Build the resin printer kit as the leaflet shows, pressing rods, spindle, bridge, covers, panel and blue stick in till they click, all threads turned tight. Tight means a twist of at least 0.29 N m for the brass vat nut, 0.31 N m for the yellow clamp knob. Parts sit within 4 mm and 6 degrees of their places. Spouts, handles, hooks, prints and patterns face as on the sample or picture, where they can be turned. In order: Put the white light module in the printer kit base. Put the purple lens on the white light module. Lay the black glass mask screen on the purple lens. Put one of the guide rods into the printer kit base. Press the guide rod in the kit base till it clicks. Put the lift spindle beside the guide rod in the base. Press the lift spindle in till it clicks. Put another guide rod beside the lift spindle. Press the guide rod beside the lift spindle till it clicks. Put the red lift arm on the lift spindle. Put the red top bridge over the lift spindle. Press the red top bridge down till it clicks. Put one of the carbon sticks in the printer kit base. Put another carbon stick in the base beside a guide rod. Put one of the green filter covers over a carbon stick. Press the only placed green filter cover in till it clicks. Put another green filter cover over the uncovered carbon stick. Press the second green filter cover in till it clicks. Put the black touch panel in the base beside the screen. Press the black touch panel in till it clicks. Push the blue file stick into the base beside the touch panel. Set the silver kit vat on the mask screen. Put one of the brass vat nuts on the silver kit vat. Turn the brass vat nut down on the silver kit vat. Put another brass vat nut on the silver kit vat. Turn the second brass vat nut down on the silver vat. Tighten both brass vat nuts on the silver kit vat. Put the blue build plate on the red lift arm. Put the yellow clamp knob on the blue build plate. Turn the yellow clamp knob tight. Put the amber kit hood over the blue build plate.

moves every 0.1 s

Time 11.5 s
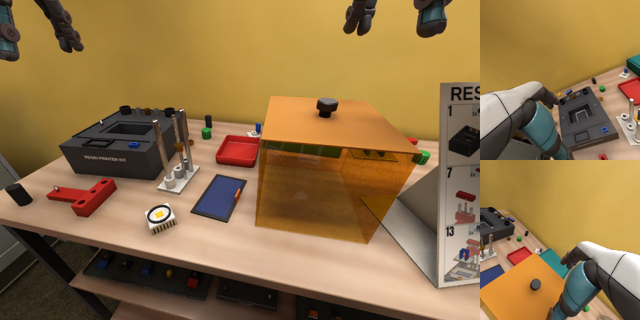C534 R546500334501600499495501600119t521486652i530630654m506630655e644502281 L415507354500600500504500400119t521514652i530370654m506370654e343515264 E497534

hold
R500499500 L500499500
R500496499e498500504 L500495499e501501503
R500491499e497500506 L500491499e502500506
R500487499e496496507 L500487499e503497506
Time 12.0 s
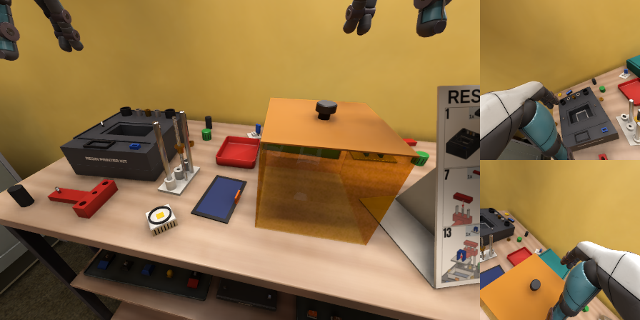C534 R546500334500600500495500600119t521486652i530630654m506630655e644504283 L415507354500600500504500400119t521514652i530370654m506370654e343517265 E497534

R500485499e496492505 L500485499e503493505
R500480499e496487503 L500480499e503487504
R500478499e495486504 L500478499e505487505
R500475500e495484504 L500474500501500500500e506486506
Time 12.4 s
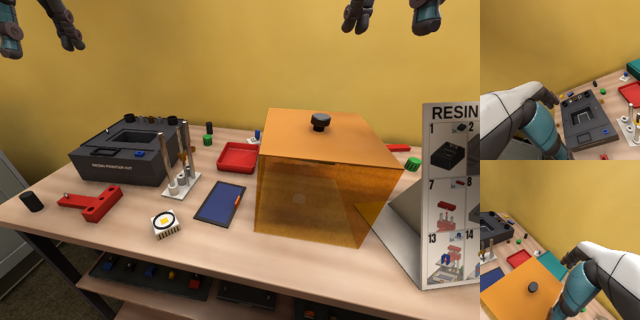C534 R546500336500600500495500600119t521486652i530630654m506630655e642507287 L415507356500600500505500400119t521514652i530370654m506370654e345520270 E497534

R500475500e496483503 L501475500e505484505
R500475500e497481501 L500475500e505481503
R500477500501500500500e497481500 L500477500e504481502
R500478500e498481499 L500477500e504481502
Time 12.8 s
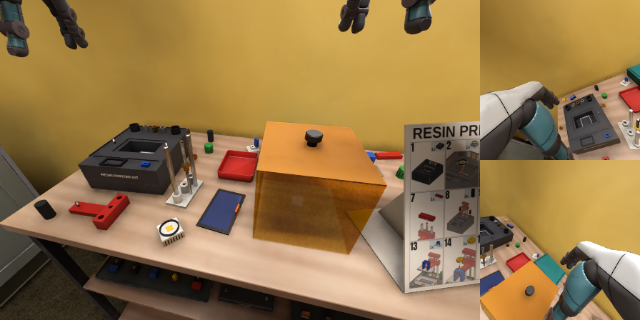C534 R546500339500600500495500600119t521486652i530630654m506630655e640509291 L415506359500600501504501400119t521514652i530370654m506370654e346523274 E497534

R500478500e498480499 L500478500e504481501
R500476500e497479500 L500476501e504480502
R500476500e497479500 L500476500e504479501
R500476500e497478499 L500476500e504479501
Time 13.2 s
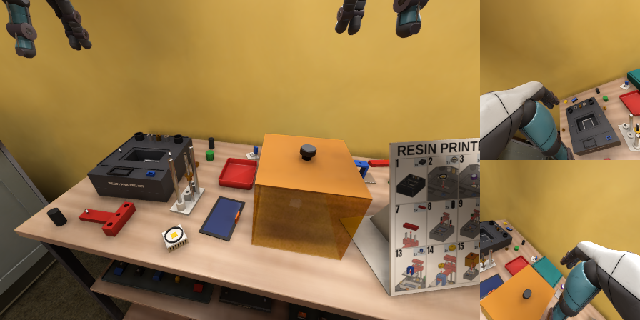C534 R546501342500600500495500600119t521486652i530630654m506630655e639512293 L415507362501600501505501400119t521514652i530370654m506370654e348526277 E497534

R500478500e497480499 L500478500e503481501
R500481500e497483500 L500481500e503484502
R500481501e498483500 L500481500e503484502
R500479501e498481499 L500480501e502481501
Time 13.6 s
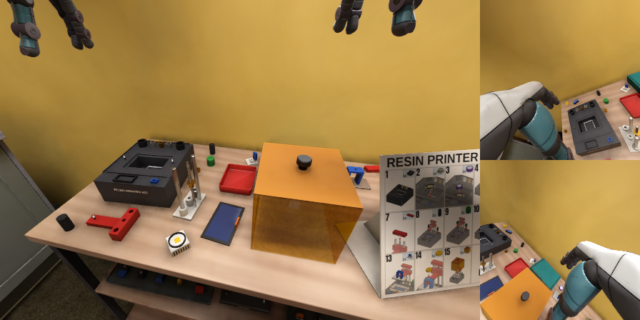C534 R546500344500600500495500600119t521486652i530630654m506630655e638512295 L415507364500600501504501400119t521514652i530370654m506370654e349527280 E497534

R500480500e498481499 L500480500e502482500
R500481499e498482499 L500481499e503483501
R500481500e498483499 L500481500e502484502
R500482500e498484500 L500482500e503485501
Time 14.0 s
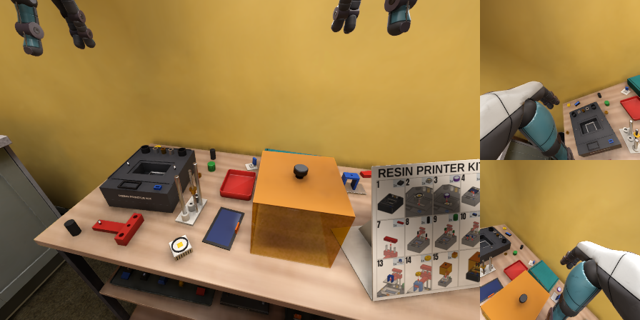C534 R546500346500600500495500600119t521486652i530630654m506630655e637513296 L415507366500600501505501400119t521514652i530370654m506370654e350528282 E497534

R500481500e498483500 L500481500e503484501
R500479500e499481499 L500479500e503482501
R500477499e498478498 L500477500e503479501
R500479499e499480498 L500478500e503481501
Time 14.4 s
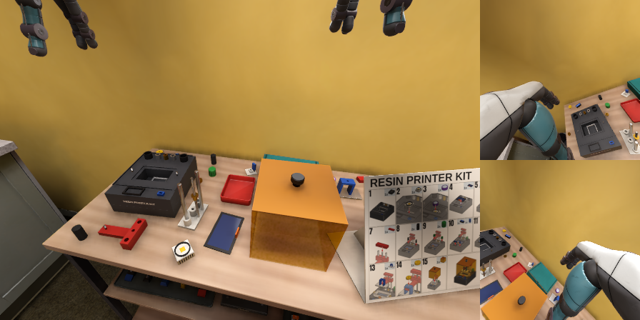C534 R546500348500600500495500600119t521486652i530630654m506630655e636514298 L414507368501600501504501400119t521514652i530370654m506370654e351529284 E497534

R500478499e498480499 L500477499e503481501
R500477500e499479498 L500477500e503480499
R500477500e499477497 L500476500e502478499
R500477500e499477497 L500477500e503478499
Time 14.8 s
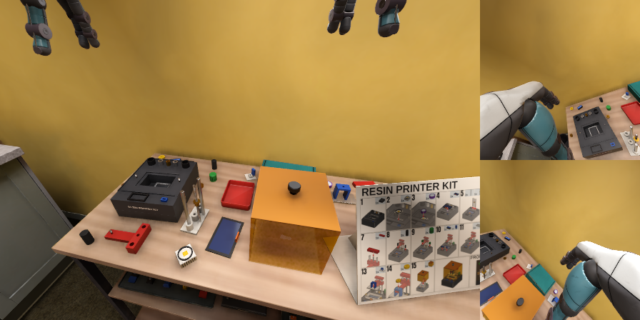C534 R545501350500600500495500600119t521486652i530630654m506630655e636515300 L414507371501600501504501400119t521514652i530370654m506370654e352530287 E497534

R500474500e499476496 L500475499e504478499
R500475499e499475495 L500475499501500501500e503477498
R500478499e500478495 L500478499e503479497
R500479499e500478495 L500478499e503479496
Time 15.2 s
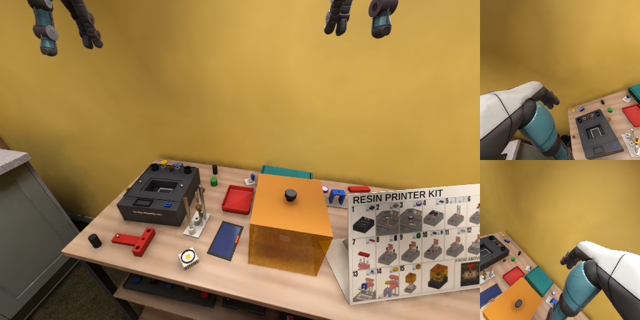C534 R545502354500600500495500600119t521486652i530630654m506630655e635516302 L414508374500600502504502400119t521514652i530370654m506370654e353532290 E497534

R500475500501500500500e500475493 L500476500e503476495
R500475500e499474492 L500474500e504475495
R500476499e499474491 L500476499e505476495
R500477500e499474490 L500477499e505477494
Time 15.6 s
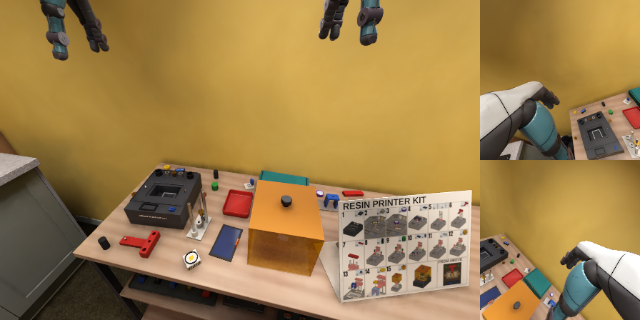C534 R545504360501600501495499600119t521486652i530630654m506630655e634518305 L414510380500600502504502400119t521514652i530370654m506370654e354534295 E497534

R500480501e500476489 L500480501e505479493
R500484501e500479488 L500485502e505481493
R500489502500500500500e500483488 L500489502e505485492
R501493503499500500500e499489492 L500494502499500500500e505491495
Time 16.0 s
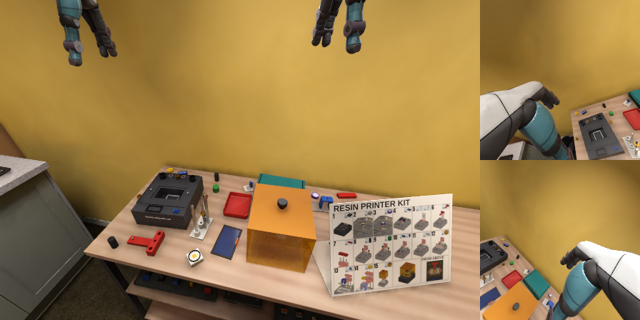C534 R545508368501600501495499600119t521486652i530630654m506630655e634520309 L413515389500600502504502400119t521514652i530370654m506370654e356538300 E497534

R500498503 L500498502e505498500
R500503503 L500505504499500500500e504505504
R500501502500500500500
R500497500
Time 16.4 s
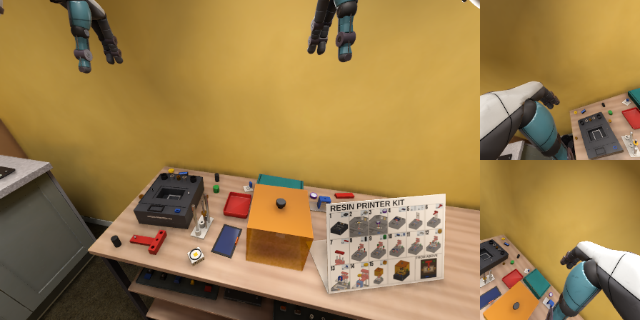C534 R545511372501600499495501600119t521486652i530630654m506630655e633522311 L413518393500600500504500400119t521514652i530370654m506370654e358541303 E497534

hold
R500497497
hold
hold
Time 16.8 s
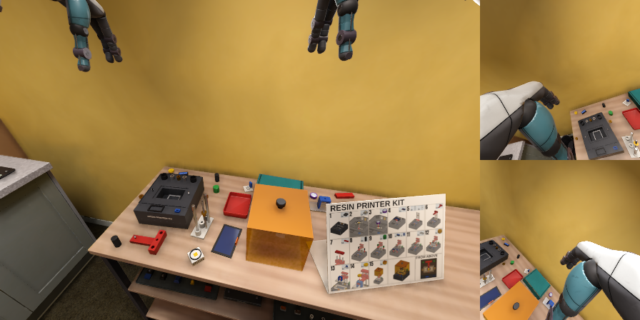C534 R544511372501600499495501600119t521486652i530630654m506630655e633522311 L413517392500600500504500400119t521514652i530370654m506370654e358540303 E497534

R499500500500500501500
R496501500499500502500
R494502498498500503500
R491502497497499505500e501500499
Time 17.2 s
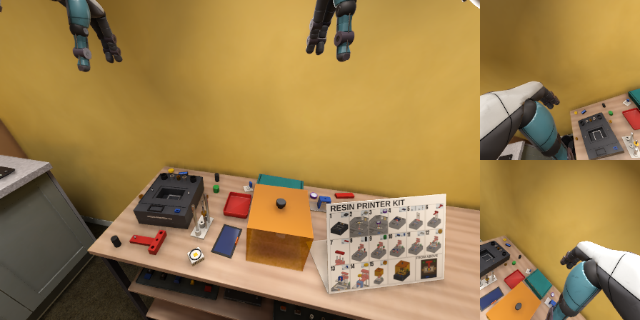C534 R543512372498600498495502600119t521486652i530630654m506630655e633522311 L413518392500600500504500400119t521514652i530370654m506370654e358540303 E497534

R489503496496499507500e502497497
R487504496495499508500e503497496
R484507495494500509500e503499497
R482506494493500511500e503500497
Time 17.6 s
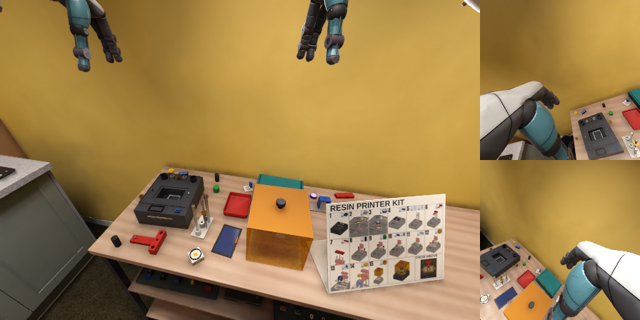C534 R537514370488599491493508599119t521486652i530630654m506630655e634521310 L413517392500600501504501400119t521514652i530370654m506370654e358540303 E497534

R480507493492500513500e504498495 L500500500
R478505492491501515500e505500495
R477504490489501516500e504498495
R476503489487502517500e505499495
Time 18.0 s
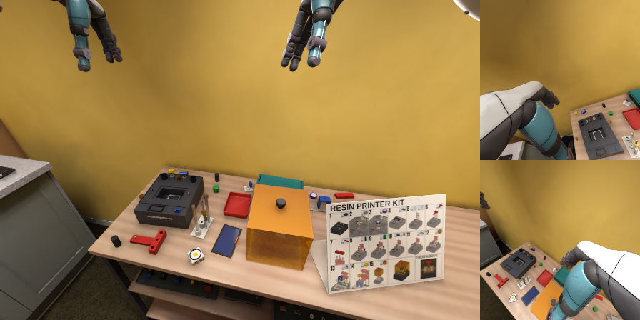C534 R528516366470593479491519598119t521486652i530630654m506630655e635521309 L413518392500600500504500400119t521514652i530370654m506370654e357540303 E497534

R475500488485503519500e506498493
R474498488483505520500e506499493
R475495488481506521500e506499493
R475492489479507522500e507498492
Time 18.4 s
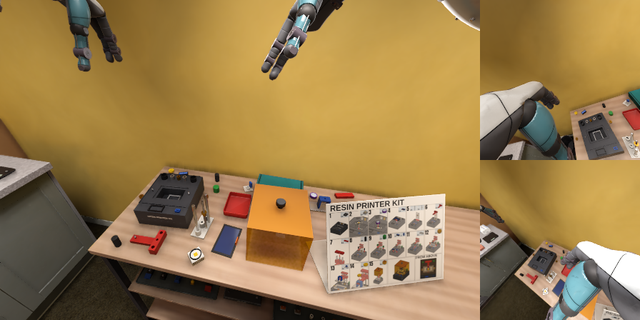C534 R516515361446575462490539592119t521486652i530630654m506630655e637520306 L413517393500600501504501400119t521514652i530370654m506370654e358540303 E497534

R476489491477508524500e508501492
R478482493475510524500e508499491
R482479497472512525500e508500491
R485476501470513525500e508501491
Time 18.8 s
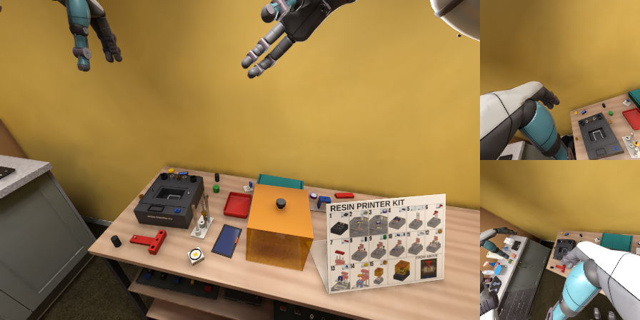C534 R506507357421538452484563576119t521486652i530630654m506630655e640519303 L413517392500600501504501400119t521514652i530370654m506370654e358540303 E497534

R489473508468514525500e508501491
R493470514466515525500e508499490
R499471522463516526500e508500490
R504472529461517526500e508501490
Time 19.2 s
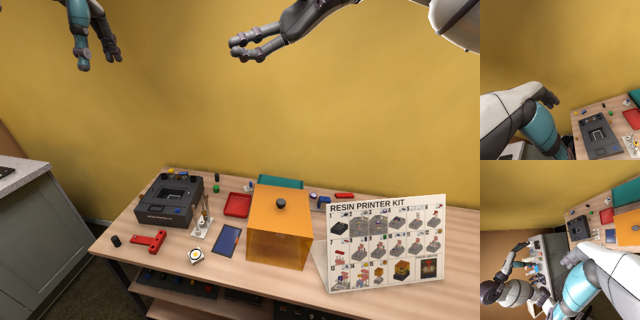C534 R502494363408487464471585545119t521486652i530630654m506630655e643520300 L413518392500600500504500400119t521514652i530370654m506370654e358540303 E497534

R511472537460518526500e508501490
R517477542459517526500e508501490
R520483541459515525500e507503492
R518486536461513524500e506501492
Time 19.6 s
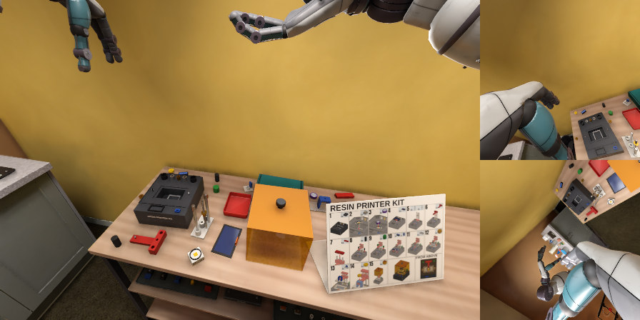C534 R508483380416446505446584505119t521486652i530630654m506630654e645520296 L413518392500600500504500400119t521514652i530370654m506370654e357540303 E497534

R515491531463511522500e505500493
R515497530463509522500e504501495
R516503531462508521500e503500496
R518511533462509521500e504503496
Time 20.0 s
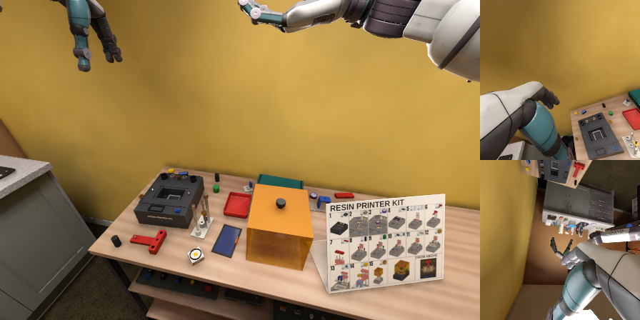C534 R516481395438437547422558476119t521486652i530630654m506630654e647520294 L413518392500600500504500400119t521514652i530370654m506370654e358540303 E497534

R519516533462509520500e503501496
R520524532462508519500e503501496
R521529530461508518500e503501496
R520534527461508518500e503501496
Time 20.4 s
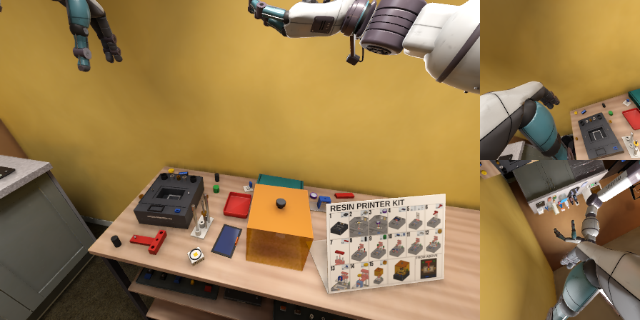C534 R524490409461459582408518465119t521486652i530630654m506630654e648521293 L413517392500600501504501400119t521514652i530370654m506370654e357540303 E497534

R519540523462509517500e503501496
R518544519463508516500
R516546514463508515500
R514549509463507515500
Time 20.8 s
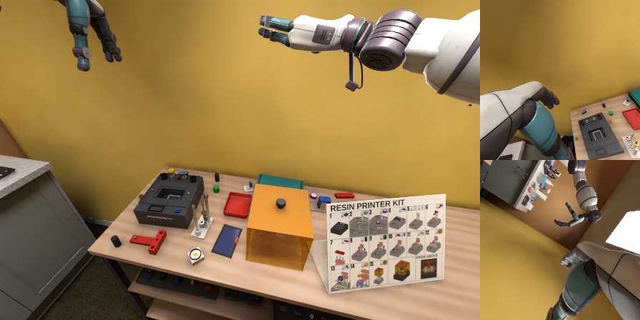C534 R533509418476500597405480477119t521486652i530630654m506630654e650521291 L413517392500600501504501400119t521514652i530370654m506370654e358540303 E497534

R512550504464507514500e502501497
R512552501464508513500e502501497
R512559499462509512500e501502499
R514565499461511509500e499499501
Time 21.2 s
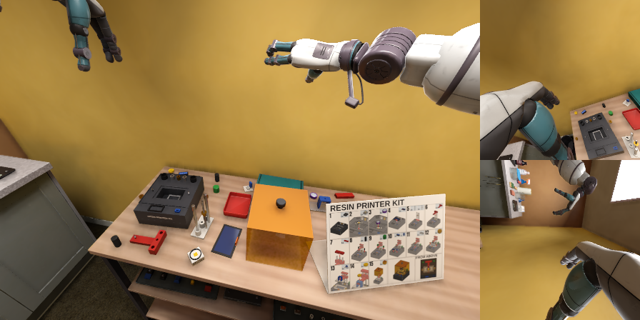C534 R538533419483544588410457504119t521486652i530630654m506630654e650522290 L413517392500600501504501400119t521514652i530370654m506370654e358540303 E497534

R515568497462512506500e498501504
R515564494465513504500e497501505
R514559489468512503500
R512551486470511503500
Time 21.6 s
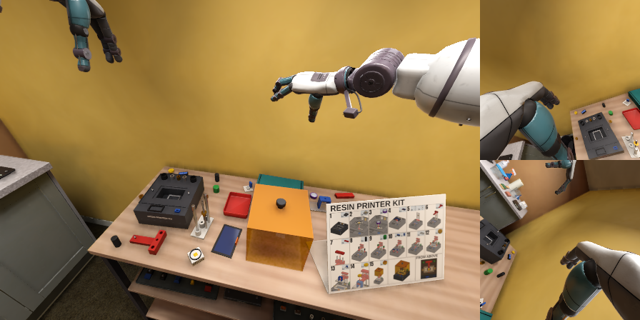C534 R544560415491580559417461540119t521486652i530630654m506630654e650523291 L413517392500600501504501400119t521514652i530370654m506370654e358540303 E497534

R511547483472511502500
R510542482475510501500
R510536483478509500500
R509531485481508499500
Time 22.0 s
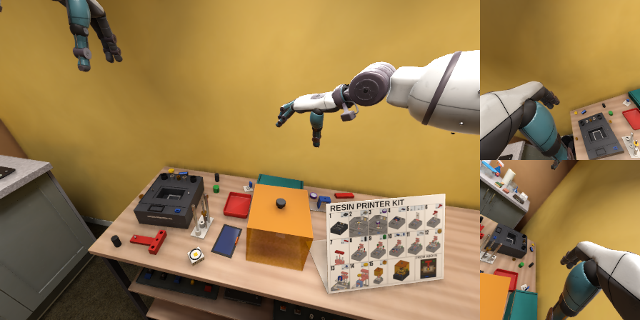C534 R549579407495596528425478562119t521486652i530630654m506630654e649525293 L413517392500600501504501400119t521514652i530370654m506370654e358540303 E497534

R509527487483508498500
R508523488486507498500
R507518490488506499500
R506514491490504499500
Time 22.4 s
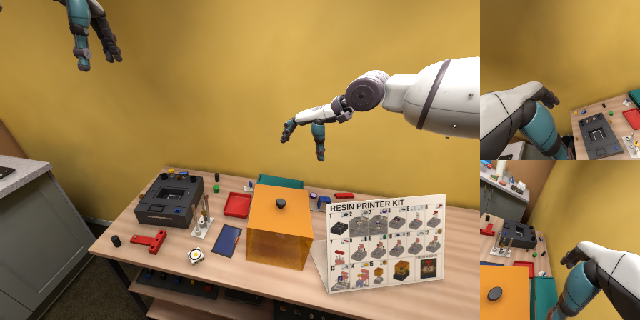C534 R552588401498600508431493572119t521486652i530630654m506630654e648525294 L413518392500600501504501400119t521514652i530370654m506370654e358540303 E497534

R504511493492503499500
R503508495495502499500
R501504497497502499500
hold
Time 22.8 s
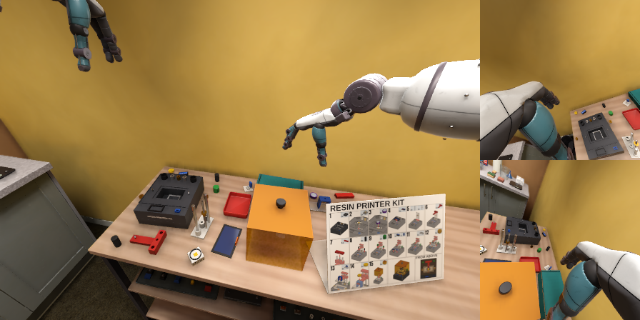C534 R554592398500600500434500575119t521486652i530630654m506630654e648525295 L413518392500600501504501400119t521514652i530370654m506370654e357540303 E497534

R500500499
hold
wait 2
Lm500501500
Li498500500m500515501
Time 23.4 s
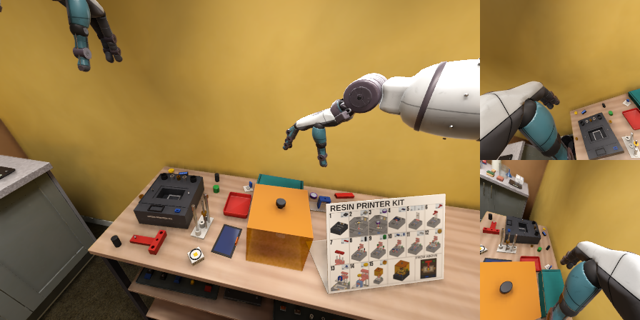C534 R554592398500600500434500575119t521486652i530630654m506630654e648525295 L413518392500600501504501400119t521514652i530370654m506370654e357540303 E497534

Li495500500m500553484
Li493500499m502569455
Li494500499m503552446
Lm502521462
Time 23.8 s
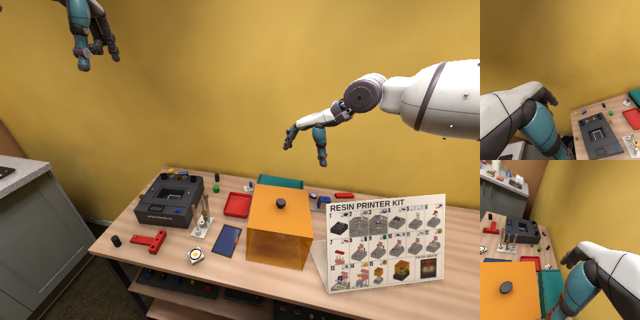C534 R554592398500600500434500575119t521486652i530630654m506630654e648525295 L413517392500600501504501400088t521514652i523371653m508441613e358540303 E497534

hold
Lm500501492
Lm500500494
L501502499t500497501i500510502
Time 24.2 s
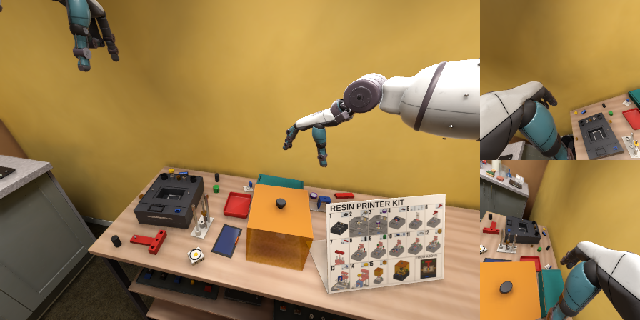C534 R554592398500600500434500575119t521486652i530630654m506630654e648525295 L413517392500600501504501400085t522514652i522371653m508446594e358540303 E497534

L502505496500501500500t500494501i500514502e495500495
L505514493500504500500t500491501i500515501e489501488
R500500500 L508526491500506500500t500490500i500511500e486507484
L512538490500508499500t500490500i500510500e486517484
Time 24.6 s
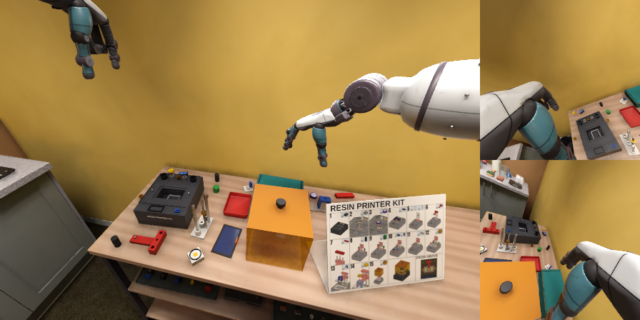C534 R554592398500600500434500575119t521486652i530630654m506630654e648525295 L415523390500600501500501400067t522504653i522388654m508446593e354541299 E497534

L515547489500510499500t500490500i500510500e486525484
Re499498500 L516552488500511500500t500489500i500506500e487529483
L517552488500511500500t500489500i500505500e488528483
L517551488500511499500t500499500i500501500
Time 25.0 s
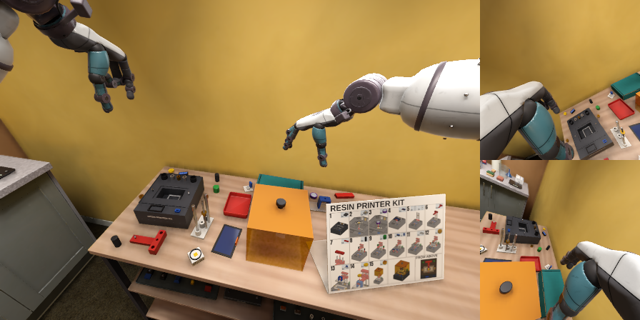C534 R554591398500600500434500575119t521486652i530630654m506630654e648525295 L421542386499600502486501401049t522491653i522398654m508446593e349552292 E497534

L517553487499511499500t500493500i501510500m500500499e492531486
L516551487499511499500t500498500i500501500m501500500
L517550488499511500500t499495500
L517553488499511500500m500500501
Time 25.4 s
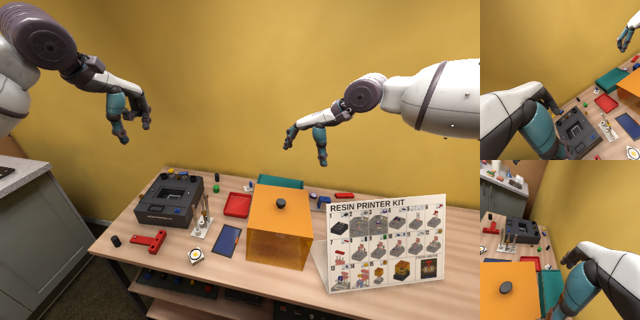C534 R554592398500600500434500575119t521486652i530630654m506630654e648525295 L428563380500600501471501404043t522487653i522401654m509446593e346563286 E497534

L517553488500511499500
L516553487500511499500t500499500
L516552487500511499500
L517552487500511500500
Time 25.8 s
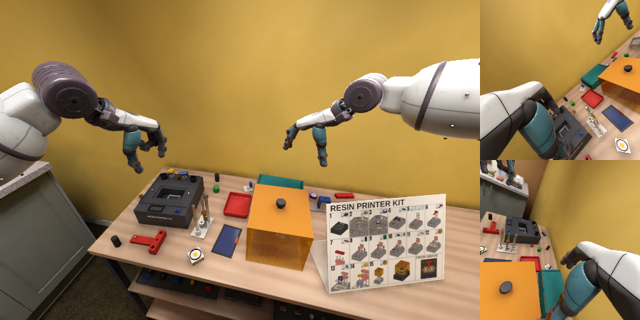C534 R554592398500600500434500575119t521486652i530630654m506630654e648525295 L435584375500600501457501410042t521485653i522400654m508446593e344572280 E497534

L517553488500511500500e497517487
L517553487500512500500e498516488
L516552487500512499500e499517488
L516552487500511499500e501519490
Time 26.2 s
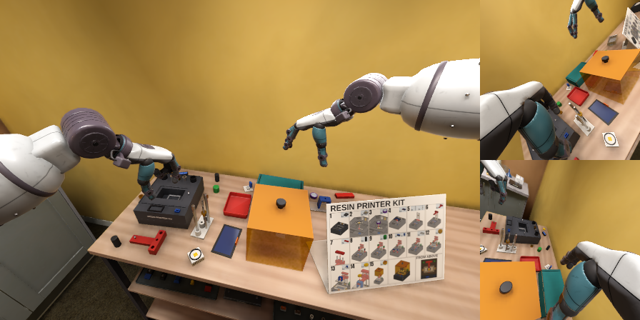C534 R554592397500600500434500575119t521486652i530630654m506630654e648525295 L442605370500600501443501418042t521485653i522400654m508446593e343579275 E497534

L516552488500511500500e502519492
L517553487500511500500e504519493
L517552487500511500500e505519494
L517552487500511499500e506519495
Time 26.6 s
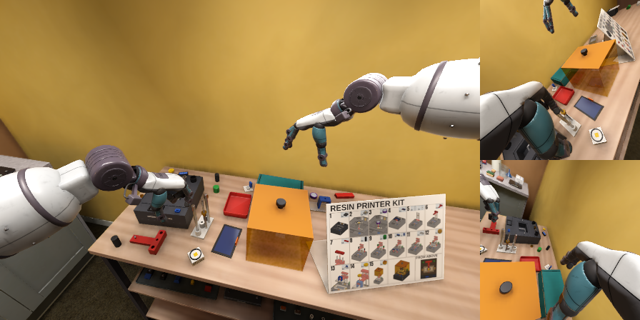C534 R554592398500600500434500575119t521486652i530630654m506630654e648525295 L448626365500600501431500428042t521485653i522400654m508446593e344587272 E497534

L517553488500511499500
L516552488500511500500
L515551488500510500500
L514549489500509500500
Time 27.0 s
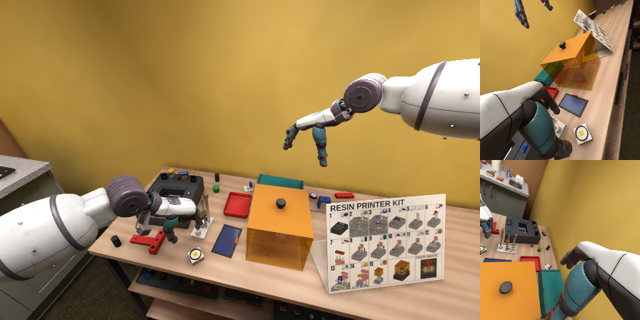C534 R554592398500600500434500575119t521486652i530630654m506630654e648525295 L455647360500600501421500439042t521485653i522400654m508446593e347595271 E497534

L511543491500507500500
L507533494500505500500
L504521497
L501512500
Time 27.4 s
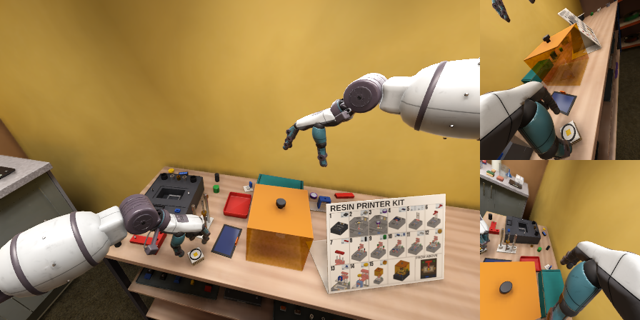C534 R554592398500600500434500575119t521486652i530630654m506630654e648525295 L458662358500600500416500445042t521485653i522400654m508446593e350601270 E497534

L500505500
hold
hold
hold
L500505501
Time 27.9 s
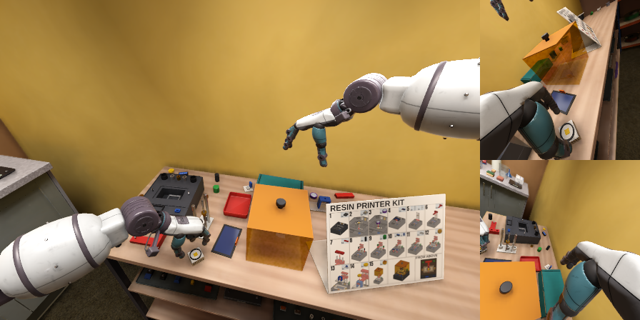C534 R554592398500600500434500575119t521486652i530630654m506630654e648525295 L458663358500600501416500445042t521485653i522400654m508446593e350601270 E497534

L500512503
L499520504
L498524505
L499524504
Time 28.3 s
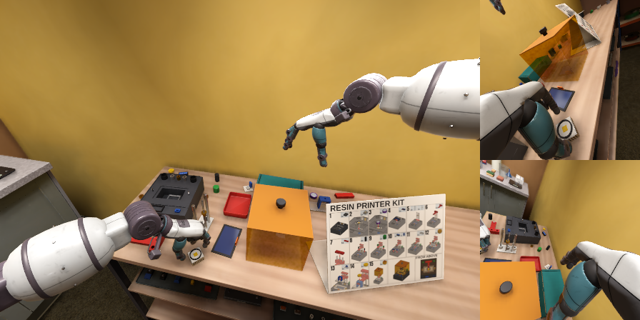C534 R554592398500600500434500575119t521486652i530630654m506630654e648525295 L458670359500600500416500445042t521485653i522400654m508446593e351604270 E497534

L500520502e503505500
L500514500
L499508500
L500504500
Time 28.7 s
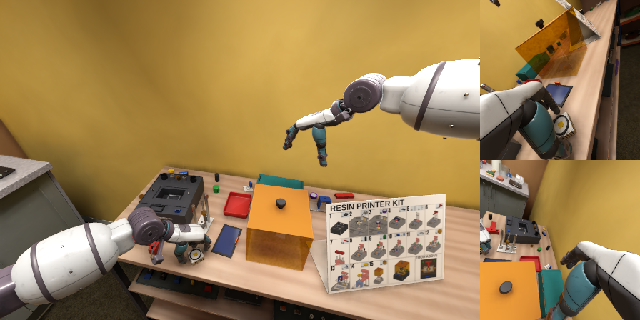C534 R554592398500600500434500575119t521486652i530630654m506630654e648525295 L458676360500600500416500445042t521485653i522400654m508446593e352606270 E497534

hold
hold
hold
Lt500497500i499504500
Lt500495500i499505500
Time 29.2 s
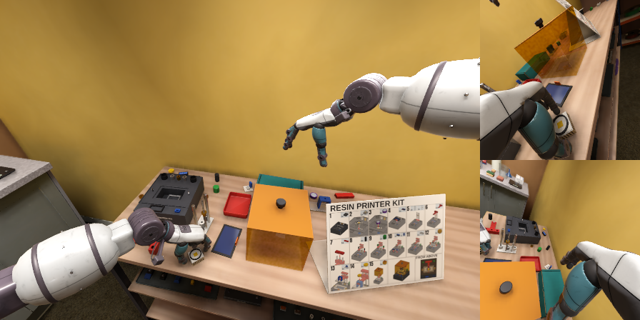C534 R554592398500600500434500575119t521486652i530630654m506630654e648525295 L458676360500600501416500445040t521484653i521402654m508446593e353606270 E497534

Li500505500
Lt500496500i500505500
Lt500496500i500505500
Lt500496500i500505500
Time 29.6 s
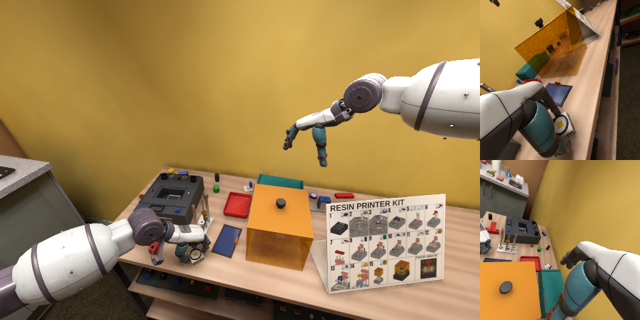C534 R554592398500600500434500575119t521486652i530630654m506630654e648525295 L458676360500600501416500445031t521478653i522408655m508446593e353606270 E497534

Lt500496500i500504500
Lt500496500i500505500
Lt500496500
Lm500500499
Lt501491498i501509498m500500496
Lt502484497i502516497
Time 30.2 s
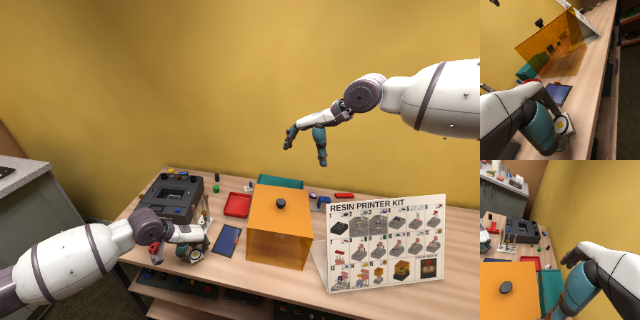C534 R554592398500600500434500575119t521486652i530630654m506630654e648525295 L458676360500600501416500445026t521475653i522411655m508445591e353606270 E497534

L500499500t502483496i503517496m500500496
L500495500t502482496i503518496m500500496
L500489500m500500496
L500482500500501500500m500500496
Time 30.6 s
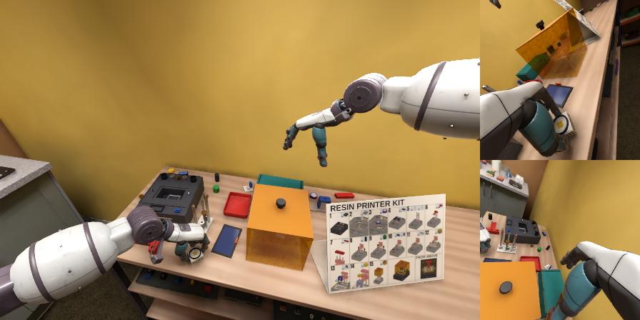C534 R554592398500600500434500575119t521486652i530630654m506630654e648525295 L458674360500600501416500445025t521474653i523412655m509445586e352605270 E497534

L499473500500502500500m500500496
L498463500500504500500
L496453501500506500500m500500496
L495447501500508500500
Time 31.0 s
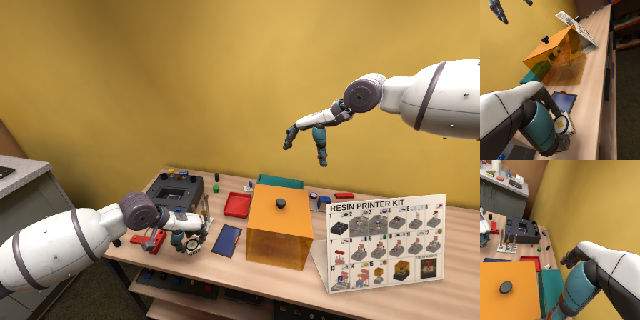C534 R554592398500600500434500575119t521486652i530630654m506630654e648525295 L457658360500600501413501451025t521474653i523412655m509445581e350600271 E497534

L494443501499509500500
L493442501499510500500t502482497i502518496m500499498e493474510
L491445504499511500500e495476511
L488452511499511500500e498480513
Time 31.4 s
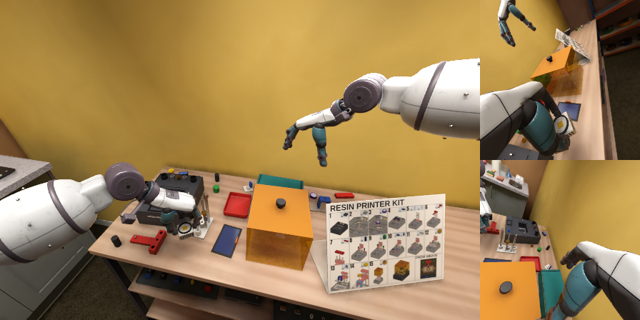C534 R554592398500600500434500575119t521486652i530630654m506630654e648525295 L454636361500600501407500463026t521474653i522412654m509444578e347590275 E497534

L484465522499511500500
L479477534499511500500
L474489543499511500500
L471498549499511500500
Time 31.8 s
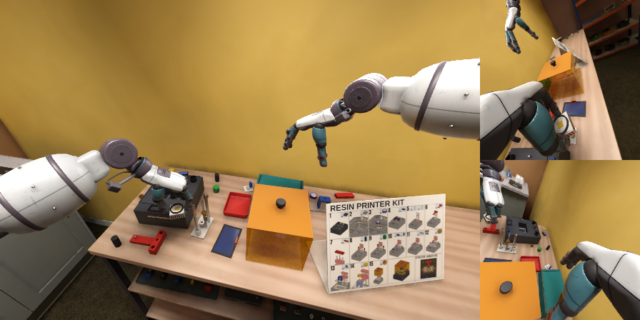C534 R554592398500600500434500575119t521486652i530630654m506630654e648525295 L445628374500600500402501478026t522474653i522412654m509444578e350587282 E497534

L471504551500510500500
L473509551500510500500
L474514550500510501500e526500533
L475519550501511501500e530499535
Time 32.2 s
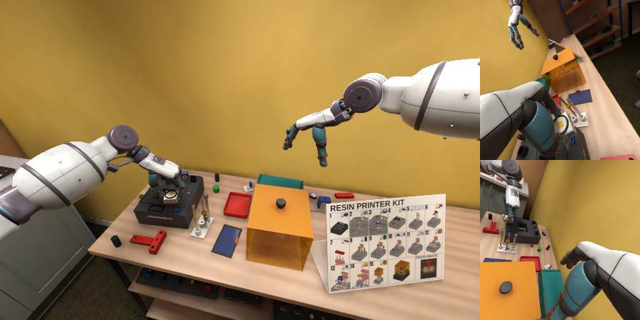C534 R554592398500600500434500575119t521486652i530630654m506630654e648525295 L434632394501600500400501493026t522474653i522412654m509444578e359588294 E497534

L476522550501511502500e534499537
L477523550501510501500e539498540
L478524548500510502500
L479524545501509502500
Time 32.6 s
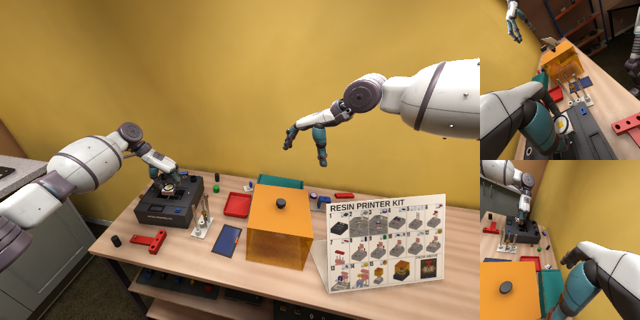C534 R554592398500600500434500575119t521486652i530630654m506630654e648525295 L425641414502600499400502508026t522474653i522412654m509444578e374588310 E497534

L484524536501507502500
L488524524501505502500
L493519514
L496514506
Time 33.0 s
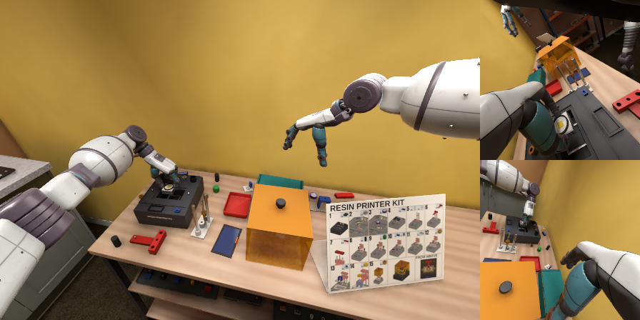C534 R554592398500600500434500575119t521486652i530630654m506630654e648525295 L421650423501600500401501514026t522474653i522412654m509444578e390586321 E497534

L498508502
hold
hold
hold
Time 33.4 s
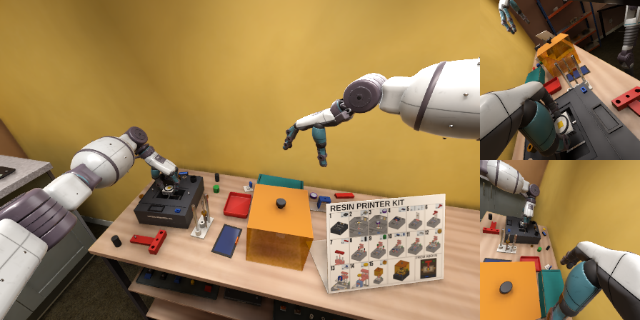C534 R554592398500600500434500575119t521486652i530630654m506630654e648525295 L421651423500600501401500514026t522474653i522412654m509444578e391586322 E497534

L501502500
L501505501501501501500
L500511502
L500516502
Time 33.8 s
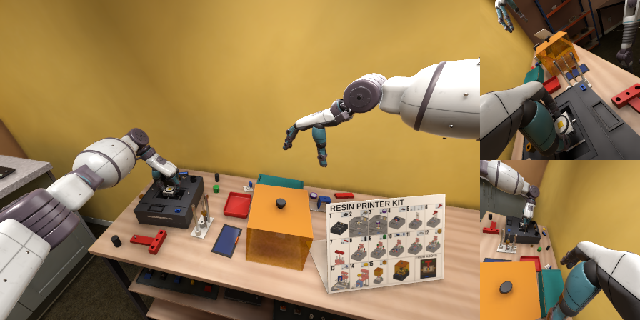C534 R554592398500600500434500575119t521486652i530630654m506630654e648525295 L421654424499600501401499514026t522474653i522412654m509444578e392587322 E497534

L500521501
L500522501
L500521500501500500500
L500518500
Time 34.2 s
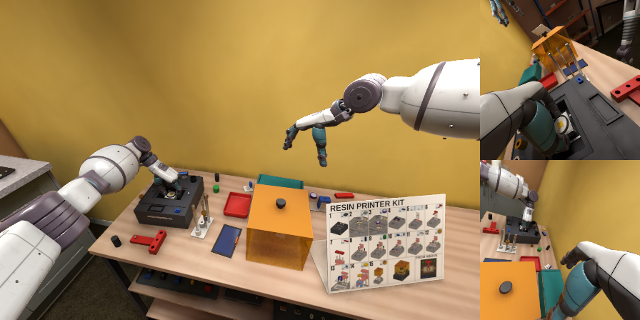C534 R554592398500600500434500575119t521486652i530630654m506630654e648525295 L421663424500600502401499514026t522474653i522412654m509444578e396589323 E497534

L500514499
L501509500
L500506500
L500505500
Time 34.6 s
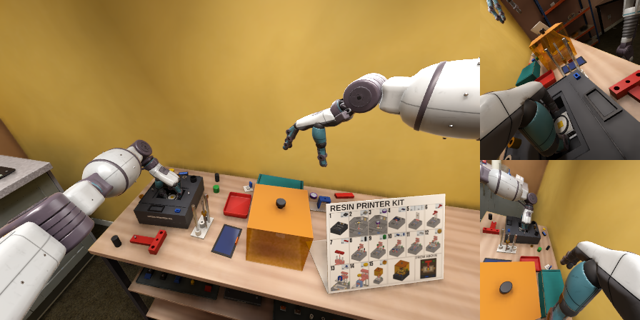C534 R554592398500600500434500575119t521486652i530630654m506630654e648525295 L421667424500600502401499514026t522474653i522412654m509444578e398591323 E497534

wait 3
L500502500t500491499i501509499
Lt500499500i500501500
Lt500501500i500499500
Li500499500
Li500499500
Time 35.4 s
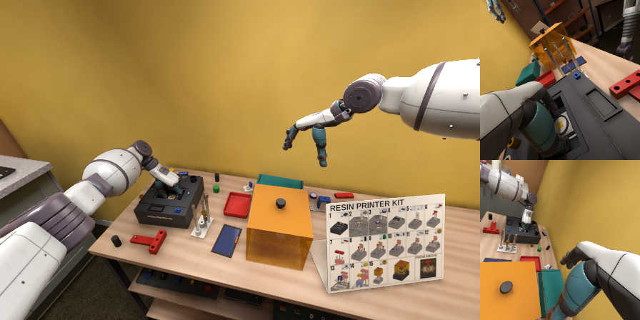C534 R554592398500600500434500575119t521486652i530630654m506630654e648525295 L421667424500600502401499514029t521476653i522411654m509444578e398591323 E497534

Lt500501500i500498500
Lt500503500i499496500
hold
hold
Li500497500
Lt501500500
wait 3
Ri501500500
Ri502500500m502500500 Li500499500
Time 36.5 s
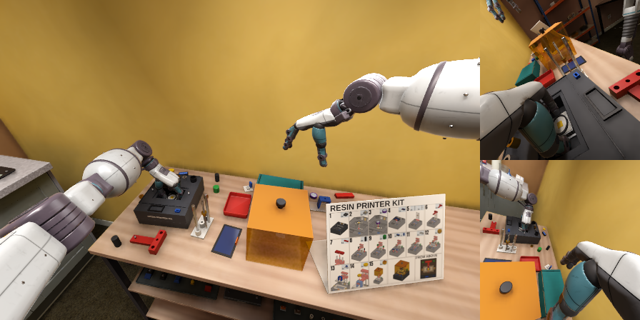C534 R554592398500600500434500575119t521486652i530630654m506630654e648525295 L421667424500600502401499514033t522479653i522407654m509444578e398591323 E497534

Ri503500500m503500500
hold
hold
L500500500
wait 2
R501503502500502500500t500503501i501494501m500496500 L501496500t499500500i499499501
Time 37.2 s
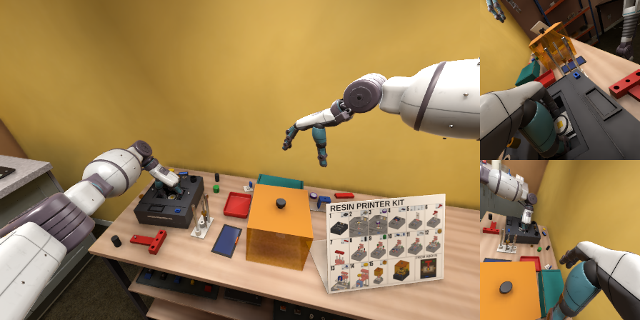C534 R554592398500600500434500575119t521486652i533629654m509630654e648525295 L421667424500600502401499514033t522479653i522407654m509444578e398591323 E497534

R503507504500504500500t500506501i501490501m500493500 L501490500e492495499
R507513507500508500500t500509501i500489500m500490500 L501482500
R511518510500513500500t500510501i500490500m500490500 L499475499i500501500m500500502
R514523514501517500500t500510500i500490500m500490500e498500503 L494470497500498500500t500499500i500501499m500501507
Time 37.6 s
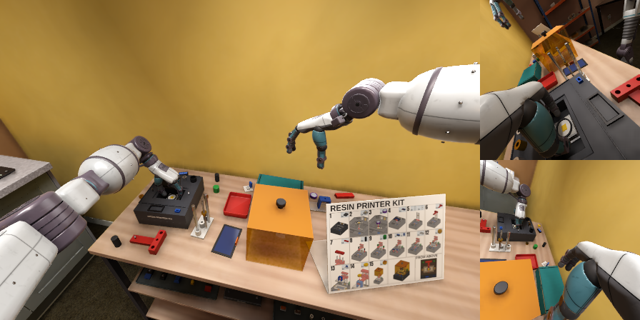C534 R556596400500600499443500582102t522496653i534616654m509620654e648526296 L421660424499600502401499514033t521479653i521406655m509444579e394589322 E497534

R515526516501519500500t500511500i500490500m500490500e496499505 L487468495500495500500i500500499
R515528516500519500500t500510500i500490500m500489500 L476469491499491500500m500500507
R515527516500519500500t500510500i500490500m500489500 L467470489499488499500m500500507
R516529516501520499500t500511500i500489500m500489500 L459473485500485499500m500500507
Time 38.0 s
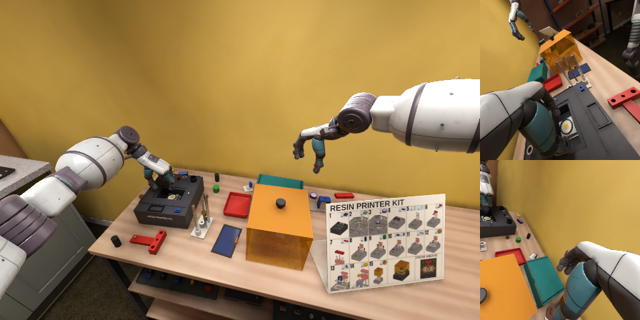C534 R563607407499600499466501594075t522509654i534603655m509606654e646527298 L412648421498600502400498503032t521478653i521406654m509445588e381586315 E497534

R515529517501520499500t500510500i500495500m500489500 L457474483500483499500
R515528517501520499500t500509500i500495500m501495500 L455471483500483499500m500500502e456491466
R515527517501520500500t500502500m501495500e490507514 L455472483500483499500e461488467
R517529517500520500500t500502500m500497500 L454473483500483499500e464488467
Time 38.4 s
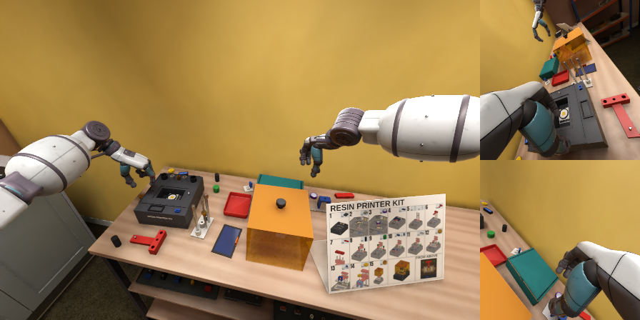C534 R569619413500600500494500600056t522519654i534595655m509597655e643530303 L395637414498600502402499480032t521478653i521406654m509446593e364583302 E497534

R516528517500520499500t500502500i500498500m500498500 L455473483500483499500e467489467
R516529516500520499500t500513498i500493499m500494499 L455473483500483499500e469488468
R515529517501520499500t500502500i500499500m500499500 L455474483499483499500
R516527517501520500500i500502500m500501500 L455472484500483499500
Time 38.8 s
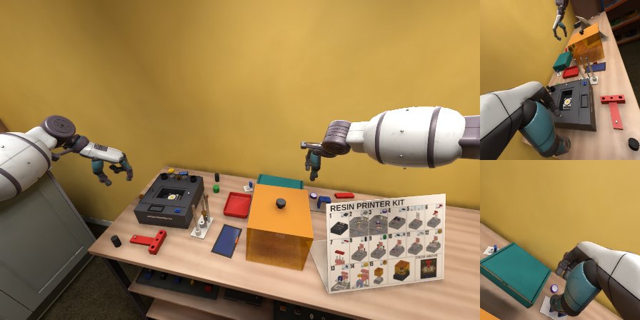C534 R575630420500600499521501598044t522527653i534590654m509591654e638534309 L377625408499600501410500457032t521478653i521406654m509446593e351578289 E497534

R516528517500520499500 L455473484500483500500
R516529516500520499500e482513519 L455473483500483500500
R515528517501520499500e480512519 L455472483500483500500
R516528517501520499500e480514519 L455473483500482499500
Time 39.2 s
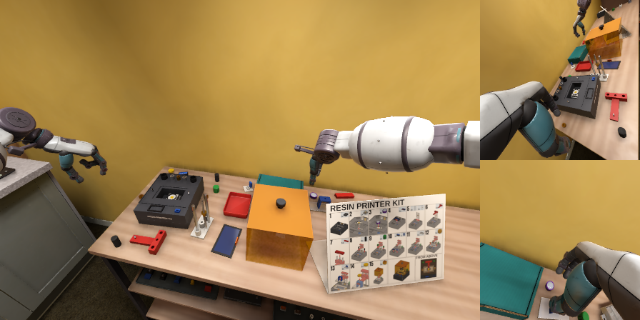C534 R582641426500600499547501588051t522522653i534594654m509594654e631540316 L358614401499600501422500437032t521478653i521406654m509446593e342573276 E497534

R516528517500520499500e478516519 L455472483500483499500
R516530516500520500500e477519519 L455474483500483500500
R515528517500519500500e476519518 L455472484500483500500
R515527516500519499500e475520518 L455472483500483500500
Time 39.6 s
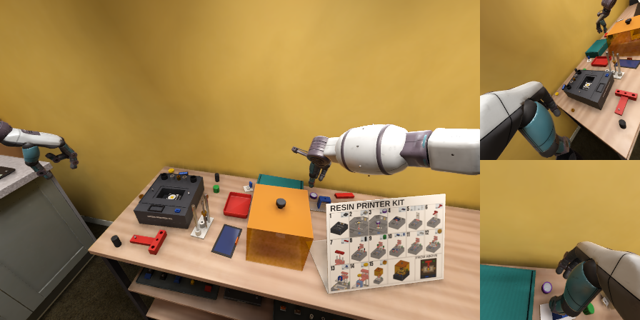C534 R588652434499600500569501572052t522522653i534594654m509594654e623547324 L340603395500600501440500420032t521478653i521406654m509446593e336566266 E497534

R514530514500518499500e475522517 L456474483500483500500
R510528512501514499500e478521514 L460475485500484500500
R508523509501510499500e482517510 L465478487500487500500
R504518505 L475485490500490500500
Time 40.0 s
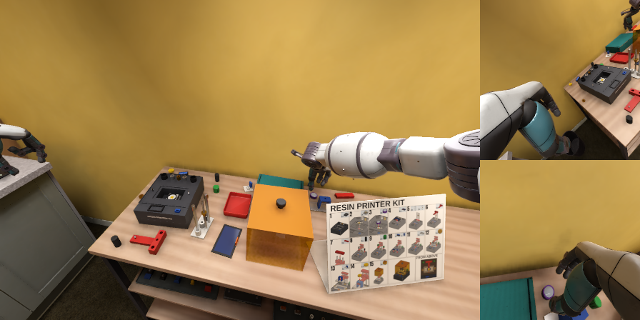C534 R593663438500600500583500556052t522522653i534594654m509594654e614555329 L324593388500600500459500409032t521478653i521406654m509446593e332561258 E497534

R502513502500502500500 L484491494500494500500
R500506501 L493496498
hold
L500500500
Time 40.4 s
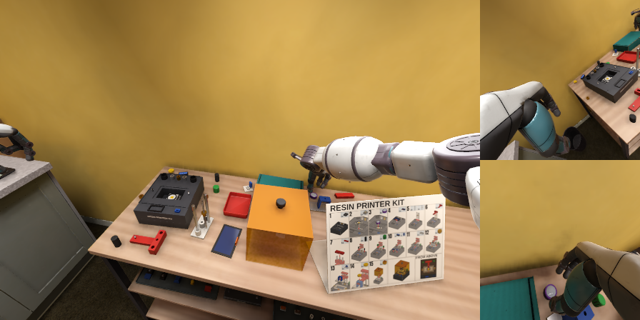C534 R593667439500600499584500555052t522522653i534594654m509594654e612558330 L320591387501600500464501407032t521478653i521406654m509446593e332560257 E497534

hold
hold
R500505500
R500511500
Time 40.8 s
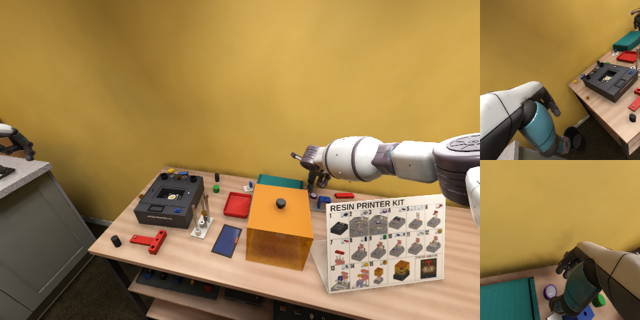C534 R593667439500600500584500555052t522522653i534594654m509594654e612558330 L320591387500600500463501407032t521478653i521406654m509446593e332560257 E497534

R500519499
R500523499500501499500
R500523499
R499519500e492509503
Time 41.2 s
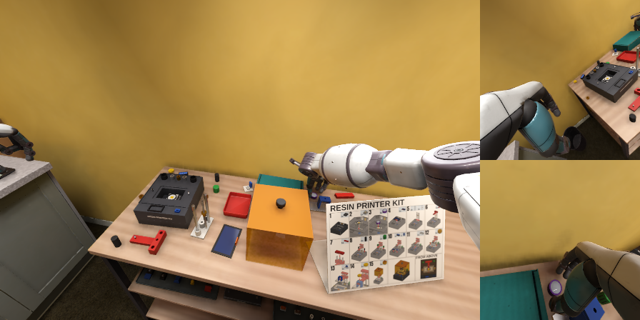C534 R593675438501600499584500554052t522522653i534594654m509594654e609563331 L320591387500600500463500407032t521478653i521406654m509446593e332560257 E497534

R500512500
R500507500
R500503500
hold
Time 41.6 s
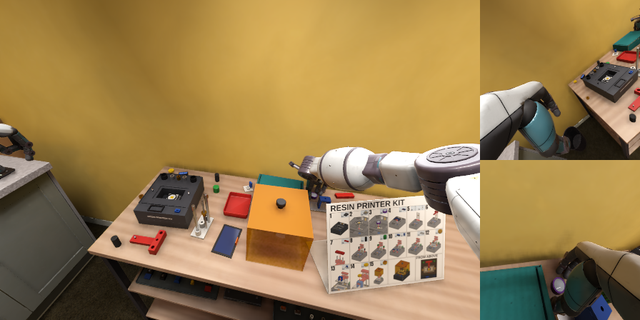C534 R593678438501600500584499554052t522522653i534594654m509594654e608565332 L320591387500600500463501407032t521478653i521406654m509446593e332560257 E497534

hold
hold
Rt500504500i500497500m500497500
Rt500506500i500495500m500495500
hold
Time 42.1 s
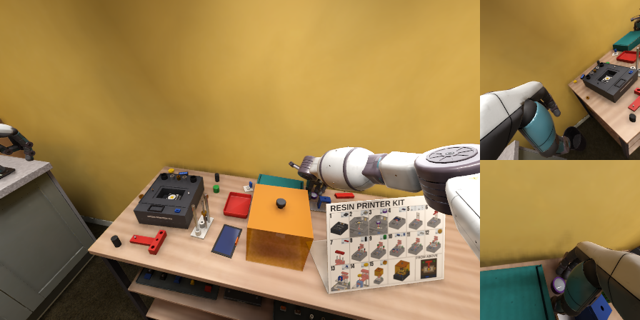C534 R593678438501600499584500554047t522524654i534591654m509591654e608565332 L320591387500600500463500407032t521478653i521406654m509446593e332560257 E497534

Rt500505500i500495500m500495500
Rt500505500i500495500m500495500
Rt500505499i500495500m500495500
Rt500506499i500495500m500495500
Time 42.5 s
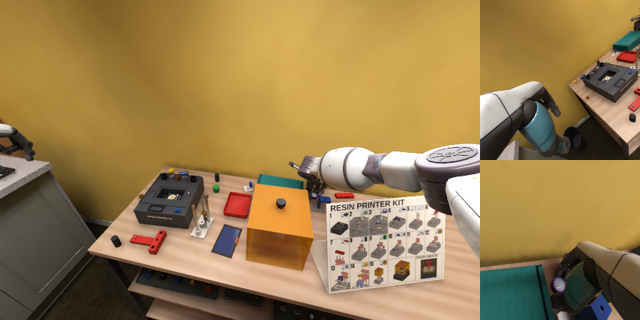C534 R593678438501600499584500554037t522528654i534585654m509585654e608565332 L320591387500600500463500407032t521478653i521406654m509446593e332560257 E497534

Rt500505500i500495500m500495500
Ri500495500m500495500
Rt500504500i500495500m500495500
Rt500503500i500499500m500499500
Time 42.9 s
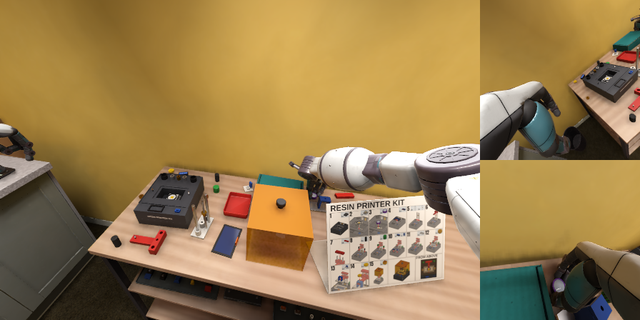C534 R593678438501600499584500554029t522531654i534580655m509580655e608565332 L320591387500600500463501407032t521478653i521406654m509446593e332560257 E497534

Rt500507498i500498499m500498499
Rt501512497i499497499m500497498
Rt501513497i499495499m499495498
R500499500t501513497i499494498m499494498
R501495500
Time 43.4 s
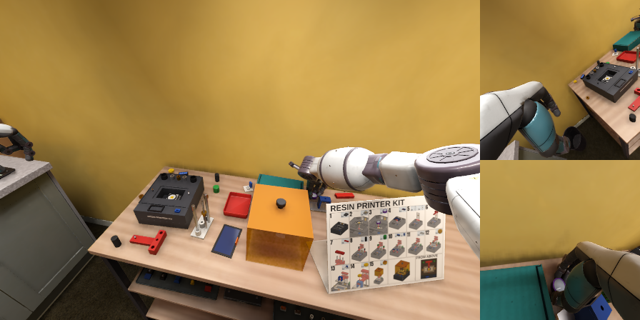C534 R593678438501600499584500554027t522533653i534580654m509580654e608565332 L320591386500600500463500407032t521478653i521406654m509446593e332560256 E497534

R501489500
R501481501
R500473500500498500500
R500464500500494500500e515475493
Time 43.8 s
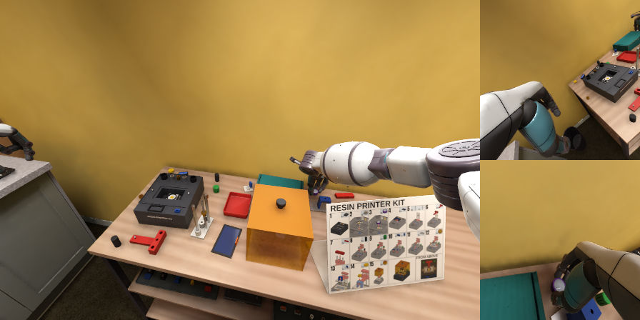C534 R593670438501600500583499556027t522533653i534580654m509580654e611561331 L320591386500600500463500407032t521478653i521406654m509446593e332560256 E497534

R501455500500490500500e520469490
R501448500500486500500e524466486
R497449498500484500500e525469485
R492452498500483500500e522472485
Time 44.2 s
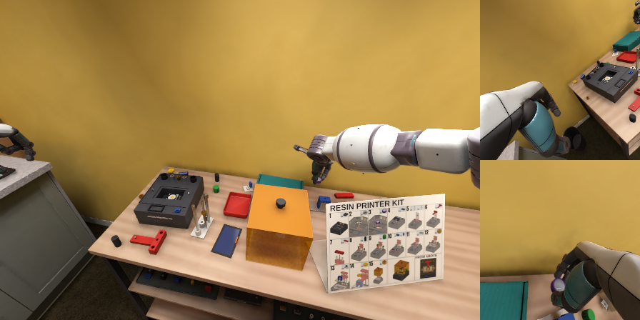C534 R593650439502600501571498571027t522533653i534580654m509580654e619548326 L320591387500600500463501407032t521478653i521406654m509446593e332560257 E497534

R481462498499482500500e515479489
R468473498499482501500e507485495
R455487496499482501500e499491501
R446495495500482501500e493495505
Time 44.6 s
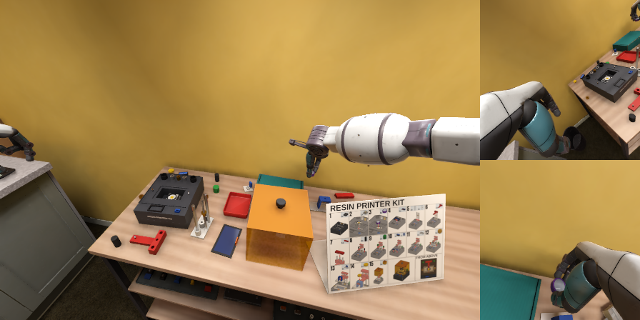C534 R579641437501600500551499586027t522533653i534580654m509580654e623541323 L320591387500600500463500407032t521478653i521406654m509446593e332560257 E497534

R442498495500482500500e488497508
R441499495500482500500e486498509
R442501494499482500500e485500510
R442500494500482501500t500512498i499494499m500494498e484499511
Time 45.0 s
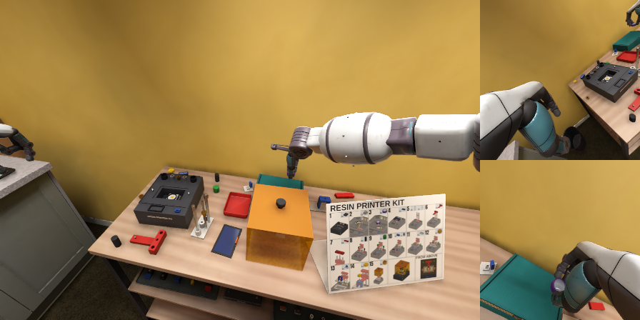C534 R556640435502600500528500596027t522533653i534580654m509580654e618541327 L320591387500600500463500407032t521478653i521406654m509446593e332560257 E497534

R443500495500483501500e482499511
R442501494500483501500e480500512
R441500494500482501500e478500512
R442501494500482500500e477501512
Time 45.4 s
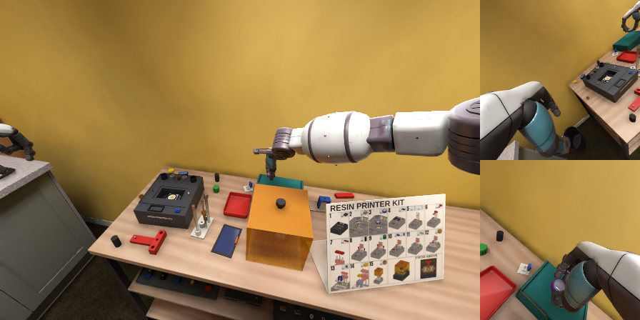C534 R532641433501600500503500600027t521533653i533580655m509580654e609540332 L320591387500600500463500407032t521478653i521406654m509446593e332560257 E497534

R442500494500482500500e476501513
R442500494500482501500e474502513
R442500494500482501500e473502512
R442498495500482501500e470501512
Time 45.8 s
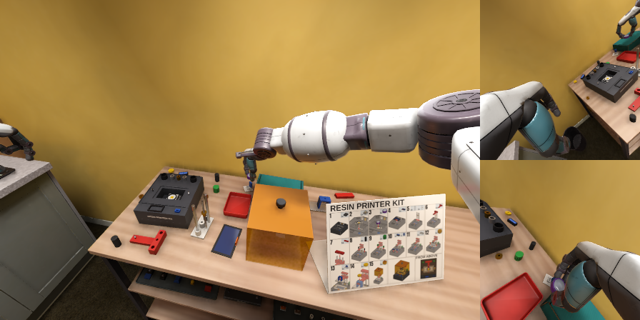C534 R509640431501600501478500598027t521533653i533580655m509580654e599541337 L320591387500600501463501407032t521478653i521406654m509446593e332560257 E497534

R442500494500482500500e468503513
R442502494500483500500e467505512
R441500495500483501500e466504511
R442499495500482501500e465505510
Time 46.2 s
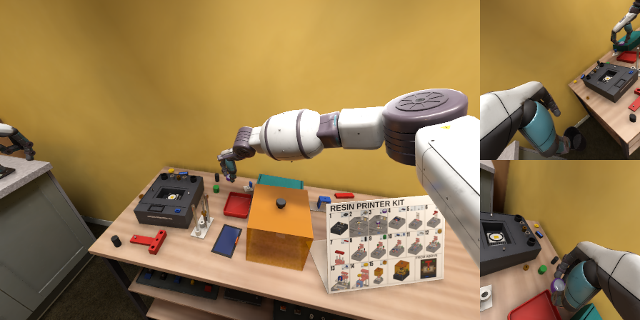C534 R485640429501600500455500589027t521533653i533580655m509580654e585542342 L320591387500600500463501407032t521478653i521406654m509446593e332560257 E497534

R443502494500482500500e463509510
R443504494500482500500e462512509
R442505495500482501500e460515507
R442508494500482501500e459520506
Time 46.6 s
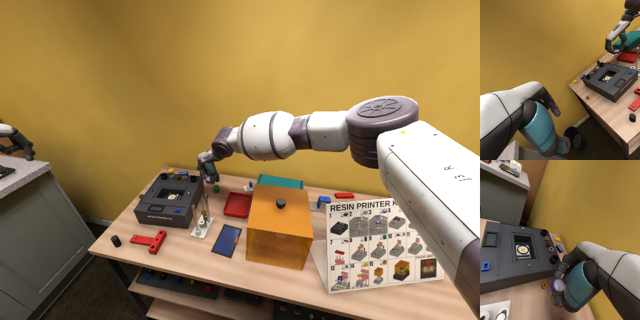C534 R462642426501600500434501575027t521533653i533580655m509580654e570546346 L320591387500600500463500407032t521478653i521406654m509446593e332560257 E497534

R442509494500483501500e458525504
R443510494500483500500e456528502
R443509495500482500500e453530500
R443509495501482500500e449531497
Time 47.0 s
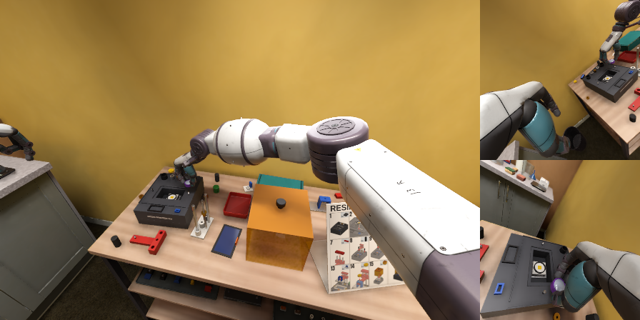C534 R439645424501600499418501557027t521533653i533580655m509580654e551556347 L320591387500600500463500407032t521478653i521406654m509446593e332560256 E497534

R447512494501483500500e448532493
R452513495501485501500
R464515497500489501500e456531488
R477520497500493500500e468528489
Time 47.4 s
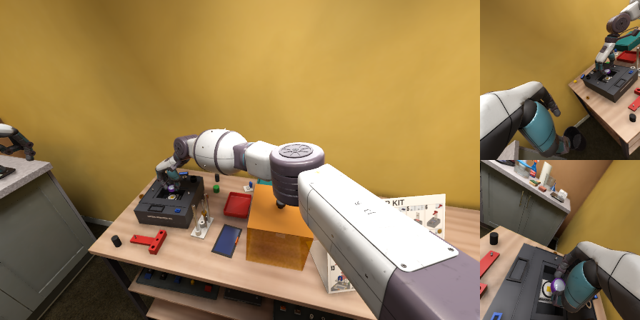C534 R421651422500600499408501540027t521533653i533580655m509580654e531570343 L320591387500600500463500407032t521478653i521406654m509446593e332560257 E497534

R489517499
R496512500501499500500
R500506501
R500503500
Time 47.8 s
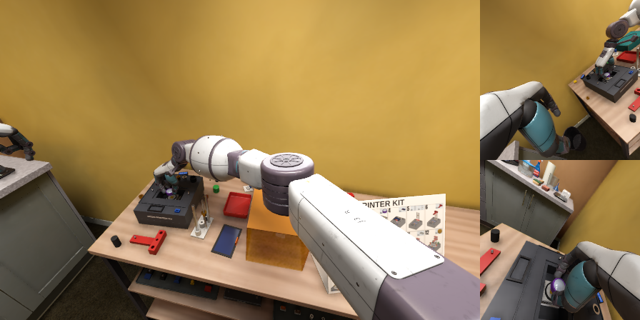C534 R419655422500600500408500538027t521533653i533580655m509580654e525575341 L320591387500600500463500407032t521478653i521406654m509446593e332560257 E497534

R500501500
hold
hold
R500502501
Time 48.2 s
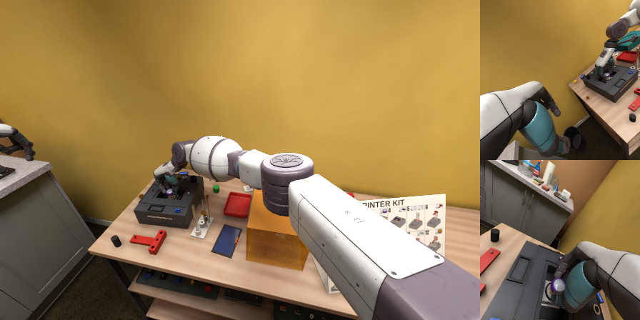C534 R419656422500600500408500538027t521533653i533580655m509580654e525575341 L320591387500600500463500407032t521478653i521406654m509446593e332560257 E497534

R500505501
R500511501
R500516501
R500516501
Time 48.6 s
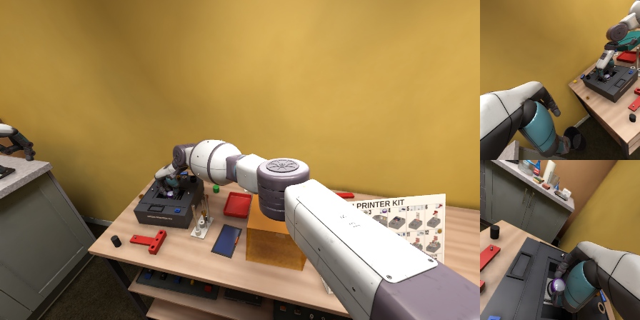C534 R419661423500600500408500539027t521533653i533580655m509580654e523578340 L320591387500600500463500407032t521478653i521406654m509446593e332560257 E497534

R500512501
R500507500
R500505499
hold
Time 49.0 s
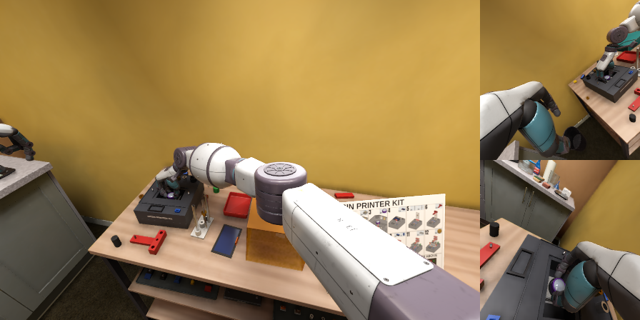C534 R419663423500600500408500539027t521533654i533580655m509580654e522580339 L319591387500600500463501407032t521478653i521406654m509446593e332560257 E497534

hold
R500504500
hold
hold
Rt500507499i500497500m500498500
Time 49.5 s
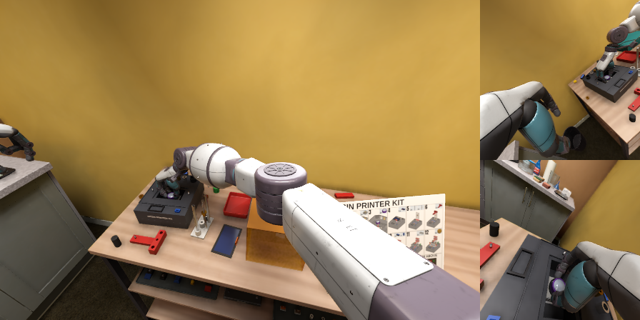C534 R419663423500600501408500538027t521532654i533580655m509579653e522580339 L320591387500600500463500407032t521478653i521406654m509446593e332560257 E497534

Rt500501500i500501500m500499500
Rt500499500m500501500
hold
Ri500501500m500502501
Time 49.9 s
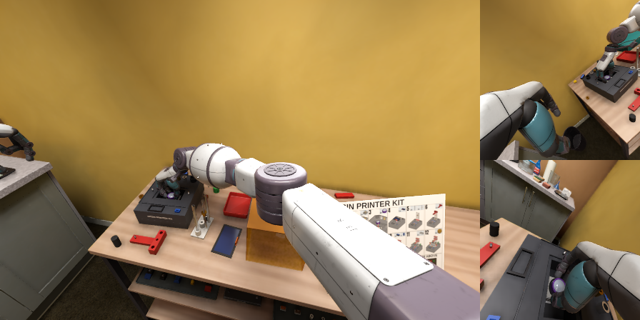C534 R419663423500600501408500538030t521530654i533580655m509579653e522580339 L320591387500600500463500407032t521478653i521406654m509446593e332560257 E497534

Rt500500499i500502500m500502501
Rt500496499i500506500m500507501
Rt500493499i500509500m500512502
Rm500514502
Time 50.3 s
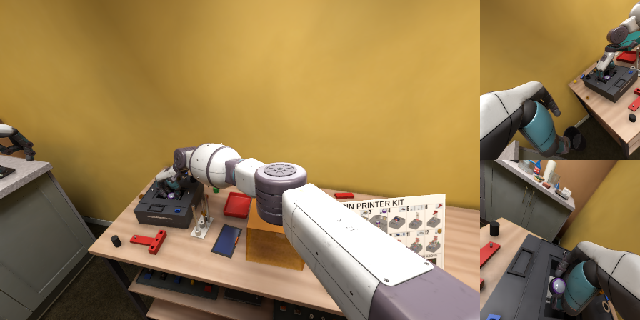C534 R419663423500600500408500538038t521526653i534586655m509582652e522580339 L320591387500600500463500407032t521478653i521406654m509446593e332560257 E497534

Rt500499500m501515503
Rm501510502
hold
Rt500501500
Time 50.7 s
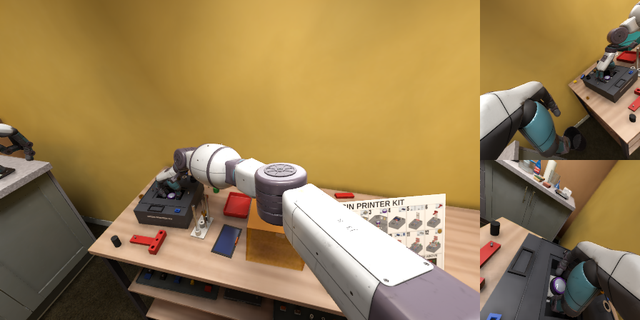C534 R419663423500600500408500538047t521525653i534590655m510594655e522580339 L320591387500600500463501407032t521478653i521406654m509446593e332560257 E497534

Rm500503500
Rm499502500
Rm499501500
hold
Rt500501500i500498500m499500500
R499495501t500504500i500495500m500495500
R500489501501500500500t500508500i500491500m500492500
R501480500t500510500i500495500m500489500
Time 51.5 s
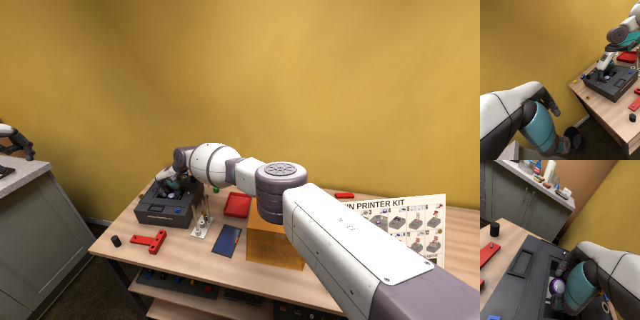C534 R419661423500600501408500538038t521529653i534585655m509589655e523579339 L320591387500600500463501407032t521478653i521406654m509446593e332560257 E497534

R503475497t500509500i500495500m500489500
R508470490499500499500t500503500i500495500m500494500
R514468483499500498500t500502500i500496500m500497500e536481511
R521468474499499497500m500498499
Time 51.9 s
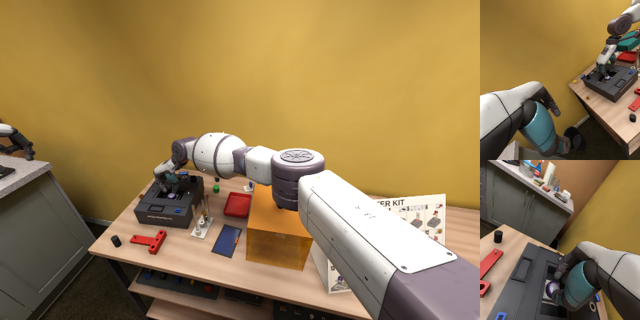C534 R422650419502600501408501538022t521537653i534579655m509579655e533572343 L320591387500600500463501407032t521478653i521406654m509446593e332560257 E497534

R526470468498499496500t500499500m500499500
R529470464498499496500t500501500i500499500m500499500
R530471462497499495500e545469506
R531471461497499495500e542468503
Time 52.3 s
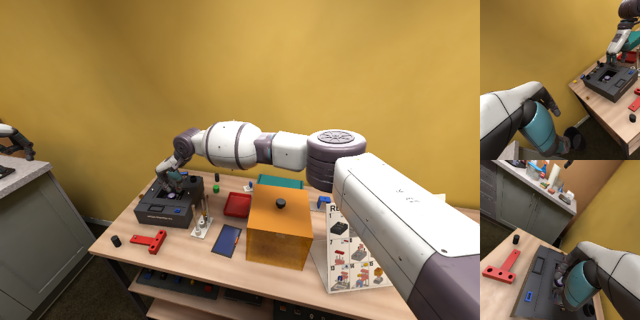C534 R433638405507600500407507537020t522537653i534578655m509578655e553561346 L319591387500600500463501407032t521478653i521406654m509446593e332560257 E497534

R531472461497499495500e539469501
R532474462498499495500i500501500
R535479463497499494500
R539485465497499494500
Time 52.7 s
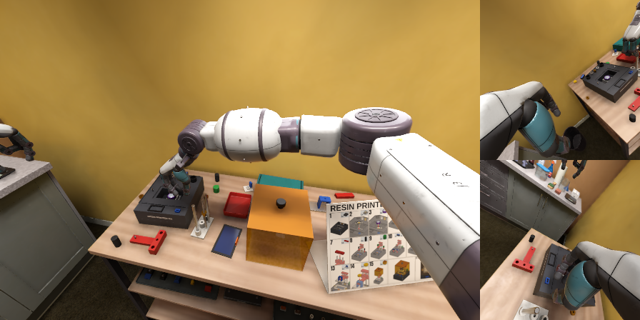C534 R446628390514599498408514536020t522538653i534578655m509578655e569550346 L320591387501600500463500407032t521478653i521406654m509446593e332560257 E497534

R543491467497499495500e539483493
R546497468498499495500
R547500469498499495500
R546505472498499494500
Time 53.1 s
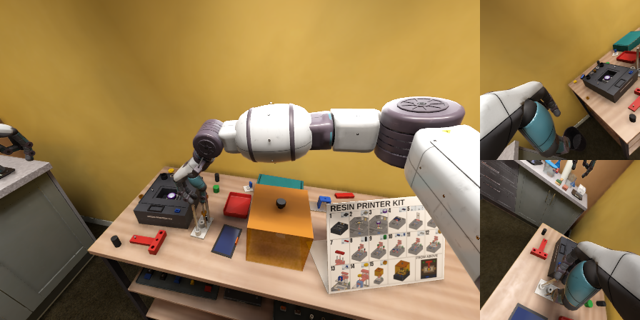C534 R464625377520598497408520535020t522538653i534579655m509578655e585544342 L320591387500600500463501407032t521478653i521406654m509446593e332560256 E497534

R544512477497499494500e532497489
R539523485497499494500e524502491
R534533494498499494500e518509493
R530543501498499494500e511517496
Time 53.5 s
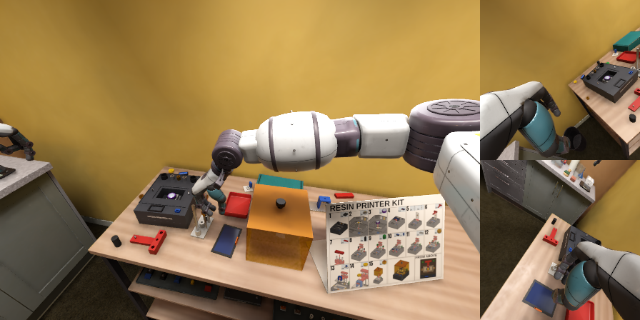C534 R480633371527596495410527533020t522538653i534579655m509578655e596545339 L319591387500600501463501407032t521478653i521406654m509446593e332560257 E497534

R527548505498499495500e507520498
R525549508499499495500e504521498
R524549507499499495500e502521498
R519542505e500519499
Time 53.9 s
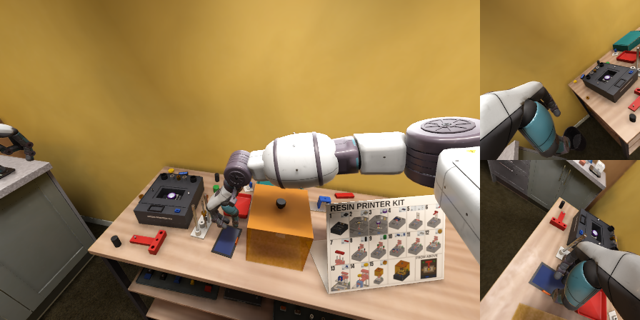C534 R491652372534594494411534531020t522538653i534579655m509578655e598553337 L320591387500600500463501407032t521478653i521406654m509446593e332560256 E497534

R514537503500499498500e499517499
R507526502
R503514502500500499500
R500506500
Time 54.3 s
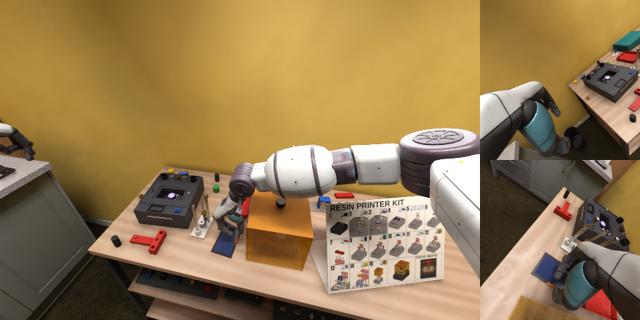C534 R495663374536593493412536530020t522538653i534579655m509578655e598559337 L319591387500600501463501407032t521478653i521406654m509446593e332560257 E497534

hold
hold
hold
hold
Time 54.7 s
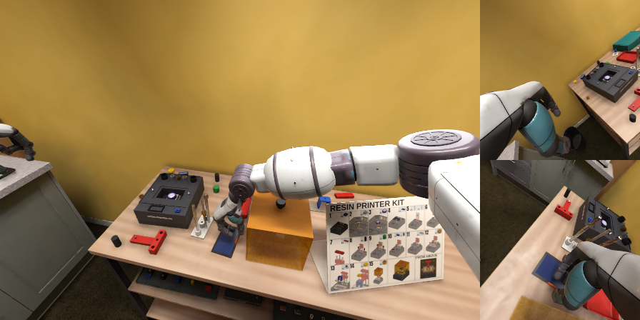C534 R495664373536593493412536530020t522538653i534579655m509578655e598559337 L320591387500600500463501407032t521478653i521406654m509446593e332560257 E497534

R500505500
R500511500
R501519500
R501522501
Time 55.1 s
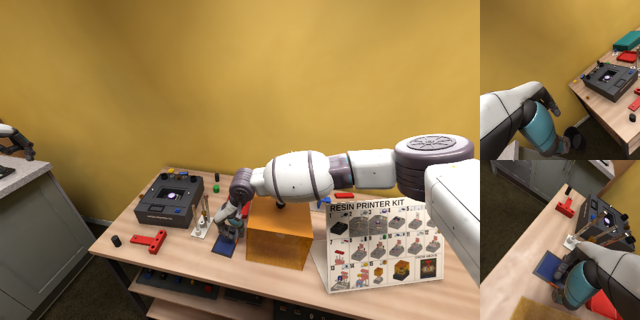C534 R495669374536593493412536531020t522538653i534579655m509578655e597562337 L320591387500600500463500407032t521478653i521406654m509446593e332560257 E497534

R500522500
R500518500e496508501
R500512500
R500507500
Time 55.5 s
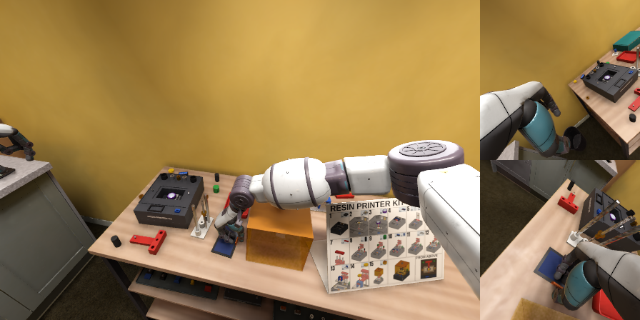C534 R495676373536593493412536530020t522538653i534578655m509578655e596565337 L320591387500600500463500407032t521478653i521406654m509446593e332560257 E497534

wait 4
R500501500
R500502500
hold
R501502500
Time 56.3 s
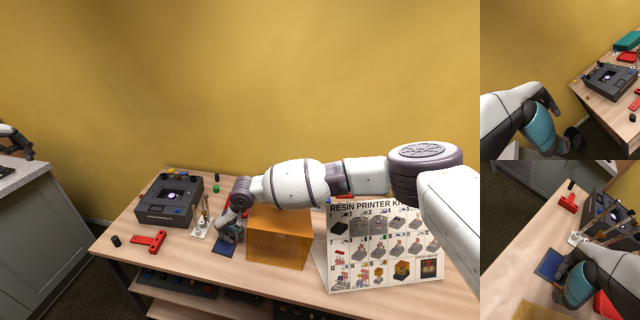C534 R495676373536593493412536530019t522538653i533576654m509578655e595566337 L320591387500600500463500407032t521478653i521406654m509446593e332560257 E497534

R501502500
R501503500i501503501
hold
Ri501504501
Ri501505501
Ri501506502
R501502500500500500500t500501500i501503501m500498500
R502503499500500503500t500505500i500498501m500495500
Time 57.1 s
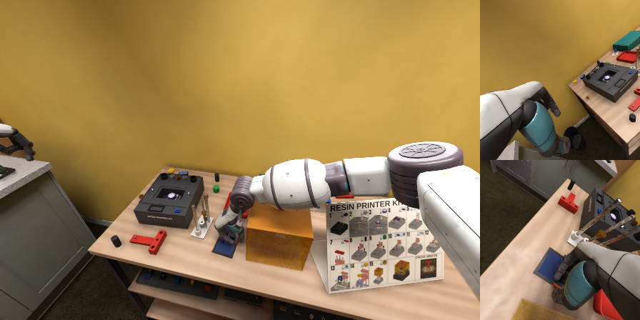C534 R495676374535593493412536530017t522538653i534575654m509577655e596566337 L320591387500600500463500407032t521478653i521406654m509446593e332560257 E497534

R503505499500500505500i500497501m500495500
Rt500504500i500497501m500495500
Rt499500500i501498501m500495500
Rt500499500i501497501m500495500
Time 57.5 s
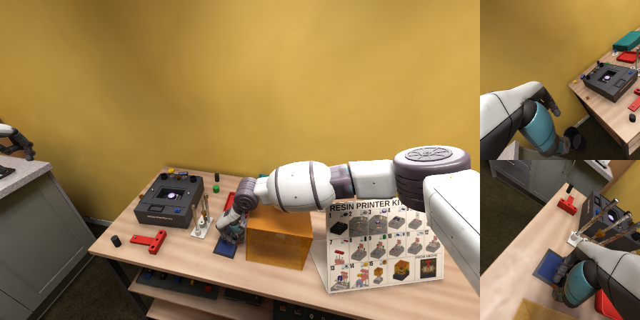C534 R495677373531595493410532530008t521540654i533568654m509570655e598568336 L319591387500600500463501407032t521478653i521406654m509446593e331560257 E497534

R500503501i500497501m500494500
Rt500503499i500502500m500499499
Rt501514496i499499498m500496497
R501501500t502524492i499494496m499493495
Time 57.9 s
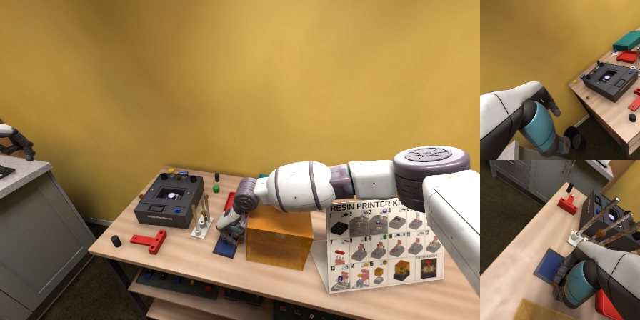C534 R496677373532595493410532530002t521544652i533565653m509566653e599568336 L320591387500600500463500407032t521478653i521406654m509446593e332560257 E497534

R500498500t503528489i498490495m499489494
R500493500t503525491i498489496
R500489501
R500487501
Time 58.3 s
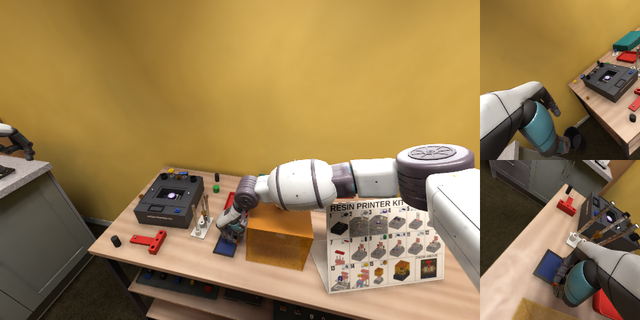C534 R496674373531595493410532531000t522546652i533565653m510566653e599567336 L320591387500600500463501407032t521478653i521406654m509446593e332560257 E497534

R500486500m498489494
R500485499e502489501
R500485500e502488501
R499486500
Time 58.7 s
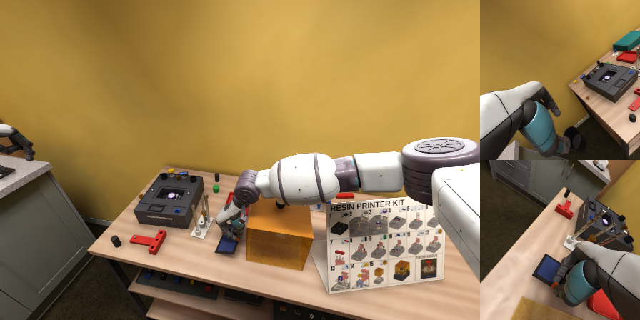C534 R496668373531595493410532531000t522548652i533566654m509566653e600563336 L320591387500600500463500407032t521478653i521406654m509446593e332560257 E497534

R499488500
R500491500t503521491i497487494
R500494500
hold
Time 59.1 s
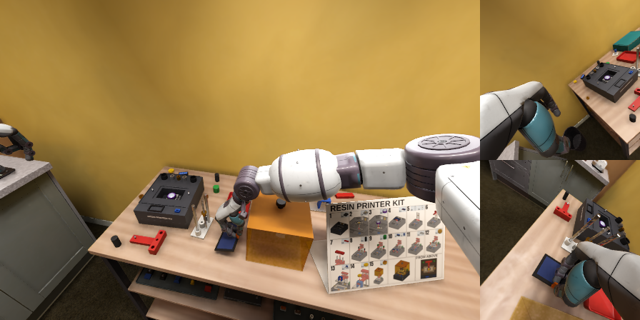C534 R496665373531595493410532531000t522548651i533566654m509566653e601561336 L320591387500600500463501407032t521478653i521406654m509446593e332560257 E497534

hold
hold
R500495500
R501488500
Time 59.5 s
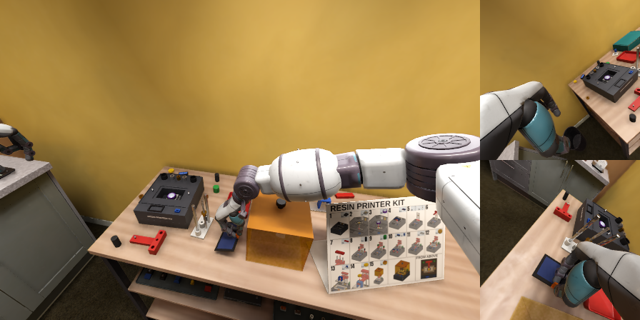C534 R496664373532595493410532530000t522548651i533566654m509566653e601560336 L320591387500600500463500407032t521478653i521406654m509446593e332560256 E497534

R501476500
R500467500e506481499
R498457500e506475499
R496451499500502501500e505473498
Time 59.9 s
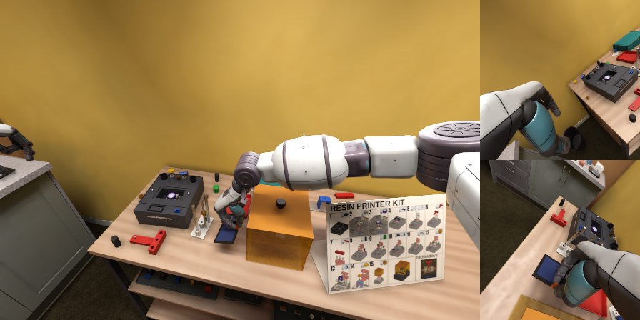C534 R495650373531595494410532531000t522548651i533566654m509566653e603554335 L320591387500600500463501407032t521478653i521406654m509446593e332560256 E497534

R491450496500505501500e504474498
R486451494500509502500e501475500
R478453491501513503500t502520492m498488493e496477502
R473454489501517504500e493477502
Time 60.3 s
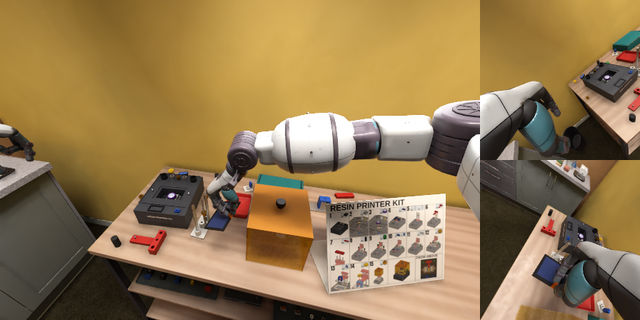C534 R489631370527596491415528544000t521547651i533566654m508566653e604544335 L320591387500600500463500407032t521478653i521406654m509446593e332560257 E497534

R469455490502518505500e488477503
R467461492502519505500e484479506
R463471498503519504500e476485510
R459478507503519504500e468490512
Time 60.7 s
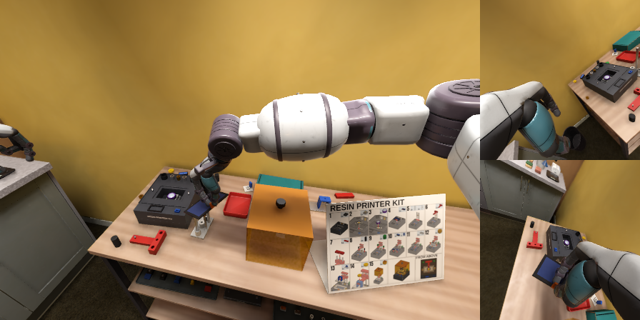C534 R475616368518598488428521566000t521547651i533566653m507566653e597535338 L320591386500600500463500407032t521478653i521406654m509446593e332560257 E497534

R455487516504518504500e460494513
R453496522504518504500e455499514
R451502524504519504500e450504514
R452503526505519504500e449505512
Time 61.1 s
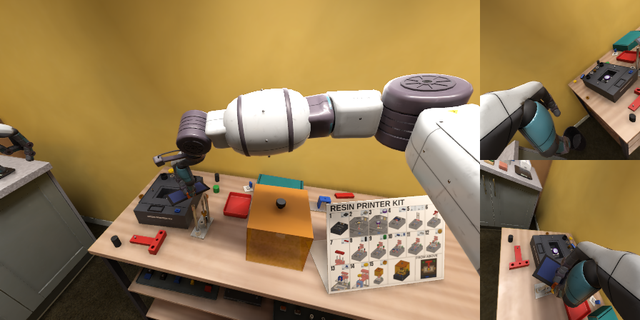C534 R456614377510599489447515583000t521547651i533566653m507566653e580535343 L320591387500600500463500407032t521478653i521406654m509446593e332560257 E497534

R455509528505519503500e449508510
R460517529506519503500e450513508
R464526531506519502500e451519506
R468530533506518502500e452522504
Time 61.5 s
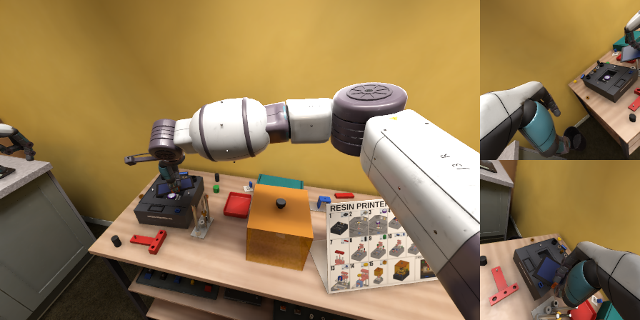C534 R439621390505600494470507595000t521547651i533566653m507566653e559539347 L320591387500600500463500407032t521478653i521406654m509446593e332560257 E497534

R469534534506518502500e451525502
R470536533507519502500t503520493i497486494e449527499
R469534533507519501500e445530496
R470533533507519500500e446543492
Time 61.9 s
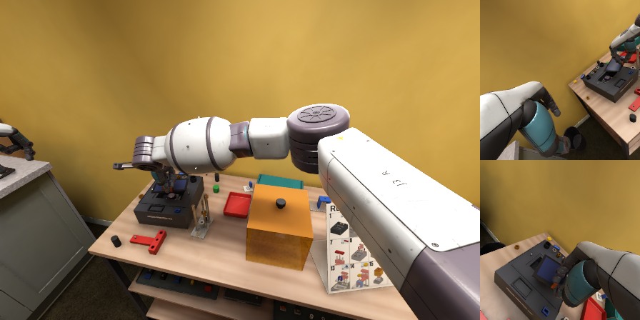C534 R427634403502600500495500600000t521547652i533565654m507566653e539549346 L320591387500600500463500407032t521478653i521406654m509446593e332560257 E497534

R473535529506517500500e451555488
R478536524505514500500e457557485
R486531518504510500500e468547485
R493528511503506500500e479538487
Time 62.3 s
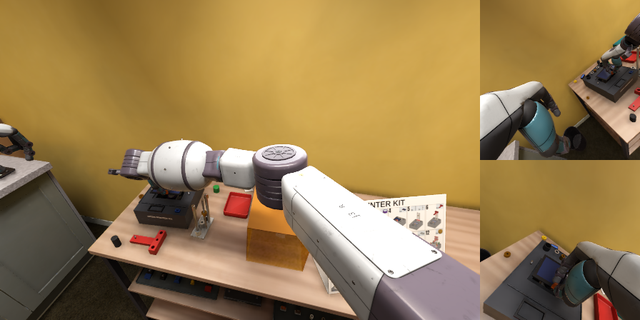C534 R418646412502600504513496599000t521547652i533565654m507566653e521570341 L320591387500600500463500407032t521478653i521406654m509446593e332560256 E497534

R498520505e490527491
R500513502e497518494
hold
hold
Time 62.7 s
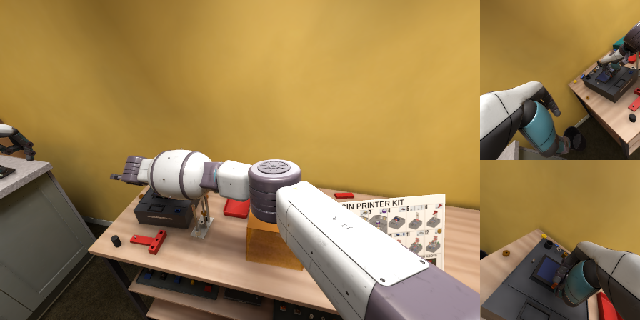C534 R418651413502600506514494599000t521547652i533565654m507566653e518578338 L320591387500600500463500407032t521478653i521406654m509446593e332560257 E497534

R501501500501500500500
hold
hold
R500501499502500499500e500505499
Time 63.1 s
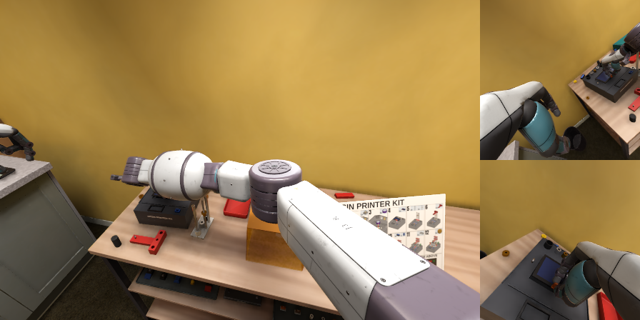C534 R418651413502600506514493599000t521547652i533565654m507566653e519578338 L320591387500600500463500407032t521478653i521406654m509446593e332560257 E497534

R500503499504500499500e500510498
R499507498507501499500e500514496
R500508499508501499500t502520493i497485493e500513496
R500508499506501499500
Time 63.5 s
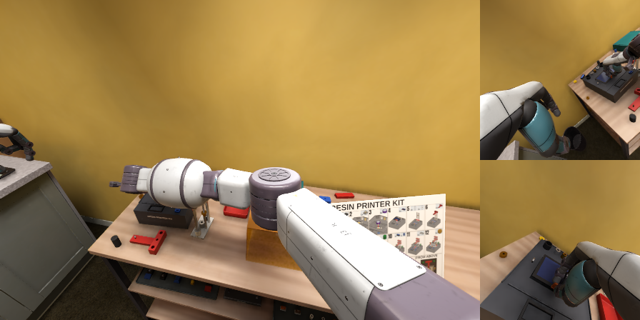C534 R418654413504599515515484598000t521547652i534565653m507566653e519582337 L320591387500600500463500407032t521478653i521406654m509446593e332560257 E497534

R500508499503500500500
R500506499
R500504499500500500500
R500502500497500500500
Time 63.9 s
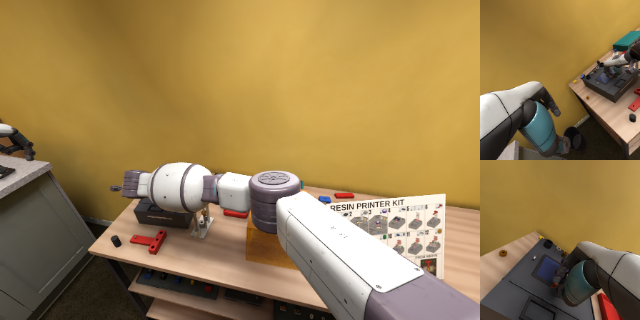C534 R418656413504599516515483597000t521547652i534565653m507566653e519584337 L320591387500600500463500407032t521478653i521406654m509446593e332560257 E497534

R500502501494500501500
R500502502493500501500
R500502502495500501500
R500502501497500500500
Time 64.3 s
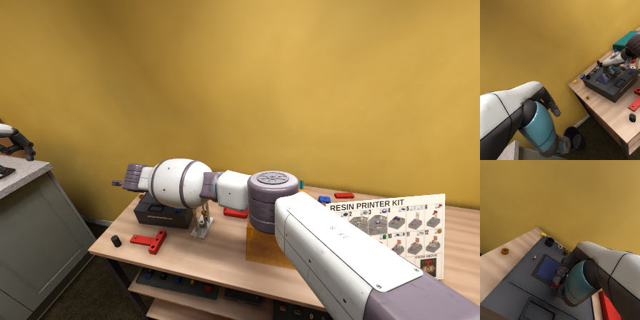C534 R418656413502600509516491598000t521547652i534565653m507566653e517584336 L320591387500600500463500407032t521478653i521406654m509446593e332560257 E497534

hold
hold
Rt502515495i496489495m500491496
Rt500505498i499496498m500497498
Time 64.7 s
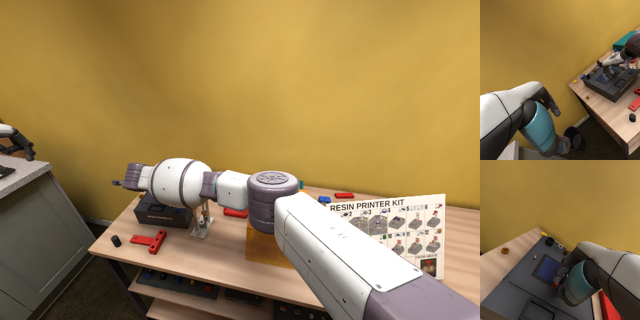C534 R418656413503600508516492598000t521547652i533565654m507566653e517584336 L320591387500600500463500407032t521478653i521406654m509446593e332560257 E497534

Rt500499500i501500500m500501500
Ri501500500
Rt500499500i500501500
R500502500t500499500m500501500
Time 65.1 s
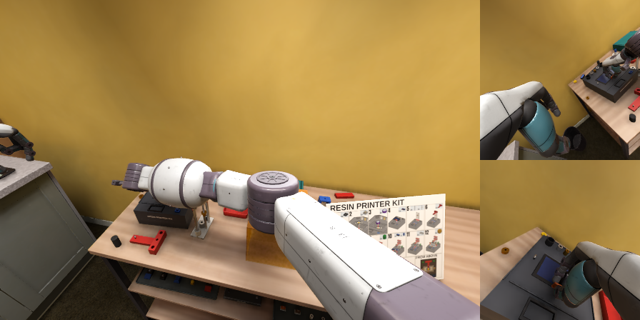C534 R418656413503600508515492598002t521545652i534567654m507568654e517584336 L320591387500600500463500407032t521478653i521406654m509446593e332560257 E497534

Rt500497500i500503500m500503500
Rt500492501i501510500m500509500
Rt500489501i501512500m501509500
Rt501488502i499508501m501506501
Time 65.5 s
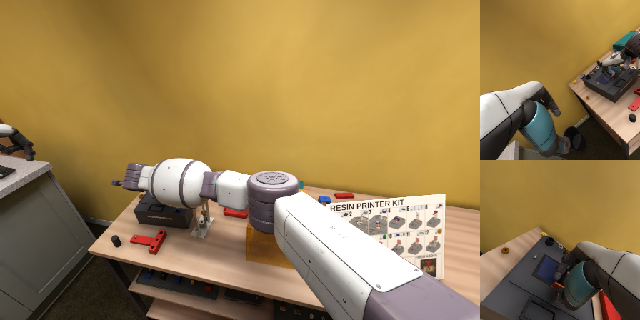C534 R418656413503600508515492598017t521540652i535577654m508577653e517584336 L320591387500600500463501407032t521478653i521406654m509446593e332560257 E497534

Rt501490502
Rt501490502m501501501
Rt501490502i500499500
Rt500490502
Rt500489502
hold
R499500499t500489502 L499500497
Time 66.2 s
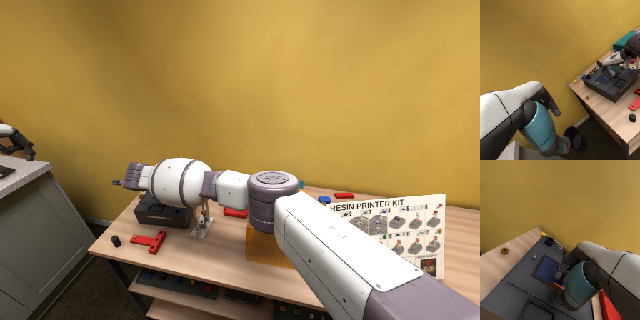C534 R418656413503600508516492598020t522538652i534578655m509578655e517584336 L320591387500600500463500407032t521478653i521406654m509446593e332560257 E497534

R499496498t500488503 L497500493
R501489498 L493500483
R504480498t500497501 L489500472
R510474496500497500500t500505499 L485500461
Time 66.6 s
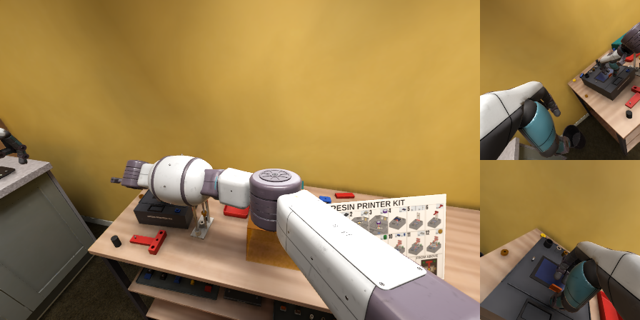C534 R419652412503600508515492598031t521527655i534578655m509578655e519582337 L317591380500600500463500407032t521478653i521406654m509446593e330558250 E497534

R520473492500494500500t500509498e534486513 L483499452
R533476489500491500500t500509499e551487515 L482500448
R543477486499488500500t500506499e564488514 L482500448
R549480484498486500500e571491510 L481501449
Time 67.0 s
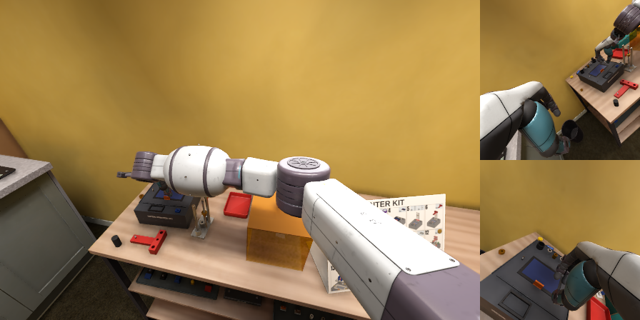C534 R430642409502600509504491600021t522536654i534578655m509578655e538577343 L310591361500600501463501407032t521478653i521406654m509446593e327550230 E497534

R551481483498486500500e572490506 L481500449
R551481483498486500500e571488502 L480500448
R551481482498485500500e569488497 L480501448
R551482482497485499500e568487493 L480501448e506476460
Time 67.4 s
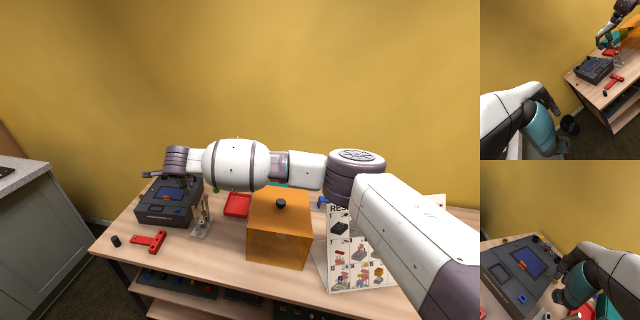C534 R449634401500600508484492598020t522538653i534578655m509578655e566573343 L302591340500600501463501407032t521478653i521406654m509446593e327537211 E497534

R551480483498485499500e566486490 L480500449e507479461
R551481483498486500500e564485487 L481501449e509482464
R551482483498486500500e563485483 L481501449
R551481483498485500500e561484480 L482500451
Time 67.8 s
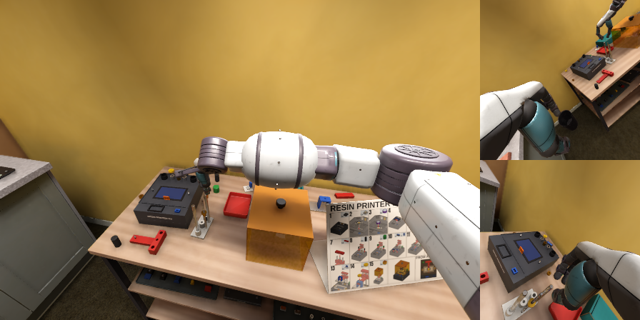C534 R470626394499600506465494593020t522538653i534578655m509578655e592567338 L294592320500600501463501407032t521478653i521406654m509446593e330529196 E497534

R551480483498485500500e559484477 L483500456
R551481482497485499500e557484474 L487501465
R551480483498485499500e555483471 L491500477
R551480484498485500500e553482468 L495500488
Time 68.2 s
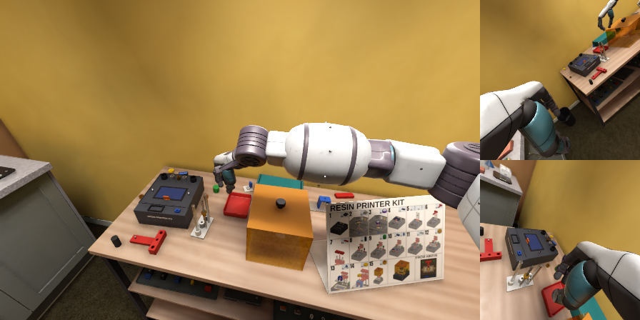C534 R489618387499600505446495584020t522538653i534578655m509578655e615561328 L288591305500600501463501407032t521478653i521406654m509446593e333526187 E497534

R551483483498486500500e550484466
R551481483498486499500
R551480483498485499500
R551481483498485500500
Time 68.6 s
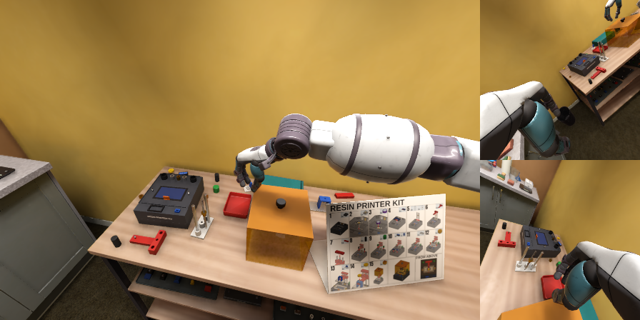C534 R509611380499600503431497572020t522538653i534578655m509578655e634555314 L288592304500600501463501407032t521478653i521406654m509446593e334525187 E497534

R551480483498485500500
R551480483498485499500
R551480483498485499500e531489461
R551481483498486499500e528490461
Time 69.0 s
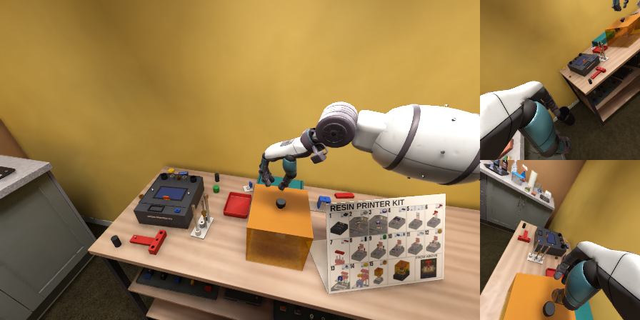C534 R529603372499600502417498556020t522538653i534578655m509578655e648551298 L288592304500600501463501407032t521478653i521406654m509446593e334525187 E497534

R551481483498486499500e525492462
R548482484498486499500e521495466
R543483486499487499500e517496471
R534487489499490499500
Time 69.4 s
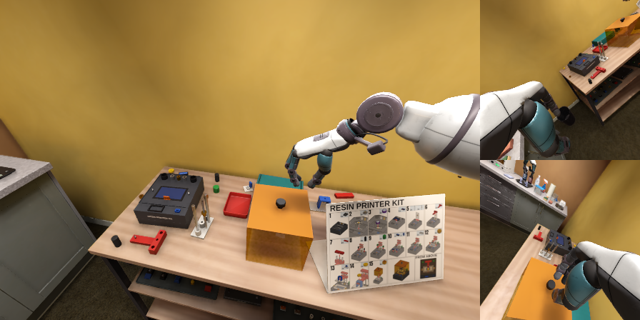C534 R548595366500600501408499540020t522538653i534578655m509578655e658549284 L288592304500600501463501407032t521478653i521406654m509446593e333526187 E497534

R523491493499493500500 L499500500
R513495496499496500500
hold
hold
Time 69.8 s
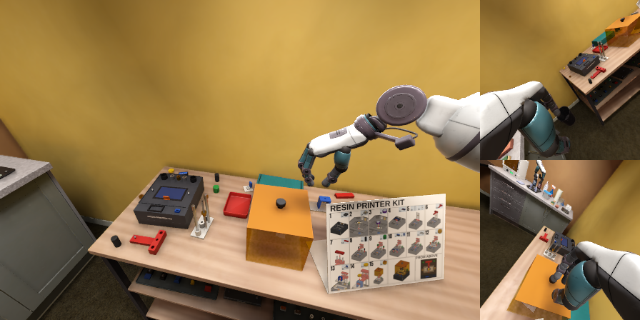C534 R555592363500600500406499534020t522538653i534578655m509578655e660549279 L288591304500600501463501407032t521478653i521406654m509446593e334525187 E497534

R500500501
hold
hold
hold
B503501498
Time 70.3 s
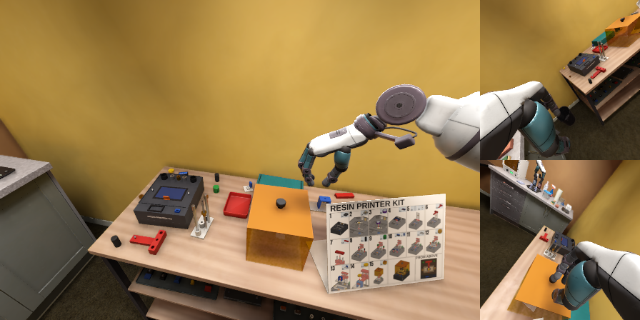C534 R555592363500600500406500534020t522538653i534578655m509578655e660549279 L288592304500600500463500407032t521478653i521406654m509446593e334525187 E497534

B513503490
B528505479
B542507468
B554509460
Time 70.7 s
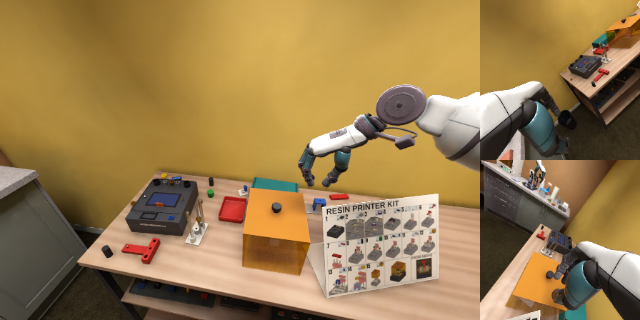C533 R555592364500600501406500534020t522538653i534578655m509578655e660549281 L288591305500600502463501407032t521478653i521406654m509446593e333526189 E497534

B562511454
R500502504499500500500 B565511452
B563511453
B558509457
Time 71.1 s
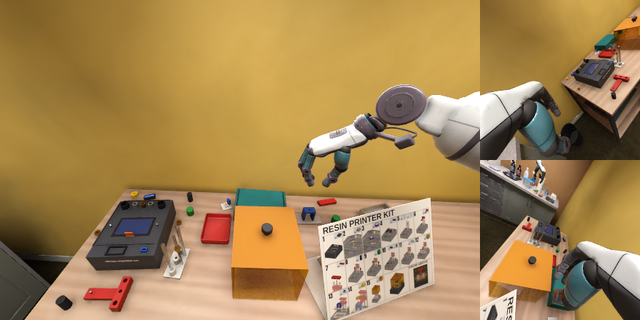C534 R555593363500600500406500534020t522538653i534578655m509578655e660548278 L288592304500600500463500407032t521478653i521406654m509446593e334525186 E497534

B549508463
B536506472
B521504483
hold
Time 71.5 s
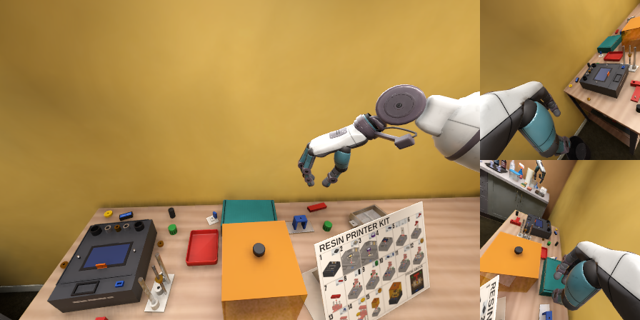C534 R555593363500600499406500534020t522538653i534578655m509578655e660548277 L288592304500600499463499407032t521478653i521406654m509446593e334525185 E497534

hold
hold
hold
hold
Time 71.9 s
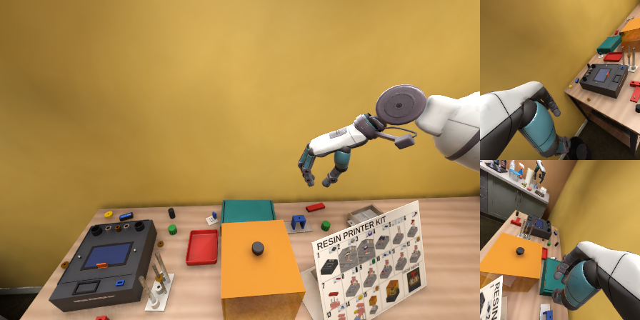C534 R555592364500600500406500534020t522538653i534578655m509578655e660549281 L288591304500600501463501407032t521478653i521406654m509446593e333526188 E497534

hold
hold
hold
hold
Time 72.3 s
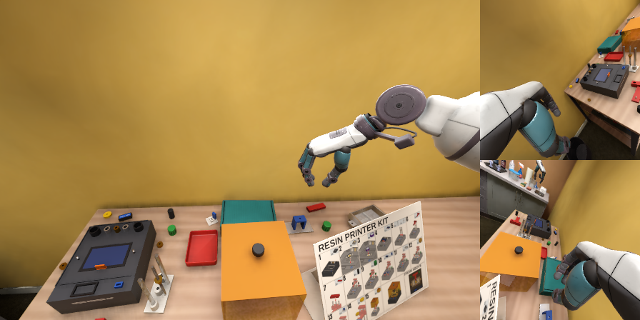C534 R555593363500600499406500534020t522538653i534578655m509578655e660548278 L288592304500600500463500407032t521478653i521406654m509446593e334525186 E497534

hold
E501501
E514512
E540535
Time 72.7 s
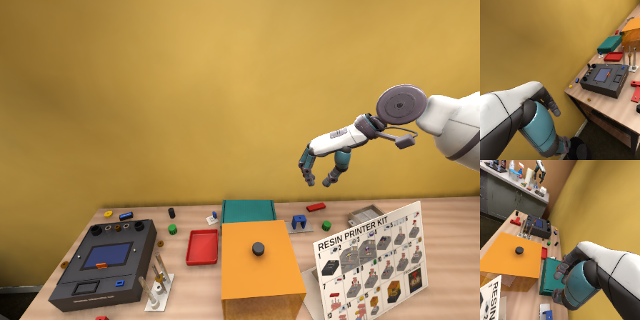C534 R556593363500600500406500534020t522538653i534578655m509578655e660548278 L288591306500600500463500407032t521478653i521406654m509446593e333525188 E498534

E567558
R500499499 E579570
E568559
hold
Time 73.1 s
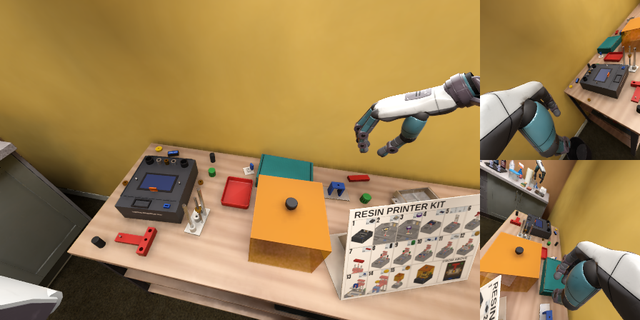C548 R589589345500600500419500559020t522538653i534578655m509578655e666545234 L316588362500600500439501421032t521478653i521406654m509446593e327521236 E513548

hold
hold
hold
hold
hold
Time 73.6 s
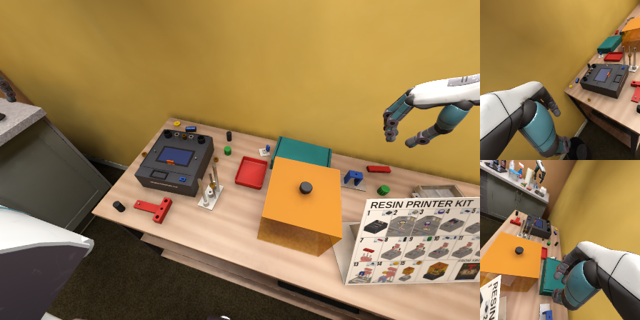C551 R596588338500600500423500564020t522538653i534578655m509578655e666544223 L325587375500600500433500425032t521478653i521406654m509446593e328521249 E517552

hold
L506501500500501500500t500497500i500503500
L513503499500502500500t500493500i501506500
L525505497499504499500t500490500i501509500
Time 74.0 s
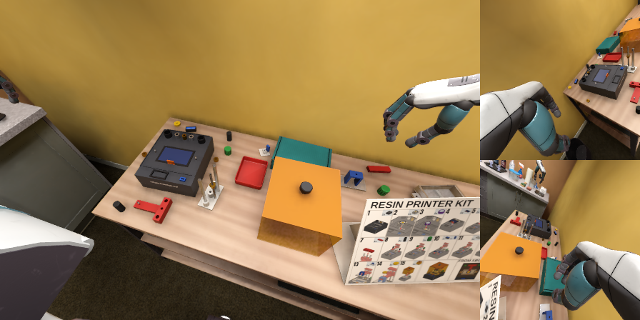C551 R596588338500600500423500564020t522538653i534578655m509578655e666544223 L329588375500600500432500427025t521473653i522410654m509446593e328520249 E517552

L536507495499506499500t500499500i500500501
L547510494499508498500t500496499i500504499m500500499
L554512493498509498500t500501500i500501500m500500501
L557512492498510498500t500497500i500505500
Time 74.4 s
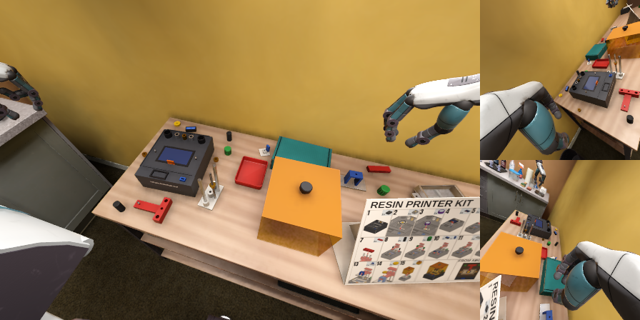C551 R596588338500600500423500564020t522538653i534578655m509578655e666544223 L348592372502600498424500435020t521470653i522414654m509446593e328520248 E517552

L557512493498510498500t500497501i500503501m500500501
L557512493498509498500t500499500i500501500
L557513493498509498500t501492498i501508498m500500498
L557512493498510498500t500498500i500502500m500500499
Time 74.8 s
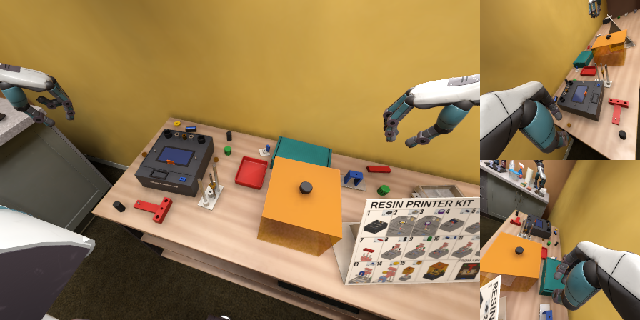C551 R596588338500600500423500564020t522538653i534578655m509578655e666544223 L371597369503600495416500445012t522465652i523420654m509446592e328521251 E517552

L557512493498510498500t500496499i500504499
L556512493497509498500t500492498i501508498m500500497
L556513493497509498500t500502500i500498500m500500501
L557512493498510498500
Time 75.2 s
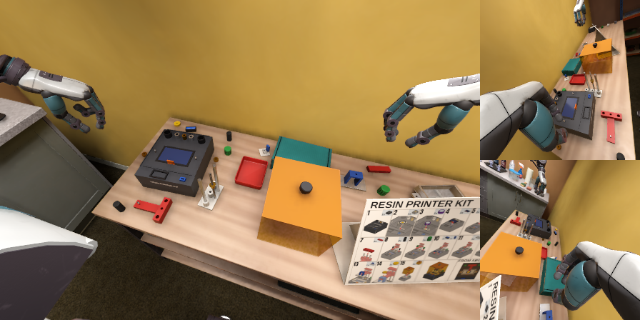C551 R596588338500600500423500564020t522538653i534578655m509578655e666544223 L393601366504600491410500457009t522462652i524422654m509446592e328524258 E517552

L557512493498510498500i499494502
L557512493498509498500
L557513493498509499500
L557512493498510499500
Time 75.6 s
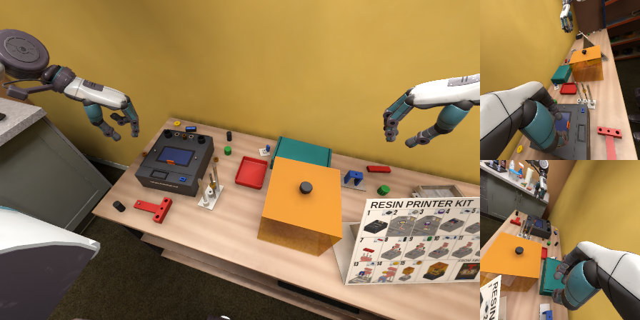C551 R596588338500600500423500564020t522538653i534578655m509578655e666544223 L417606362504599488405500469014t522466653i523418655m509446593e329531269 E517552

L557512493498510499500
L557513493497509499500
L557512494497509499500
L557512493498509499500
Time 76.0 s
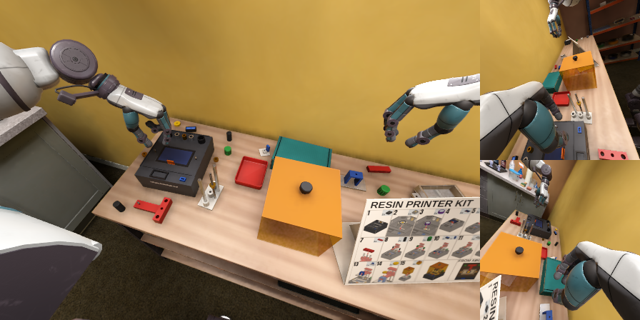C551 R596588338500600500423500564020t522538653i534578655m509578655e666544223 L439611359503599484402500482014t522466653i523418655m509446593e333542285 E517552

L557512493498509499500
L557512493498510499500
L557513493498510499500e527534545
L555514493498509499500e529531543
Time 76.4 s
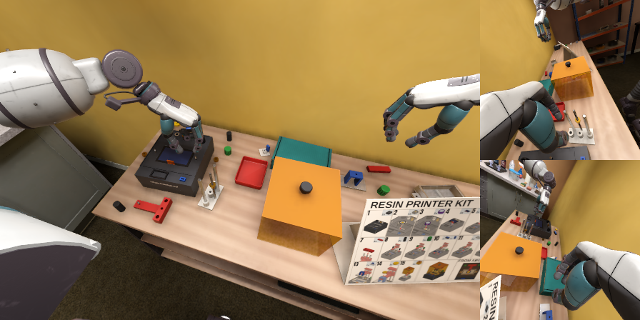C551 R596588338500600500423500564020t522538653i534578655m509578655e666544223 L462616356501598480400500495014t522466653i523418655m509446593e342556302 E517552

L552514494498508500500e530528540
L541516495498507500500
L530516496499505500500
L516515497
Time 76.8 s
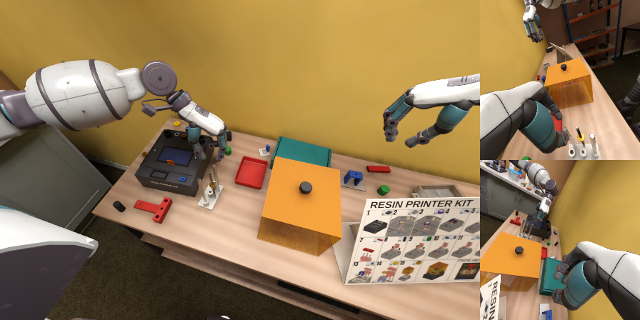C551 R596588338500600500423500564020t522538653i534578655m509578655e665544223 L477623354499598478400499504014t522466653i523418655m509446593e352566316 E517552

L507510498500501499500
L500505500
hold
hold
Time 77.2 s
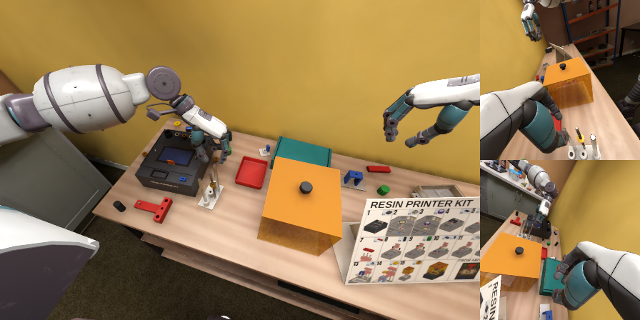C551 R596588339500600500423500564020t522538653i534578655m509578655e666544223 L478625354499598478400500505014t522466653i523418655m509446593e354568317 E517552

hold
L501505500
L500511501
L500518501
L500523501
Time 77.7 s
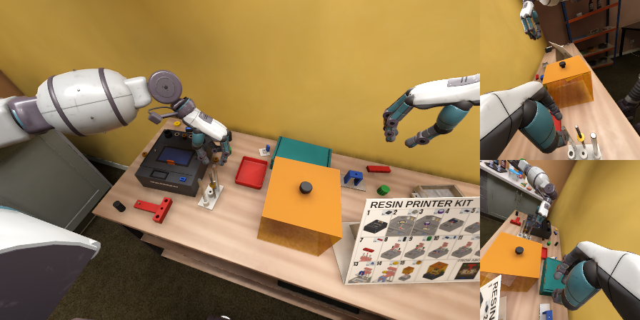C551 R596588339500600500423500564020t522538653i534578655m509578655e666544223 L478628354499598478400500505014t522466653i523418655m509446593e354570317 E517552

L500526500500499500500
L500526500
L500526500
L500526500
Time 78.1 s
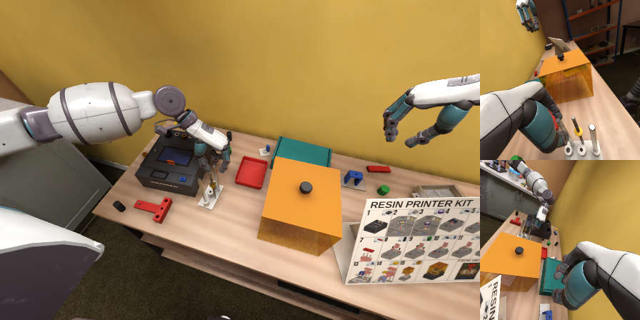C551 R596588339500600500423500564020t522538653i534578655m509578655e666544223 L479639354499598478400500504014t522466653i523418655m509446593e355573316 E517552

L500522500
L500517500
L500512500e501501501
L500508500
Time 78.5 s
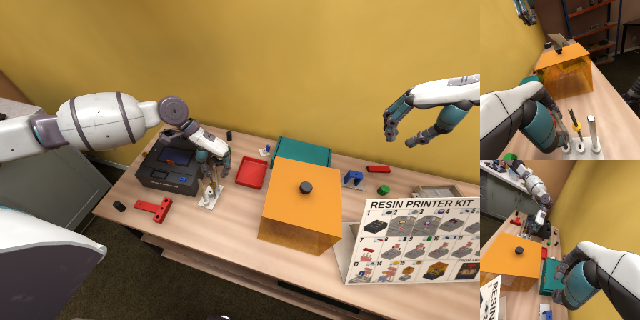C551 R596588338500600500423500564020t522538653i534578655m509578655e666544223 L479647354500598478400500504014t522466653i523418655m509446593e356576316 E517552

hold
hold
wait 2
Lt500497501i501504500
Lt500496501i501506500
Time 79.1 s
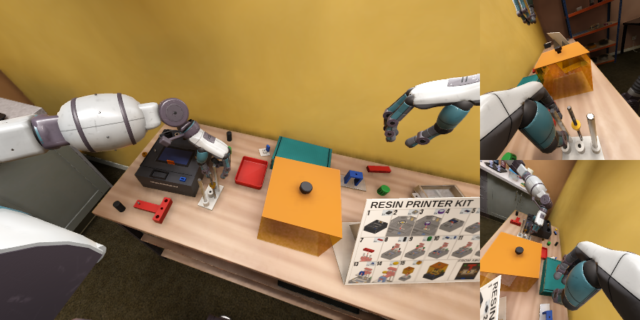C551 R596588338500600500423500564020t522538653i534578655m509578655e666544223 L479647354500598478400500504014t522466653i523418655m509446593e356576316 E517552

Lt500495500i501506500
Lt499494500i500506500
Li500506500
Lt500496500i501506500
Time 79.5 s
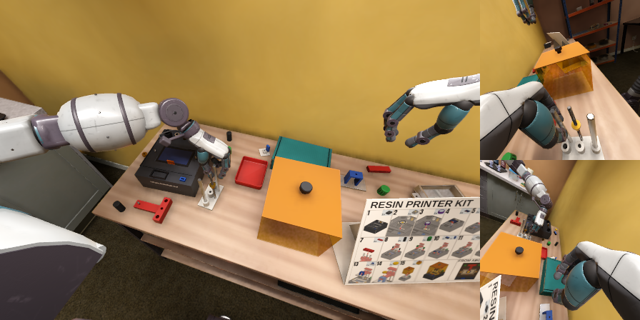C551 R596588338500600500423500564020t522538653i534578655m509578655e666544223 L479647354500598478400500504003t521459653i524426655m509446593e356576316 E517552

Lt500495500i501506500
Lt500499500i500502500
Lt501495498i501505498m500500499
Lt501491497i501509496m500500496
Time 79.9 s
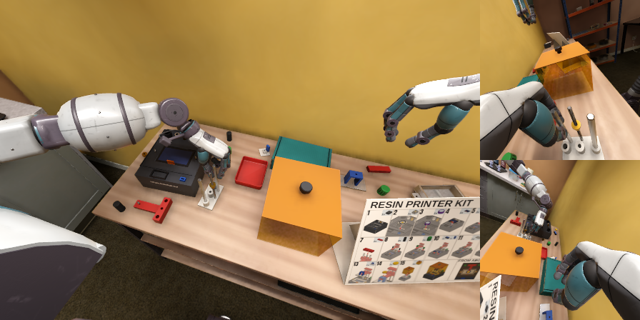C551 R596588338500600500423500564020t522538653i534578655m509578655e666544223 L479647354500598478400500504000t521458654i524429656m509446593e356576316 E517552

Lt502487496i502512495
L500500500m500500496
Lm500500496
L500499500i502511497m500500496
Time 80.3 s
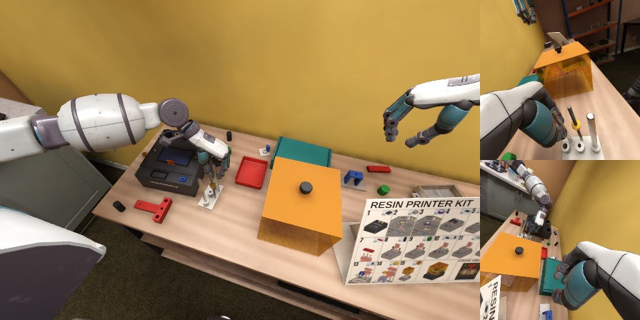C551 R596588338500600500423500564020t522538653i534578655m509578655e666544223 L479647354500598478400500504000t521457653i524430655m509446587e356576316 E517552

L500497500m500500496
L500493500
L500489500t501489497m500500496
L500485500
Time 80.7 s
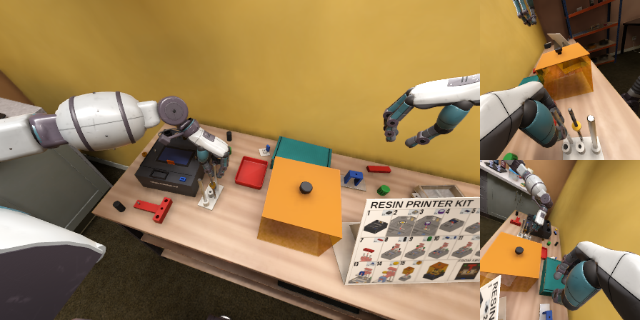C551 R596588338500600500423500564020t522538653i534578655m509578655e666544223 L479645354500598478400500504000t521457653i525430655m509445583e356575316 E517552

L500481500m500500496
L500477501
L498475503m500499498
L496475507
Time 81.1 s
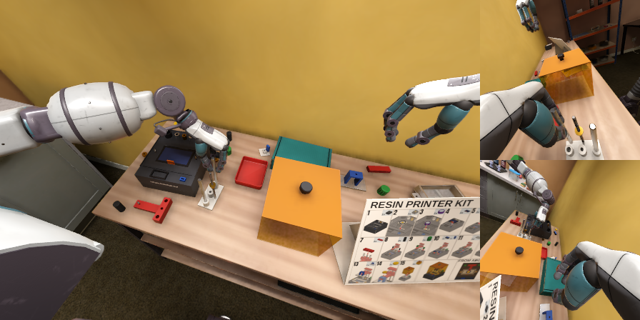C551 R596588338500600500423500564020t522538653i534578655m509578655e666544223 L478637355500598478400500504000t521457653i525430655m509445579e355572316 E517552

L492476513
L488478520
L483480528500499500500
L480482535500498500500
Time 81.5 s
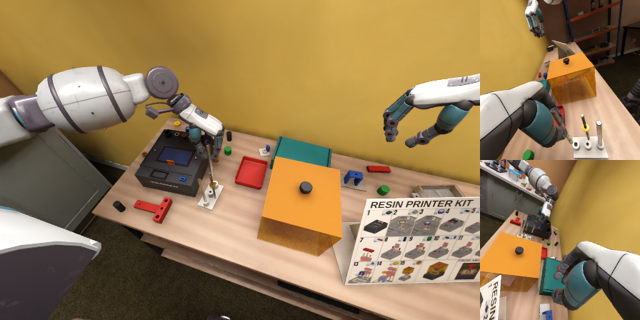C551 R596588338500600500423500564020t522538653i534578655m509578655e666544223 L474627362500598478400501503000t521457653i525430655m509445578e354569317 E517552

L476484540e501492504
L474484543500498500500e503493506
L473484545500498501500e505494508
L473485544500498501500
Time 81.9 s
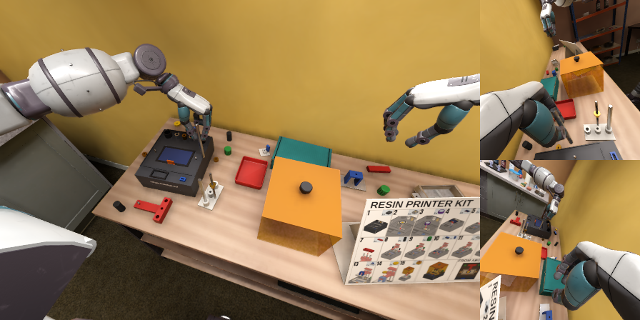C551 R596588338500600500423500564020t522538653i534578655m509578655e666544223 L464621379501598478400501500000t521457653i525430655m509445578e355567319 E517552

L474485544500498501500
L475487542500498500500
L478492538
L480496533500499501500
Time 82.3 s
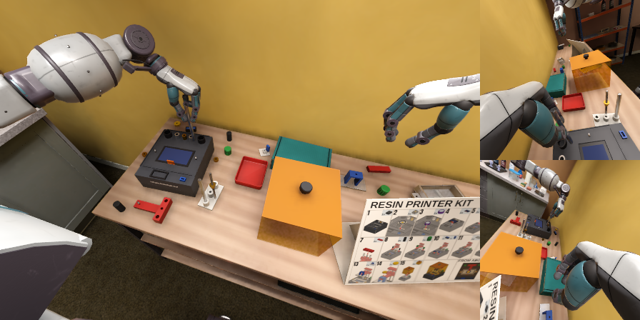C551 R596588338500600500423500564020t522538653i534578655m509578655e666544223 L454616396502597477400501498000t521457653i525430655m509445578e358567323 E517552

L485501526500499501500t503489497
L490505519501499501500
L494508511
L497507505
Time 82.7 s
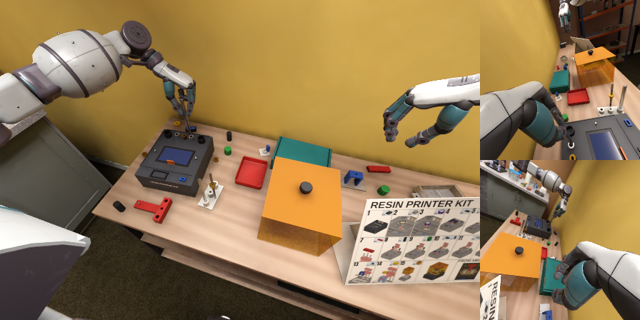C551 R596588338500600500423500564020t522538653i534578655m509578655e666544223 L449617404501597478400501497000t521457653i525430655m509445578e362568325 E517552

L498506502
L500504501
hold
L500500500
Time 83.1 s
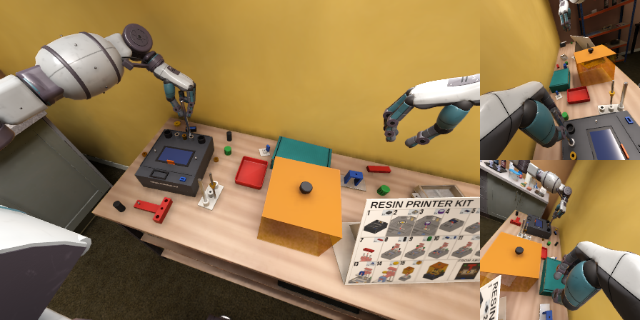C551 R596588338500600500423500564020t522538653i534578655m509578655e666544223 L449619405501598478400500497000t521457653i525430655m509445578e362569326 E517552

hold
hold
hold
L500501500500500499500
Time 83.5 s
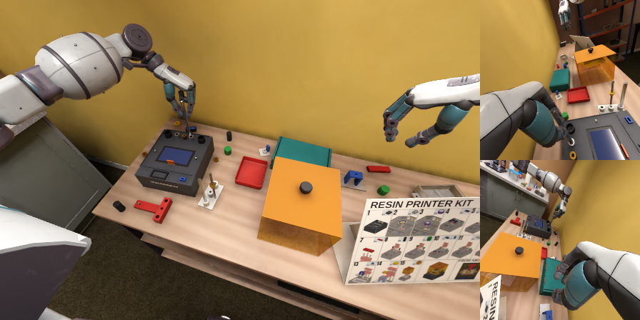C551 R596588338500600500423500564020t522538653i534578655m509578655e666544223 L449619405501598478400500497000t521457653i525430655m509445578e362569326 E517552

L500503501499500498500
L500505501
L501505501
L501505500500500499500e499498500
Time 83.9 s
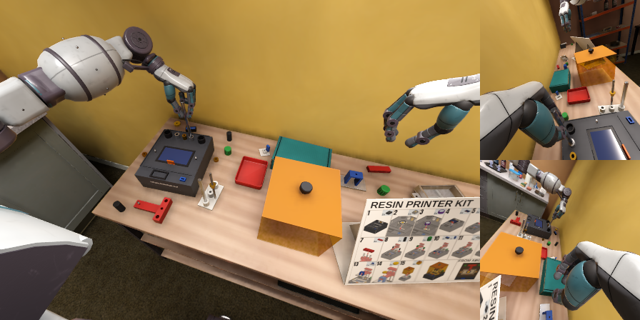C551 R596588338500600500423500564020t522538653i534578655m509578655e666544223 L449621405503597477400502497000t521457653i525430655m509445578e362570326 E517552

L500505500
L499504500
L500502500
hold
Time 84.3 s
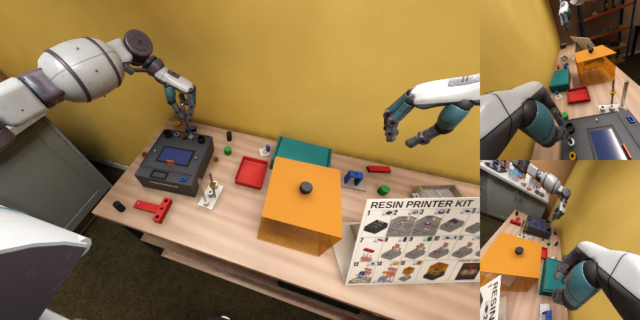C551 R596588338500600500423500564020t522538653i534578655m509578655e666544223 L449623405504597477400503497000t521457653i525430655m509445578e362569326 E517552

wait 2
L500502500
L500505500t504489497
L500509500
L500509500
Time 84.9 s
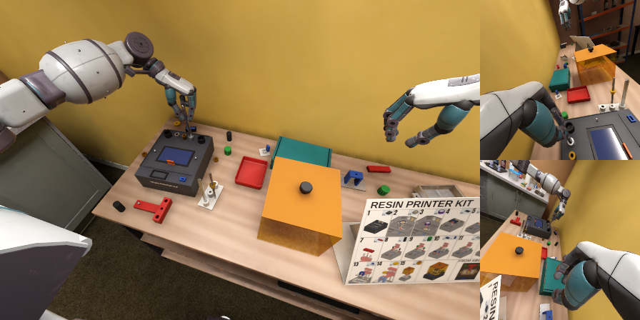C551 R596588338500600500423500564020t522538653i534578655m509578655e666544223 L449625405504597477400503497000t522457653i525430655m509445578e362570326 E517552

L500507500
L500504500
hold
hold
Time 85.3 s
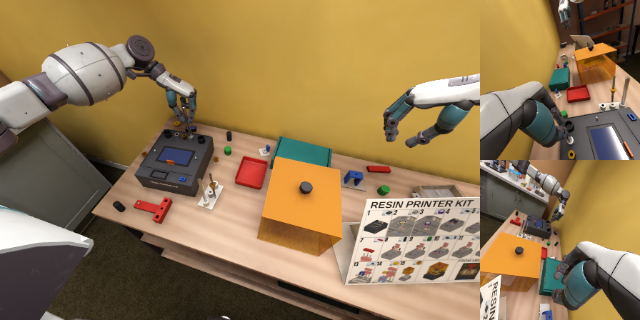C551 R596588338500600500423500564020t522538653i534578655m509578655e666544223 L449626405504597477400503497000t522457653i525430655m509445578e362571326 E517552

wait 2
Lt501494498i501506498
Lt499500500i500501500
Lt500501500i500499500
hold
Lt501501500i500499500
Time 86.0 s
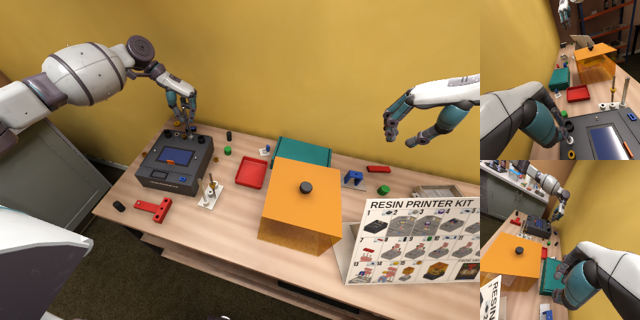C551 R596588338500600500423500564020t522538653i534578655m509578655e666544223 L449626405504597477400503497002t522459653i525429655m509445578e362571326 E517552

Li500499500
Lt500505500i499495500m500500501
Lt499509500i498489499m500500502
Lt499507500i498491500m500501509
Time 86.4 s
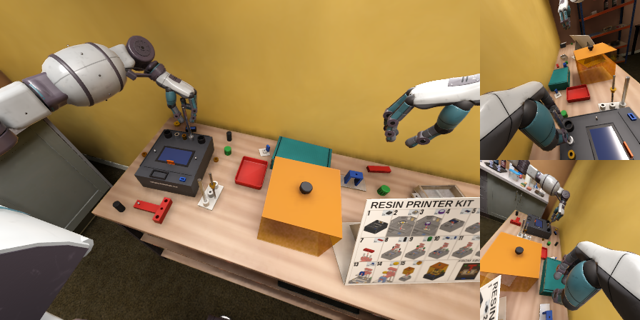C551 R596588338500600500423500564020t522538653i534578655m509578655e666544223 L449627405504597477400503497012t522465653i524421655m509445580e362571325 E517552

Lt499502500i499495500m500501506
Lt500499500m500503506
Lm500502505
L500497499501499500500
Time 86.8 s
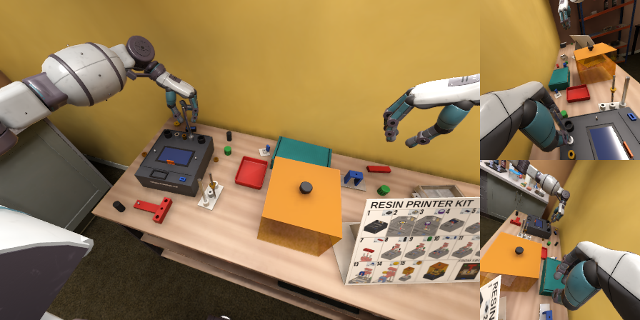C551 R596588338500600500423500564020t522538653i534578655m509578655e666544223 L449627405504597477400503497012t521466653i523419655m509448589e362571325 E517552

L500491499502499499500
L499482499504500499500m500499502
L499475499506500498500
L499471498507500498500m500499502
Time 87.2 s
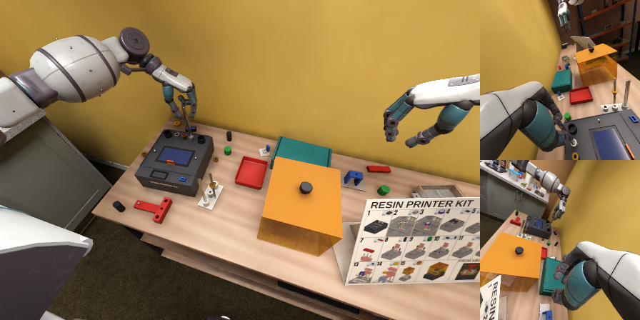C551 R596588338500600500423500564020t522538653i534578655m509578655e666544223 L449619405506599484400505496013t521466653i523419655m509447591e360568323 E517552

L498471498507499498500m500499502
L496472498508499498500
L492475498508500497500
L488483496508500497500
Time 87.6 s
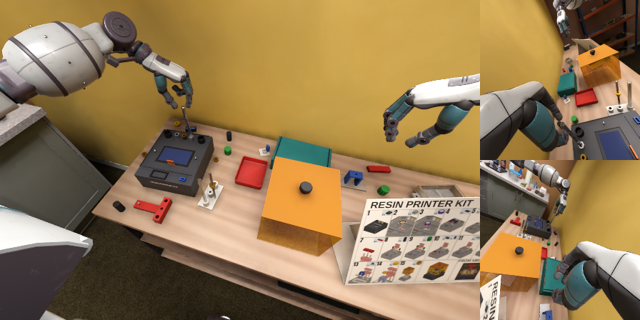C551 R596588338500600500423500564020t522538653i534578655m509578655e666544223 L446608404509599495400508497013t521466653i523419655m509446593e354564319 E517552

L485494497507500497500
L488504497505500498500
L494510499
L499513500
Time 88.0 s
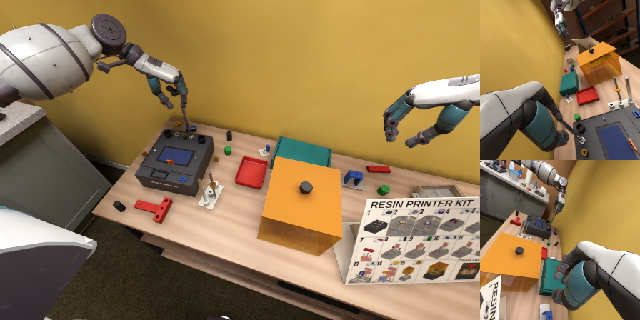C551 R596588338500600500423500564020t522538653i534578655m509578655e666544223 L443609404511599501401511497013t522466653i523418655m509446593e350562314 E517552

L499517501e500500500
L499520500
L498522500
L498523501
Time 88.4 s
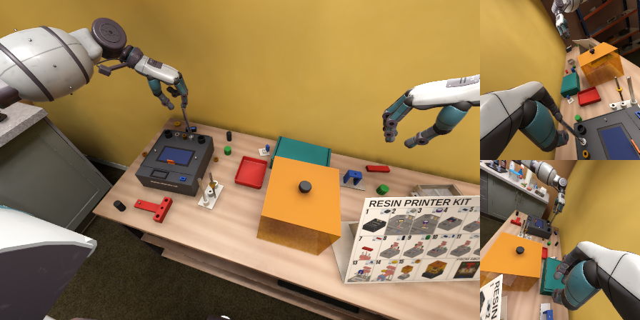C551 R596588339500600500423500564020t522538653i534578655m509578655e665544224 L443610405514599502401514497013t522466653i523420654m509446593e349562314 E517552

L498523501
Li500498501
hold
hold
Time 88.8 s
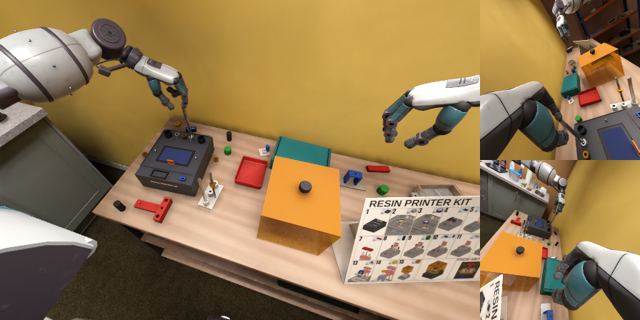C551 R596588339500600500423500564020t522538653i534578655m509578655e665544224 L443610405515599502401515497013t521466653i523419654m509446593e349562314 E517552

L500509499499500503500t500499500i499496502
L502497497499500501500t500495499i500500501m500500499
L507493489499502501500t501491498i501505499m500500496
L513492480498504502500t501488497i502510497m500501496
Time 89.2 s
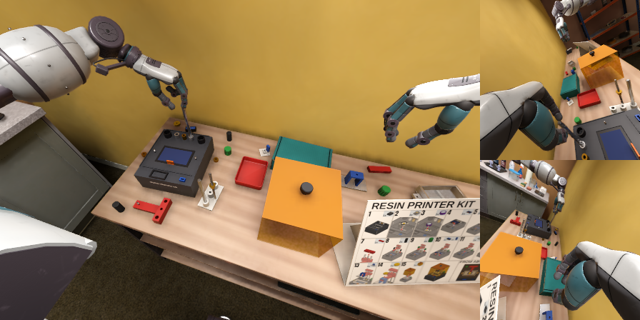C552 R596587338500600500423500564020t522538653i534578655m509578655e666544222 L445608400515599500401515498005t522459652i524421654m509446590e349561311 E517552

L519495468497506503500m500500496
L524503459495507504500m500500496
L528510454494508504500t499510503i498491503m499499504
L528513453494509504500i499493503m500500503
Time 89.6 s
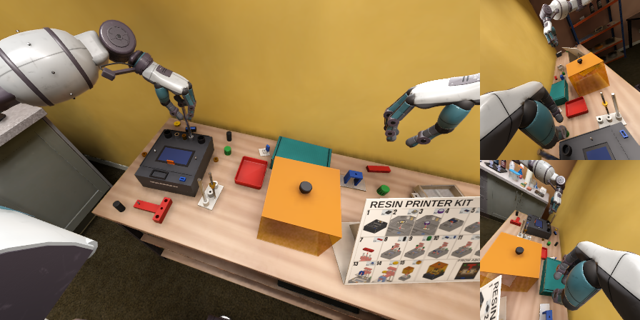C551 R596587338500600500423500564020t522538653i534578655m509578655e666544223 L454609385509599494401510507004t522458652i524422654m508446590e348561312 E517552

L528514452494509504500t499509502i499494502m500500503e503502504
L529514451494509504500m500500502
L530513451494509504500
L530513451494509504500
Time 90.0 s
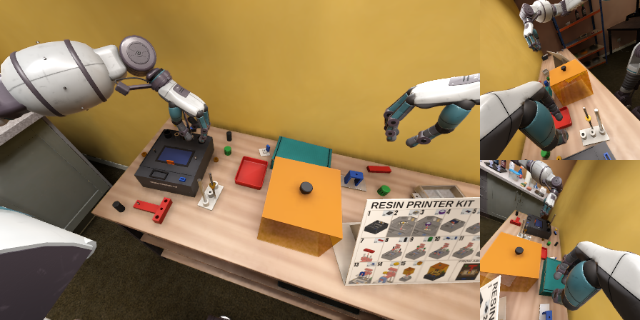C551 R596587338500600500423500564020t522538653i534578655m509578655e666544223 L465614364502599486402505519011t521464653i523420655m509446592e350563313 E517552

L528514453494509504500
L526515456495508504500
L521517465496506503500
L515518475497505503500
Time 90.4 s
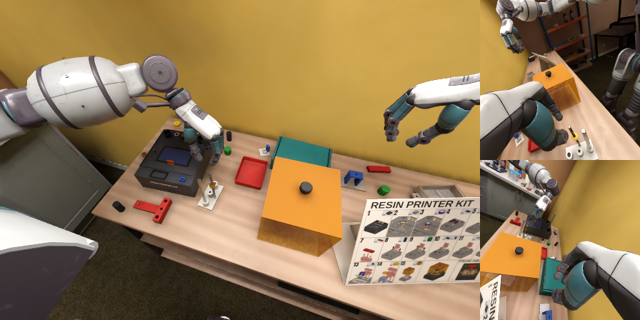C551 R596587338500600500423500564020t522538653i534578655m509578655e666544223 L474620348495598480404501528011t521464653i523420655m509446593e354568317 E517552

L508515486
L503511494
hold
hold
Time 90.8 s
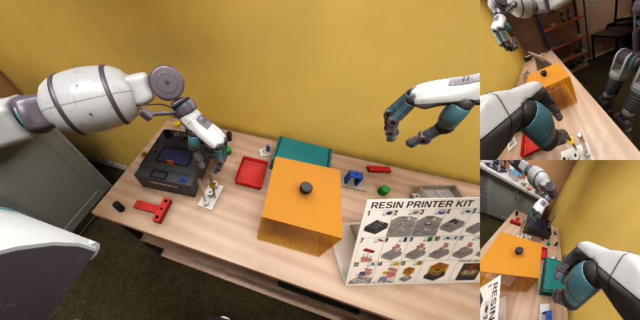C551 R596587338500600500423500564020t522538653i534578655m509578655e666544223 L476624345493598480405500530011t521464653i523420655m509446593e355570318 E517552

hold
hold
L500506500499500500500e501498501
L500511501
L500517501
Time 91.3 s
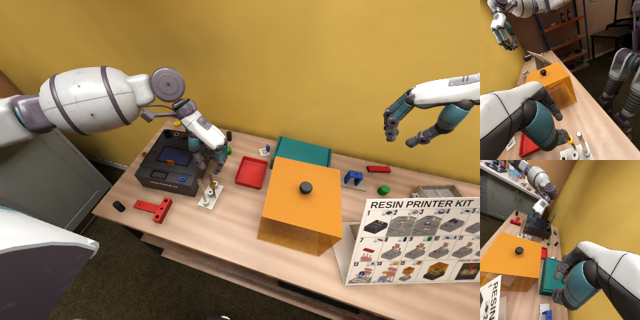C551 R596587338500600500423500564020t522538653i534578655m509578655e666544223 L476626346493598479405500530011t521464653i523420655m509446593e355570318 E517552

L500522501
L500525500
L500525500
L500524500
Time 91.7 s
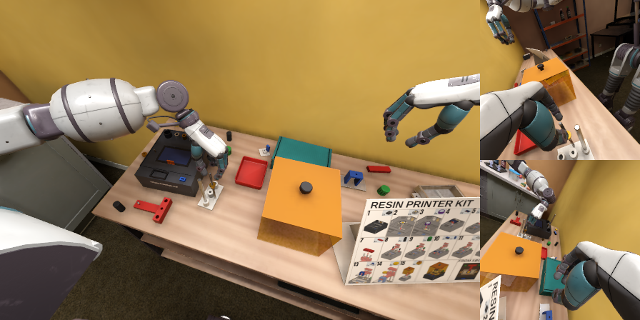C551 R596588338500600500423500564020t522538653i534578655m509578655e666544223 L476635346493597479405500530011t521464653i523420655m509446593e356573318 E517552

L500523500
L500520500
L500516500
L500511500
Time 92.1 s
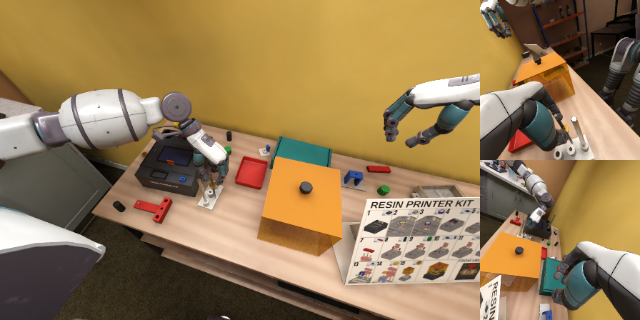C551 R596588338500600500423500564020t522538653i534578655m509578655e666544223 L476643346494597479405500530011t521464653i523420655m509446593e357576318 E517552

L500507500
L500503500
hold
hold
Lt500498500i500501500
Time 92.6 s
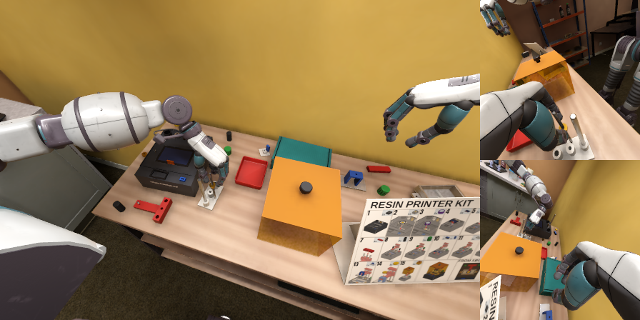C551 R596588338500600500423500564020t522538653i534578655m509578655e666544223 L476645346494597479405500530011t521464653i523420655m509446593e357577318 E517552

Lt500495500i500505500
Lt500495500
Lt500495500i500505500
Lt500496500i501505500
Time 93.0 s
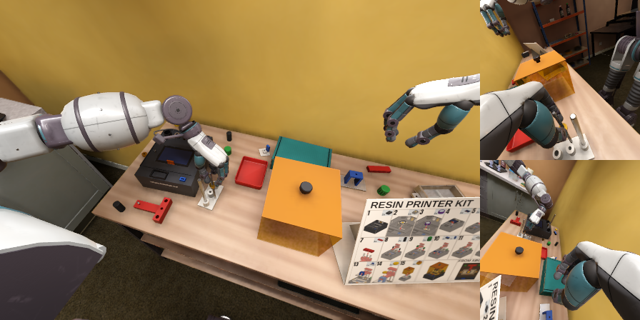C551 R596588338500600500423500564020t522538653i534578655m509578655e666544223 L476645346494598479405500530003t522459653i524424655m509446593e357577318 E517552

Lt500496500i501505500
Lt500496500i501505500
Lt499496500i500505500
Lt500499500i500501500
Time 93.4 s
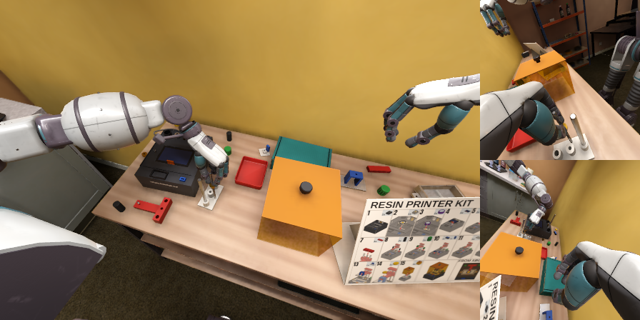C551 R596588338500600500423500564020t522538653i534578655m509578655e666544223 L476645346494598479405500530000t521455654i524429655m509446593e357577318 E517552

Lt500496498i500504498m500500499
Lt501493497i501507497m500500496
Lt501491497i501509497
Lm500500496
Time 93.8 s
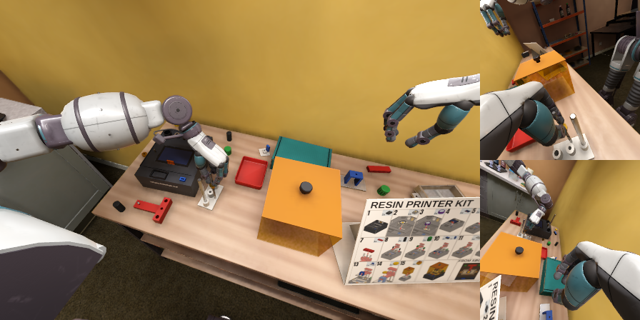C551 R596588338500600500423500564020t522538653i534578655m509578655e666544223 L476645346494597479405500530000t521454653i524430655m509446589e357577317 E517552

Lm500500496
L500498500t502492498m500500496
L500495500m500500496
L500491500
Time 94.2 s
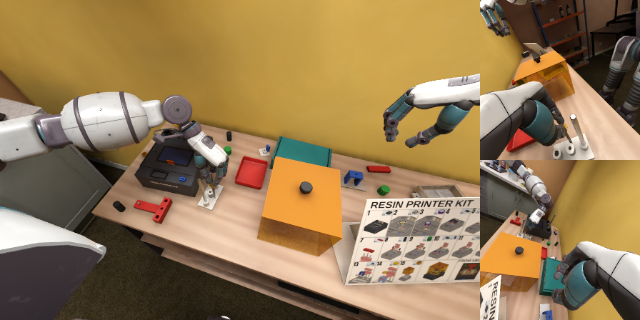C551 R596588338500600500423500564020t522538653i534578655m509578655e666544223 L476644346494598479405500530000t521454653i524431655m509446584e357577318 E517552

L500487500m500500496
L500482500
L500477500
L500474501499499500500m500499498e497488501
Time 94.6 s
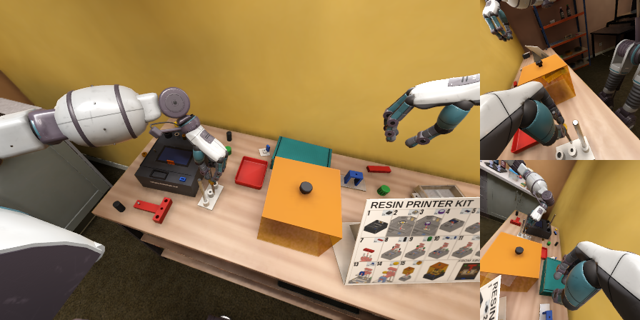C551 R596588338500600500423500564020t522538653i534578655m509578655e666544223 L476638346494598479405500530000t521454653i524431655m509446581e356575318 E517552

L498472503499498500500
L495469507500495500500
L491468510500492500500
L489465515500489500500
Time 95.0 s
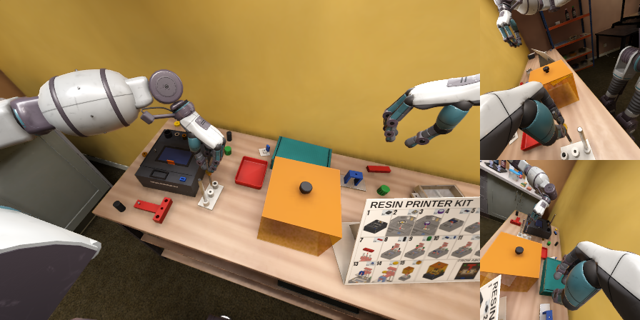C551 R596588339500600500423500564020t522538653i534578655m509578655e666544223 L474626349495597478403500524000t521454653i524431655m509445579e354569317 E517552

L485464519500486500500
L483464523500484500500
L479467526500482500500
L478471529500481500500
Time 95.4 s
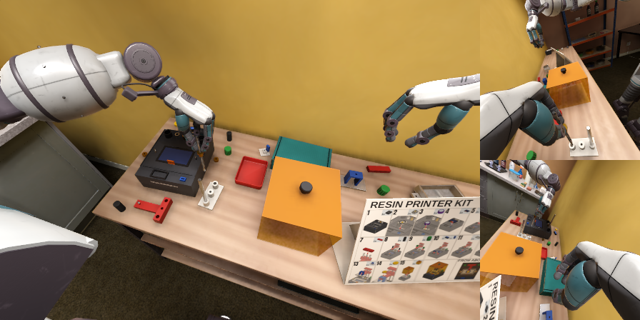C551 R596588339500600500423500564020t522538653i534578655m509578655e666544223 L468612358500597478400500503000t521454653i524431655m509445579e348562312 E517552

L475477532500480500500
L474482535500480499500
L472489537500480500500
L471495538500480500500
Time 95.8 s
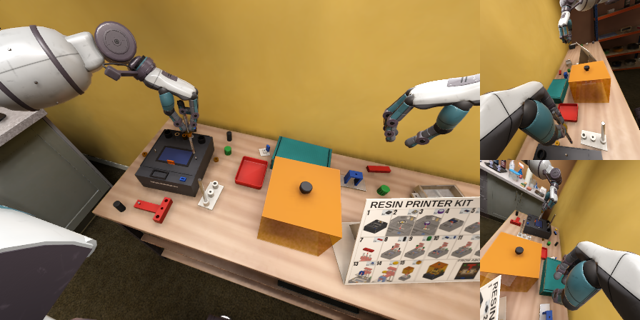C551 R596588339500600500423500564020t522538653i534578655m509578655e666544223 L458604371506597478403501475000t521454653i524431655m509445579e344556306 E517552

L470498539501481500500
L470500540501481500500
L471503538501481501500
L474507535501481501500t503492498m500499499
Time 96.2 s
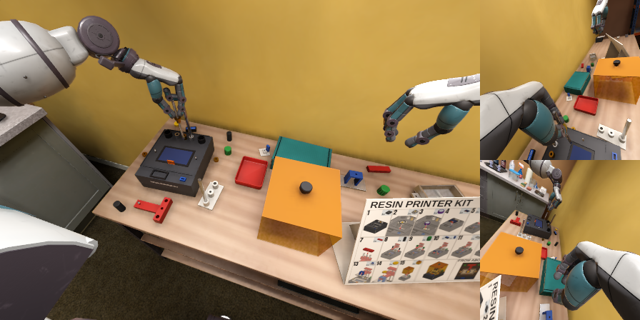C551 R596588339500600500423500564020t522538653i534578655m509578655e666544223 L446604387512597480413500450000t521454653i524431655m509445579e341554302 E517552

L479512531501482500500
L484516527501484500500
L490520523501487501500e501500502
L496521520501490501500
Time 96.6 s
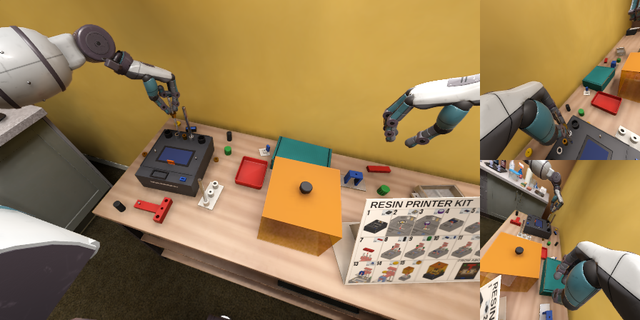C551 R597588339500600500423500564020t522538653i534578655m509578655e666544223 L439610399516597483427500432000t521454653i524431655m509444578e341554302 E517552

L501519517501493500500
L503517515500496500500
L502511512
L502507509
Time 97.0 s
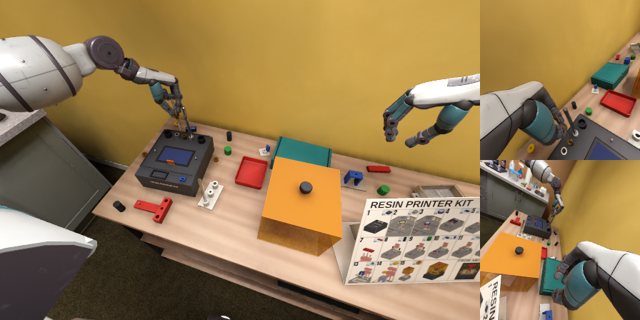C551 R596588338500600500423500564020t522538653i534578655m509578655e666544223 L440616405517597484431500427000t521454653i524430655m509444578e343557305 E517552

L502503505
L501502503501499500500
hold
hold
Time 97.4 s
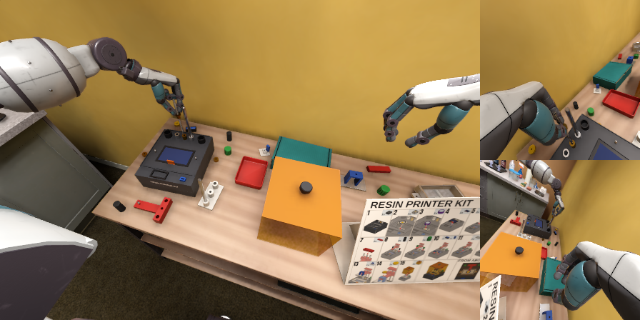C551 R596588339500600500423500564020t522538653i534578655m509578655e666544223 L440617407517597485432501427000t521454653i524431655m509444578e344557306 E517552

hold
L500501500501500500500
L500503500
L499505500501500499500
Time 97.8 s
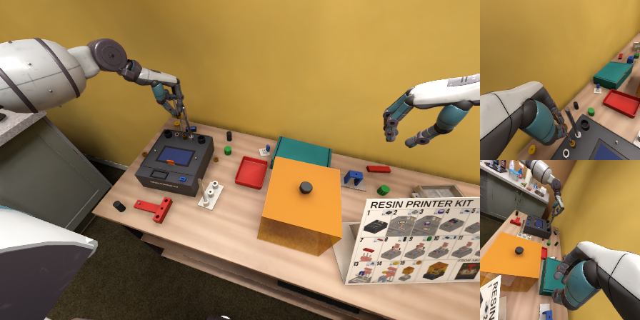C551 R596588339500600500423500564020t522538653i534578655m509578655e666544223 L440618407517598486432501427000t521454653i524431655m509444578e344557306 E517552

L499506500
L499506500
L500505500
L500504500
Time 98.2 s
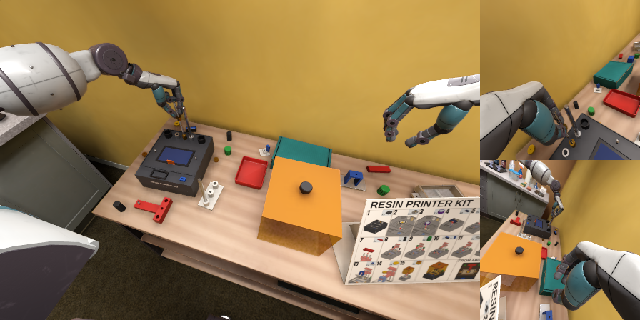C551 R596588339500600500423500564020t522538653i534578655m509578655e666544223 L440620407518597486432502427000t521454653i524431655m509444578e344558305 E517552

L500503499
hold
L500500500
hold
hold
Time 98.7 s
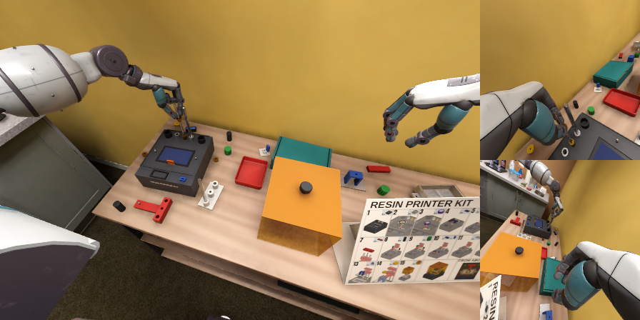C551 R596588339500600500423500564020t522538653i534578655m509578655e666544223 L440621407518597486432502427000t521454653i524431655m509444578e344558305 E517552

hold
L500502500
L500505499
L500508499
L500508499
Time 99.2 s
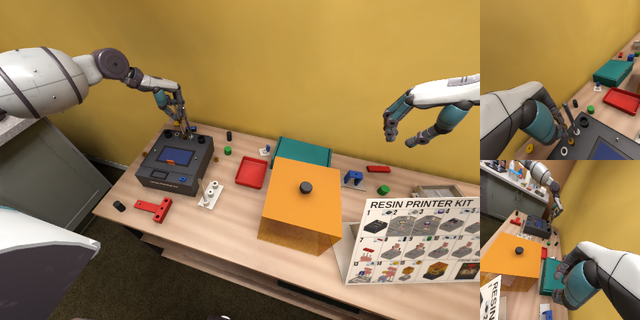C551 R596588339500600500423500564020t522538653i534578655m509578655e666544223 L440623407518597486432502427000t521454653i524431655m509444578e344559305 E517552

L500506500
L501504500
hold
hold
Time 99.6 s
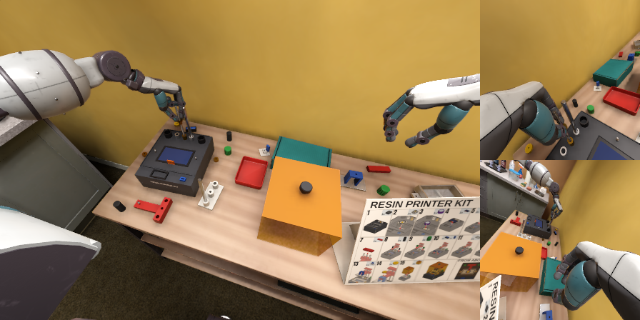C551 R596588339500600500423500564020t522538653i534578655m509578655e666544223 L440625407518597486432502427000t521454653i524431655m509444578e344559306 E517552

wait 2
Lt502496499i501504499
Lt499500500i500501500
Lt500501500i500499500
Lt500501500
Lt501501500i500499500
Lt501501500i500499500
Lt500505500i499494500m500500501
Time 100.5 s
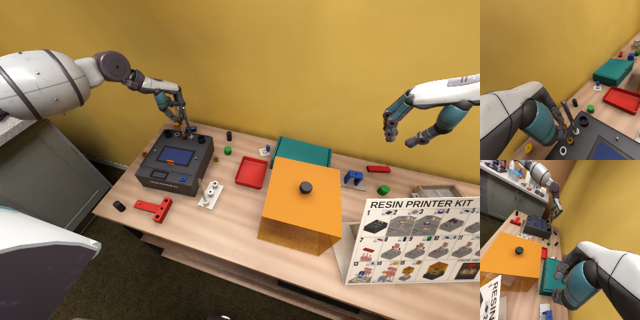C551 R596588339500600500423500564020t522538653i534578655m509578655e666544223 L440625407518597486432502427000t521456653i524429655m509444578e344559306 E517552

Lt500508500i499491500m500500502
L500500500t500506500i499493500m500502508
Lm500502510
Lm500500506
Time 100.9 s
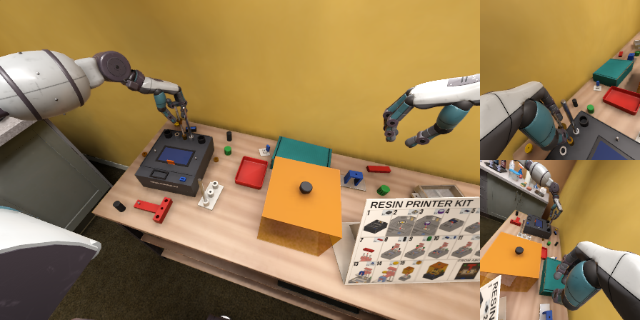C551 R596588339500600500423500564020t522538653i534578655m509578655e666544223 L440625407518597486432502427009t521463653i523420655m509446586e344559306 E517552

Lm500498504
L500497500501500501500m500500503
L500491499502500501500m500500503
L501483498504500502500m500500502
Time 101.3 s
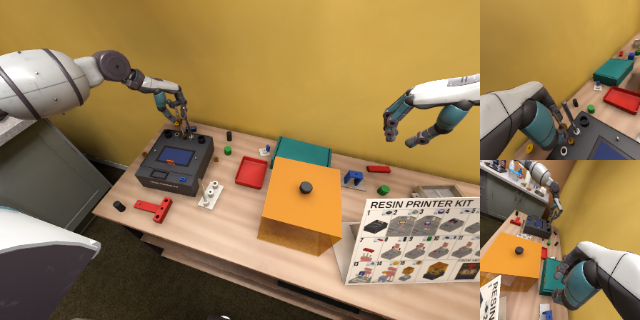C551 R596588338500600500423500564020t522538653i534578655m509578655e666544223 L440624406517598488432503427010t521463653i523420655m509445591e344559305 E517552

L500476497506500503500m500500502
L500473497507500503500
L500472497507500503500
L499474496507500504500
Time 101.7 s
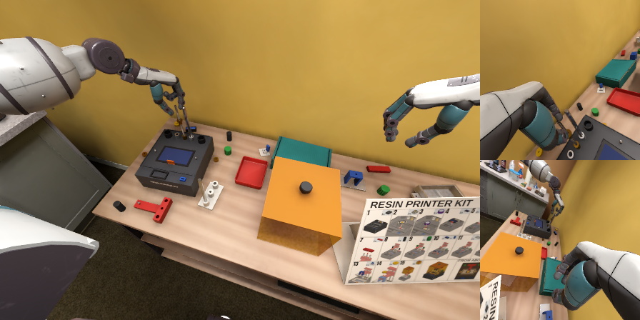C551 R596588339500600500423500564020t522538653i534578655m509578655e666544223 L440614406513599496432507427010t521463653i523420655m509445592e341555302 E517552

L496478493508499504500
L494487491507499504500
L493497490506500503500
L495505492504500502500
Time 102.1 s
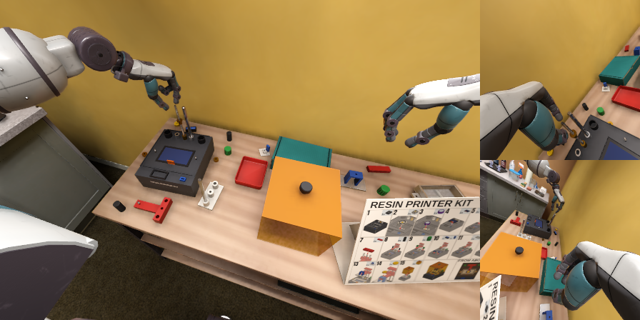C551 R596588339500600500423500564020t522538653i534578655m509578655e666544223 L438607403508599507432510427010t521463653i523420655m509445592e338551297 E517552

L497511496
L499514500
L500516501
L500519500
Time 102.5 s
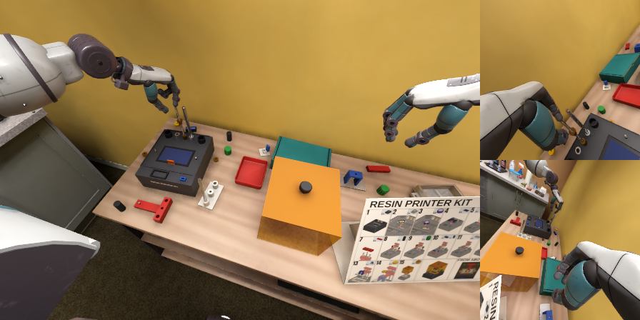C551 R596588339500600500423500564020t522538653i534578655m509578655e666544224 L437610403508599510432513427009t521463653i523421654m509445593e337550296 E517552

L499521500
L499522500
hold
hold
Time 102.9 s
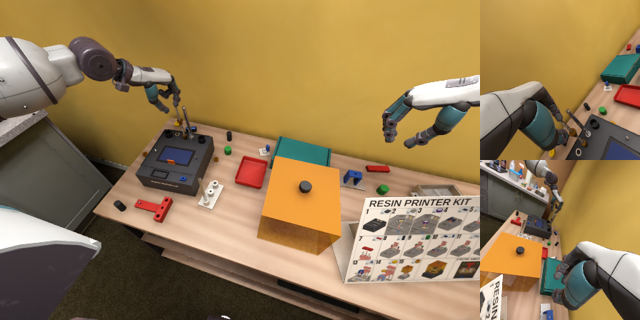C551 R596589339500600500423500564020t522538653i534578655m509578655e666544225 L437610404509599512433515428009t521463653i523422654m509445593e337550297 E517552

Li500498502
hold
L498520499t500503500i499494502
L500509499498501502500i499493502
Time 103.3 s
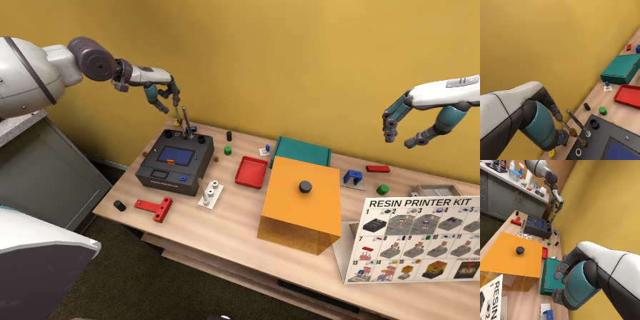C551 R596588339500600500423500564020t522538653i534578655m509578655e665544224 L437610403509599512433515428011t521464653i523420654m509445593e337550296 E517552

L502497498499501501500t500503500i499492502
L505492494499504500500
L508490488498507500500i499495501
L511494479497512500500i500501499
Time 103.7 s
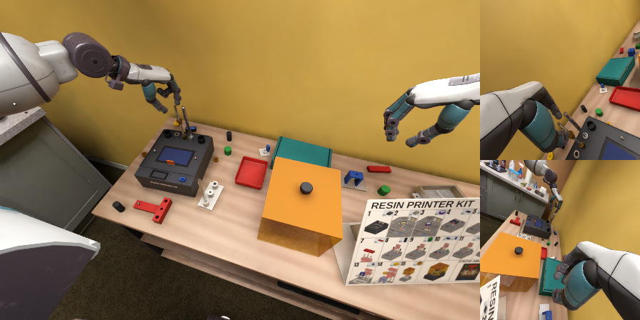C552 R596587338500600500423500564020t522538653i534578655m509578655e666544222 L439607398510599510428514432016t521466653i522414656m509445593e336548293 E517552

L514500471496515500500i500503499
L516506468495517499500
L517509467494518499500
L517510467494519500500
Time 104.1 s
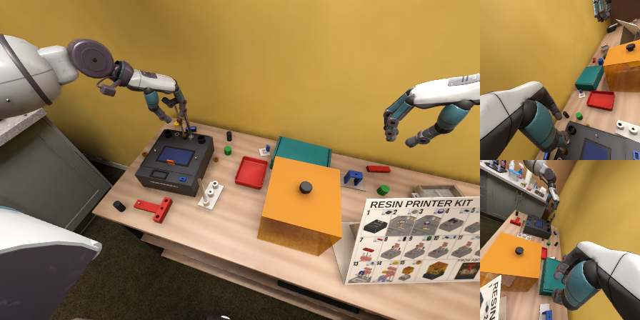C551 R596587338500600500423500564020t522538653i534578655m509578655e666544223 L446609386512599502414511450015t521466653i523417655m509445593e336548293 E517552

L518510466495520500500
L518509465495520501500
L518509465494519501500
L518509465494519501500
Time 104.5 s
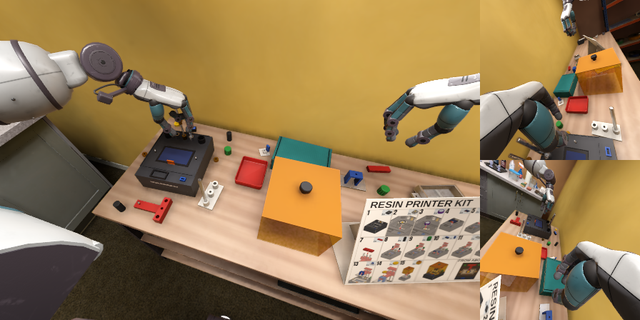C551 R596588339500600500423500564020t522538653i534578655m509578655e666544223 L452612371510599493404508474015t521466653i523417655m509445593e338551296 E517552

L518510466494519501500e507509513
L519510466495519502500e508509515
L519508466495519502500
L519509464495519503500
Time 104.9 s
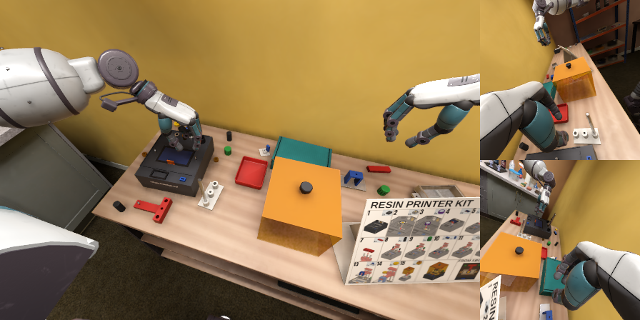C551 R596588338500600500423500564020t522538653i534578655m509578655e666544223 L460615357504599485400504500015t521466653i523417655m509445593e341554301 E517552

L518509465495519503500
L518510466496518503500
L517512469496516502500
L513514476497513502500
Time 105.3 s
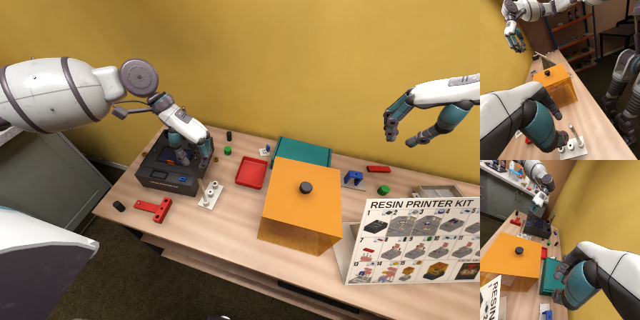C551 R596588338500600500423500564020t522538653i534578655m509578655e666544223 L466619343497598480403501523015t521466653i523417655m509445593e345560308 E517552

L509515483497510502500
L505513491
L502510496
L500506499500500500500
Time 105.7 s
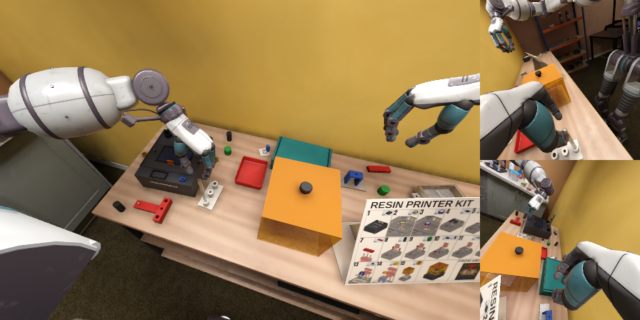C551 R596588338500600500423500564020t522538653i534578655m509578655e666544223 L468624340494598479405500530015t521466653i523417655m509445593e348564311 E517552

hold
hold
hold
L501505500
L501511500
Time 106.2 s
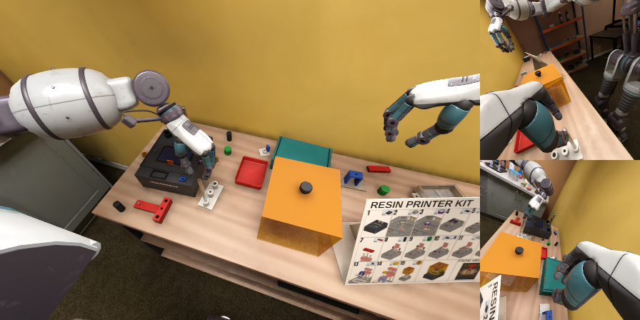C551 R596588338500600500423500564020t522538653i534578655m509578655e666544223 L468625340494598479405500530015t521466653i523417655m509445593e348564311 E517552

L501519500
L501524500
L500527500
L500527500e503506502
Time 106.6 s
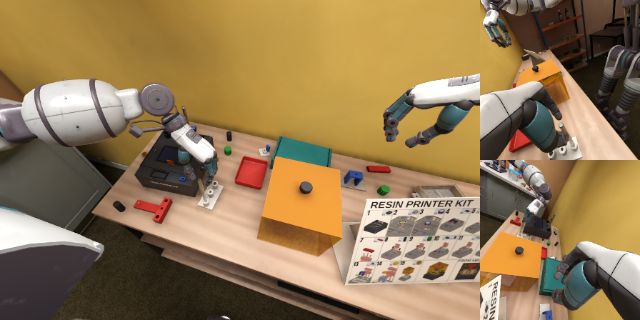C551 R596588338500600500423500564020t522538653i534578655m509578655e666544223 L468634340494598479405500530015t521466653i523417655m509445593e349568311 E517552

L500526500
L500525500
L500522500
L500519500
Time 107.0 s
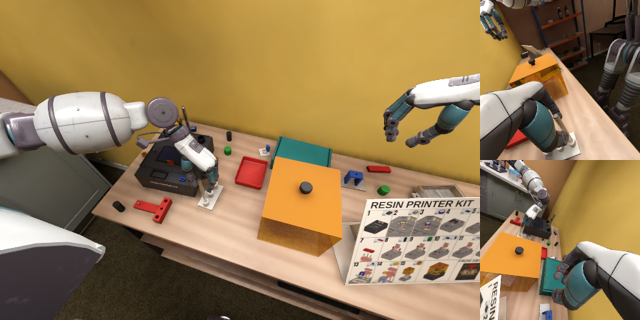C551 R596587338500600500423500564020t522538653i534578655m509578655e666544223 L468643340494598479405500530015t521466653i523417655m509445593e350570311 E517552

L500513500
L500508500
hold
hold
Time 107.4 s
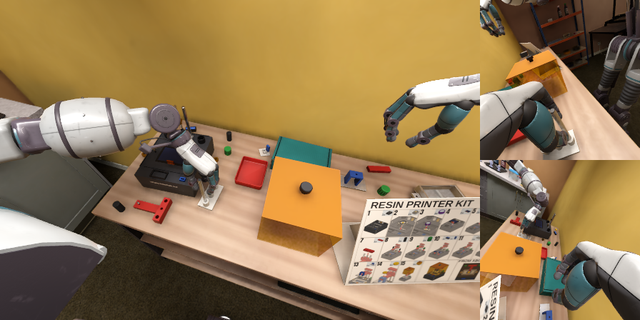C551 R596587338500600500423500564020t522538653i534578655m509578655e666544223 L468647340494598479405500530015t521466653i523417655m509445593e351572311 E517552

hold
Lt500499500i500504499
Lt500496500i501507500
hold
Lt500496500i501505500
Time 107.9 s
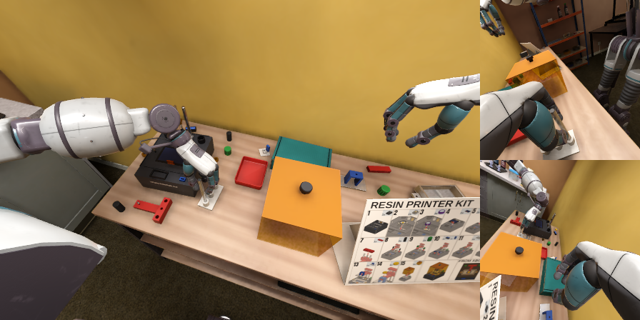C551 R596588338500600500423500564020t522538653i534578655m509578655e666544223 L468647340494598479405500530009t521463653i523423655m509445593e351572311 E517552

Lt500496500i501506500
Lt500496500i501506500
Lt500496500i501506500
Lt500496500i501506500
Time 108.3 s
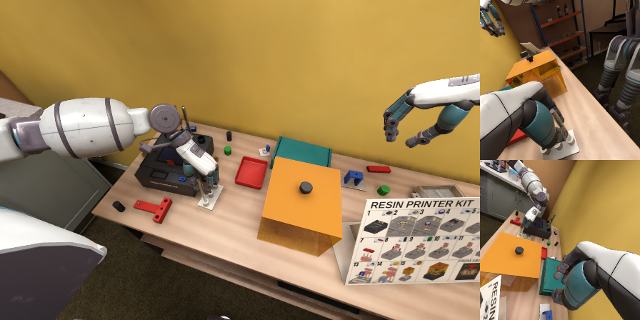C551 R596588338500600500423500564020t522538653i534578655m509578655e666544223 L468647340494598479405500530002t522459653i525429655m509445593e351572311 E517552

Lt500499500i500503499
Lt500495498i500506497m500500498
Lt501490497i501510496m500501496
Lt501488496i502511496
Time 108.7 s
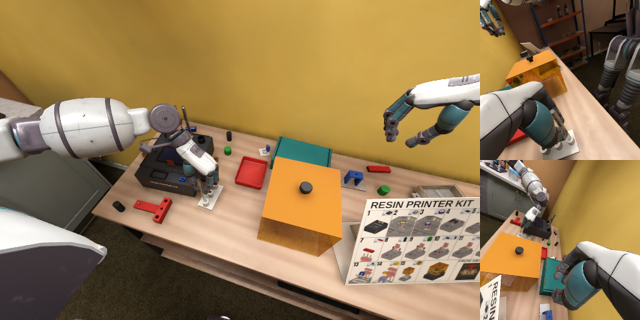C551 R596588338500600500423500564020t522538653i534578655m509578655e666544223 L468647340494598479405500530000t521458653i524431655m509445591e351572311 E517552

Lm500500496
L500499500i502511496m500500496
L500498500m500500496
L500495500m500500496
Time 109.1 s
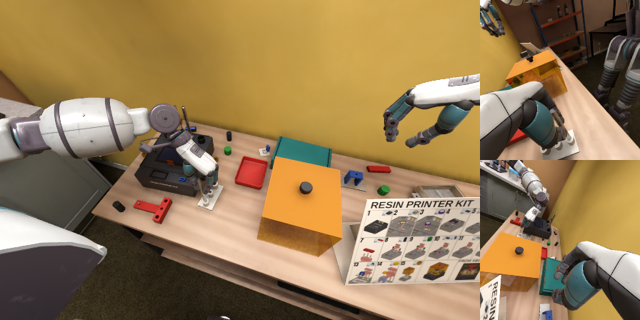C551 R596588338500600500423500564020t522538653i534578655m509578655e666544223 L468647340494598479405500530000t521458653i525431655m509446585e351572311 E517552

L500492500
L500487500t502489497m500500496
L500482500
L500476501m500499497
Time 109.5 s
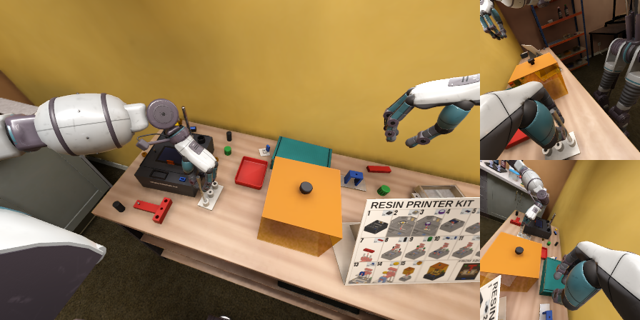C551 R596588338500600500423500564020t522538653i534578655m509578655e666544223 L468642340494598479405500530000t521458653i525431655m509446581e350570311 E517552

L499473502
L498469504499498500500
L496467507499496500500
L493463512500493500500
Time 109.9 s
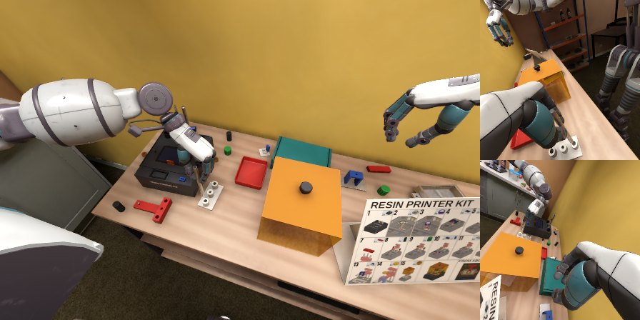C551 R596588338500600500423500564020t522538653i534578655m509578655e666544223 L467630341494598479404500527000t521458653i525431655m509445579e348566310 E517552

L491461516500491500500e491479493
L488458521500488500500
L487455525500486500500
L485456528500484500500
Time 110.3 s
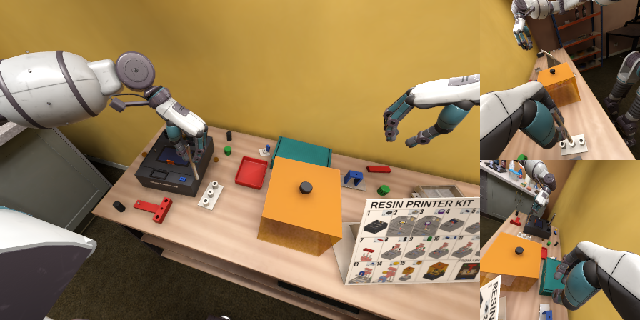C551 R596588338500600500423500564020t522538653i534578655m509578655e666544223 L463614349498598478401500512000t521458653i525431655m509445579e345558307 E517552

L483458530500484500500
L481463533500483500500
L480470536500484500500
L478479541500484500500
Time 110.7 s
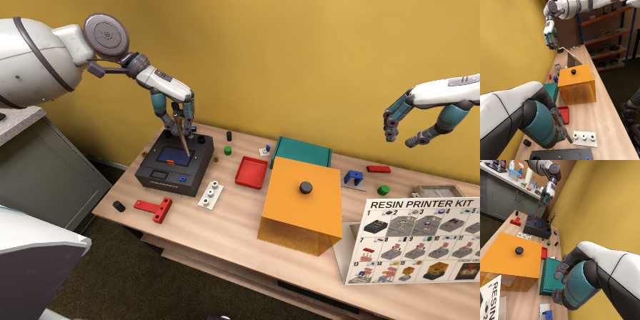C551 R596588338500600500423500564020t522538653i534578655m509578655e666544223 L456599363503598478401501489000t521458653i525431655m509445579e342553303 E517552

L476486545500484500500
L474493548500483500500
L473497549500483500500
L473500549501483500500
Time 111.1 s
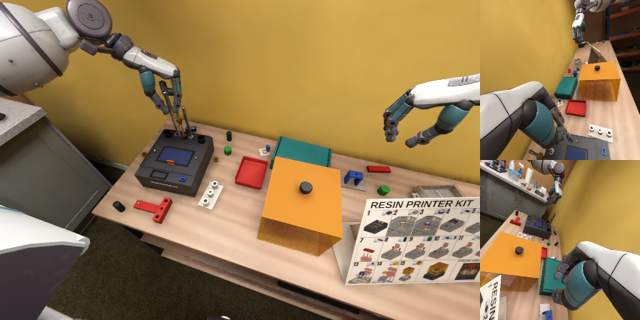C551 R596588338500600500423500564020t522538653i534578655m509578655e666544223 L446595381508597478406501467000t521458653i525431655m509445579e342552303 E517552

L474502548501484501500
L476506546501484501500
L478511542501484501500e503500505
L482519534501484500500
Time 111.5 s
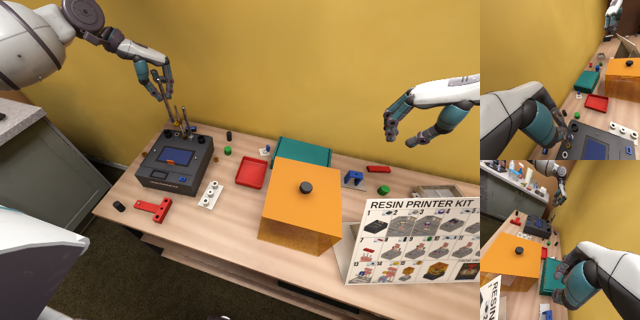C551 R596588338500600500423500564020t522538653i534578655m509578655e666544223 L437597400513597480416500446000t521458653i525431655m509445579e343553306 E517552

L486526526501484500500
L491534516501486501500
L495536509501489501500
L498535503501492500500
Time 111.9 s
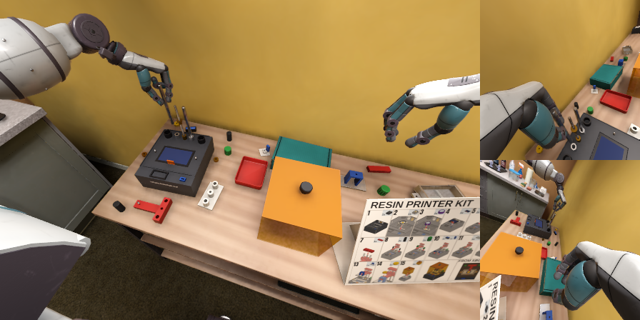C551 R596588338500600500423500564020t522538653i534578655m509578655e666544223 L432608408516597483428500431000t521458653i525431655m509445579e343554305 E517552

L500531501501494500500
L500523499
L501514499
L500508500
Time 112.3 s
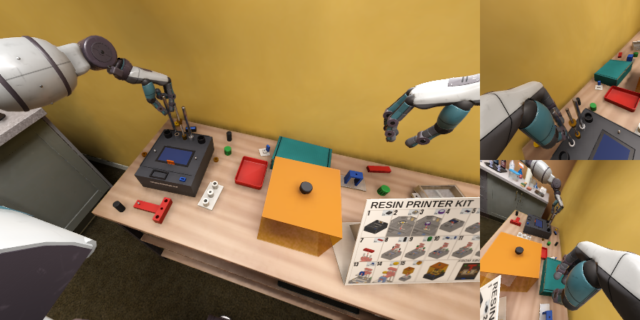C551 R596588338500600500423500564020t522538653i534578655m509578655e666544223 L432618408517597485431500427000t521458653i525431655m509445579e343556304 E517552

L500504500
L500501500500499500500
hold
hold
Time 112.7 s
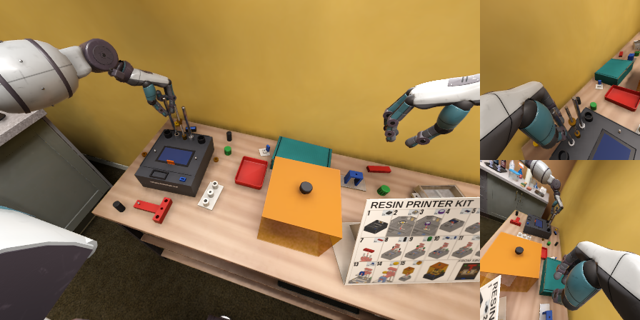C551 R596588338500600500423500564020t522538653i534578655m509578655e666544223 L432619408517597485432500427000t521458653i525431655m509445579e343556304 E517552

hold
L500501501
L500503501
L500506501
L501506501
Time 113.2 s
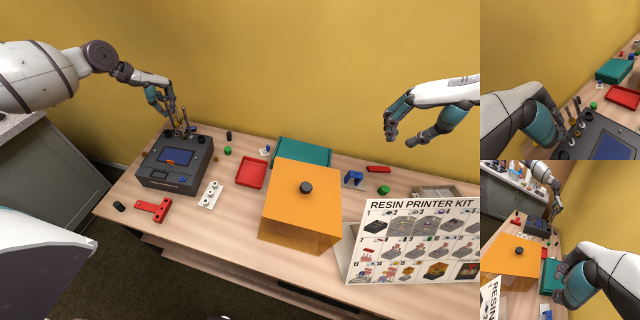C551 R596588338500600500423500564020t522538653i534578655m509578655e666544223 L432620409517597485432501427000t521458653i525431655m509445579e343556304 E517552

L501506501
L500505500t503489497i501510497m500499499
L500505500
L500503500
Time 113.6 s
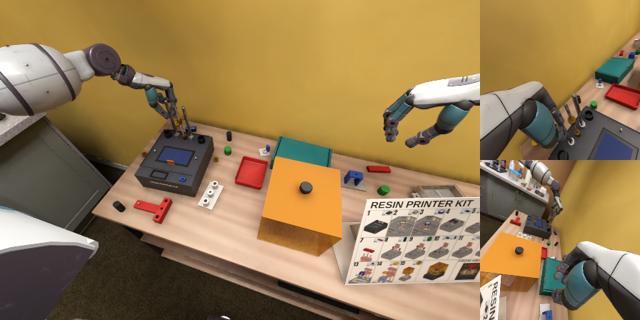C551 R596588338500600500423500564020t522538653i534578655m509578655e666544223 L432623409517597485432500427000t522458653i524431655m509444579e343557304 E517552

hold
hold
hold
L500503500
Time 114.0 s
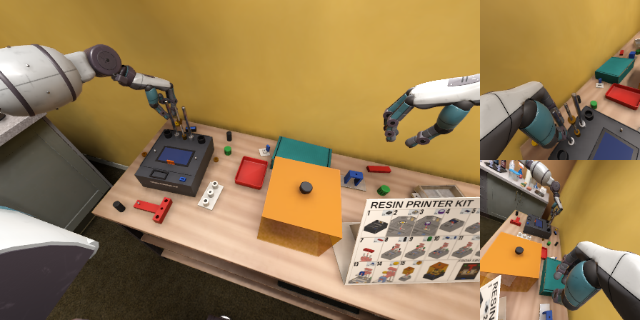C551 R596588338500600500423500564020t522538653i534578655m509578655e666544223 L433623409517597485432501427000t522458653i524431655m509444578e343557305 E517552

L500506500
L500508500
L500508500
L500507500
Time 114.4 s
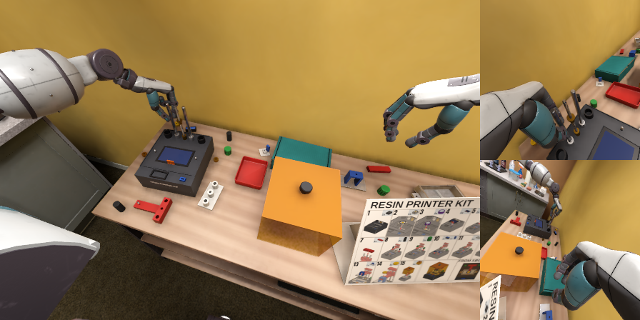C551 R596588338500600500423500564020t522538653i534578655m509578655e666544223 L433626409517597485432501427000t522458653i524431655m509444578e343558305 E517552

L500504500
L500501500
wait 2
Lt501494498i501506498
Lt499500500i500501500
Lt500501500i500499500
L500501500
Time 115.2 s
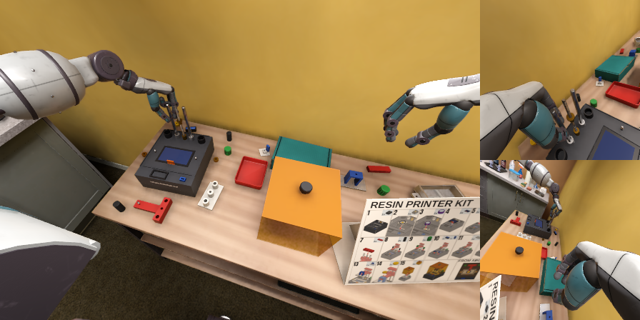C551 R596588338500600500423500564020t522538653i534578655m509578655e666544223 L433627409517597485432501427003t522459653i524430655m509444578e344559305 E517552

Lt501501500i500499500
Li500499500
Lt500505500i499494500m500500501
Lt499509500i498488499m500499504
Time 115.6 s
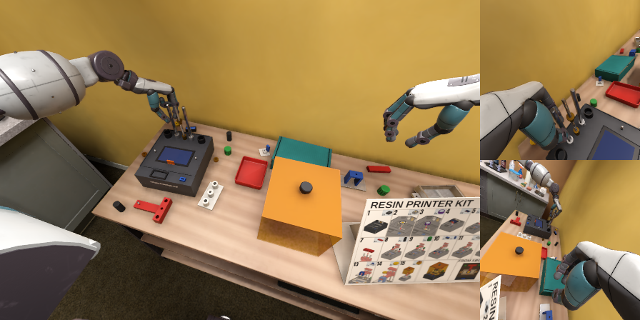C551 R596588338500600500423500564020t522538653i534578655m509578655e666544223 L433627409517597485432500427008t522463653i524426655m509444579e344559305 E517552

Lt500507500i499490499m500501506
L500500500t500503500i500495500m500502509
Lt500499500m500501505
Lt500498500
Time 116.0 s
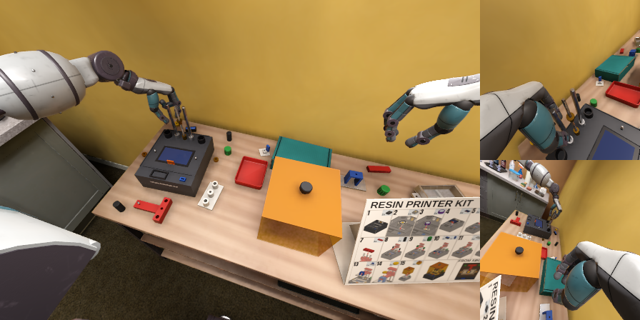C551 R596588338500600500423500564020t522538653i534578655m509578655e666544223 L433627409517597485432501427015t522467653i524418655m509445587e344559305 E517552

L500497500501500500500m500500503
L500491499502500501500m500500503
L500483499504500502500i499500500
L500477498505500502500m500500502
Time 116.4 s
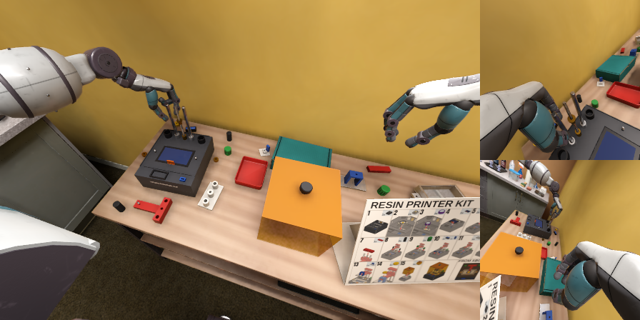C551 R596588338500600500423500564020t522538653i534578655m509578655e666544223 L433623409515598489432502427014t522466653i523418655m509445590e343557304 E517552

L500474498506500502500m500500502
L500473498506500503500
L499474498506499503500m500500502
L499475497506500503500
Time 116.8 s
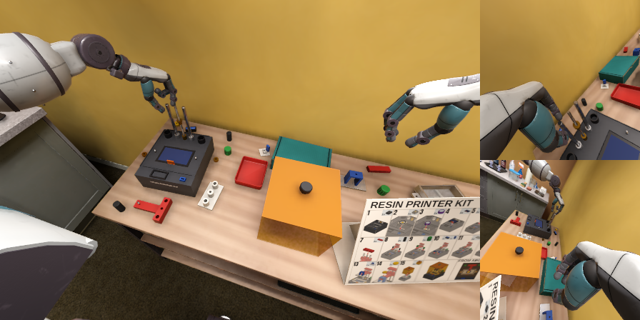C551 R596588338500600500423500564020t522538653i534578655m509578655e666544223 L432612408512599497432506427014t522466653i523418655m509445593e340553301 E517552

L497479493507500503500
L493484488508500503500
L492494486507499502500
L493502489505500501500
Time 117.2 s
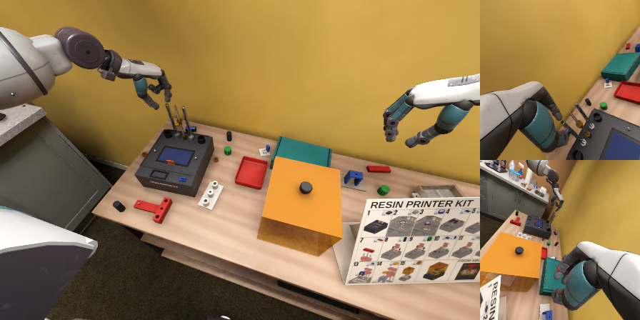C551 R596588338500600500423500564020t522538653i534578655m509578655e666544223 L430607405508599507432511427014t522466653i523418655m509445593e337548294 E517552

L496509494502500501500
L498512498
L500513500
L500517500
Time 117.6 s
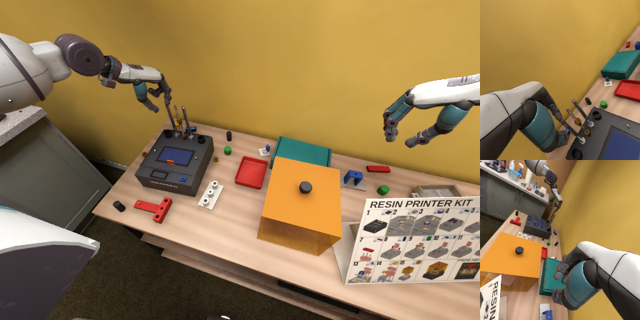C551 R596588339500600500423500564020t522538653i534578655m509578655e665544223 L429609404508599510432512427014t522466653i523418655m509445593e336547292 E517552

L498520500
L498522500i500501500
L498523500
hold
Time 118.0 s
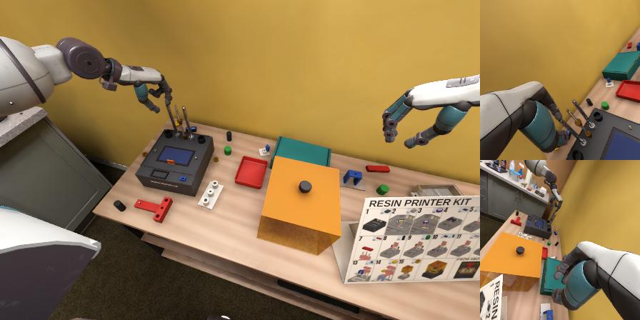C551 R596588339500600500423500564020t522538653i534578655m509578655e665544224 L429610405510599512433515428014t522466653i523418654m509445593e335547293 E517552

Li500501501
hold
Li500501502
L498520499
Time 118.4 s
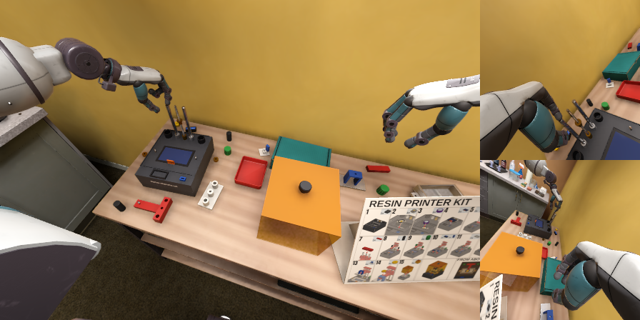C551 R596588339500600500423500564020t522538653i534578655m509578655e665544224 L429610405510599512433516428014t522466653i523419654m509445593e335547293 E517552

L499509499498501502500
L500498498499501501500
L501495491499504501500
L501496481499508501500
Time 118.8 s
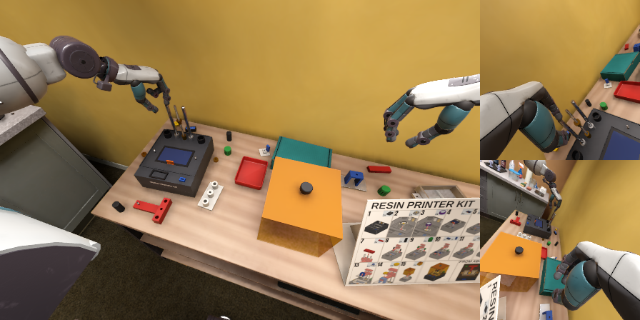C552 R596587338500600500423500564020t522538653i534578655m509578655e666544222 L429608401510599512430515430014t522466653i523418656m509445593e335545289 E517552

L500502467498513502500i500503499
L499510457498516502500i500501499
L500517451497519502500i500499499
L500520453497518502500
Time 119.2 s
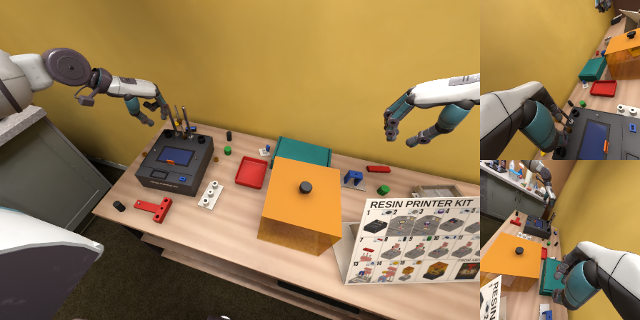C551 R596587338500600500423500564020t522538653i534578655m509578655e666544223 L429612385509599508416512448013t522466653i523419655m509445593e332540283 E517552

L500515469498512501500
hold
hold
L500501500499501500500
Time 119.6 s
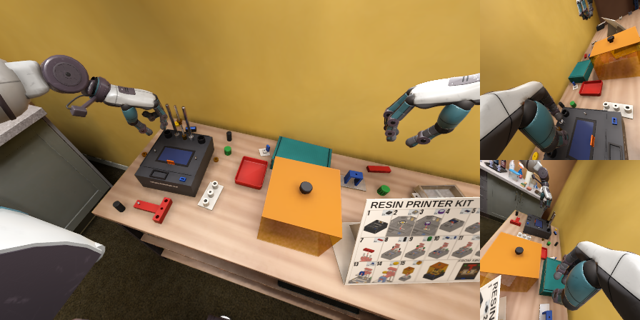C551 R596587338500600500423500564020t522538653i534578655m509578655e666544223 L429615379509599507412511454014t522466653i523419655m509445593e331538280 E517552

L500501500
hold
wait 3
L500502500
hold
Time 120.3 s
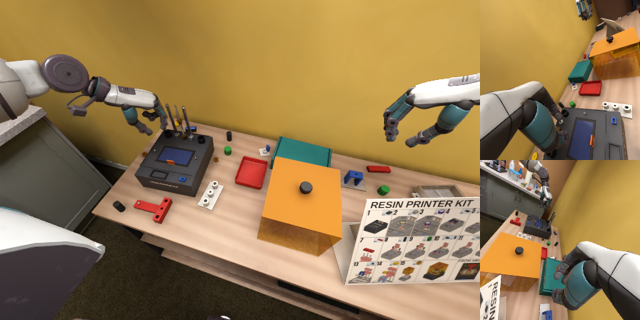C551 R596588338500600500423500564020t522538653i534578655m509578655e666544223 L429615379509599506412511454014t522466653i523419655m509445593e331538280 E517552

hold
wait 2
Lt499505502i500493502m499501505
Lt499519503i500478503m498496524
Lt500534501i507463501m497470550
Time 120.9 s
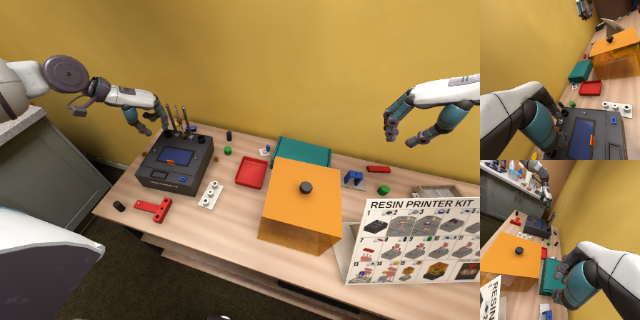C551 R596588338500600500423500564020t522538653i534578655m509578655e666544223 L429615379509599506412511454025t521473655i523409657m508446603e331538280 E517552

Lt501538498i507465498m499441553
Lt501529496i507476496m502432532
Li505488497m502460509
Lt500506498m502479499
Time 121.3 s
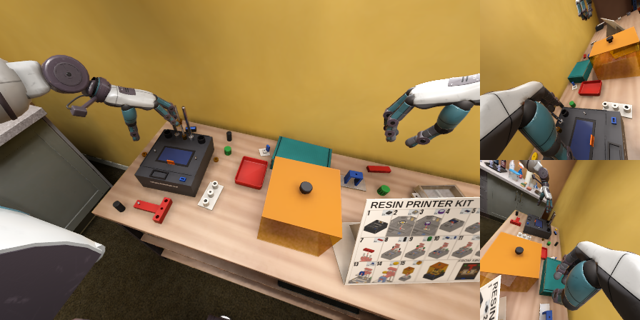C551 R596588338500600500423500564020t522538653i534578655m509578655e666544223 L429615379509599506412511454115t522512652i531374655m508378655e331538280 E517552

Lm501492499
L500502497499501500500t500494501i501502500m501502500
L500510481499507501500t500490501i501507501m500510500e498500494
L500520464499515502500t500488501i500509500m500512500
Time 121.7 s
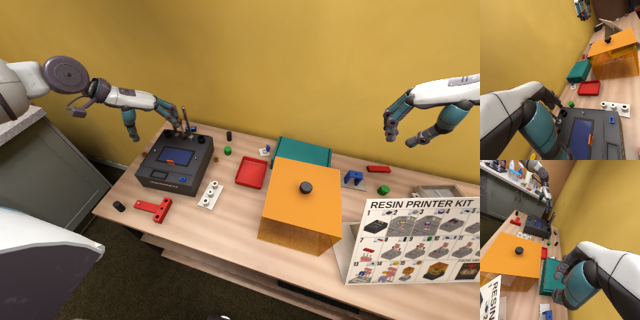C551 R596588338500600500423500564020t522538653i534578655m509578655e666544223 L429617376509599505410510457111t522507653i533375655m509377654e331538279 E517552

L500527455499519502500t499489500i500509500m500511500
L499532453498520503500t499490500i500509500m500511500
L500535457499520503500t500490500i500510500m500511500
L500536459499521503500t500489500i500511500m500511500
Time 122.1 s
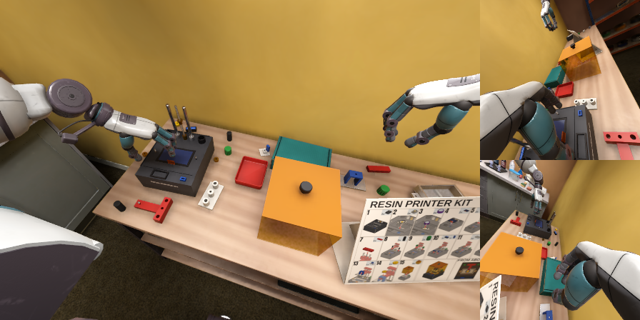C551 R597588339500600500423500564020t522538653i534578655m509578655e666544223 L429629359506600503402506483084t521494653i533387655m509391654e330537277 E517552

L500538459498520503500t500489500i500511500m500511500
L500537460499520503500t500489500i500510500m500511500
L500538460499519503500t500490500i500510500m500511500
L500537463499518502500t500491500i500511500m500505500
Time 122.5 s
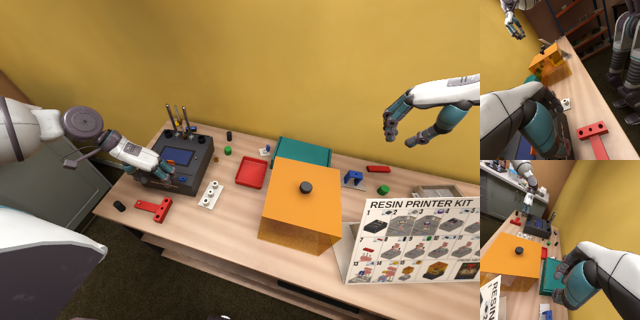C551 R597588339500600500423500564020t522538653i534578655m509578655e666544223 L429644342502600501401502510057t521480653i533401655m509405654e331539278 E517552

L500534470499514502500t500493500i500506500m500505500
L501530479500511502500t500498500i500505500
L500521489500506501500t500498500i500504500
L500513495i500502500
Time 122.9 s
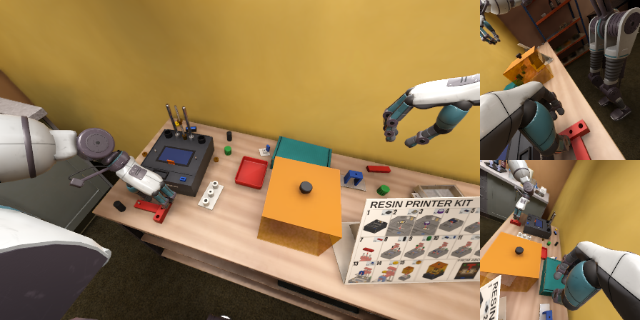C551 R597588339500600500423500564020t522538653i534578655m509578655e666544223 L429656333500600501403500526045t521475653i533409655m509410654e332543282 E517552

L500506499t500501500i500501500
Lt500499500i500501500m500501500
Lt500495499i500503499m500503499
Lt500499500i500501500m500501500
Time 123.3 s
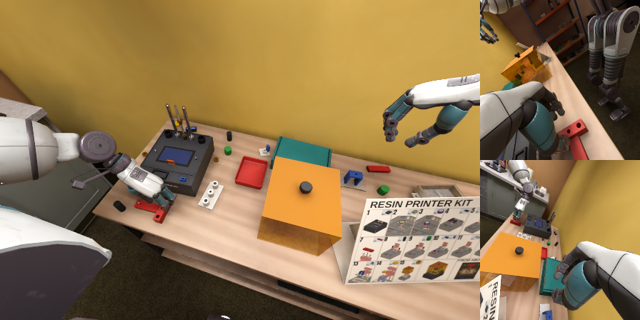C551 R597588339500600500423500564020t522538653i534578655m509578655e666544223 L429658333501600500403500526041t521473653i533411654m509412654e332543282 E517552

Lm500499500
hold
Li500499500
L500499500
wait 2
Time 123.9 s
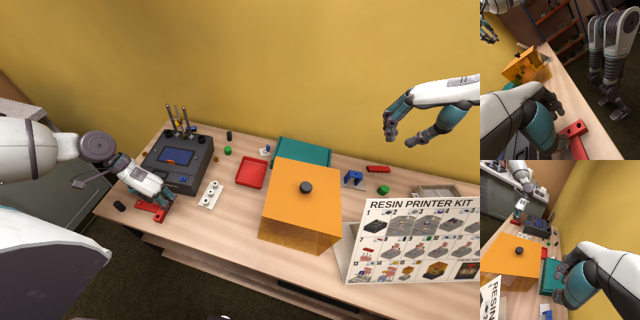C551 R597588339500600500423500564020t522538653i534578655m509578655e666544223 L429658333501600500403500526042t521473653i533411654m509411654e332543282 E517552

hold
L500505500
L500511500
L500519500500501501500
L500522501
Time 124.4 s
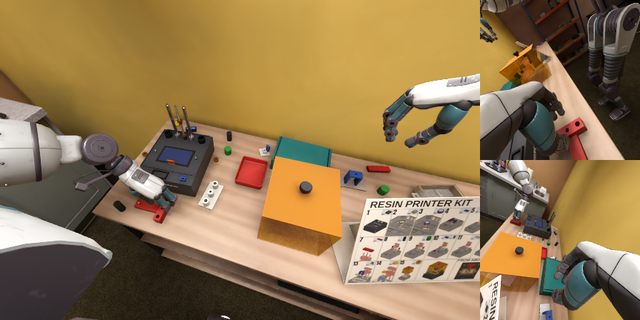C551 R597588339500600500423500564020t522538653i534578655m509578655e666544223 L429662333500600501404500526042t521473653i533411654m509411654e332545284 E517552

L500522501
L500518501
L500512500
L500508499
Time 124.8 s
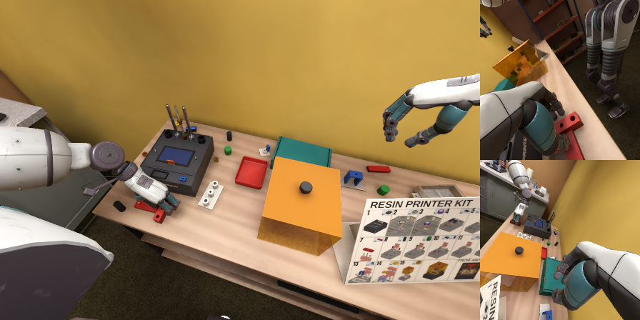C551 R597588339500600500423500564020t522538653i534578655m509578655e666544223 L429669333500600500404500527042t521473653i533411654m509411654e334549286 E517552

hold
hold
hold
Lt500497500i500503500m500503500
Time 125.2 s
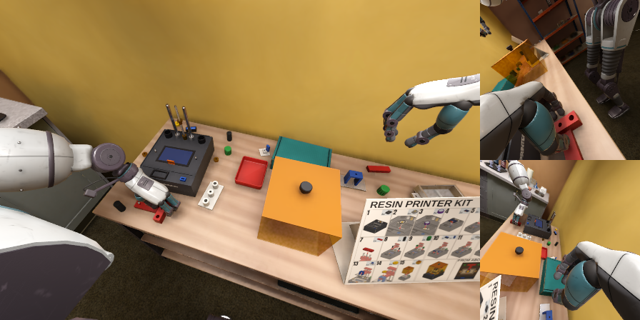C551 R597588339500600500423500564020t522538653i534578655m509578655e666544223 L429670333500600501404500527042t521473653i533411654m509411654e334550287 E517552

Lt500495500i500505500m500504500
Lm500504500
Lt500496500i500505500m500504500
Lt500497500i500505500m500504500
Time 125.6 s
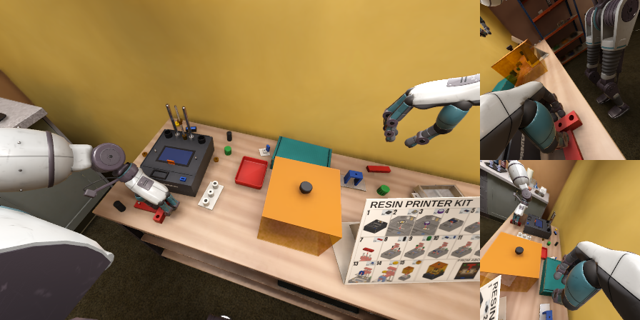C551 R597588339500600500423500564020t522538653i534578655m509578655e666544223 L429670333500600501404500527031t521468653i533417655m509416654e334550287 E517552

Lt500497500i500505500m500504500
Lt500496500i500505500m500504500
Lt500496500i500505500m500504500
Lt500499500i500499500m500504500
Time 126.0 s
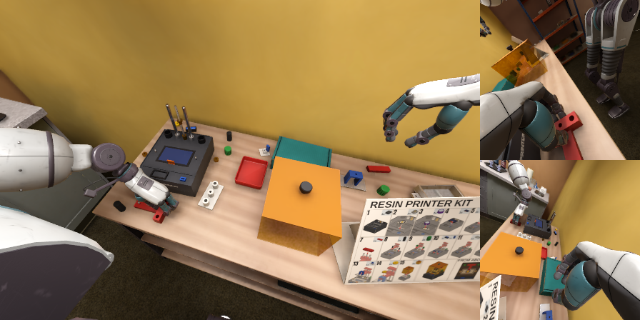C551 R597588339500600500423500564020t522538653i534578655m509578655e666544223 L429670333500600501404500527024t521465653i534421655m509421654e334550287 E517552

Lt500501500m500505500
Lt501487497i499507498m500504498
Lt503473492i498515496m499510495
Lt504463486i498519494m499514493
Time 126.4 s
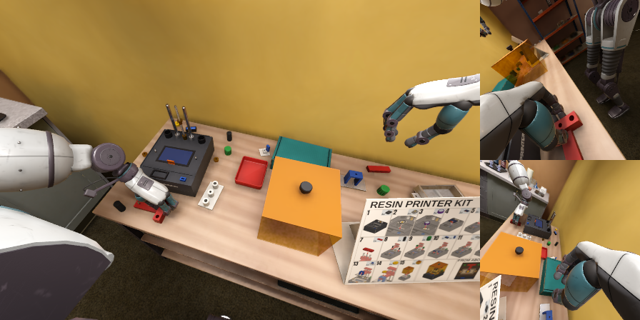C551 R597588339500600500423500564020t522538653i534578655m509578655e666544223 L429670333500600501404500527020t522463653i533423654m509422654e334550287 E517552

Lm499515493
Lm499516493
Li497518494
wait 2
L500499500
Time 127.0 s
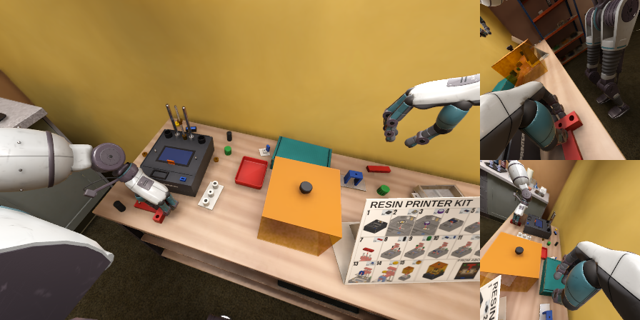C551 R597588339500600500423500564020t522538653i534578655m509578655e666544223 L429670333500600500404500527020t521462653i534423655m509422654e334550287 E517552

L500496500
L500490500
L500483501500499500500
L500476504500497500500
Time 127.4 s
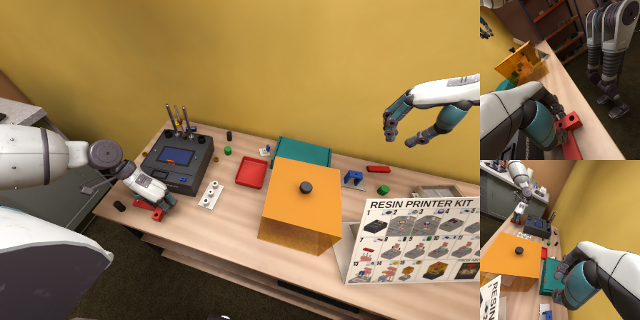C551 R597588339500600500423500564020t522538653i534578655m509578655e666544223 L429665333500600500403500526020t522462653i534423655m509422654e333548285 E517552

L501469507500493500500
L502463512500489500500
L503459518500485500500
L504457522500482500500
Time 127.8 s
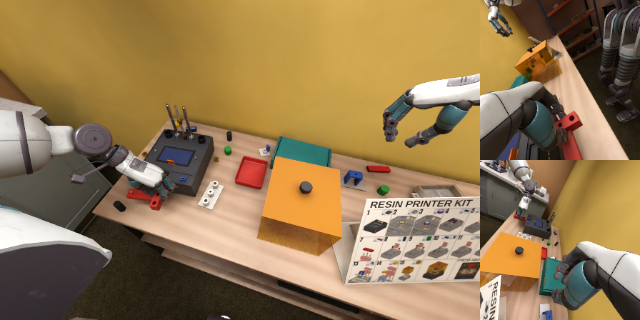C551 R597588339500600500423500564020t522538653i534578655m509578655e666544223 L430650339500600500400500510020t522462653i534423655m509422654e331541281 E517552

L504457523500481500500e496487485
L504456523500481500500
L503456523501480499500
L503456523501480499500
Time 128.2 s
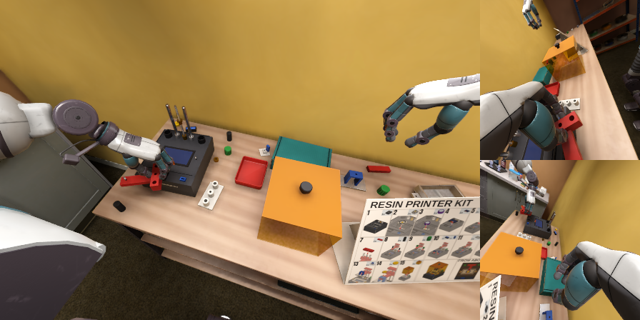C551 R597588339500600500423500564020t522538653i534578655m509578655e666544223 L431633348500600500402500482020t522462653i534423655m509422654e330536275 E517552

L504456523500480500500
L504456523500480500500
L504456523500480500500
L503456524501480500500
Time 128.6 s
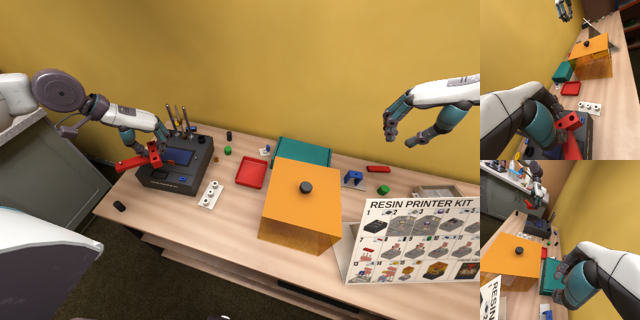C551 R596588339500600500423500564020t522538653i534578655m509578655e666544223 L432615357500600500410500456020t522462653i534423655m509422654e329532272 E517552

L504456524500480500500
L504457523500480500500e500505503
L504459524500481500500
L505465528501481500500
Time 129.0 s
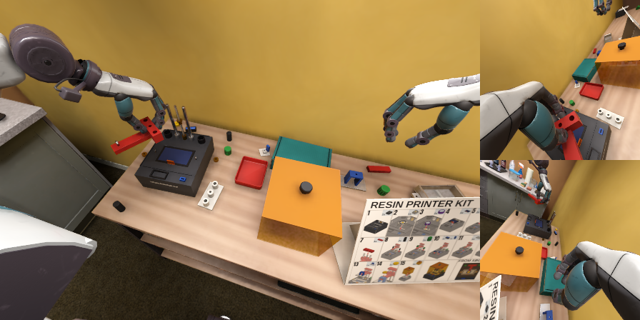C551 R596588338500600500423500564020t522538653i534578655m509578655e666544223 L434597367500600500426500433020t522462653i534423655m509422654e330533273 E517552

L506474534501480500500
L507487539500480500500
L507498544500480500500
L508504547500480500500i497519493
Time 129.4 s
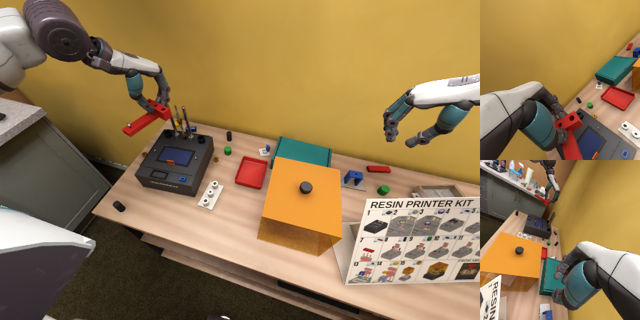C551 R596588338500600500423500564020t522538653i534578655m509578655e666544223 L437593383501600500447500415020t522462653i534423655m509422654e333540285 E517552

L508507549501480500500
L508509547501481501500
L507510543501483501500
L506512535501486501500
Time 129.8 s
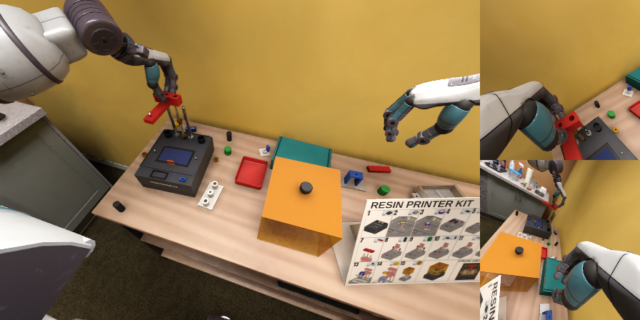C551 R596588338500600500423500564020t522538653i534578655m509578655e666544223 L440596401501600500470500405020t521462653i534423655m509422654e340552301 E517552

L504515525501490501500e514514521
L503516514500494501500e508507512
L501512506
L500508501
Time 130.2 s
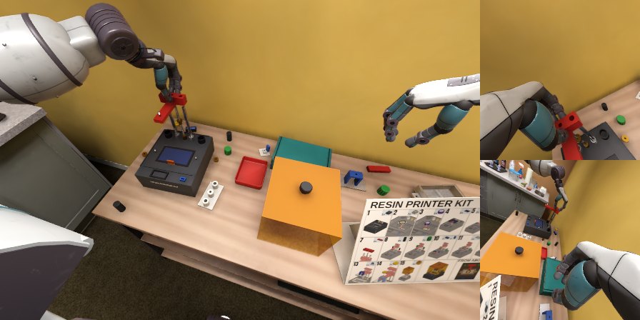C551 R596588339500600500423500564020t522538653i534578655m509578655e666544223 L441601406500600500477500403020t521462653i534423655m509422654e345556307 E517552

L500504499501500500500
hold
hold
L500502500
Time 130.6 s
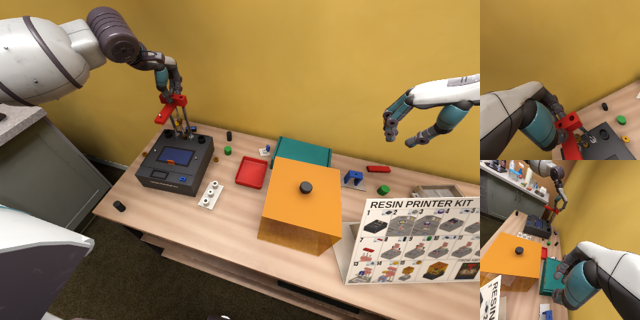C551 R596588339500600500423500564020t522538653i534578655m509578655e666544223 L441602406501600501477501403020t522462653i534423655m509422654e344556307 E517552

L499504500499500499500
L499506500499499499500
L499506500
L500506500500500499500
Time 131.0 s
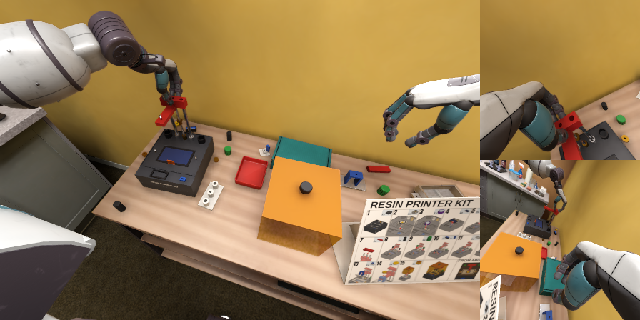C551 R596588339500600500423500564020t522538653i534578655m509578655e666544223 L441604406502600500478501402020t521462653i534423655m509422654e344556307 E517552

L500505500
L500504500
L500503500
hold
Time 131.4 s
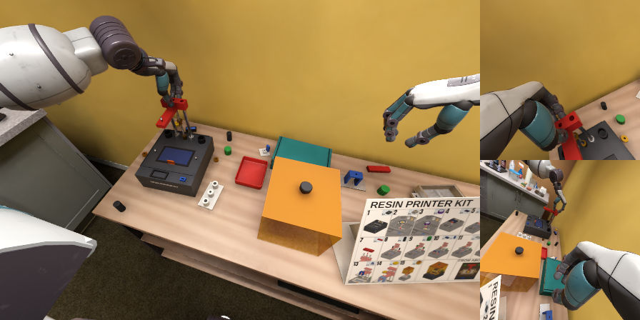C551 R596588339500600500423500564020t522538653i534578655m509578655e666544223 L441606406502600500478501402020t521462653i533423655m509422654e344556306 E517552

hold
hold
L500503500
L500507500
L500513500
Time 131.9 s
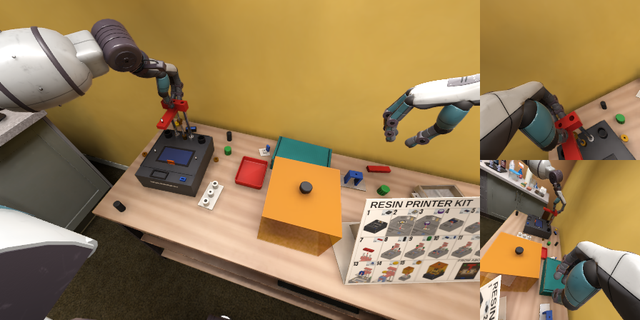C551 R596588339500600500423500564020t522538653i534578655m509578655e666544223 L441608406502600500478501402020t521462653i533423655m509422654e344557306 E517552

L500516500
L500519500499500500500
L500519500
L500518500
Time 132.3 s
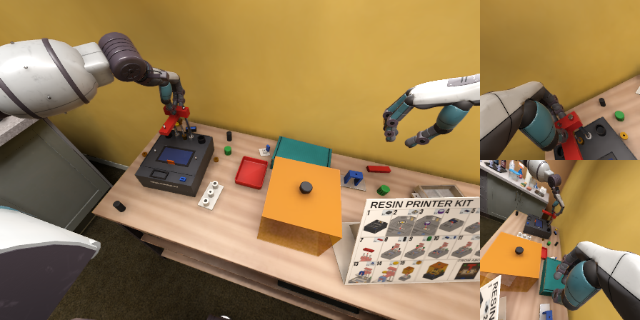C551 R596588339500600500423500564020t522538653i534578655m509578655e666544223 L440615406503600499478500402020t521462653i533423655m509422654e344558306 E517552

L500518500
L500517500
L500514500
L500509500
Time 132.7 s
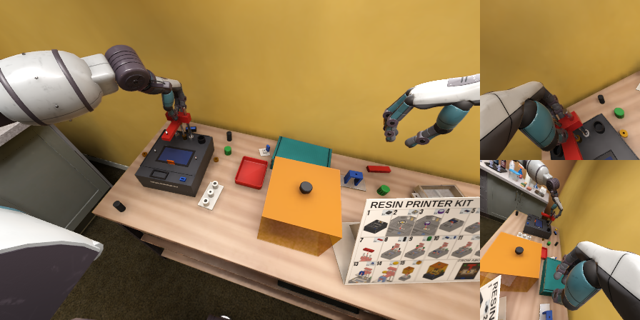C551 R596588339500600500423500564020t522538653i534578655m509578655e666544223 L440621407502600499478500402020t521462653i533423655m509422654e344560306 E517552

L500505500
hold
hold
hold
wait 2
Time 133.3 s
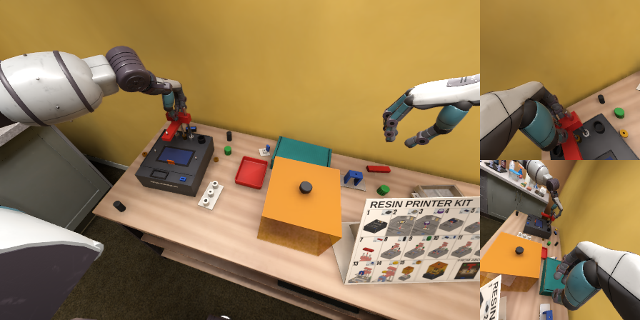C551 R596588339500600500423500564020t522538653i534578655m509578655e666544223 L440622407502600500478500402020t521462653i533423655m509422654e344560306 E517552

Re500492500
Re500486499
Re500484498
Re500487498
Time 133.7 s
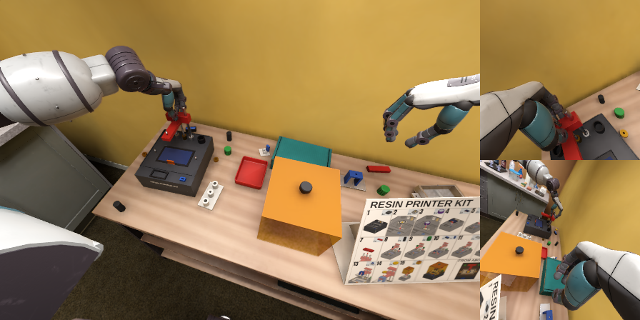C551 R596588338500600500423500564020t522538653i534578655m509578655e666540223 L440621407502600500478500402020t521462653i533423655m509422654e344560306 E517552

Re500487498
Re499485500
Re499484499
Re499485499
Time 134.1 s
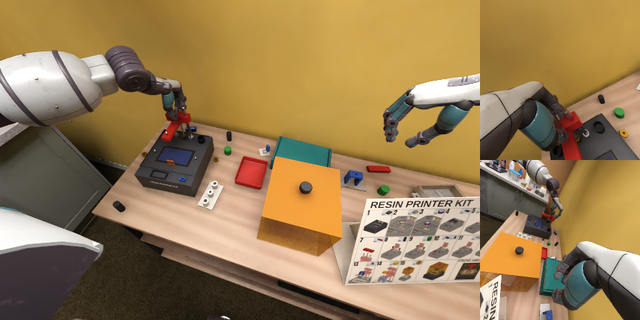C551 R596588338500600500423500564020t522538653i534578655m509578655e665534222 L440621407502600500478500402020t521462653i533423655m509422654e344560306 E517552

Re498484500
Re498486501
Re498485500
Re498485500
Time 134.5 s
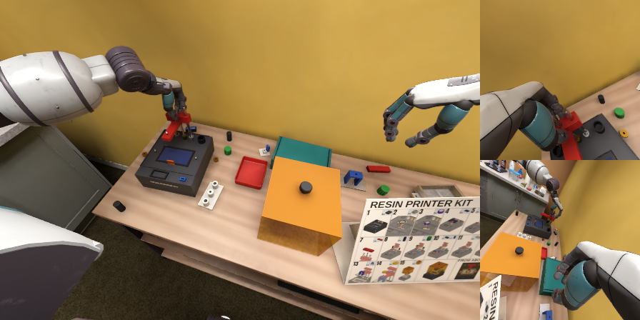C551 R597588338500600500423500564020t522538653i534578655m509578655e665528222 L440621407502600500478500402020t521462653i533423655m509422654e344560306 E517552

R499499501e497482501
Re497482501 Li497520493m499515494
Re497483501
Re497484500
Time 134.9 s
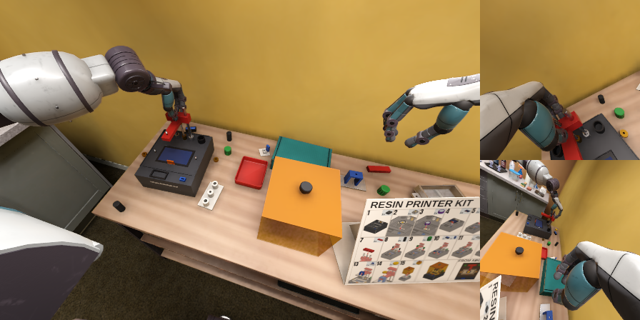C551 R596588338500600499423500564020t522538653i534578655m509578655e664521222 L440621407502600500478500402020t521462653i533423655m509422654e344560306 E517552

Re496481500
Re496483502
hold
hold
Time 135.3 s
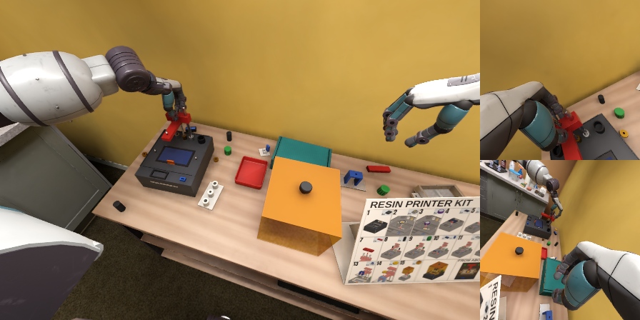C551 R596588338500600500423500564020t522538653i534578655m509578655e662515223 L440621407502600500478500402020t521462653i533423655m509422654e344560306 E517552

hold
Lt504471490i498517494m499513495
Lt501487497i499507498m500506498
Lt500501500i499500500m501500500
Li500499500m500499500
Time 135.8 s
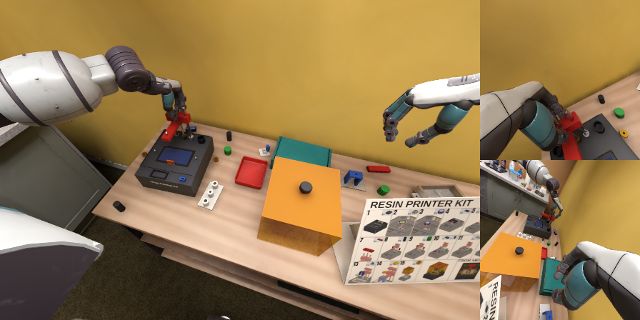C551 R596588338500600500423500564020t522538653i534578655m509578655e662515223 L440621407502600500478500402022t521464653i533422655m509422654e344560306 E517552

Li500499500
Lt500500499i500499500m499499500
Lt500501500i500498500m500498500
Lt500506500i500493500m500493500
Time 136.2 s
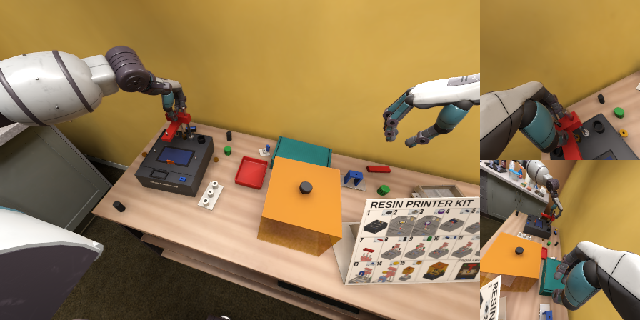C551 R596588338500600500423500564020t522538653i534578655m509578655e662515223 L440622406502600499478500402025t521465653i533420655m509419654e344560306 E517552

Lt500510501i500491500m500490500
Lt500510501m500494501
Lt500509501
Lt500507500
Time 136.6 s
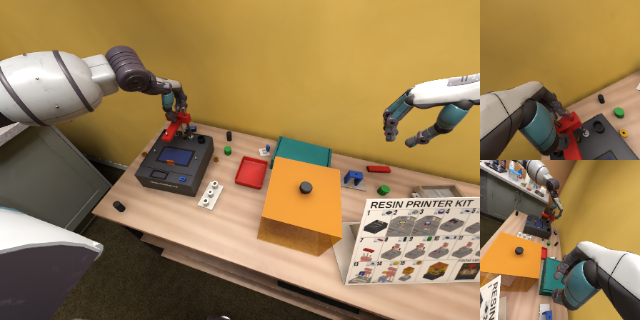C551 R596588338500600500423500564020t522538653i534578655m509578655e662515222 L440622406502600499478500402041t521473653i533411655m509412655e344560306 E517552

Lm500500499
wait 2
Lt500501501
Lt500500501
hold
Rt500499500i500502500 Lt500499501
Rt499491502i499512503m499493494
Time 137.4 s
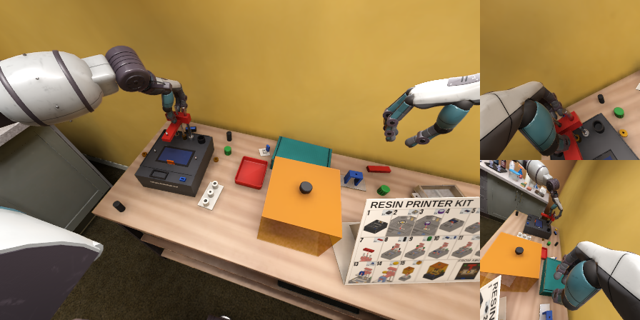C551 R596588338500600500423500564020t522538653i534578655m509578655e662515223 L440622406502600499478500402043t521475654i533411655m509412654e344560306 E517552

Rt499474503i496529503m498479476 Lt500499500
Rt500459501i493541500m499476454 Lt500499500
Rt501460497i490537496m500487451 Lt500498500
Rt501473496i493522495m501497471
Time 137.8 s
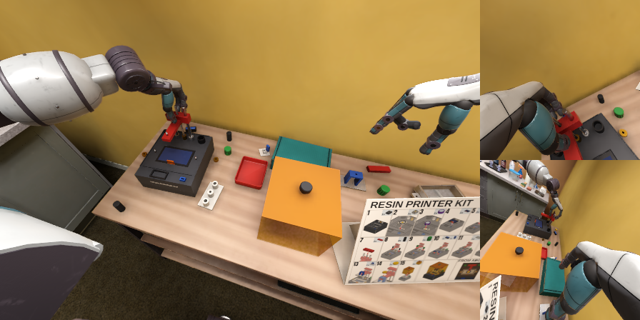C551 R596588338500600500423500564068t521498655i527621656m507553608e662515223 L440621406502600499478499402042t521474654i533411655m509412654e344560306 E517552

Ri495508497m501499488 Lt500498499
Rm501500494 Lt500497499
Rm500501495
R501501501t500507502i500498501 L500501500
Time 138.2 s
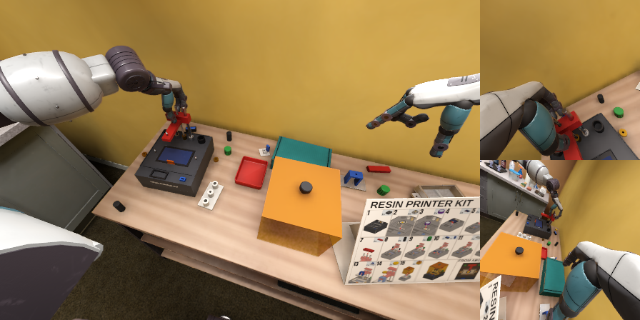C551 R596588338500600500423500564085t522486652i522629653m509554594e662515223 L440622406502600499478499402042t521474653i533411655m509412654e344560306 E517552

R502503502500502500500t500508501i500496501 L500495501
R504506504500506500500e502508498 L499488501t500497500
R507509506499510501500i499496501e503513498 L499478501t500499500
R510513507499514501500t499501500i499496501e504515496 L498472499t500501500
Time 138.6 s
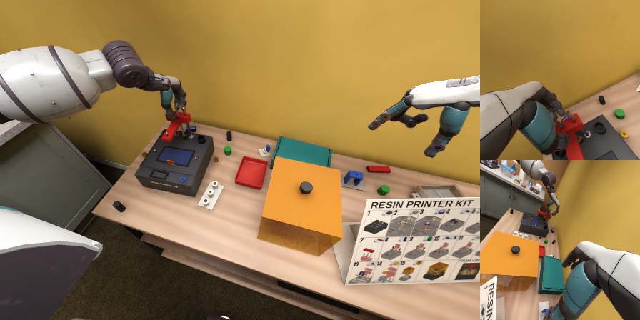C551 R598590340499600499428500570075t522494653i522625654m508554593e663518222 L440617406502600499478500402039t521471653i533411655m509412654e344559306 E517552

R513517509499517501500e503514498 L493469497500501500500
R514518510500518501500i500498500e503514496 L483470495500502500500
R514519510500519501500e503515496 L469476492500504500500
R514519510500519501500e503516497 L458484489500505500500
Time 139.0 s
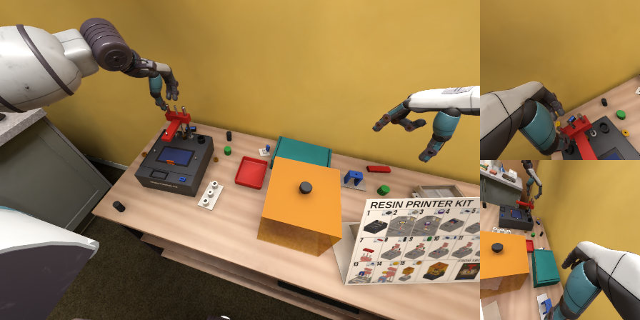C551 R603597344497600498447500585072t521495653i521621655m508554593e664523221 L434606405502600500475500403040t521472653i533411655m509412654e340553301 E517552

R514520510500520501500e502514500 L448489486500506500500
R514519511500520501500e501509502 L444490485500507500500
R514519511500520501500e500504504 L443491485500507500500
R515519511500519501500 L443491485499507500500
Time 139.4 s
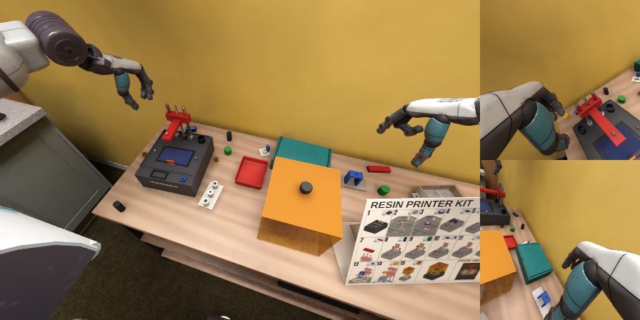C551 R609604348495600498473500596072t521495653i521621655m508554593e665527222 L413601399502600500466501406041t521472653i533411655m509412654e332540283 E517552

R515519511500519501500 L443492485499507500500
R514520510500519501500 L443491485500507500500e492475461
R514519510500520501500 L444491485500507500500
R514519510500520501500 L443491485500507500500
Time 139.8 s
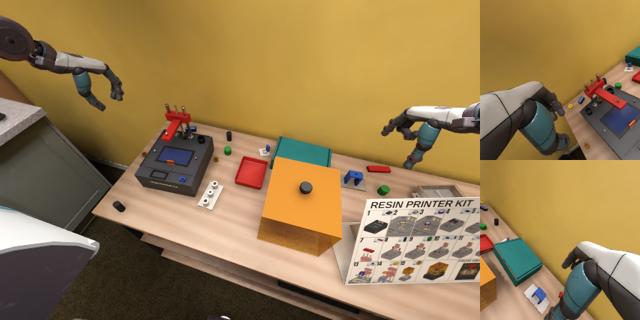C551 R615612352492600499499501600072t521495653i521621655m508554593e665529224 L390598393501600500457501410041t521472653i533411655m509412654e329529267 E517552

R514519511501520501500e499503511 L443491486500507500500
R514519511501519501500 L443491485500507501500
R514520510500519501500 L443491485499507501500
R514519510500519501500 L443491485499507501500
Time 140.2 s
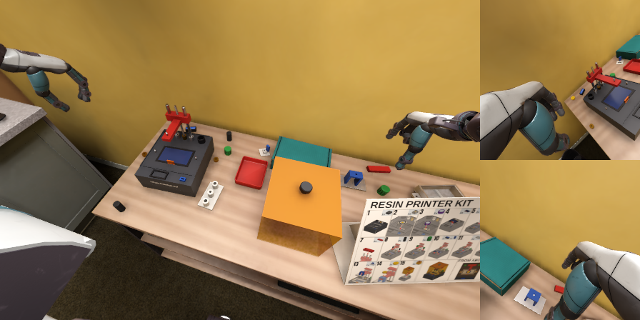C551 R620619356490599502526501597072t521495653i521621655m508554593e664531229 L367594387501600501448501414041t521472653i533411655m509412654e328524256 E517552

R515519510501520500500 L444492485500508500500
R514519511501520500500e498505516 L444492485500508500500
R513519510501519501500e497505518 L443492485500507500500
R514519511501519501500e496505520 L445492486499507501500
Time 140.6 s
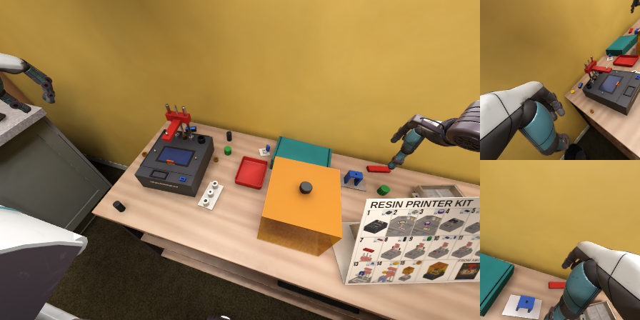C551 R626627361490599506551501586072t521495653i521621655m508554593e663533235 L344590381501600501440501420041t521472653i533411655m509412654e327525250 E517552

R514519510501520501500 L450492487499506501500
R514519510501520500500 L460493490499505501500
R514519510501519500500 L472496493500503501500
R514520510501519500500 L484498496500502501500
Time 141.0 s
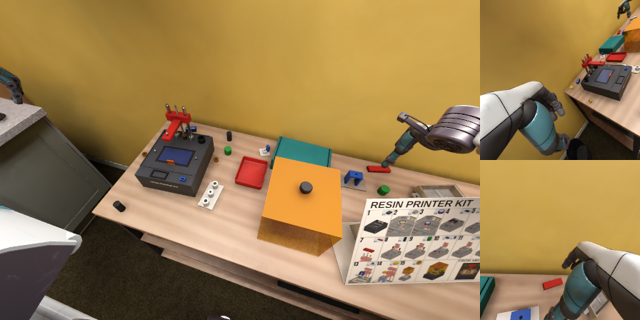C551 R632634365490599510573500569072t521495653i521621655m508554593e662537243 L327588377501600501434501425041t521472653i533411655m509412654e327526250 E517552

R514519510501519501500e493507523
R514519510501520501500e493507524
R513518511501519500500e492508525
R513520510501519500500e491511525 L500501500
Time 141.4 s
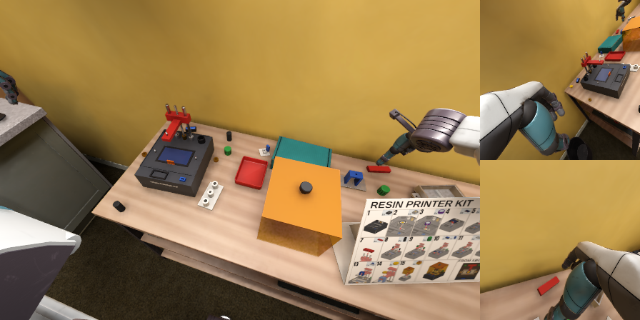C551 R638642369492599513588501547072t521495653i521621655m508554593e659540252 L325588376500600501433500425041t521472653i533411655m509412654e327526250 E517552

R513517511502519500500
R513518510502520500500
R513522509501520500500
R513520510501519499500
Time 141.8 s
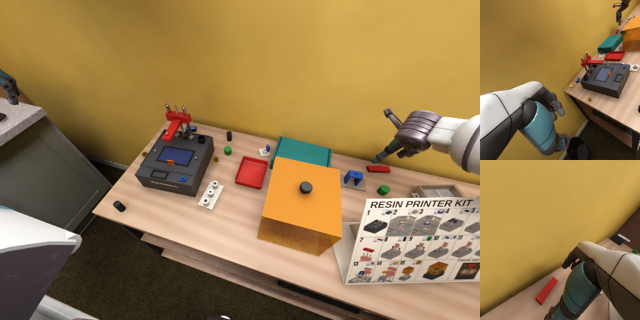C551 R643650373496598517598501521072t521495653i521621655m508554593e656545261 L325588377500600501434500425041t521472653i533411655m509412654e327526250 E517552

R513519511502518499500e488511525
R512521509501516499500
R509520507501513500500
R505518504501509500500
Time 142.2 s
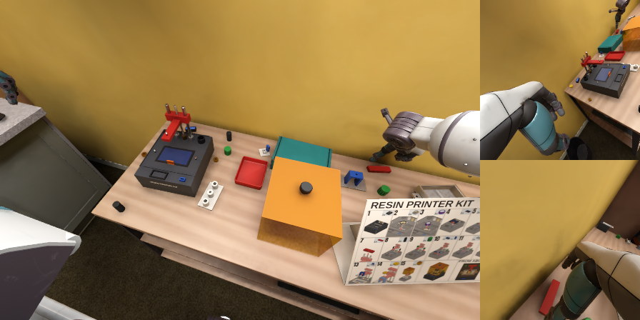C551 R648657377500598519600500499072t521495653i521621655m508554593e651550270 L325587376500600501434500425041t521472653i533411655m509412654e327526249 E517552

R503514502
R501510500
hold
R500501500
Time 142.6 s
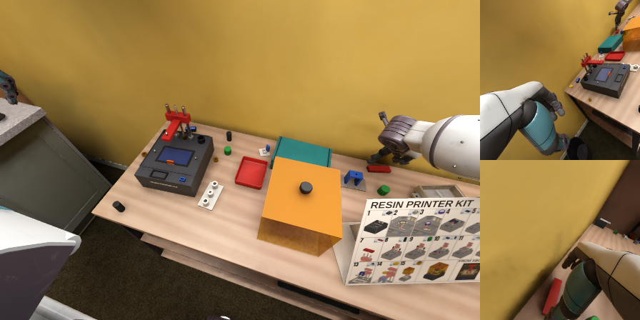C551 R649661377501598520600500495072t521495653i521621655m508554593e650553271 L325587376500600501434501425041t521472653i533411655m509412654e327526250 E517552

hold
hold
R500505500
R499511499
R499520499e495508506
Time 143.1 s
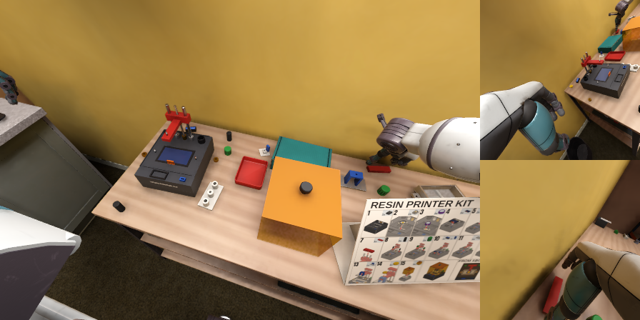C551 R648664377501598520600500495072t521495653i521621655m508554593e649554272 L325587376500600501434500425041t521472653i533411655m509412654e327526250 E517552

R499523499e494509508
R499522500500501500500
R498520499
R500513500
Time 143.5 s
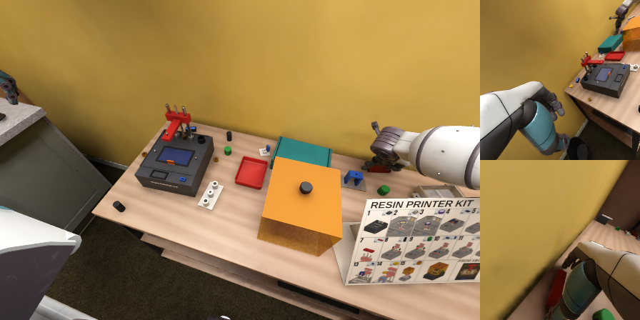C551 R648673377501598520600500494072t521495653i521621655m508554593e647558274 L325588376500600501434500425041t521472653i533411655m509412654e327526250 E517552

R501507500
R500503500
hold
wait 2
Rt500503500i500497500
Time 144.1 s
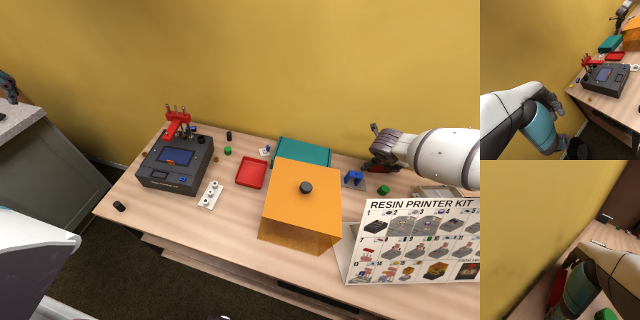C551 R648674377501598520600500494072t521495653i521621655m508554593e647560275 L325588377500600501434500425041t521472653i533411655m509412654e327526250 E517552

Rt500505500i500495500
hold
Rt500505500i500496500
Rt500505500i500496500
Rt500505500i500496500
Rt500506500i500495500
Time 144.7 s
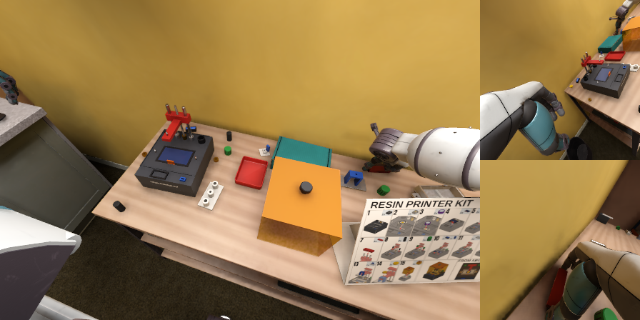C551 R648674377501598520600500494061t521502653i521612655m508554593e647560275 L325588377500600501434500425041t521472653i533411655m509412654e327526250 E517552

Rt500506500i500495500
Rt500506500i500499500
Rt500509501i501492501m500500499
Rt500518500i501483500m501500496
Rt501525499i502474499
R501500500t501525499i502476499m500500496
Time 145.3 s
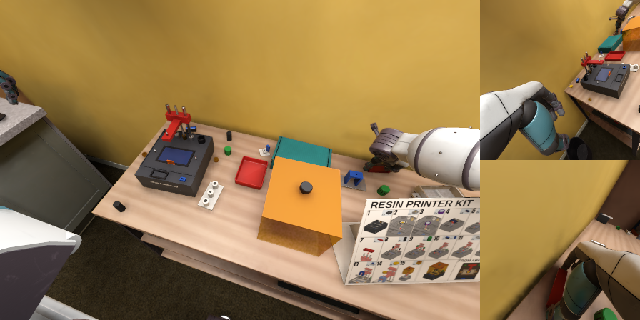C551 R648674377501598520600500494056t522505653i521609655m509554589e647560275 L325588377500600501434500425041t521472653i533411655m509412654e327526250 E517552

R501498500t501527499i502475499m500500496
R500492500t501526499m500500496
R498484501500499500500m500500496
R493478501500497500500e504486496
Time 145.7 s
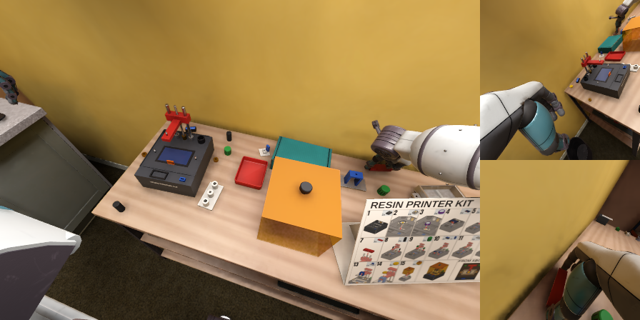C551 R648670377501598520600500495056t521505653i521609655m509554584e648558274 L325587376500600501434500425041t521472653i533411655m509412654e327526249 E517552

R486476502500494500500m500500496e504484496
R475476503500489500500e504484497
R465478505500485500500m500500497e503486497
R458479506500482500500m500501498e502487498
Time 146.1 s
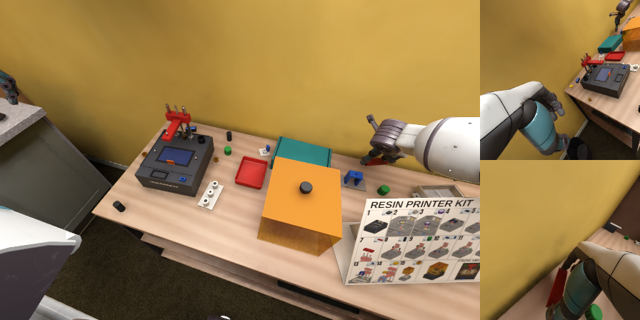C551 R637661379498598520599500512056t521505653i521609655m509554580e649552273 L325588377500600501433501425041t521472653i533411655m509412654e327526250 E517552

R456478507500481500500e501487500
R455480505499480500500e501488501
R454481505500480501500e500489502
R454479506500480501500e499488502
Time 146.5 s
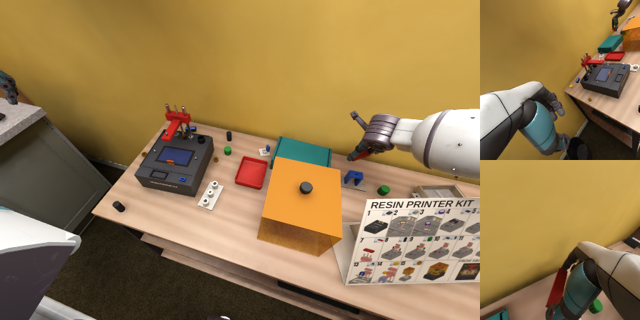C551 R618653381493598518593500538057t521505653i521609655m509555579e649547273 L325587376500600501434500425041t521472653i533411655m509412654e327526250 E517552

R454479507500481501500e498488504
R454480506500480500500e497489505
R454480506500480500500e496489506
R454478507500480501500e495487506
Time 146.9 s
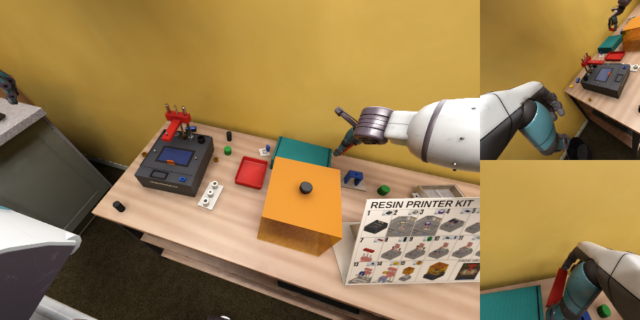C551 R600644384489598516579499562057t521505653i521609655m509555579e648542275 L325587377500600501434501425041t521472653i533411655m509412654e327526250 E517552

R454480507500480501500e494488508
R454480507500480501500e494488509
R455479507500480501500e493487510
R454479507500481501500e492487511
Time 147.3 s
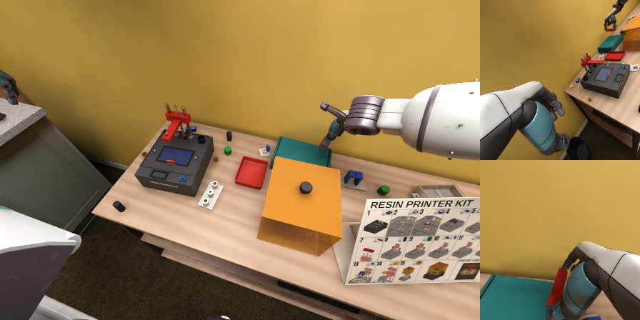C551 R581636386484598511559500581057t521505653i521609655m509555579e645537279 L325588376500600501434500425041t521472653i533411655m509412654e327526250 E517552

R455479507500481500500e490487512
R454480506500480500500e489487514
R454479507500480501500e488485514
R453480506500480501500e487486515
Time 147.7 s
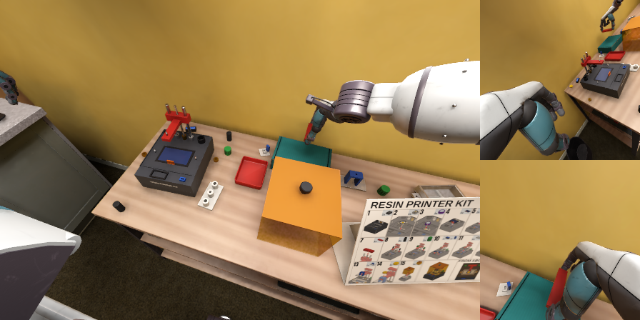C551 R563629388482598506535500594057t521505653i521609655m509555579e641532284 L325588376500600500433500425041t521472653i533411655m509412654e327526250 E517552

R454478508500480501500e485485515
R453480507500480501500e483485517
R453483507500481501500e481486519
R452485507500481501500e479487520
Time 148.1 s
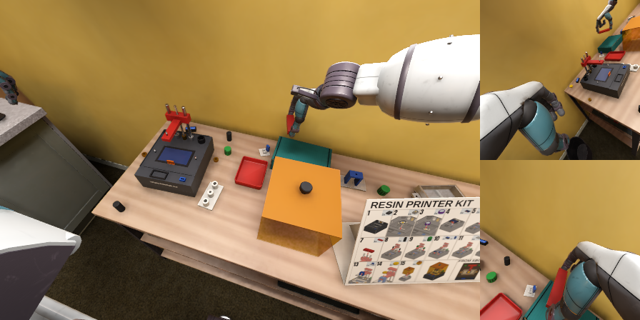C551 R544621391480598501508501600057t521505653i521609655m509555579e634525292 L325587376500600500434500425041t521472653i533411655m509412654e327526250 E517552

R452487507500480500500e476488521
R451488508500480500500e474489522
R451491507500480501500e472491523
R450491507499481501500
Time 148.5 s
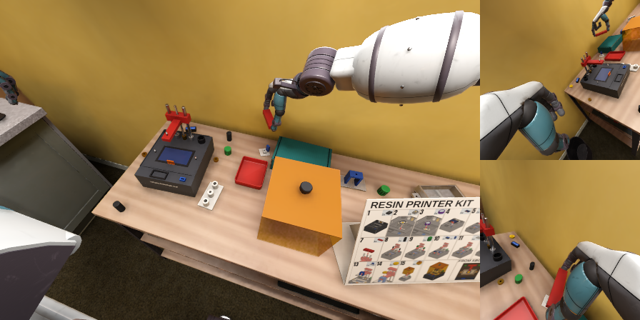C551 R524617394481598495480501598057t521505653i521609655m509555579e623521301 L325588376500600500434500425041t521472653i533411655m509412654e327526250 E517552

R450489508500481501500
R450490508500480500500
R451492507500480500500e471507522
R450490507500480501500e471512521
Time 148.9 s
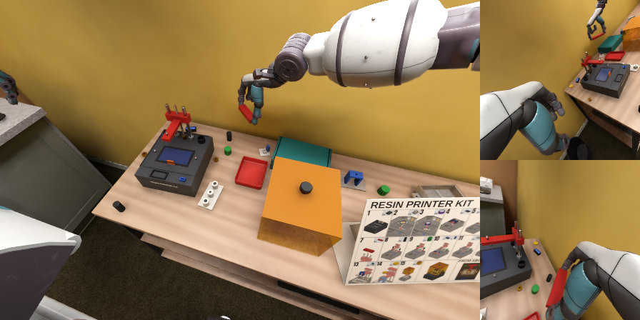C551 R504613397483598490454502589057t521505653i521609655m509555579e611521310 L325587376500600501434500425041t521472653i533411655m509412654e327526250 E517552

R450490507500481501500e471518521
R450490507500481501500e469523521
R450492507500480500500e466527521
R450491507501480500500e463527521
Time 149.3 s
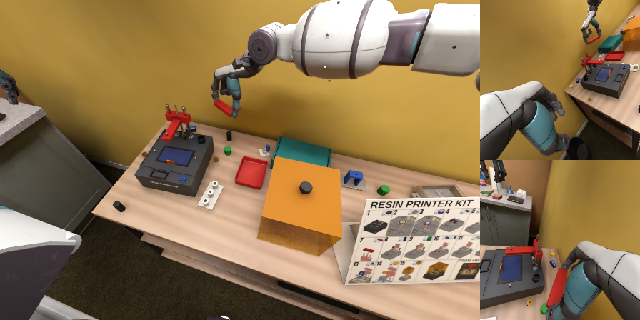C551 R484609400486598485431502573057t521505653i521609655m509555579e598529319 L325587377500600501434500425041t521472653i533411655m509412654e327526250 E517552

R449491507501480501500e459526520
R449492506500481501500e454525519
R449490507500480501500e448521518
R450490507500480500500
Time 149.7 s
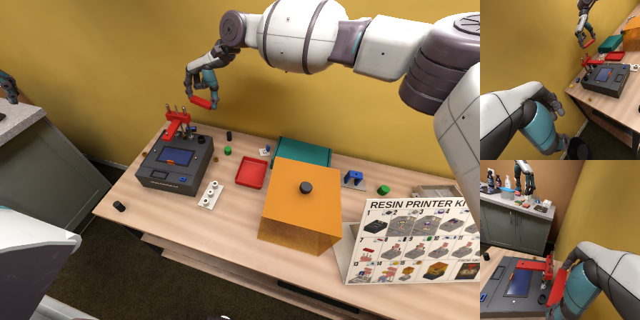C551 R463605403490598481414501551057t521505653i521609655m509555579e580539327 L325587377500600501434500425041t521472653i533411655m509412654e327526250 E517552

R449492507501481500500
R451492506501482500500
R456496505500483500500
R465502504500486500500e444508503
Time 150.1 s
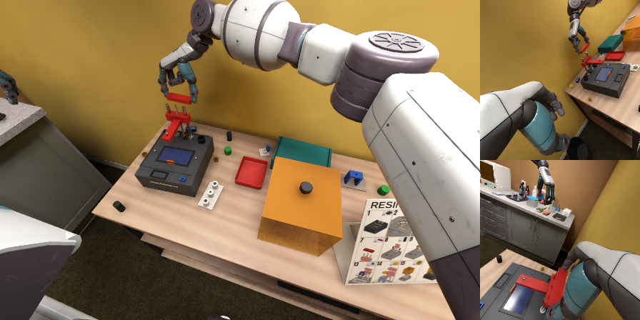C551 R445603405495598479404501528057t521505653i521609655m509555579e555546331 L325588376500600501434500425041t521472653i533411655m509412654e327526250 E517552

R476507503501491500500
R488509502501495500500
R496510501
R500507501
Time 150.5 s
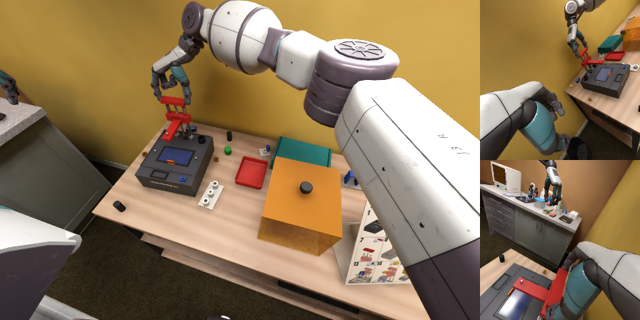C551 R440606406496598479402500521057t521505653i521609655m509555579e543549331 L325588377500600501434500425041t521472653i533411655m509412654e327526250 E517552

hold
hold
hold
R499501499
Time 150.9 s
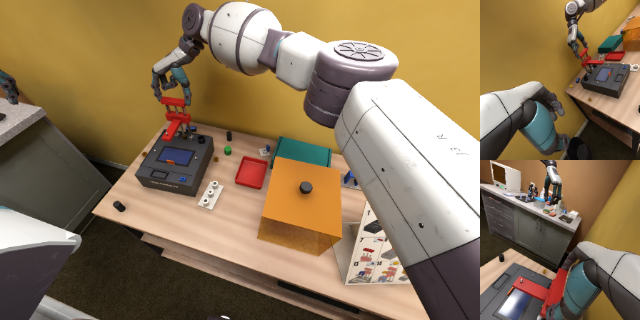C551 R440607406496598480402500522057t521505653i521609655m509555579e543549331 L325588377500600501434500425041t521472653i533411655m509412654e327526250 E517552

R500503500498501499500
R500504500
R500505501
R500505500
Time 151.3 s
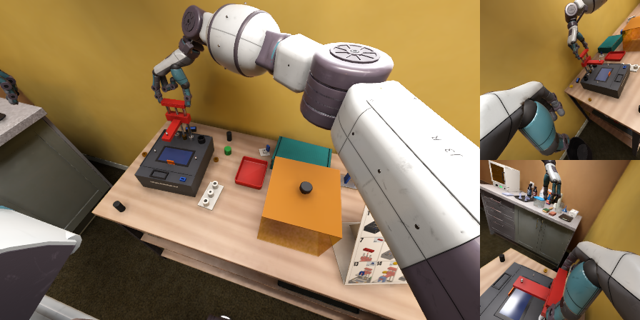C551 R440609406496597478403502522057t521505653i521609655m509555579e542550331 L325588377500600501434500425041t521472653i533411655m509412654e327526250 E517552

R500505500
R500503500
R500502500t500526499i503474499m500501499
R500501500
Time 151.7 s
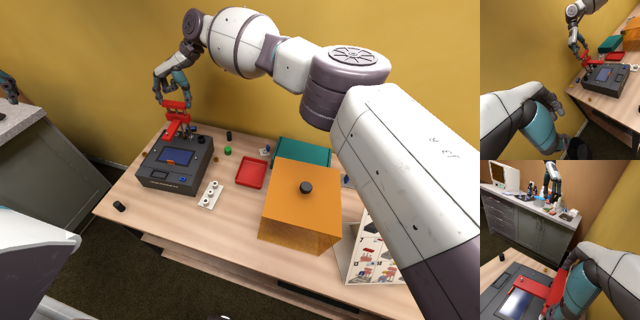C551 R440610406496597478403502522057t521505653i521609655m509556579e541551331 L325588377500600501434500425041t521472653i533411655m509412654e327526250 E517552

hold
R500500500499500500500
hold
hold
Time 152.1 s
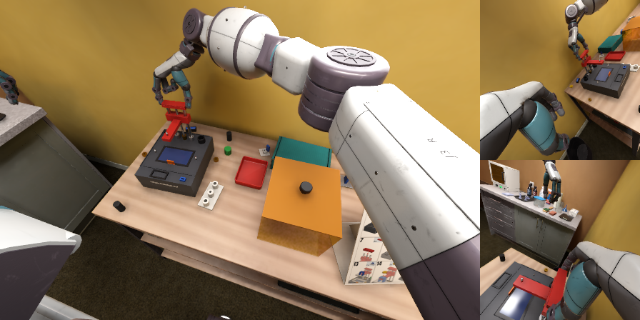C551 R440610406496597477403502522057t520505653i522609655m509556578e541551331 L325588377500600501434500425041t521472653i533411655m509412654e327526250 E517552

hold
R500501499500501500500
R500503499499501500500
R500503499499501500500
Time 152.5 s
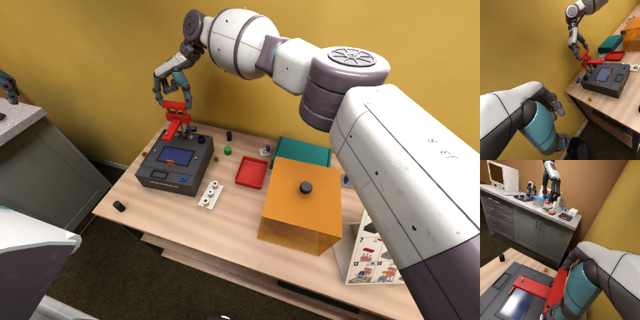C551 R440611406496597476403502523057t520505653i522609655m509556578e541551331 L325588377500600501434500425041t521472653i533411655m509412654e327526250 E517552

R499503500t503526499
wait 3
R500501499t501513500i500487500
Rt499500500i500499500
Rt500499500i500501500
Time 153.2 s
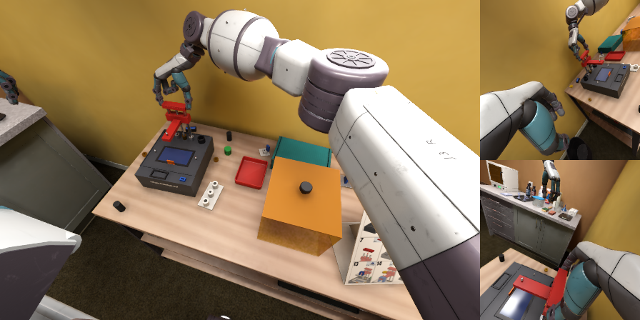C551 R440611406496597476403502524059t520504653i521610654m509556578e541552331 L325588377500600501434500425041t521472653i533411655m509412654e327526250 E517552

hold
Rt501500500i501500500
Rt501499500i501501500
Rt501496500i501505500m500500501
Rt501491500i500509500m500499506
Rt501494500m500500507
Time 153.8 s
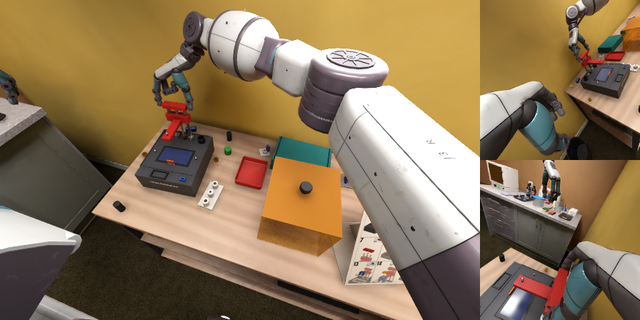C551 R440611405496597476403502524071t521496653i522619655m509555582e541552331 L325588377500600501434500425041t521472653i533411655m509412654e327526250 E517552

Rm500500507
Rm500500507
Ri500499500m500499506
R501498500502500500500m500499505
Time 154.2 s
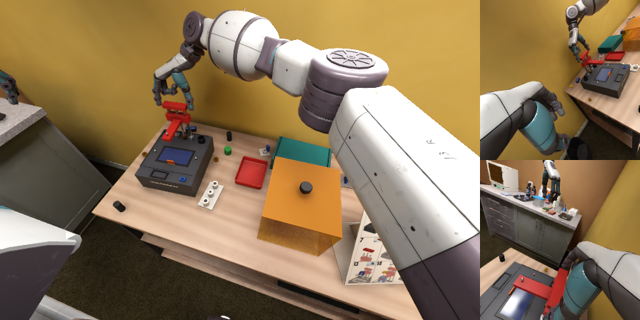C551 R440611405496597476403502524072t521495653i522620654m509555591e541552331 L325588377500600501434500425041t521472653i533411655m509412654e327526250 E517552

R502495499506500501500
R505492497510501502500
R509491495513501502500e541487500
R515492493513501503500e545487499
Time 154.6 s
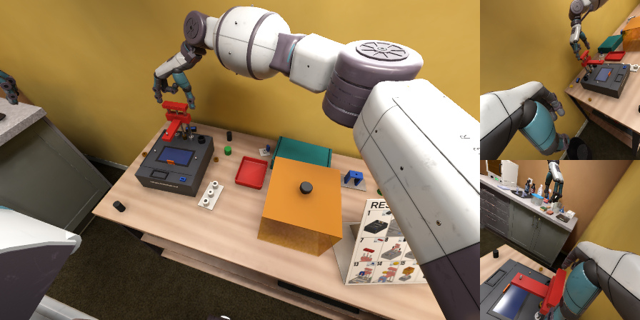C551 R442609405494599491403497524071t521495653i522620654m509555593e552549331 L325588377500600501434501425041t521472653i533411655m509412654e327526250 E517552

R520494492510500503500e543490497
R524498492506500502500
R525498493504500501500
R523500494503500501500
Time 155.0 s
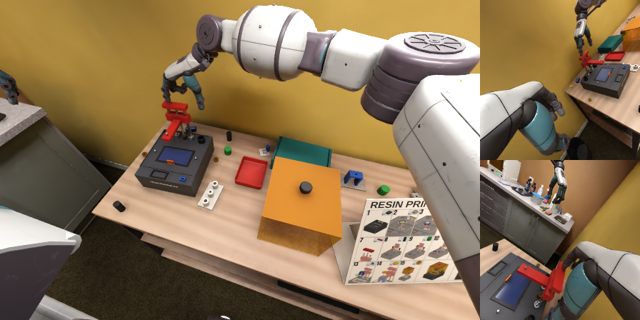C551 R451607402492600500403492524071t521495653i522620654m509555593e568546330 L325588377500600501434501425041t521472653i533411655m509412654e327526250 E517552

R517504495502500501500
R509508497
R503511499
R500513500500500500500e500504500
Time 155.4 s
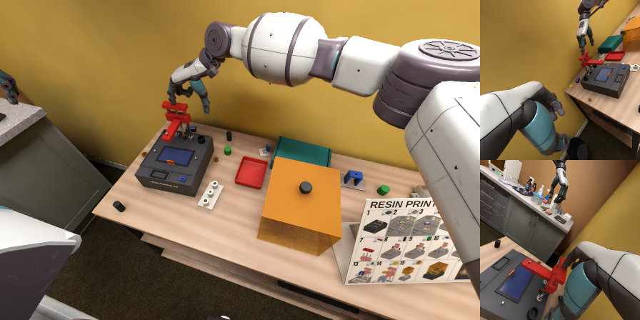C551 R455610401491600502403490524071t521495653i522620654m509555593e574548328 L325587377500600501434501425041t521472653i533411655m509412654e327526250 E517552

R500515500
R500519500
R499523501
R498525502
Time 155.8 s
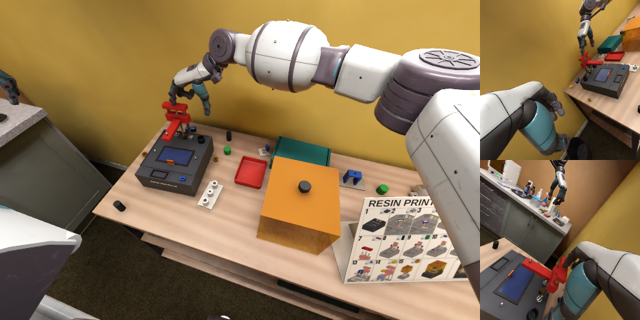C551 R455612402486599504404485524073t521495653i521623653m509555593e575551329 L325587377500600501434500425041t521472653i533411655m509412654e326526251 E517552

R497527502
R496526502i501495502
R495525502
R494524503497500490500i501492503
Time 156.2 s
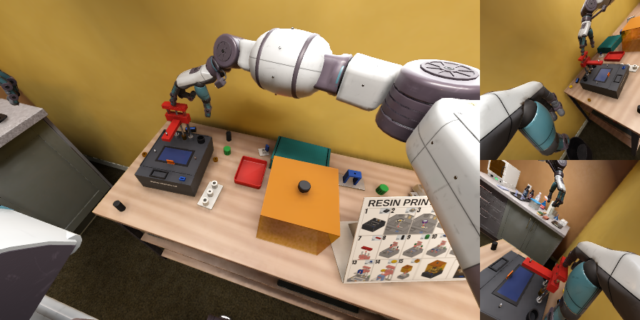C551 R455613402482598505405481524074t521496653i520626653m509555593e577554328 L325587377500600501434500425041t521472653i533411655m509412654e326526252 E517552

R493523503i501491503
Ri502490503
R494521503497500490500i502489502
R498509502498500494500
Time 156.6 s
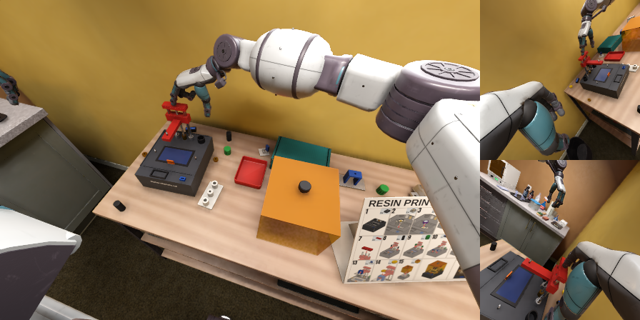C551 R455613402481598505405480523073t521496653i520623654m509555593e578555328 L325587377500600501434500425041t521472653i533411655m509412654e326526251 E517552

R502496501500500498500i502489502e504489500
R509489506e504484500
R516486511501498494500i502490502e500482501
R526489518502497493500i500499500e498488501
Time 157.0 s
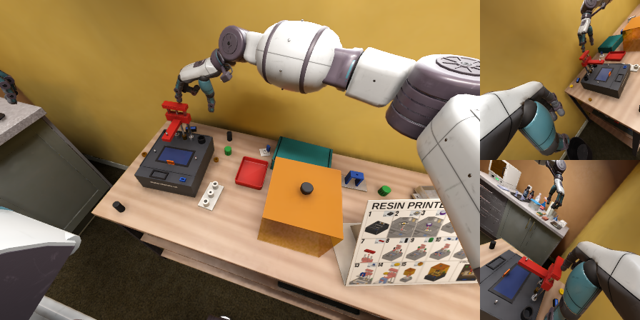C552 R460608403482598507404481521068t521496653i523613656m509555593e582552325 L325587376500600501434501425041t521472653i533411655m509412654e327526249 E517552

R530494521503497494500i499506499e500494499
R523497518i499507499e501497499
Ri499505499
hold
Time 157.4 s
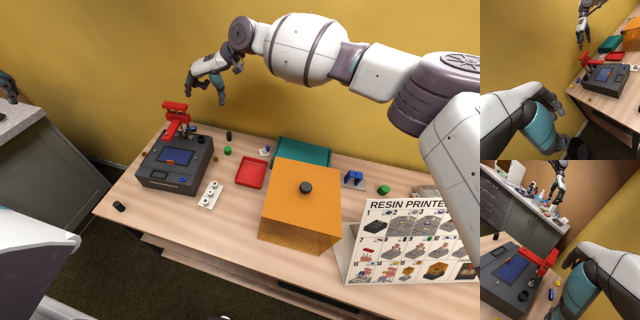C551 R467608409486599508403485519071t521496653i521619655m509555593e582551326 L325587376500600501434500425041t521472653i533411655m509412654e327526249 E517552

R499501500
hold
Ri501501500m500500501
Rt500498500i504503500m499501514
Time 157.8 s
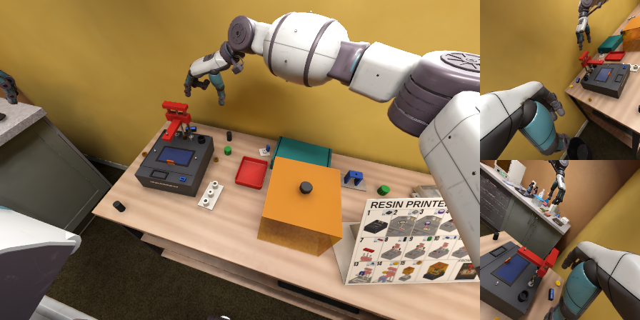C551 R467607409486599509403485519072t521495653i522620655m509554594e582551326 L325587376500600501434501425041t521472653i533411655m509412654e327526250 E517552

Rt500495500i508507500m498513538
Rt500492499i508508499m499547555
Rt500493499i508506499m501571544
Rm502551520
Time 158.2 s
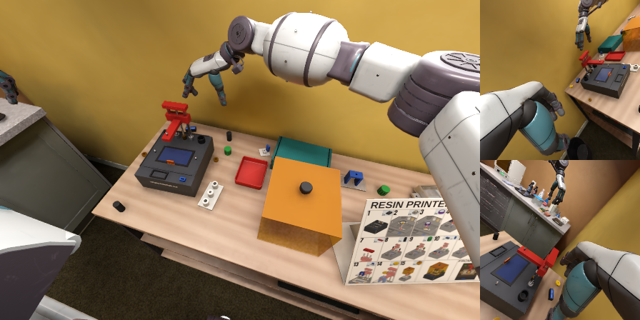C551 R467607409486599509403485519113t521487652i532628654m508611655e582551326 L325587376500600501434501425041t521472653i533411655m509412654e327526249 E517552

Rm502529502
Rm501512499
hold
R508503506501499499500t500508501i500496501m500493500
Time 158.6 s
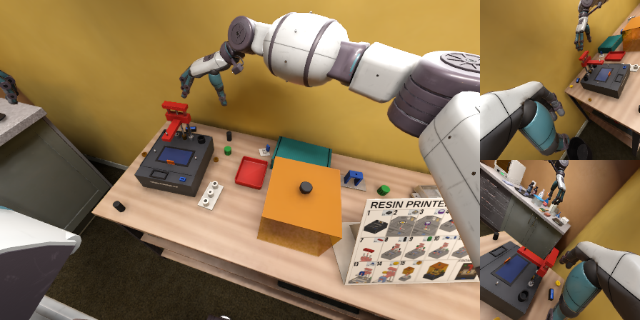C551 R467607409486599509403485519119t521486652i533630654m509629654e582551326 L325587376500600501434501425041t521472653i533411655m509412654e327526250 E517552

R521506517503497497500t500511501i500493501m500488500
R530514523504496495500t500513501i500491501m500488500
R528524521504496495500t500511500i500491500m500491500e498509500
R521536516504496495500t500511500i500490500m500491500e497513499
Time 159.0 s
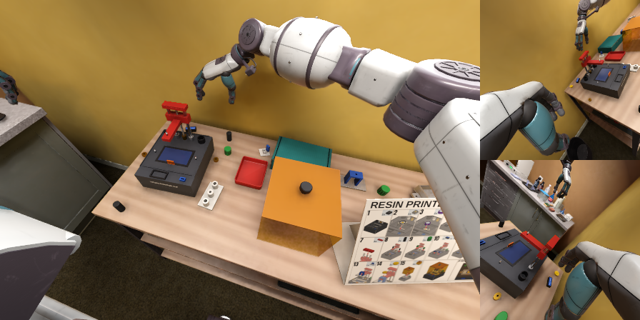C551 R478614417491599513401490513093t522503653i533617655m509614654e582554326 L325587376500600501434500425041t521472653i533411655m509412654e327526250 E517552

R515544512505497495500t500510500i500490500m500490500e495518499
R511550509505496494500t500511500i500490500m500489500e493523498
R510551507506496495500t500511500i500490500m500489500e493524498
R510552507506496495500t500511500i500490500m500489500e492524498
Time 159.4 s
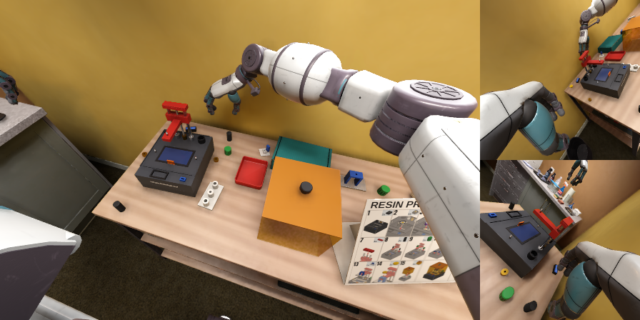C551 R483634421497598520400496507066t521516653i533604655m509600654e580563325 L325588377500600501434501425041t521472653i533411655m509412654e327526250 E517552

R510551507505497495500t500509500i500490500m500489500e492524498
R509547506504497496500t500509500i500489500m500494500e490523498
R507541504503498497500t500507500i500489500m500495500
R504528503503499498500t500502500i500495500m500496500
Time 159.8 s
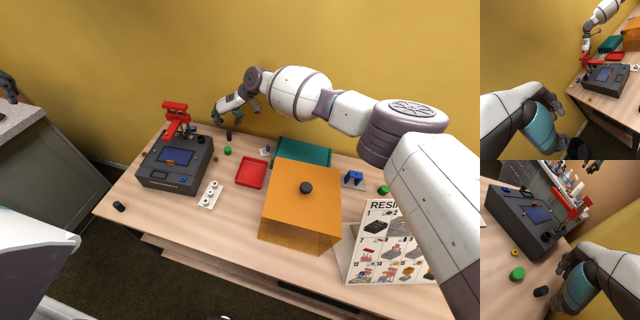C551 R487651424501597525400500504044t521526653i533590655m509591654e576572324 L325587376500600501434501425041t521472653i533411655m509412654e327526249 E517552

R501519501t500502500i500496500
R500511500t500504499i500496499m500498499
Rt500499500i500498500m500499500
Rt500501500i500499500m500499500
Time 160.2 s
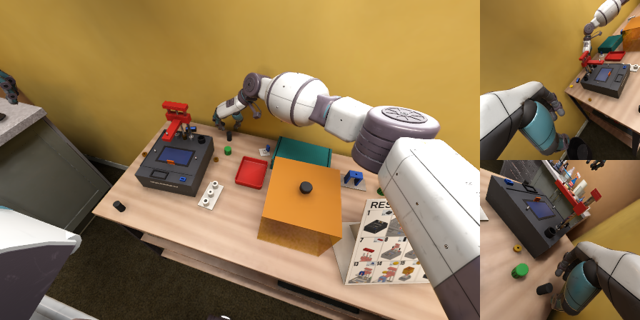C551 R487655424502597526400501504040t521527653i533587655m509588654e574575324 L325587377500600501434501425041t521472653i533411655m509412654e327526250 E517552

Ri500501500m500500501
Rt500501500
R500501500m500501500
R500505500
R499511500
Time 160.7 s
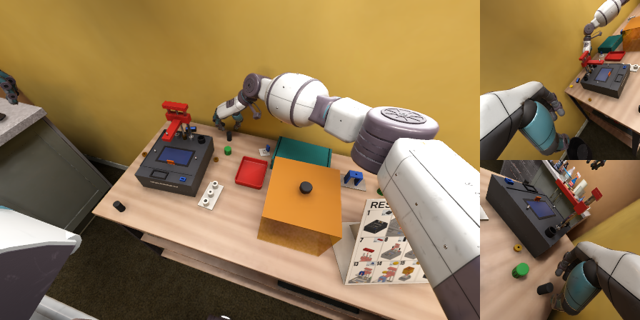C551 R487656424502597526400501504040t521528653i533588655m509588654e574575324 L325588377500600501434501425041t521472653i533411655m509412654e327526250 E517552

R499519501
R499523501
R499522501500500501500e491512498
R499518500e493509499
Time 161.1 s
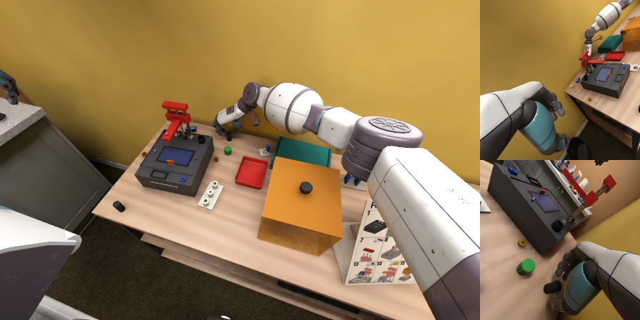C551 R486665424501597525400500504040t521528653i533588655m509589654e571581323 L325588377500600501434500425041t521472653i533411655m509412654e327526250 E517552

R500512501
R500509499
hold
hold
hold
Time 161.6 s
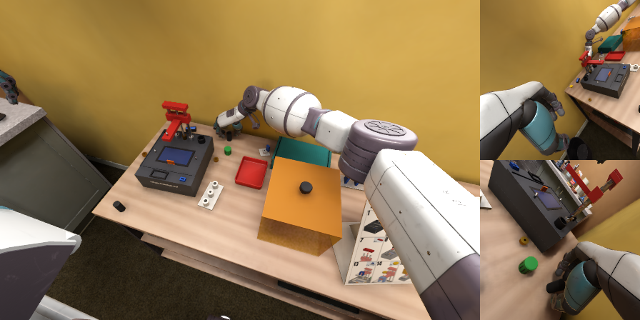C551 R486667424501597526400500504040t521528653i533588655m509589654e569582323 L325588377500600501434500425041t521472653i533411655m509412654e327526250 E517552

hold
Rt500503500i500497500m500497500
Rt500504500i500495500m500495500
Rt500504500
Rt500504500i500495500m500495500
Rt500503500i500495500m500495500
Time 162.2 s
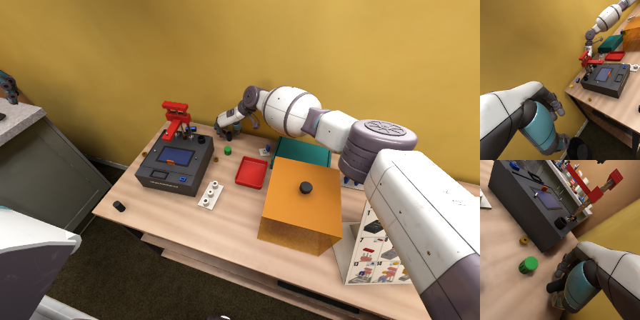C551 R486667424501597526400500504030t522532653i533583655m509583654e569582323 L325588377500600501434500425041t521472653i533411655m509412654e327526250 E517552

Rt500503500i500495500m500495500
Rt500503500i500495500m500495500
Rt500504500i500495500m500495500
Rt500504500i500495500m500495500
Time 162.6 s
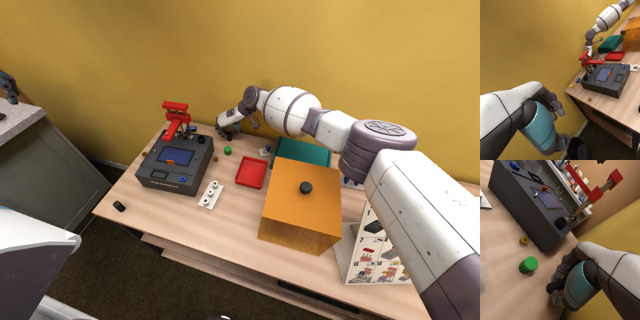C551 R486667424501597526400500504020t522536653i533576655m509577654e569582323 L325588377500600501434500425041t521472653i533411655m509412654e327526250 E517552

Rt500504500i500495500m500495500
Rt499500500i500499500m500499500
Rt500506499i500498499m500498499
Rt501512497i499496498m500496498
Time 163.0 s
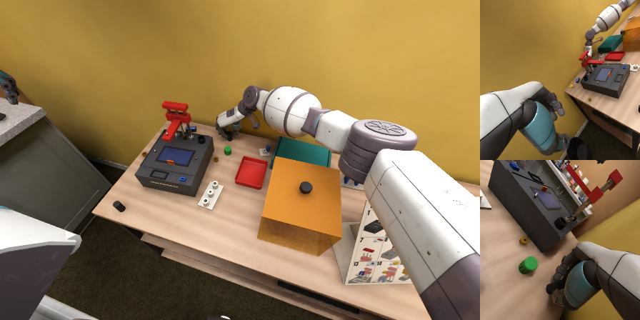C551 R486667424501597526400500504018t521536654i534574655m509574655e569582323 L325588377500600501434500425041t521472653i533411655m509412654e327526250 E517552

Rt501515496i499494498m500494497
R500499500
R500496500t501514496i499492498m499493497
R500491500
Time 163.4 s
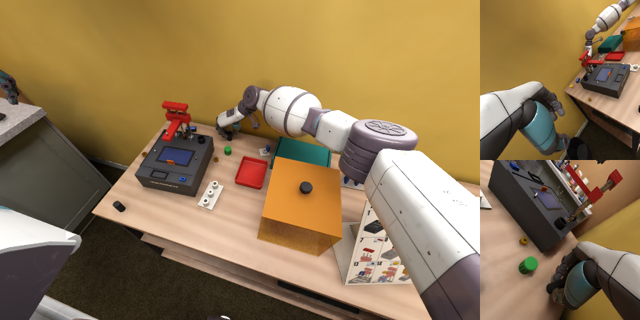C551 R486667424501597526400500503015t522539653i534574655m509574654e570582323 L325588377500600501434500425041t521472653i533411655m509412654e327526250 E517552

R500484499500499500500
R500478495500497500500m500493497
R498471489500494500500
R496466481500490500500e519481501
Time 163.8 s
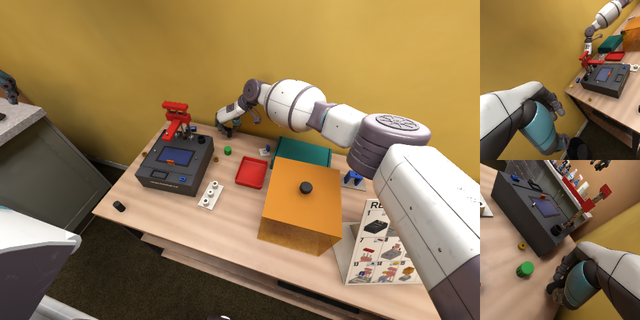C551 R486659422500597526400500500015t522539653i534574655m509574654e574578323 L325588377500600501434501425041t521472653i533411655m509412654e327526250 E517552

R494463472500486500500e521480501
R494462467499483500500e521481499
R493461463499481500500e518484499
R491461463499480500500e514484499
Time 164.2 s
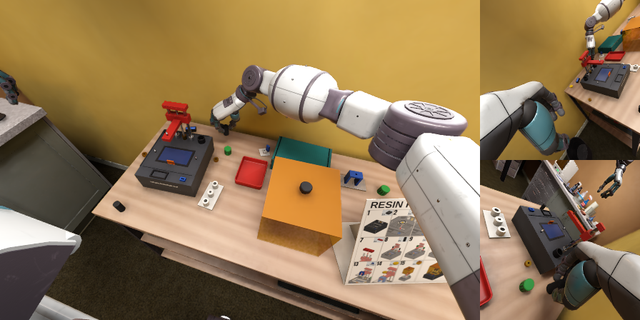C551 R483644410495596526402500478015t522539653i534574655m509574654e583570323 L325588377500600501433501425041t521472653i533411655m509412654e327526250 E517552

R489464462499480500500e509486500
R483472464498480500500e501490502
R476480467499480500500e491494505
R469489476499480500500
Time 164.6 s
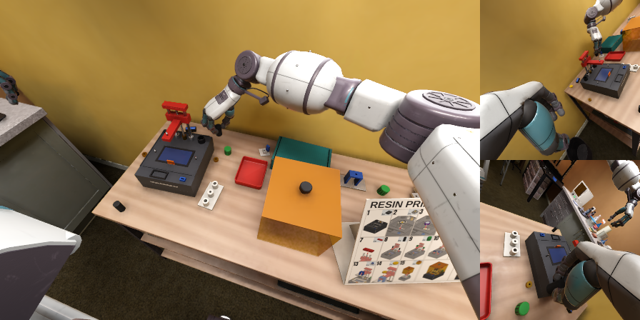C551 R477632396488596523412500453015t522539653i534574655m509574654e584566323 L325588377500600501434500425041t521472653i533411655m509412654e327526250 E517552

R464495490499480500500
R464501506499482499500
R468506519499484499500
R476509521499488499500e441500509
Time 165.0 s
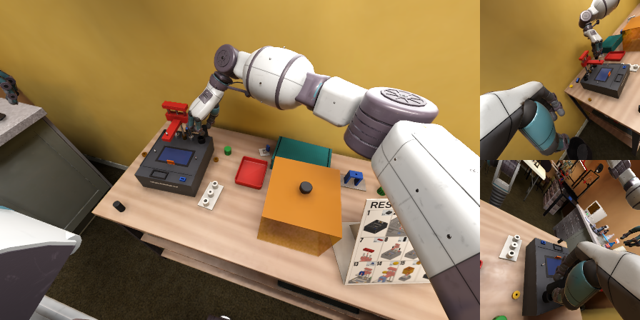C551 R464631396483597519427500432015t522539653i534574655m509574654e565567328 L325587377500600501434500425041t521472653i533411655m509412654e327526250 E517552

R484513516500492500500e456501505
R493513509501496500500
R499511504501498500500
R500507501
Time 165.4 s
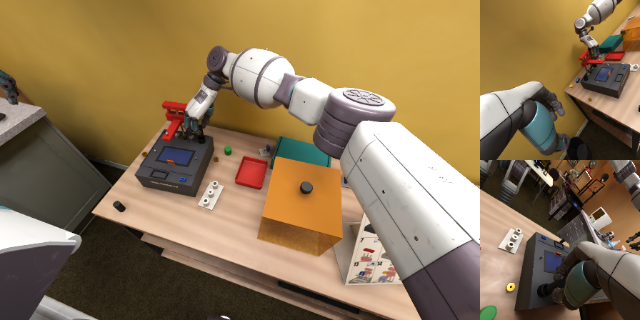C551 R459636400481597517433500426015t522539653i534574655m509574654e553568329 L325588376500600501434500425041t521472653i533411655m509412654e327526250 E517552

hold
hold
R500500500
hold
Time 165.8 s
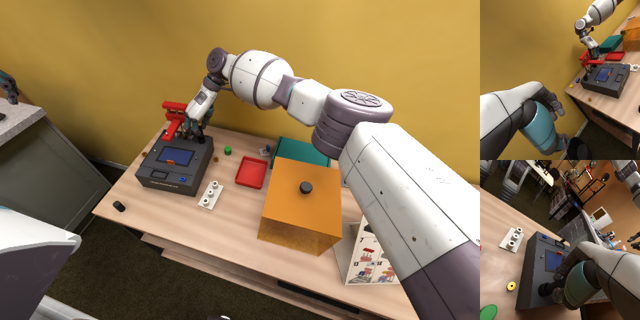C551 R459637400481597517433500426015t522539653i534574655m509574654e552569329 L325588377500600501434500425041t521472653i533411655m509412654e327526250 E517552

hold
hold
R500501500499500499500
R499503500498500499500
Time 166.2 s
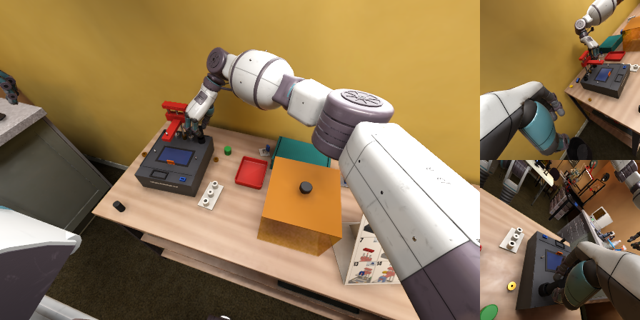C551 R459637401482597517433500426015t522539653i534574655m509574654e552569329 L325587377500600501434500425041t521472653i533411655m509412654e327526250 E517552

R499505500497500499500
R499506501
R499506500499500500500
R500505500
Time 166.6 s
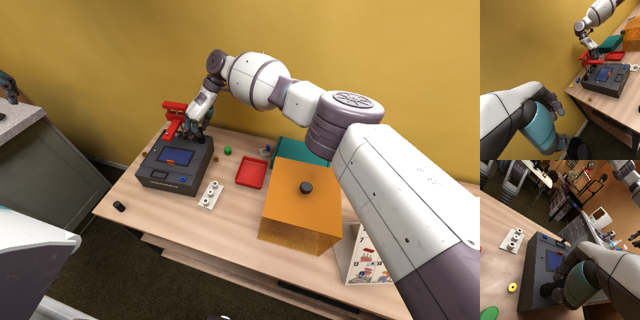C551 R459639400482597514433498426015t522539653i534574655m509574654e549570328 L325588377500600501434500425041t521472653i533411655m509412654e327526250 E517552

R501504500
R501502500
R500502500
hold
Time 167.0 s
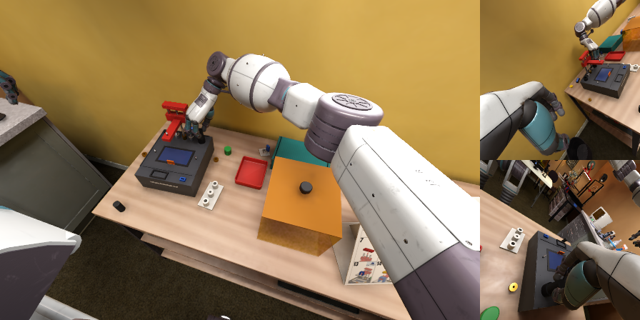C551 R459640400482597514433498426015t522539653i534574655m509574654e549571328 L325587377500600501434500425041t521472653i533411655m509412654e327526250 E517552

hold
hold
R500503500
R500506500
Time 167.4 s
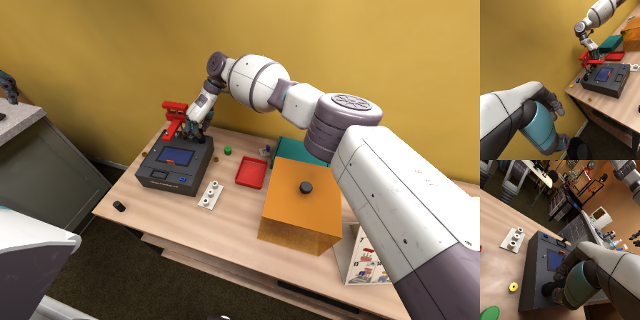C551 R459641401482597514433498426015t522539653i534574655m509574654e548571328 L325588377500600501434501425041t521472653i533411655m509412654e327526250 E517552

R500510500
R500510500
R500509500
R500505500
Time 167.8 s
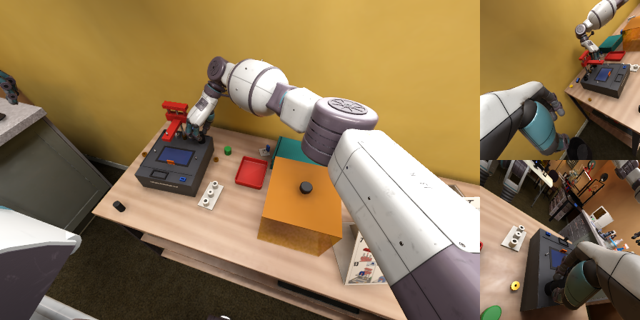C551 R459644400482597514433498426015t522539653i534574655m509574654e547573328 L325588377500600501434500425041t521472653i533411655m509412654e327526250 E517552

R500502500
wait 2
Rt501507499i499496499m500497499
Rt501500500i500500501m500499500
Rt500499500i500501500m500501500
hold
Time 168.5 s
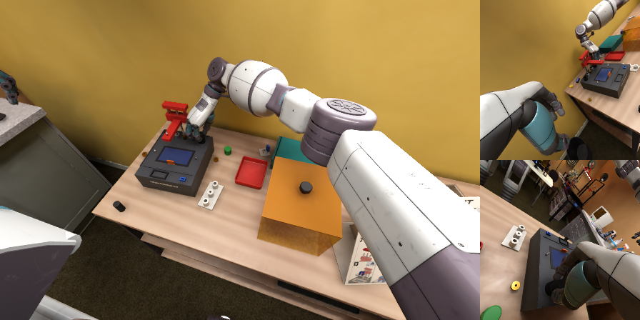C551 R459645401482597514433498426017t522537653i534574656m509575655e547573328 L325588377500600501434500425041t521472653i533411655m509412654e327526250 E517552

Rt500500499i500501499m500501499
Rt500499500i500502500m500502500
Rt500495500i500506500m500506500
Rt500491500i500512499m500511500
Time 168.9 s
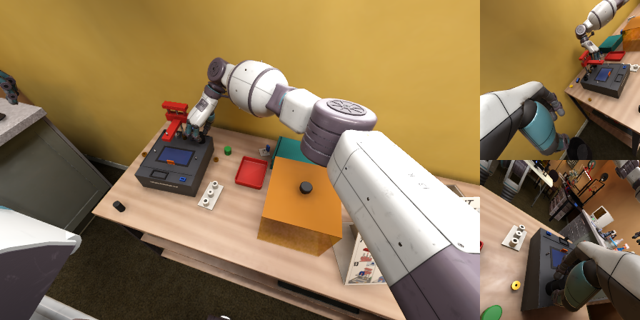C551 R459645400482597514433498426025t522534653i534579655m509579654e547573328 L325588377500600501434500425041t521472653i533411655m509412654e327526250 E517552

Rt500494500i500509500m500508500
Rt500498500i500504500
Rt500501500
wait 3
R501497499 L503504498
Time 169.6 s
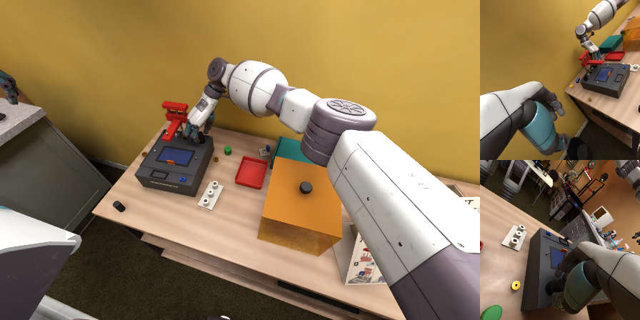C551 R459645400482597514433498426035t522530653i534585655m509585654e547573328 L325588377500600501434501425041t521472653i533411655m509412654e327526250 E517552

R502492498 L508508495499501499500
R505484497500501500500e515490502 L516516489498501498500
R510478495500502500500e524487502 L524523484498501498500
R519475490499505499500e540487500 L531531480498501497500
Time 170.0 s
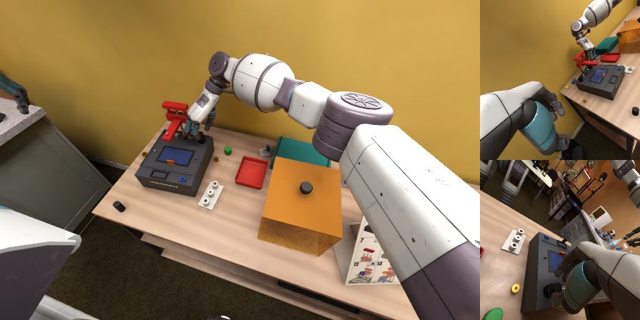C551 R462638399483597515431499427035t522530653i534585655m509585654e553570328 L333595372502600498433500426041t521472653i533411655m509412654e327526247 E517552

R529475485499508499500e553490497 L535534478497502497500
R539479482498512499500e565491492 L537536476497502496500
R545479480498514499500e570489487 L538536476497502496500
R549482478498515499500e570489482 L537537476497502496500
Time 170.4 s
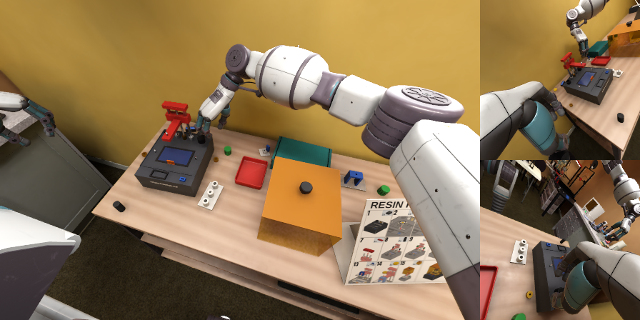C551 R477630391488598516420500440035t522530653i534585655m509585654e577565325 L347610362507600494431500428041t521472653i533411655m509412654e327525241 E517552

R549482477498516499500e567489479 L536536476497502497500
R549482478497516500500e564487476 L535536476497502497500
R549484477496516500500e560487474 L536537476497502497500
R549484478497516499500e557485471 L537537477497501496500
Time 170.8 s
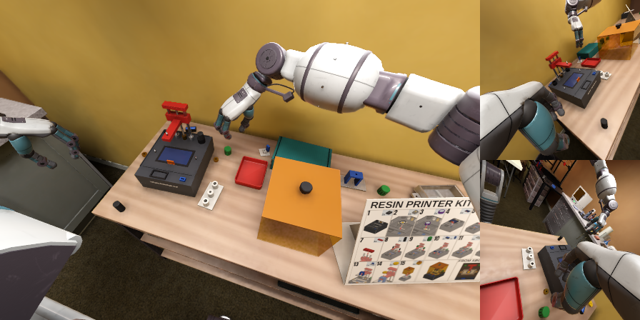C551 R497623382493599515409499460035t522530653i534585655m509585654e603560316 L362624352510599490429500430041t521472653i533411655m509412654e327524240 E517552

R549482478497516499500e553484469 L537536477497501496500
R549483478497515499500e550484467 L536537476496502496500
R549483478497515500500e548484465 L536537476496502497500
R548482478497515500500e546484462 L535537478497502497500
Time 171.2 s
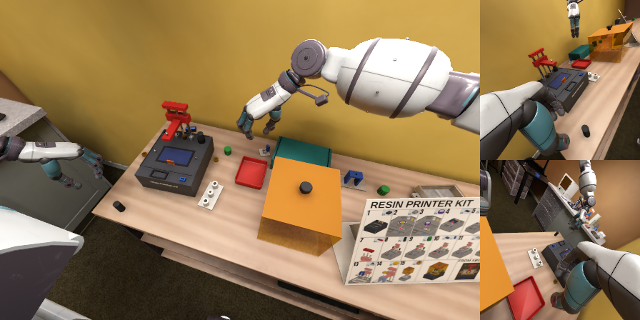C551 R517616373497599513402499480035t522530653i534585655m509585654e624553303 L377639342515598485428500431041t521472653i533411655m509412654e327526242 E517552

R549483478497516500500e543484460 L532536479497502497500
R549483479497516499500e540485458 L526533484
R549484478497516499500e538485457 L519528488498501498500
R549483478497516500500e536486455 L510521493
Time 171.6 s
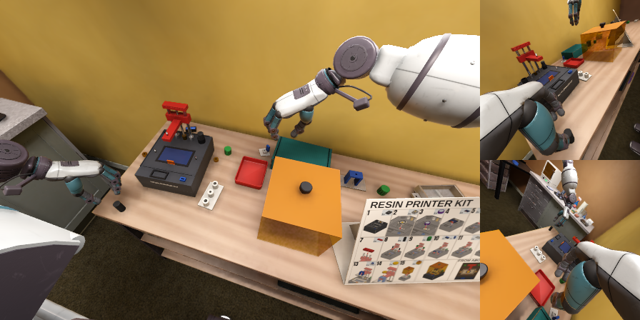C551 R536609364500599510400500503035t522530653i534585655m509585654e640547286 L387652336518597481426500433041t521472653i533411655m509412654e326529248 E517552

R549483478497516500500e533487453 L503514497
R549481479497515500500e530487452
R548482478497515500500e527488451 L500501500
R549485478497516501500e525491450
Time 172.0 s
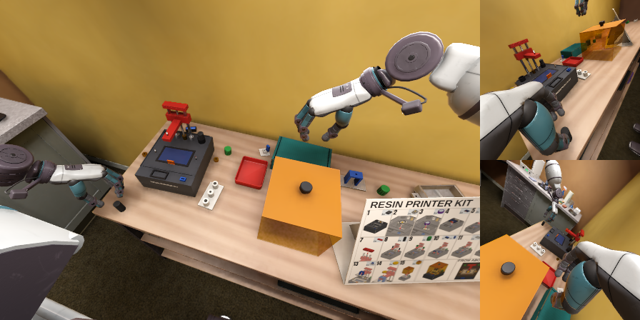C551 R556602355502600507403500525035t522530653i534585655m509585654e653542266 L387655336518597481426501433041t521472653i533411655m509412654e326531250 E517552

R549482478497516501500e523491449
R549483478497516501500e520492449
R549483478497516500500e517493449
R549482479497516500500e514494449 L500500500
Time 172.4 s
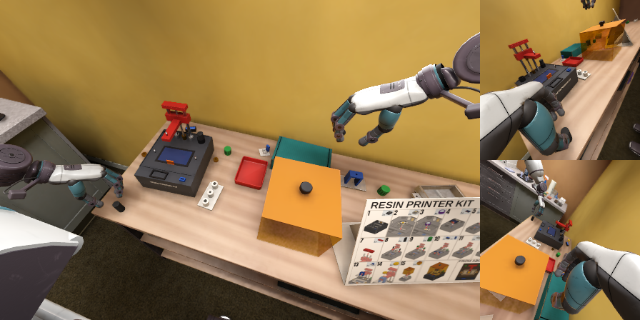C551 R575595345501600503411500546035t522530653i534585655m509585654e661539244 L387654336518597481426501433041t521472653i533411655m509412654e326531249 E517552

R548482479497515501500e512496448
R544485480498514501500e508498455
R539487483498512500500e506499461
R528491488498509500500e504499472
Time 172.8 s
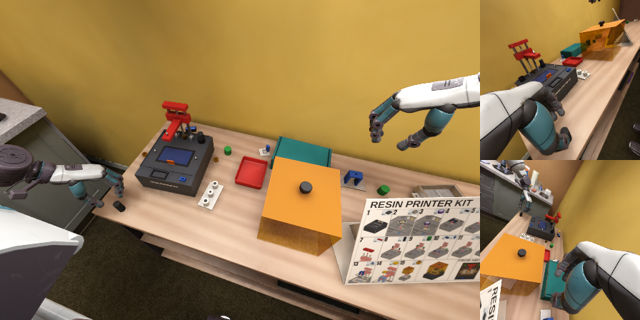C551 R592589338500600500421500562035t522530653i534585655m509585654e665538226 L387654336518597481426501433041t521472653i533411655m509412654e326531250 E517552

R517494493499506500500
R507499497
hold
R500499501
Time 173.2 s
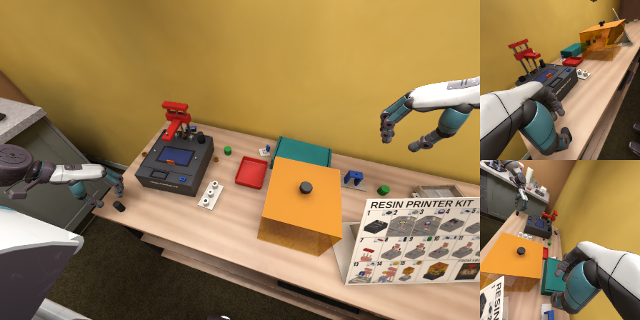C551 R595588336500600499424500565035t522530653i534585655m509585654e666538221 L387654336518597481426501433041t521472653i533411655m509412654e326531249 E517552

hold
hold
L500505500
L501511500
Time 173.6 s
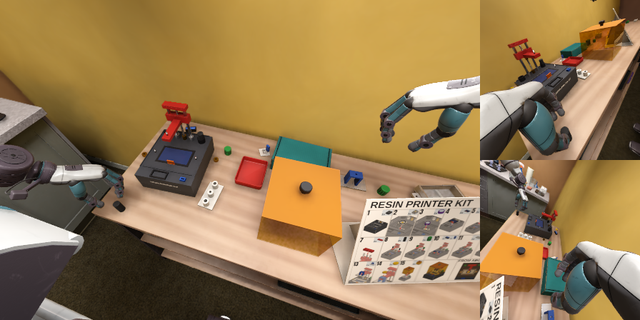C551 R595588337500600499424501564035t522530653i534585655m509585654e666538221 L387656336518597481426500433041t521472653i533411655m509412654e326531250 E517552

L501519500
L501523500
L500522500
L500518500
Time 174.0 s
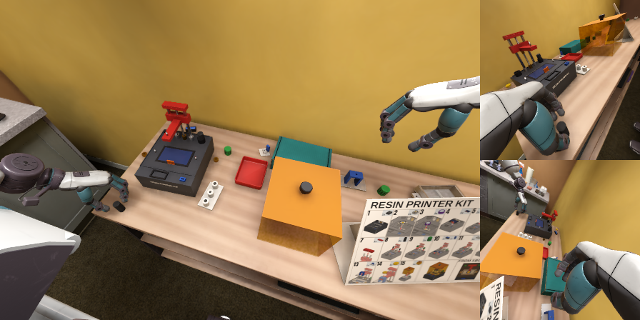C551 R595588337500600499424501564035t522530653i534585655m509585654e666538221 L388664336518597481426501433041t521472653i533411655m509412654e326535254 E517552

L500512500
L500508500
hold
hold
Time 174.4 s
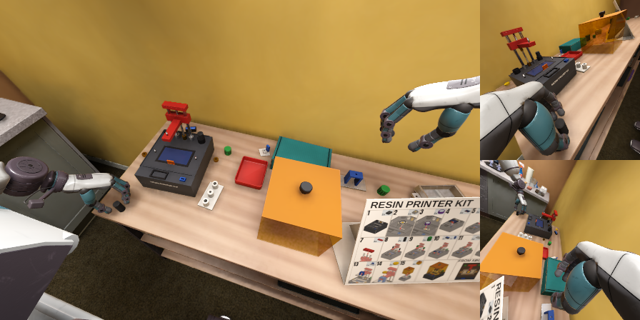C551 R595588337500600499424501564035t522530653i534585655m509585654e666538221 L388667336518597481426501433041t521472653i533411655m509412654e326536256 E517552

hold
Lt500499500i500503499m500501500
Lt500495500i500506499m500504500
Li501505500
Lt500496500m500504500
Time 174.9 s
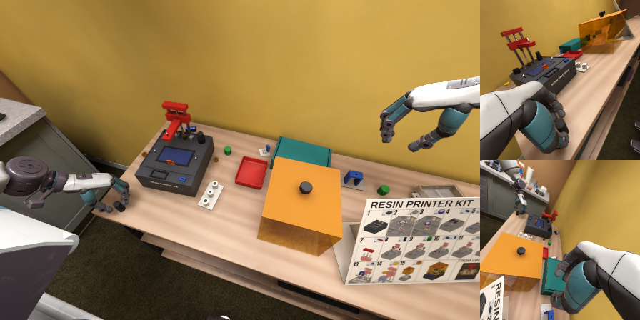C551 R595588337500600499424501564035t522530653i534585655m509585654e666538221 L388667336518597481426501433032t521468653i534416654m509415654e326536256 E517552

Lt500496500i500503500m500504500
Li500505500m501504500
Lt500496500m501504500
Lt500496500i500504500m500504500
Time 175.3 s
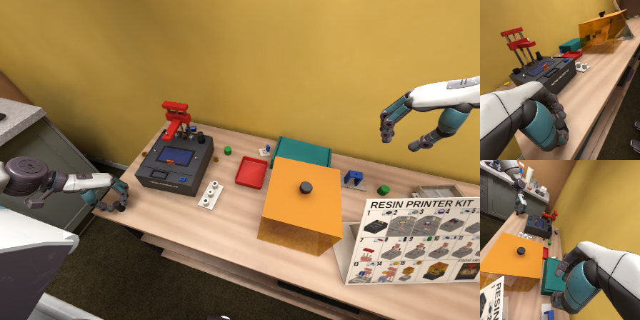C551 R595588337500600499424501564035t522530653i534585655m509585654e666538221 L388667336518597481426501433023t522464653i534421655m509420654e326536256 E517552

Lt500496500i500505500m500504500
Lt500496500i500505500m500504500
Lt500499500i500502500m500504500
Lt500501500i500499500m500504500
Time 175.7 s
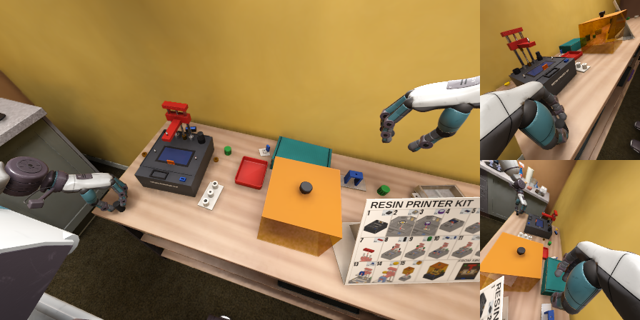C551 R595588337500600499424501564035t522530653i534585655m509585654e666538221 L388667336518597481426501433018t522462654i534424655m509425654e326536256 E517552

Lt500496499i499502499m500501500
Lt501490498i499505499m500502499
hold
L500498500t500490497m499503498
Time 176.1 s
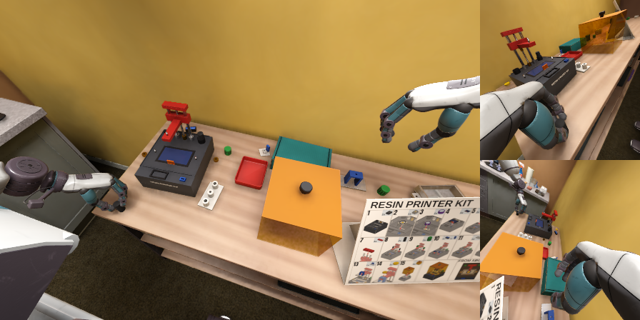C551 R595588337500600499424501564035t522530653i534585655m509585654e666538221 L388667336518597481426501433016t522461653i534425655m509425654e326536256 E517552

L501494500i499506498
L501488501m500504498
L500482503t501491498
L500476509t502490497
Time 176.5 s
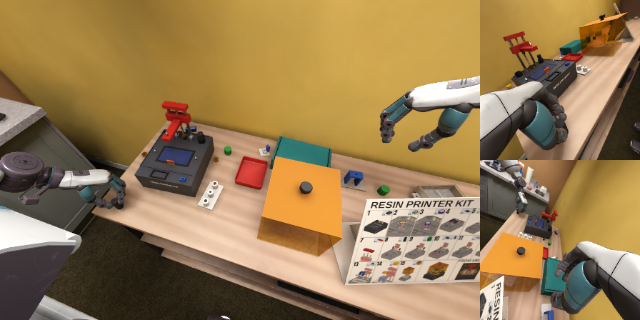C551 R595588337500600499424501564035t522530653i534585655m509585654e666538221 L388661337518597481426500433015t521461653i534425655m509425654e326534254 E517552

L500472517500499500500
L500470528t502489497
L499469536500499500500i499506498
L500469542500499500500m499505498
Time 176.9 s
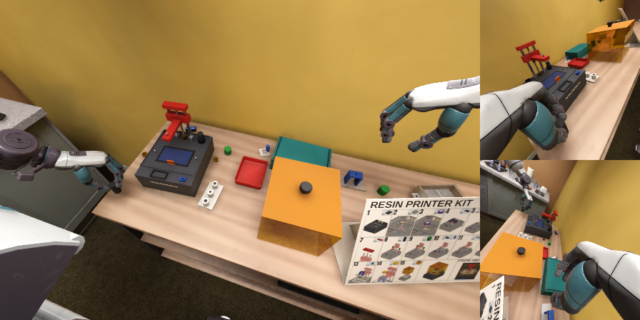C551 R595588337500600499424501564035t522530653i534585655m509585654e666538221 L388649348518597482427501432015t521460653i534425655m509425654e326532255 E517552

L500469544t502489497
L500469545500499500500t502488497
L500469545500499500500i499507498
L501471545500498500500
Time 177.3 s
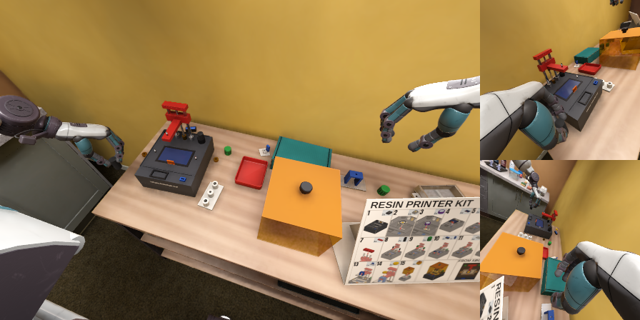C551 R595588337500600499424501564035t522530653i534585655m509585654e666538221 L388636366518597481428500431015t521460653i534425655m509425654e327534262 E517552

L504475546
L509482547t502487497m500505498
L514489548501499500500
L519495549i498508498
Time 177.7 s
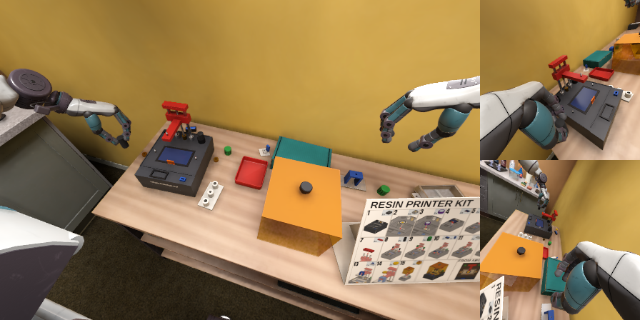C551 R595588337500600499424501564035t522530653i534585655m509585654e666538221 L392630385519597482429501429015t521460653i534425655m509425654e330540275 E517552

L522498549500498501500
L526500547
L529500542
L536501534501499500500
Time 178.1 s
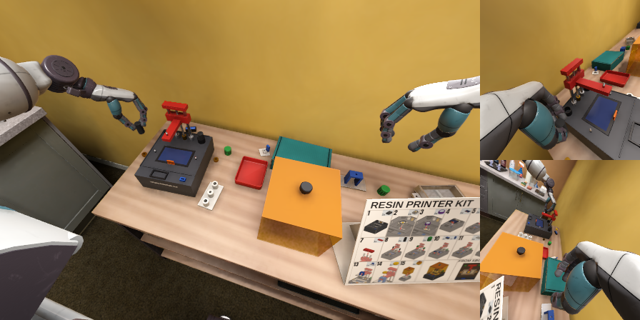C551 R595588337500600499424501564035t522530653i534585655m509585654e666538221 L403629403519596481430500428015t521460653i534425655m509425654e336548291 E517552

L541500526
L542504517501498500500e513507525
L538507512
L527511507
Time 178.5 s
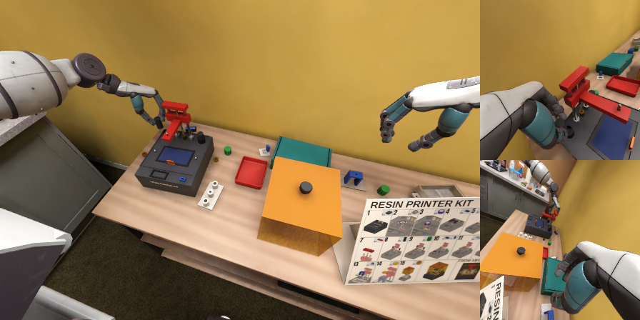C551 R595588337500600499424501564035t522530653i534585655m509585654e666538221 L419631410519597482432500427015t521460653i534425655m509425654e341551302 E517552

L516514504
L507513502
L502509501
hold
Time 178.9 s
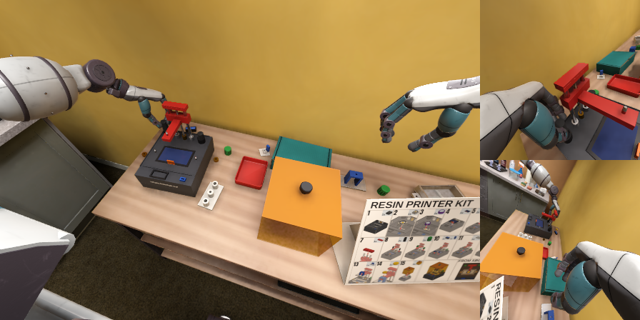C551 R595588337500600499424501564035t522530653i534585655m509585654e666538221 L422636411519597482432500427015t521460653i534425655m509425654e343553305 E517552

hold
L500500499
hold
hold
L500501500500500499500
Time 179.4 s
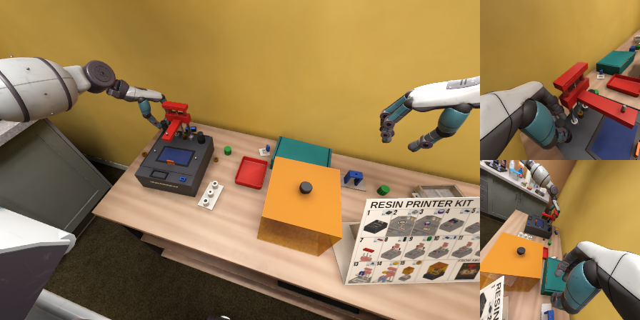C551 R595588337500600499424501564035t522530653i534585655m509585654e666538221 L422636411519597483432501427015t521460653i534425655m509425654e343553305 E517552

L499503500500500498500
L499505500500500498500
L500506500500500498500
L501506500
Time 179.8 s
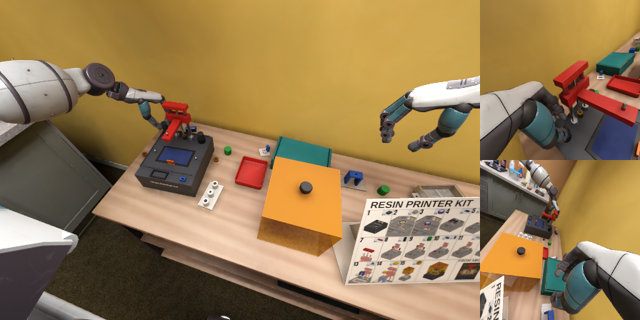C551 R595588337500600499424501564035t522530653i534585655m509585654e666538221 L421637411522596483432502427015t521460653i534425655m509425654e343554305 E517552

L500506500
L500504500
L500503500
hold
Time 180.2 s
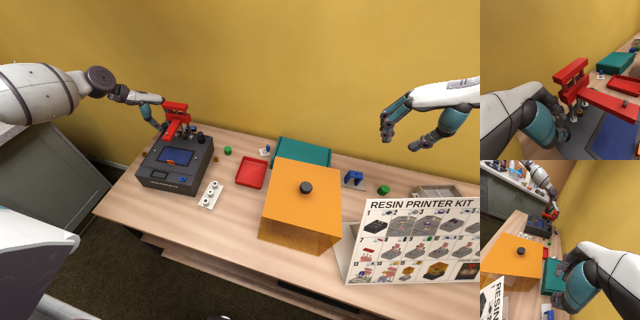C551 R595588337500600499424501564035t522530653i534585655m509585654e666538221 L422639411522596483432502427015t521460653i534425655m509425654e343555305 E517552

hold
L500500500
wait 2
L500503500
L500507500
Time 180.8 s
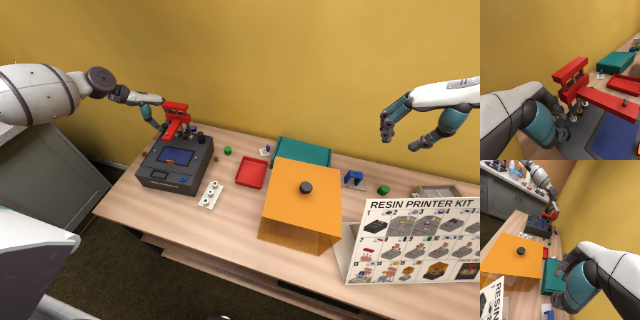C551 R595588337500600499424501564035t522530653i534585655m509585654e666538221 L422640411522596483432502427015t521460653i534425655m509425654e343555305 E517552

L500510500
L499511500
L499508500
L500505500
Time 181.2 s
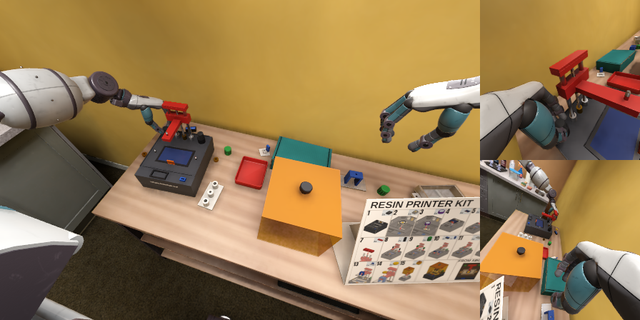C551 R595588337500600499424501564035t522530653i534585655m509585654e666538221 L421644411522596483432502427015t521460653i534425655m509425654e344556306 E517552

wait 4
L500501500t502490498i499507498m500504499
Lt501497499i500502499m500501499
Lt500501500i500499500m500499500
hold
Lt500501500i500499500m500499500
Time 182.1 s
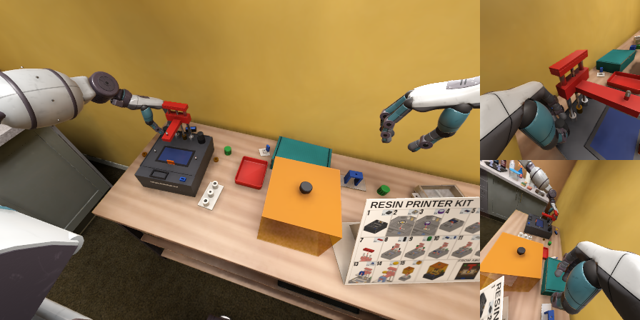C551 R595588337500600499424501564035t522530653i534585655m509585654e666538221 L421644411522596483432502427018t521462653i534424655m509423654e344556306 E517552

L500501500i500499500m500499500
Lt500503500i500497500m500497500
Lt500507500i499491500m500492500
Lt500507500m500491501
Li500495500m500495501
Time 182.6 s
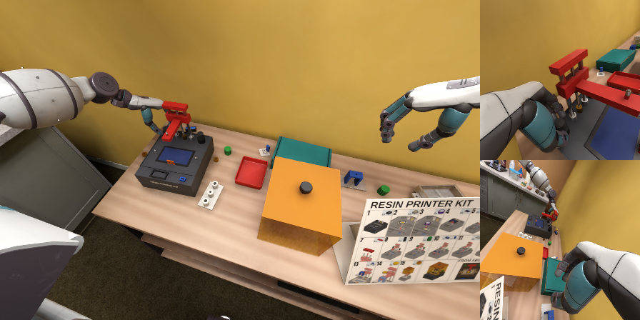C551 R595588337500600499424501564035t522530653i534585655m509585654e666538221 L421644411522596483432502427032t521468653i533416655m509416654e344556306 E517552

hold
hold
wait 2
R503505501500498500500t500496500i500504500m500504500 L499497500
R507510502500496501500t500493500i500507500m500507500 L498492501
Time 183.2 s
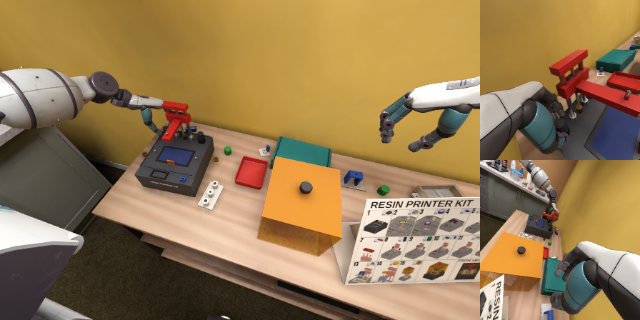C551 R596589337500600499422501563039t522528653i534587655m509588654e666538221 L421644411522596483432502427035t521470653i534415655m509415655e344556306 E517552

R514520505499492501500t500494500 L495484502
R520529507498488501500 L491478502
R526538509498485501500 L482474498501500501500
R529543511498483501500 L474472494501500502500
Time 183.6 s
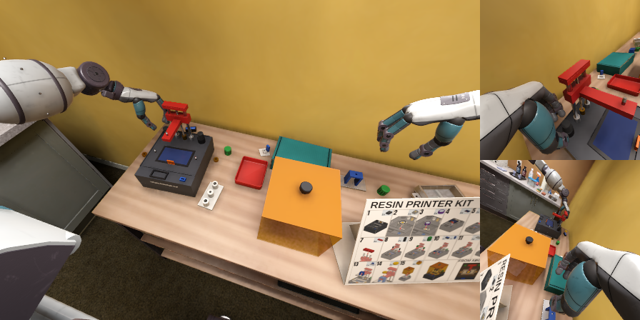C551 R604601339498600497413500549048t521524653i534592655m509592654e665542225 L416635410521596483432502427035t521470653i534415655m509415655e342554303 E517552

R531544511498482501500e497512523 L465471489502500502500
R530544510498482500500e496511526 L459473485502500502500
R530544510498482500500e494513529 L455475482502500503500
R530544511497482500500e492516532 L455474482502499503500
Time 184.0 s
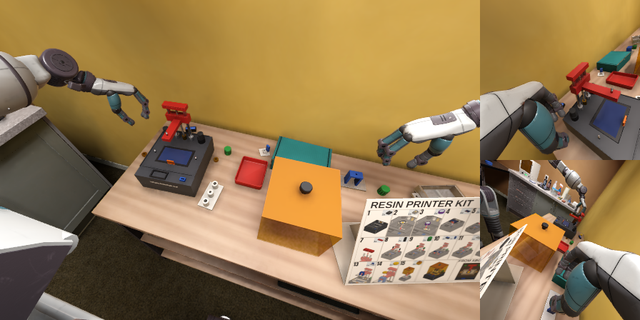C551 R617619344498600494403499525048t521524653i534592655m509592654e664547235 L399624405517598487432502427035t521470653i534415655m509415655e336547292 E517552

R531544512497482500500e491516534 L456474482502499503500
R530546511497482499500e489518536 L456476482501500503500
R530546511498482499500e487518537 L455475483501500503500
R530543512498482499500e485517539 L454473483502500503500
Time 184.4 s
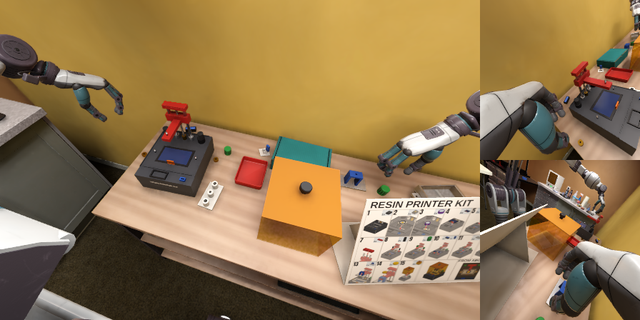C551 R629637348498600491400498501048t521524653i534592655m509592654e660555249 L381613398514599490432502426035t521470653i534415655m509415655e331541279 E517552

R528544510498483498500e483519540 L454475481502500503500
R526544509497484498500e481521538 L455476482502500503500e493493472
R521537509498487498500e482517532 L455473483502499503500
R515533506499491498500e485515525 L455475482502499503500
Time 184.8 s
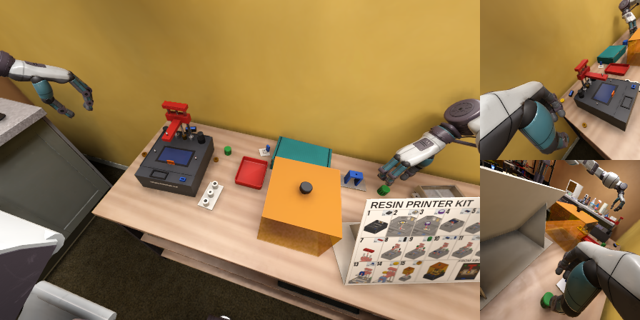C551 R639653351501599488402498480048t521524653i534592655m509592654e653562263 L363603391509599493433501426035t521470653i534415655m509415655e328537267 E517552

R508523503500495498500 L455475482502500503500
R504512501500498498500 L455473482502500503500
L455476481501500503500
R500502500 L455475481501500503500
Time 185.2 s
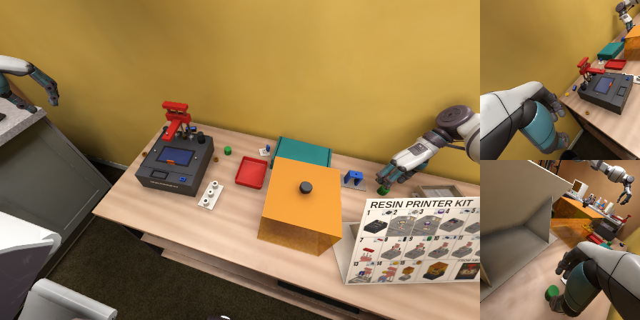C551 R640658352502599488403500477048t521524653i534592655m509592654e650566268 L344593384506600497433501426035t521470653i534415655m509415655e327535258 E517552

L456476482502500503500
L459479484502499503500
L465487486502499503500
L474495489501500503500
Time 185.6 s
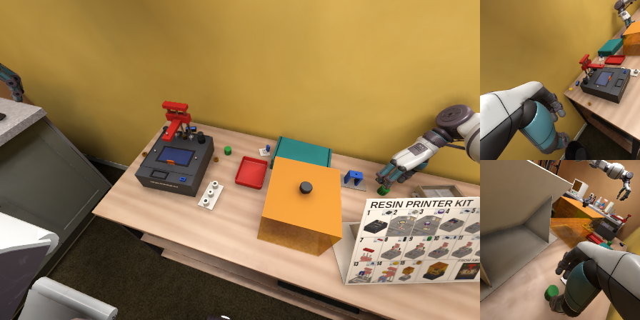C551 R640658352503599488403500478048t521524653i534592655m509592654e650566268 L329586378502600500433501426035t521470653i534415655m509415655e326533251 E517552

L484502494501500502500
L492506498
hold
L500502500
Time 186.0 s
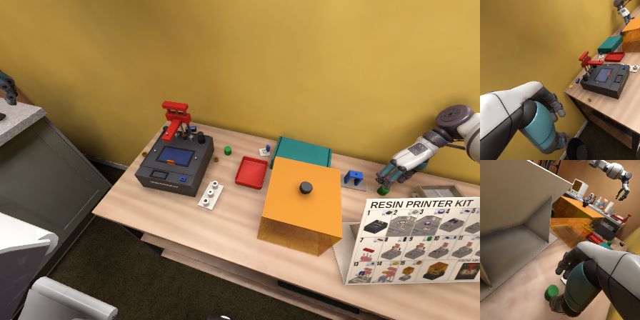C551 R640658352503599488403500478048t521524653i534592655m509592654e650566267 L325587377501600500433501425035t521470653i534415655m509415655e326533250 E517552

hold
hold
hold
R500506500
R500512500
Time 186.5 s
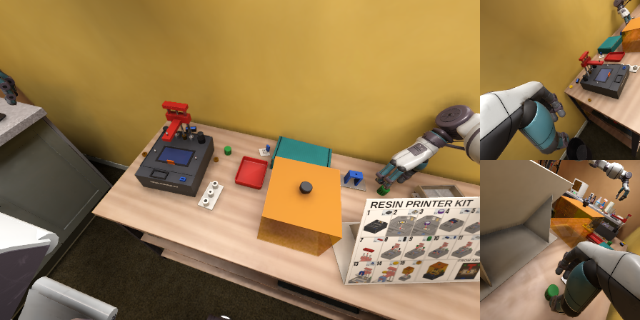C551 R641660352503599488403500478048t521524653i534592655m509592654e650566268 L325587377501600500433501425035t521470653i534415655m509415655e326533250 E517552

R500520499
R499523499
R499523499
R500519500e495507506 L500500500
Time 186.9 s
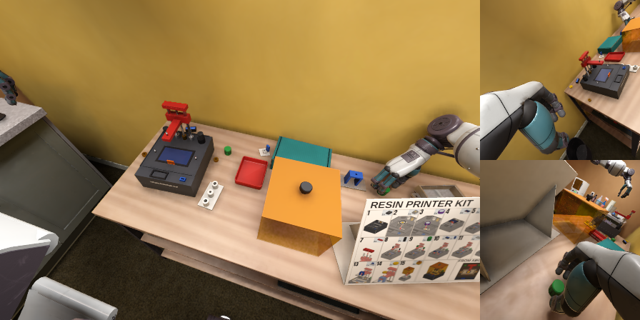C551 R640668351503599488403500478048t521524653i534592655m509592654e648571269 L325587376501600500433501425035t521470653i534415655m509415655e326533250 E517552

R500513500
R500508500
hold
hold
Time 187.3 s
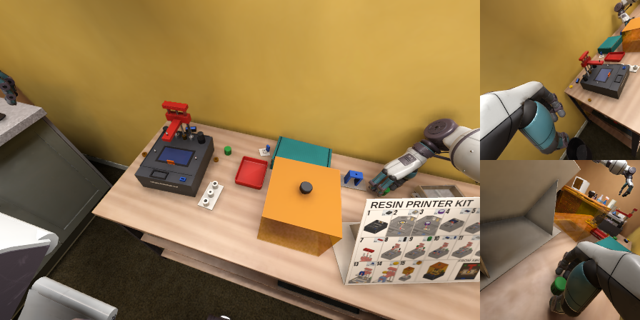C551 R640671351503599488403500478048t521524653i534592655m509592654e647572270 L325587376501600500433501425035t521470653i534415655m509415655e326533250 E517552

hold
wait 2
Rt500504500i500496500m500497500
Rt500506500i500495500m500495500
Ri500495500
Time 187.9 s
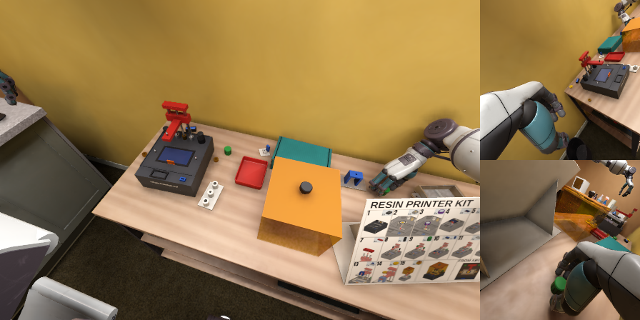C551 R640671351503599488403500478042t522527653i534589655m509590654e647572270 L325587376501600500433501425035t521470653i534415655m509415655e326533250 E517552

Rt500504500i500495500m500495500
Rt500503500i500495500m500495500
Rt500503500i500495500m500495500
Rt500504500i500495500m500495500
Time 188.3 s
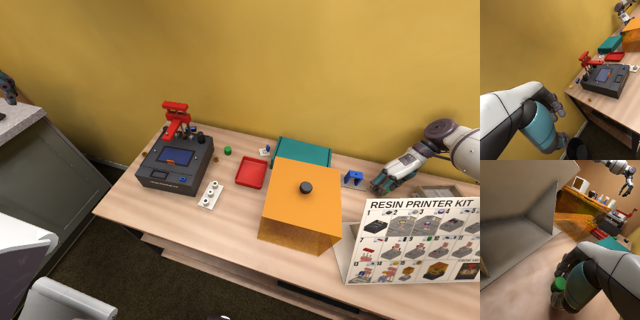C551 R640671351503599488403500478032t522531653i534583655m509584654e647572270 L325587376501600500433501425035t521470653i534415655m509415655e326533250 E517552

Rt500504500i500495500m500495500
Rt500504500i500495500m500495500
Rt499500500i500499500m500499500
Rt500508498i499496499m500497499
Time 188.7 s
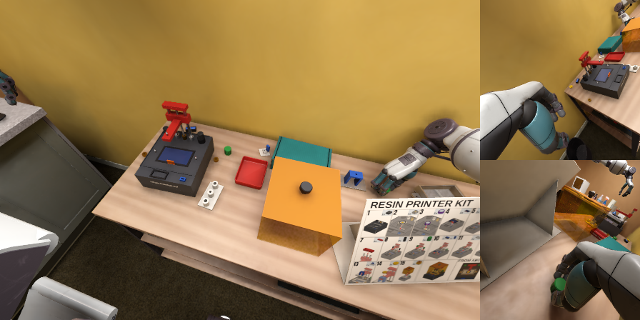C551 R640671351503599488403500478026t522533654i534579655m509580655e647572270 L325587377501600500433501425035t521470653i534415655m509415655e326533250 E517552

Rt501518495i498493497m500493497
Rt502524493i498489497m499490496
Ri499490497
R500499500i499488497m499489496
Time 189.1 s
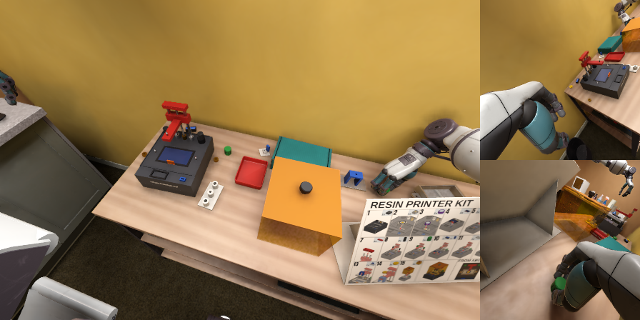C551 R640671351503599488403500478023t522536653i534578655m508579654e647572270 L325587376501600500433501425035t521470653i534415655m509415655e326533250 E517552

R500496500
R499490500i498488496
R498483501
R494477502500502501500
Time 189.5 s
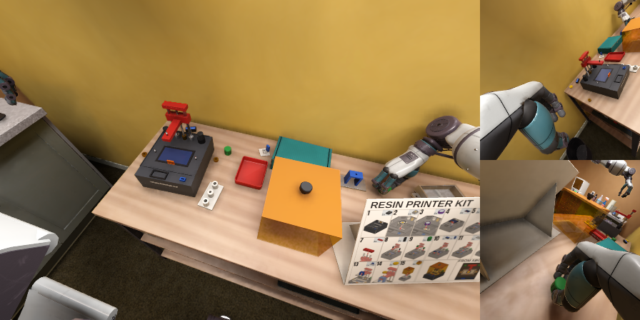C551 R640668351503599488403500478022t522536653i534578654m508579654e648570269 L325587376501600500433501425035t521470653i534415655m509415655e326533249 E517552

R487472503500506501500
R477469506500510500500e511484488
R467466509500514500500e511482487
R460466510500517501500e510483486
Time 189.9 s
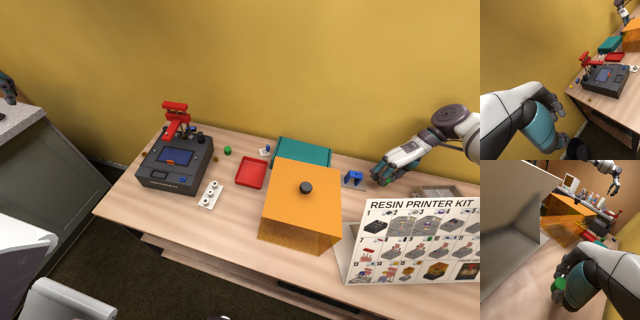C551 R631656354502599487401501490022t522536653i534578654m508579654e652564265 L325587376501600500433501425035t521470653i534415655m509415655e326532249 E517552

R456464512500518501500e509484486
R456465512500519501500e508485488
R455465512500519501500e507486489
R456465511501519501500e507485490
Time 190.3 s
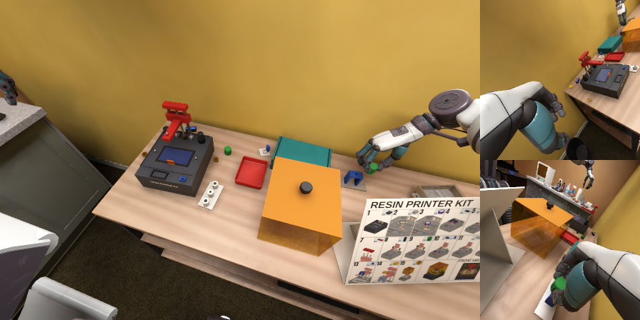C551 R614642358499599487401501515022t522536653i534577654m508578654e655558260 L325588376501600500433501425035t521470653i534415655m509415655e326533250 E517552

R456464512501519501500e505484493
R456466511500519501500e504484495
R455464512500519501500e502483498
R454469512500519501500e500484503
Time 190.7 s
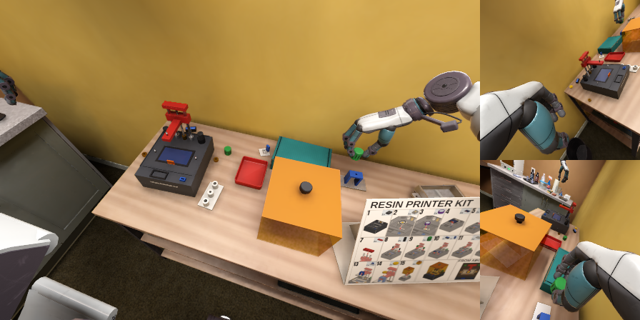C551 R596628363496599488408501540022t522536653i534577654m508578654e656551259 L325587376501600500433501425035t521470653i534415655m509415655e326533250 E517552

R452474513501519501500e499484505
R450483513501519501500e496485511
R447490514501519500500e493485516
R445495515501518500500e489484522
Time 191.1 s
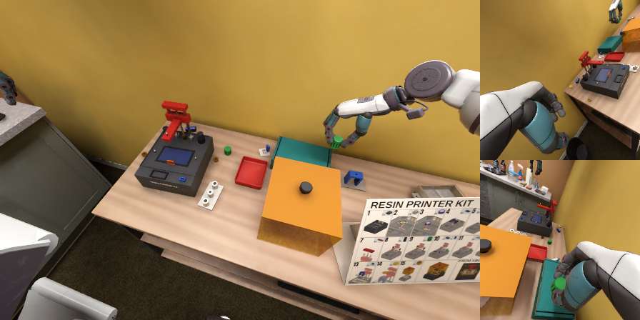C551 R577620368493599489422501563022t522536653i534577654m508578654e655544263 L325587376501600500433501425035t521470653i534415655m509415655e326532249 E517552

R444499515501518500500e486483527
R444501514501519501500e482482531
R443501515501519501500e479482534
R443499515501519500500
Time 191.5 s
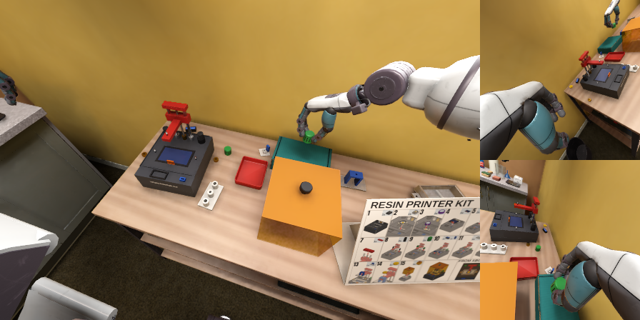C551 R554619374490599492441501581022t522536653i534577654m508578654e648537275 L325587376501600500433501425035t521470653i534415655m509415655e326532249 E517552

R443501515501519500500
R443501515501519500500
R444501515501519500500e466502541
R443501515501519500500e462504542
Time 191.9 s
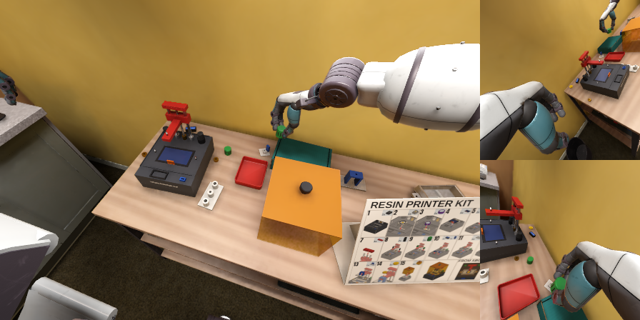C551 R532620380489599494464501593022t522536653i534577654m508578654e636535291 L325587376501600500433501425035t521470653i534415655m509415655e326532249 E517552

R443501515501518499500e458507542
R443503515501518499500e454511542
R443505516501519499500e449512542
R443508515501519500500e445513541
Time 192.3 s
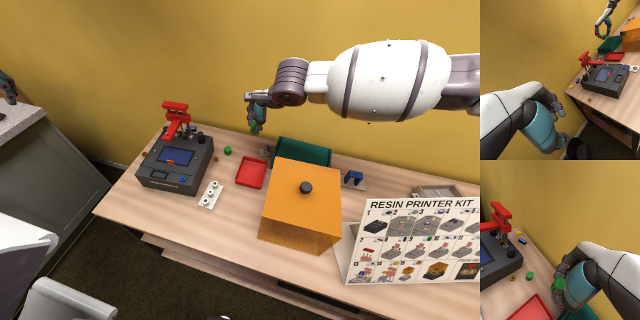C551 R510621386489599497488501599022t522536653i534577654m508578654e619538307 L325587376500600500433501425035t521470653i534415655m509415655e326532250 E517552

R443508516501519500500e441512538
R444510515501519500500e437513535
R443510514501519499500e433513532
R443510514501519499500e431514529
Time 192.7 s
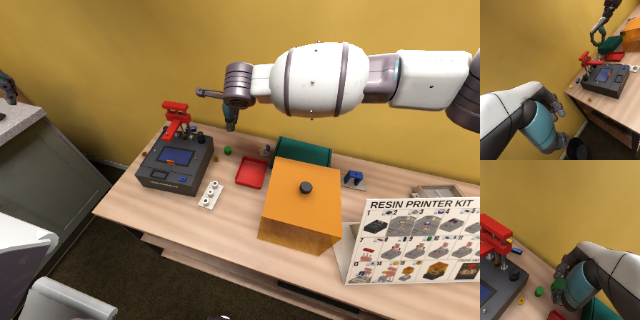C551 R488624393488599501514501599022t522536653i534577654m508578654e595543321 L325587377501600500433501425035t521470653i534415655m509415655e326533250 E517552

R443510514501519499500e428514525
R446511514501518499500e431523519
R450512513501516499500e437537512
R461516510500514500500e449547505
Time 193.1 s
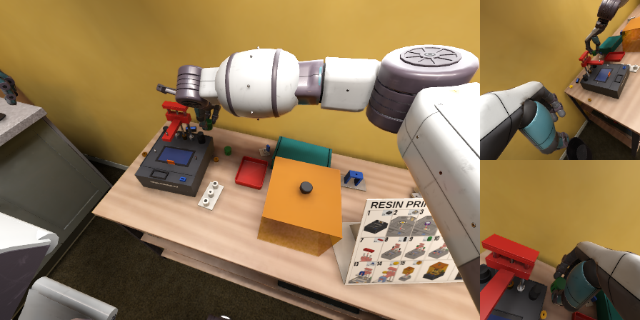C551 R467628398489599504538500593022t522536653i534577654m508578654e569552329 L326588376501600500433501425035t521470653i534415655m509415655e326533250 E517552

R474517507500510500500e463544500
R486515504501506500500e478535497
R494513501e490526496
R499509500e497517497
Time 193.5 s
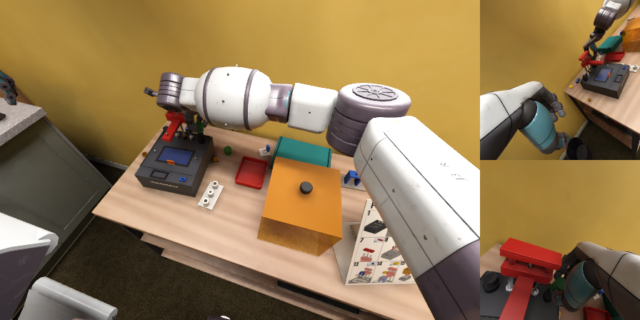C551 R459634400490599505547501588022t522536653i534577654m508578654e558567329 L325587376501600500433501425035t521470653i534415655m509415655e326533249 E517552

hold
Rt500522494
hold
hold
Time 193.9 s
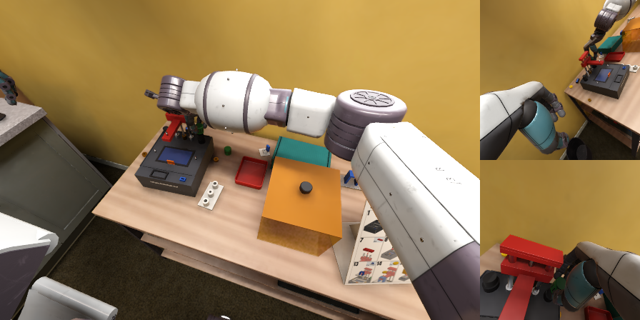C551 R459634400490599505546500589022t521536653i534577654m508579654e558569328 L325587377501600500433501425035t521470653i534415655m509415655e326533250 E517552

R499502501500500498500e496504500
R498503501501500497500e492508499
R497505501501500496500e490512498
R498505501501500496500e492511498
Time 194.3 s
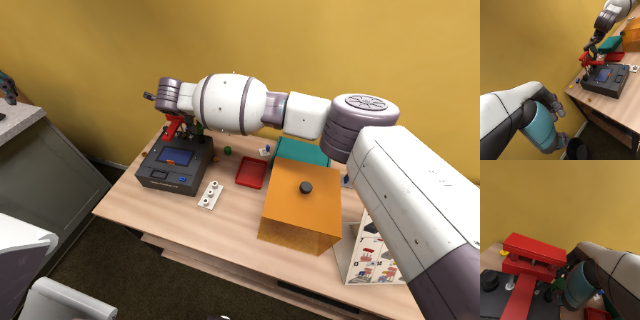C551 R458635401493600506546498589022t521536653i534577654m508579654e556571328 L325587377501600500433501425035t521470653i534415655m509415655e326533250 E517552

R499507500
R500506500500500499500
R500504500
hold
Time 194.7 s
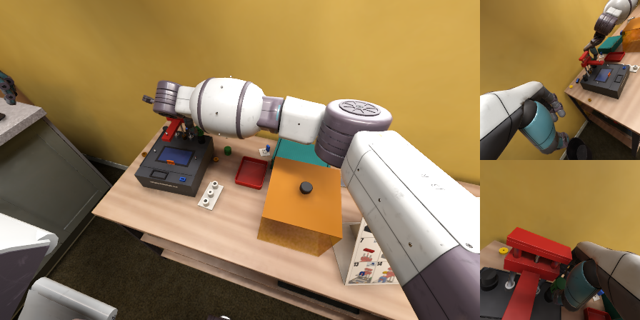C551 R458637401495600506546497589022t521536653i534577654m508579654e554574327 L325587376501600500433501425035t521470653i534415655m509415655e326532249 E517552

hold
hold
R500504500e499507498
R500508500e498513496
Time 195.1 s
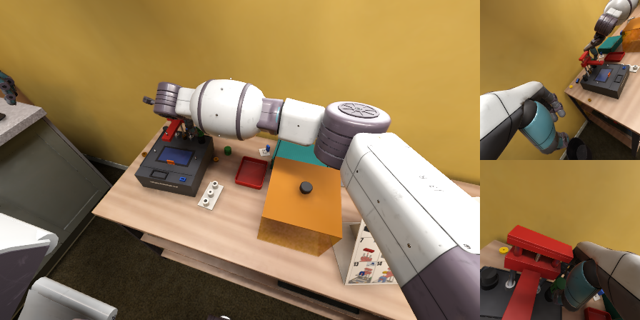C551 R458639401495600506546497589022t521536653i534577654m508579654e554575327 L325587376501600500433501425035t521470653i534415655m509415655e326533250 E517552

R500513500e498518495
R500513500e497516495
R500512499e498512496
R500505500e499505498
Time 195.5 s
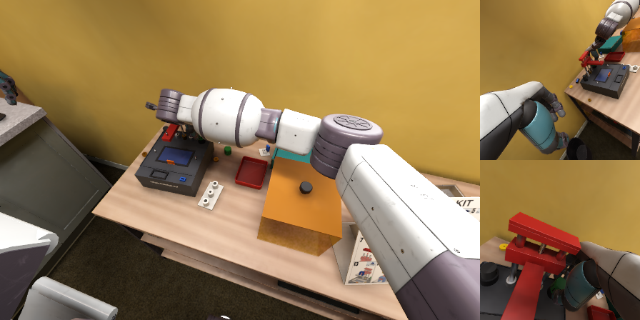C551 R458643401495600506546497589022t521536653i534577654m508579654e553581325 L326587377501600500433501425035t521470653i534415655m509415655e326533250 E517552

R500503500e499502500
Re499501500
hold
hold
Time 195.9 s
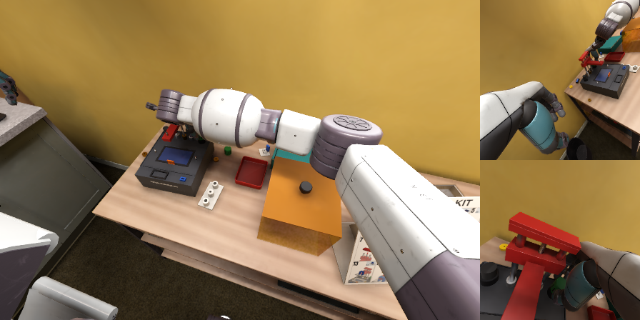C551 R458643401495600506546497589022t521536653i534577654m508579654e553581325 L326588377501600500433501425035t521470653i534415655m509415655e326533250 E517552

Rt501511497i499495499m500494498
Rt501500500i500500501m500499500
Rt500499500i500501500m500501500
hold
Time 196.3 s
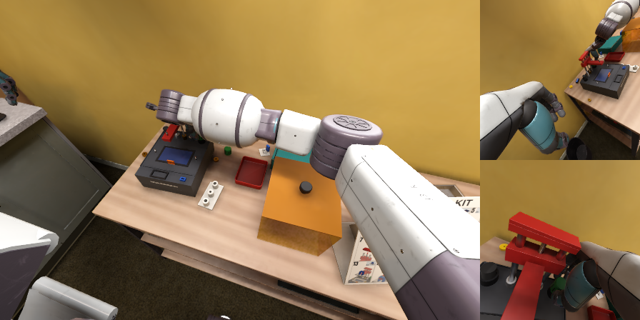C551 R458643401495600506546496589025t522534653i534579655m508580655e553581325 L326588377501600500433501425035t521470653i534415655m509415655e326533250 E517552

R500502500t499500500i500501499m500501500
Rt499499500m500501500
Rt500495500i500505500m500505500
Rt500491500i499511500m500510500
Rt500491500i499512500m501511500
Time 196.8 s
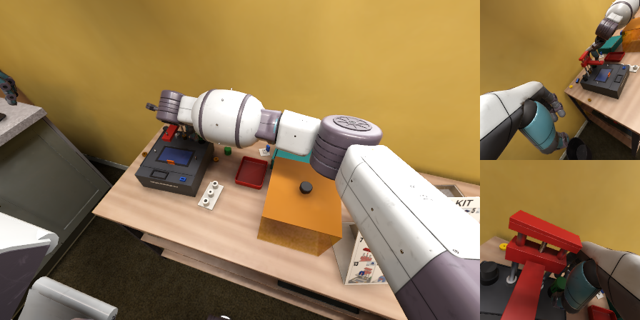C551 R458644401495600506546497589035t521529653i534584654m508585654e553581325 L326588377501600500433501425035t521470653i534415655m509415655e326533250 E517552

Rt500495500i500507500m501506500
hold
hold
R500497499500500498500
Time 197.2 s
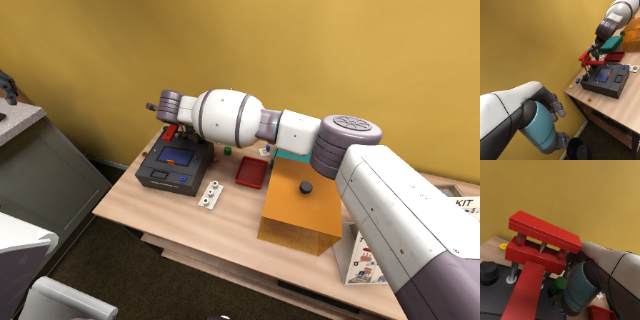C551 R458644401495600506546497589047t521524653i534591654m509592654e553581325 L326587377501600500433501425035t521470653i534415655m509415655e326533250 E517552

R499491498501500497500
R498485495501500495500
R497484489501500494500
R497487484501500494500
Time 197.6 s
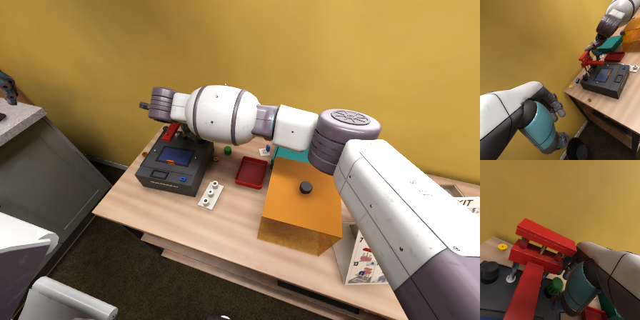C551 R458638398502600508546492589047t521524653i534591654m509592654e552578326 L326588377501600500433501425035t521470653i534415655m509415655e326533250 E517552

R498494480501500495500
R499501483
R499507490
R500511497e499503500
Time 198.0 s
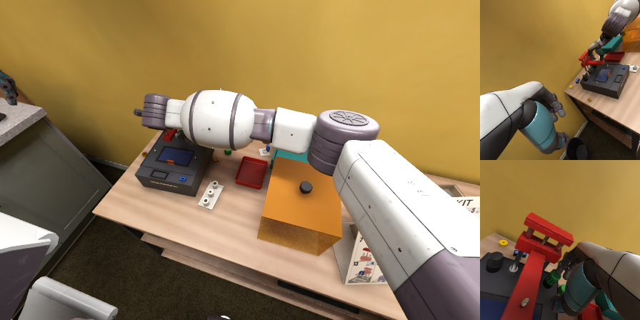C551 R457639392505599509546489588047t521524653i534592654m509591654e551579326 L326587377501600500433501425035t521470653i534415655m509415655e326533250 E517552

R500514500
R500518500
R500523500e497517495
R500526500497500499500i499499502e497522494
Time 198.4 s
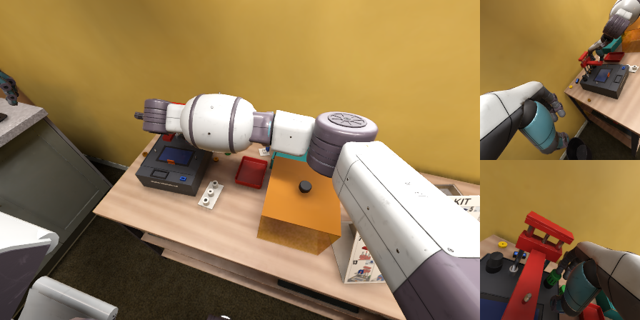C551 R457640394505599513546486588047t521524653i534592653m509592654e551580327 L326587377501600501433501425035t521470653i534415655m509415655e326533251 E517552

R501528501e497524493
R501529502e498521494
R502529503i500497502 L499501506500500500500
Ri500496502
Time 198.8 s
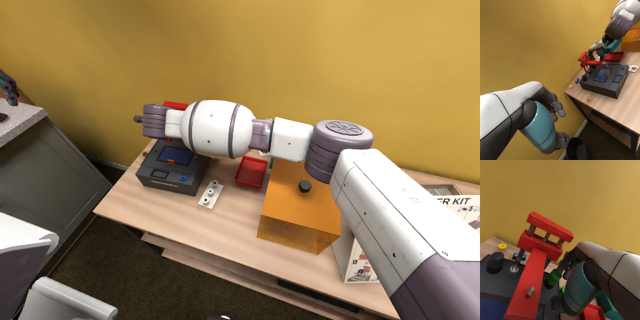C551 R456640394506598517546482587048t521524653i533594654m509591654e550584326 L326587377500600501433501425035t521470653i534415655m509415655e326533252 E517552

R499504505499500500500t500499500i501497502m500501500 L499504506
hold
R499504507i501497501
hold
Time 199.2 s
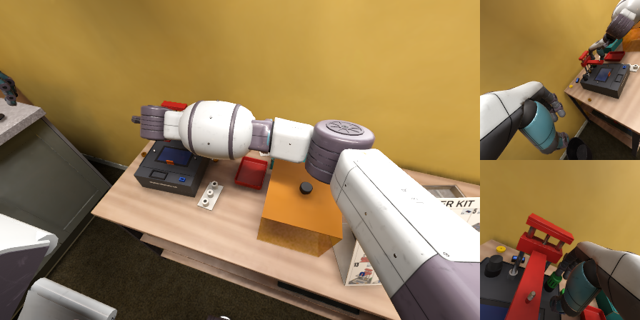C552 R456639392506598519546480587046t521524653i533588655m509592655e551584324 L325588376500600500433501425035t521470653i534415655m509415655e326532249 E517552

Ri501502500
R500505500i501503500
R500504501i501503499 L499502502499500500500t500499500
R500502501 L503502502t500503500i500497500m500497500
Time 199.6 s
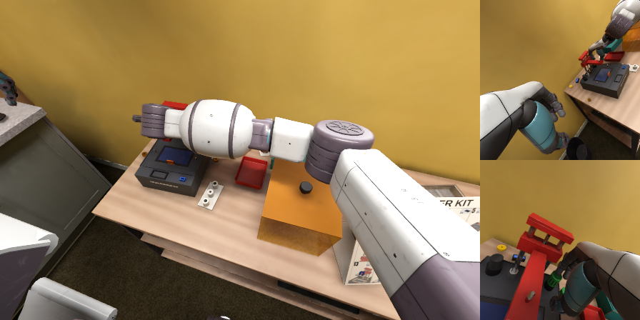C551 R457639393506598517546482587048t521523653i534591655m509592655e551584325 L325588376500600500433500425034t521469653i534415655m509415655e326532250 E517552

R501498501 L509501500t500506500i500493500m500493500
R508492498498498500500i501503500e511492501 L520500497500499500500t500507500
R517485494499495500500i500501500e525489501 L532500494500498499500
R529481489499492501500e543488499 L545500492499497499500
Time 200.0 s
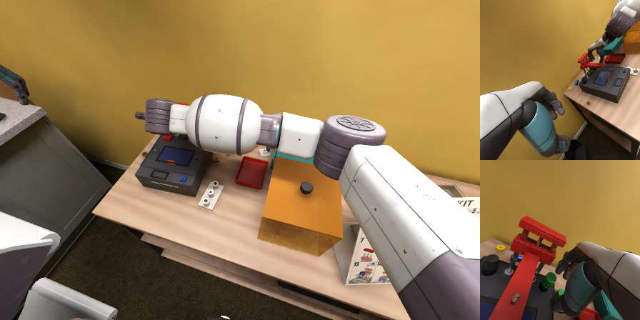C551 R461635391506598516542483589049t521523653i534593655m509592655e556581325 L335588375501600500435501424048t521476653i534408655m509408655e327532247 E517552

R540483484498489501500i499499500e557491495 L554500491499497499500
R549483482497487501500e567489490 L558500491499497499500
R552483481497486501500e571487486 L559500491500496499500
R553483481497486501500e571486481 L558500491500496499500
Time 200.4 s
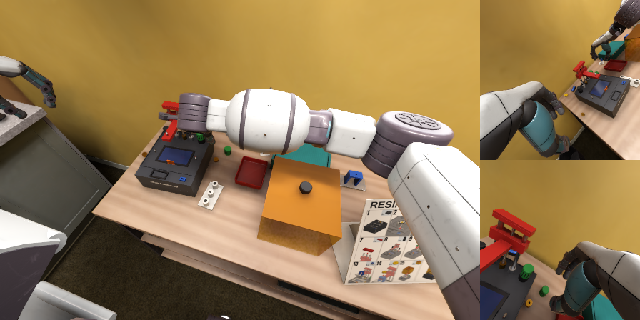C551 R479628384502599514525486596049t521523653i534592655m509592655e580577322 L357588371501600499439500421048t521476653i534408655m509408655e326528242 E517552

R553484480497486500500e570486477 L557501491499497499500
R553483480497486500500e568484473 L556501492499497498500
R553484480497485500500e567483468 L557501495499497498500
R553484481496485500500e565483464 L558501499499497499500
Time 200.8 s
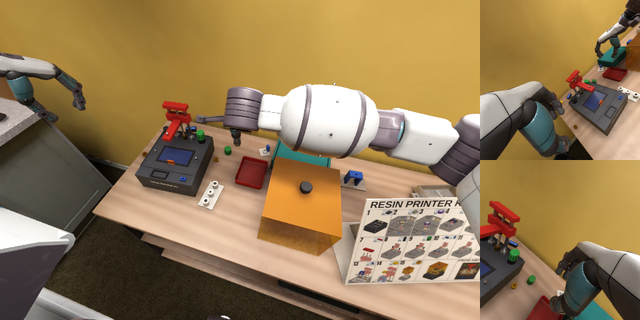C551 R500621376499599511506489599049t521523653i534592655m509592655e607571311 L381588369503600498442500418048t521476653i534408655m509408655e327525242 E517552

R553483481497485501500e562481460 L558500503500497499500
R553484481497486501500e559481457 L557501506500497499500
R553483480497486500500e556480454 L557500508499496499500
R552482481497486500500e551479451 L557500510499496499500
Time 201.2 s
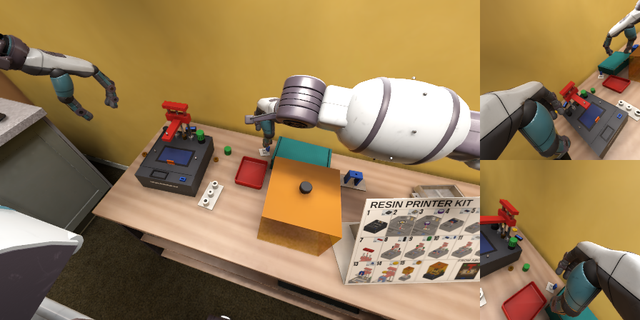C551 R521614368497600508486492599049t521523653i534592655m509592655e631563295 L404587371504600497447500415048t521476653i534408655m509408655e327526252 E517552

R552483481497485500500e548479448 L557500511500497498500
R553483481497485500500e544479446 L557500511500497498500
R553483480497485500500e540480445 L558501511500497499500
R553482481497486500500e535480445 L557501511500496499500
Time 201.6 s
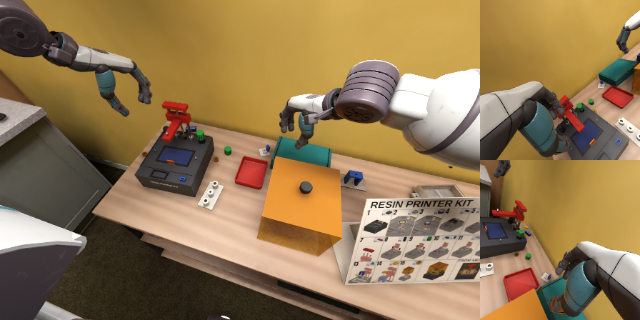C551 R541607359497600504466495594049t521523653i534592655m509592655e649555273 L427587375506600497451501413048t521476653i534408655m509408655e329533270 E517552

R553482481497486500500e530481445 L556502511500496499500
R553482481498486499500e526483446 L552508511499497499500
R553483481498485499500e522486448 L548516513499497499500
R553483481498485499500e518489450 L540528515500497499500
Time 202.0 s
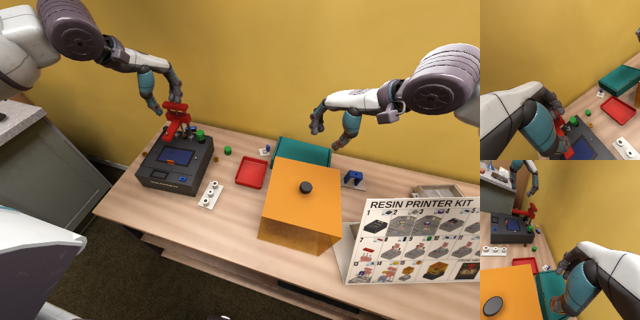C551 R562600351497600501448497585049t521523653i534592655m509592655e659548252 L448591380508600496455500411048t521476653i534408655m509408655e335544291 E517552

R553482481497485499500e514491454 L534537517500497499500
R552482481498486499500e511492457 L530544518500497499500
R552483481498486499500e508494462 L528548518500496499500
R549484482498486499500e506496467 L527549519500496500500
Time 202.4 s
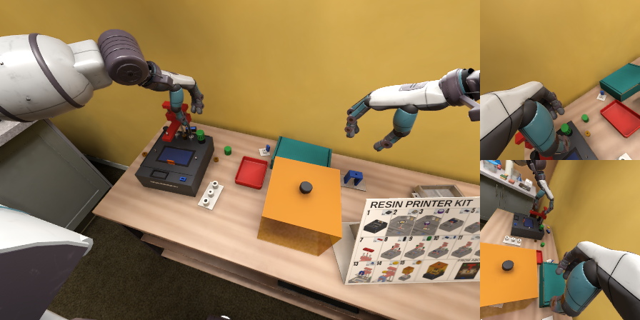C551 R583593343499600499432500574049t521523653i534592655m509592655e664545234 L460609387509599496460500408048t521476653i534408655m509408655e343555305 E517552

R545484484498487499500e504496474 L527548519500497500500
R535489488498490499500 L528549519500497499500
R524493492498494499500 L527550519500496499500
R512496496498497500500 L527548519501496499500e525529523
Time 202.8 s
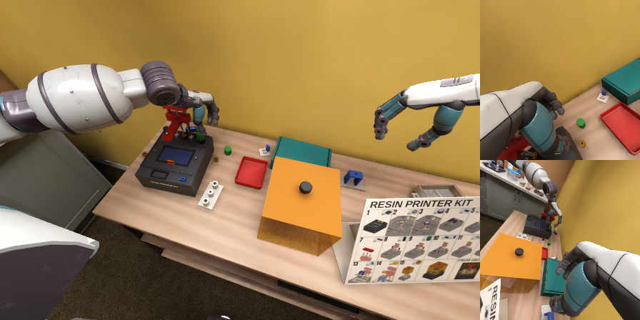C551 R595588339500600498424501565049t521523653i534592655m509592655e665544225 L472628394511599495464499407048t521476653i534408655m509408655e352567316 E517552

R504499499499499500500 L527548519501497499500e527528522
L526548519501497499500
L525548518500497499500
L521545515500497499500
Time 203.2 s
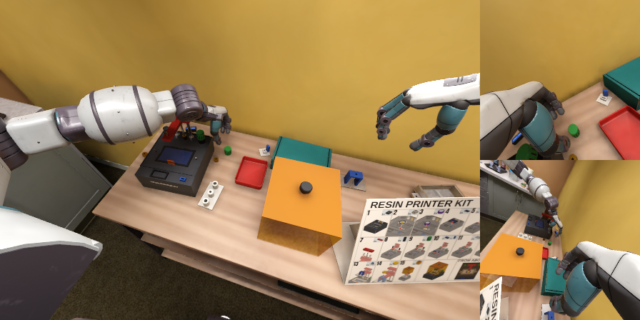C551 R595588338500600497423501564049t521523653i534592655m509592655e666544225 L483647401512599495468499405048t521476653i534408655m509408655e364579324 E517552

L516539511
L509529507501498500500
L504519503
L500510501
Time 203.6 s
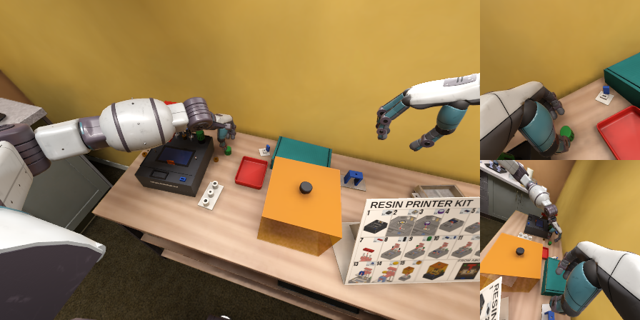C551 R595588338500600497423502564049t521523653i534592655m509592655e666544225 L486657404512599496470500405048t521476653i534408655m509408655e370587326 E517552

hold
hold
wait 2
L500501500
L499505500
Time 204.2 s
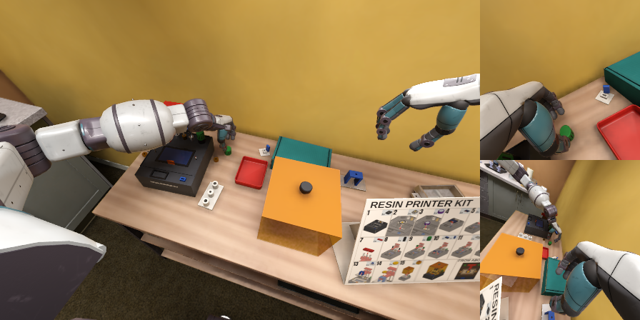C551 R595588338500600497424502564049t521523653i534592655m509592655e666544225 L486658404512599496470500405048t521476653i534408655m509408655e370587326 E517552

L499511501e501501501
L498518501
L499522501501501500500
L499522501
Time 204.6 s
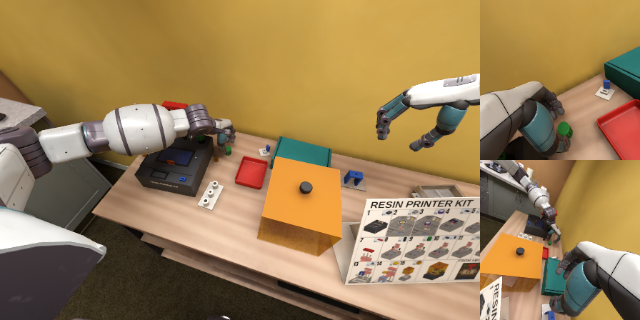C551 R595588338500600497423502564049t521523653i534592655m509592655e666544224 L486664404512599496470500405048t521476653i534408655m509408655e371589325 E517552

L499519500
L499512500
L500507500
hold
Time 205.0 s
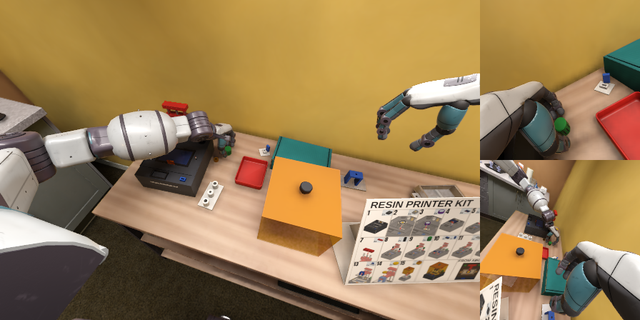C551 R595588338500600497423502564049t521523653i534592655m509592655e666544224 L486670404512599497469501405048t521476653i534408655m509408655e371591325 E517552

L500502500
hold
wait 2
Lt501495500i500505499m500504499
Lt501494500i500507499m500506499
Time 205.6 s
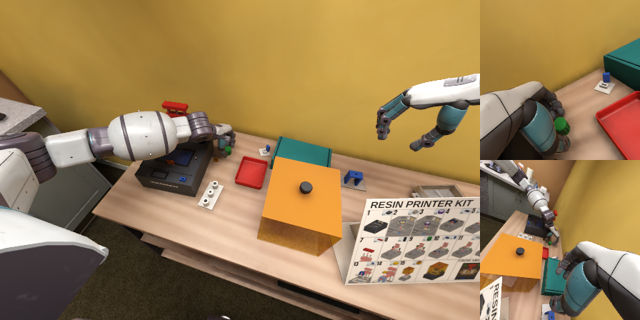C551 R595588338500600497424502564049t521523653i534592655m509592655e666544225 L486670405512599497469501405046t521476653i534409655m509409655e372591325 E517552

Lt500494500i500506500m500505500
Lt500496500i500504500m500504500
Lt500496500i500504500m500504500
Lt500496500i500505500m500505500
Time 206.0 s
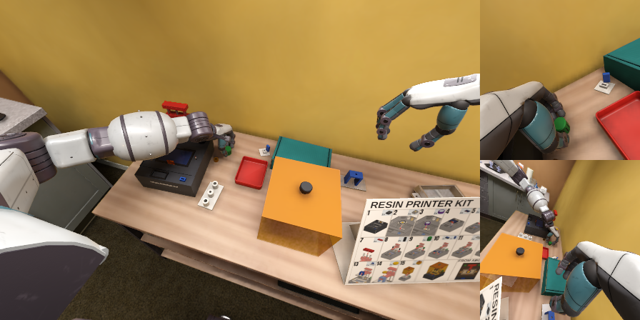C551 R595588338500600497424502564049t521523653i534592655m509592655e666544224 L486670404512599497469501405033t522469653i534416654m509415654e372591325 E517552

Lt500496500i500504500m500505500
Lt500496500i500505500m500505500
Lt500499500i500505500m500505500
Li500501500m500501500
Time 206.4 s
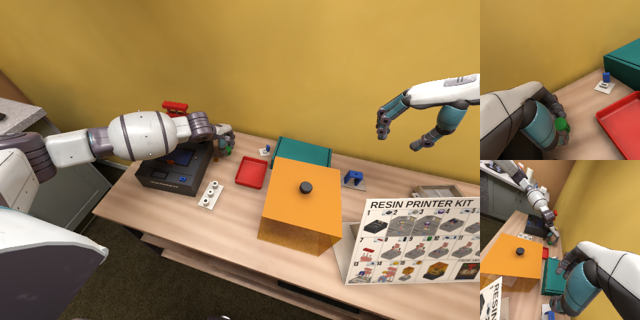C551 R595588338500600497423502564049t521523653i534592655m509592655e666544225 L486670405512599497469501405026t522467654i534421655m509421655e371591325 E517552

Lt501491498i499503499m500503499
Lt502481495i499506498m499506497
Lt502475493i498511497m499510496
Lt502478493i498511496
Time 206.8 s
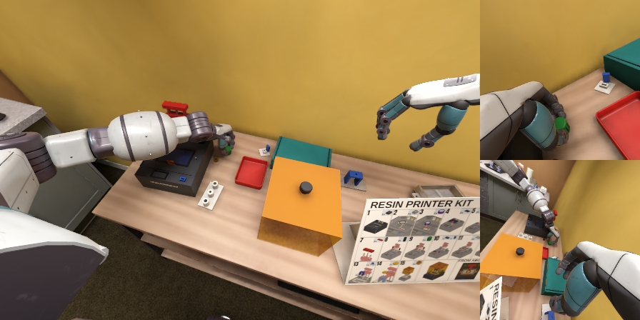C551 R595588338500600497423502564049t521523653i534592655m509592655e666544224 L486670404512599497469501405022t522464653i534421655m508421654e371591325 E517552

L500499500t501478493i498513496m500511496
L500496500
L500490500
L499482500
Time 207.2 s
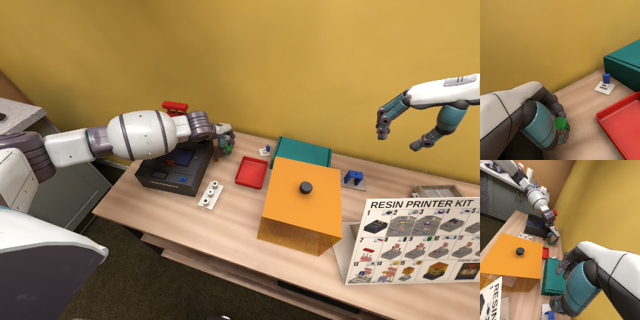C551 R595588338500600497423502564049t521523653i534592655m509592655e666544224 L486669404512599497469501405022t522463653i534421655m509422654e371591325 E517552

L497473500
L495463501e491480502
L491455501499501500500
L488448501499502501500
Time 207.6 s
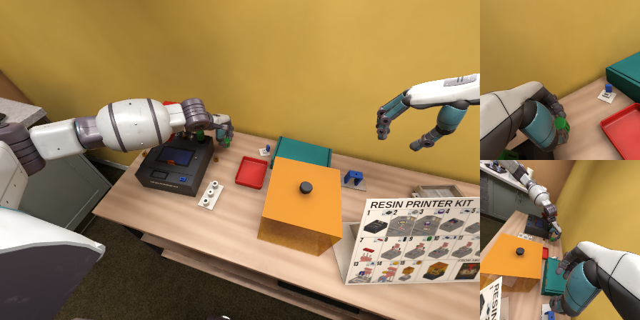C551 R595588338500600497423501564049t521523653i534592655m509592655e666544225 L484655405512599497469501405022t522463653i534421655m509422654e368584325 E517552

L485446501499502500500
R500500500 L484443502500502500500
L484442502500502500500e485471496
L484442502499502500500e486471496
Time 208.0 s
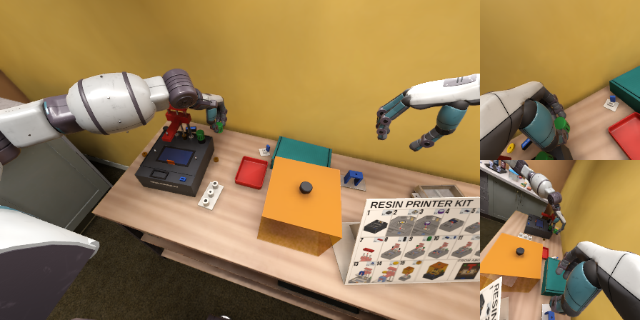C551 R596588338500600497423501564049t521523653i534592655m509592655e666544225 L477633405512599497467501406022t522463653i534421655m509422654e361573324 E517552

L484442502499502500500e487473495
L484443501499503500500
L483443502
L482446502500502500500
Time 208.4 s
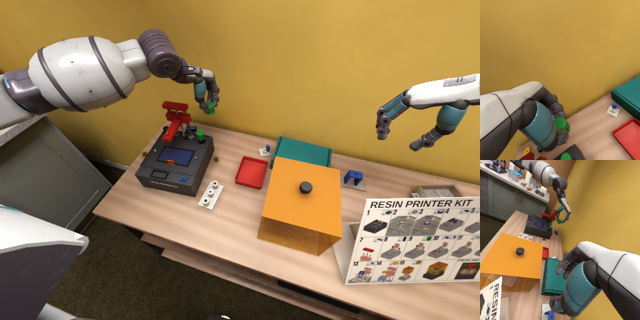C551 R596589339500600497424501564049t521523653i534592655m509592655e666544225 L471610406512599496463501407022t522463653i534421655m509422654e356564321 E517552

L477452503500502500500
L469462503499502500500
L459476504499502500500
L450488504500502500500
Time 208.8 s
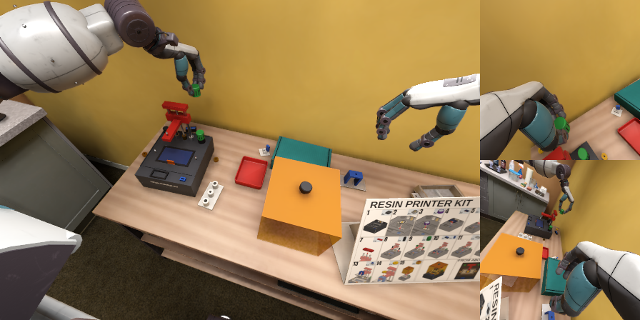C551 R595589339499600497424501564049t521523653i534592655m509592655e665544225 L459594407512599496461501408022t522463653i534421655m509422654e350557316 E517552

L444496504500502500500
L440499505499502500500
L442503505499502500500
L447507505500502500500
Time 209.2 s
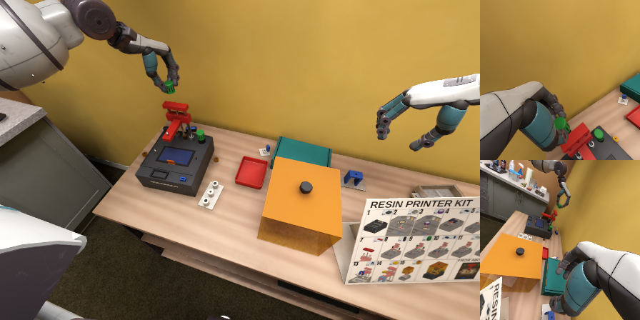C551 R596588339500600497424501564049t521523653i534592655m509592655e666544225 L436593409512599495458500409022t522463653i534421655m509422654e342551303 E517552

L457517504500502500500
L469528503
L481542501500502500500
L492552500500502500500
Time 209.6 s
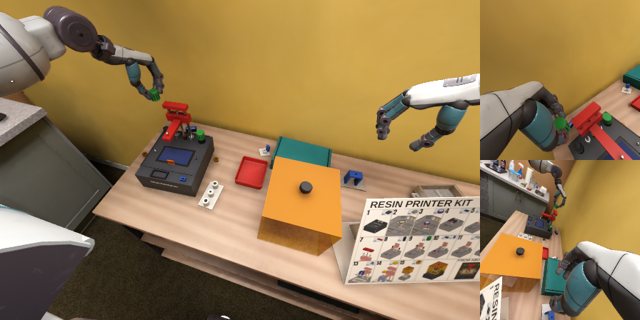C551 R596589339500600497424501564049t521523653i534592655m509592655e666544225 L422603410512599495456501410022t522463653i534421655m509422654e338549296 E517552

L498556500500502500500
L501556500
L501550500500501500500e503508505
L500541500500501500500e503506505
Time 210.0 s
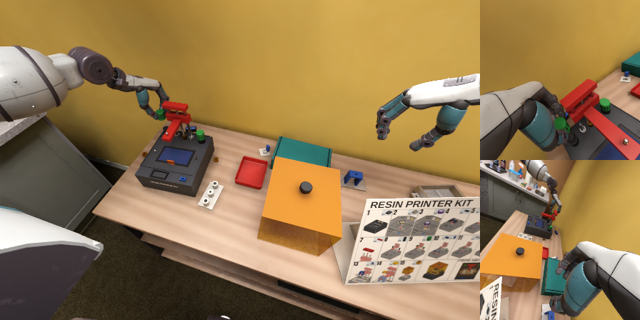C551 R596588338500600497424502564049t521523653i534592655m509592655e666544225 L422625410512599494454500411022t522463653i534421655m509422654e339553297 E517552

L500528500
L500517499
L500510499
hold
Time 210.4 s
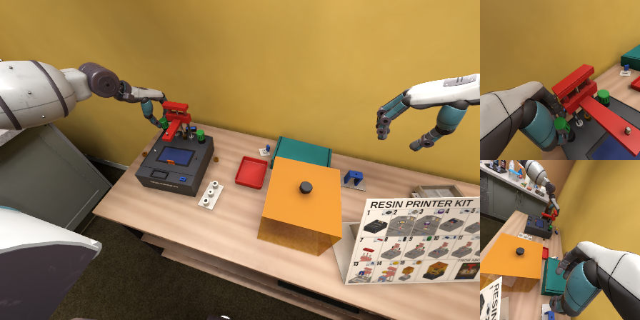C551 R596588339500600497424502564049t521523653i534592655m509592655e666544225 L422634410512599494453500412022t522463653i534421655m509422654e339554299 E517552

hold
hold
L500500501502500500500
L500502501503500500500
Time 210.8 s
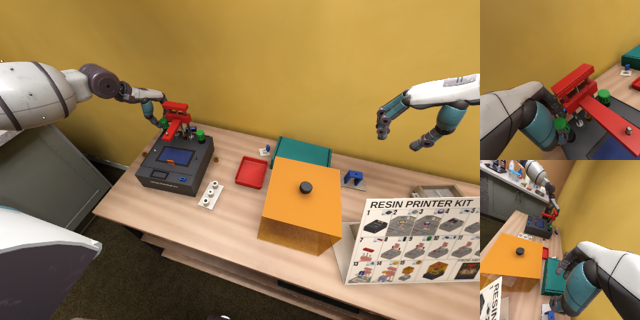C551 R596588339500600497424502564049t521523653i534592655m509592655e666544225 L422634411512599496453502412022t522463653i534421655m509422654e339554299 E517552

L500504500503500500500
L500505500
L500505500501500500500
L500505500
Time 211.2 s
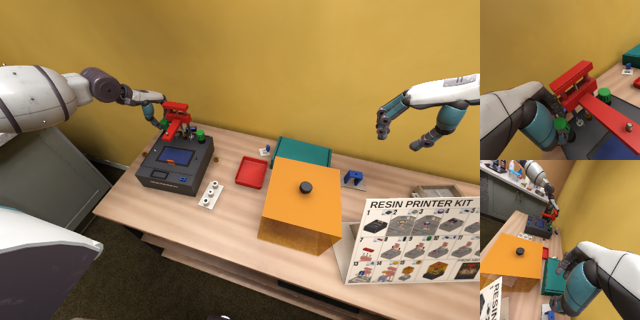C551 R596588339500600497423502564049t521523653i534592655m509592655e666544225 L422636411512599498453504412022t522463653i534421655m509422654e339554298 E517552

L500504500
L500503500t500478493
hold
hold
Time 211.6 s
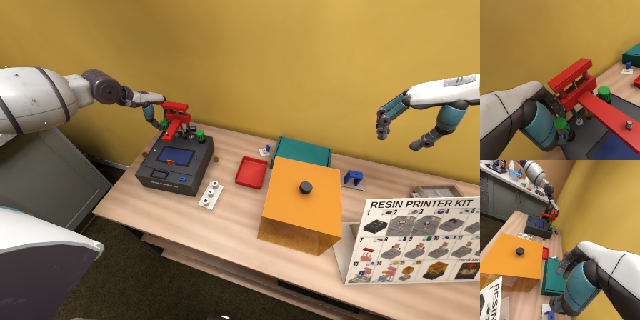C551 R596588339500600497423502564049t521523653i534592655m509592655e666544225 L422637411512599498453504412022t521463653i534421654m509421654e339555298 E517552

hold
L500503500
L500507500
L500512500
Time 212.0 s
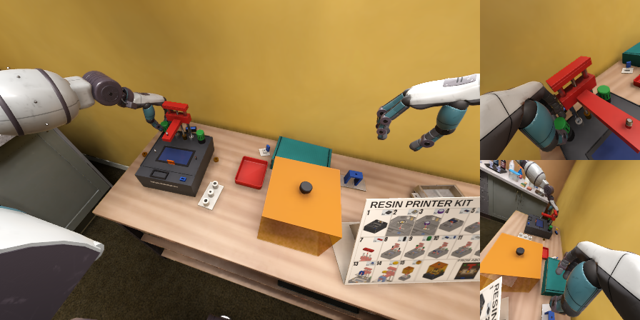C551 R596588339500600497424502564049t521523653i534592655m509592655e666544225 L422639411512599498453504412022t521463653i534421654m509421654e339555298 E517552

L500513500
L500510499
L500506499
L500502500
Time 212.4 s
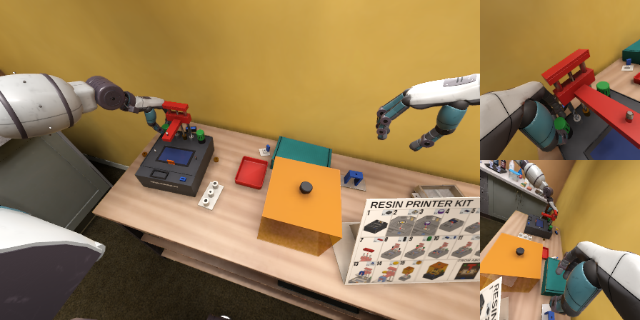C551 R596588339500600497423502564049t521523653i534592655m509592655e666544225 L422642410512599498453504412022t521464653i534421654m509421654e340556299 E517552

hold
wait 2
Lt501484496i499509498m499509497
Lt500494499i500503499m500503499
Lt500501500i500499500m500499500
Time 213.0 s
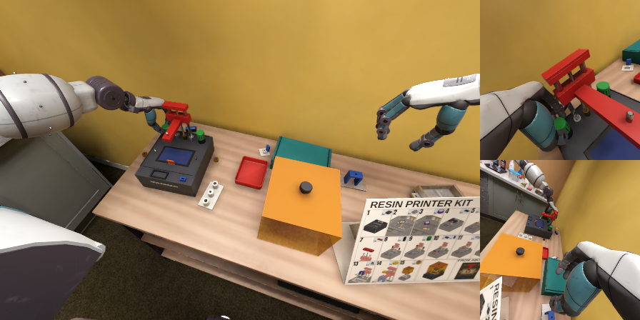C551 R596589339500600497424502564049t521523653i534592655m509592655e666544225 L422642411512599498453504412023t521464653i534421655m509421654e340556299 E517552

hold
Lm500499500
Lt500500499i500499500m500499500
Lt500502500i500497500m500497500
Lt500507500i500492500m500492500
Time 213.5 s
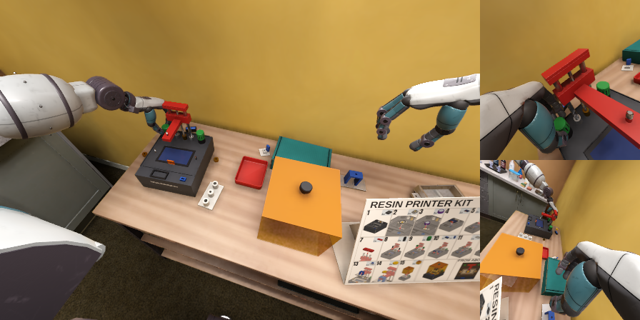C551 R596588339500600497423502564049t521523653i534592655m509592655e666544225 L422642410512599498453504412029t521467653i534418655m509418655e340556299 E517552

Lt500511501i500490500m500489500
Lt501508500m500492500
Lt501503500
hold
L500499500501500500500
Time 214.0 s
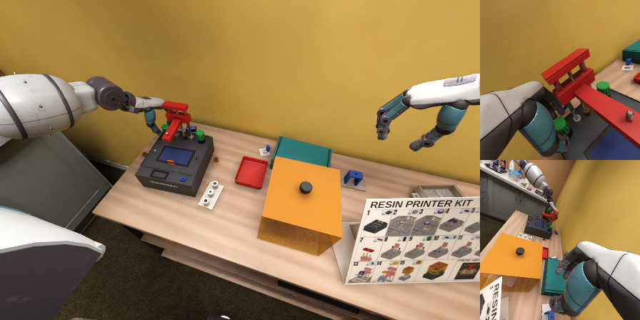C551 R596588339500600497423502564049t521523653i534592655m509592655e666544225 L422642411512599498453504412047t521475653i534409655m509408655e340556299 E517552

L500494499502500501500
L499488497504500503500
L495485494506500504500
L492485490507500504500
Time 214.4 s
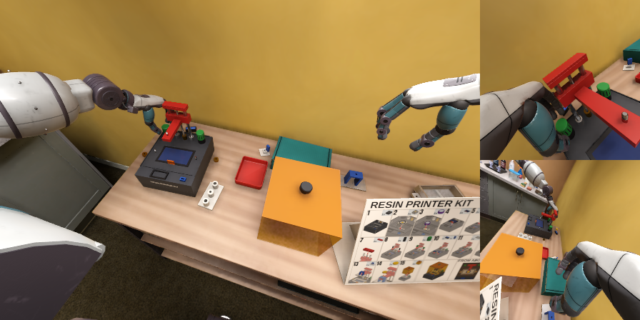C551 R596588338500600497423502564049t521523653i534592655m509592655e666544224 L421639410509600503453507412046t521475653i534409655m509408655e338554296 E517552

L488490487506500503500
L486496486505500502500
L489504490
L494509495
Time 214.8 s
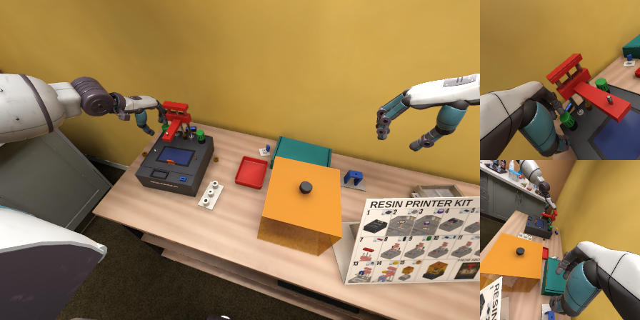C551 R596588339500600497424501564049t521523653i534592655m509592655e666544225 L416636405505599510453512412046t521475653i534409655m509408655e335549290 E517552

L499512499
L500513500
L500517500
L499521499
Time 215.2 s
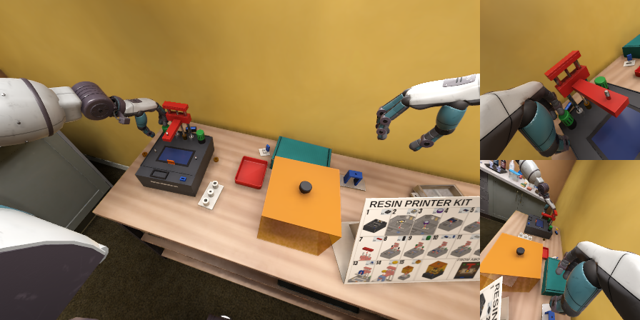C551 R596589339500600497424501564049t521523653i534592655m509592655e665544226 L416638406507599512453514413046t521475653i534410654m509408655e335549291 E517552

L499523499498500502500i500499501
L499525499i500498501
hold
Li500498502
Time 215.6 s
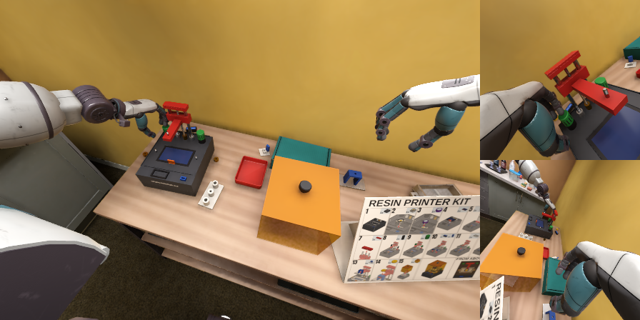C551 R596589339499600497424501564049t521523653i534592655m509592655e665544226 L416639407509599514454517413046t522475653i533410653m509408655e335549291 E517552

hold
hold
L500508501497500503500i501497503
L501493502499501501500
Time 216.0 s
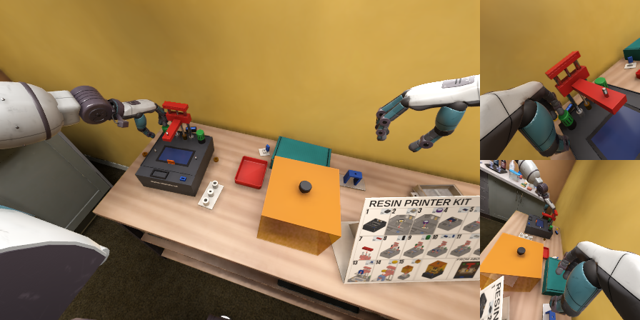C551 R595589339499600497424501564049t521523653i534592655m509592655e665544226 L416638405510598515454518413046t522475653i533409655m509408655e334548290 E517552

L505481508499504501500
L508470514499508502500
L510463518498512503500i500501499
L512463519498514502500i500502499
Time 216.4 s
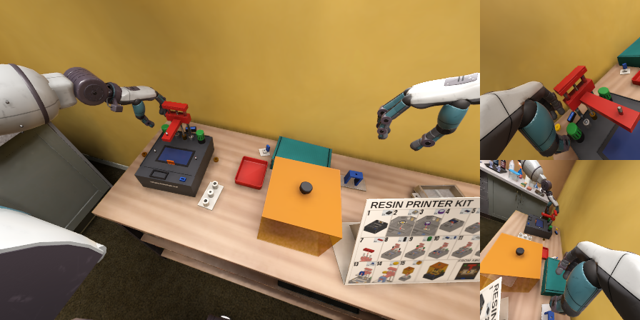C551 R595588338500600497423501564049t521523653i534592655m509592655e666544225 L419626410510599513443516419047t522475653i534408656m509408655e335548291 E517552

L509475515498510501500i500501499
hold
L500502501
L499501500500500500500
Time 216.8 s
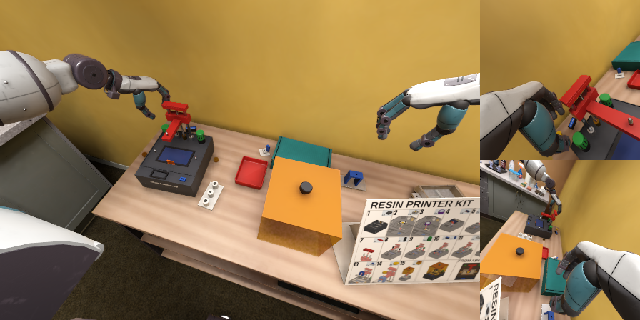C552 R596588338500600497423502564049t521523653i534592655m509592655e666544224 L421622413510599511438514423047t522475653i534409655m509408655e337550294 E517552

hold
hold
hold
hold
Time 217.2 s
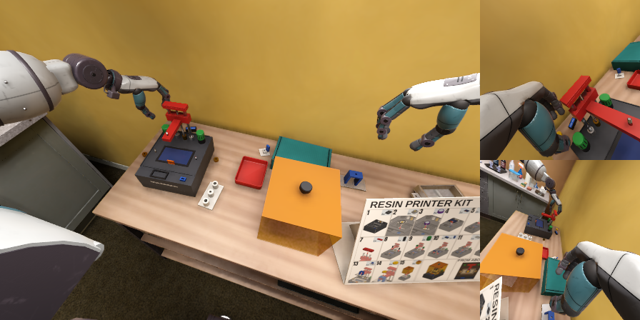C551 R595588339500600497424501564049t521523653i534592655m509592655e666544225 L421622413510599511438514423047t522475653i534409655m509408655e337551294 E517552

L500502500
L499503500
hold
hold
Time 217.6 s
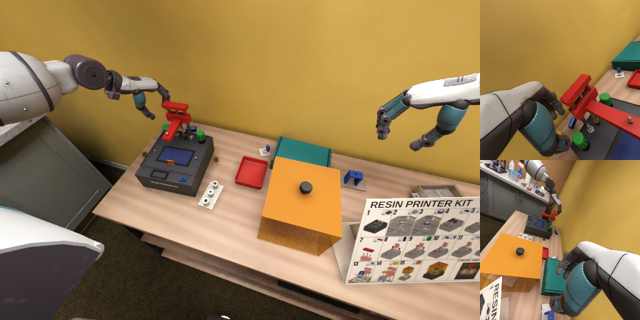C551 R596588339500600497424501564049t521523653i534592655m509592655e666544225 L421623413510599511438514423047t522475653i534409655m509408655e337551294 E517552

hold
Lt500501500i500498500m500501499
Lt499509502i497489502m499512493
Lt500523502i495479502m498527476
Lt501528500i492473499m499533454
Lt500528497i493477497m501522449
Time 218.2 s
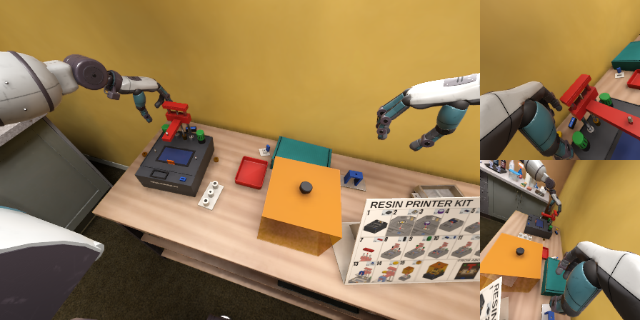C551 R596588339500600497424501564049t521523653i534592655m509592655e666544225 L421623413510599511438514423064t521496655i529387657m507437627e337551294 E517552

Lt500518497i493484496m501508468
hold
Lm500501496
hold
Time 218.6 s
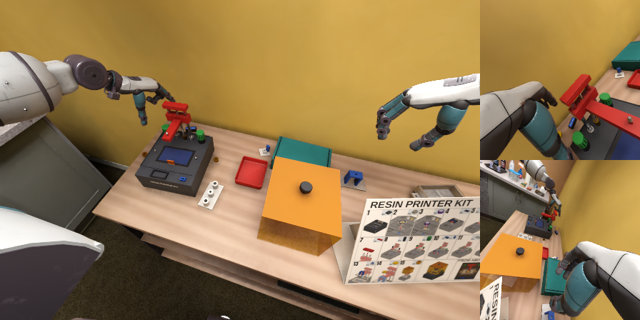C551 R596588339500600497424501564049t521523653i534592655m509592655e666544225 L421623413510599511438514423085t521513652i522371653m508445595e337551294 E517552

L504496506500503501500t500497501i499509502
L511487519499510502500t500493502i500513502
L518483532498517502500t500490501i500514501e521519537
L522490539497520502500t500489501i500511500e530523547
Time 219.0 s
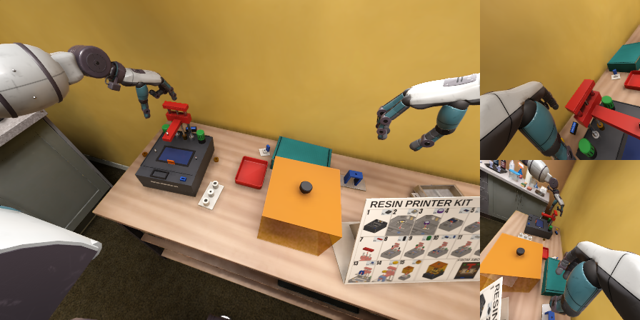C551 R596588339500600497424501564049t521523653i534592655m509592655e666544225 L424619419509599509429513431071t522507654i522384655m508446593e341555302 E517552

L523503539497520502500t500490500i500510500
L521515534498519503500t500490500i500510500
L517528527499519503500t500491500i500505500
L513538520499519503500t500491500i500504500
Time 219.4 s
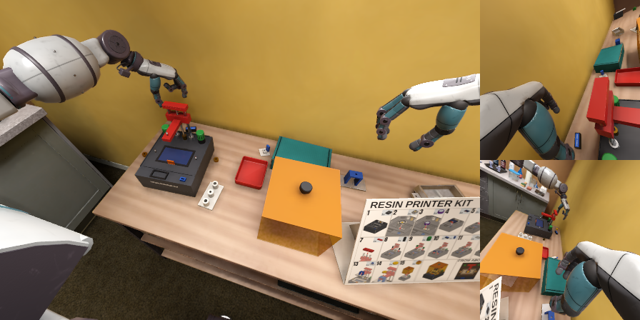C551 R596589339500600497424502564049t521523653i534592655m509592655e665544225 L432624433508600503412508453053t522494654i522396655m508446593e356565320 E517552

L510545516499519503500t500501500
L509550515499518504500t500495500i501511500m500500498
L508549515500518504500t500500499i500501500m500499500e539521528
L508548514500518503500t499497500m500500501e541519528
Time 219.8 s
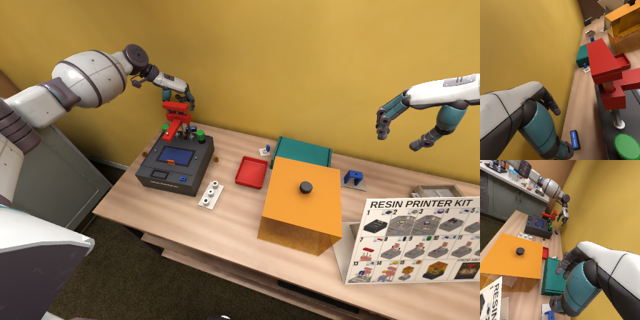C551 R596589339500600497424502564049t521523653i534592655m509592655e666544225 L436643439504600500403504477044t522489654i522403655m508446592e371576332 E517552

L507544512500516503500t499501500e540517525
L506541508500512503500t500497500e536516519
L504530506501507502500e525511513
L502519503501504502500
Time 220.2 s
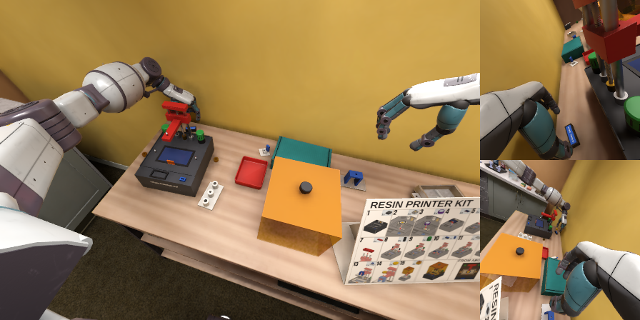C552 R596588339500600497424501564049t521523653i534592655m509592655e665544224 L439658442502600500400502495045t521487653i522399655m508446593e385582340 E517552

L500512500500501501500
L500504500
hold
hold
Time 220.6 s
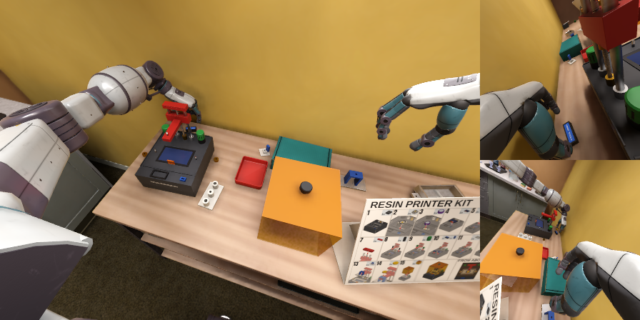C551 R596588339500600497424502564049t521523653i534592655m509592655e666544225 L439661443501600500400501496044t522487653i522399655m508446593e387583341 E517552

L500501500
hold
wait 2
L500499499
hold
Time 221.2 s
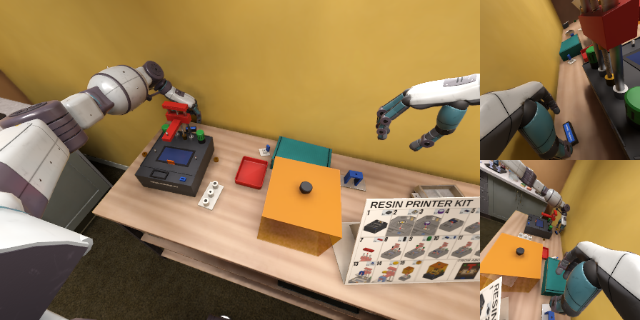C551 R596588338500600497423502564049t521523653i534592655m509592655e666544225 L439661442501600500400501496044t522487653i522399655m508446593e387583340 E517552

hold
hold
L500505501
L499510501
L499518501
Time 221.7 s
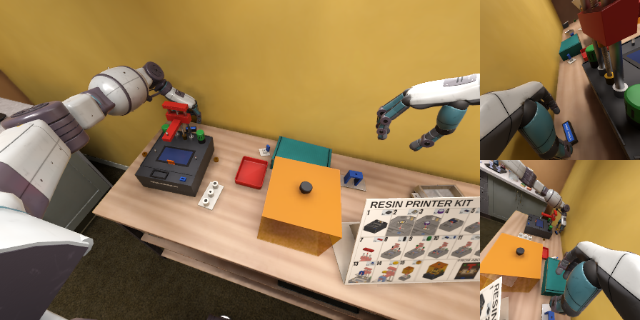C551 R596588339500600497424502564049t521523653i534592655m509592655e666544225 L439663443501600500400501496044t522487653i522399655m508446593e388584341 E517552

L499521501501500501500
L499521501
L499517501
L500512500
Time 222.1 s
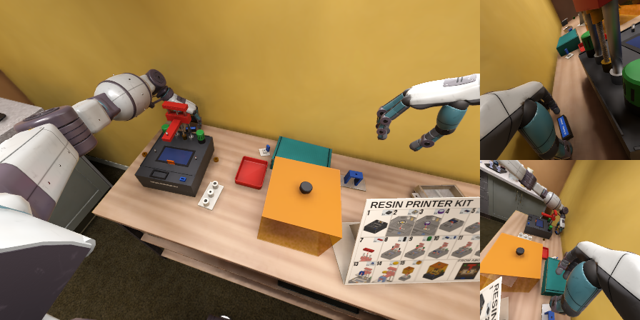C551 R595588338500600497423502564049t521523653i534592655m509592655e666544225 L438671443500600500400500496044t522487653i522399655m508446593e391587341 E517552

L500508499
hold
hold
hold
Lt500498500i500502500
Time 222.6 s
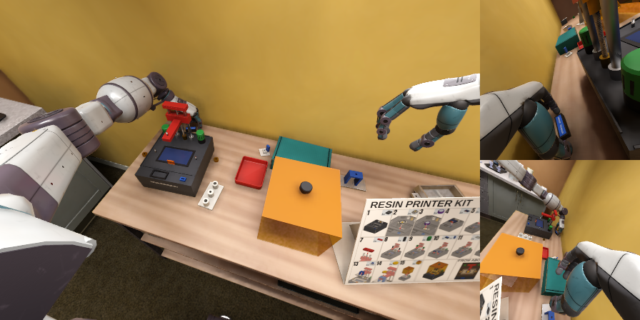C551 R596588339500600497424502564049t521523653i534592655m509592655e666544225 L438673443500600501400500496044t522487653i522399655m508446593e392588341 E517552

Lt500495500i500505500
hold
Lt500496500i500505500
Lt500496500i500505500
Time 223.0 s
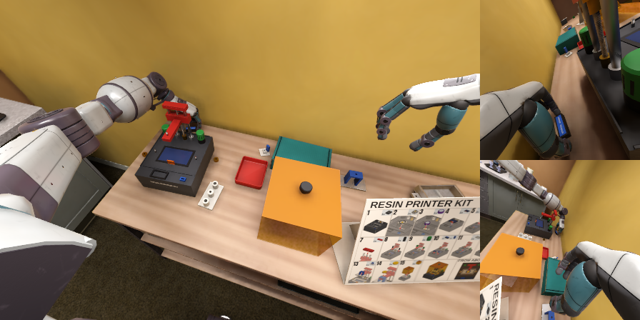C551 R596588338500600497424502564049t521523653i534592655m509592655e666544225 L438673443500600501400500496036t522482653i522404655m508446593e392588341 E517552

Lt500496500i500505500
Lt500496500i500505500
Lt500496500i500506500
Lt500501500i500501500
Lt501492499i501509499m500500498
Lt501482497i502517496m501501496
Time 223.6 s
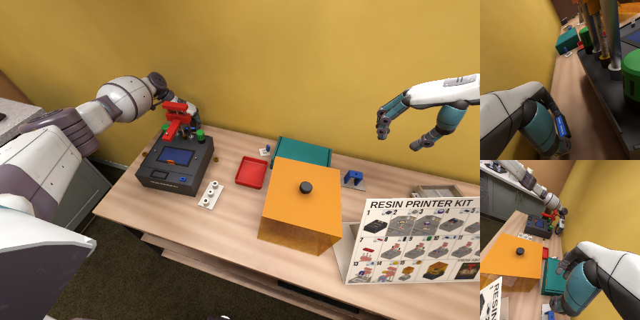C551 R596588339500600497423502564049t521523653i534592655m509592655e666544225 L438673443500600501400500496031t522479653i522409655m508446593e392588341 E517552

Lt501476495i503523494
Lm500500496
L500497500t502475495i504523495m500500496
L500493500m500500496
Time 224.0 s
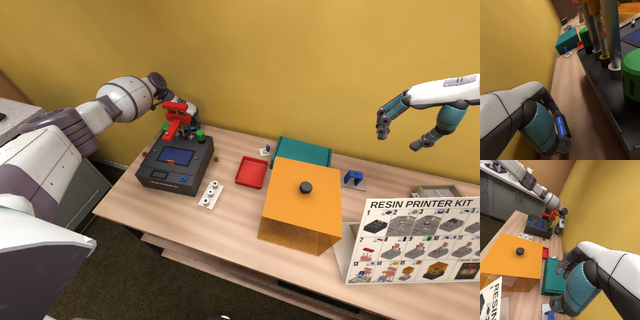C551 R596588338500600497423502564049t521523653i534592655m509592655e666544225 L438672443500600501400500496028t521477653i522411654m509447587e391588341 E517552

L499486500m500500496
L497481500
L490474500500498500500m500500496
L481470500500495500500e478484495
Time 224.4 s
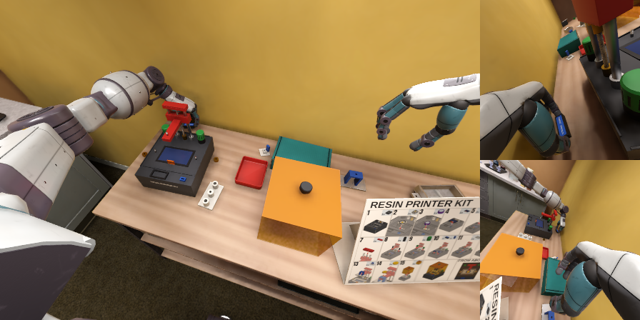C551 R595588338500600497423501564049t521523653i534592655m509592655e666544225 L437665443500600501400500495028t521477653i523411655m509447583e388585340 E517552

L469467501500492500500e472481490
L461465501499491499500m500499498e472480488
L456465500499490499500
L455464500500489499500
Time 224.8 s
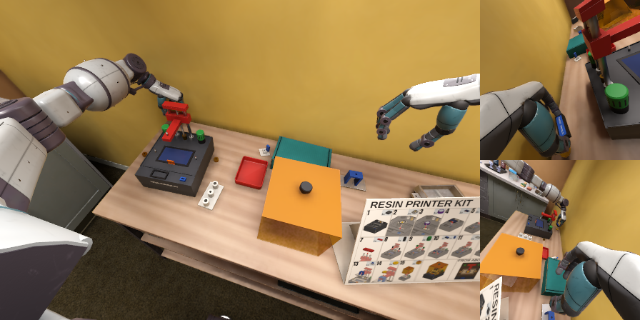C551 R596588339500600497424501564049t521523653i534592655m509592655e666544225 L422651443500600500401500483028t521477653i523411655m509446580e376577335 E517552

L455465501500489500500t503475495m500498499
L455464501500489500500
L455464501499489500500
L454464501500489500500
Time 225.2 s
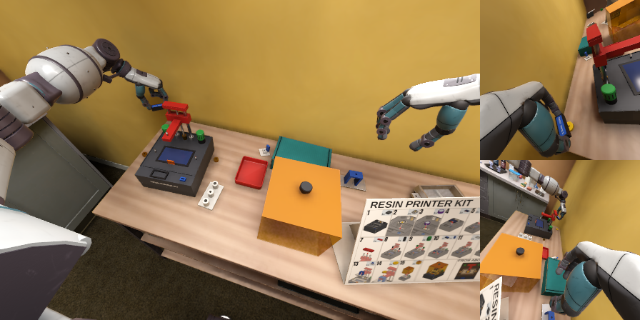C551 R596588338500600497424501564049t521523653i534592655m509592655e666544225 L404637444500600500405500468029t522477653i523411655m509444579e366571329 E517552

L454464501500489500500e482480488
L454465501500489500500e483480489
L455463501500489500500
L455466500500489500500
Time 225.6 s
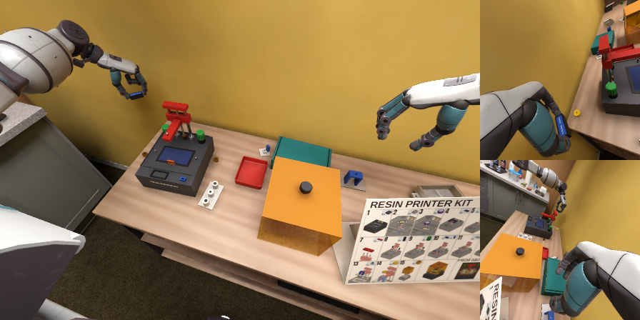C551 R596589339500600497424502564049t521523653i534592655m509592655e666544225 L386623444501600500411501454029t522477653i523411655m509444579e359563325 E517552

L455463501500489500500
L455464501500490500500
L455464501500489501500
L455465501500489501500
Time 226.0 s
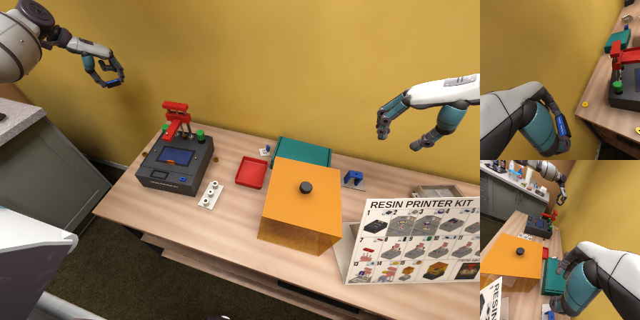C551 R596588338500600497424502564049t521523653i534592655m509592655e666544225 L368608445501600500419501441029t522477653i523411655m509444579e356558322 E517552

L455464501500489500500e497482500
L455465500499489500500
L459467501500490501500
L465473501500492501500
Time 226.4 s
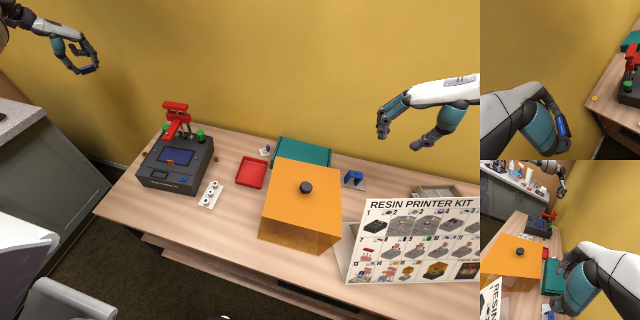C551 R596588339500600497424502564049t521523653i534592655m509592655e666544225 L350594445501600500429501430029t522477653i523411655m509444579e356551323 E517552

L475480501500494501500
L485487500500496501500
L493495501
Lt504476495i502523494
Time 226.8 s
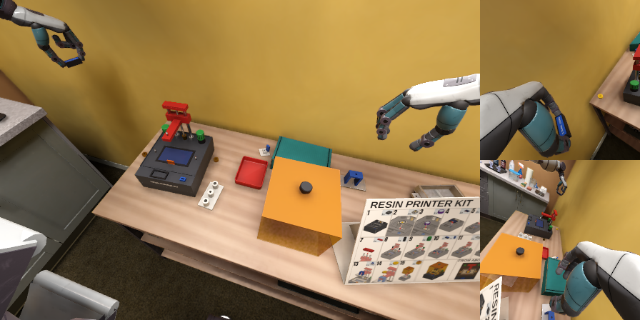C551 R595589338500600497423502564049t521523653i534592655m509592655e666544225 L342588445501600500433501425029t522477653i523411655m509444579e356548324 E517552

L500500500
hold
hold
R502500507499501500500
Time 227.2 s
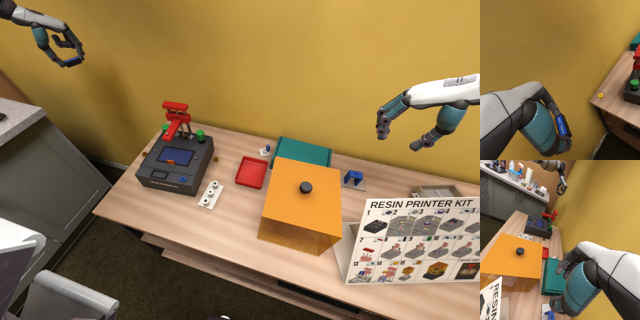C551 R595588338500600497423502564049t521523653i534592655m509592655e666544225 L342588445500600500433500426029t523477653i522411655m509444579e356548324 E517552

R504500515498502500500
R506501524498505500500
R508501528500508500500
R510501532501510499500
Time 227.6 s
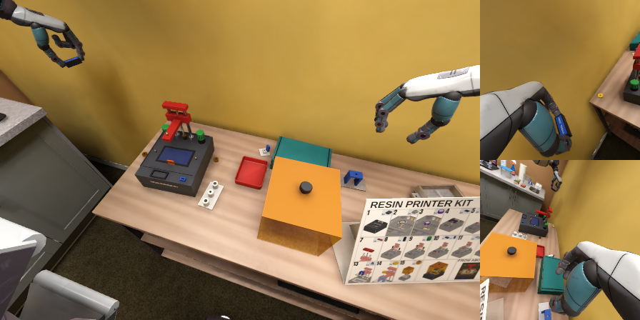C551 R598589346499600495428503569049t521523653i534592655m509592655e665544231 L342588445500600500433500426029t523477653i522411655m509444579e356548324 E517552

R511500534501511499500e497496518
R511499533501511499500 Lt501475495
R510499529502509499500
R506500522502507499500
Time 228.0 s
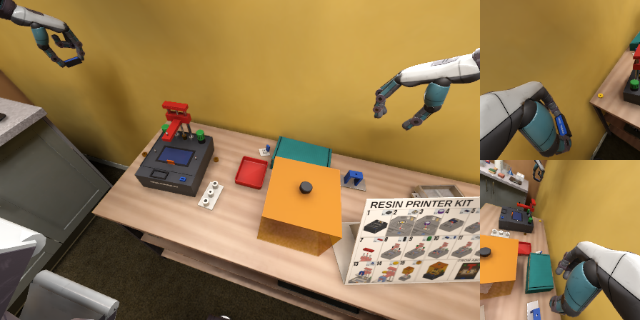C551 R602589359500600496438503579049t521523653i534592655m509592655e663543239 L342588445500600500433500426029t523477653i522411655m509444579e356548324 E517552

R504501514
R502500506501502500500
hold
hold
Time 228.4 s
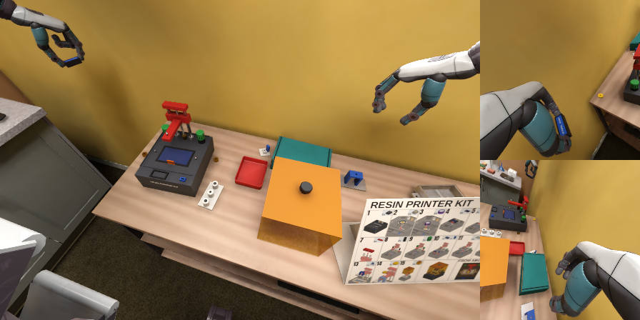C551 R603589363499600497442502581049t521523653i534592655m509592655e663544241 L342588445500600500433500426029t523477653i522411655m509444579e356548324 E517552

hold
hold
B499499501
B498495504
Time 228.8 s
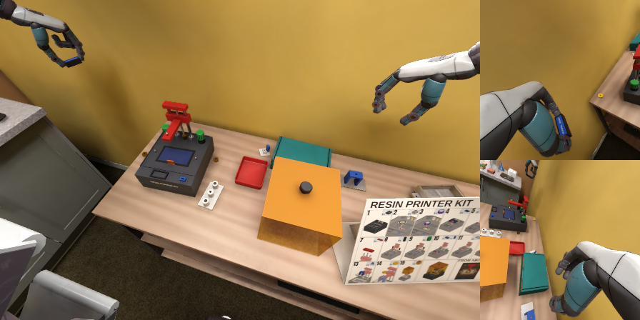C551 R603589363500600497442502581049t521523653i534592655m509592655e663544241 L342588445500600500433500426029t523477653i522411655m509444579e356548324 E517552

Lt500476495 B496490508
L501498499 B494484512
B492479516
B490474520
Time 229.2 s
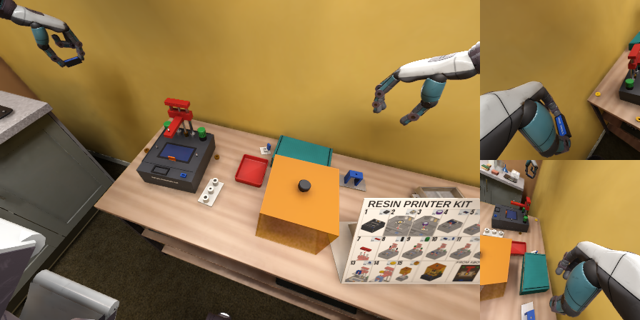C552 R603589363500600497441502581049t521523653i534592655m509592655e663543240 L342588445500600500433500426029t522477653i522411655m509444579e357548324 E517552

R502500499 B489470523
B488466526
B487464528
B486462530
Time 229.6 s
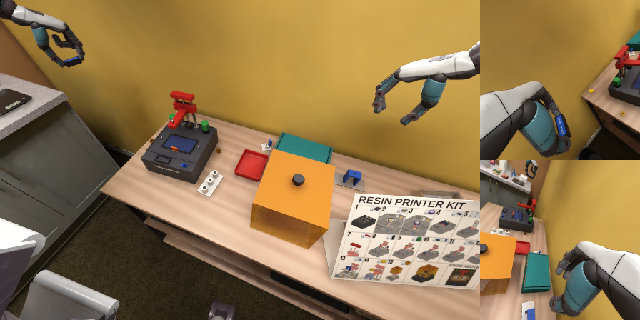C551 R603589363500600497441502581049t521523653i534592655m509592655e663544241 L342588445500600500433500426029t522477653i522411655m509444579e357548324 E517552

B485460530
B485459531
B485460530
B486461530
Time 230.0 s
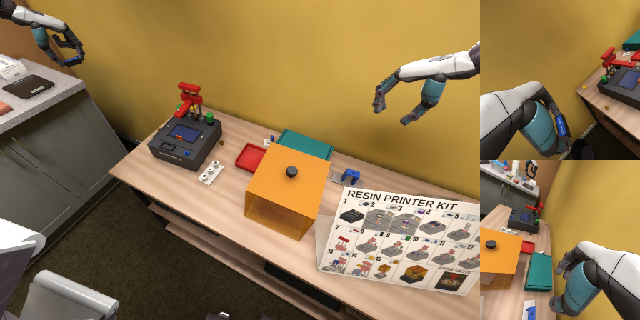C551 R603589363500600497441502581049t521523653i534592655m509592655e663544241 L342588445500600500433500426029t522477653i522411655m509444579e356548324 E517552

B487463528
B488466526
B489470523
B490474521
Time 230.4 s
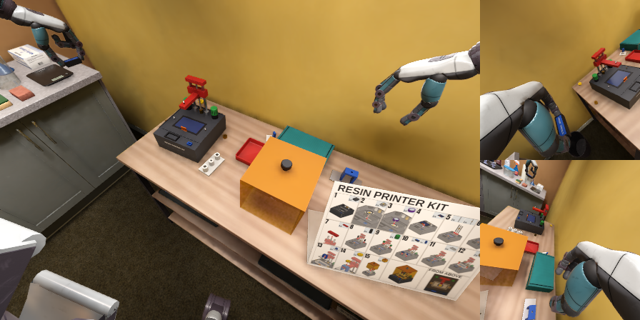C551 R603589363500600497441502581049t521523653i534592655m509592655e662544241 L342588445500600500433500426029t522477653i522411655m509444579e356548324 E517552

B492478517
B493483513
B495489509
B498495505
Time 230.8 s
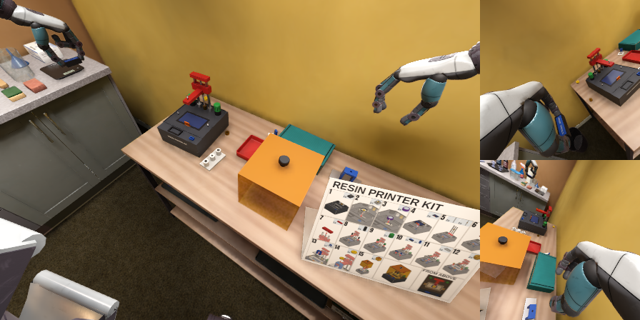C551 R603589363499600497441502581049t521523653i534592655m509592655e662544241 L342588445500600500433500426029t522477653i522411655m509444579e356548324 E517552

hold
hold
hold
hold
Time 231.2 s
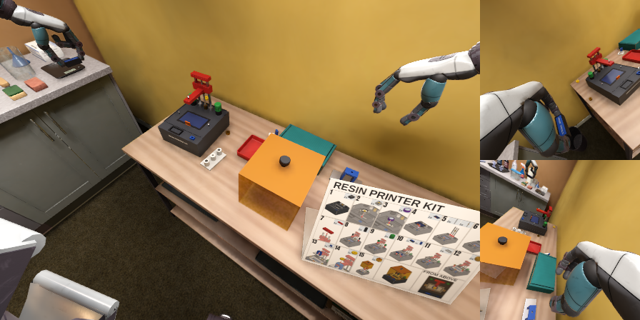C552 R603589363500600497441502581049t521523653i534592655m509592655e663544240 L342589445500600500433500426029t522477653i522411655m509444579e357548323 E517552

hold
hold
hold
hold
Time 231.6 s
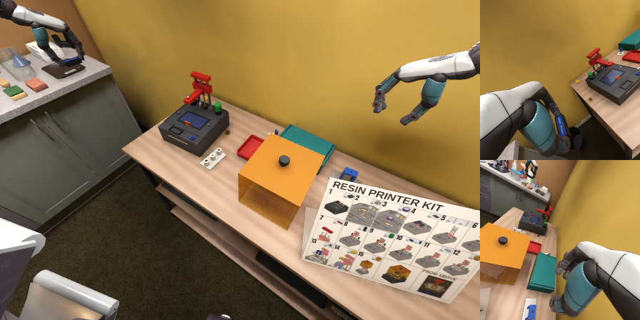C551 R603589363500600497442502581049t521523653i534592655m509592655e663544241 L342588445500600500433500426029t522477653i522411655m509444579e356548324 E517552

hold
hold
L503501499500498500500
L508504497500496500500
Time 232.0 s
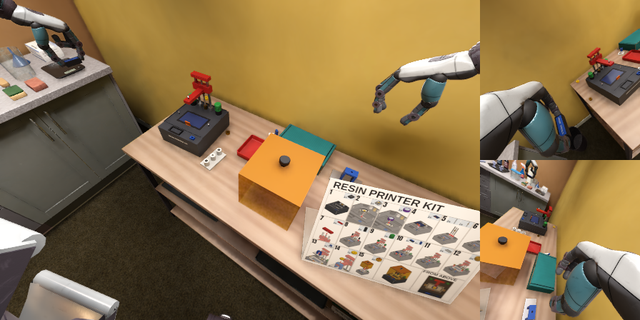C551 R603589363500600497441502581049t521523653i534592655m509592655e663544241 L343588445500600500434500425029t522477653i522411655m509444579e356549323 E517552

L514509495500491500500
L521513493500487500500
L527516491500484500500
L532518490501482500500
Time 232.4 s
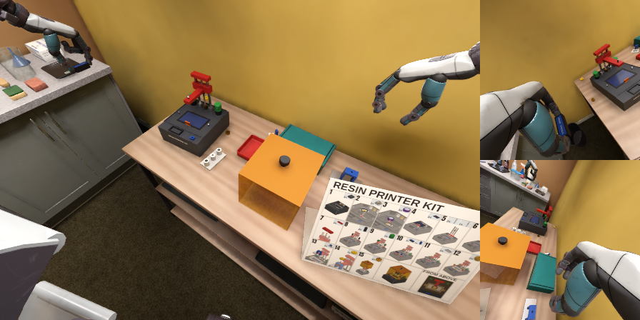C551 R603589363500600497441502581049t521523653i534592655m509592655e663544241 L350593443499600499447499415029t522477653i522411655m509444579e348551312 E517552

L534519489501480499500
L535520489501480499500
L535520489501481499500
L534520490501481499500
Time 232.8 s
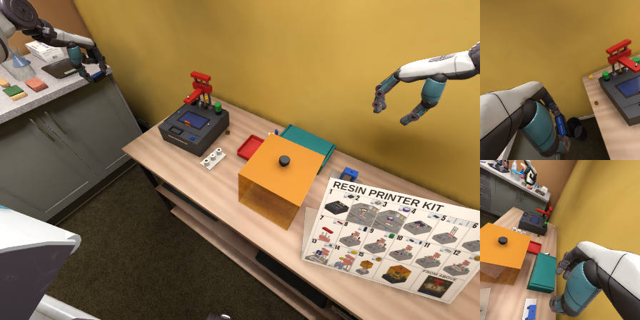C551 R603589363499600497441502581049t521523653i534592655m509592655e663544241 L364601439500600500472500404029t522477653i522411655m509444579e341550302 E517552

L534520490500480499500
L534519490500480499500
L534519490500480500500
L533519490500481500500
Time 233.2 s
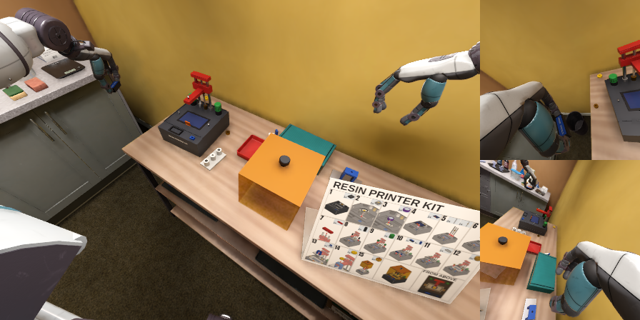C551 R603589363500600497441502581049t521523653i534592655m509592655e663544241 L377609434500600500499500400029t522477653i522411655m509444579e339550299 E517552

L534520490500481500500
L534520490500480500500
L534520490500480500500e507507512
L533519490500480500500
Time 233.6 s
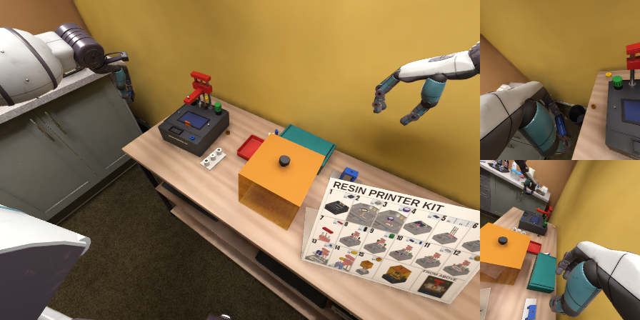C551 R603589363500600497441502581049t521523653i534592655m509592655e663544241 L391617430500600500526500403029t522477653i522411655m509444579e341552302 E517552

L534518490500480500500
L535520490500480500500
L534521490499480500500
L533520490499481500500
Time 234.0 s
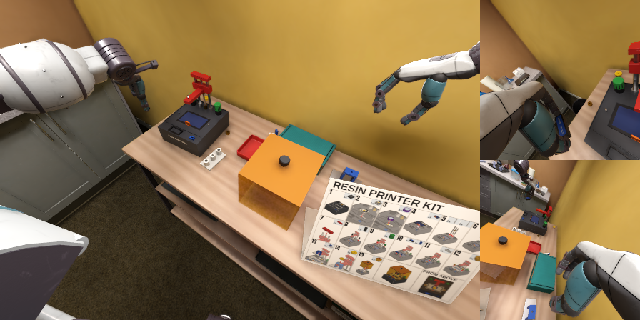C551 R603589363500600497442502581049t521523653i534592655m509592655e663543241 L404624426501600501552501414029t521477653i522411655m509444579e346558310 E517552

L534520490499481500500
L534520490500480500500
L534521490499480500500e527519528
L533520490499481501500e528518527
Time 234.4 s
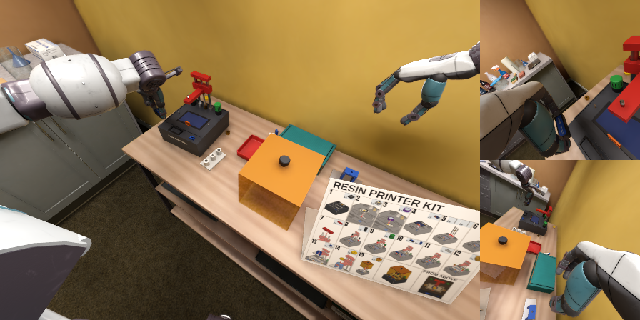C551 R603589363500600497442502581049t521523653i534592655m509592655e663544241 L417632422501600501573500432029t521477653i522411655m509444579e355566319 E517552

L530521492499483501500e527518524
L525523493499486500500
L516524495499490500500
L509521497499494500500
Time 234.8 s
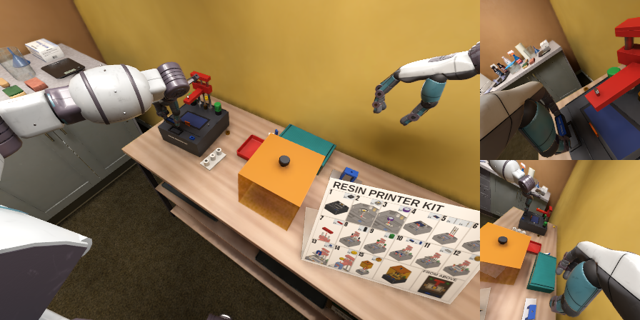C551 R603589363500600497442502581049t521523653i534592655m509592655e662544241 L427641419501600501585500447029t521477653i522411655m509444579e364572327 E517552

L504516498
L501510499
L500505500
L500502500
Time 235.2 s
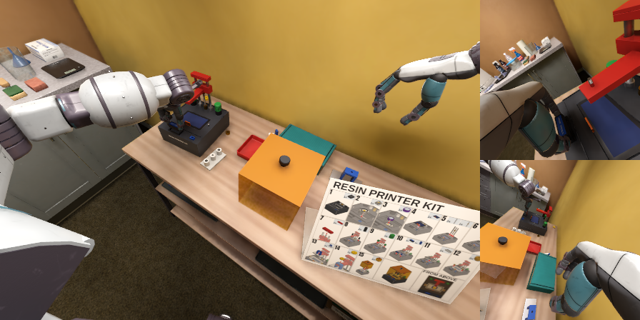C551 R603589363500600497441502581049t521523653i534592655m509592655e663544241 L428646418501600500586500449029t521477653i522411655m509444579e366575328 E517552

hold
hold
hold
L500501499
L500503499
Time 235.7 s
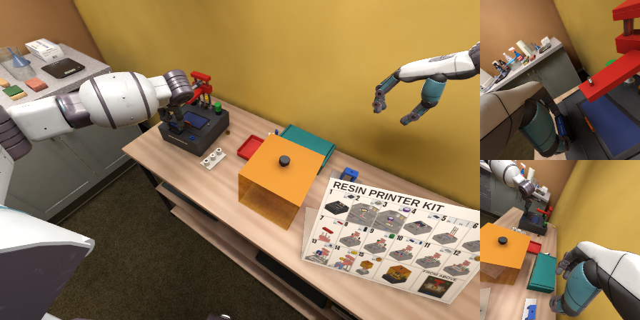C551 R603589363500600497442502581049t521523653i534592655m509592655e663544241 L428646418501600500586500449029t521477653i522411655m509444579e366575328 E517552

L500505499500499500500
L500506499
L500506500
L500506500
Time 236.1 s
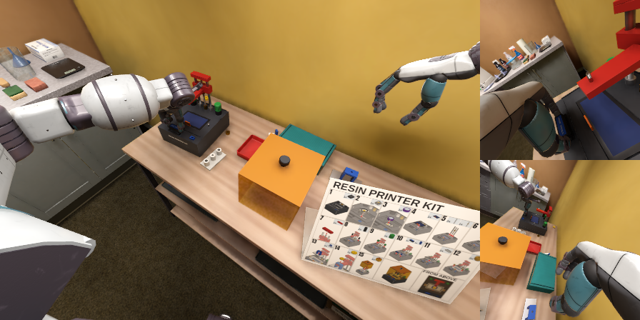C551 R603589363500600497442502581049t521523653i534592655m509592655e663544241 L428649418501600500587500450029t521477653i522411655m509444579e366576328 E517552

L500505500
hold
L500504500
L500503500
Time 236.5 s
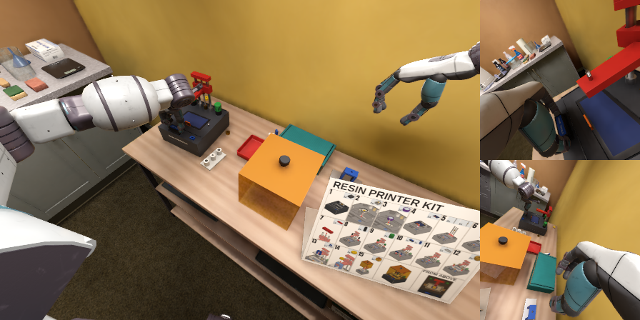C551 R603589363500600497442502581049t521523653i534592655m509592655e663544241 L428650418501600500587500450029t521477653i522411655m509444579e367576328 E517552

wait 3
Lt501488498i502512498
Lt500501500i500501500
Li500499500
hold
Lt500501500
Li500499500
Lt500505500i499495500m500500501
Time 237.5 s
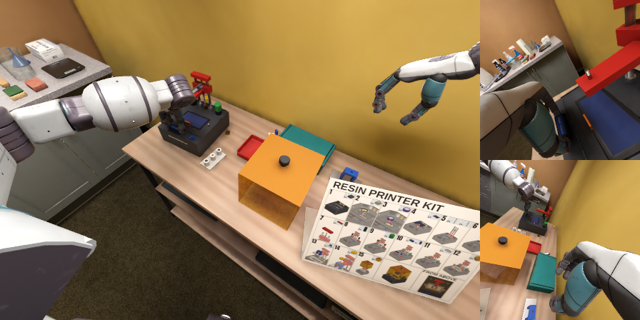C551 R603589363500600497441502581049t521523653i534592655m509592655e663544241 L428650418501600500587500450033t521479653i522408655m509444579e367577328 E517552

Lt500507500i499490500m500501506
Li500490500m500500507
Lt500503500i500495500m500500507
L500500500i500499500m500500507
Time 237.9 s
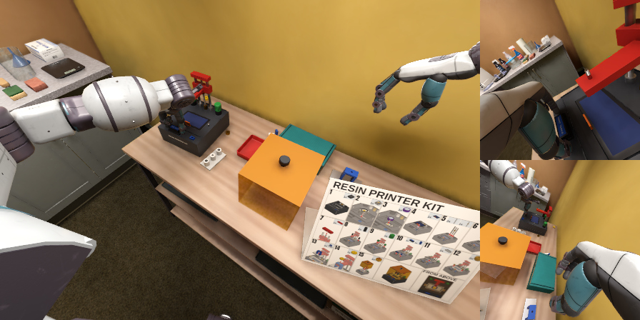C551 R603589363500600497442502581049t521523653i534592655m509592655e663544241 L428650418501600500587500450044t521485653i521398655m509444586e367577327 E517552

Li500501500m500501506
L501497500m500501505
L502492499
L506488497
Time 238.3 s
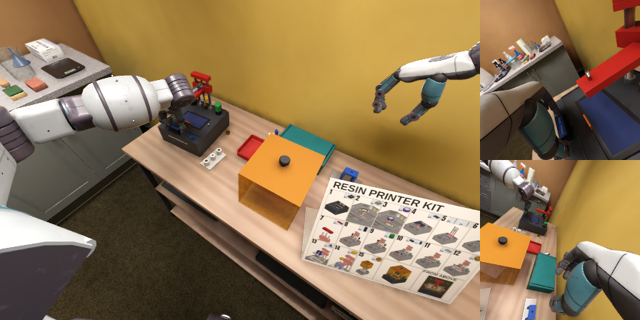C551 R603589363500600497442502581049t521523653i534592655m509592655e663544241 L429648418501600500587500450044t521486653i521399655m509446593e367576328 E517552

L512488493
L518491490e505498506
L521495489e507500507
L518500490e508502506
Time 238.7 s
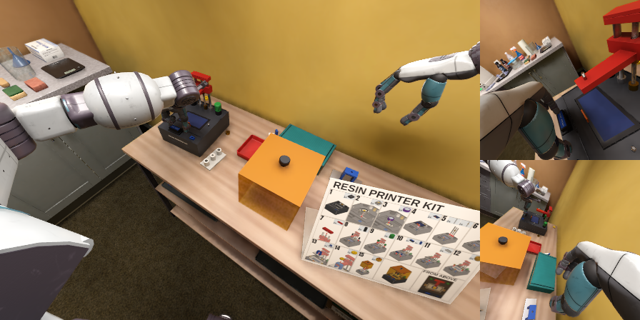C551 R603589363500600497441502581049t521523653i534592655m509592655e663544241 L435644414501600500587500450043t521486653i521399655m509446593e368575329 E517552

L512505494
L505510497
L501514499
L500516499
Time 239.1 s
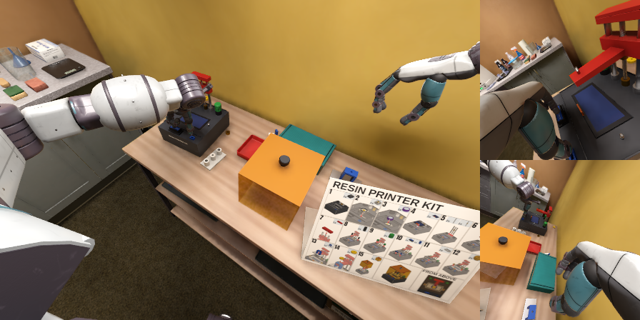C551 R603589363500600497441502581049t521523653i534592655m509592655e663544241 L438646414500600501587501450044t521486653i521398655m509446593e370577331 E517552

L500521500499500500500
L499524500
L499526500i501502501
L498526500
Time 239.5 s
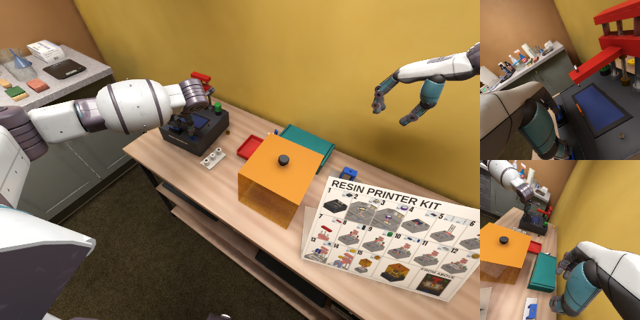C551 R603589364499600498441502581049t521523653i534592655m509592655e662544243 L438647415496600505587506451044t521486653i520397654m509446593e371579333 E517552

L498526501
Li502503501
L497525501i502504501
hold
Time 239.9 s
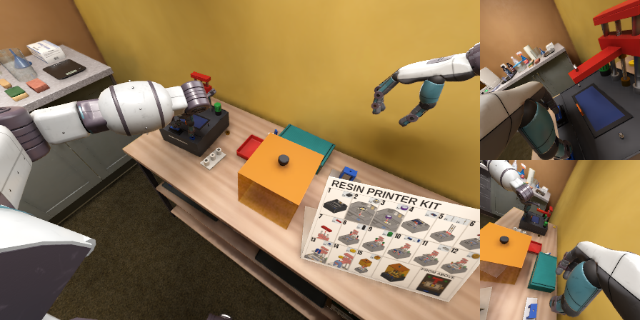C551 R603589364499600497441502581049t521523653i534592655m509592655e662544243 L438648415494600506587508451044t521486653i520397654m509446593e371579333 E517552

L498522501t500498500
L500509500497500496500t500495500i501506501
L503496499500501499500t500492500i501510501
L508489498500504499500t500490500i501513501
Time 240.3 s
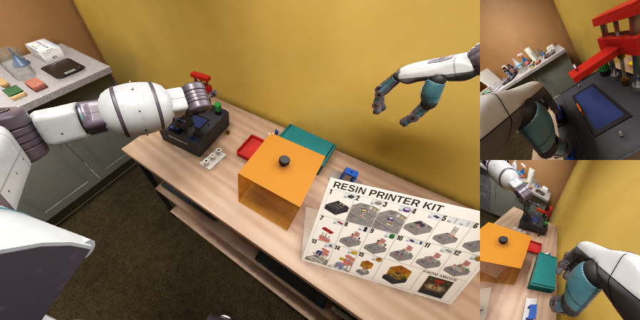C551 R603589363500600497441502581049t521523653i534592655m509592655e663544240 L439646412493599508586510450035t521480653i521404655m509446593e372579330 E517552

L513486495500508498500t500489500i501511500e495490499
L521488489500513497500t500490500i501508500e494490497
L527494485500517497500t500491500i500506500e494494496
L532499484500519497500t500497500i500505500e495498495
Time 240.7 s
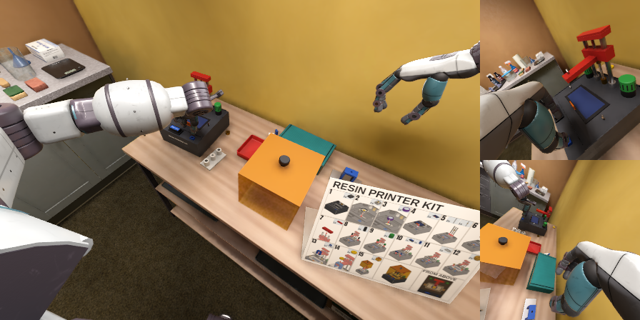C551 R603588363500600498442502581049t521523653i534592655m509592655e663543241 L448642409497600509575509435018t521468653i522414655m509446593e370577331 E517552

L533502485501520497500t500497500i500506500e495499496
L533503485501521497500i500503499e495499496
L533502485501521497500t501491498i501510498m500500498e496499497
L534501485500520497500t500498500i500501500m499500500
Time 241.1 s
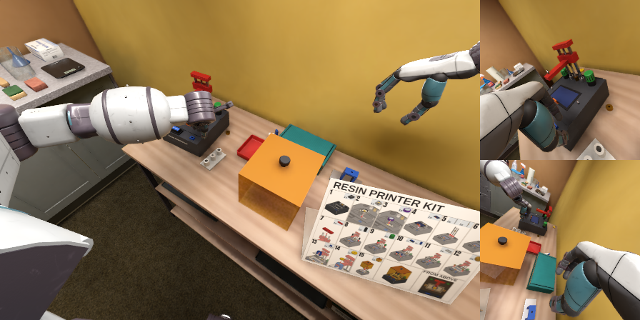C551 R603588363500600497441502581049t521523653i534592655m509592655e663543240 L462642402503599511554508416009t522463653i523422654m509446592e368576329 E517552

L534500487500520496500t501495499i501504499m500500499
L534502491500521496500t501489497i502511497m500500497
L534502496500521496500t500502501i500498501m500500501
L535502502500521497500i499494502e505499505
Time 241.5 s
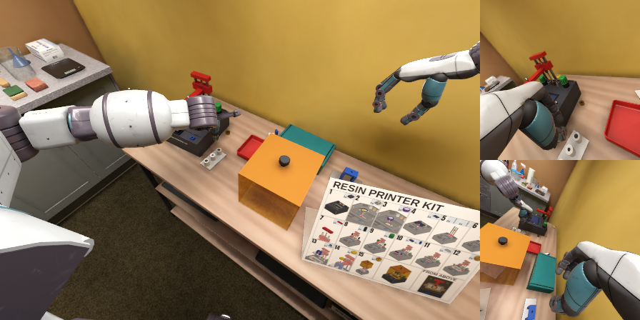C551 R603588363500600497442502581049t521523653i534592655m509592655e663543241 L476642399510599509529506404004t522460652i524424654m509446592e369577329 E517552

L536501506500520497500e507499507
L537501507500520496500t500503500e509499508
L536501507499521496500
L536500508499521497500
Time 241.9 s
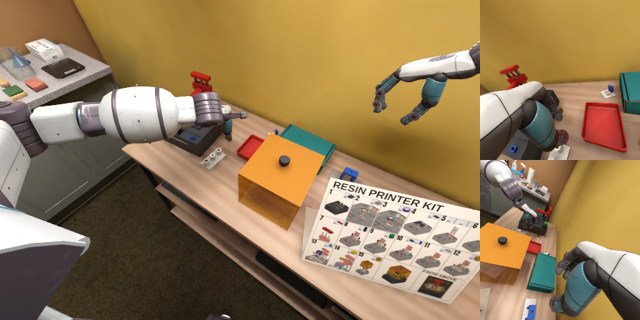C551 R603588363500600497442502581049t521523653i534592655m509592655e663543241 L491642401515599505500505400012t522465653i523420655m508446593e372576333 E517552

L536500508499521497500
L537501508499520496500
L536501509499520496500
L536501511499520497500e518497514
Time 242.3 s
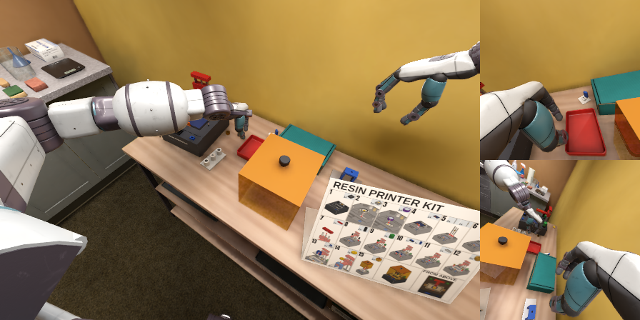C551 R603589363500600497442502581049t521523653i534592655m509592655e663543241 L506642404519598498473504404012t522465653i523420655m508446593e378577337 E517552

L534502513499521497500
L533504516498521497500
L531505520498521497500
L530506523498520497500
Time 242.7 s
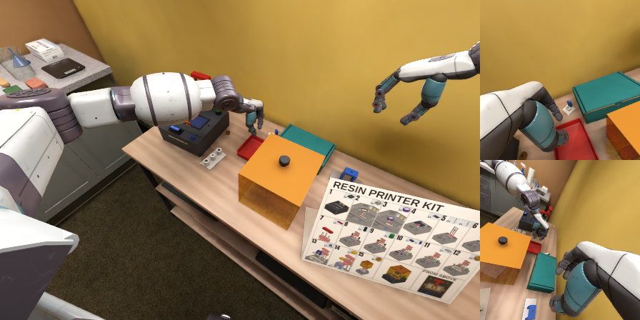C551 R603589363500600497442502581049t521523653i534592655m509592655e663544241 L519644410520597490446503416012t522465653i523420655m508446593e388576344 E517552

L529506525498520498500
L529507526498520498500
L529506526498520498500
L529507526497520498500
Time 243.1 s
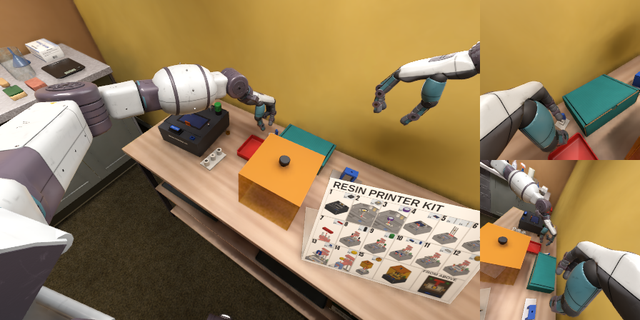C551 R603589363500600497442502581049t521523653i534592655m509592655e663543241 L530646420519596481425502434012t522465653i523420655m508446593e403576351 E517552

L529506526498520499500
L529508524498520499500
L527510521498519499500
L522513517499515500500
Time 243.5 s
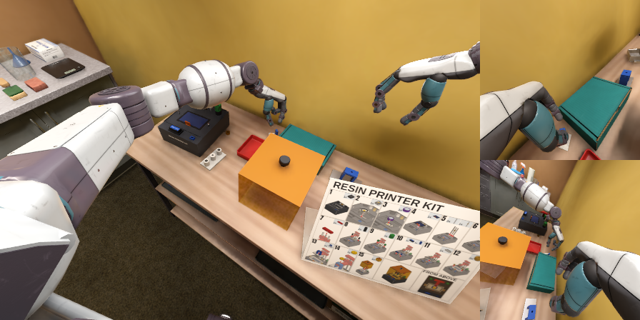C551 R603589363500600497442502581049t521523653i534592655m509592655e663543241 L541650428514595473410501457012t522465653i523420655m508446593e426582355 E517552

L515514513500510500500
L508512507500506500500
L502510502
L500505500
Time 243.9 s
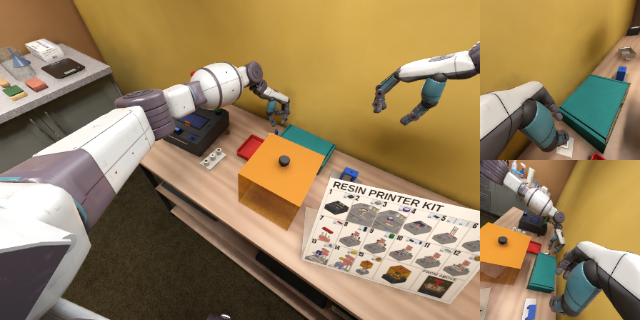C551 R603589363500600497441502581049t521523653i534592655m509592655e663544241 L544654431512595471407501464012t522465653i523420655m508446593e439584356 E517552

hold
hold
hold
L500506501e502499501
L500512501
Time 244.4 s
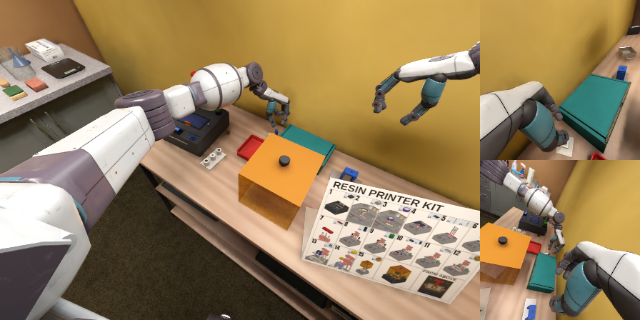C551 R603589363500600497442502581049t521523653i534592655m509592655e663544241 L545655431512595472407501463012t522465653i523420655m508446593e440584356 E517552

L500520502
L501524502
L501524501
L501520500
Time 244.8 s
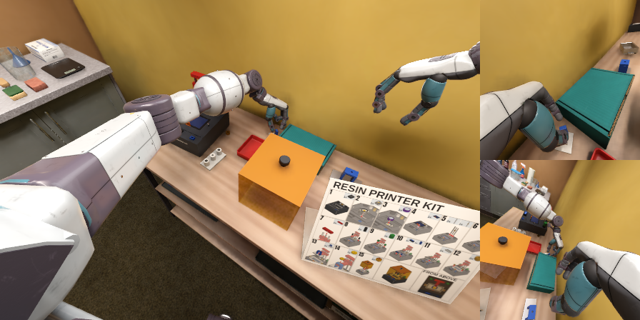C551 R603589363500600497442502581049t521523653i534592655m509592655e663544241 L545663431512595471407501463012t522465653i523420655m508446593e444588355 E517552

L499514500
L499508500
L500503500
hold
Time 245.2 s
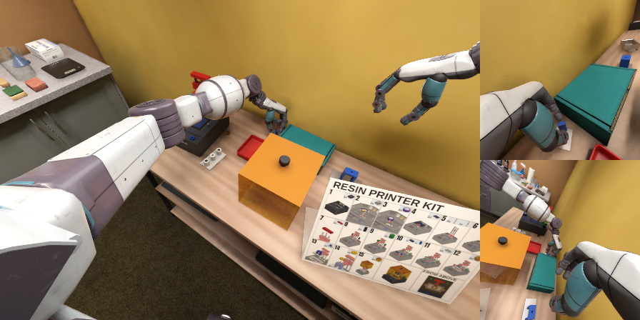C551 R603589363500600497441502581049t521523653i534592655m509592655e663543241 L545667431512595472407501463012t522465653i523420655m508446593e446590354 E517552

hold
hold
Lt500496500i500503500
Lt500495500i500505500
Lt500495500i500505500
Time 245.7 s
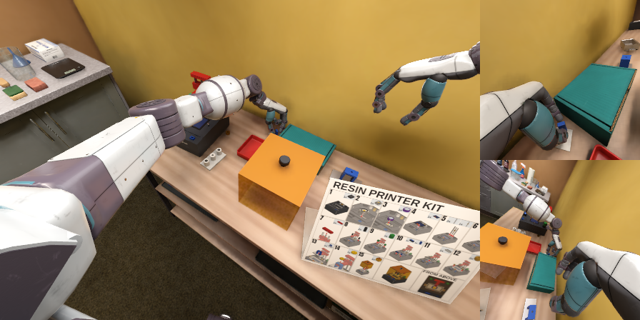C551 R603589363500600497442502581049t521523653i534592655m509592655e663544241 L545667431512595472407501463007t522461653i523423655m508446593e446590354 E517552

Lt500496500i501505500
Lt500496500i501505500
Lt500496500i501505500
Lt499496500i500505500
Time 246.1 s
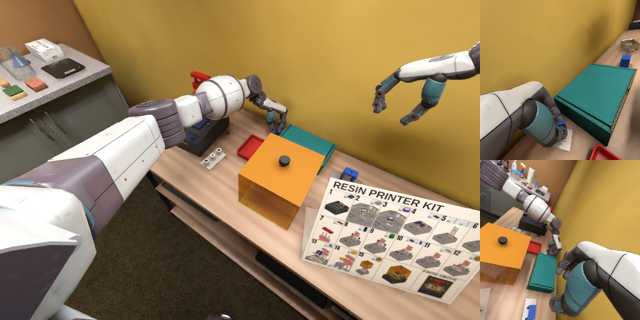C551 R603589363500600497441502581049t521523653i534592655m509592655e663544241 L545667431512595472407501463000t522457653i525429655m508446593e446590354 E517552

Lt499496500i500505500
Lt500498499i500503499
Lt501493498i501508497m500500497
Lt502488496i502512495m500501496
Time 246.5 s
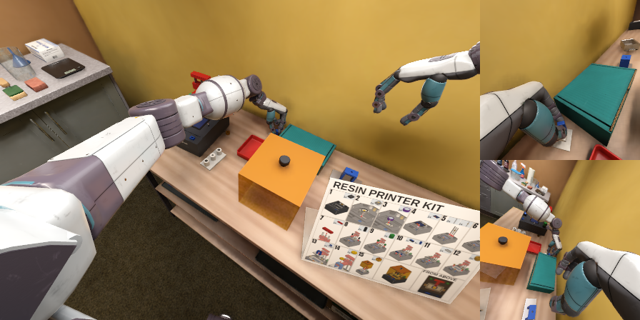C551 R603589363500600497441502581049t521523653i534592655m509592655e663544241 L545667431512595472407501463000t521456653i524431655m508446591e446590354 E517552

Lt502486495i502513495m500501496
L500499500t502485495m500500496
L500496500t502486496i502513496m500500496
L499491500m500500496
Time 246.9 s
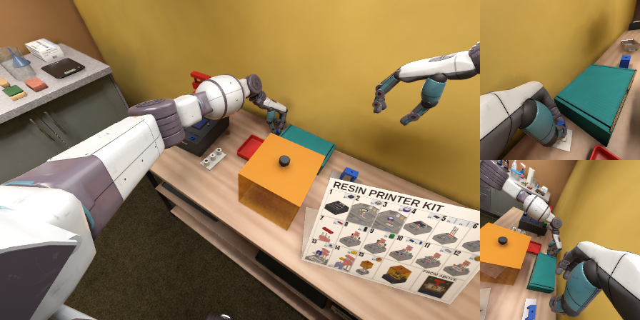C551 R603589363500600497441502581049t521523653i534592655m509592655e663544241 L545666431512595472407501463000t521455653i524431655m508446586e445590354 E517552

L498485500m500500496
L493481499500498500500e481489504
L485479496500497500500m500500496
L473480493500494500500
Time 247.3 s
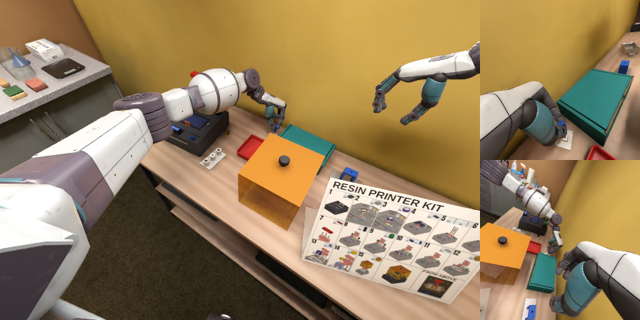C551 R603589363499600497441502581049t521523653i534592655m509592655e662544241 L541659430512595473408501461000t521455653i524431655m508446581e438586355 E517552

L461484489500492500500m500499497
L453486487499490500500
L449486487499489499500e433489487
L448487486499489499500e436486484
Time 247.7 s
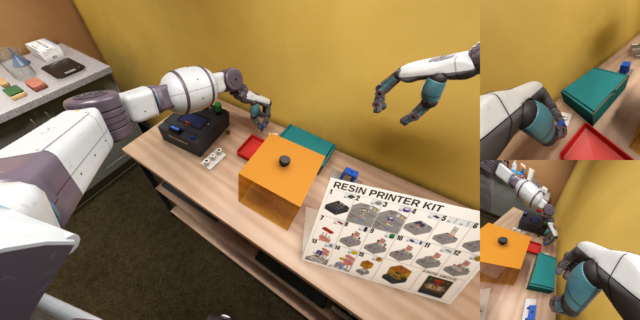C551 R603589363500600497441502581049t521523653i534592655m509592655e663544241 L523653426516595475415501448000t521455653i524431655m508445579e413583352 E517552

L448487486499489500500e439485482
L449487486499489500500e443486479
L448488485499489500500e445486477
L448487486500489499500e447484475
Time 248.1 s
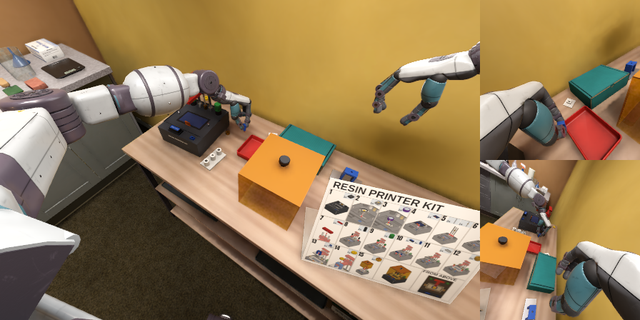C551 R603589363499600497442502581049t521523653i534592655m509592655e663544241 L502648420520595477424501435000t521455653i524431655m508445579e389577344 E517552

L448486486500489500500
L448487486499489500500
L449487486499489500500
L448488486499490500500
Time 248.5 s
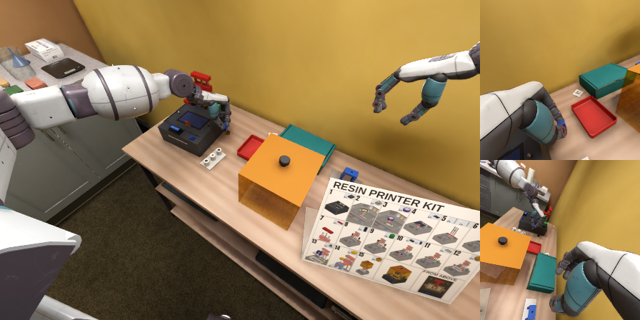C551 R603589363499600497441502581049t521523653i534592655m509592655e663544241 L481642415524595481435501424000t521455653i524431655m508445579e369570332 E517552

L449487486499490500500
L448487486499489500500e462479466
L448488485500489500500e465478465
L451490486500490500500
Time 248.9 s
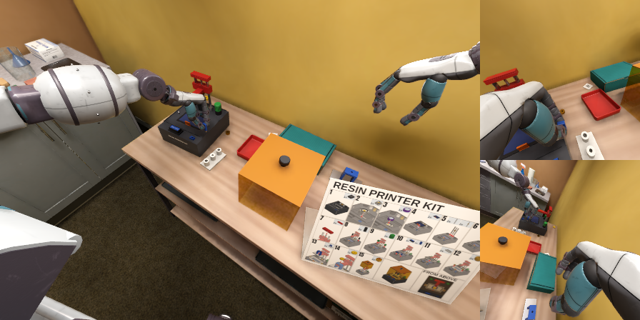C551 R603589363499600497441502581049t521523653i534592655m509592655e663544241 L460637410526595485447501415000t521455653i524431655m508445579e354562319 E517552

L458493488500491500500
L468502491499493500500
L480509495499495500500
L490511498
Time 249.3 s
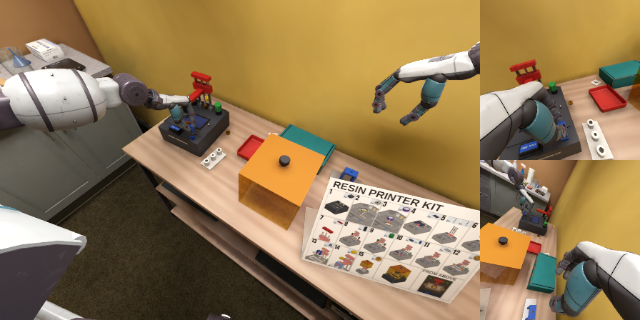C551 R603589363500600497442502581049t521523653i534592655m509592655e663544241 L449639407528595487455501411000t521455653i524431655m508445579e346558309 E517552

L496511499
L499506500
hold
hold
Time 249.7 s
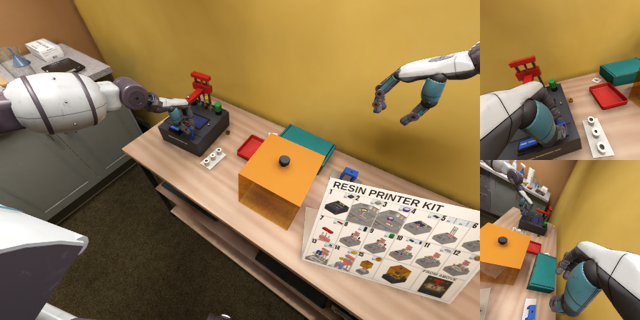C551 R603589363500600497442502581049t521523653i534592655m509592655e663544241 L448641406528595487455500411000t521455653i524431655m508445579e346559309 E517552

L500500500
hold
hold
L500501500501498500500
L499502500501496499500
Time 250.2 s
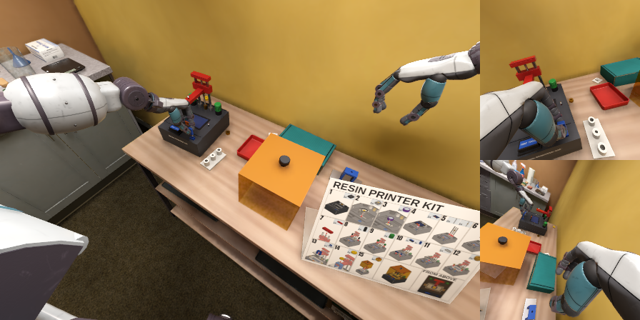C551 R603589363500600497441502581049t521523653i534592655m509592655e663544241 L448641406528595488457501410000t521455653i524431655m508445579e346559309 E517552

L498504500502494498500
L498505500502493498500
L499506500502494499500
L500506500
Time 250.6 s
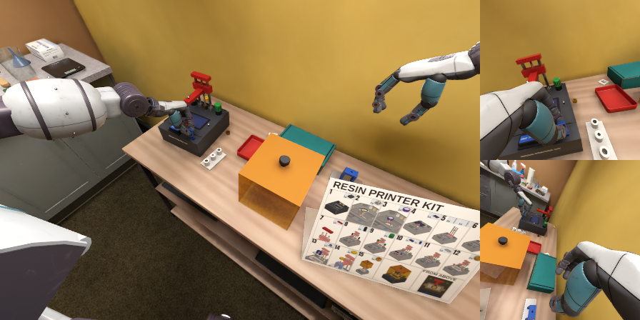C551 R603589363500600497441502581049t521523653i534592655m509592655e663544241 L448643407531595492464504407000t521455653i524431655m508445579e345559307 E517552

L500505500
L500505500
L500504500
L500504500
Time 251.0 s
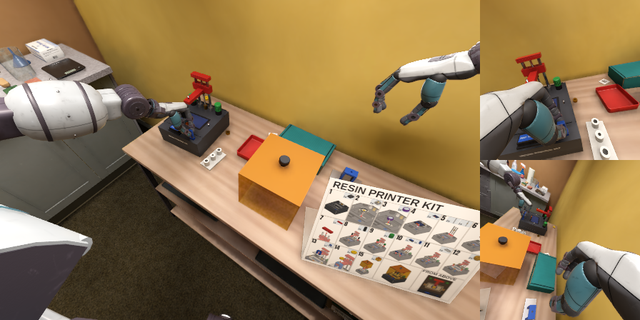C551 R603589363500600497442502581049t521523653i534592655m509592655e663544241 L448644407531595493465504407000t521455653i524431655m508445579e345559307 E517552

L500504500
hold
hold
L500502500
L500501500t503487496i502513495m500499499
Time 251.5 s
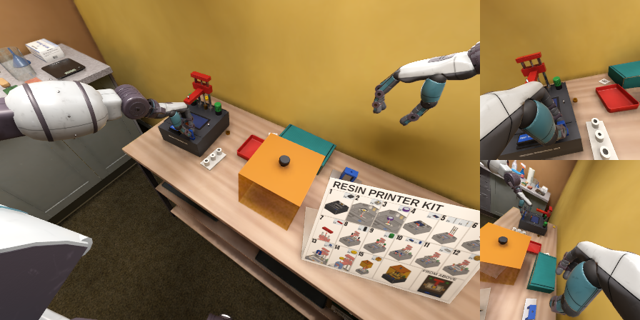C551 R603589363500600497441502581049t521523653i534592655m509592655e663544241 L448644407531595493465504407000t521455653i524431655m508445579e345559307 E517552

L500499500
L500497500
L500496500
L500496500
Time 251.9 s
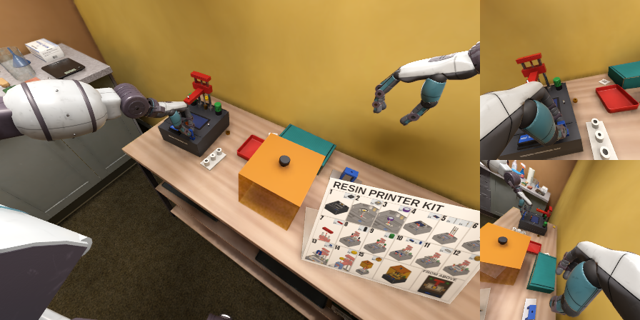C551 R603589363500600497441502581049t521523653i534592655m509592655e663544241 L448643407531595493465504407000t522455653i525431655m508444579e345559307 E517552

hold
hold
L500500500
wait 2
L500501499
L500502499
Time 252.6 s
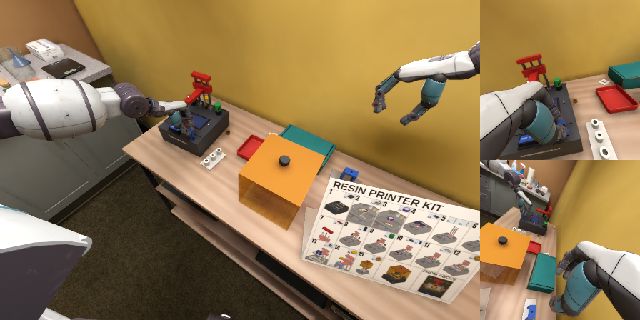C551 R603589363500600497442502581049t521523653i534592655m509592655e663544241 L448643407531595493464504407000t522455653i525431655m508444579e345559307 E517552

L500504499501500500500
L501505500
L500505500
L500504500
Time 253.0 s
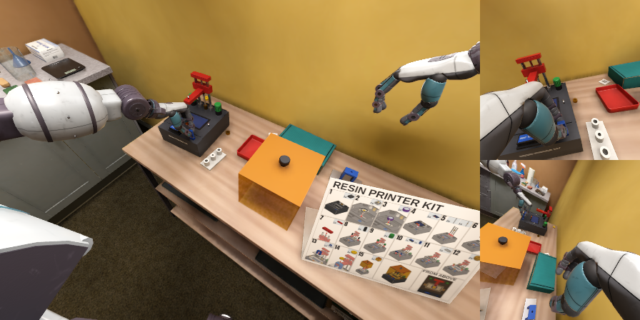C551 R603589363500600497442502581049t521523653i534592655m509592655e663544241 L448644407531595494465505407000t522455653i525431655m508444579e345559307 E517552

L500504500
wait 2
L500502500
L500501500
L500499500
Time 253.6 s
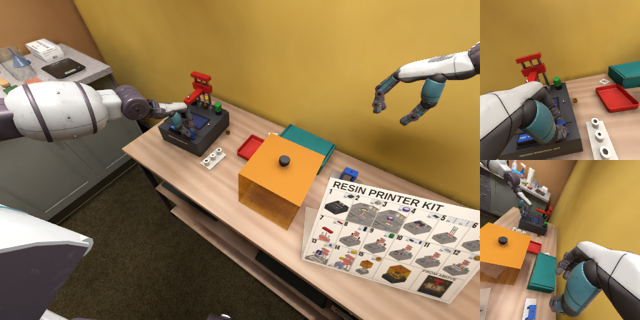C551 R603589363500600497441502581049t521523653i534592655m509592655e663544241 L448644407531595493465505407000t522455653i525431655m508444579e345559307 E517552

L500497500
L500496500
L500496500
hold
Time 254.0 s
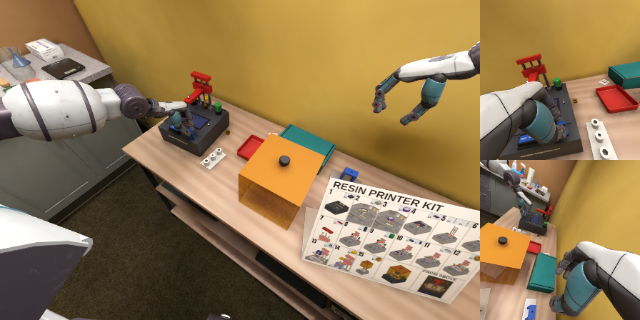C551 R603589363500600497441502581049t521523653i534592655m509592655e663544241 L448643407531595493465505407000t522455653i525431655m508444579e345559307 E517552

hold
hold
L500501500499501500500
L500502500
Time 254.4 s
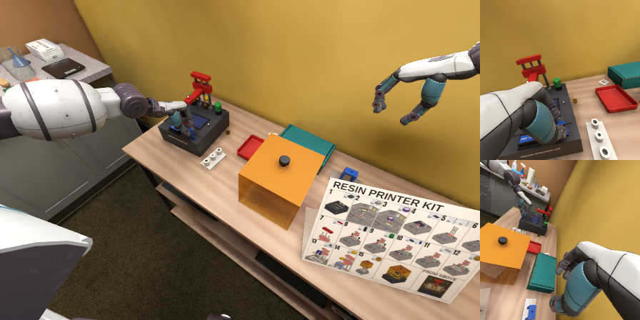C551 R603589363500600497442502581049t521523653i534592655m509592655e663544241 L448643407531595493464504407000t522455653i525431655m508444579e345559307 E517552

L500504500
L500505500
L500505500
L500504500
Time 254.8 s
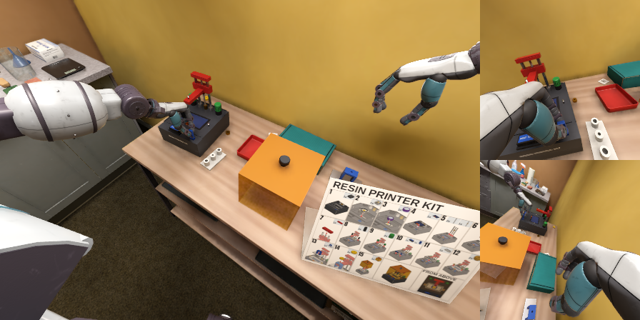C551 R603589363500600497442502581049t521523653i534592655m509592655e663544241 L448644407531595493464504407000t522455653i525431655m508444579e345559307 E517552

hold
hold
L501502499
L500500499
L500498500
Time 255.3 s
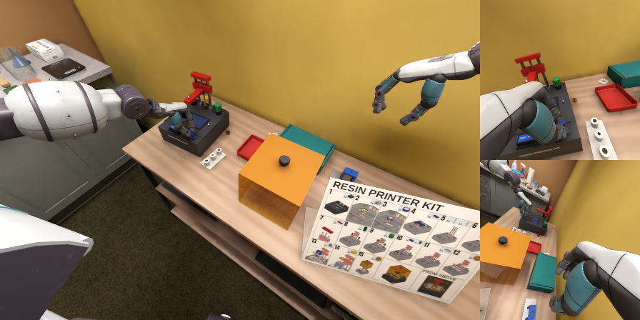C551 R603589363500600497441502581049t521523653i534592655m509592655e663544241 L448644407531595492464504407000t522455653i525431655m508444579e345559307 E517552

L500496500
L501496500
L500497500
L500498500
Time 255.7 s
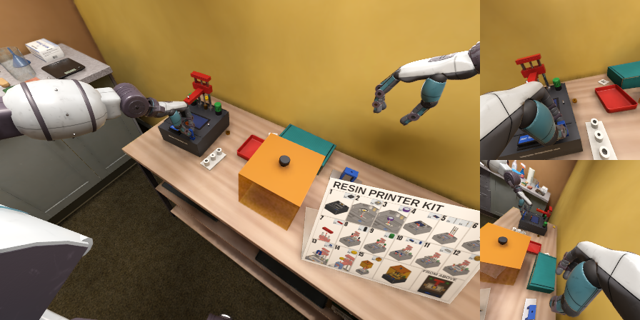C551 R603589363500600497441502581049t521523653i534592655m509592655e663544241 L448643407531595492464504407000t522455653i525431655m508444579e345559307 E517552

hold
hold
hold
L500502500
L499503501
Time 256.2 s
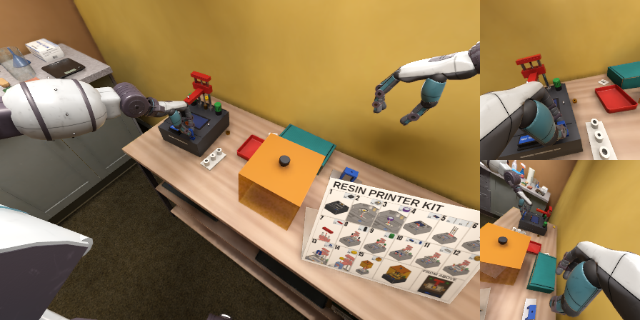C551 R603589363500600497442502581049t521523653i534592655m509592655e663544241 L448643407531595492464504407000t522455653i525431655m508444579e345559307 E517552

L499505501
L500505500
L501505499
L500504500
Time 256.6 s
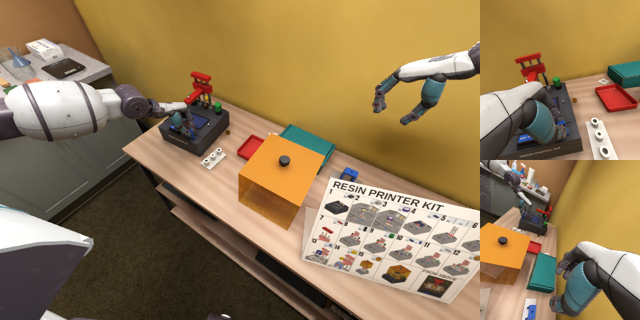C551 R603589363500600497441502581049t521523653i534592655m509592655e663544241 L448644407531595492464504407000t522455653i525431655m508444579e345560307 E517552

hold
hold
hold
L500502500
L500500500
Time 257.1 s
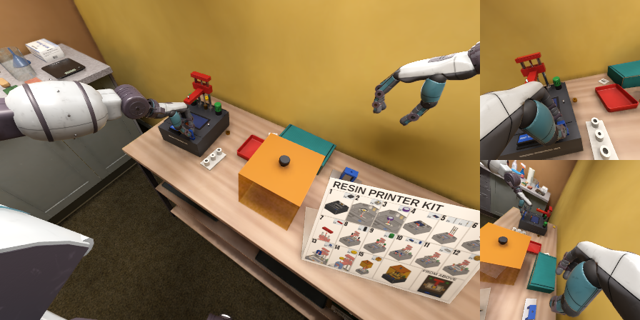C551 R603589363500600497441502581049t521523653i534592655m509592655e663544241 L447644407531595492464504407000t522455653i525431655m508444579e345560307 E517552

L500498500
L500496500
L500496500
L500497500
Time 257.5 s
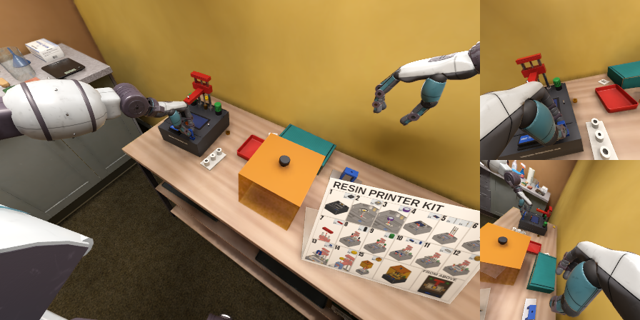C551 R603589363500600497441502581049t521523653i534592655m509592655e663544241 L447643407531595492464504407000t522455653i525431655m508444579e345559307 E517552

hold
L500499500
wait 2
L500501499500501500500
L501502499
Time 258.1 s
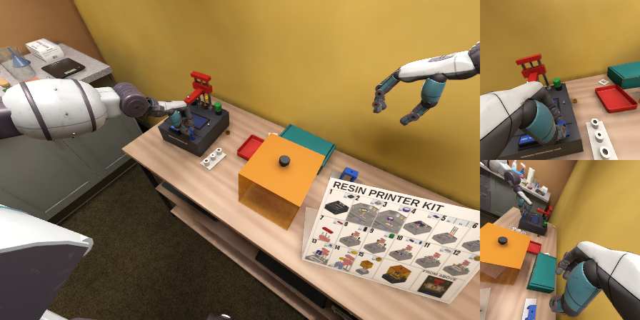C551 R603589363500600497442502581049t521523653i534592655m509592655e663544241 L448643407531595492463504407000t522455653i525431655m508444579e345559307 E517552

L501504499
L500505499
L500505499
L500504500
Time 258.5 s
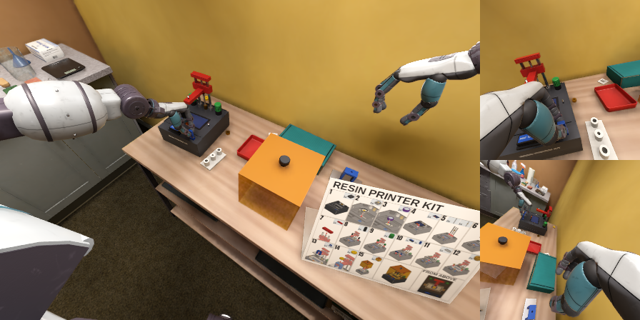C551 R603589363500600497442502581049t521523653i534592655m509592655e663544241 L448644407531595492463505407000t522455653i525431655m508444579e345560307 E517552

Le501498502
hold
hold
hold
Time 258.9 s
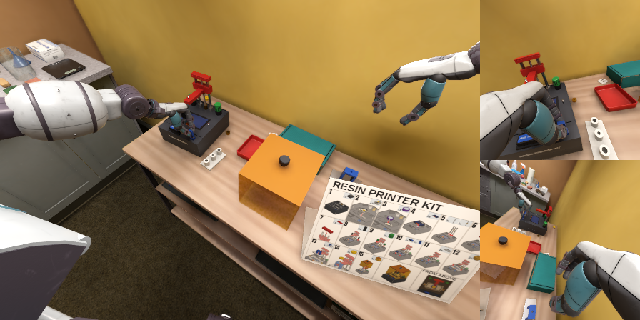C551 R603589363500600497441502581049t521523653i534592655m509592655e663544241 L448645407531595492463505407000t522455653i525431655m508444579e345559308 E517552

hold
hold
L500500499
L500498500
L500496500
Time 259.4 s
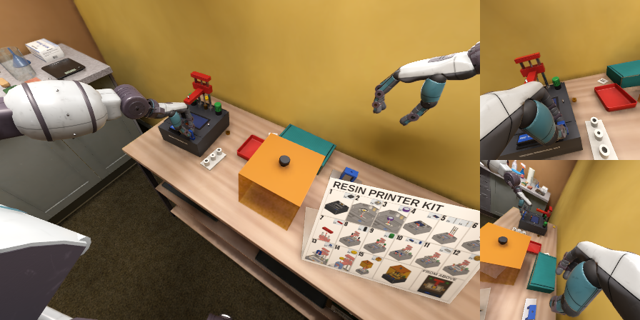C551 R603589363500600497441502581049t521523653i534592655m509592655e663544241 L448644407531595492463504407000t522455653i525431655m508444579e345559307 E517552

L501495500
hold
L500498500
hold
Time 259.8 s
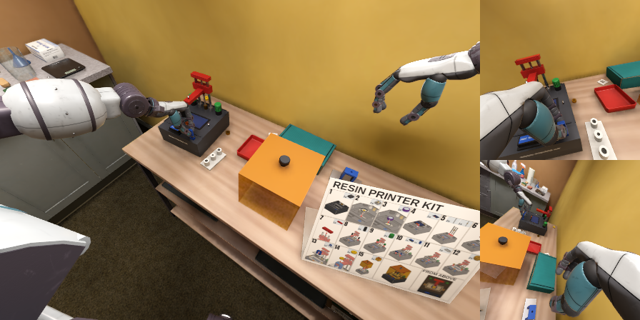C551 R603589363500600497442502581049t521523653i534592655m509592655e663544241 L448643407531595492463504407000t522455653i525431655m508444579e345559307 E517552

hold
hold
L500501501499501500500
L501501501498501500500
L501503502
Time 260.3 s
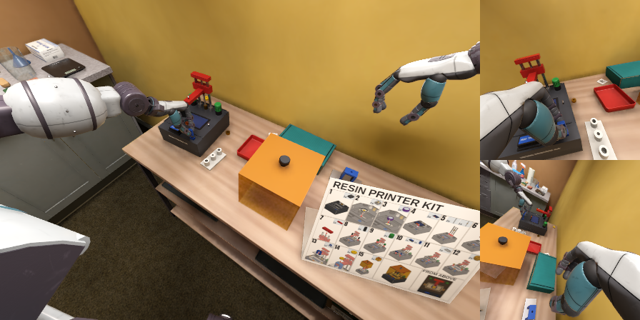C551 R603589363500600497442502581049t521523653i534592655m509592655e663544241 L448643407531595490462503407000t522455653i525431655m508444579e345559308 E517552

L501504501499500501500
L500505500
L500504500
L499504500
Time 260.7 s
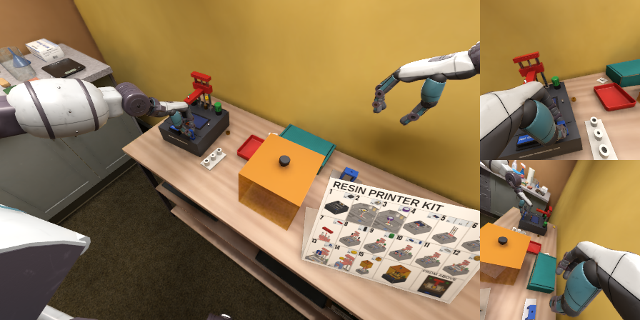C551 R603589363500600497441502581049t521523653i534592655m509592655e663544241 L448644407530595490462502407000t522455653i525431655m508444579e346559309 E517552

L500504500
L500504500
hold
hold
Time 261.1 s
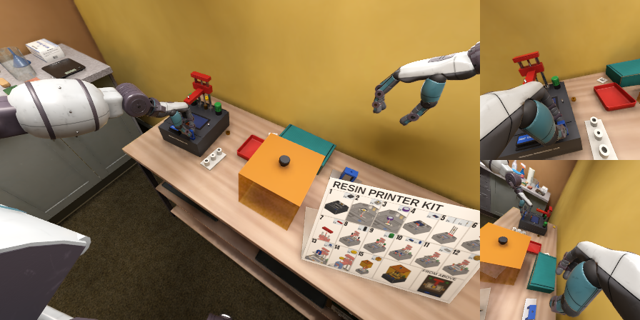C551 R603589363500600497441502581049t521523653i534592655m509592655e663544241 L448645407530595490462502407000t522455653i525431655m508444579e346560309 E517552

L499502500
L499501500
L500499500
L500497500
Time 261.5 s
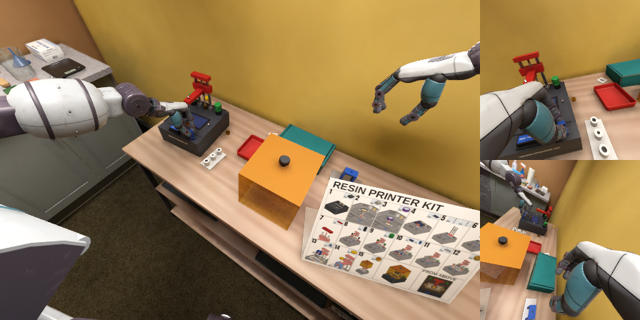C551 R603589363500600497441502581049t521523653i534592655m509592655e663544241 L448644407530595490462502407000t522455653i525431655m508444579e346559308 E517552

L500495500
L500496500
hold
hold
hold
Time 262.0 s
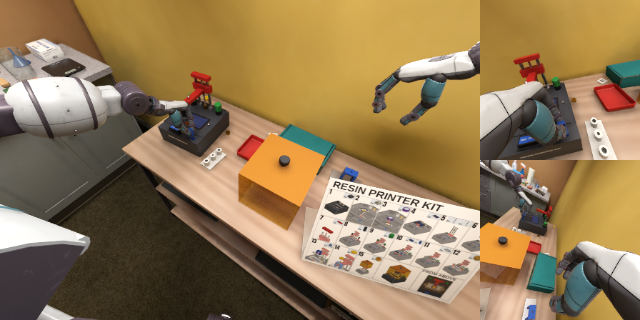C551 R603589363500600497441502581049t521523653i534592655m509592655e663544241 L448643407530595490462502407000t522455653i525431655m508444579e346559308 E517552

L499501500501500499500
L499502499
L499504499501500499500
L500504499
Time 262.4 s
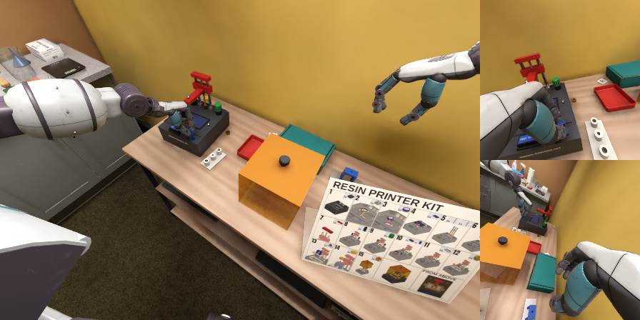C551 R603589363500600497442502581049t521523653i534592655m509592655e663544241 L448644407531595491462504408000t522455653i525431655m508444579e345559308 E517552

L500505500
L500504500
hold
hold
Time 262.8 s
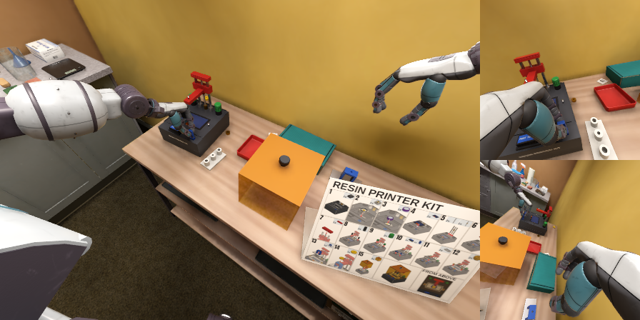C551 R603589363500600497442502581049t521523653i534592655m509592655e663544241 L448644407531595491462504408000t522455653i525431655m508444579e345559308 E517552

hold
L500502500
L500500500
L500498500
L500497500t502486495
L500496500
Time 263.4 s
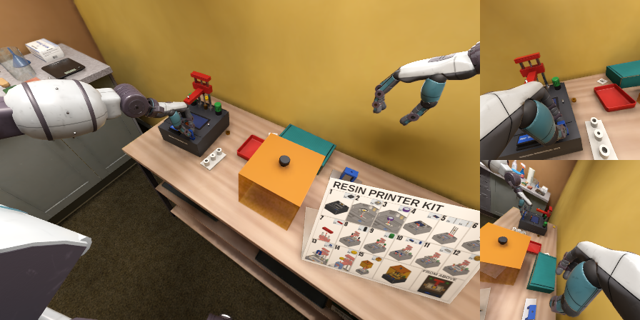C551 R603589363500600497441502581049t521523653i534592655m509592655e663544241 L448644407531595491462504408000t522455653i525431655m508444579e345559307 E517552

L500496500
hold
hold
hold
L500501500
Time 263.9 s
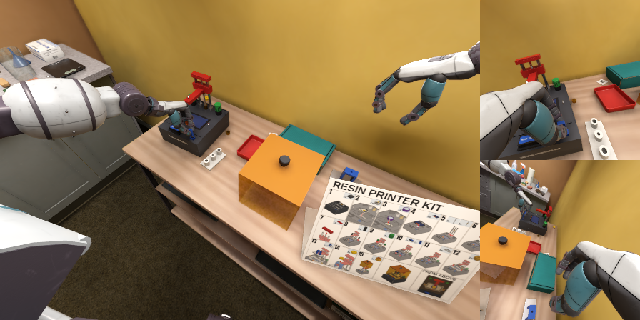C551 R603589363500600497441502581049t521523653i534592655m509592655e663544241 L448643407531595491462504408000t522455653i525431655m508444579e345559307 E517552

L501502500501500501500
L501503500
L501504499
L500505500
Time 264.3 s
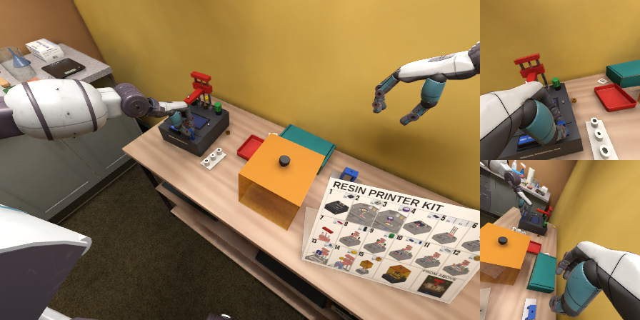C551 R603589363500600497442502581049t521523653i534592655m509592655e663544241 L448644407530595492462504408000t522455653i525431655m508444579e345559307 E517552

L500505500
L500505500
L499505500
hold
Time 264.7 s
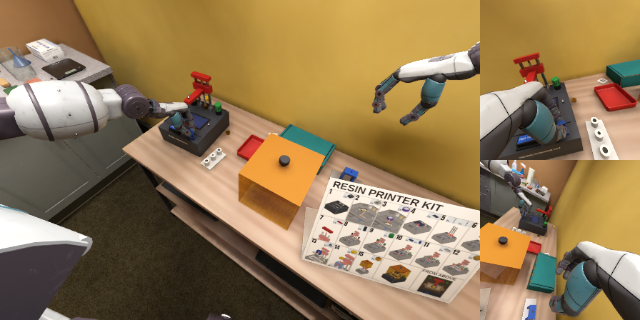C551 R603589363500600497441502581049t521523653i534592655m509592655e663544241 L448645407530595492462505408000t522455653i525431655m508444579e345560308 E517552

hold
hold
L500505499t503478492i504521492m500501501
L500506499500500500500t504468486i506531485
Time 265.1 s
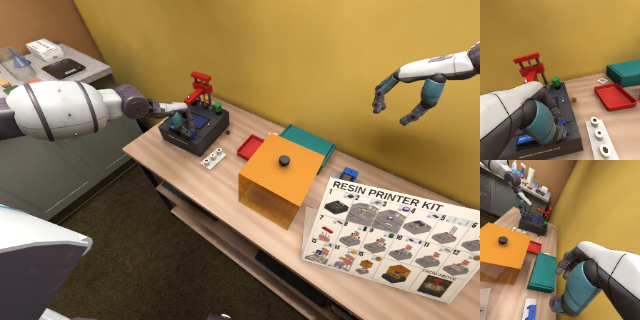C551 R603589363500600497441502581049t521523653i534592655m509592655e663544241 L448645407530595492462505408000t522454652i526432655m508444579e345560308 E517552

L500507499t505467485i506532484
L499508499501500499500
L499509499m500499499
L499509499t505468486
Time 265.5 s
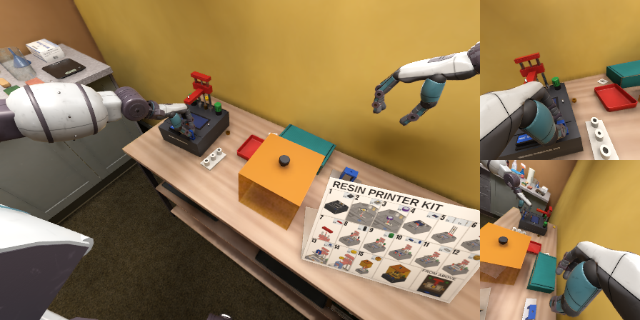C551 R603589363500600497441502581049t521523653i534592655m509592655e663544241 L448645407532595494462506408000t522453652i525431655m508444579e345560308 E517552

hold
hold
L500510499500500500500
L500511499501499500500
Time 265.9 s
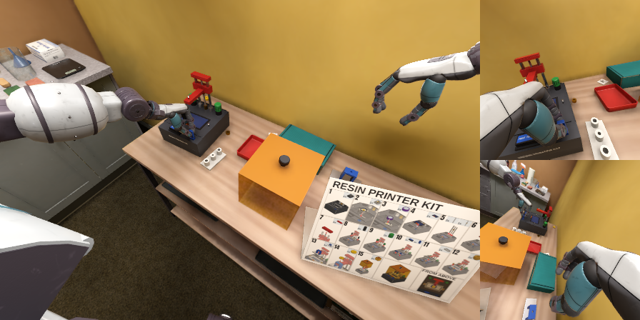C551 R603589363500600497441502581049t521523653i534592655m509592655e663544241 L448646407532595494462507408000t522453652i525432655m508444579e345560308 E517552

L499513499502499500500t504468486i507533483
L499515499502499500500
L499517499502500500500
L500516500
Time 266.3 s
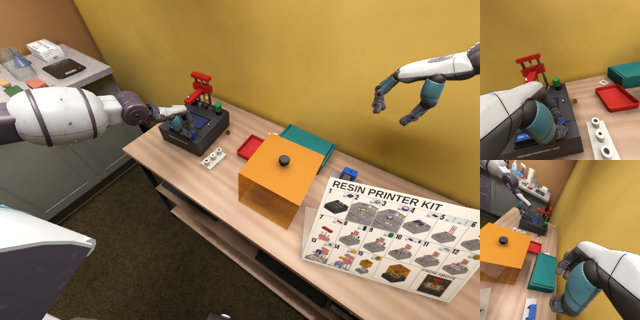C551 R603589364500600497441502581049t521523653i534592655m509592655e663544242 L448647407533594498463511408000t522454652i525432655m508444579e344560307 E517552

L500514500500500500500
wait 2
L500513500
L500511500500499500500
L500508500
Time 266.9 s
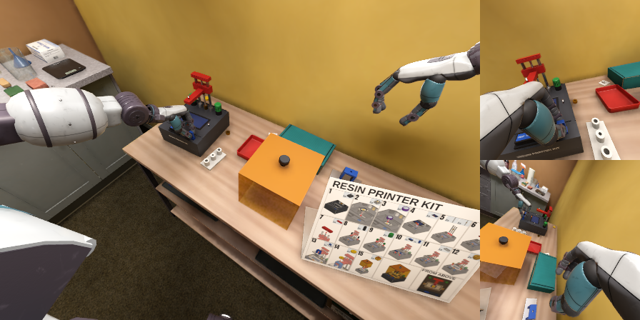C551 R603589364500600497441502581049t521523653i534592655m509592655e663544242 L448647407534594498464511407000t522453652i525432655m508444579e344560307 E517552

L500505500500499500500
L500503500
L500502500
hold
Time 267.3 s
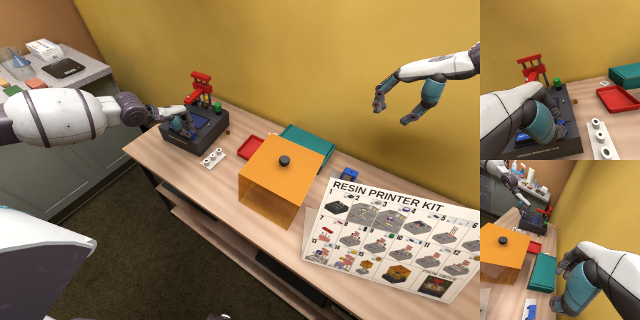C551 R603589363500600497442502581049t521523653i534592655m509592655e663544241 L448646406534594499465511407000t521454652i525432655m508444579e344560305 E517552

L500502500
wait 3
Lt502483494i503517493
Lt500499500i500501500
Lt500501500i500499500
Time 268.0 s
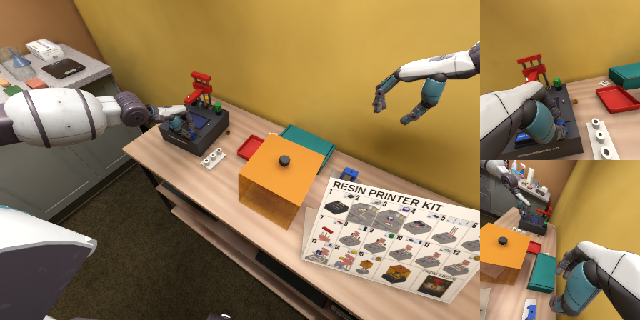C551 R603589363500600497442502581049t521523653i534592655m509592655e663544241 L448646407534594499465511407000t521455653i524430655m509444579e344560306 E517552

hold
Lt500500499i500500499
Lt500501500
Lt500505500i499495500m500500501
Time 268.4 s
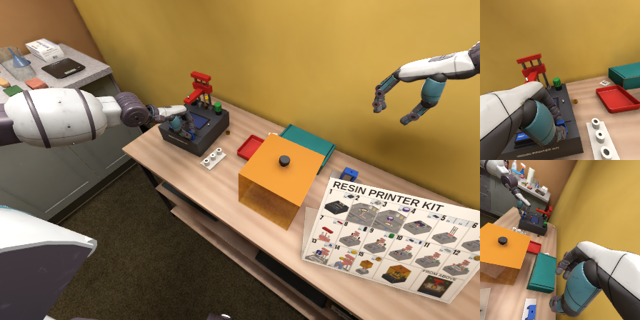C551 R603589363500600497442502581049t521523653i534592655m509592655e663544241 L448647406534594499465511407000t521456652i524429655m509444579e344560305 E517552

Lt501510501i499490500m500499504
Lt501509501i499490500m500502508
Lt500504500i499495500m500502510
hold
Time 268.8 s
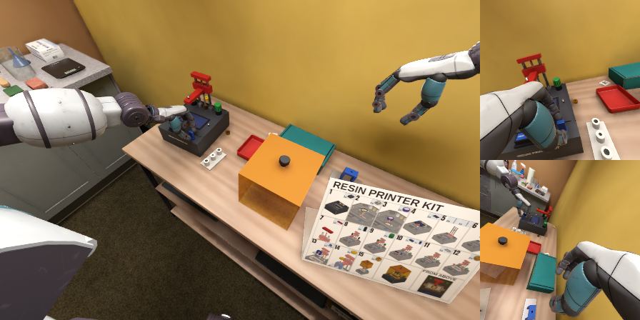C551 R603589363500600497441502581049t521523653i534592655m509592655e663544241 L448647406534594499465511407012t521465653i523419655m509446588e344560305 E517552

Lt500499500m500499504
Lm500500503
hold
Lm500500502
hold
Lm500500501
R501501500t500498500i500502500m500502500 L500500500
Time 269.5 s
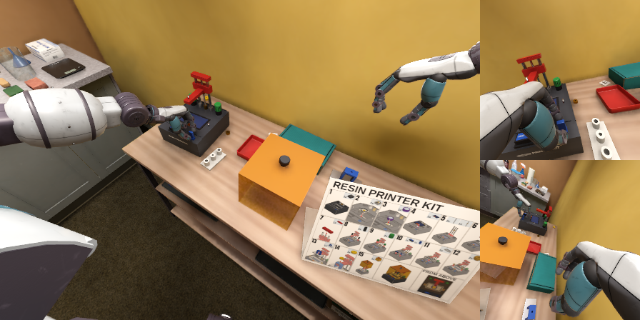C551 R603589363500600497441502581049t521523653i534592655m509593655e663544241 L448647406534594499465511407011t521464653i523419655m509446593e344560305 E517552

R504504498500501500500t500495500i500505500m500505500 L499496500
R509507496500503500500t500492500i500508500m500508500 L497491500
R518514491500506501500t500490500i500510500m500510500 L492484501
R528520487500508501500t500489500i500511500m500511500 L488479501500501501500
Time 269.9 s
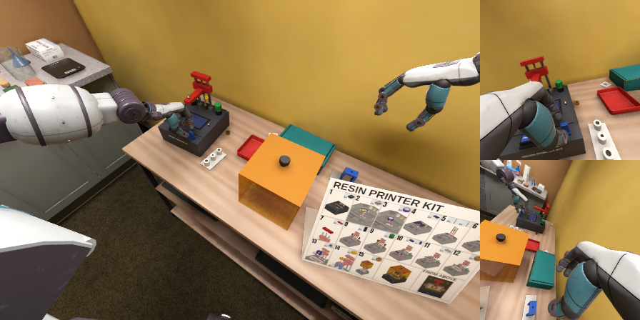C551 R608593361499600497446502584068t521514653i534602655m509603655e664544237 L446642407533594499465511407011t521464653i523419655m509446593e343559304 E517552

R537527482499510501500t500489500i500511500m500511500 L479474504500502502500
R540529481499512501500t501491500i500509500m500508500 L472472508500502502500
R542531480500513501500i500505500 L462473514500503503500
R542531481500513501500m500502500 L457476517500504504500
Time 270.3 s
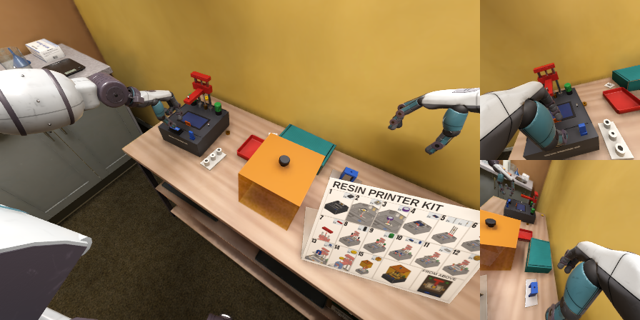C551 R624604353497600497460501592088t522504653i534613655m509612655e665548225 L433632411530595498461510409011t521464653i523419655m509446593e340554300 E517552

R542531481500512501500t500499500e503502467 L453477518500505505500
R541531481500512501500e502500469 L453477518500505504500
R542531480500513501500 L452478518500505504500
R542530480500513501500 L452476519501504505500
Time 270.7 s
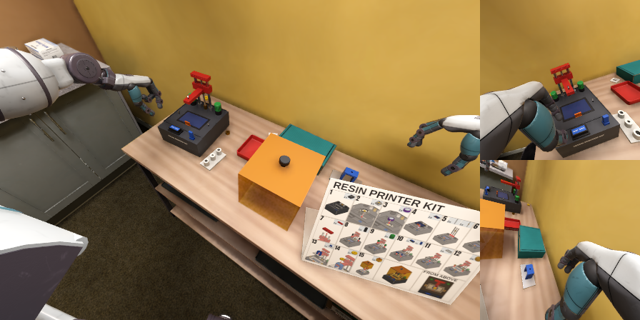C551 R641616345494600498477501597089t521503653i534613655m509613655e666548211 L414622418524597497454509411011t521464653i523419655m509446593e338550297 E517552

R543531480500512501500 L453477518501504505500
R542531481500512501500 L453477518501505505500
R542531481500513501500 L453478518500505505500e502495504
R541531480500513501500 L453478519500505505500
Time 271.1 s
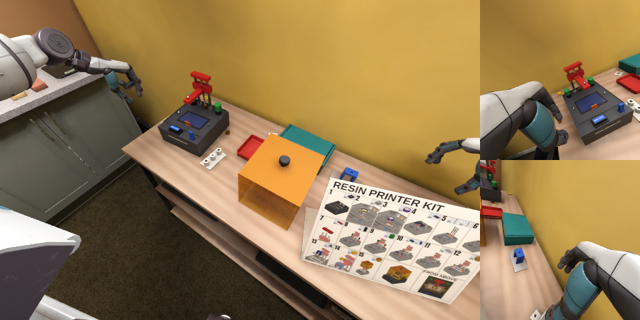C551 R657628337492600499495501600089t521503653i534613655m509613655e666549202 L394613425518598497448506415011t521464653i523419655m509446593e338549297 E517552

R542532480500513501500 L453477519501504505500
R542531480500512500500 L453477518501504505500
R542531480500512500500 L453477518501504505500
R542530480500512501500 L453477518501505505500
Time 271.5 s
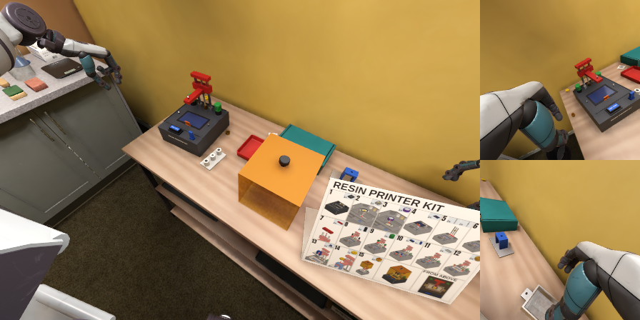C551 R674641329491600500512501599089t521503653i534613655m509613655e665550197 L375603432512599497443504418011t521464653i523419655m509446593e340549301 E517552

R540531481501512501500 L453478518501505505500
R537531483501511500500 L452477518502504505500
R529530486500509500500 L453477518502504505500
R521526490500507500500 L453478518501504505500e520494529
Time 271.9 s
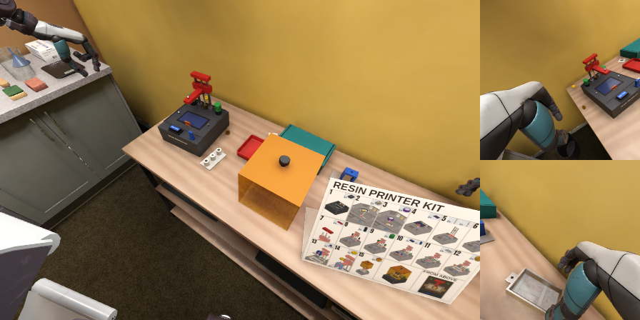C551 R687653323489599502526501597089t521503653i534613655m509613655e665552195 L356594439506600499437503422011t521464653i523419655m509446593e345549310 E517552

R512519495 L458480517501504505500
R505513498 L463482516501503505500
L474488511501502504500
L484492507500501503500
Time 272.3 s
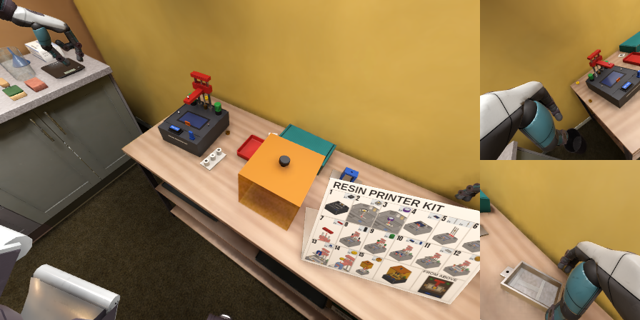C551 R690658322489599502528501596089t521503653i534613655m509613655e665553196 L343588445502600500434502425011t521464653i523419655m509446593e354546321 E517552

L492496503500501502500
hold
hold
L500500500
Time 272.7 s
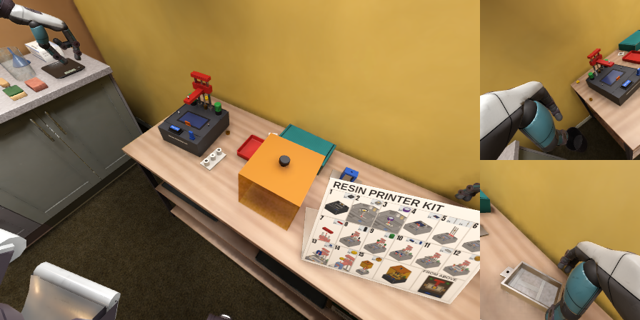C551 R690657322490599502528501596089t521503653i534613655m509613655e665553196 L342587445501600500433501426011t521464653i523419655m509446593e356545324 E517552

hold
R500503500500501500500
R499508499
R498516499500501500500e501501507
R498522499500501500500
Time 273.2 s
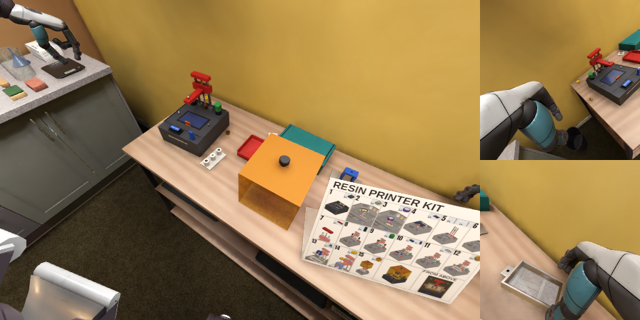C551 R689660322490599502529501596089t521503653i534613655m509613655e665554197 L342587445501600500433501426011t521464653i523419655m509446593e356545324 E517552

R498524499
R499523498
R500517499
R500510500
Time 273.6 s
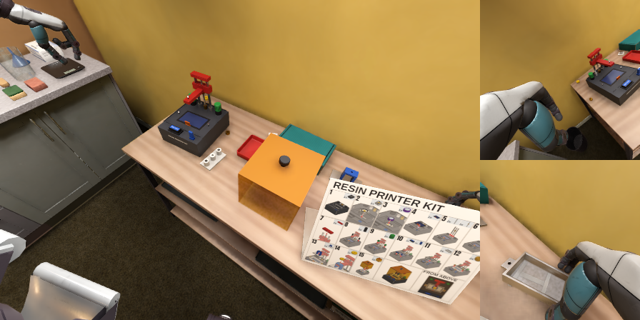C551 R689669321490599502529501596089t521503653i534613655m509613655e665556200 L341587445501600500433501426011t521464653i523419655m509446593e356545324 E517552

R500506500
hold
hold
hold
Rt500502500i500499500m500498500
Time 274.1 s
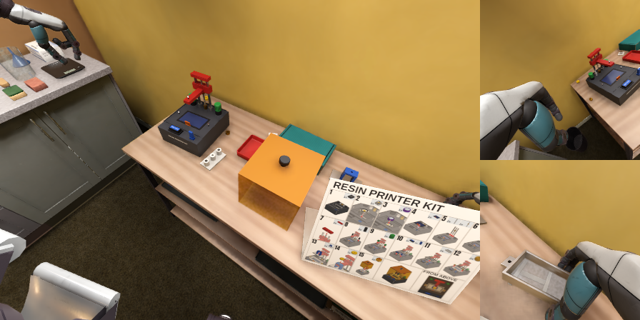C551 R689670321490599502529501596089t521503653i534613655m509613655e665556201 L341587445501600500433501426011t521464653i523419655m509446593e356545324 E517552

Rt500505500i500496500m500495500
hold
Rt500505500i500496500m500495500
Rt500504500i500496500m500495500
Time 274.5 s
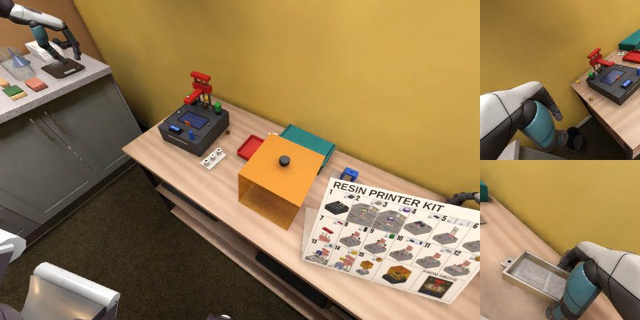C551 R689670321490599502529501596080t522508653i534609655m509607655e665556201 L341587445501600500433501426011t521464653i523419655m509446593e356545324 E517552

Rt500504500i500496500m500495500
Rt500504500i500495500m500495500
Rt500504500i500495500m500495500
Rt500499500i500495500m500500499
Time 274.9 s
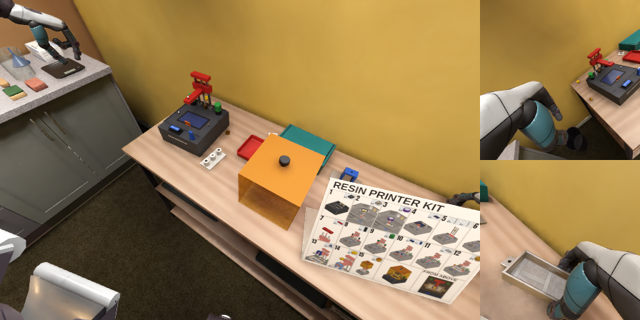C551 R689670321490599502529501596071t522512653i534603655m509602655e665556201 L341587445501600500433501426011t521464653i523419655m509446593e356545324 E517552

Ri500500499m500501500
Rt500514500i500495500m500493499
Rt501529497i499488499m500486498
Rt502538493i499482498m499481496
hold
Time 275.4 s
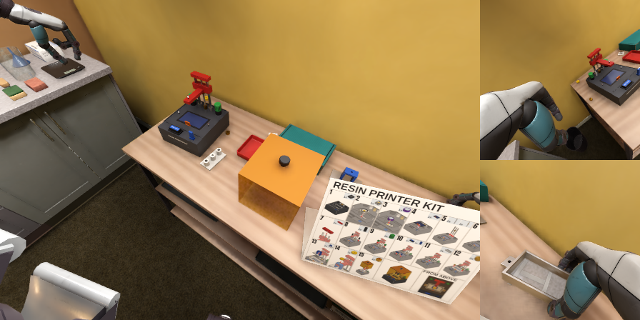C551 R689670321490599502529501596067t522514653i534601654m509602654e665556201 L341587445501600500433501426011t521464653i523419655m509446593e356545324 E517552

Rt503538493i498481498m499480496
Rt503537493
hold
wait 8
R500498500
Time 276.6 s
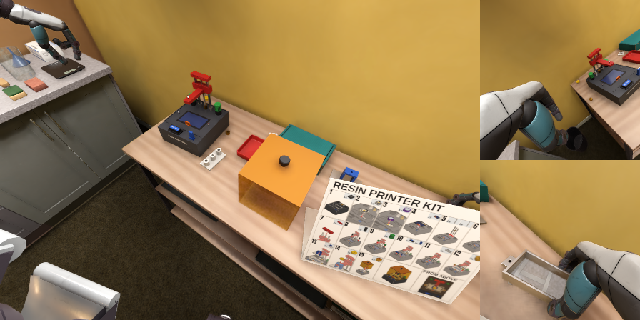C551 R689670321490599502529501596067t522514654i533601655m509601655e665556201 L341587445501600500433501426011t521464653i523419655m509446593e356545324 E517552

R500495500
R500490500
R500486500
R499483500
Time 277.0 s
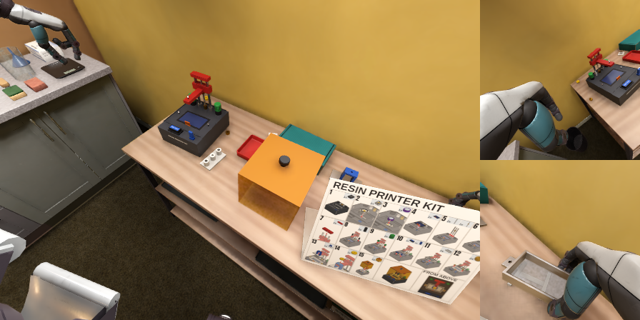C551 R689667321490599502529501596067t522514654i533601655m509601655e665555199 L341587445501600500433501426011t521464653i523419655m509446593e356545324 E517552

R499483500
R500486500
R500491500
hold
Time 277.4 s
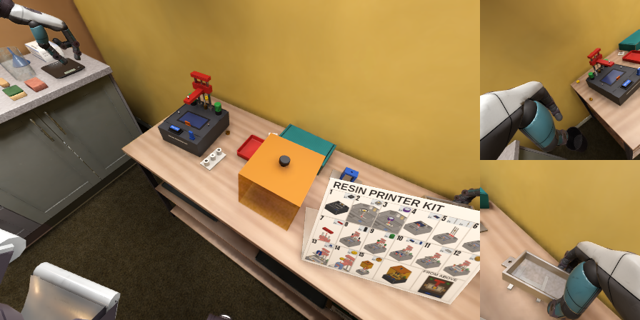C551 R689662321490599502529501596067t522514654i533601655m509601655e665553197 L341587445501600500433501426011t521464653i523419655m509446593e356545324 E517552

hold
hold
R500496501
R501491502
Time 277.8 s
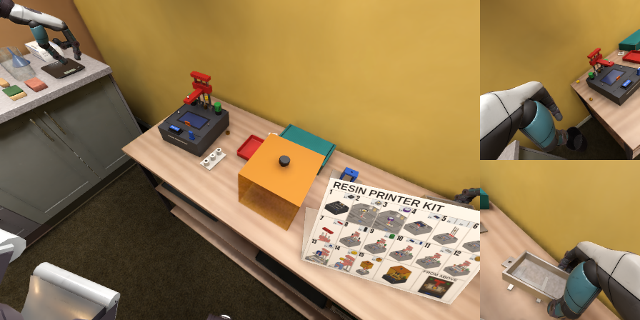C551 R689661321490599502529501596067t522514654i533601655m509601655e665553197 L341587445501600500433501426011t521464653i523419655m509446593e356545324 E517552

R501483504t502538492
R501477504
R501470504
R501466503
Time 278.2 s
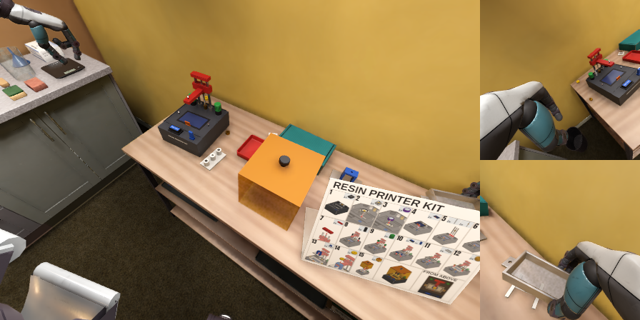C551 R689651323490599502529501596067t522514653i533601655m509601655e665552195 L341587445501600500433501426011t521464653i523419655m509446593e356545324 E517552

R499464503
R496465503
R487469504500501501500
R477473508
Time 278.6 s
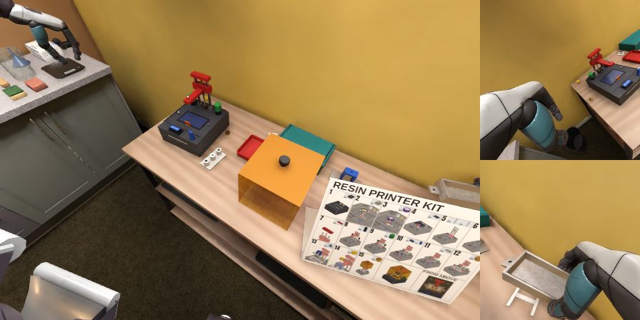C551 R686638325490599503530501595067t522514653i533601655m509601655e664549192 L341587445501600500433501426011t521464653i523419655m509446593e356545324 E517552

R464479513
R454483517500501500500
R448485519
R447485519500501501500
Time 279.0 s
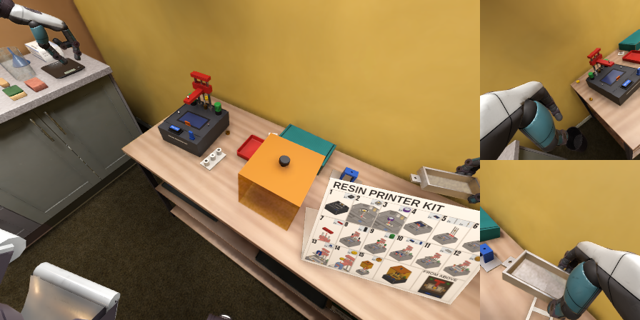C551 R668631331490599503531500595067t522514653i533601655m509601655e665548193 L341587445501600500433501426011t521464653i523419655m509446593e356545324 E517552

R447486519500501501500e502499516
R447487519500502501500
R447486520
R447488519
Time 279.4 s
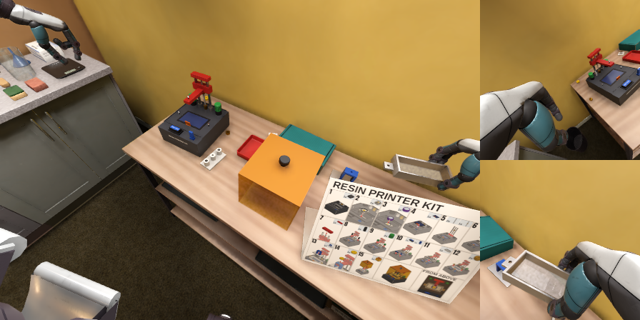C551 R647626339490599503533501594067t522514653i533601655m509601655e666549200 L342587446501600500433501426011t521464653i523419655m509446593e356545324 E517552

R446486520500501500500
R446485520
R446486520500501500500t501537492m500480495e500503535
R447488519500501501500e499502538
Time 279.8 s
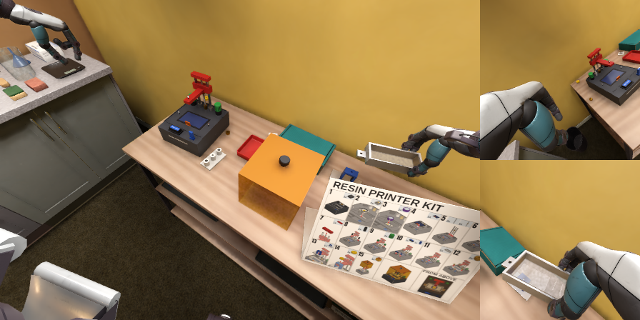C551 R626621347490599503535501594067t521514653i533601655m509601655e666551212 L342587446501600500433501426011t521464653i523419655m509446593e356545324 E517552

R447490519500501501500e497504541
R446493519500501500500e496505543
R445495520500501500500
R446498520500501500500
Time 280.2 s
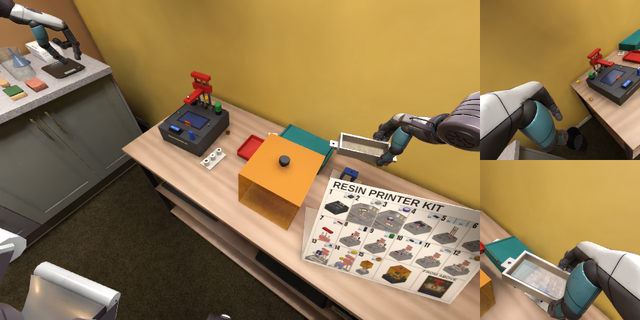C551 R604618355490599503537501593067t521514653i533601655m509601654e665553230 L342587445501600500433501426011t521464653i523419655m509446593e356545324 E517552

R446500520500501500500
R445499520500501500500e486508552
R445500520500501500500e483506554
R445500520500501500500e480506554
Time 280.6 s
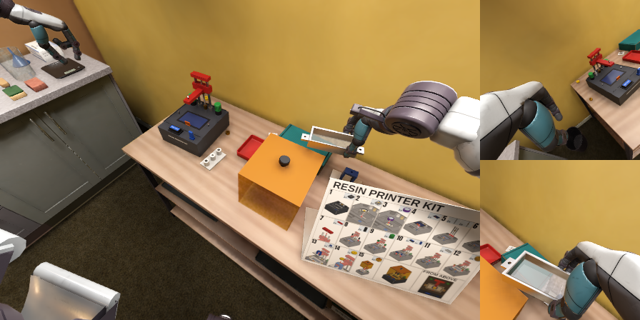C551 R582618363491600503538501592067t521514653i533601655m509601654e659556250 L341587445500600500433501426011t521464653i523419655m509446593e356545324 E517552

R445499520500502500500e477508553
R445499520e474507552
R445500519e471507551
R449500518500501500500e471506547
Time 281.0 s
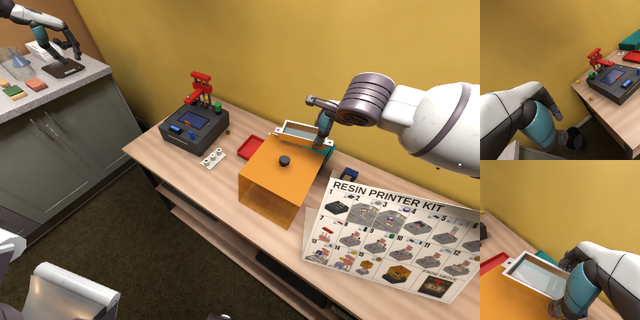C551 R561618371491600503540501592067t521514653i533601655m509601654e649559272 L342587445501600500433501426011t521464653i523419655m509446593e356545324 E517552

R467499512e480504530
R487499505e492501511
R500499500501500501500t503538493
R502499498
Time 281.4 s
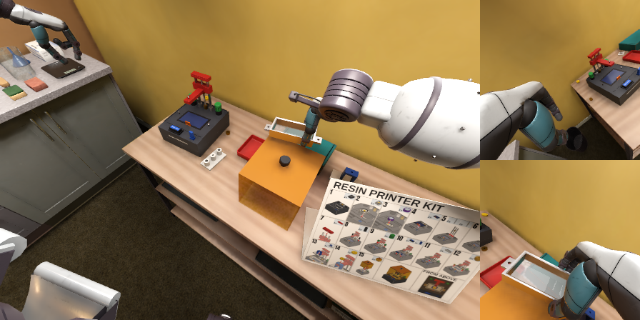C551 R555618373491600503541501591067t521514653i533601655m509601654e644560280 L342587446501600500433501425011t521464653i523419655m509446593e357545324 E517552

hold
R488500504
R467500513500501500500
R450500519e465504543
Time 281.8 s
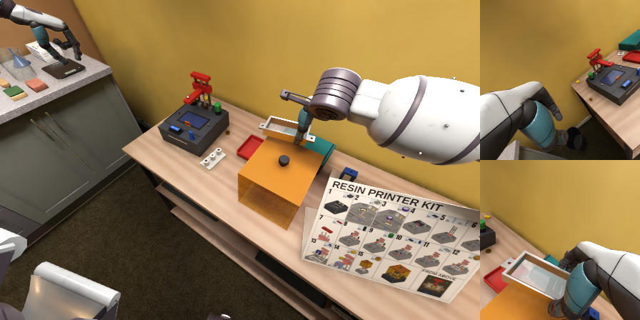C551 R547618376490599504541501591067t521514653i533601655m509601654e640562284 L341587446500600500433501426011t521464653i523419655m509446593e356545324 E517552

R444500521500501500500e459502546
R444499520500502500500e457502544
R445498519e454503541
R446499518501501500500e453504538
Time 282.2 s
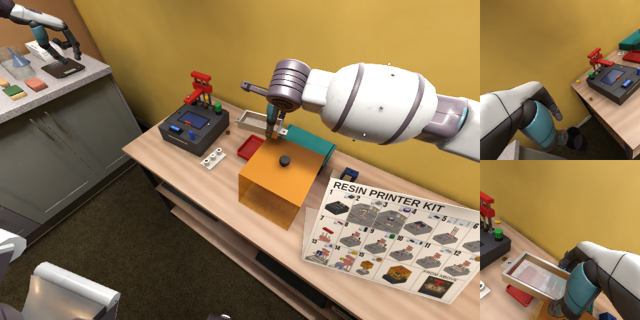C551 R525618384491600503543501590067t521514653i533601655m509601654e623562302 L342587445501600500433501426011t521464653i523419655m509446593e356545324 E517552

R446500519501501500500e452503535
R445500519e450503533
R445499520501501500500e449502530
R445499520501502500500e448502527
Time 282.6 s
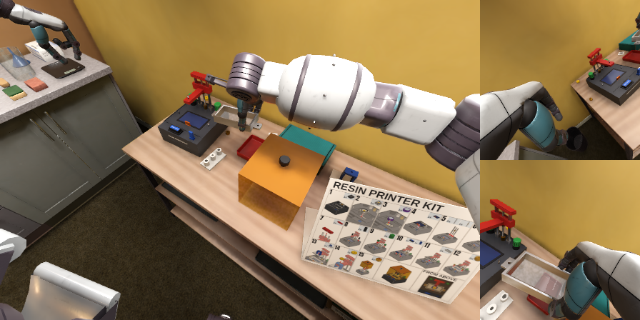C551 R503618392492600504545500590067t521514653i533601655m509601654e604563315 L342587445501600500433501425011t521464653i523419655m509446593e356545324 E517552

R446500519e446501525
R446499519t504538493e446500522
R446499519501501501500e445500519
R446499520501502501500e443500517
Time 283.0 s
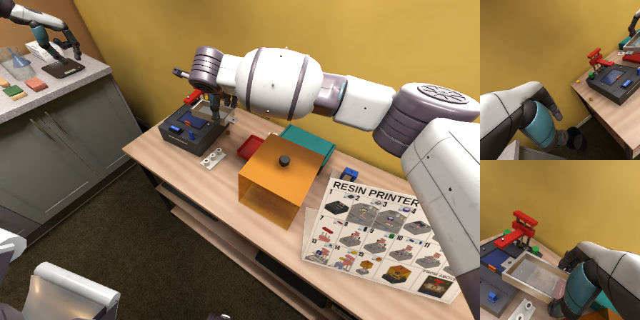C551 R481618400491600504547501589067t522514653i533601655m509601654e581564325 L342587446501600500433501426011t521464653i523419655m509446593e356545324 E517552

R446500520e442499514
R445500520501501500500e441499512
R445499519501501500500e440497508
R449503518e441499505
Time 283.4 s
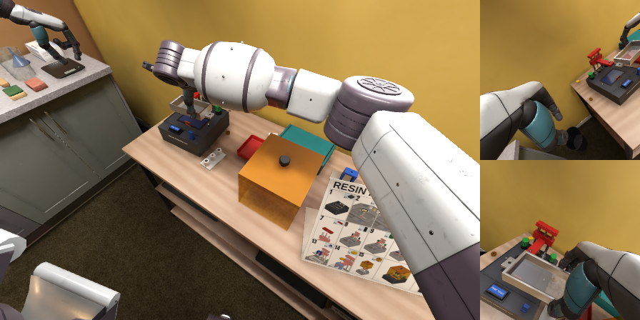C551 R459618408492600504548501588067t522514653i533601655m509601654e557563329 L342587445501600500433501426011t521464653i523419655m509446593e356545324 E517552

R454507517501501501500e446501501
R465516514501501501500e456507499
R478525512502501501500e470512498
R493530512502501500500e483514497
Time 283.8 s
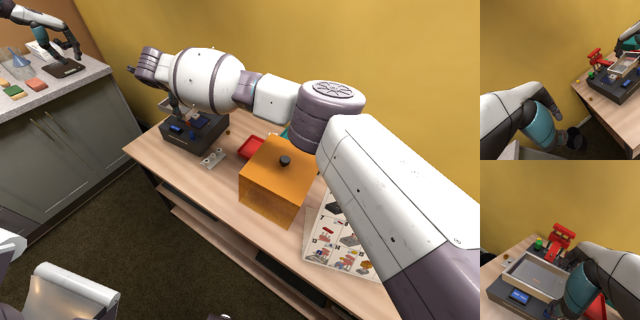C551 R447625414492600504549500587067t522514653i533601655m509601654e539565329 L342588445501600500433501425011t521464653i523419655m509446593e357545324 E517552

R503530513e492514497
R509526516e497512497
R512521518e498509498
R513517520e498507498
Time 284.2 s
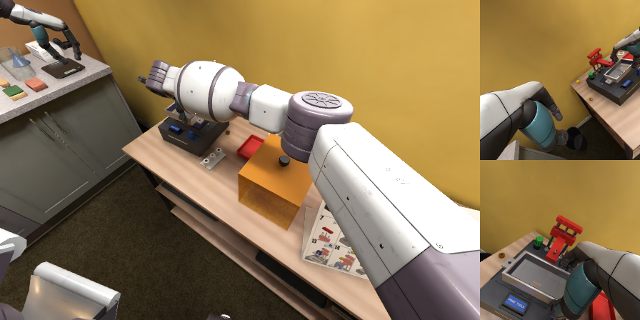C551 R450635421492600505550500587067t522514653i533601655m509601654e535570328 L342587446501600500433501426011t521464653i523419655m509446593e356545324 E517552

R514514523e497505499
R513513522
R511513518
R508511513
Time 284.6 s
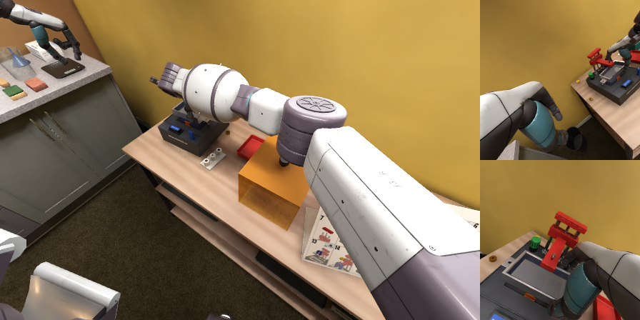C551 R454641429492600505550500587067t522514653i533601655m509601654e533571327 L342587445501600500433501426011t521464653i523419655m509446593e356545324 E517552

R505509508
R503506503
hold
R500500500
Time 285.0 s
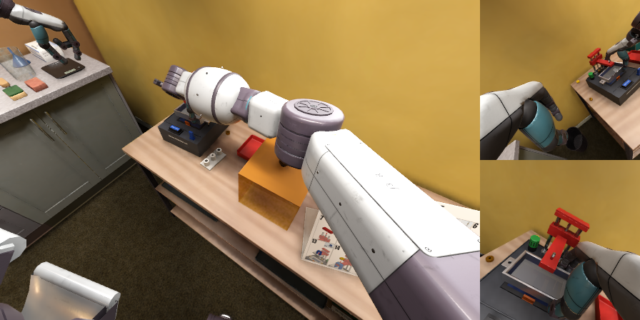C551 R455643430492600505550500587067t522514653i533601655m509601654e532573327 L342587445501600500433501426011t521464653i523419655m509446593e356545324 E517552

hold
hold
R500501500501501501500
R499503501
R499506501501501502500
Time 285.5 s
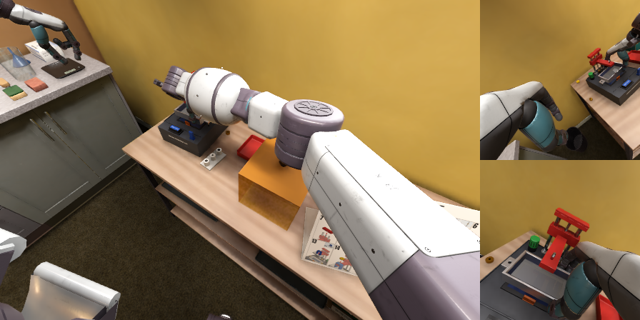C551 R455644430491599506550499586067t522514653i533601655m509601654e532573327 L342587445501600500433501426011t521464653i523419655m509446593e356545324 E517552

R498507501501500502500
R499508500
R500508500
R500509500
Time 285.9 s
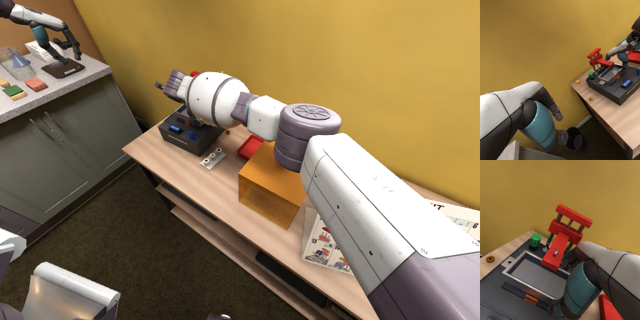C551 R455647431490599507550500586067t522514653i533601655m509601654e532575326 L342587445501600500433501426011t521464653i523419655m509446593e356545324 E517552

R500510500
R499508499
R500507499
hold
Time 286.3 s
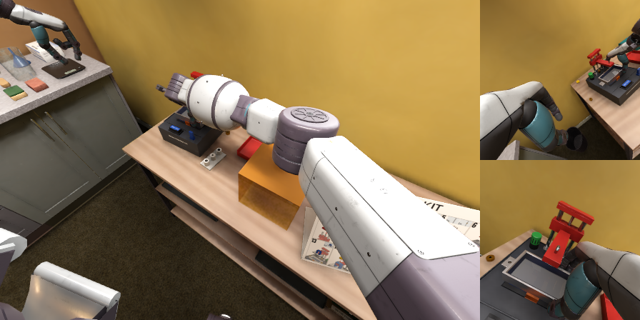C551 R454648431489599507550499586067t522514653i533601655m509601654e531577326 L342587446501600500433501426011t521464653i523419655m509446593e356545325 E517552

hold
hold
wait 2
R500505500
R500503500
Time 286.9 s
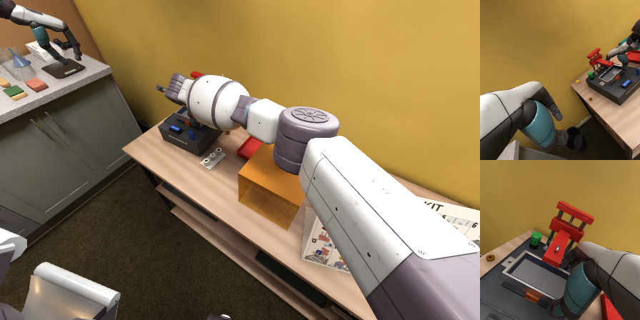C551 R454648431489599507550499586067t522514653i533601655m509601654e531577326 L342587446501600500433501426011t521464653i523419655m509446593e356546324 E517552

R499500500
R499496500e500494502
R499493500
R500490500
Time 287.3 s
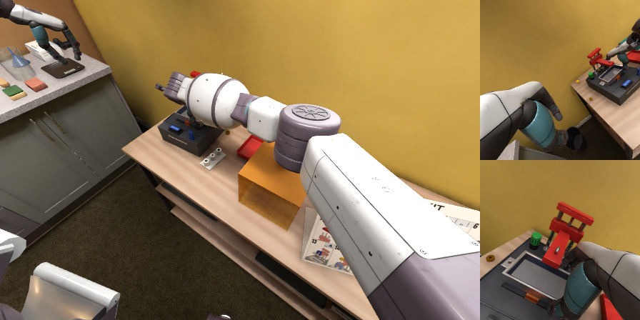C551 R454647430490599507550499586067t522514653i533601655m509601654e532575326 L342587445501600500433501426011t521464653i523419655m509446593e356545324 E517552

R500491499
R500494500
R500497500
hold
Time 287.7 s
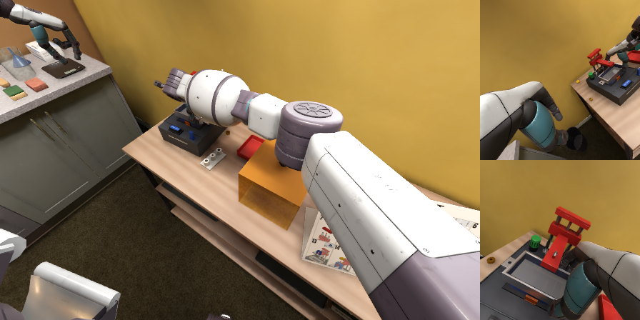C551 R454645431490599507550500586067t522514653i533601655m509601654e532574327 L342587445501600500433501426011t521464653i523419655m509446593e356545324 E517552

hold
hold
hold
R501502500
R501504499
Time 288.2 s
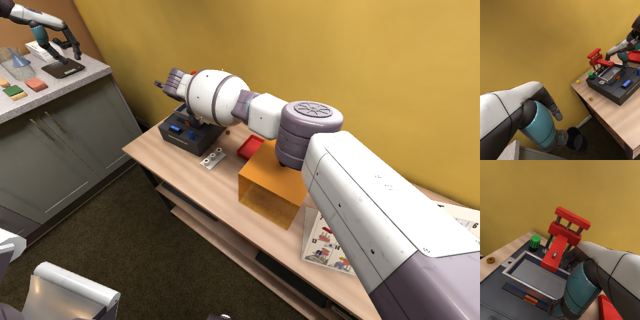C551 R455645431490599507550500586067t522514653i533601655m509601654e532574327 L342587445501600500433501426011t521464653i523419655m509446593e356545324 E517552

R501507499
R500508499
R500510500
R500511500
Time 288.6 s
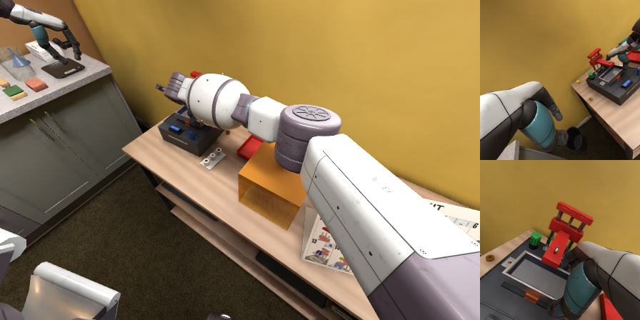C551 R455648430490599507550500586067t522514653i533601655m509601654e532576326 L342587445501600500433501426011t521464653i523419655m509446593e356545324 E517552

R500509499
R500505499
hold
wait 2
Rt501519498i500491499m499490498
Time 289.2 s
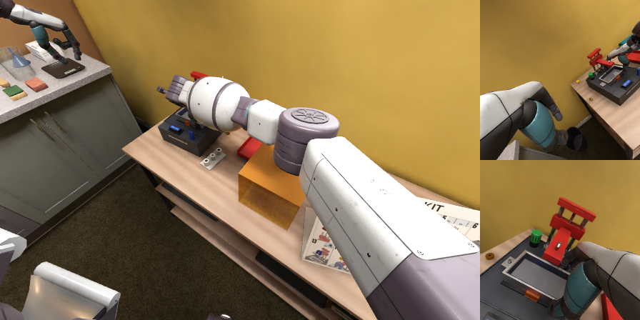C551 R455650430489599507550500586067t522514653i533601655m509601654e532577326 L342587445501600500433501426011t521464653i523419655m509446593e356545324 E517552

Rt500499500i500499500m500499500
Ri500501500m500501500
hold
Rt501500500i500501500
Rt500499500m500501500
Rt500495500i500504500m500504500
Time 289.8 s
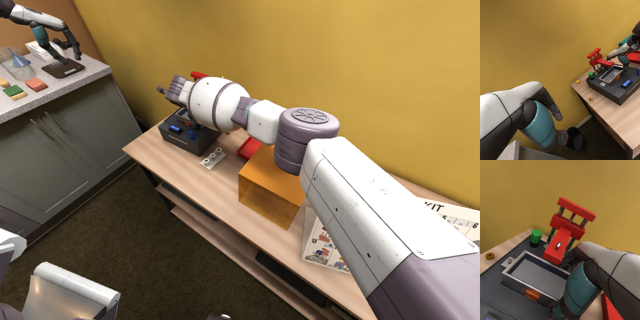C551 R455650430489599507550500586072t522511653i534603655m509603654e532577326 L342587445501600500433501426011t521464653i523419655m509446593e356545324 E517552

Rt500492500i500509500m500509500
Rt500495500
Ri500503500m500503500
Rt500501500i500499500m500499500
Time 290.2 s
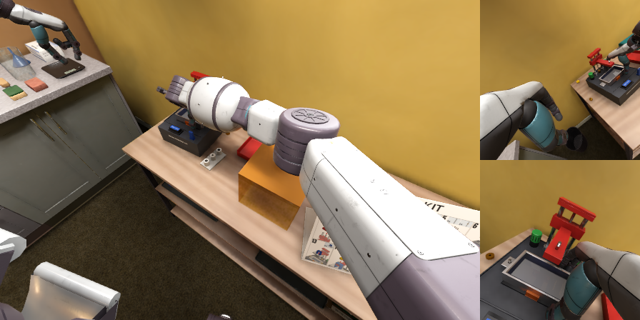C551 R455650430489599507550500586085t522505653i534611655m509610654e532577326 L342587445501600500433501426011t521464653i523419655m509446593e356545324 E517552

hold
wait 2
R501497500 L504500497
R502492500 L511500494
R505483498 L521500487
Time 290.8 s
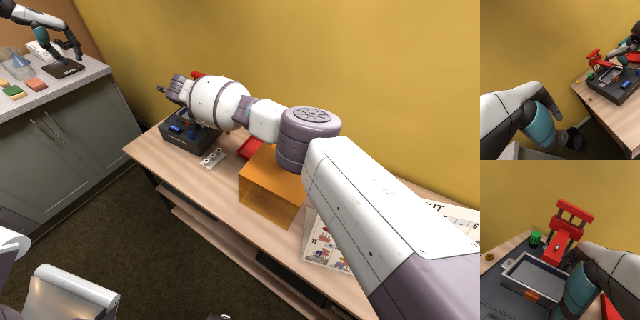C551 R455648430489599507550500586084t522506653i534610655m509610654e533577326 L344587444500600500433501425011t521464653i523419655m509446593e354546321 E517552

R509477495e520488505 L532500482
R519475489500499500500e535487506 L540499475
R528476483499497500500e548489505 L547499472
R540480478499496499500e561492502 L550500471
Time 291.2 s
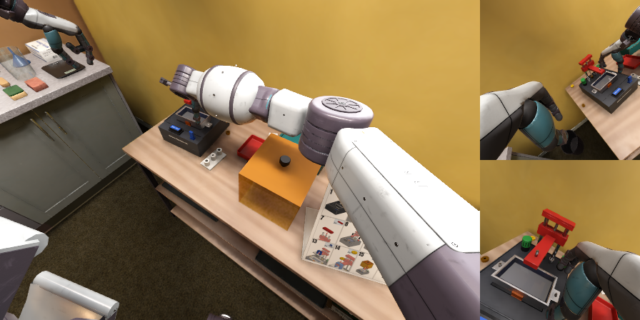C551 R464638425490599507548499587084t522506653i534610655m509610654e546572328 L360587434500600501433500425011t521464653i523419655m509446593e344546308 E517552

R547484474498495499500e567494498 L551500472500500499500
R551485472498495499500e569494494 L550500472
R551485472498494499500e567492490 L549499472
R550486471498494499500e564492487 L549500471
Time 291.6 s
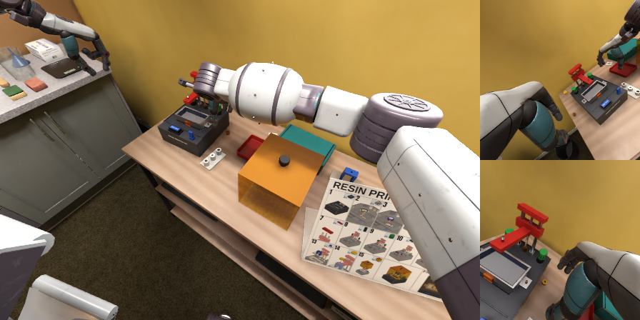C551 R483632414491599505542499591084t522506653i534610655m509610654e572569326 L380587423499600501434500425011t521464653i523419655m509446593e338544296 E517552

R550486471498495499500e561491484 L549500471
R550485471498495499500e559490481 L549500472
R551485472499495499500e558489478 L549500472
R551486472498495499500e556490475 L549500472
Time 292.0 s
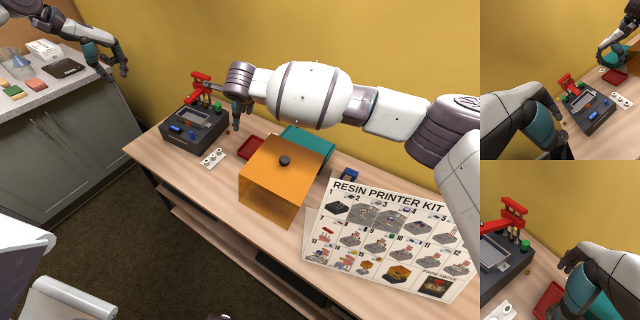C551 R503627402492600504536499593084t522506653i534610655m509610654e596565319 L399587411500600501434501425011t521464653i523419655m509446593e335543290 E517552

R551487471498495499500e555490472 L549501472
R550485471498494499500e553488470 L549499472
R550485471499494499500e552487467 L548500472
R551486472499495499500e550488465 L548500472
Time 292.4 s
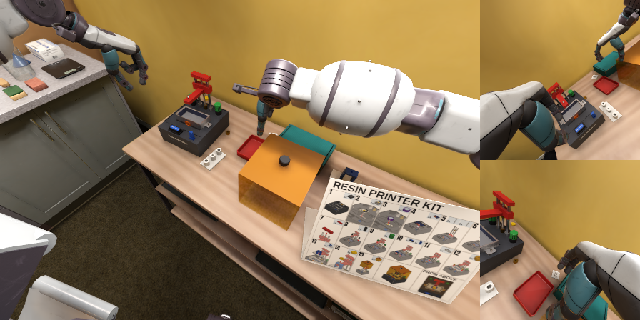C551 R523621390493600503528499596084t522506653i534610655m509610654e617561307 L419587400500600501434501425011t521464653i523419655m509446593e334543289 E517552

R551486472499495499500e548488462 L548500473
R551486472498495499500e546488459 L544500475
R550485471498495499500e544487456 L538499479
R550485471499494499500e542487454 L527500484
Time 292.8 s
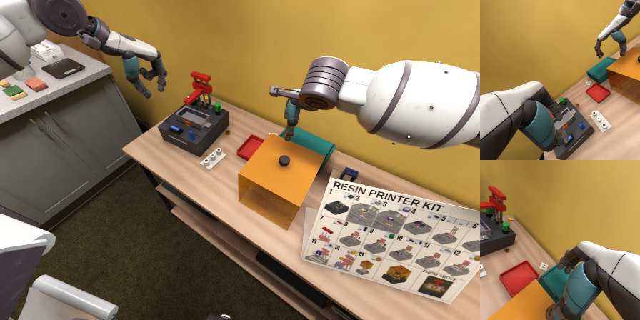C551 R543615379494600501521500598084t522506653i534610655m509610654e636556290 L436587390500600501434501425011t521464653i523419655m509446593e335543291 E517552

R550486471499494499500e539487451 L517501490
R550485472499495499500e537488449 L507500495
R550483472499495499500e533487447
R550486471499495499500e531489445 L500501500
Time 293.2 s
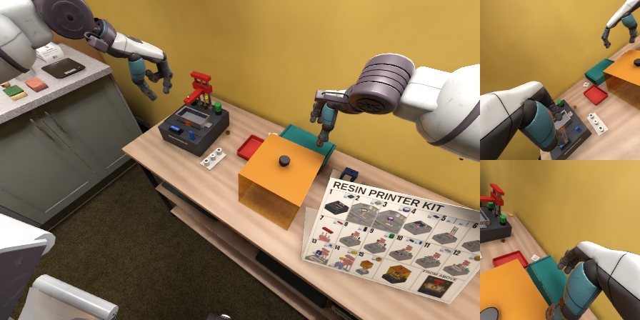C551 R563609367496600500514500599084t522506653i534610655m509610654e651552270 L439587388500600501433501425011t521464653i523419655m509446593e336543293 E517552

R550486472499495499500e528489444
R550485472499495499500e524489443
R550485471499495499500e521489442
R550485471499495499500e518490441
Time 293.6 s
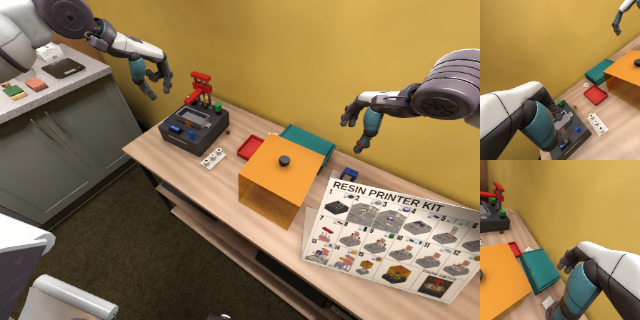C551 R583603355497600500507500600084t522506653i534610655m509610654e661547246 L439587389501600501433501425011t521464653i523419655m509446593e336543293 E517552

R549487471499495499500e515492441
R549485472500495499500e511492441
R550484472500495499500
R550485472499495499500
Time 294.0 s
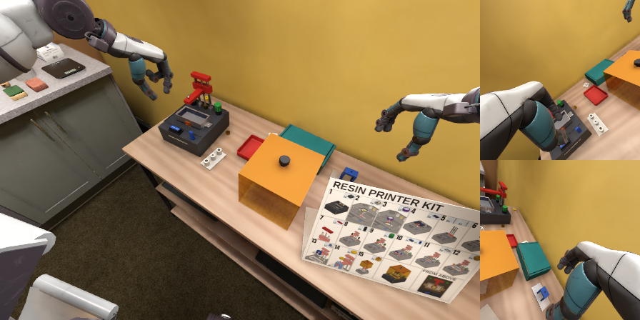C551 R603597344498600500499500600084t522506653i534610655m509610654e666544223 L439587389501600501433501425011t521464653i523419655m509446593e336544293 E517552

R550486472499495500500
R550486471499495500500
R549486472500495499500
R545487474500495499500
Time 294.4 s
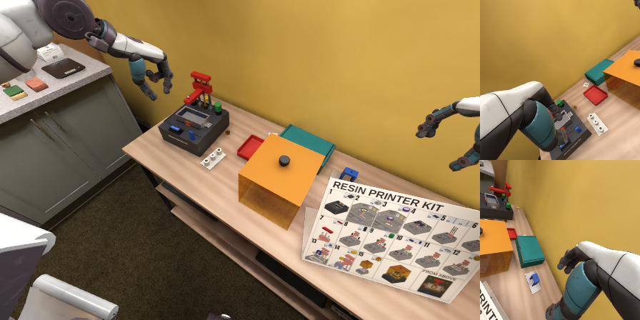C551 R623591333499600500492500600084t522506653i534610655m509610654e666543202 L439587389501600501433501425011t521464653i523419655m509446593e336544293 E517552

R539489478500496499500
R527492484499497499500
R517495491
R507497496
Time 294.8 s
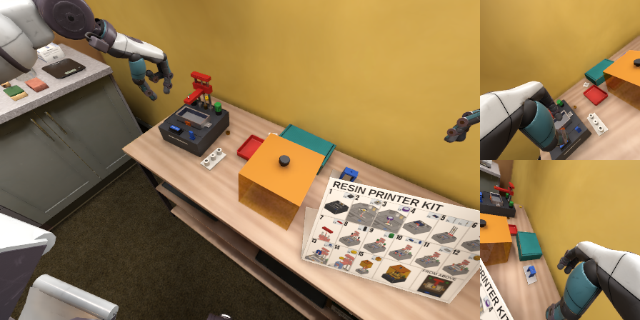C551 R633588327500600499488501599084t522506653i534610655m509610654e664543191 L439587389500600501433501425011t521464653i523419655m509446593e336544293 E517552

R503499499
R500500500
R500500500500500500500
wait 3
B500501500
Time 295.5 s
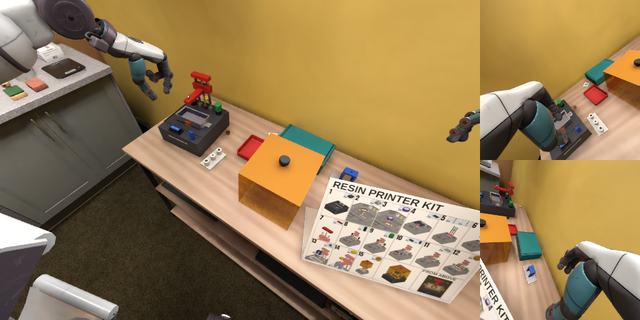C551 R633588326500600499488501599084t522506653i534610655m509610654e664542191 L439587389500600501433501425011t521464653i523419655m509446593e336544293 E517552

B500503499
B500506498
B501508498
B501510497
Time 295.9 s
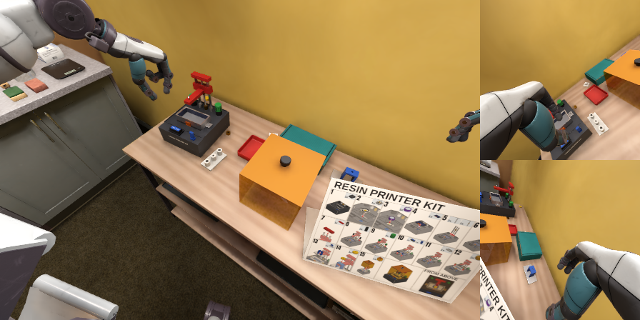C551 R633588326500600499488501599084t522506653i534610655m509610654e664542191 L439587389500600501433501425011t521464653i523419655m509446593e336544293 E517552

R499500501 B501512497
B501515496
B501517496
B501519495
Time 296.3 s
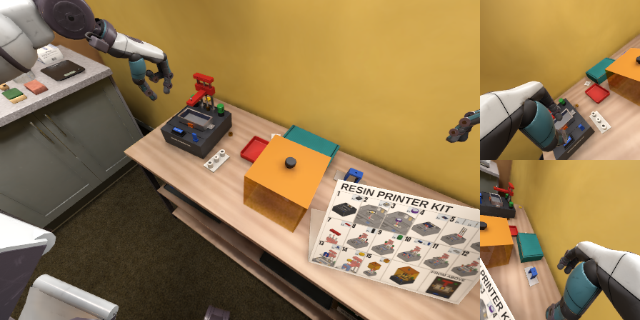C551 R633588327500600499488501599084t522506653i534610655m509610654e664542191 L439587389500600501433501425011t521464653i523419655m509446593e336544293 E517552

B502521494
B502524493
B502526493
B502527493
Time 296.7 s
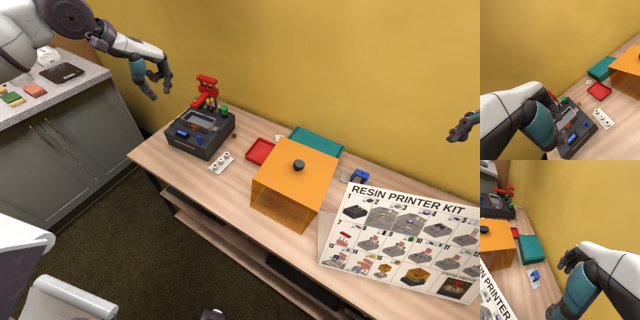C551 R633588327500600499488501599084t522506653i534610655m509610654e664542191 L439587389500600501433501425011t521464653i523419655m509446593e336544293 E517552

B502529492
B502531491
B503533491
B503534491
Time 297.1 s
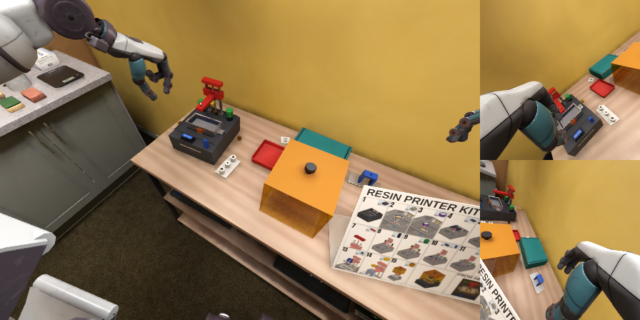C551 R633588327500600499488501599084t522506653i534610655m509610654e664543191 L439587389500600501433501425011t521464653i523419655m509446593e336544293 E517552

B503535490
B503537490
B503538490
B503539489
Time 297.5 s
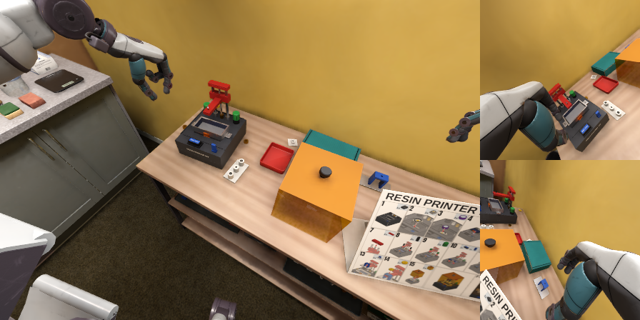C551 R633588327500600499488501599084t522506653i534610655m509610654e664542191 L439587389500600501433501425011t521464653i523419655m509446593e336544293 E517552

B503540489
B503541488
B503542489
B504543488
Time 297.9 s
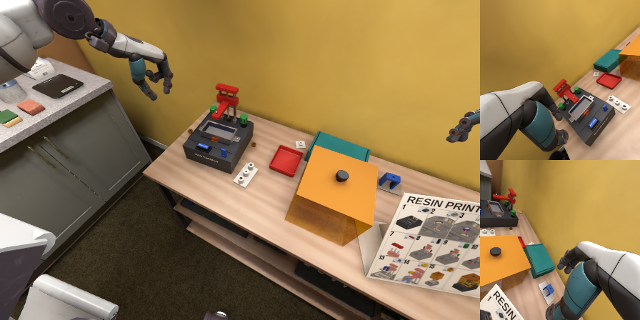C551 R633588327500600499488501599084t522506653i534610655m509610654e664542191 L439587389500600501433501425011t521464653i523419655m509446593e336544293 E517552

B504544488
B504544488
B503544488
B503544488
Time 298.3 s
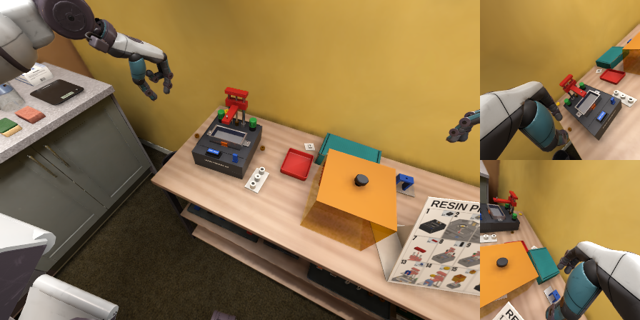C551 R633588326500600499488501599084t522506653i534610655m509610654e665542191 L439587389500600501433501425011t521464653i523419655m509446593e336544293 E517552

B504544488
B504544488
B504543488
B503543488
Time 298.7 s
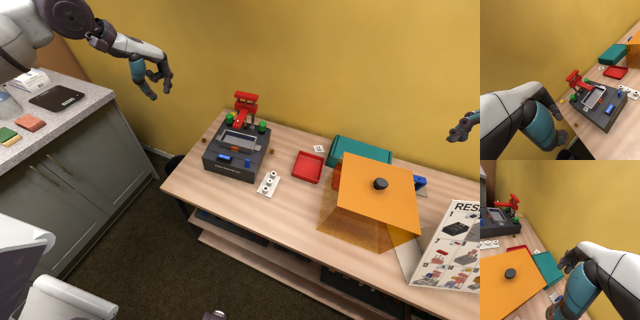C551 R633588327500600499488501599084t522506653i534610655m509610654e665542191 L439587389500600501433501425011t521464653i523419655m509446593e336544293 E517552

B503543488
B503542489
B504541489
B503541489
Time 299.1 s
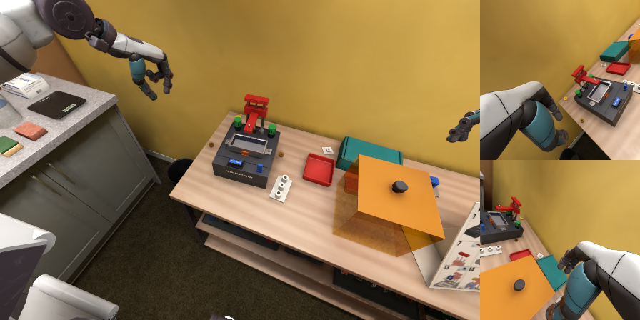C551 R633588327500600499488501599084t522506653i534610655m509610654e665542191 L439587389500600501433501425011t521464653i523419655m509446593e336544293 E517552

B503540489
B503539489
B503537490
B503536490
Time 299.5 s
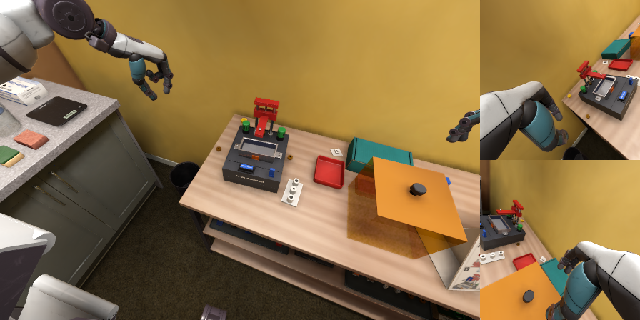C551 R633588326500600499488501599084t522506653i534610655m509610654e665542191 L439587389500600501433501425011t521464653i523419655m509446593e336544293 E517552

B503535491
B503533491
B502531491
B502530492
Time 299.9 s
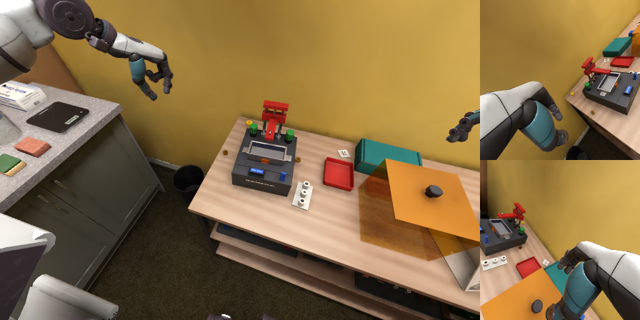C551 R633588326500600499488501599084t522506653i534610655m509610654e665542191 L439587389500600500433501425011t521464653i523419655m509446593e336544293 E517552

B502528492
B502526493
B502524493
B502522494
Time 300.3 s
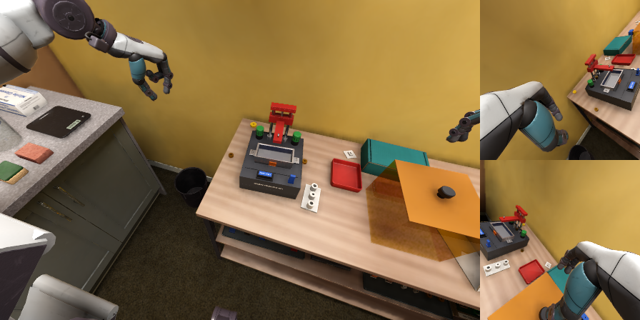C551 R633588327500600499488501599084t522506653i534610655m509610654e665542191 L439587389500600501433501425011t521464653i523419655m509446593e336544293 E517552

B502520494
B501518495
B501516496
B501513497
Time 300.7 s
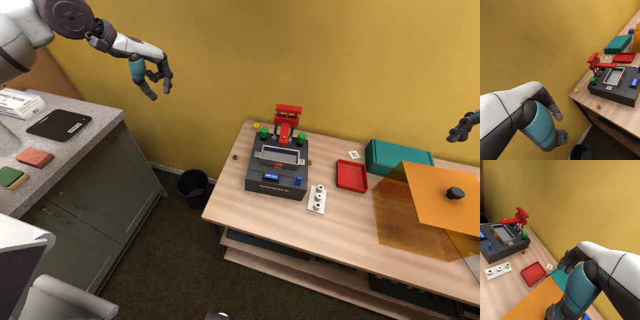C551 R633588326500600499488501599084t522506653i534610655m509610654e665542191 L439587389500600500433501425011t521464653i523419655m509446593e336544293 E517552

B501511497
B501509497
B500507498
hold
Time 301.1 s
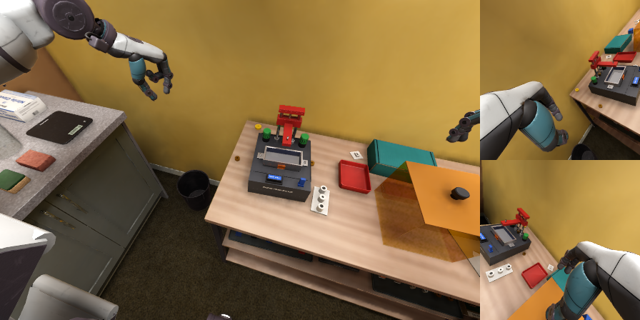C551 R633588326500600499488501599084t522506653i534610655m509610654e665542191 L439587389500600501433501425011t521464653i523419655m509446593e336544293 E517552

B500502500
hold
hold
hold
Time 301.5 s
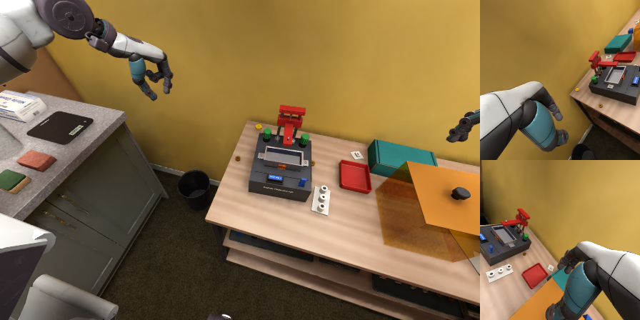C551 R633588327500600499488501599084t522506653i534610655m509610654e664542191 L439587389500600501433501425011t521464653i523419655m509446593e336544293 E517552

hold
hold
hold
Ri500501500m500499500
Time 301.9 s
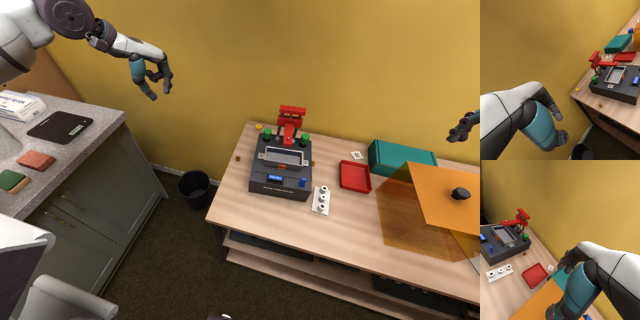C551 R633588327500600499488501599084t522506653i534610655m509610654e665542191 L439587389500600501433501425011t521464653i523419655m509446593e336544293 E517552

Rt500495501i497506501m499486498
Rt500488500i493513500m498459478
Rt500484499i490512499m499451455
Rt500486498i492512497m500464451
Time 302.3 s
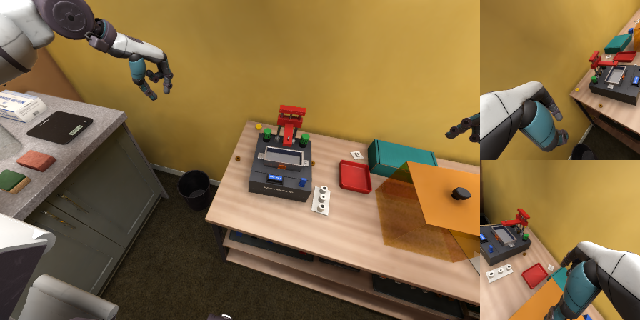C551 R633588326500600499488501599081t522492653i525624654m507562620e664542191 L439587389500600501433501425011t521464653i523419655m509446593e336544293 E517552

Ri495507498m501486467
Rm501496486
Rm501499492
hold
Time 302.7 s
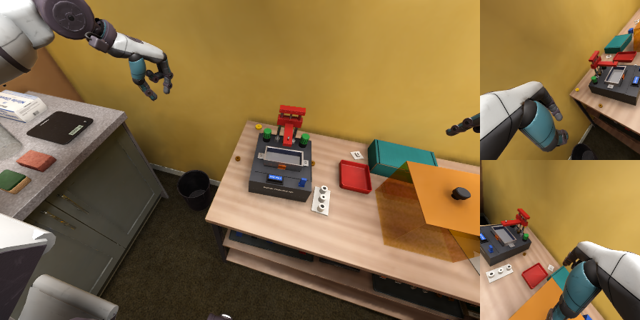C551 R633588327500600499488501599086t522486652i522630653m509554595e664542191 L439587389500600501433501425011t521464653i523419655m509446593e336544293 E517552

R497500501t500508501i500497501
R492500504t500512502i500493502m500500499
R482499509t500513501i500491502
R471498514500501500500t500511500i500490501
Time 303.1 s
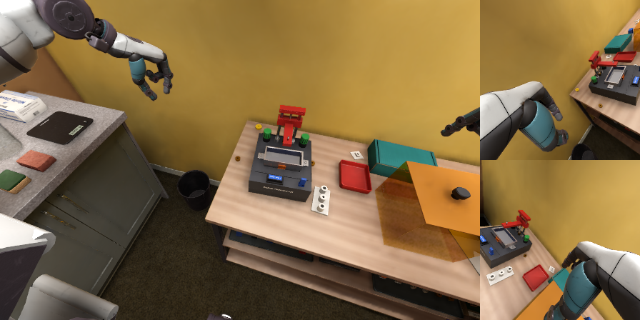C551 R628588329500600499488501599068t522499654i522621655m509554593e665543194 L439587389500600501433501425011t521464653i523419655m509446593e336544293 E517552

R460497520t500510500i500490500
R452496524500501500500t499510500i499490500
R448496526500501500500t499511500i499490500
R447496526500502500500t500511500i500490500e501498550
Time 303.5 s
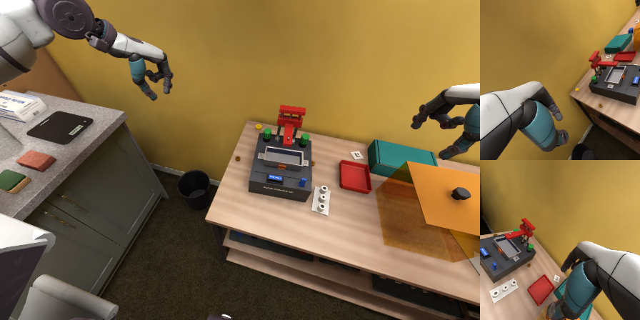C551 R610587338500600499490501600048t521513653i521608655m509554593e666543209 L439587389500600501433501425011t521464653i523419655m509446593e336544293 E517552

R447496525t500510500i500490500e498496553
R447495525t500509500i500490500e495496555
R447496526500501500500t500508500i500490500e493498557
R447497526t500508500i501490500e489498559
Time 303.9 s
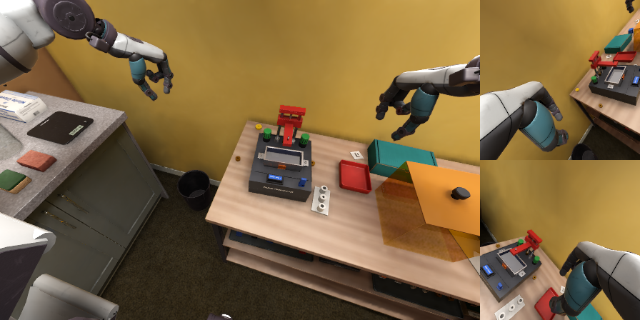C551 R589585348500600498492502600030t521524653i521595655m509554593e665542231 L439587389500600501433501425011t521464653i523419655m509446593e336543293 E517552

R447498526501502500500t501501499i501495499m500500499e486498559
R447497525t501513497i502484497m500500497e483498558
R449504524t501500500i500497500m500501500e481500556
R452511523500501500500t500500501i500499500m500500501e479504553
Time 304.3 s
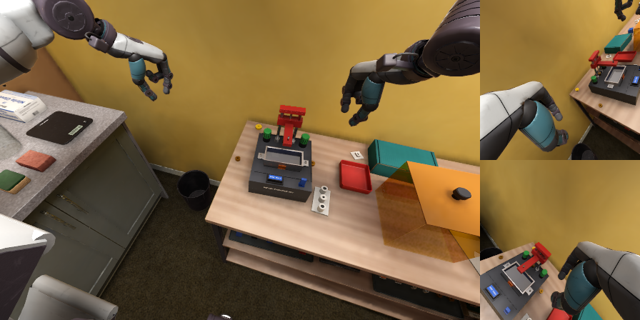C551 R568585358500600499494501600019t522530652i523585654m509554592e658541255 L439587389500600500433500425011t521464653i523419655m509446593e336543293 E517552

R456521521t500511498i501489498m500500498e478508547
R459532519500502500500t499499500i499502500m500500501e478514543
R461539519i499505501m500500501e478519539
R462540519501501500500e476521538
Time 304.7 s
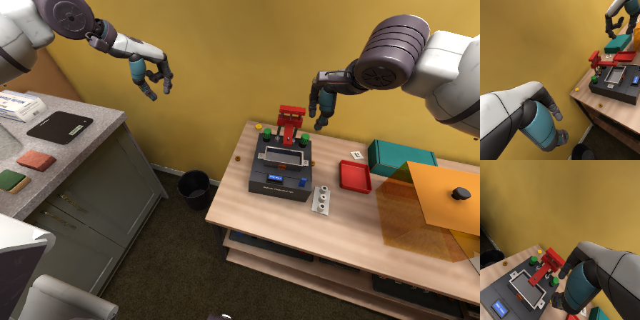C551 R551598366500600498496502600021t521530653i522586654m509554593e649546273 L439587389500600500433501425011t521464653i523419655m509446593e336544293 E517552

R462540518501501500500t500497501e475522536
R462541518e473523534
R462542518501501500500e471524533
R462540519501501500500e470524531
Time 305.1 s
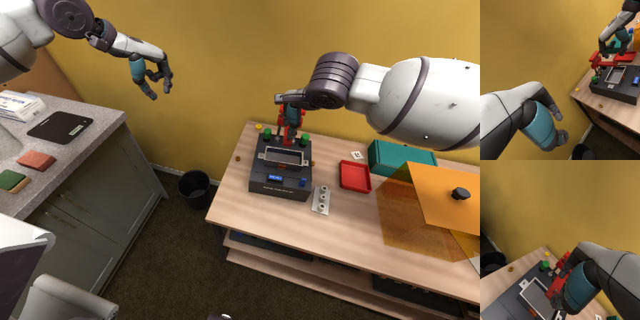C551 R536614374501600499498501600023t521528653i522588655m509554593e639555288 L439587389500600501433501425011t521464653i523419655m509446593e336544293 E517552

R462543518501502500500e468526530
R462541518e467526529
R462540518501501500500e466526527
R462542518500501500500e464527525
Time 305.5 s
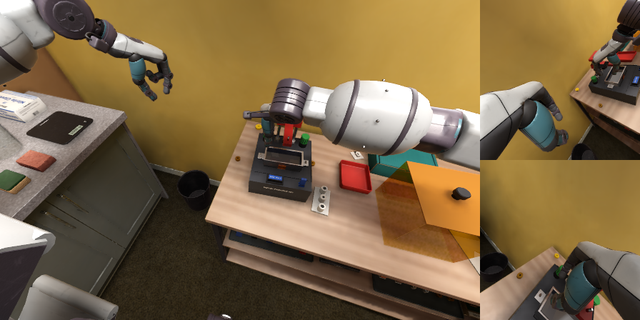C551 R521631381501600499500501600023t521528653i522588655m509554593e625565300 L439587389500600500433500425011t521464653i523419655m509446593e336543293 E517552

R462541518501501500500e463526523
R462540519501501500500e462525520
R463542517501502500500e461527518
R465541518e461525516
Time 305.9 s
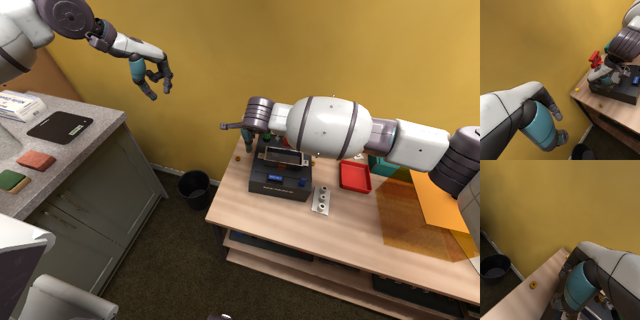C551 R506647389501600499502501600023t521528653i522588655m509554593e609575309 L439587389500600501433501425011t521464653i523419655m509446593e336544293 E517552

R470539515e466524512
R477535512e473522507
R486527507501501501500e482516503
R494519503
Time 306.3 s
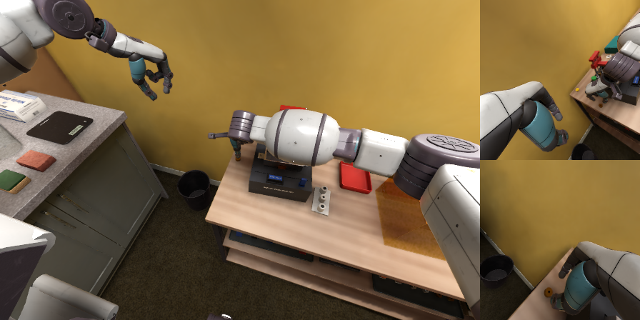C551 R497660393501600499503501600023t521528653i522588655m509554593e597583313 L439587389500600501433501425011t521464653i523419655m509446593e336544293 E517552

R499510501
hold
hold
hold
R501506500
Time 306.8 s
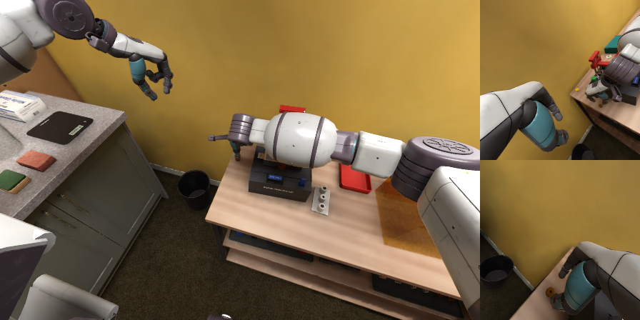C551 R497662393500600500503500600023t521528653i522588655m509554593e597585312 L439587389500600501433501425011t521464653i523419655m509446593e336544293 E517552

R501512500
R501519500
R500522501
R500522501e495509499
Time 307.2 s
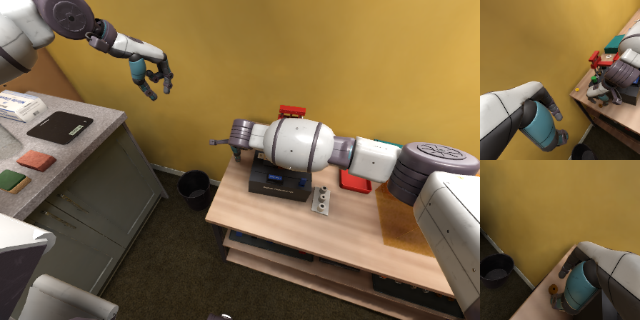C551 R497668393500600499503501600023t521528653i522588655m509554593e595589311 L439587389500600501433501425011t521464653i523419655m509446593e336544293 E517552

R500519500500500499500
R500512500
R500508500
R501504500
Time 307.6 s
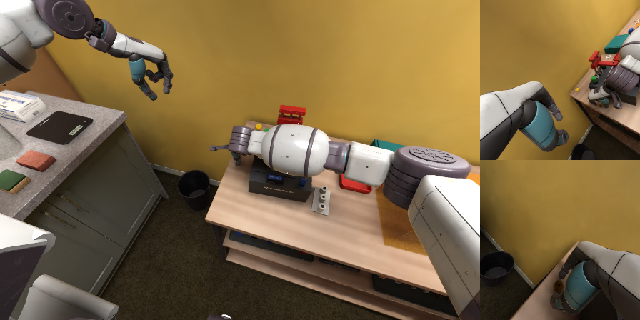C551 R497674393501600499503501600023t521528653i522588655m509554593e594591311 L439587389500600501433501425011t521464653i523419655m509446593e336543293 E517552

hold
hold
hold
Rt500505500i500497500
Rt500506500i500496500
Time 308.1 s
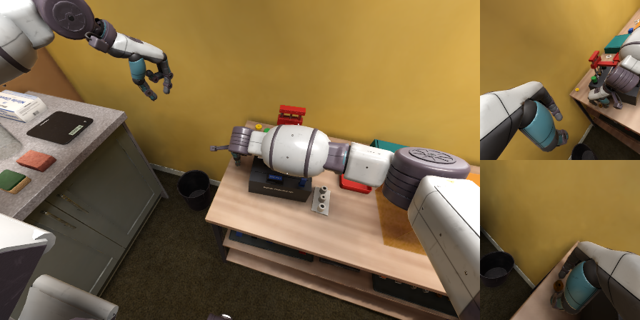C551 R497674393501600500503500600021t521530654i522587655m509554593e594591311 L439587389500600501433501425011t521464653i523419655m509446593e336544293 E517552

Rt500506500
Rt500506500i500495500
Rt500505500
Rt500506499i500495500
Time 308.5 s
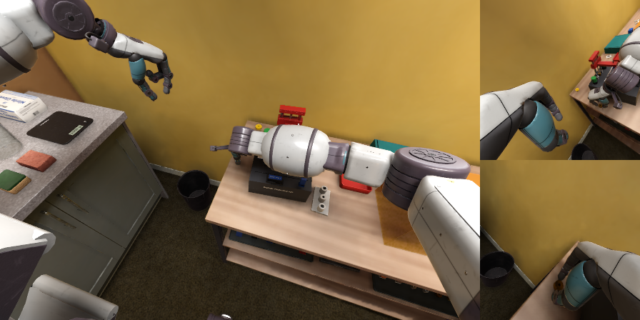C551 R497674393501600499503501600013t521536654i523583655m509554593e594591311 L439587389500600501433501425011t521464653i523419655m509446593e336544293 E517552

Rt500506500i501495500
Rt500505500i501494500
Rt500504500i501494500
Ri501493500
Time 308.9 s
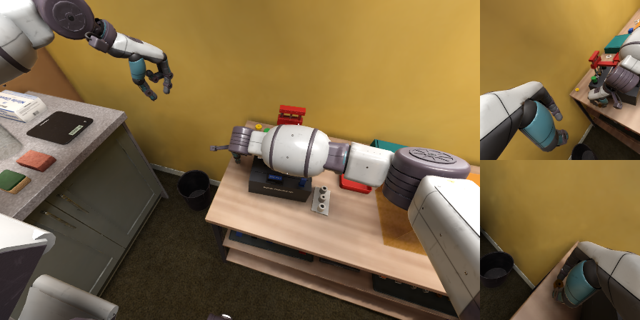C551 R497674393501600500503500600006t521540654i523580656m509554593e594591311 L439587389500600501433501425011t521464653i523419655m509446593e336544293 E517552

Rt501505498i501494498m500500499
Rt501510497i502489497m500500496
Rt501515495i502486495
Rm500500496
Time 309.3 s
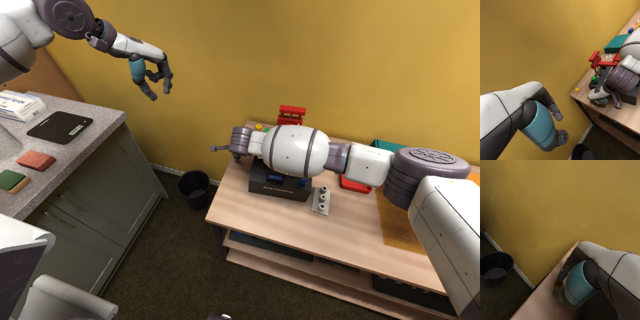C551 R497674393501600500503500600004t521542653i523578655m509554589e594591311 L439587389500600501433501425011t521464653i523419655m509446593e336544293 E517552

R500500500i502485495m500500496
R500497500m500500496
R501491500m500500496
R501483499
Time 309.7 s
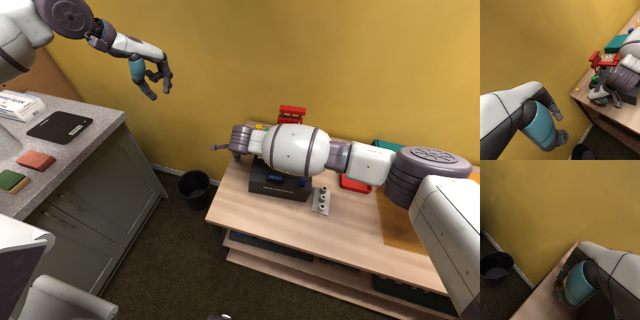C551 R497672393501600500503500600004t521542653i523578655m509555584e594590311 L439587389500600501433501425011t521464653i523419655m509446593e336543293 E517552

R505476497500501500500t502514496i502486496m500500496e510487501
R510470493500502500500e515483499
R518464489500504500500m500500496e522481496
R525460485500506500500e527480493
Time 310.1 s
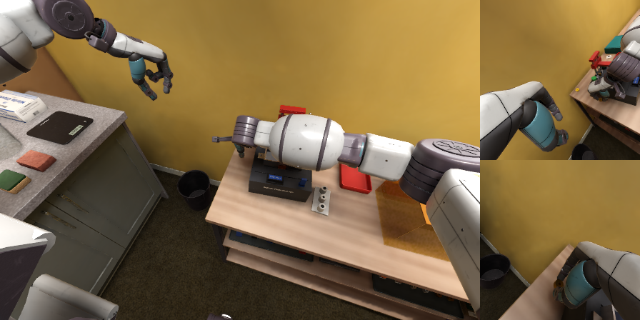C551 R502659390501600500507499600004t521542653i523578655m509555580e600585311 L439587389501600501433501425011t521464653i523419655m509446593e336544293 E517552

R530459482499507500500m500501498e531481490
R533458481499508500500e532480488
R531461482499507500500e529480488
R528470483499506500500e525484488
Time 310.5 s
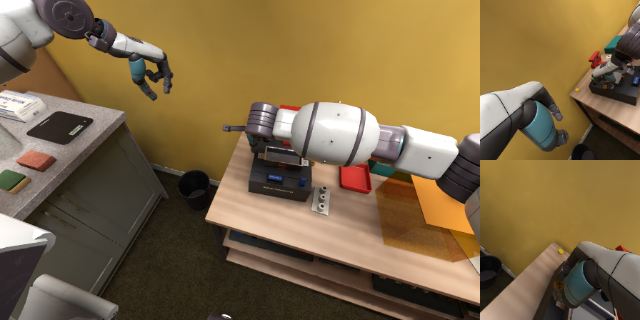C551 R514643383500600500516500599005t521542653i523578655m509556579e613577306 L439587389501600501433501425011t521464653i523419655m509446593e336544293 E517552

R521483487499505500500e518491490
R514496492499504500500e510498493
R507505496e504501497
R503509498
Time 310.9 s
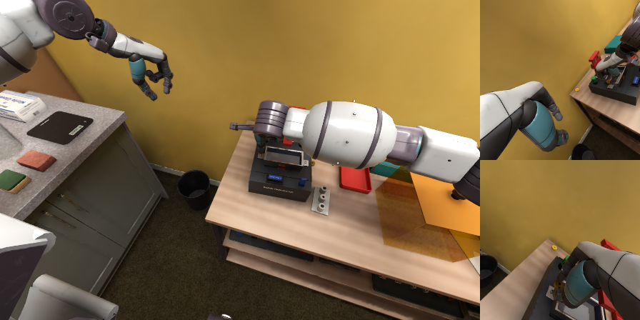C551 R520642379500600500521500598005t521542653i523578655m509556579e618575303 L439587389500600501433501425011t521464653i523419655m509446593e336543293 E517552

R501507500
hold
hold
hold
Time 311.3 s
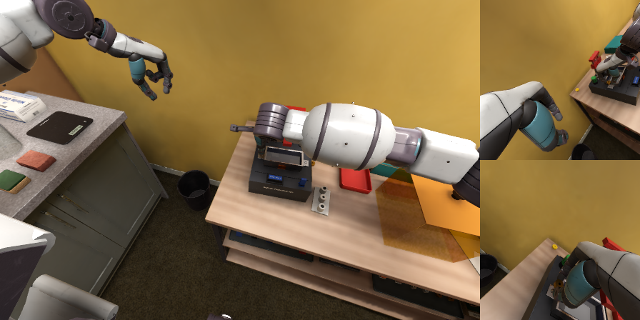C551 R520643380500600499521501598005t521542653i523578655m509556579e618576302 L439587389500600501433501425011t521464653i523419655m509446593e336543293 E517552

R500502499
R500504499
R500506499
R500508499
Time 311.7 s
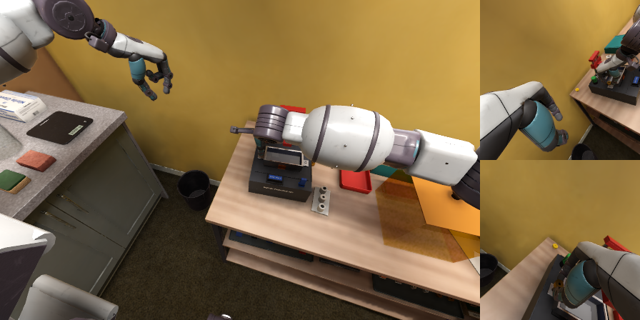C551 R520644379500600499521501598005t521542653i523578655m509556579e618576302 L439587389500600501433501425011t521464653i523419655m509446593e336544293 E517552

R500508498
R500508498
R500506499
R500506500
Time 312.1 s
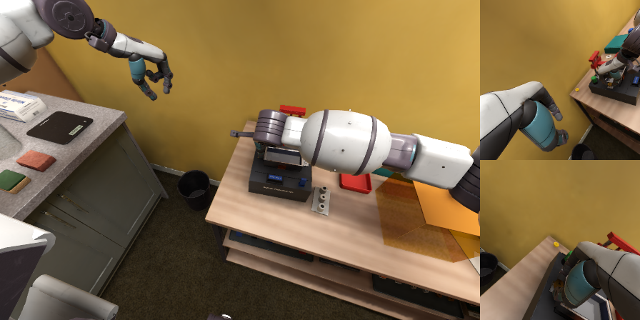C551 R520647379500600499521501598005t521542653i523578655m509556579e618578302 L439587389500600501433501425011t521464653i523419655m509446593e336544293 E517552

R500505500500502500500
R500506500500504500500
R500504500500509500500
R499502499500513500500e489505506
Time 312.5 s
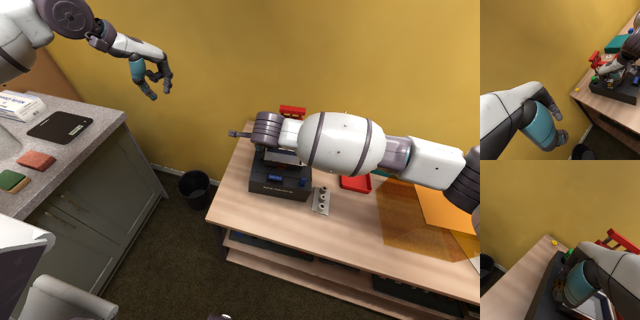C551 R520649379500600500529500596005t521542653i523578655m509556579e616580302 L439587389500600501433501425011t521464653i523419655m509446593e336544293 E517552

R499502499500513500500
R499501500500511499500
hold
R500501499
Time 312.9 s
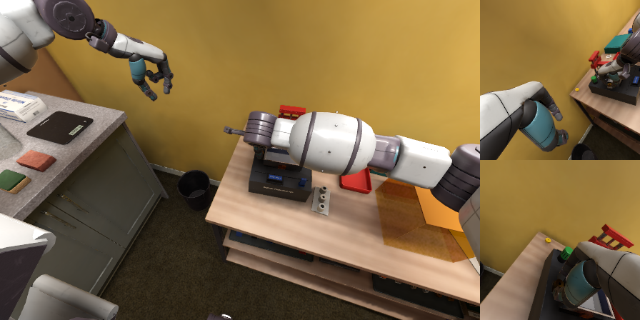C551 R520649379501600500540500591004t521542653i523578655m509556579e613582304 L439587389500600501433501425011t521464653i523419655m509446593e336544293 E517552

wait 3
Rt501507498i501492498
Rt499500500i500499500
Rt500499500i500501500
hold
Rt500499500i500501500
R500501500t500499500
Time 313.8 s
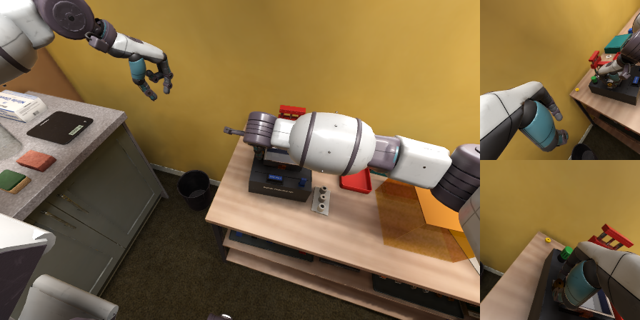C551 R520649379501600500540500591007t521540653i523581655m509556579e612582304 L439587389500600501433501425011t521464653i523419655m509446593e336544293 E517552

Rt500494500i499504500m500500501
Rt500491500i499507499m500499506
Ri499505499m500498509
Rm500498509
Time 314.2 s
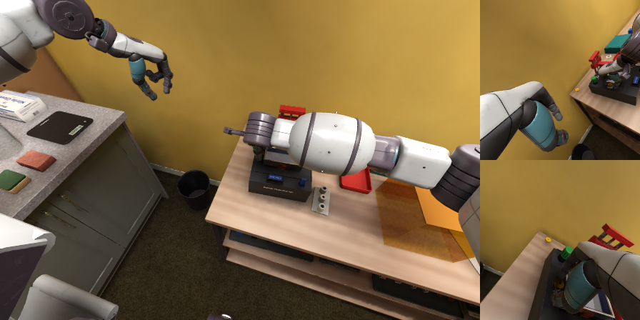C551 R520649379501600500540500592017t521532653i522586654m509554586e612582304 L439587389500600501433501425011t521464653i523419655m509446593e336544293 E517552

Ri500502500m500500507
Rm499501504
Ri500501501m500500503
R500499500m500500502
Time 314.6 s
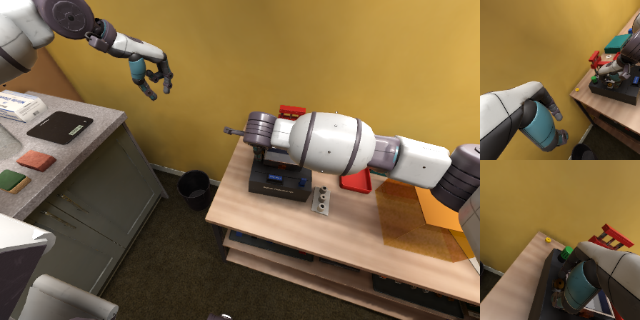C551 R520649379501600500540500592019t521532653i523587655m509554592e612582304 L439587389500600501433501425011t521464653i523419655m509446593e336544293 E517552

R501499502501497500500
R503500505502492499500
R505502508503487499500i500499500
R506502509503485499500i500497499
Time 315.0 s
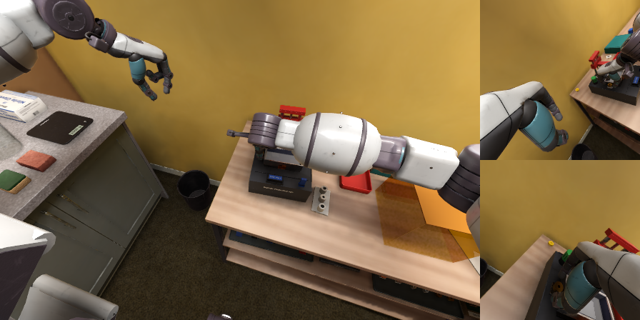C551 R521649381502600503529497596019t521531653i523587655m509554592e615581303 L439587389500600501433501425011t521464653i523419655m509446593e336544293 E517552

R502502508502488500500e510493496
R495501505i500498500e500496502
R490502505t500504500e493500505
R489502506t502505500
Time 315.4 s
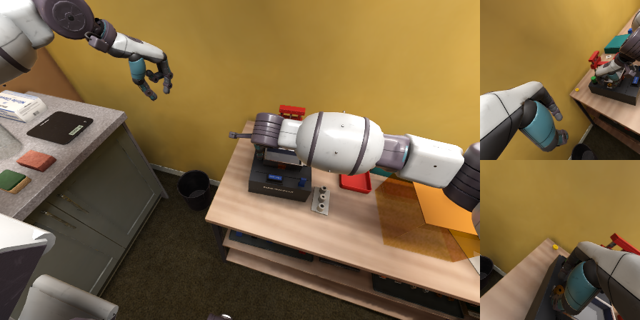C551 R519649383502600504521496598023t518526654i523585655m509554592e616579303 L439587389500600501433501425011t521464653i523419655m509446593e336544293 E517552

R491501511t504506500
R494501516t504508499
R494500508t503509499
R491501487t501510499e499502500
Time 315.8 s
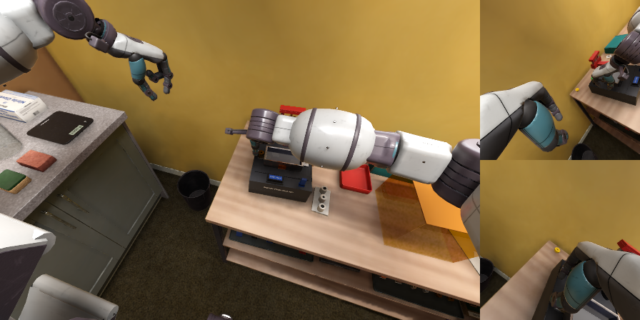C551 R516649386502600504521496598017t523532653i523585655m509554592e612580305 L439587389500600501433501425011t521464653i523419655m509446593e336544293 E517552

R492502468t500507499e505504495
R498501462t499499500e511504491
R505500474t498496500
R509500493
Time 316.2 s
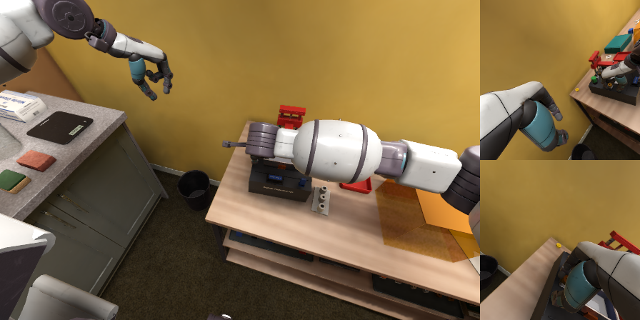C551 R515649375501600505521495598018t522533653i523588656m509554592e615581303 L439587389500600501433501425011t521464653i523419655m509446593e336544293 E517552

R512501505
R514501506
R515501500i498497499
R514501494
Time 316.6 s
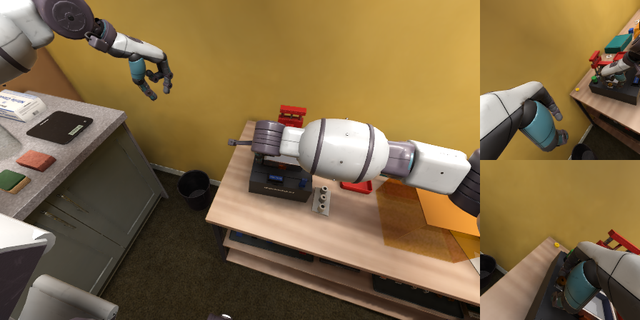C552 R519649376501600504521496598020t522532653i522590655m509554593e618580300 L439587389501600500433501425011t521464653i523419655m509446593e336543292 E517552

R511501501i499493498
R506500520i500492498e497495505
R501500528t499504500i501493499e491494510
R494499521t499513497i501492498m500500497e489496510
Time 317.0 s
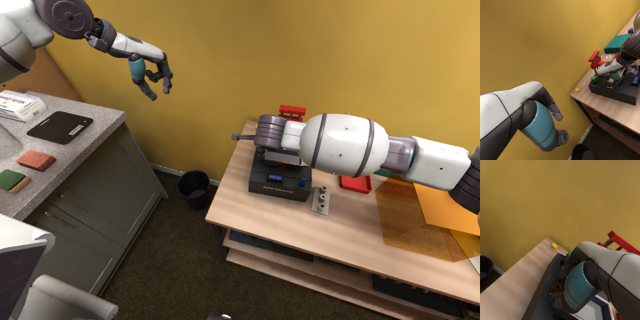C551 R521650382502600504521496598019t521529654i523582654m509554592e618579302 L439587389500600501433501425011t521464653i523419655m509446593e336544293 E517552

R489501508t500519495i502486496m500499496
R491500506t502503500i499504501m500500501
R493500512
R496499519t502501500
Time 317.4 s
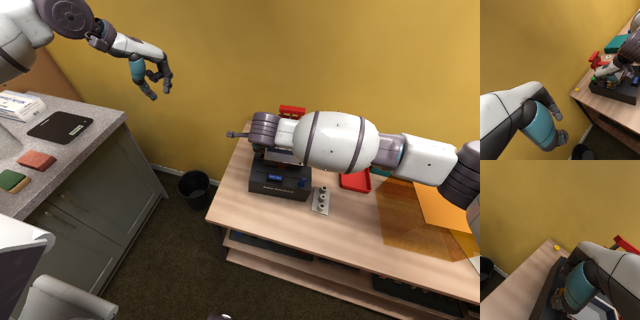C551 R517649385502600504521496598021t521527654i523583654m509554592e614580304 L439587389500600501433501425011t521464653i523419655m509446593e336544293 E517552

R494501510
R491501488t501507499e498502500
R492501470t501509499e505503495
R498500463t499502500e511503491
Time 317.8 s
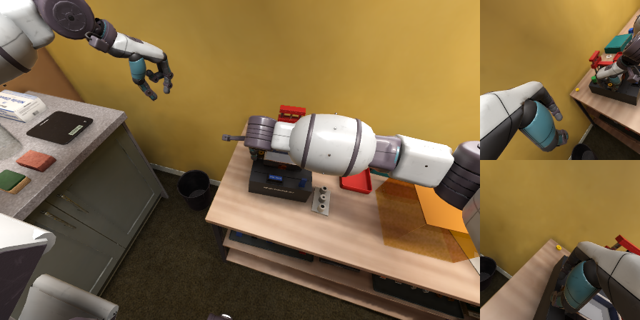C552 R514650379501600504521496598016t523533653i523585655m509554593e613580304 L439587389500600501433501425011t521464653i523419655m509446593e336544293 E517552

R505500474t499499500
R509500493
R512501505
R514501506i499495499
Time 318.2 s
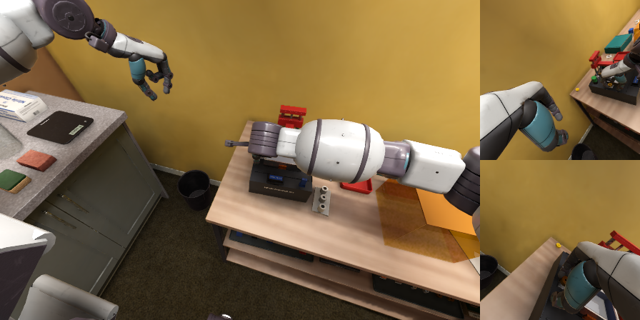C552 R517650376501600504520496598019t522532653i523588655m509554593e617581301 L439587389501600501433501425011t521464653i523419655m509446593e337543293 E517552

R515501500
R514500494i499494499
R511500501
R505500520i500491499e497495505
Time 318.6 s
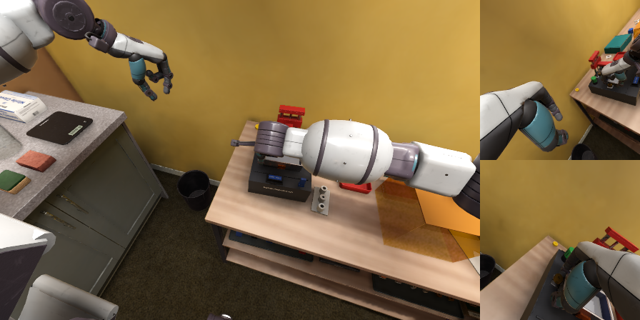C551 R520650376501600504521496598020t523530653i522587655m509554593e619580300 L439587389500600501433501425011t521464653i523419655m509446593e336544293 E517552

R500500528t498500500i500491499
R494499521
R490501508t498502500i499502500
R491500506i499504500
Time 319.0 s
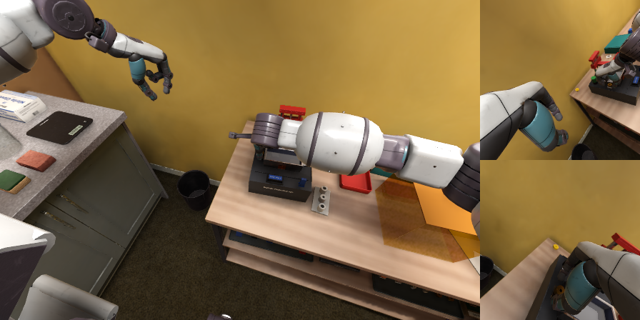C551 R519650383502600503521496598021t519527654i523582654m509554593e616579303 L439587389500600501433501425011t521464653i523419655m509446593e336544293 E517552

R493500510t502506499
R494500516t503507499
R494500509t503509499
R491501489t502511498e498500501
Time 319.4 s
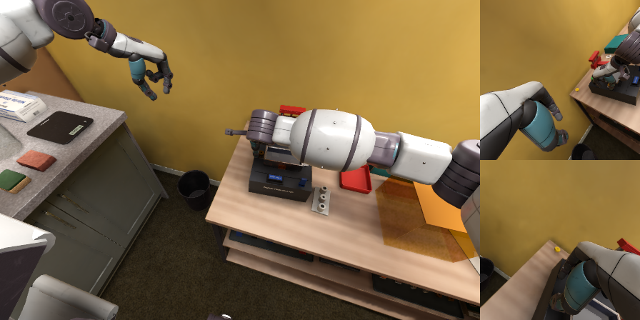C551 R516649385502600503521496598020t521529654i523584654m509554593e613580305 L439587389500600501433501425011t521464653i523419655m509446593e336544293 E517552

R492501471t502512498e504501496
R498500464t500503499e510503492
R505500474t499497501e512502491
R509501492
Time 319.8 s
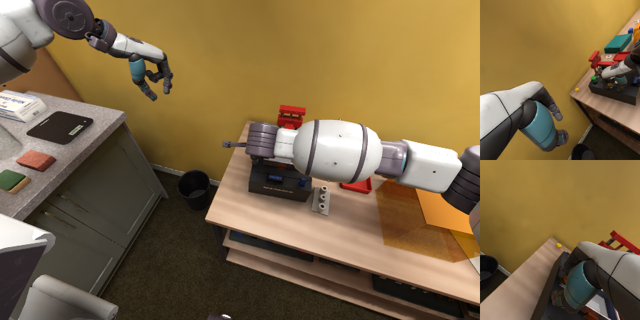C551 R515649374501600505521495598018t522534653i523590655m509554593e615581303 L439587389500600501433501425011t521464653i523419655m509446593e336544293 E517552

R512501505t499497501i500496500
R514502506i499494499
R513501502t500499500i499495499
R508501499i499494499
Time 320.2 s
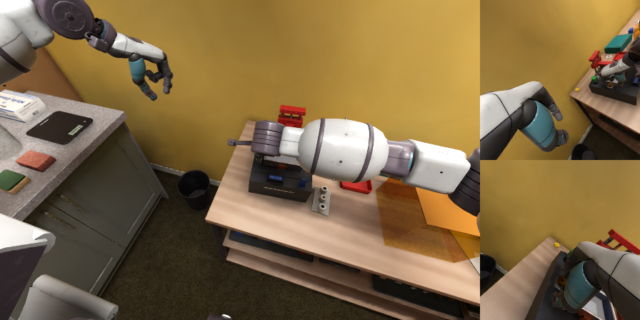C552 R519650376501600504521496598019t521532653i522589655m509554593e618580301 L439587389500600500433501425011t521464653i523419655m509446593e336543293 E517552

hold
Ri500492499
Ri500491499
R500501499i501490499
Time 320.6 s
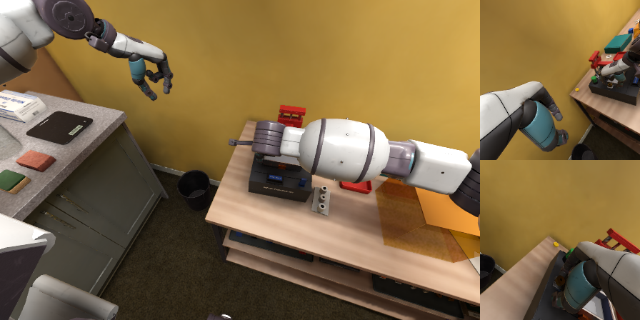C551 R519650376502600504521496598020t521531653i522588655m509554593e618580300 L439587389500600501433501425011t521464653i523419655m509446593e336543293 E517552

R504501495
R507501495i501490498
R507500509i501489498
R503500525t499500500i501488498e493495508
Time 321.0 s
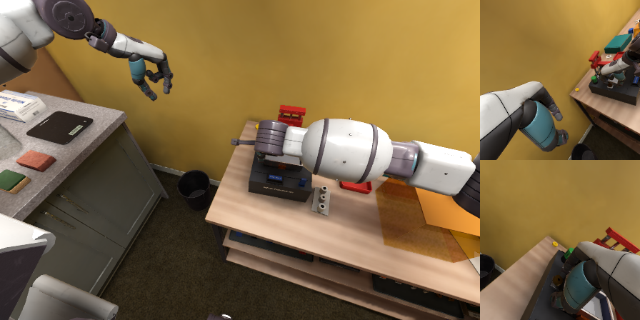C551 R521650378501600504521496598018t523530654i523582654m509554593e619580300 L439587389500600501433501425011t521464653i523419655m509446593e336543293 E517552

R497500525i501490498
R491499514t497502500i499500500
R489500506i499506501
R491500507t502506499i499507501
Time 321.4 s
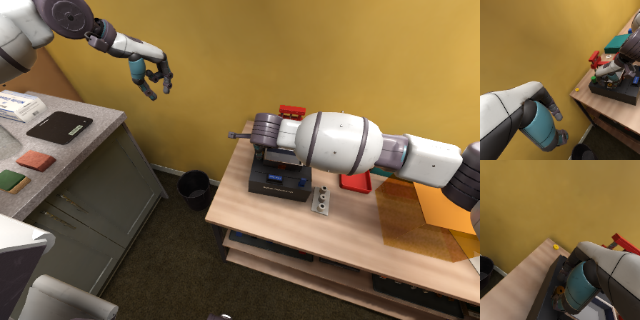C551 R518650383502600503521496598021t518526654i523581654m509554593e615579303 L439587389500600501433501425011t521464653i523419655m509446593e336543293 E517552

R493500513t503507499i499505501
R495500515t504509498
R492500500t503510498e495499503
R491500479t501511498e501501498
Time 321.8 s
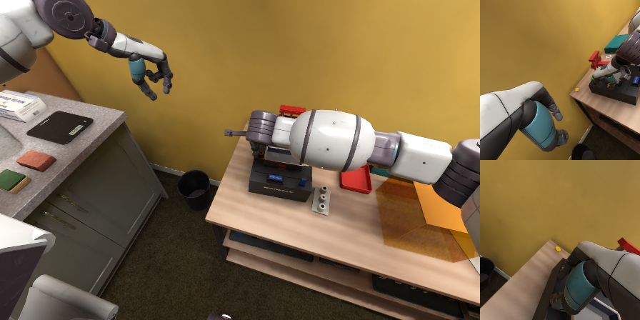C551 R515650384502600504521496598017t522532653i523584655m509554593e612580305 L439587389500600501433501425011t521464653i523419655m509446593e336544293 E517552

R495500467t501508499e507503493
R502502466t499499501e512505490
R507501483t499496501
R510500500
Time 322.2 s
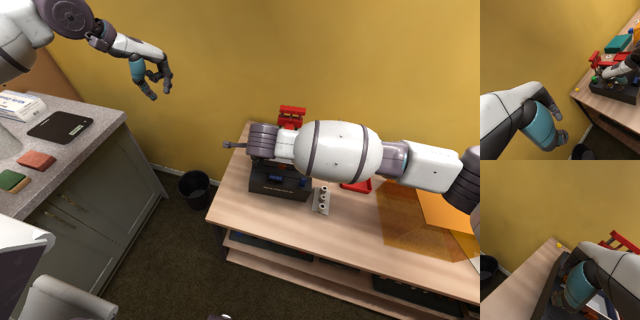C551 R515650375501600505520495598019t522533653i523589656m509554593e616581302 L439587389500600501433501425011t521464653i523419655m509446593e336544293 E517552

R513501507i499494498
R515501504t500499500i499495498
R515501497i499495498
R513500495i500494499
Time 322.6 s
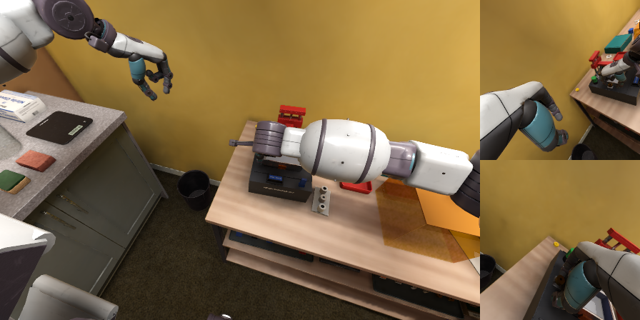C552 R520650375501600504521496598020t522532653i522590655m509554593e618580300 L439587389500600500433501425011t521464653i523419655m509446593e336543293 E517552

R508499510i500492499
R503499526i500491499e493494508
R497499525i500493499
R491499514t497502500i499499500
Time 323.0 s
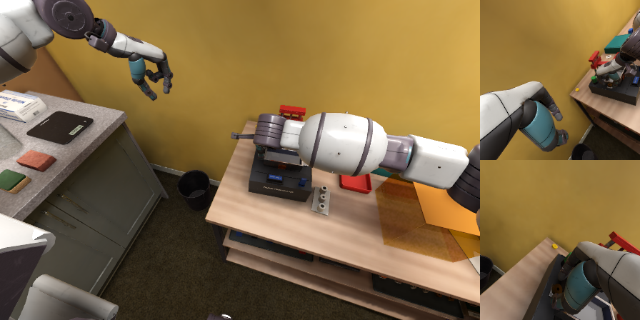C551 R520650382502600503521496598020t520527654i523581654m509554593e617579302 L439587389500600501433501425011t521464653i523419655m509446593e336544293 E517552

R490501505i499503501
R491500507t502506500
R493500513t503507499
R494500515t504509499i500501500
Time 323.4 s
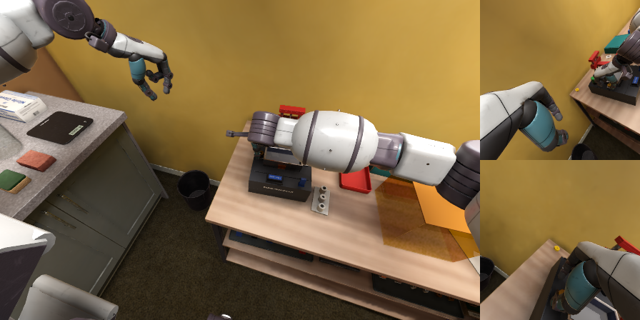C551 R517650385502600503521496598024t521525654i523584655m509554593e613580305 L439587389500600501433501425011t521464653i523419655m509446593e336544293 E517552

R493500500i500501500e495499503
R491501479t501511498e501501498
R495501466t501507499e508503493
R501501466t500499500
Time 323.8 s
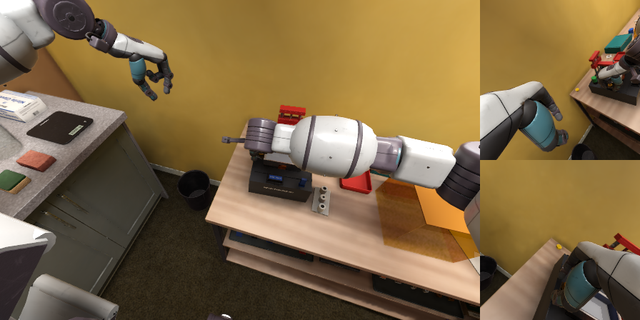C551 R515650377502600504521496598013t522536653i523584655m509554593e613580304 L439587389500600500433501425011t521464653i523419655m509446593e336543293 E517552

R508500483t499496501
R510500501
R513501507i499495499
R515500504
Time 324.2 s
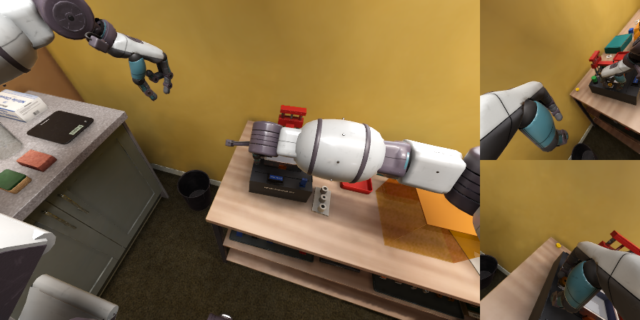C552 R518650376501600504520496598019t522532654i524587655m509554593e617581301 L439587389501600501433501425011t521464653i523419655m509446593e337544293 E517552

R516500497i498497499
R514500495i499495499
R508500510i499492499e501495501
R503499527i500491498e492494509
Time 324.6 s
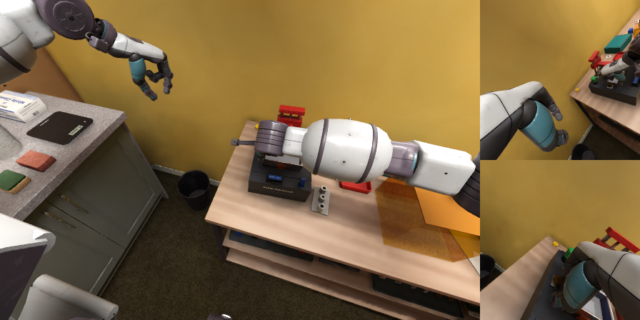C551 R521650378501600504521496598019t523529654i523584655m509554593e619580300 L439587389500600501433501425011t521464653i523419655m509446593e336544293 E517552

R497499526t498501499i500493498e489495511
R491501513t497502499i499500500
R490500505t500504499i499503501
R492500507
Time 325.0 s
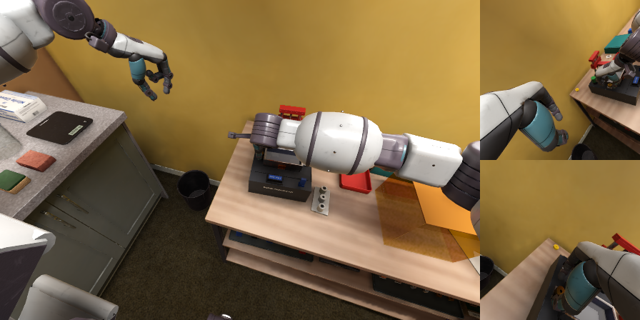C551 R518650383502600503521496598022t518527653i523583655m509554593e615579303 L439587389500600501433501425011t521464653i523419655m509446593e336544293 E517552

R494500513t504507499i500502500
R494500515t504508499
R492500500t503510499
R491500480t501511499e501502498
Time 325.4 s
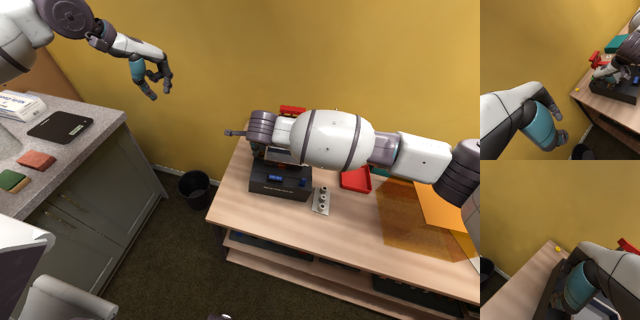C551 R516650384502600503521496598017t522532653i523585655m509554593e612580305 L439587389500600501433501425011t521464653i523419655m509446593e336543293 E517552

R495501466t501506499e508503493
R502500467t500499500e512502491
R507501482t499496500
R510500500
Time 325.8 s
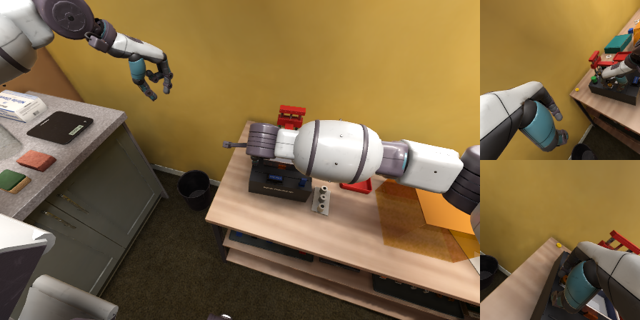C551 R515650375501600505520495598019t522532653i524589655m509554593e616581302 L439587389500600501433501425011t521464653i523419655m509446593e336544293 E517552

R513501507i499494499
R515501504
R514501498i498494499
R513500495
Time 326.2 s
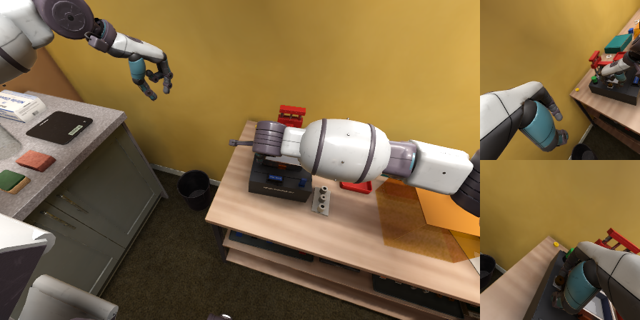C552 R520650376501600504521496598020t522532653i522589655m509554593e618580300 L439587389500600500433501425011t521464653i523419655m509446593e336543293 E517552

R505500503i499492499
R497501512i500491499
R496501512t498500501i500491499e492497507
R497500506
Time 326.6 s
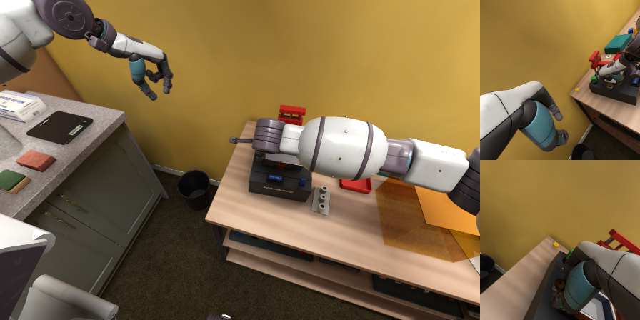C551 R520650379502600504521496598016t522531653i523581654m509554593e618580301 L439587389500600501433501425011t521464653i523419655m509446593e336544293 E517552

Ri499502500
Ri499504501
Ri499504500
R502499504i500502500
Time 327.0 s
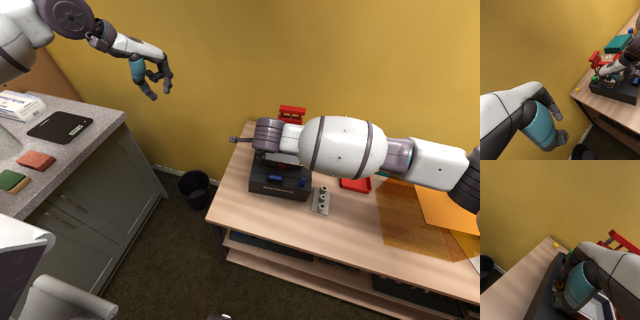C551 R520650379502600504521496598018t521531654i523584655m509554593e617579302 L439587389500600501433501425011t521464653i523419655m509446593e336544293 E517552

R506499511500499500500
R504499513
R496500509
R490500506t500504499
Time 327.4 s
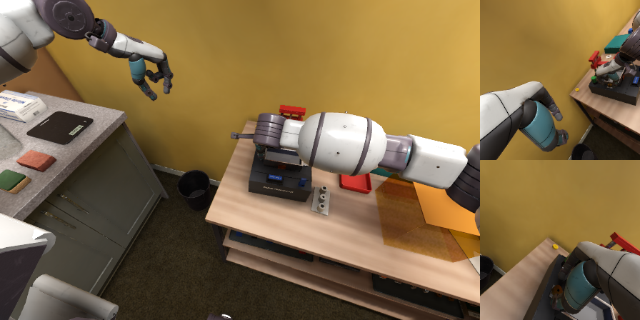C551 R520650383502600503520496598023t519526654i523584655m509554593e617579302 L439587389500600501433501425011t521464653i523419655m509446593e336544293 E517552

R489500506
R491500511t504508498
R494500517t504509498e490497508
R495500508t503510498e493497506
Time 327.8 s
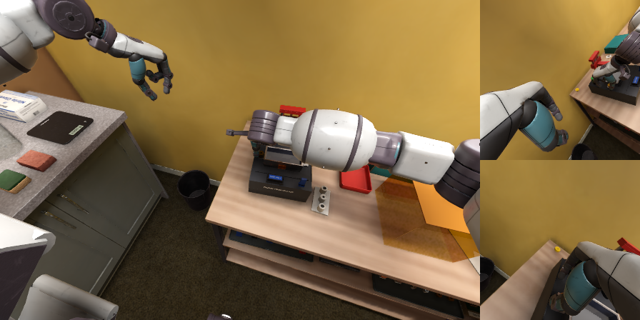C551 R517650387502600503520497598026t521523654i523584655m509554593e613579305 L439587389500600501433501425011t521464653i523419655m509446593e336544293 E517552

R492500487t501512498e498500501
R492500471t502515498e504505495
R497500464t499501500e510505491
R504500474t498496501
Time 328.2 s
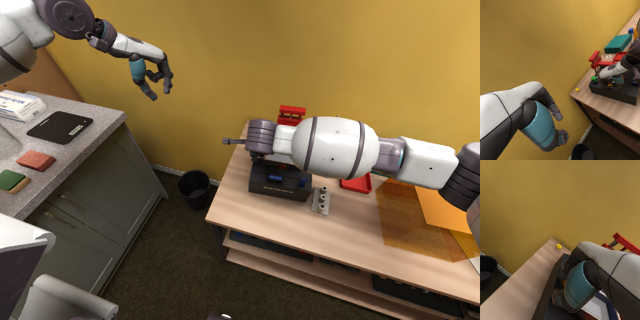C551 R515650376501600504520496598013t523536652i523584655m509554593e614580303 L439587389500600501433501425011t521464653i523419655m509446593e336544293 E517552

R509501492
R511501505t499497501
R514501506
R515501501i498498499
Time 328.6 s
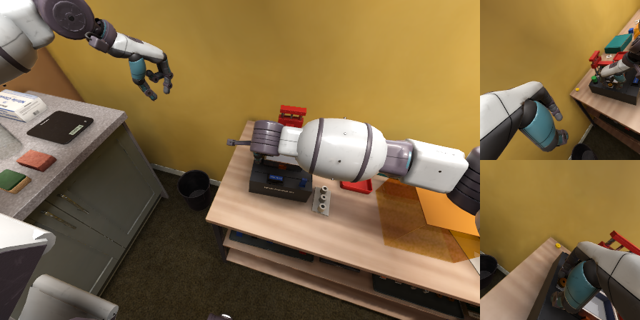C552 R518650376501600504520496598019t521531653i524587655m509554593e618580301 L439587389501600500433501425011t521464653i523419655m509446593e337544293 E517552

R515501496
R510501498i498496499
R501501508i499494499e496497504
R497501513i500493499
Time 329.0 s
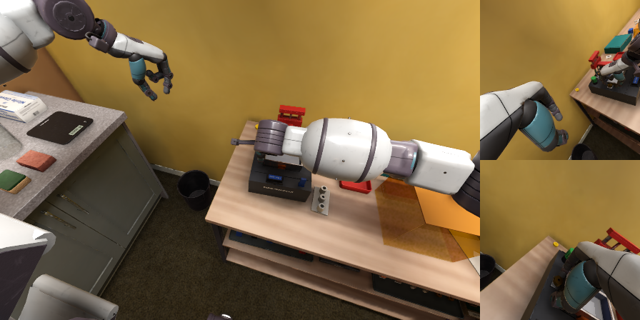C551 R520650378501600504520496598019t523530654i523585655m509554593e619580300 L439587389500600501433501425011t521464653i523419655m509446593e336544293 E517552

R497500511i500494499
Ri499500500
Ri500502501
hold
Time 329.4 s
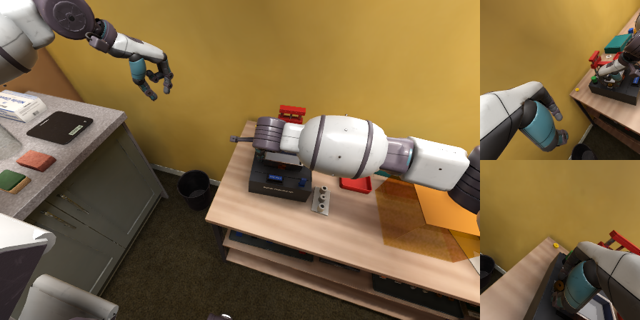C551 R520650380502600504520496598018t521531653i523584655m509554593e617579301 L439587389500600501433501425011t521464653i523419655m509446593e336544293 E517552

Ri500501500
hold
hold
hold
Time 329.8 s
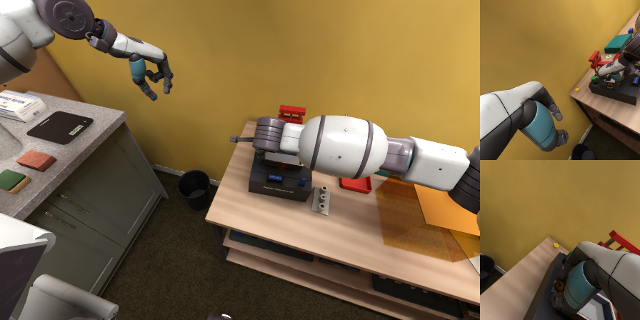C551 R520650380502600504520496598018t521531653i523584655m509554593e617579301 L439587389500600501433501425011t521464653i523419655m509446593e336544293 E517552

R503500505
R505499510
R500499510500501500500
R492499507
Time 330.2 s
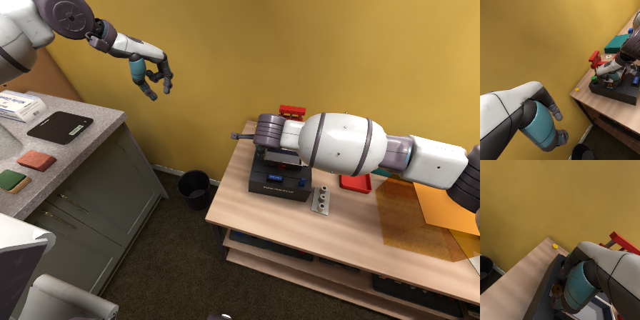C551 R520650383501600504521496598022t520527654i523584655m509554593e617579302 L439587389500600501433501425011t521464653i523419655m509446593e336544293 E517552

R489500506
R490500508t503506499
R492500513e490497509
R493500515t508510499
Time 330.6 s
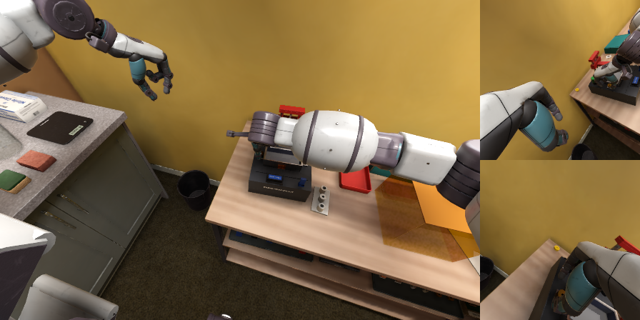C551 R517650386502600503521497598028t515521654i523584655m509554593e613579305 L439587389500600501433501425011t521464653i523419655m509446593e336544294 E517552

R490500500t509513499
R488500481t509518498
R494501467e507504493
R502501466t499499500
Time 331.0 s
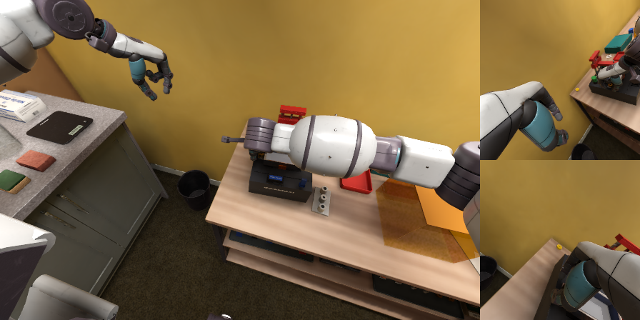C552 R515650377502600504521496598012t525537652i523584655m509554593e613580304 L439587389501600500433501425011t521464653i523419655m509446593e336544292 E517552

R508499482t497495501
R510501499
R513501507
R514501505
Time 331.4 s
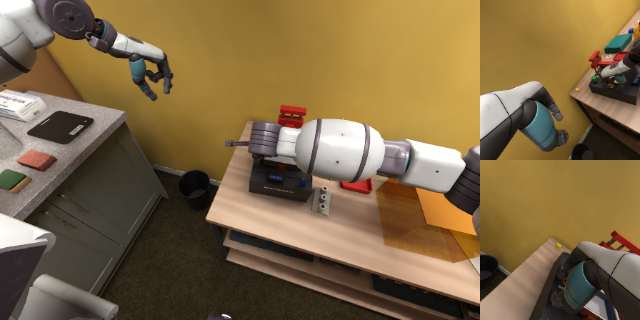C551 R517650376501600504520496598016t522532653i525582654m509554593e617580302 L439587389501600501433501425011t521464653i523419655m509446593e337544293 E517552

R517501499t499499500i497501500
R519501497
R515501505i497503500
R509501514i496502500e496496505
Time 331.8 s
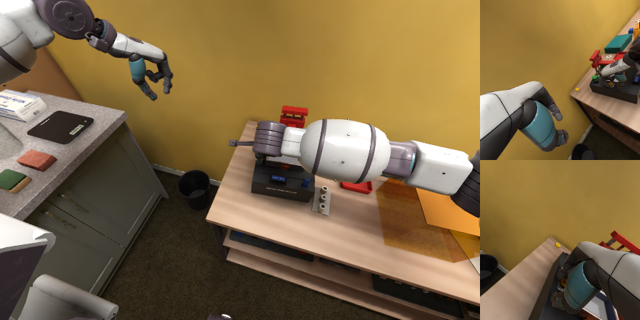C551 R519650377501600504519496598015t521532653i525580654m509554593e619580300 L439587389501600501433501425011t521464653i523419655m509446593e337544293 E517552

R505501514i496504501
Ri496506501
Ri499501500
Ri500499499
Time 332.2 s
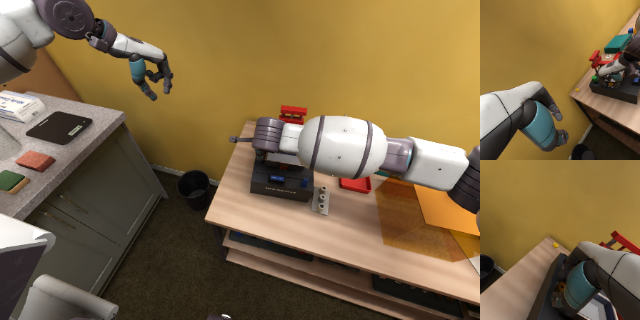C551 R519650379501600504521496598018t521532653i522586655m509554593e617579301 L439587389500600500433501425011t521464653i523419655m509446593e336544293 E517552

hold
hold
hold
hold
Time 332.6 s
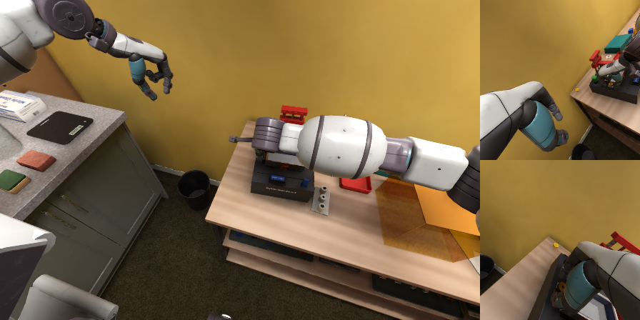C551 R519650379502600504521496598018t521531653i523585654m509554593e617579302 L439587389500600501433501425011t521464653i523419655m509446593e336544293 E517552

hold
hold
hold
hold
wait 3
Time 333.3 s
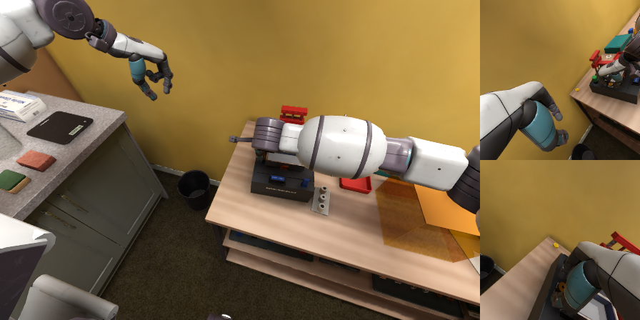C551 R519650379502600504521496598018t521531653i523585654m509554593e617579302 L439587389500600501433501425011t521464653i523419655m509446593e336544293 E517552

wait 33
R500497500t500497500i499503500
R500492500
R502482500
R504473500i500501500e506485501
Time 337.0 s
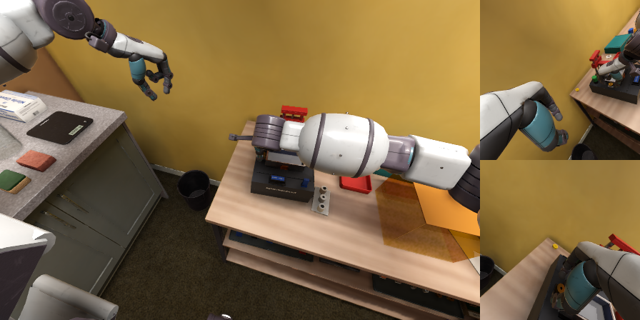C551 R520647379501600504521496598022t521529653i522587654m509554593e618578302 L439587389500600501433501425011t521464653i523419655m509446593e336544293 E517552

R508462500500500501500e511478499
R512456501e514475497
R517452501500501502500e517474493
R520450502499501502500e519473491
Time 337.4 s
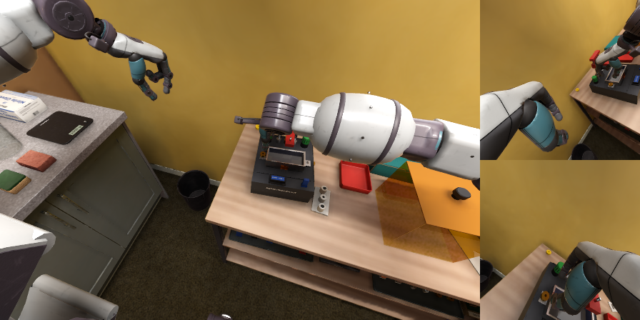C551 R524630380500600504521496598022t521529653i522588654m509554593e623569301 L439587389500600501433501425011t521464653i523419655m509446593e336544293 E517552

R522448503499501502500e519472490
R522449503499501502500e518473490
R523451502500501502500e518475488
R526454503500501502500e519477486
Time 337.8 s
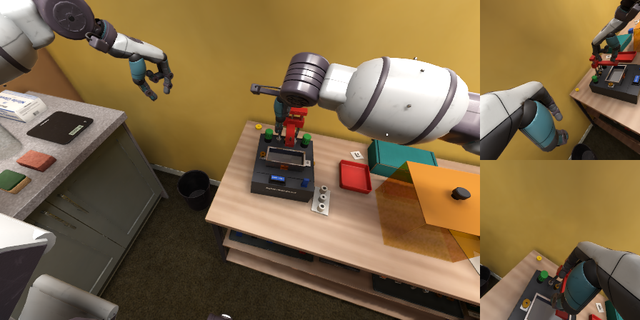C551 R533610381497600504523497597022t521529653i522588654m509554593e630558296 L439587389500600501433501425011t521464653i523419655m509446593e336544293 E517552

R531463503500501503500e521481481
R538474504
R547486505500501502500
R553494506500501503500
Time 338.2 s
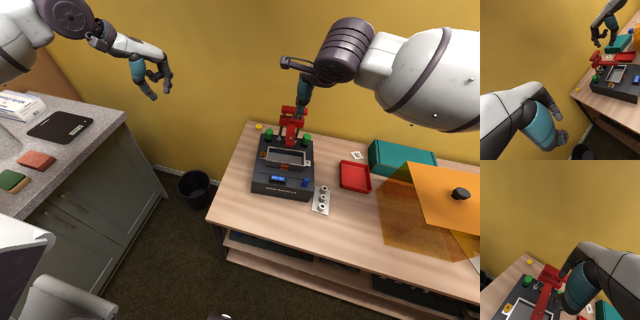C551 R547598382494600504524497597022t521529653i522588654m509554593e639553287 L439587389501600501433501425011t521464653i523419655m509446593e336544293 E517552

R556500506e526500465
R556500507500501503500e524498466
R551504506e520500469
R545511505500501502500e516505473
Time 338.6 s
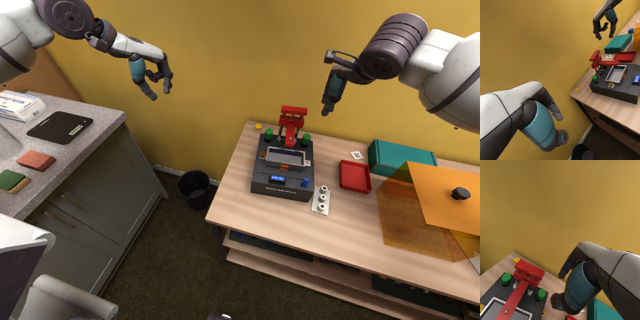C551 R569599385490599504525499597022t521529653i522588654m509554593e649553274 L439587389500600501433501425011t521464653i523419655m509446593e336544293 E517552

R532523504500501502500e511510479
R522535503501501503500e507515484
R510547501
R504552501501501502500
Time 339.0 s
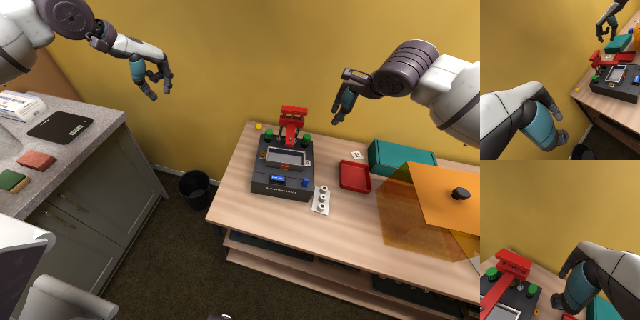C551 R579611386487599504526499596022t521529653i522588654m509554593e652558267 L439587389500600501433501425011t521464653i523419655m509446593e336544293 E517552

R500555500500501502500
R500556500500501503500e497525496
R500556500e497523496
R501556500501501502500e496524497
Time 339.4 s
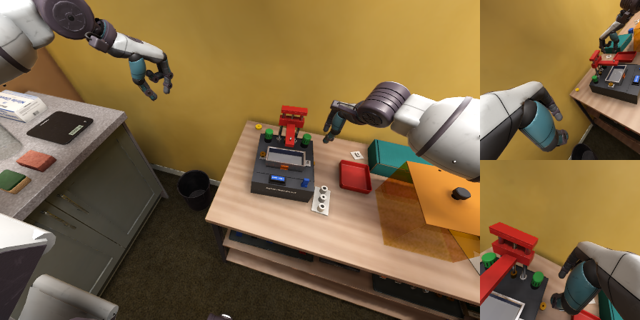C551 R579633386484599504527500596022t521529653i522588654m509554593e651568266 L439587389500600501433501425011t521464653i523419655m509446593e336544293 E517552

R500556499501501502500e495526497
R501553499501501502500e494525497
R500546500501501502500e494522498
R501538500
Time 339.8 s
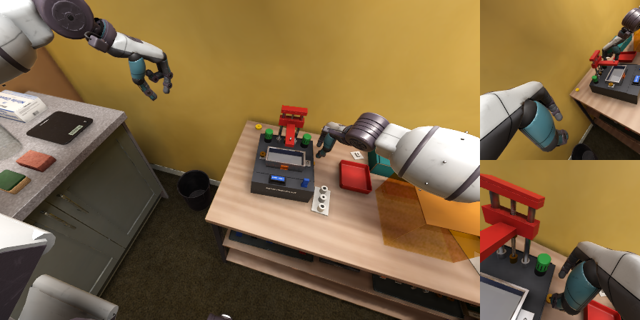C551 R579654385481598505528501596022t521529653i522588654m509554593e648578265 L439587389500600501433501425011t521464653i523419655m509446593e336543293 E517552

R499527500
R500515500
hold
hold
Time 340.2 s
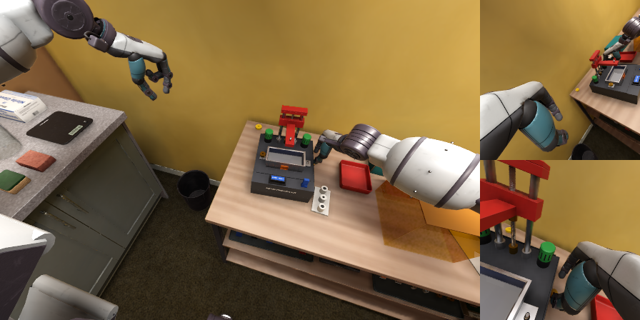C551 R579662385481598505529500596022t521529653i522588654m509554593e647582264 L439587389500600501433501425011t521464653i523419655m509446593e336543293 E517552

R500500500
hold
hold
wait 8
R500505500
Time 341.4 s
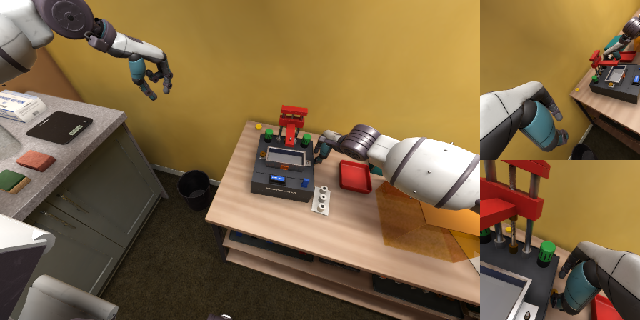C551 R579662385481598506529500596022t521529653i522588654m509554593e647582264 L439587389500600501433501425011t521464653i523419655m509446593e336543293 E517552

R501511500
R501519500499500501500
R501522501
R500522501
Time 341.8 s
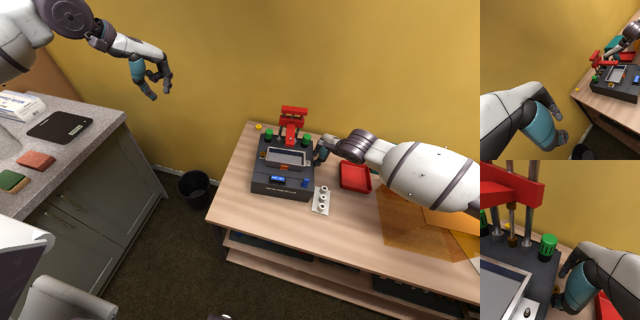C551 R579668385480598505529501596022t521529653i522588654m509554593e646585265 L439587389500600501433501425011t521464653i523419655m509446593e336543293 E517552

R500519500e496506502
R500512500
R500507500
hold
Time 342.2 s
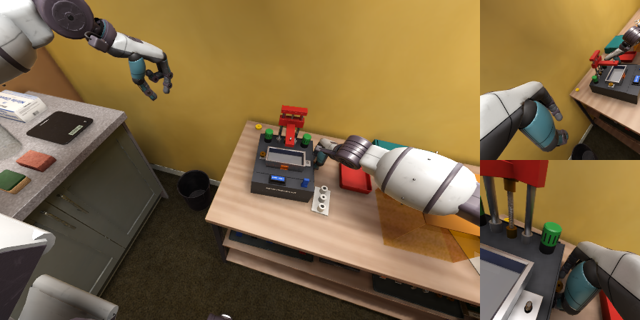C551 R579674386480598505529501596022t521529653i522588654m509554593e644587265 L439587389500600501433501425011t521464653i523419655m509446593e336544293 E517552

hold
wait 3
Rt500501500
Rt500505500i500496500
hold
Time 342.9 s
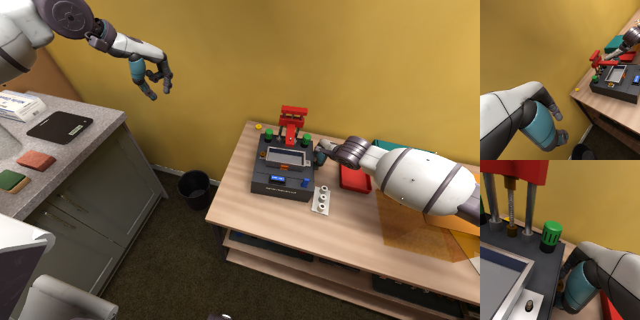C551 R579674386480598505529501596018t521531653i522586654m509554593e644587265 L439587389500600501433501425011t521464653i523419655m509446593e336543293 E517552

Rt500504500
Rt500504500i500496500
hold
Rt500503500i500496500
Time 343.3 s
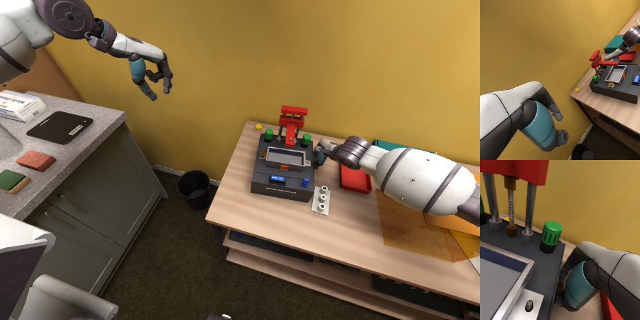C551 R579674386480598505529501596012t521536653i523582655m509554593e644587265 L439587389500600501433501425011t521464653i523419655m509446593e336543293 E517552

Rt500504500i501496500
Ri501496500
Rt500504500i501496500
Rt500501500i500499500
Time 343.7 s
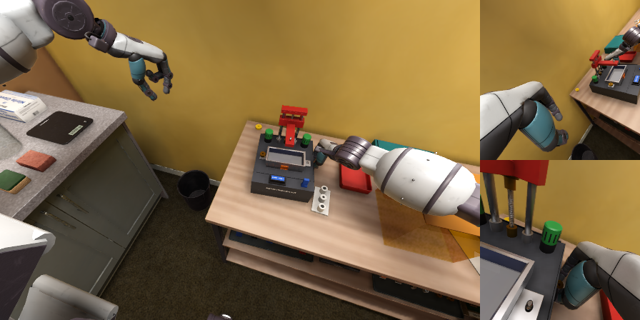C551 R579674386480598505529501596007t522539653i524578655m509554593e644587265 L439587389500600501433501425011t521464653i523419655m509446593e336544293 E517552

Rt500504499i500497499m500500499
Rt501509497i501492497m500500496
Rt501513496i502487496
Rm500500496
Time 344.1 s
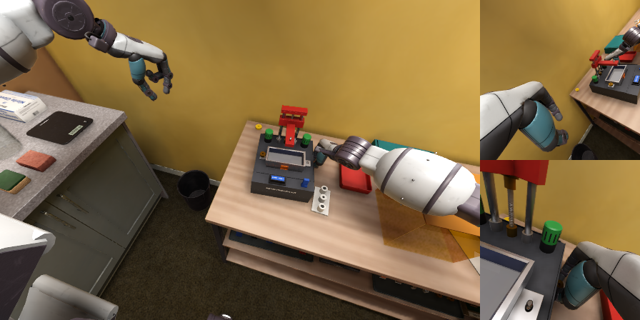C551 R579674385480598505529501596005t521540653i524577654m509554589e644587265 L439587389500600501433501425011t521464653i523419655m509446593e336543293 E517552

R500498500m500500496
R500495500m500500496
R500488500m500500496
R500482500500499500500m500500496
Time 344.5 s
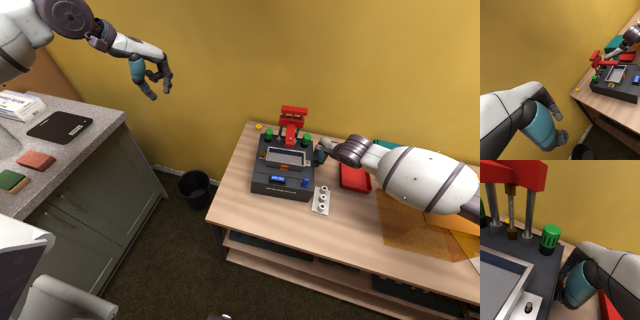C551 R579671385480598505529501596005t521540653i524577654m509554584e645586265 L439587389500600501433501425011t521464653i523419655m509446593e336543293 E517552

R500473500
R499466500500499500500m500500496
R499459500500498500500e508478499
R499456498e509475499
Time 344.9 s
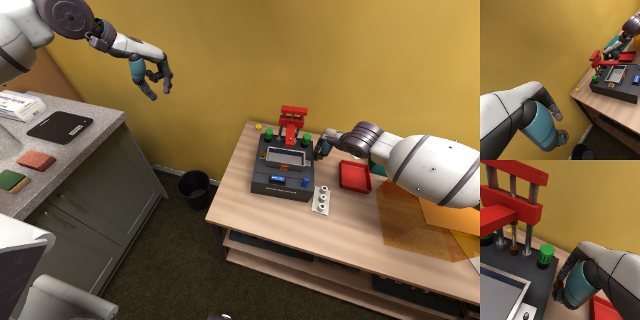C551 R579657386480598505526501596005t521540653i524577654m509554580e647581264 L439587389500600501433501425011t521464653i523419655m509446593e336544293 E517552

R495455494500497500500m500502499e509477498
R488461487499497500500e508483496
R480467479500497500500e507487494
R474473473500497500500e506490493
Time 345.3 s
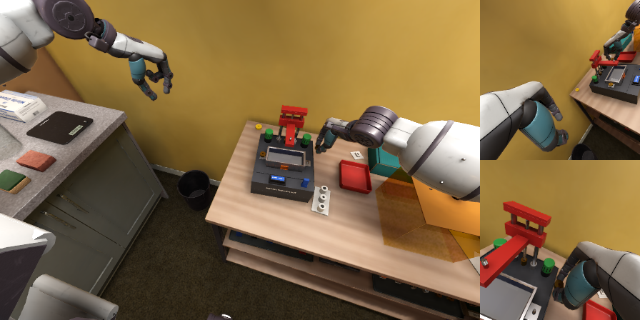C551 R573642380480598505523500597006t521540653i524577654m509556579e651573262 L439587389500600501433501425011t521464653i523419655m509446593e336544293 E517552

R473484471500497500500e504496494
R477493474499497500500e503500495
R484502483e501503497
R490509490e499505499
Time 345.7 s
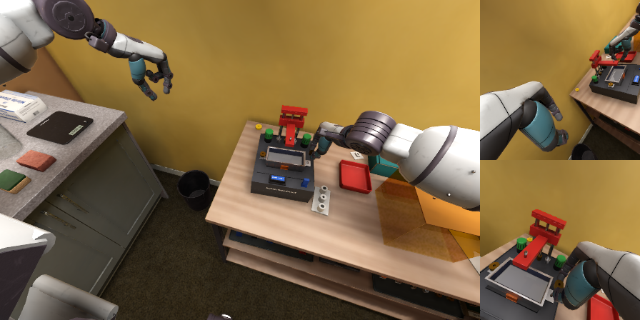C551 R565640370480598504520501598006t521540653i524577654m509556579e652573260 L439587389500600501433501425011t521464653i523419655m509446593e336544293 E517552

R496511496e499505499
R499509499e499503499
R500505500
hold
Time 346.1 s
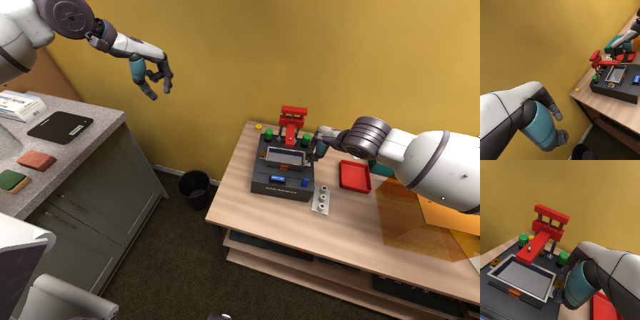C551 R564643370480598503520501598006t521540653i524577654m509556579e652574260 L439587389500600501433501425011t521464653i523419655m509446593e336544293 E517552

hold
hold
hold
Rt503512497
hold
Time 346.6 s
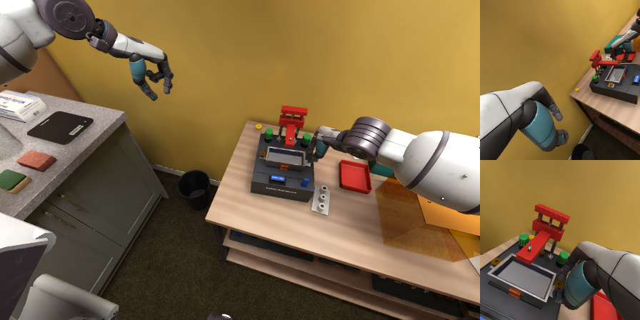C551 R564643370480598503520501598006t522540653i524577654m509556579e651574260 L439587389500600501433501425011t521464653i523419655m509446593e336544293 E517552

hold
hold
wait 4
R500501500
R500503500501500500500
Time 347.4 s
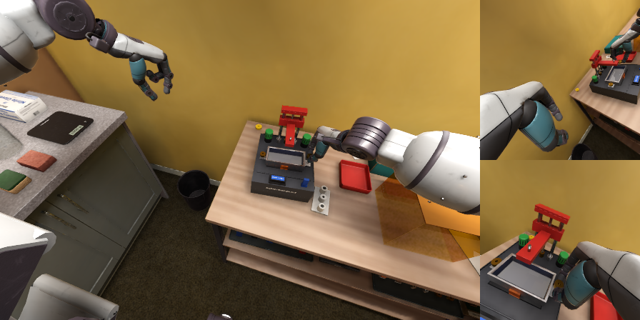C551 R564643370480598503520501598006t522541653i524577654m509556579e652574260 L439587389500600501433501425011t521464653i523419655m509446593e336544293 E517552

R501506500501500501500
R501508499
R501508500501500501500
R500508500
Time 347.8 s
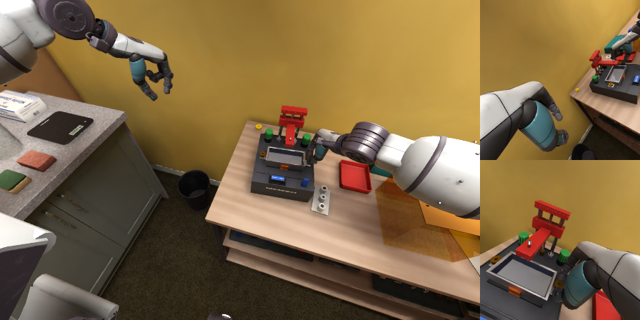C551 R565646370479598504520500598006t522541653i524577654m509556579e651576259 L439587389500600501433501425011t521464653i523419655m509446593e336544293 E517552

R500507500
R500506500
R500505500500501500500
R500505500500503500500
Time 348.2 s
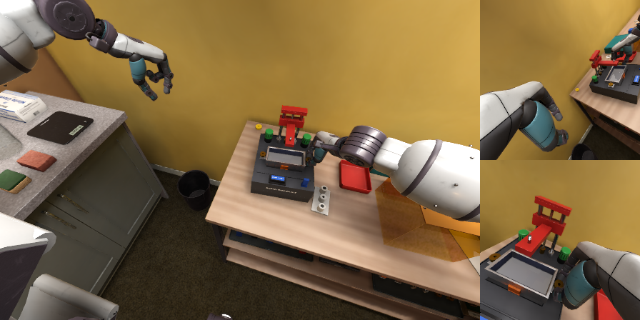C551 R565649370479598505521500598006t522540653i524577654m509556579e651578259 L439587389500600501433501425011t521464653i523419655m509446593e336544293 E517552

R500503499500509500500
R500501499500514500500
R500501499500514500500
R500501500500511500500e496505506
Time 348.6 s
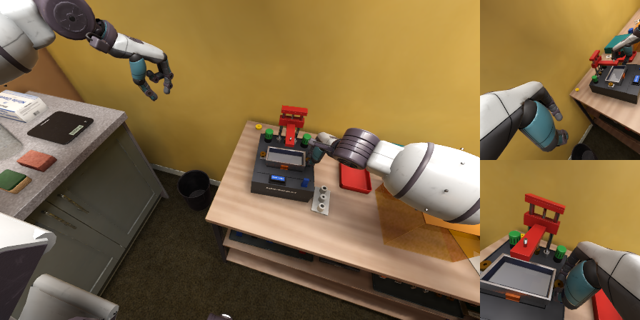C551 R565649370479598508536500593006t522540653i524577654m509556579e650581260 L439587389500600501433501425011t521464653i523419655m509446593e336544293 E517552

hold
R500501500500502499500
hold
hold
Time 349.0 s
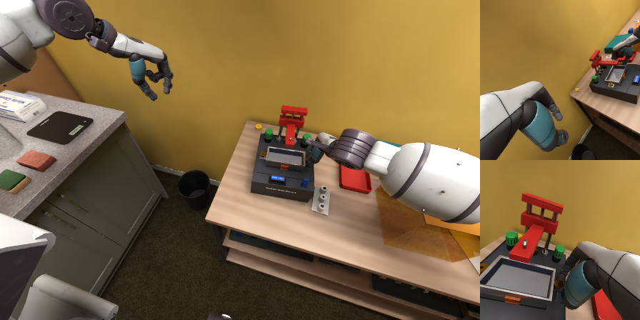C551 R564649370480598509539500592006t522540653i524577654m509556579e649581261 L439587389500600501433501425011t521464653i523419655m509446593e336544293 E517552

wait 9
Rt501508498i501492498
Rt500502500i500498500
Rt500499500i500501500
hold
Rt500499500i500501500
Rt500499500i500501500
Rt500496500i499504500
Rt500492500i499506500m500499505
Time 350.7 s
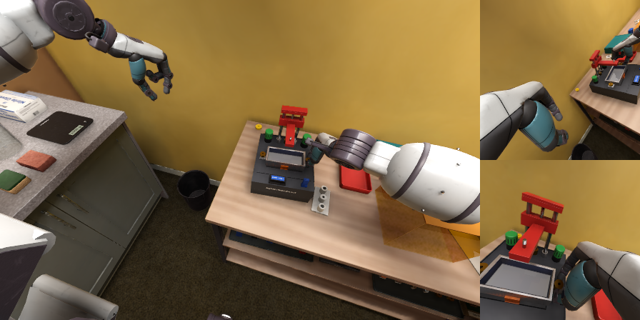C551 R565649369480598509539500592012t522536653i523581654m509556579e649581261 L439587389500600501433501425011t521464653i523419655m509446593e336544293 E517552

Rt500494500m500498509
Rm500498509
Rt500499500m500500507
R500499500m500500503
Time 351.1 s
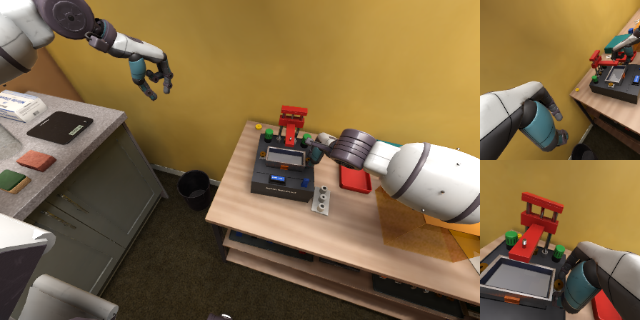C551 R565649370480598509539500592017t522532653i523585655m509554590e649581261 L439587389500600501433501425011t521464653i523419655m509446593e336544293 E517552

R499499500500499499500m499500503
R497499498500495495500m499500503
R495500497499492492500
R494500496498491490500
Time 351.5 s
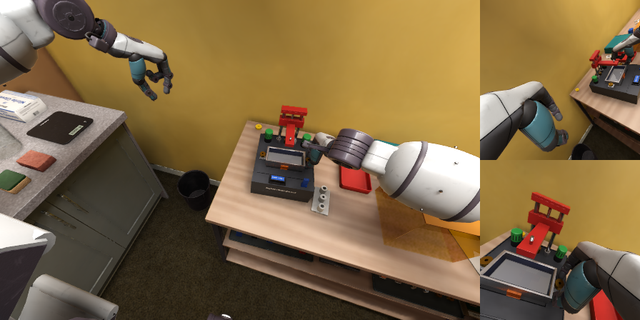C551 R564649369487599507532497595017t522532653i523585655m508554593e648580262 L439587389500600501433501425011t521464653i523419655m509446593e336544293 E517552

R494501496498491489500
R494502495498490489500
R496501496499491491500
R503501496499494494500i500498500
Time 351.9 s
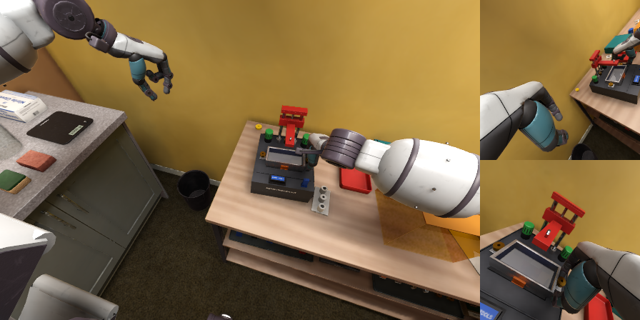C551 R563649367500600505520495598019t521532653i523588655m508554593e647579266 L439587389500600501433501425011t521464653i523419655m509446593e336544293 E517552

R510501495i500496500e505494495
R512501494e507494492
R510501491i500494499e507496490
R506501486i500494499e506498488
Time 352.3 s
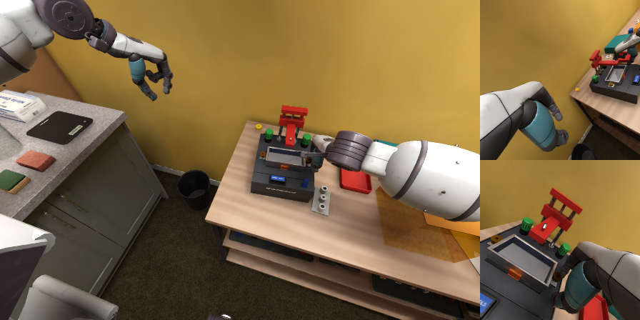C551 R566649365501600504519496598019t521531653i522588655m508554593e649576264 L439587389500600501433501425011t521464653i523419655m509446593e336544293 E517552

R506500488i500493499
R508500506
R508500526i500495499
R504499537i500500499
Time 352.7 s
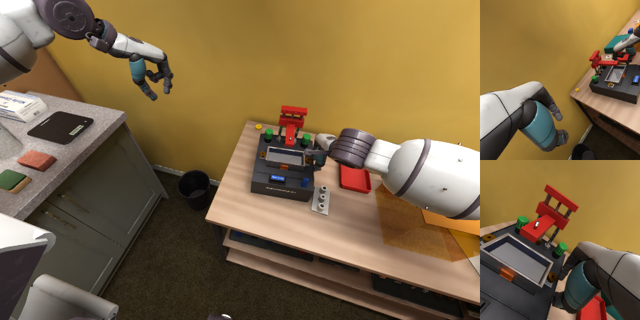C551 R569649369501600504519496598016t521531653i523581654m508554593e650576264 L439587389500600501433501425011t521464653i523419655m509446593e336544294 E517552

R497500532i500502500e489499522
R492500514i500503500
R490499497
R489499492t504504500i499502501
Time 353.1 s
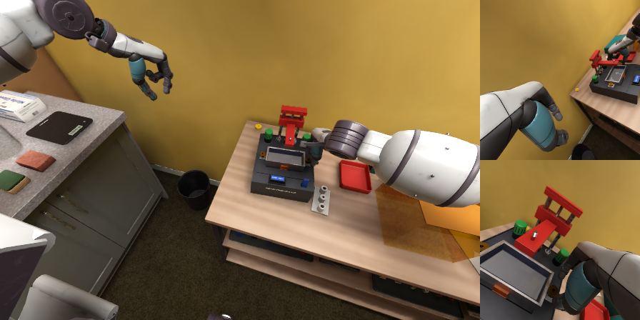C551 R567649373501600504519496598020t517529653i523584654m508554593e647576269 L439587389500600501433501425011t521464653i523419655m509446593e336544293 E517552

R488500497t505503500
R487500504t506503500
R488500502t507504500
R491501486t508508500
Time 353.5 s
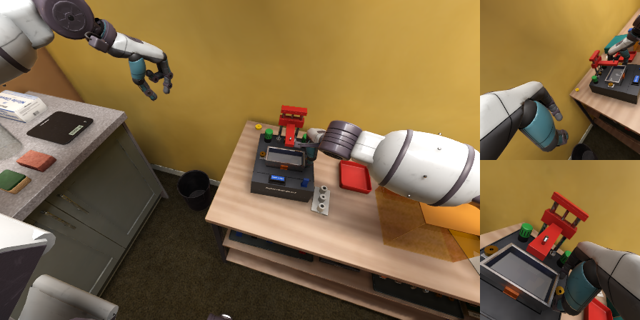C551 R563649373501600504519496598023t520526654i522586655m508554593e645577271 L439587389500600501433501425011t521464653i523419655m509446593e336544293 E517552

R498502473t507510499e509500485
R504502476t506507499i501497499
R509500488t504502500i501497499
R511500494t499499500
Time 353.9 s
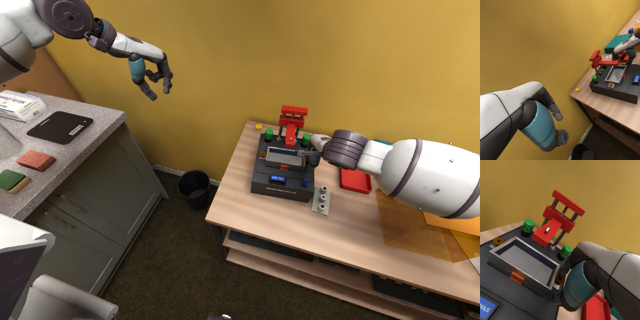C551 R565649366501600504519495598015t526536653i523589655m508554593e648577266 L439587389500600501433501425011t521464653i523419655m509446593e336543293 E517552

R509500492t496496501i500494499
R506501486t496496500i500494499
R506501488i500493499
R508500505
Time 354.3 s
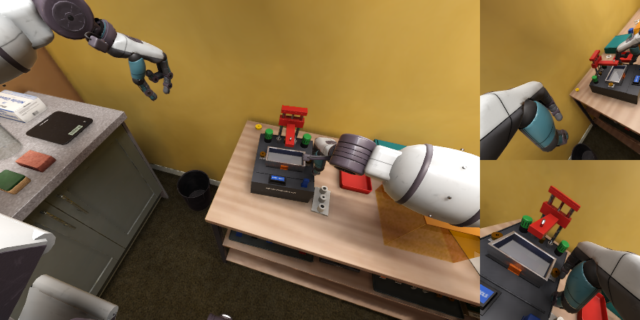C551 R568649363501600504519496598017t522532653i523585655m508554593e650577261 L439587389500600501433501425011t521464653i523419655m509446593e336543293 E517552

R509499526t499499500i500494499e495496512
R504499537i500499500e490496521
R496500532i500502500
R491501513
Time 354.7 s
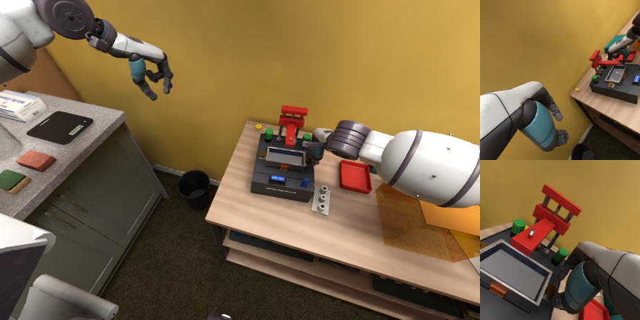C552 R568650375501600503519496598020t518528653i523583654m508554593e647576267 L439587389500600500433501425011t521464653i523419655m509446593e336543293 E517552

R490499497i500502500
R489499492t505504500
R488500496t506504500
R487500503t507504500
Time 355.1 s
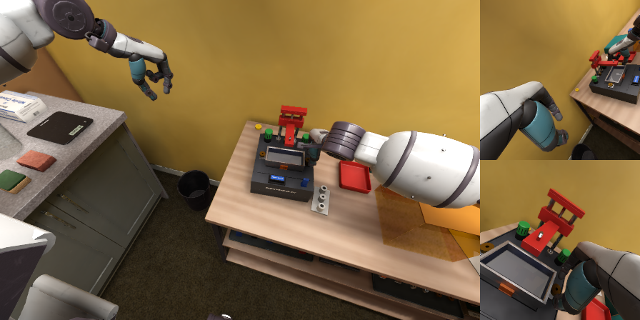C551 R565649373501600504519496598021t517528653i523584654m508554593e646577270 L439587389500600501433501425011t521464653i523419655m509446593e336544294 E517552

R488500502t508505500
R492501486t509507500e502501496
R498502473t507510499e509500485
R504501476t503505499i500497500e510499484
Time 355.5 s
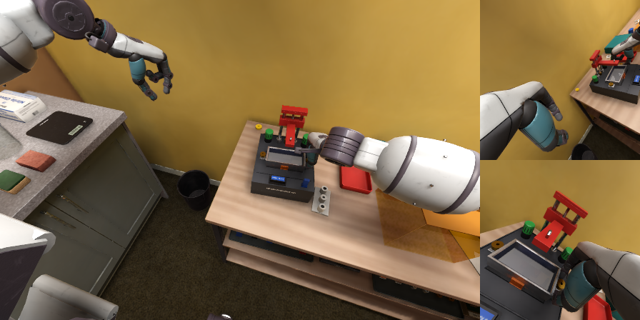C552 R563650367501600504519496598015t524535653i523586655m508554593e647577267 L439587389500600500433501425011t521464653i523419655m509446593e336543292 E517552

R509500488t500505499i501492499m500500497e507498488
R511500494t497496501i500496500m501500500
R508501491i500495499m500500501
R505501485i500496499
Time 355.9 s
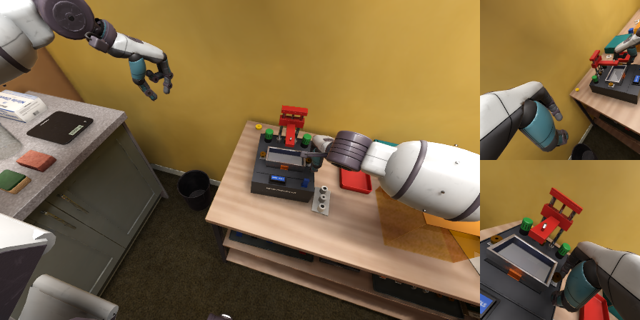C551 R566650365501600504519496598019t522532654i522588655m509554593e649577264 L439587389500600500433501425011t521464653i523419655m509446593e336543293 E517552

R506500488t499498500i500495499
R509500506i501494499
R509499526i501495499e495496512
R504499536i500499500e490497521
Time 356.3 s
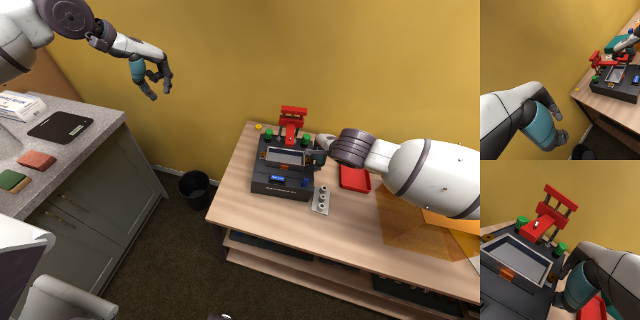C551 R570649370501600504519496598017t521531654i523583654m508554593e650576264 L439587389500600501433501425011t521464653i523419655m509446593e336544294 E517552

R496500531i499501501e489499521
R491501513i499502501
R490499497i500501500
R489499492t504504500
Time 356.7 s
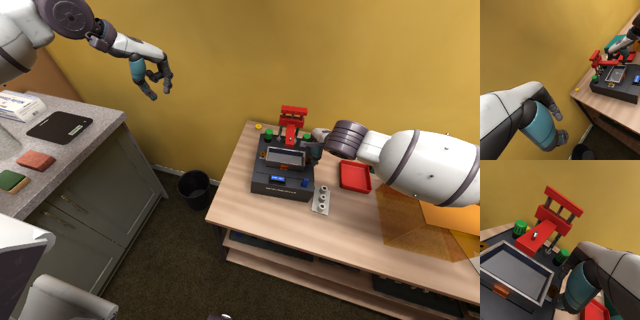C551 R567649373501600504519496598020t517529653i523584655m508554593e647576269 L439587389500600501433501425011t521464653i523419655m509446593e336544293 E517552

R489500495t506503500
Rt507503500
R495500501
Rt508505499
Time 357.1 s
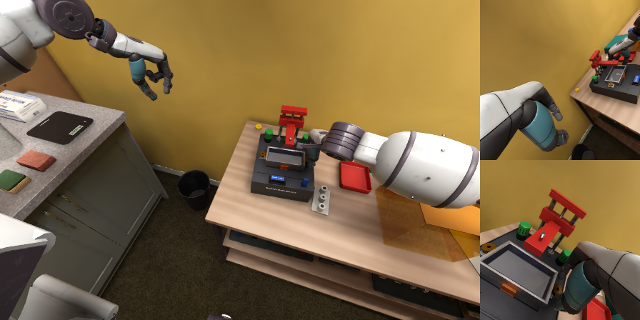C551 R565649373501600504519496598022t519527654i523584655m508554593e646577269 L439587389500600501433501425011t521464653i523419655m509446593e336544293 E517552

Rt508507499
Rt506509498
R498500503t504509498
R494500507t502510498
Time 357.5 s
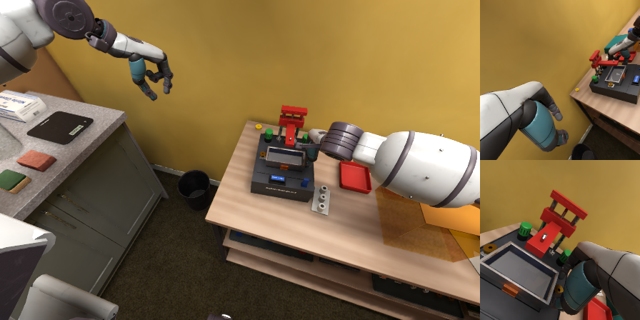C551 R564650373501600504519496598022t524527653i523584655m508554593e646577270 L439587389500600501433501425011t521464653i523419655m509446593e336544293 E517552

R493500497
R495500478t502512498e506500490
R500500473t503512499
R506500482
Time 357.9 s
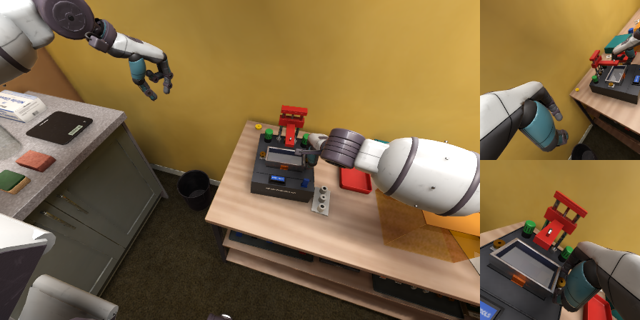C552 R563649367501600504519495598012t524539652i523588655m508554593e647577267 L439587389500600500433501425011t521464653i523419655m509446593e336543293 E517552

R510500492t501500501
R511501494t498494501i500495499
R508500489t497493501i500494499
R506500484t497494501i500494499
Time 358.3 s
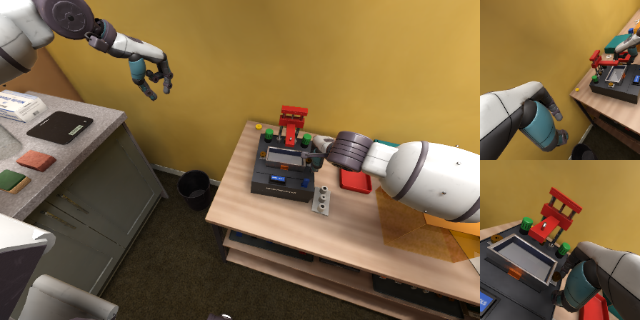C551 R567649364501600504519496598017t522534653i522588655m508554593e649577263 L439587389500600500433501425011t521464653i523419655m509446593e336543293 E517552

R507500494i500493499
R509499515e499496505
R507499532e493496517
R501499537i500501500e489498523
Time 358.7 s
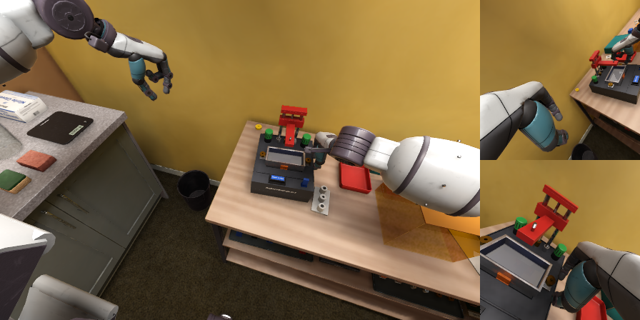C551 R569649371501600504519496598016t521532654i523582654m508554593e649575264 L439587389500600501433501425011t521464653i523419655m509446593e336543293 E517552

R494501524i500503501e490501518
R491499506
R490499494
R488500493t505504499
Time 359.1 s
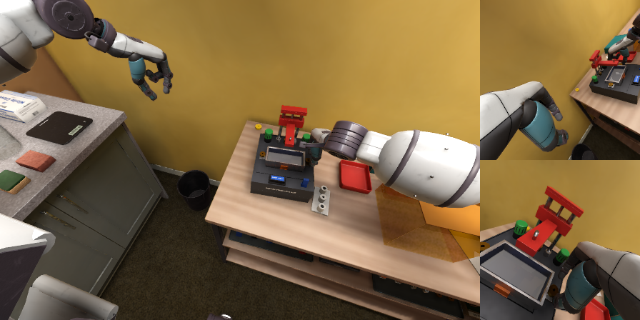C551 R566649373501600504519496598020t517529654i523585655m508554593e646576269 L439587389500600501433501425011t521464653i523419655m509446593e336543293 E517552

R487499499t506503499
R487499506t507504499
R489500497t508506500
R494500478t509510499
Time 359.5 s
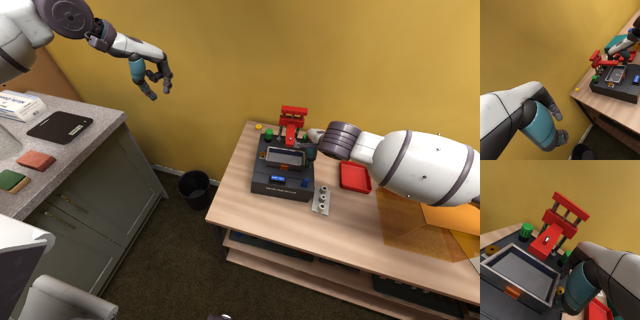C551 R563649372502600504519496598022t520529653i523588656m508554593e645577270 L439587389500600501433501425011t521464653i523419655m509446593e336543293 E517552

R501501472t506510499i500499499e510499482
R507501480i500496499e509496486
R510499492i500497499
R510501494t498497501
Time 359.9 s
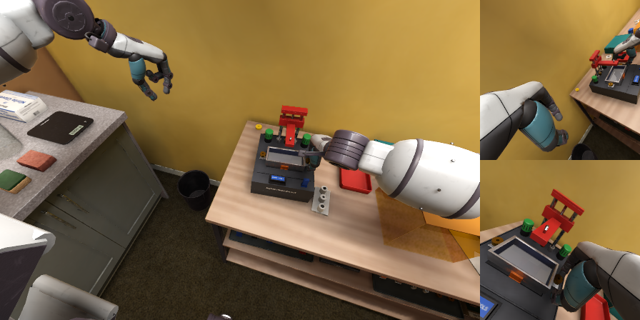C551 R565649366501600504519495598016t526535653i522588655m508554593e648576266 L439587389500600501433501425011t521464653i523419655m509446593e336543293 E517552

R507501490t496496501i500494499
R505501484i500494499
R507500493i501494499
R509499514t499499500i501493499
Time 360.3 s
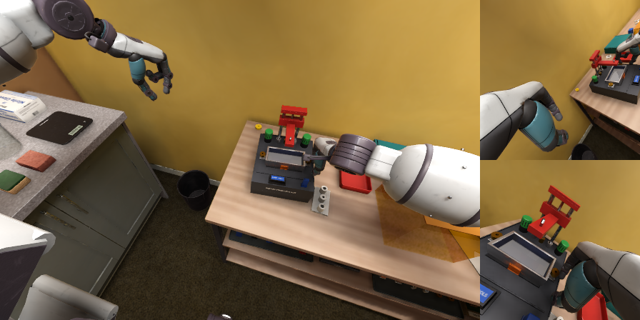C551 R568649364501600504519496598017t522532654i523583654m508554593e650576261 L439587389500600501433501425011t521464653i523419655m509446593e336543293 E517552

R507499532e493496516
R501500537i499501501
R494500524i499503501
R491500505
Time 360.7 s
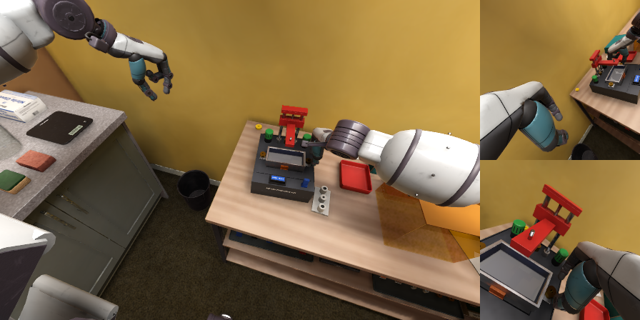C552 R568649374501600503519497598021t518528654i523584655m508554593e647576268 L439587389500600500433501425011t521464653i523419655m509446593e336543292 E517552

R490499494i500502500
R488500493t505504500i500501500
R487499499t506503500
R487500505t507503500
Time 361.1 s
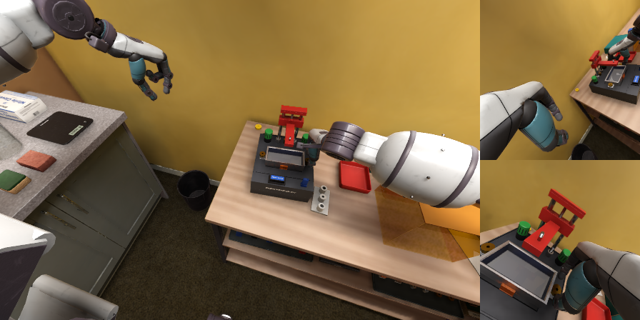C551 R564649374501600504519496598022t516527654i523584655m508554593e646577270 L439587389500600501433501425011t521464653i523419655m509446593e336544293 E517552

R489500497t509505499
R494501478t509509499e505500491
R501501472t506509499
R506500481
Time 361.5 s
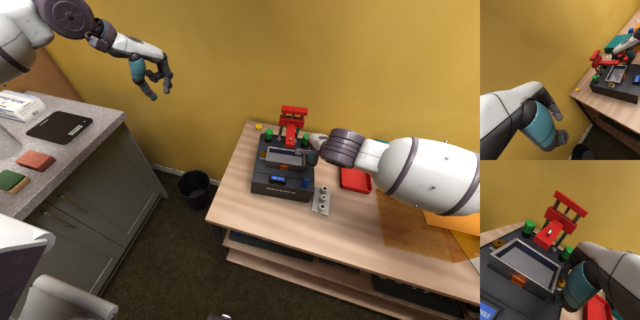C552 R563649367501600504519496598016t525535653i523588655m508554593e647577267 L439587389500600500433501425011t521464653i523419655m509446593e336543293 E517552

R510499492
R510500494t497497500i500495499
R507501489t496496500i500494498
R506500484i500494498
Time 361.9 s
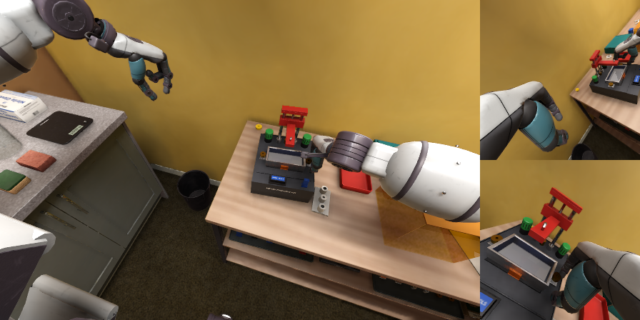C552 R567650364501600504519496598019t523532653i522588655m508554593e649576263 L439587389500600500433501425011t521464653i523419655m509446593e336543292 E517552

R507500494i500493499
R509499514i501493499e499495505
R507499531e493495516
R501499537i499501500e489498522
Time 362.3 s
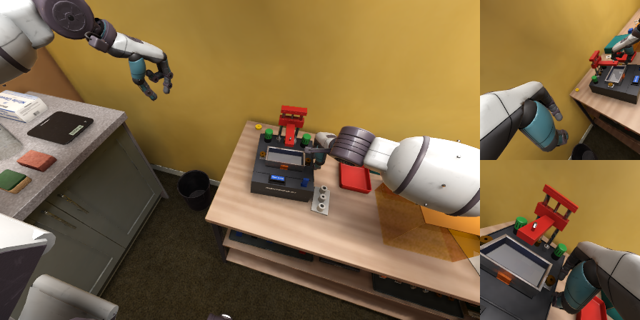C551 R569649371501600504519496598016t522531653i523581654m508554593e649575265 L439587389500600501433501425011t521464653i523419655m509446593e336544293 E517552

R494501525i499503501e490502518
R491500506
R490499494
R488500493t505505500
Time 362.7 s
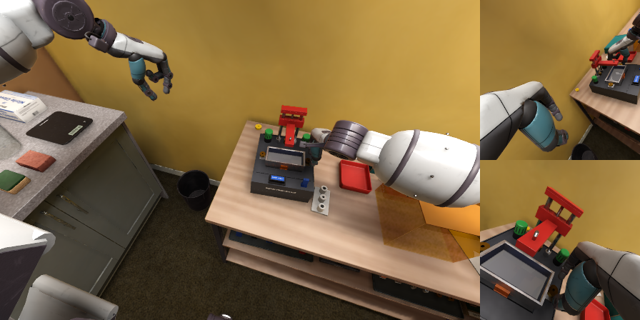C551 R566649373501600504519496598020t517529653i523584655m508554593e646576269 L439587389500600501433501425011t521464653i523419655m509446593e336544293 E517552

R487500498t506504501
R486500504t506505501
R491501500t507506500
R501501491t508509499
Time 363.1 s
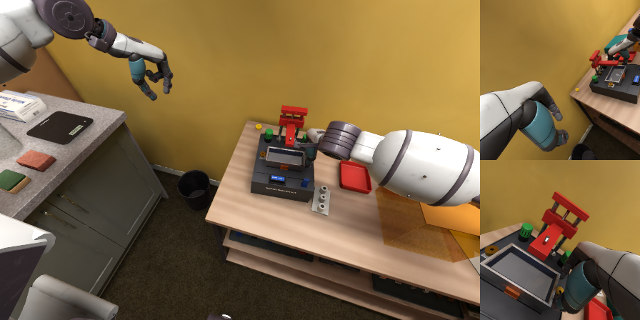C551 R563649373501600504519496598022t521528654i522586655m508554593e645577271 L439587389500600501433501425011t521464653i523419655m509446593e336544293 E517552

R505502487t506510499
R504501491t504507499
Rt499501500
Rt497497500
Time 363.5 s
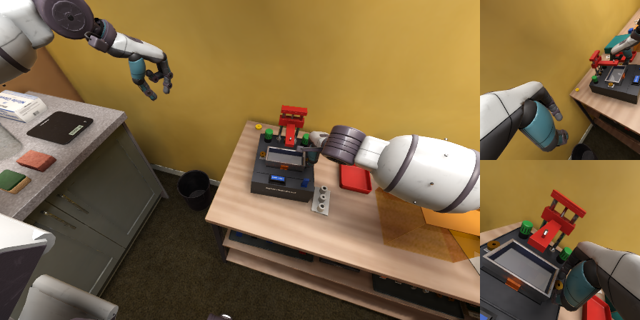C551 R564649370501600504519496598014t525535653i523585655m508554593e647577268 L439587389500600501433501425011t521464653i523419655m509446593e336544293 E517552

Rt496496500
hold
hold
hold
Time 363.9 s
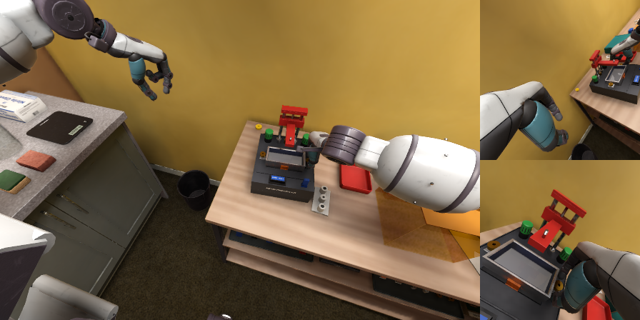C551 R564649370501600504519496598018t522532653i523585655m508554593e647577268 L439587389500600501433501425011t521464653i523419655m509446593e336543293 E517552

hold
hold
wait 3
R496501493500501500500
R493501487499501501500e501499498
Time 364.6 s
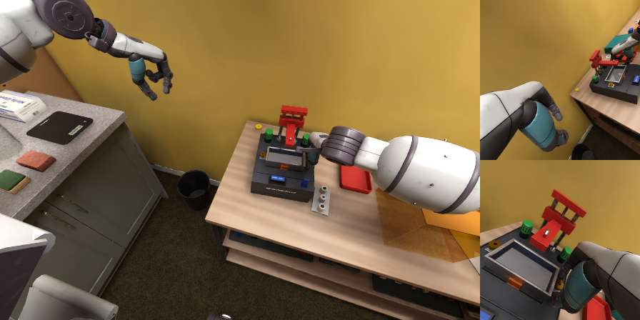C551 R563650368501600504520496598018t522532653i522585655m508554593e647578267 L439587389500600501433501425011t521464653i523419655m509446593e336543293 E517552

R498501487
R508499494
R511501494i501495499
R511500492i501493499
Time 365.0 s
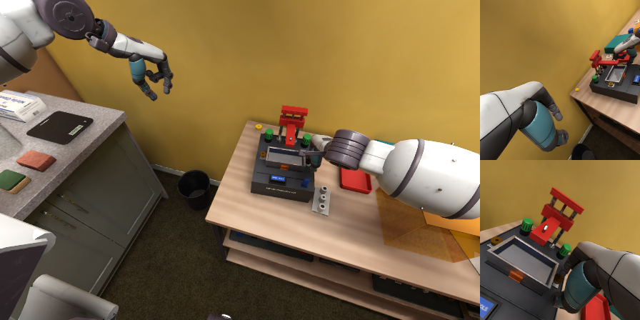C551 R566650365500600503520497598020t522532653i522589655m508554593e649577265 L439587389500600500433501425011t521464653i523419655m509446593e336544293 E517552

R507500487i501493499
R505500486
R507500502i501493499
R509500524i501494499e496496510
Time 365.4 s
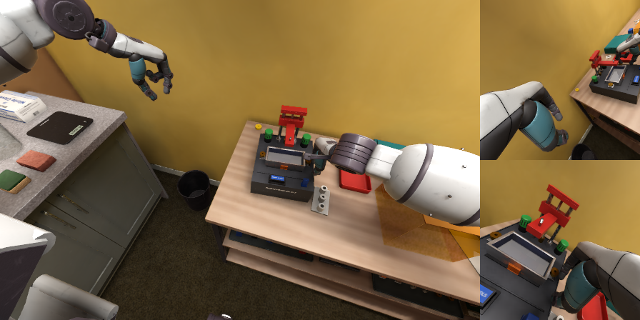C551 R568650364500600503520497598017t522532653i523582654m508554593e650577262 L439587389500600501433501425011t521464653i523419655m509446593e336544293 E517552

R505499537i500498499e491496521
R498500535i499502500e488498523
R492501516i499504501
R491498500
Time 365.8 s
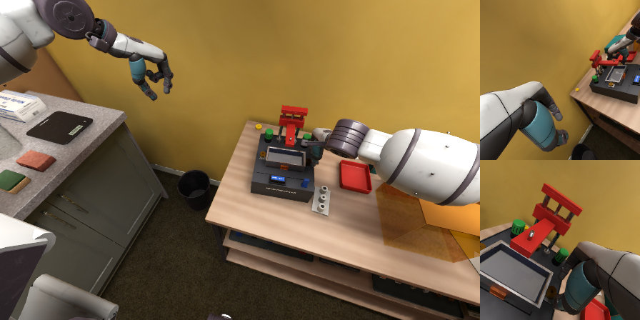C552 R568650374500600502520498598021t518528653i523584655m508554593e647576268 L439587389500600501433501425011t521464653i523419655m509446593e336544293 E517552

R489499492
R488499495t505503500
R487499501t506503500
R488500504
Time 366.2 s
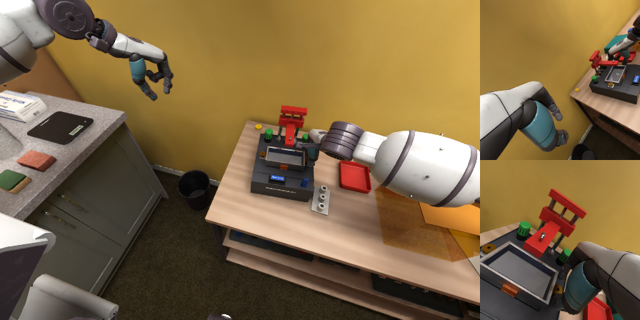C551 R564650373500600503520497598022t518527654i523585655m508554593e646577270 L439587389500600501433501425011t521464653i523419655m509446593e336544293 E517552

R495501497t507505500
R503501488t506508499
R505501487t505508499
hold
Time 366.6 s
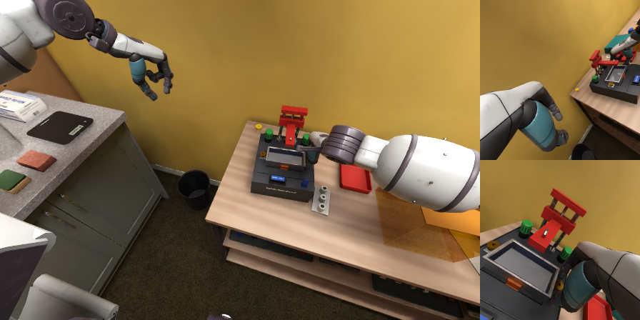C551 R564650370500600503520497598015t525534653i523585655m508554593e647577268 L439587389500600501433501425011t521464653i523419655m509446593e336544293 E517552

Rt498499500
Rt497497500
Rt497497500
Rt498498500
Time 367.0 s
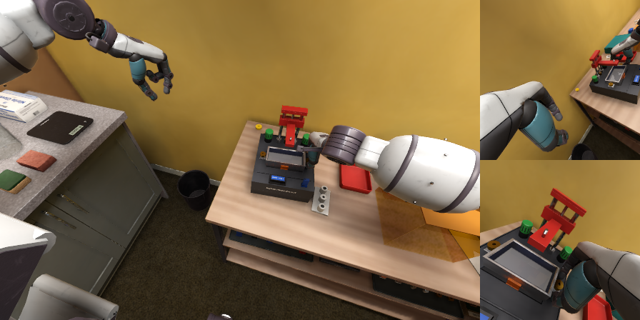C551 R564650370500600503520497598018t522532653i523585655m508554593e647577268 L439587389500600501433501425011t521464653i523419655m509446593e336544293 E517552

hold
hold
hold
hold
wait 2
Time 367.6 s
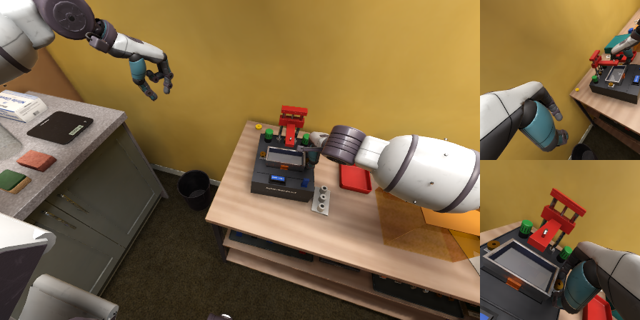C551 R564650370500600503520497598018t522531653i523585655m508554593e647577268 L439587389500600501433501425011t521464653i523419655m509446593e336544293 E517552

hold
R500496500
R500491500
R500482500e503489502
R500475499e504486502
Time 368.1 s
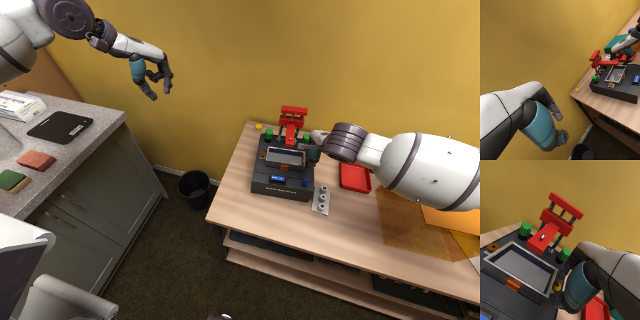C551 R564647370500600503520497598018t522531653i523585655m508554593e647576268 L439587389500600501433501425011t521464653i523419655m509446593e336544293 E517552

R500471499e504485502
R500472499e503486501
R499478500
R500485500
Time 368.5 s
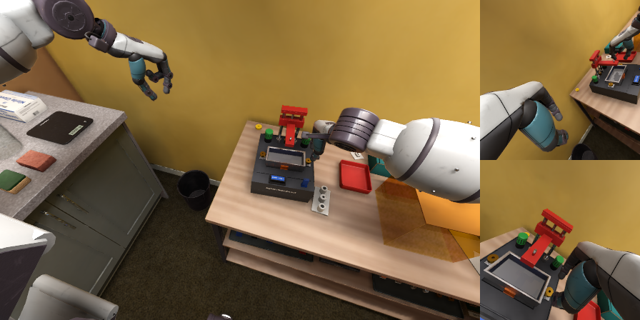C551 R564635369500600504520496598018t522531653i523585655m508554593e649570268 L439587389500600501433501425011t521464653i523419655m509446593e336544293 E517552

R500495500
hold
hold
hold
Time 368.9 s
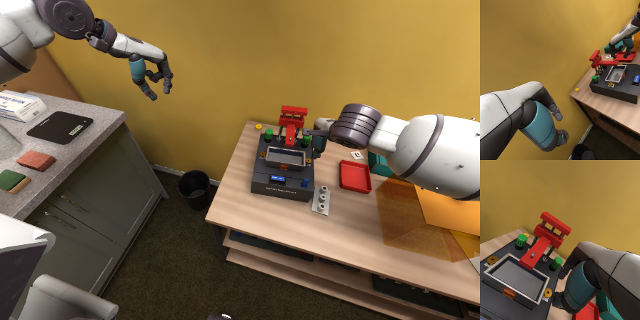C551 R564634369500600503520497598018t522531653i523585655m508554593e649569268 L439587389500600501433501425011t521464653i523419655m509446593e336544293 E517552

hold
Lt500506502i500493502m500500505
Lt500520503i502477503m498493527
Lt500536501i506465501m498466552
Lt500539498i506465498m501438552
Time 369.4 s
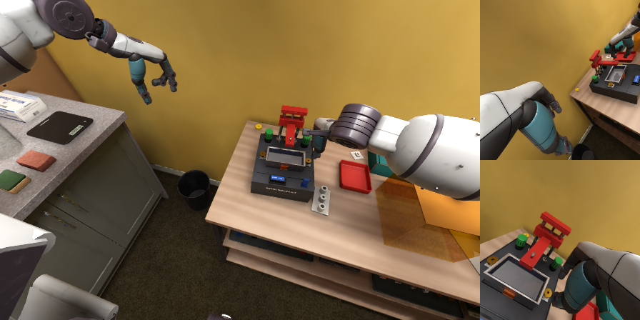C551 R564634369500600503520497598018t522531653i523585655m508554593e649569268 L439587389500600501433501425063t521491656i528390657m508427637e336544293 E517552

Lt500530496i506475496m504441530
Li505487497m501463508
Lm500479500
Li502496499
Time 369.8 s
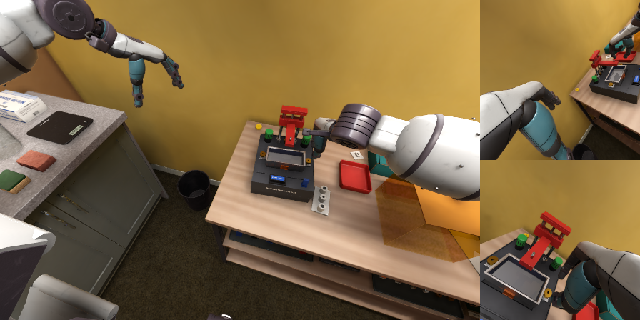C551 R564634369500600503520497598018t522531653i523585655m508554593e649569268 L439587389500600501433501425119t521513652i533372654m509373655e336544293 E517552

hold
Rt500495501i500507501m500500504
Rt499482503i500521502m499506527
Rt500468502i507534501m498535552
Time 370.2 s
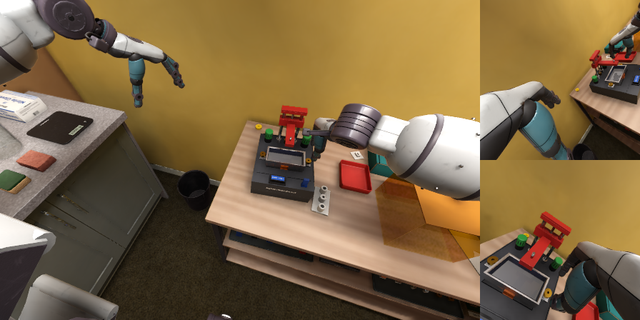C551 R564634369500600503520497598039t521519655i523600657m508556612e649569268 L439587389500600501433501425119t521514652i534370654m509370654e336544293 E517552

Rt501466499i510533498m497565552
Rt501473495i509522496m502560529
Rt500485496i505510497m503540508
Rm503519500
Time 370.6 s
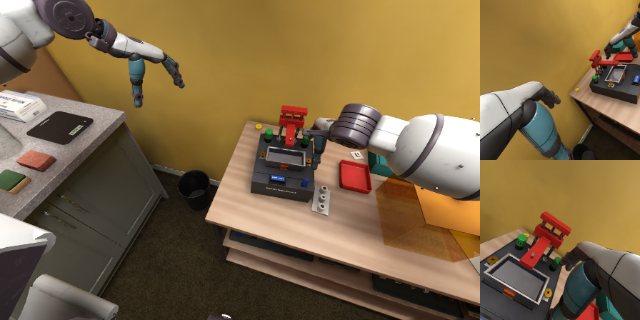C551 R564634369500600503520497598117t522487652i533625655m508625655e649569268 L439587389500600501433501425119t521514652i534370654m509370654e336544293 E517552

Rm501509500
hold
R500500500500499500500t500509502i501500500m500496500 L502501500t500493501i500506501m500504500
R500500500500497500500t500513502i501497500m500492500 L506504499500501500500t500489501i500509501m500507500
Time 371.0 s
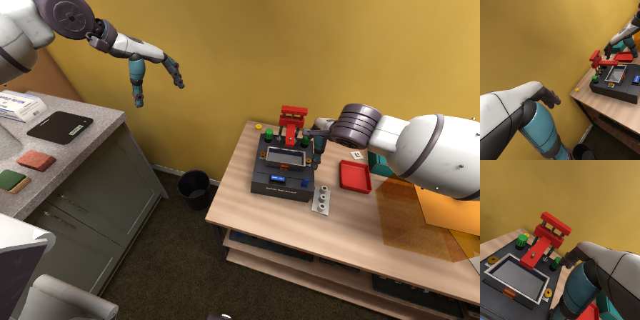C551 R564634369500600503519497598114t521491653i534623656m509627655e649569268 L439587389500600501433501425116t521509653i534374655m509372654e336544293 E517552

R501500500500494499500t500514501i500494499m500489500 L514510498499504500500t500488501i500510500m500510500
R502500501500490499500t500512500i500495498m500489500 L524516497499506499500t500489500i500510500m500510500
R503501501500486500500t500510500i500497498m500489500 L534522496499508499500t500489500i500510500m500511500
R504501501499482500500t500510500i500496499m500489500 L542527495499510499500t500489500i500510500m500511500
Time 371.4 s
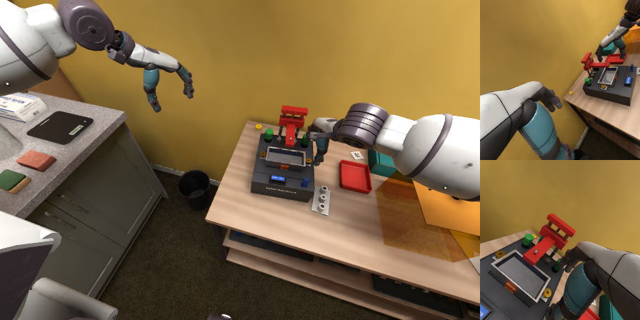C551 R565634370501600503504497600088t522507653i534616655m509613655e651568266 L450594387501600499427500432087t521495653i534388655m509385654e339546298 E517552

R504501501499480500500t500510500i500493500m500489500 L546530494499511499500t500489500i500510500m500511500
R503501501500479500500t500511500i500490500m500490500e507488491 L547530494498511498500t500489500i500510500m500510500
R503501501500480500500t500510500i500489500m500490500 L546530494498511498500t500489500i500511500m500510500
R503500501500480500500t500508500i500489500m500489500 L546530494498511498500t500491500i500511500m500511500
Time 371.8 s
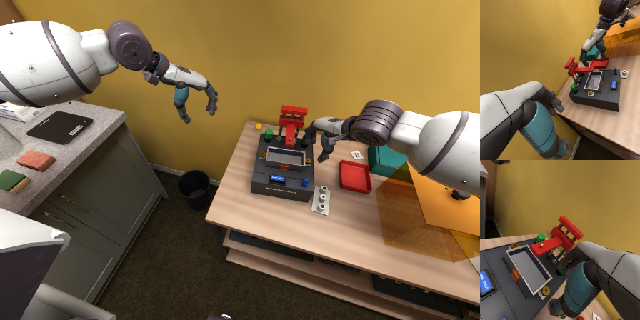C551 R566635370501600503475498597062t521519653i533604655m509600655e653564263 L468606385503600496417500444060t521481653i534402655m509399654e346552311 E517552

R503500501499480500500t500501500i500489500m500495500 L546530494498511499500t500498500i500505500m500505500e524516531
R504501501500480500500t500501500i500495500m500495500 L547530494499511499500t500499500i500503500m500505500e526516531
R504501501500479500500t500502500i500495500m500498500 L547529494499510499500i500502500m500501500e528517530
R504501501500479500500t500505499m500496499 L546531493498510499500t501488498i499507499m500506499
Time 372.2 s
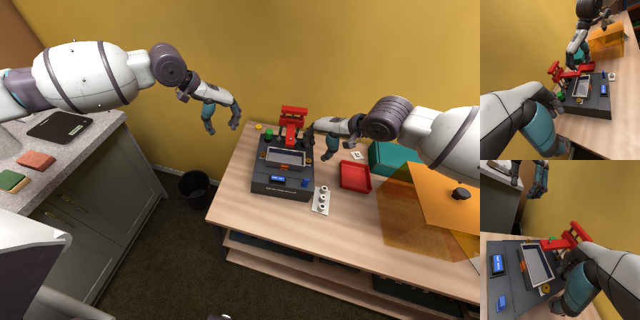C551 R567635370501600503448498586052t522522653i533595655m509594655e654560261 L487618382503600493410500457053t521478653i534407655m509405654e357559323 E517552

R503499501500480500500t500499500i500499500m500499500 L546530494498511498500t500499500i500501500m500502500
R502501501499480500500t499500500i500499500 L546530494498511498500t500494500i500503500m500504500
R502502501499480500500t500499500m500501500 L544531494498510499500t500504501i501497501m500499501
R503500501500479500500 L540530495499509499500i500498500e533519522
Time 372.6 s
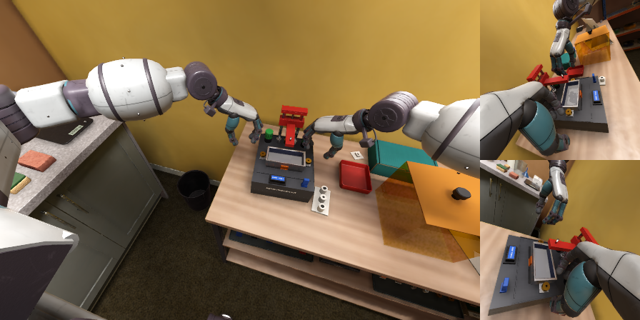C551 R568635370500600503427499568050t521523653i533593655m509593654e654559263 L505630379503599490405500470046t522474653i534408655m509407654e371569334 E517552

R503501501500479499500 L532530496499508499500t500504500e528516516
R503501500500479499500 L522529497499505499500
R502500501500480499500 L512523498500503499500
R503502500500480500500 L504518499
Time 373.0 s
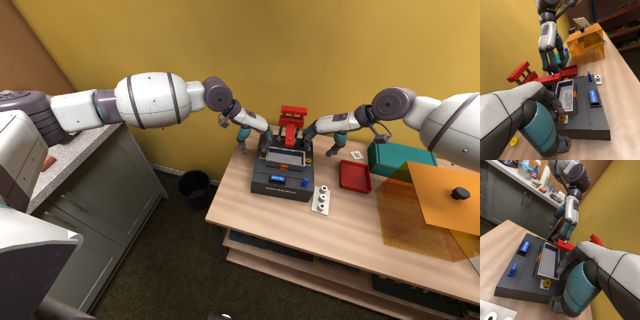C551 R569636371500600503410499544050t521523653i533593655m509593654e652561266 L513642378503599488403500477050t521477653i533407655m509407655e380575339 E517552

R502501501500480499500 L500510499
R503500501500479499500e492503514
R503501501500479499500
R503502501500480499500
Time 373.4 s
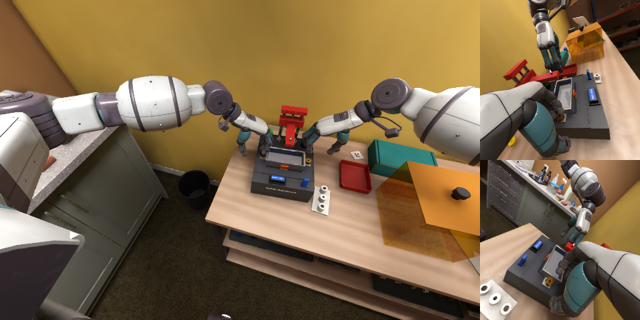C551 R571636371500600504401499517050t521523653i533593655m509593654e649563270 L513643378503599489403501477050t521477653i533407655m509407655e381576339 E517552

R502501501500480499500
R503501501500480499500 L500500501
R503502501500481500500
R503505501500482499500e490501515
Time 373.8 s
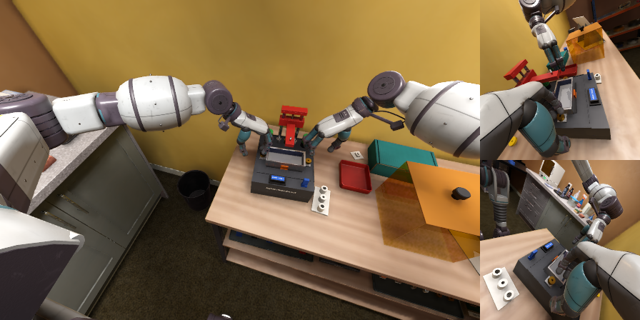C551 R572636371499600505401499490050t521523653i533593655m509593654e645566276 L513643378503599489403501477050t521477653i533407655m509407655e381576339 E517552

R502510501500485499500e490502514
R502515501500490499500e492504510
R501516500500494500500
R500514500
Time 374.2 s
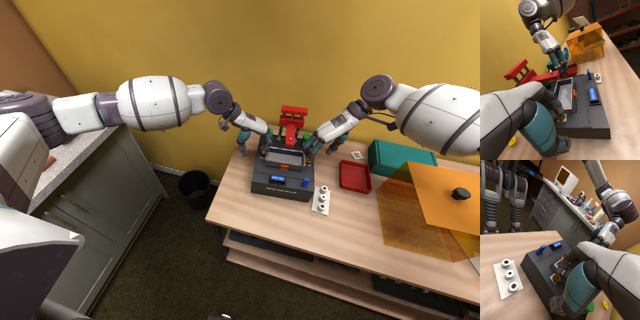C551 R572642372498600505403500476050t521523653i533593655m509593654e642567280 L513643378503599489403501477050t521477653i533407655m509407655e381576339 E517552

R500509500
R500505500
hold
R500500500
hold
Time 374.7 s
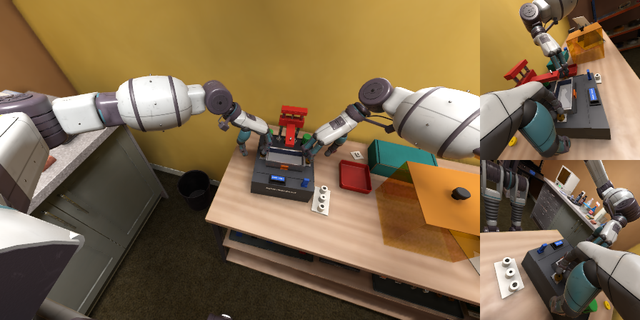C551 R572644372499600505403500476050t521523653i533593655m509593654e641569280 L513643378503599489403501477050t521477653i533407655m509407655e381576339 E517552

hold
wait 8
R500504500 L500503500
R501508501 L500506500500500501500
R500511501 L500510500
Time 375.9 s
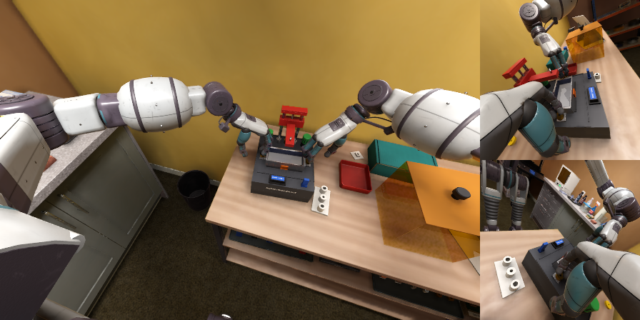C551 R573646372499600505403500476050t521523653i533593655m509593654e641569281 L513645378503599489403500477050t521477653i533407655m509407655e381577339 E517552

R500511501 L501510500
R500514500 L500514500
R501519500500501499500 L499518500m500499501
R501523500500503498500 L498521501499503501500m500498502
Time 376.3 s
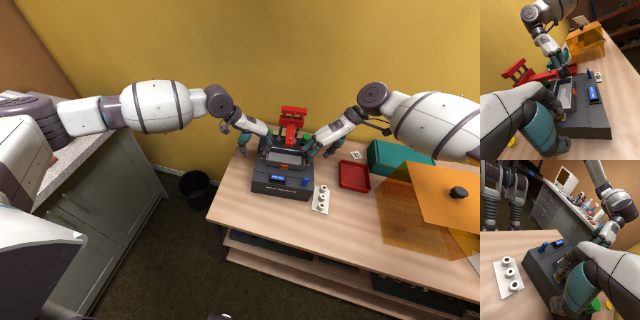C551 R573647374497600505403498477049t521523653i533591653m509592654e641571283 L515646380505599491403503477049t521477653i533408654m509409652e382578341 E517552

R502526500500506498500e504506495 L498524502498507502500m501497502
R503526498500512497500i501504502m500502501e510504488 L498524505498513503500m501496503
R505525497500518496500m501504502e514502482 L498523506498518505500i501499501m501495504
R505525496500521495500i502508503e516501478 L499523507498521506500
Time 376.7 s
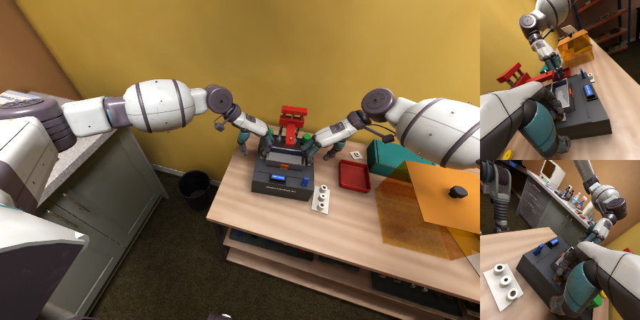C551 R573647373495600505400495496047t521523653i532589653m509591653e644572279 L515647382506599491400506495048t521477653i533407654m510410652e384580342 E517552

R505525496500520495500m500505502e514499480 L499522507498521507500m500493505
R504525498500513494500i503509503m500505502e509500488 L499522505498515507500m500491505
Ri503510504m500506502 Li501500502m499490506
R503525501499501494500i503510504m500505502 Li502500502m499488506
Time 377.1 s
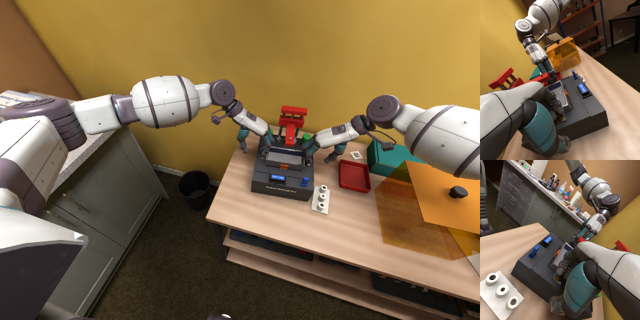C551 R572647371495600506401494511048t521523653i533590653m509593654e648571273 L515646383505599489401506511048t521477653i533407654m509412652e388581344 E517552

R504525502 Lm499487506
Ri504511503 L499523502m499486506
Ri504512503 Lm500485506
Lm500484506
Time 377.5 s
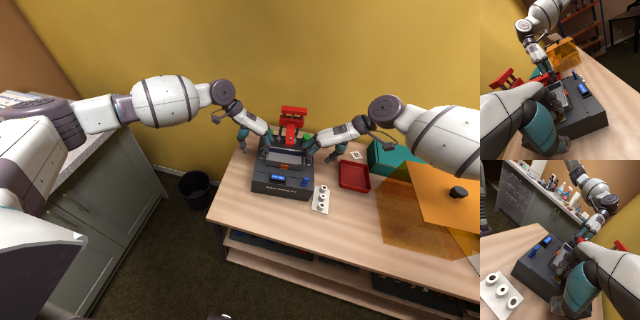C551 R573647371494600506401494512050t521523653i533591655m509596655e648571272 L514646383505599489401506511048t521477653i534406655m509411653e388581344 E517552

Ri504513502m499502501 Li501501500m500483506
Rm499500500 Lm499482506
R502526500499502493500i504513502 L499523503499504507500i500501500m499481506
R501526498499510493500i504513502m500499500 L500524505499511507500m499480506
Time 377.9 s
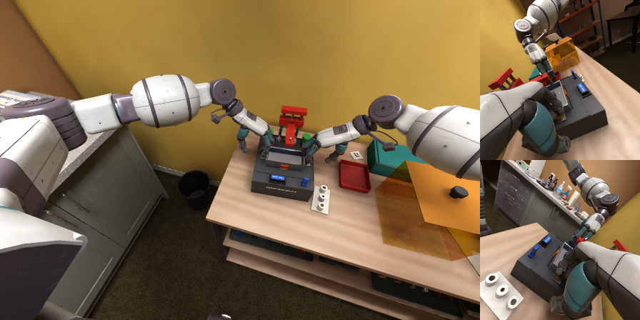C551 R573647371495600506401494514051t521523653i534592655m509596655e649571272 L514646383504599489401505514049t521477653i534405655m509410653e389581344 E517552

R501526496498517493500 L501524507499518507500m499479506
R500527495498520494500i503513502m500498500 L502524508500522507500i500503500e530503515
R500527495498519494500i503514501 L502524507500521507500m499478506
R500527495498515494500m500498499e505492494 L502524506499517507500i500505499m499477506
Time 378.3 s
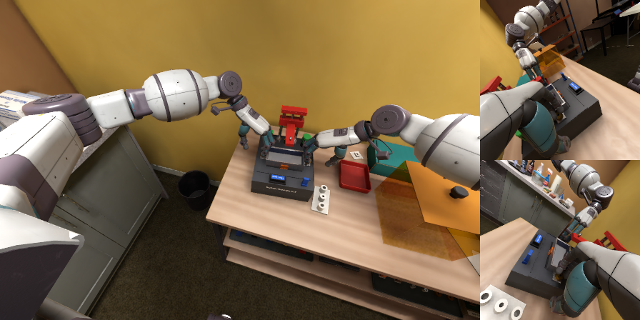C551 R572647369497600506409494540052t521523653i534595655m509595655e652569265 L515646385501599490408505539050t521477653i533403655m509411653e396581348 E517552

R501524497498510494500i503511501 L502522505499512506500i501507499m499476506
R501519499497505494500 L501516503m499475507
R500512500i502509501 L501510503i500505500
R500505501497499494500i502508501 L501504502500499505500i499502500m499474507
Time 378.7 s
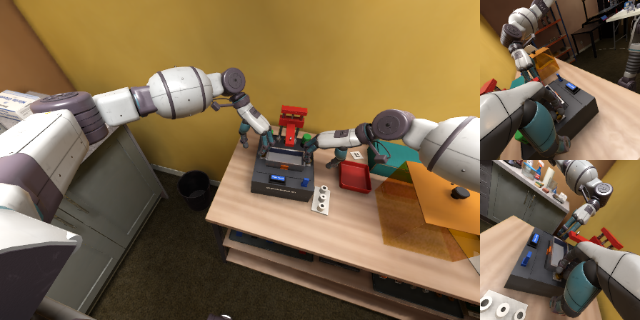C551 R572646366498600506411496546052t521523653i535596655m509593654e654566261 L514645385498599489411503546047t521477653i534410654m509409654e399581349 E517552

R500500502498496494500i502507501 L501499500500497504500i499498500
R500496503498492496500i501506501 L502497498500493503500m499476504
R500495503499488497500i500504500 L503497495500489502500i500497500
R501498503499484499500i499501500 L501499494500484501500m499491500e485493493
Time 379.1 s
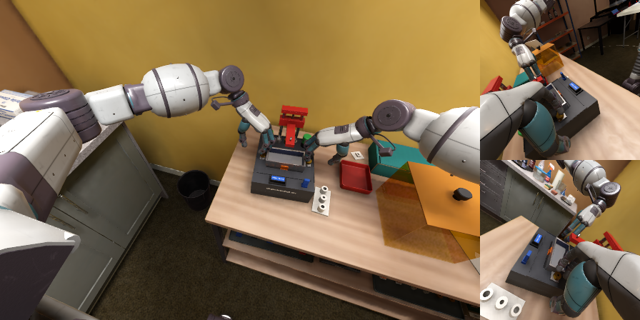C552 R573643366502600505406500535055t521523653i536602656m509593654e653564262 L513642383496599490407500536057t521477653i533407654m509394659e396579347 E517552

R501503504499481499500i498494499 L501500492500481500500m500494499
R501506505499480500500i498492499 L500506492499480500500m500500499
R500508505499480500500e487506521 L499508492499480500500m501512497
R500506506499480500500 L498507494499480500500m501515497
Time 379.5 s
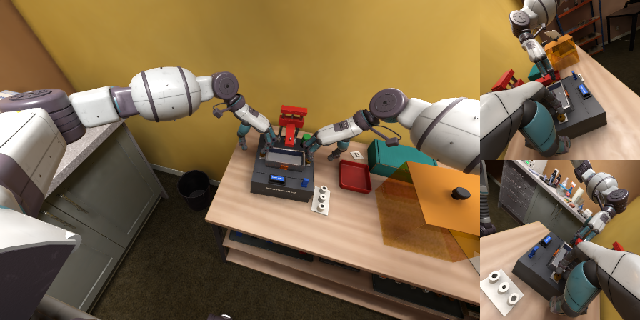C551 R573643369500600506400499508051t521522653i534594655m509593654e649567269 L513642381499599489400500509055t521477653i533407654m509398656e388577344 E517552

R499505506499480499500 L498505493499480500500m500513497
R499506505499481499500 L499504493500481500500
R499506504499484500500 L501504493500483500500
R499506503498487500500 L501505494500486500500e491497495
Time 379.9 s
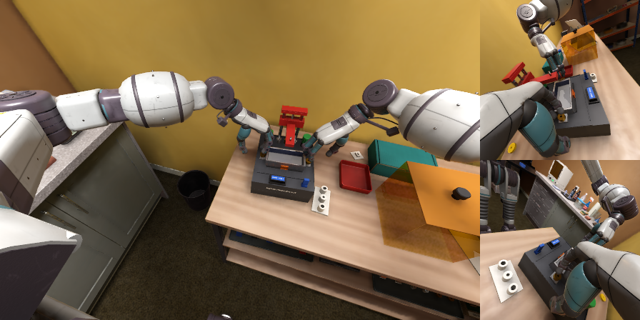C551 R573643372499600506401500483051t521522653i533594655m509593654e644568277 L513642379502599489401500483051t521477653i533407654m509407654e383575341 E517552

R500505502499491500500 L500506496499490500500e494497497
R499504501499495499500 L500505498
hold
hold
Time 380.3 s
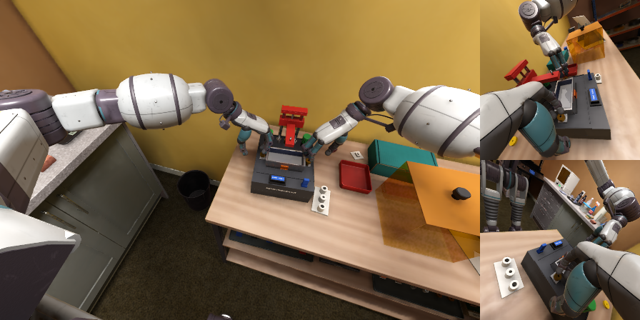C551 R573643372499600505403500476051t521522653i533594655m509593654e641568280 L514642378502599489403500477051t521477653i533407654m509407654e381574340 E517552

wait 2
L500503499500500500500
R500505500
R500506499
R500507499
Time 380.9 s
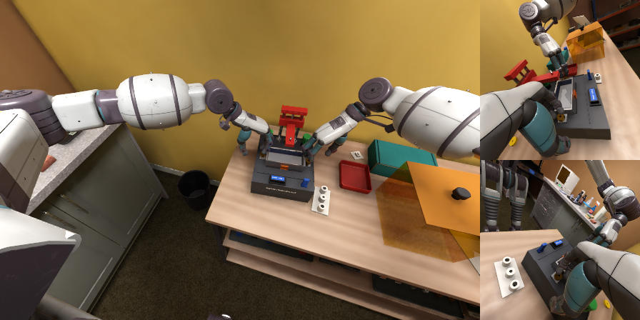C551 R573644372499600505403500477051t521522653i533594655m509593654e641569281 L514642378503599489403500477051t521477653i533407654m509407654e381574340 E517552

hold
hold
hold
R499504500500499501500 L499506500
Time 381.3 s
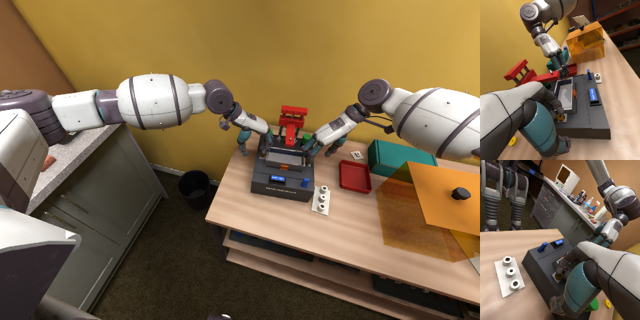C551 R573645372499600505403500477051t521522653i533594655m509593654e641569280 L514643378502599489403500477051t521477653i533407654m509407654e381574340 E517552

R499506500 L499510500499500499500
R500510499 L499513500
R500512500e499502500 L500513499
R500517500 L499515499
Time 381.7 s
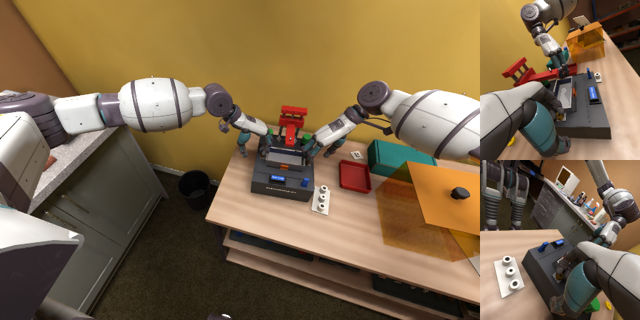C551 R572646373497600505403499476050t521522653i533593654m509593654e641570282 L514646379504599489403502477050t521477653i533407654m509408653e381576340 E517552

R501522500500501499500 L499520499
R502526499500503499500m500501500 L499523500499503502500m501498502
R503528499500507498500i501502501 L498525502498507503500m501498503
R504528498500513496500m500504501 L498525504498513504500m501497504
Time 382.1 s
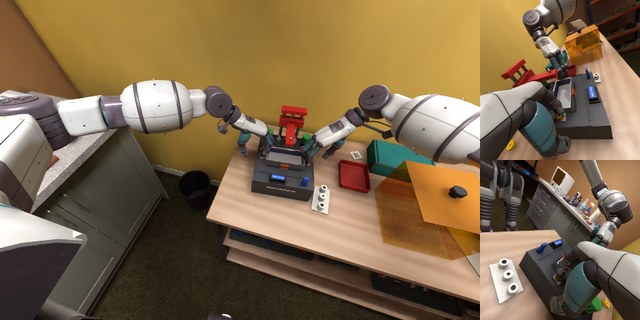C551 R573647374494600505402495482047t521523653i532589653m509590653e642572282 L515647382507599490402505482049t521477653i534407654m509409652e382578342 E517552

R504528497500518495500i502505502 L498525506498519505500
R505527496500520495500i502507503m500506502e516500479 L498525507498522506500i500500501m500495505
R504527496500520495500e515497481 L498525507498521507500
R502505507499498500500i503510504m500506502e498501503 L502505506499498500500i501500502m500492506
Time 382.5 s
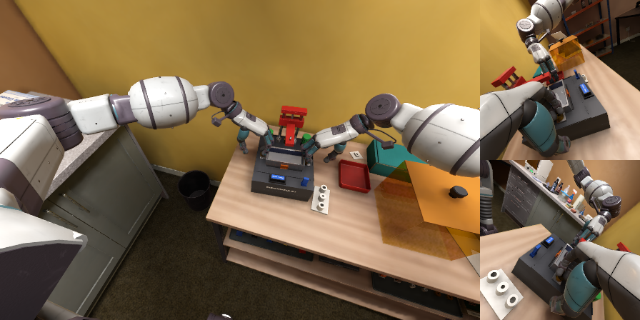C551 R572647371494600506401494508047t522523653i532588652m509592653e647571274 L515646383506599489401507508047t521477653i533407654m509412652e387580344 E517552

Ri503511504m500506503 Lm500490506
Ri504510503m501505502 Li502498502m500487506
R498506504501499495500m500504501 Li501500500m499486506
Ri500509501 Li500500499m499485505
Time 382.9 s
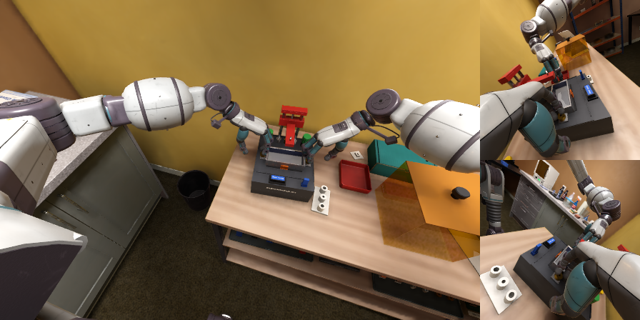C551 R573646372492600504400492497050t522523653i535592655m509594655e645572275 L514645382509599490400509497048t522477653i535407656m510412655e383579341 E517552

R498507502i500509501 Lm499485504
R498505502i500509501 L502505502m499484504
R498502502500500498500i499509501 L502502501499499502500m499483504
R498501502500495497500 L501500498499494504500m499490501
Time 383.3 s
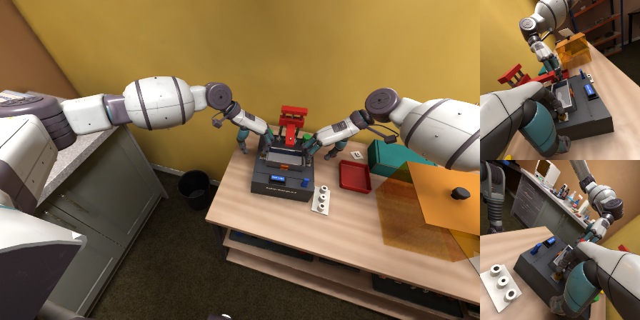C551 R572646371494600504400494496053t522523653i535599656m509594655e645572274 L514645381507599489400507496053t522477653i534407655m509402658e384579340 E517552

R498499502501490495500i499501499 L501497495499489505500m500498499
R498500502501486494500i499499499 L500499492499486506500m500501498
R499503502501486494500i499496499m500502500 L499501492499486506500m500505498
R499505501500490496500i500495499m500498499 L499503495499491505500m500506498
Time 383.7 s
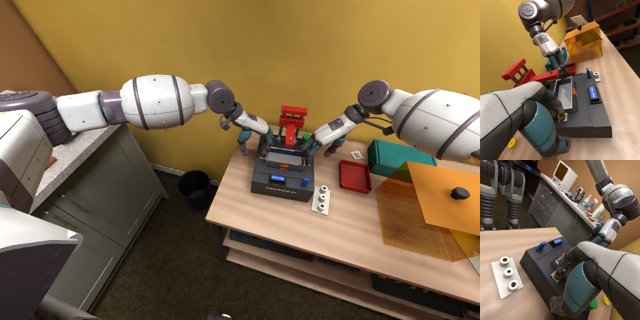C551 R572645373500600506402501478053t521522653i533597655m509595655e642570280 L514644379501599489402499478052t522477653i534407655m509403655e383576341 E517552

hold
Ri500497500m500499500
L500503499500500500500
Ri500499500
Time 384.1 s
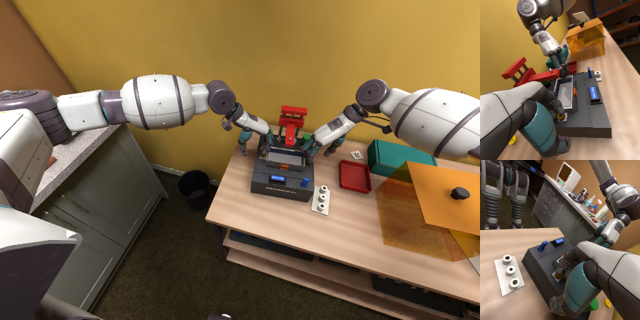C551 R572646373501600506403502476051t521522653i534593655m509594654e641570281 L514644379500599489403498477051t521477653i534407655m509406654e382575341 E517552

hold
hold
hold
L500504499
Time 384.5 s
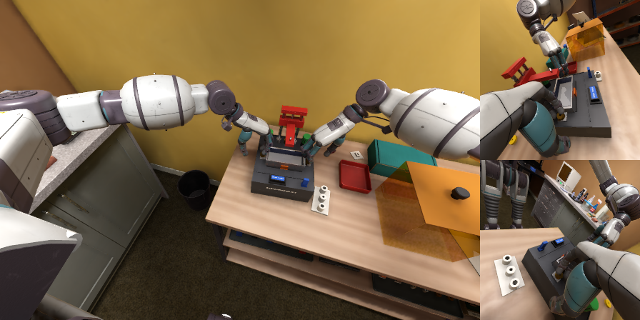C551 R572646373501600506403502476050t521522653i534593655m509593654e641570281 L514644379500599489403498477051t521477653i534407655m509406654e382575341 E517552

L500505499
hold
Ri500501500
Lm501501500
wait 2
R500503499500500501500 L499503498499500499500
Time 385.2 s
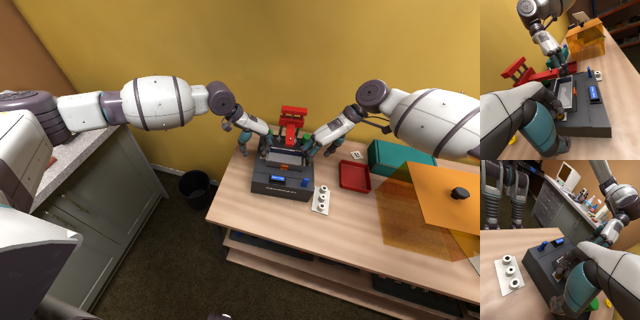C551 R572646373501600505403502477050t521522653i533593654m509593654e641570281 L514645379501599489403498477051t521477653i534407655m509407654e382576341 E517552

R501504499499499502500m500501501 L498504497498500498500m500500501
R501507499 L498507497m500500501
R500511499m500501500 L498512498
R500515499e499503501 L499517499
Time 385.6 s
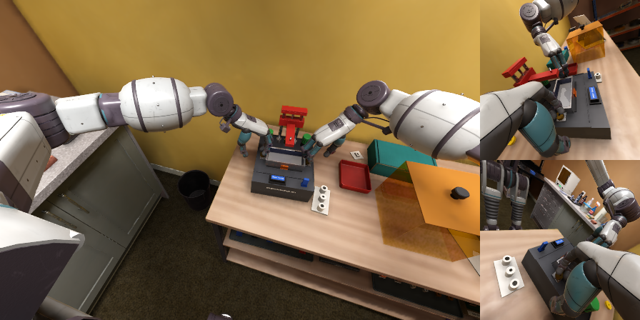C551 R573647373498600505403499476050t521522653i533592654m509592655e640571282 L514646379504599489403501476050t521477653i534407655m509407654e382576340 E517552

R501520499500501499500i501502501e499504500 L499521499499501501500
R502523499500503498500 L498524500499504502500
R503526499500506498500i502504502m500504501 L497527501498507503500m500497503
R504526497500512497500i502506502 L497527503497513504500m500497504
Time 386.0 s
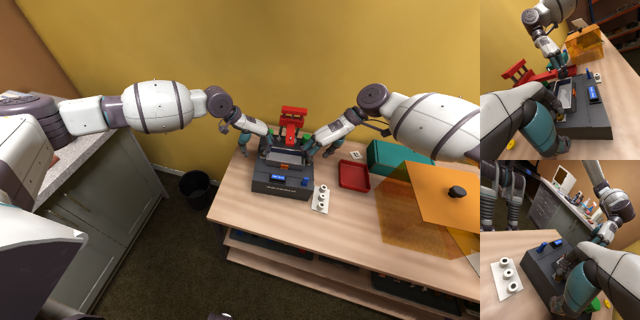C551 R573648375496600505402497480047t521522653i532589653m509590653e641572283 L515647382507599490402505481049t521477653i534407654m509409652e383578342 E517552

R504526495500517496500m501506501 L497526505497518505500i500499501m500496504
R504526495500520495500i503509503m500506502 L498526506498522507500m500495505e522507514
R504525495500520495500i503511503m500506502 L498526506498521508500m500493505
R504525497501513495500i504513504m500506502 L498525505498515508500m500491506
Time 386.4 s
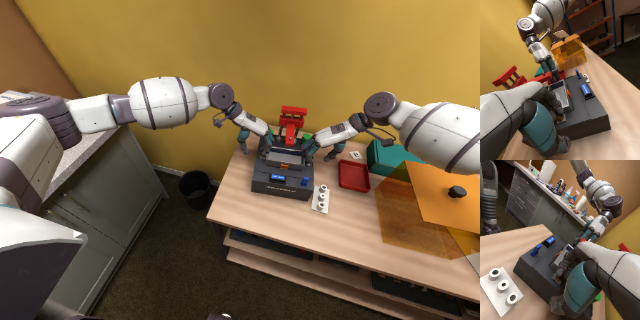C551 R573648372495600505400495506047t522523653i532587652m509592654e647573275 L515647383506599490400507506048t522477653i533407654m509412652e387580345 E517552

R502505508499496500500i504514504 L501505505499496500500m500489506
Ri504515504 L501504504m500487506
R499505509m500502501 L501504505500495502500i501499501m500485507
Ri502513502m500501501 Lm500484506
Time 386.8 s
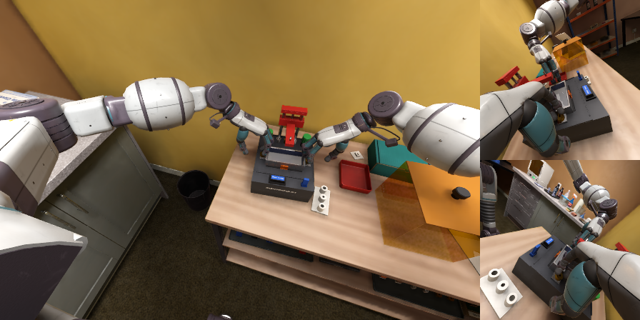C551 R573646371492600504400492502051t522523653i536592656m509595655e646573272 L515645381509599489400509502048t522477653i534406655m509412654e384580340 E517552

Lm499484505
Ri500509500 Li500500499
R498506501i499507500 L501506500m499486503
R498501501i498505499m500500499 L501500500m500493500
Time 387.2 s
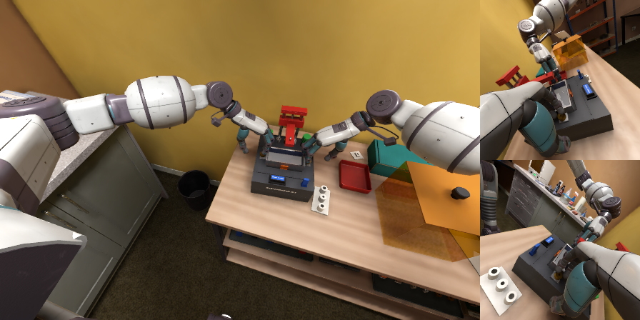C551 R572646371494600504400494502053t522523653i536598656m509594655e646573273 L514646382507599490400508502052t522477653i534407654m509403658e385579341 E517552

R498495501500499498500i498502499e499492502 L501495499499499502500
R499493503500493497500i498501499e494490510 L502493497499493504500m500496499
R499496503501486495500i499498499m500499500 L500496494499486505500m500499499
R499503502500482495500i500494499 L498502491499482506500m500506498
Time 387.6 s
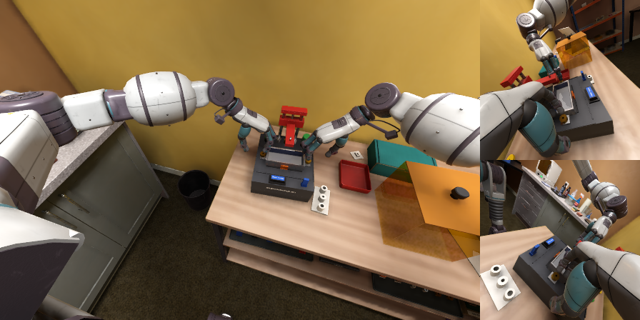C551 R572644373497600505400498493054t521522653i534599655m509594655e644570276 L515643382504599489400503493055t522477653i534406654m509398657e384576342 E517552

R499505502500483495500 L497505492499483506500m500508498
R500504502500489497500i500496500 L499503495499490504500
Le500496501
R500505499
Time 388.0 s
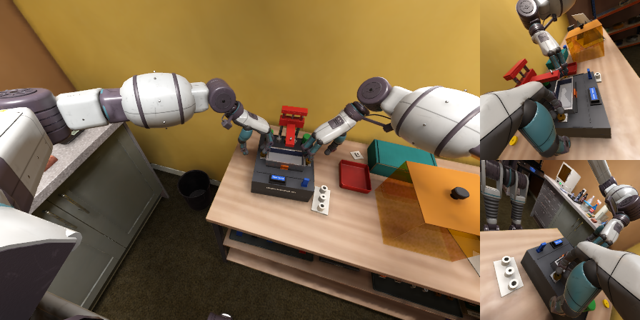C551 R573644373501600506403502476051t521522653i534593655m509594655e641570281 L514643379500599489403498477051t521477653i534406654m509406655e383574341 E517552

hold
hold
R500506498 L499507499499500499500
R501510498499500501500 L498510498499500498500
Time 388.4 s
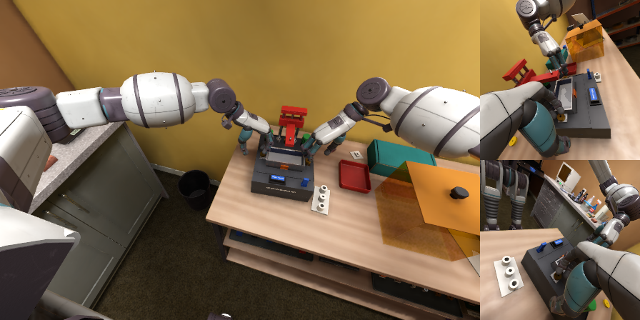C551 R573645373501600506403502477051t521522653i534593655m509594655e641570281 L514644379501599489403498478051t521477653i534406654m509406655e383574342 E517552

R502513497499500502500 L498513498500500498500
R501513498 L499513498500500498500
R501514499 L499515499
R500518500e498505502 L499519499
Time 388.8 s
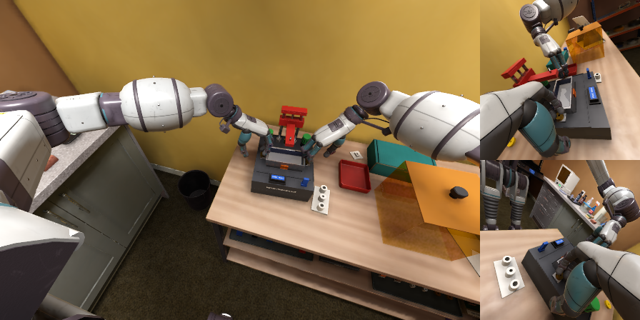C551 R573647374498600505403499477050t521522653i533592654m509593655e641572282 L514646380505599490403502477050t521477653i534406654m509408653e382576341 E517552

R501522499499502499500 L499523500499502502500
R502525499499504498500i501502501 L498525501498505503500m501498503
R503525498500510497500i501504502 L497526503498510504500i500499501
R504525496500516496500m500504501 L497526505497516505500i500498501m501496504
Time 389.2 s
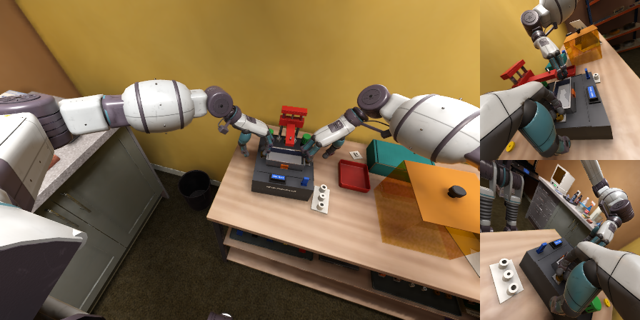C551 R573648374496600505401497483046t521522653i532588653m509590653e642573282 L515647382507599491402505483049t521477653i534408654m509409652e383578342 E517552

R504525495500520496500i502507503 L498525506497520506500m501495505
R505524495500521495500i503510503m500505501e516499479 L498525507498522506500i500499502
R504524497500516495500i503511504m500505502e511498485 L498525505498518507500i500499502m500492506
R504524499i504513504m500505502e505499494 Lm500490506
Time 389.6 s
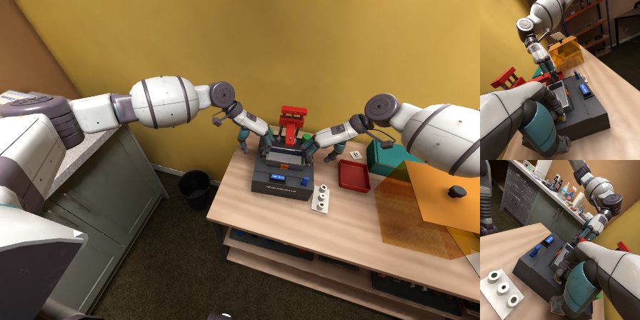C551 R573648372496600506401496510047t522523653i532586653m509593654e648572274 L515647384506599489401507509048t522477653i533407654m509412652e388580345 E517552

Ri504514504 L498525502m500489506
Ri504516503 Lm500487506
Ri504517503 Li501500501m500486506
Ri504517503 Lm500485506
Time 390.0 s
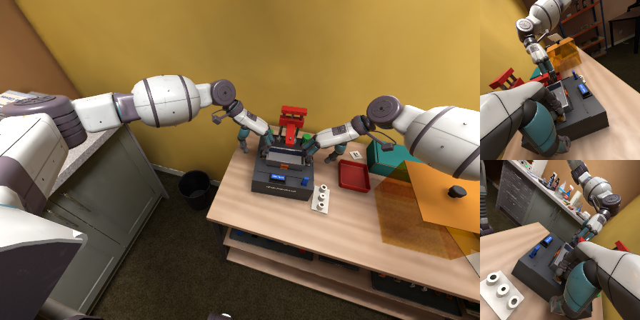C551 R573648371496600506401495511049t522523653i533590654m509594654e648572272 L515647384505599489401507511048t522477653i533406655m509412652e389580345 E517552

Ri504516503 Li502500501m500484507
R502525502498500494500 Lm499483506
Ri504515502 Lm499482506
Ri504516502m500501500 Li501501500m499481507
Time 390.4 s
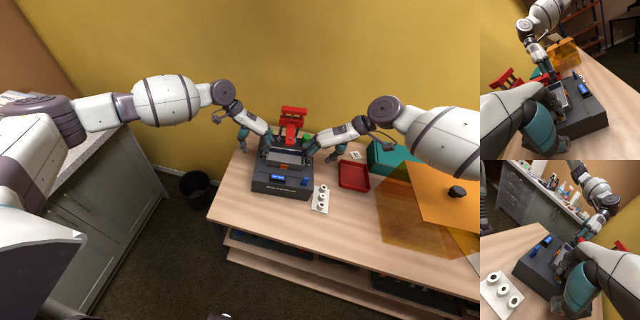C551 R573647371495600506401495512050t522523653i534592654m509595655e648572272 L515647384505599489401506511048t522477653i534406655m509411653e389580345 E517552

R501525501498502494500 L499526502499504507500m499480507
R501525499498510494500m500500501 L500526504499512507500m499479507
R500525497498517494500 L500526506499519507500i501502500m499478507e526504513
R500525496498521494500i503516502m501499500 L501526507499522507500m499477507e531504515
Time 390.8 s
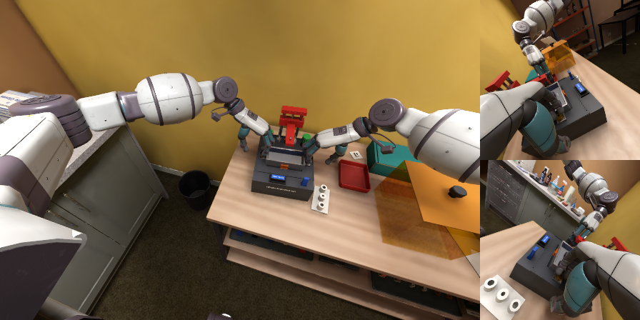C551 R573647370496600506403495524051t522523653i534592655m509596655e651571269 L515647385504599489403506523049t522477653i534404655m509411653e393580347 E517552

R500526496498520494500i503516502m500498500 L501526507499521507500i501504499e531504514
R500526497498516494500i503517502 L502526507499517507500i499501499m499476507
R500524499498510494500m500497499 L502524505499512507500i499499500m500475507
R500520501497505495500 L501519504m499474507
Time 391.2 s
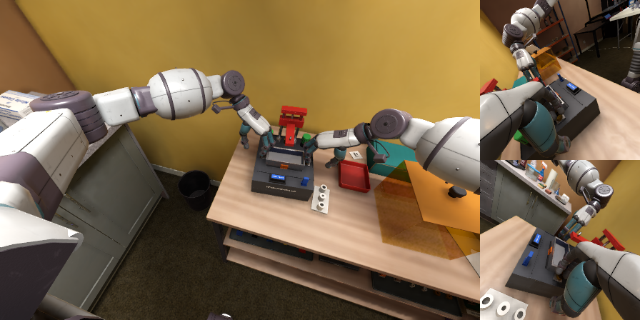C551 R573647368498600507411495545051t522523653i534593655m509594655e654569264 L515647386500599490411504545047t522477653i534408654m509412652e400581351 E517552

R500515502i502516501 L501513503m500473507
R501509503497499495500 L500507502500500505500
R500504504498496495500i502515500 L501502501500497504500m500473506
R500501505498493496500 L501499499499493503500
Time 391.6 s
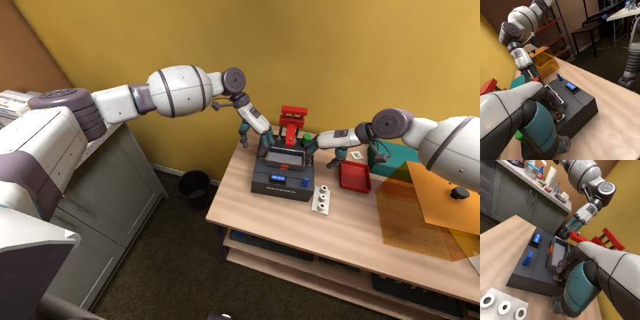C551 R573646366500600505410498544052t522523653i535598656m509593654e654567261 L514645385497599490411502545050t522477653i534406655m509408655e399579349 E517552

R500499505499489497500i501510499e493495514 L502499496499488502500m499476504
R501499505499484498500i500508499e490497517 L501501494499484502500m499486501
R500502504499481499500i500504499 L501502493500481501500m499489500
R500505505499480499500i499499500 L501503492500480500500m499492499e481494491
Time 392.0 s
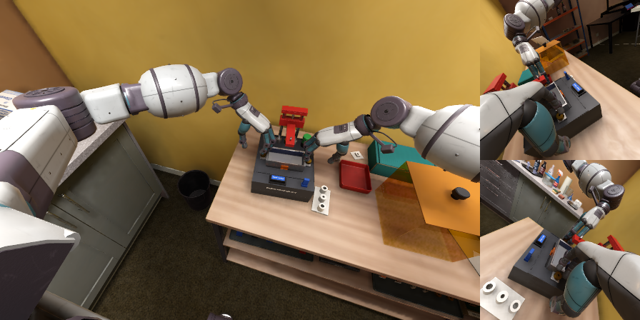C551 R573644368501600506403500525056t521522653i535606655m509593654e651567266 L514643383497599489403500526058t522477653i534406655m509393658e393577346 E517552

R500508505499480500500i499491500 L500508492499480500500m500498499e480496490
R500508506498480500500i499489500 L499508493499480500500m500503499
R500505506499481500500i499491499 L499507494499480500500m501505499
R499506505499481500500 L499507493499481500500m501509499
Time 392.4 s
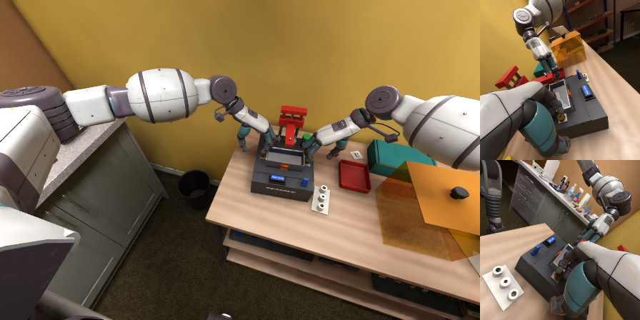C551 R573644371500600506400500497051t521522653i534595655m509593654e646569274 L513643381500599488400500498057t521477653i534406655m509394657e385574343 E517552

R499506504499483499500 L500506492500484499500m500511498
R499505503499486499500i500499500 L500505494500487500500m500509498
R500505502499491500500e491499513 L500505496500490500500m500506499
R499505501e495499507
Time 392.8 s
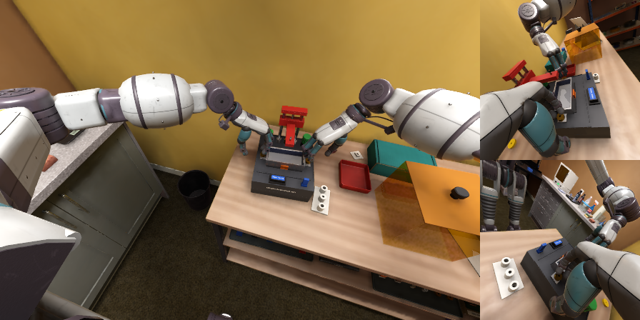C551 R573645373499600506403500477050t522522653i534593654m509593654e642570280 L514644379503599489402500479051t521477653i534406655m509406655e382574341 E517552

R500505500499499500500 Lm500501500
hold
hold
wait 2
R500505499
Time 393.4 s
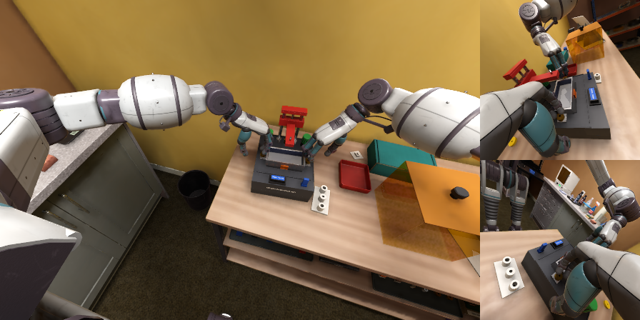C551 R573645373499600505403500477050t522523653i534593654m509593654e641570281 L514644379503599489403501477050t521477653i534406655m509407655e381574341 E517552

hold
hold
hold
R500505500 L499504499499500500500
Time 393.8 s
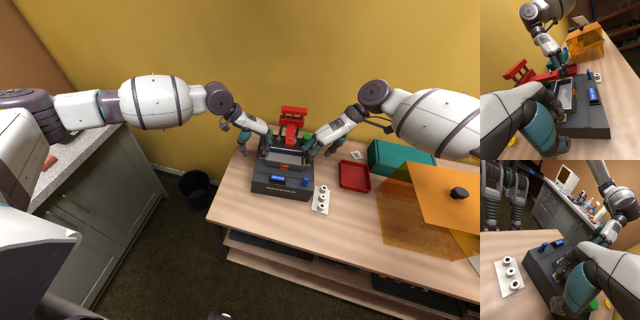C551 R573646373499600505403500477050t522523653i534593654m509593654e641570281 L514644379503599489403500477050t521477653i534406655m509407655e381574341 E517552

R500508500 L499507500
R500511500 L499510500
R500511500 L500512500
R500515500 L500516499e502503501
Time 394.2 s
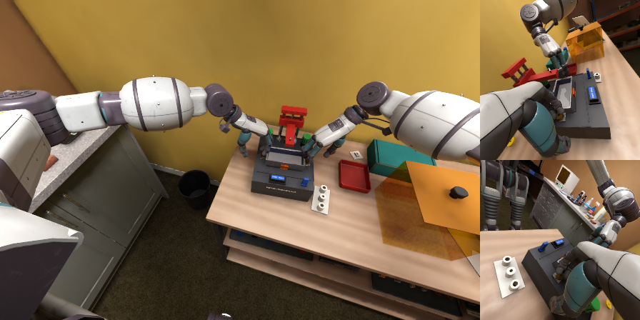C551 R573647373498600505403499477049t522523653i534592654m509593654e641571282 L514646380504599489403502477050t521477653i534406655m509408653e382575341 E517552

R501519500i500501501 L499520500
R502522500499502498500m500501500 L498523501499502502500m500498502
R502525499499506498500i500503502 L498525502498506503500
R503525498500513497500i501505502 L498525504498513504500m500496503
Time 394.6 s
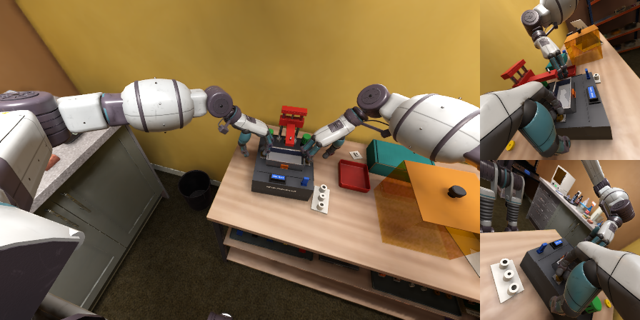C551 R573648374495600504402496482046t522523653i532588653m509590653e641573283 L515647382507599490402505482048t522477653i533407654m509410652e383576343 E517552

R504525496500518496500m500504501e515502481 L498525506498519505500
R505524496500521495500i502509503m499504502e517499479 L498525507498522506500m500494504
R504524496500520495500i502511503m499504502e515499480 L498524507498521507500m500492505
R504524498500513495500i503513504m499504502e509501486 L498524506498514507500m500491505
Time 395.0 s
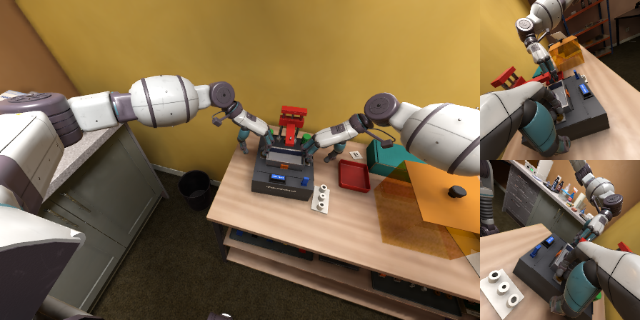C551 R573648372496600505401496509046t522523653i532586653m509592654e647572275 L515647384506599489401507509048t522477653i533406654m509412652e388578345 E517552

Ri503514504e503501495 Li502501501m500489506
Ri504515504m500504502 Lm499488506
Ri504516503 Lm499486506
Ri505517503 Li502502501m499485506
Ri505518503 Lm499484507
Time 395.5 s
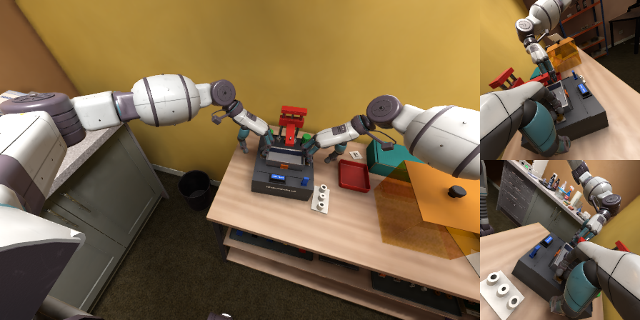C551 R573648372496600506401495511048t522523653i533589654m509594654e648572273 L515647384505599488401507511048t522477653i533406654m509412652e389579346 E517552

Ri504518503 Lm499483507
R502525501498503494500i504519502m500502501 L499524502499504508500m498482507
R501525499498511494500i504519502 L499525505500512508500i502503500m498481507
R500525497498517494500i504520502 L500525507500519507500m498480507
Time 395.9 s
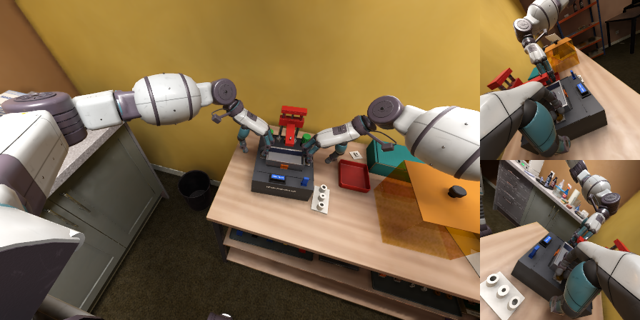C551 R573647371496600505402495517049t522523653i533590654m509595655e649571271 L515647384503599489401505516048t522477653i535407655m509411652e391579347 E517552

R500525496499521494500i504520502m499500501 L501524509499522506500i499500500m499479508
R500525496498520495500i504520502e508493489 L502524509499521506500m499478508
R500525497498516495500i504521502 L502524508499517507500i499499500m499477508
R500524499497510495500m499497500 L502522507499511506500
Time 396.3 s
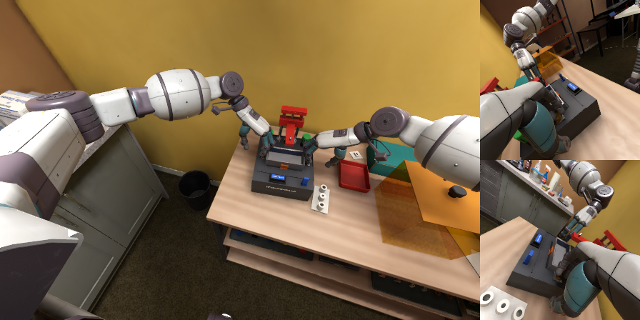C551 R573647369498600506409495542050t522523653i534590654m509597655e653568265 L515647386500599490410504542047t522477653i534407655m509412652e399580350 E517552

R500519501497505495500i504522501 L501517506499505506500m499475508
R500514502i504522501m500496499 L501512504e507495505
R500508503497499495500i504523501m500495499 L501506503500499506500m499475507
R500504504498496496500 L501501502499497505500m499475506
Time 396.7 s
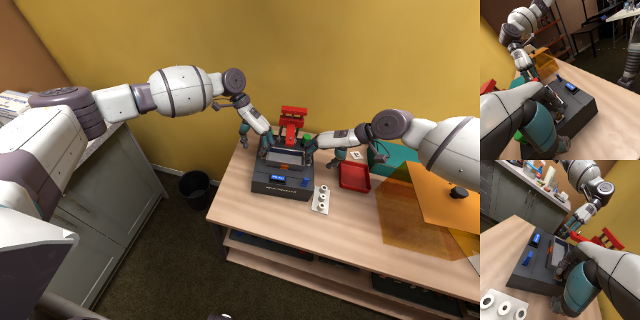C551 R573646367500600505411497545050t522523653i534592655m509593655e654567262 L514645385497599490411502546049t522477653i534407655m509410654e399578350 E517552

R499501505498492497500m500499500 L502499500499493503500m498476505
R498499505499491498500i503521500m500501500 L503498498500491502500m499477503
R498500503i501510499 L501501497500493501500m499487501
Ri500507499 Lm499489500
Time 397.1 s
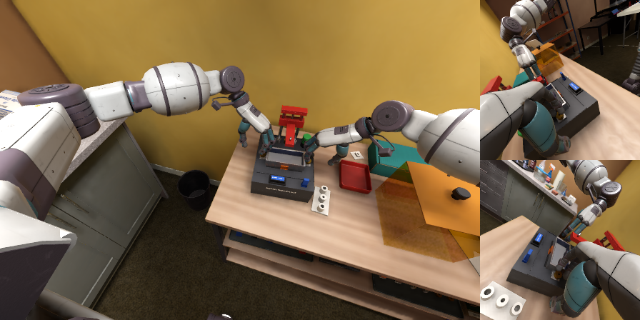C551 R573644367501600505407500536055t522523653i537604656m509593654e652566263 L513643384496599489407500537055t522477653i534407655m508396659e396576348 E517552

Ri499503500 Lm500493499
Ri498493500 Lm501499499
R501507499499500500500i498486499 Lm501502499
Ri498485499 Lm501505499
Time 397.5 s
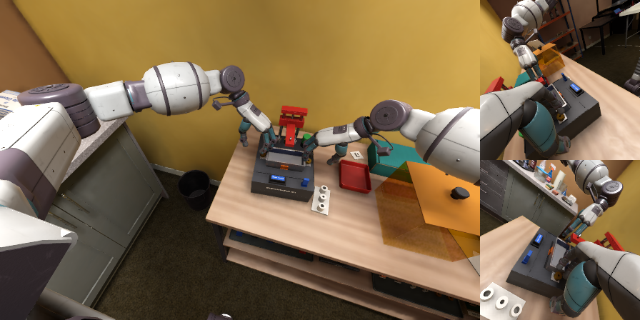C551 R572644367502600505407500536056t521522653i535604655m509593654e652566264 L514643384496599489407500537057t521477653i534407655m508394657e396576348 E517552

Ri498486499 Lm501507498
R500506499499498500500i499496499 L500506499499499501500m501508498
R501506501499491500500 L499507497499492501500m500508498
R502507503499484500500i500502500e491505514 L498509494499485500500m500506499
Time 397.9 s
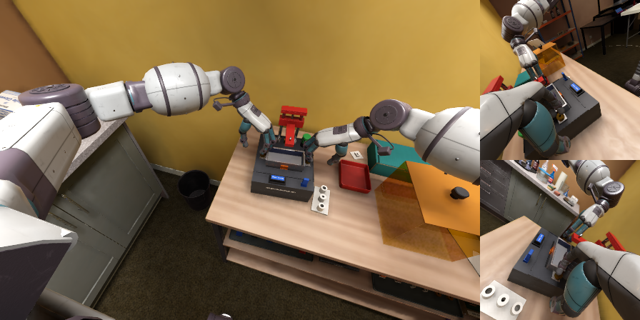C551 R573645368502600505405500532050t521522653i533592654m509593654e651567265 L514644384496599489406500533052t521477653i534407655m509403655e396576348 E517552

R501507505498481500500 L497509493500481500500
R500504506499480500500 L498506493500480500500
R500504505499480500500 L499505493500480500500e481495491
R500505505499480500500 L499505493499480500500e482495491
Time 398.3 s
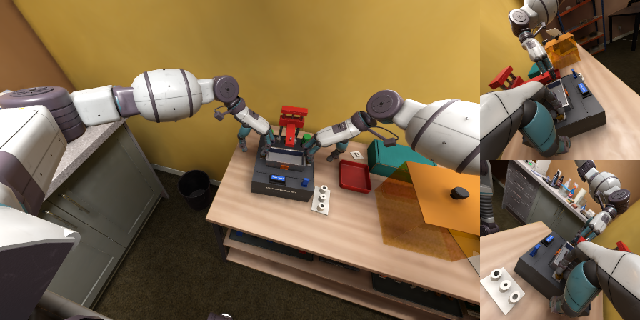C551 R574646370500600505400500505050t522523653i534593654m509593654e647569272 L514645381499599488400499507050t521477653i534407655m509406654e388575344 E517552

R499504506499481500500 L500503493500481499500e484495492
R499503505499483500500 L500503493500483499500
R499505504499486500500 L500505494500486499500
R499505503499490499500 L500505496500490500500
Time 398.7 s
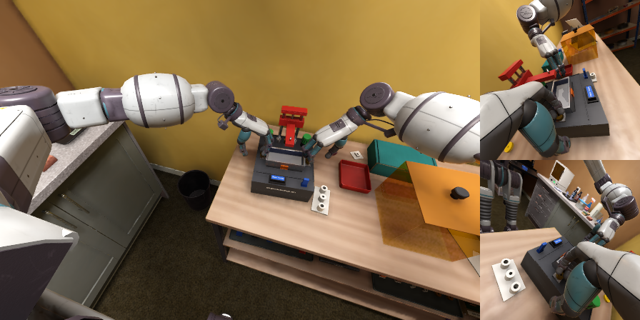C551 R573646372499600504402499481050t522523653i534593654m509593654e642570279 L514645379502599488402500483050t521477653i534407655m509406654e382573341 E517552

R500508502499494499500 L500508498500494500500
R500510500 L500511499
R500513499 L499515499
R500516500e499503500 L499518499
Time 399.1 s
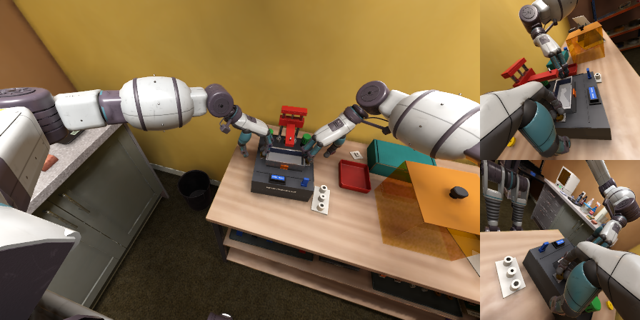C551 R573647373498600503403499475050t522523653i533592654m509593654e640572283 L515646380504599489403502477049t521477653i534408655m509408653e382574342 E517552

R501520500i501501501 L498521499
R502523501 L498524499m500498503
R503525501i501503502m501502501 L498527500i500498500
R503527501i501505502m501504501 L498529500
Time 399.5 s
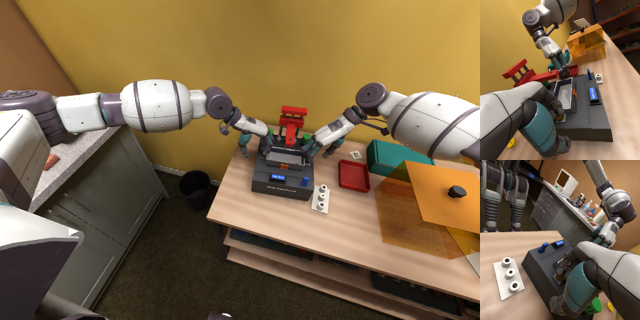C551 R573648375496600503403496476047t522523653i533589653m509590654e640572285 L516647381508599491403506477048t522477653i534409654m509409652e382575342 E517552

Ri502506503 L498529500497501506500m500496504
Ri502507503m501505502 Li500496501m500495505
Ri502508503m500506502
R504526502501500494500i503510504m500507502 Li500495501m500494506
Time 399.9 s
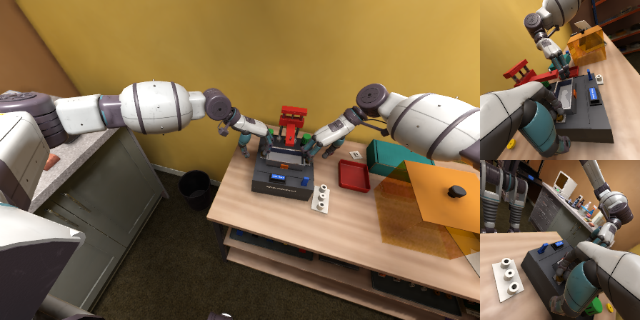C551 R573648375494600503403495476046t522523653i532588653m509590653e640573285 L516647382510599491403508477048t522477653i534409654m509409652e382576342 E517552

Ri503511504m500508502 Lm500493506
Ri503512504 Li500494502m500493507
R504527501501505494500i504513503m500508502 L498528502496506508500m500492507
R504528498500512494500i504514503 L497529504497514509500i500493502m500491508
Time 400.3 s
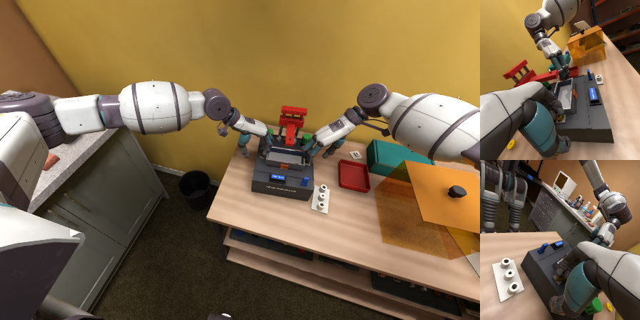C551 R573648375494600503403494478047t522523653i533589654m509592654e641573284 L516647382510599491403508479048t522477653i533409654m509409652e382576342 E517552

R504528496500518494500 L497530506497519509500
R503528495500520493500i505514503e515498479 L498530507497521509500i500493501m500489508e525506514
R503529496500520493500i505513502e515496480 L498531507496521508500i501494501m500488508e527506515
R502529496500520493500 L498531508497522508500i502494501m500486508
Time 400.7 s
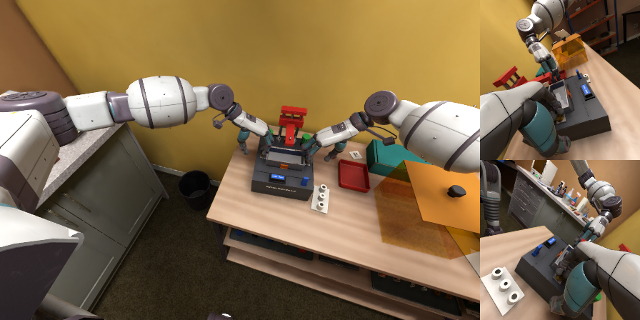C551 R573647373495600504400494504051t522523653i534592655m509596655e646572276 L515647384507599491400507504048t522477653i532407655m509412653e387577345 E517552

R501529495499520494500i504513502m499502501 L499531508497522508500m500484507
R501529495499520493500m499501501 L500530508497521509500
R501529495498520493500i504514502m499499500 L501530508498521509500i503497500m499482507
R500529496498520493500i504515502e507492490 L501529509499521508500i501500499m499480508
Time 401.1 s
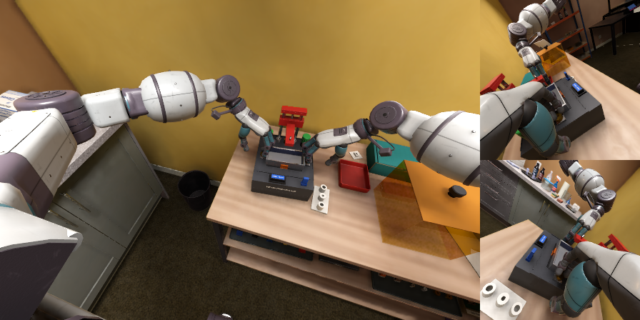C551 R573647370496600505405495531052t522523653i534591655m509599655e651570268 L515647385502599490405506532048t522477653i534403656m509414651e395579349 E517552

R500529497497516494500m499496500e504493495 L500529508499517507500i500501499m499479509
Ri503516502m499495500 L500528506498509507500i499503499m499478509
Ri503516502m500495500 L499528505i499503500m499476509
Ri503517501 Lm499475509
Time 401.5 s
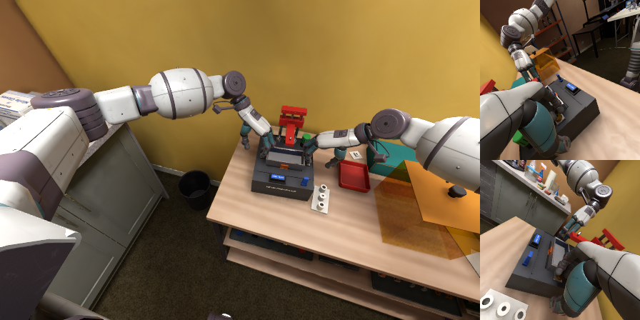C551 R573647369497600506410494544051t522523653i534591655m508597655e654568264 L516647386500599490411505545047t522477653i534405654m509414651e400579352 E517552

Rm500495499 Lm499475509
R502528502i502518501m500494499 L499527504m499474509
R502524502496502494500i502519501m501493499 L500523504499501506500m498474509
R502518502i502519502 L500517504499502506500m498474509
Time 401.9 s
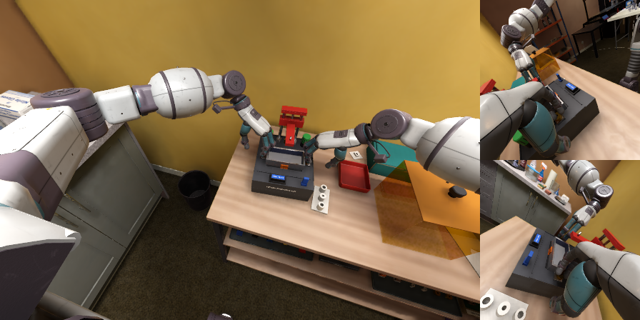C551 R573647368498600506410495544050t522523653i534592654m509595655e654568264 L515647386499599490411504545047t522477653i534406655m509413651e400579351 E517552

R501513502496501495500 L501511504499501506500m498474508
R501508503497498496500i502518502 L501506503499498505500m499474507
R500505505498494496500i501517501m500502500 L502504501499494504500m499475506e498493500
R499503505498492497500 L502502499499491503500m499475505
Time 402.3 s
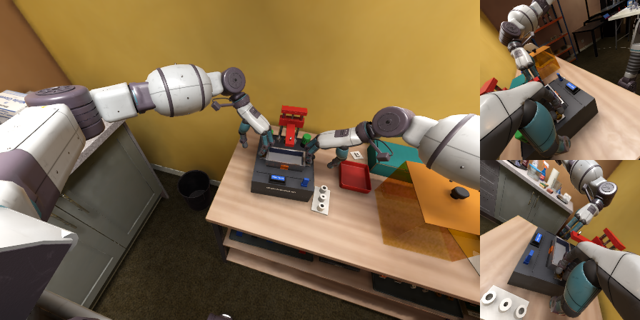C551 R573646366500600505409498541050t522523653i535595656m509590654e653566262 L513645385496599489410501543050t522477653i534407655m509407656e398577349 E517552

R498503504499494498500i500515500m500503500
Ri499503499 Lm500486501
Ri499501499 Lm500490500
Ri500499499 Lm500492499
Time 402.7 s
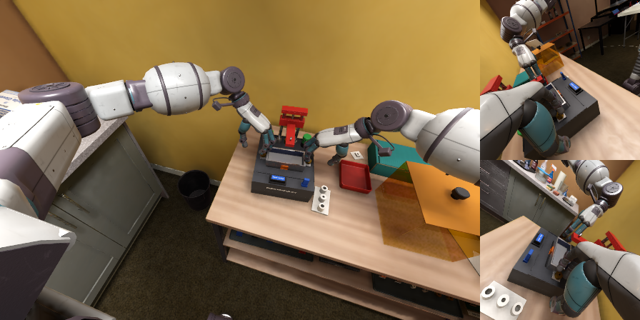C551 R573645367502600505407500536055t522522653i534602655m509593654e652566264 L514644384495599489407500538055t522477653i534407655m509397658e397575349 E517552

Ri500497500 L503508497499500500500m500495499
Ri500495500 Lm500496499
R500507499i499493499 Lm500497499
R500506499499501500500i500494499 L503506498499502500500m500499499
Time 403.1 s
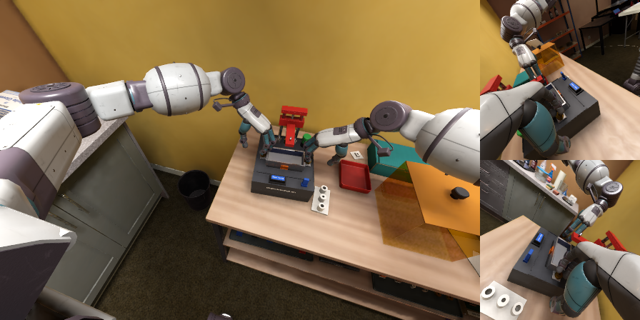C551 R573646367502600504407500536053t521522653i534597655m509593654e652566264 L514645384496599489407500537055t521477653i534407655m509399656e397576349 E517552

R500506500499503500500 L505506500500503500500m500500499
R500506501499501500500i500498500 L505505499500500500500m501501499
R501506503499492500500 L502505497500492500500m500501500
R501506504499484500500 L499505494499485499500
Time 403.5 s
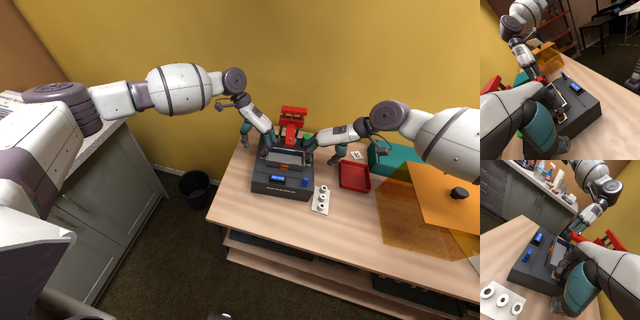C551 R573646368502600504406501534051t521522653i534593654m509593654e651566265 L515645384495599489406499535052t521477653i534407655m509403655e397576349 E517552

R500505505499480501500e489506519 L498505493499481499500m500500501
R499505505499480501500 L498505493499480499500m500501500
R500504506499482500500 L499504494500481500500e482494492
R500505504499484499500 L500504495500484500500m500502499e485493493
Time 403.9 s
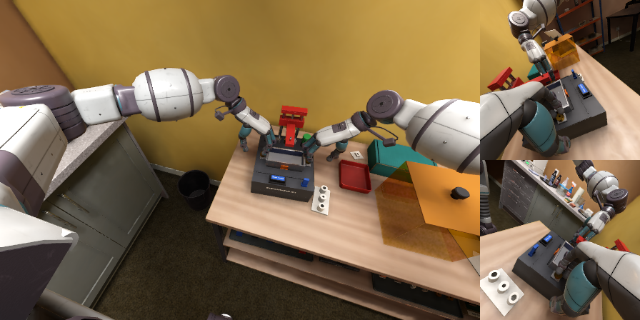C551 R573646370500600504400500508050t521522653i534593654m509593654e647568272 L515645381499599488400500509052t521477653i534407655m509404655e389574345 E517552

R500506503499487500500 L500505495500487500500m500503499
R500509501499491500500 L499509495499491500500
R500511501 L499510497
R500512500 L499512499500499500500
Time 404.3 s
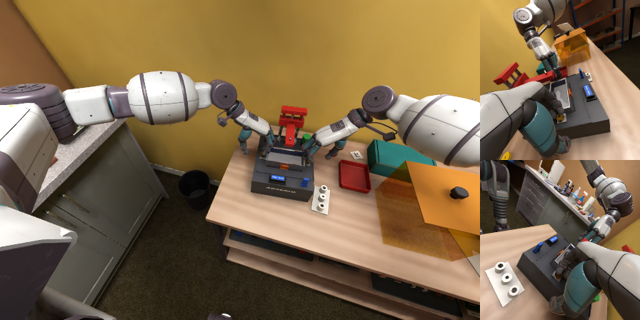C551 R573647372499600504400499494050t521522653i534593654m509593654e644570277 L515646381501599488400501495051t521477653i534407655m509406654e386573344 E517552

R501515500499500499500 L499515499m500501501
R501518500i500501501 L499518499
R502522500 L499521499
R502525500i501503502 L498524500m500500503
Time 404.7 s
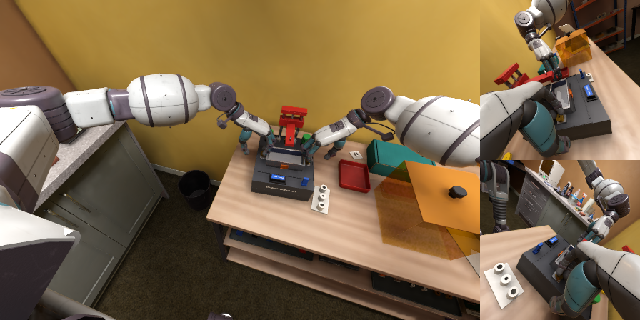C551 R573648374497600504400497494049t521522653i533590653m509593654e644571279 L516647382504599490400504494049t521477653i533409654m509407652e386575345 E517552

R503527500 L498527500
R504528501i501506502 L498528500i500497501m500499504
R504528501i502507503m499501501 Li501496501m500498504
Ri502508503m499502501 Li501495501m500497505
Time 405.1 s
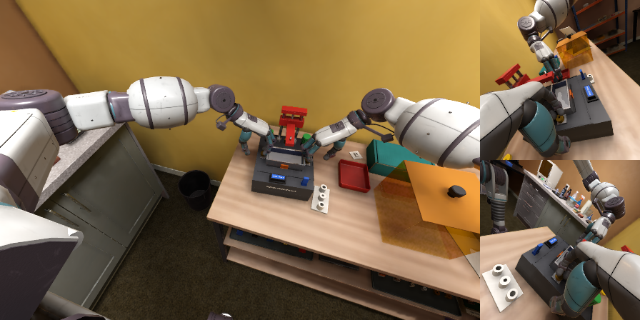C551 R573648374494600503400495494047t522523653i532588653m509592654e644573280 L517647383507599490400507494048t522477653i533410654m509409652e386576345 E517552

Ri503509503 Li501494501
R502505506499500500500i503511503 L502504506499500500500i501493501m500496505
Ri504512504m500503502 Li501492501m500495506
Ri504512503 Li501492501
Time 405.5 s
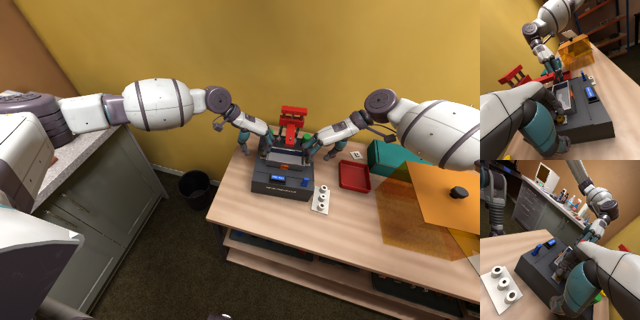C551 R573647372490599501401490495048t522523653i534589654m509593655e643574277 L516646381511599490401511493047t522477653i534410654m510411654e383577341 E517552

Ri503513502m500502501 L502505504m499492505
Ri501512501m500500499 Li500492501m499492503
R498506501i500511501m500499499 Lm499491502
R499502501 L502503502
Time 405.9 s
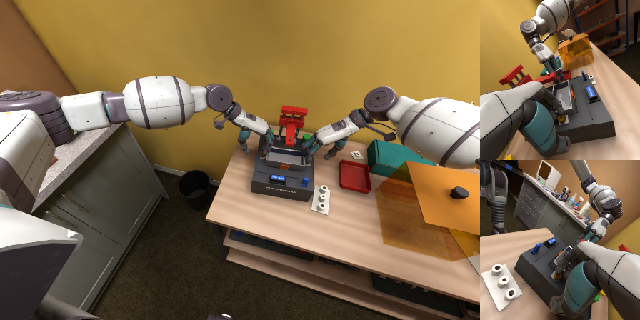C551 R573647373493600502400493494052t522523653i536597656m509593655e643573277 L516646382509599490401509494049t522477653i534407655m509409656e384576342 E517552

R499498501i499505500 L502499501499500503500m499492501
R499496498502500495500i499501499e502489498 L499497499499501506500m500496500
R499497495503500492500i499499499e503485498 L496498496499501510500m500499499
R499501494503500493500i499495499 L495500496499501508500i500501500m500503498
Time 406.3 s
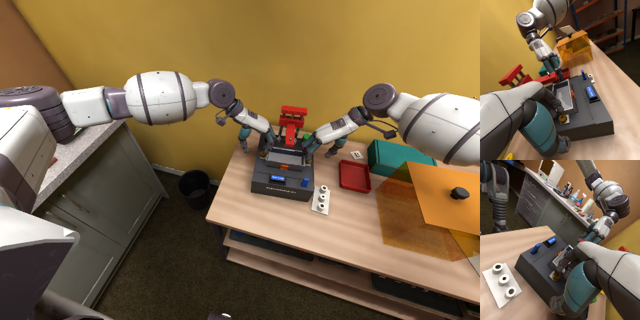C552 R573645372499600505400499494054t522523653i534600656m509593654e644569276 L515644382502599490400502495055t522477653i534401655m509402657e385573343 E517552

Ri499494499 Li500505499m500504498
L499504500499500501500
R500503501i500497500
Li500501500
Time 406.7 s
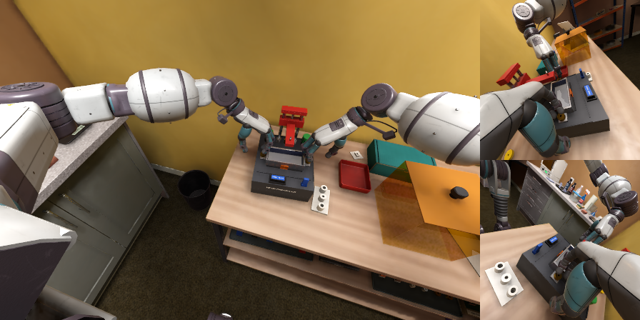C551 R573645372502600506400502494051t521522653i534594655m509593654e645568276 L514644382499599489400498495051t521477653i534406654m509406655e386573344 E517552

R500504499
hold
hold
R501505499499499502500 L498506497499499499500
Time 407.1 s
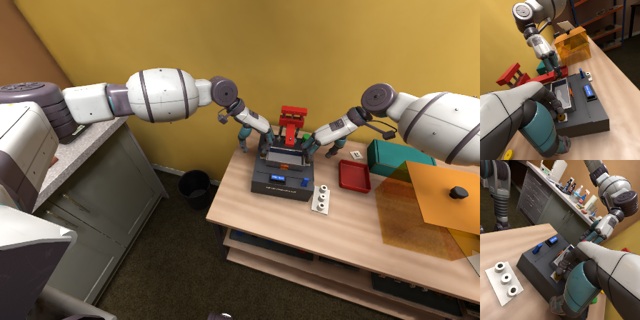C551 R573645372502600506400502494050t521522653i534593655m509593654e645568277 L514644382499599489400498495051t521477653i534406654m509406655e386573344 E517552

R502507498498498503500 L497508496499498498500
R501508498 L498509496
R500507499 L499507498
R500506500 L499508499
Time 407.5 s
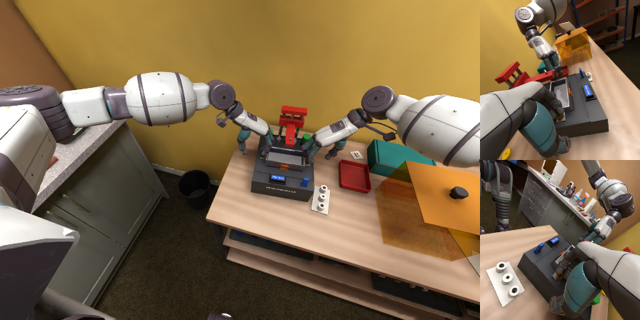C551 R573647372499600505400499492050t521522653i534593655m509593654e644570277 L514646380501599488400500493051t521477653i534406654m509406654e385574343 E517552

R500508499 L499509499m501500500
R500511499 L499512499
R501514500 L499514499
Ri500501500 L499514499499500501500m500500502
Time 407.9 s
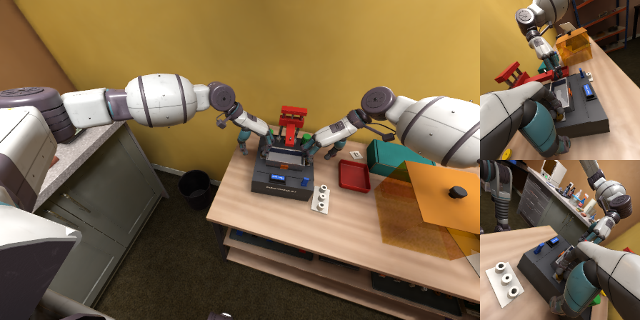C551 R573648373498600505400498492050t521522653i533592654m509593654e644571278 L514647382503599489400502493050t521477653i534406654m509407652e385575343 E517552

hold
Lm500499503
Ri501502501
Lm501498504
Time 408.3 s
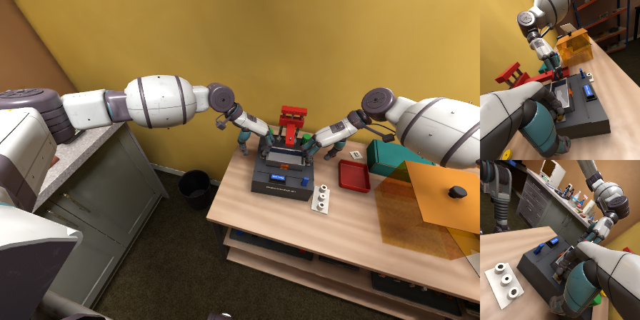C551 R573648373496600504400497492049t522522653i533591654m509593654e644572278 L515647382504599490400503492049t522477653i534407654m509408652e385575343 E517552

Ri501503501 L498514500
Rm501501500 L498516501498502503500i500499501m501497505
Ri502503502 L497519502498504504500m500496505
Ri502504502 L497521502498506504500m500495505e509503505
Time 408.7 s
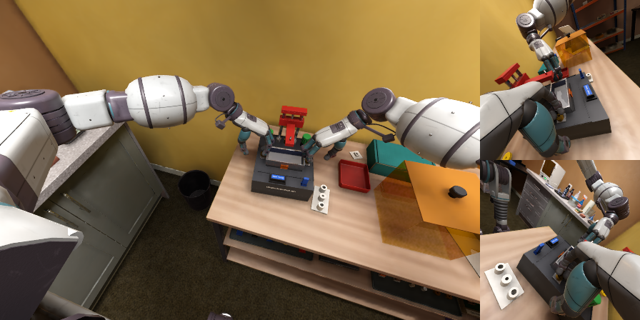C551 R573648373496600505400497492050t522523653i533591654m510593654e644572278 L515647382505599490400504496048t522477653i534407655m510410653e385576344 E517552

L497523503498509504500m500494505
L497525504498512505500i500499500m500493505
Rm499500500 L497526505498516506500m499492506
Ri503505502 L498526506498518506500m499490506
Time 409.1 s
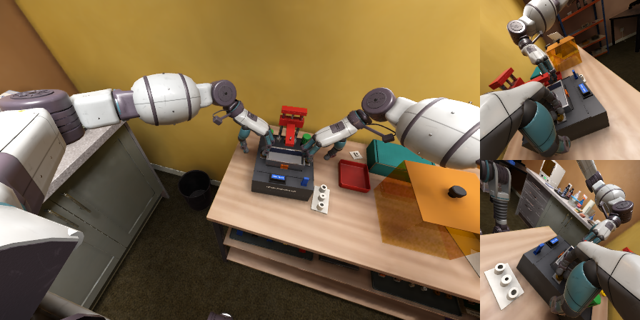C551 R573648373496600505400497493049t522523653i533591654m509593654e644572278 L515647384504599490401506513048t522477653i533406655m510412653e389577346 E517552

R502513501i503506502 L498525507498520506500m499489506
L499525507499521507500m498487507
Ri503507501 L499525507499521507500m498485507e532504514
L500525507500521507500i501502500m498484507e532502514
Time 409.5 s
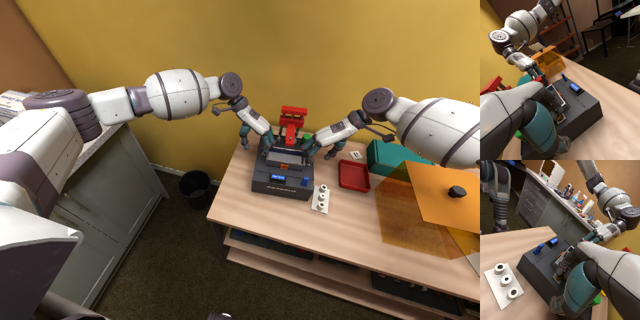C551 R573648373496600505400497493049t522523653i533591655m509593654e644572278 L515647386502599489408506540048t522477653i533405655m509413652e397579349 E517552

Ri503508501 L500525506500516507500i502503500m498482507
L500524505500509507500i500501500m498480508
Lm498478509
Ri504508501 Lm498477509
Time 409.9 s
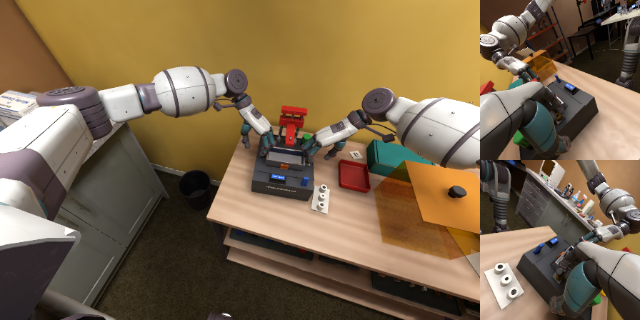C551 R573648373496600505400497493050t522523653i533591654m509594654e644572278 L516647387499599489414505550047t522477653i534407655m509413652e403579352 E517552

Ri504509501 Lm498477508
L499523502500499506500m498476508
L499519501500498506500m498476508
L499513500500496506500m498475508
L499508499500494505500
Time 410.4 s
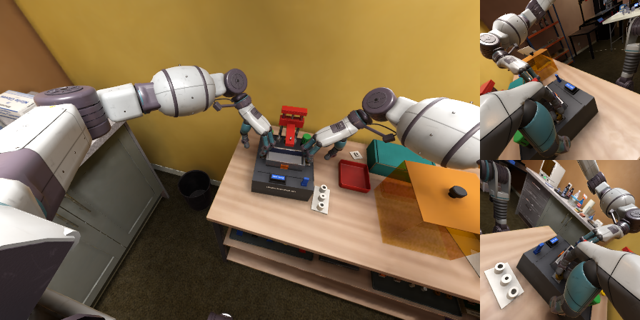C551 R573647373497600505400497493050t522523653i534592654m509593654e644572278 L515647386498599489412504548048t522477653i534406655m508411653e401578351 E517552

Ri503509502 L500504499500492504500m498475507
L501503497503489502500
Ri502509502 L502501495505487501500m499477504
R500514498500499497500 L502501493507486500500
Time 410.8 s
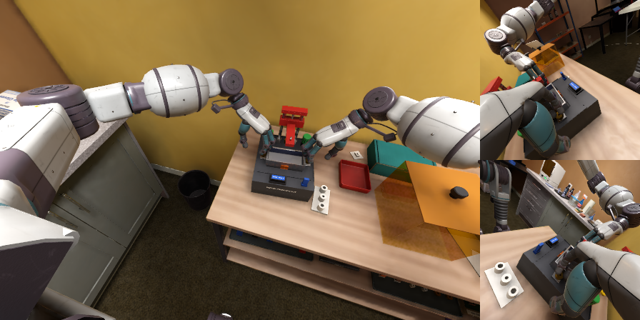C551 R574647372497600505400497492050t522523653i535593655m509594654e644572277 L514645385498600492406501535054t522477653i534407655m507398658e395576348 E517552

Ri501509501 L502503493507485499500m500488500e479492491
L502503494507485499500m501490500
L502503495507485499500m501492499
Ri501509500 L502504495506486499500m501496499
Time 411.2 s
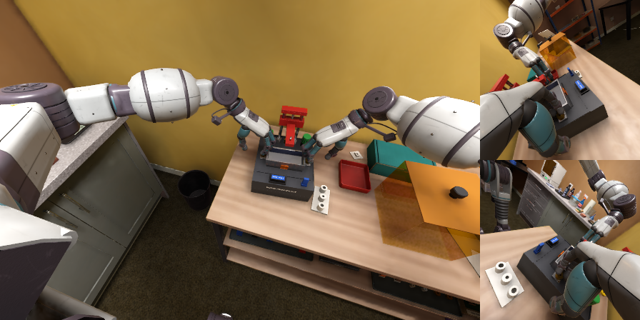C551 R574647372497600505400497492051t522523653i534593655m509593654e644571277 L514645383500600502401499515056t521477653i534407655m508395658e387573345 E517552

L502505495505488499500m501499498
L501506497503493499500m501502499
Ri501507501 Lm500504499
Lm500506499
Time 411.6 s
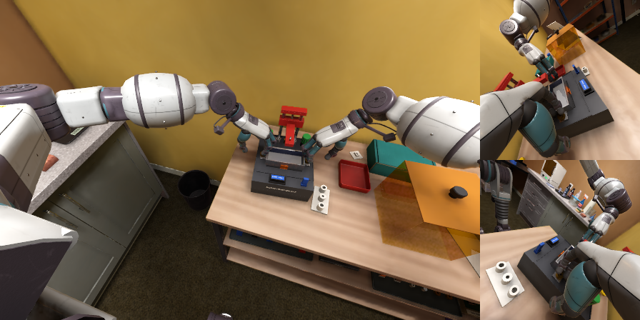C551 R573647372497600505400498492051t522523653i534594654m509594654e644571277 L514645382501600508400500504056t521477653i534407655m509397656e383572343 E517552

L500504500499500500500m500508498
Lm500507499
Ri500506502 L501503501t500498500i500502500m500503499
L501503503m500504500
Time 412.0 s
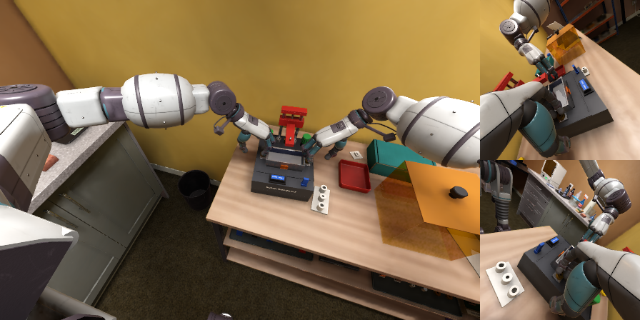C551 R573647372497600505400497492051t522523653i534594654m509594654e644571277 L514645382501600507400500503051t522477653i534407655m509405655e383573343 E517552

L502504503t500497500i500502500m500502500
Lt501489499i500506499m500506499
L501505501500499500500t500501500i500501500m500501500
L500505501t499503500i500498500
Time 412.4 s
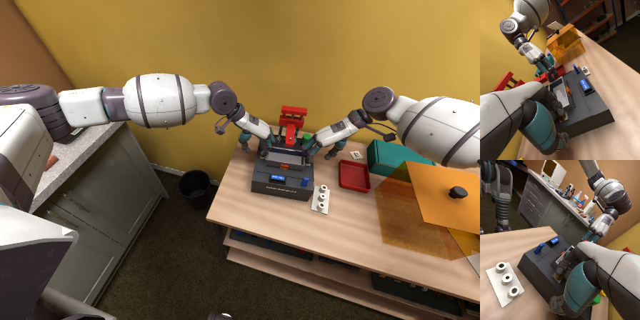C551 R573647372497600504400497492050t522523653i533593655m509594654e644571277 L515646382501600507400501503040t522470653i533412654m509409654e384573343 E517552

Ri501507501 L499507501499500500500
L499508502499502500500
L499511502499503500500
L499514503500505501500
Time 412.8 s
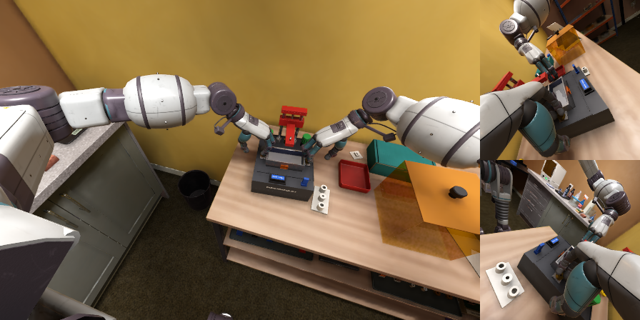C551 R573647373497600505400497492050t522523653i533593655m509594654e644572277 L515646383502600507400502505046t521476653i533410654m509408654e384574343 E517552

L498515503500505501500i501497501
hold
Ri502507500 Li501496502
Li501496502
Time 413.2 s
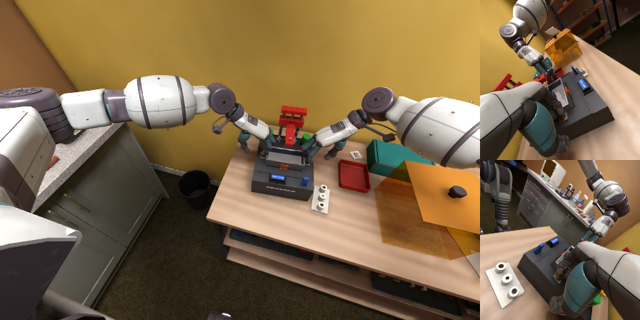C551 R573648373496600505400497492050t522523653i533592655m509594654e644572278 L515647383504600507401504509046t521476653i533410654m509408654e384575343 E517552

Ri503508501 Li501495502
L498515502500501504500
L498518503500504504500
L498520504500506504500i501494502
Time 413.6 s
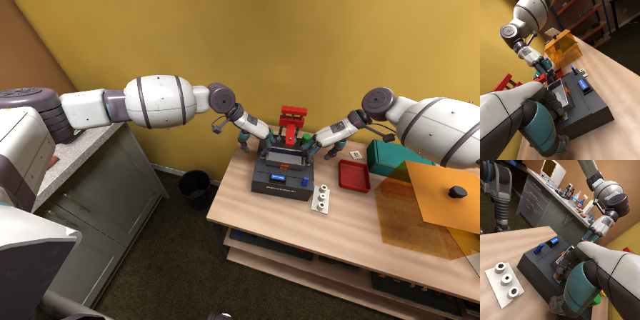C551 R573648373497600505400497492050t522523653i533592654m509593654e644572278 L515647383505600506401504511046t521476653i533410654m509408654e384575343 E517552

L497522505501507504500
L496524505501508505500i502494502e509503505
L495524506501510505500i502493502e511503506
Ri503509502 L496524507501512506500
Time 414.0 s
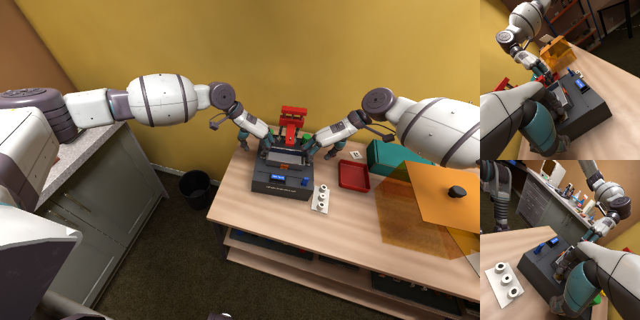C551 R573648373497600505400497492050t522523653i533592654m509593654e644572278 L515647385507600506403506522048t521476653i534407655m509408654e386576345 E517552

L496524507501512506500
L497524506502512507500i501498501
L496524505502508507500i501499501
Ri504510502 Li501502501
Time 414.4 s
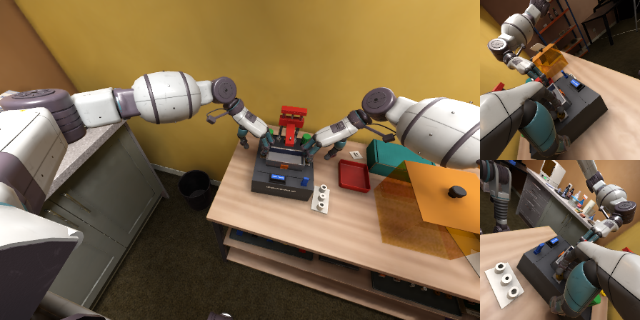C551 R573648373496600505400497492050t522523653i533592654m509594654e644572278 L514647387509600504407507536050t521476653i534403655m509408654e389577346 E517552

hold
Li500505501
Li500506501
L496524502503501507500i500507501
L494524503503503507500i500508501
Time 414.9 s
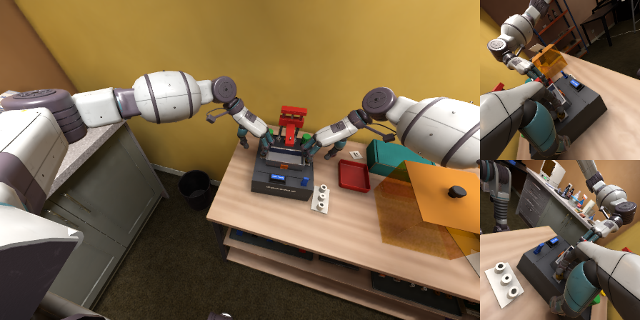C551 R573647373496600505400497493050t522523653i534592655m509594654e644572278 L514647387509600504407507537050t521476653i534403655m509408654e389577346 E517552

R500514500 L491524505503505507500i500509500
Ri504510501 L490525506503506507500i500511500
L490525506i501514499
L492525504503502507500i500516499
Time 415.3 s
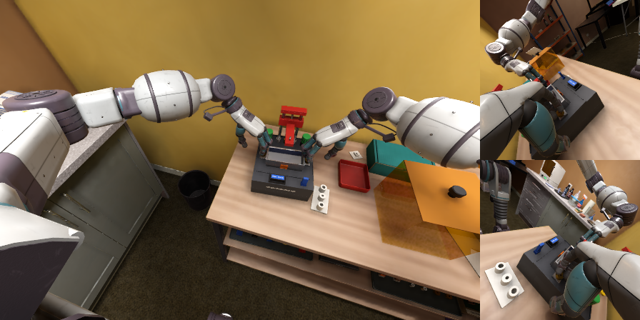C551 R573647373496600505400497493051t522523653i534593655m509594654e644572278 L512647388510599503410508542052t521476653i534399656m509408654e390578346 E517552

Li500518498
Ri503509500 Li499521498
Li499522498
Li499523497
Li499525497
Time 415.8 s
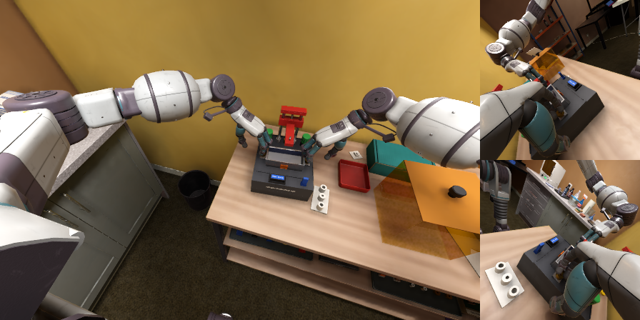C551 R573648373497600505400497493051t522523653i534594654m509594654e644572278 L513647387510599503410508542052t521476653i534400655m509408654e390578346 E517552

L496520502i498526496
L499515500504499508500i498527496
L501509499i498528495
Ri503507501 L500504499503498507500i498526495
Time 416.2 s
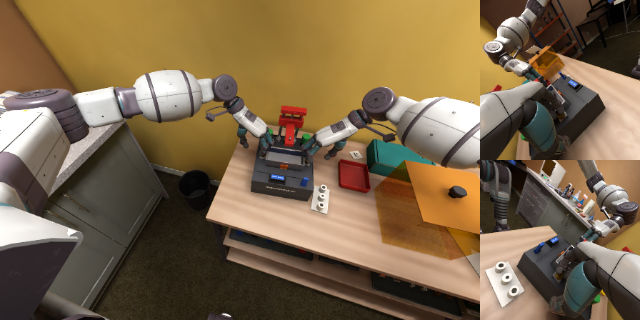C551 R573647373497600505400497492051t522523653i534594654m509594654e644572277 L514646386508600504409505541048t521476653i534407655m509408654e390577346 E517552

Ri502507502 L498501500502497505500i498524495e500489503
L499495500502496503500i499503499
Ri501507502 L502492499501495500500i501484503m500501500
L506492497501495498500i501481504
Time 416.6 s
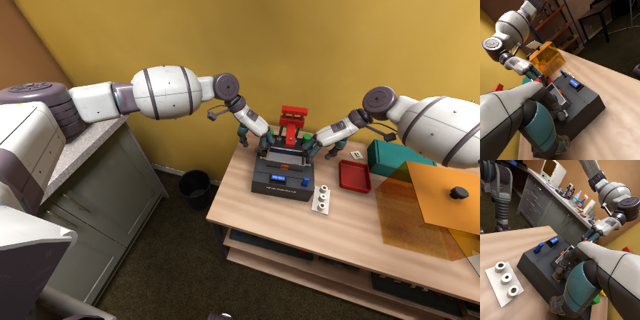C551 R573647372497600505400498492050t522523653i535593655m509594654e644571277 L514644385504600506407502536040t521476653i533423652m509408654e389573346 E517552

L507496496500494496500i501486502
Ri501507501 L507499497501494495500
Ri500507501 L507503497501494494500i500498500
L508504496501493493500
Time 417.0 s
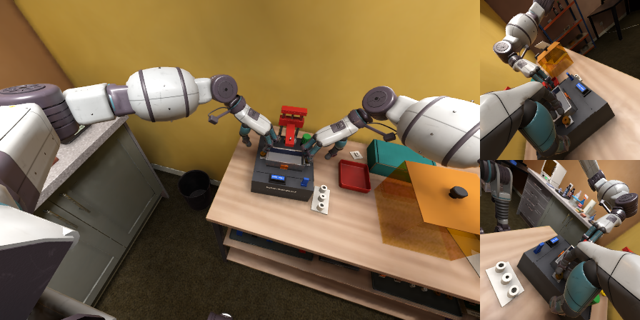C551 R573647372497600505400498492051t522523653i534594655m509593654e644571277 L517641384510599509404507528047t521476653i534409654m509408654e386574344 E517552

L507505495500494494500
L506504496500495495500
Ri501506500 L504504498500497496500
L502505500500498498500
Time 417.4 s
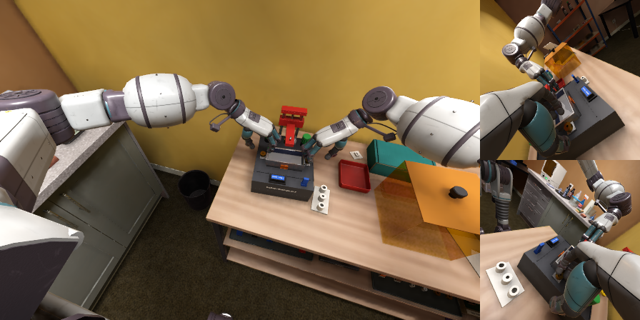C551 R573647372497600505400497492051t522523653i534594655m509594654e644571277 L520641382517598510403514522047t521476653i533409654m509408654e384576342 E517552

hold
hold
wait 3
Ri500506502 L500504502
hold
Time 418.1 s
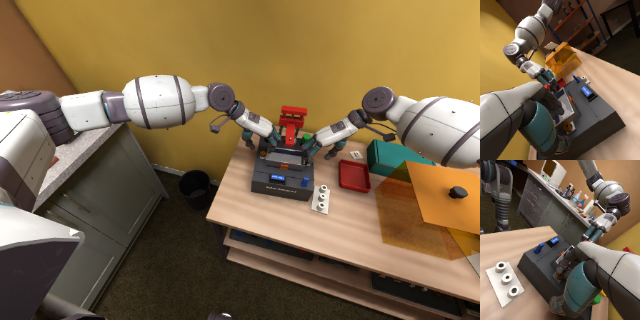C551 R573647372497600505400497492051t522523653i534593654m509594654e644572277 L520642382517598511403515521047t521476653i533409654m509408654e384576342 E517552

Ri500506502
hold
Ri501506501
hold
Lt502499501i500498501
Lt525491501i502481500m500491502
Lt554464489i503456493m500461503
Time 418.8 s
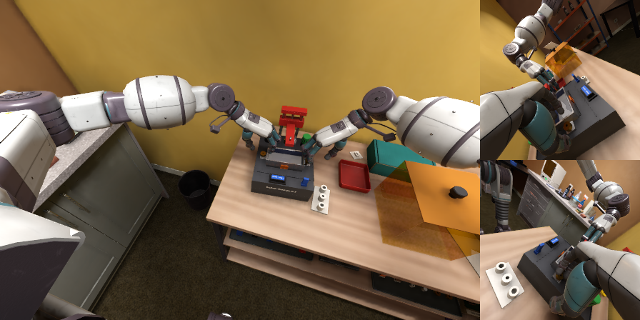C551 R573647372497600504400497492050t522523653i533593655m509594654e644572277 L520642382517598511403514521049t528474654i534403655m509406655e384576342 E517552

L501502502t562438469i503435479m499433493
Lt538423450i502442473m497422473
Lt498429447i501462474m497446471
Ri501507501 Lt484457468m497464474
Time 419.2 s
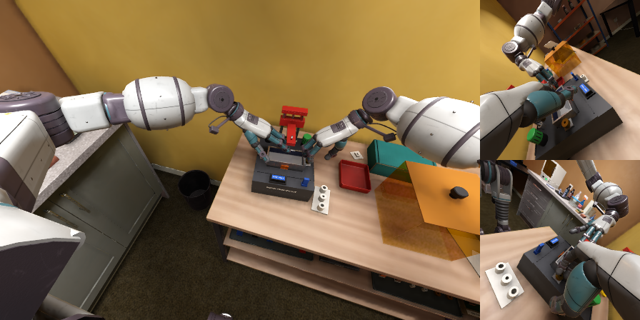C551 R574647372497600504400497491049t522523653i534591655m509593654e644572277 L519644383516598510403514521039t591392605i537332629m509334646e384577341 E517552

Lt489485489i499498498m497489492
Ri501510501 Lt494502504i495516514m497505502
Lt494519513i491554531m497556514
Lt483536515i490588527m498599483
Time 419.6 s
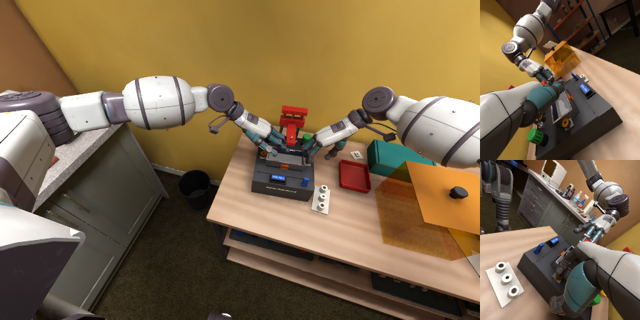C551 R574647372497600504400497491050t522523653i534593654m509593654e644572277 L519643383517598511403514521011t574381600i532349643m508352654e384576342 E517552

Ri501508501 Lt471549507i494588511m500592448
Lt463548495i498552499m503554440
Lt472534491i499520497
L499501501500500500500t486517495i500505499m501503488
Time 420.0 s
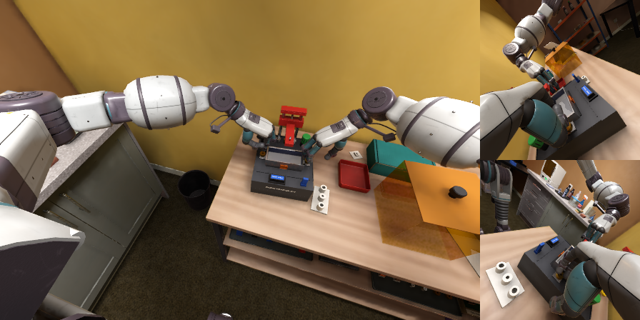C551 R573648372496600504400497492051t522523653i534594654m509593654e644572277 L520643383517598510403514521000t538440606i525432656m509445597e384576342 E517552

Ri501506501 Lt494504496i500502499m500500496
Ri501506501 L500502501t498502498i500502500
Ri501505501 L498503501t498502498i501505499
L496505501501500500500i501504499
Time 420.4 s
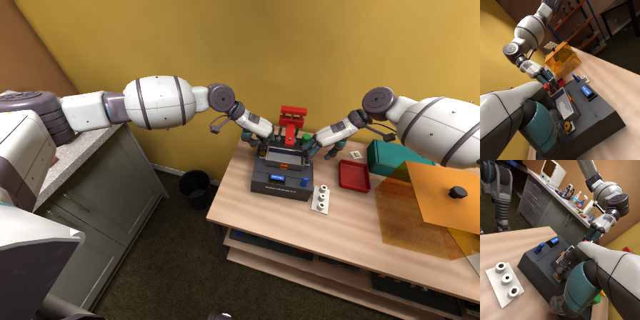C551 R573648372496600504400497492051t522523653i534594654m509593654e644572277 L520643382517598511403514521000t531445601i525436655m509445593e383576342 E517552

L495506501t499501499i501504499
L496507501t499500499i500503499
L497507501
Ri501504501 L498507501
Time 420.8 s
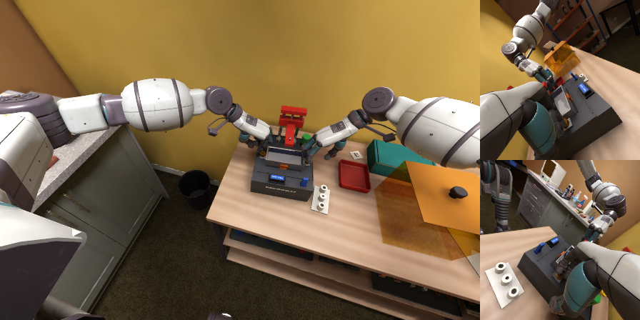C551 R573648372496600504400497492051t522523653i534594654m509593654e644572277 L518645382517598512403514521000t530445600i526440654m509445593e382577341 E517552

L499507501
Ri501503502 L500507502i500501500
L500509502
L499510502i500501500
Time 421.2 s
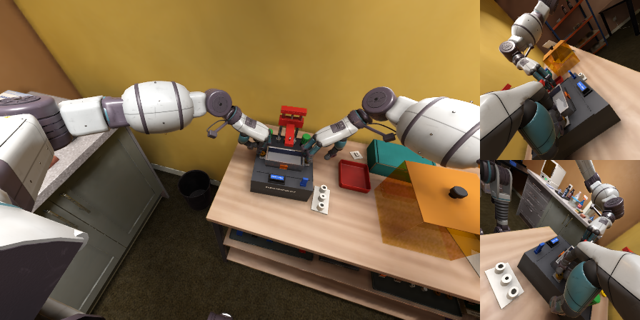C551 R573647372496600504400497492051t522523653i534594655m509593654e644572277 L517647382517598512403514521000t530445600i526440654m509445593e382578340 E517552

Ri501503501
hold
L501501501
Ri501502500 L501502501
hold
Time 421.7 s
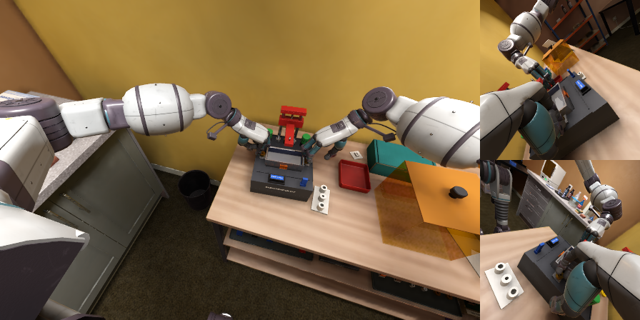C551 R573647372496600504400496492051t522523653i534594655m509593654e644572277 L517649382517598512403514521000t530445600i526441653m509445593e382579340 E517552

hold
L501500502
Ri500501501 L502499502
hold
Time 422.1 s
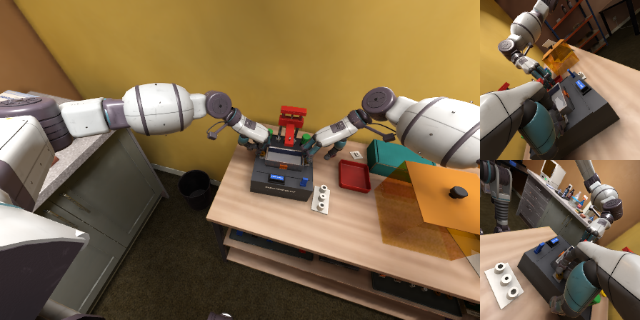C551 R573647372496600504400496492051t522523653i534594655m509593654e644572277 L517649383517598512403514521000t530445600i526442653m509445593e382579340 E517552

hold
Ri501500501
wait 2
L500496502e500494502
L501491502
L503490502
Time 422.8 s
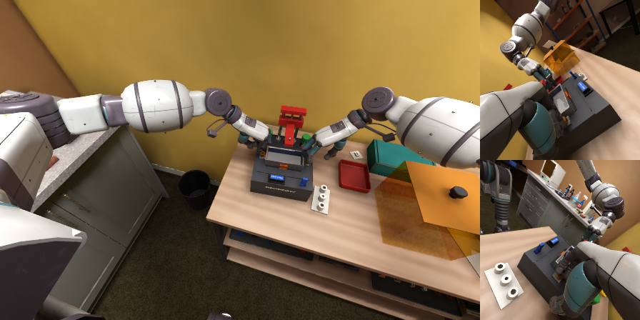C551 R573647372496600504400496492051t522523653i534594655m509593654e644572277 L518646383517598512403514521000t530445600i526441653m509445593e382577341 E517552

Ri500499500 L505495501
L506499502
L506501502
hold
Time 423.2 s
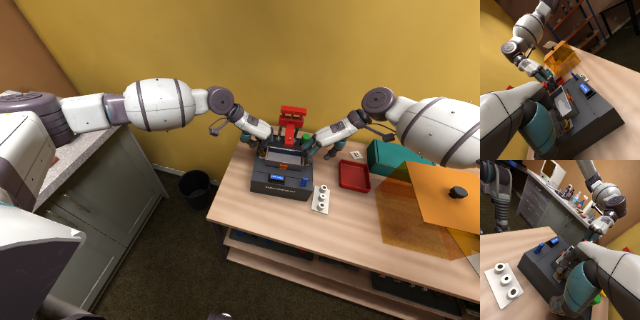C551 R573648372496600504400496492051t522523653i534594654m509593654e644572277 L520645383517598512403514521000t530445600i526441653m509445593e383577342 E517552

hold
hold
L501504501499501501500
L501508501
Ri501499501 L501510501
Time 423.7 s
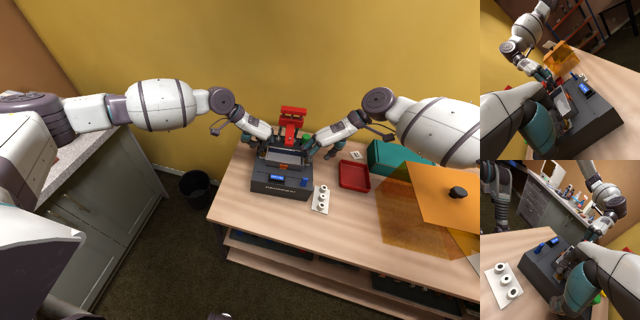C551 R573648372496600504400497492051t522523653i534594654m509593654e644572277 L520646383516598511403514522000t530445600i526441653m509445593e384577342 E517552

L500510501
Ri501498501 L499513501500500500500
L498517502
L497521503
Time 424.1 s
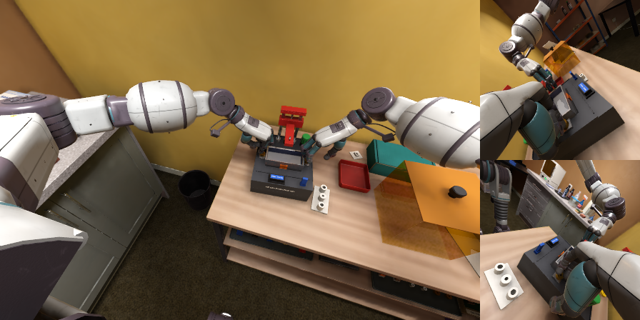C551 R573648373496600505400497492050t522523653i534593655m509593654e644572278 L520647383518598511404515522000t530445600i526442653m509445593e385578342 E517552

L497525505
L497526507
L497526509
L497526509i500498501
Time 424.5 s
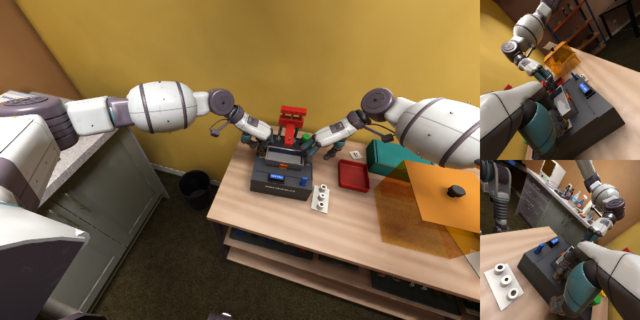C551 R573648374496600505400496492050t522523653i533592655m509593654e644572279 L520647385519598511404516522000t530445600i526442653m509445593e385579343 E517552

hold
L497526508i499497501
Ri502500500
hold
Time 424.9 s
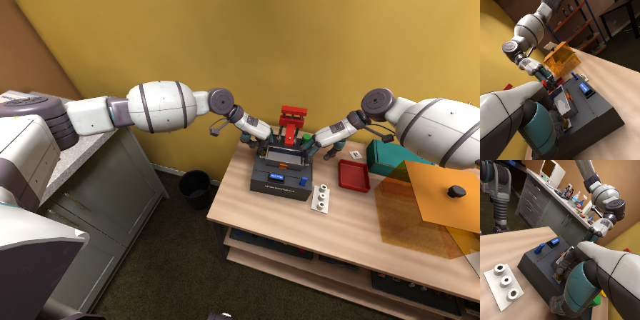C551 R573648373496600505400496492050t522523653i533592655m509593654e644572279 L520647385519598510404516522000t530446600i526441653m509445593e385580343 E517552

hold
hold
Ri503500501
L498525506i499497501
R503510502499501496500 L498520505
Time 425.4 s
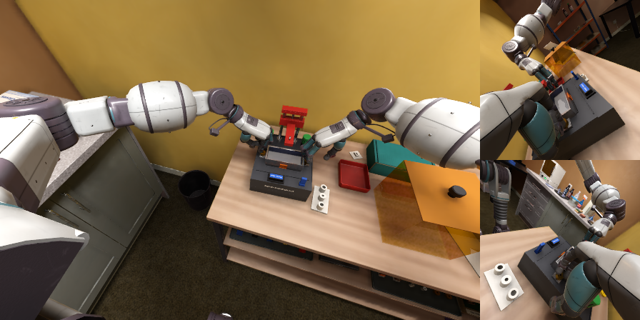C551 R573648373496600505400497493050t522523653i534593654m509593654e644572279 L520647385519598510404516522000t530446600i526440654m509445593e385579343 E517552

R502506500499502496500 L499513503501501503500
R501502499500503497500 L500505501501502503500e501496503
R500498499500504498500 L501498500500502502500i500499500e501493503
R499496499500505501500 L501496500499502499500
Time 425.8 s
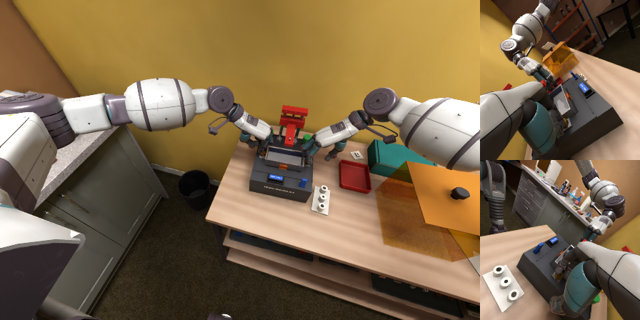C552 R572646370498600504400498498050t522523653i536593655m509593654e645571274 L519645382517598509404515524000t530445600i526439654m509445593e384577340 E517552

R497494498499505505500i500499500 L501496502497501496500i500501500
R494497497498505510500i498500499 L500501502494501492500i500502500
R493501497497506514500e502512489 L500504503492501490500
R493502499498508516500 L500506505491501489500
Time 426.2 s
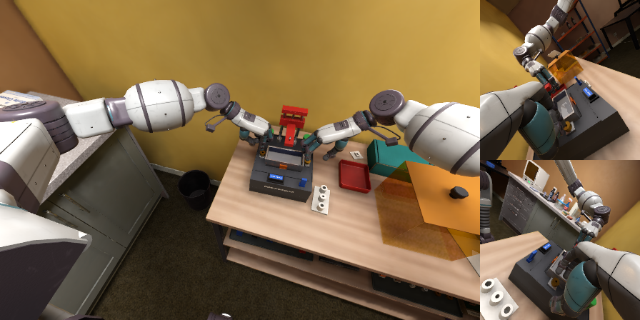C551 R570643370484599503402484506050t522523653i534593654m509593654e647573272 L520644384528596502407527524000t530446600i526440654m509445593e384581340 E517552

R494502498498508517500 L501505506491501489500
R493504497498508517500 L501506504491501489500
R494506496499508516500 L501506503491501489500
R494507497500507514500 L501506503492501490500
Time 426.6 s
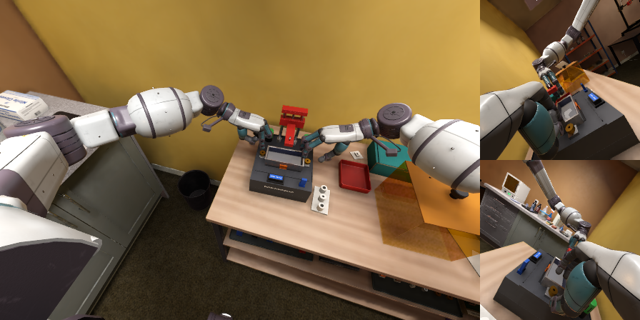C551 R566643370463593505409463518050t522523653i534593654m509593654e648580265 L521644386543590490413544521000t530446600i526440654m509445593e385589337 E517552

R495507497500506512500 L501506503493501492500
R496505498500503508500 L501505502496501495500
R498505499500501504500
hold
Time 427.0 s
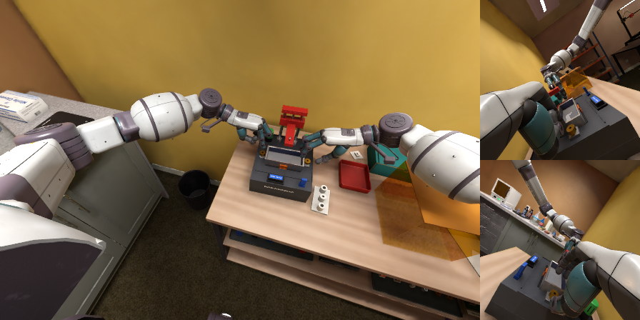C551 R565644369455589507413454521050t522523653i534593654m509593654e647586261 L521644386548587486416550520000t530446600i526440654m509445593e387594335 E517552

hold
R500503499 L499504499499500500500
hold
hold
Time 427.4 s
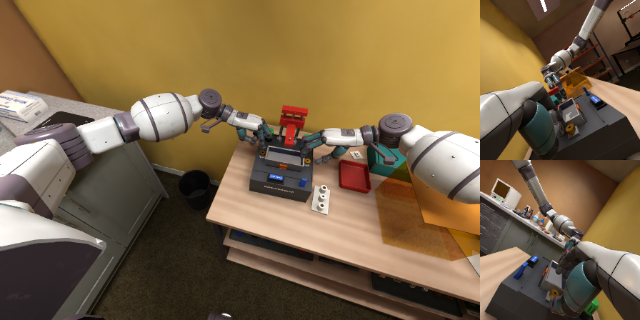C551 R565644369455589507414454521050t522523653i534593654m509593654e647586261 L521645386548586485416550520000t530446600i526440654m509445593e387595335 E517552

L500502499
hold
R499501499 L499502498e498497500
L499502498
L499502498
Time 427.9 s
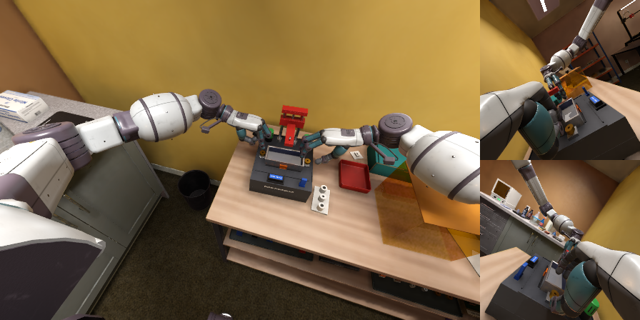C551 R564644369455589507413454521050t522523653i534593654m509593654e647586261 L521645386548586485416550520000t530446600i526440654m509445593e386594335 E517552

R500502500
hold
hold
Ri500501500
Rt519510501i501514501m500506502
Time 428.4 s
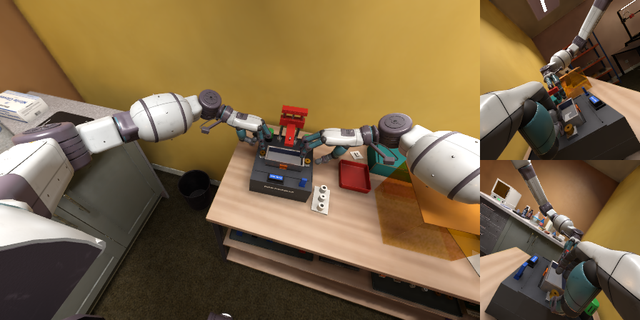C551 R564644369455589506414454521051t522523653i534594654m509594654e647586261 L521645386548586485416550520000t530446600i526440654m509445593e386594335 E517552

Rt550532492i502541495m500526504
Rt563557473i503567478m499566493
Rt544574453i502560471m498581474
Rt502576445m498556475
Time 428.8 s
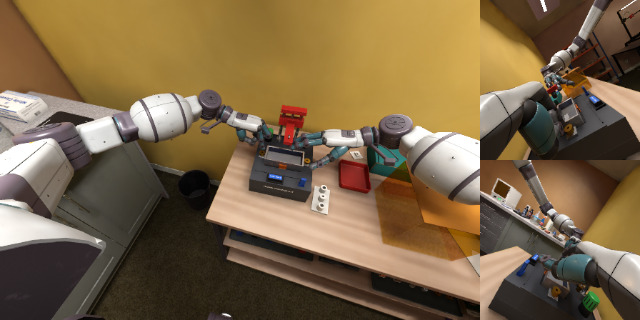C551 R565646369455589506413455521047t593591618i537658637m508660649e647586261 L521645385548586485416550520000t530446600i526440654m509445593e386594335 E517552

Rt481551463
Rt486521485i499508493m498518486
Rt496500502i496495505m497511491
Rt498482512i492464522m497464510
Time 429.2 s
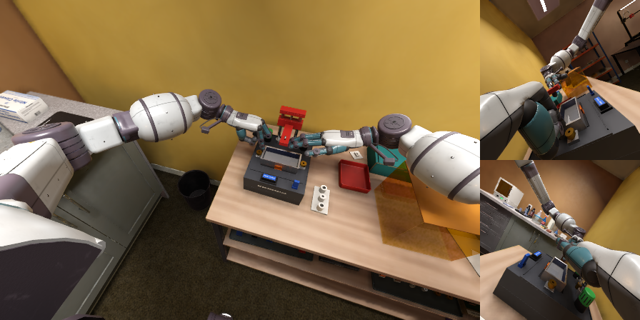C551 R565645369457590506412456520017t577624595i535661635m511662648e647586261 L521645386548586485416550520000t530446600i526440654m509445593e386594335 E517552

Rt487465517i488424526m496408490
Rt472452510i492409514m498400456
Rt460447495i497439501m502434443
Rt472464492i501473496m502480463
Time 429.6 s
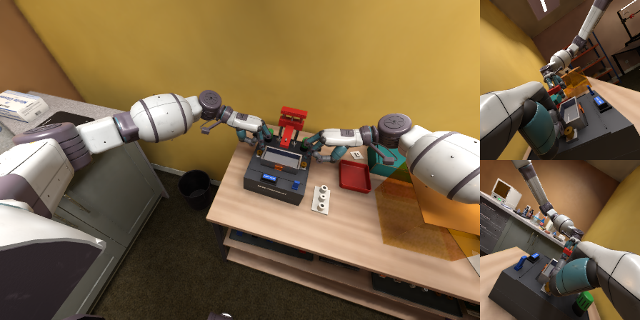C551 R564644369455589506413455521000t543567606i525568656m508556604e647586261 L521645385548586485416550520000t530446600i526440654m509445593e386594335 E517552

Rt484483493i500495499m501496488
Rt494495497i500498500m500499493
Rt498498499m500500494
R499502500t498498499 L500501501
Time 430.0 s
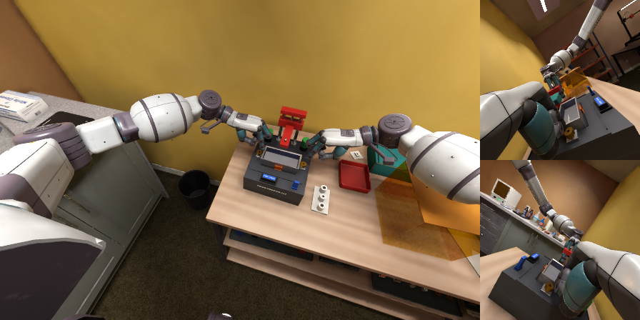C551 R564644369455589506414454521000t532557601i525566656m508555594e647586261 L521645386548586485416550520000t530446600i526440654m509445593e386594335 E517552

R500504500t497498499i501493498 L501501502
R500505500 L501502501
R500505500
R500504500e500499501 L500502500
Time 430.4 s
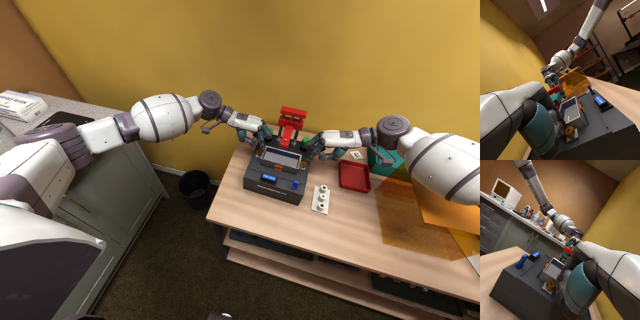C551 R564646369455589506414454521000t530555600i526561654m508555593e647587261 L521646386548586485416550520000t530446600i526440654m509445593e387594335 E517552

R500504500e500498501
hold
hold
R500501500
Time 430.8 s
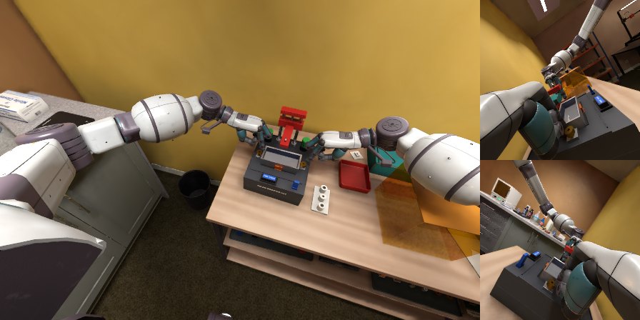C551 R564647369455589506414454521000t530555600i526560654m508555593e647587262 L521646386548586485416550520000t530446600i526440654m509445593e387594335 E517552

hold
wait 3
R500498501
R501497501
hold
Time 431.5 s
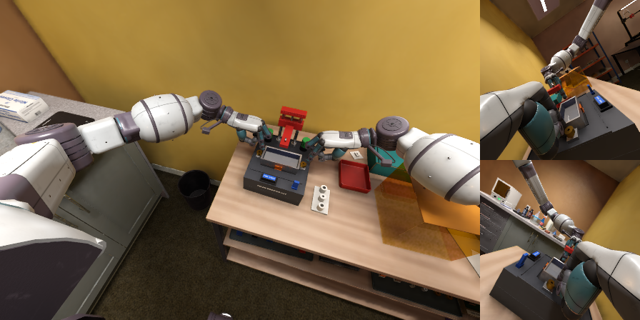C551 R564646369455589506414454521000t530555600i526560654m508555593e647587262 L521646386548586485416550520000t530446600i526440654m509445593e387594335 E517552

hold
hold
R496500498500503500500 L499500501500502500500
R493500495500505500500 L497498502500504500500
R491500491500507500500 L496498503500506500500
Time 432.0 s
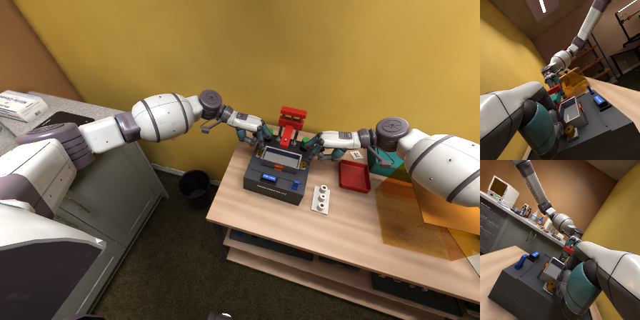C551 R563646369455589508414455524000t530555600i526560654m508555593e648586260 L521646386548586484416550522000t530446600i526440654m509445593e388595336 E517552

R491499490500507500500 L496498503501506500500
R492500490500506500500 L497501502501506500500
R493502493501505500500 L498502502500505500500
R497502496
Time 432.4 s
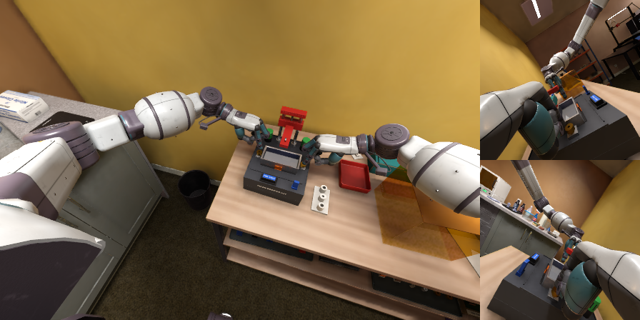C551 R560646365456589512416455531000t530555600i526560654m508555593e650586255 L519646387547586481419550529000t530446600i526440654m509445593e391595337 E517552

hold
hold
hold
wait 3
L500499501
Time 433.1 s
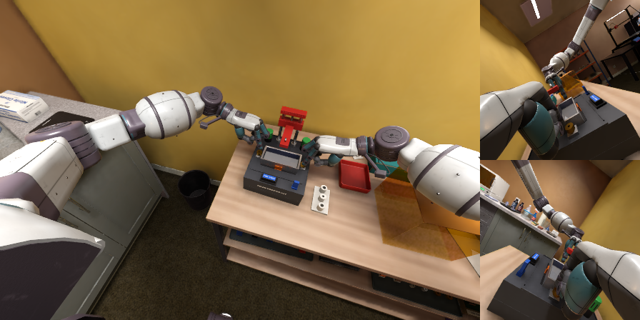C551 R560647365456589513417454532000t530555600i526560654m508555593e651586254 L519646387546586480419550529000t530446600i526440654m509445593e391595338 E517552

hold
hold
L500500500
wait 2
R499502500 L499501500
R499504499499500500500 L499503499
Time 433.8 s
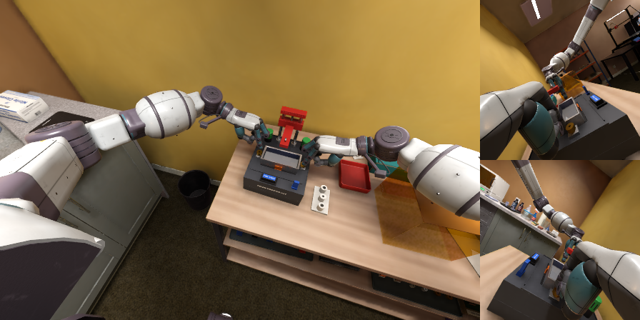C551 R560647365456589513417454532000t530555600i526560654m508555593e650586254 L519646387546586480419550530000t530446600i526440654m509445593e391595338 E517552

R500505499 L499505499
R500505500 L500505499
R500506501 L500505500
R499507501 L501507500
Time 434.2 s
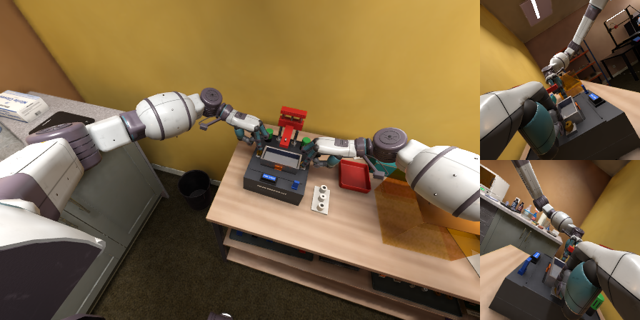C551 R559649365456589512417455532000t530555600i526560654m508555593e650587254 L519648387546586480419550529000t530446600i526440654m509445593e391596337 E517552

R498509501e498502503 L503509500
R496512502e498503504 L505511500
R495515504 L506514500
R494518504 L507517500
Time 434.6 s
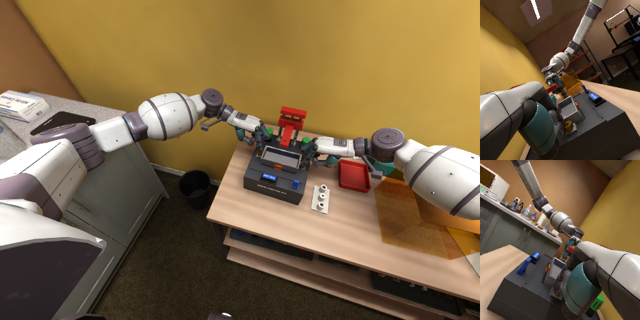C551 R559649367456589513417454532000t530554600i526558653m508555593e650587257 L520648389547586480419551529000t530446600i526442653m509445593e393597339 E517552

R495519504 L507517500
Ri499504501 Li500498501
hold
Li499497501
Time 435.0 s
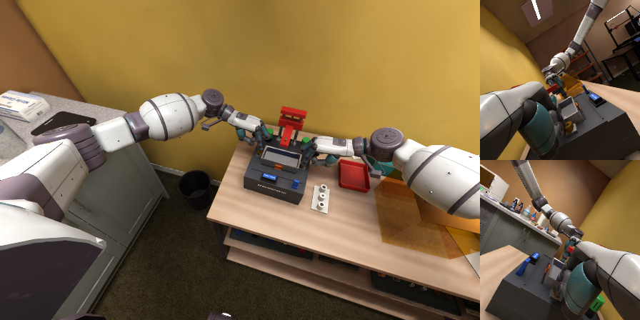C551 R559649368455589513417454532000t530554600i526556652m508555593e650588258 L521648389547586480419551529000t530446600i526442653m509445593e394597340 E517552

Ri499506502 Li499497501
R496520503 L507518500i499496501
R494520504i499507502 L509518499e504502502
R492520505 L511517499
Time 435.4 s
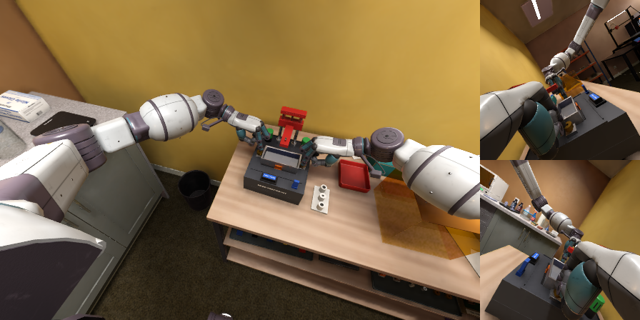C551 R559648368455589513417454532000t530555600i527556652m508555593e650588258 L521648389547586480419551529000t530446600i526443653m509445593e394597340 E517552

R491521506i499508503 L511517499i499495502
L510518499
R494521504i498513505 Li499492503
Ri498513505 Li498489504
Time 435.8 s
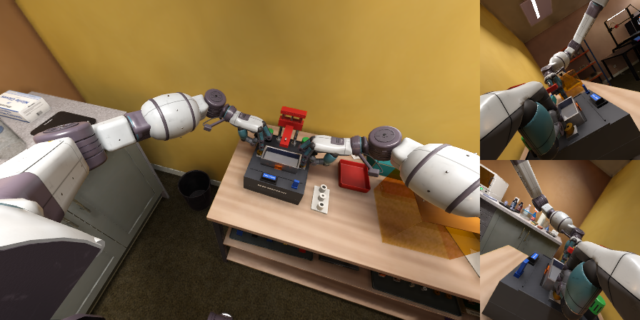C551 R558648369456589512417454532000t530555600i527552650m508555593e649588259 L522648389546586480419550529000t530446600i527447651m509445593e395596341 E517552

Ri498514505 Li498488504
L506518500i498487504
R496521503i497513504 L505518500i498487504
R500518501 L502514500i498488504
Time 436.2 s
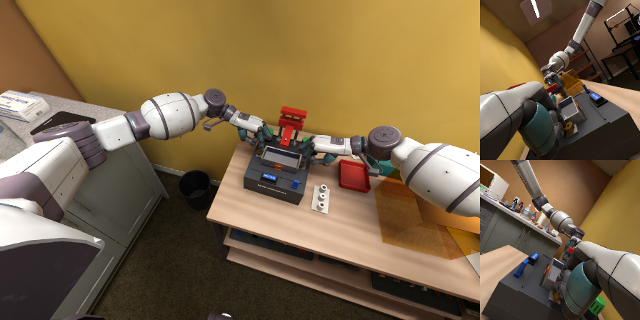C551 R557648368456589512417455532000t530555600i527552649m508555593e649588259 L522648389546586480419550529000t530447600i526443653m509445593e394596340 E517552

R504514499 L498510500i498488503
R506509497i498509504 L496505501i498489503
R505503497i498511504 L495500500i498488503
R503498498i500500501 L497494500i499494502
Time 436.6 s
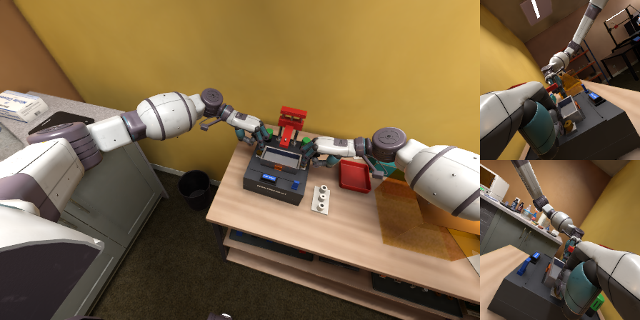C551 R559648365456589512417455532000t530555600i526562653m508555593e650587254 L519647387546586480419550529000t530445600i525434655m509445593e391595337 E517552

R501493499500500499500i500496500e502491499 L499491499500500501500i499497501
R501493500499500496500i501494499e502485505 L500492498501500504500i499500500
R500498501496500492500 L500498495502500509500i501506499
R498502504494499488500i500499500 L502502493504501514500i501508498
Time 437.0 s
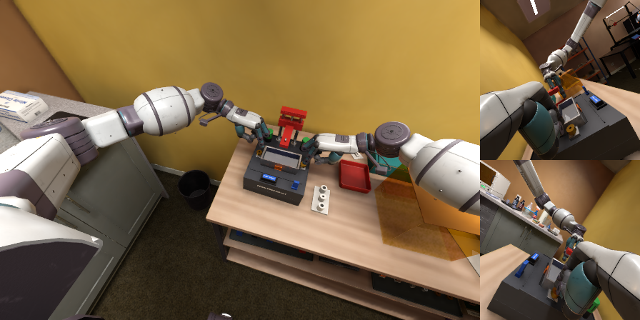C551 R560645365461591511414460533000t530555600i526559654m508555593e651582257 L519644387541589482416545530000t530445600i525433656m509445593e390592339 E517552

R497501507493499485500i500501500 L503501494505501517500i501507498e504473514
R497502508492499484500i499500500 L503501493505501519500e507470516
R497504507491500483500i500500501 L502503492505500520500
R497504506491500482500 L503504491506500520500
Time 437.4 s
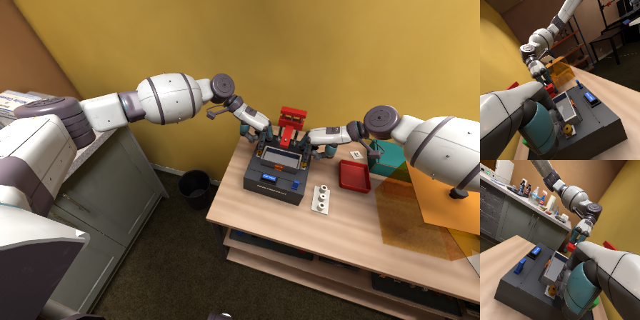C551 R560645368481598500408482534000t530554600i526560654m508555593e649571267 L519644384518598489408520534000t530445600i526439654m509445593e392581345 E517552

R497503507492499482500e487472534 L504504492506501520500
R497504507493499483500 L504504492505501519500
R497505506494500485500 L503505493504501517500
R499505503496500491500 L501504495503500511500
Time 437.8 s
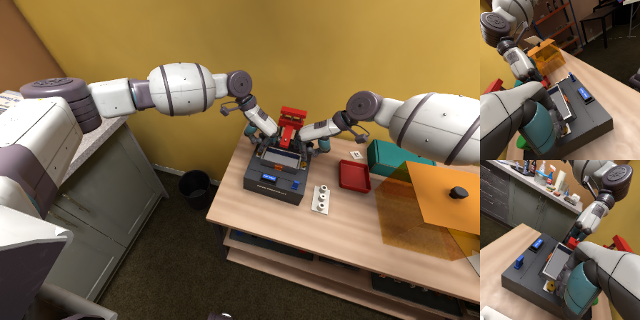C551 R560646370504599491406507534000t530554600i526560654m508555593e644561280 L519644382492600497407494535000t530445600i526439654m509445593e399573351 E517552

R500503501
hold
hold
hold
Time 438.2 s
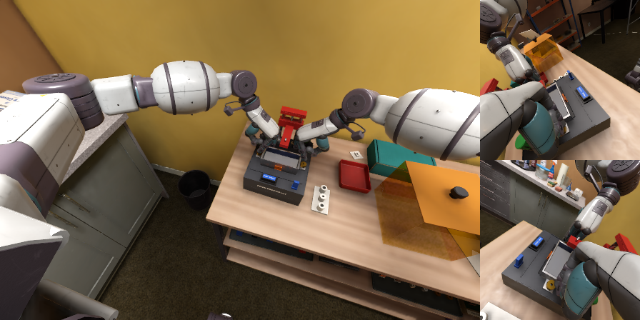C551 R560646371507599490407510534000t530554600i526560654m508555593e643560282 L519644381488599498407489535000t530445600i526439654m509445593e400572352 E517552

hold
hold
R500504499 L500504500
R500505499 L500505499
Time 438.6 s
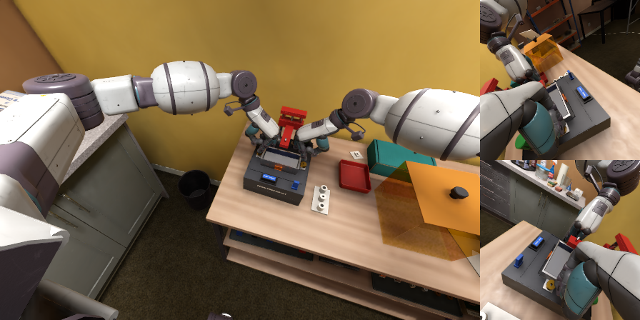C551 R560646370507599490407510534000t530554600i526560654m508555593e643561281 L519645381488599498407489535000t530445600i526439654m509445593e400572351 E517552

hold
hold
hold
R499503499 L500503500
R499504499 L500505500499501500500
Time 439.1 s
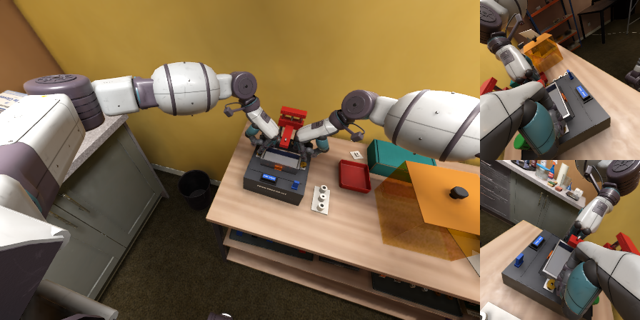C551 R560647370507599490407510534000t530554600i526560654m508555593e643561281 L519646381488599498407490535000t530445600i526439654m509445593e400572351 E517552

R500505499 L500506500
R501506500 L500506500e501500500
R502508500 L499508500e499500500
R504511500 L497510501e499502499
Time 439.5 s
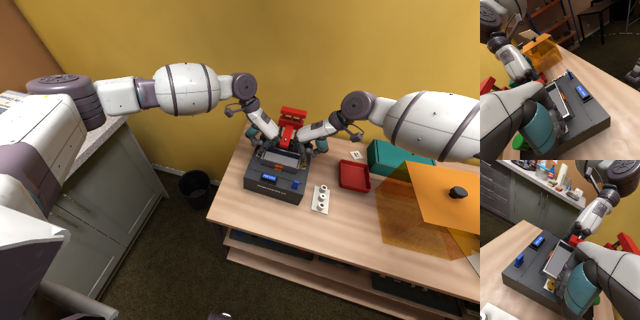C551 R560648371507599490406510534000t530554600i526560654m508555593e643562282 L519647382489599498407490536000t530445600i526440654m509445593e401572352 E517552

R506514499 L495513503e498505498
R508517499499500499500 L493516504e497506498
R510520499 L492519505e496507498
R511523499i500499500 L491522506e496507498
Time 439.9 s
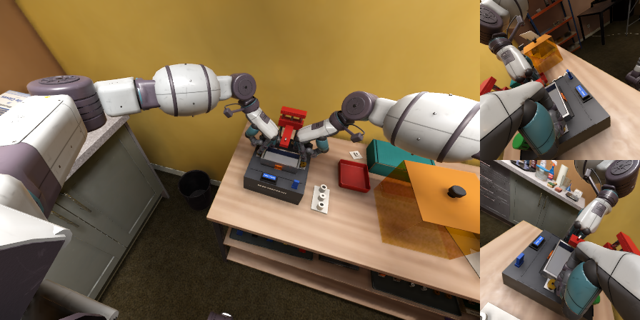C551 R561648372506599490406509534000t530554600i526561654m508555593e643563283 L519647384490599498407491536000t530445600i526439654m509445593e402573353 E517552

L491522506
Li500502499
Ri500497499
Ri500497499
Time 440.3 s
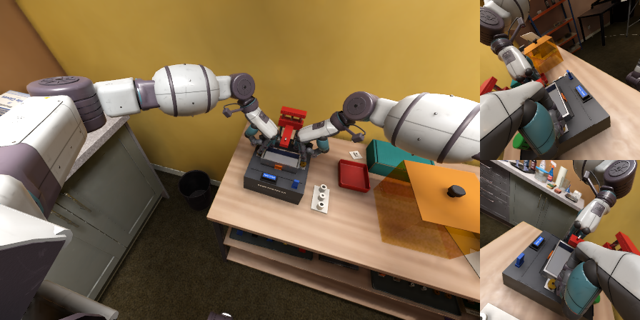C551 R561648373504599490406508534000t530555600i526561654m508555593e643563284 L519647384491600497407493536000t530445600i526439654m509445593e401573354 E517552

Ri500497499 Li501503499
R511524499i500496499 L490523506i501506498
R513524499 L489523507
R514524499 L487523508i501504499
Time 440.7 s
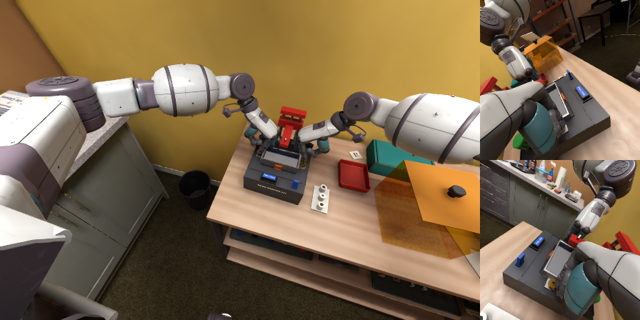C551 R561648372504599490406507534000t530554600i525562654m508555593e644563283 L519647384491600497407493536000t530445600i526439654m509445593e401573353 E517552

R515524499i500496499 L486523509
R515524499 L487524509i501506498
Ri501493498
Ri501491497 Li501510497
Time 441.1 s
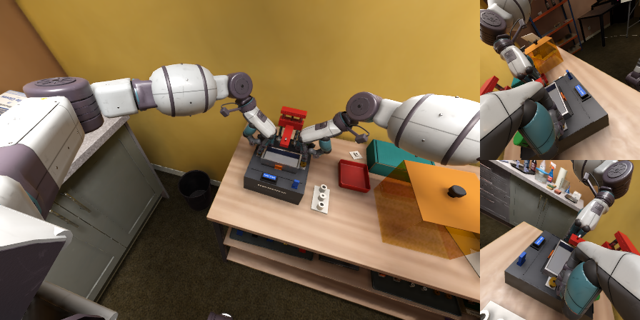C551 R563647372504599490406507534000t530555600i525567655m508555593e645564282 L518646384492600497407494536000t530445600i525434656m509445593e400574353 E517552

Ri502489497 Li502511497
Ri502488496 Li502512496
Li502513496
R511526501497499493500i502486495 L491525508502500507500i502514495
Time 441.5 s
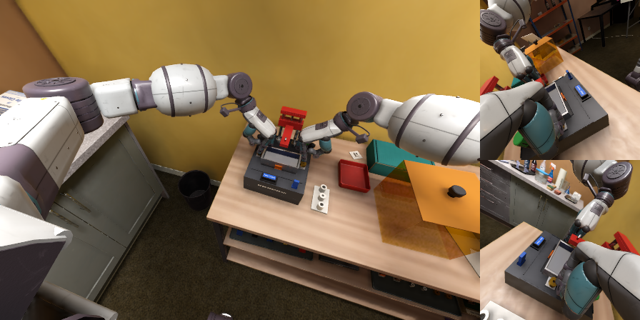C551 R563647372503599490406506534000t530555600i525567656m508555593e645564282 L518646384492600497407494536000t530445600i525434655m509445593e400574353 E517552

R511526501496499490500 L491525508503500510500i503515495
R511527501496499488500i502485495 L491525508503500511500i503516495
R512527501496500488500i503483494e493492511 L491525508503500511500i503517494
Ri503482494 L491524507502500509500i502514495
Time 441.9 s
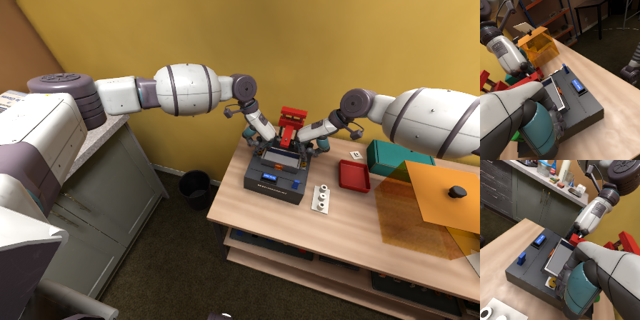C551 R562647371512598487407516534000t530555600i526561654m508555593e643560284 L515651384481598500408482536000t530447600i527444652m509445593e403572354 E517552

Li500505498
Ri503486494 Li500501500
Li500498501
Ri500486494 Li499497501
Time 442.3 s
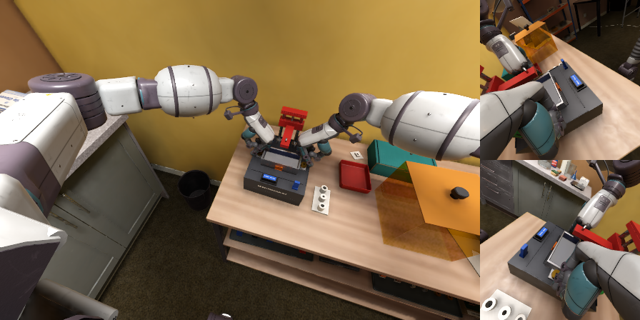C551 R565653369516598485408520533000t529554600i531551650m508555593e641560283 L514651384479598501409480535000t530447600i527446652m509445593e402571352 E517552

R503507499500499498500i495503501 Li499495502
Ri496504502
R497502498i498507503 L499502498i499493502
R499499499 L501499498i499495502
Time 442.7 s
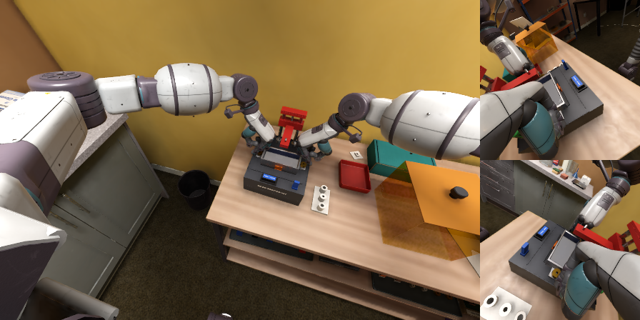C551 R566651370518597486408521533000t529554600i526559653m508555593e642559284 L514650384479598501409480535000t530445600i526441653m509445593e403571352 E517552

R501494500 L502494499i499498501
R501493499 L502493498i499498501
R499493499500500501500 L501493498499499500500i500499500
R497494499500499502500i500499500 L501494497499499499500i500501500
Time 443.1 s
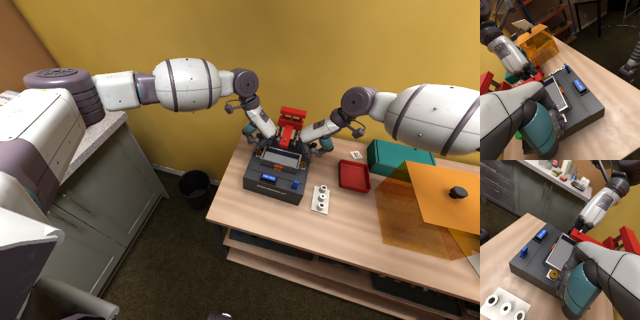C551 R565646370517598487408520533000t530555600i526560654m508555593e642558283 L515645384479598501408480535000t530445600i526439654m509445593e402569353 E517552

R495497500500498503500 L504497497499498498500i500502500
R495500501500498503500i499500500 L507501497498497497500
R494504502500497504500 L509503497498497496500e500503500
R494505502501497504500 L509505496498497496500
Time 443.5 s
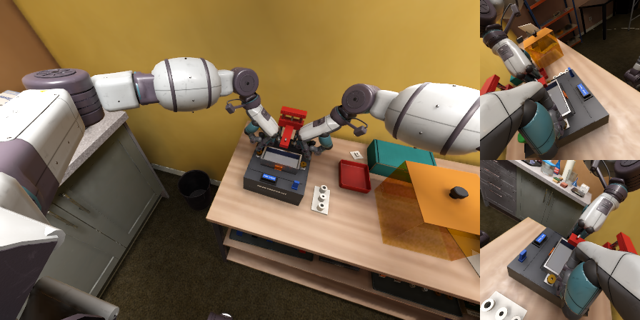C551 R563645371513598488406516529000t530554600i526560654m508555593e642558283 L518644383484599499406485532000t530445600i526440654m509445593e401569352 E517552

R494506501501497504500i500499500 L507505496498497497500
R496505500501498503500e499503501 L506505497499497497500
Re498501501 L503504498
hold
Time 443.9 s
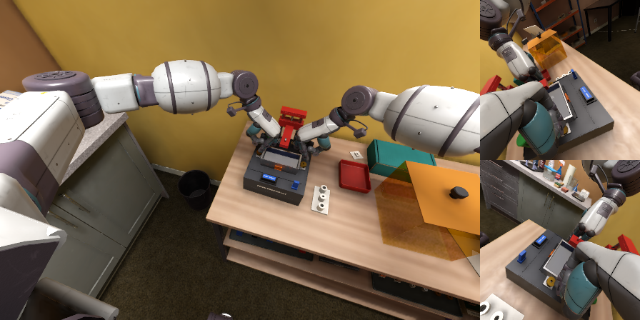C551 R562646371510599490405513527000t530555600i526560654m508555593e642560283 L520645382487599498405488529000t530445600i526440654m509445593e401571352 E517552

R499503500i500499500
hold
Ri500499500
R499502500 L499503499
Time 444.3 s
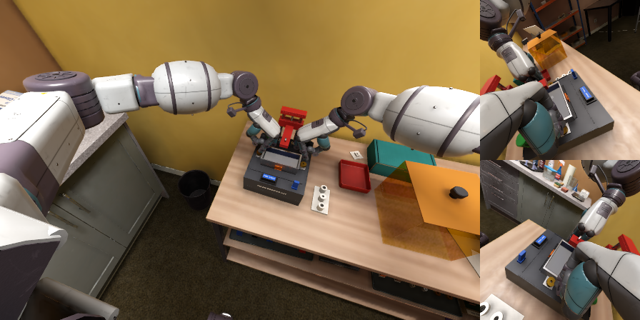C551 R561646371510599490405512527000t530554600i526560654m508555593e642560283 L520645382487599498405488529000t530445600i526440654m509445593e401571352 E517552

R496503500 L497504498499500500500
R495505499 L496506497
R496505499 L497505498
R499504499 L499504499
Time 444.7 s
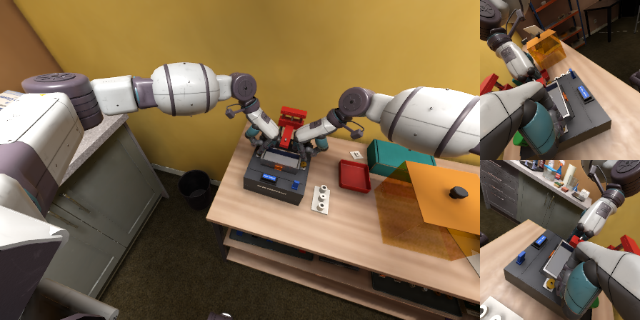C551 R560647371510599490405513527000t530555600i526559653m508555593e641561284 L519646381487599497405488529000t530445600i526440654m509445593e400571351 E517552

R500503499
hold
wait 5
R500500500 L500500500
Li500501500
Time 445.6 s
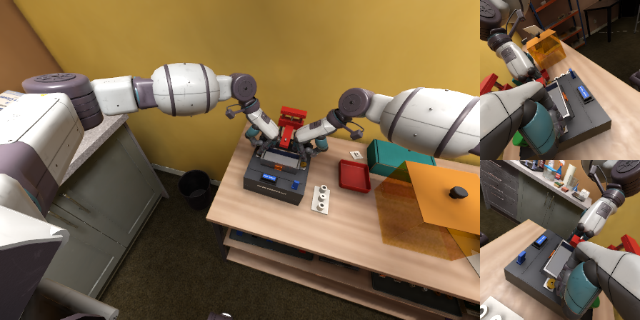C551 R560648371510599489405512527000t530555600i526559653m508555593e641561284 L519647381487599497405488529000t530446600i526440654m509445593e400571351 E517552

hold
hold
R500502499499499501500 L500502500
R500504499 L499504500501499500500
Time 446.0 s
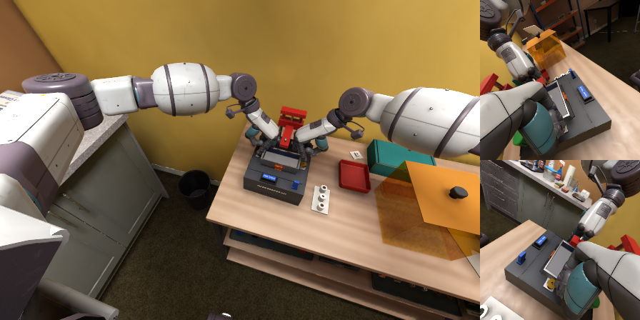C551 R560648371509599489404512527000t530555600i526559653m508555593e641561284 L519647381487599497405488529000t530445600i526441653m509445593e400571352 E517552

R501507500 L498506501
R503509500 L497508502
R506512499 L495512503
R508515499 L494515505
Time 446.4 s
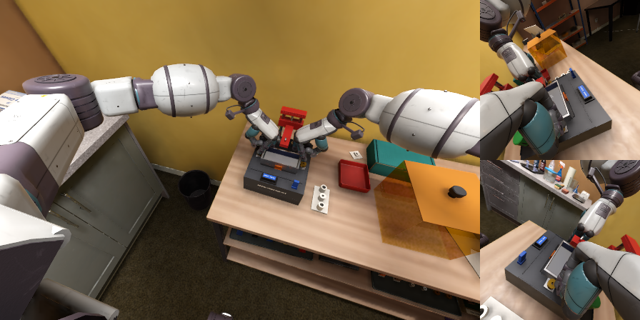C551 R561648372508599489404511527000t530555600i526559653m508555593e641562285 L519647383488599498405489528000t530445600i526441654m509445593e400572352 E517552

R510518499500500499500 L492518506
R512521499 L490521507
R514524499 L488523509
R515526499i500499500 L487525510
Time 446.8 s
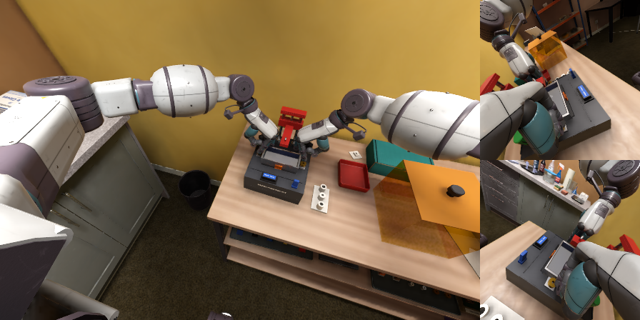C551 R562648373507599490404509527000t530555600i525562654m508555593e642564286 L519647385490599497405491528000t530445600i525438654m509445593e400573354 E517552

R514527500 L488526510
Ri501496499
Ri501496499 Li501504499
L489526510500500504500i501505498
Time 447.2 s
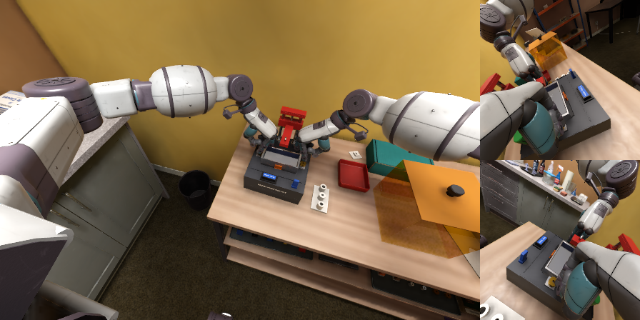C551 R562648373505599490404508527000t530555600i525563655m508555593e642564285 L519647385490599497405492528000t530445600i526438654m509445593e400574353 E517552

R502505507499500500500i501495499 L502505507499500500500
Ri501495498 Li501505498
Ri501493498 Li501504499
Li500501500
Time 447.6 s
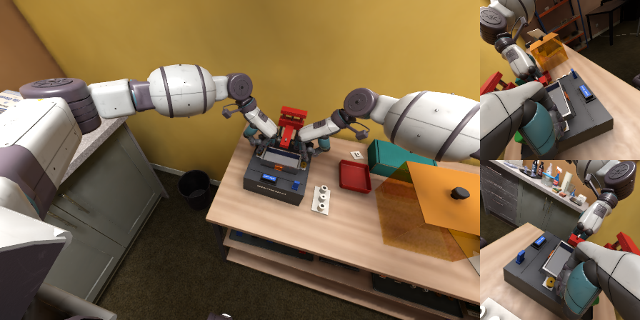C551 R561647371504599489404507527000t530555600i527558653m508555593e642564281 L519646382491600495404493529000t530447600i527442653m509445593e398574350 E517552

hold
R503502501 L498503501i499501500
R501499501i500499500 L499499501
R500494499500500498500i500501500 L498494500501500502500i499500500
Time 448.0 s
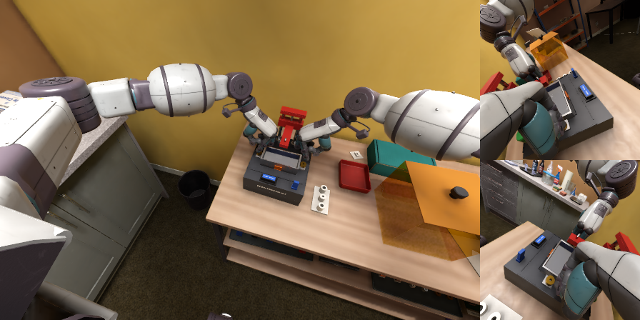C551 R562647372505599490404508527000t530554600i526559653m508555593e642564282 L518645383491599496404492529000t530446600i526441653m509445593e398573350 E517552

R500490495501500495500i500501500e501485500 L498490497502500504500i500499500
R502488493502501496500i500501500e504483495 L496489495502502503500
R505488493503505500500i499502501 L494488497501505499500
R508493494503507504500 L492491500499507496500i500499500
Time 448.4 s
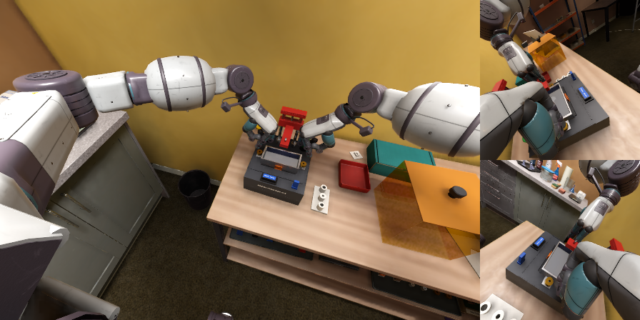C551 R564641371508599493406510532000t529554600i526560654m508555593e645558281 L517640384489599500406490532000t530446600i526441653m509445593e398570351 E517552

R506497495502505504500i500501500 L493497502498505496500
R504499499501502503500 L496500502
L498501501499500499500
R501503500
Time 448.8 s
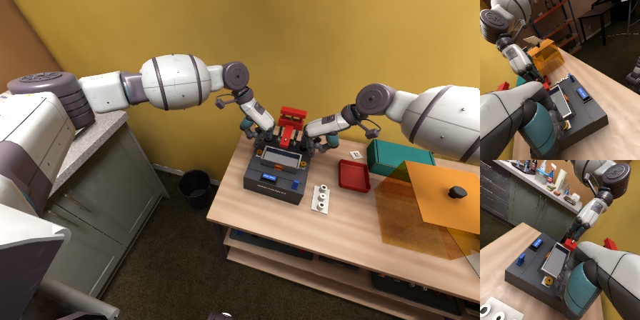C551 R565640370505600495406506534000t529554600i526559653m508555593e647559276 L515639384493600499407493535000t530446600i526441653m509445593e395570350 E517552

R500503499
hold
hold
hold
L500504500
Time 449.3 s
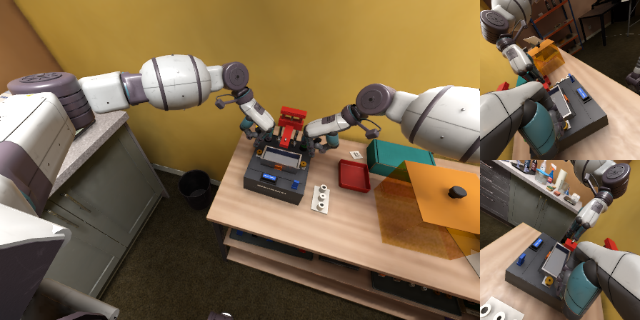C551 R565640370505600495406506534000t529554600i526559653m508555593e647559276 L515639384492600499407493535000t530446600i526441653m509445593e395570350 E517552

R500504499
hold
L500502499
hold
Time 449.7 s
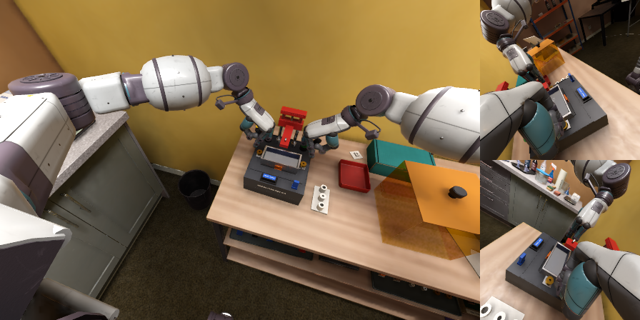C551 R565641370505600494406506534000t529554600i526559653m508555593e647559276 L515639384492600499407493535000t530446600i526441653m509445593e395571350 E517552

hold
R501499500 L500502500
R503497501500502500500
R510494502500505500500
R515495502500508500500
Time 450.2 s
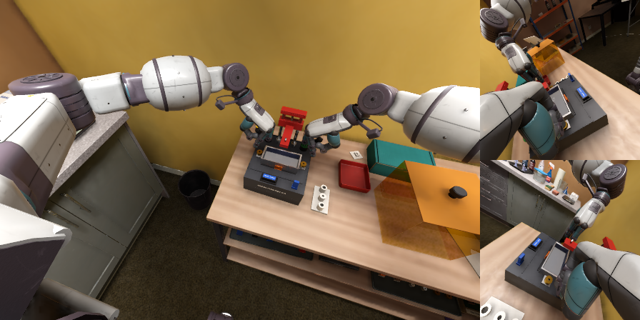C551 R567639370505600494407506537000t529554600i526559653m508555593e648559275 L515640384492600499407493535000t530446600i526441653m509445593e395571350 E517552

R512496502500506500500
hold
R501501500
hold
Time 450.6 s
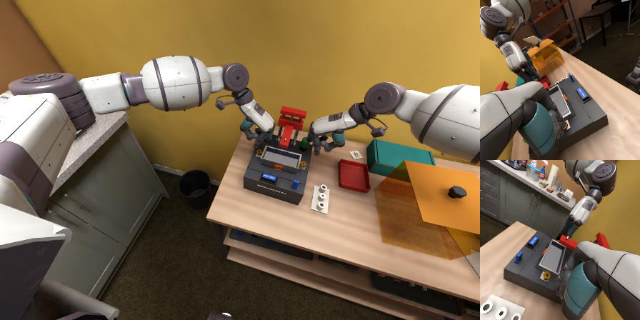C551 R570638371504600494409506542000t529554600i526559653m508555593e649558273 L515640384492600499407493535000t530446600i526441653m509445593e395571350 E517552

hold
hold
hold
R500499500
hold
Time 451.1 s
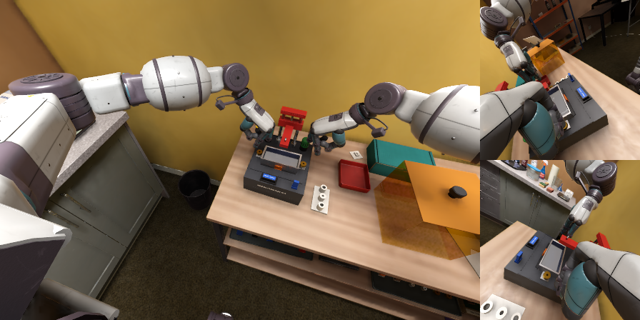C551 R570638371504600494409506542000t529554600i526559653m508555593e649558273 L515640384492600498407493535000t530446600i526441653m509445593e395571350 E517552

hold
hold
Ri499502501
Rt500502506i499510503m500500504
Rt498494531i498531506m499503523
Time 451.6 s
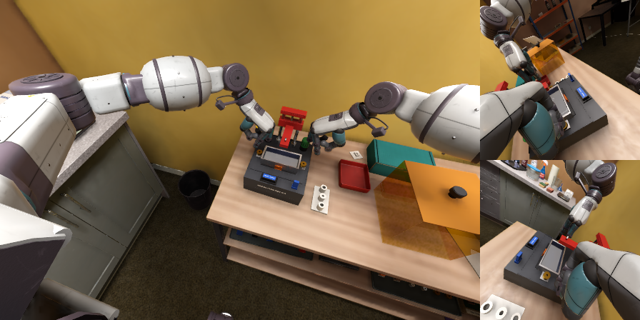C551 R570638371504600494409506542000t529554601i525562654m508555594e649558273 L515640384492600498407493535000t530446600i526441653m509445593e395571350 E517552

Rt495467550i502550503m498527548
Rt493437542i505550499m500557553
Rt495444521i507540495m502560534
Rt497464502i507525495m502546512
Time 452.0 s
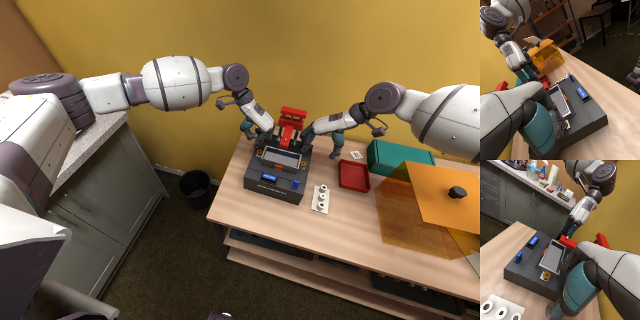C551 R570638371504600494409506542090t522500655i529616657m508605654e649558273 L515640384492600498407493535000t530446600i526441653m509445593e395571350 E517552

Rt499486498m501525501
Ri502506498
R501500500t500502501i501500500m500501499
R510500502500506501500t500507501i500496500m500494499 L499498500500499500500
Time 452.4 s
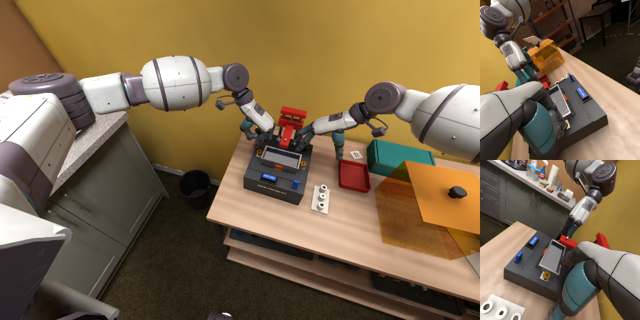C551 R570638371504600494409506542119t522488652i534627655m509629655e649558273 L515640384492600498407493535000t530446600i526441653m509445593e395571350 E517552

R523499504500513501500t500509501i500493500m500491500e509494487 L497494500
R533499506500518500500t500510500i500492499m500490500 L490488501500496500500e487490496
R536499506500519500500t500510500i500494498m500490500 L482482501500492499500
R536500506501520500500t499511500i500494499m500489500 L471476503501487499500
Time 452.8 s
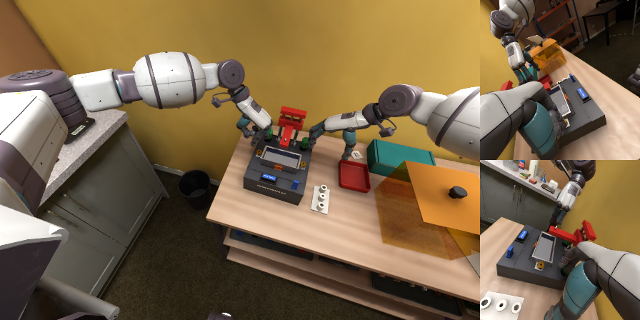C551 R581637373502600493420506560096t522501653i533617655m509616654e653555267 L511635384493600498405494530000t530446600i526441653m509445593e390568348 E517552

R535501506501520500500t500511500i500492500m500489500 L461475502500483499500
R535501506501520500500t500511500i500490500m500489500 L456474503500481499500
R536499507501519500500t500504500i500490500m500495500 L454473504500481498500e454480471
R536500506500519499500t500503500i500495500m500495500 L455473504500480498500
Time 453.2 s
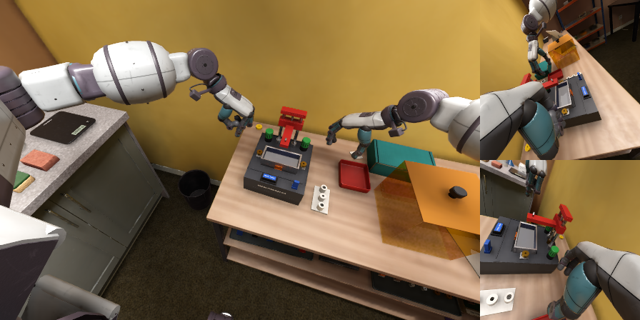C551 R595638375500600493440505580072t521512653i533605654m509604654e657554259 L495625386495600498400495505000t530446600i526441653m509445593e373561338 E517552

R536500507501520499500t500503500i500495500e506492489 L455473504501480499500
R536500507501520499500t500499500i500499500m501500500e505492489 L455473503501480500500
R536501506501520500500t500509499i500494500m500496499e504494490 L455473503501481499500
R536500506501519500500t500501500i500498500m500499500 L455472504501480499500
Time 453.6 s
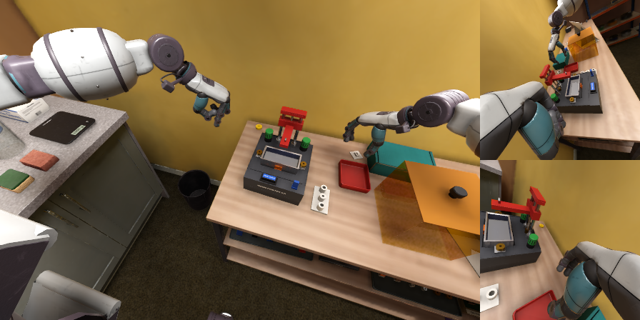C551 R610638378499600494464505593066t522515653i533601654m509601654e659551255 L477614387498600498403497478000t530446600i526441653m509445593e357554324 E517552

R536501506500519499500t500507500i500496500m500496500 L454473503500480499500
R536501506500520499500t500498500i500501500m500501500 L454474503500480499500
R536500505501520499500t500498500m500501500 L455473504501481500500
R536500503501520499500 L455473504501481500500
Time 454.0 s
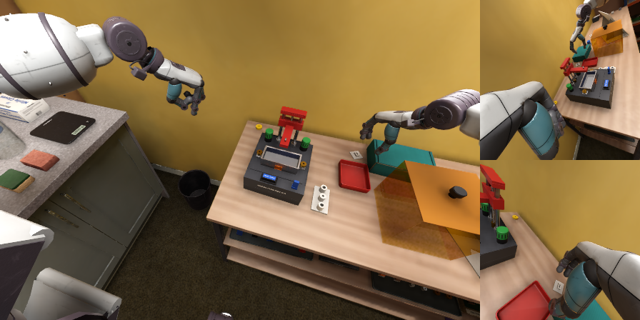C551 R624638381498600495491505599062t521517653i533599654m509600654e660551252 L459603389500600498412499452000t530446600i526441653m509445593e345548309 E517552

R536500500500519499500e503497493 L455473504501480500500
R536499499500519499500e503496494 L458475503501481500500
R536499498501520499500e502498493 L463478502501484500500
R536501498501520499500e502500494 L472483502501488500500
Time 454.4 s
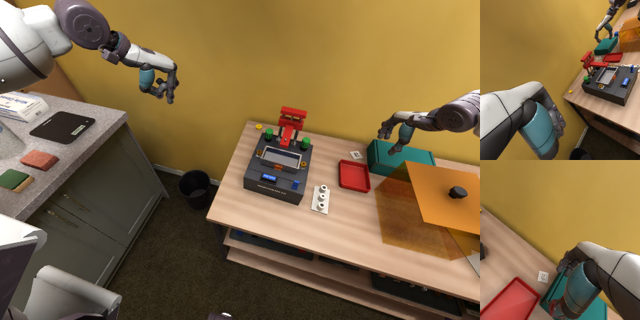C551 R639638380497600496519505598064t521516653i533600654m509600654e661550249 L442593390501600500428500431000t530446600i526441653m509445593e338544296 E517552

R537500499501520499500 L482488502501492500500
R537503498500519499500 L491497501500496501500
R537501499500519499500
R536499499500519499500 L500499501
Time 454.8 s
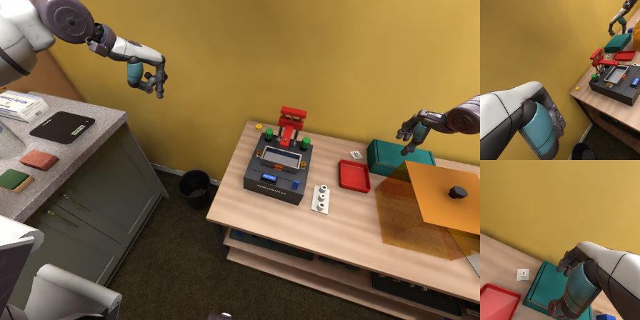C551 R653637380496600498545504589064t521516653i533600654m509600654e661551247 L437589390500600501433501426000t530446600i526441653m509445593e336543292 E517552

R536501497500520499500
R535500497500520498500e498498505
R536499498500520498500
R536499499500519499500
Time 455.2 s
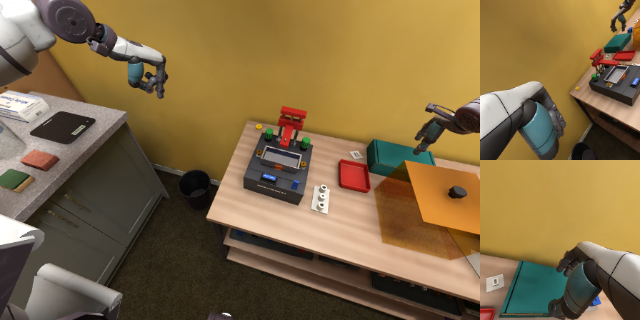C551 R668637379497600499568503574064t521516653i533600654m509600654e661551249 L437590391500600501433501426000t530446600i526441653m509445593e336543293 E517552

R536502498499519499500
R536502497499520499500
R535500497500520499500e497500511
R534503494500520499500e497500510
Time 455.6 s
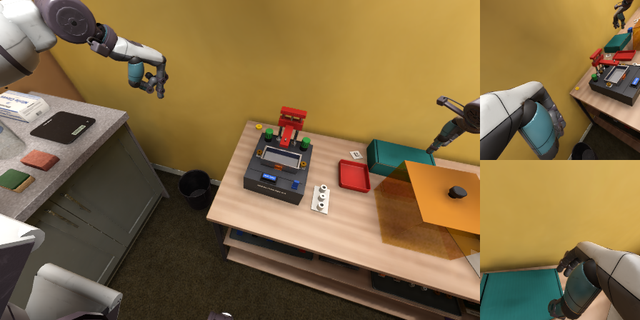C551 R683638378497600499585503552064t521516653i533600654m509600654e659552252 L437590391500600501433500426000t530446600i526441653m509445593e336543293 E517552

R533505492500519498500e497502510
R533506489500519498500e497503508
R532509486500520499500
R531511484499520499500
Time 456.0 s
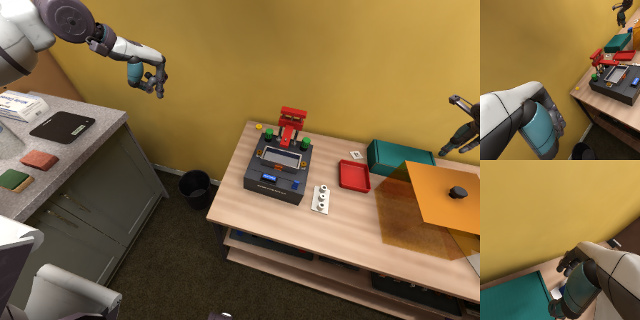C551 R696640373498600500596502527064t521516653i533600654m509600654e658553255 L437590390500600501433501426000t530446600i526441653m509445593e336543293 E517552

R530511484499519499500
R530511484499519499500
R531510484500520499500
R530511485500519499500e493506514
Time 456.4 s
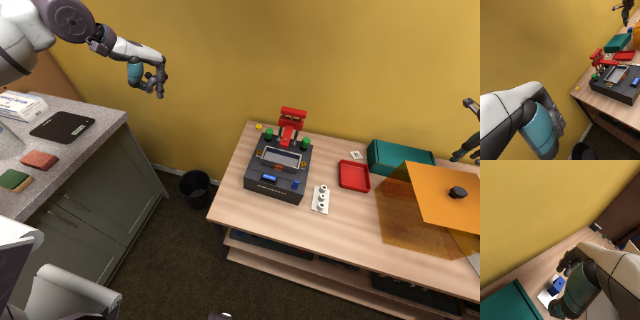C551 R708644367498600500600502500064t521516653i533600654m509600654e657556258 L437590390500600501433500426000t530446600i526441653m509445593e336543293 E517552

R528513486499518499500
R524514488499515499500 L500500500
R517516491499511499500
R511515494499507499500
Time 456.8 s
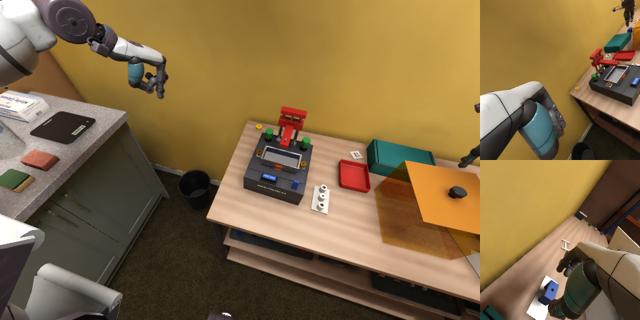C551 R718650362499600499598501479064t521516653i533600654m509600654e653560264 L437590391500600500433500426000t530446600i526441653m509445593e336543293 E517552

R505511498
R501506499500501499500
hold
hold
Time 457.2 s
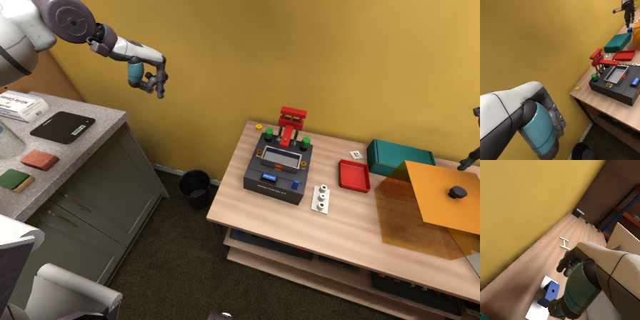C551 R719653361500600499597500476064t521516653i533600654m509600654e652562266 L437590391500600501433501426000t530446600i526441653m509445593e336543293 E517552

hold
hold
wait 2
R500500501 L500498500
L500497501
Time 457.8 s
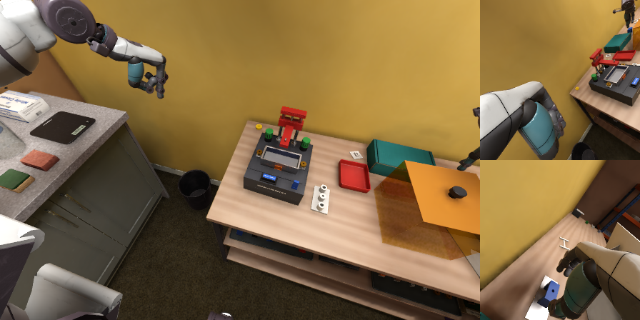C551 R719653361500600499597500476064t521516653i533600654m509600654e652562266 L437590391500600500433500426000t530446600i526441653m509445593e336543293 E517552

hold
R500500500
hold
hold
R500505499
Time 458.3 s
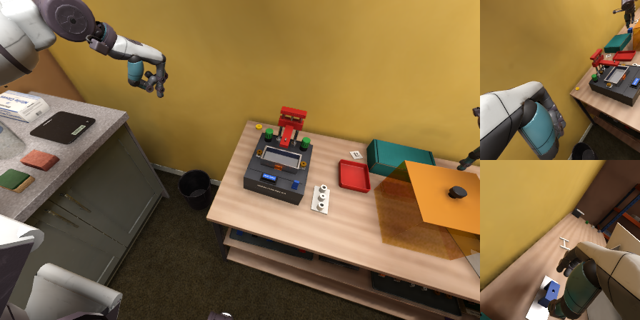C551 R719653361500600499597500476064t521516653i533600654m509600654e652562266 L437589391500600500433500426000t530446600i526441653m509445593e336543293 E517552

R500511498
R500519497
R500522498
R500522499
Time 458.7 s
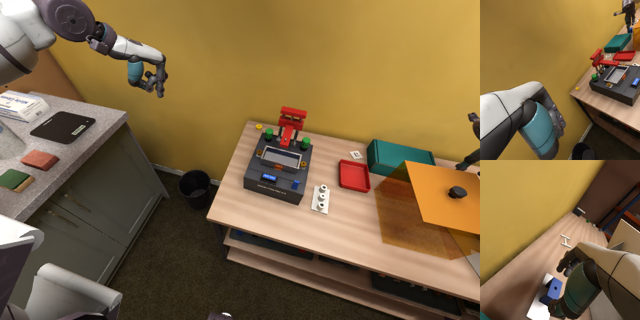C551 R719659361500600499597500476064t521516653i533600654m509600654e651565267 L437589391500600500433500426000t530446600i526441653m509445593e336543293 E517552

R500519500e496507505
R500512500e497503504
R500508499
hold
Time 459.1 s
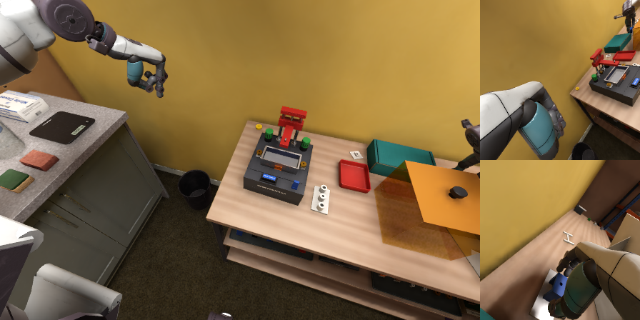C551 R719665360500600499597500476064t521516653i533600654m509600654e650567268 L437589391500600501433501426000t530446600i526441653m509445593e336543293 E517552

hold
hold
hold
Rt500502500i500498500m500499500 L500500500
Rt500505500i500495500m500495500
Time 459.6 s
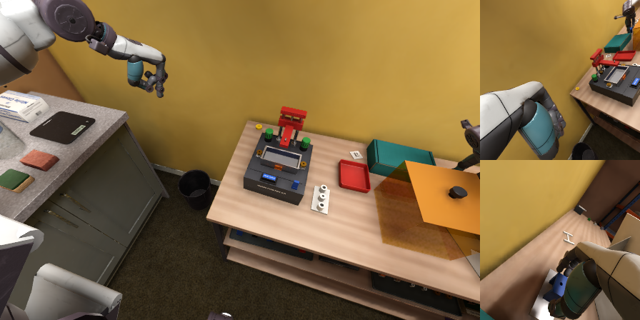C551 R719665360500600499597500476062t521517653i533599654m509600654e650568268 L437589391500600500433500426000t530446600i526441653m509445593e336543293 E517552

Rt500505500
Rt500505500i500495500m500496500
Rt500504500i500495500m500496500
Rt500504500i500495500m500496500
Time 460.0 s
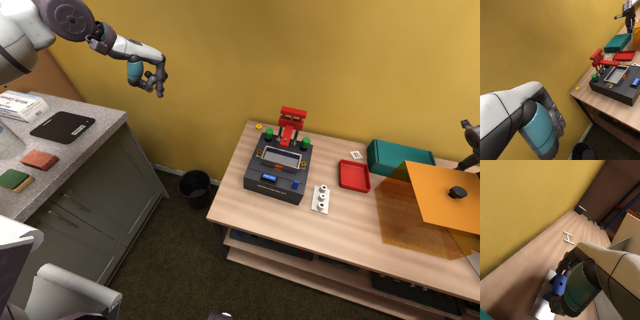C551 R719665360500600499597500476050t522523653i533592654m509594654e650568269 L437589391500600500433501426000t530446600i526441653m509445593e336543293 E517552

Rt500503500i500496500m500496500
Rt500504500i500499500m500496500
Rt500504500i500501500m500496500
Rt500505500i500497500m500498500
Rt501518496i499490498m500492498
Rt502531491i499484496m500486495
Rt503535489i498483496m499484494
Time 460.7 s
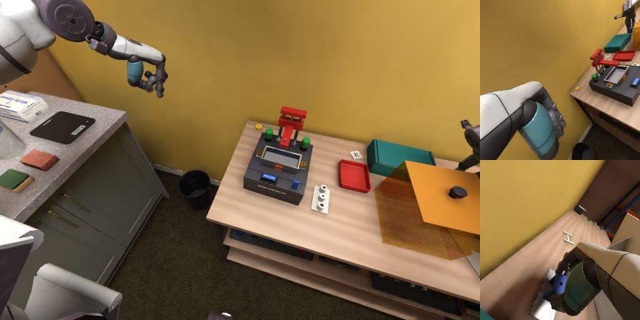C551 R719666360500600499597500476042t522527653i534589654m509590654e650568269 L437589391500600500433500426000t530446600i526441653m509445593e336543293 E517552

Rt503535489i498481496m499482494
hold
hold
hold
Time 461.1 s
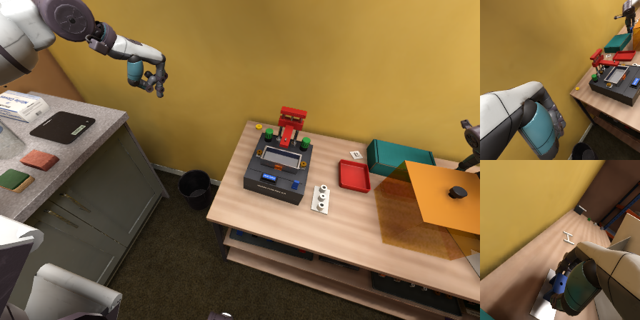C551 R719665360500600499597500476042t521527653i533589655m509590654e650568269 L437589391500600501433501426000t530446600i526441653m509445593e336543293 E517552

R500497500
R500493500
R500485500
R500476500500498500500
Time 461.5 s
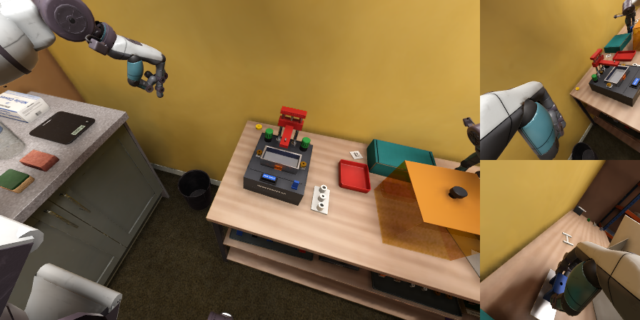C551 R719662360500600499597500476042t522528653i533589655m509590654e650566267 L437589391500600500433500426000t530446600i526441653m509445593e336543293 E517552

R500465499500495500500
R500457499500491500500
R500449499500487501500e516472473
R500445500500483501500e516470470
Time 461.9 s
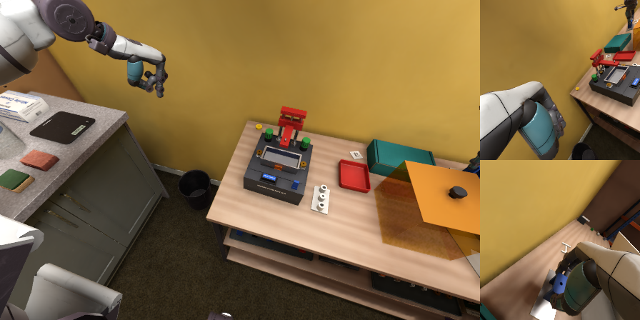C551 R719644360500600499600500490042t522528653i533589655m509590654e656558259 L437589391500600500433501426000t530446600i526441653m509445593e336543293 E517552

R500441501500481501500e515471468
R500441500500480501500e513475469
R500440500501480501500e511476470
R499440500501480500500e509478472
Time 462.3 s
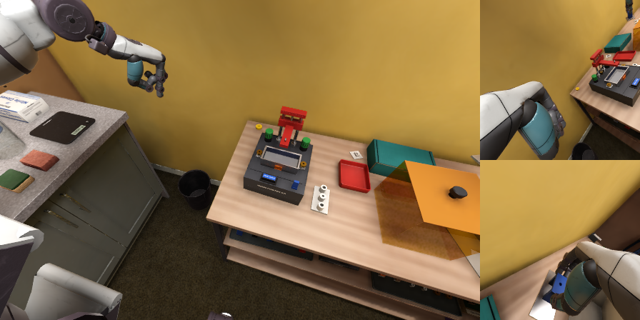C551 R719621361500600499598500518025t522538651i533583654m509584652e661547247 L437589391500600501433501426000t530446600i526441653m509445593e336543293 E517552

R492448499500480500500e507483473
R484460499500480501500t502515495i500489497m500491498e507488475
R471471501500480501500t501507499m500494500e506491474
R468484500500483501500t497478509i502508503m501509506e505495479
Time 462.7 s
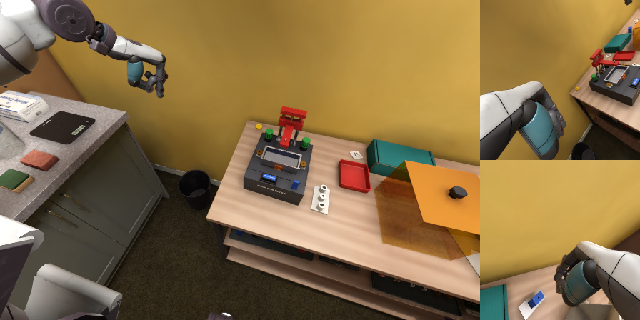C551 R711606360500600499590501544000t524559645i533572651m508569649e664541236 L437589391500600500433500426000t530446600i526441653m509445593e336543293 E517552

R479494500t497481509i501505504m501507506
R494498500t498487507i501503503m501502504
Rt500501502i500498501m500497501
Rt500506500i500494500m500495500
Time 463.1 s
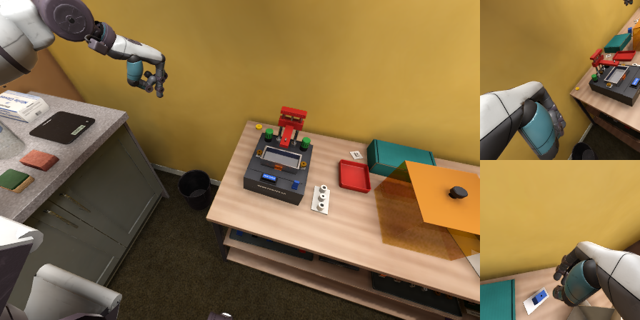C551 R708604360499600499588501548010t522544653i534575655m509574654e665541233 L437589391500600500433501426000t530446600i526441653m509445593e336543293 E517552

R501501500500500500500t500506500i500494500m500495500
R500500500t500505500i500494500m500495500
Rt500504500i500494500m500495500
R500501500t500496500i500502500m500502500
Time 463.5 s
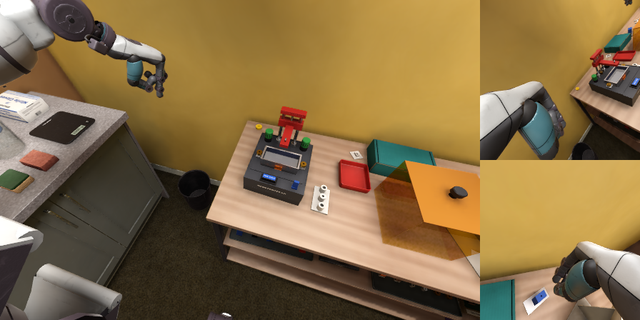C551 R708604360500600499587501548000t522550653i534568655m509568655e665541233 L437589391500600501433501426000t530446600i526441653m509445593e336543293 E517552

R502506500500502500500t500491500i500507500m500507500
R504514500500505500500t500488500i500511500m500511500
R508525500500509500500t500488500i500511500m500511500
R511535501500512500500t500488500i500511500m500511500
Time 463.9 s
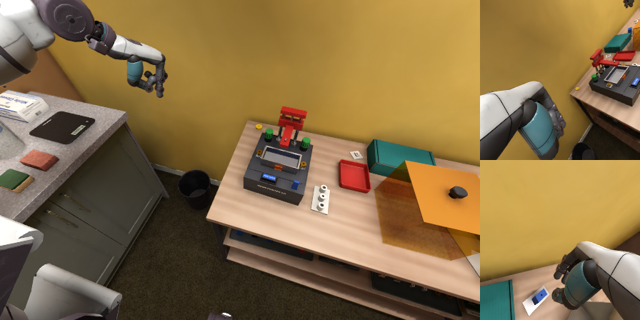C551 R710611360499600499591501541024t521536653i534580655m509580654e664542235 L437589391500600501433501426000t530446600i526441653m509445593e336543293 E517552

R514544500500515500500t500488500i500511500m500511500
R514548501500516499500t500489500i500511500m500511500e494514523
R515550500500517499500t500489500i500511500m500511500e493515526
R515550501500517499500t500489500i500511500m500511500e491517528
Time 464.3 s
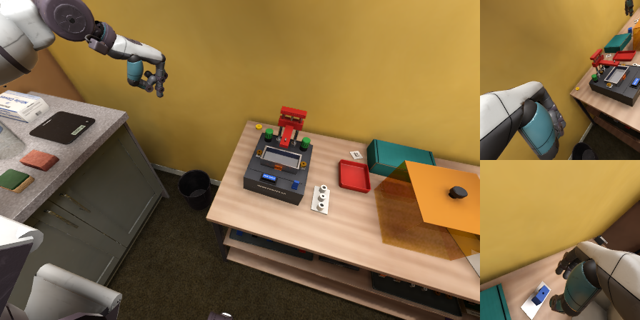C551 R716630360499600499598501519052t521522653i534595655m509595655e662548244 L437589391500600501433501426000t530446600i526441653m509445593e336543293 E517552

R514551500500517499500t500492500e490521529
R512547501500515499500e489521528
R510540500500511499500t500498500e489519523
R507533500500508499500e490516517
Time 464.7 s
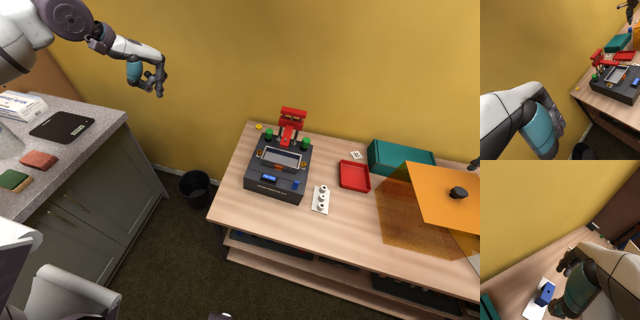C551 R720648360499600499600501501063t521516653i534600655m509600655e658556255 L437589390500600501433500426000t530446600i526441653m509445593e336543293 E517552

R504521500
R501513499
R500504500
hold
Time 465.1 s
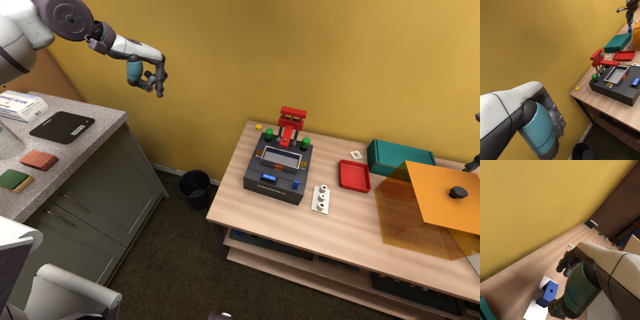C551 R721653360500600499600500498064t521516653i534600655m509600655e656560258 L437589391500600501433501426000t530446600i526441653m509445593e336543293 E517552

hold
hold
R500505500
R500511500
R499520500
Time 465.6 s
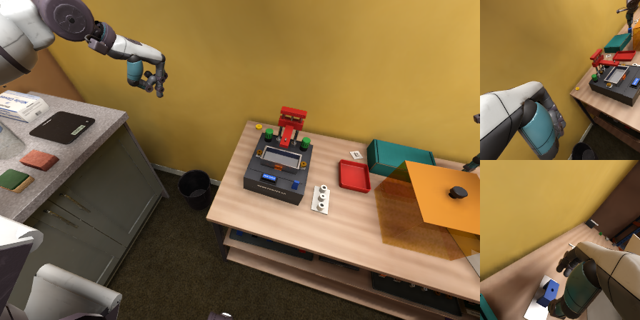C551 R721655360500600499600500498064t521516653i534600655m509600655e656561259 L437589391500600500433501426000t530446600i526441653m509445593e336543293 E517552

R500523501501500500500
R500523500
R500519501
R500513500
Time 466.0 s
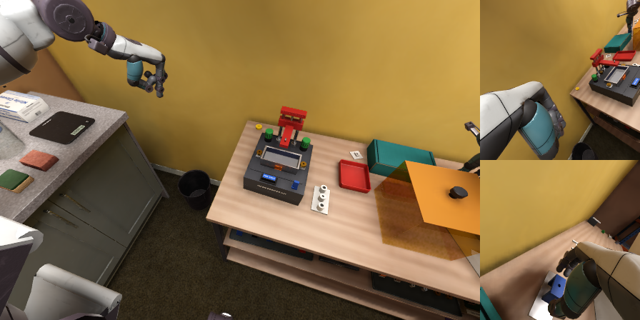C551 R721664360500600500600500498064t521516653i534600655m509600655e654565261 L437589391500600501433500426000t530446600i526441653m509445593e336543293 E517552

R500508500
hold
hold
hold
R500501499
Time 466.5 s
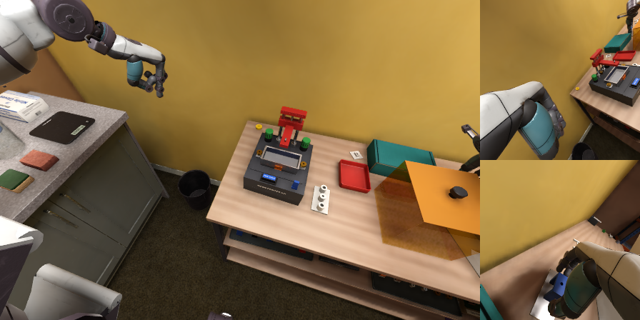C551 R721666360500600500600500498064t521516653i534600655m509600655e654567261 L437589391500600501433501426000t530446600i526441653m509445593e336543293 E517552

hold
R501501499
R501500499
hold
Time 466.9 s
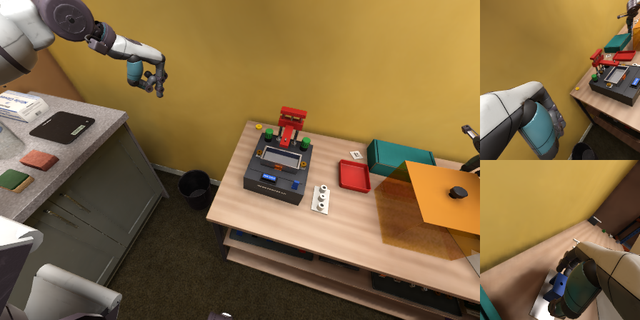C551 R721666360500600500600500498064t521516653i534600655m509600655e654567261 L437589391500600500433500426000t530446600i526441653m509445593e336543293 E517552

hold
hold
Rt500504500i500496500m500496500
Rt500506500i500495500m500495500
Ri500495500m500495500
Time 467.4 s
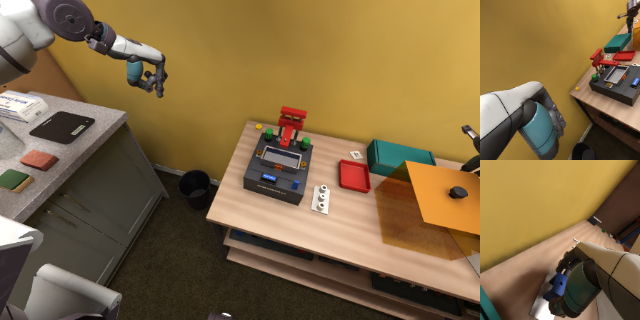C551 R721666360500600500600500498056t521520653i534596655m509596655e654567261 L437589391500600500433500426000t530446600i526441653m509445593e336543293 E517552

Rt500504500i500494500m500495500
Rt500504500i500494500m500495500
Rt500504500i500494500m500495500
Rt500504500i500494500m500495500
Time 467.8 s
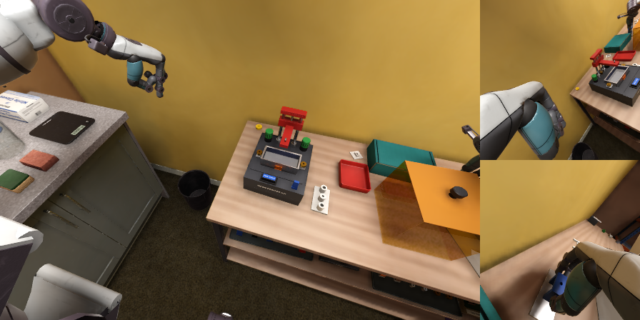C551 R721666360500600500600500498046t521524654i534590655m509590655e654567261 L437589391500600500433500426000t530446600i526441653m509445593e336543293 E517552

Rt500499500i500499500m500495500
Rt501512497i499493498m499495498
Rt502527493i498487496m499490496
Rt503538489i498482495m499485494
Rt503536490
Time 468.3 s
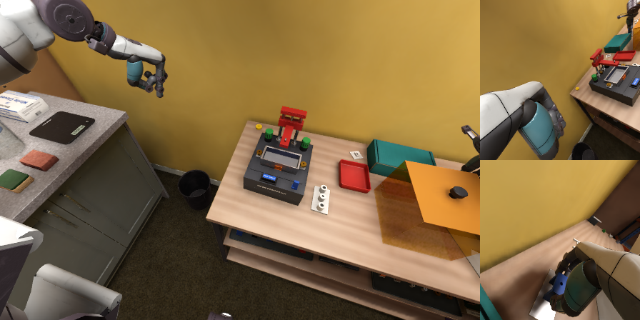C551 R721666360500600500600500498042t521526653i534588654m509588654e654567261 L437589391500600500433500426000t530446600i526441653m509445593e336543293 E517552

Rt504536490i498481496m499484495
hold
Ri498481495
hold
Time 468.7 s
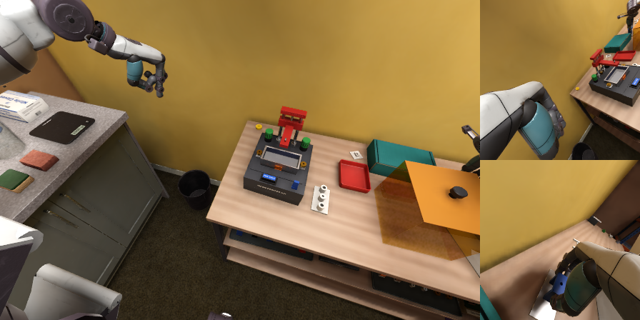C551 R721666360500600500600500498042t521526653i534588655m508588654e654567261 L437589391500600501433501426000t530446600i526441653m509445593e336543293 E517552

hold
R500497500
R500494500
R500489500e503491498
R499486500
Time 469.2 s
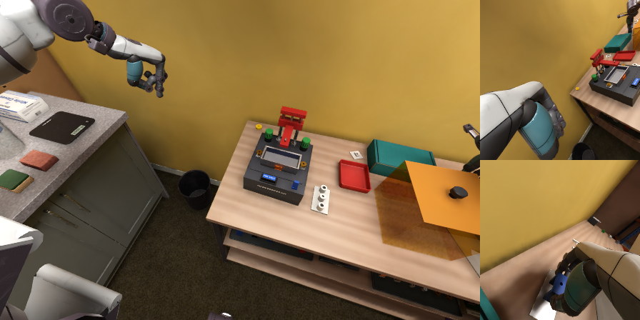C551 R721664360500600500600500498042t521526653i534588655m508588654e654565260 L437589390500600500433500426000t530446600i526441653m509445593e336543293 E517552

R499484500
R499486500
R500490500
R500494500
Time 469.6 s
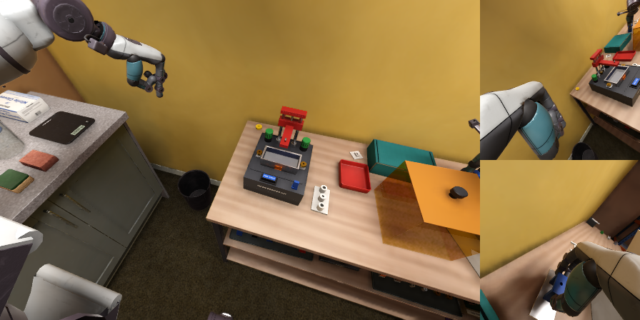C551 R721659360500600500600500498042t521526653i534588655m508588654e655562259 L437589390500600501433501426000t530446600i526441653m509445593e336543293 E517552

hold
R500499500
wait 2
R500497500
R500493500
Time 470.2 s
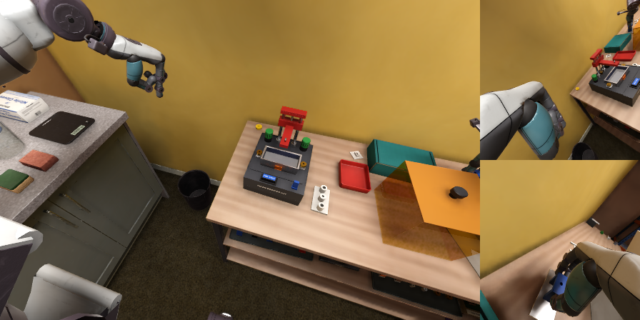C551 R721658360500600500600500498042t521526653i534588655m508588654e656562258 L437589390500600500433500426000t530446600i526441653m509445593e336543293 E517552

R500485500
R500478499500499500500
R500468499500495500500
R499459500500492500500e509479483
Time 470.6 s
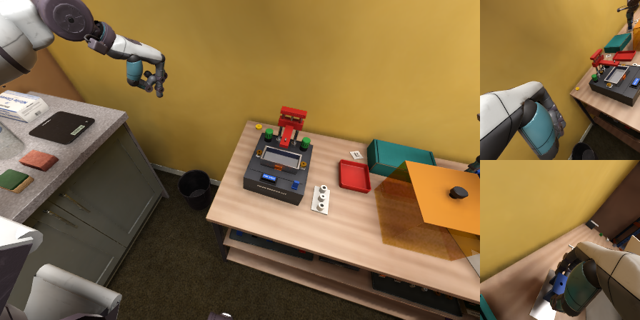C551 R721650359500600500600500501042t521526653i534588655m508588654e657559255 L437589390500600500433500426000t530446600i526441653m509445593e336543292 E517552

R500450500500488500500e510475478
R499445500499484500500e510475475
R500443499499482501500e510478473
R499442500500481501500e509479474
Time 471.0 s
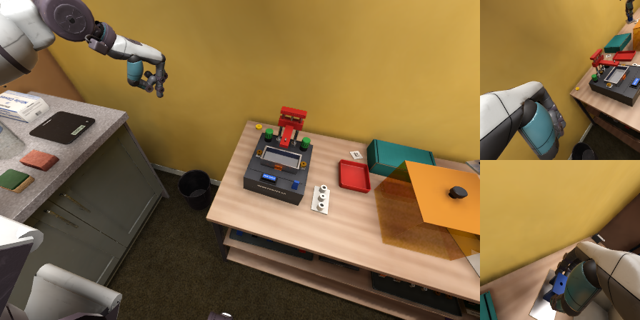C551 R721630360501600499598500521042t521526653i534588655m508588654e662549246 L437589391500600500433500426000t530446600i526441653m509445593e336543293 E517552

R498443500500481501500e507481475
R494445500500482500500e505482476
R484457499500482500500e505487478
R472469500500481501500e505491477
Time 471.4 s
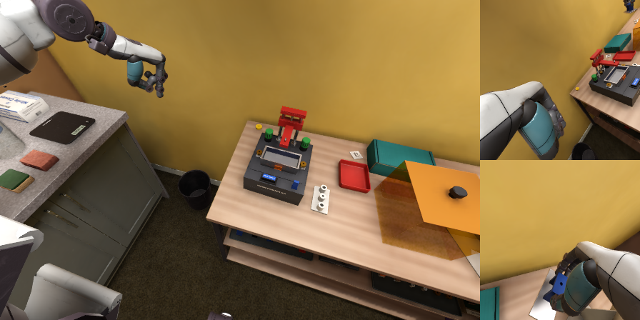C551 R718609360501600499589500545042t521526653i534588655m508588654e664542237 L437589391500600500433501426000t530446600i526441653m509445593e336543293 E517552

R459483500500481501500e504496475
R450492499500482501500e504498477
R443496499500482500500e503499479
R441500499500481501500e502500483
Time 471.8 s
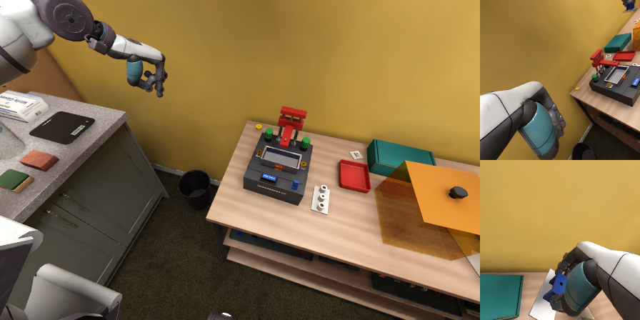C551 R700604359501600499575500567042t521526653i534588655m508588654e665541227 L437589391500600500433500426000t530446600i526441653m509445593e336543293 E517552

R441500500500481501500e502501485
R441500500500481501500e501500489
R441503499499482501500e501501492
R441499500500482501500e500500495
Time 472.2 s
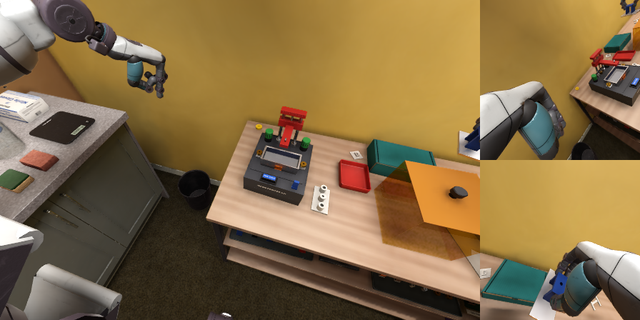C551 R676604359502600499555500584042t521526653i534588655m508588654e666541222 L437589391500600501433501426000t530446600i526441653m509445593e336543293 E517552

R441501500499481501500e500500498
R440502499499481501500e500500499
R440500500500481501500e500500502
R441500500500481501500e500500504
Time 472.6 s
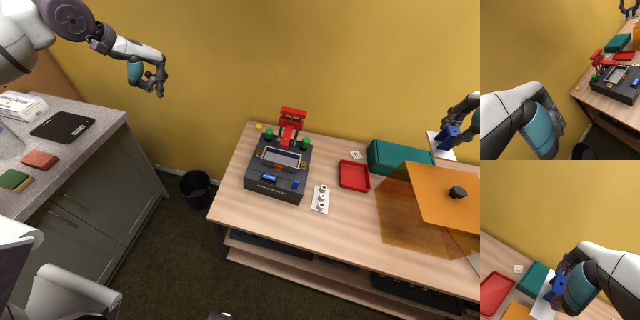C551 R653604359502600499531500595042t521526653i534588655m508588654e666541222 L437589391500600500433500426000t530446600i526441653m509445593e336543293 E517552

R441500500500481501500e500500506
R441501500499482501500e499500510
R441500500499482501500e499499512
R441500500499481501500e498499515
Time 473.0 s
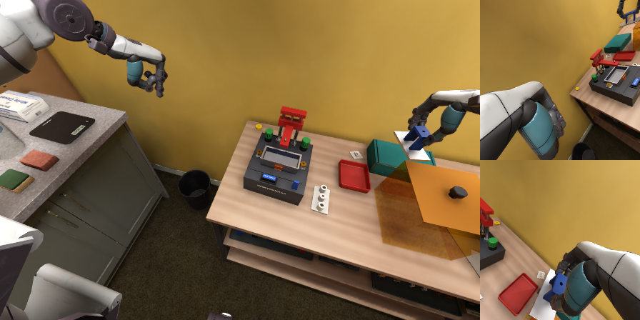C551 R629604359502600500506500600042t521526653i534588655m508588654e666541225 L437588391500600501433501426000t530446600i526441653m509445593e336543293 E517552

R441501499500481501500t503536489e498500517
R441500500500481501500e497499519
R441501499500482501500e496499523
R441500500500482501500e495499526
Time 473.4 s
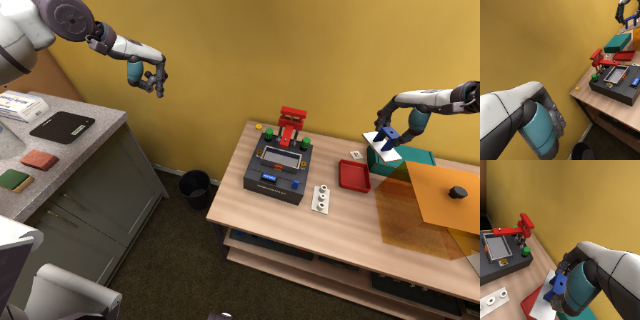C551 R606604359502600500479500598042t521526653i534588655m508588654e665541233 L437589391500600501433501426000t530446600i526441653m509445593e336543293 E517552

R441500499499481501500e494499528
R441499500499481500500e493499531
R441498500500481500500e492498532
R441501499500482501500e490500534
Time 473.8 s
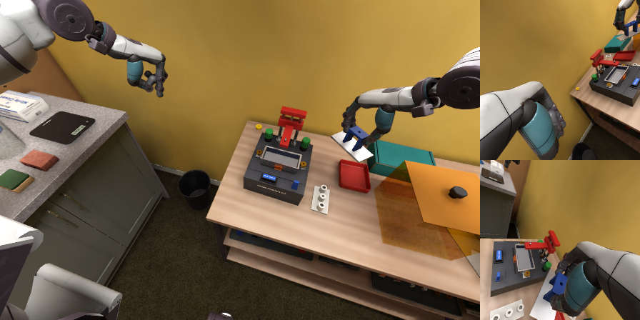C551 R582605359502600500455501589042t521526653i534588655m508588654e662540245 L437589391500600500433500426000t530446600i526441653m509445593e336543293 E517552

R442500500500482501500e489500535
R442498500500481501500e486499537
R442500499500481500500e484500539
R442499499500481500500e482500540
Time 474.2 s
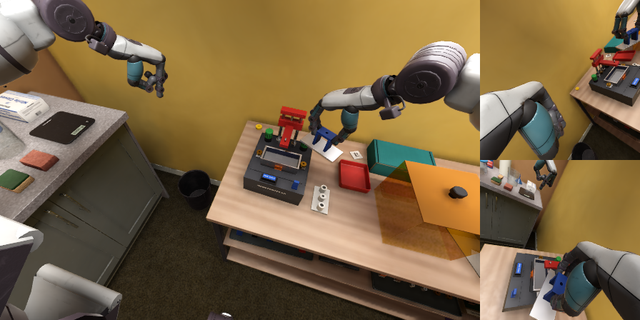C551 R559605359502600501433501574042t521526653i534588655m508588654e657540260 L437589391500600501433500426000t530446600i526441653m509445593e336543293 E517552

R443501499500482501500e480502541
R446505499500482501500e479504540
R456513500500482501500
R468523500500482500500
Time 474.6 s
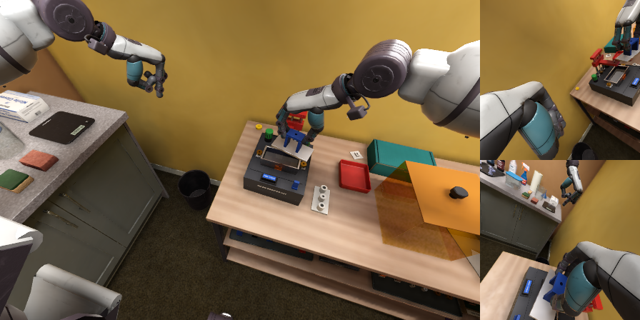C551 R538606358502600501416501555042t521526653i534588655m508588654e649541275 L437589390500600500433500426000t530446600i526441653m509445593e336543293 E517552

R483533503500483500500
R494535506500485501500
R502529510500490501500e493518508
R505519513500494500500
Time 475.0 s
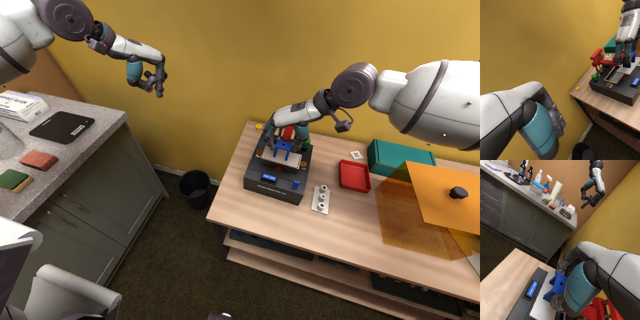C551 R533620360501600501407500537042t521526653i534588655m508588654e644550281 L437589390500600500433500426000t530446600i526441653m509445593e336543293 E517552

R505507512
R503503508500499500500
R502500504
hold
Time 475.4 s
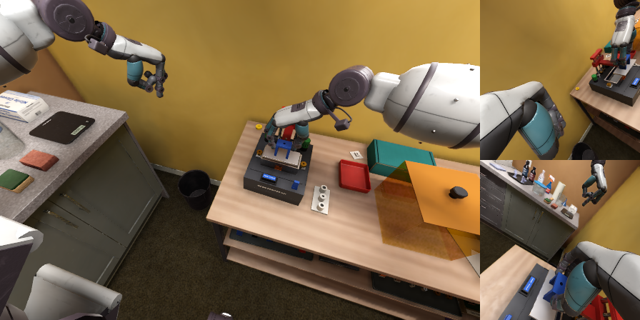C551 R535622364501600501406500534042t520526653i534588655m508588654e643552283 L437589391500600500433500426000t530446600i526441653m509445593e336543293 E517552

R500499500
hold
hold
R501500502
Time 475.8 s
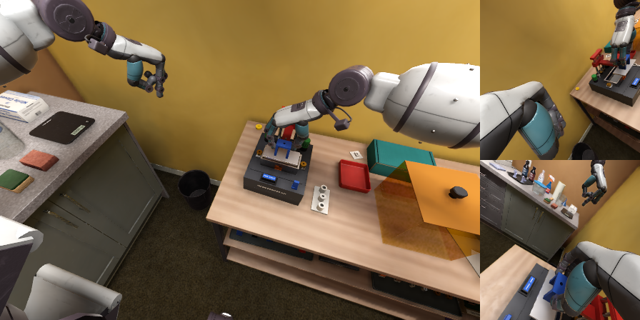C551 R535622364501600501406500534042t520526653i534588655m508588654e643552283 L437589391500600500433500426000t530446600i526441653m509445593e336543293 E517552

R501500504
R502501506499500501500
R502501506
R503500507499501501500
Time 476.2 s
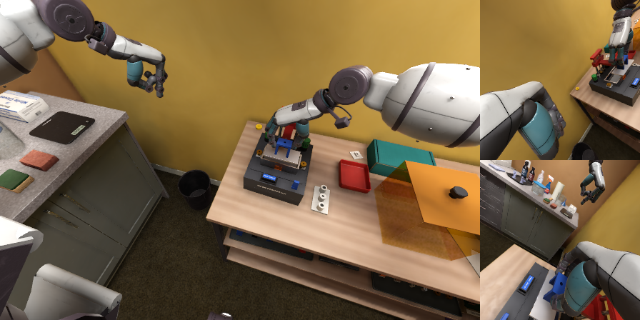C551 R535623366500600500406500534042t520526653i534588655m508588654e642553284 L437589391500600500433500426000t530446600i526441653m509445593e336543293 E517552

R502499506
R501498505
R500499503
hold
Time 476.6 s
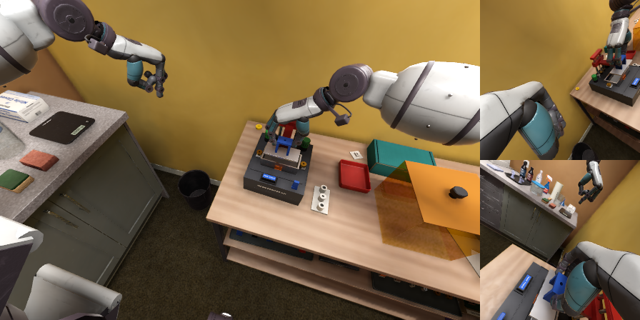C551 R536622368500600500406500535042t520526653i534588655m508588654e642553285 L437589391500600500433500426000t530446600i526441653m509445593e336543293 E517552

hold
hold
R502500503
R503500508
R504500513
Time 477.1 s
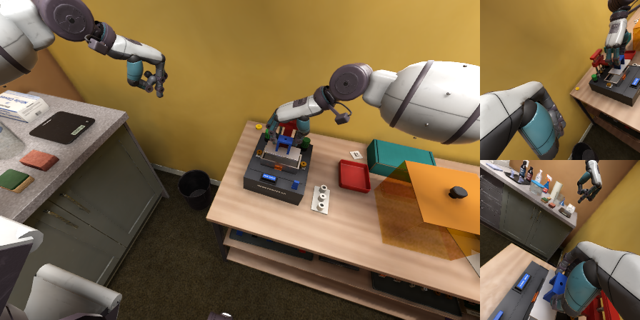C551 R537623370500600500406500535042t520526653i534588655m508588654e641554285 L437589391500600501433500426000t530446600i526441653m509445593e336543293 E517552

R505500515e495499506
R505502513e496500505
R504504509501500500500e497501503
R501508504e498505502
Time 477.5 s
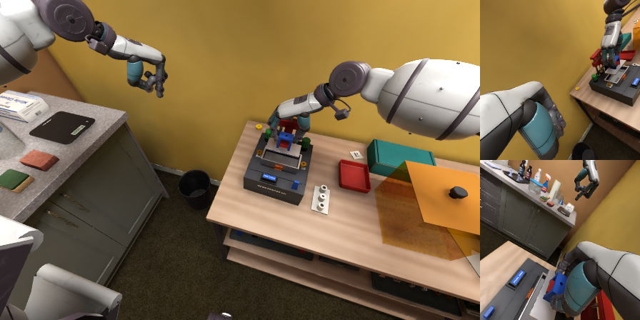C551 R538624375500600500406499535042t520526653i534588655m508588654e640554287 L437589391500600500433500426000t530446600i526441653m509445593e336543293 E517552

R500510502e499505501
R500512500e499506501
R501512500e499505501
R500507501
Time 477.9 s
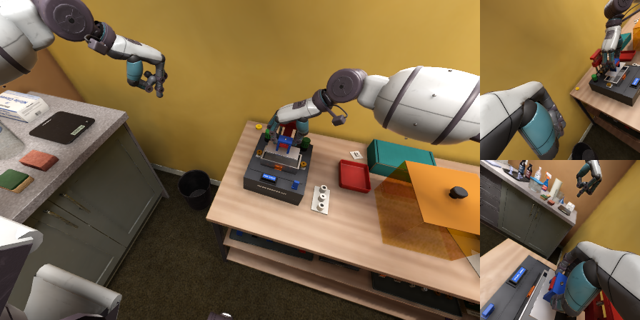C551 R538629375500600500406499535042t521526653i534588655m508588654e639556287 L437589390500600500433500426000t530446600i526441653m509445593e336543293 E517552

R500504500
R500502500
hold
hold
Rt505536489i498481495m500484494
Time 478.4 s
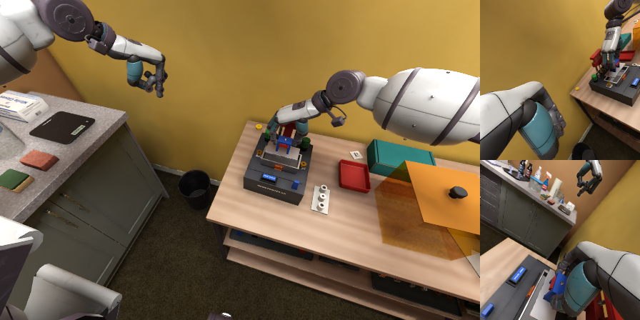C551 R538629375500600501406499535042t521526653i534588655m509588654e639557287 L437589391500600500433500426000t530446600i526441653m509445593e336543293 E517552

hold
Rt502519496i499490498m500492497
Rt499500500i499500500m499500500
Ri500501500m499500500
Rt500499500m500501500
Ri500501500m500501500
Ri500501500m500501500
Rt500496500i500505500m500505500
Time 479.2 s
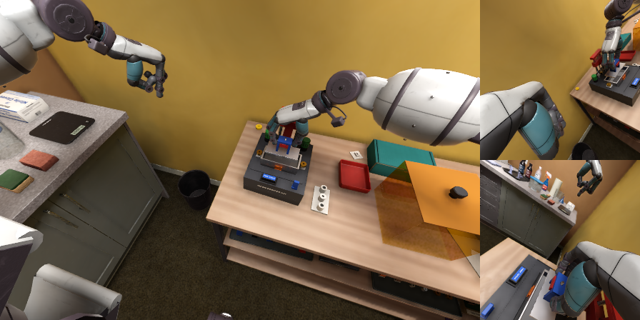C551 R538629375500600501406499535047t520523653i533590655m509590654e639557287 L437589390500600500433500426000t530446600i526441653m509445593e336543293 E517552

Rt501493500i500509500m500509500
Rt501492500i500508500m500509500
Rt501496500m500504500
Rt500499500
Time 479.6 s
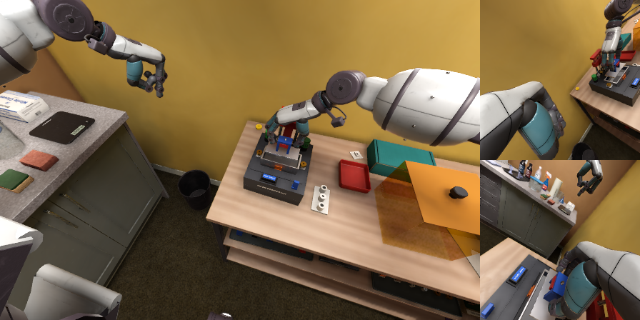C551 R538629375499600501406499535063t521516653i534599655m509599654e639557287 L437589390500600500433500426000t530446600i526441653m509445593e336543293 E517552

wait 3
Lt500499502i499495501m500501501
Lt499500518i499484504m499499514
Lt496520545i501454505m498487538
Lt493554550i506440501m499452556
Lt494561531i506449496m501429543
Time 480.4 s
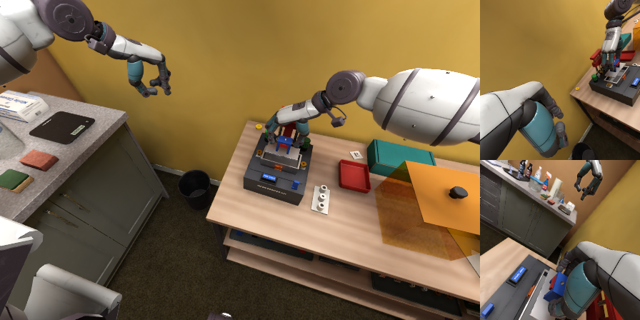C551 R538629375499600501406499535063t521516653i534599655m509599654e639557287 L437589390500600500433500426030t525466645i527401659m507430635e336543293 E517552

Lt496545507i506472495m502449519
Lt499521497i504486496m502472501
Lt499509498m501488500
hold
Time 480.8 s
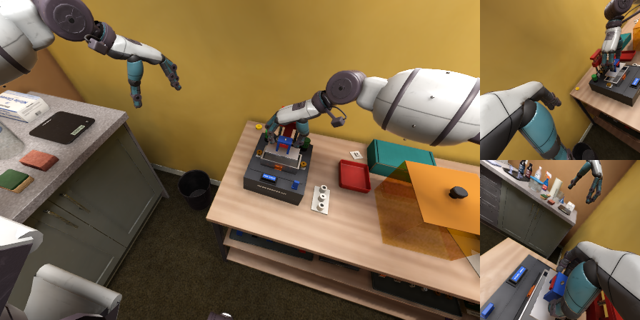C551 R538629375499600501406499535063t521516653i534599655m509599654e639557287 L437589390500600500433500426118t522513652i533376655m509374654e336543293 E517552

R500499500 L501501501t500492501i500499499m500507500
R500494500 L505504503500501500500t500487502i500503500m500512500
R501487500 L511509507500503500500t500486501i500506499m500511500
R503480499500501500500 L519515513500506500500t500489500i501504498m500509500
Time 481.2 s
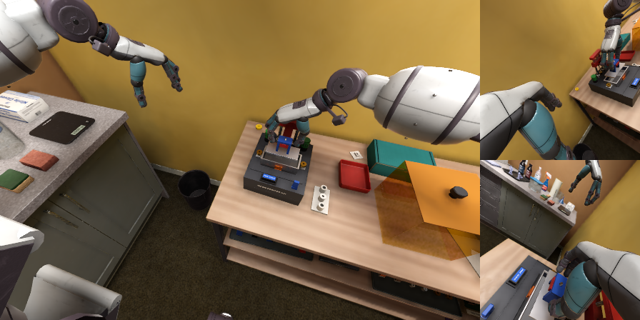C551 R538627375500600501406499535063t521516653i534599655m509599654e640556287 L439590392500600501432501427100t521501654i533381657m509382654e337544295 E517552

R508477496500503500500 L527522519500508500500t500490500i501503498m500509500
R518476491500506500500e515483483 L534527523500510500500t500490500i500504499m500510500
R529478486500509500500e522482472 L538529525500510500500t500489500i500507500m500511500
R540480481500512500500e527483461 L540529525500511500500t500490500i500510500m500511500
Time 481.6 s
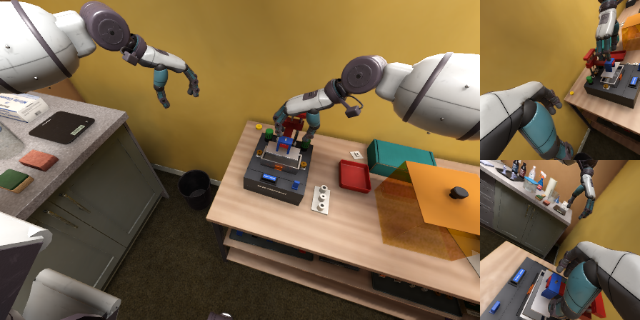C552 R545618372500600501409500542063t521516653i534599655m509599654e645550280 L451600400500600500423500436077t521488654i534388655m509394654e345548309 E517552

R546483476499515500500e529487454 L539529524501511500500t500491500i500511500m500511500
R550484474499516500500e529488449 L539529524501511500500t500492500i500511500m500505500
R550486474499516500500e526490448 L538530524501511500500t500499500i500511500m500505500
R549485476500516500500e523490447 L538529526501511500500t500499500i500505500
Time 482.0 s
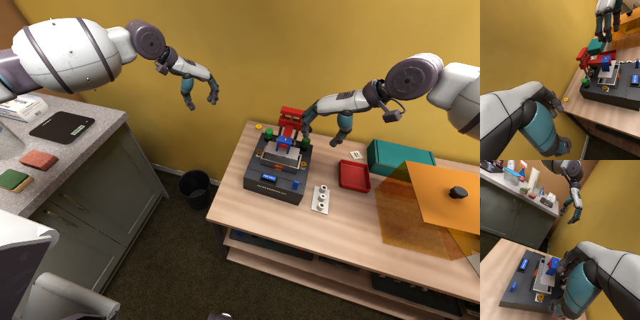C551 R564611362500600501420500560063t521516653i534599655m509599654e656545261 L467612410500600500414500449056t521479654i534402655m509404654e357554325 E517552

R549486476500516500500e520491447 L538530526501511500500t500498500i500505500m500503500
R549486475499516500500e517493447 L539531525500511500500t500495499m500502499
R550486475499516500500e514494447 L539530525500511500500t500500499i500501500m500501500
R550484475499516500500e511494447 L539528526501510500500t500499500i500502500
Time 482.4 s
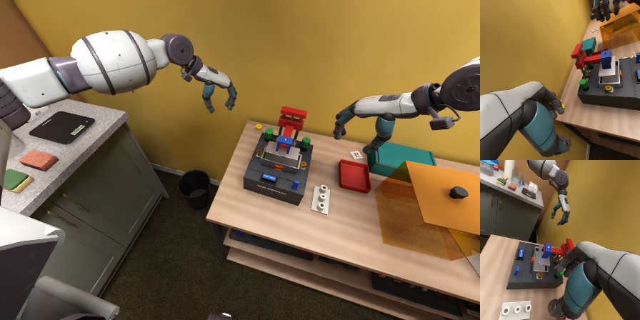C551 R583605352500600501436500577063t521516653i534599655m509599654e664542239 L483624420500600500407500463050t522477653i534406655m509407654e373562338 E517552

R550486474499516500500e509496448 L538531525501510500500t501489499i500507499m500505499
R549486475499516500500e507498449 L538531524501511500500t500500501i500501500m501500500
R549486475500516500500e504499450 L538530525501511500500t500502500
R549484476500516500500 L538528526501511500500m500497501
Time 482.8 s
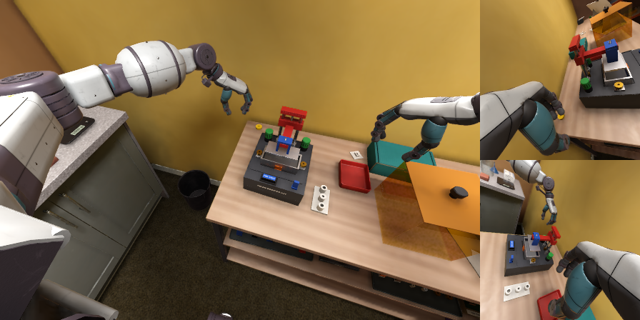C551 R603599342500600500455500589063t521516653i534599655m509599654e666541217 L498636430500600500403500478046t522475653i534408655m509408654e392569348 E517552

R550486475499516499500 L538530525501511500500
R550486475499516499500 L539531524501511500500t500501500
R548485476500515500500 L538530525501510500500e566514516
R543487478500514500500 L536530524501510500500
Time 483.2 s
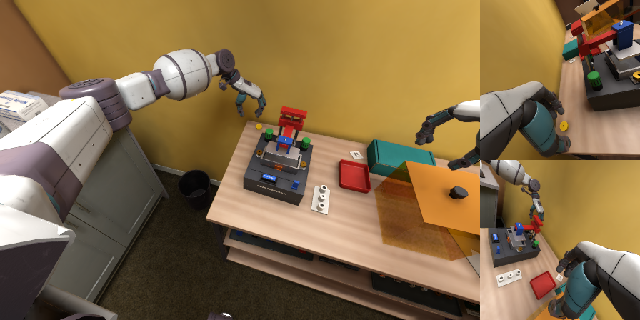C551 R623594332500600500476500597063t521516653i534599655m509599654e666541199 L514648440501600500400501493049t522477653i534407655m509407655e417577356 E517552

R535490482499512500500 L532529522501509500500
R524494488499508500500 L525529516501507501500
R514496494499505500500 L516525511501504501500
R506498498 L507517506
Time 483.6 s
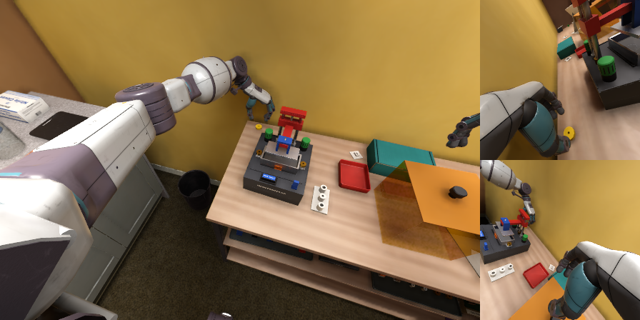C551 R634591327499600499488501599063t521516653i534599655m509599654e664542191 L524659447501600500400501503049t521477653i534407655m509407655e442582358 E517552

R501499499 L502510503
hold
hold
R500500500 L499500500
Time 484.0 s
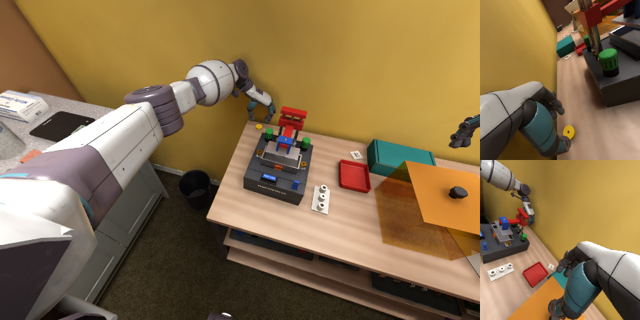C551 R634590326500600499489501599063t521516653i534599655m509599654e665542191 L525662447501600500400501503049t521477653i534407655m509407655e446583358 E517552

hold
hold
hold
L500504501
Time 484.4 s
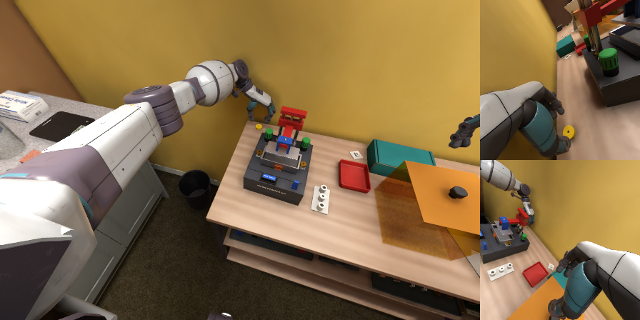C551 R634590326500600499489501599063t521516653i534599655m509599654e664542191 L525662447501600500400501503049t521477653i534407655m509407655e445583357 E517552

L500511501500501500500
L500519501
L500523501
L500522501500500501500
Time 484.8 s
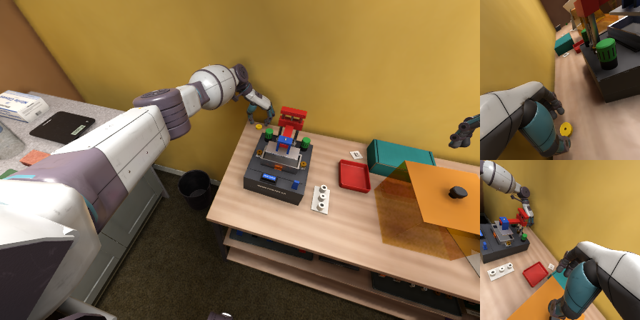C551 R634590327500600499489501599063t521516653i534599655m509599654e664542191 L525668448501600500400501504049t521477653i534407655m509407655e451585357 E517552

L500519501
L500512501
L500508500
hold
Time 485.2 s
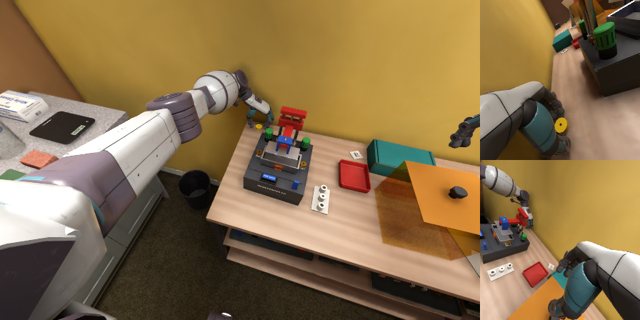C551 R634590327500600499489501599063t521516653i534599655m509599654e664542191 L525674448500600500400500504049t521477653i534407655m509407655e457587356 E517552

hold
hold
Lt500498500i500502500m500502500
Lt500495500i500505500m500505500
Li500505500m500505500
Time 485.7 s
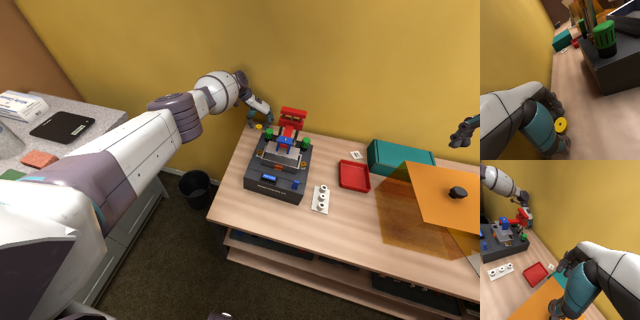C551 R634590327500600499489501599063t521516653i534599655m509599654e665542191 L525675448500600500400500504045t522475653i534409655m509409655e458587355 E517552

Lt500496500i500506500m500505500
Lt500496500i500506500m500505500
Li500506500m500505500
Lt500496500i500506500m500505500
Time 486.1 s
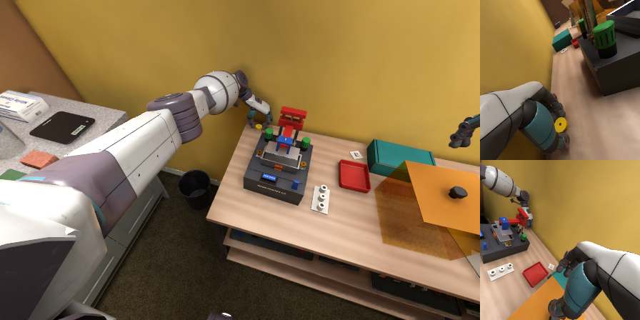C551 R634590327500600499489501599063t521516653i534599655m509599654e665542191 L525675448500600500400500504033t522470653i534417655m509416655e458587355 E517552

Lt500496500i500506500m500505500
Lt500496500i500506500m500505500
Lt500501500i500501500m500505500
Lt500498499i500502499m500501499
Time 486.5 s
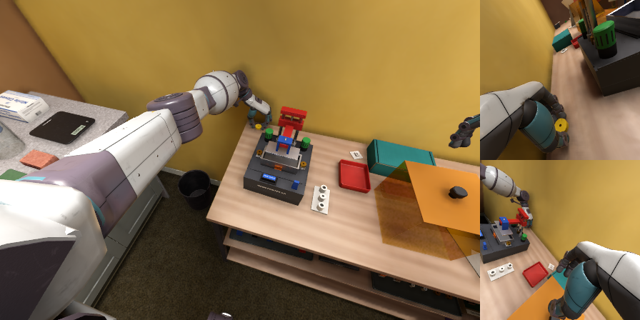C551 R634590327500600499489501599063t521516653i534599655m509599654e664542191 L525674448500600500400500504027t522469654i534422655m509421655e458587356 E517552

Lt501485496i499508497m500505497
Lt502471492i498514496m499510495
Lt502473493i498513496
Lt503474493i498513496m499511496
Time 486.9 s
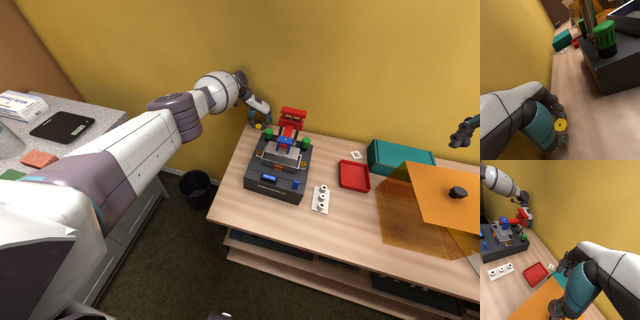C551 R634590327500600499489501599063t521516653i534599655m509599654e664542191 L525675448500600500400500504023t521466653i534423655m508422654e458587355 E517552

L500497500t503474492i498514495m500512495
L500494500
L500487500t503473491i497514495m500513495
L500480499t504472491e476492505
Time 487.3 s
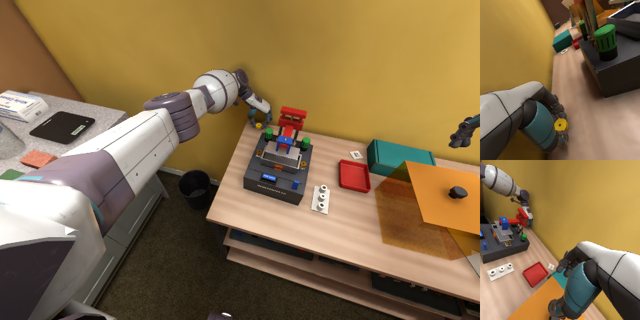C551 R634590326500600499489501599063t521516653i534599655m509599654e664542191 L525672448500600500400500504023t521466653i534423654m509421654e455586356 E517552

L500471496500499500500i497514495e466489506
L501464492t504470490i497516495m499515494e460487505
L502456488500498499500t504468488i497517494m499516493e457484504
L502451485t505466488i497518494e458481503
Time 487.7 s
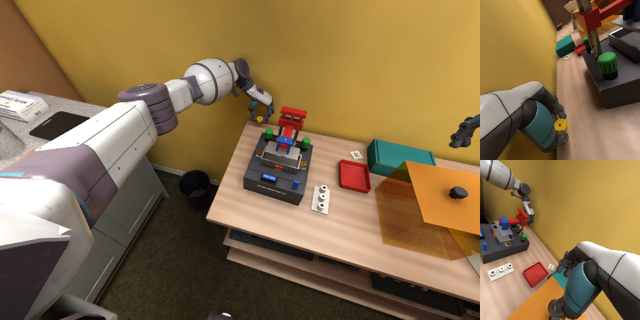C551 R634590326499600499488501599063t521516653i534599655m509599654e665542190 L525658445499600501400499503023t521465653i534423655m509421654e440581358 E517552

L503448483500498499500e461479502
L504447482499498499500m498517493e466478502
L504447482499497499500e470477502
L503447482e474477501
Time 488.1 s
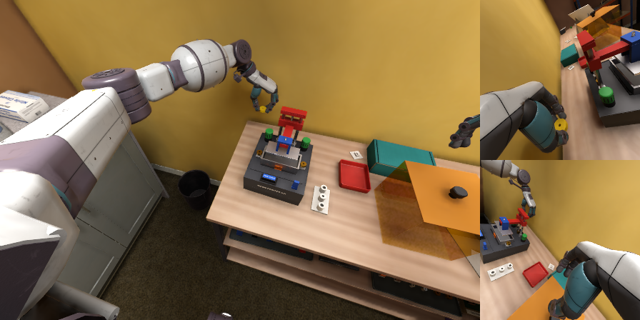C551 R634590326499600499488501599063t521516653i534599655m509599654e664542191 L527637438500600501400500499023t521466653i534423655m508422654e425572359 E517552

L504446482500498500500e477476500
L504447482500497500500e481476500
L504448482e483476500
L504450480499498499500e484477500
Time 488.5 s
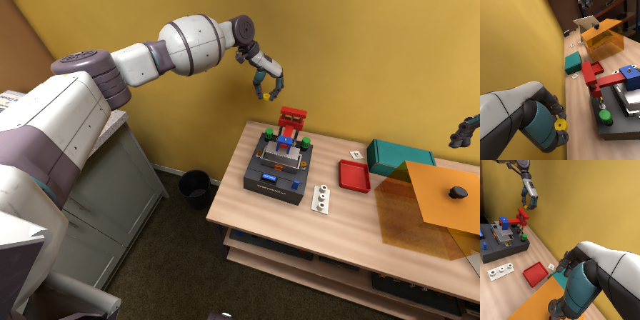C551 R634590327499600499488501599063t521516653i534599655m509599654e665542191 L528616431500600502400500496023t521466653i534423655m508422654e416562359 E517552

L505458475499497499500e483480498
L507468468
L509479460500497500500
L511491452
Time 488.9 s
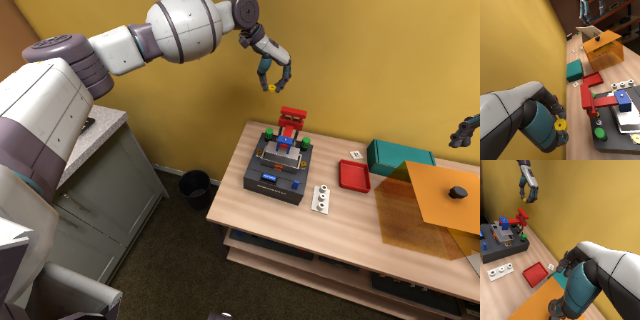C551 R634590327499600499488501599063t521516653i534599655m509599654e665542191 L531602419501600502400501492023t521466653i534423655m508422654e409555358 E517552

L511498447500498500500e480496494
L511499446500498499500e482495494
L511499445500497499500e485495495
L511500445499497500500e490497496
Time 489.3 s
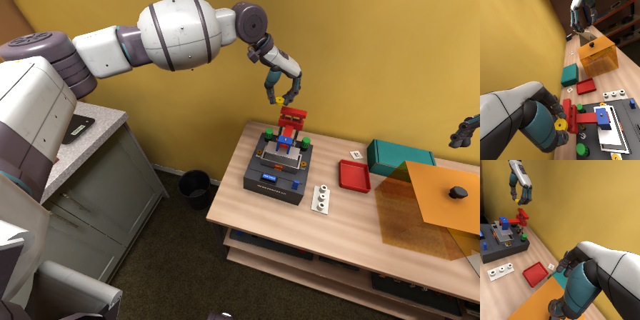C551 R634590326499600499489501599063t521516653i534599655m509599654e664542191 L535601397501600503401501488023t521466653i534423655m508422654e402553355 E517552

L511503448499498500500e493499497
L510508454499498500500e496502498
L508518465500498500500e498507499
L505526476e499511499
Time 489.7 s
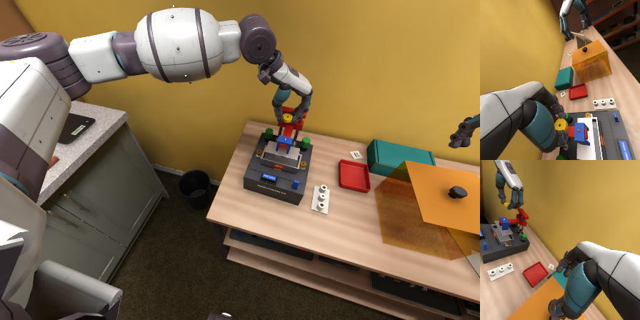C551 R634590327499600499489501599063t521516653i534599655m509599654e664542191 L539605379500600503401501485023t521466653i534423655m508422654e400554355 E517552

L503528488499499499500e499513498
L501527496499499499500e499512498
L500521500
L500513500
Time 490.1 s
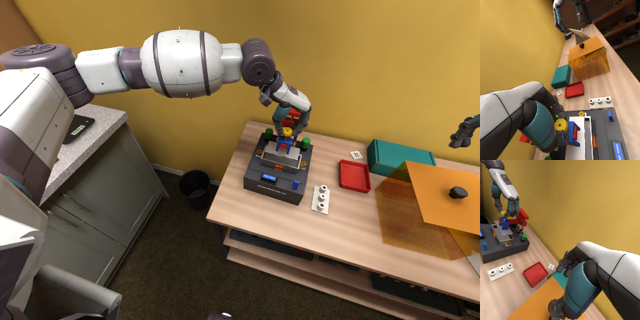C551 R634590326500600499489501599063t521516653i534599655m509599654e665542190 L539615375501600502401501484023t521466653i534423655m508422654e400559354 E517552

hold
L500501500
hold
hold
L500502500
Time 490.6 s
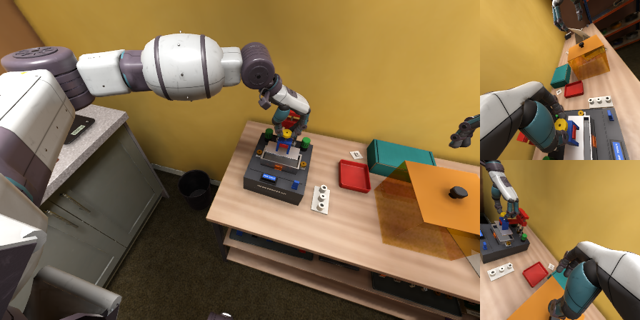C551 R634590326500600499489501599063t521516653i534599655m509599654e664542191 L539616375501600502401501484023t521466653i534423655m508422654e400559354 E517552

L500504500
L500506500499500500500
L501506500
L501506500
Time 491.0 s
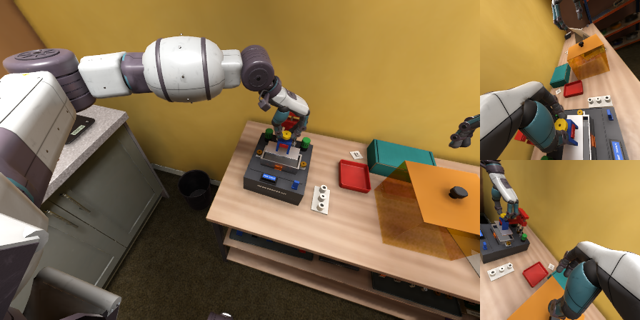C551 R634590326500600499489501599063t521516653i534599655m509599654e664542191 L539618375501600502401501484023t521466653i534423655m508422654e400560354 E517552

L500506500
L500506500500501500500
L500505500500502500500
L500503500500507500500
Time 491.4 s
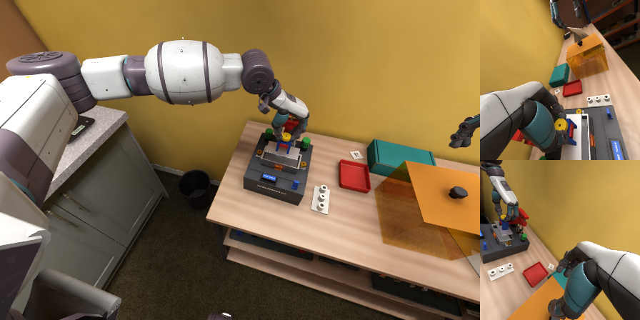C551 R634590326500600499489501599063t521516653i534599655m509599654e664542191 L540621375501600502401501485023t521466653i534423655m508422654e400562354 E517552

L500502500500512500500
L500502500500516500500
L500502500500517500500
L500502500499518500500
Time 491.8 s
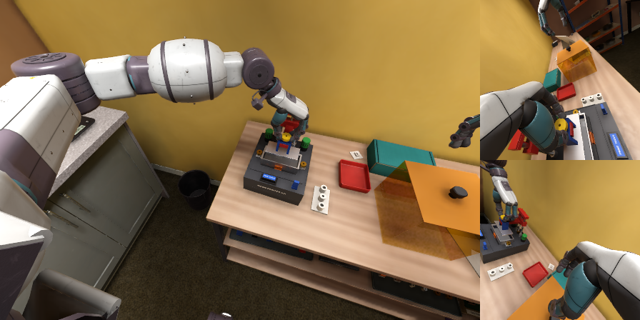C551 R634590326500600499489501599063t521516653i534599655m509599654e665542191 L540621375502600502400502504023t522466653i533423655m508422654e402563354 E517552

L499502500499518500500
L499502500500515501500e509501503
L500502500500511501500
L500502500500507500500
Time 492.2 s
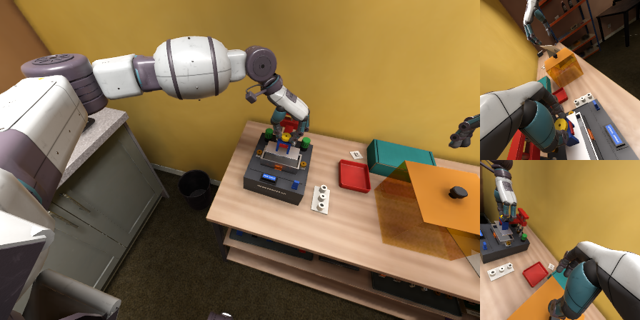C551 R634590327500600499489501599063t521516653i534599655m509599654e664542191 L539621375501600501403501524023t522466653i533423655m508422654e405563355 E517552

hold
Lt503466487m500515493
hold
hold
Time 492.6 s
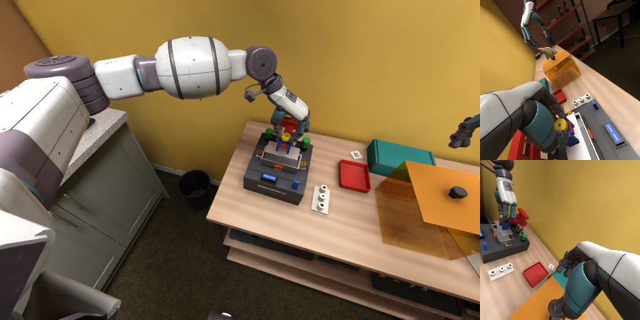C551 R634590327500600499489501599063t521516653i534599655m509599654e665542191 L540621375502600501404502527023t521465653i534423655m508422654e406564355 E517552

Lt502482495i499509497m500508497
Lt501500500i499500500m500501500
Lt500501500i500499500m499500500
Lm499500500
Lt501500500i500499500m500499500
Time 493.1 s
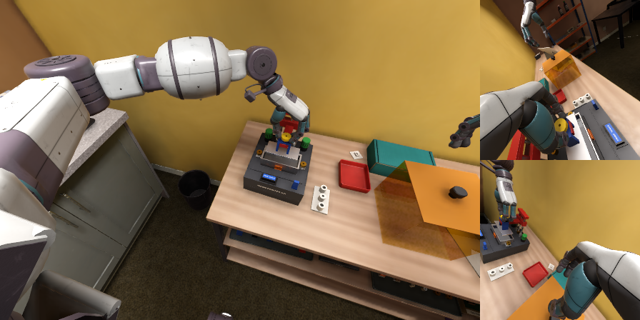C551 R634590327500600499489501599063t521516653i534599655m509599654e665542191 L540621375502600501404502527027t521468653i534422655m508421654e405564355 E517552

Li500499500m500499500
Lt501504500i500495500m500495500
Lt500508500i500488499m501490500
Lt500510500i500487500m501488500
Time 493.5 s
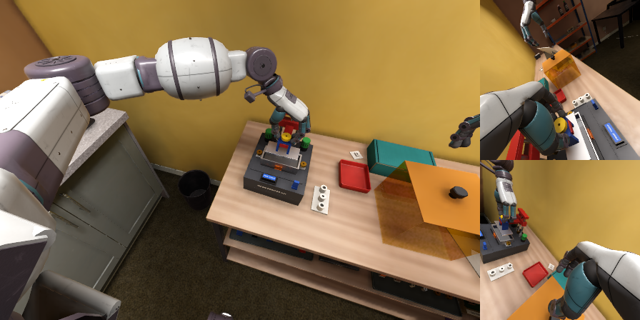C551 R634590326500600499489501599063t521516653i534599655m509599654e664542191 L539621375502600501404502527040t522474653i534413654m509413654e405564355 E517552

Lt500509500i500488500m501489500
Lt500509500i500490500m500490500
Lt500510500i500490500m500490500
Lt500511500i500490500m500490500
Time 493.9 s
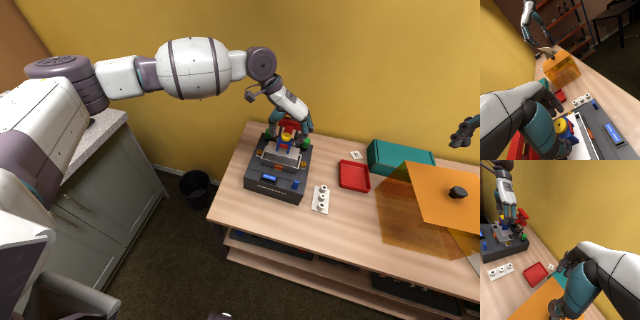C551 R634590326500600499489501599063t521516653i534599655m509599654e665542191 L539621375502600501404502527066t521486653i534399655m509399654e405564355 E517552

Lt500510500i500491500m500491500
Lt500505500
hold
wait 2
L500500500500500501500
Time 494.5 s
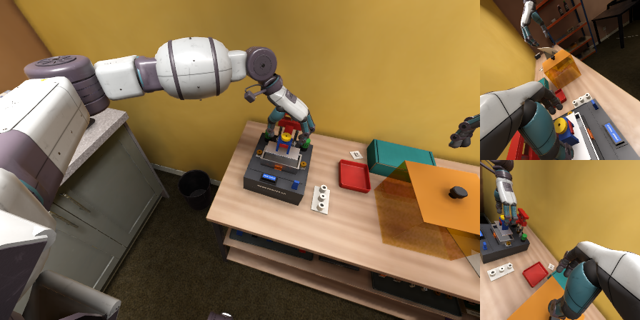C551 R634590326500600499489501599063t521516653i534599655m509599654e664542191 L539621375502600501404502527080t521492653i534392655m509392654e405564355 E517552

L500500500500500502500
hold
hold
L504500499
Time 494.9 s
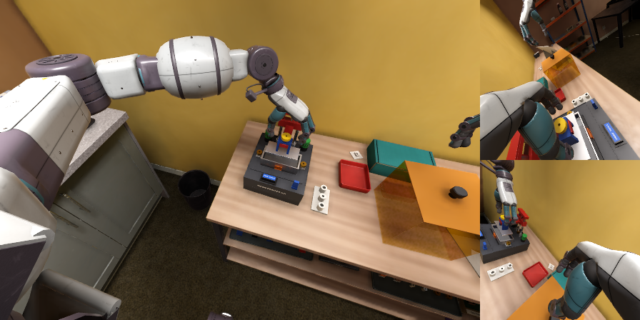C551 R634590326500600499489501599063t521516653i534599655m509599654e664542191 L539621375500600501404500527080t521492653i534392655m509392654e406564356 E517552

L510500498
L516501496
L518501496
L518501500
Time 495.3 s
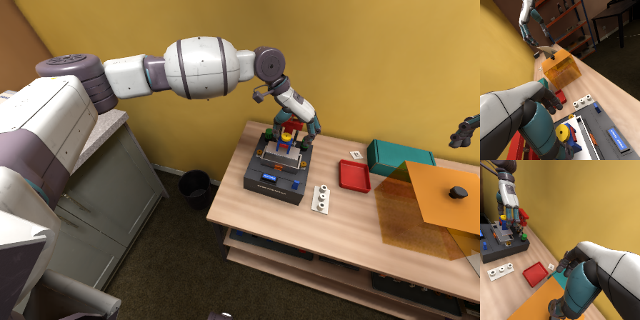C551 R634590326500600499489501599063t521516653i534599655m509599654e665542191 L545621374500600501404500527080t521492653i534392655m509392654e411564357 E517552

L516500509e516498505
L517499511
L520499507t499495500
L521501497500500500500t498494501
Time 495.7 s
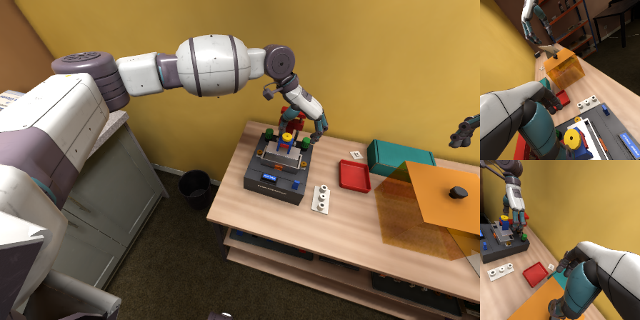C551 R634590327500600499489501599063t521516653i534599655m509599654e665542191 L551621377500600501404500527085t521498653i534392655m509392654e418564359 E517552

L519501488t500492501
L512500480t503491501
L503500476t507490501
L492501477t510495501e487497498
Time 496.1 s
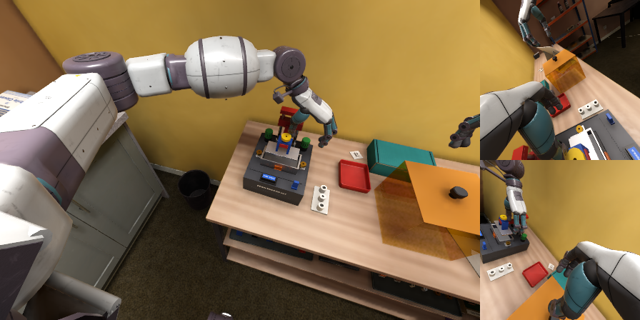C552 R634591326499600499489501599063t521516653i534599655m509599654e664542190 L556621371500600501404500528074t514487653i534392655m509392654e421564359 E517552

L482501483t511501501
L476501494t509506501
L476502505t505509500
L481502514t501511500
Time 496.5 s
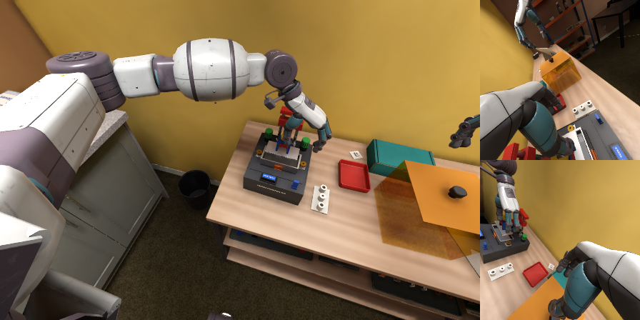C551 R634590326500600499489501599063t521516653i534599655m509599654e665542191 L549621368500600502404500527072t528484654i534392655m509392654e414563359 E517552

L490501520t497510499
L500500522t495509499
L509500521t492506499
L516500514t492502500
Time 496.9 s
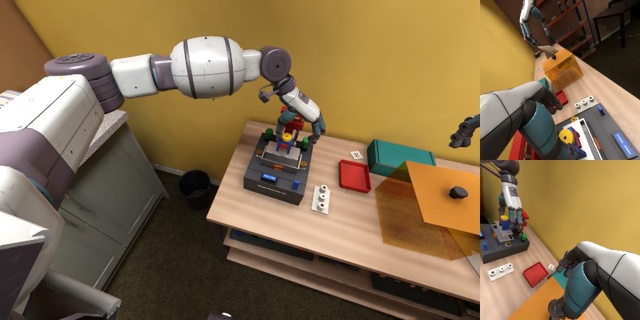C551 R634590326500600499489501599063t521516653i534599655m509599654e665542191 L548621375500600501404500527085t527498653i534392655m509392654e415564358 E517552

L521500505t492498500e520497506
L521499495t494495500
L517500486t497492500
L509500479t501491501
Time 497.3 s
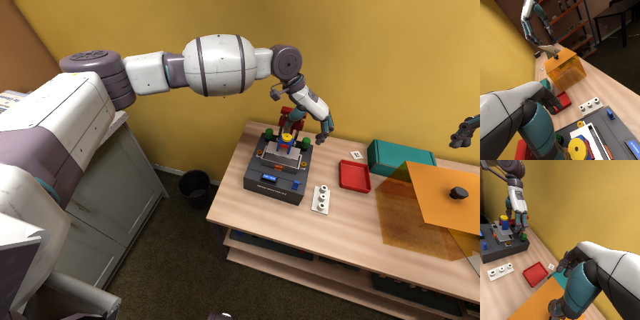C552 R634590326500600499489501599063t521516653i534599655m509599654e664542190 L555621375500600501404500527086t513498652i534392655m509392654e421563359 E517552

L499500476t507491501
L489500479t511495502
L480501484t514500502
L476502495t513507501
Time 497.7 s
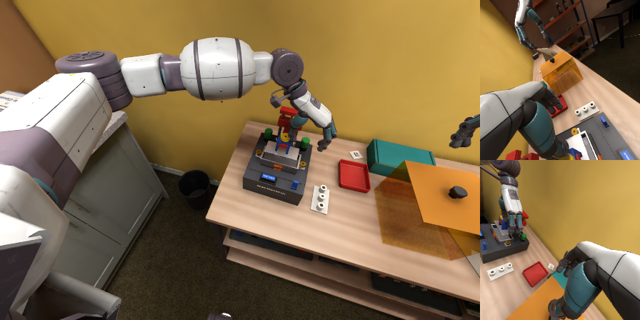C551 R634590326499600499489501599063t521516653i534599655m509599654e664542191 L553621368500600501404499528068t519481653i534392655m509392654e417564359 E517552

L476502507t509512500e480498494
L482501517t503513500e487497496
L492500523t498512500e496498499
R501502501500500500500 L503501522t495509499e507501502
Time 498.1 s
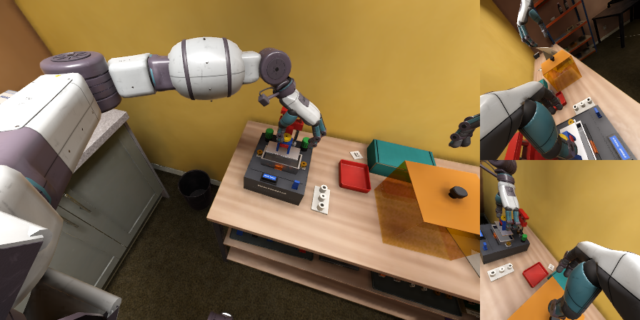C551 R634590327500600499489501599063t521516653i534599655m509599654e665542191 L547621372500600501404500527080t530493654i534392655m509392654e413563358 E517552

L513500518t493505499
L518499511t492501499
L521500502t493497500
L519500491t495495500
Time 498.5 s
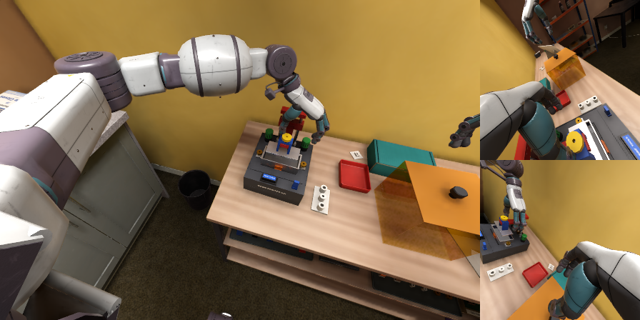C551 R634590327500600499489501599063t521516653i534599655m509599654e665542190 L553621377500600501404500527088t521500652i534392655m509392654e419564359 E517552

L515500482t498493500
L506501477t503492501
L496501476t508492501e491497499
L486501480t513496502
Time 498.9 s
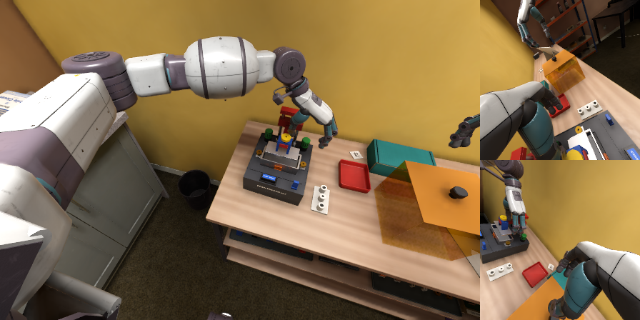C552 R634591326499600499489501599063t521516653i534599655m509599654e664542190 L556621370500600501404500528076t508488652i534392655m509392654e420564359 E517552

L478501487t516501502
L475501499t514509501
L476502510t508512500
L481501517t502513500
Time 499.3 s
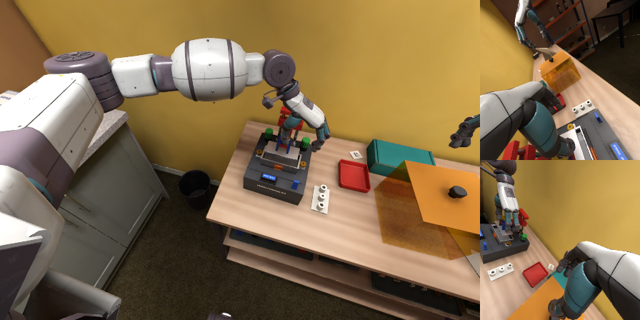C551 R634590327500600499488501599063t521516653i534599655m509599654e665542191 L548621369500600501404500527074t529486653i534392655m509392654e413563358 E517552

L484501517t497511500
L489500512t495507500
L494500504t494499500
Lt495496500
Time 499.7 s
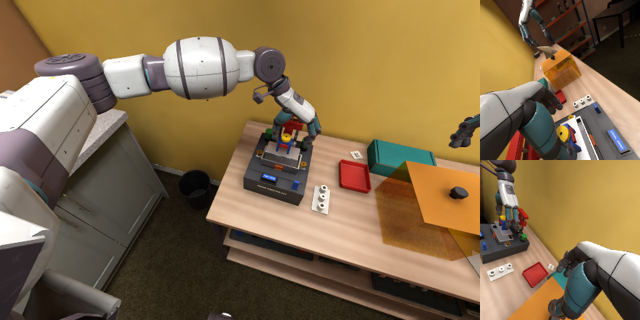C551 R634590326500600499488501599063t521516653i534599655m509599654e664542190 L544621373500600501404500527084t525496653i534392655m509392654e409564357 E517552

L499500500
hold
L501501501
L506501499
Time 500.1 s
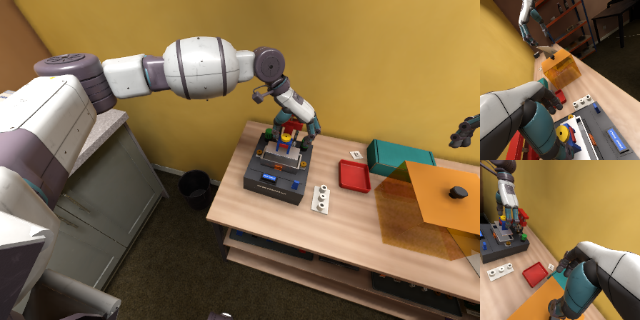C551 R634590326500600499489501599063t521516653i534599655m509599654e664542190 L544621373500600501404500527080t522493653i534392655m509392654e410564357 E517552

L511500499e510497503
L513500505e514497504
L514499512e516498505
L517500512
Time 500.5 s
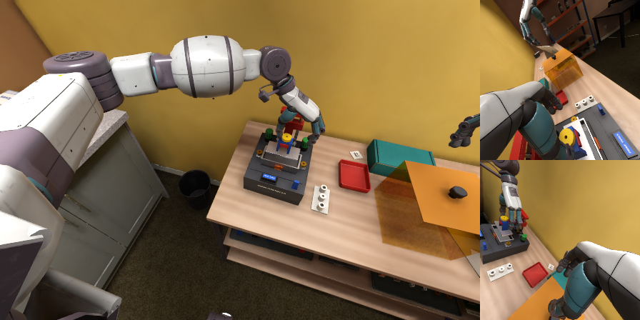C551 R634590327500600499489501599063t521516653i534599655m509599654e665542191 L548621376500600501404500527084t523496653i534392655m509392654e415563359 E517552

L521500506t498495500
L522500495t498494500
L518500486t500491500
L510500479t503491500
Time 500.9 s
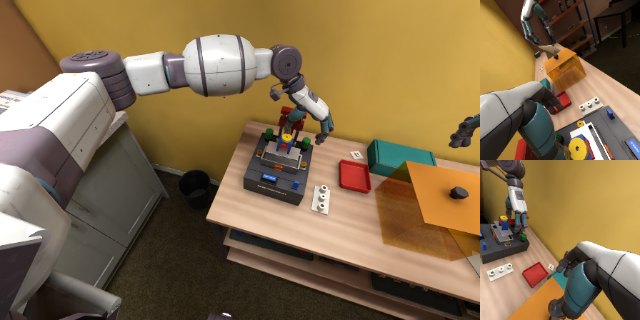C552 R634590326500600499489501599063t521516653i534599655m509599654e664542190 L555621375500600501404500527083t515495652i534392655m509392654e421564359 E517552

L501500476t507493501
L490501478t510496501e487498497
L483501482t512502501e481497496
L480501487t509506501e479498495
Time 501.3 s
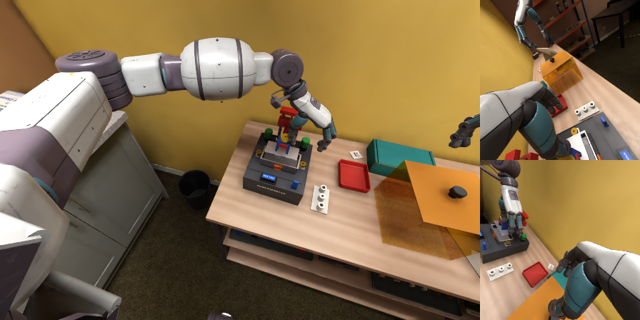C551 R634590327500600499488501599063t521516653i534599655m509599654e664542191 L553621368500600502404500528070t522482653i534392655m509392654e417563359 E517552

L482502489499499500500t505509501e482500495
L489501493t499507500
Lt496504500
hold
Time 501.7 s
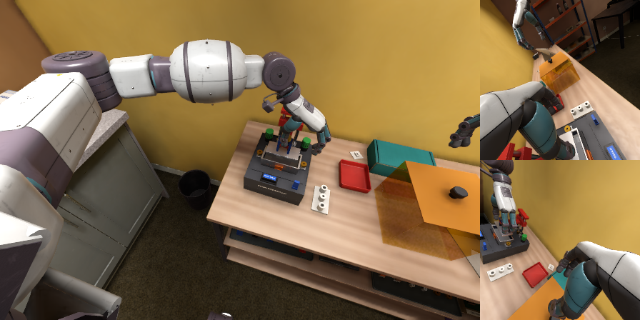C551 R634590327500600499488501599063t521516653i534599655m509599654e665542191 L549622365500600501404500527079t524492654i534392655m509392654e413563358 E517552

hold
L500500500
L499498500t499497500i500503500m500503500
L499495500t499494500i500507500m500507500
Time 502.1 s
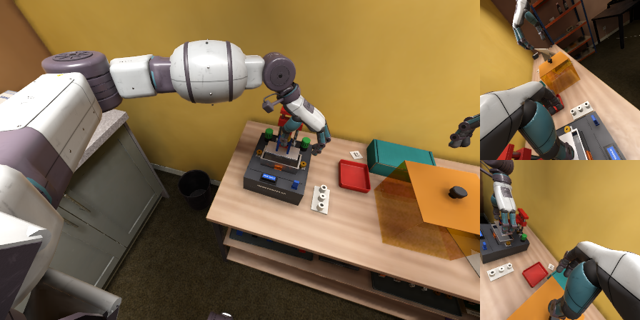C551 R634590327500600499488501599063t521516653i534599655m509599654e664542191 L549622365500600501404500527079t522492654i534393655m509393654e413563358 E517552

L499490501500499500500t499491500i500510500m500510500
L499488501500496500500t500490500i500511500m500511500
L498489503500491500500t500491500i500511500m500511500
L497494505500486500500t500491500i500505500m500505500
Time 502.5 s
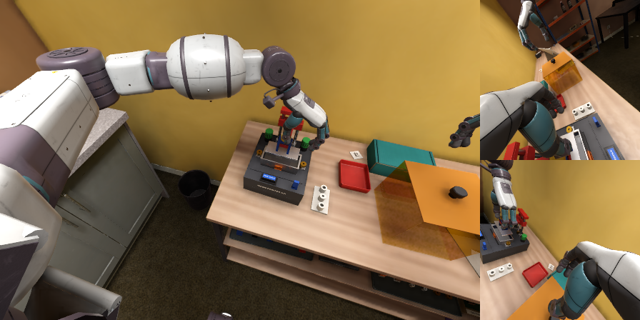C551 R634590327500600499489501599063t521516653i534599655m509599654e664542191 L548617365500600501402500521055t521481654i534406655m509406654e411561358 E517552

L495498506500482500500t500502500i500501500m500501500
L494500506500480500500t501493499i500505499m500505499e487493497
L493500507500479500500t500499500i500502500m500502500e488493497
L494499506500480499500t500496500e490495497
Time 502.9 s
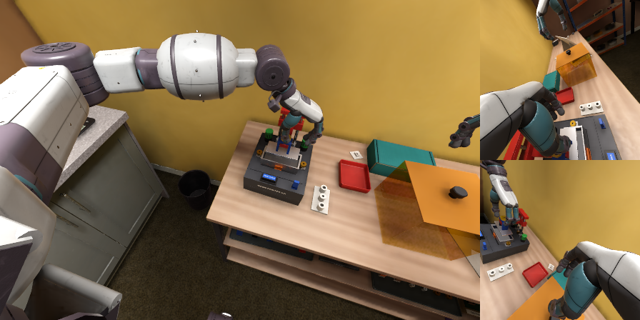C551 R634590327500600499488501599063t521516653i534599655m509599654e665542191 L546617368499600500400499495045t522476653i534411654m509411654e407558357 E517552

L495499506500480499500t500488498i499505499m500505499
L494500506500480500500t500498500i499500500m500499500
L494500507500480500500i500499500
L494500507500480500500m500497501
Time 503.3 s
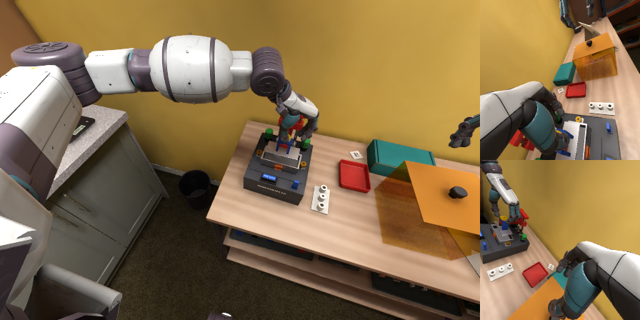C551 R634590327500600499488501599063t521516653i534599655m509599654e664542191 L544617370500600500406500467041t522472653i533411654m509410654e404558356 E517552

L495499507500480500500
L494500506501480500500
L494500506501479500500e502501501
L494500506500479500500
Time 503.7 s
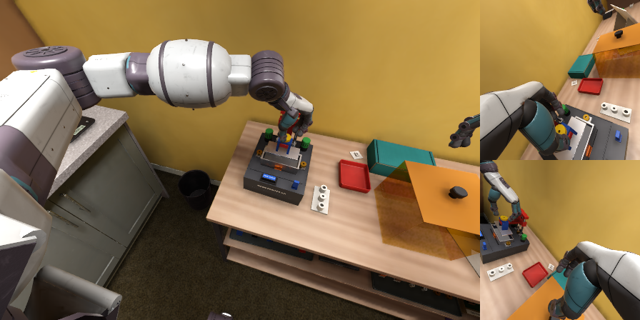C551 R634590327500600499489501599063t521516653i534599655m509599654e664542190 L542617373501600500419500442044t521474654i533410654m509410655e403559355 E517552

L495500506500480501500
L496501505500480501500
L497504504501480500500
L498507502501480500500
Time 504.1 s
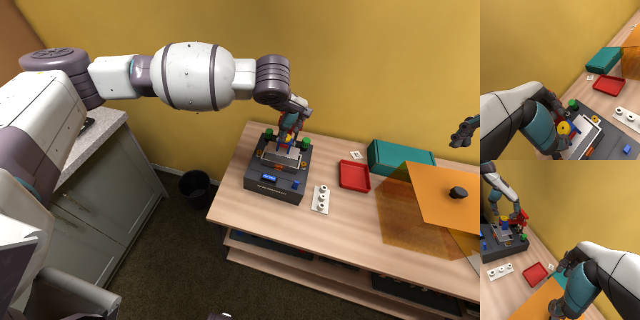C551 R634590326500600499489501599063t521516653i534599655m509599654e664542190 L540617375501600499439500421044t521474654i533410654m509410655e406561356 E517552

L499510500500480501500e516506504
L501510500500480501500
L501509500500482501500
L501509499500486501500
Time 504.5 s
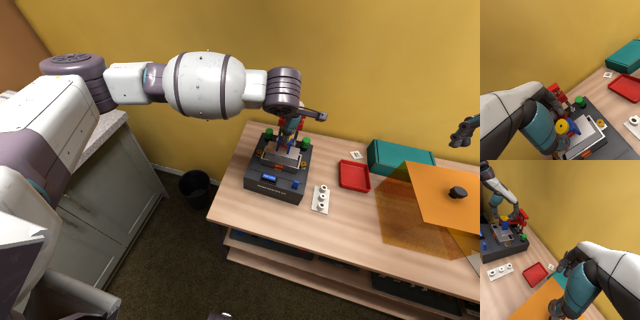C551 R634590327500600499489501599063t521516653i534599655m509599654e664542191 L540621375501600499462500407044t521474654i533410654m509410655e412564357 E517552

L501505499500491500500
L500502500
hold
hold
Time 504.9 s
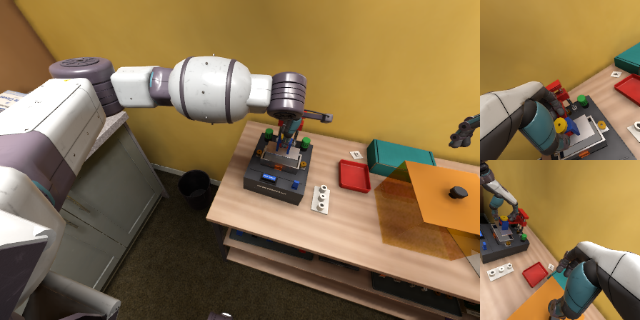C551 R634590327500600499488501599063t521516653i534599655m509599654e664542190 L540622375501600499470500405044t521474654i533410654m509410655e414566358 E517552

hold
L500500500501500501500
hold
hold
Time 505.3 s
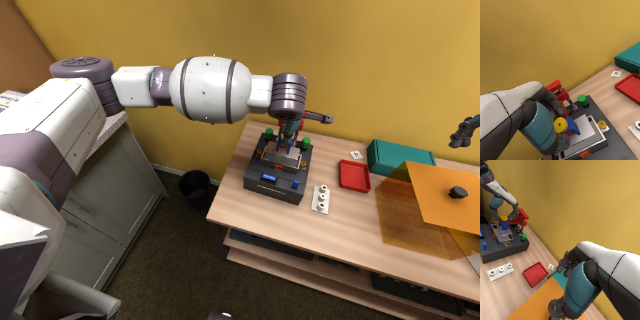C551 R634590327500600499489501599063t521516653i534599655m509599654e664542190 L540622375500600500470500405044t521474654i533410654m509410655e415566358 E517552

L499500499500500501500
hold
hold
hold
Lt500495500i500503500m500504500
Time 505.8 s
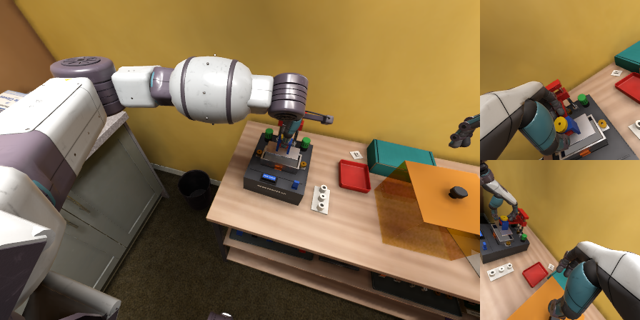C551 R634590327500600499489501599063t521516653i534599655m509599654e664542190 L539622375499600500470500405043t521474654i533410654m509410655e415566358 E517552

Lt500491500i500506500m500507500
Lt500489500i500509500m500510500
Lt500493500i500510500m500511500
Lt500501500i500504501m500506500
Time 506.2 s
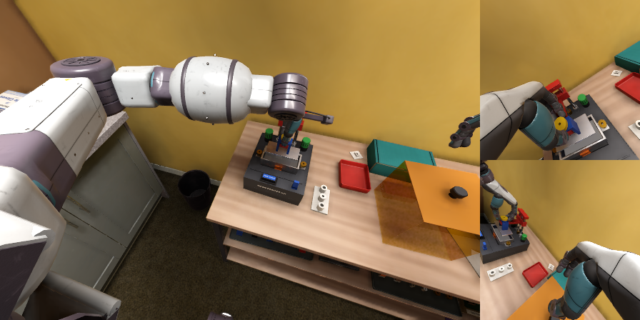C551 R634590327500600499489501599063t521516653i534599655m509599654e664542190 L539622375499600500470500405026t521466654i534419655m509420656e415566358 E517552

Lt500493498i500502499m500502498
Lt502478493i499507497m500508496
Lt503466488i498514495m499514494
Lt504464486i498516495m499516493
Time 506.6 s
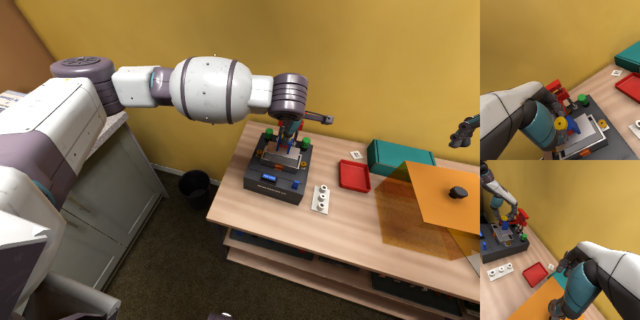C551 R634590327500600499489501599063t521516653i534599655m509599654e664542191 L539622375499600501470500405024t521463653i534419654m509419655e415566358 E517552

Li498517495m499518493
L500500501500502500500m499518492
L500500501500506500500t505466487
L500500501500510500500
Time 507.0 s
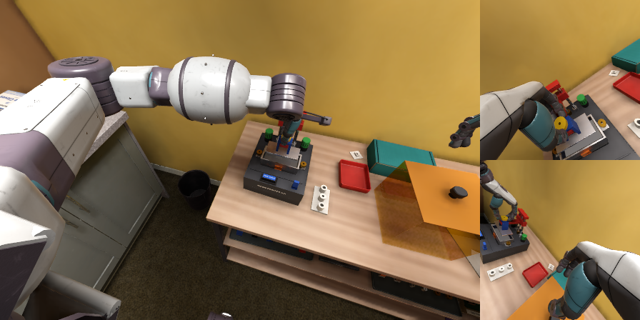C551 R634590327500600499488501599063t521516653i534599655m509599654e664542191 L539622375499600501465501406023t521463653i534419654m509420655e414566358 E517552

L500500501499515500500e486493497
L500500501499519500500
L500499501499520500500
L500500500500520499500
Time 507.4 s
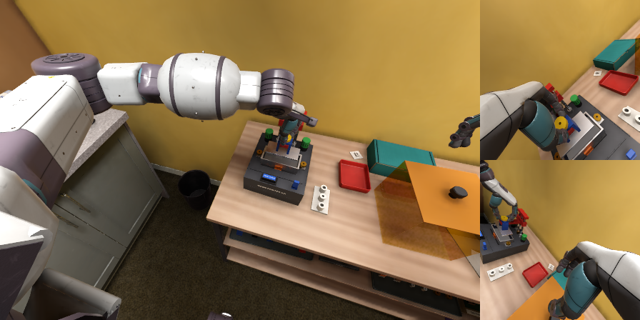C551 R634590327500600499488501599063t521516653i534599655m509599654e665542191 L539622375499600501443500418023t523463653i534419655m509421654e408563356 E517552

L500500500500520499500
L500500500499520499500i497518494m499514494e486492497
L501500500499520500500
L501500499499521500500
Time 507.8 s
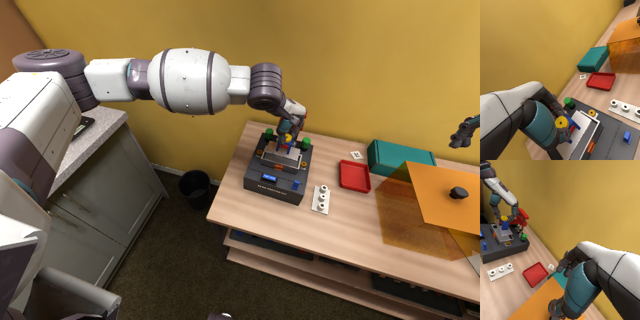C551 R634590326500600499489501599063t521516653i534599655m509599654e665542190 L539622375500600502423501436022t528462653i532416655m508424654e403561355 E517552

L501500498499521500500t496466487i499521493
L501500498499521500500
L502501497499522500500t492467487i500523493m500510495
L502501497499523500500t491467487i501521493
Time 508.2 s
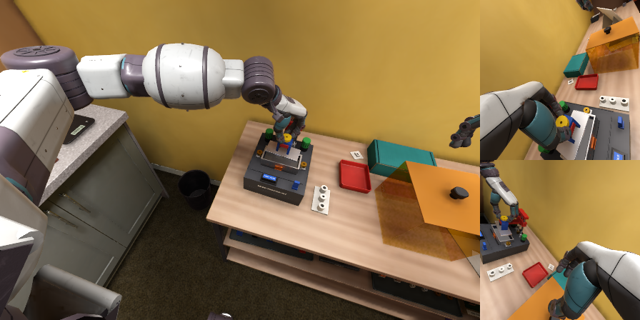C551 R634590326500600499489501599063t521516653i534599655m509599654e665542190 L539622376500600503409502458022t531462653i530414655m508425653e400559354 E517552

L502501497498523501500e501492501
L502501496498523501500t488468487m500509496
L503500495498523501500t494467487i502523494m500511495
L503502494498524500500
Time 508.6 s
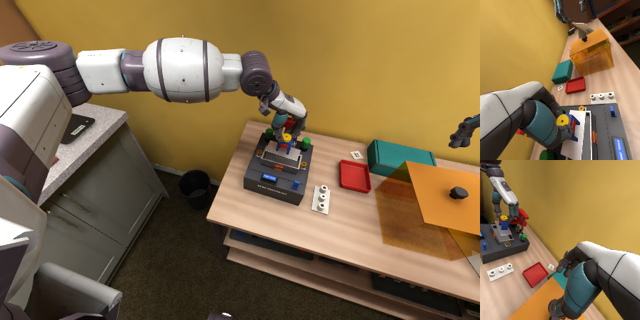C552 R634590326500600499488501599063t521516653i534599655m509599654e665542190 L539622377500600503402501482020t537460652i527412655m509428652e400557354 E517552

L504501493498525500500
L503501492498525501500e511503504
L503500490498525501500t486468487i505526493m499506497e513504505
L503501490498524501500e513506505
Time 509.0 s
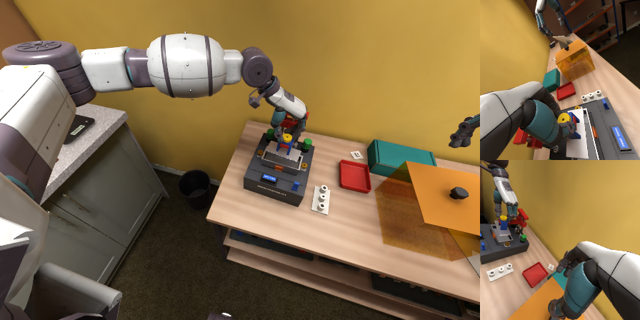C552 R634590326500600499489501599063t521516653i534599655m509599654e665542190 L539621377502600503400502509013t545457651i526411656m508436648e402557354 E517552

L503502490498521501500
L500501496499515502500
hold
Lt479473490m501500501
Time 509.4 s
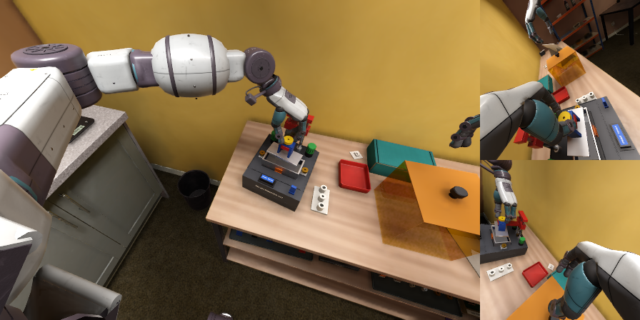C551 R634590326500600499488501599063t521516653i534599655m509599654e664542190 L539621376503600502402502520011t548455650i528410656m508437647e404559355 E517552

Lt478475491i504527493m501499501
Lt478477493i504526494m500499502
Lt489484495i503521495m500499501
Lt494495499i501507499m500500499
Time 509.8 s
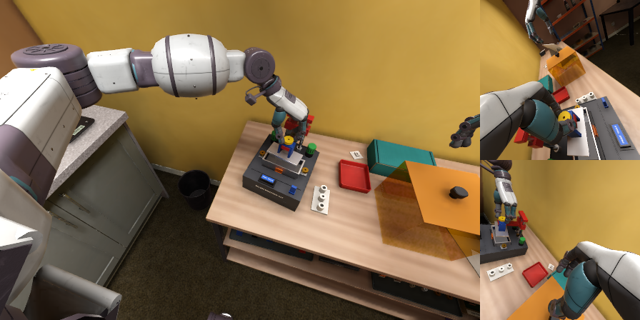C551 R634590326500600499488501599063t521516653i534599655m509599654e664542190 L539621376503600502402502521011t548454650i527410656m508436649e404559355 E517552

Lt500501500i500499500
hold
Lt500502500i501499500m500499500
Lt500502500i501500500m500498501
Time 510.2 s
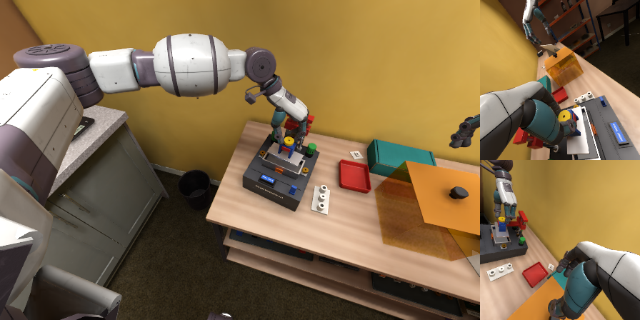C551 R634590326500600499489501599063t521516653i534599655m509599654e664542190 L539622376502600502403501524014t548455650i527407656m508436648e404559356 E517552

L499500497499502501500t500504500i500498500m500496501
Lt492510502i502496499m501488503
Lt486515503i503494498m501484504
Lt484514502i507494497m501483504
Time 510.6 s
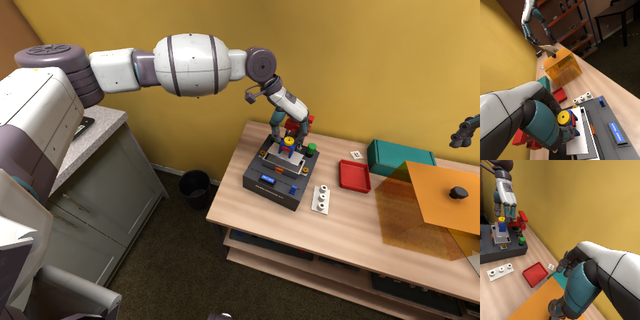C551 R634590326500600499489501599063t521516653i534599655m509599654e664542190 L539622375501600502403501525035t537468653i529402655m509422652e405559356 E517552

Lt484509501i504498499m500486503
Lt488504500i503502500m500491502
Lt492502500i501504501m500495501
L501500502501498499500i501504501
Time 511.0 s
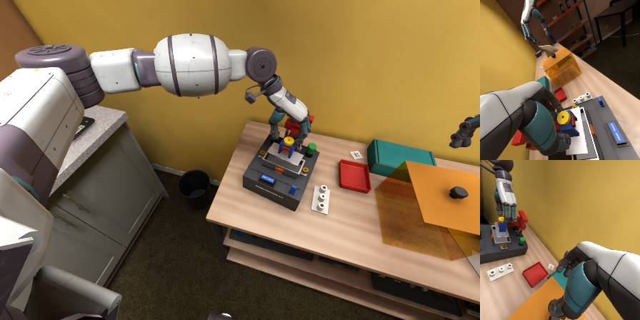C551 R634590326500600499489501599063t521516653i534599655m509599654e664542190 L539622375501600501403501525047t523474653i533403655m509411654e405559356 E517552

L502499502501496497500t498501500i501504500
L501500501501497498500
L499500499500500500500
L499501499499503502500
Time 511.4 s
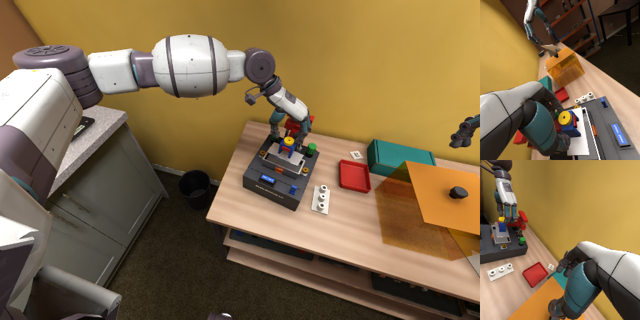C551 R634590326500600499489501599063t521516653i534599655m509599654e665542190 L539621376503600502403502522046t522474653i534405654m509410654e404559356 E517552

L499501499499503502500
L499501498499502502500
hold
hold
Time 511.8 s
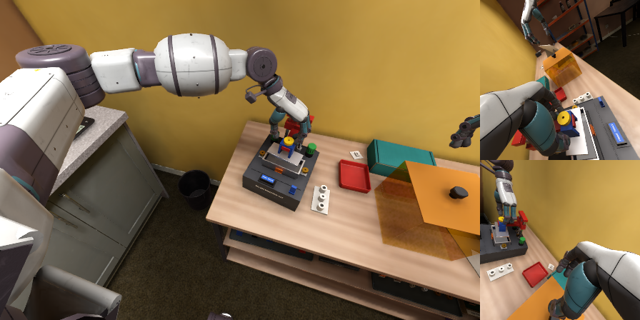C551 R634590326500600499489501599063t521516653i534599655m509599654e664542190 L539622375500600501403500525047t522474653i534404654m509410654e405559356 E517552

hold
Li500503500
L500501500
L501501499
L501501497i499504500
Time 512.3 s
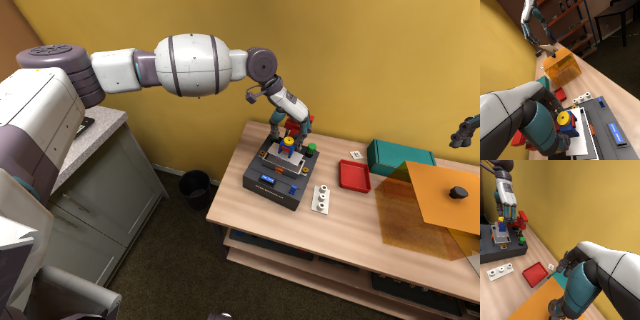C551 R634590326500600499489501599063t521516653i534599655m509599654e664542190 L539622375500600501403500525046t522474653i534405655m509410654e405559356 E517552

L502500495
L502500494
L503500493499501500500i500501500
L503500494i501499500
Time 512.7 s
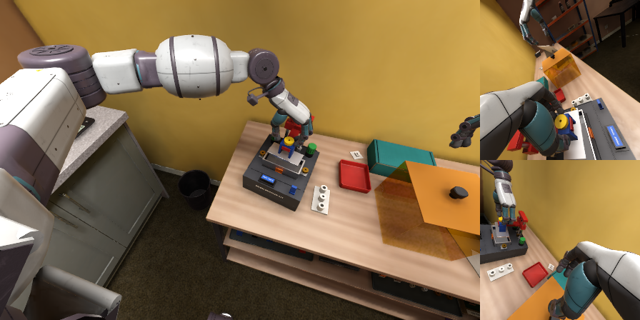C551 R634590326500600499488501599063t521516653i534599655m509599654e664542190 L540622372500600500403500525045t522474653i533408655m509410654e406559356 E517552

L503500496
L501500498i501500500
Li500502500
L500500499
hold
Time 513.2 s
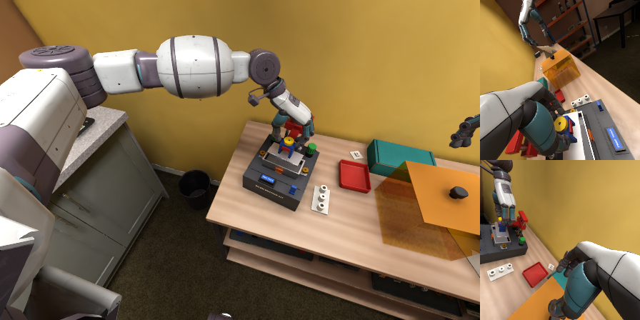C551 R634590326500600499488501599063t521516653i534599655m509599654e664542190 L541622372500600500403500525045t522474653i534409655m509410654e406559356 E517552

Li500501500
Lt500499500i500502500m500501500
Lt500495500i500505500m500505500
Lt500492500i500508500m500508500
Lt500490500i500510500m500511500
Lt500490500i500511500m500512500
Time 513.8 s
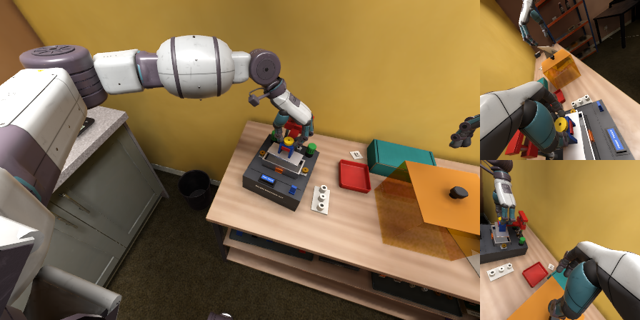C551 R634590326500600499489501599063t521516653i534599655m509599654e664542190 L541622372501600500403500525031t522467653i534418655m509415655e406559356 E517552

Lt499499500i500506500m501507499
L498501499t499503499i499500499m501508498
Lt501487496i498508497m500509496
Lt502472492i498515496m500514494
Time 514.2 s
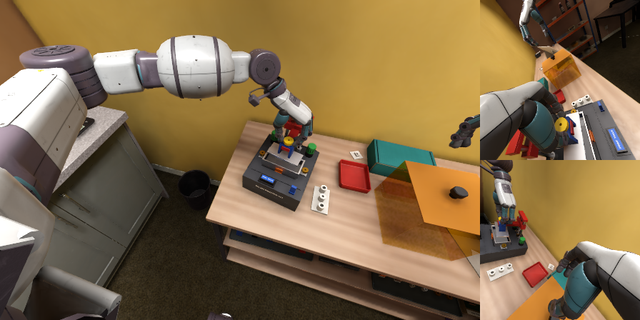C551 R634590326500600499489501599063t521516653i534599655m509599654e664542190 L541622372501600501403501525028t522467653i534420655m509418656e406559356 E517552

Lt504463487i497520494m499519491
Li497521493
Li496523492
L499501498i496524492
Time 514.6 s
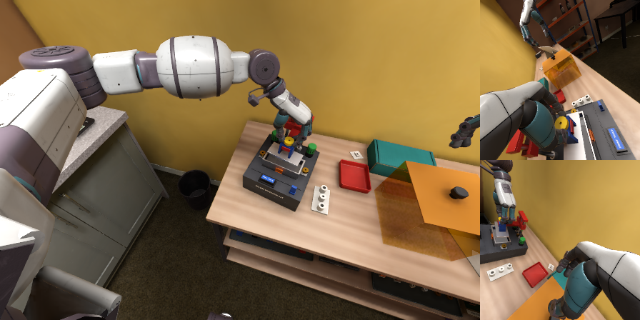C551 R634590326500600499489501599063t521516653i534599655m509599654e664542190 L541622372501600500403501525022t522463653i535419656m508422654e406560356 E517552

L499501498500503501500m500515494
L499501498500507501500
L499501497500512501500e510500503
L499501497500517501500
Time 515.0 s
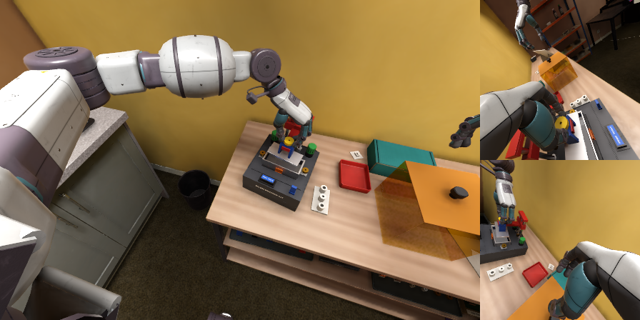C552 R634590326500600499488501599063t521516653i534599655m509599654e664542190 L541622372502600501406501535021t524462653i534418656m507423654e407560356 E517552

L499501497500520502500
L499501497500521501500t501467487i496525491m501511494
L499500498500521501500
L499501497500520501500
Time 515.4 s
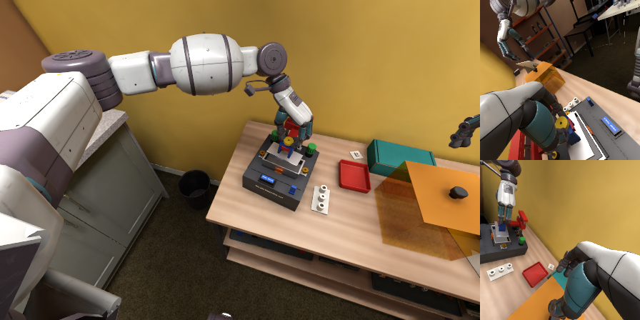C552 R634590326500600499489501599063t521516653i534599655m509599654e664542190 L541622372502600501419501558021t526463653i532417656m508425653e413562358 E517552

L498501497500517501500t499467488m500510496e517500504
L498500496500514501500
Lt495467487i498528490m500508496
L497501496
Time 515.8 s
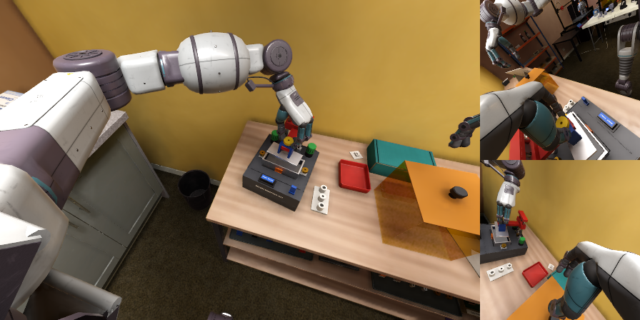C552 R634591327500600499488501599063t521516653i534599655m509599654e664542190 L541622372501600501427501568022t529463653i531416656m508427653e417563359 E517552

Lt492468487m500506497
L497501496500504501500
Lt491468488i499527491
hold
L497501497500505501500
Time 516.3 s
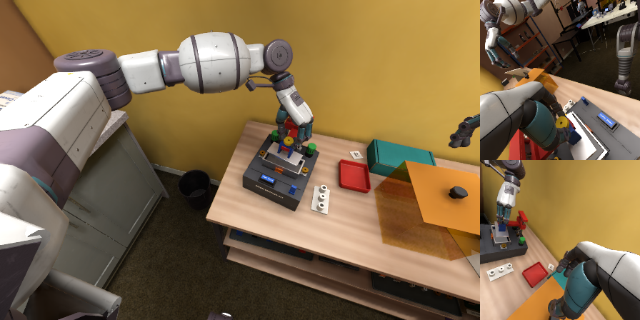C552 R634591327500600499488501599063t521516653i534599655m509599654e664542190 L541622372501600500427501568022t528463653i532416656m508426653e418563359 E517552

L497501497500509501500t490469488m501506498
L497501497500512501500
L498501497500513501500t489470489i499527491m501505498
L497501497500511500500t498470489i499523493m500510494
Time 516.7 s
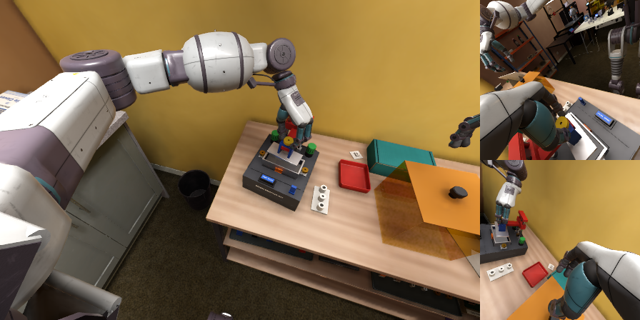C551 R634591327500600499489501599063t521516653i534599655m509599654e664542190 L541622372501600500434500575023t527464653i533415656m508426654e421563360 E517552

L497501497t498471490
L497501497500505500500t497472490i497522493m500508495
hold
Lm500507496
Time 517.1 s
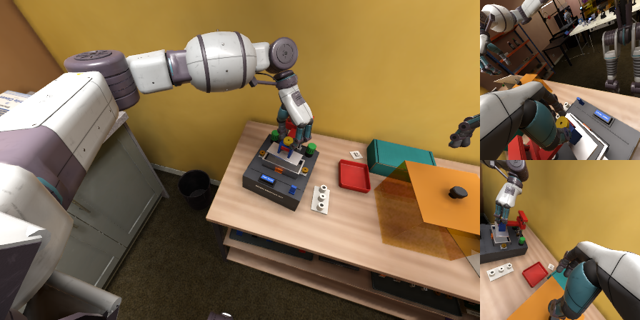C551 R634591327500600499488501599063t521516653i534599655m509599654e664542190 L542622372501600500438500578023t529464653i534415656m508427653e422563360 E517552

Lt496473491i497521494
Lt495481494i498515495m501501498
Lt493498498i499503497m501491500
Lt493509500i499495498m502484501
Lt492512501i499495499m502483502
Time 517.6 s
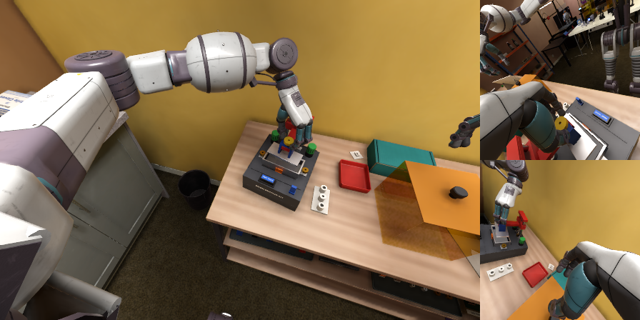C551 R634590327500600499488501599063t521516653i534599655m509599654e664542190 L541622372500600500438500579033t524468653i533413654m509416653e422564360 E517552

Lt494513501i500495500m501485502
Lt498506500i500498500m500494501
Lt500501500m499500500
Lm500503500
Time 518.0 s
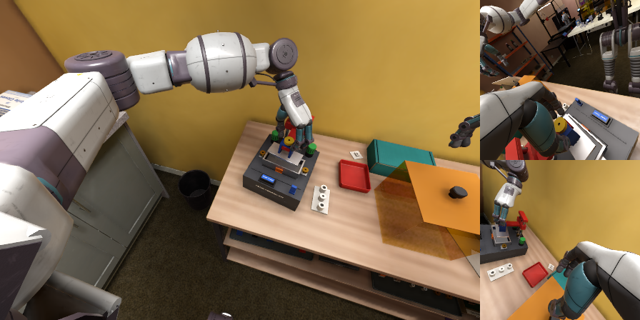C551 R634590327500600499489501599063t521516653i534599655m509599654e664542191 L541622372501600500439500579047t521476653i533409655m509407655e422564360 E517552

Lt501499500
hold
hold
R501501499500498500500t500504500i500496500m500497500 L501496501500499500500
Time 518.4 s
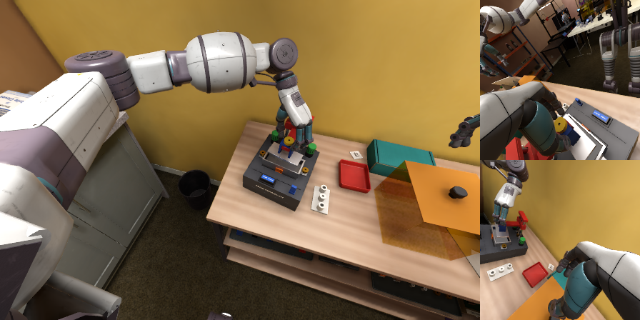C551 R634590327500600499488501599063t521516653i534599655m509599654e665542191 L541622372501600500439500579046t521475653i533409655m509409655e423564360 E517552

R503503499500495500500t500506500i500495500m500495500 L502492503500498500500
R506506499500491500500i500495500 L499485504500497500500
R508508499500487500500t501500500i500499500m501500500 L494482503500496500500e489488500
R509510498500483500500t501508499i500495499m500496499 L484480503500492500500
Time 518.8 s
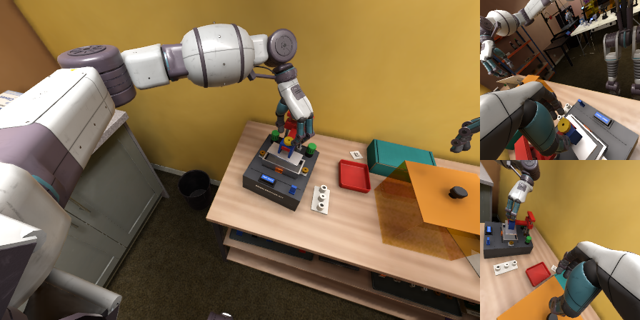C551 R636593326500600499474501597053t522521653i534594655m509595654e664542190 L540616373501600500436500576046t521475653i533409655m509409655e421561360 E517552

R509510497500481500500t499500500i500498500m500499500 L475481503500488500500
R510511497500480500500t500502500i500498500 L466485505500484500500
R510511497500480500500t499499500i500501500m500500501 L462488506500482499500e452491485
R510511498500480500500 L459490507500481499500e450491482
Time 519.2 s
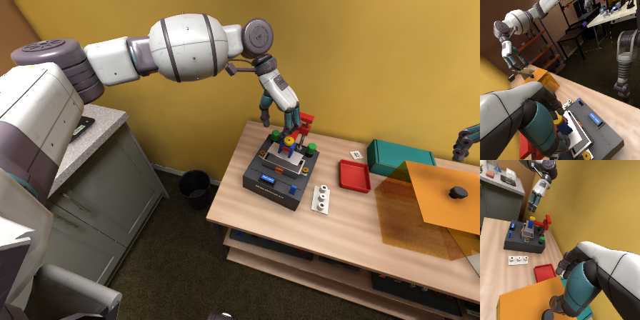C551 R641597325500600500449500586049t521524653i534592655m509593654e665543192 L527610375501600501420500560046t521475653i533409655m509409655e405557356 E517552

R510511497500480500500 L459490507500481500500e451491480
R511513497499480500500 L459491507499481500500e453492478
R512513497499480500500 L460491506499481500500e455491477
R512512498500480500500 L460490507500481500500e456491475
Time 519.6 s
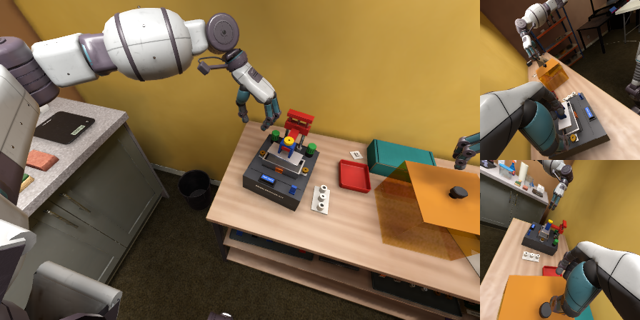C551 R645602323499600500427500568049t521524653i534592654m509593655e665543196 L510606378501600501407500537046t521475653i533409655m509409655e386553348 E517552

R511512498500480500500 L460491507500481500500e458492473
R510511497499480500500 L459490507500481500500e460491472
R510511497499480499500e502498520 L459490506500481500500e462491471
R510514497499481499500 L460492506500481500500e464492470
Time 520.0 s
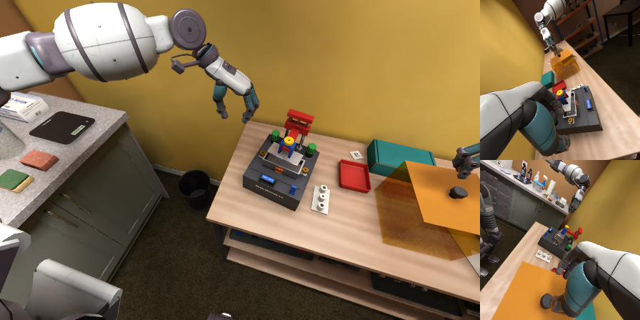C551 R649606322500600500411500545049t521524653i534592654m509593655e666543203 L494602381500600501401500511046t521475653i533409655m509409655e369549337 E517552

R510513498500482500500 L460491506499481500500e466492469
R508515499499486500500 L460489507500481500500
R506517499499490500500 L459492506500481500500
R503515499499494499500 L460491507500481500500
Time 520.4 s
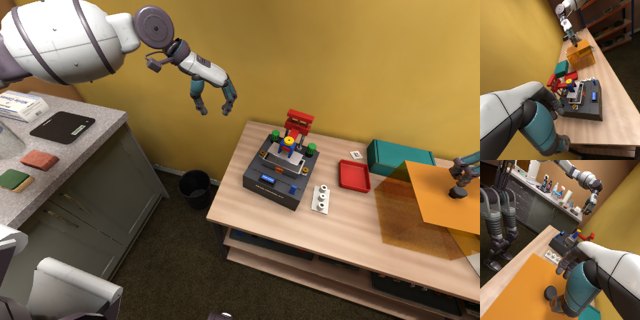C551 R652613322499600500404499528049t521524653i534592654m509593655e666544210 L478599384501600501401501484046t521475653i533409655m509409655e356547324 E517552

R501510499 L459490506500481500500
R500505500 L460489506500481500500
L459490506500481500500
L460490507500481500500
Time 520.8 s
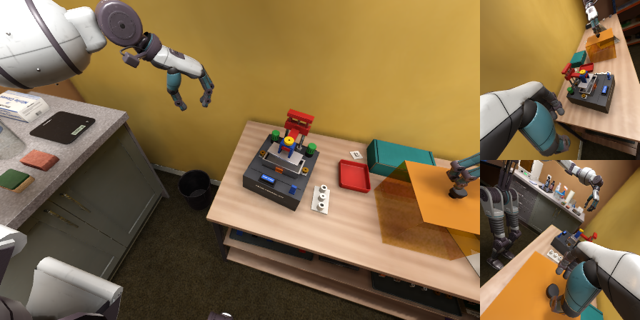C551 R652615322500600499404500527049t521524653i534592654m509593655e667545211 L461595387501600501409501458046t521475653i533409655m509409655e346545312 E517552

L460491507500481501500
L460491507500481501500
L460490507500481500500
L463491506500483500500
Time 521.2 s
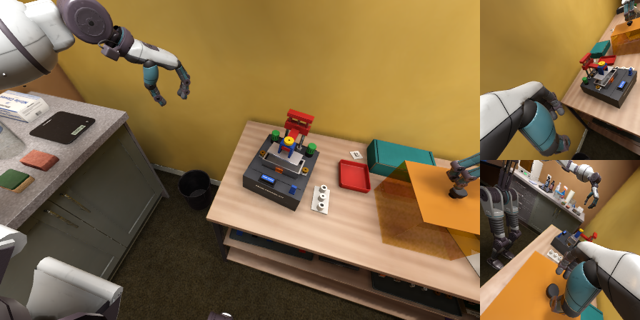C551 R652615322500600499404500527049t521524653i534592654m509593655e666545211 L445591389501600501424501436046t521475653i533409655m509409655e339544300 E517552

L469493504500485501500
L478495503500489501500
L486497503500493500500
hold
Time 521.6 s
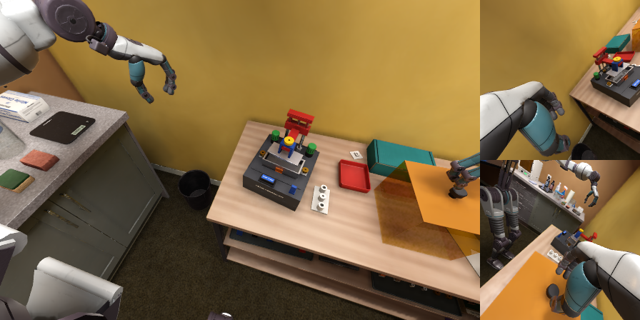C551 R652615322500600499404500527049t521524653i534592654m509593655e667545211 L437589391501600500433501426046t521475653i533409655m509409655e336543293 E517552

L498500501
hold
hold
R500505500
R501511501501499500500
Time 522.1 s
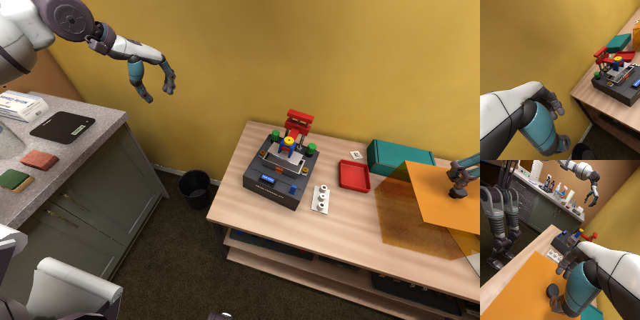C551 R652615322500600499404500527049t521524653i534592654m509593655e667545211 L437589391501600500433501426046t521475653i533409655m509409655e336543293 E517552

R501519501
R501523502
R501523501
R501519500
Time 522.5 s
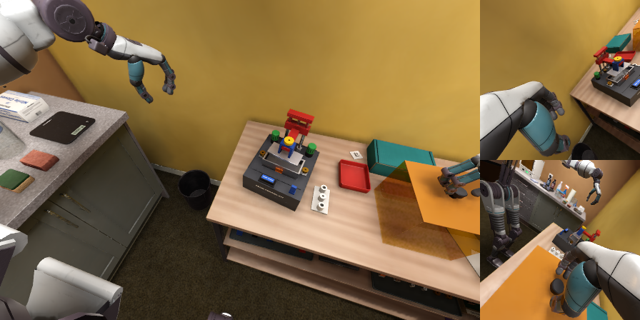C551 R653623322500600500404500526049t521524653i534592654m509593655e666547212 L437589391501600500433501426046t521475653i533409655m509409655e336543293 E517552

R500512500
R500508500
hold
hold
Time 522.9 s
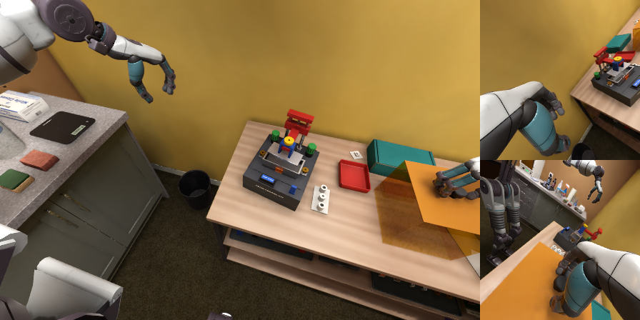C551 R653627322500600500404500526049t521524653i534592654m509593655e667548213 L437589391501600500433501426046t521475653i533409655m509409655e336543293 E517552

R500501500
hold
Rt500499501
Rt500503500i500497500m500496500
Rt500504500i500496500m500495500
Rt500505500i500496500m500495500
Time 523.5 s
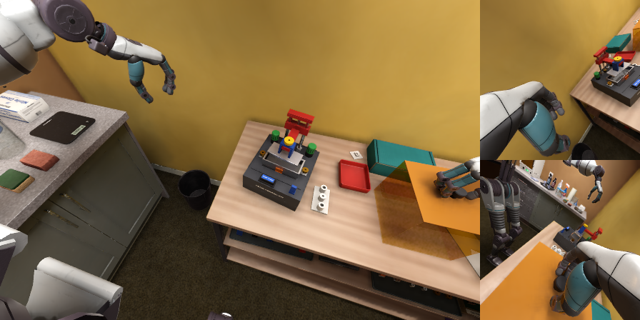C551 R653627322500600500404500526044t521525653i534589654m509589655e667548213 L437589391501600500433501426046t521475653i533409655m509409655e336543293 E517552

Ri500496500m500495500
Rt500504500i500496500m500495500
Rt500505500i500496500m500495500
Ri500496500m500495500
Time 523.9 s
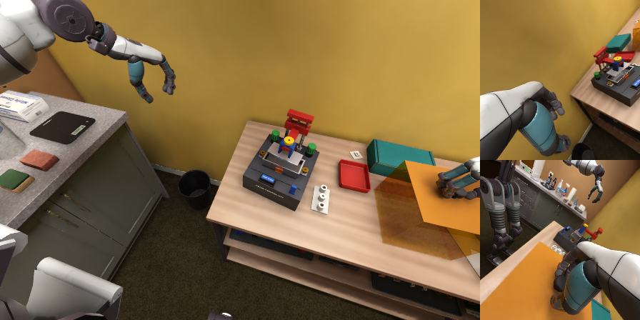C551 R653627322500600500404500526035t521528653i534585654m509583655e666548213 L437589391501600500433501426046t521475653i533409655m509409655e336543293 E517552

Rt500505500i500496500m500495500
Rt500506500i500496500m500499500
Ri500496500
Rt500506500i500501500
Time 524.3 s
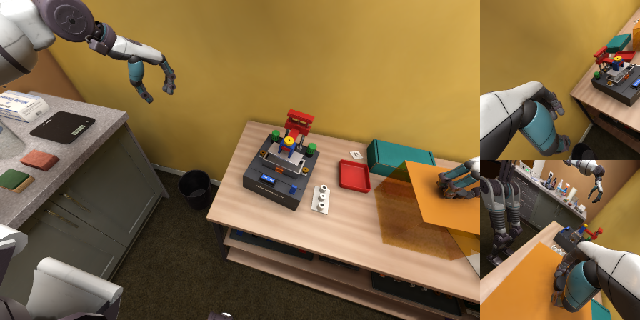C551 R653627322500600500404500526029t521533654i534581655m509581655e667548213 L437589391501600500433501426046t521475653i533409655m509409655e336543293 E517552

Rt500506500
Rt501507498i499496499m500496498
Rt502520494i499488497m500490496
Rt504531489i498482495m499484494
Rt504535487i498481494m499482493
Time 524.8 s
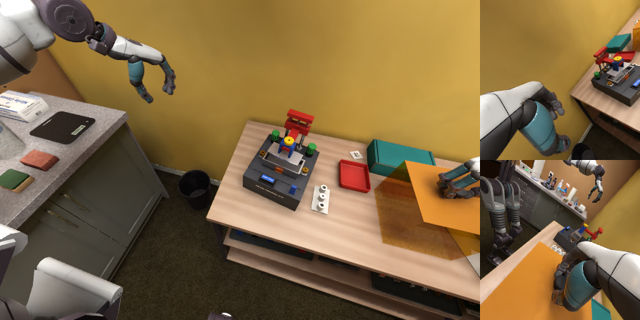C551 R653627322500600500404500526024t521536653i534580654m509580654e666548213 L437589391501600500433501426046t521475653i533409655m509409655e336543293 E517552

hold
Rt504535487
Ri497482494
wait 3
R501499500
R501496500
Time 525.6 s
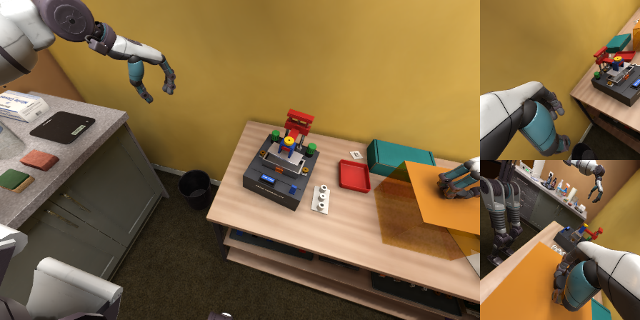C551 R653627322500600500404500526023t521536653i534580654m509579654e666548213 L437589391501600500433501426046t521475653i533409655m509409655e336543293 E517552

R500490500
R498482501500501501500
R493473503500503501500
R487465506500507500500
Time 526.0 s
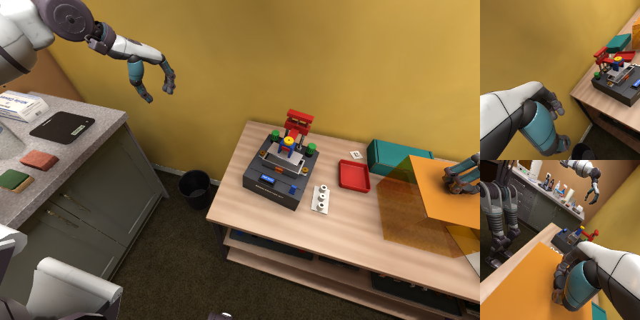C551 R651619323499600500404500529023t521536653i534580654m509579654e666547212 L437589391501600500433501426046t521475653i533409655m509409655e336543293 E517552

R479460509500511500500
R472457513500515500500e500489491
R467456515500518500500e500488493
R466454517500520500500
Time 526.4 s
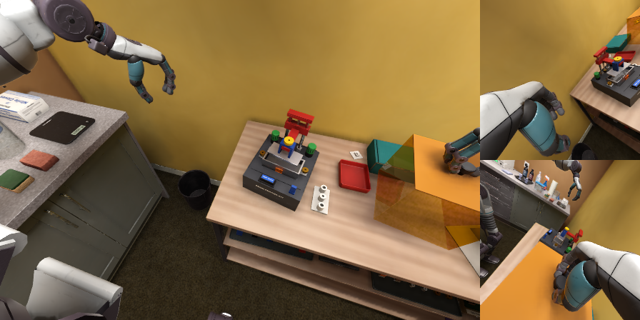C551 R640603328500600499413501549023t521536653i534580654m509579654e666543209 L437589391501600500433501426046t521475653i533409655m509409655e336543293 E517552

R465454517501520501500
R464455517501520501500
R464455517501520501500
R465454517500520500500
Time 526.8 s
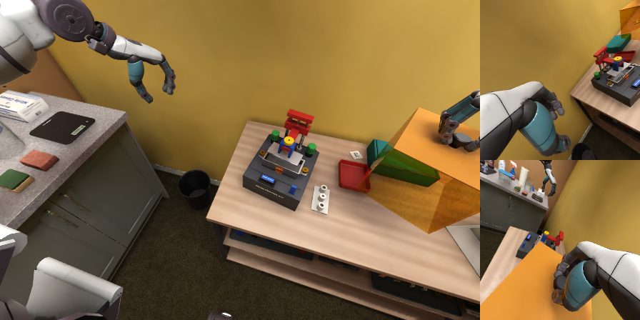C551 R626585335500600499430500571023t521536653i534580654m509579654e666539209 L437589391501600500433501426046t521475653i533409655m509409655e336543293 E517552

R465454517500520500500e499484514
R464454517500520500500e499482516
R464453517501520501500e498481520
R464455517501520501500e497481524
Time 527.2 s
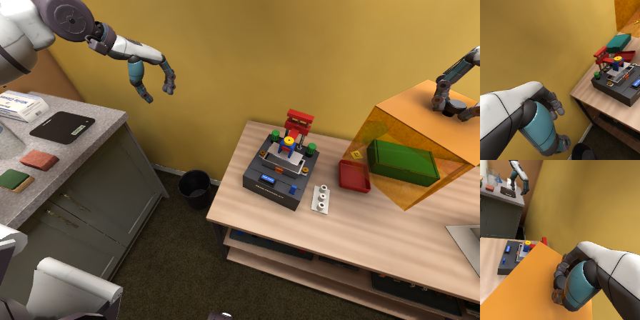C551 R612567342500600499452501588023t521536653i534580654m509579654e666533216 L437589391500600500433501426046t521475653i533409655m509409655e336543293 E517552

R464456518501520500500e496478528
R463458518500520500500e494475532
R460467519500520500500e492474536
R456475521500520500500e490475540
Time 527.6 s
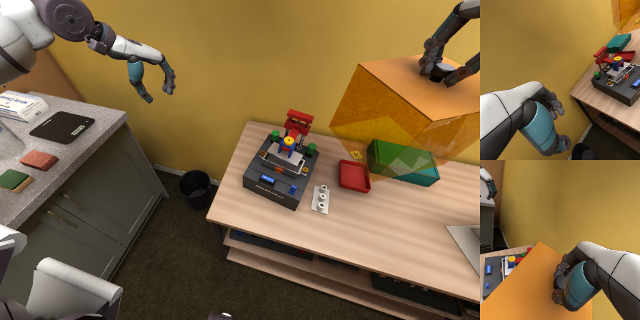C551 R597552350500600499478501598023t521536653i534580654m509579654e664523229 L437589391500600500433501426046t521475653i533409655m509409655e336543293 E517552

R452486523500520500500e486474546
R449497525500520500500e482475551
R447501526501520500500e477473554
R446504526501520500500e472474558
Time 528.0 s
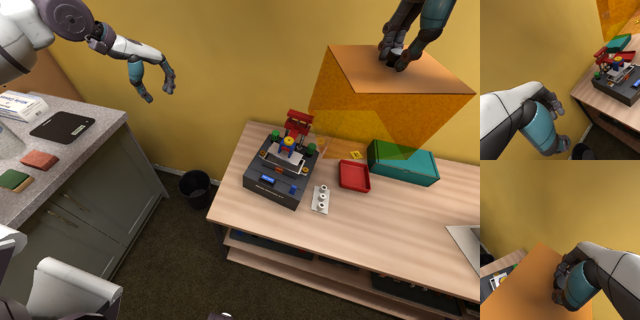C551 R577551360500600499506501600023t521536653i534580654m509579654e657513249 L437589391500600500433501426046t521475653i533409655m509409655e336543293 E517552

R446505526501520500500e467475560
R446504526500520500500e461475561
R447504526500520500500e457476559
R449506525500519500500e454480557
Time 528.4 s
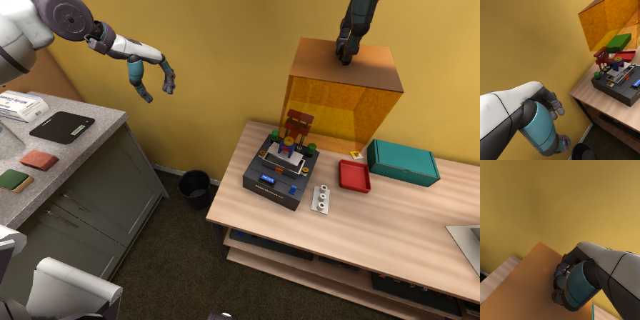C551 R556553370500600499534501594023t521536653i534580654m509579654e642503273 L437589391500600500433501426046t521475653i533409655m509409655e336543293 E517552

R457510521501516499500e457487549
R467514516501512499500e466494537
R479519509501508500500e478501525
R491526504500504500500e490508515
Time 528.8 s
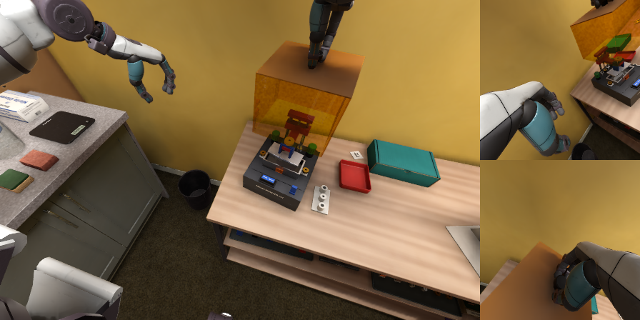C551 R544559376501600499548500588023t521536653i534580654m509579654e629500288 L437589390501600500433501426046t521475653i533409655m509409655e336543292 E517552

R499530501e498513509
R501530500e501513505
R500532499e502515505
R499532499e502515505
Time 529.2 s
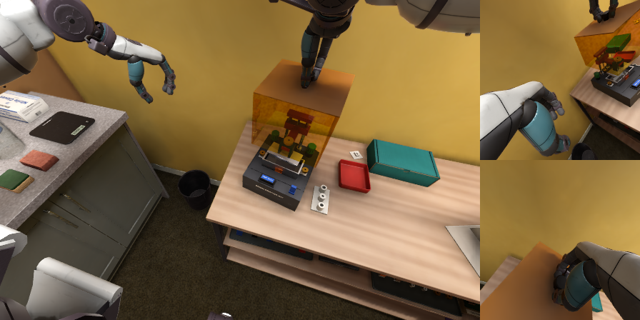C551 R544573377501600499548500587023t521536653i534580654m509579654e628506292 L437589391500600500433501426046t521475653i533409655m509409655e336543293 E517552

R499530500e502515505
R500531500e501515505
R501531499e501515505
R501530500e501515505
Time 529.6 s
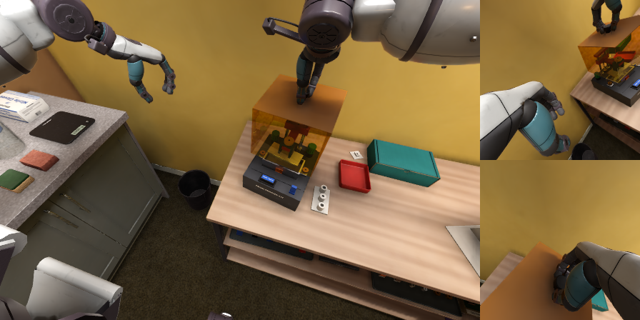C551 R544585377501600499548500588023t521536653i534580654m509579654e629511294 L437589391501600501433501426046t521475653i533409655m509409655e336543292 E517552

R500530499e500516506
R500527500e500514505
R499519500e500509503
R500513499e500507502
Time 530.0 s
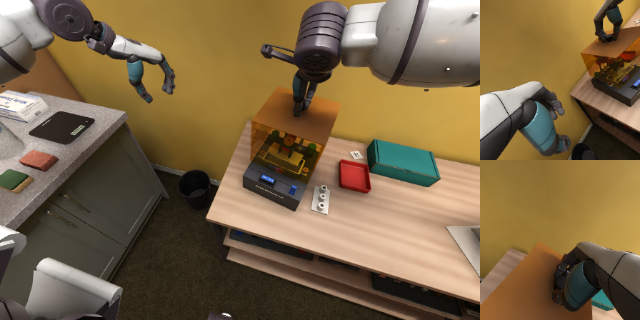C551 R544595376501600499548501588023t521536653i534580654m509579654e629517295 L437589390501600500433501426046t521475653i533409655m509409655e336543292 E517552

R500506499e500504501
Re500501500
R500500500
hold
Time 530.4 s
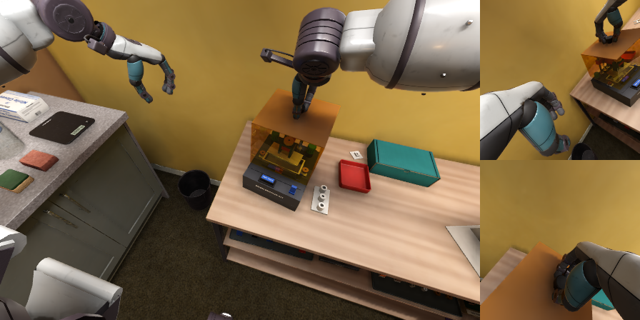C551 R544597376501600499548500588023t521536653i534580654m509579654e629518296 L437589390501600500433501426046t521475653i533409655m509409655e336543292 E517552

hold
hold
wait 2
R499499499
R499501499
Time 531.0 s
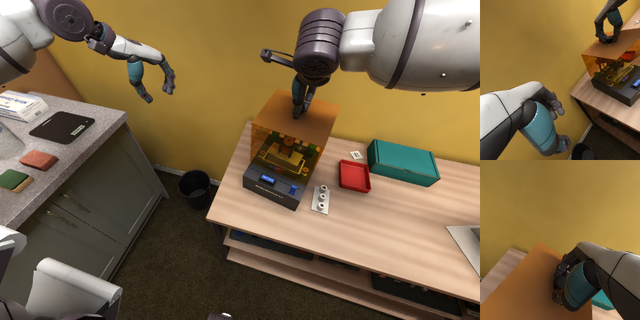C551 R544597376501600499548500588023t521536653i534580654m509579654e629518296 L437589390501600500433501426046t521475653i533409655m509409655e336543292 E517552

R498504499501501499500
R498506499501501498500
R498507499
R499507499500500499500
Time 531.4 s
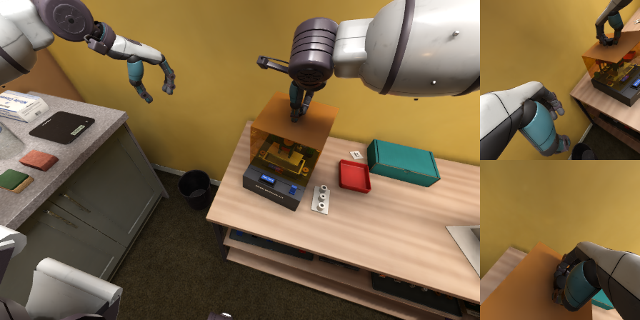C551 R543600376503600500549499587023t521536653i534580654m509579654e628519297 L437589390501600500433501426046t521475653i533409655m509409655e336543292 E517552

R500507499500500499500
R500505499
R500503500
hold
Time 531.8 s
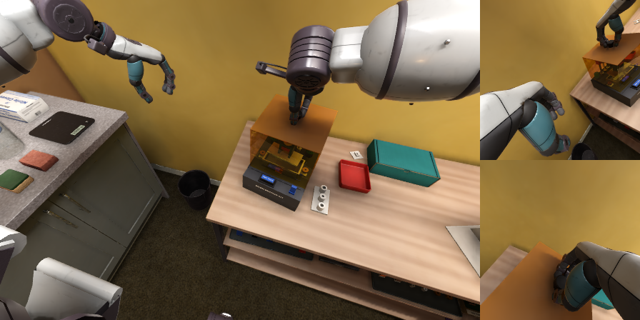C551 R543602376503600500549499587023t521536653i534580654m509579654e627521298 L437589390501600500433501426046t521475653i533409655m509409655e336543292 E517552

hold
R500499499
hold
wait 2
R499499500
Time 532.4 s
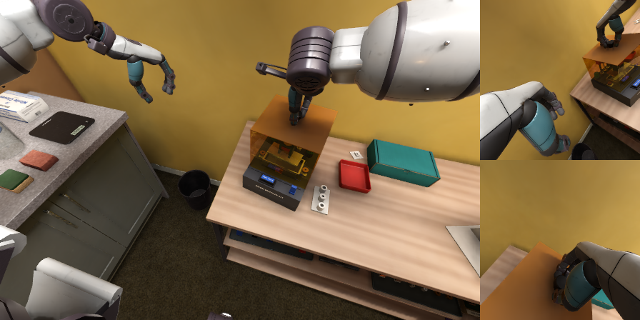C551 R543602376503600500549499587023t521536653i534580654m509579654e627521298 L437589390501600500433501426046t521475653i533409655m509409655e336543292 E517552

hold
R497499499
R497499498t505535487i496481494m499484493
R496499498
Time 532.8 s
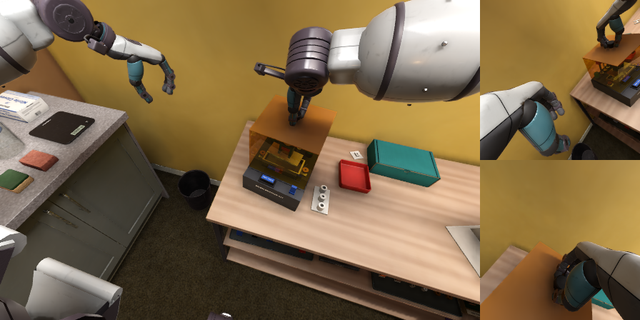C551 R542602375503600500549499587023t521536653i534580654m509579654e627521299 L437589390501600500433501426046t521475653i533409655m509409655e336543292 E517552

R497499499e497497501
Re498497501
R499500500
R500502500500500501500
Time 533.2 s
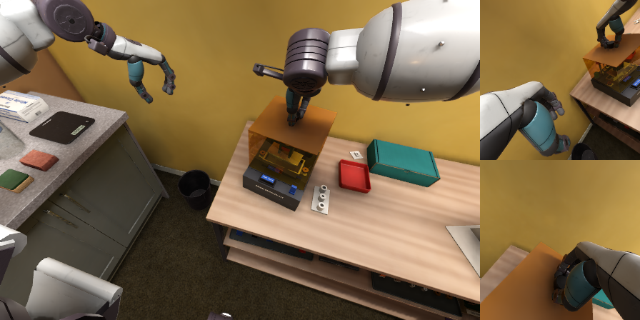C551 R542603375503600500549498587023t521536653i533580654m509579654e626521299 L437589390501600500433501426046t521475653i533409655m509409655e336543293 E517552

R502501500500500502500
R503502500
R503502500499500501500
R503502500499500502500
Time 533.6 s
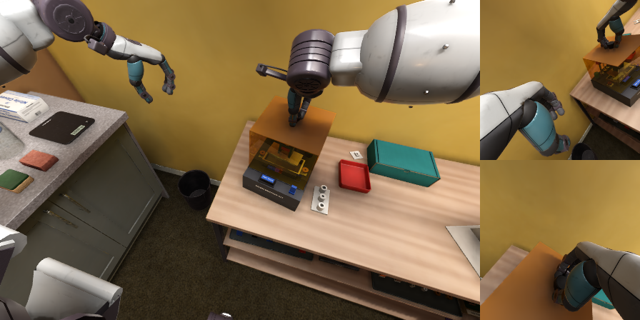C551 R543604376501600500548500587023t521536653i533580654m509579654e627522298 L437589390501600500433501426046t521475653i533409655m509409655e336543292 E517552

R503502501
R503502501
R502501500499501501500
R501501500
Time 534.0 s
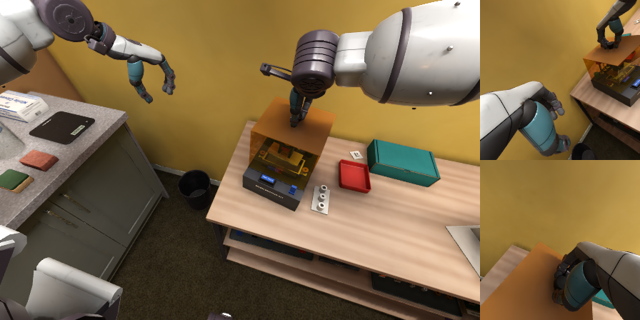C551 R544604376499600499549501587023t521536653i533580654m509579654e629523297 L437589390501600500433501426046t521475653i533409655m509409655e336543292 E517552

hold
R500500499
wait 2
R500501499t502518495i499490497m500492497
Rt501500500i500499500m500499500
Rt500499500i500501500m500501500
hold
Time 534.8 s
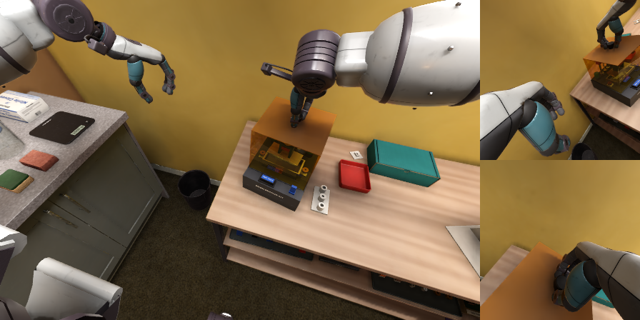C551 R544604376499600499549501587026t521534653i534581655m509581655e629523297 L437589390501600500433501426046t521475653i533409655m509409655e336543293 E517552

Rt500500499i499501500
Rt500499500m500501500
Rt500495500i499505500m500504500
Rt501491500i500509500m500509500
Rt501490500i500514500m501514500
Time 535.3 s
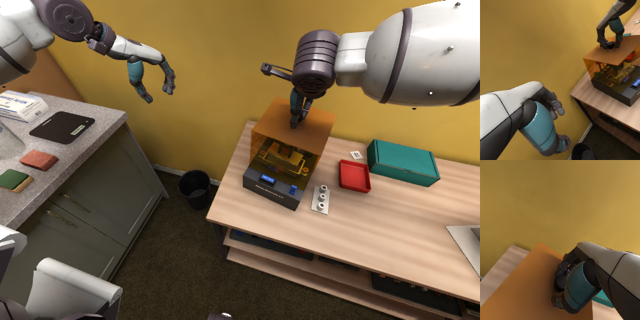C551 R544604376499600499549502587036t521530653i533586654m508585654e629523297 L437589390501600500433501426046t521475653i533409655m509409655e336543293 E517552

Ri501514499m501514499
Ri501511499m501510499
hold
hold
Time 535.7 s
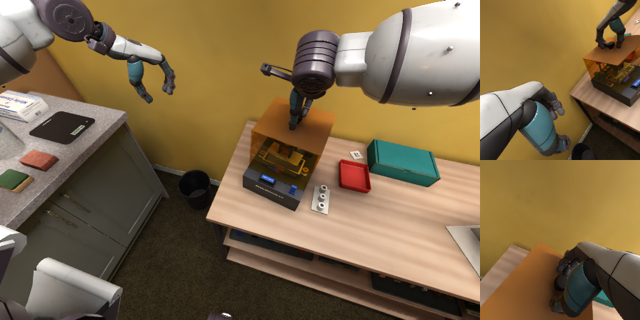C551 R544605376499600499549502587057t521523653i534601654m510599653e629523297 L437589390501600500433501426046t521475653i533409655m509409655e336543293 E517552

Ri500496501m500497501
Ri500495501
Ri500495501m500496501
Ri500495500m500496500
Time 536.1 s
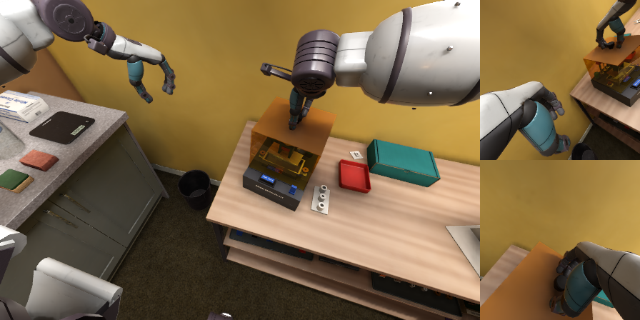C551 R544604376499600499549501587054t521523653i534597655m510597654e629523297 L437589390501600500433501426046t521475653i533409655m509409655e336543293 E517552

Rt501510499i499496500
R499497500t502521496i499491499m499492498
R499491500t502526494i499488498m499489497e499493499
R500483500t499490501i500501500m500501501e501488496
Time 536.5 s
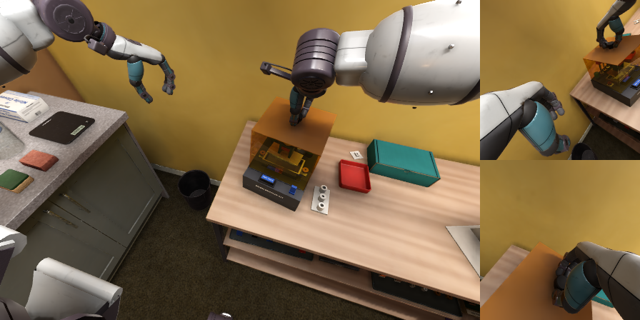C551 R544603376499600499549502587028t523540650i533588654m509588652e629523297 L437589390501600500433501426046t521475653i533409655m509409655e336543292 E517552

R503476499t498480503i501506501e503486493
R510475495500498500500t498480503i501506501m500506502e511488485
R520480490500496500500t500493501e519491477
R532487483500494500500t501500500m500501500e530495465
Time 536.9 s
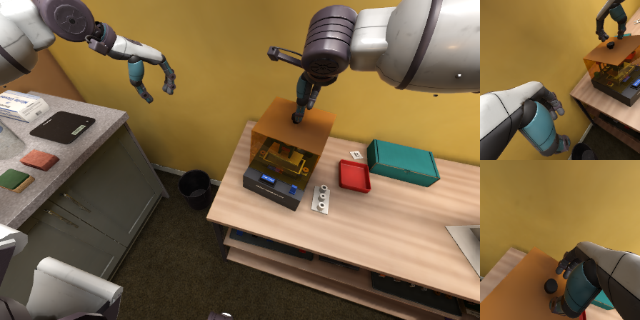C551 R548595375499600499547501588053t521521653i534593655m509593655e633518292 L437589391501600500433501426046t521475653i533409655m509409655e336543293 E517552

R541493478500492500500t500502500e537501456
R547497475500491500500e540505448
R548497474500491500500t500501500e539507444
R548498473500491500500e536508441
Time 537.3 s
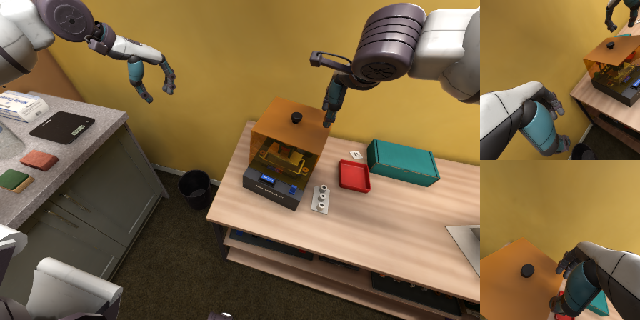C551 R565592365499600499536501593051t521522653i534594655m509594655e648519272 L437589391501600501433501426046t521475653i533409655m509409655e336543293 E517552

R548499474499491500500e533511440
R548499474499490500500e529511438
R548498474500490500500e525511436
R548499474500491500500
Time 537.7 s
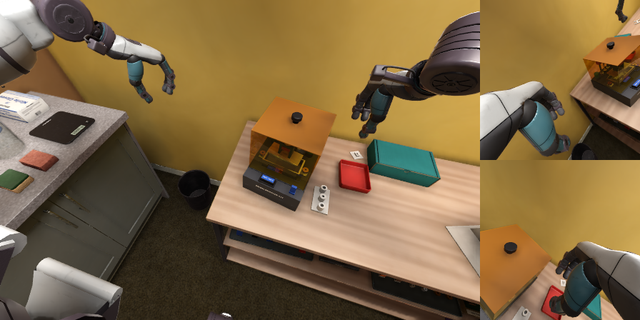C551 R584592354500600499523501597051t521523653i534594655m509594655e660523247 L437589390501600500433501426046t521475653i533409655m509409655e336543292 E517552

R548498474500491500500
R548499474500491500500
R548499474500491500500
R548499474500491500500e506514441
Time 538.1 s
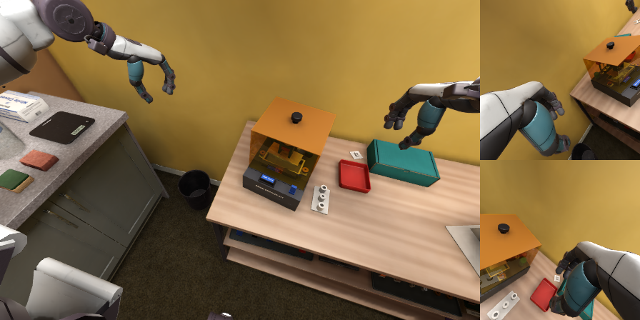C551 R603591344500600499510501599051t521523653i534594655m509594655e665530222 L437589391501600500433501426046t521475653i533409655m509409655e336543293 E517552

R549499474499490500500
R549498474500490500500
R547499474500491500500
R543499477500492500500
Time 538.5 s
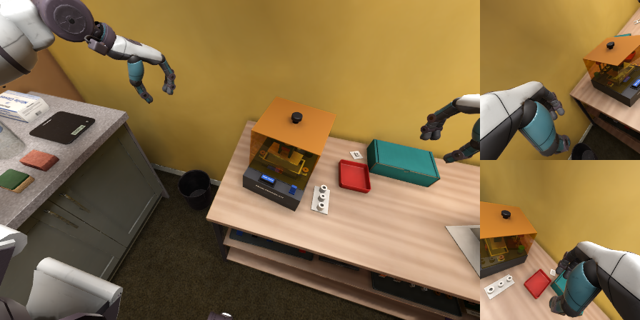C551 R622591333499600500497500600051t521523653i534594655m509594655e666537200 L437589391501600500433501426046t521475653i533409655m509409655e336543293 E517552

R537499480499493499500
R527499486499495499500
R517500491500496500500
R508500497500498500500
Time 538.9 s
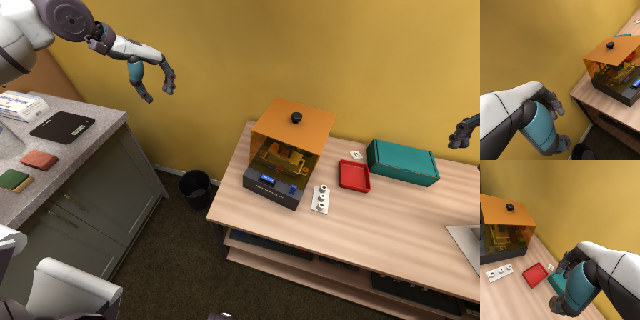C551 R633590327500600500489500599051t521523653i534594655m509594655e664541191 L437589391501600500433501426046t521475653i533409655m509409655e336543293 E517552

R503500499
hold
hold
hold
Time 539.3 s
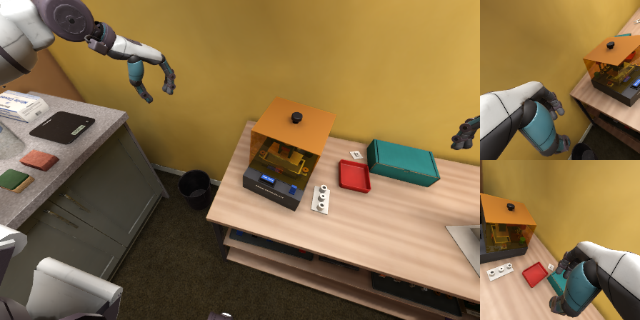C551 R634590326500600500488500599051t521523653i534594655m509594655e664541190 L437589391501600500433501426046t521475653i533409655m509409655e336543293 E517552

hold
hold
hold
hold
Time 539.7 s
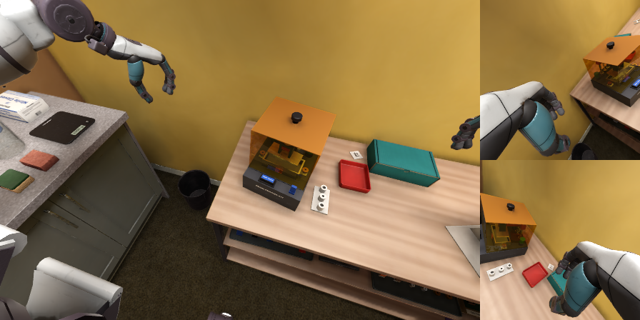C551 R634590326500600500488500599051t521523653i534594655m509594655e664541190 L437589391501600500433501426046t521475653i533409655m509409655e336543293 E517552

hold
hold
hold
hold
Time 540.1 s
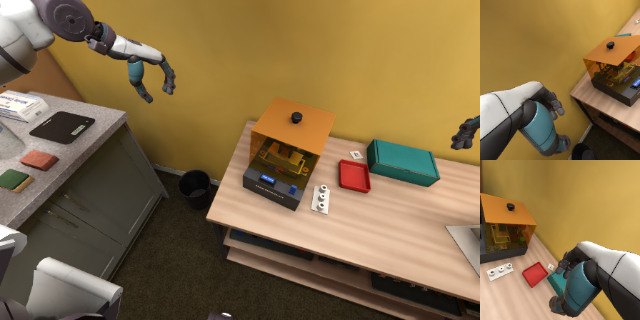C551 R634590326500600500488500599051t521523653i534594655m509594655e664541190 L437589391501600500433501426046t521475653i533409655m509409655e336543293 E517552

done
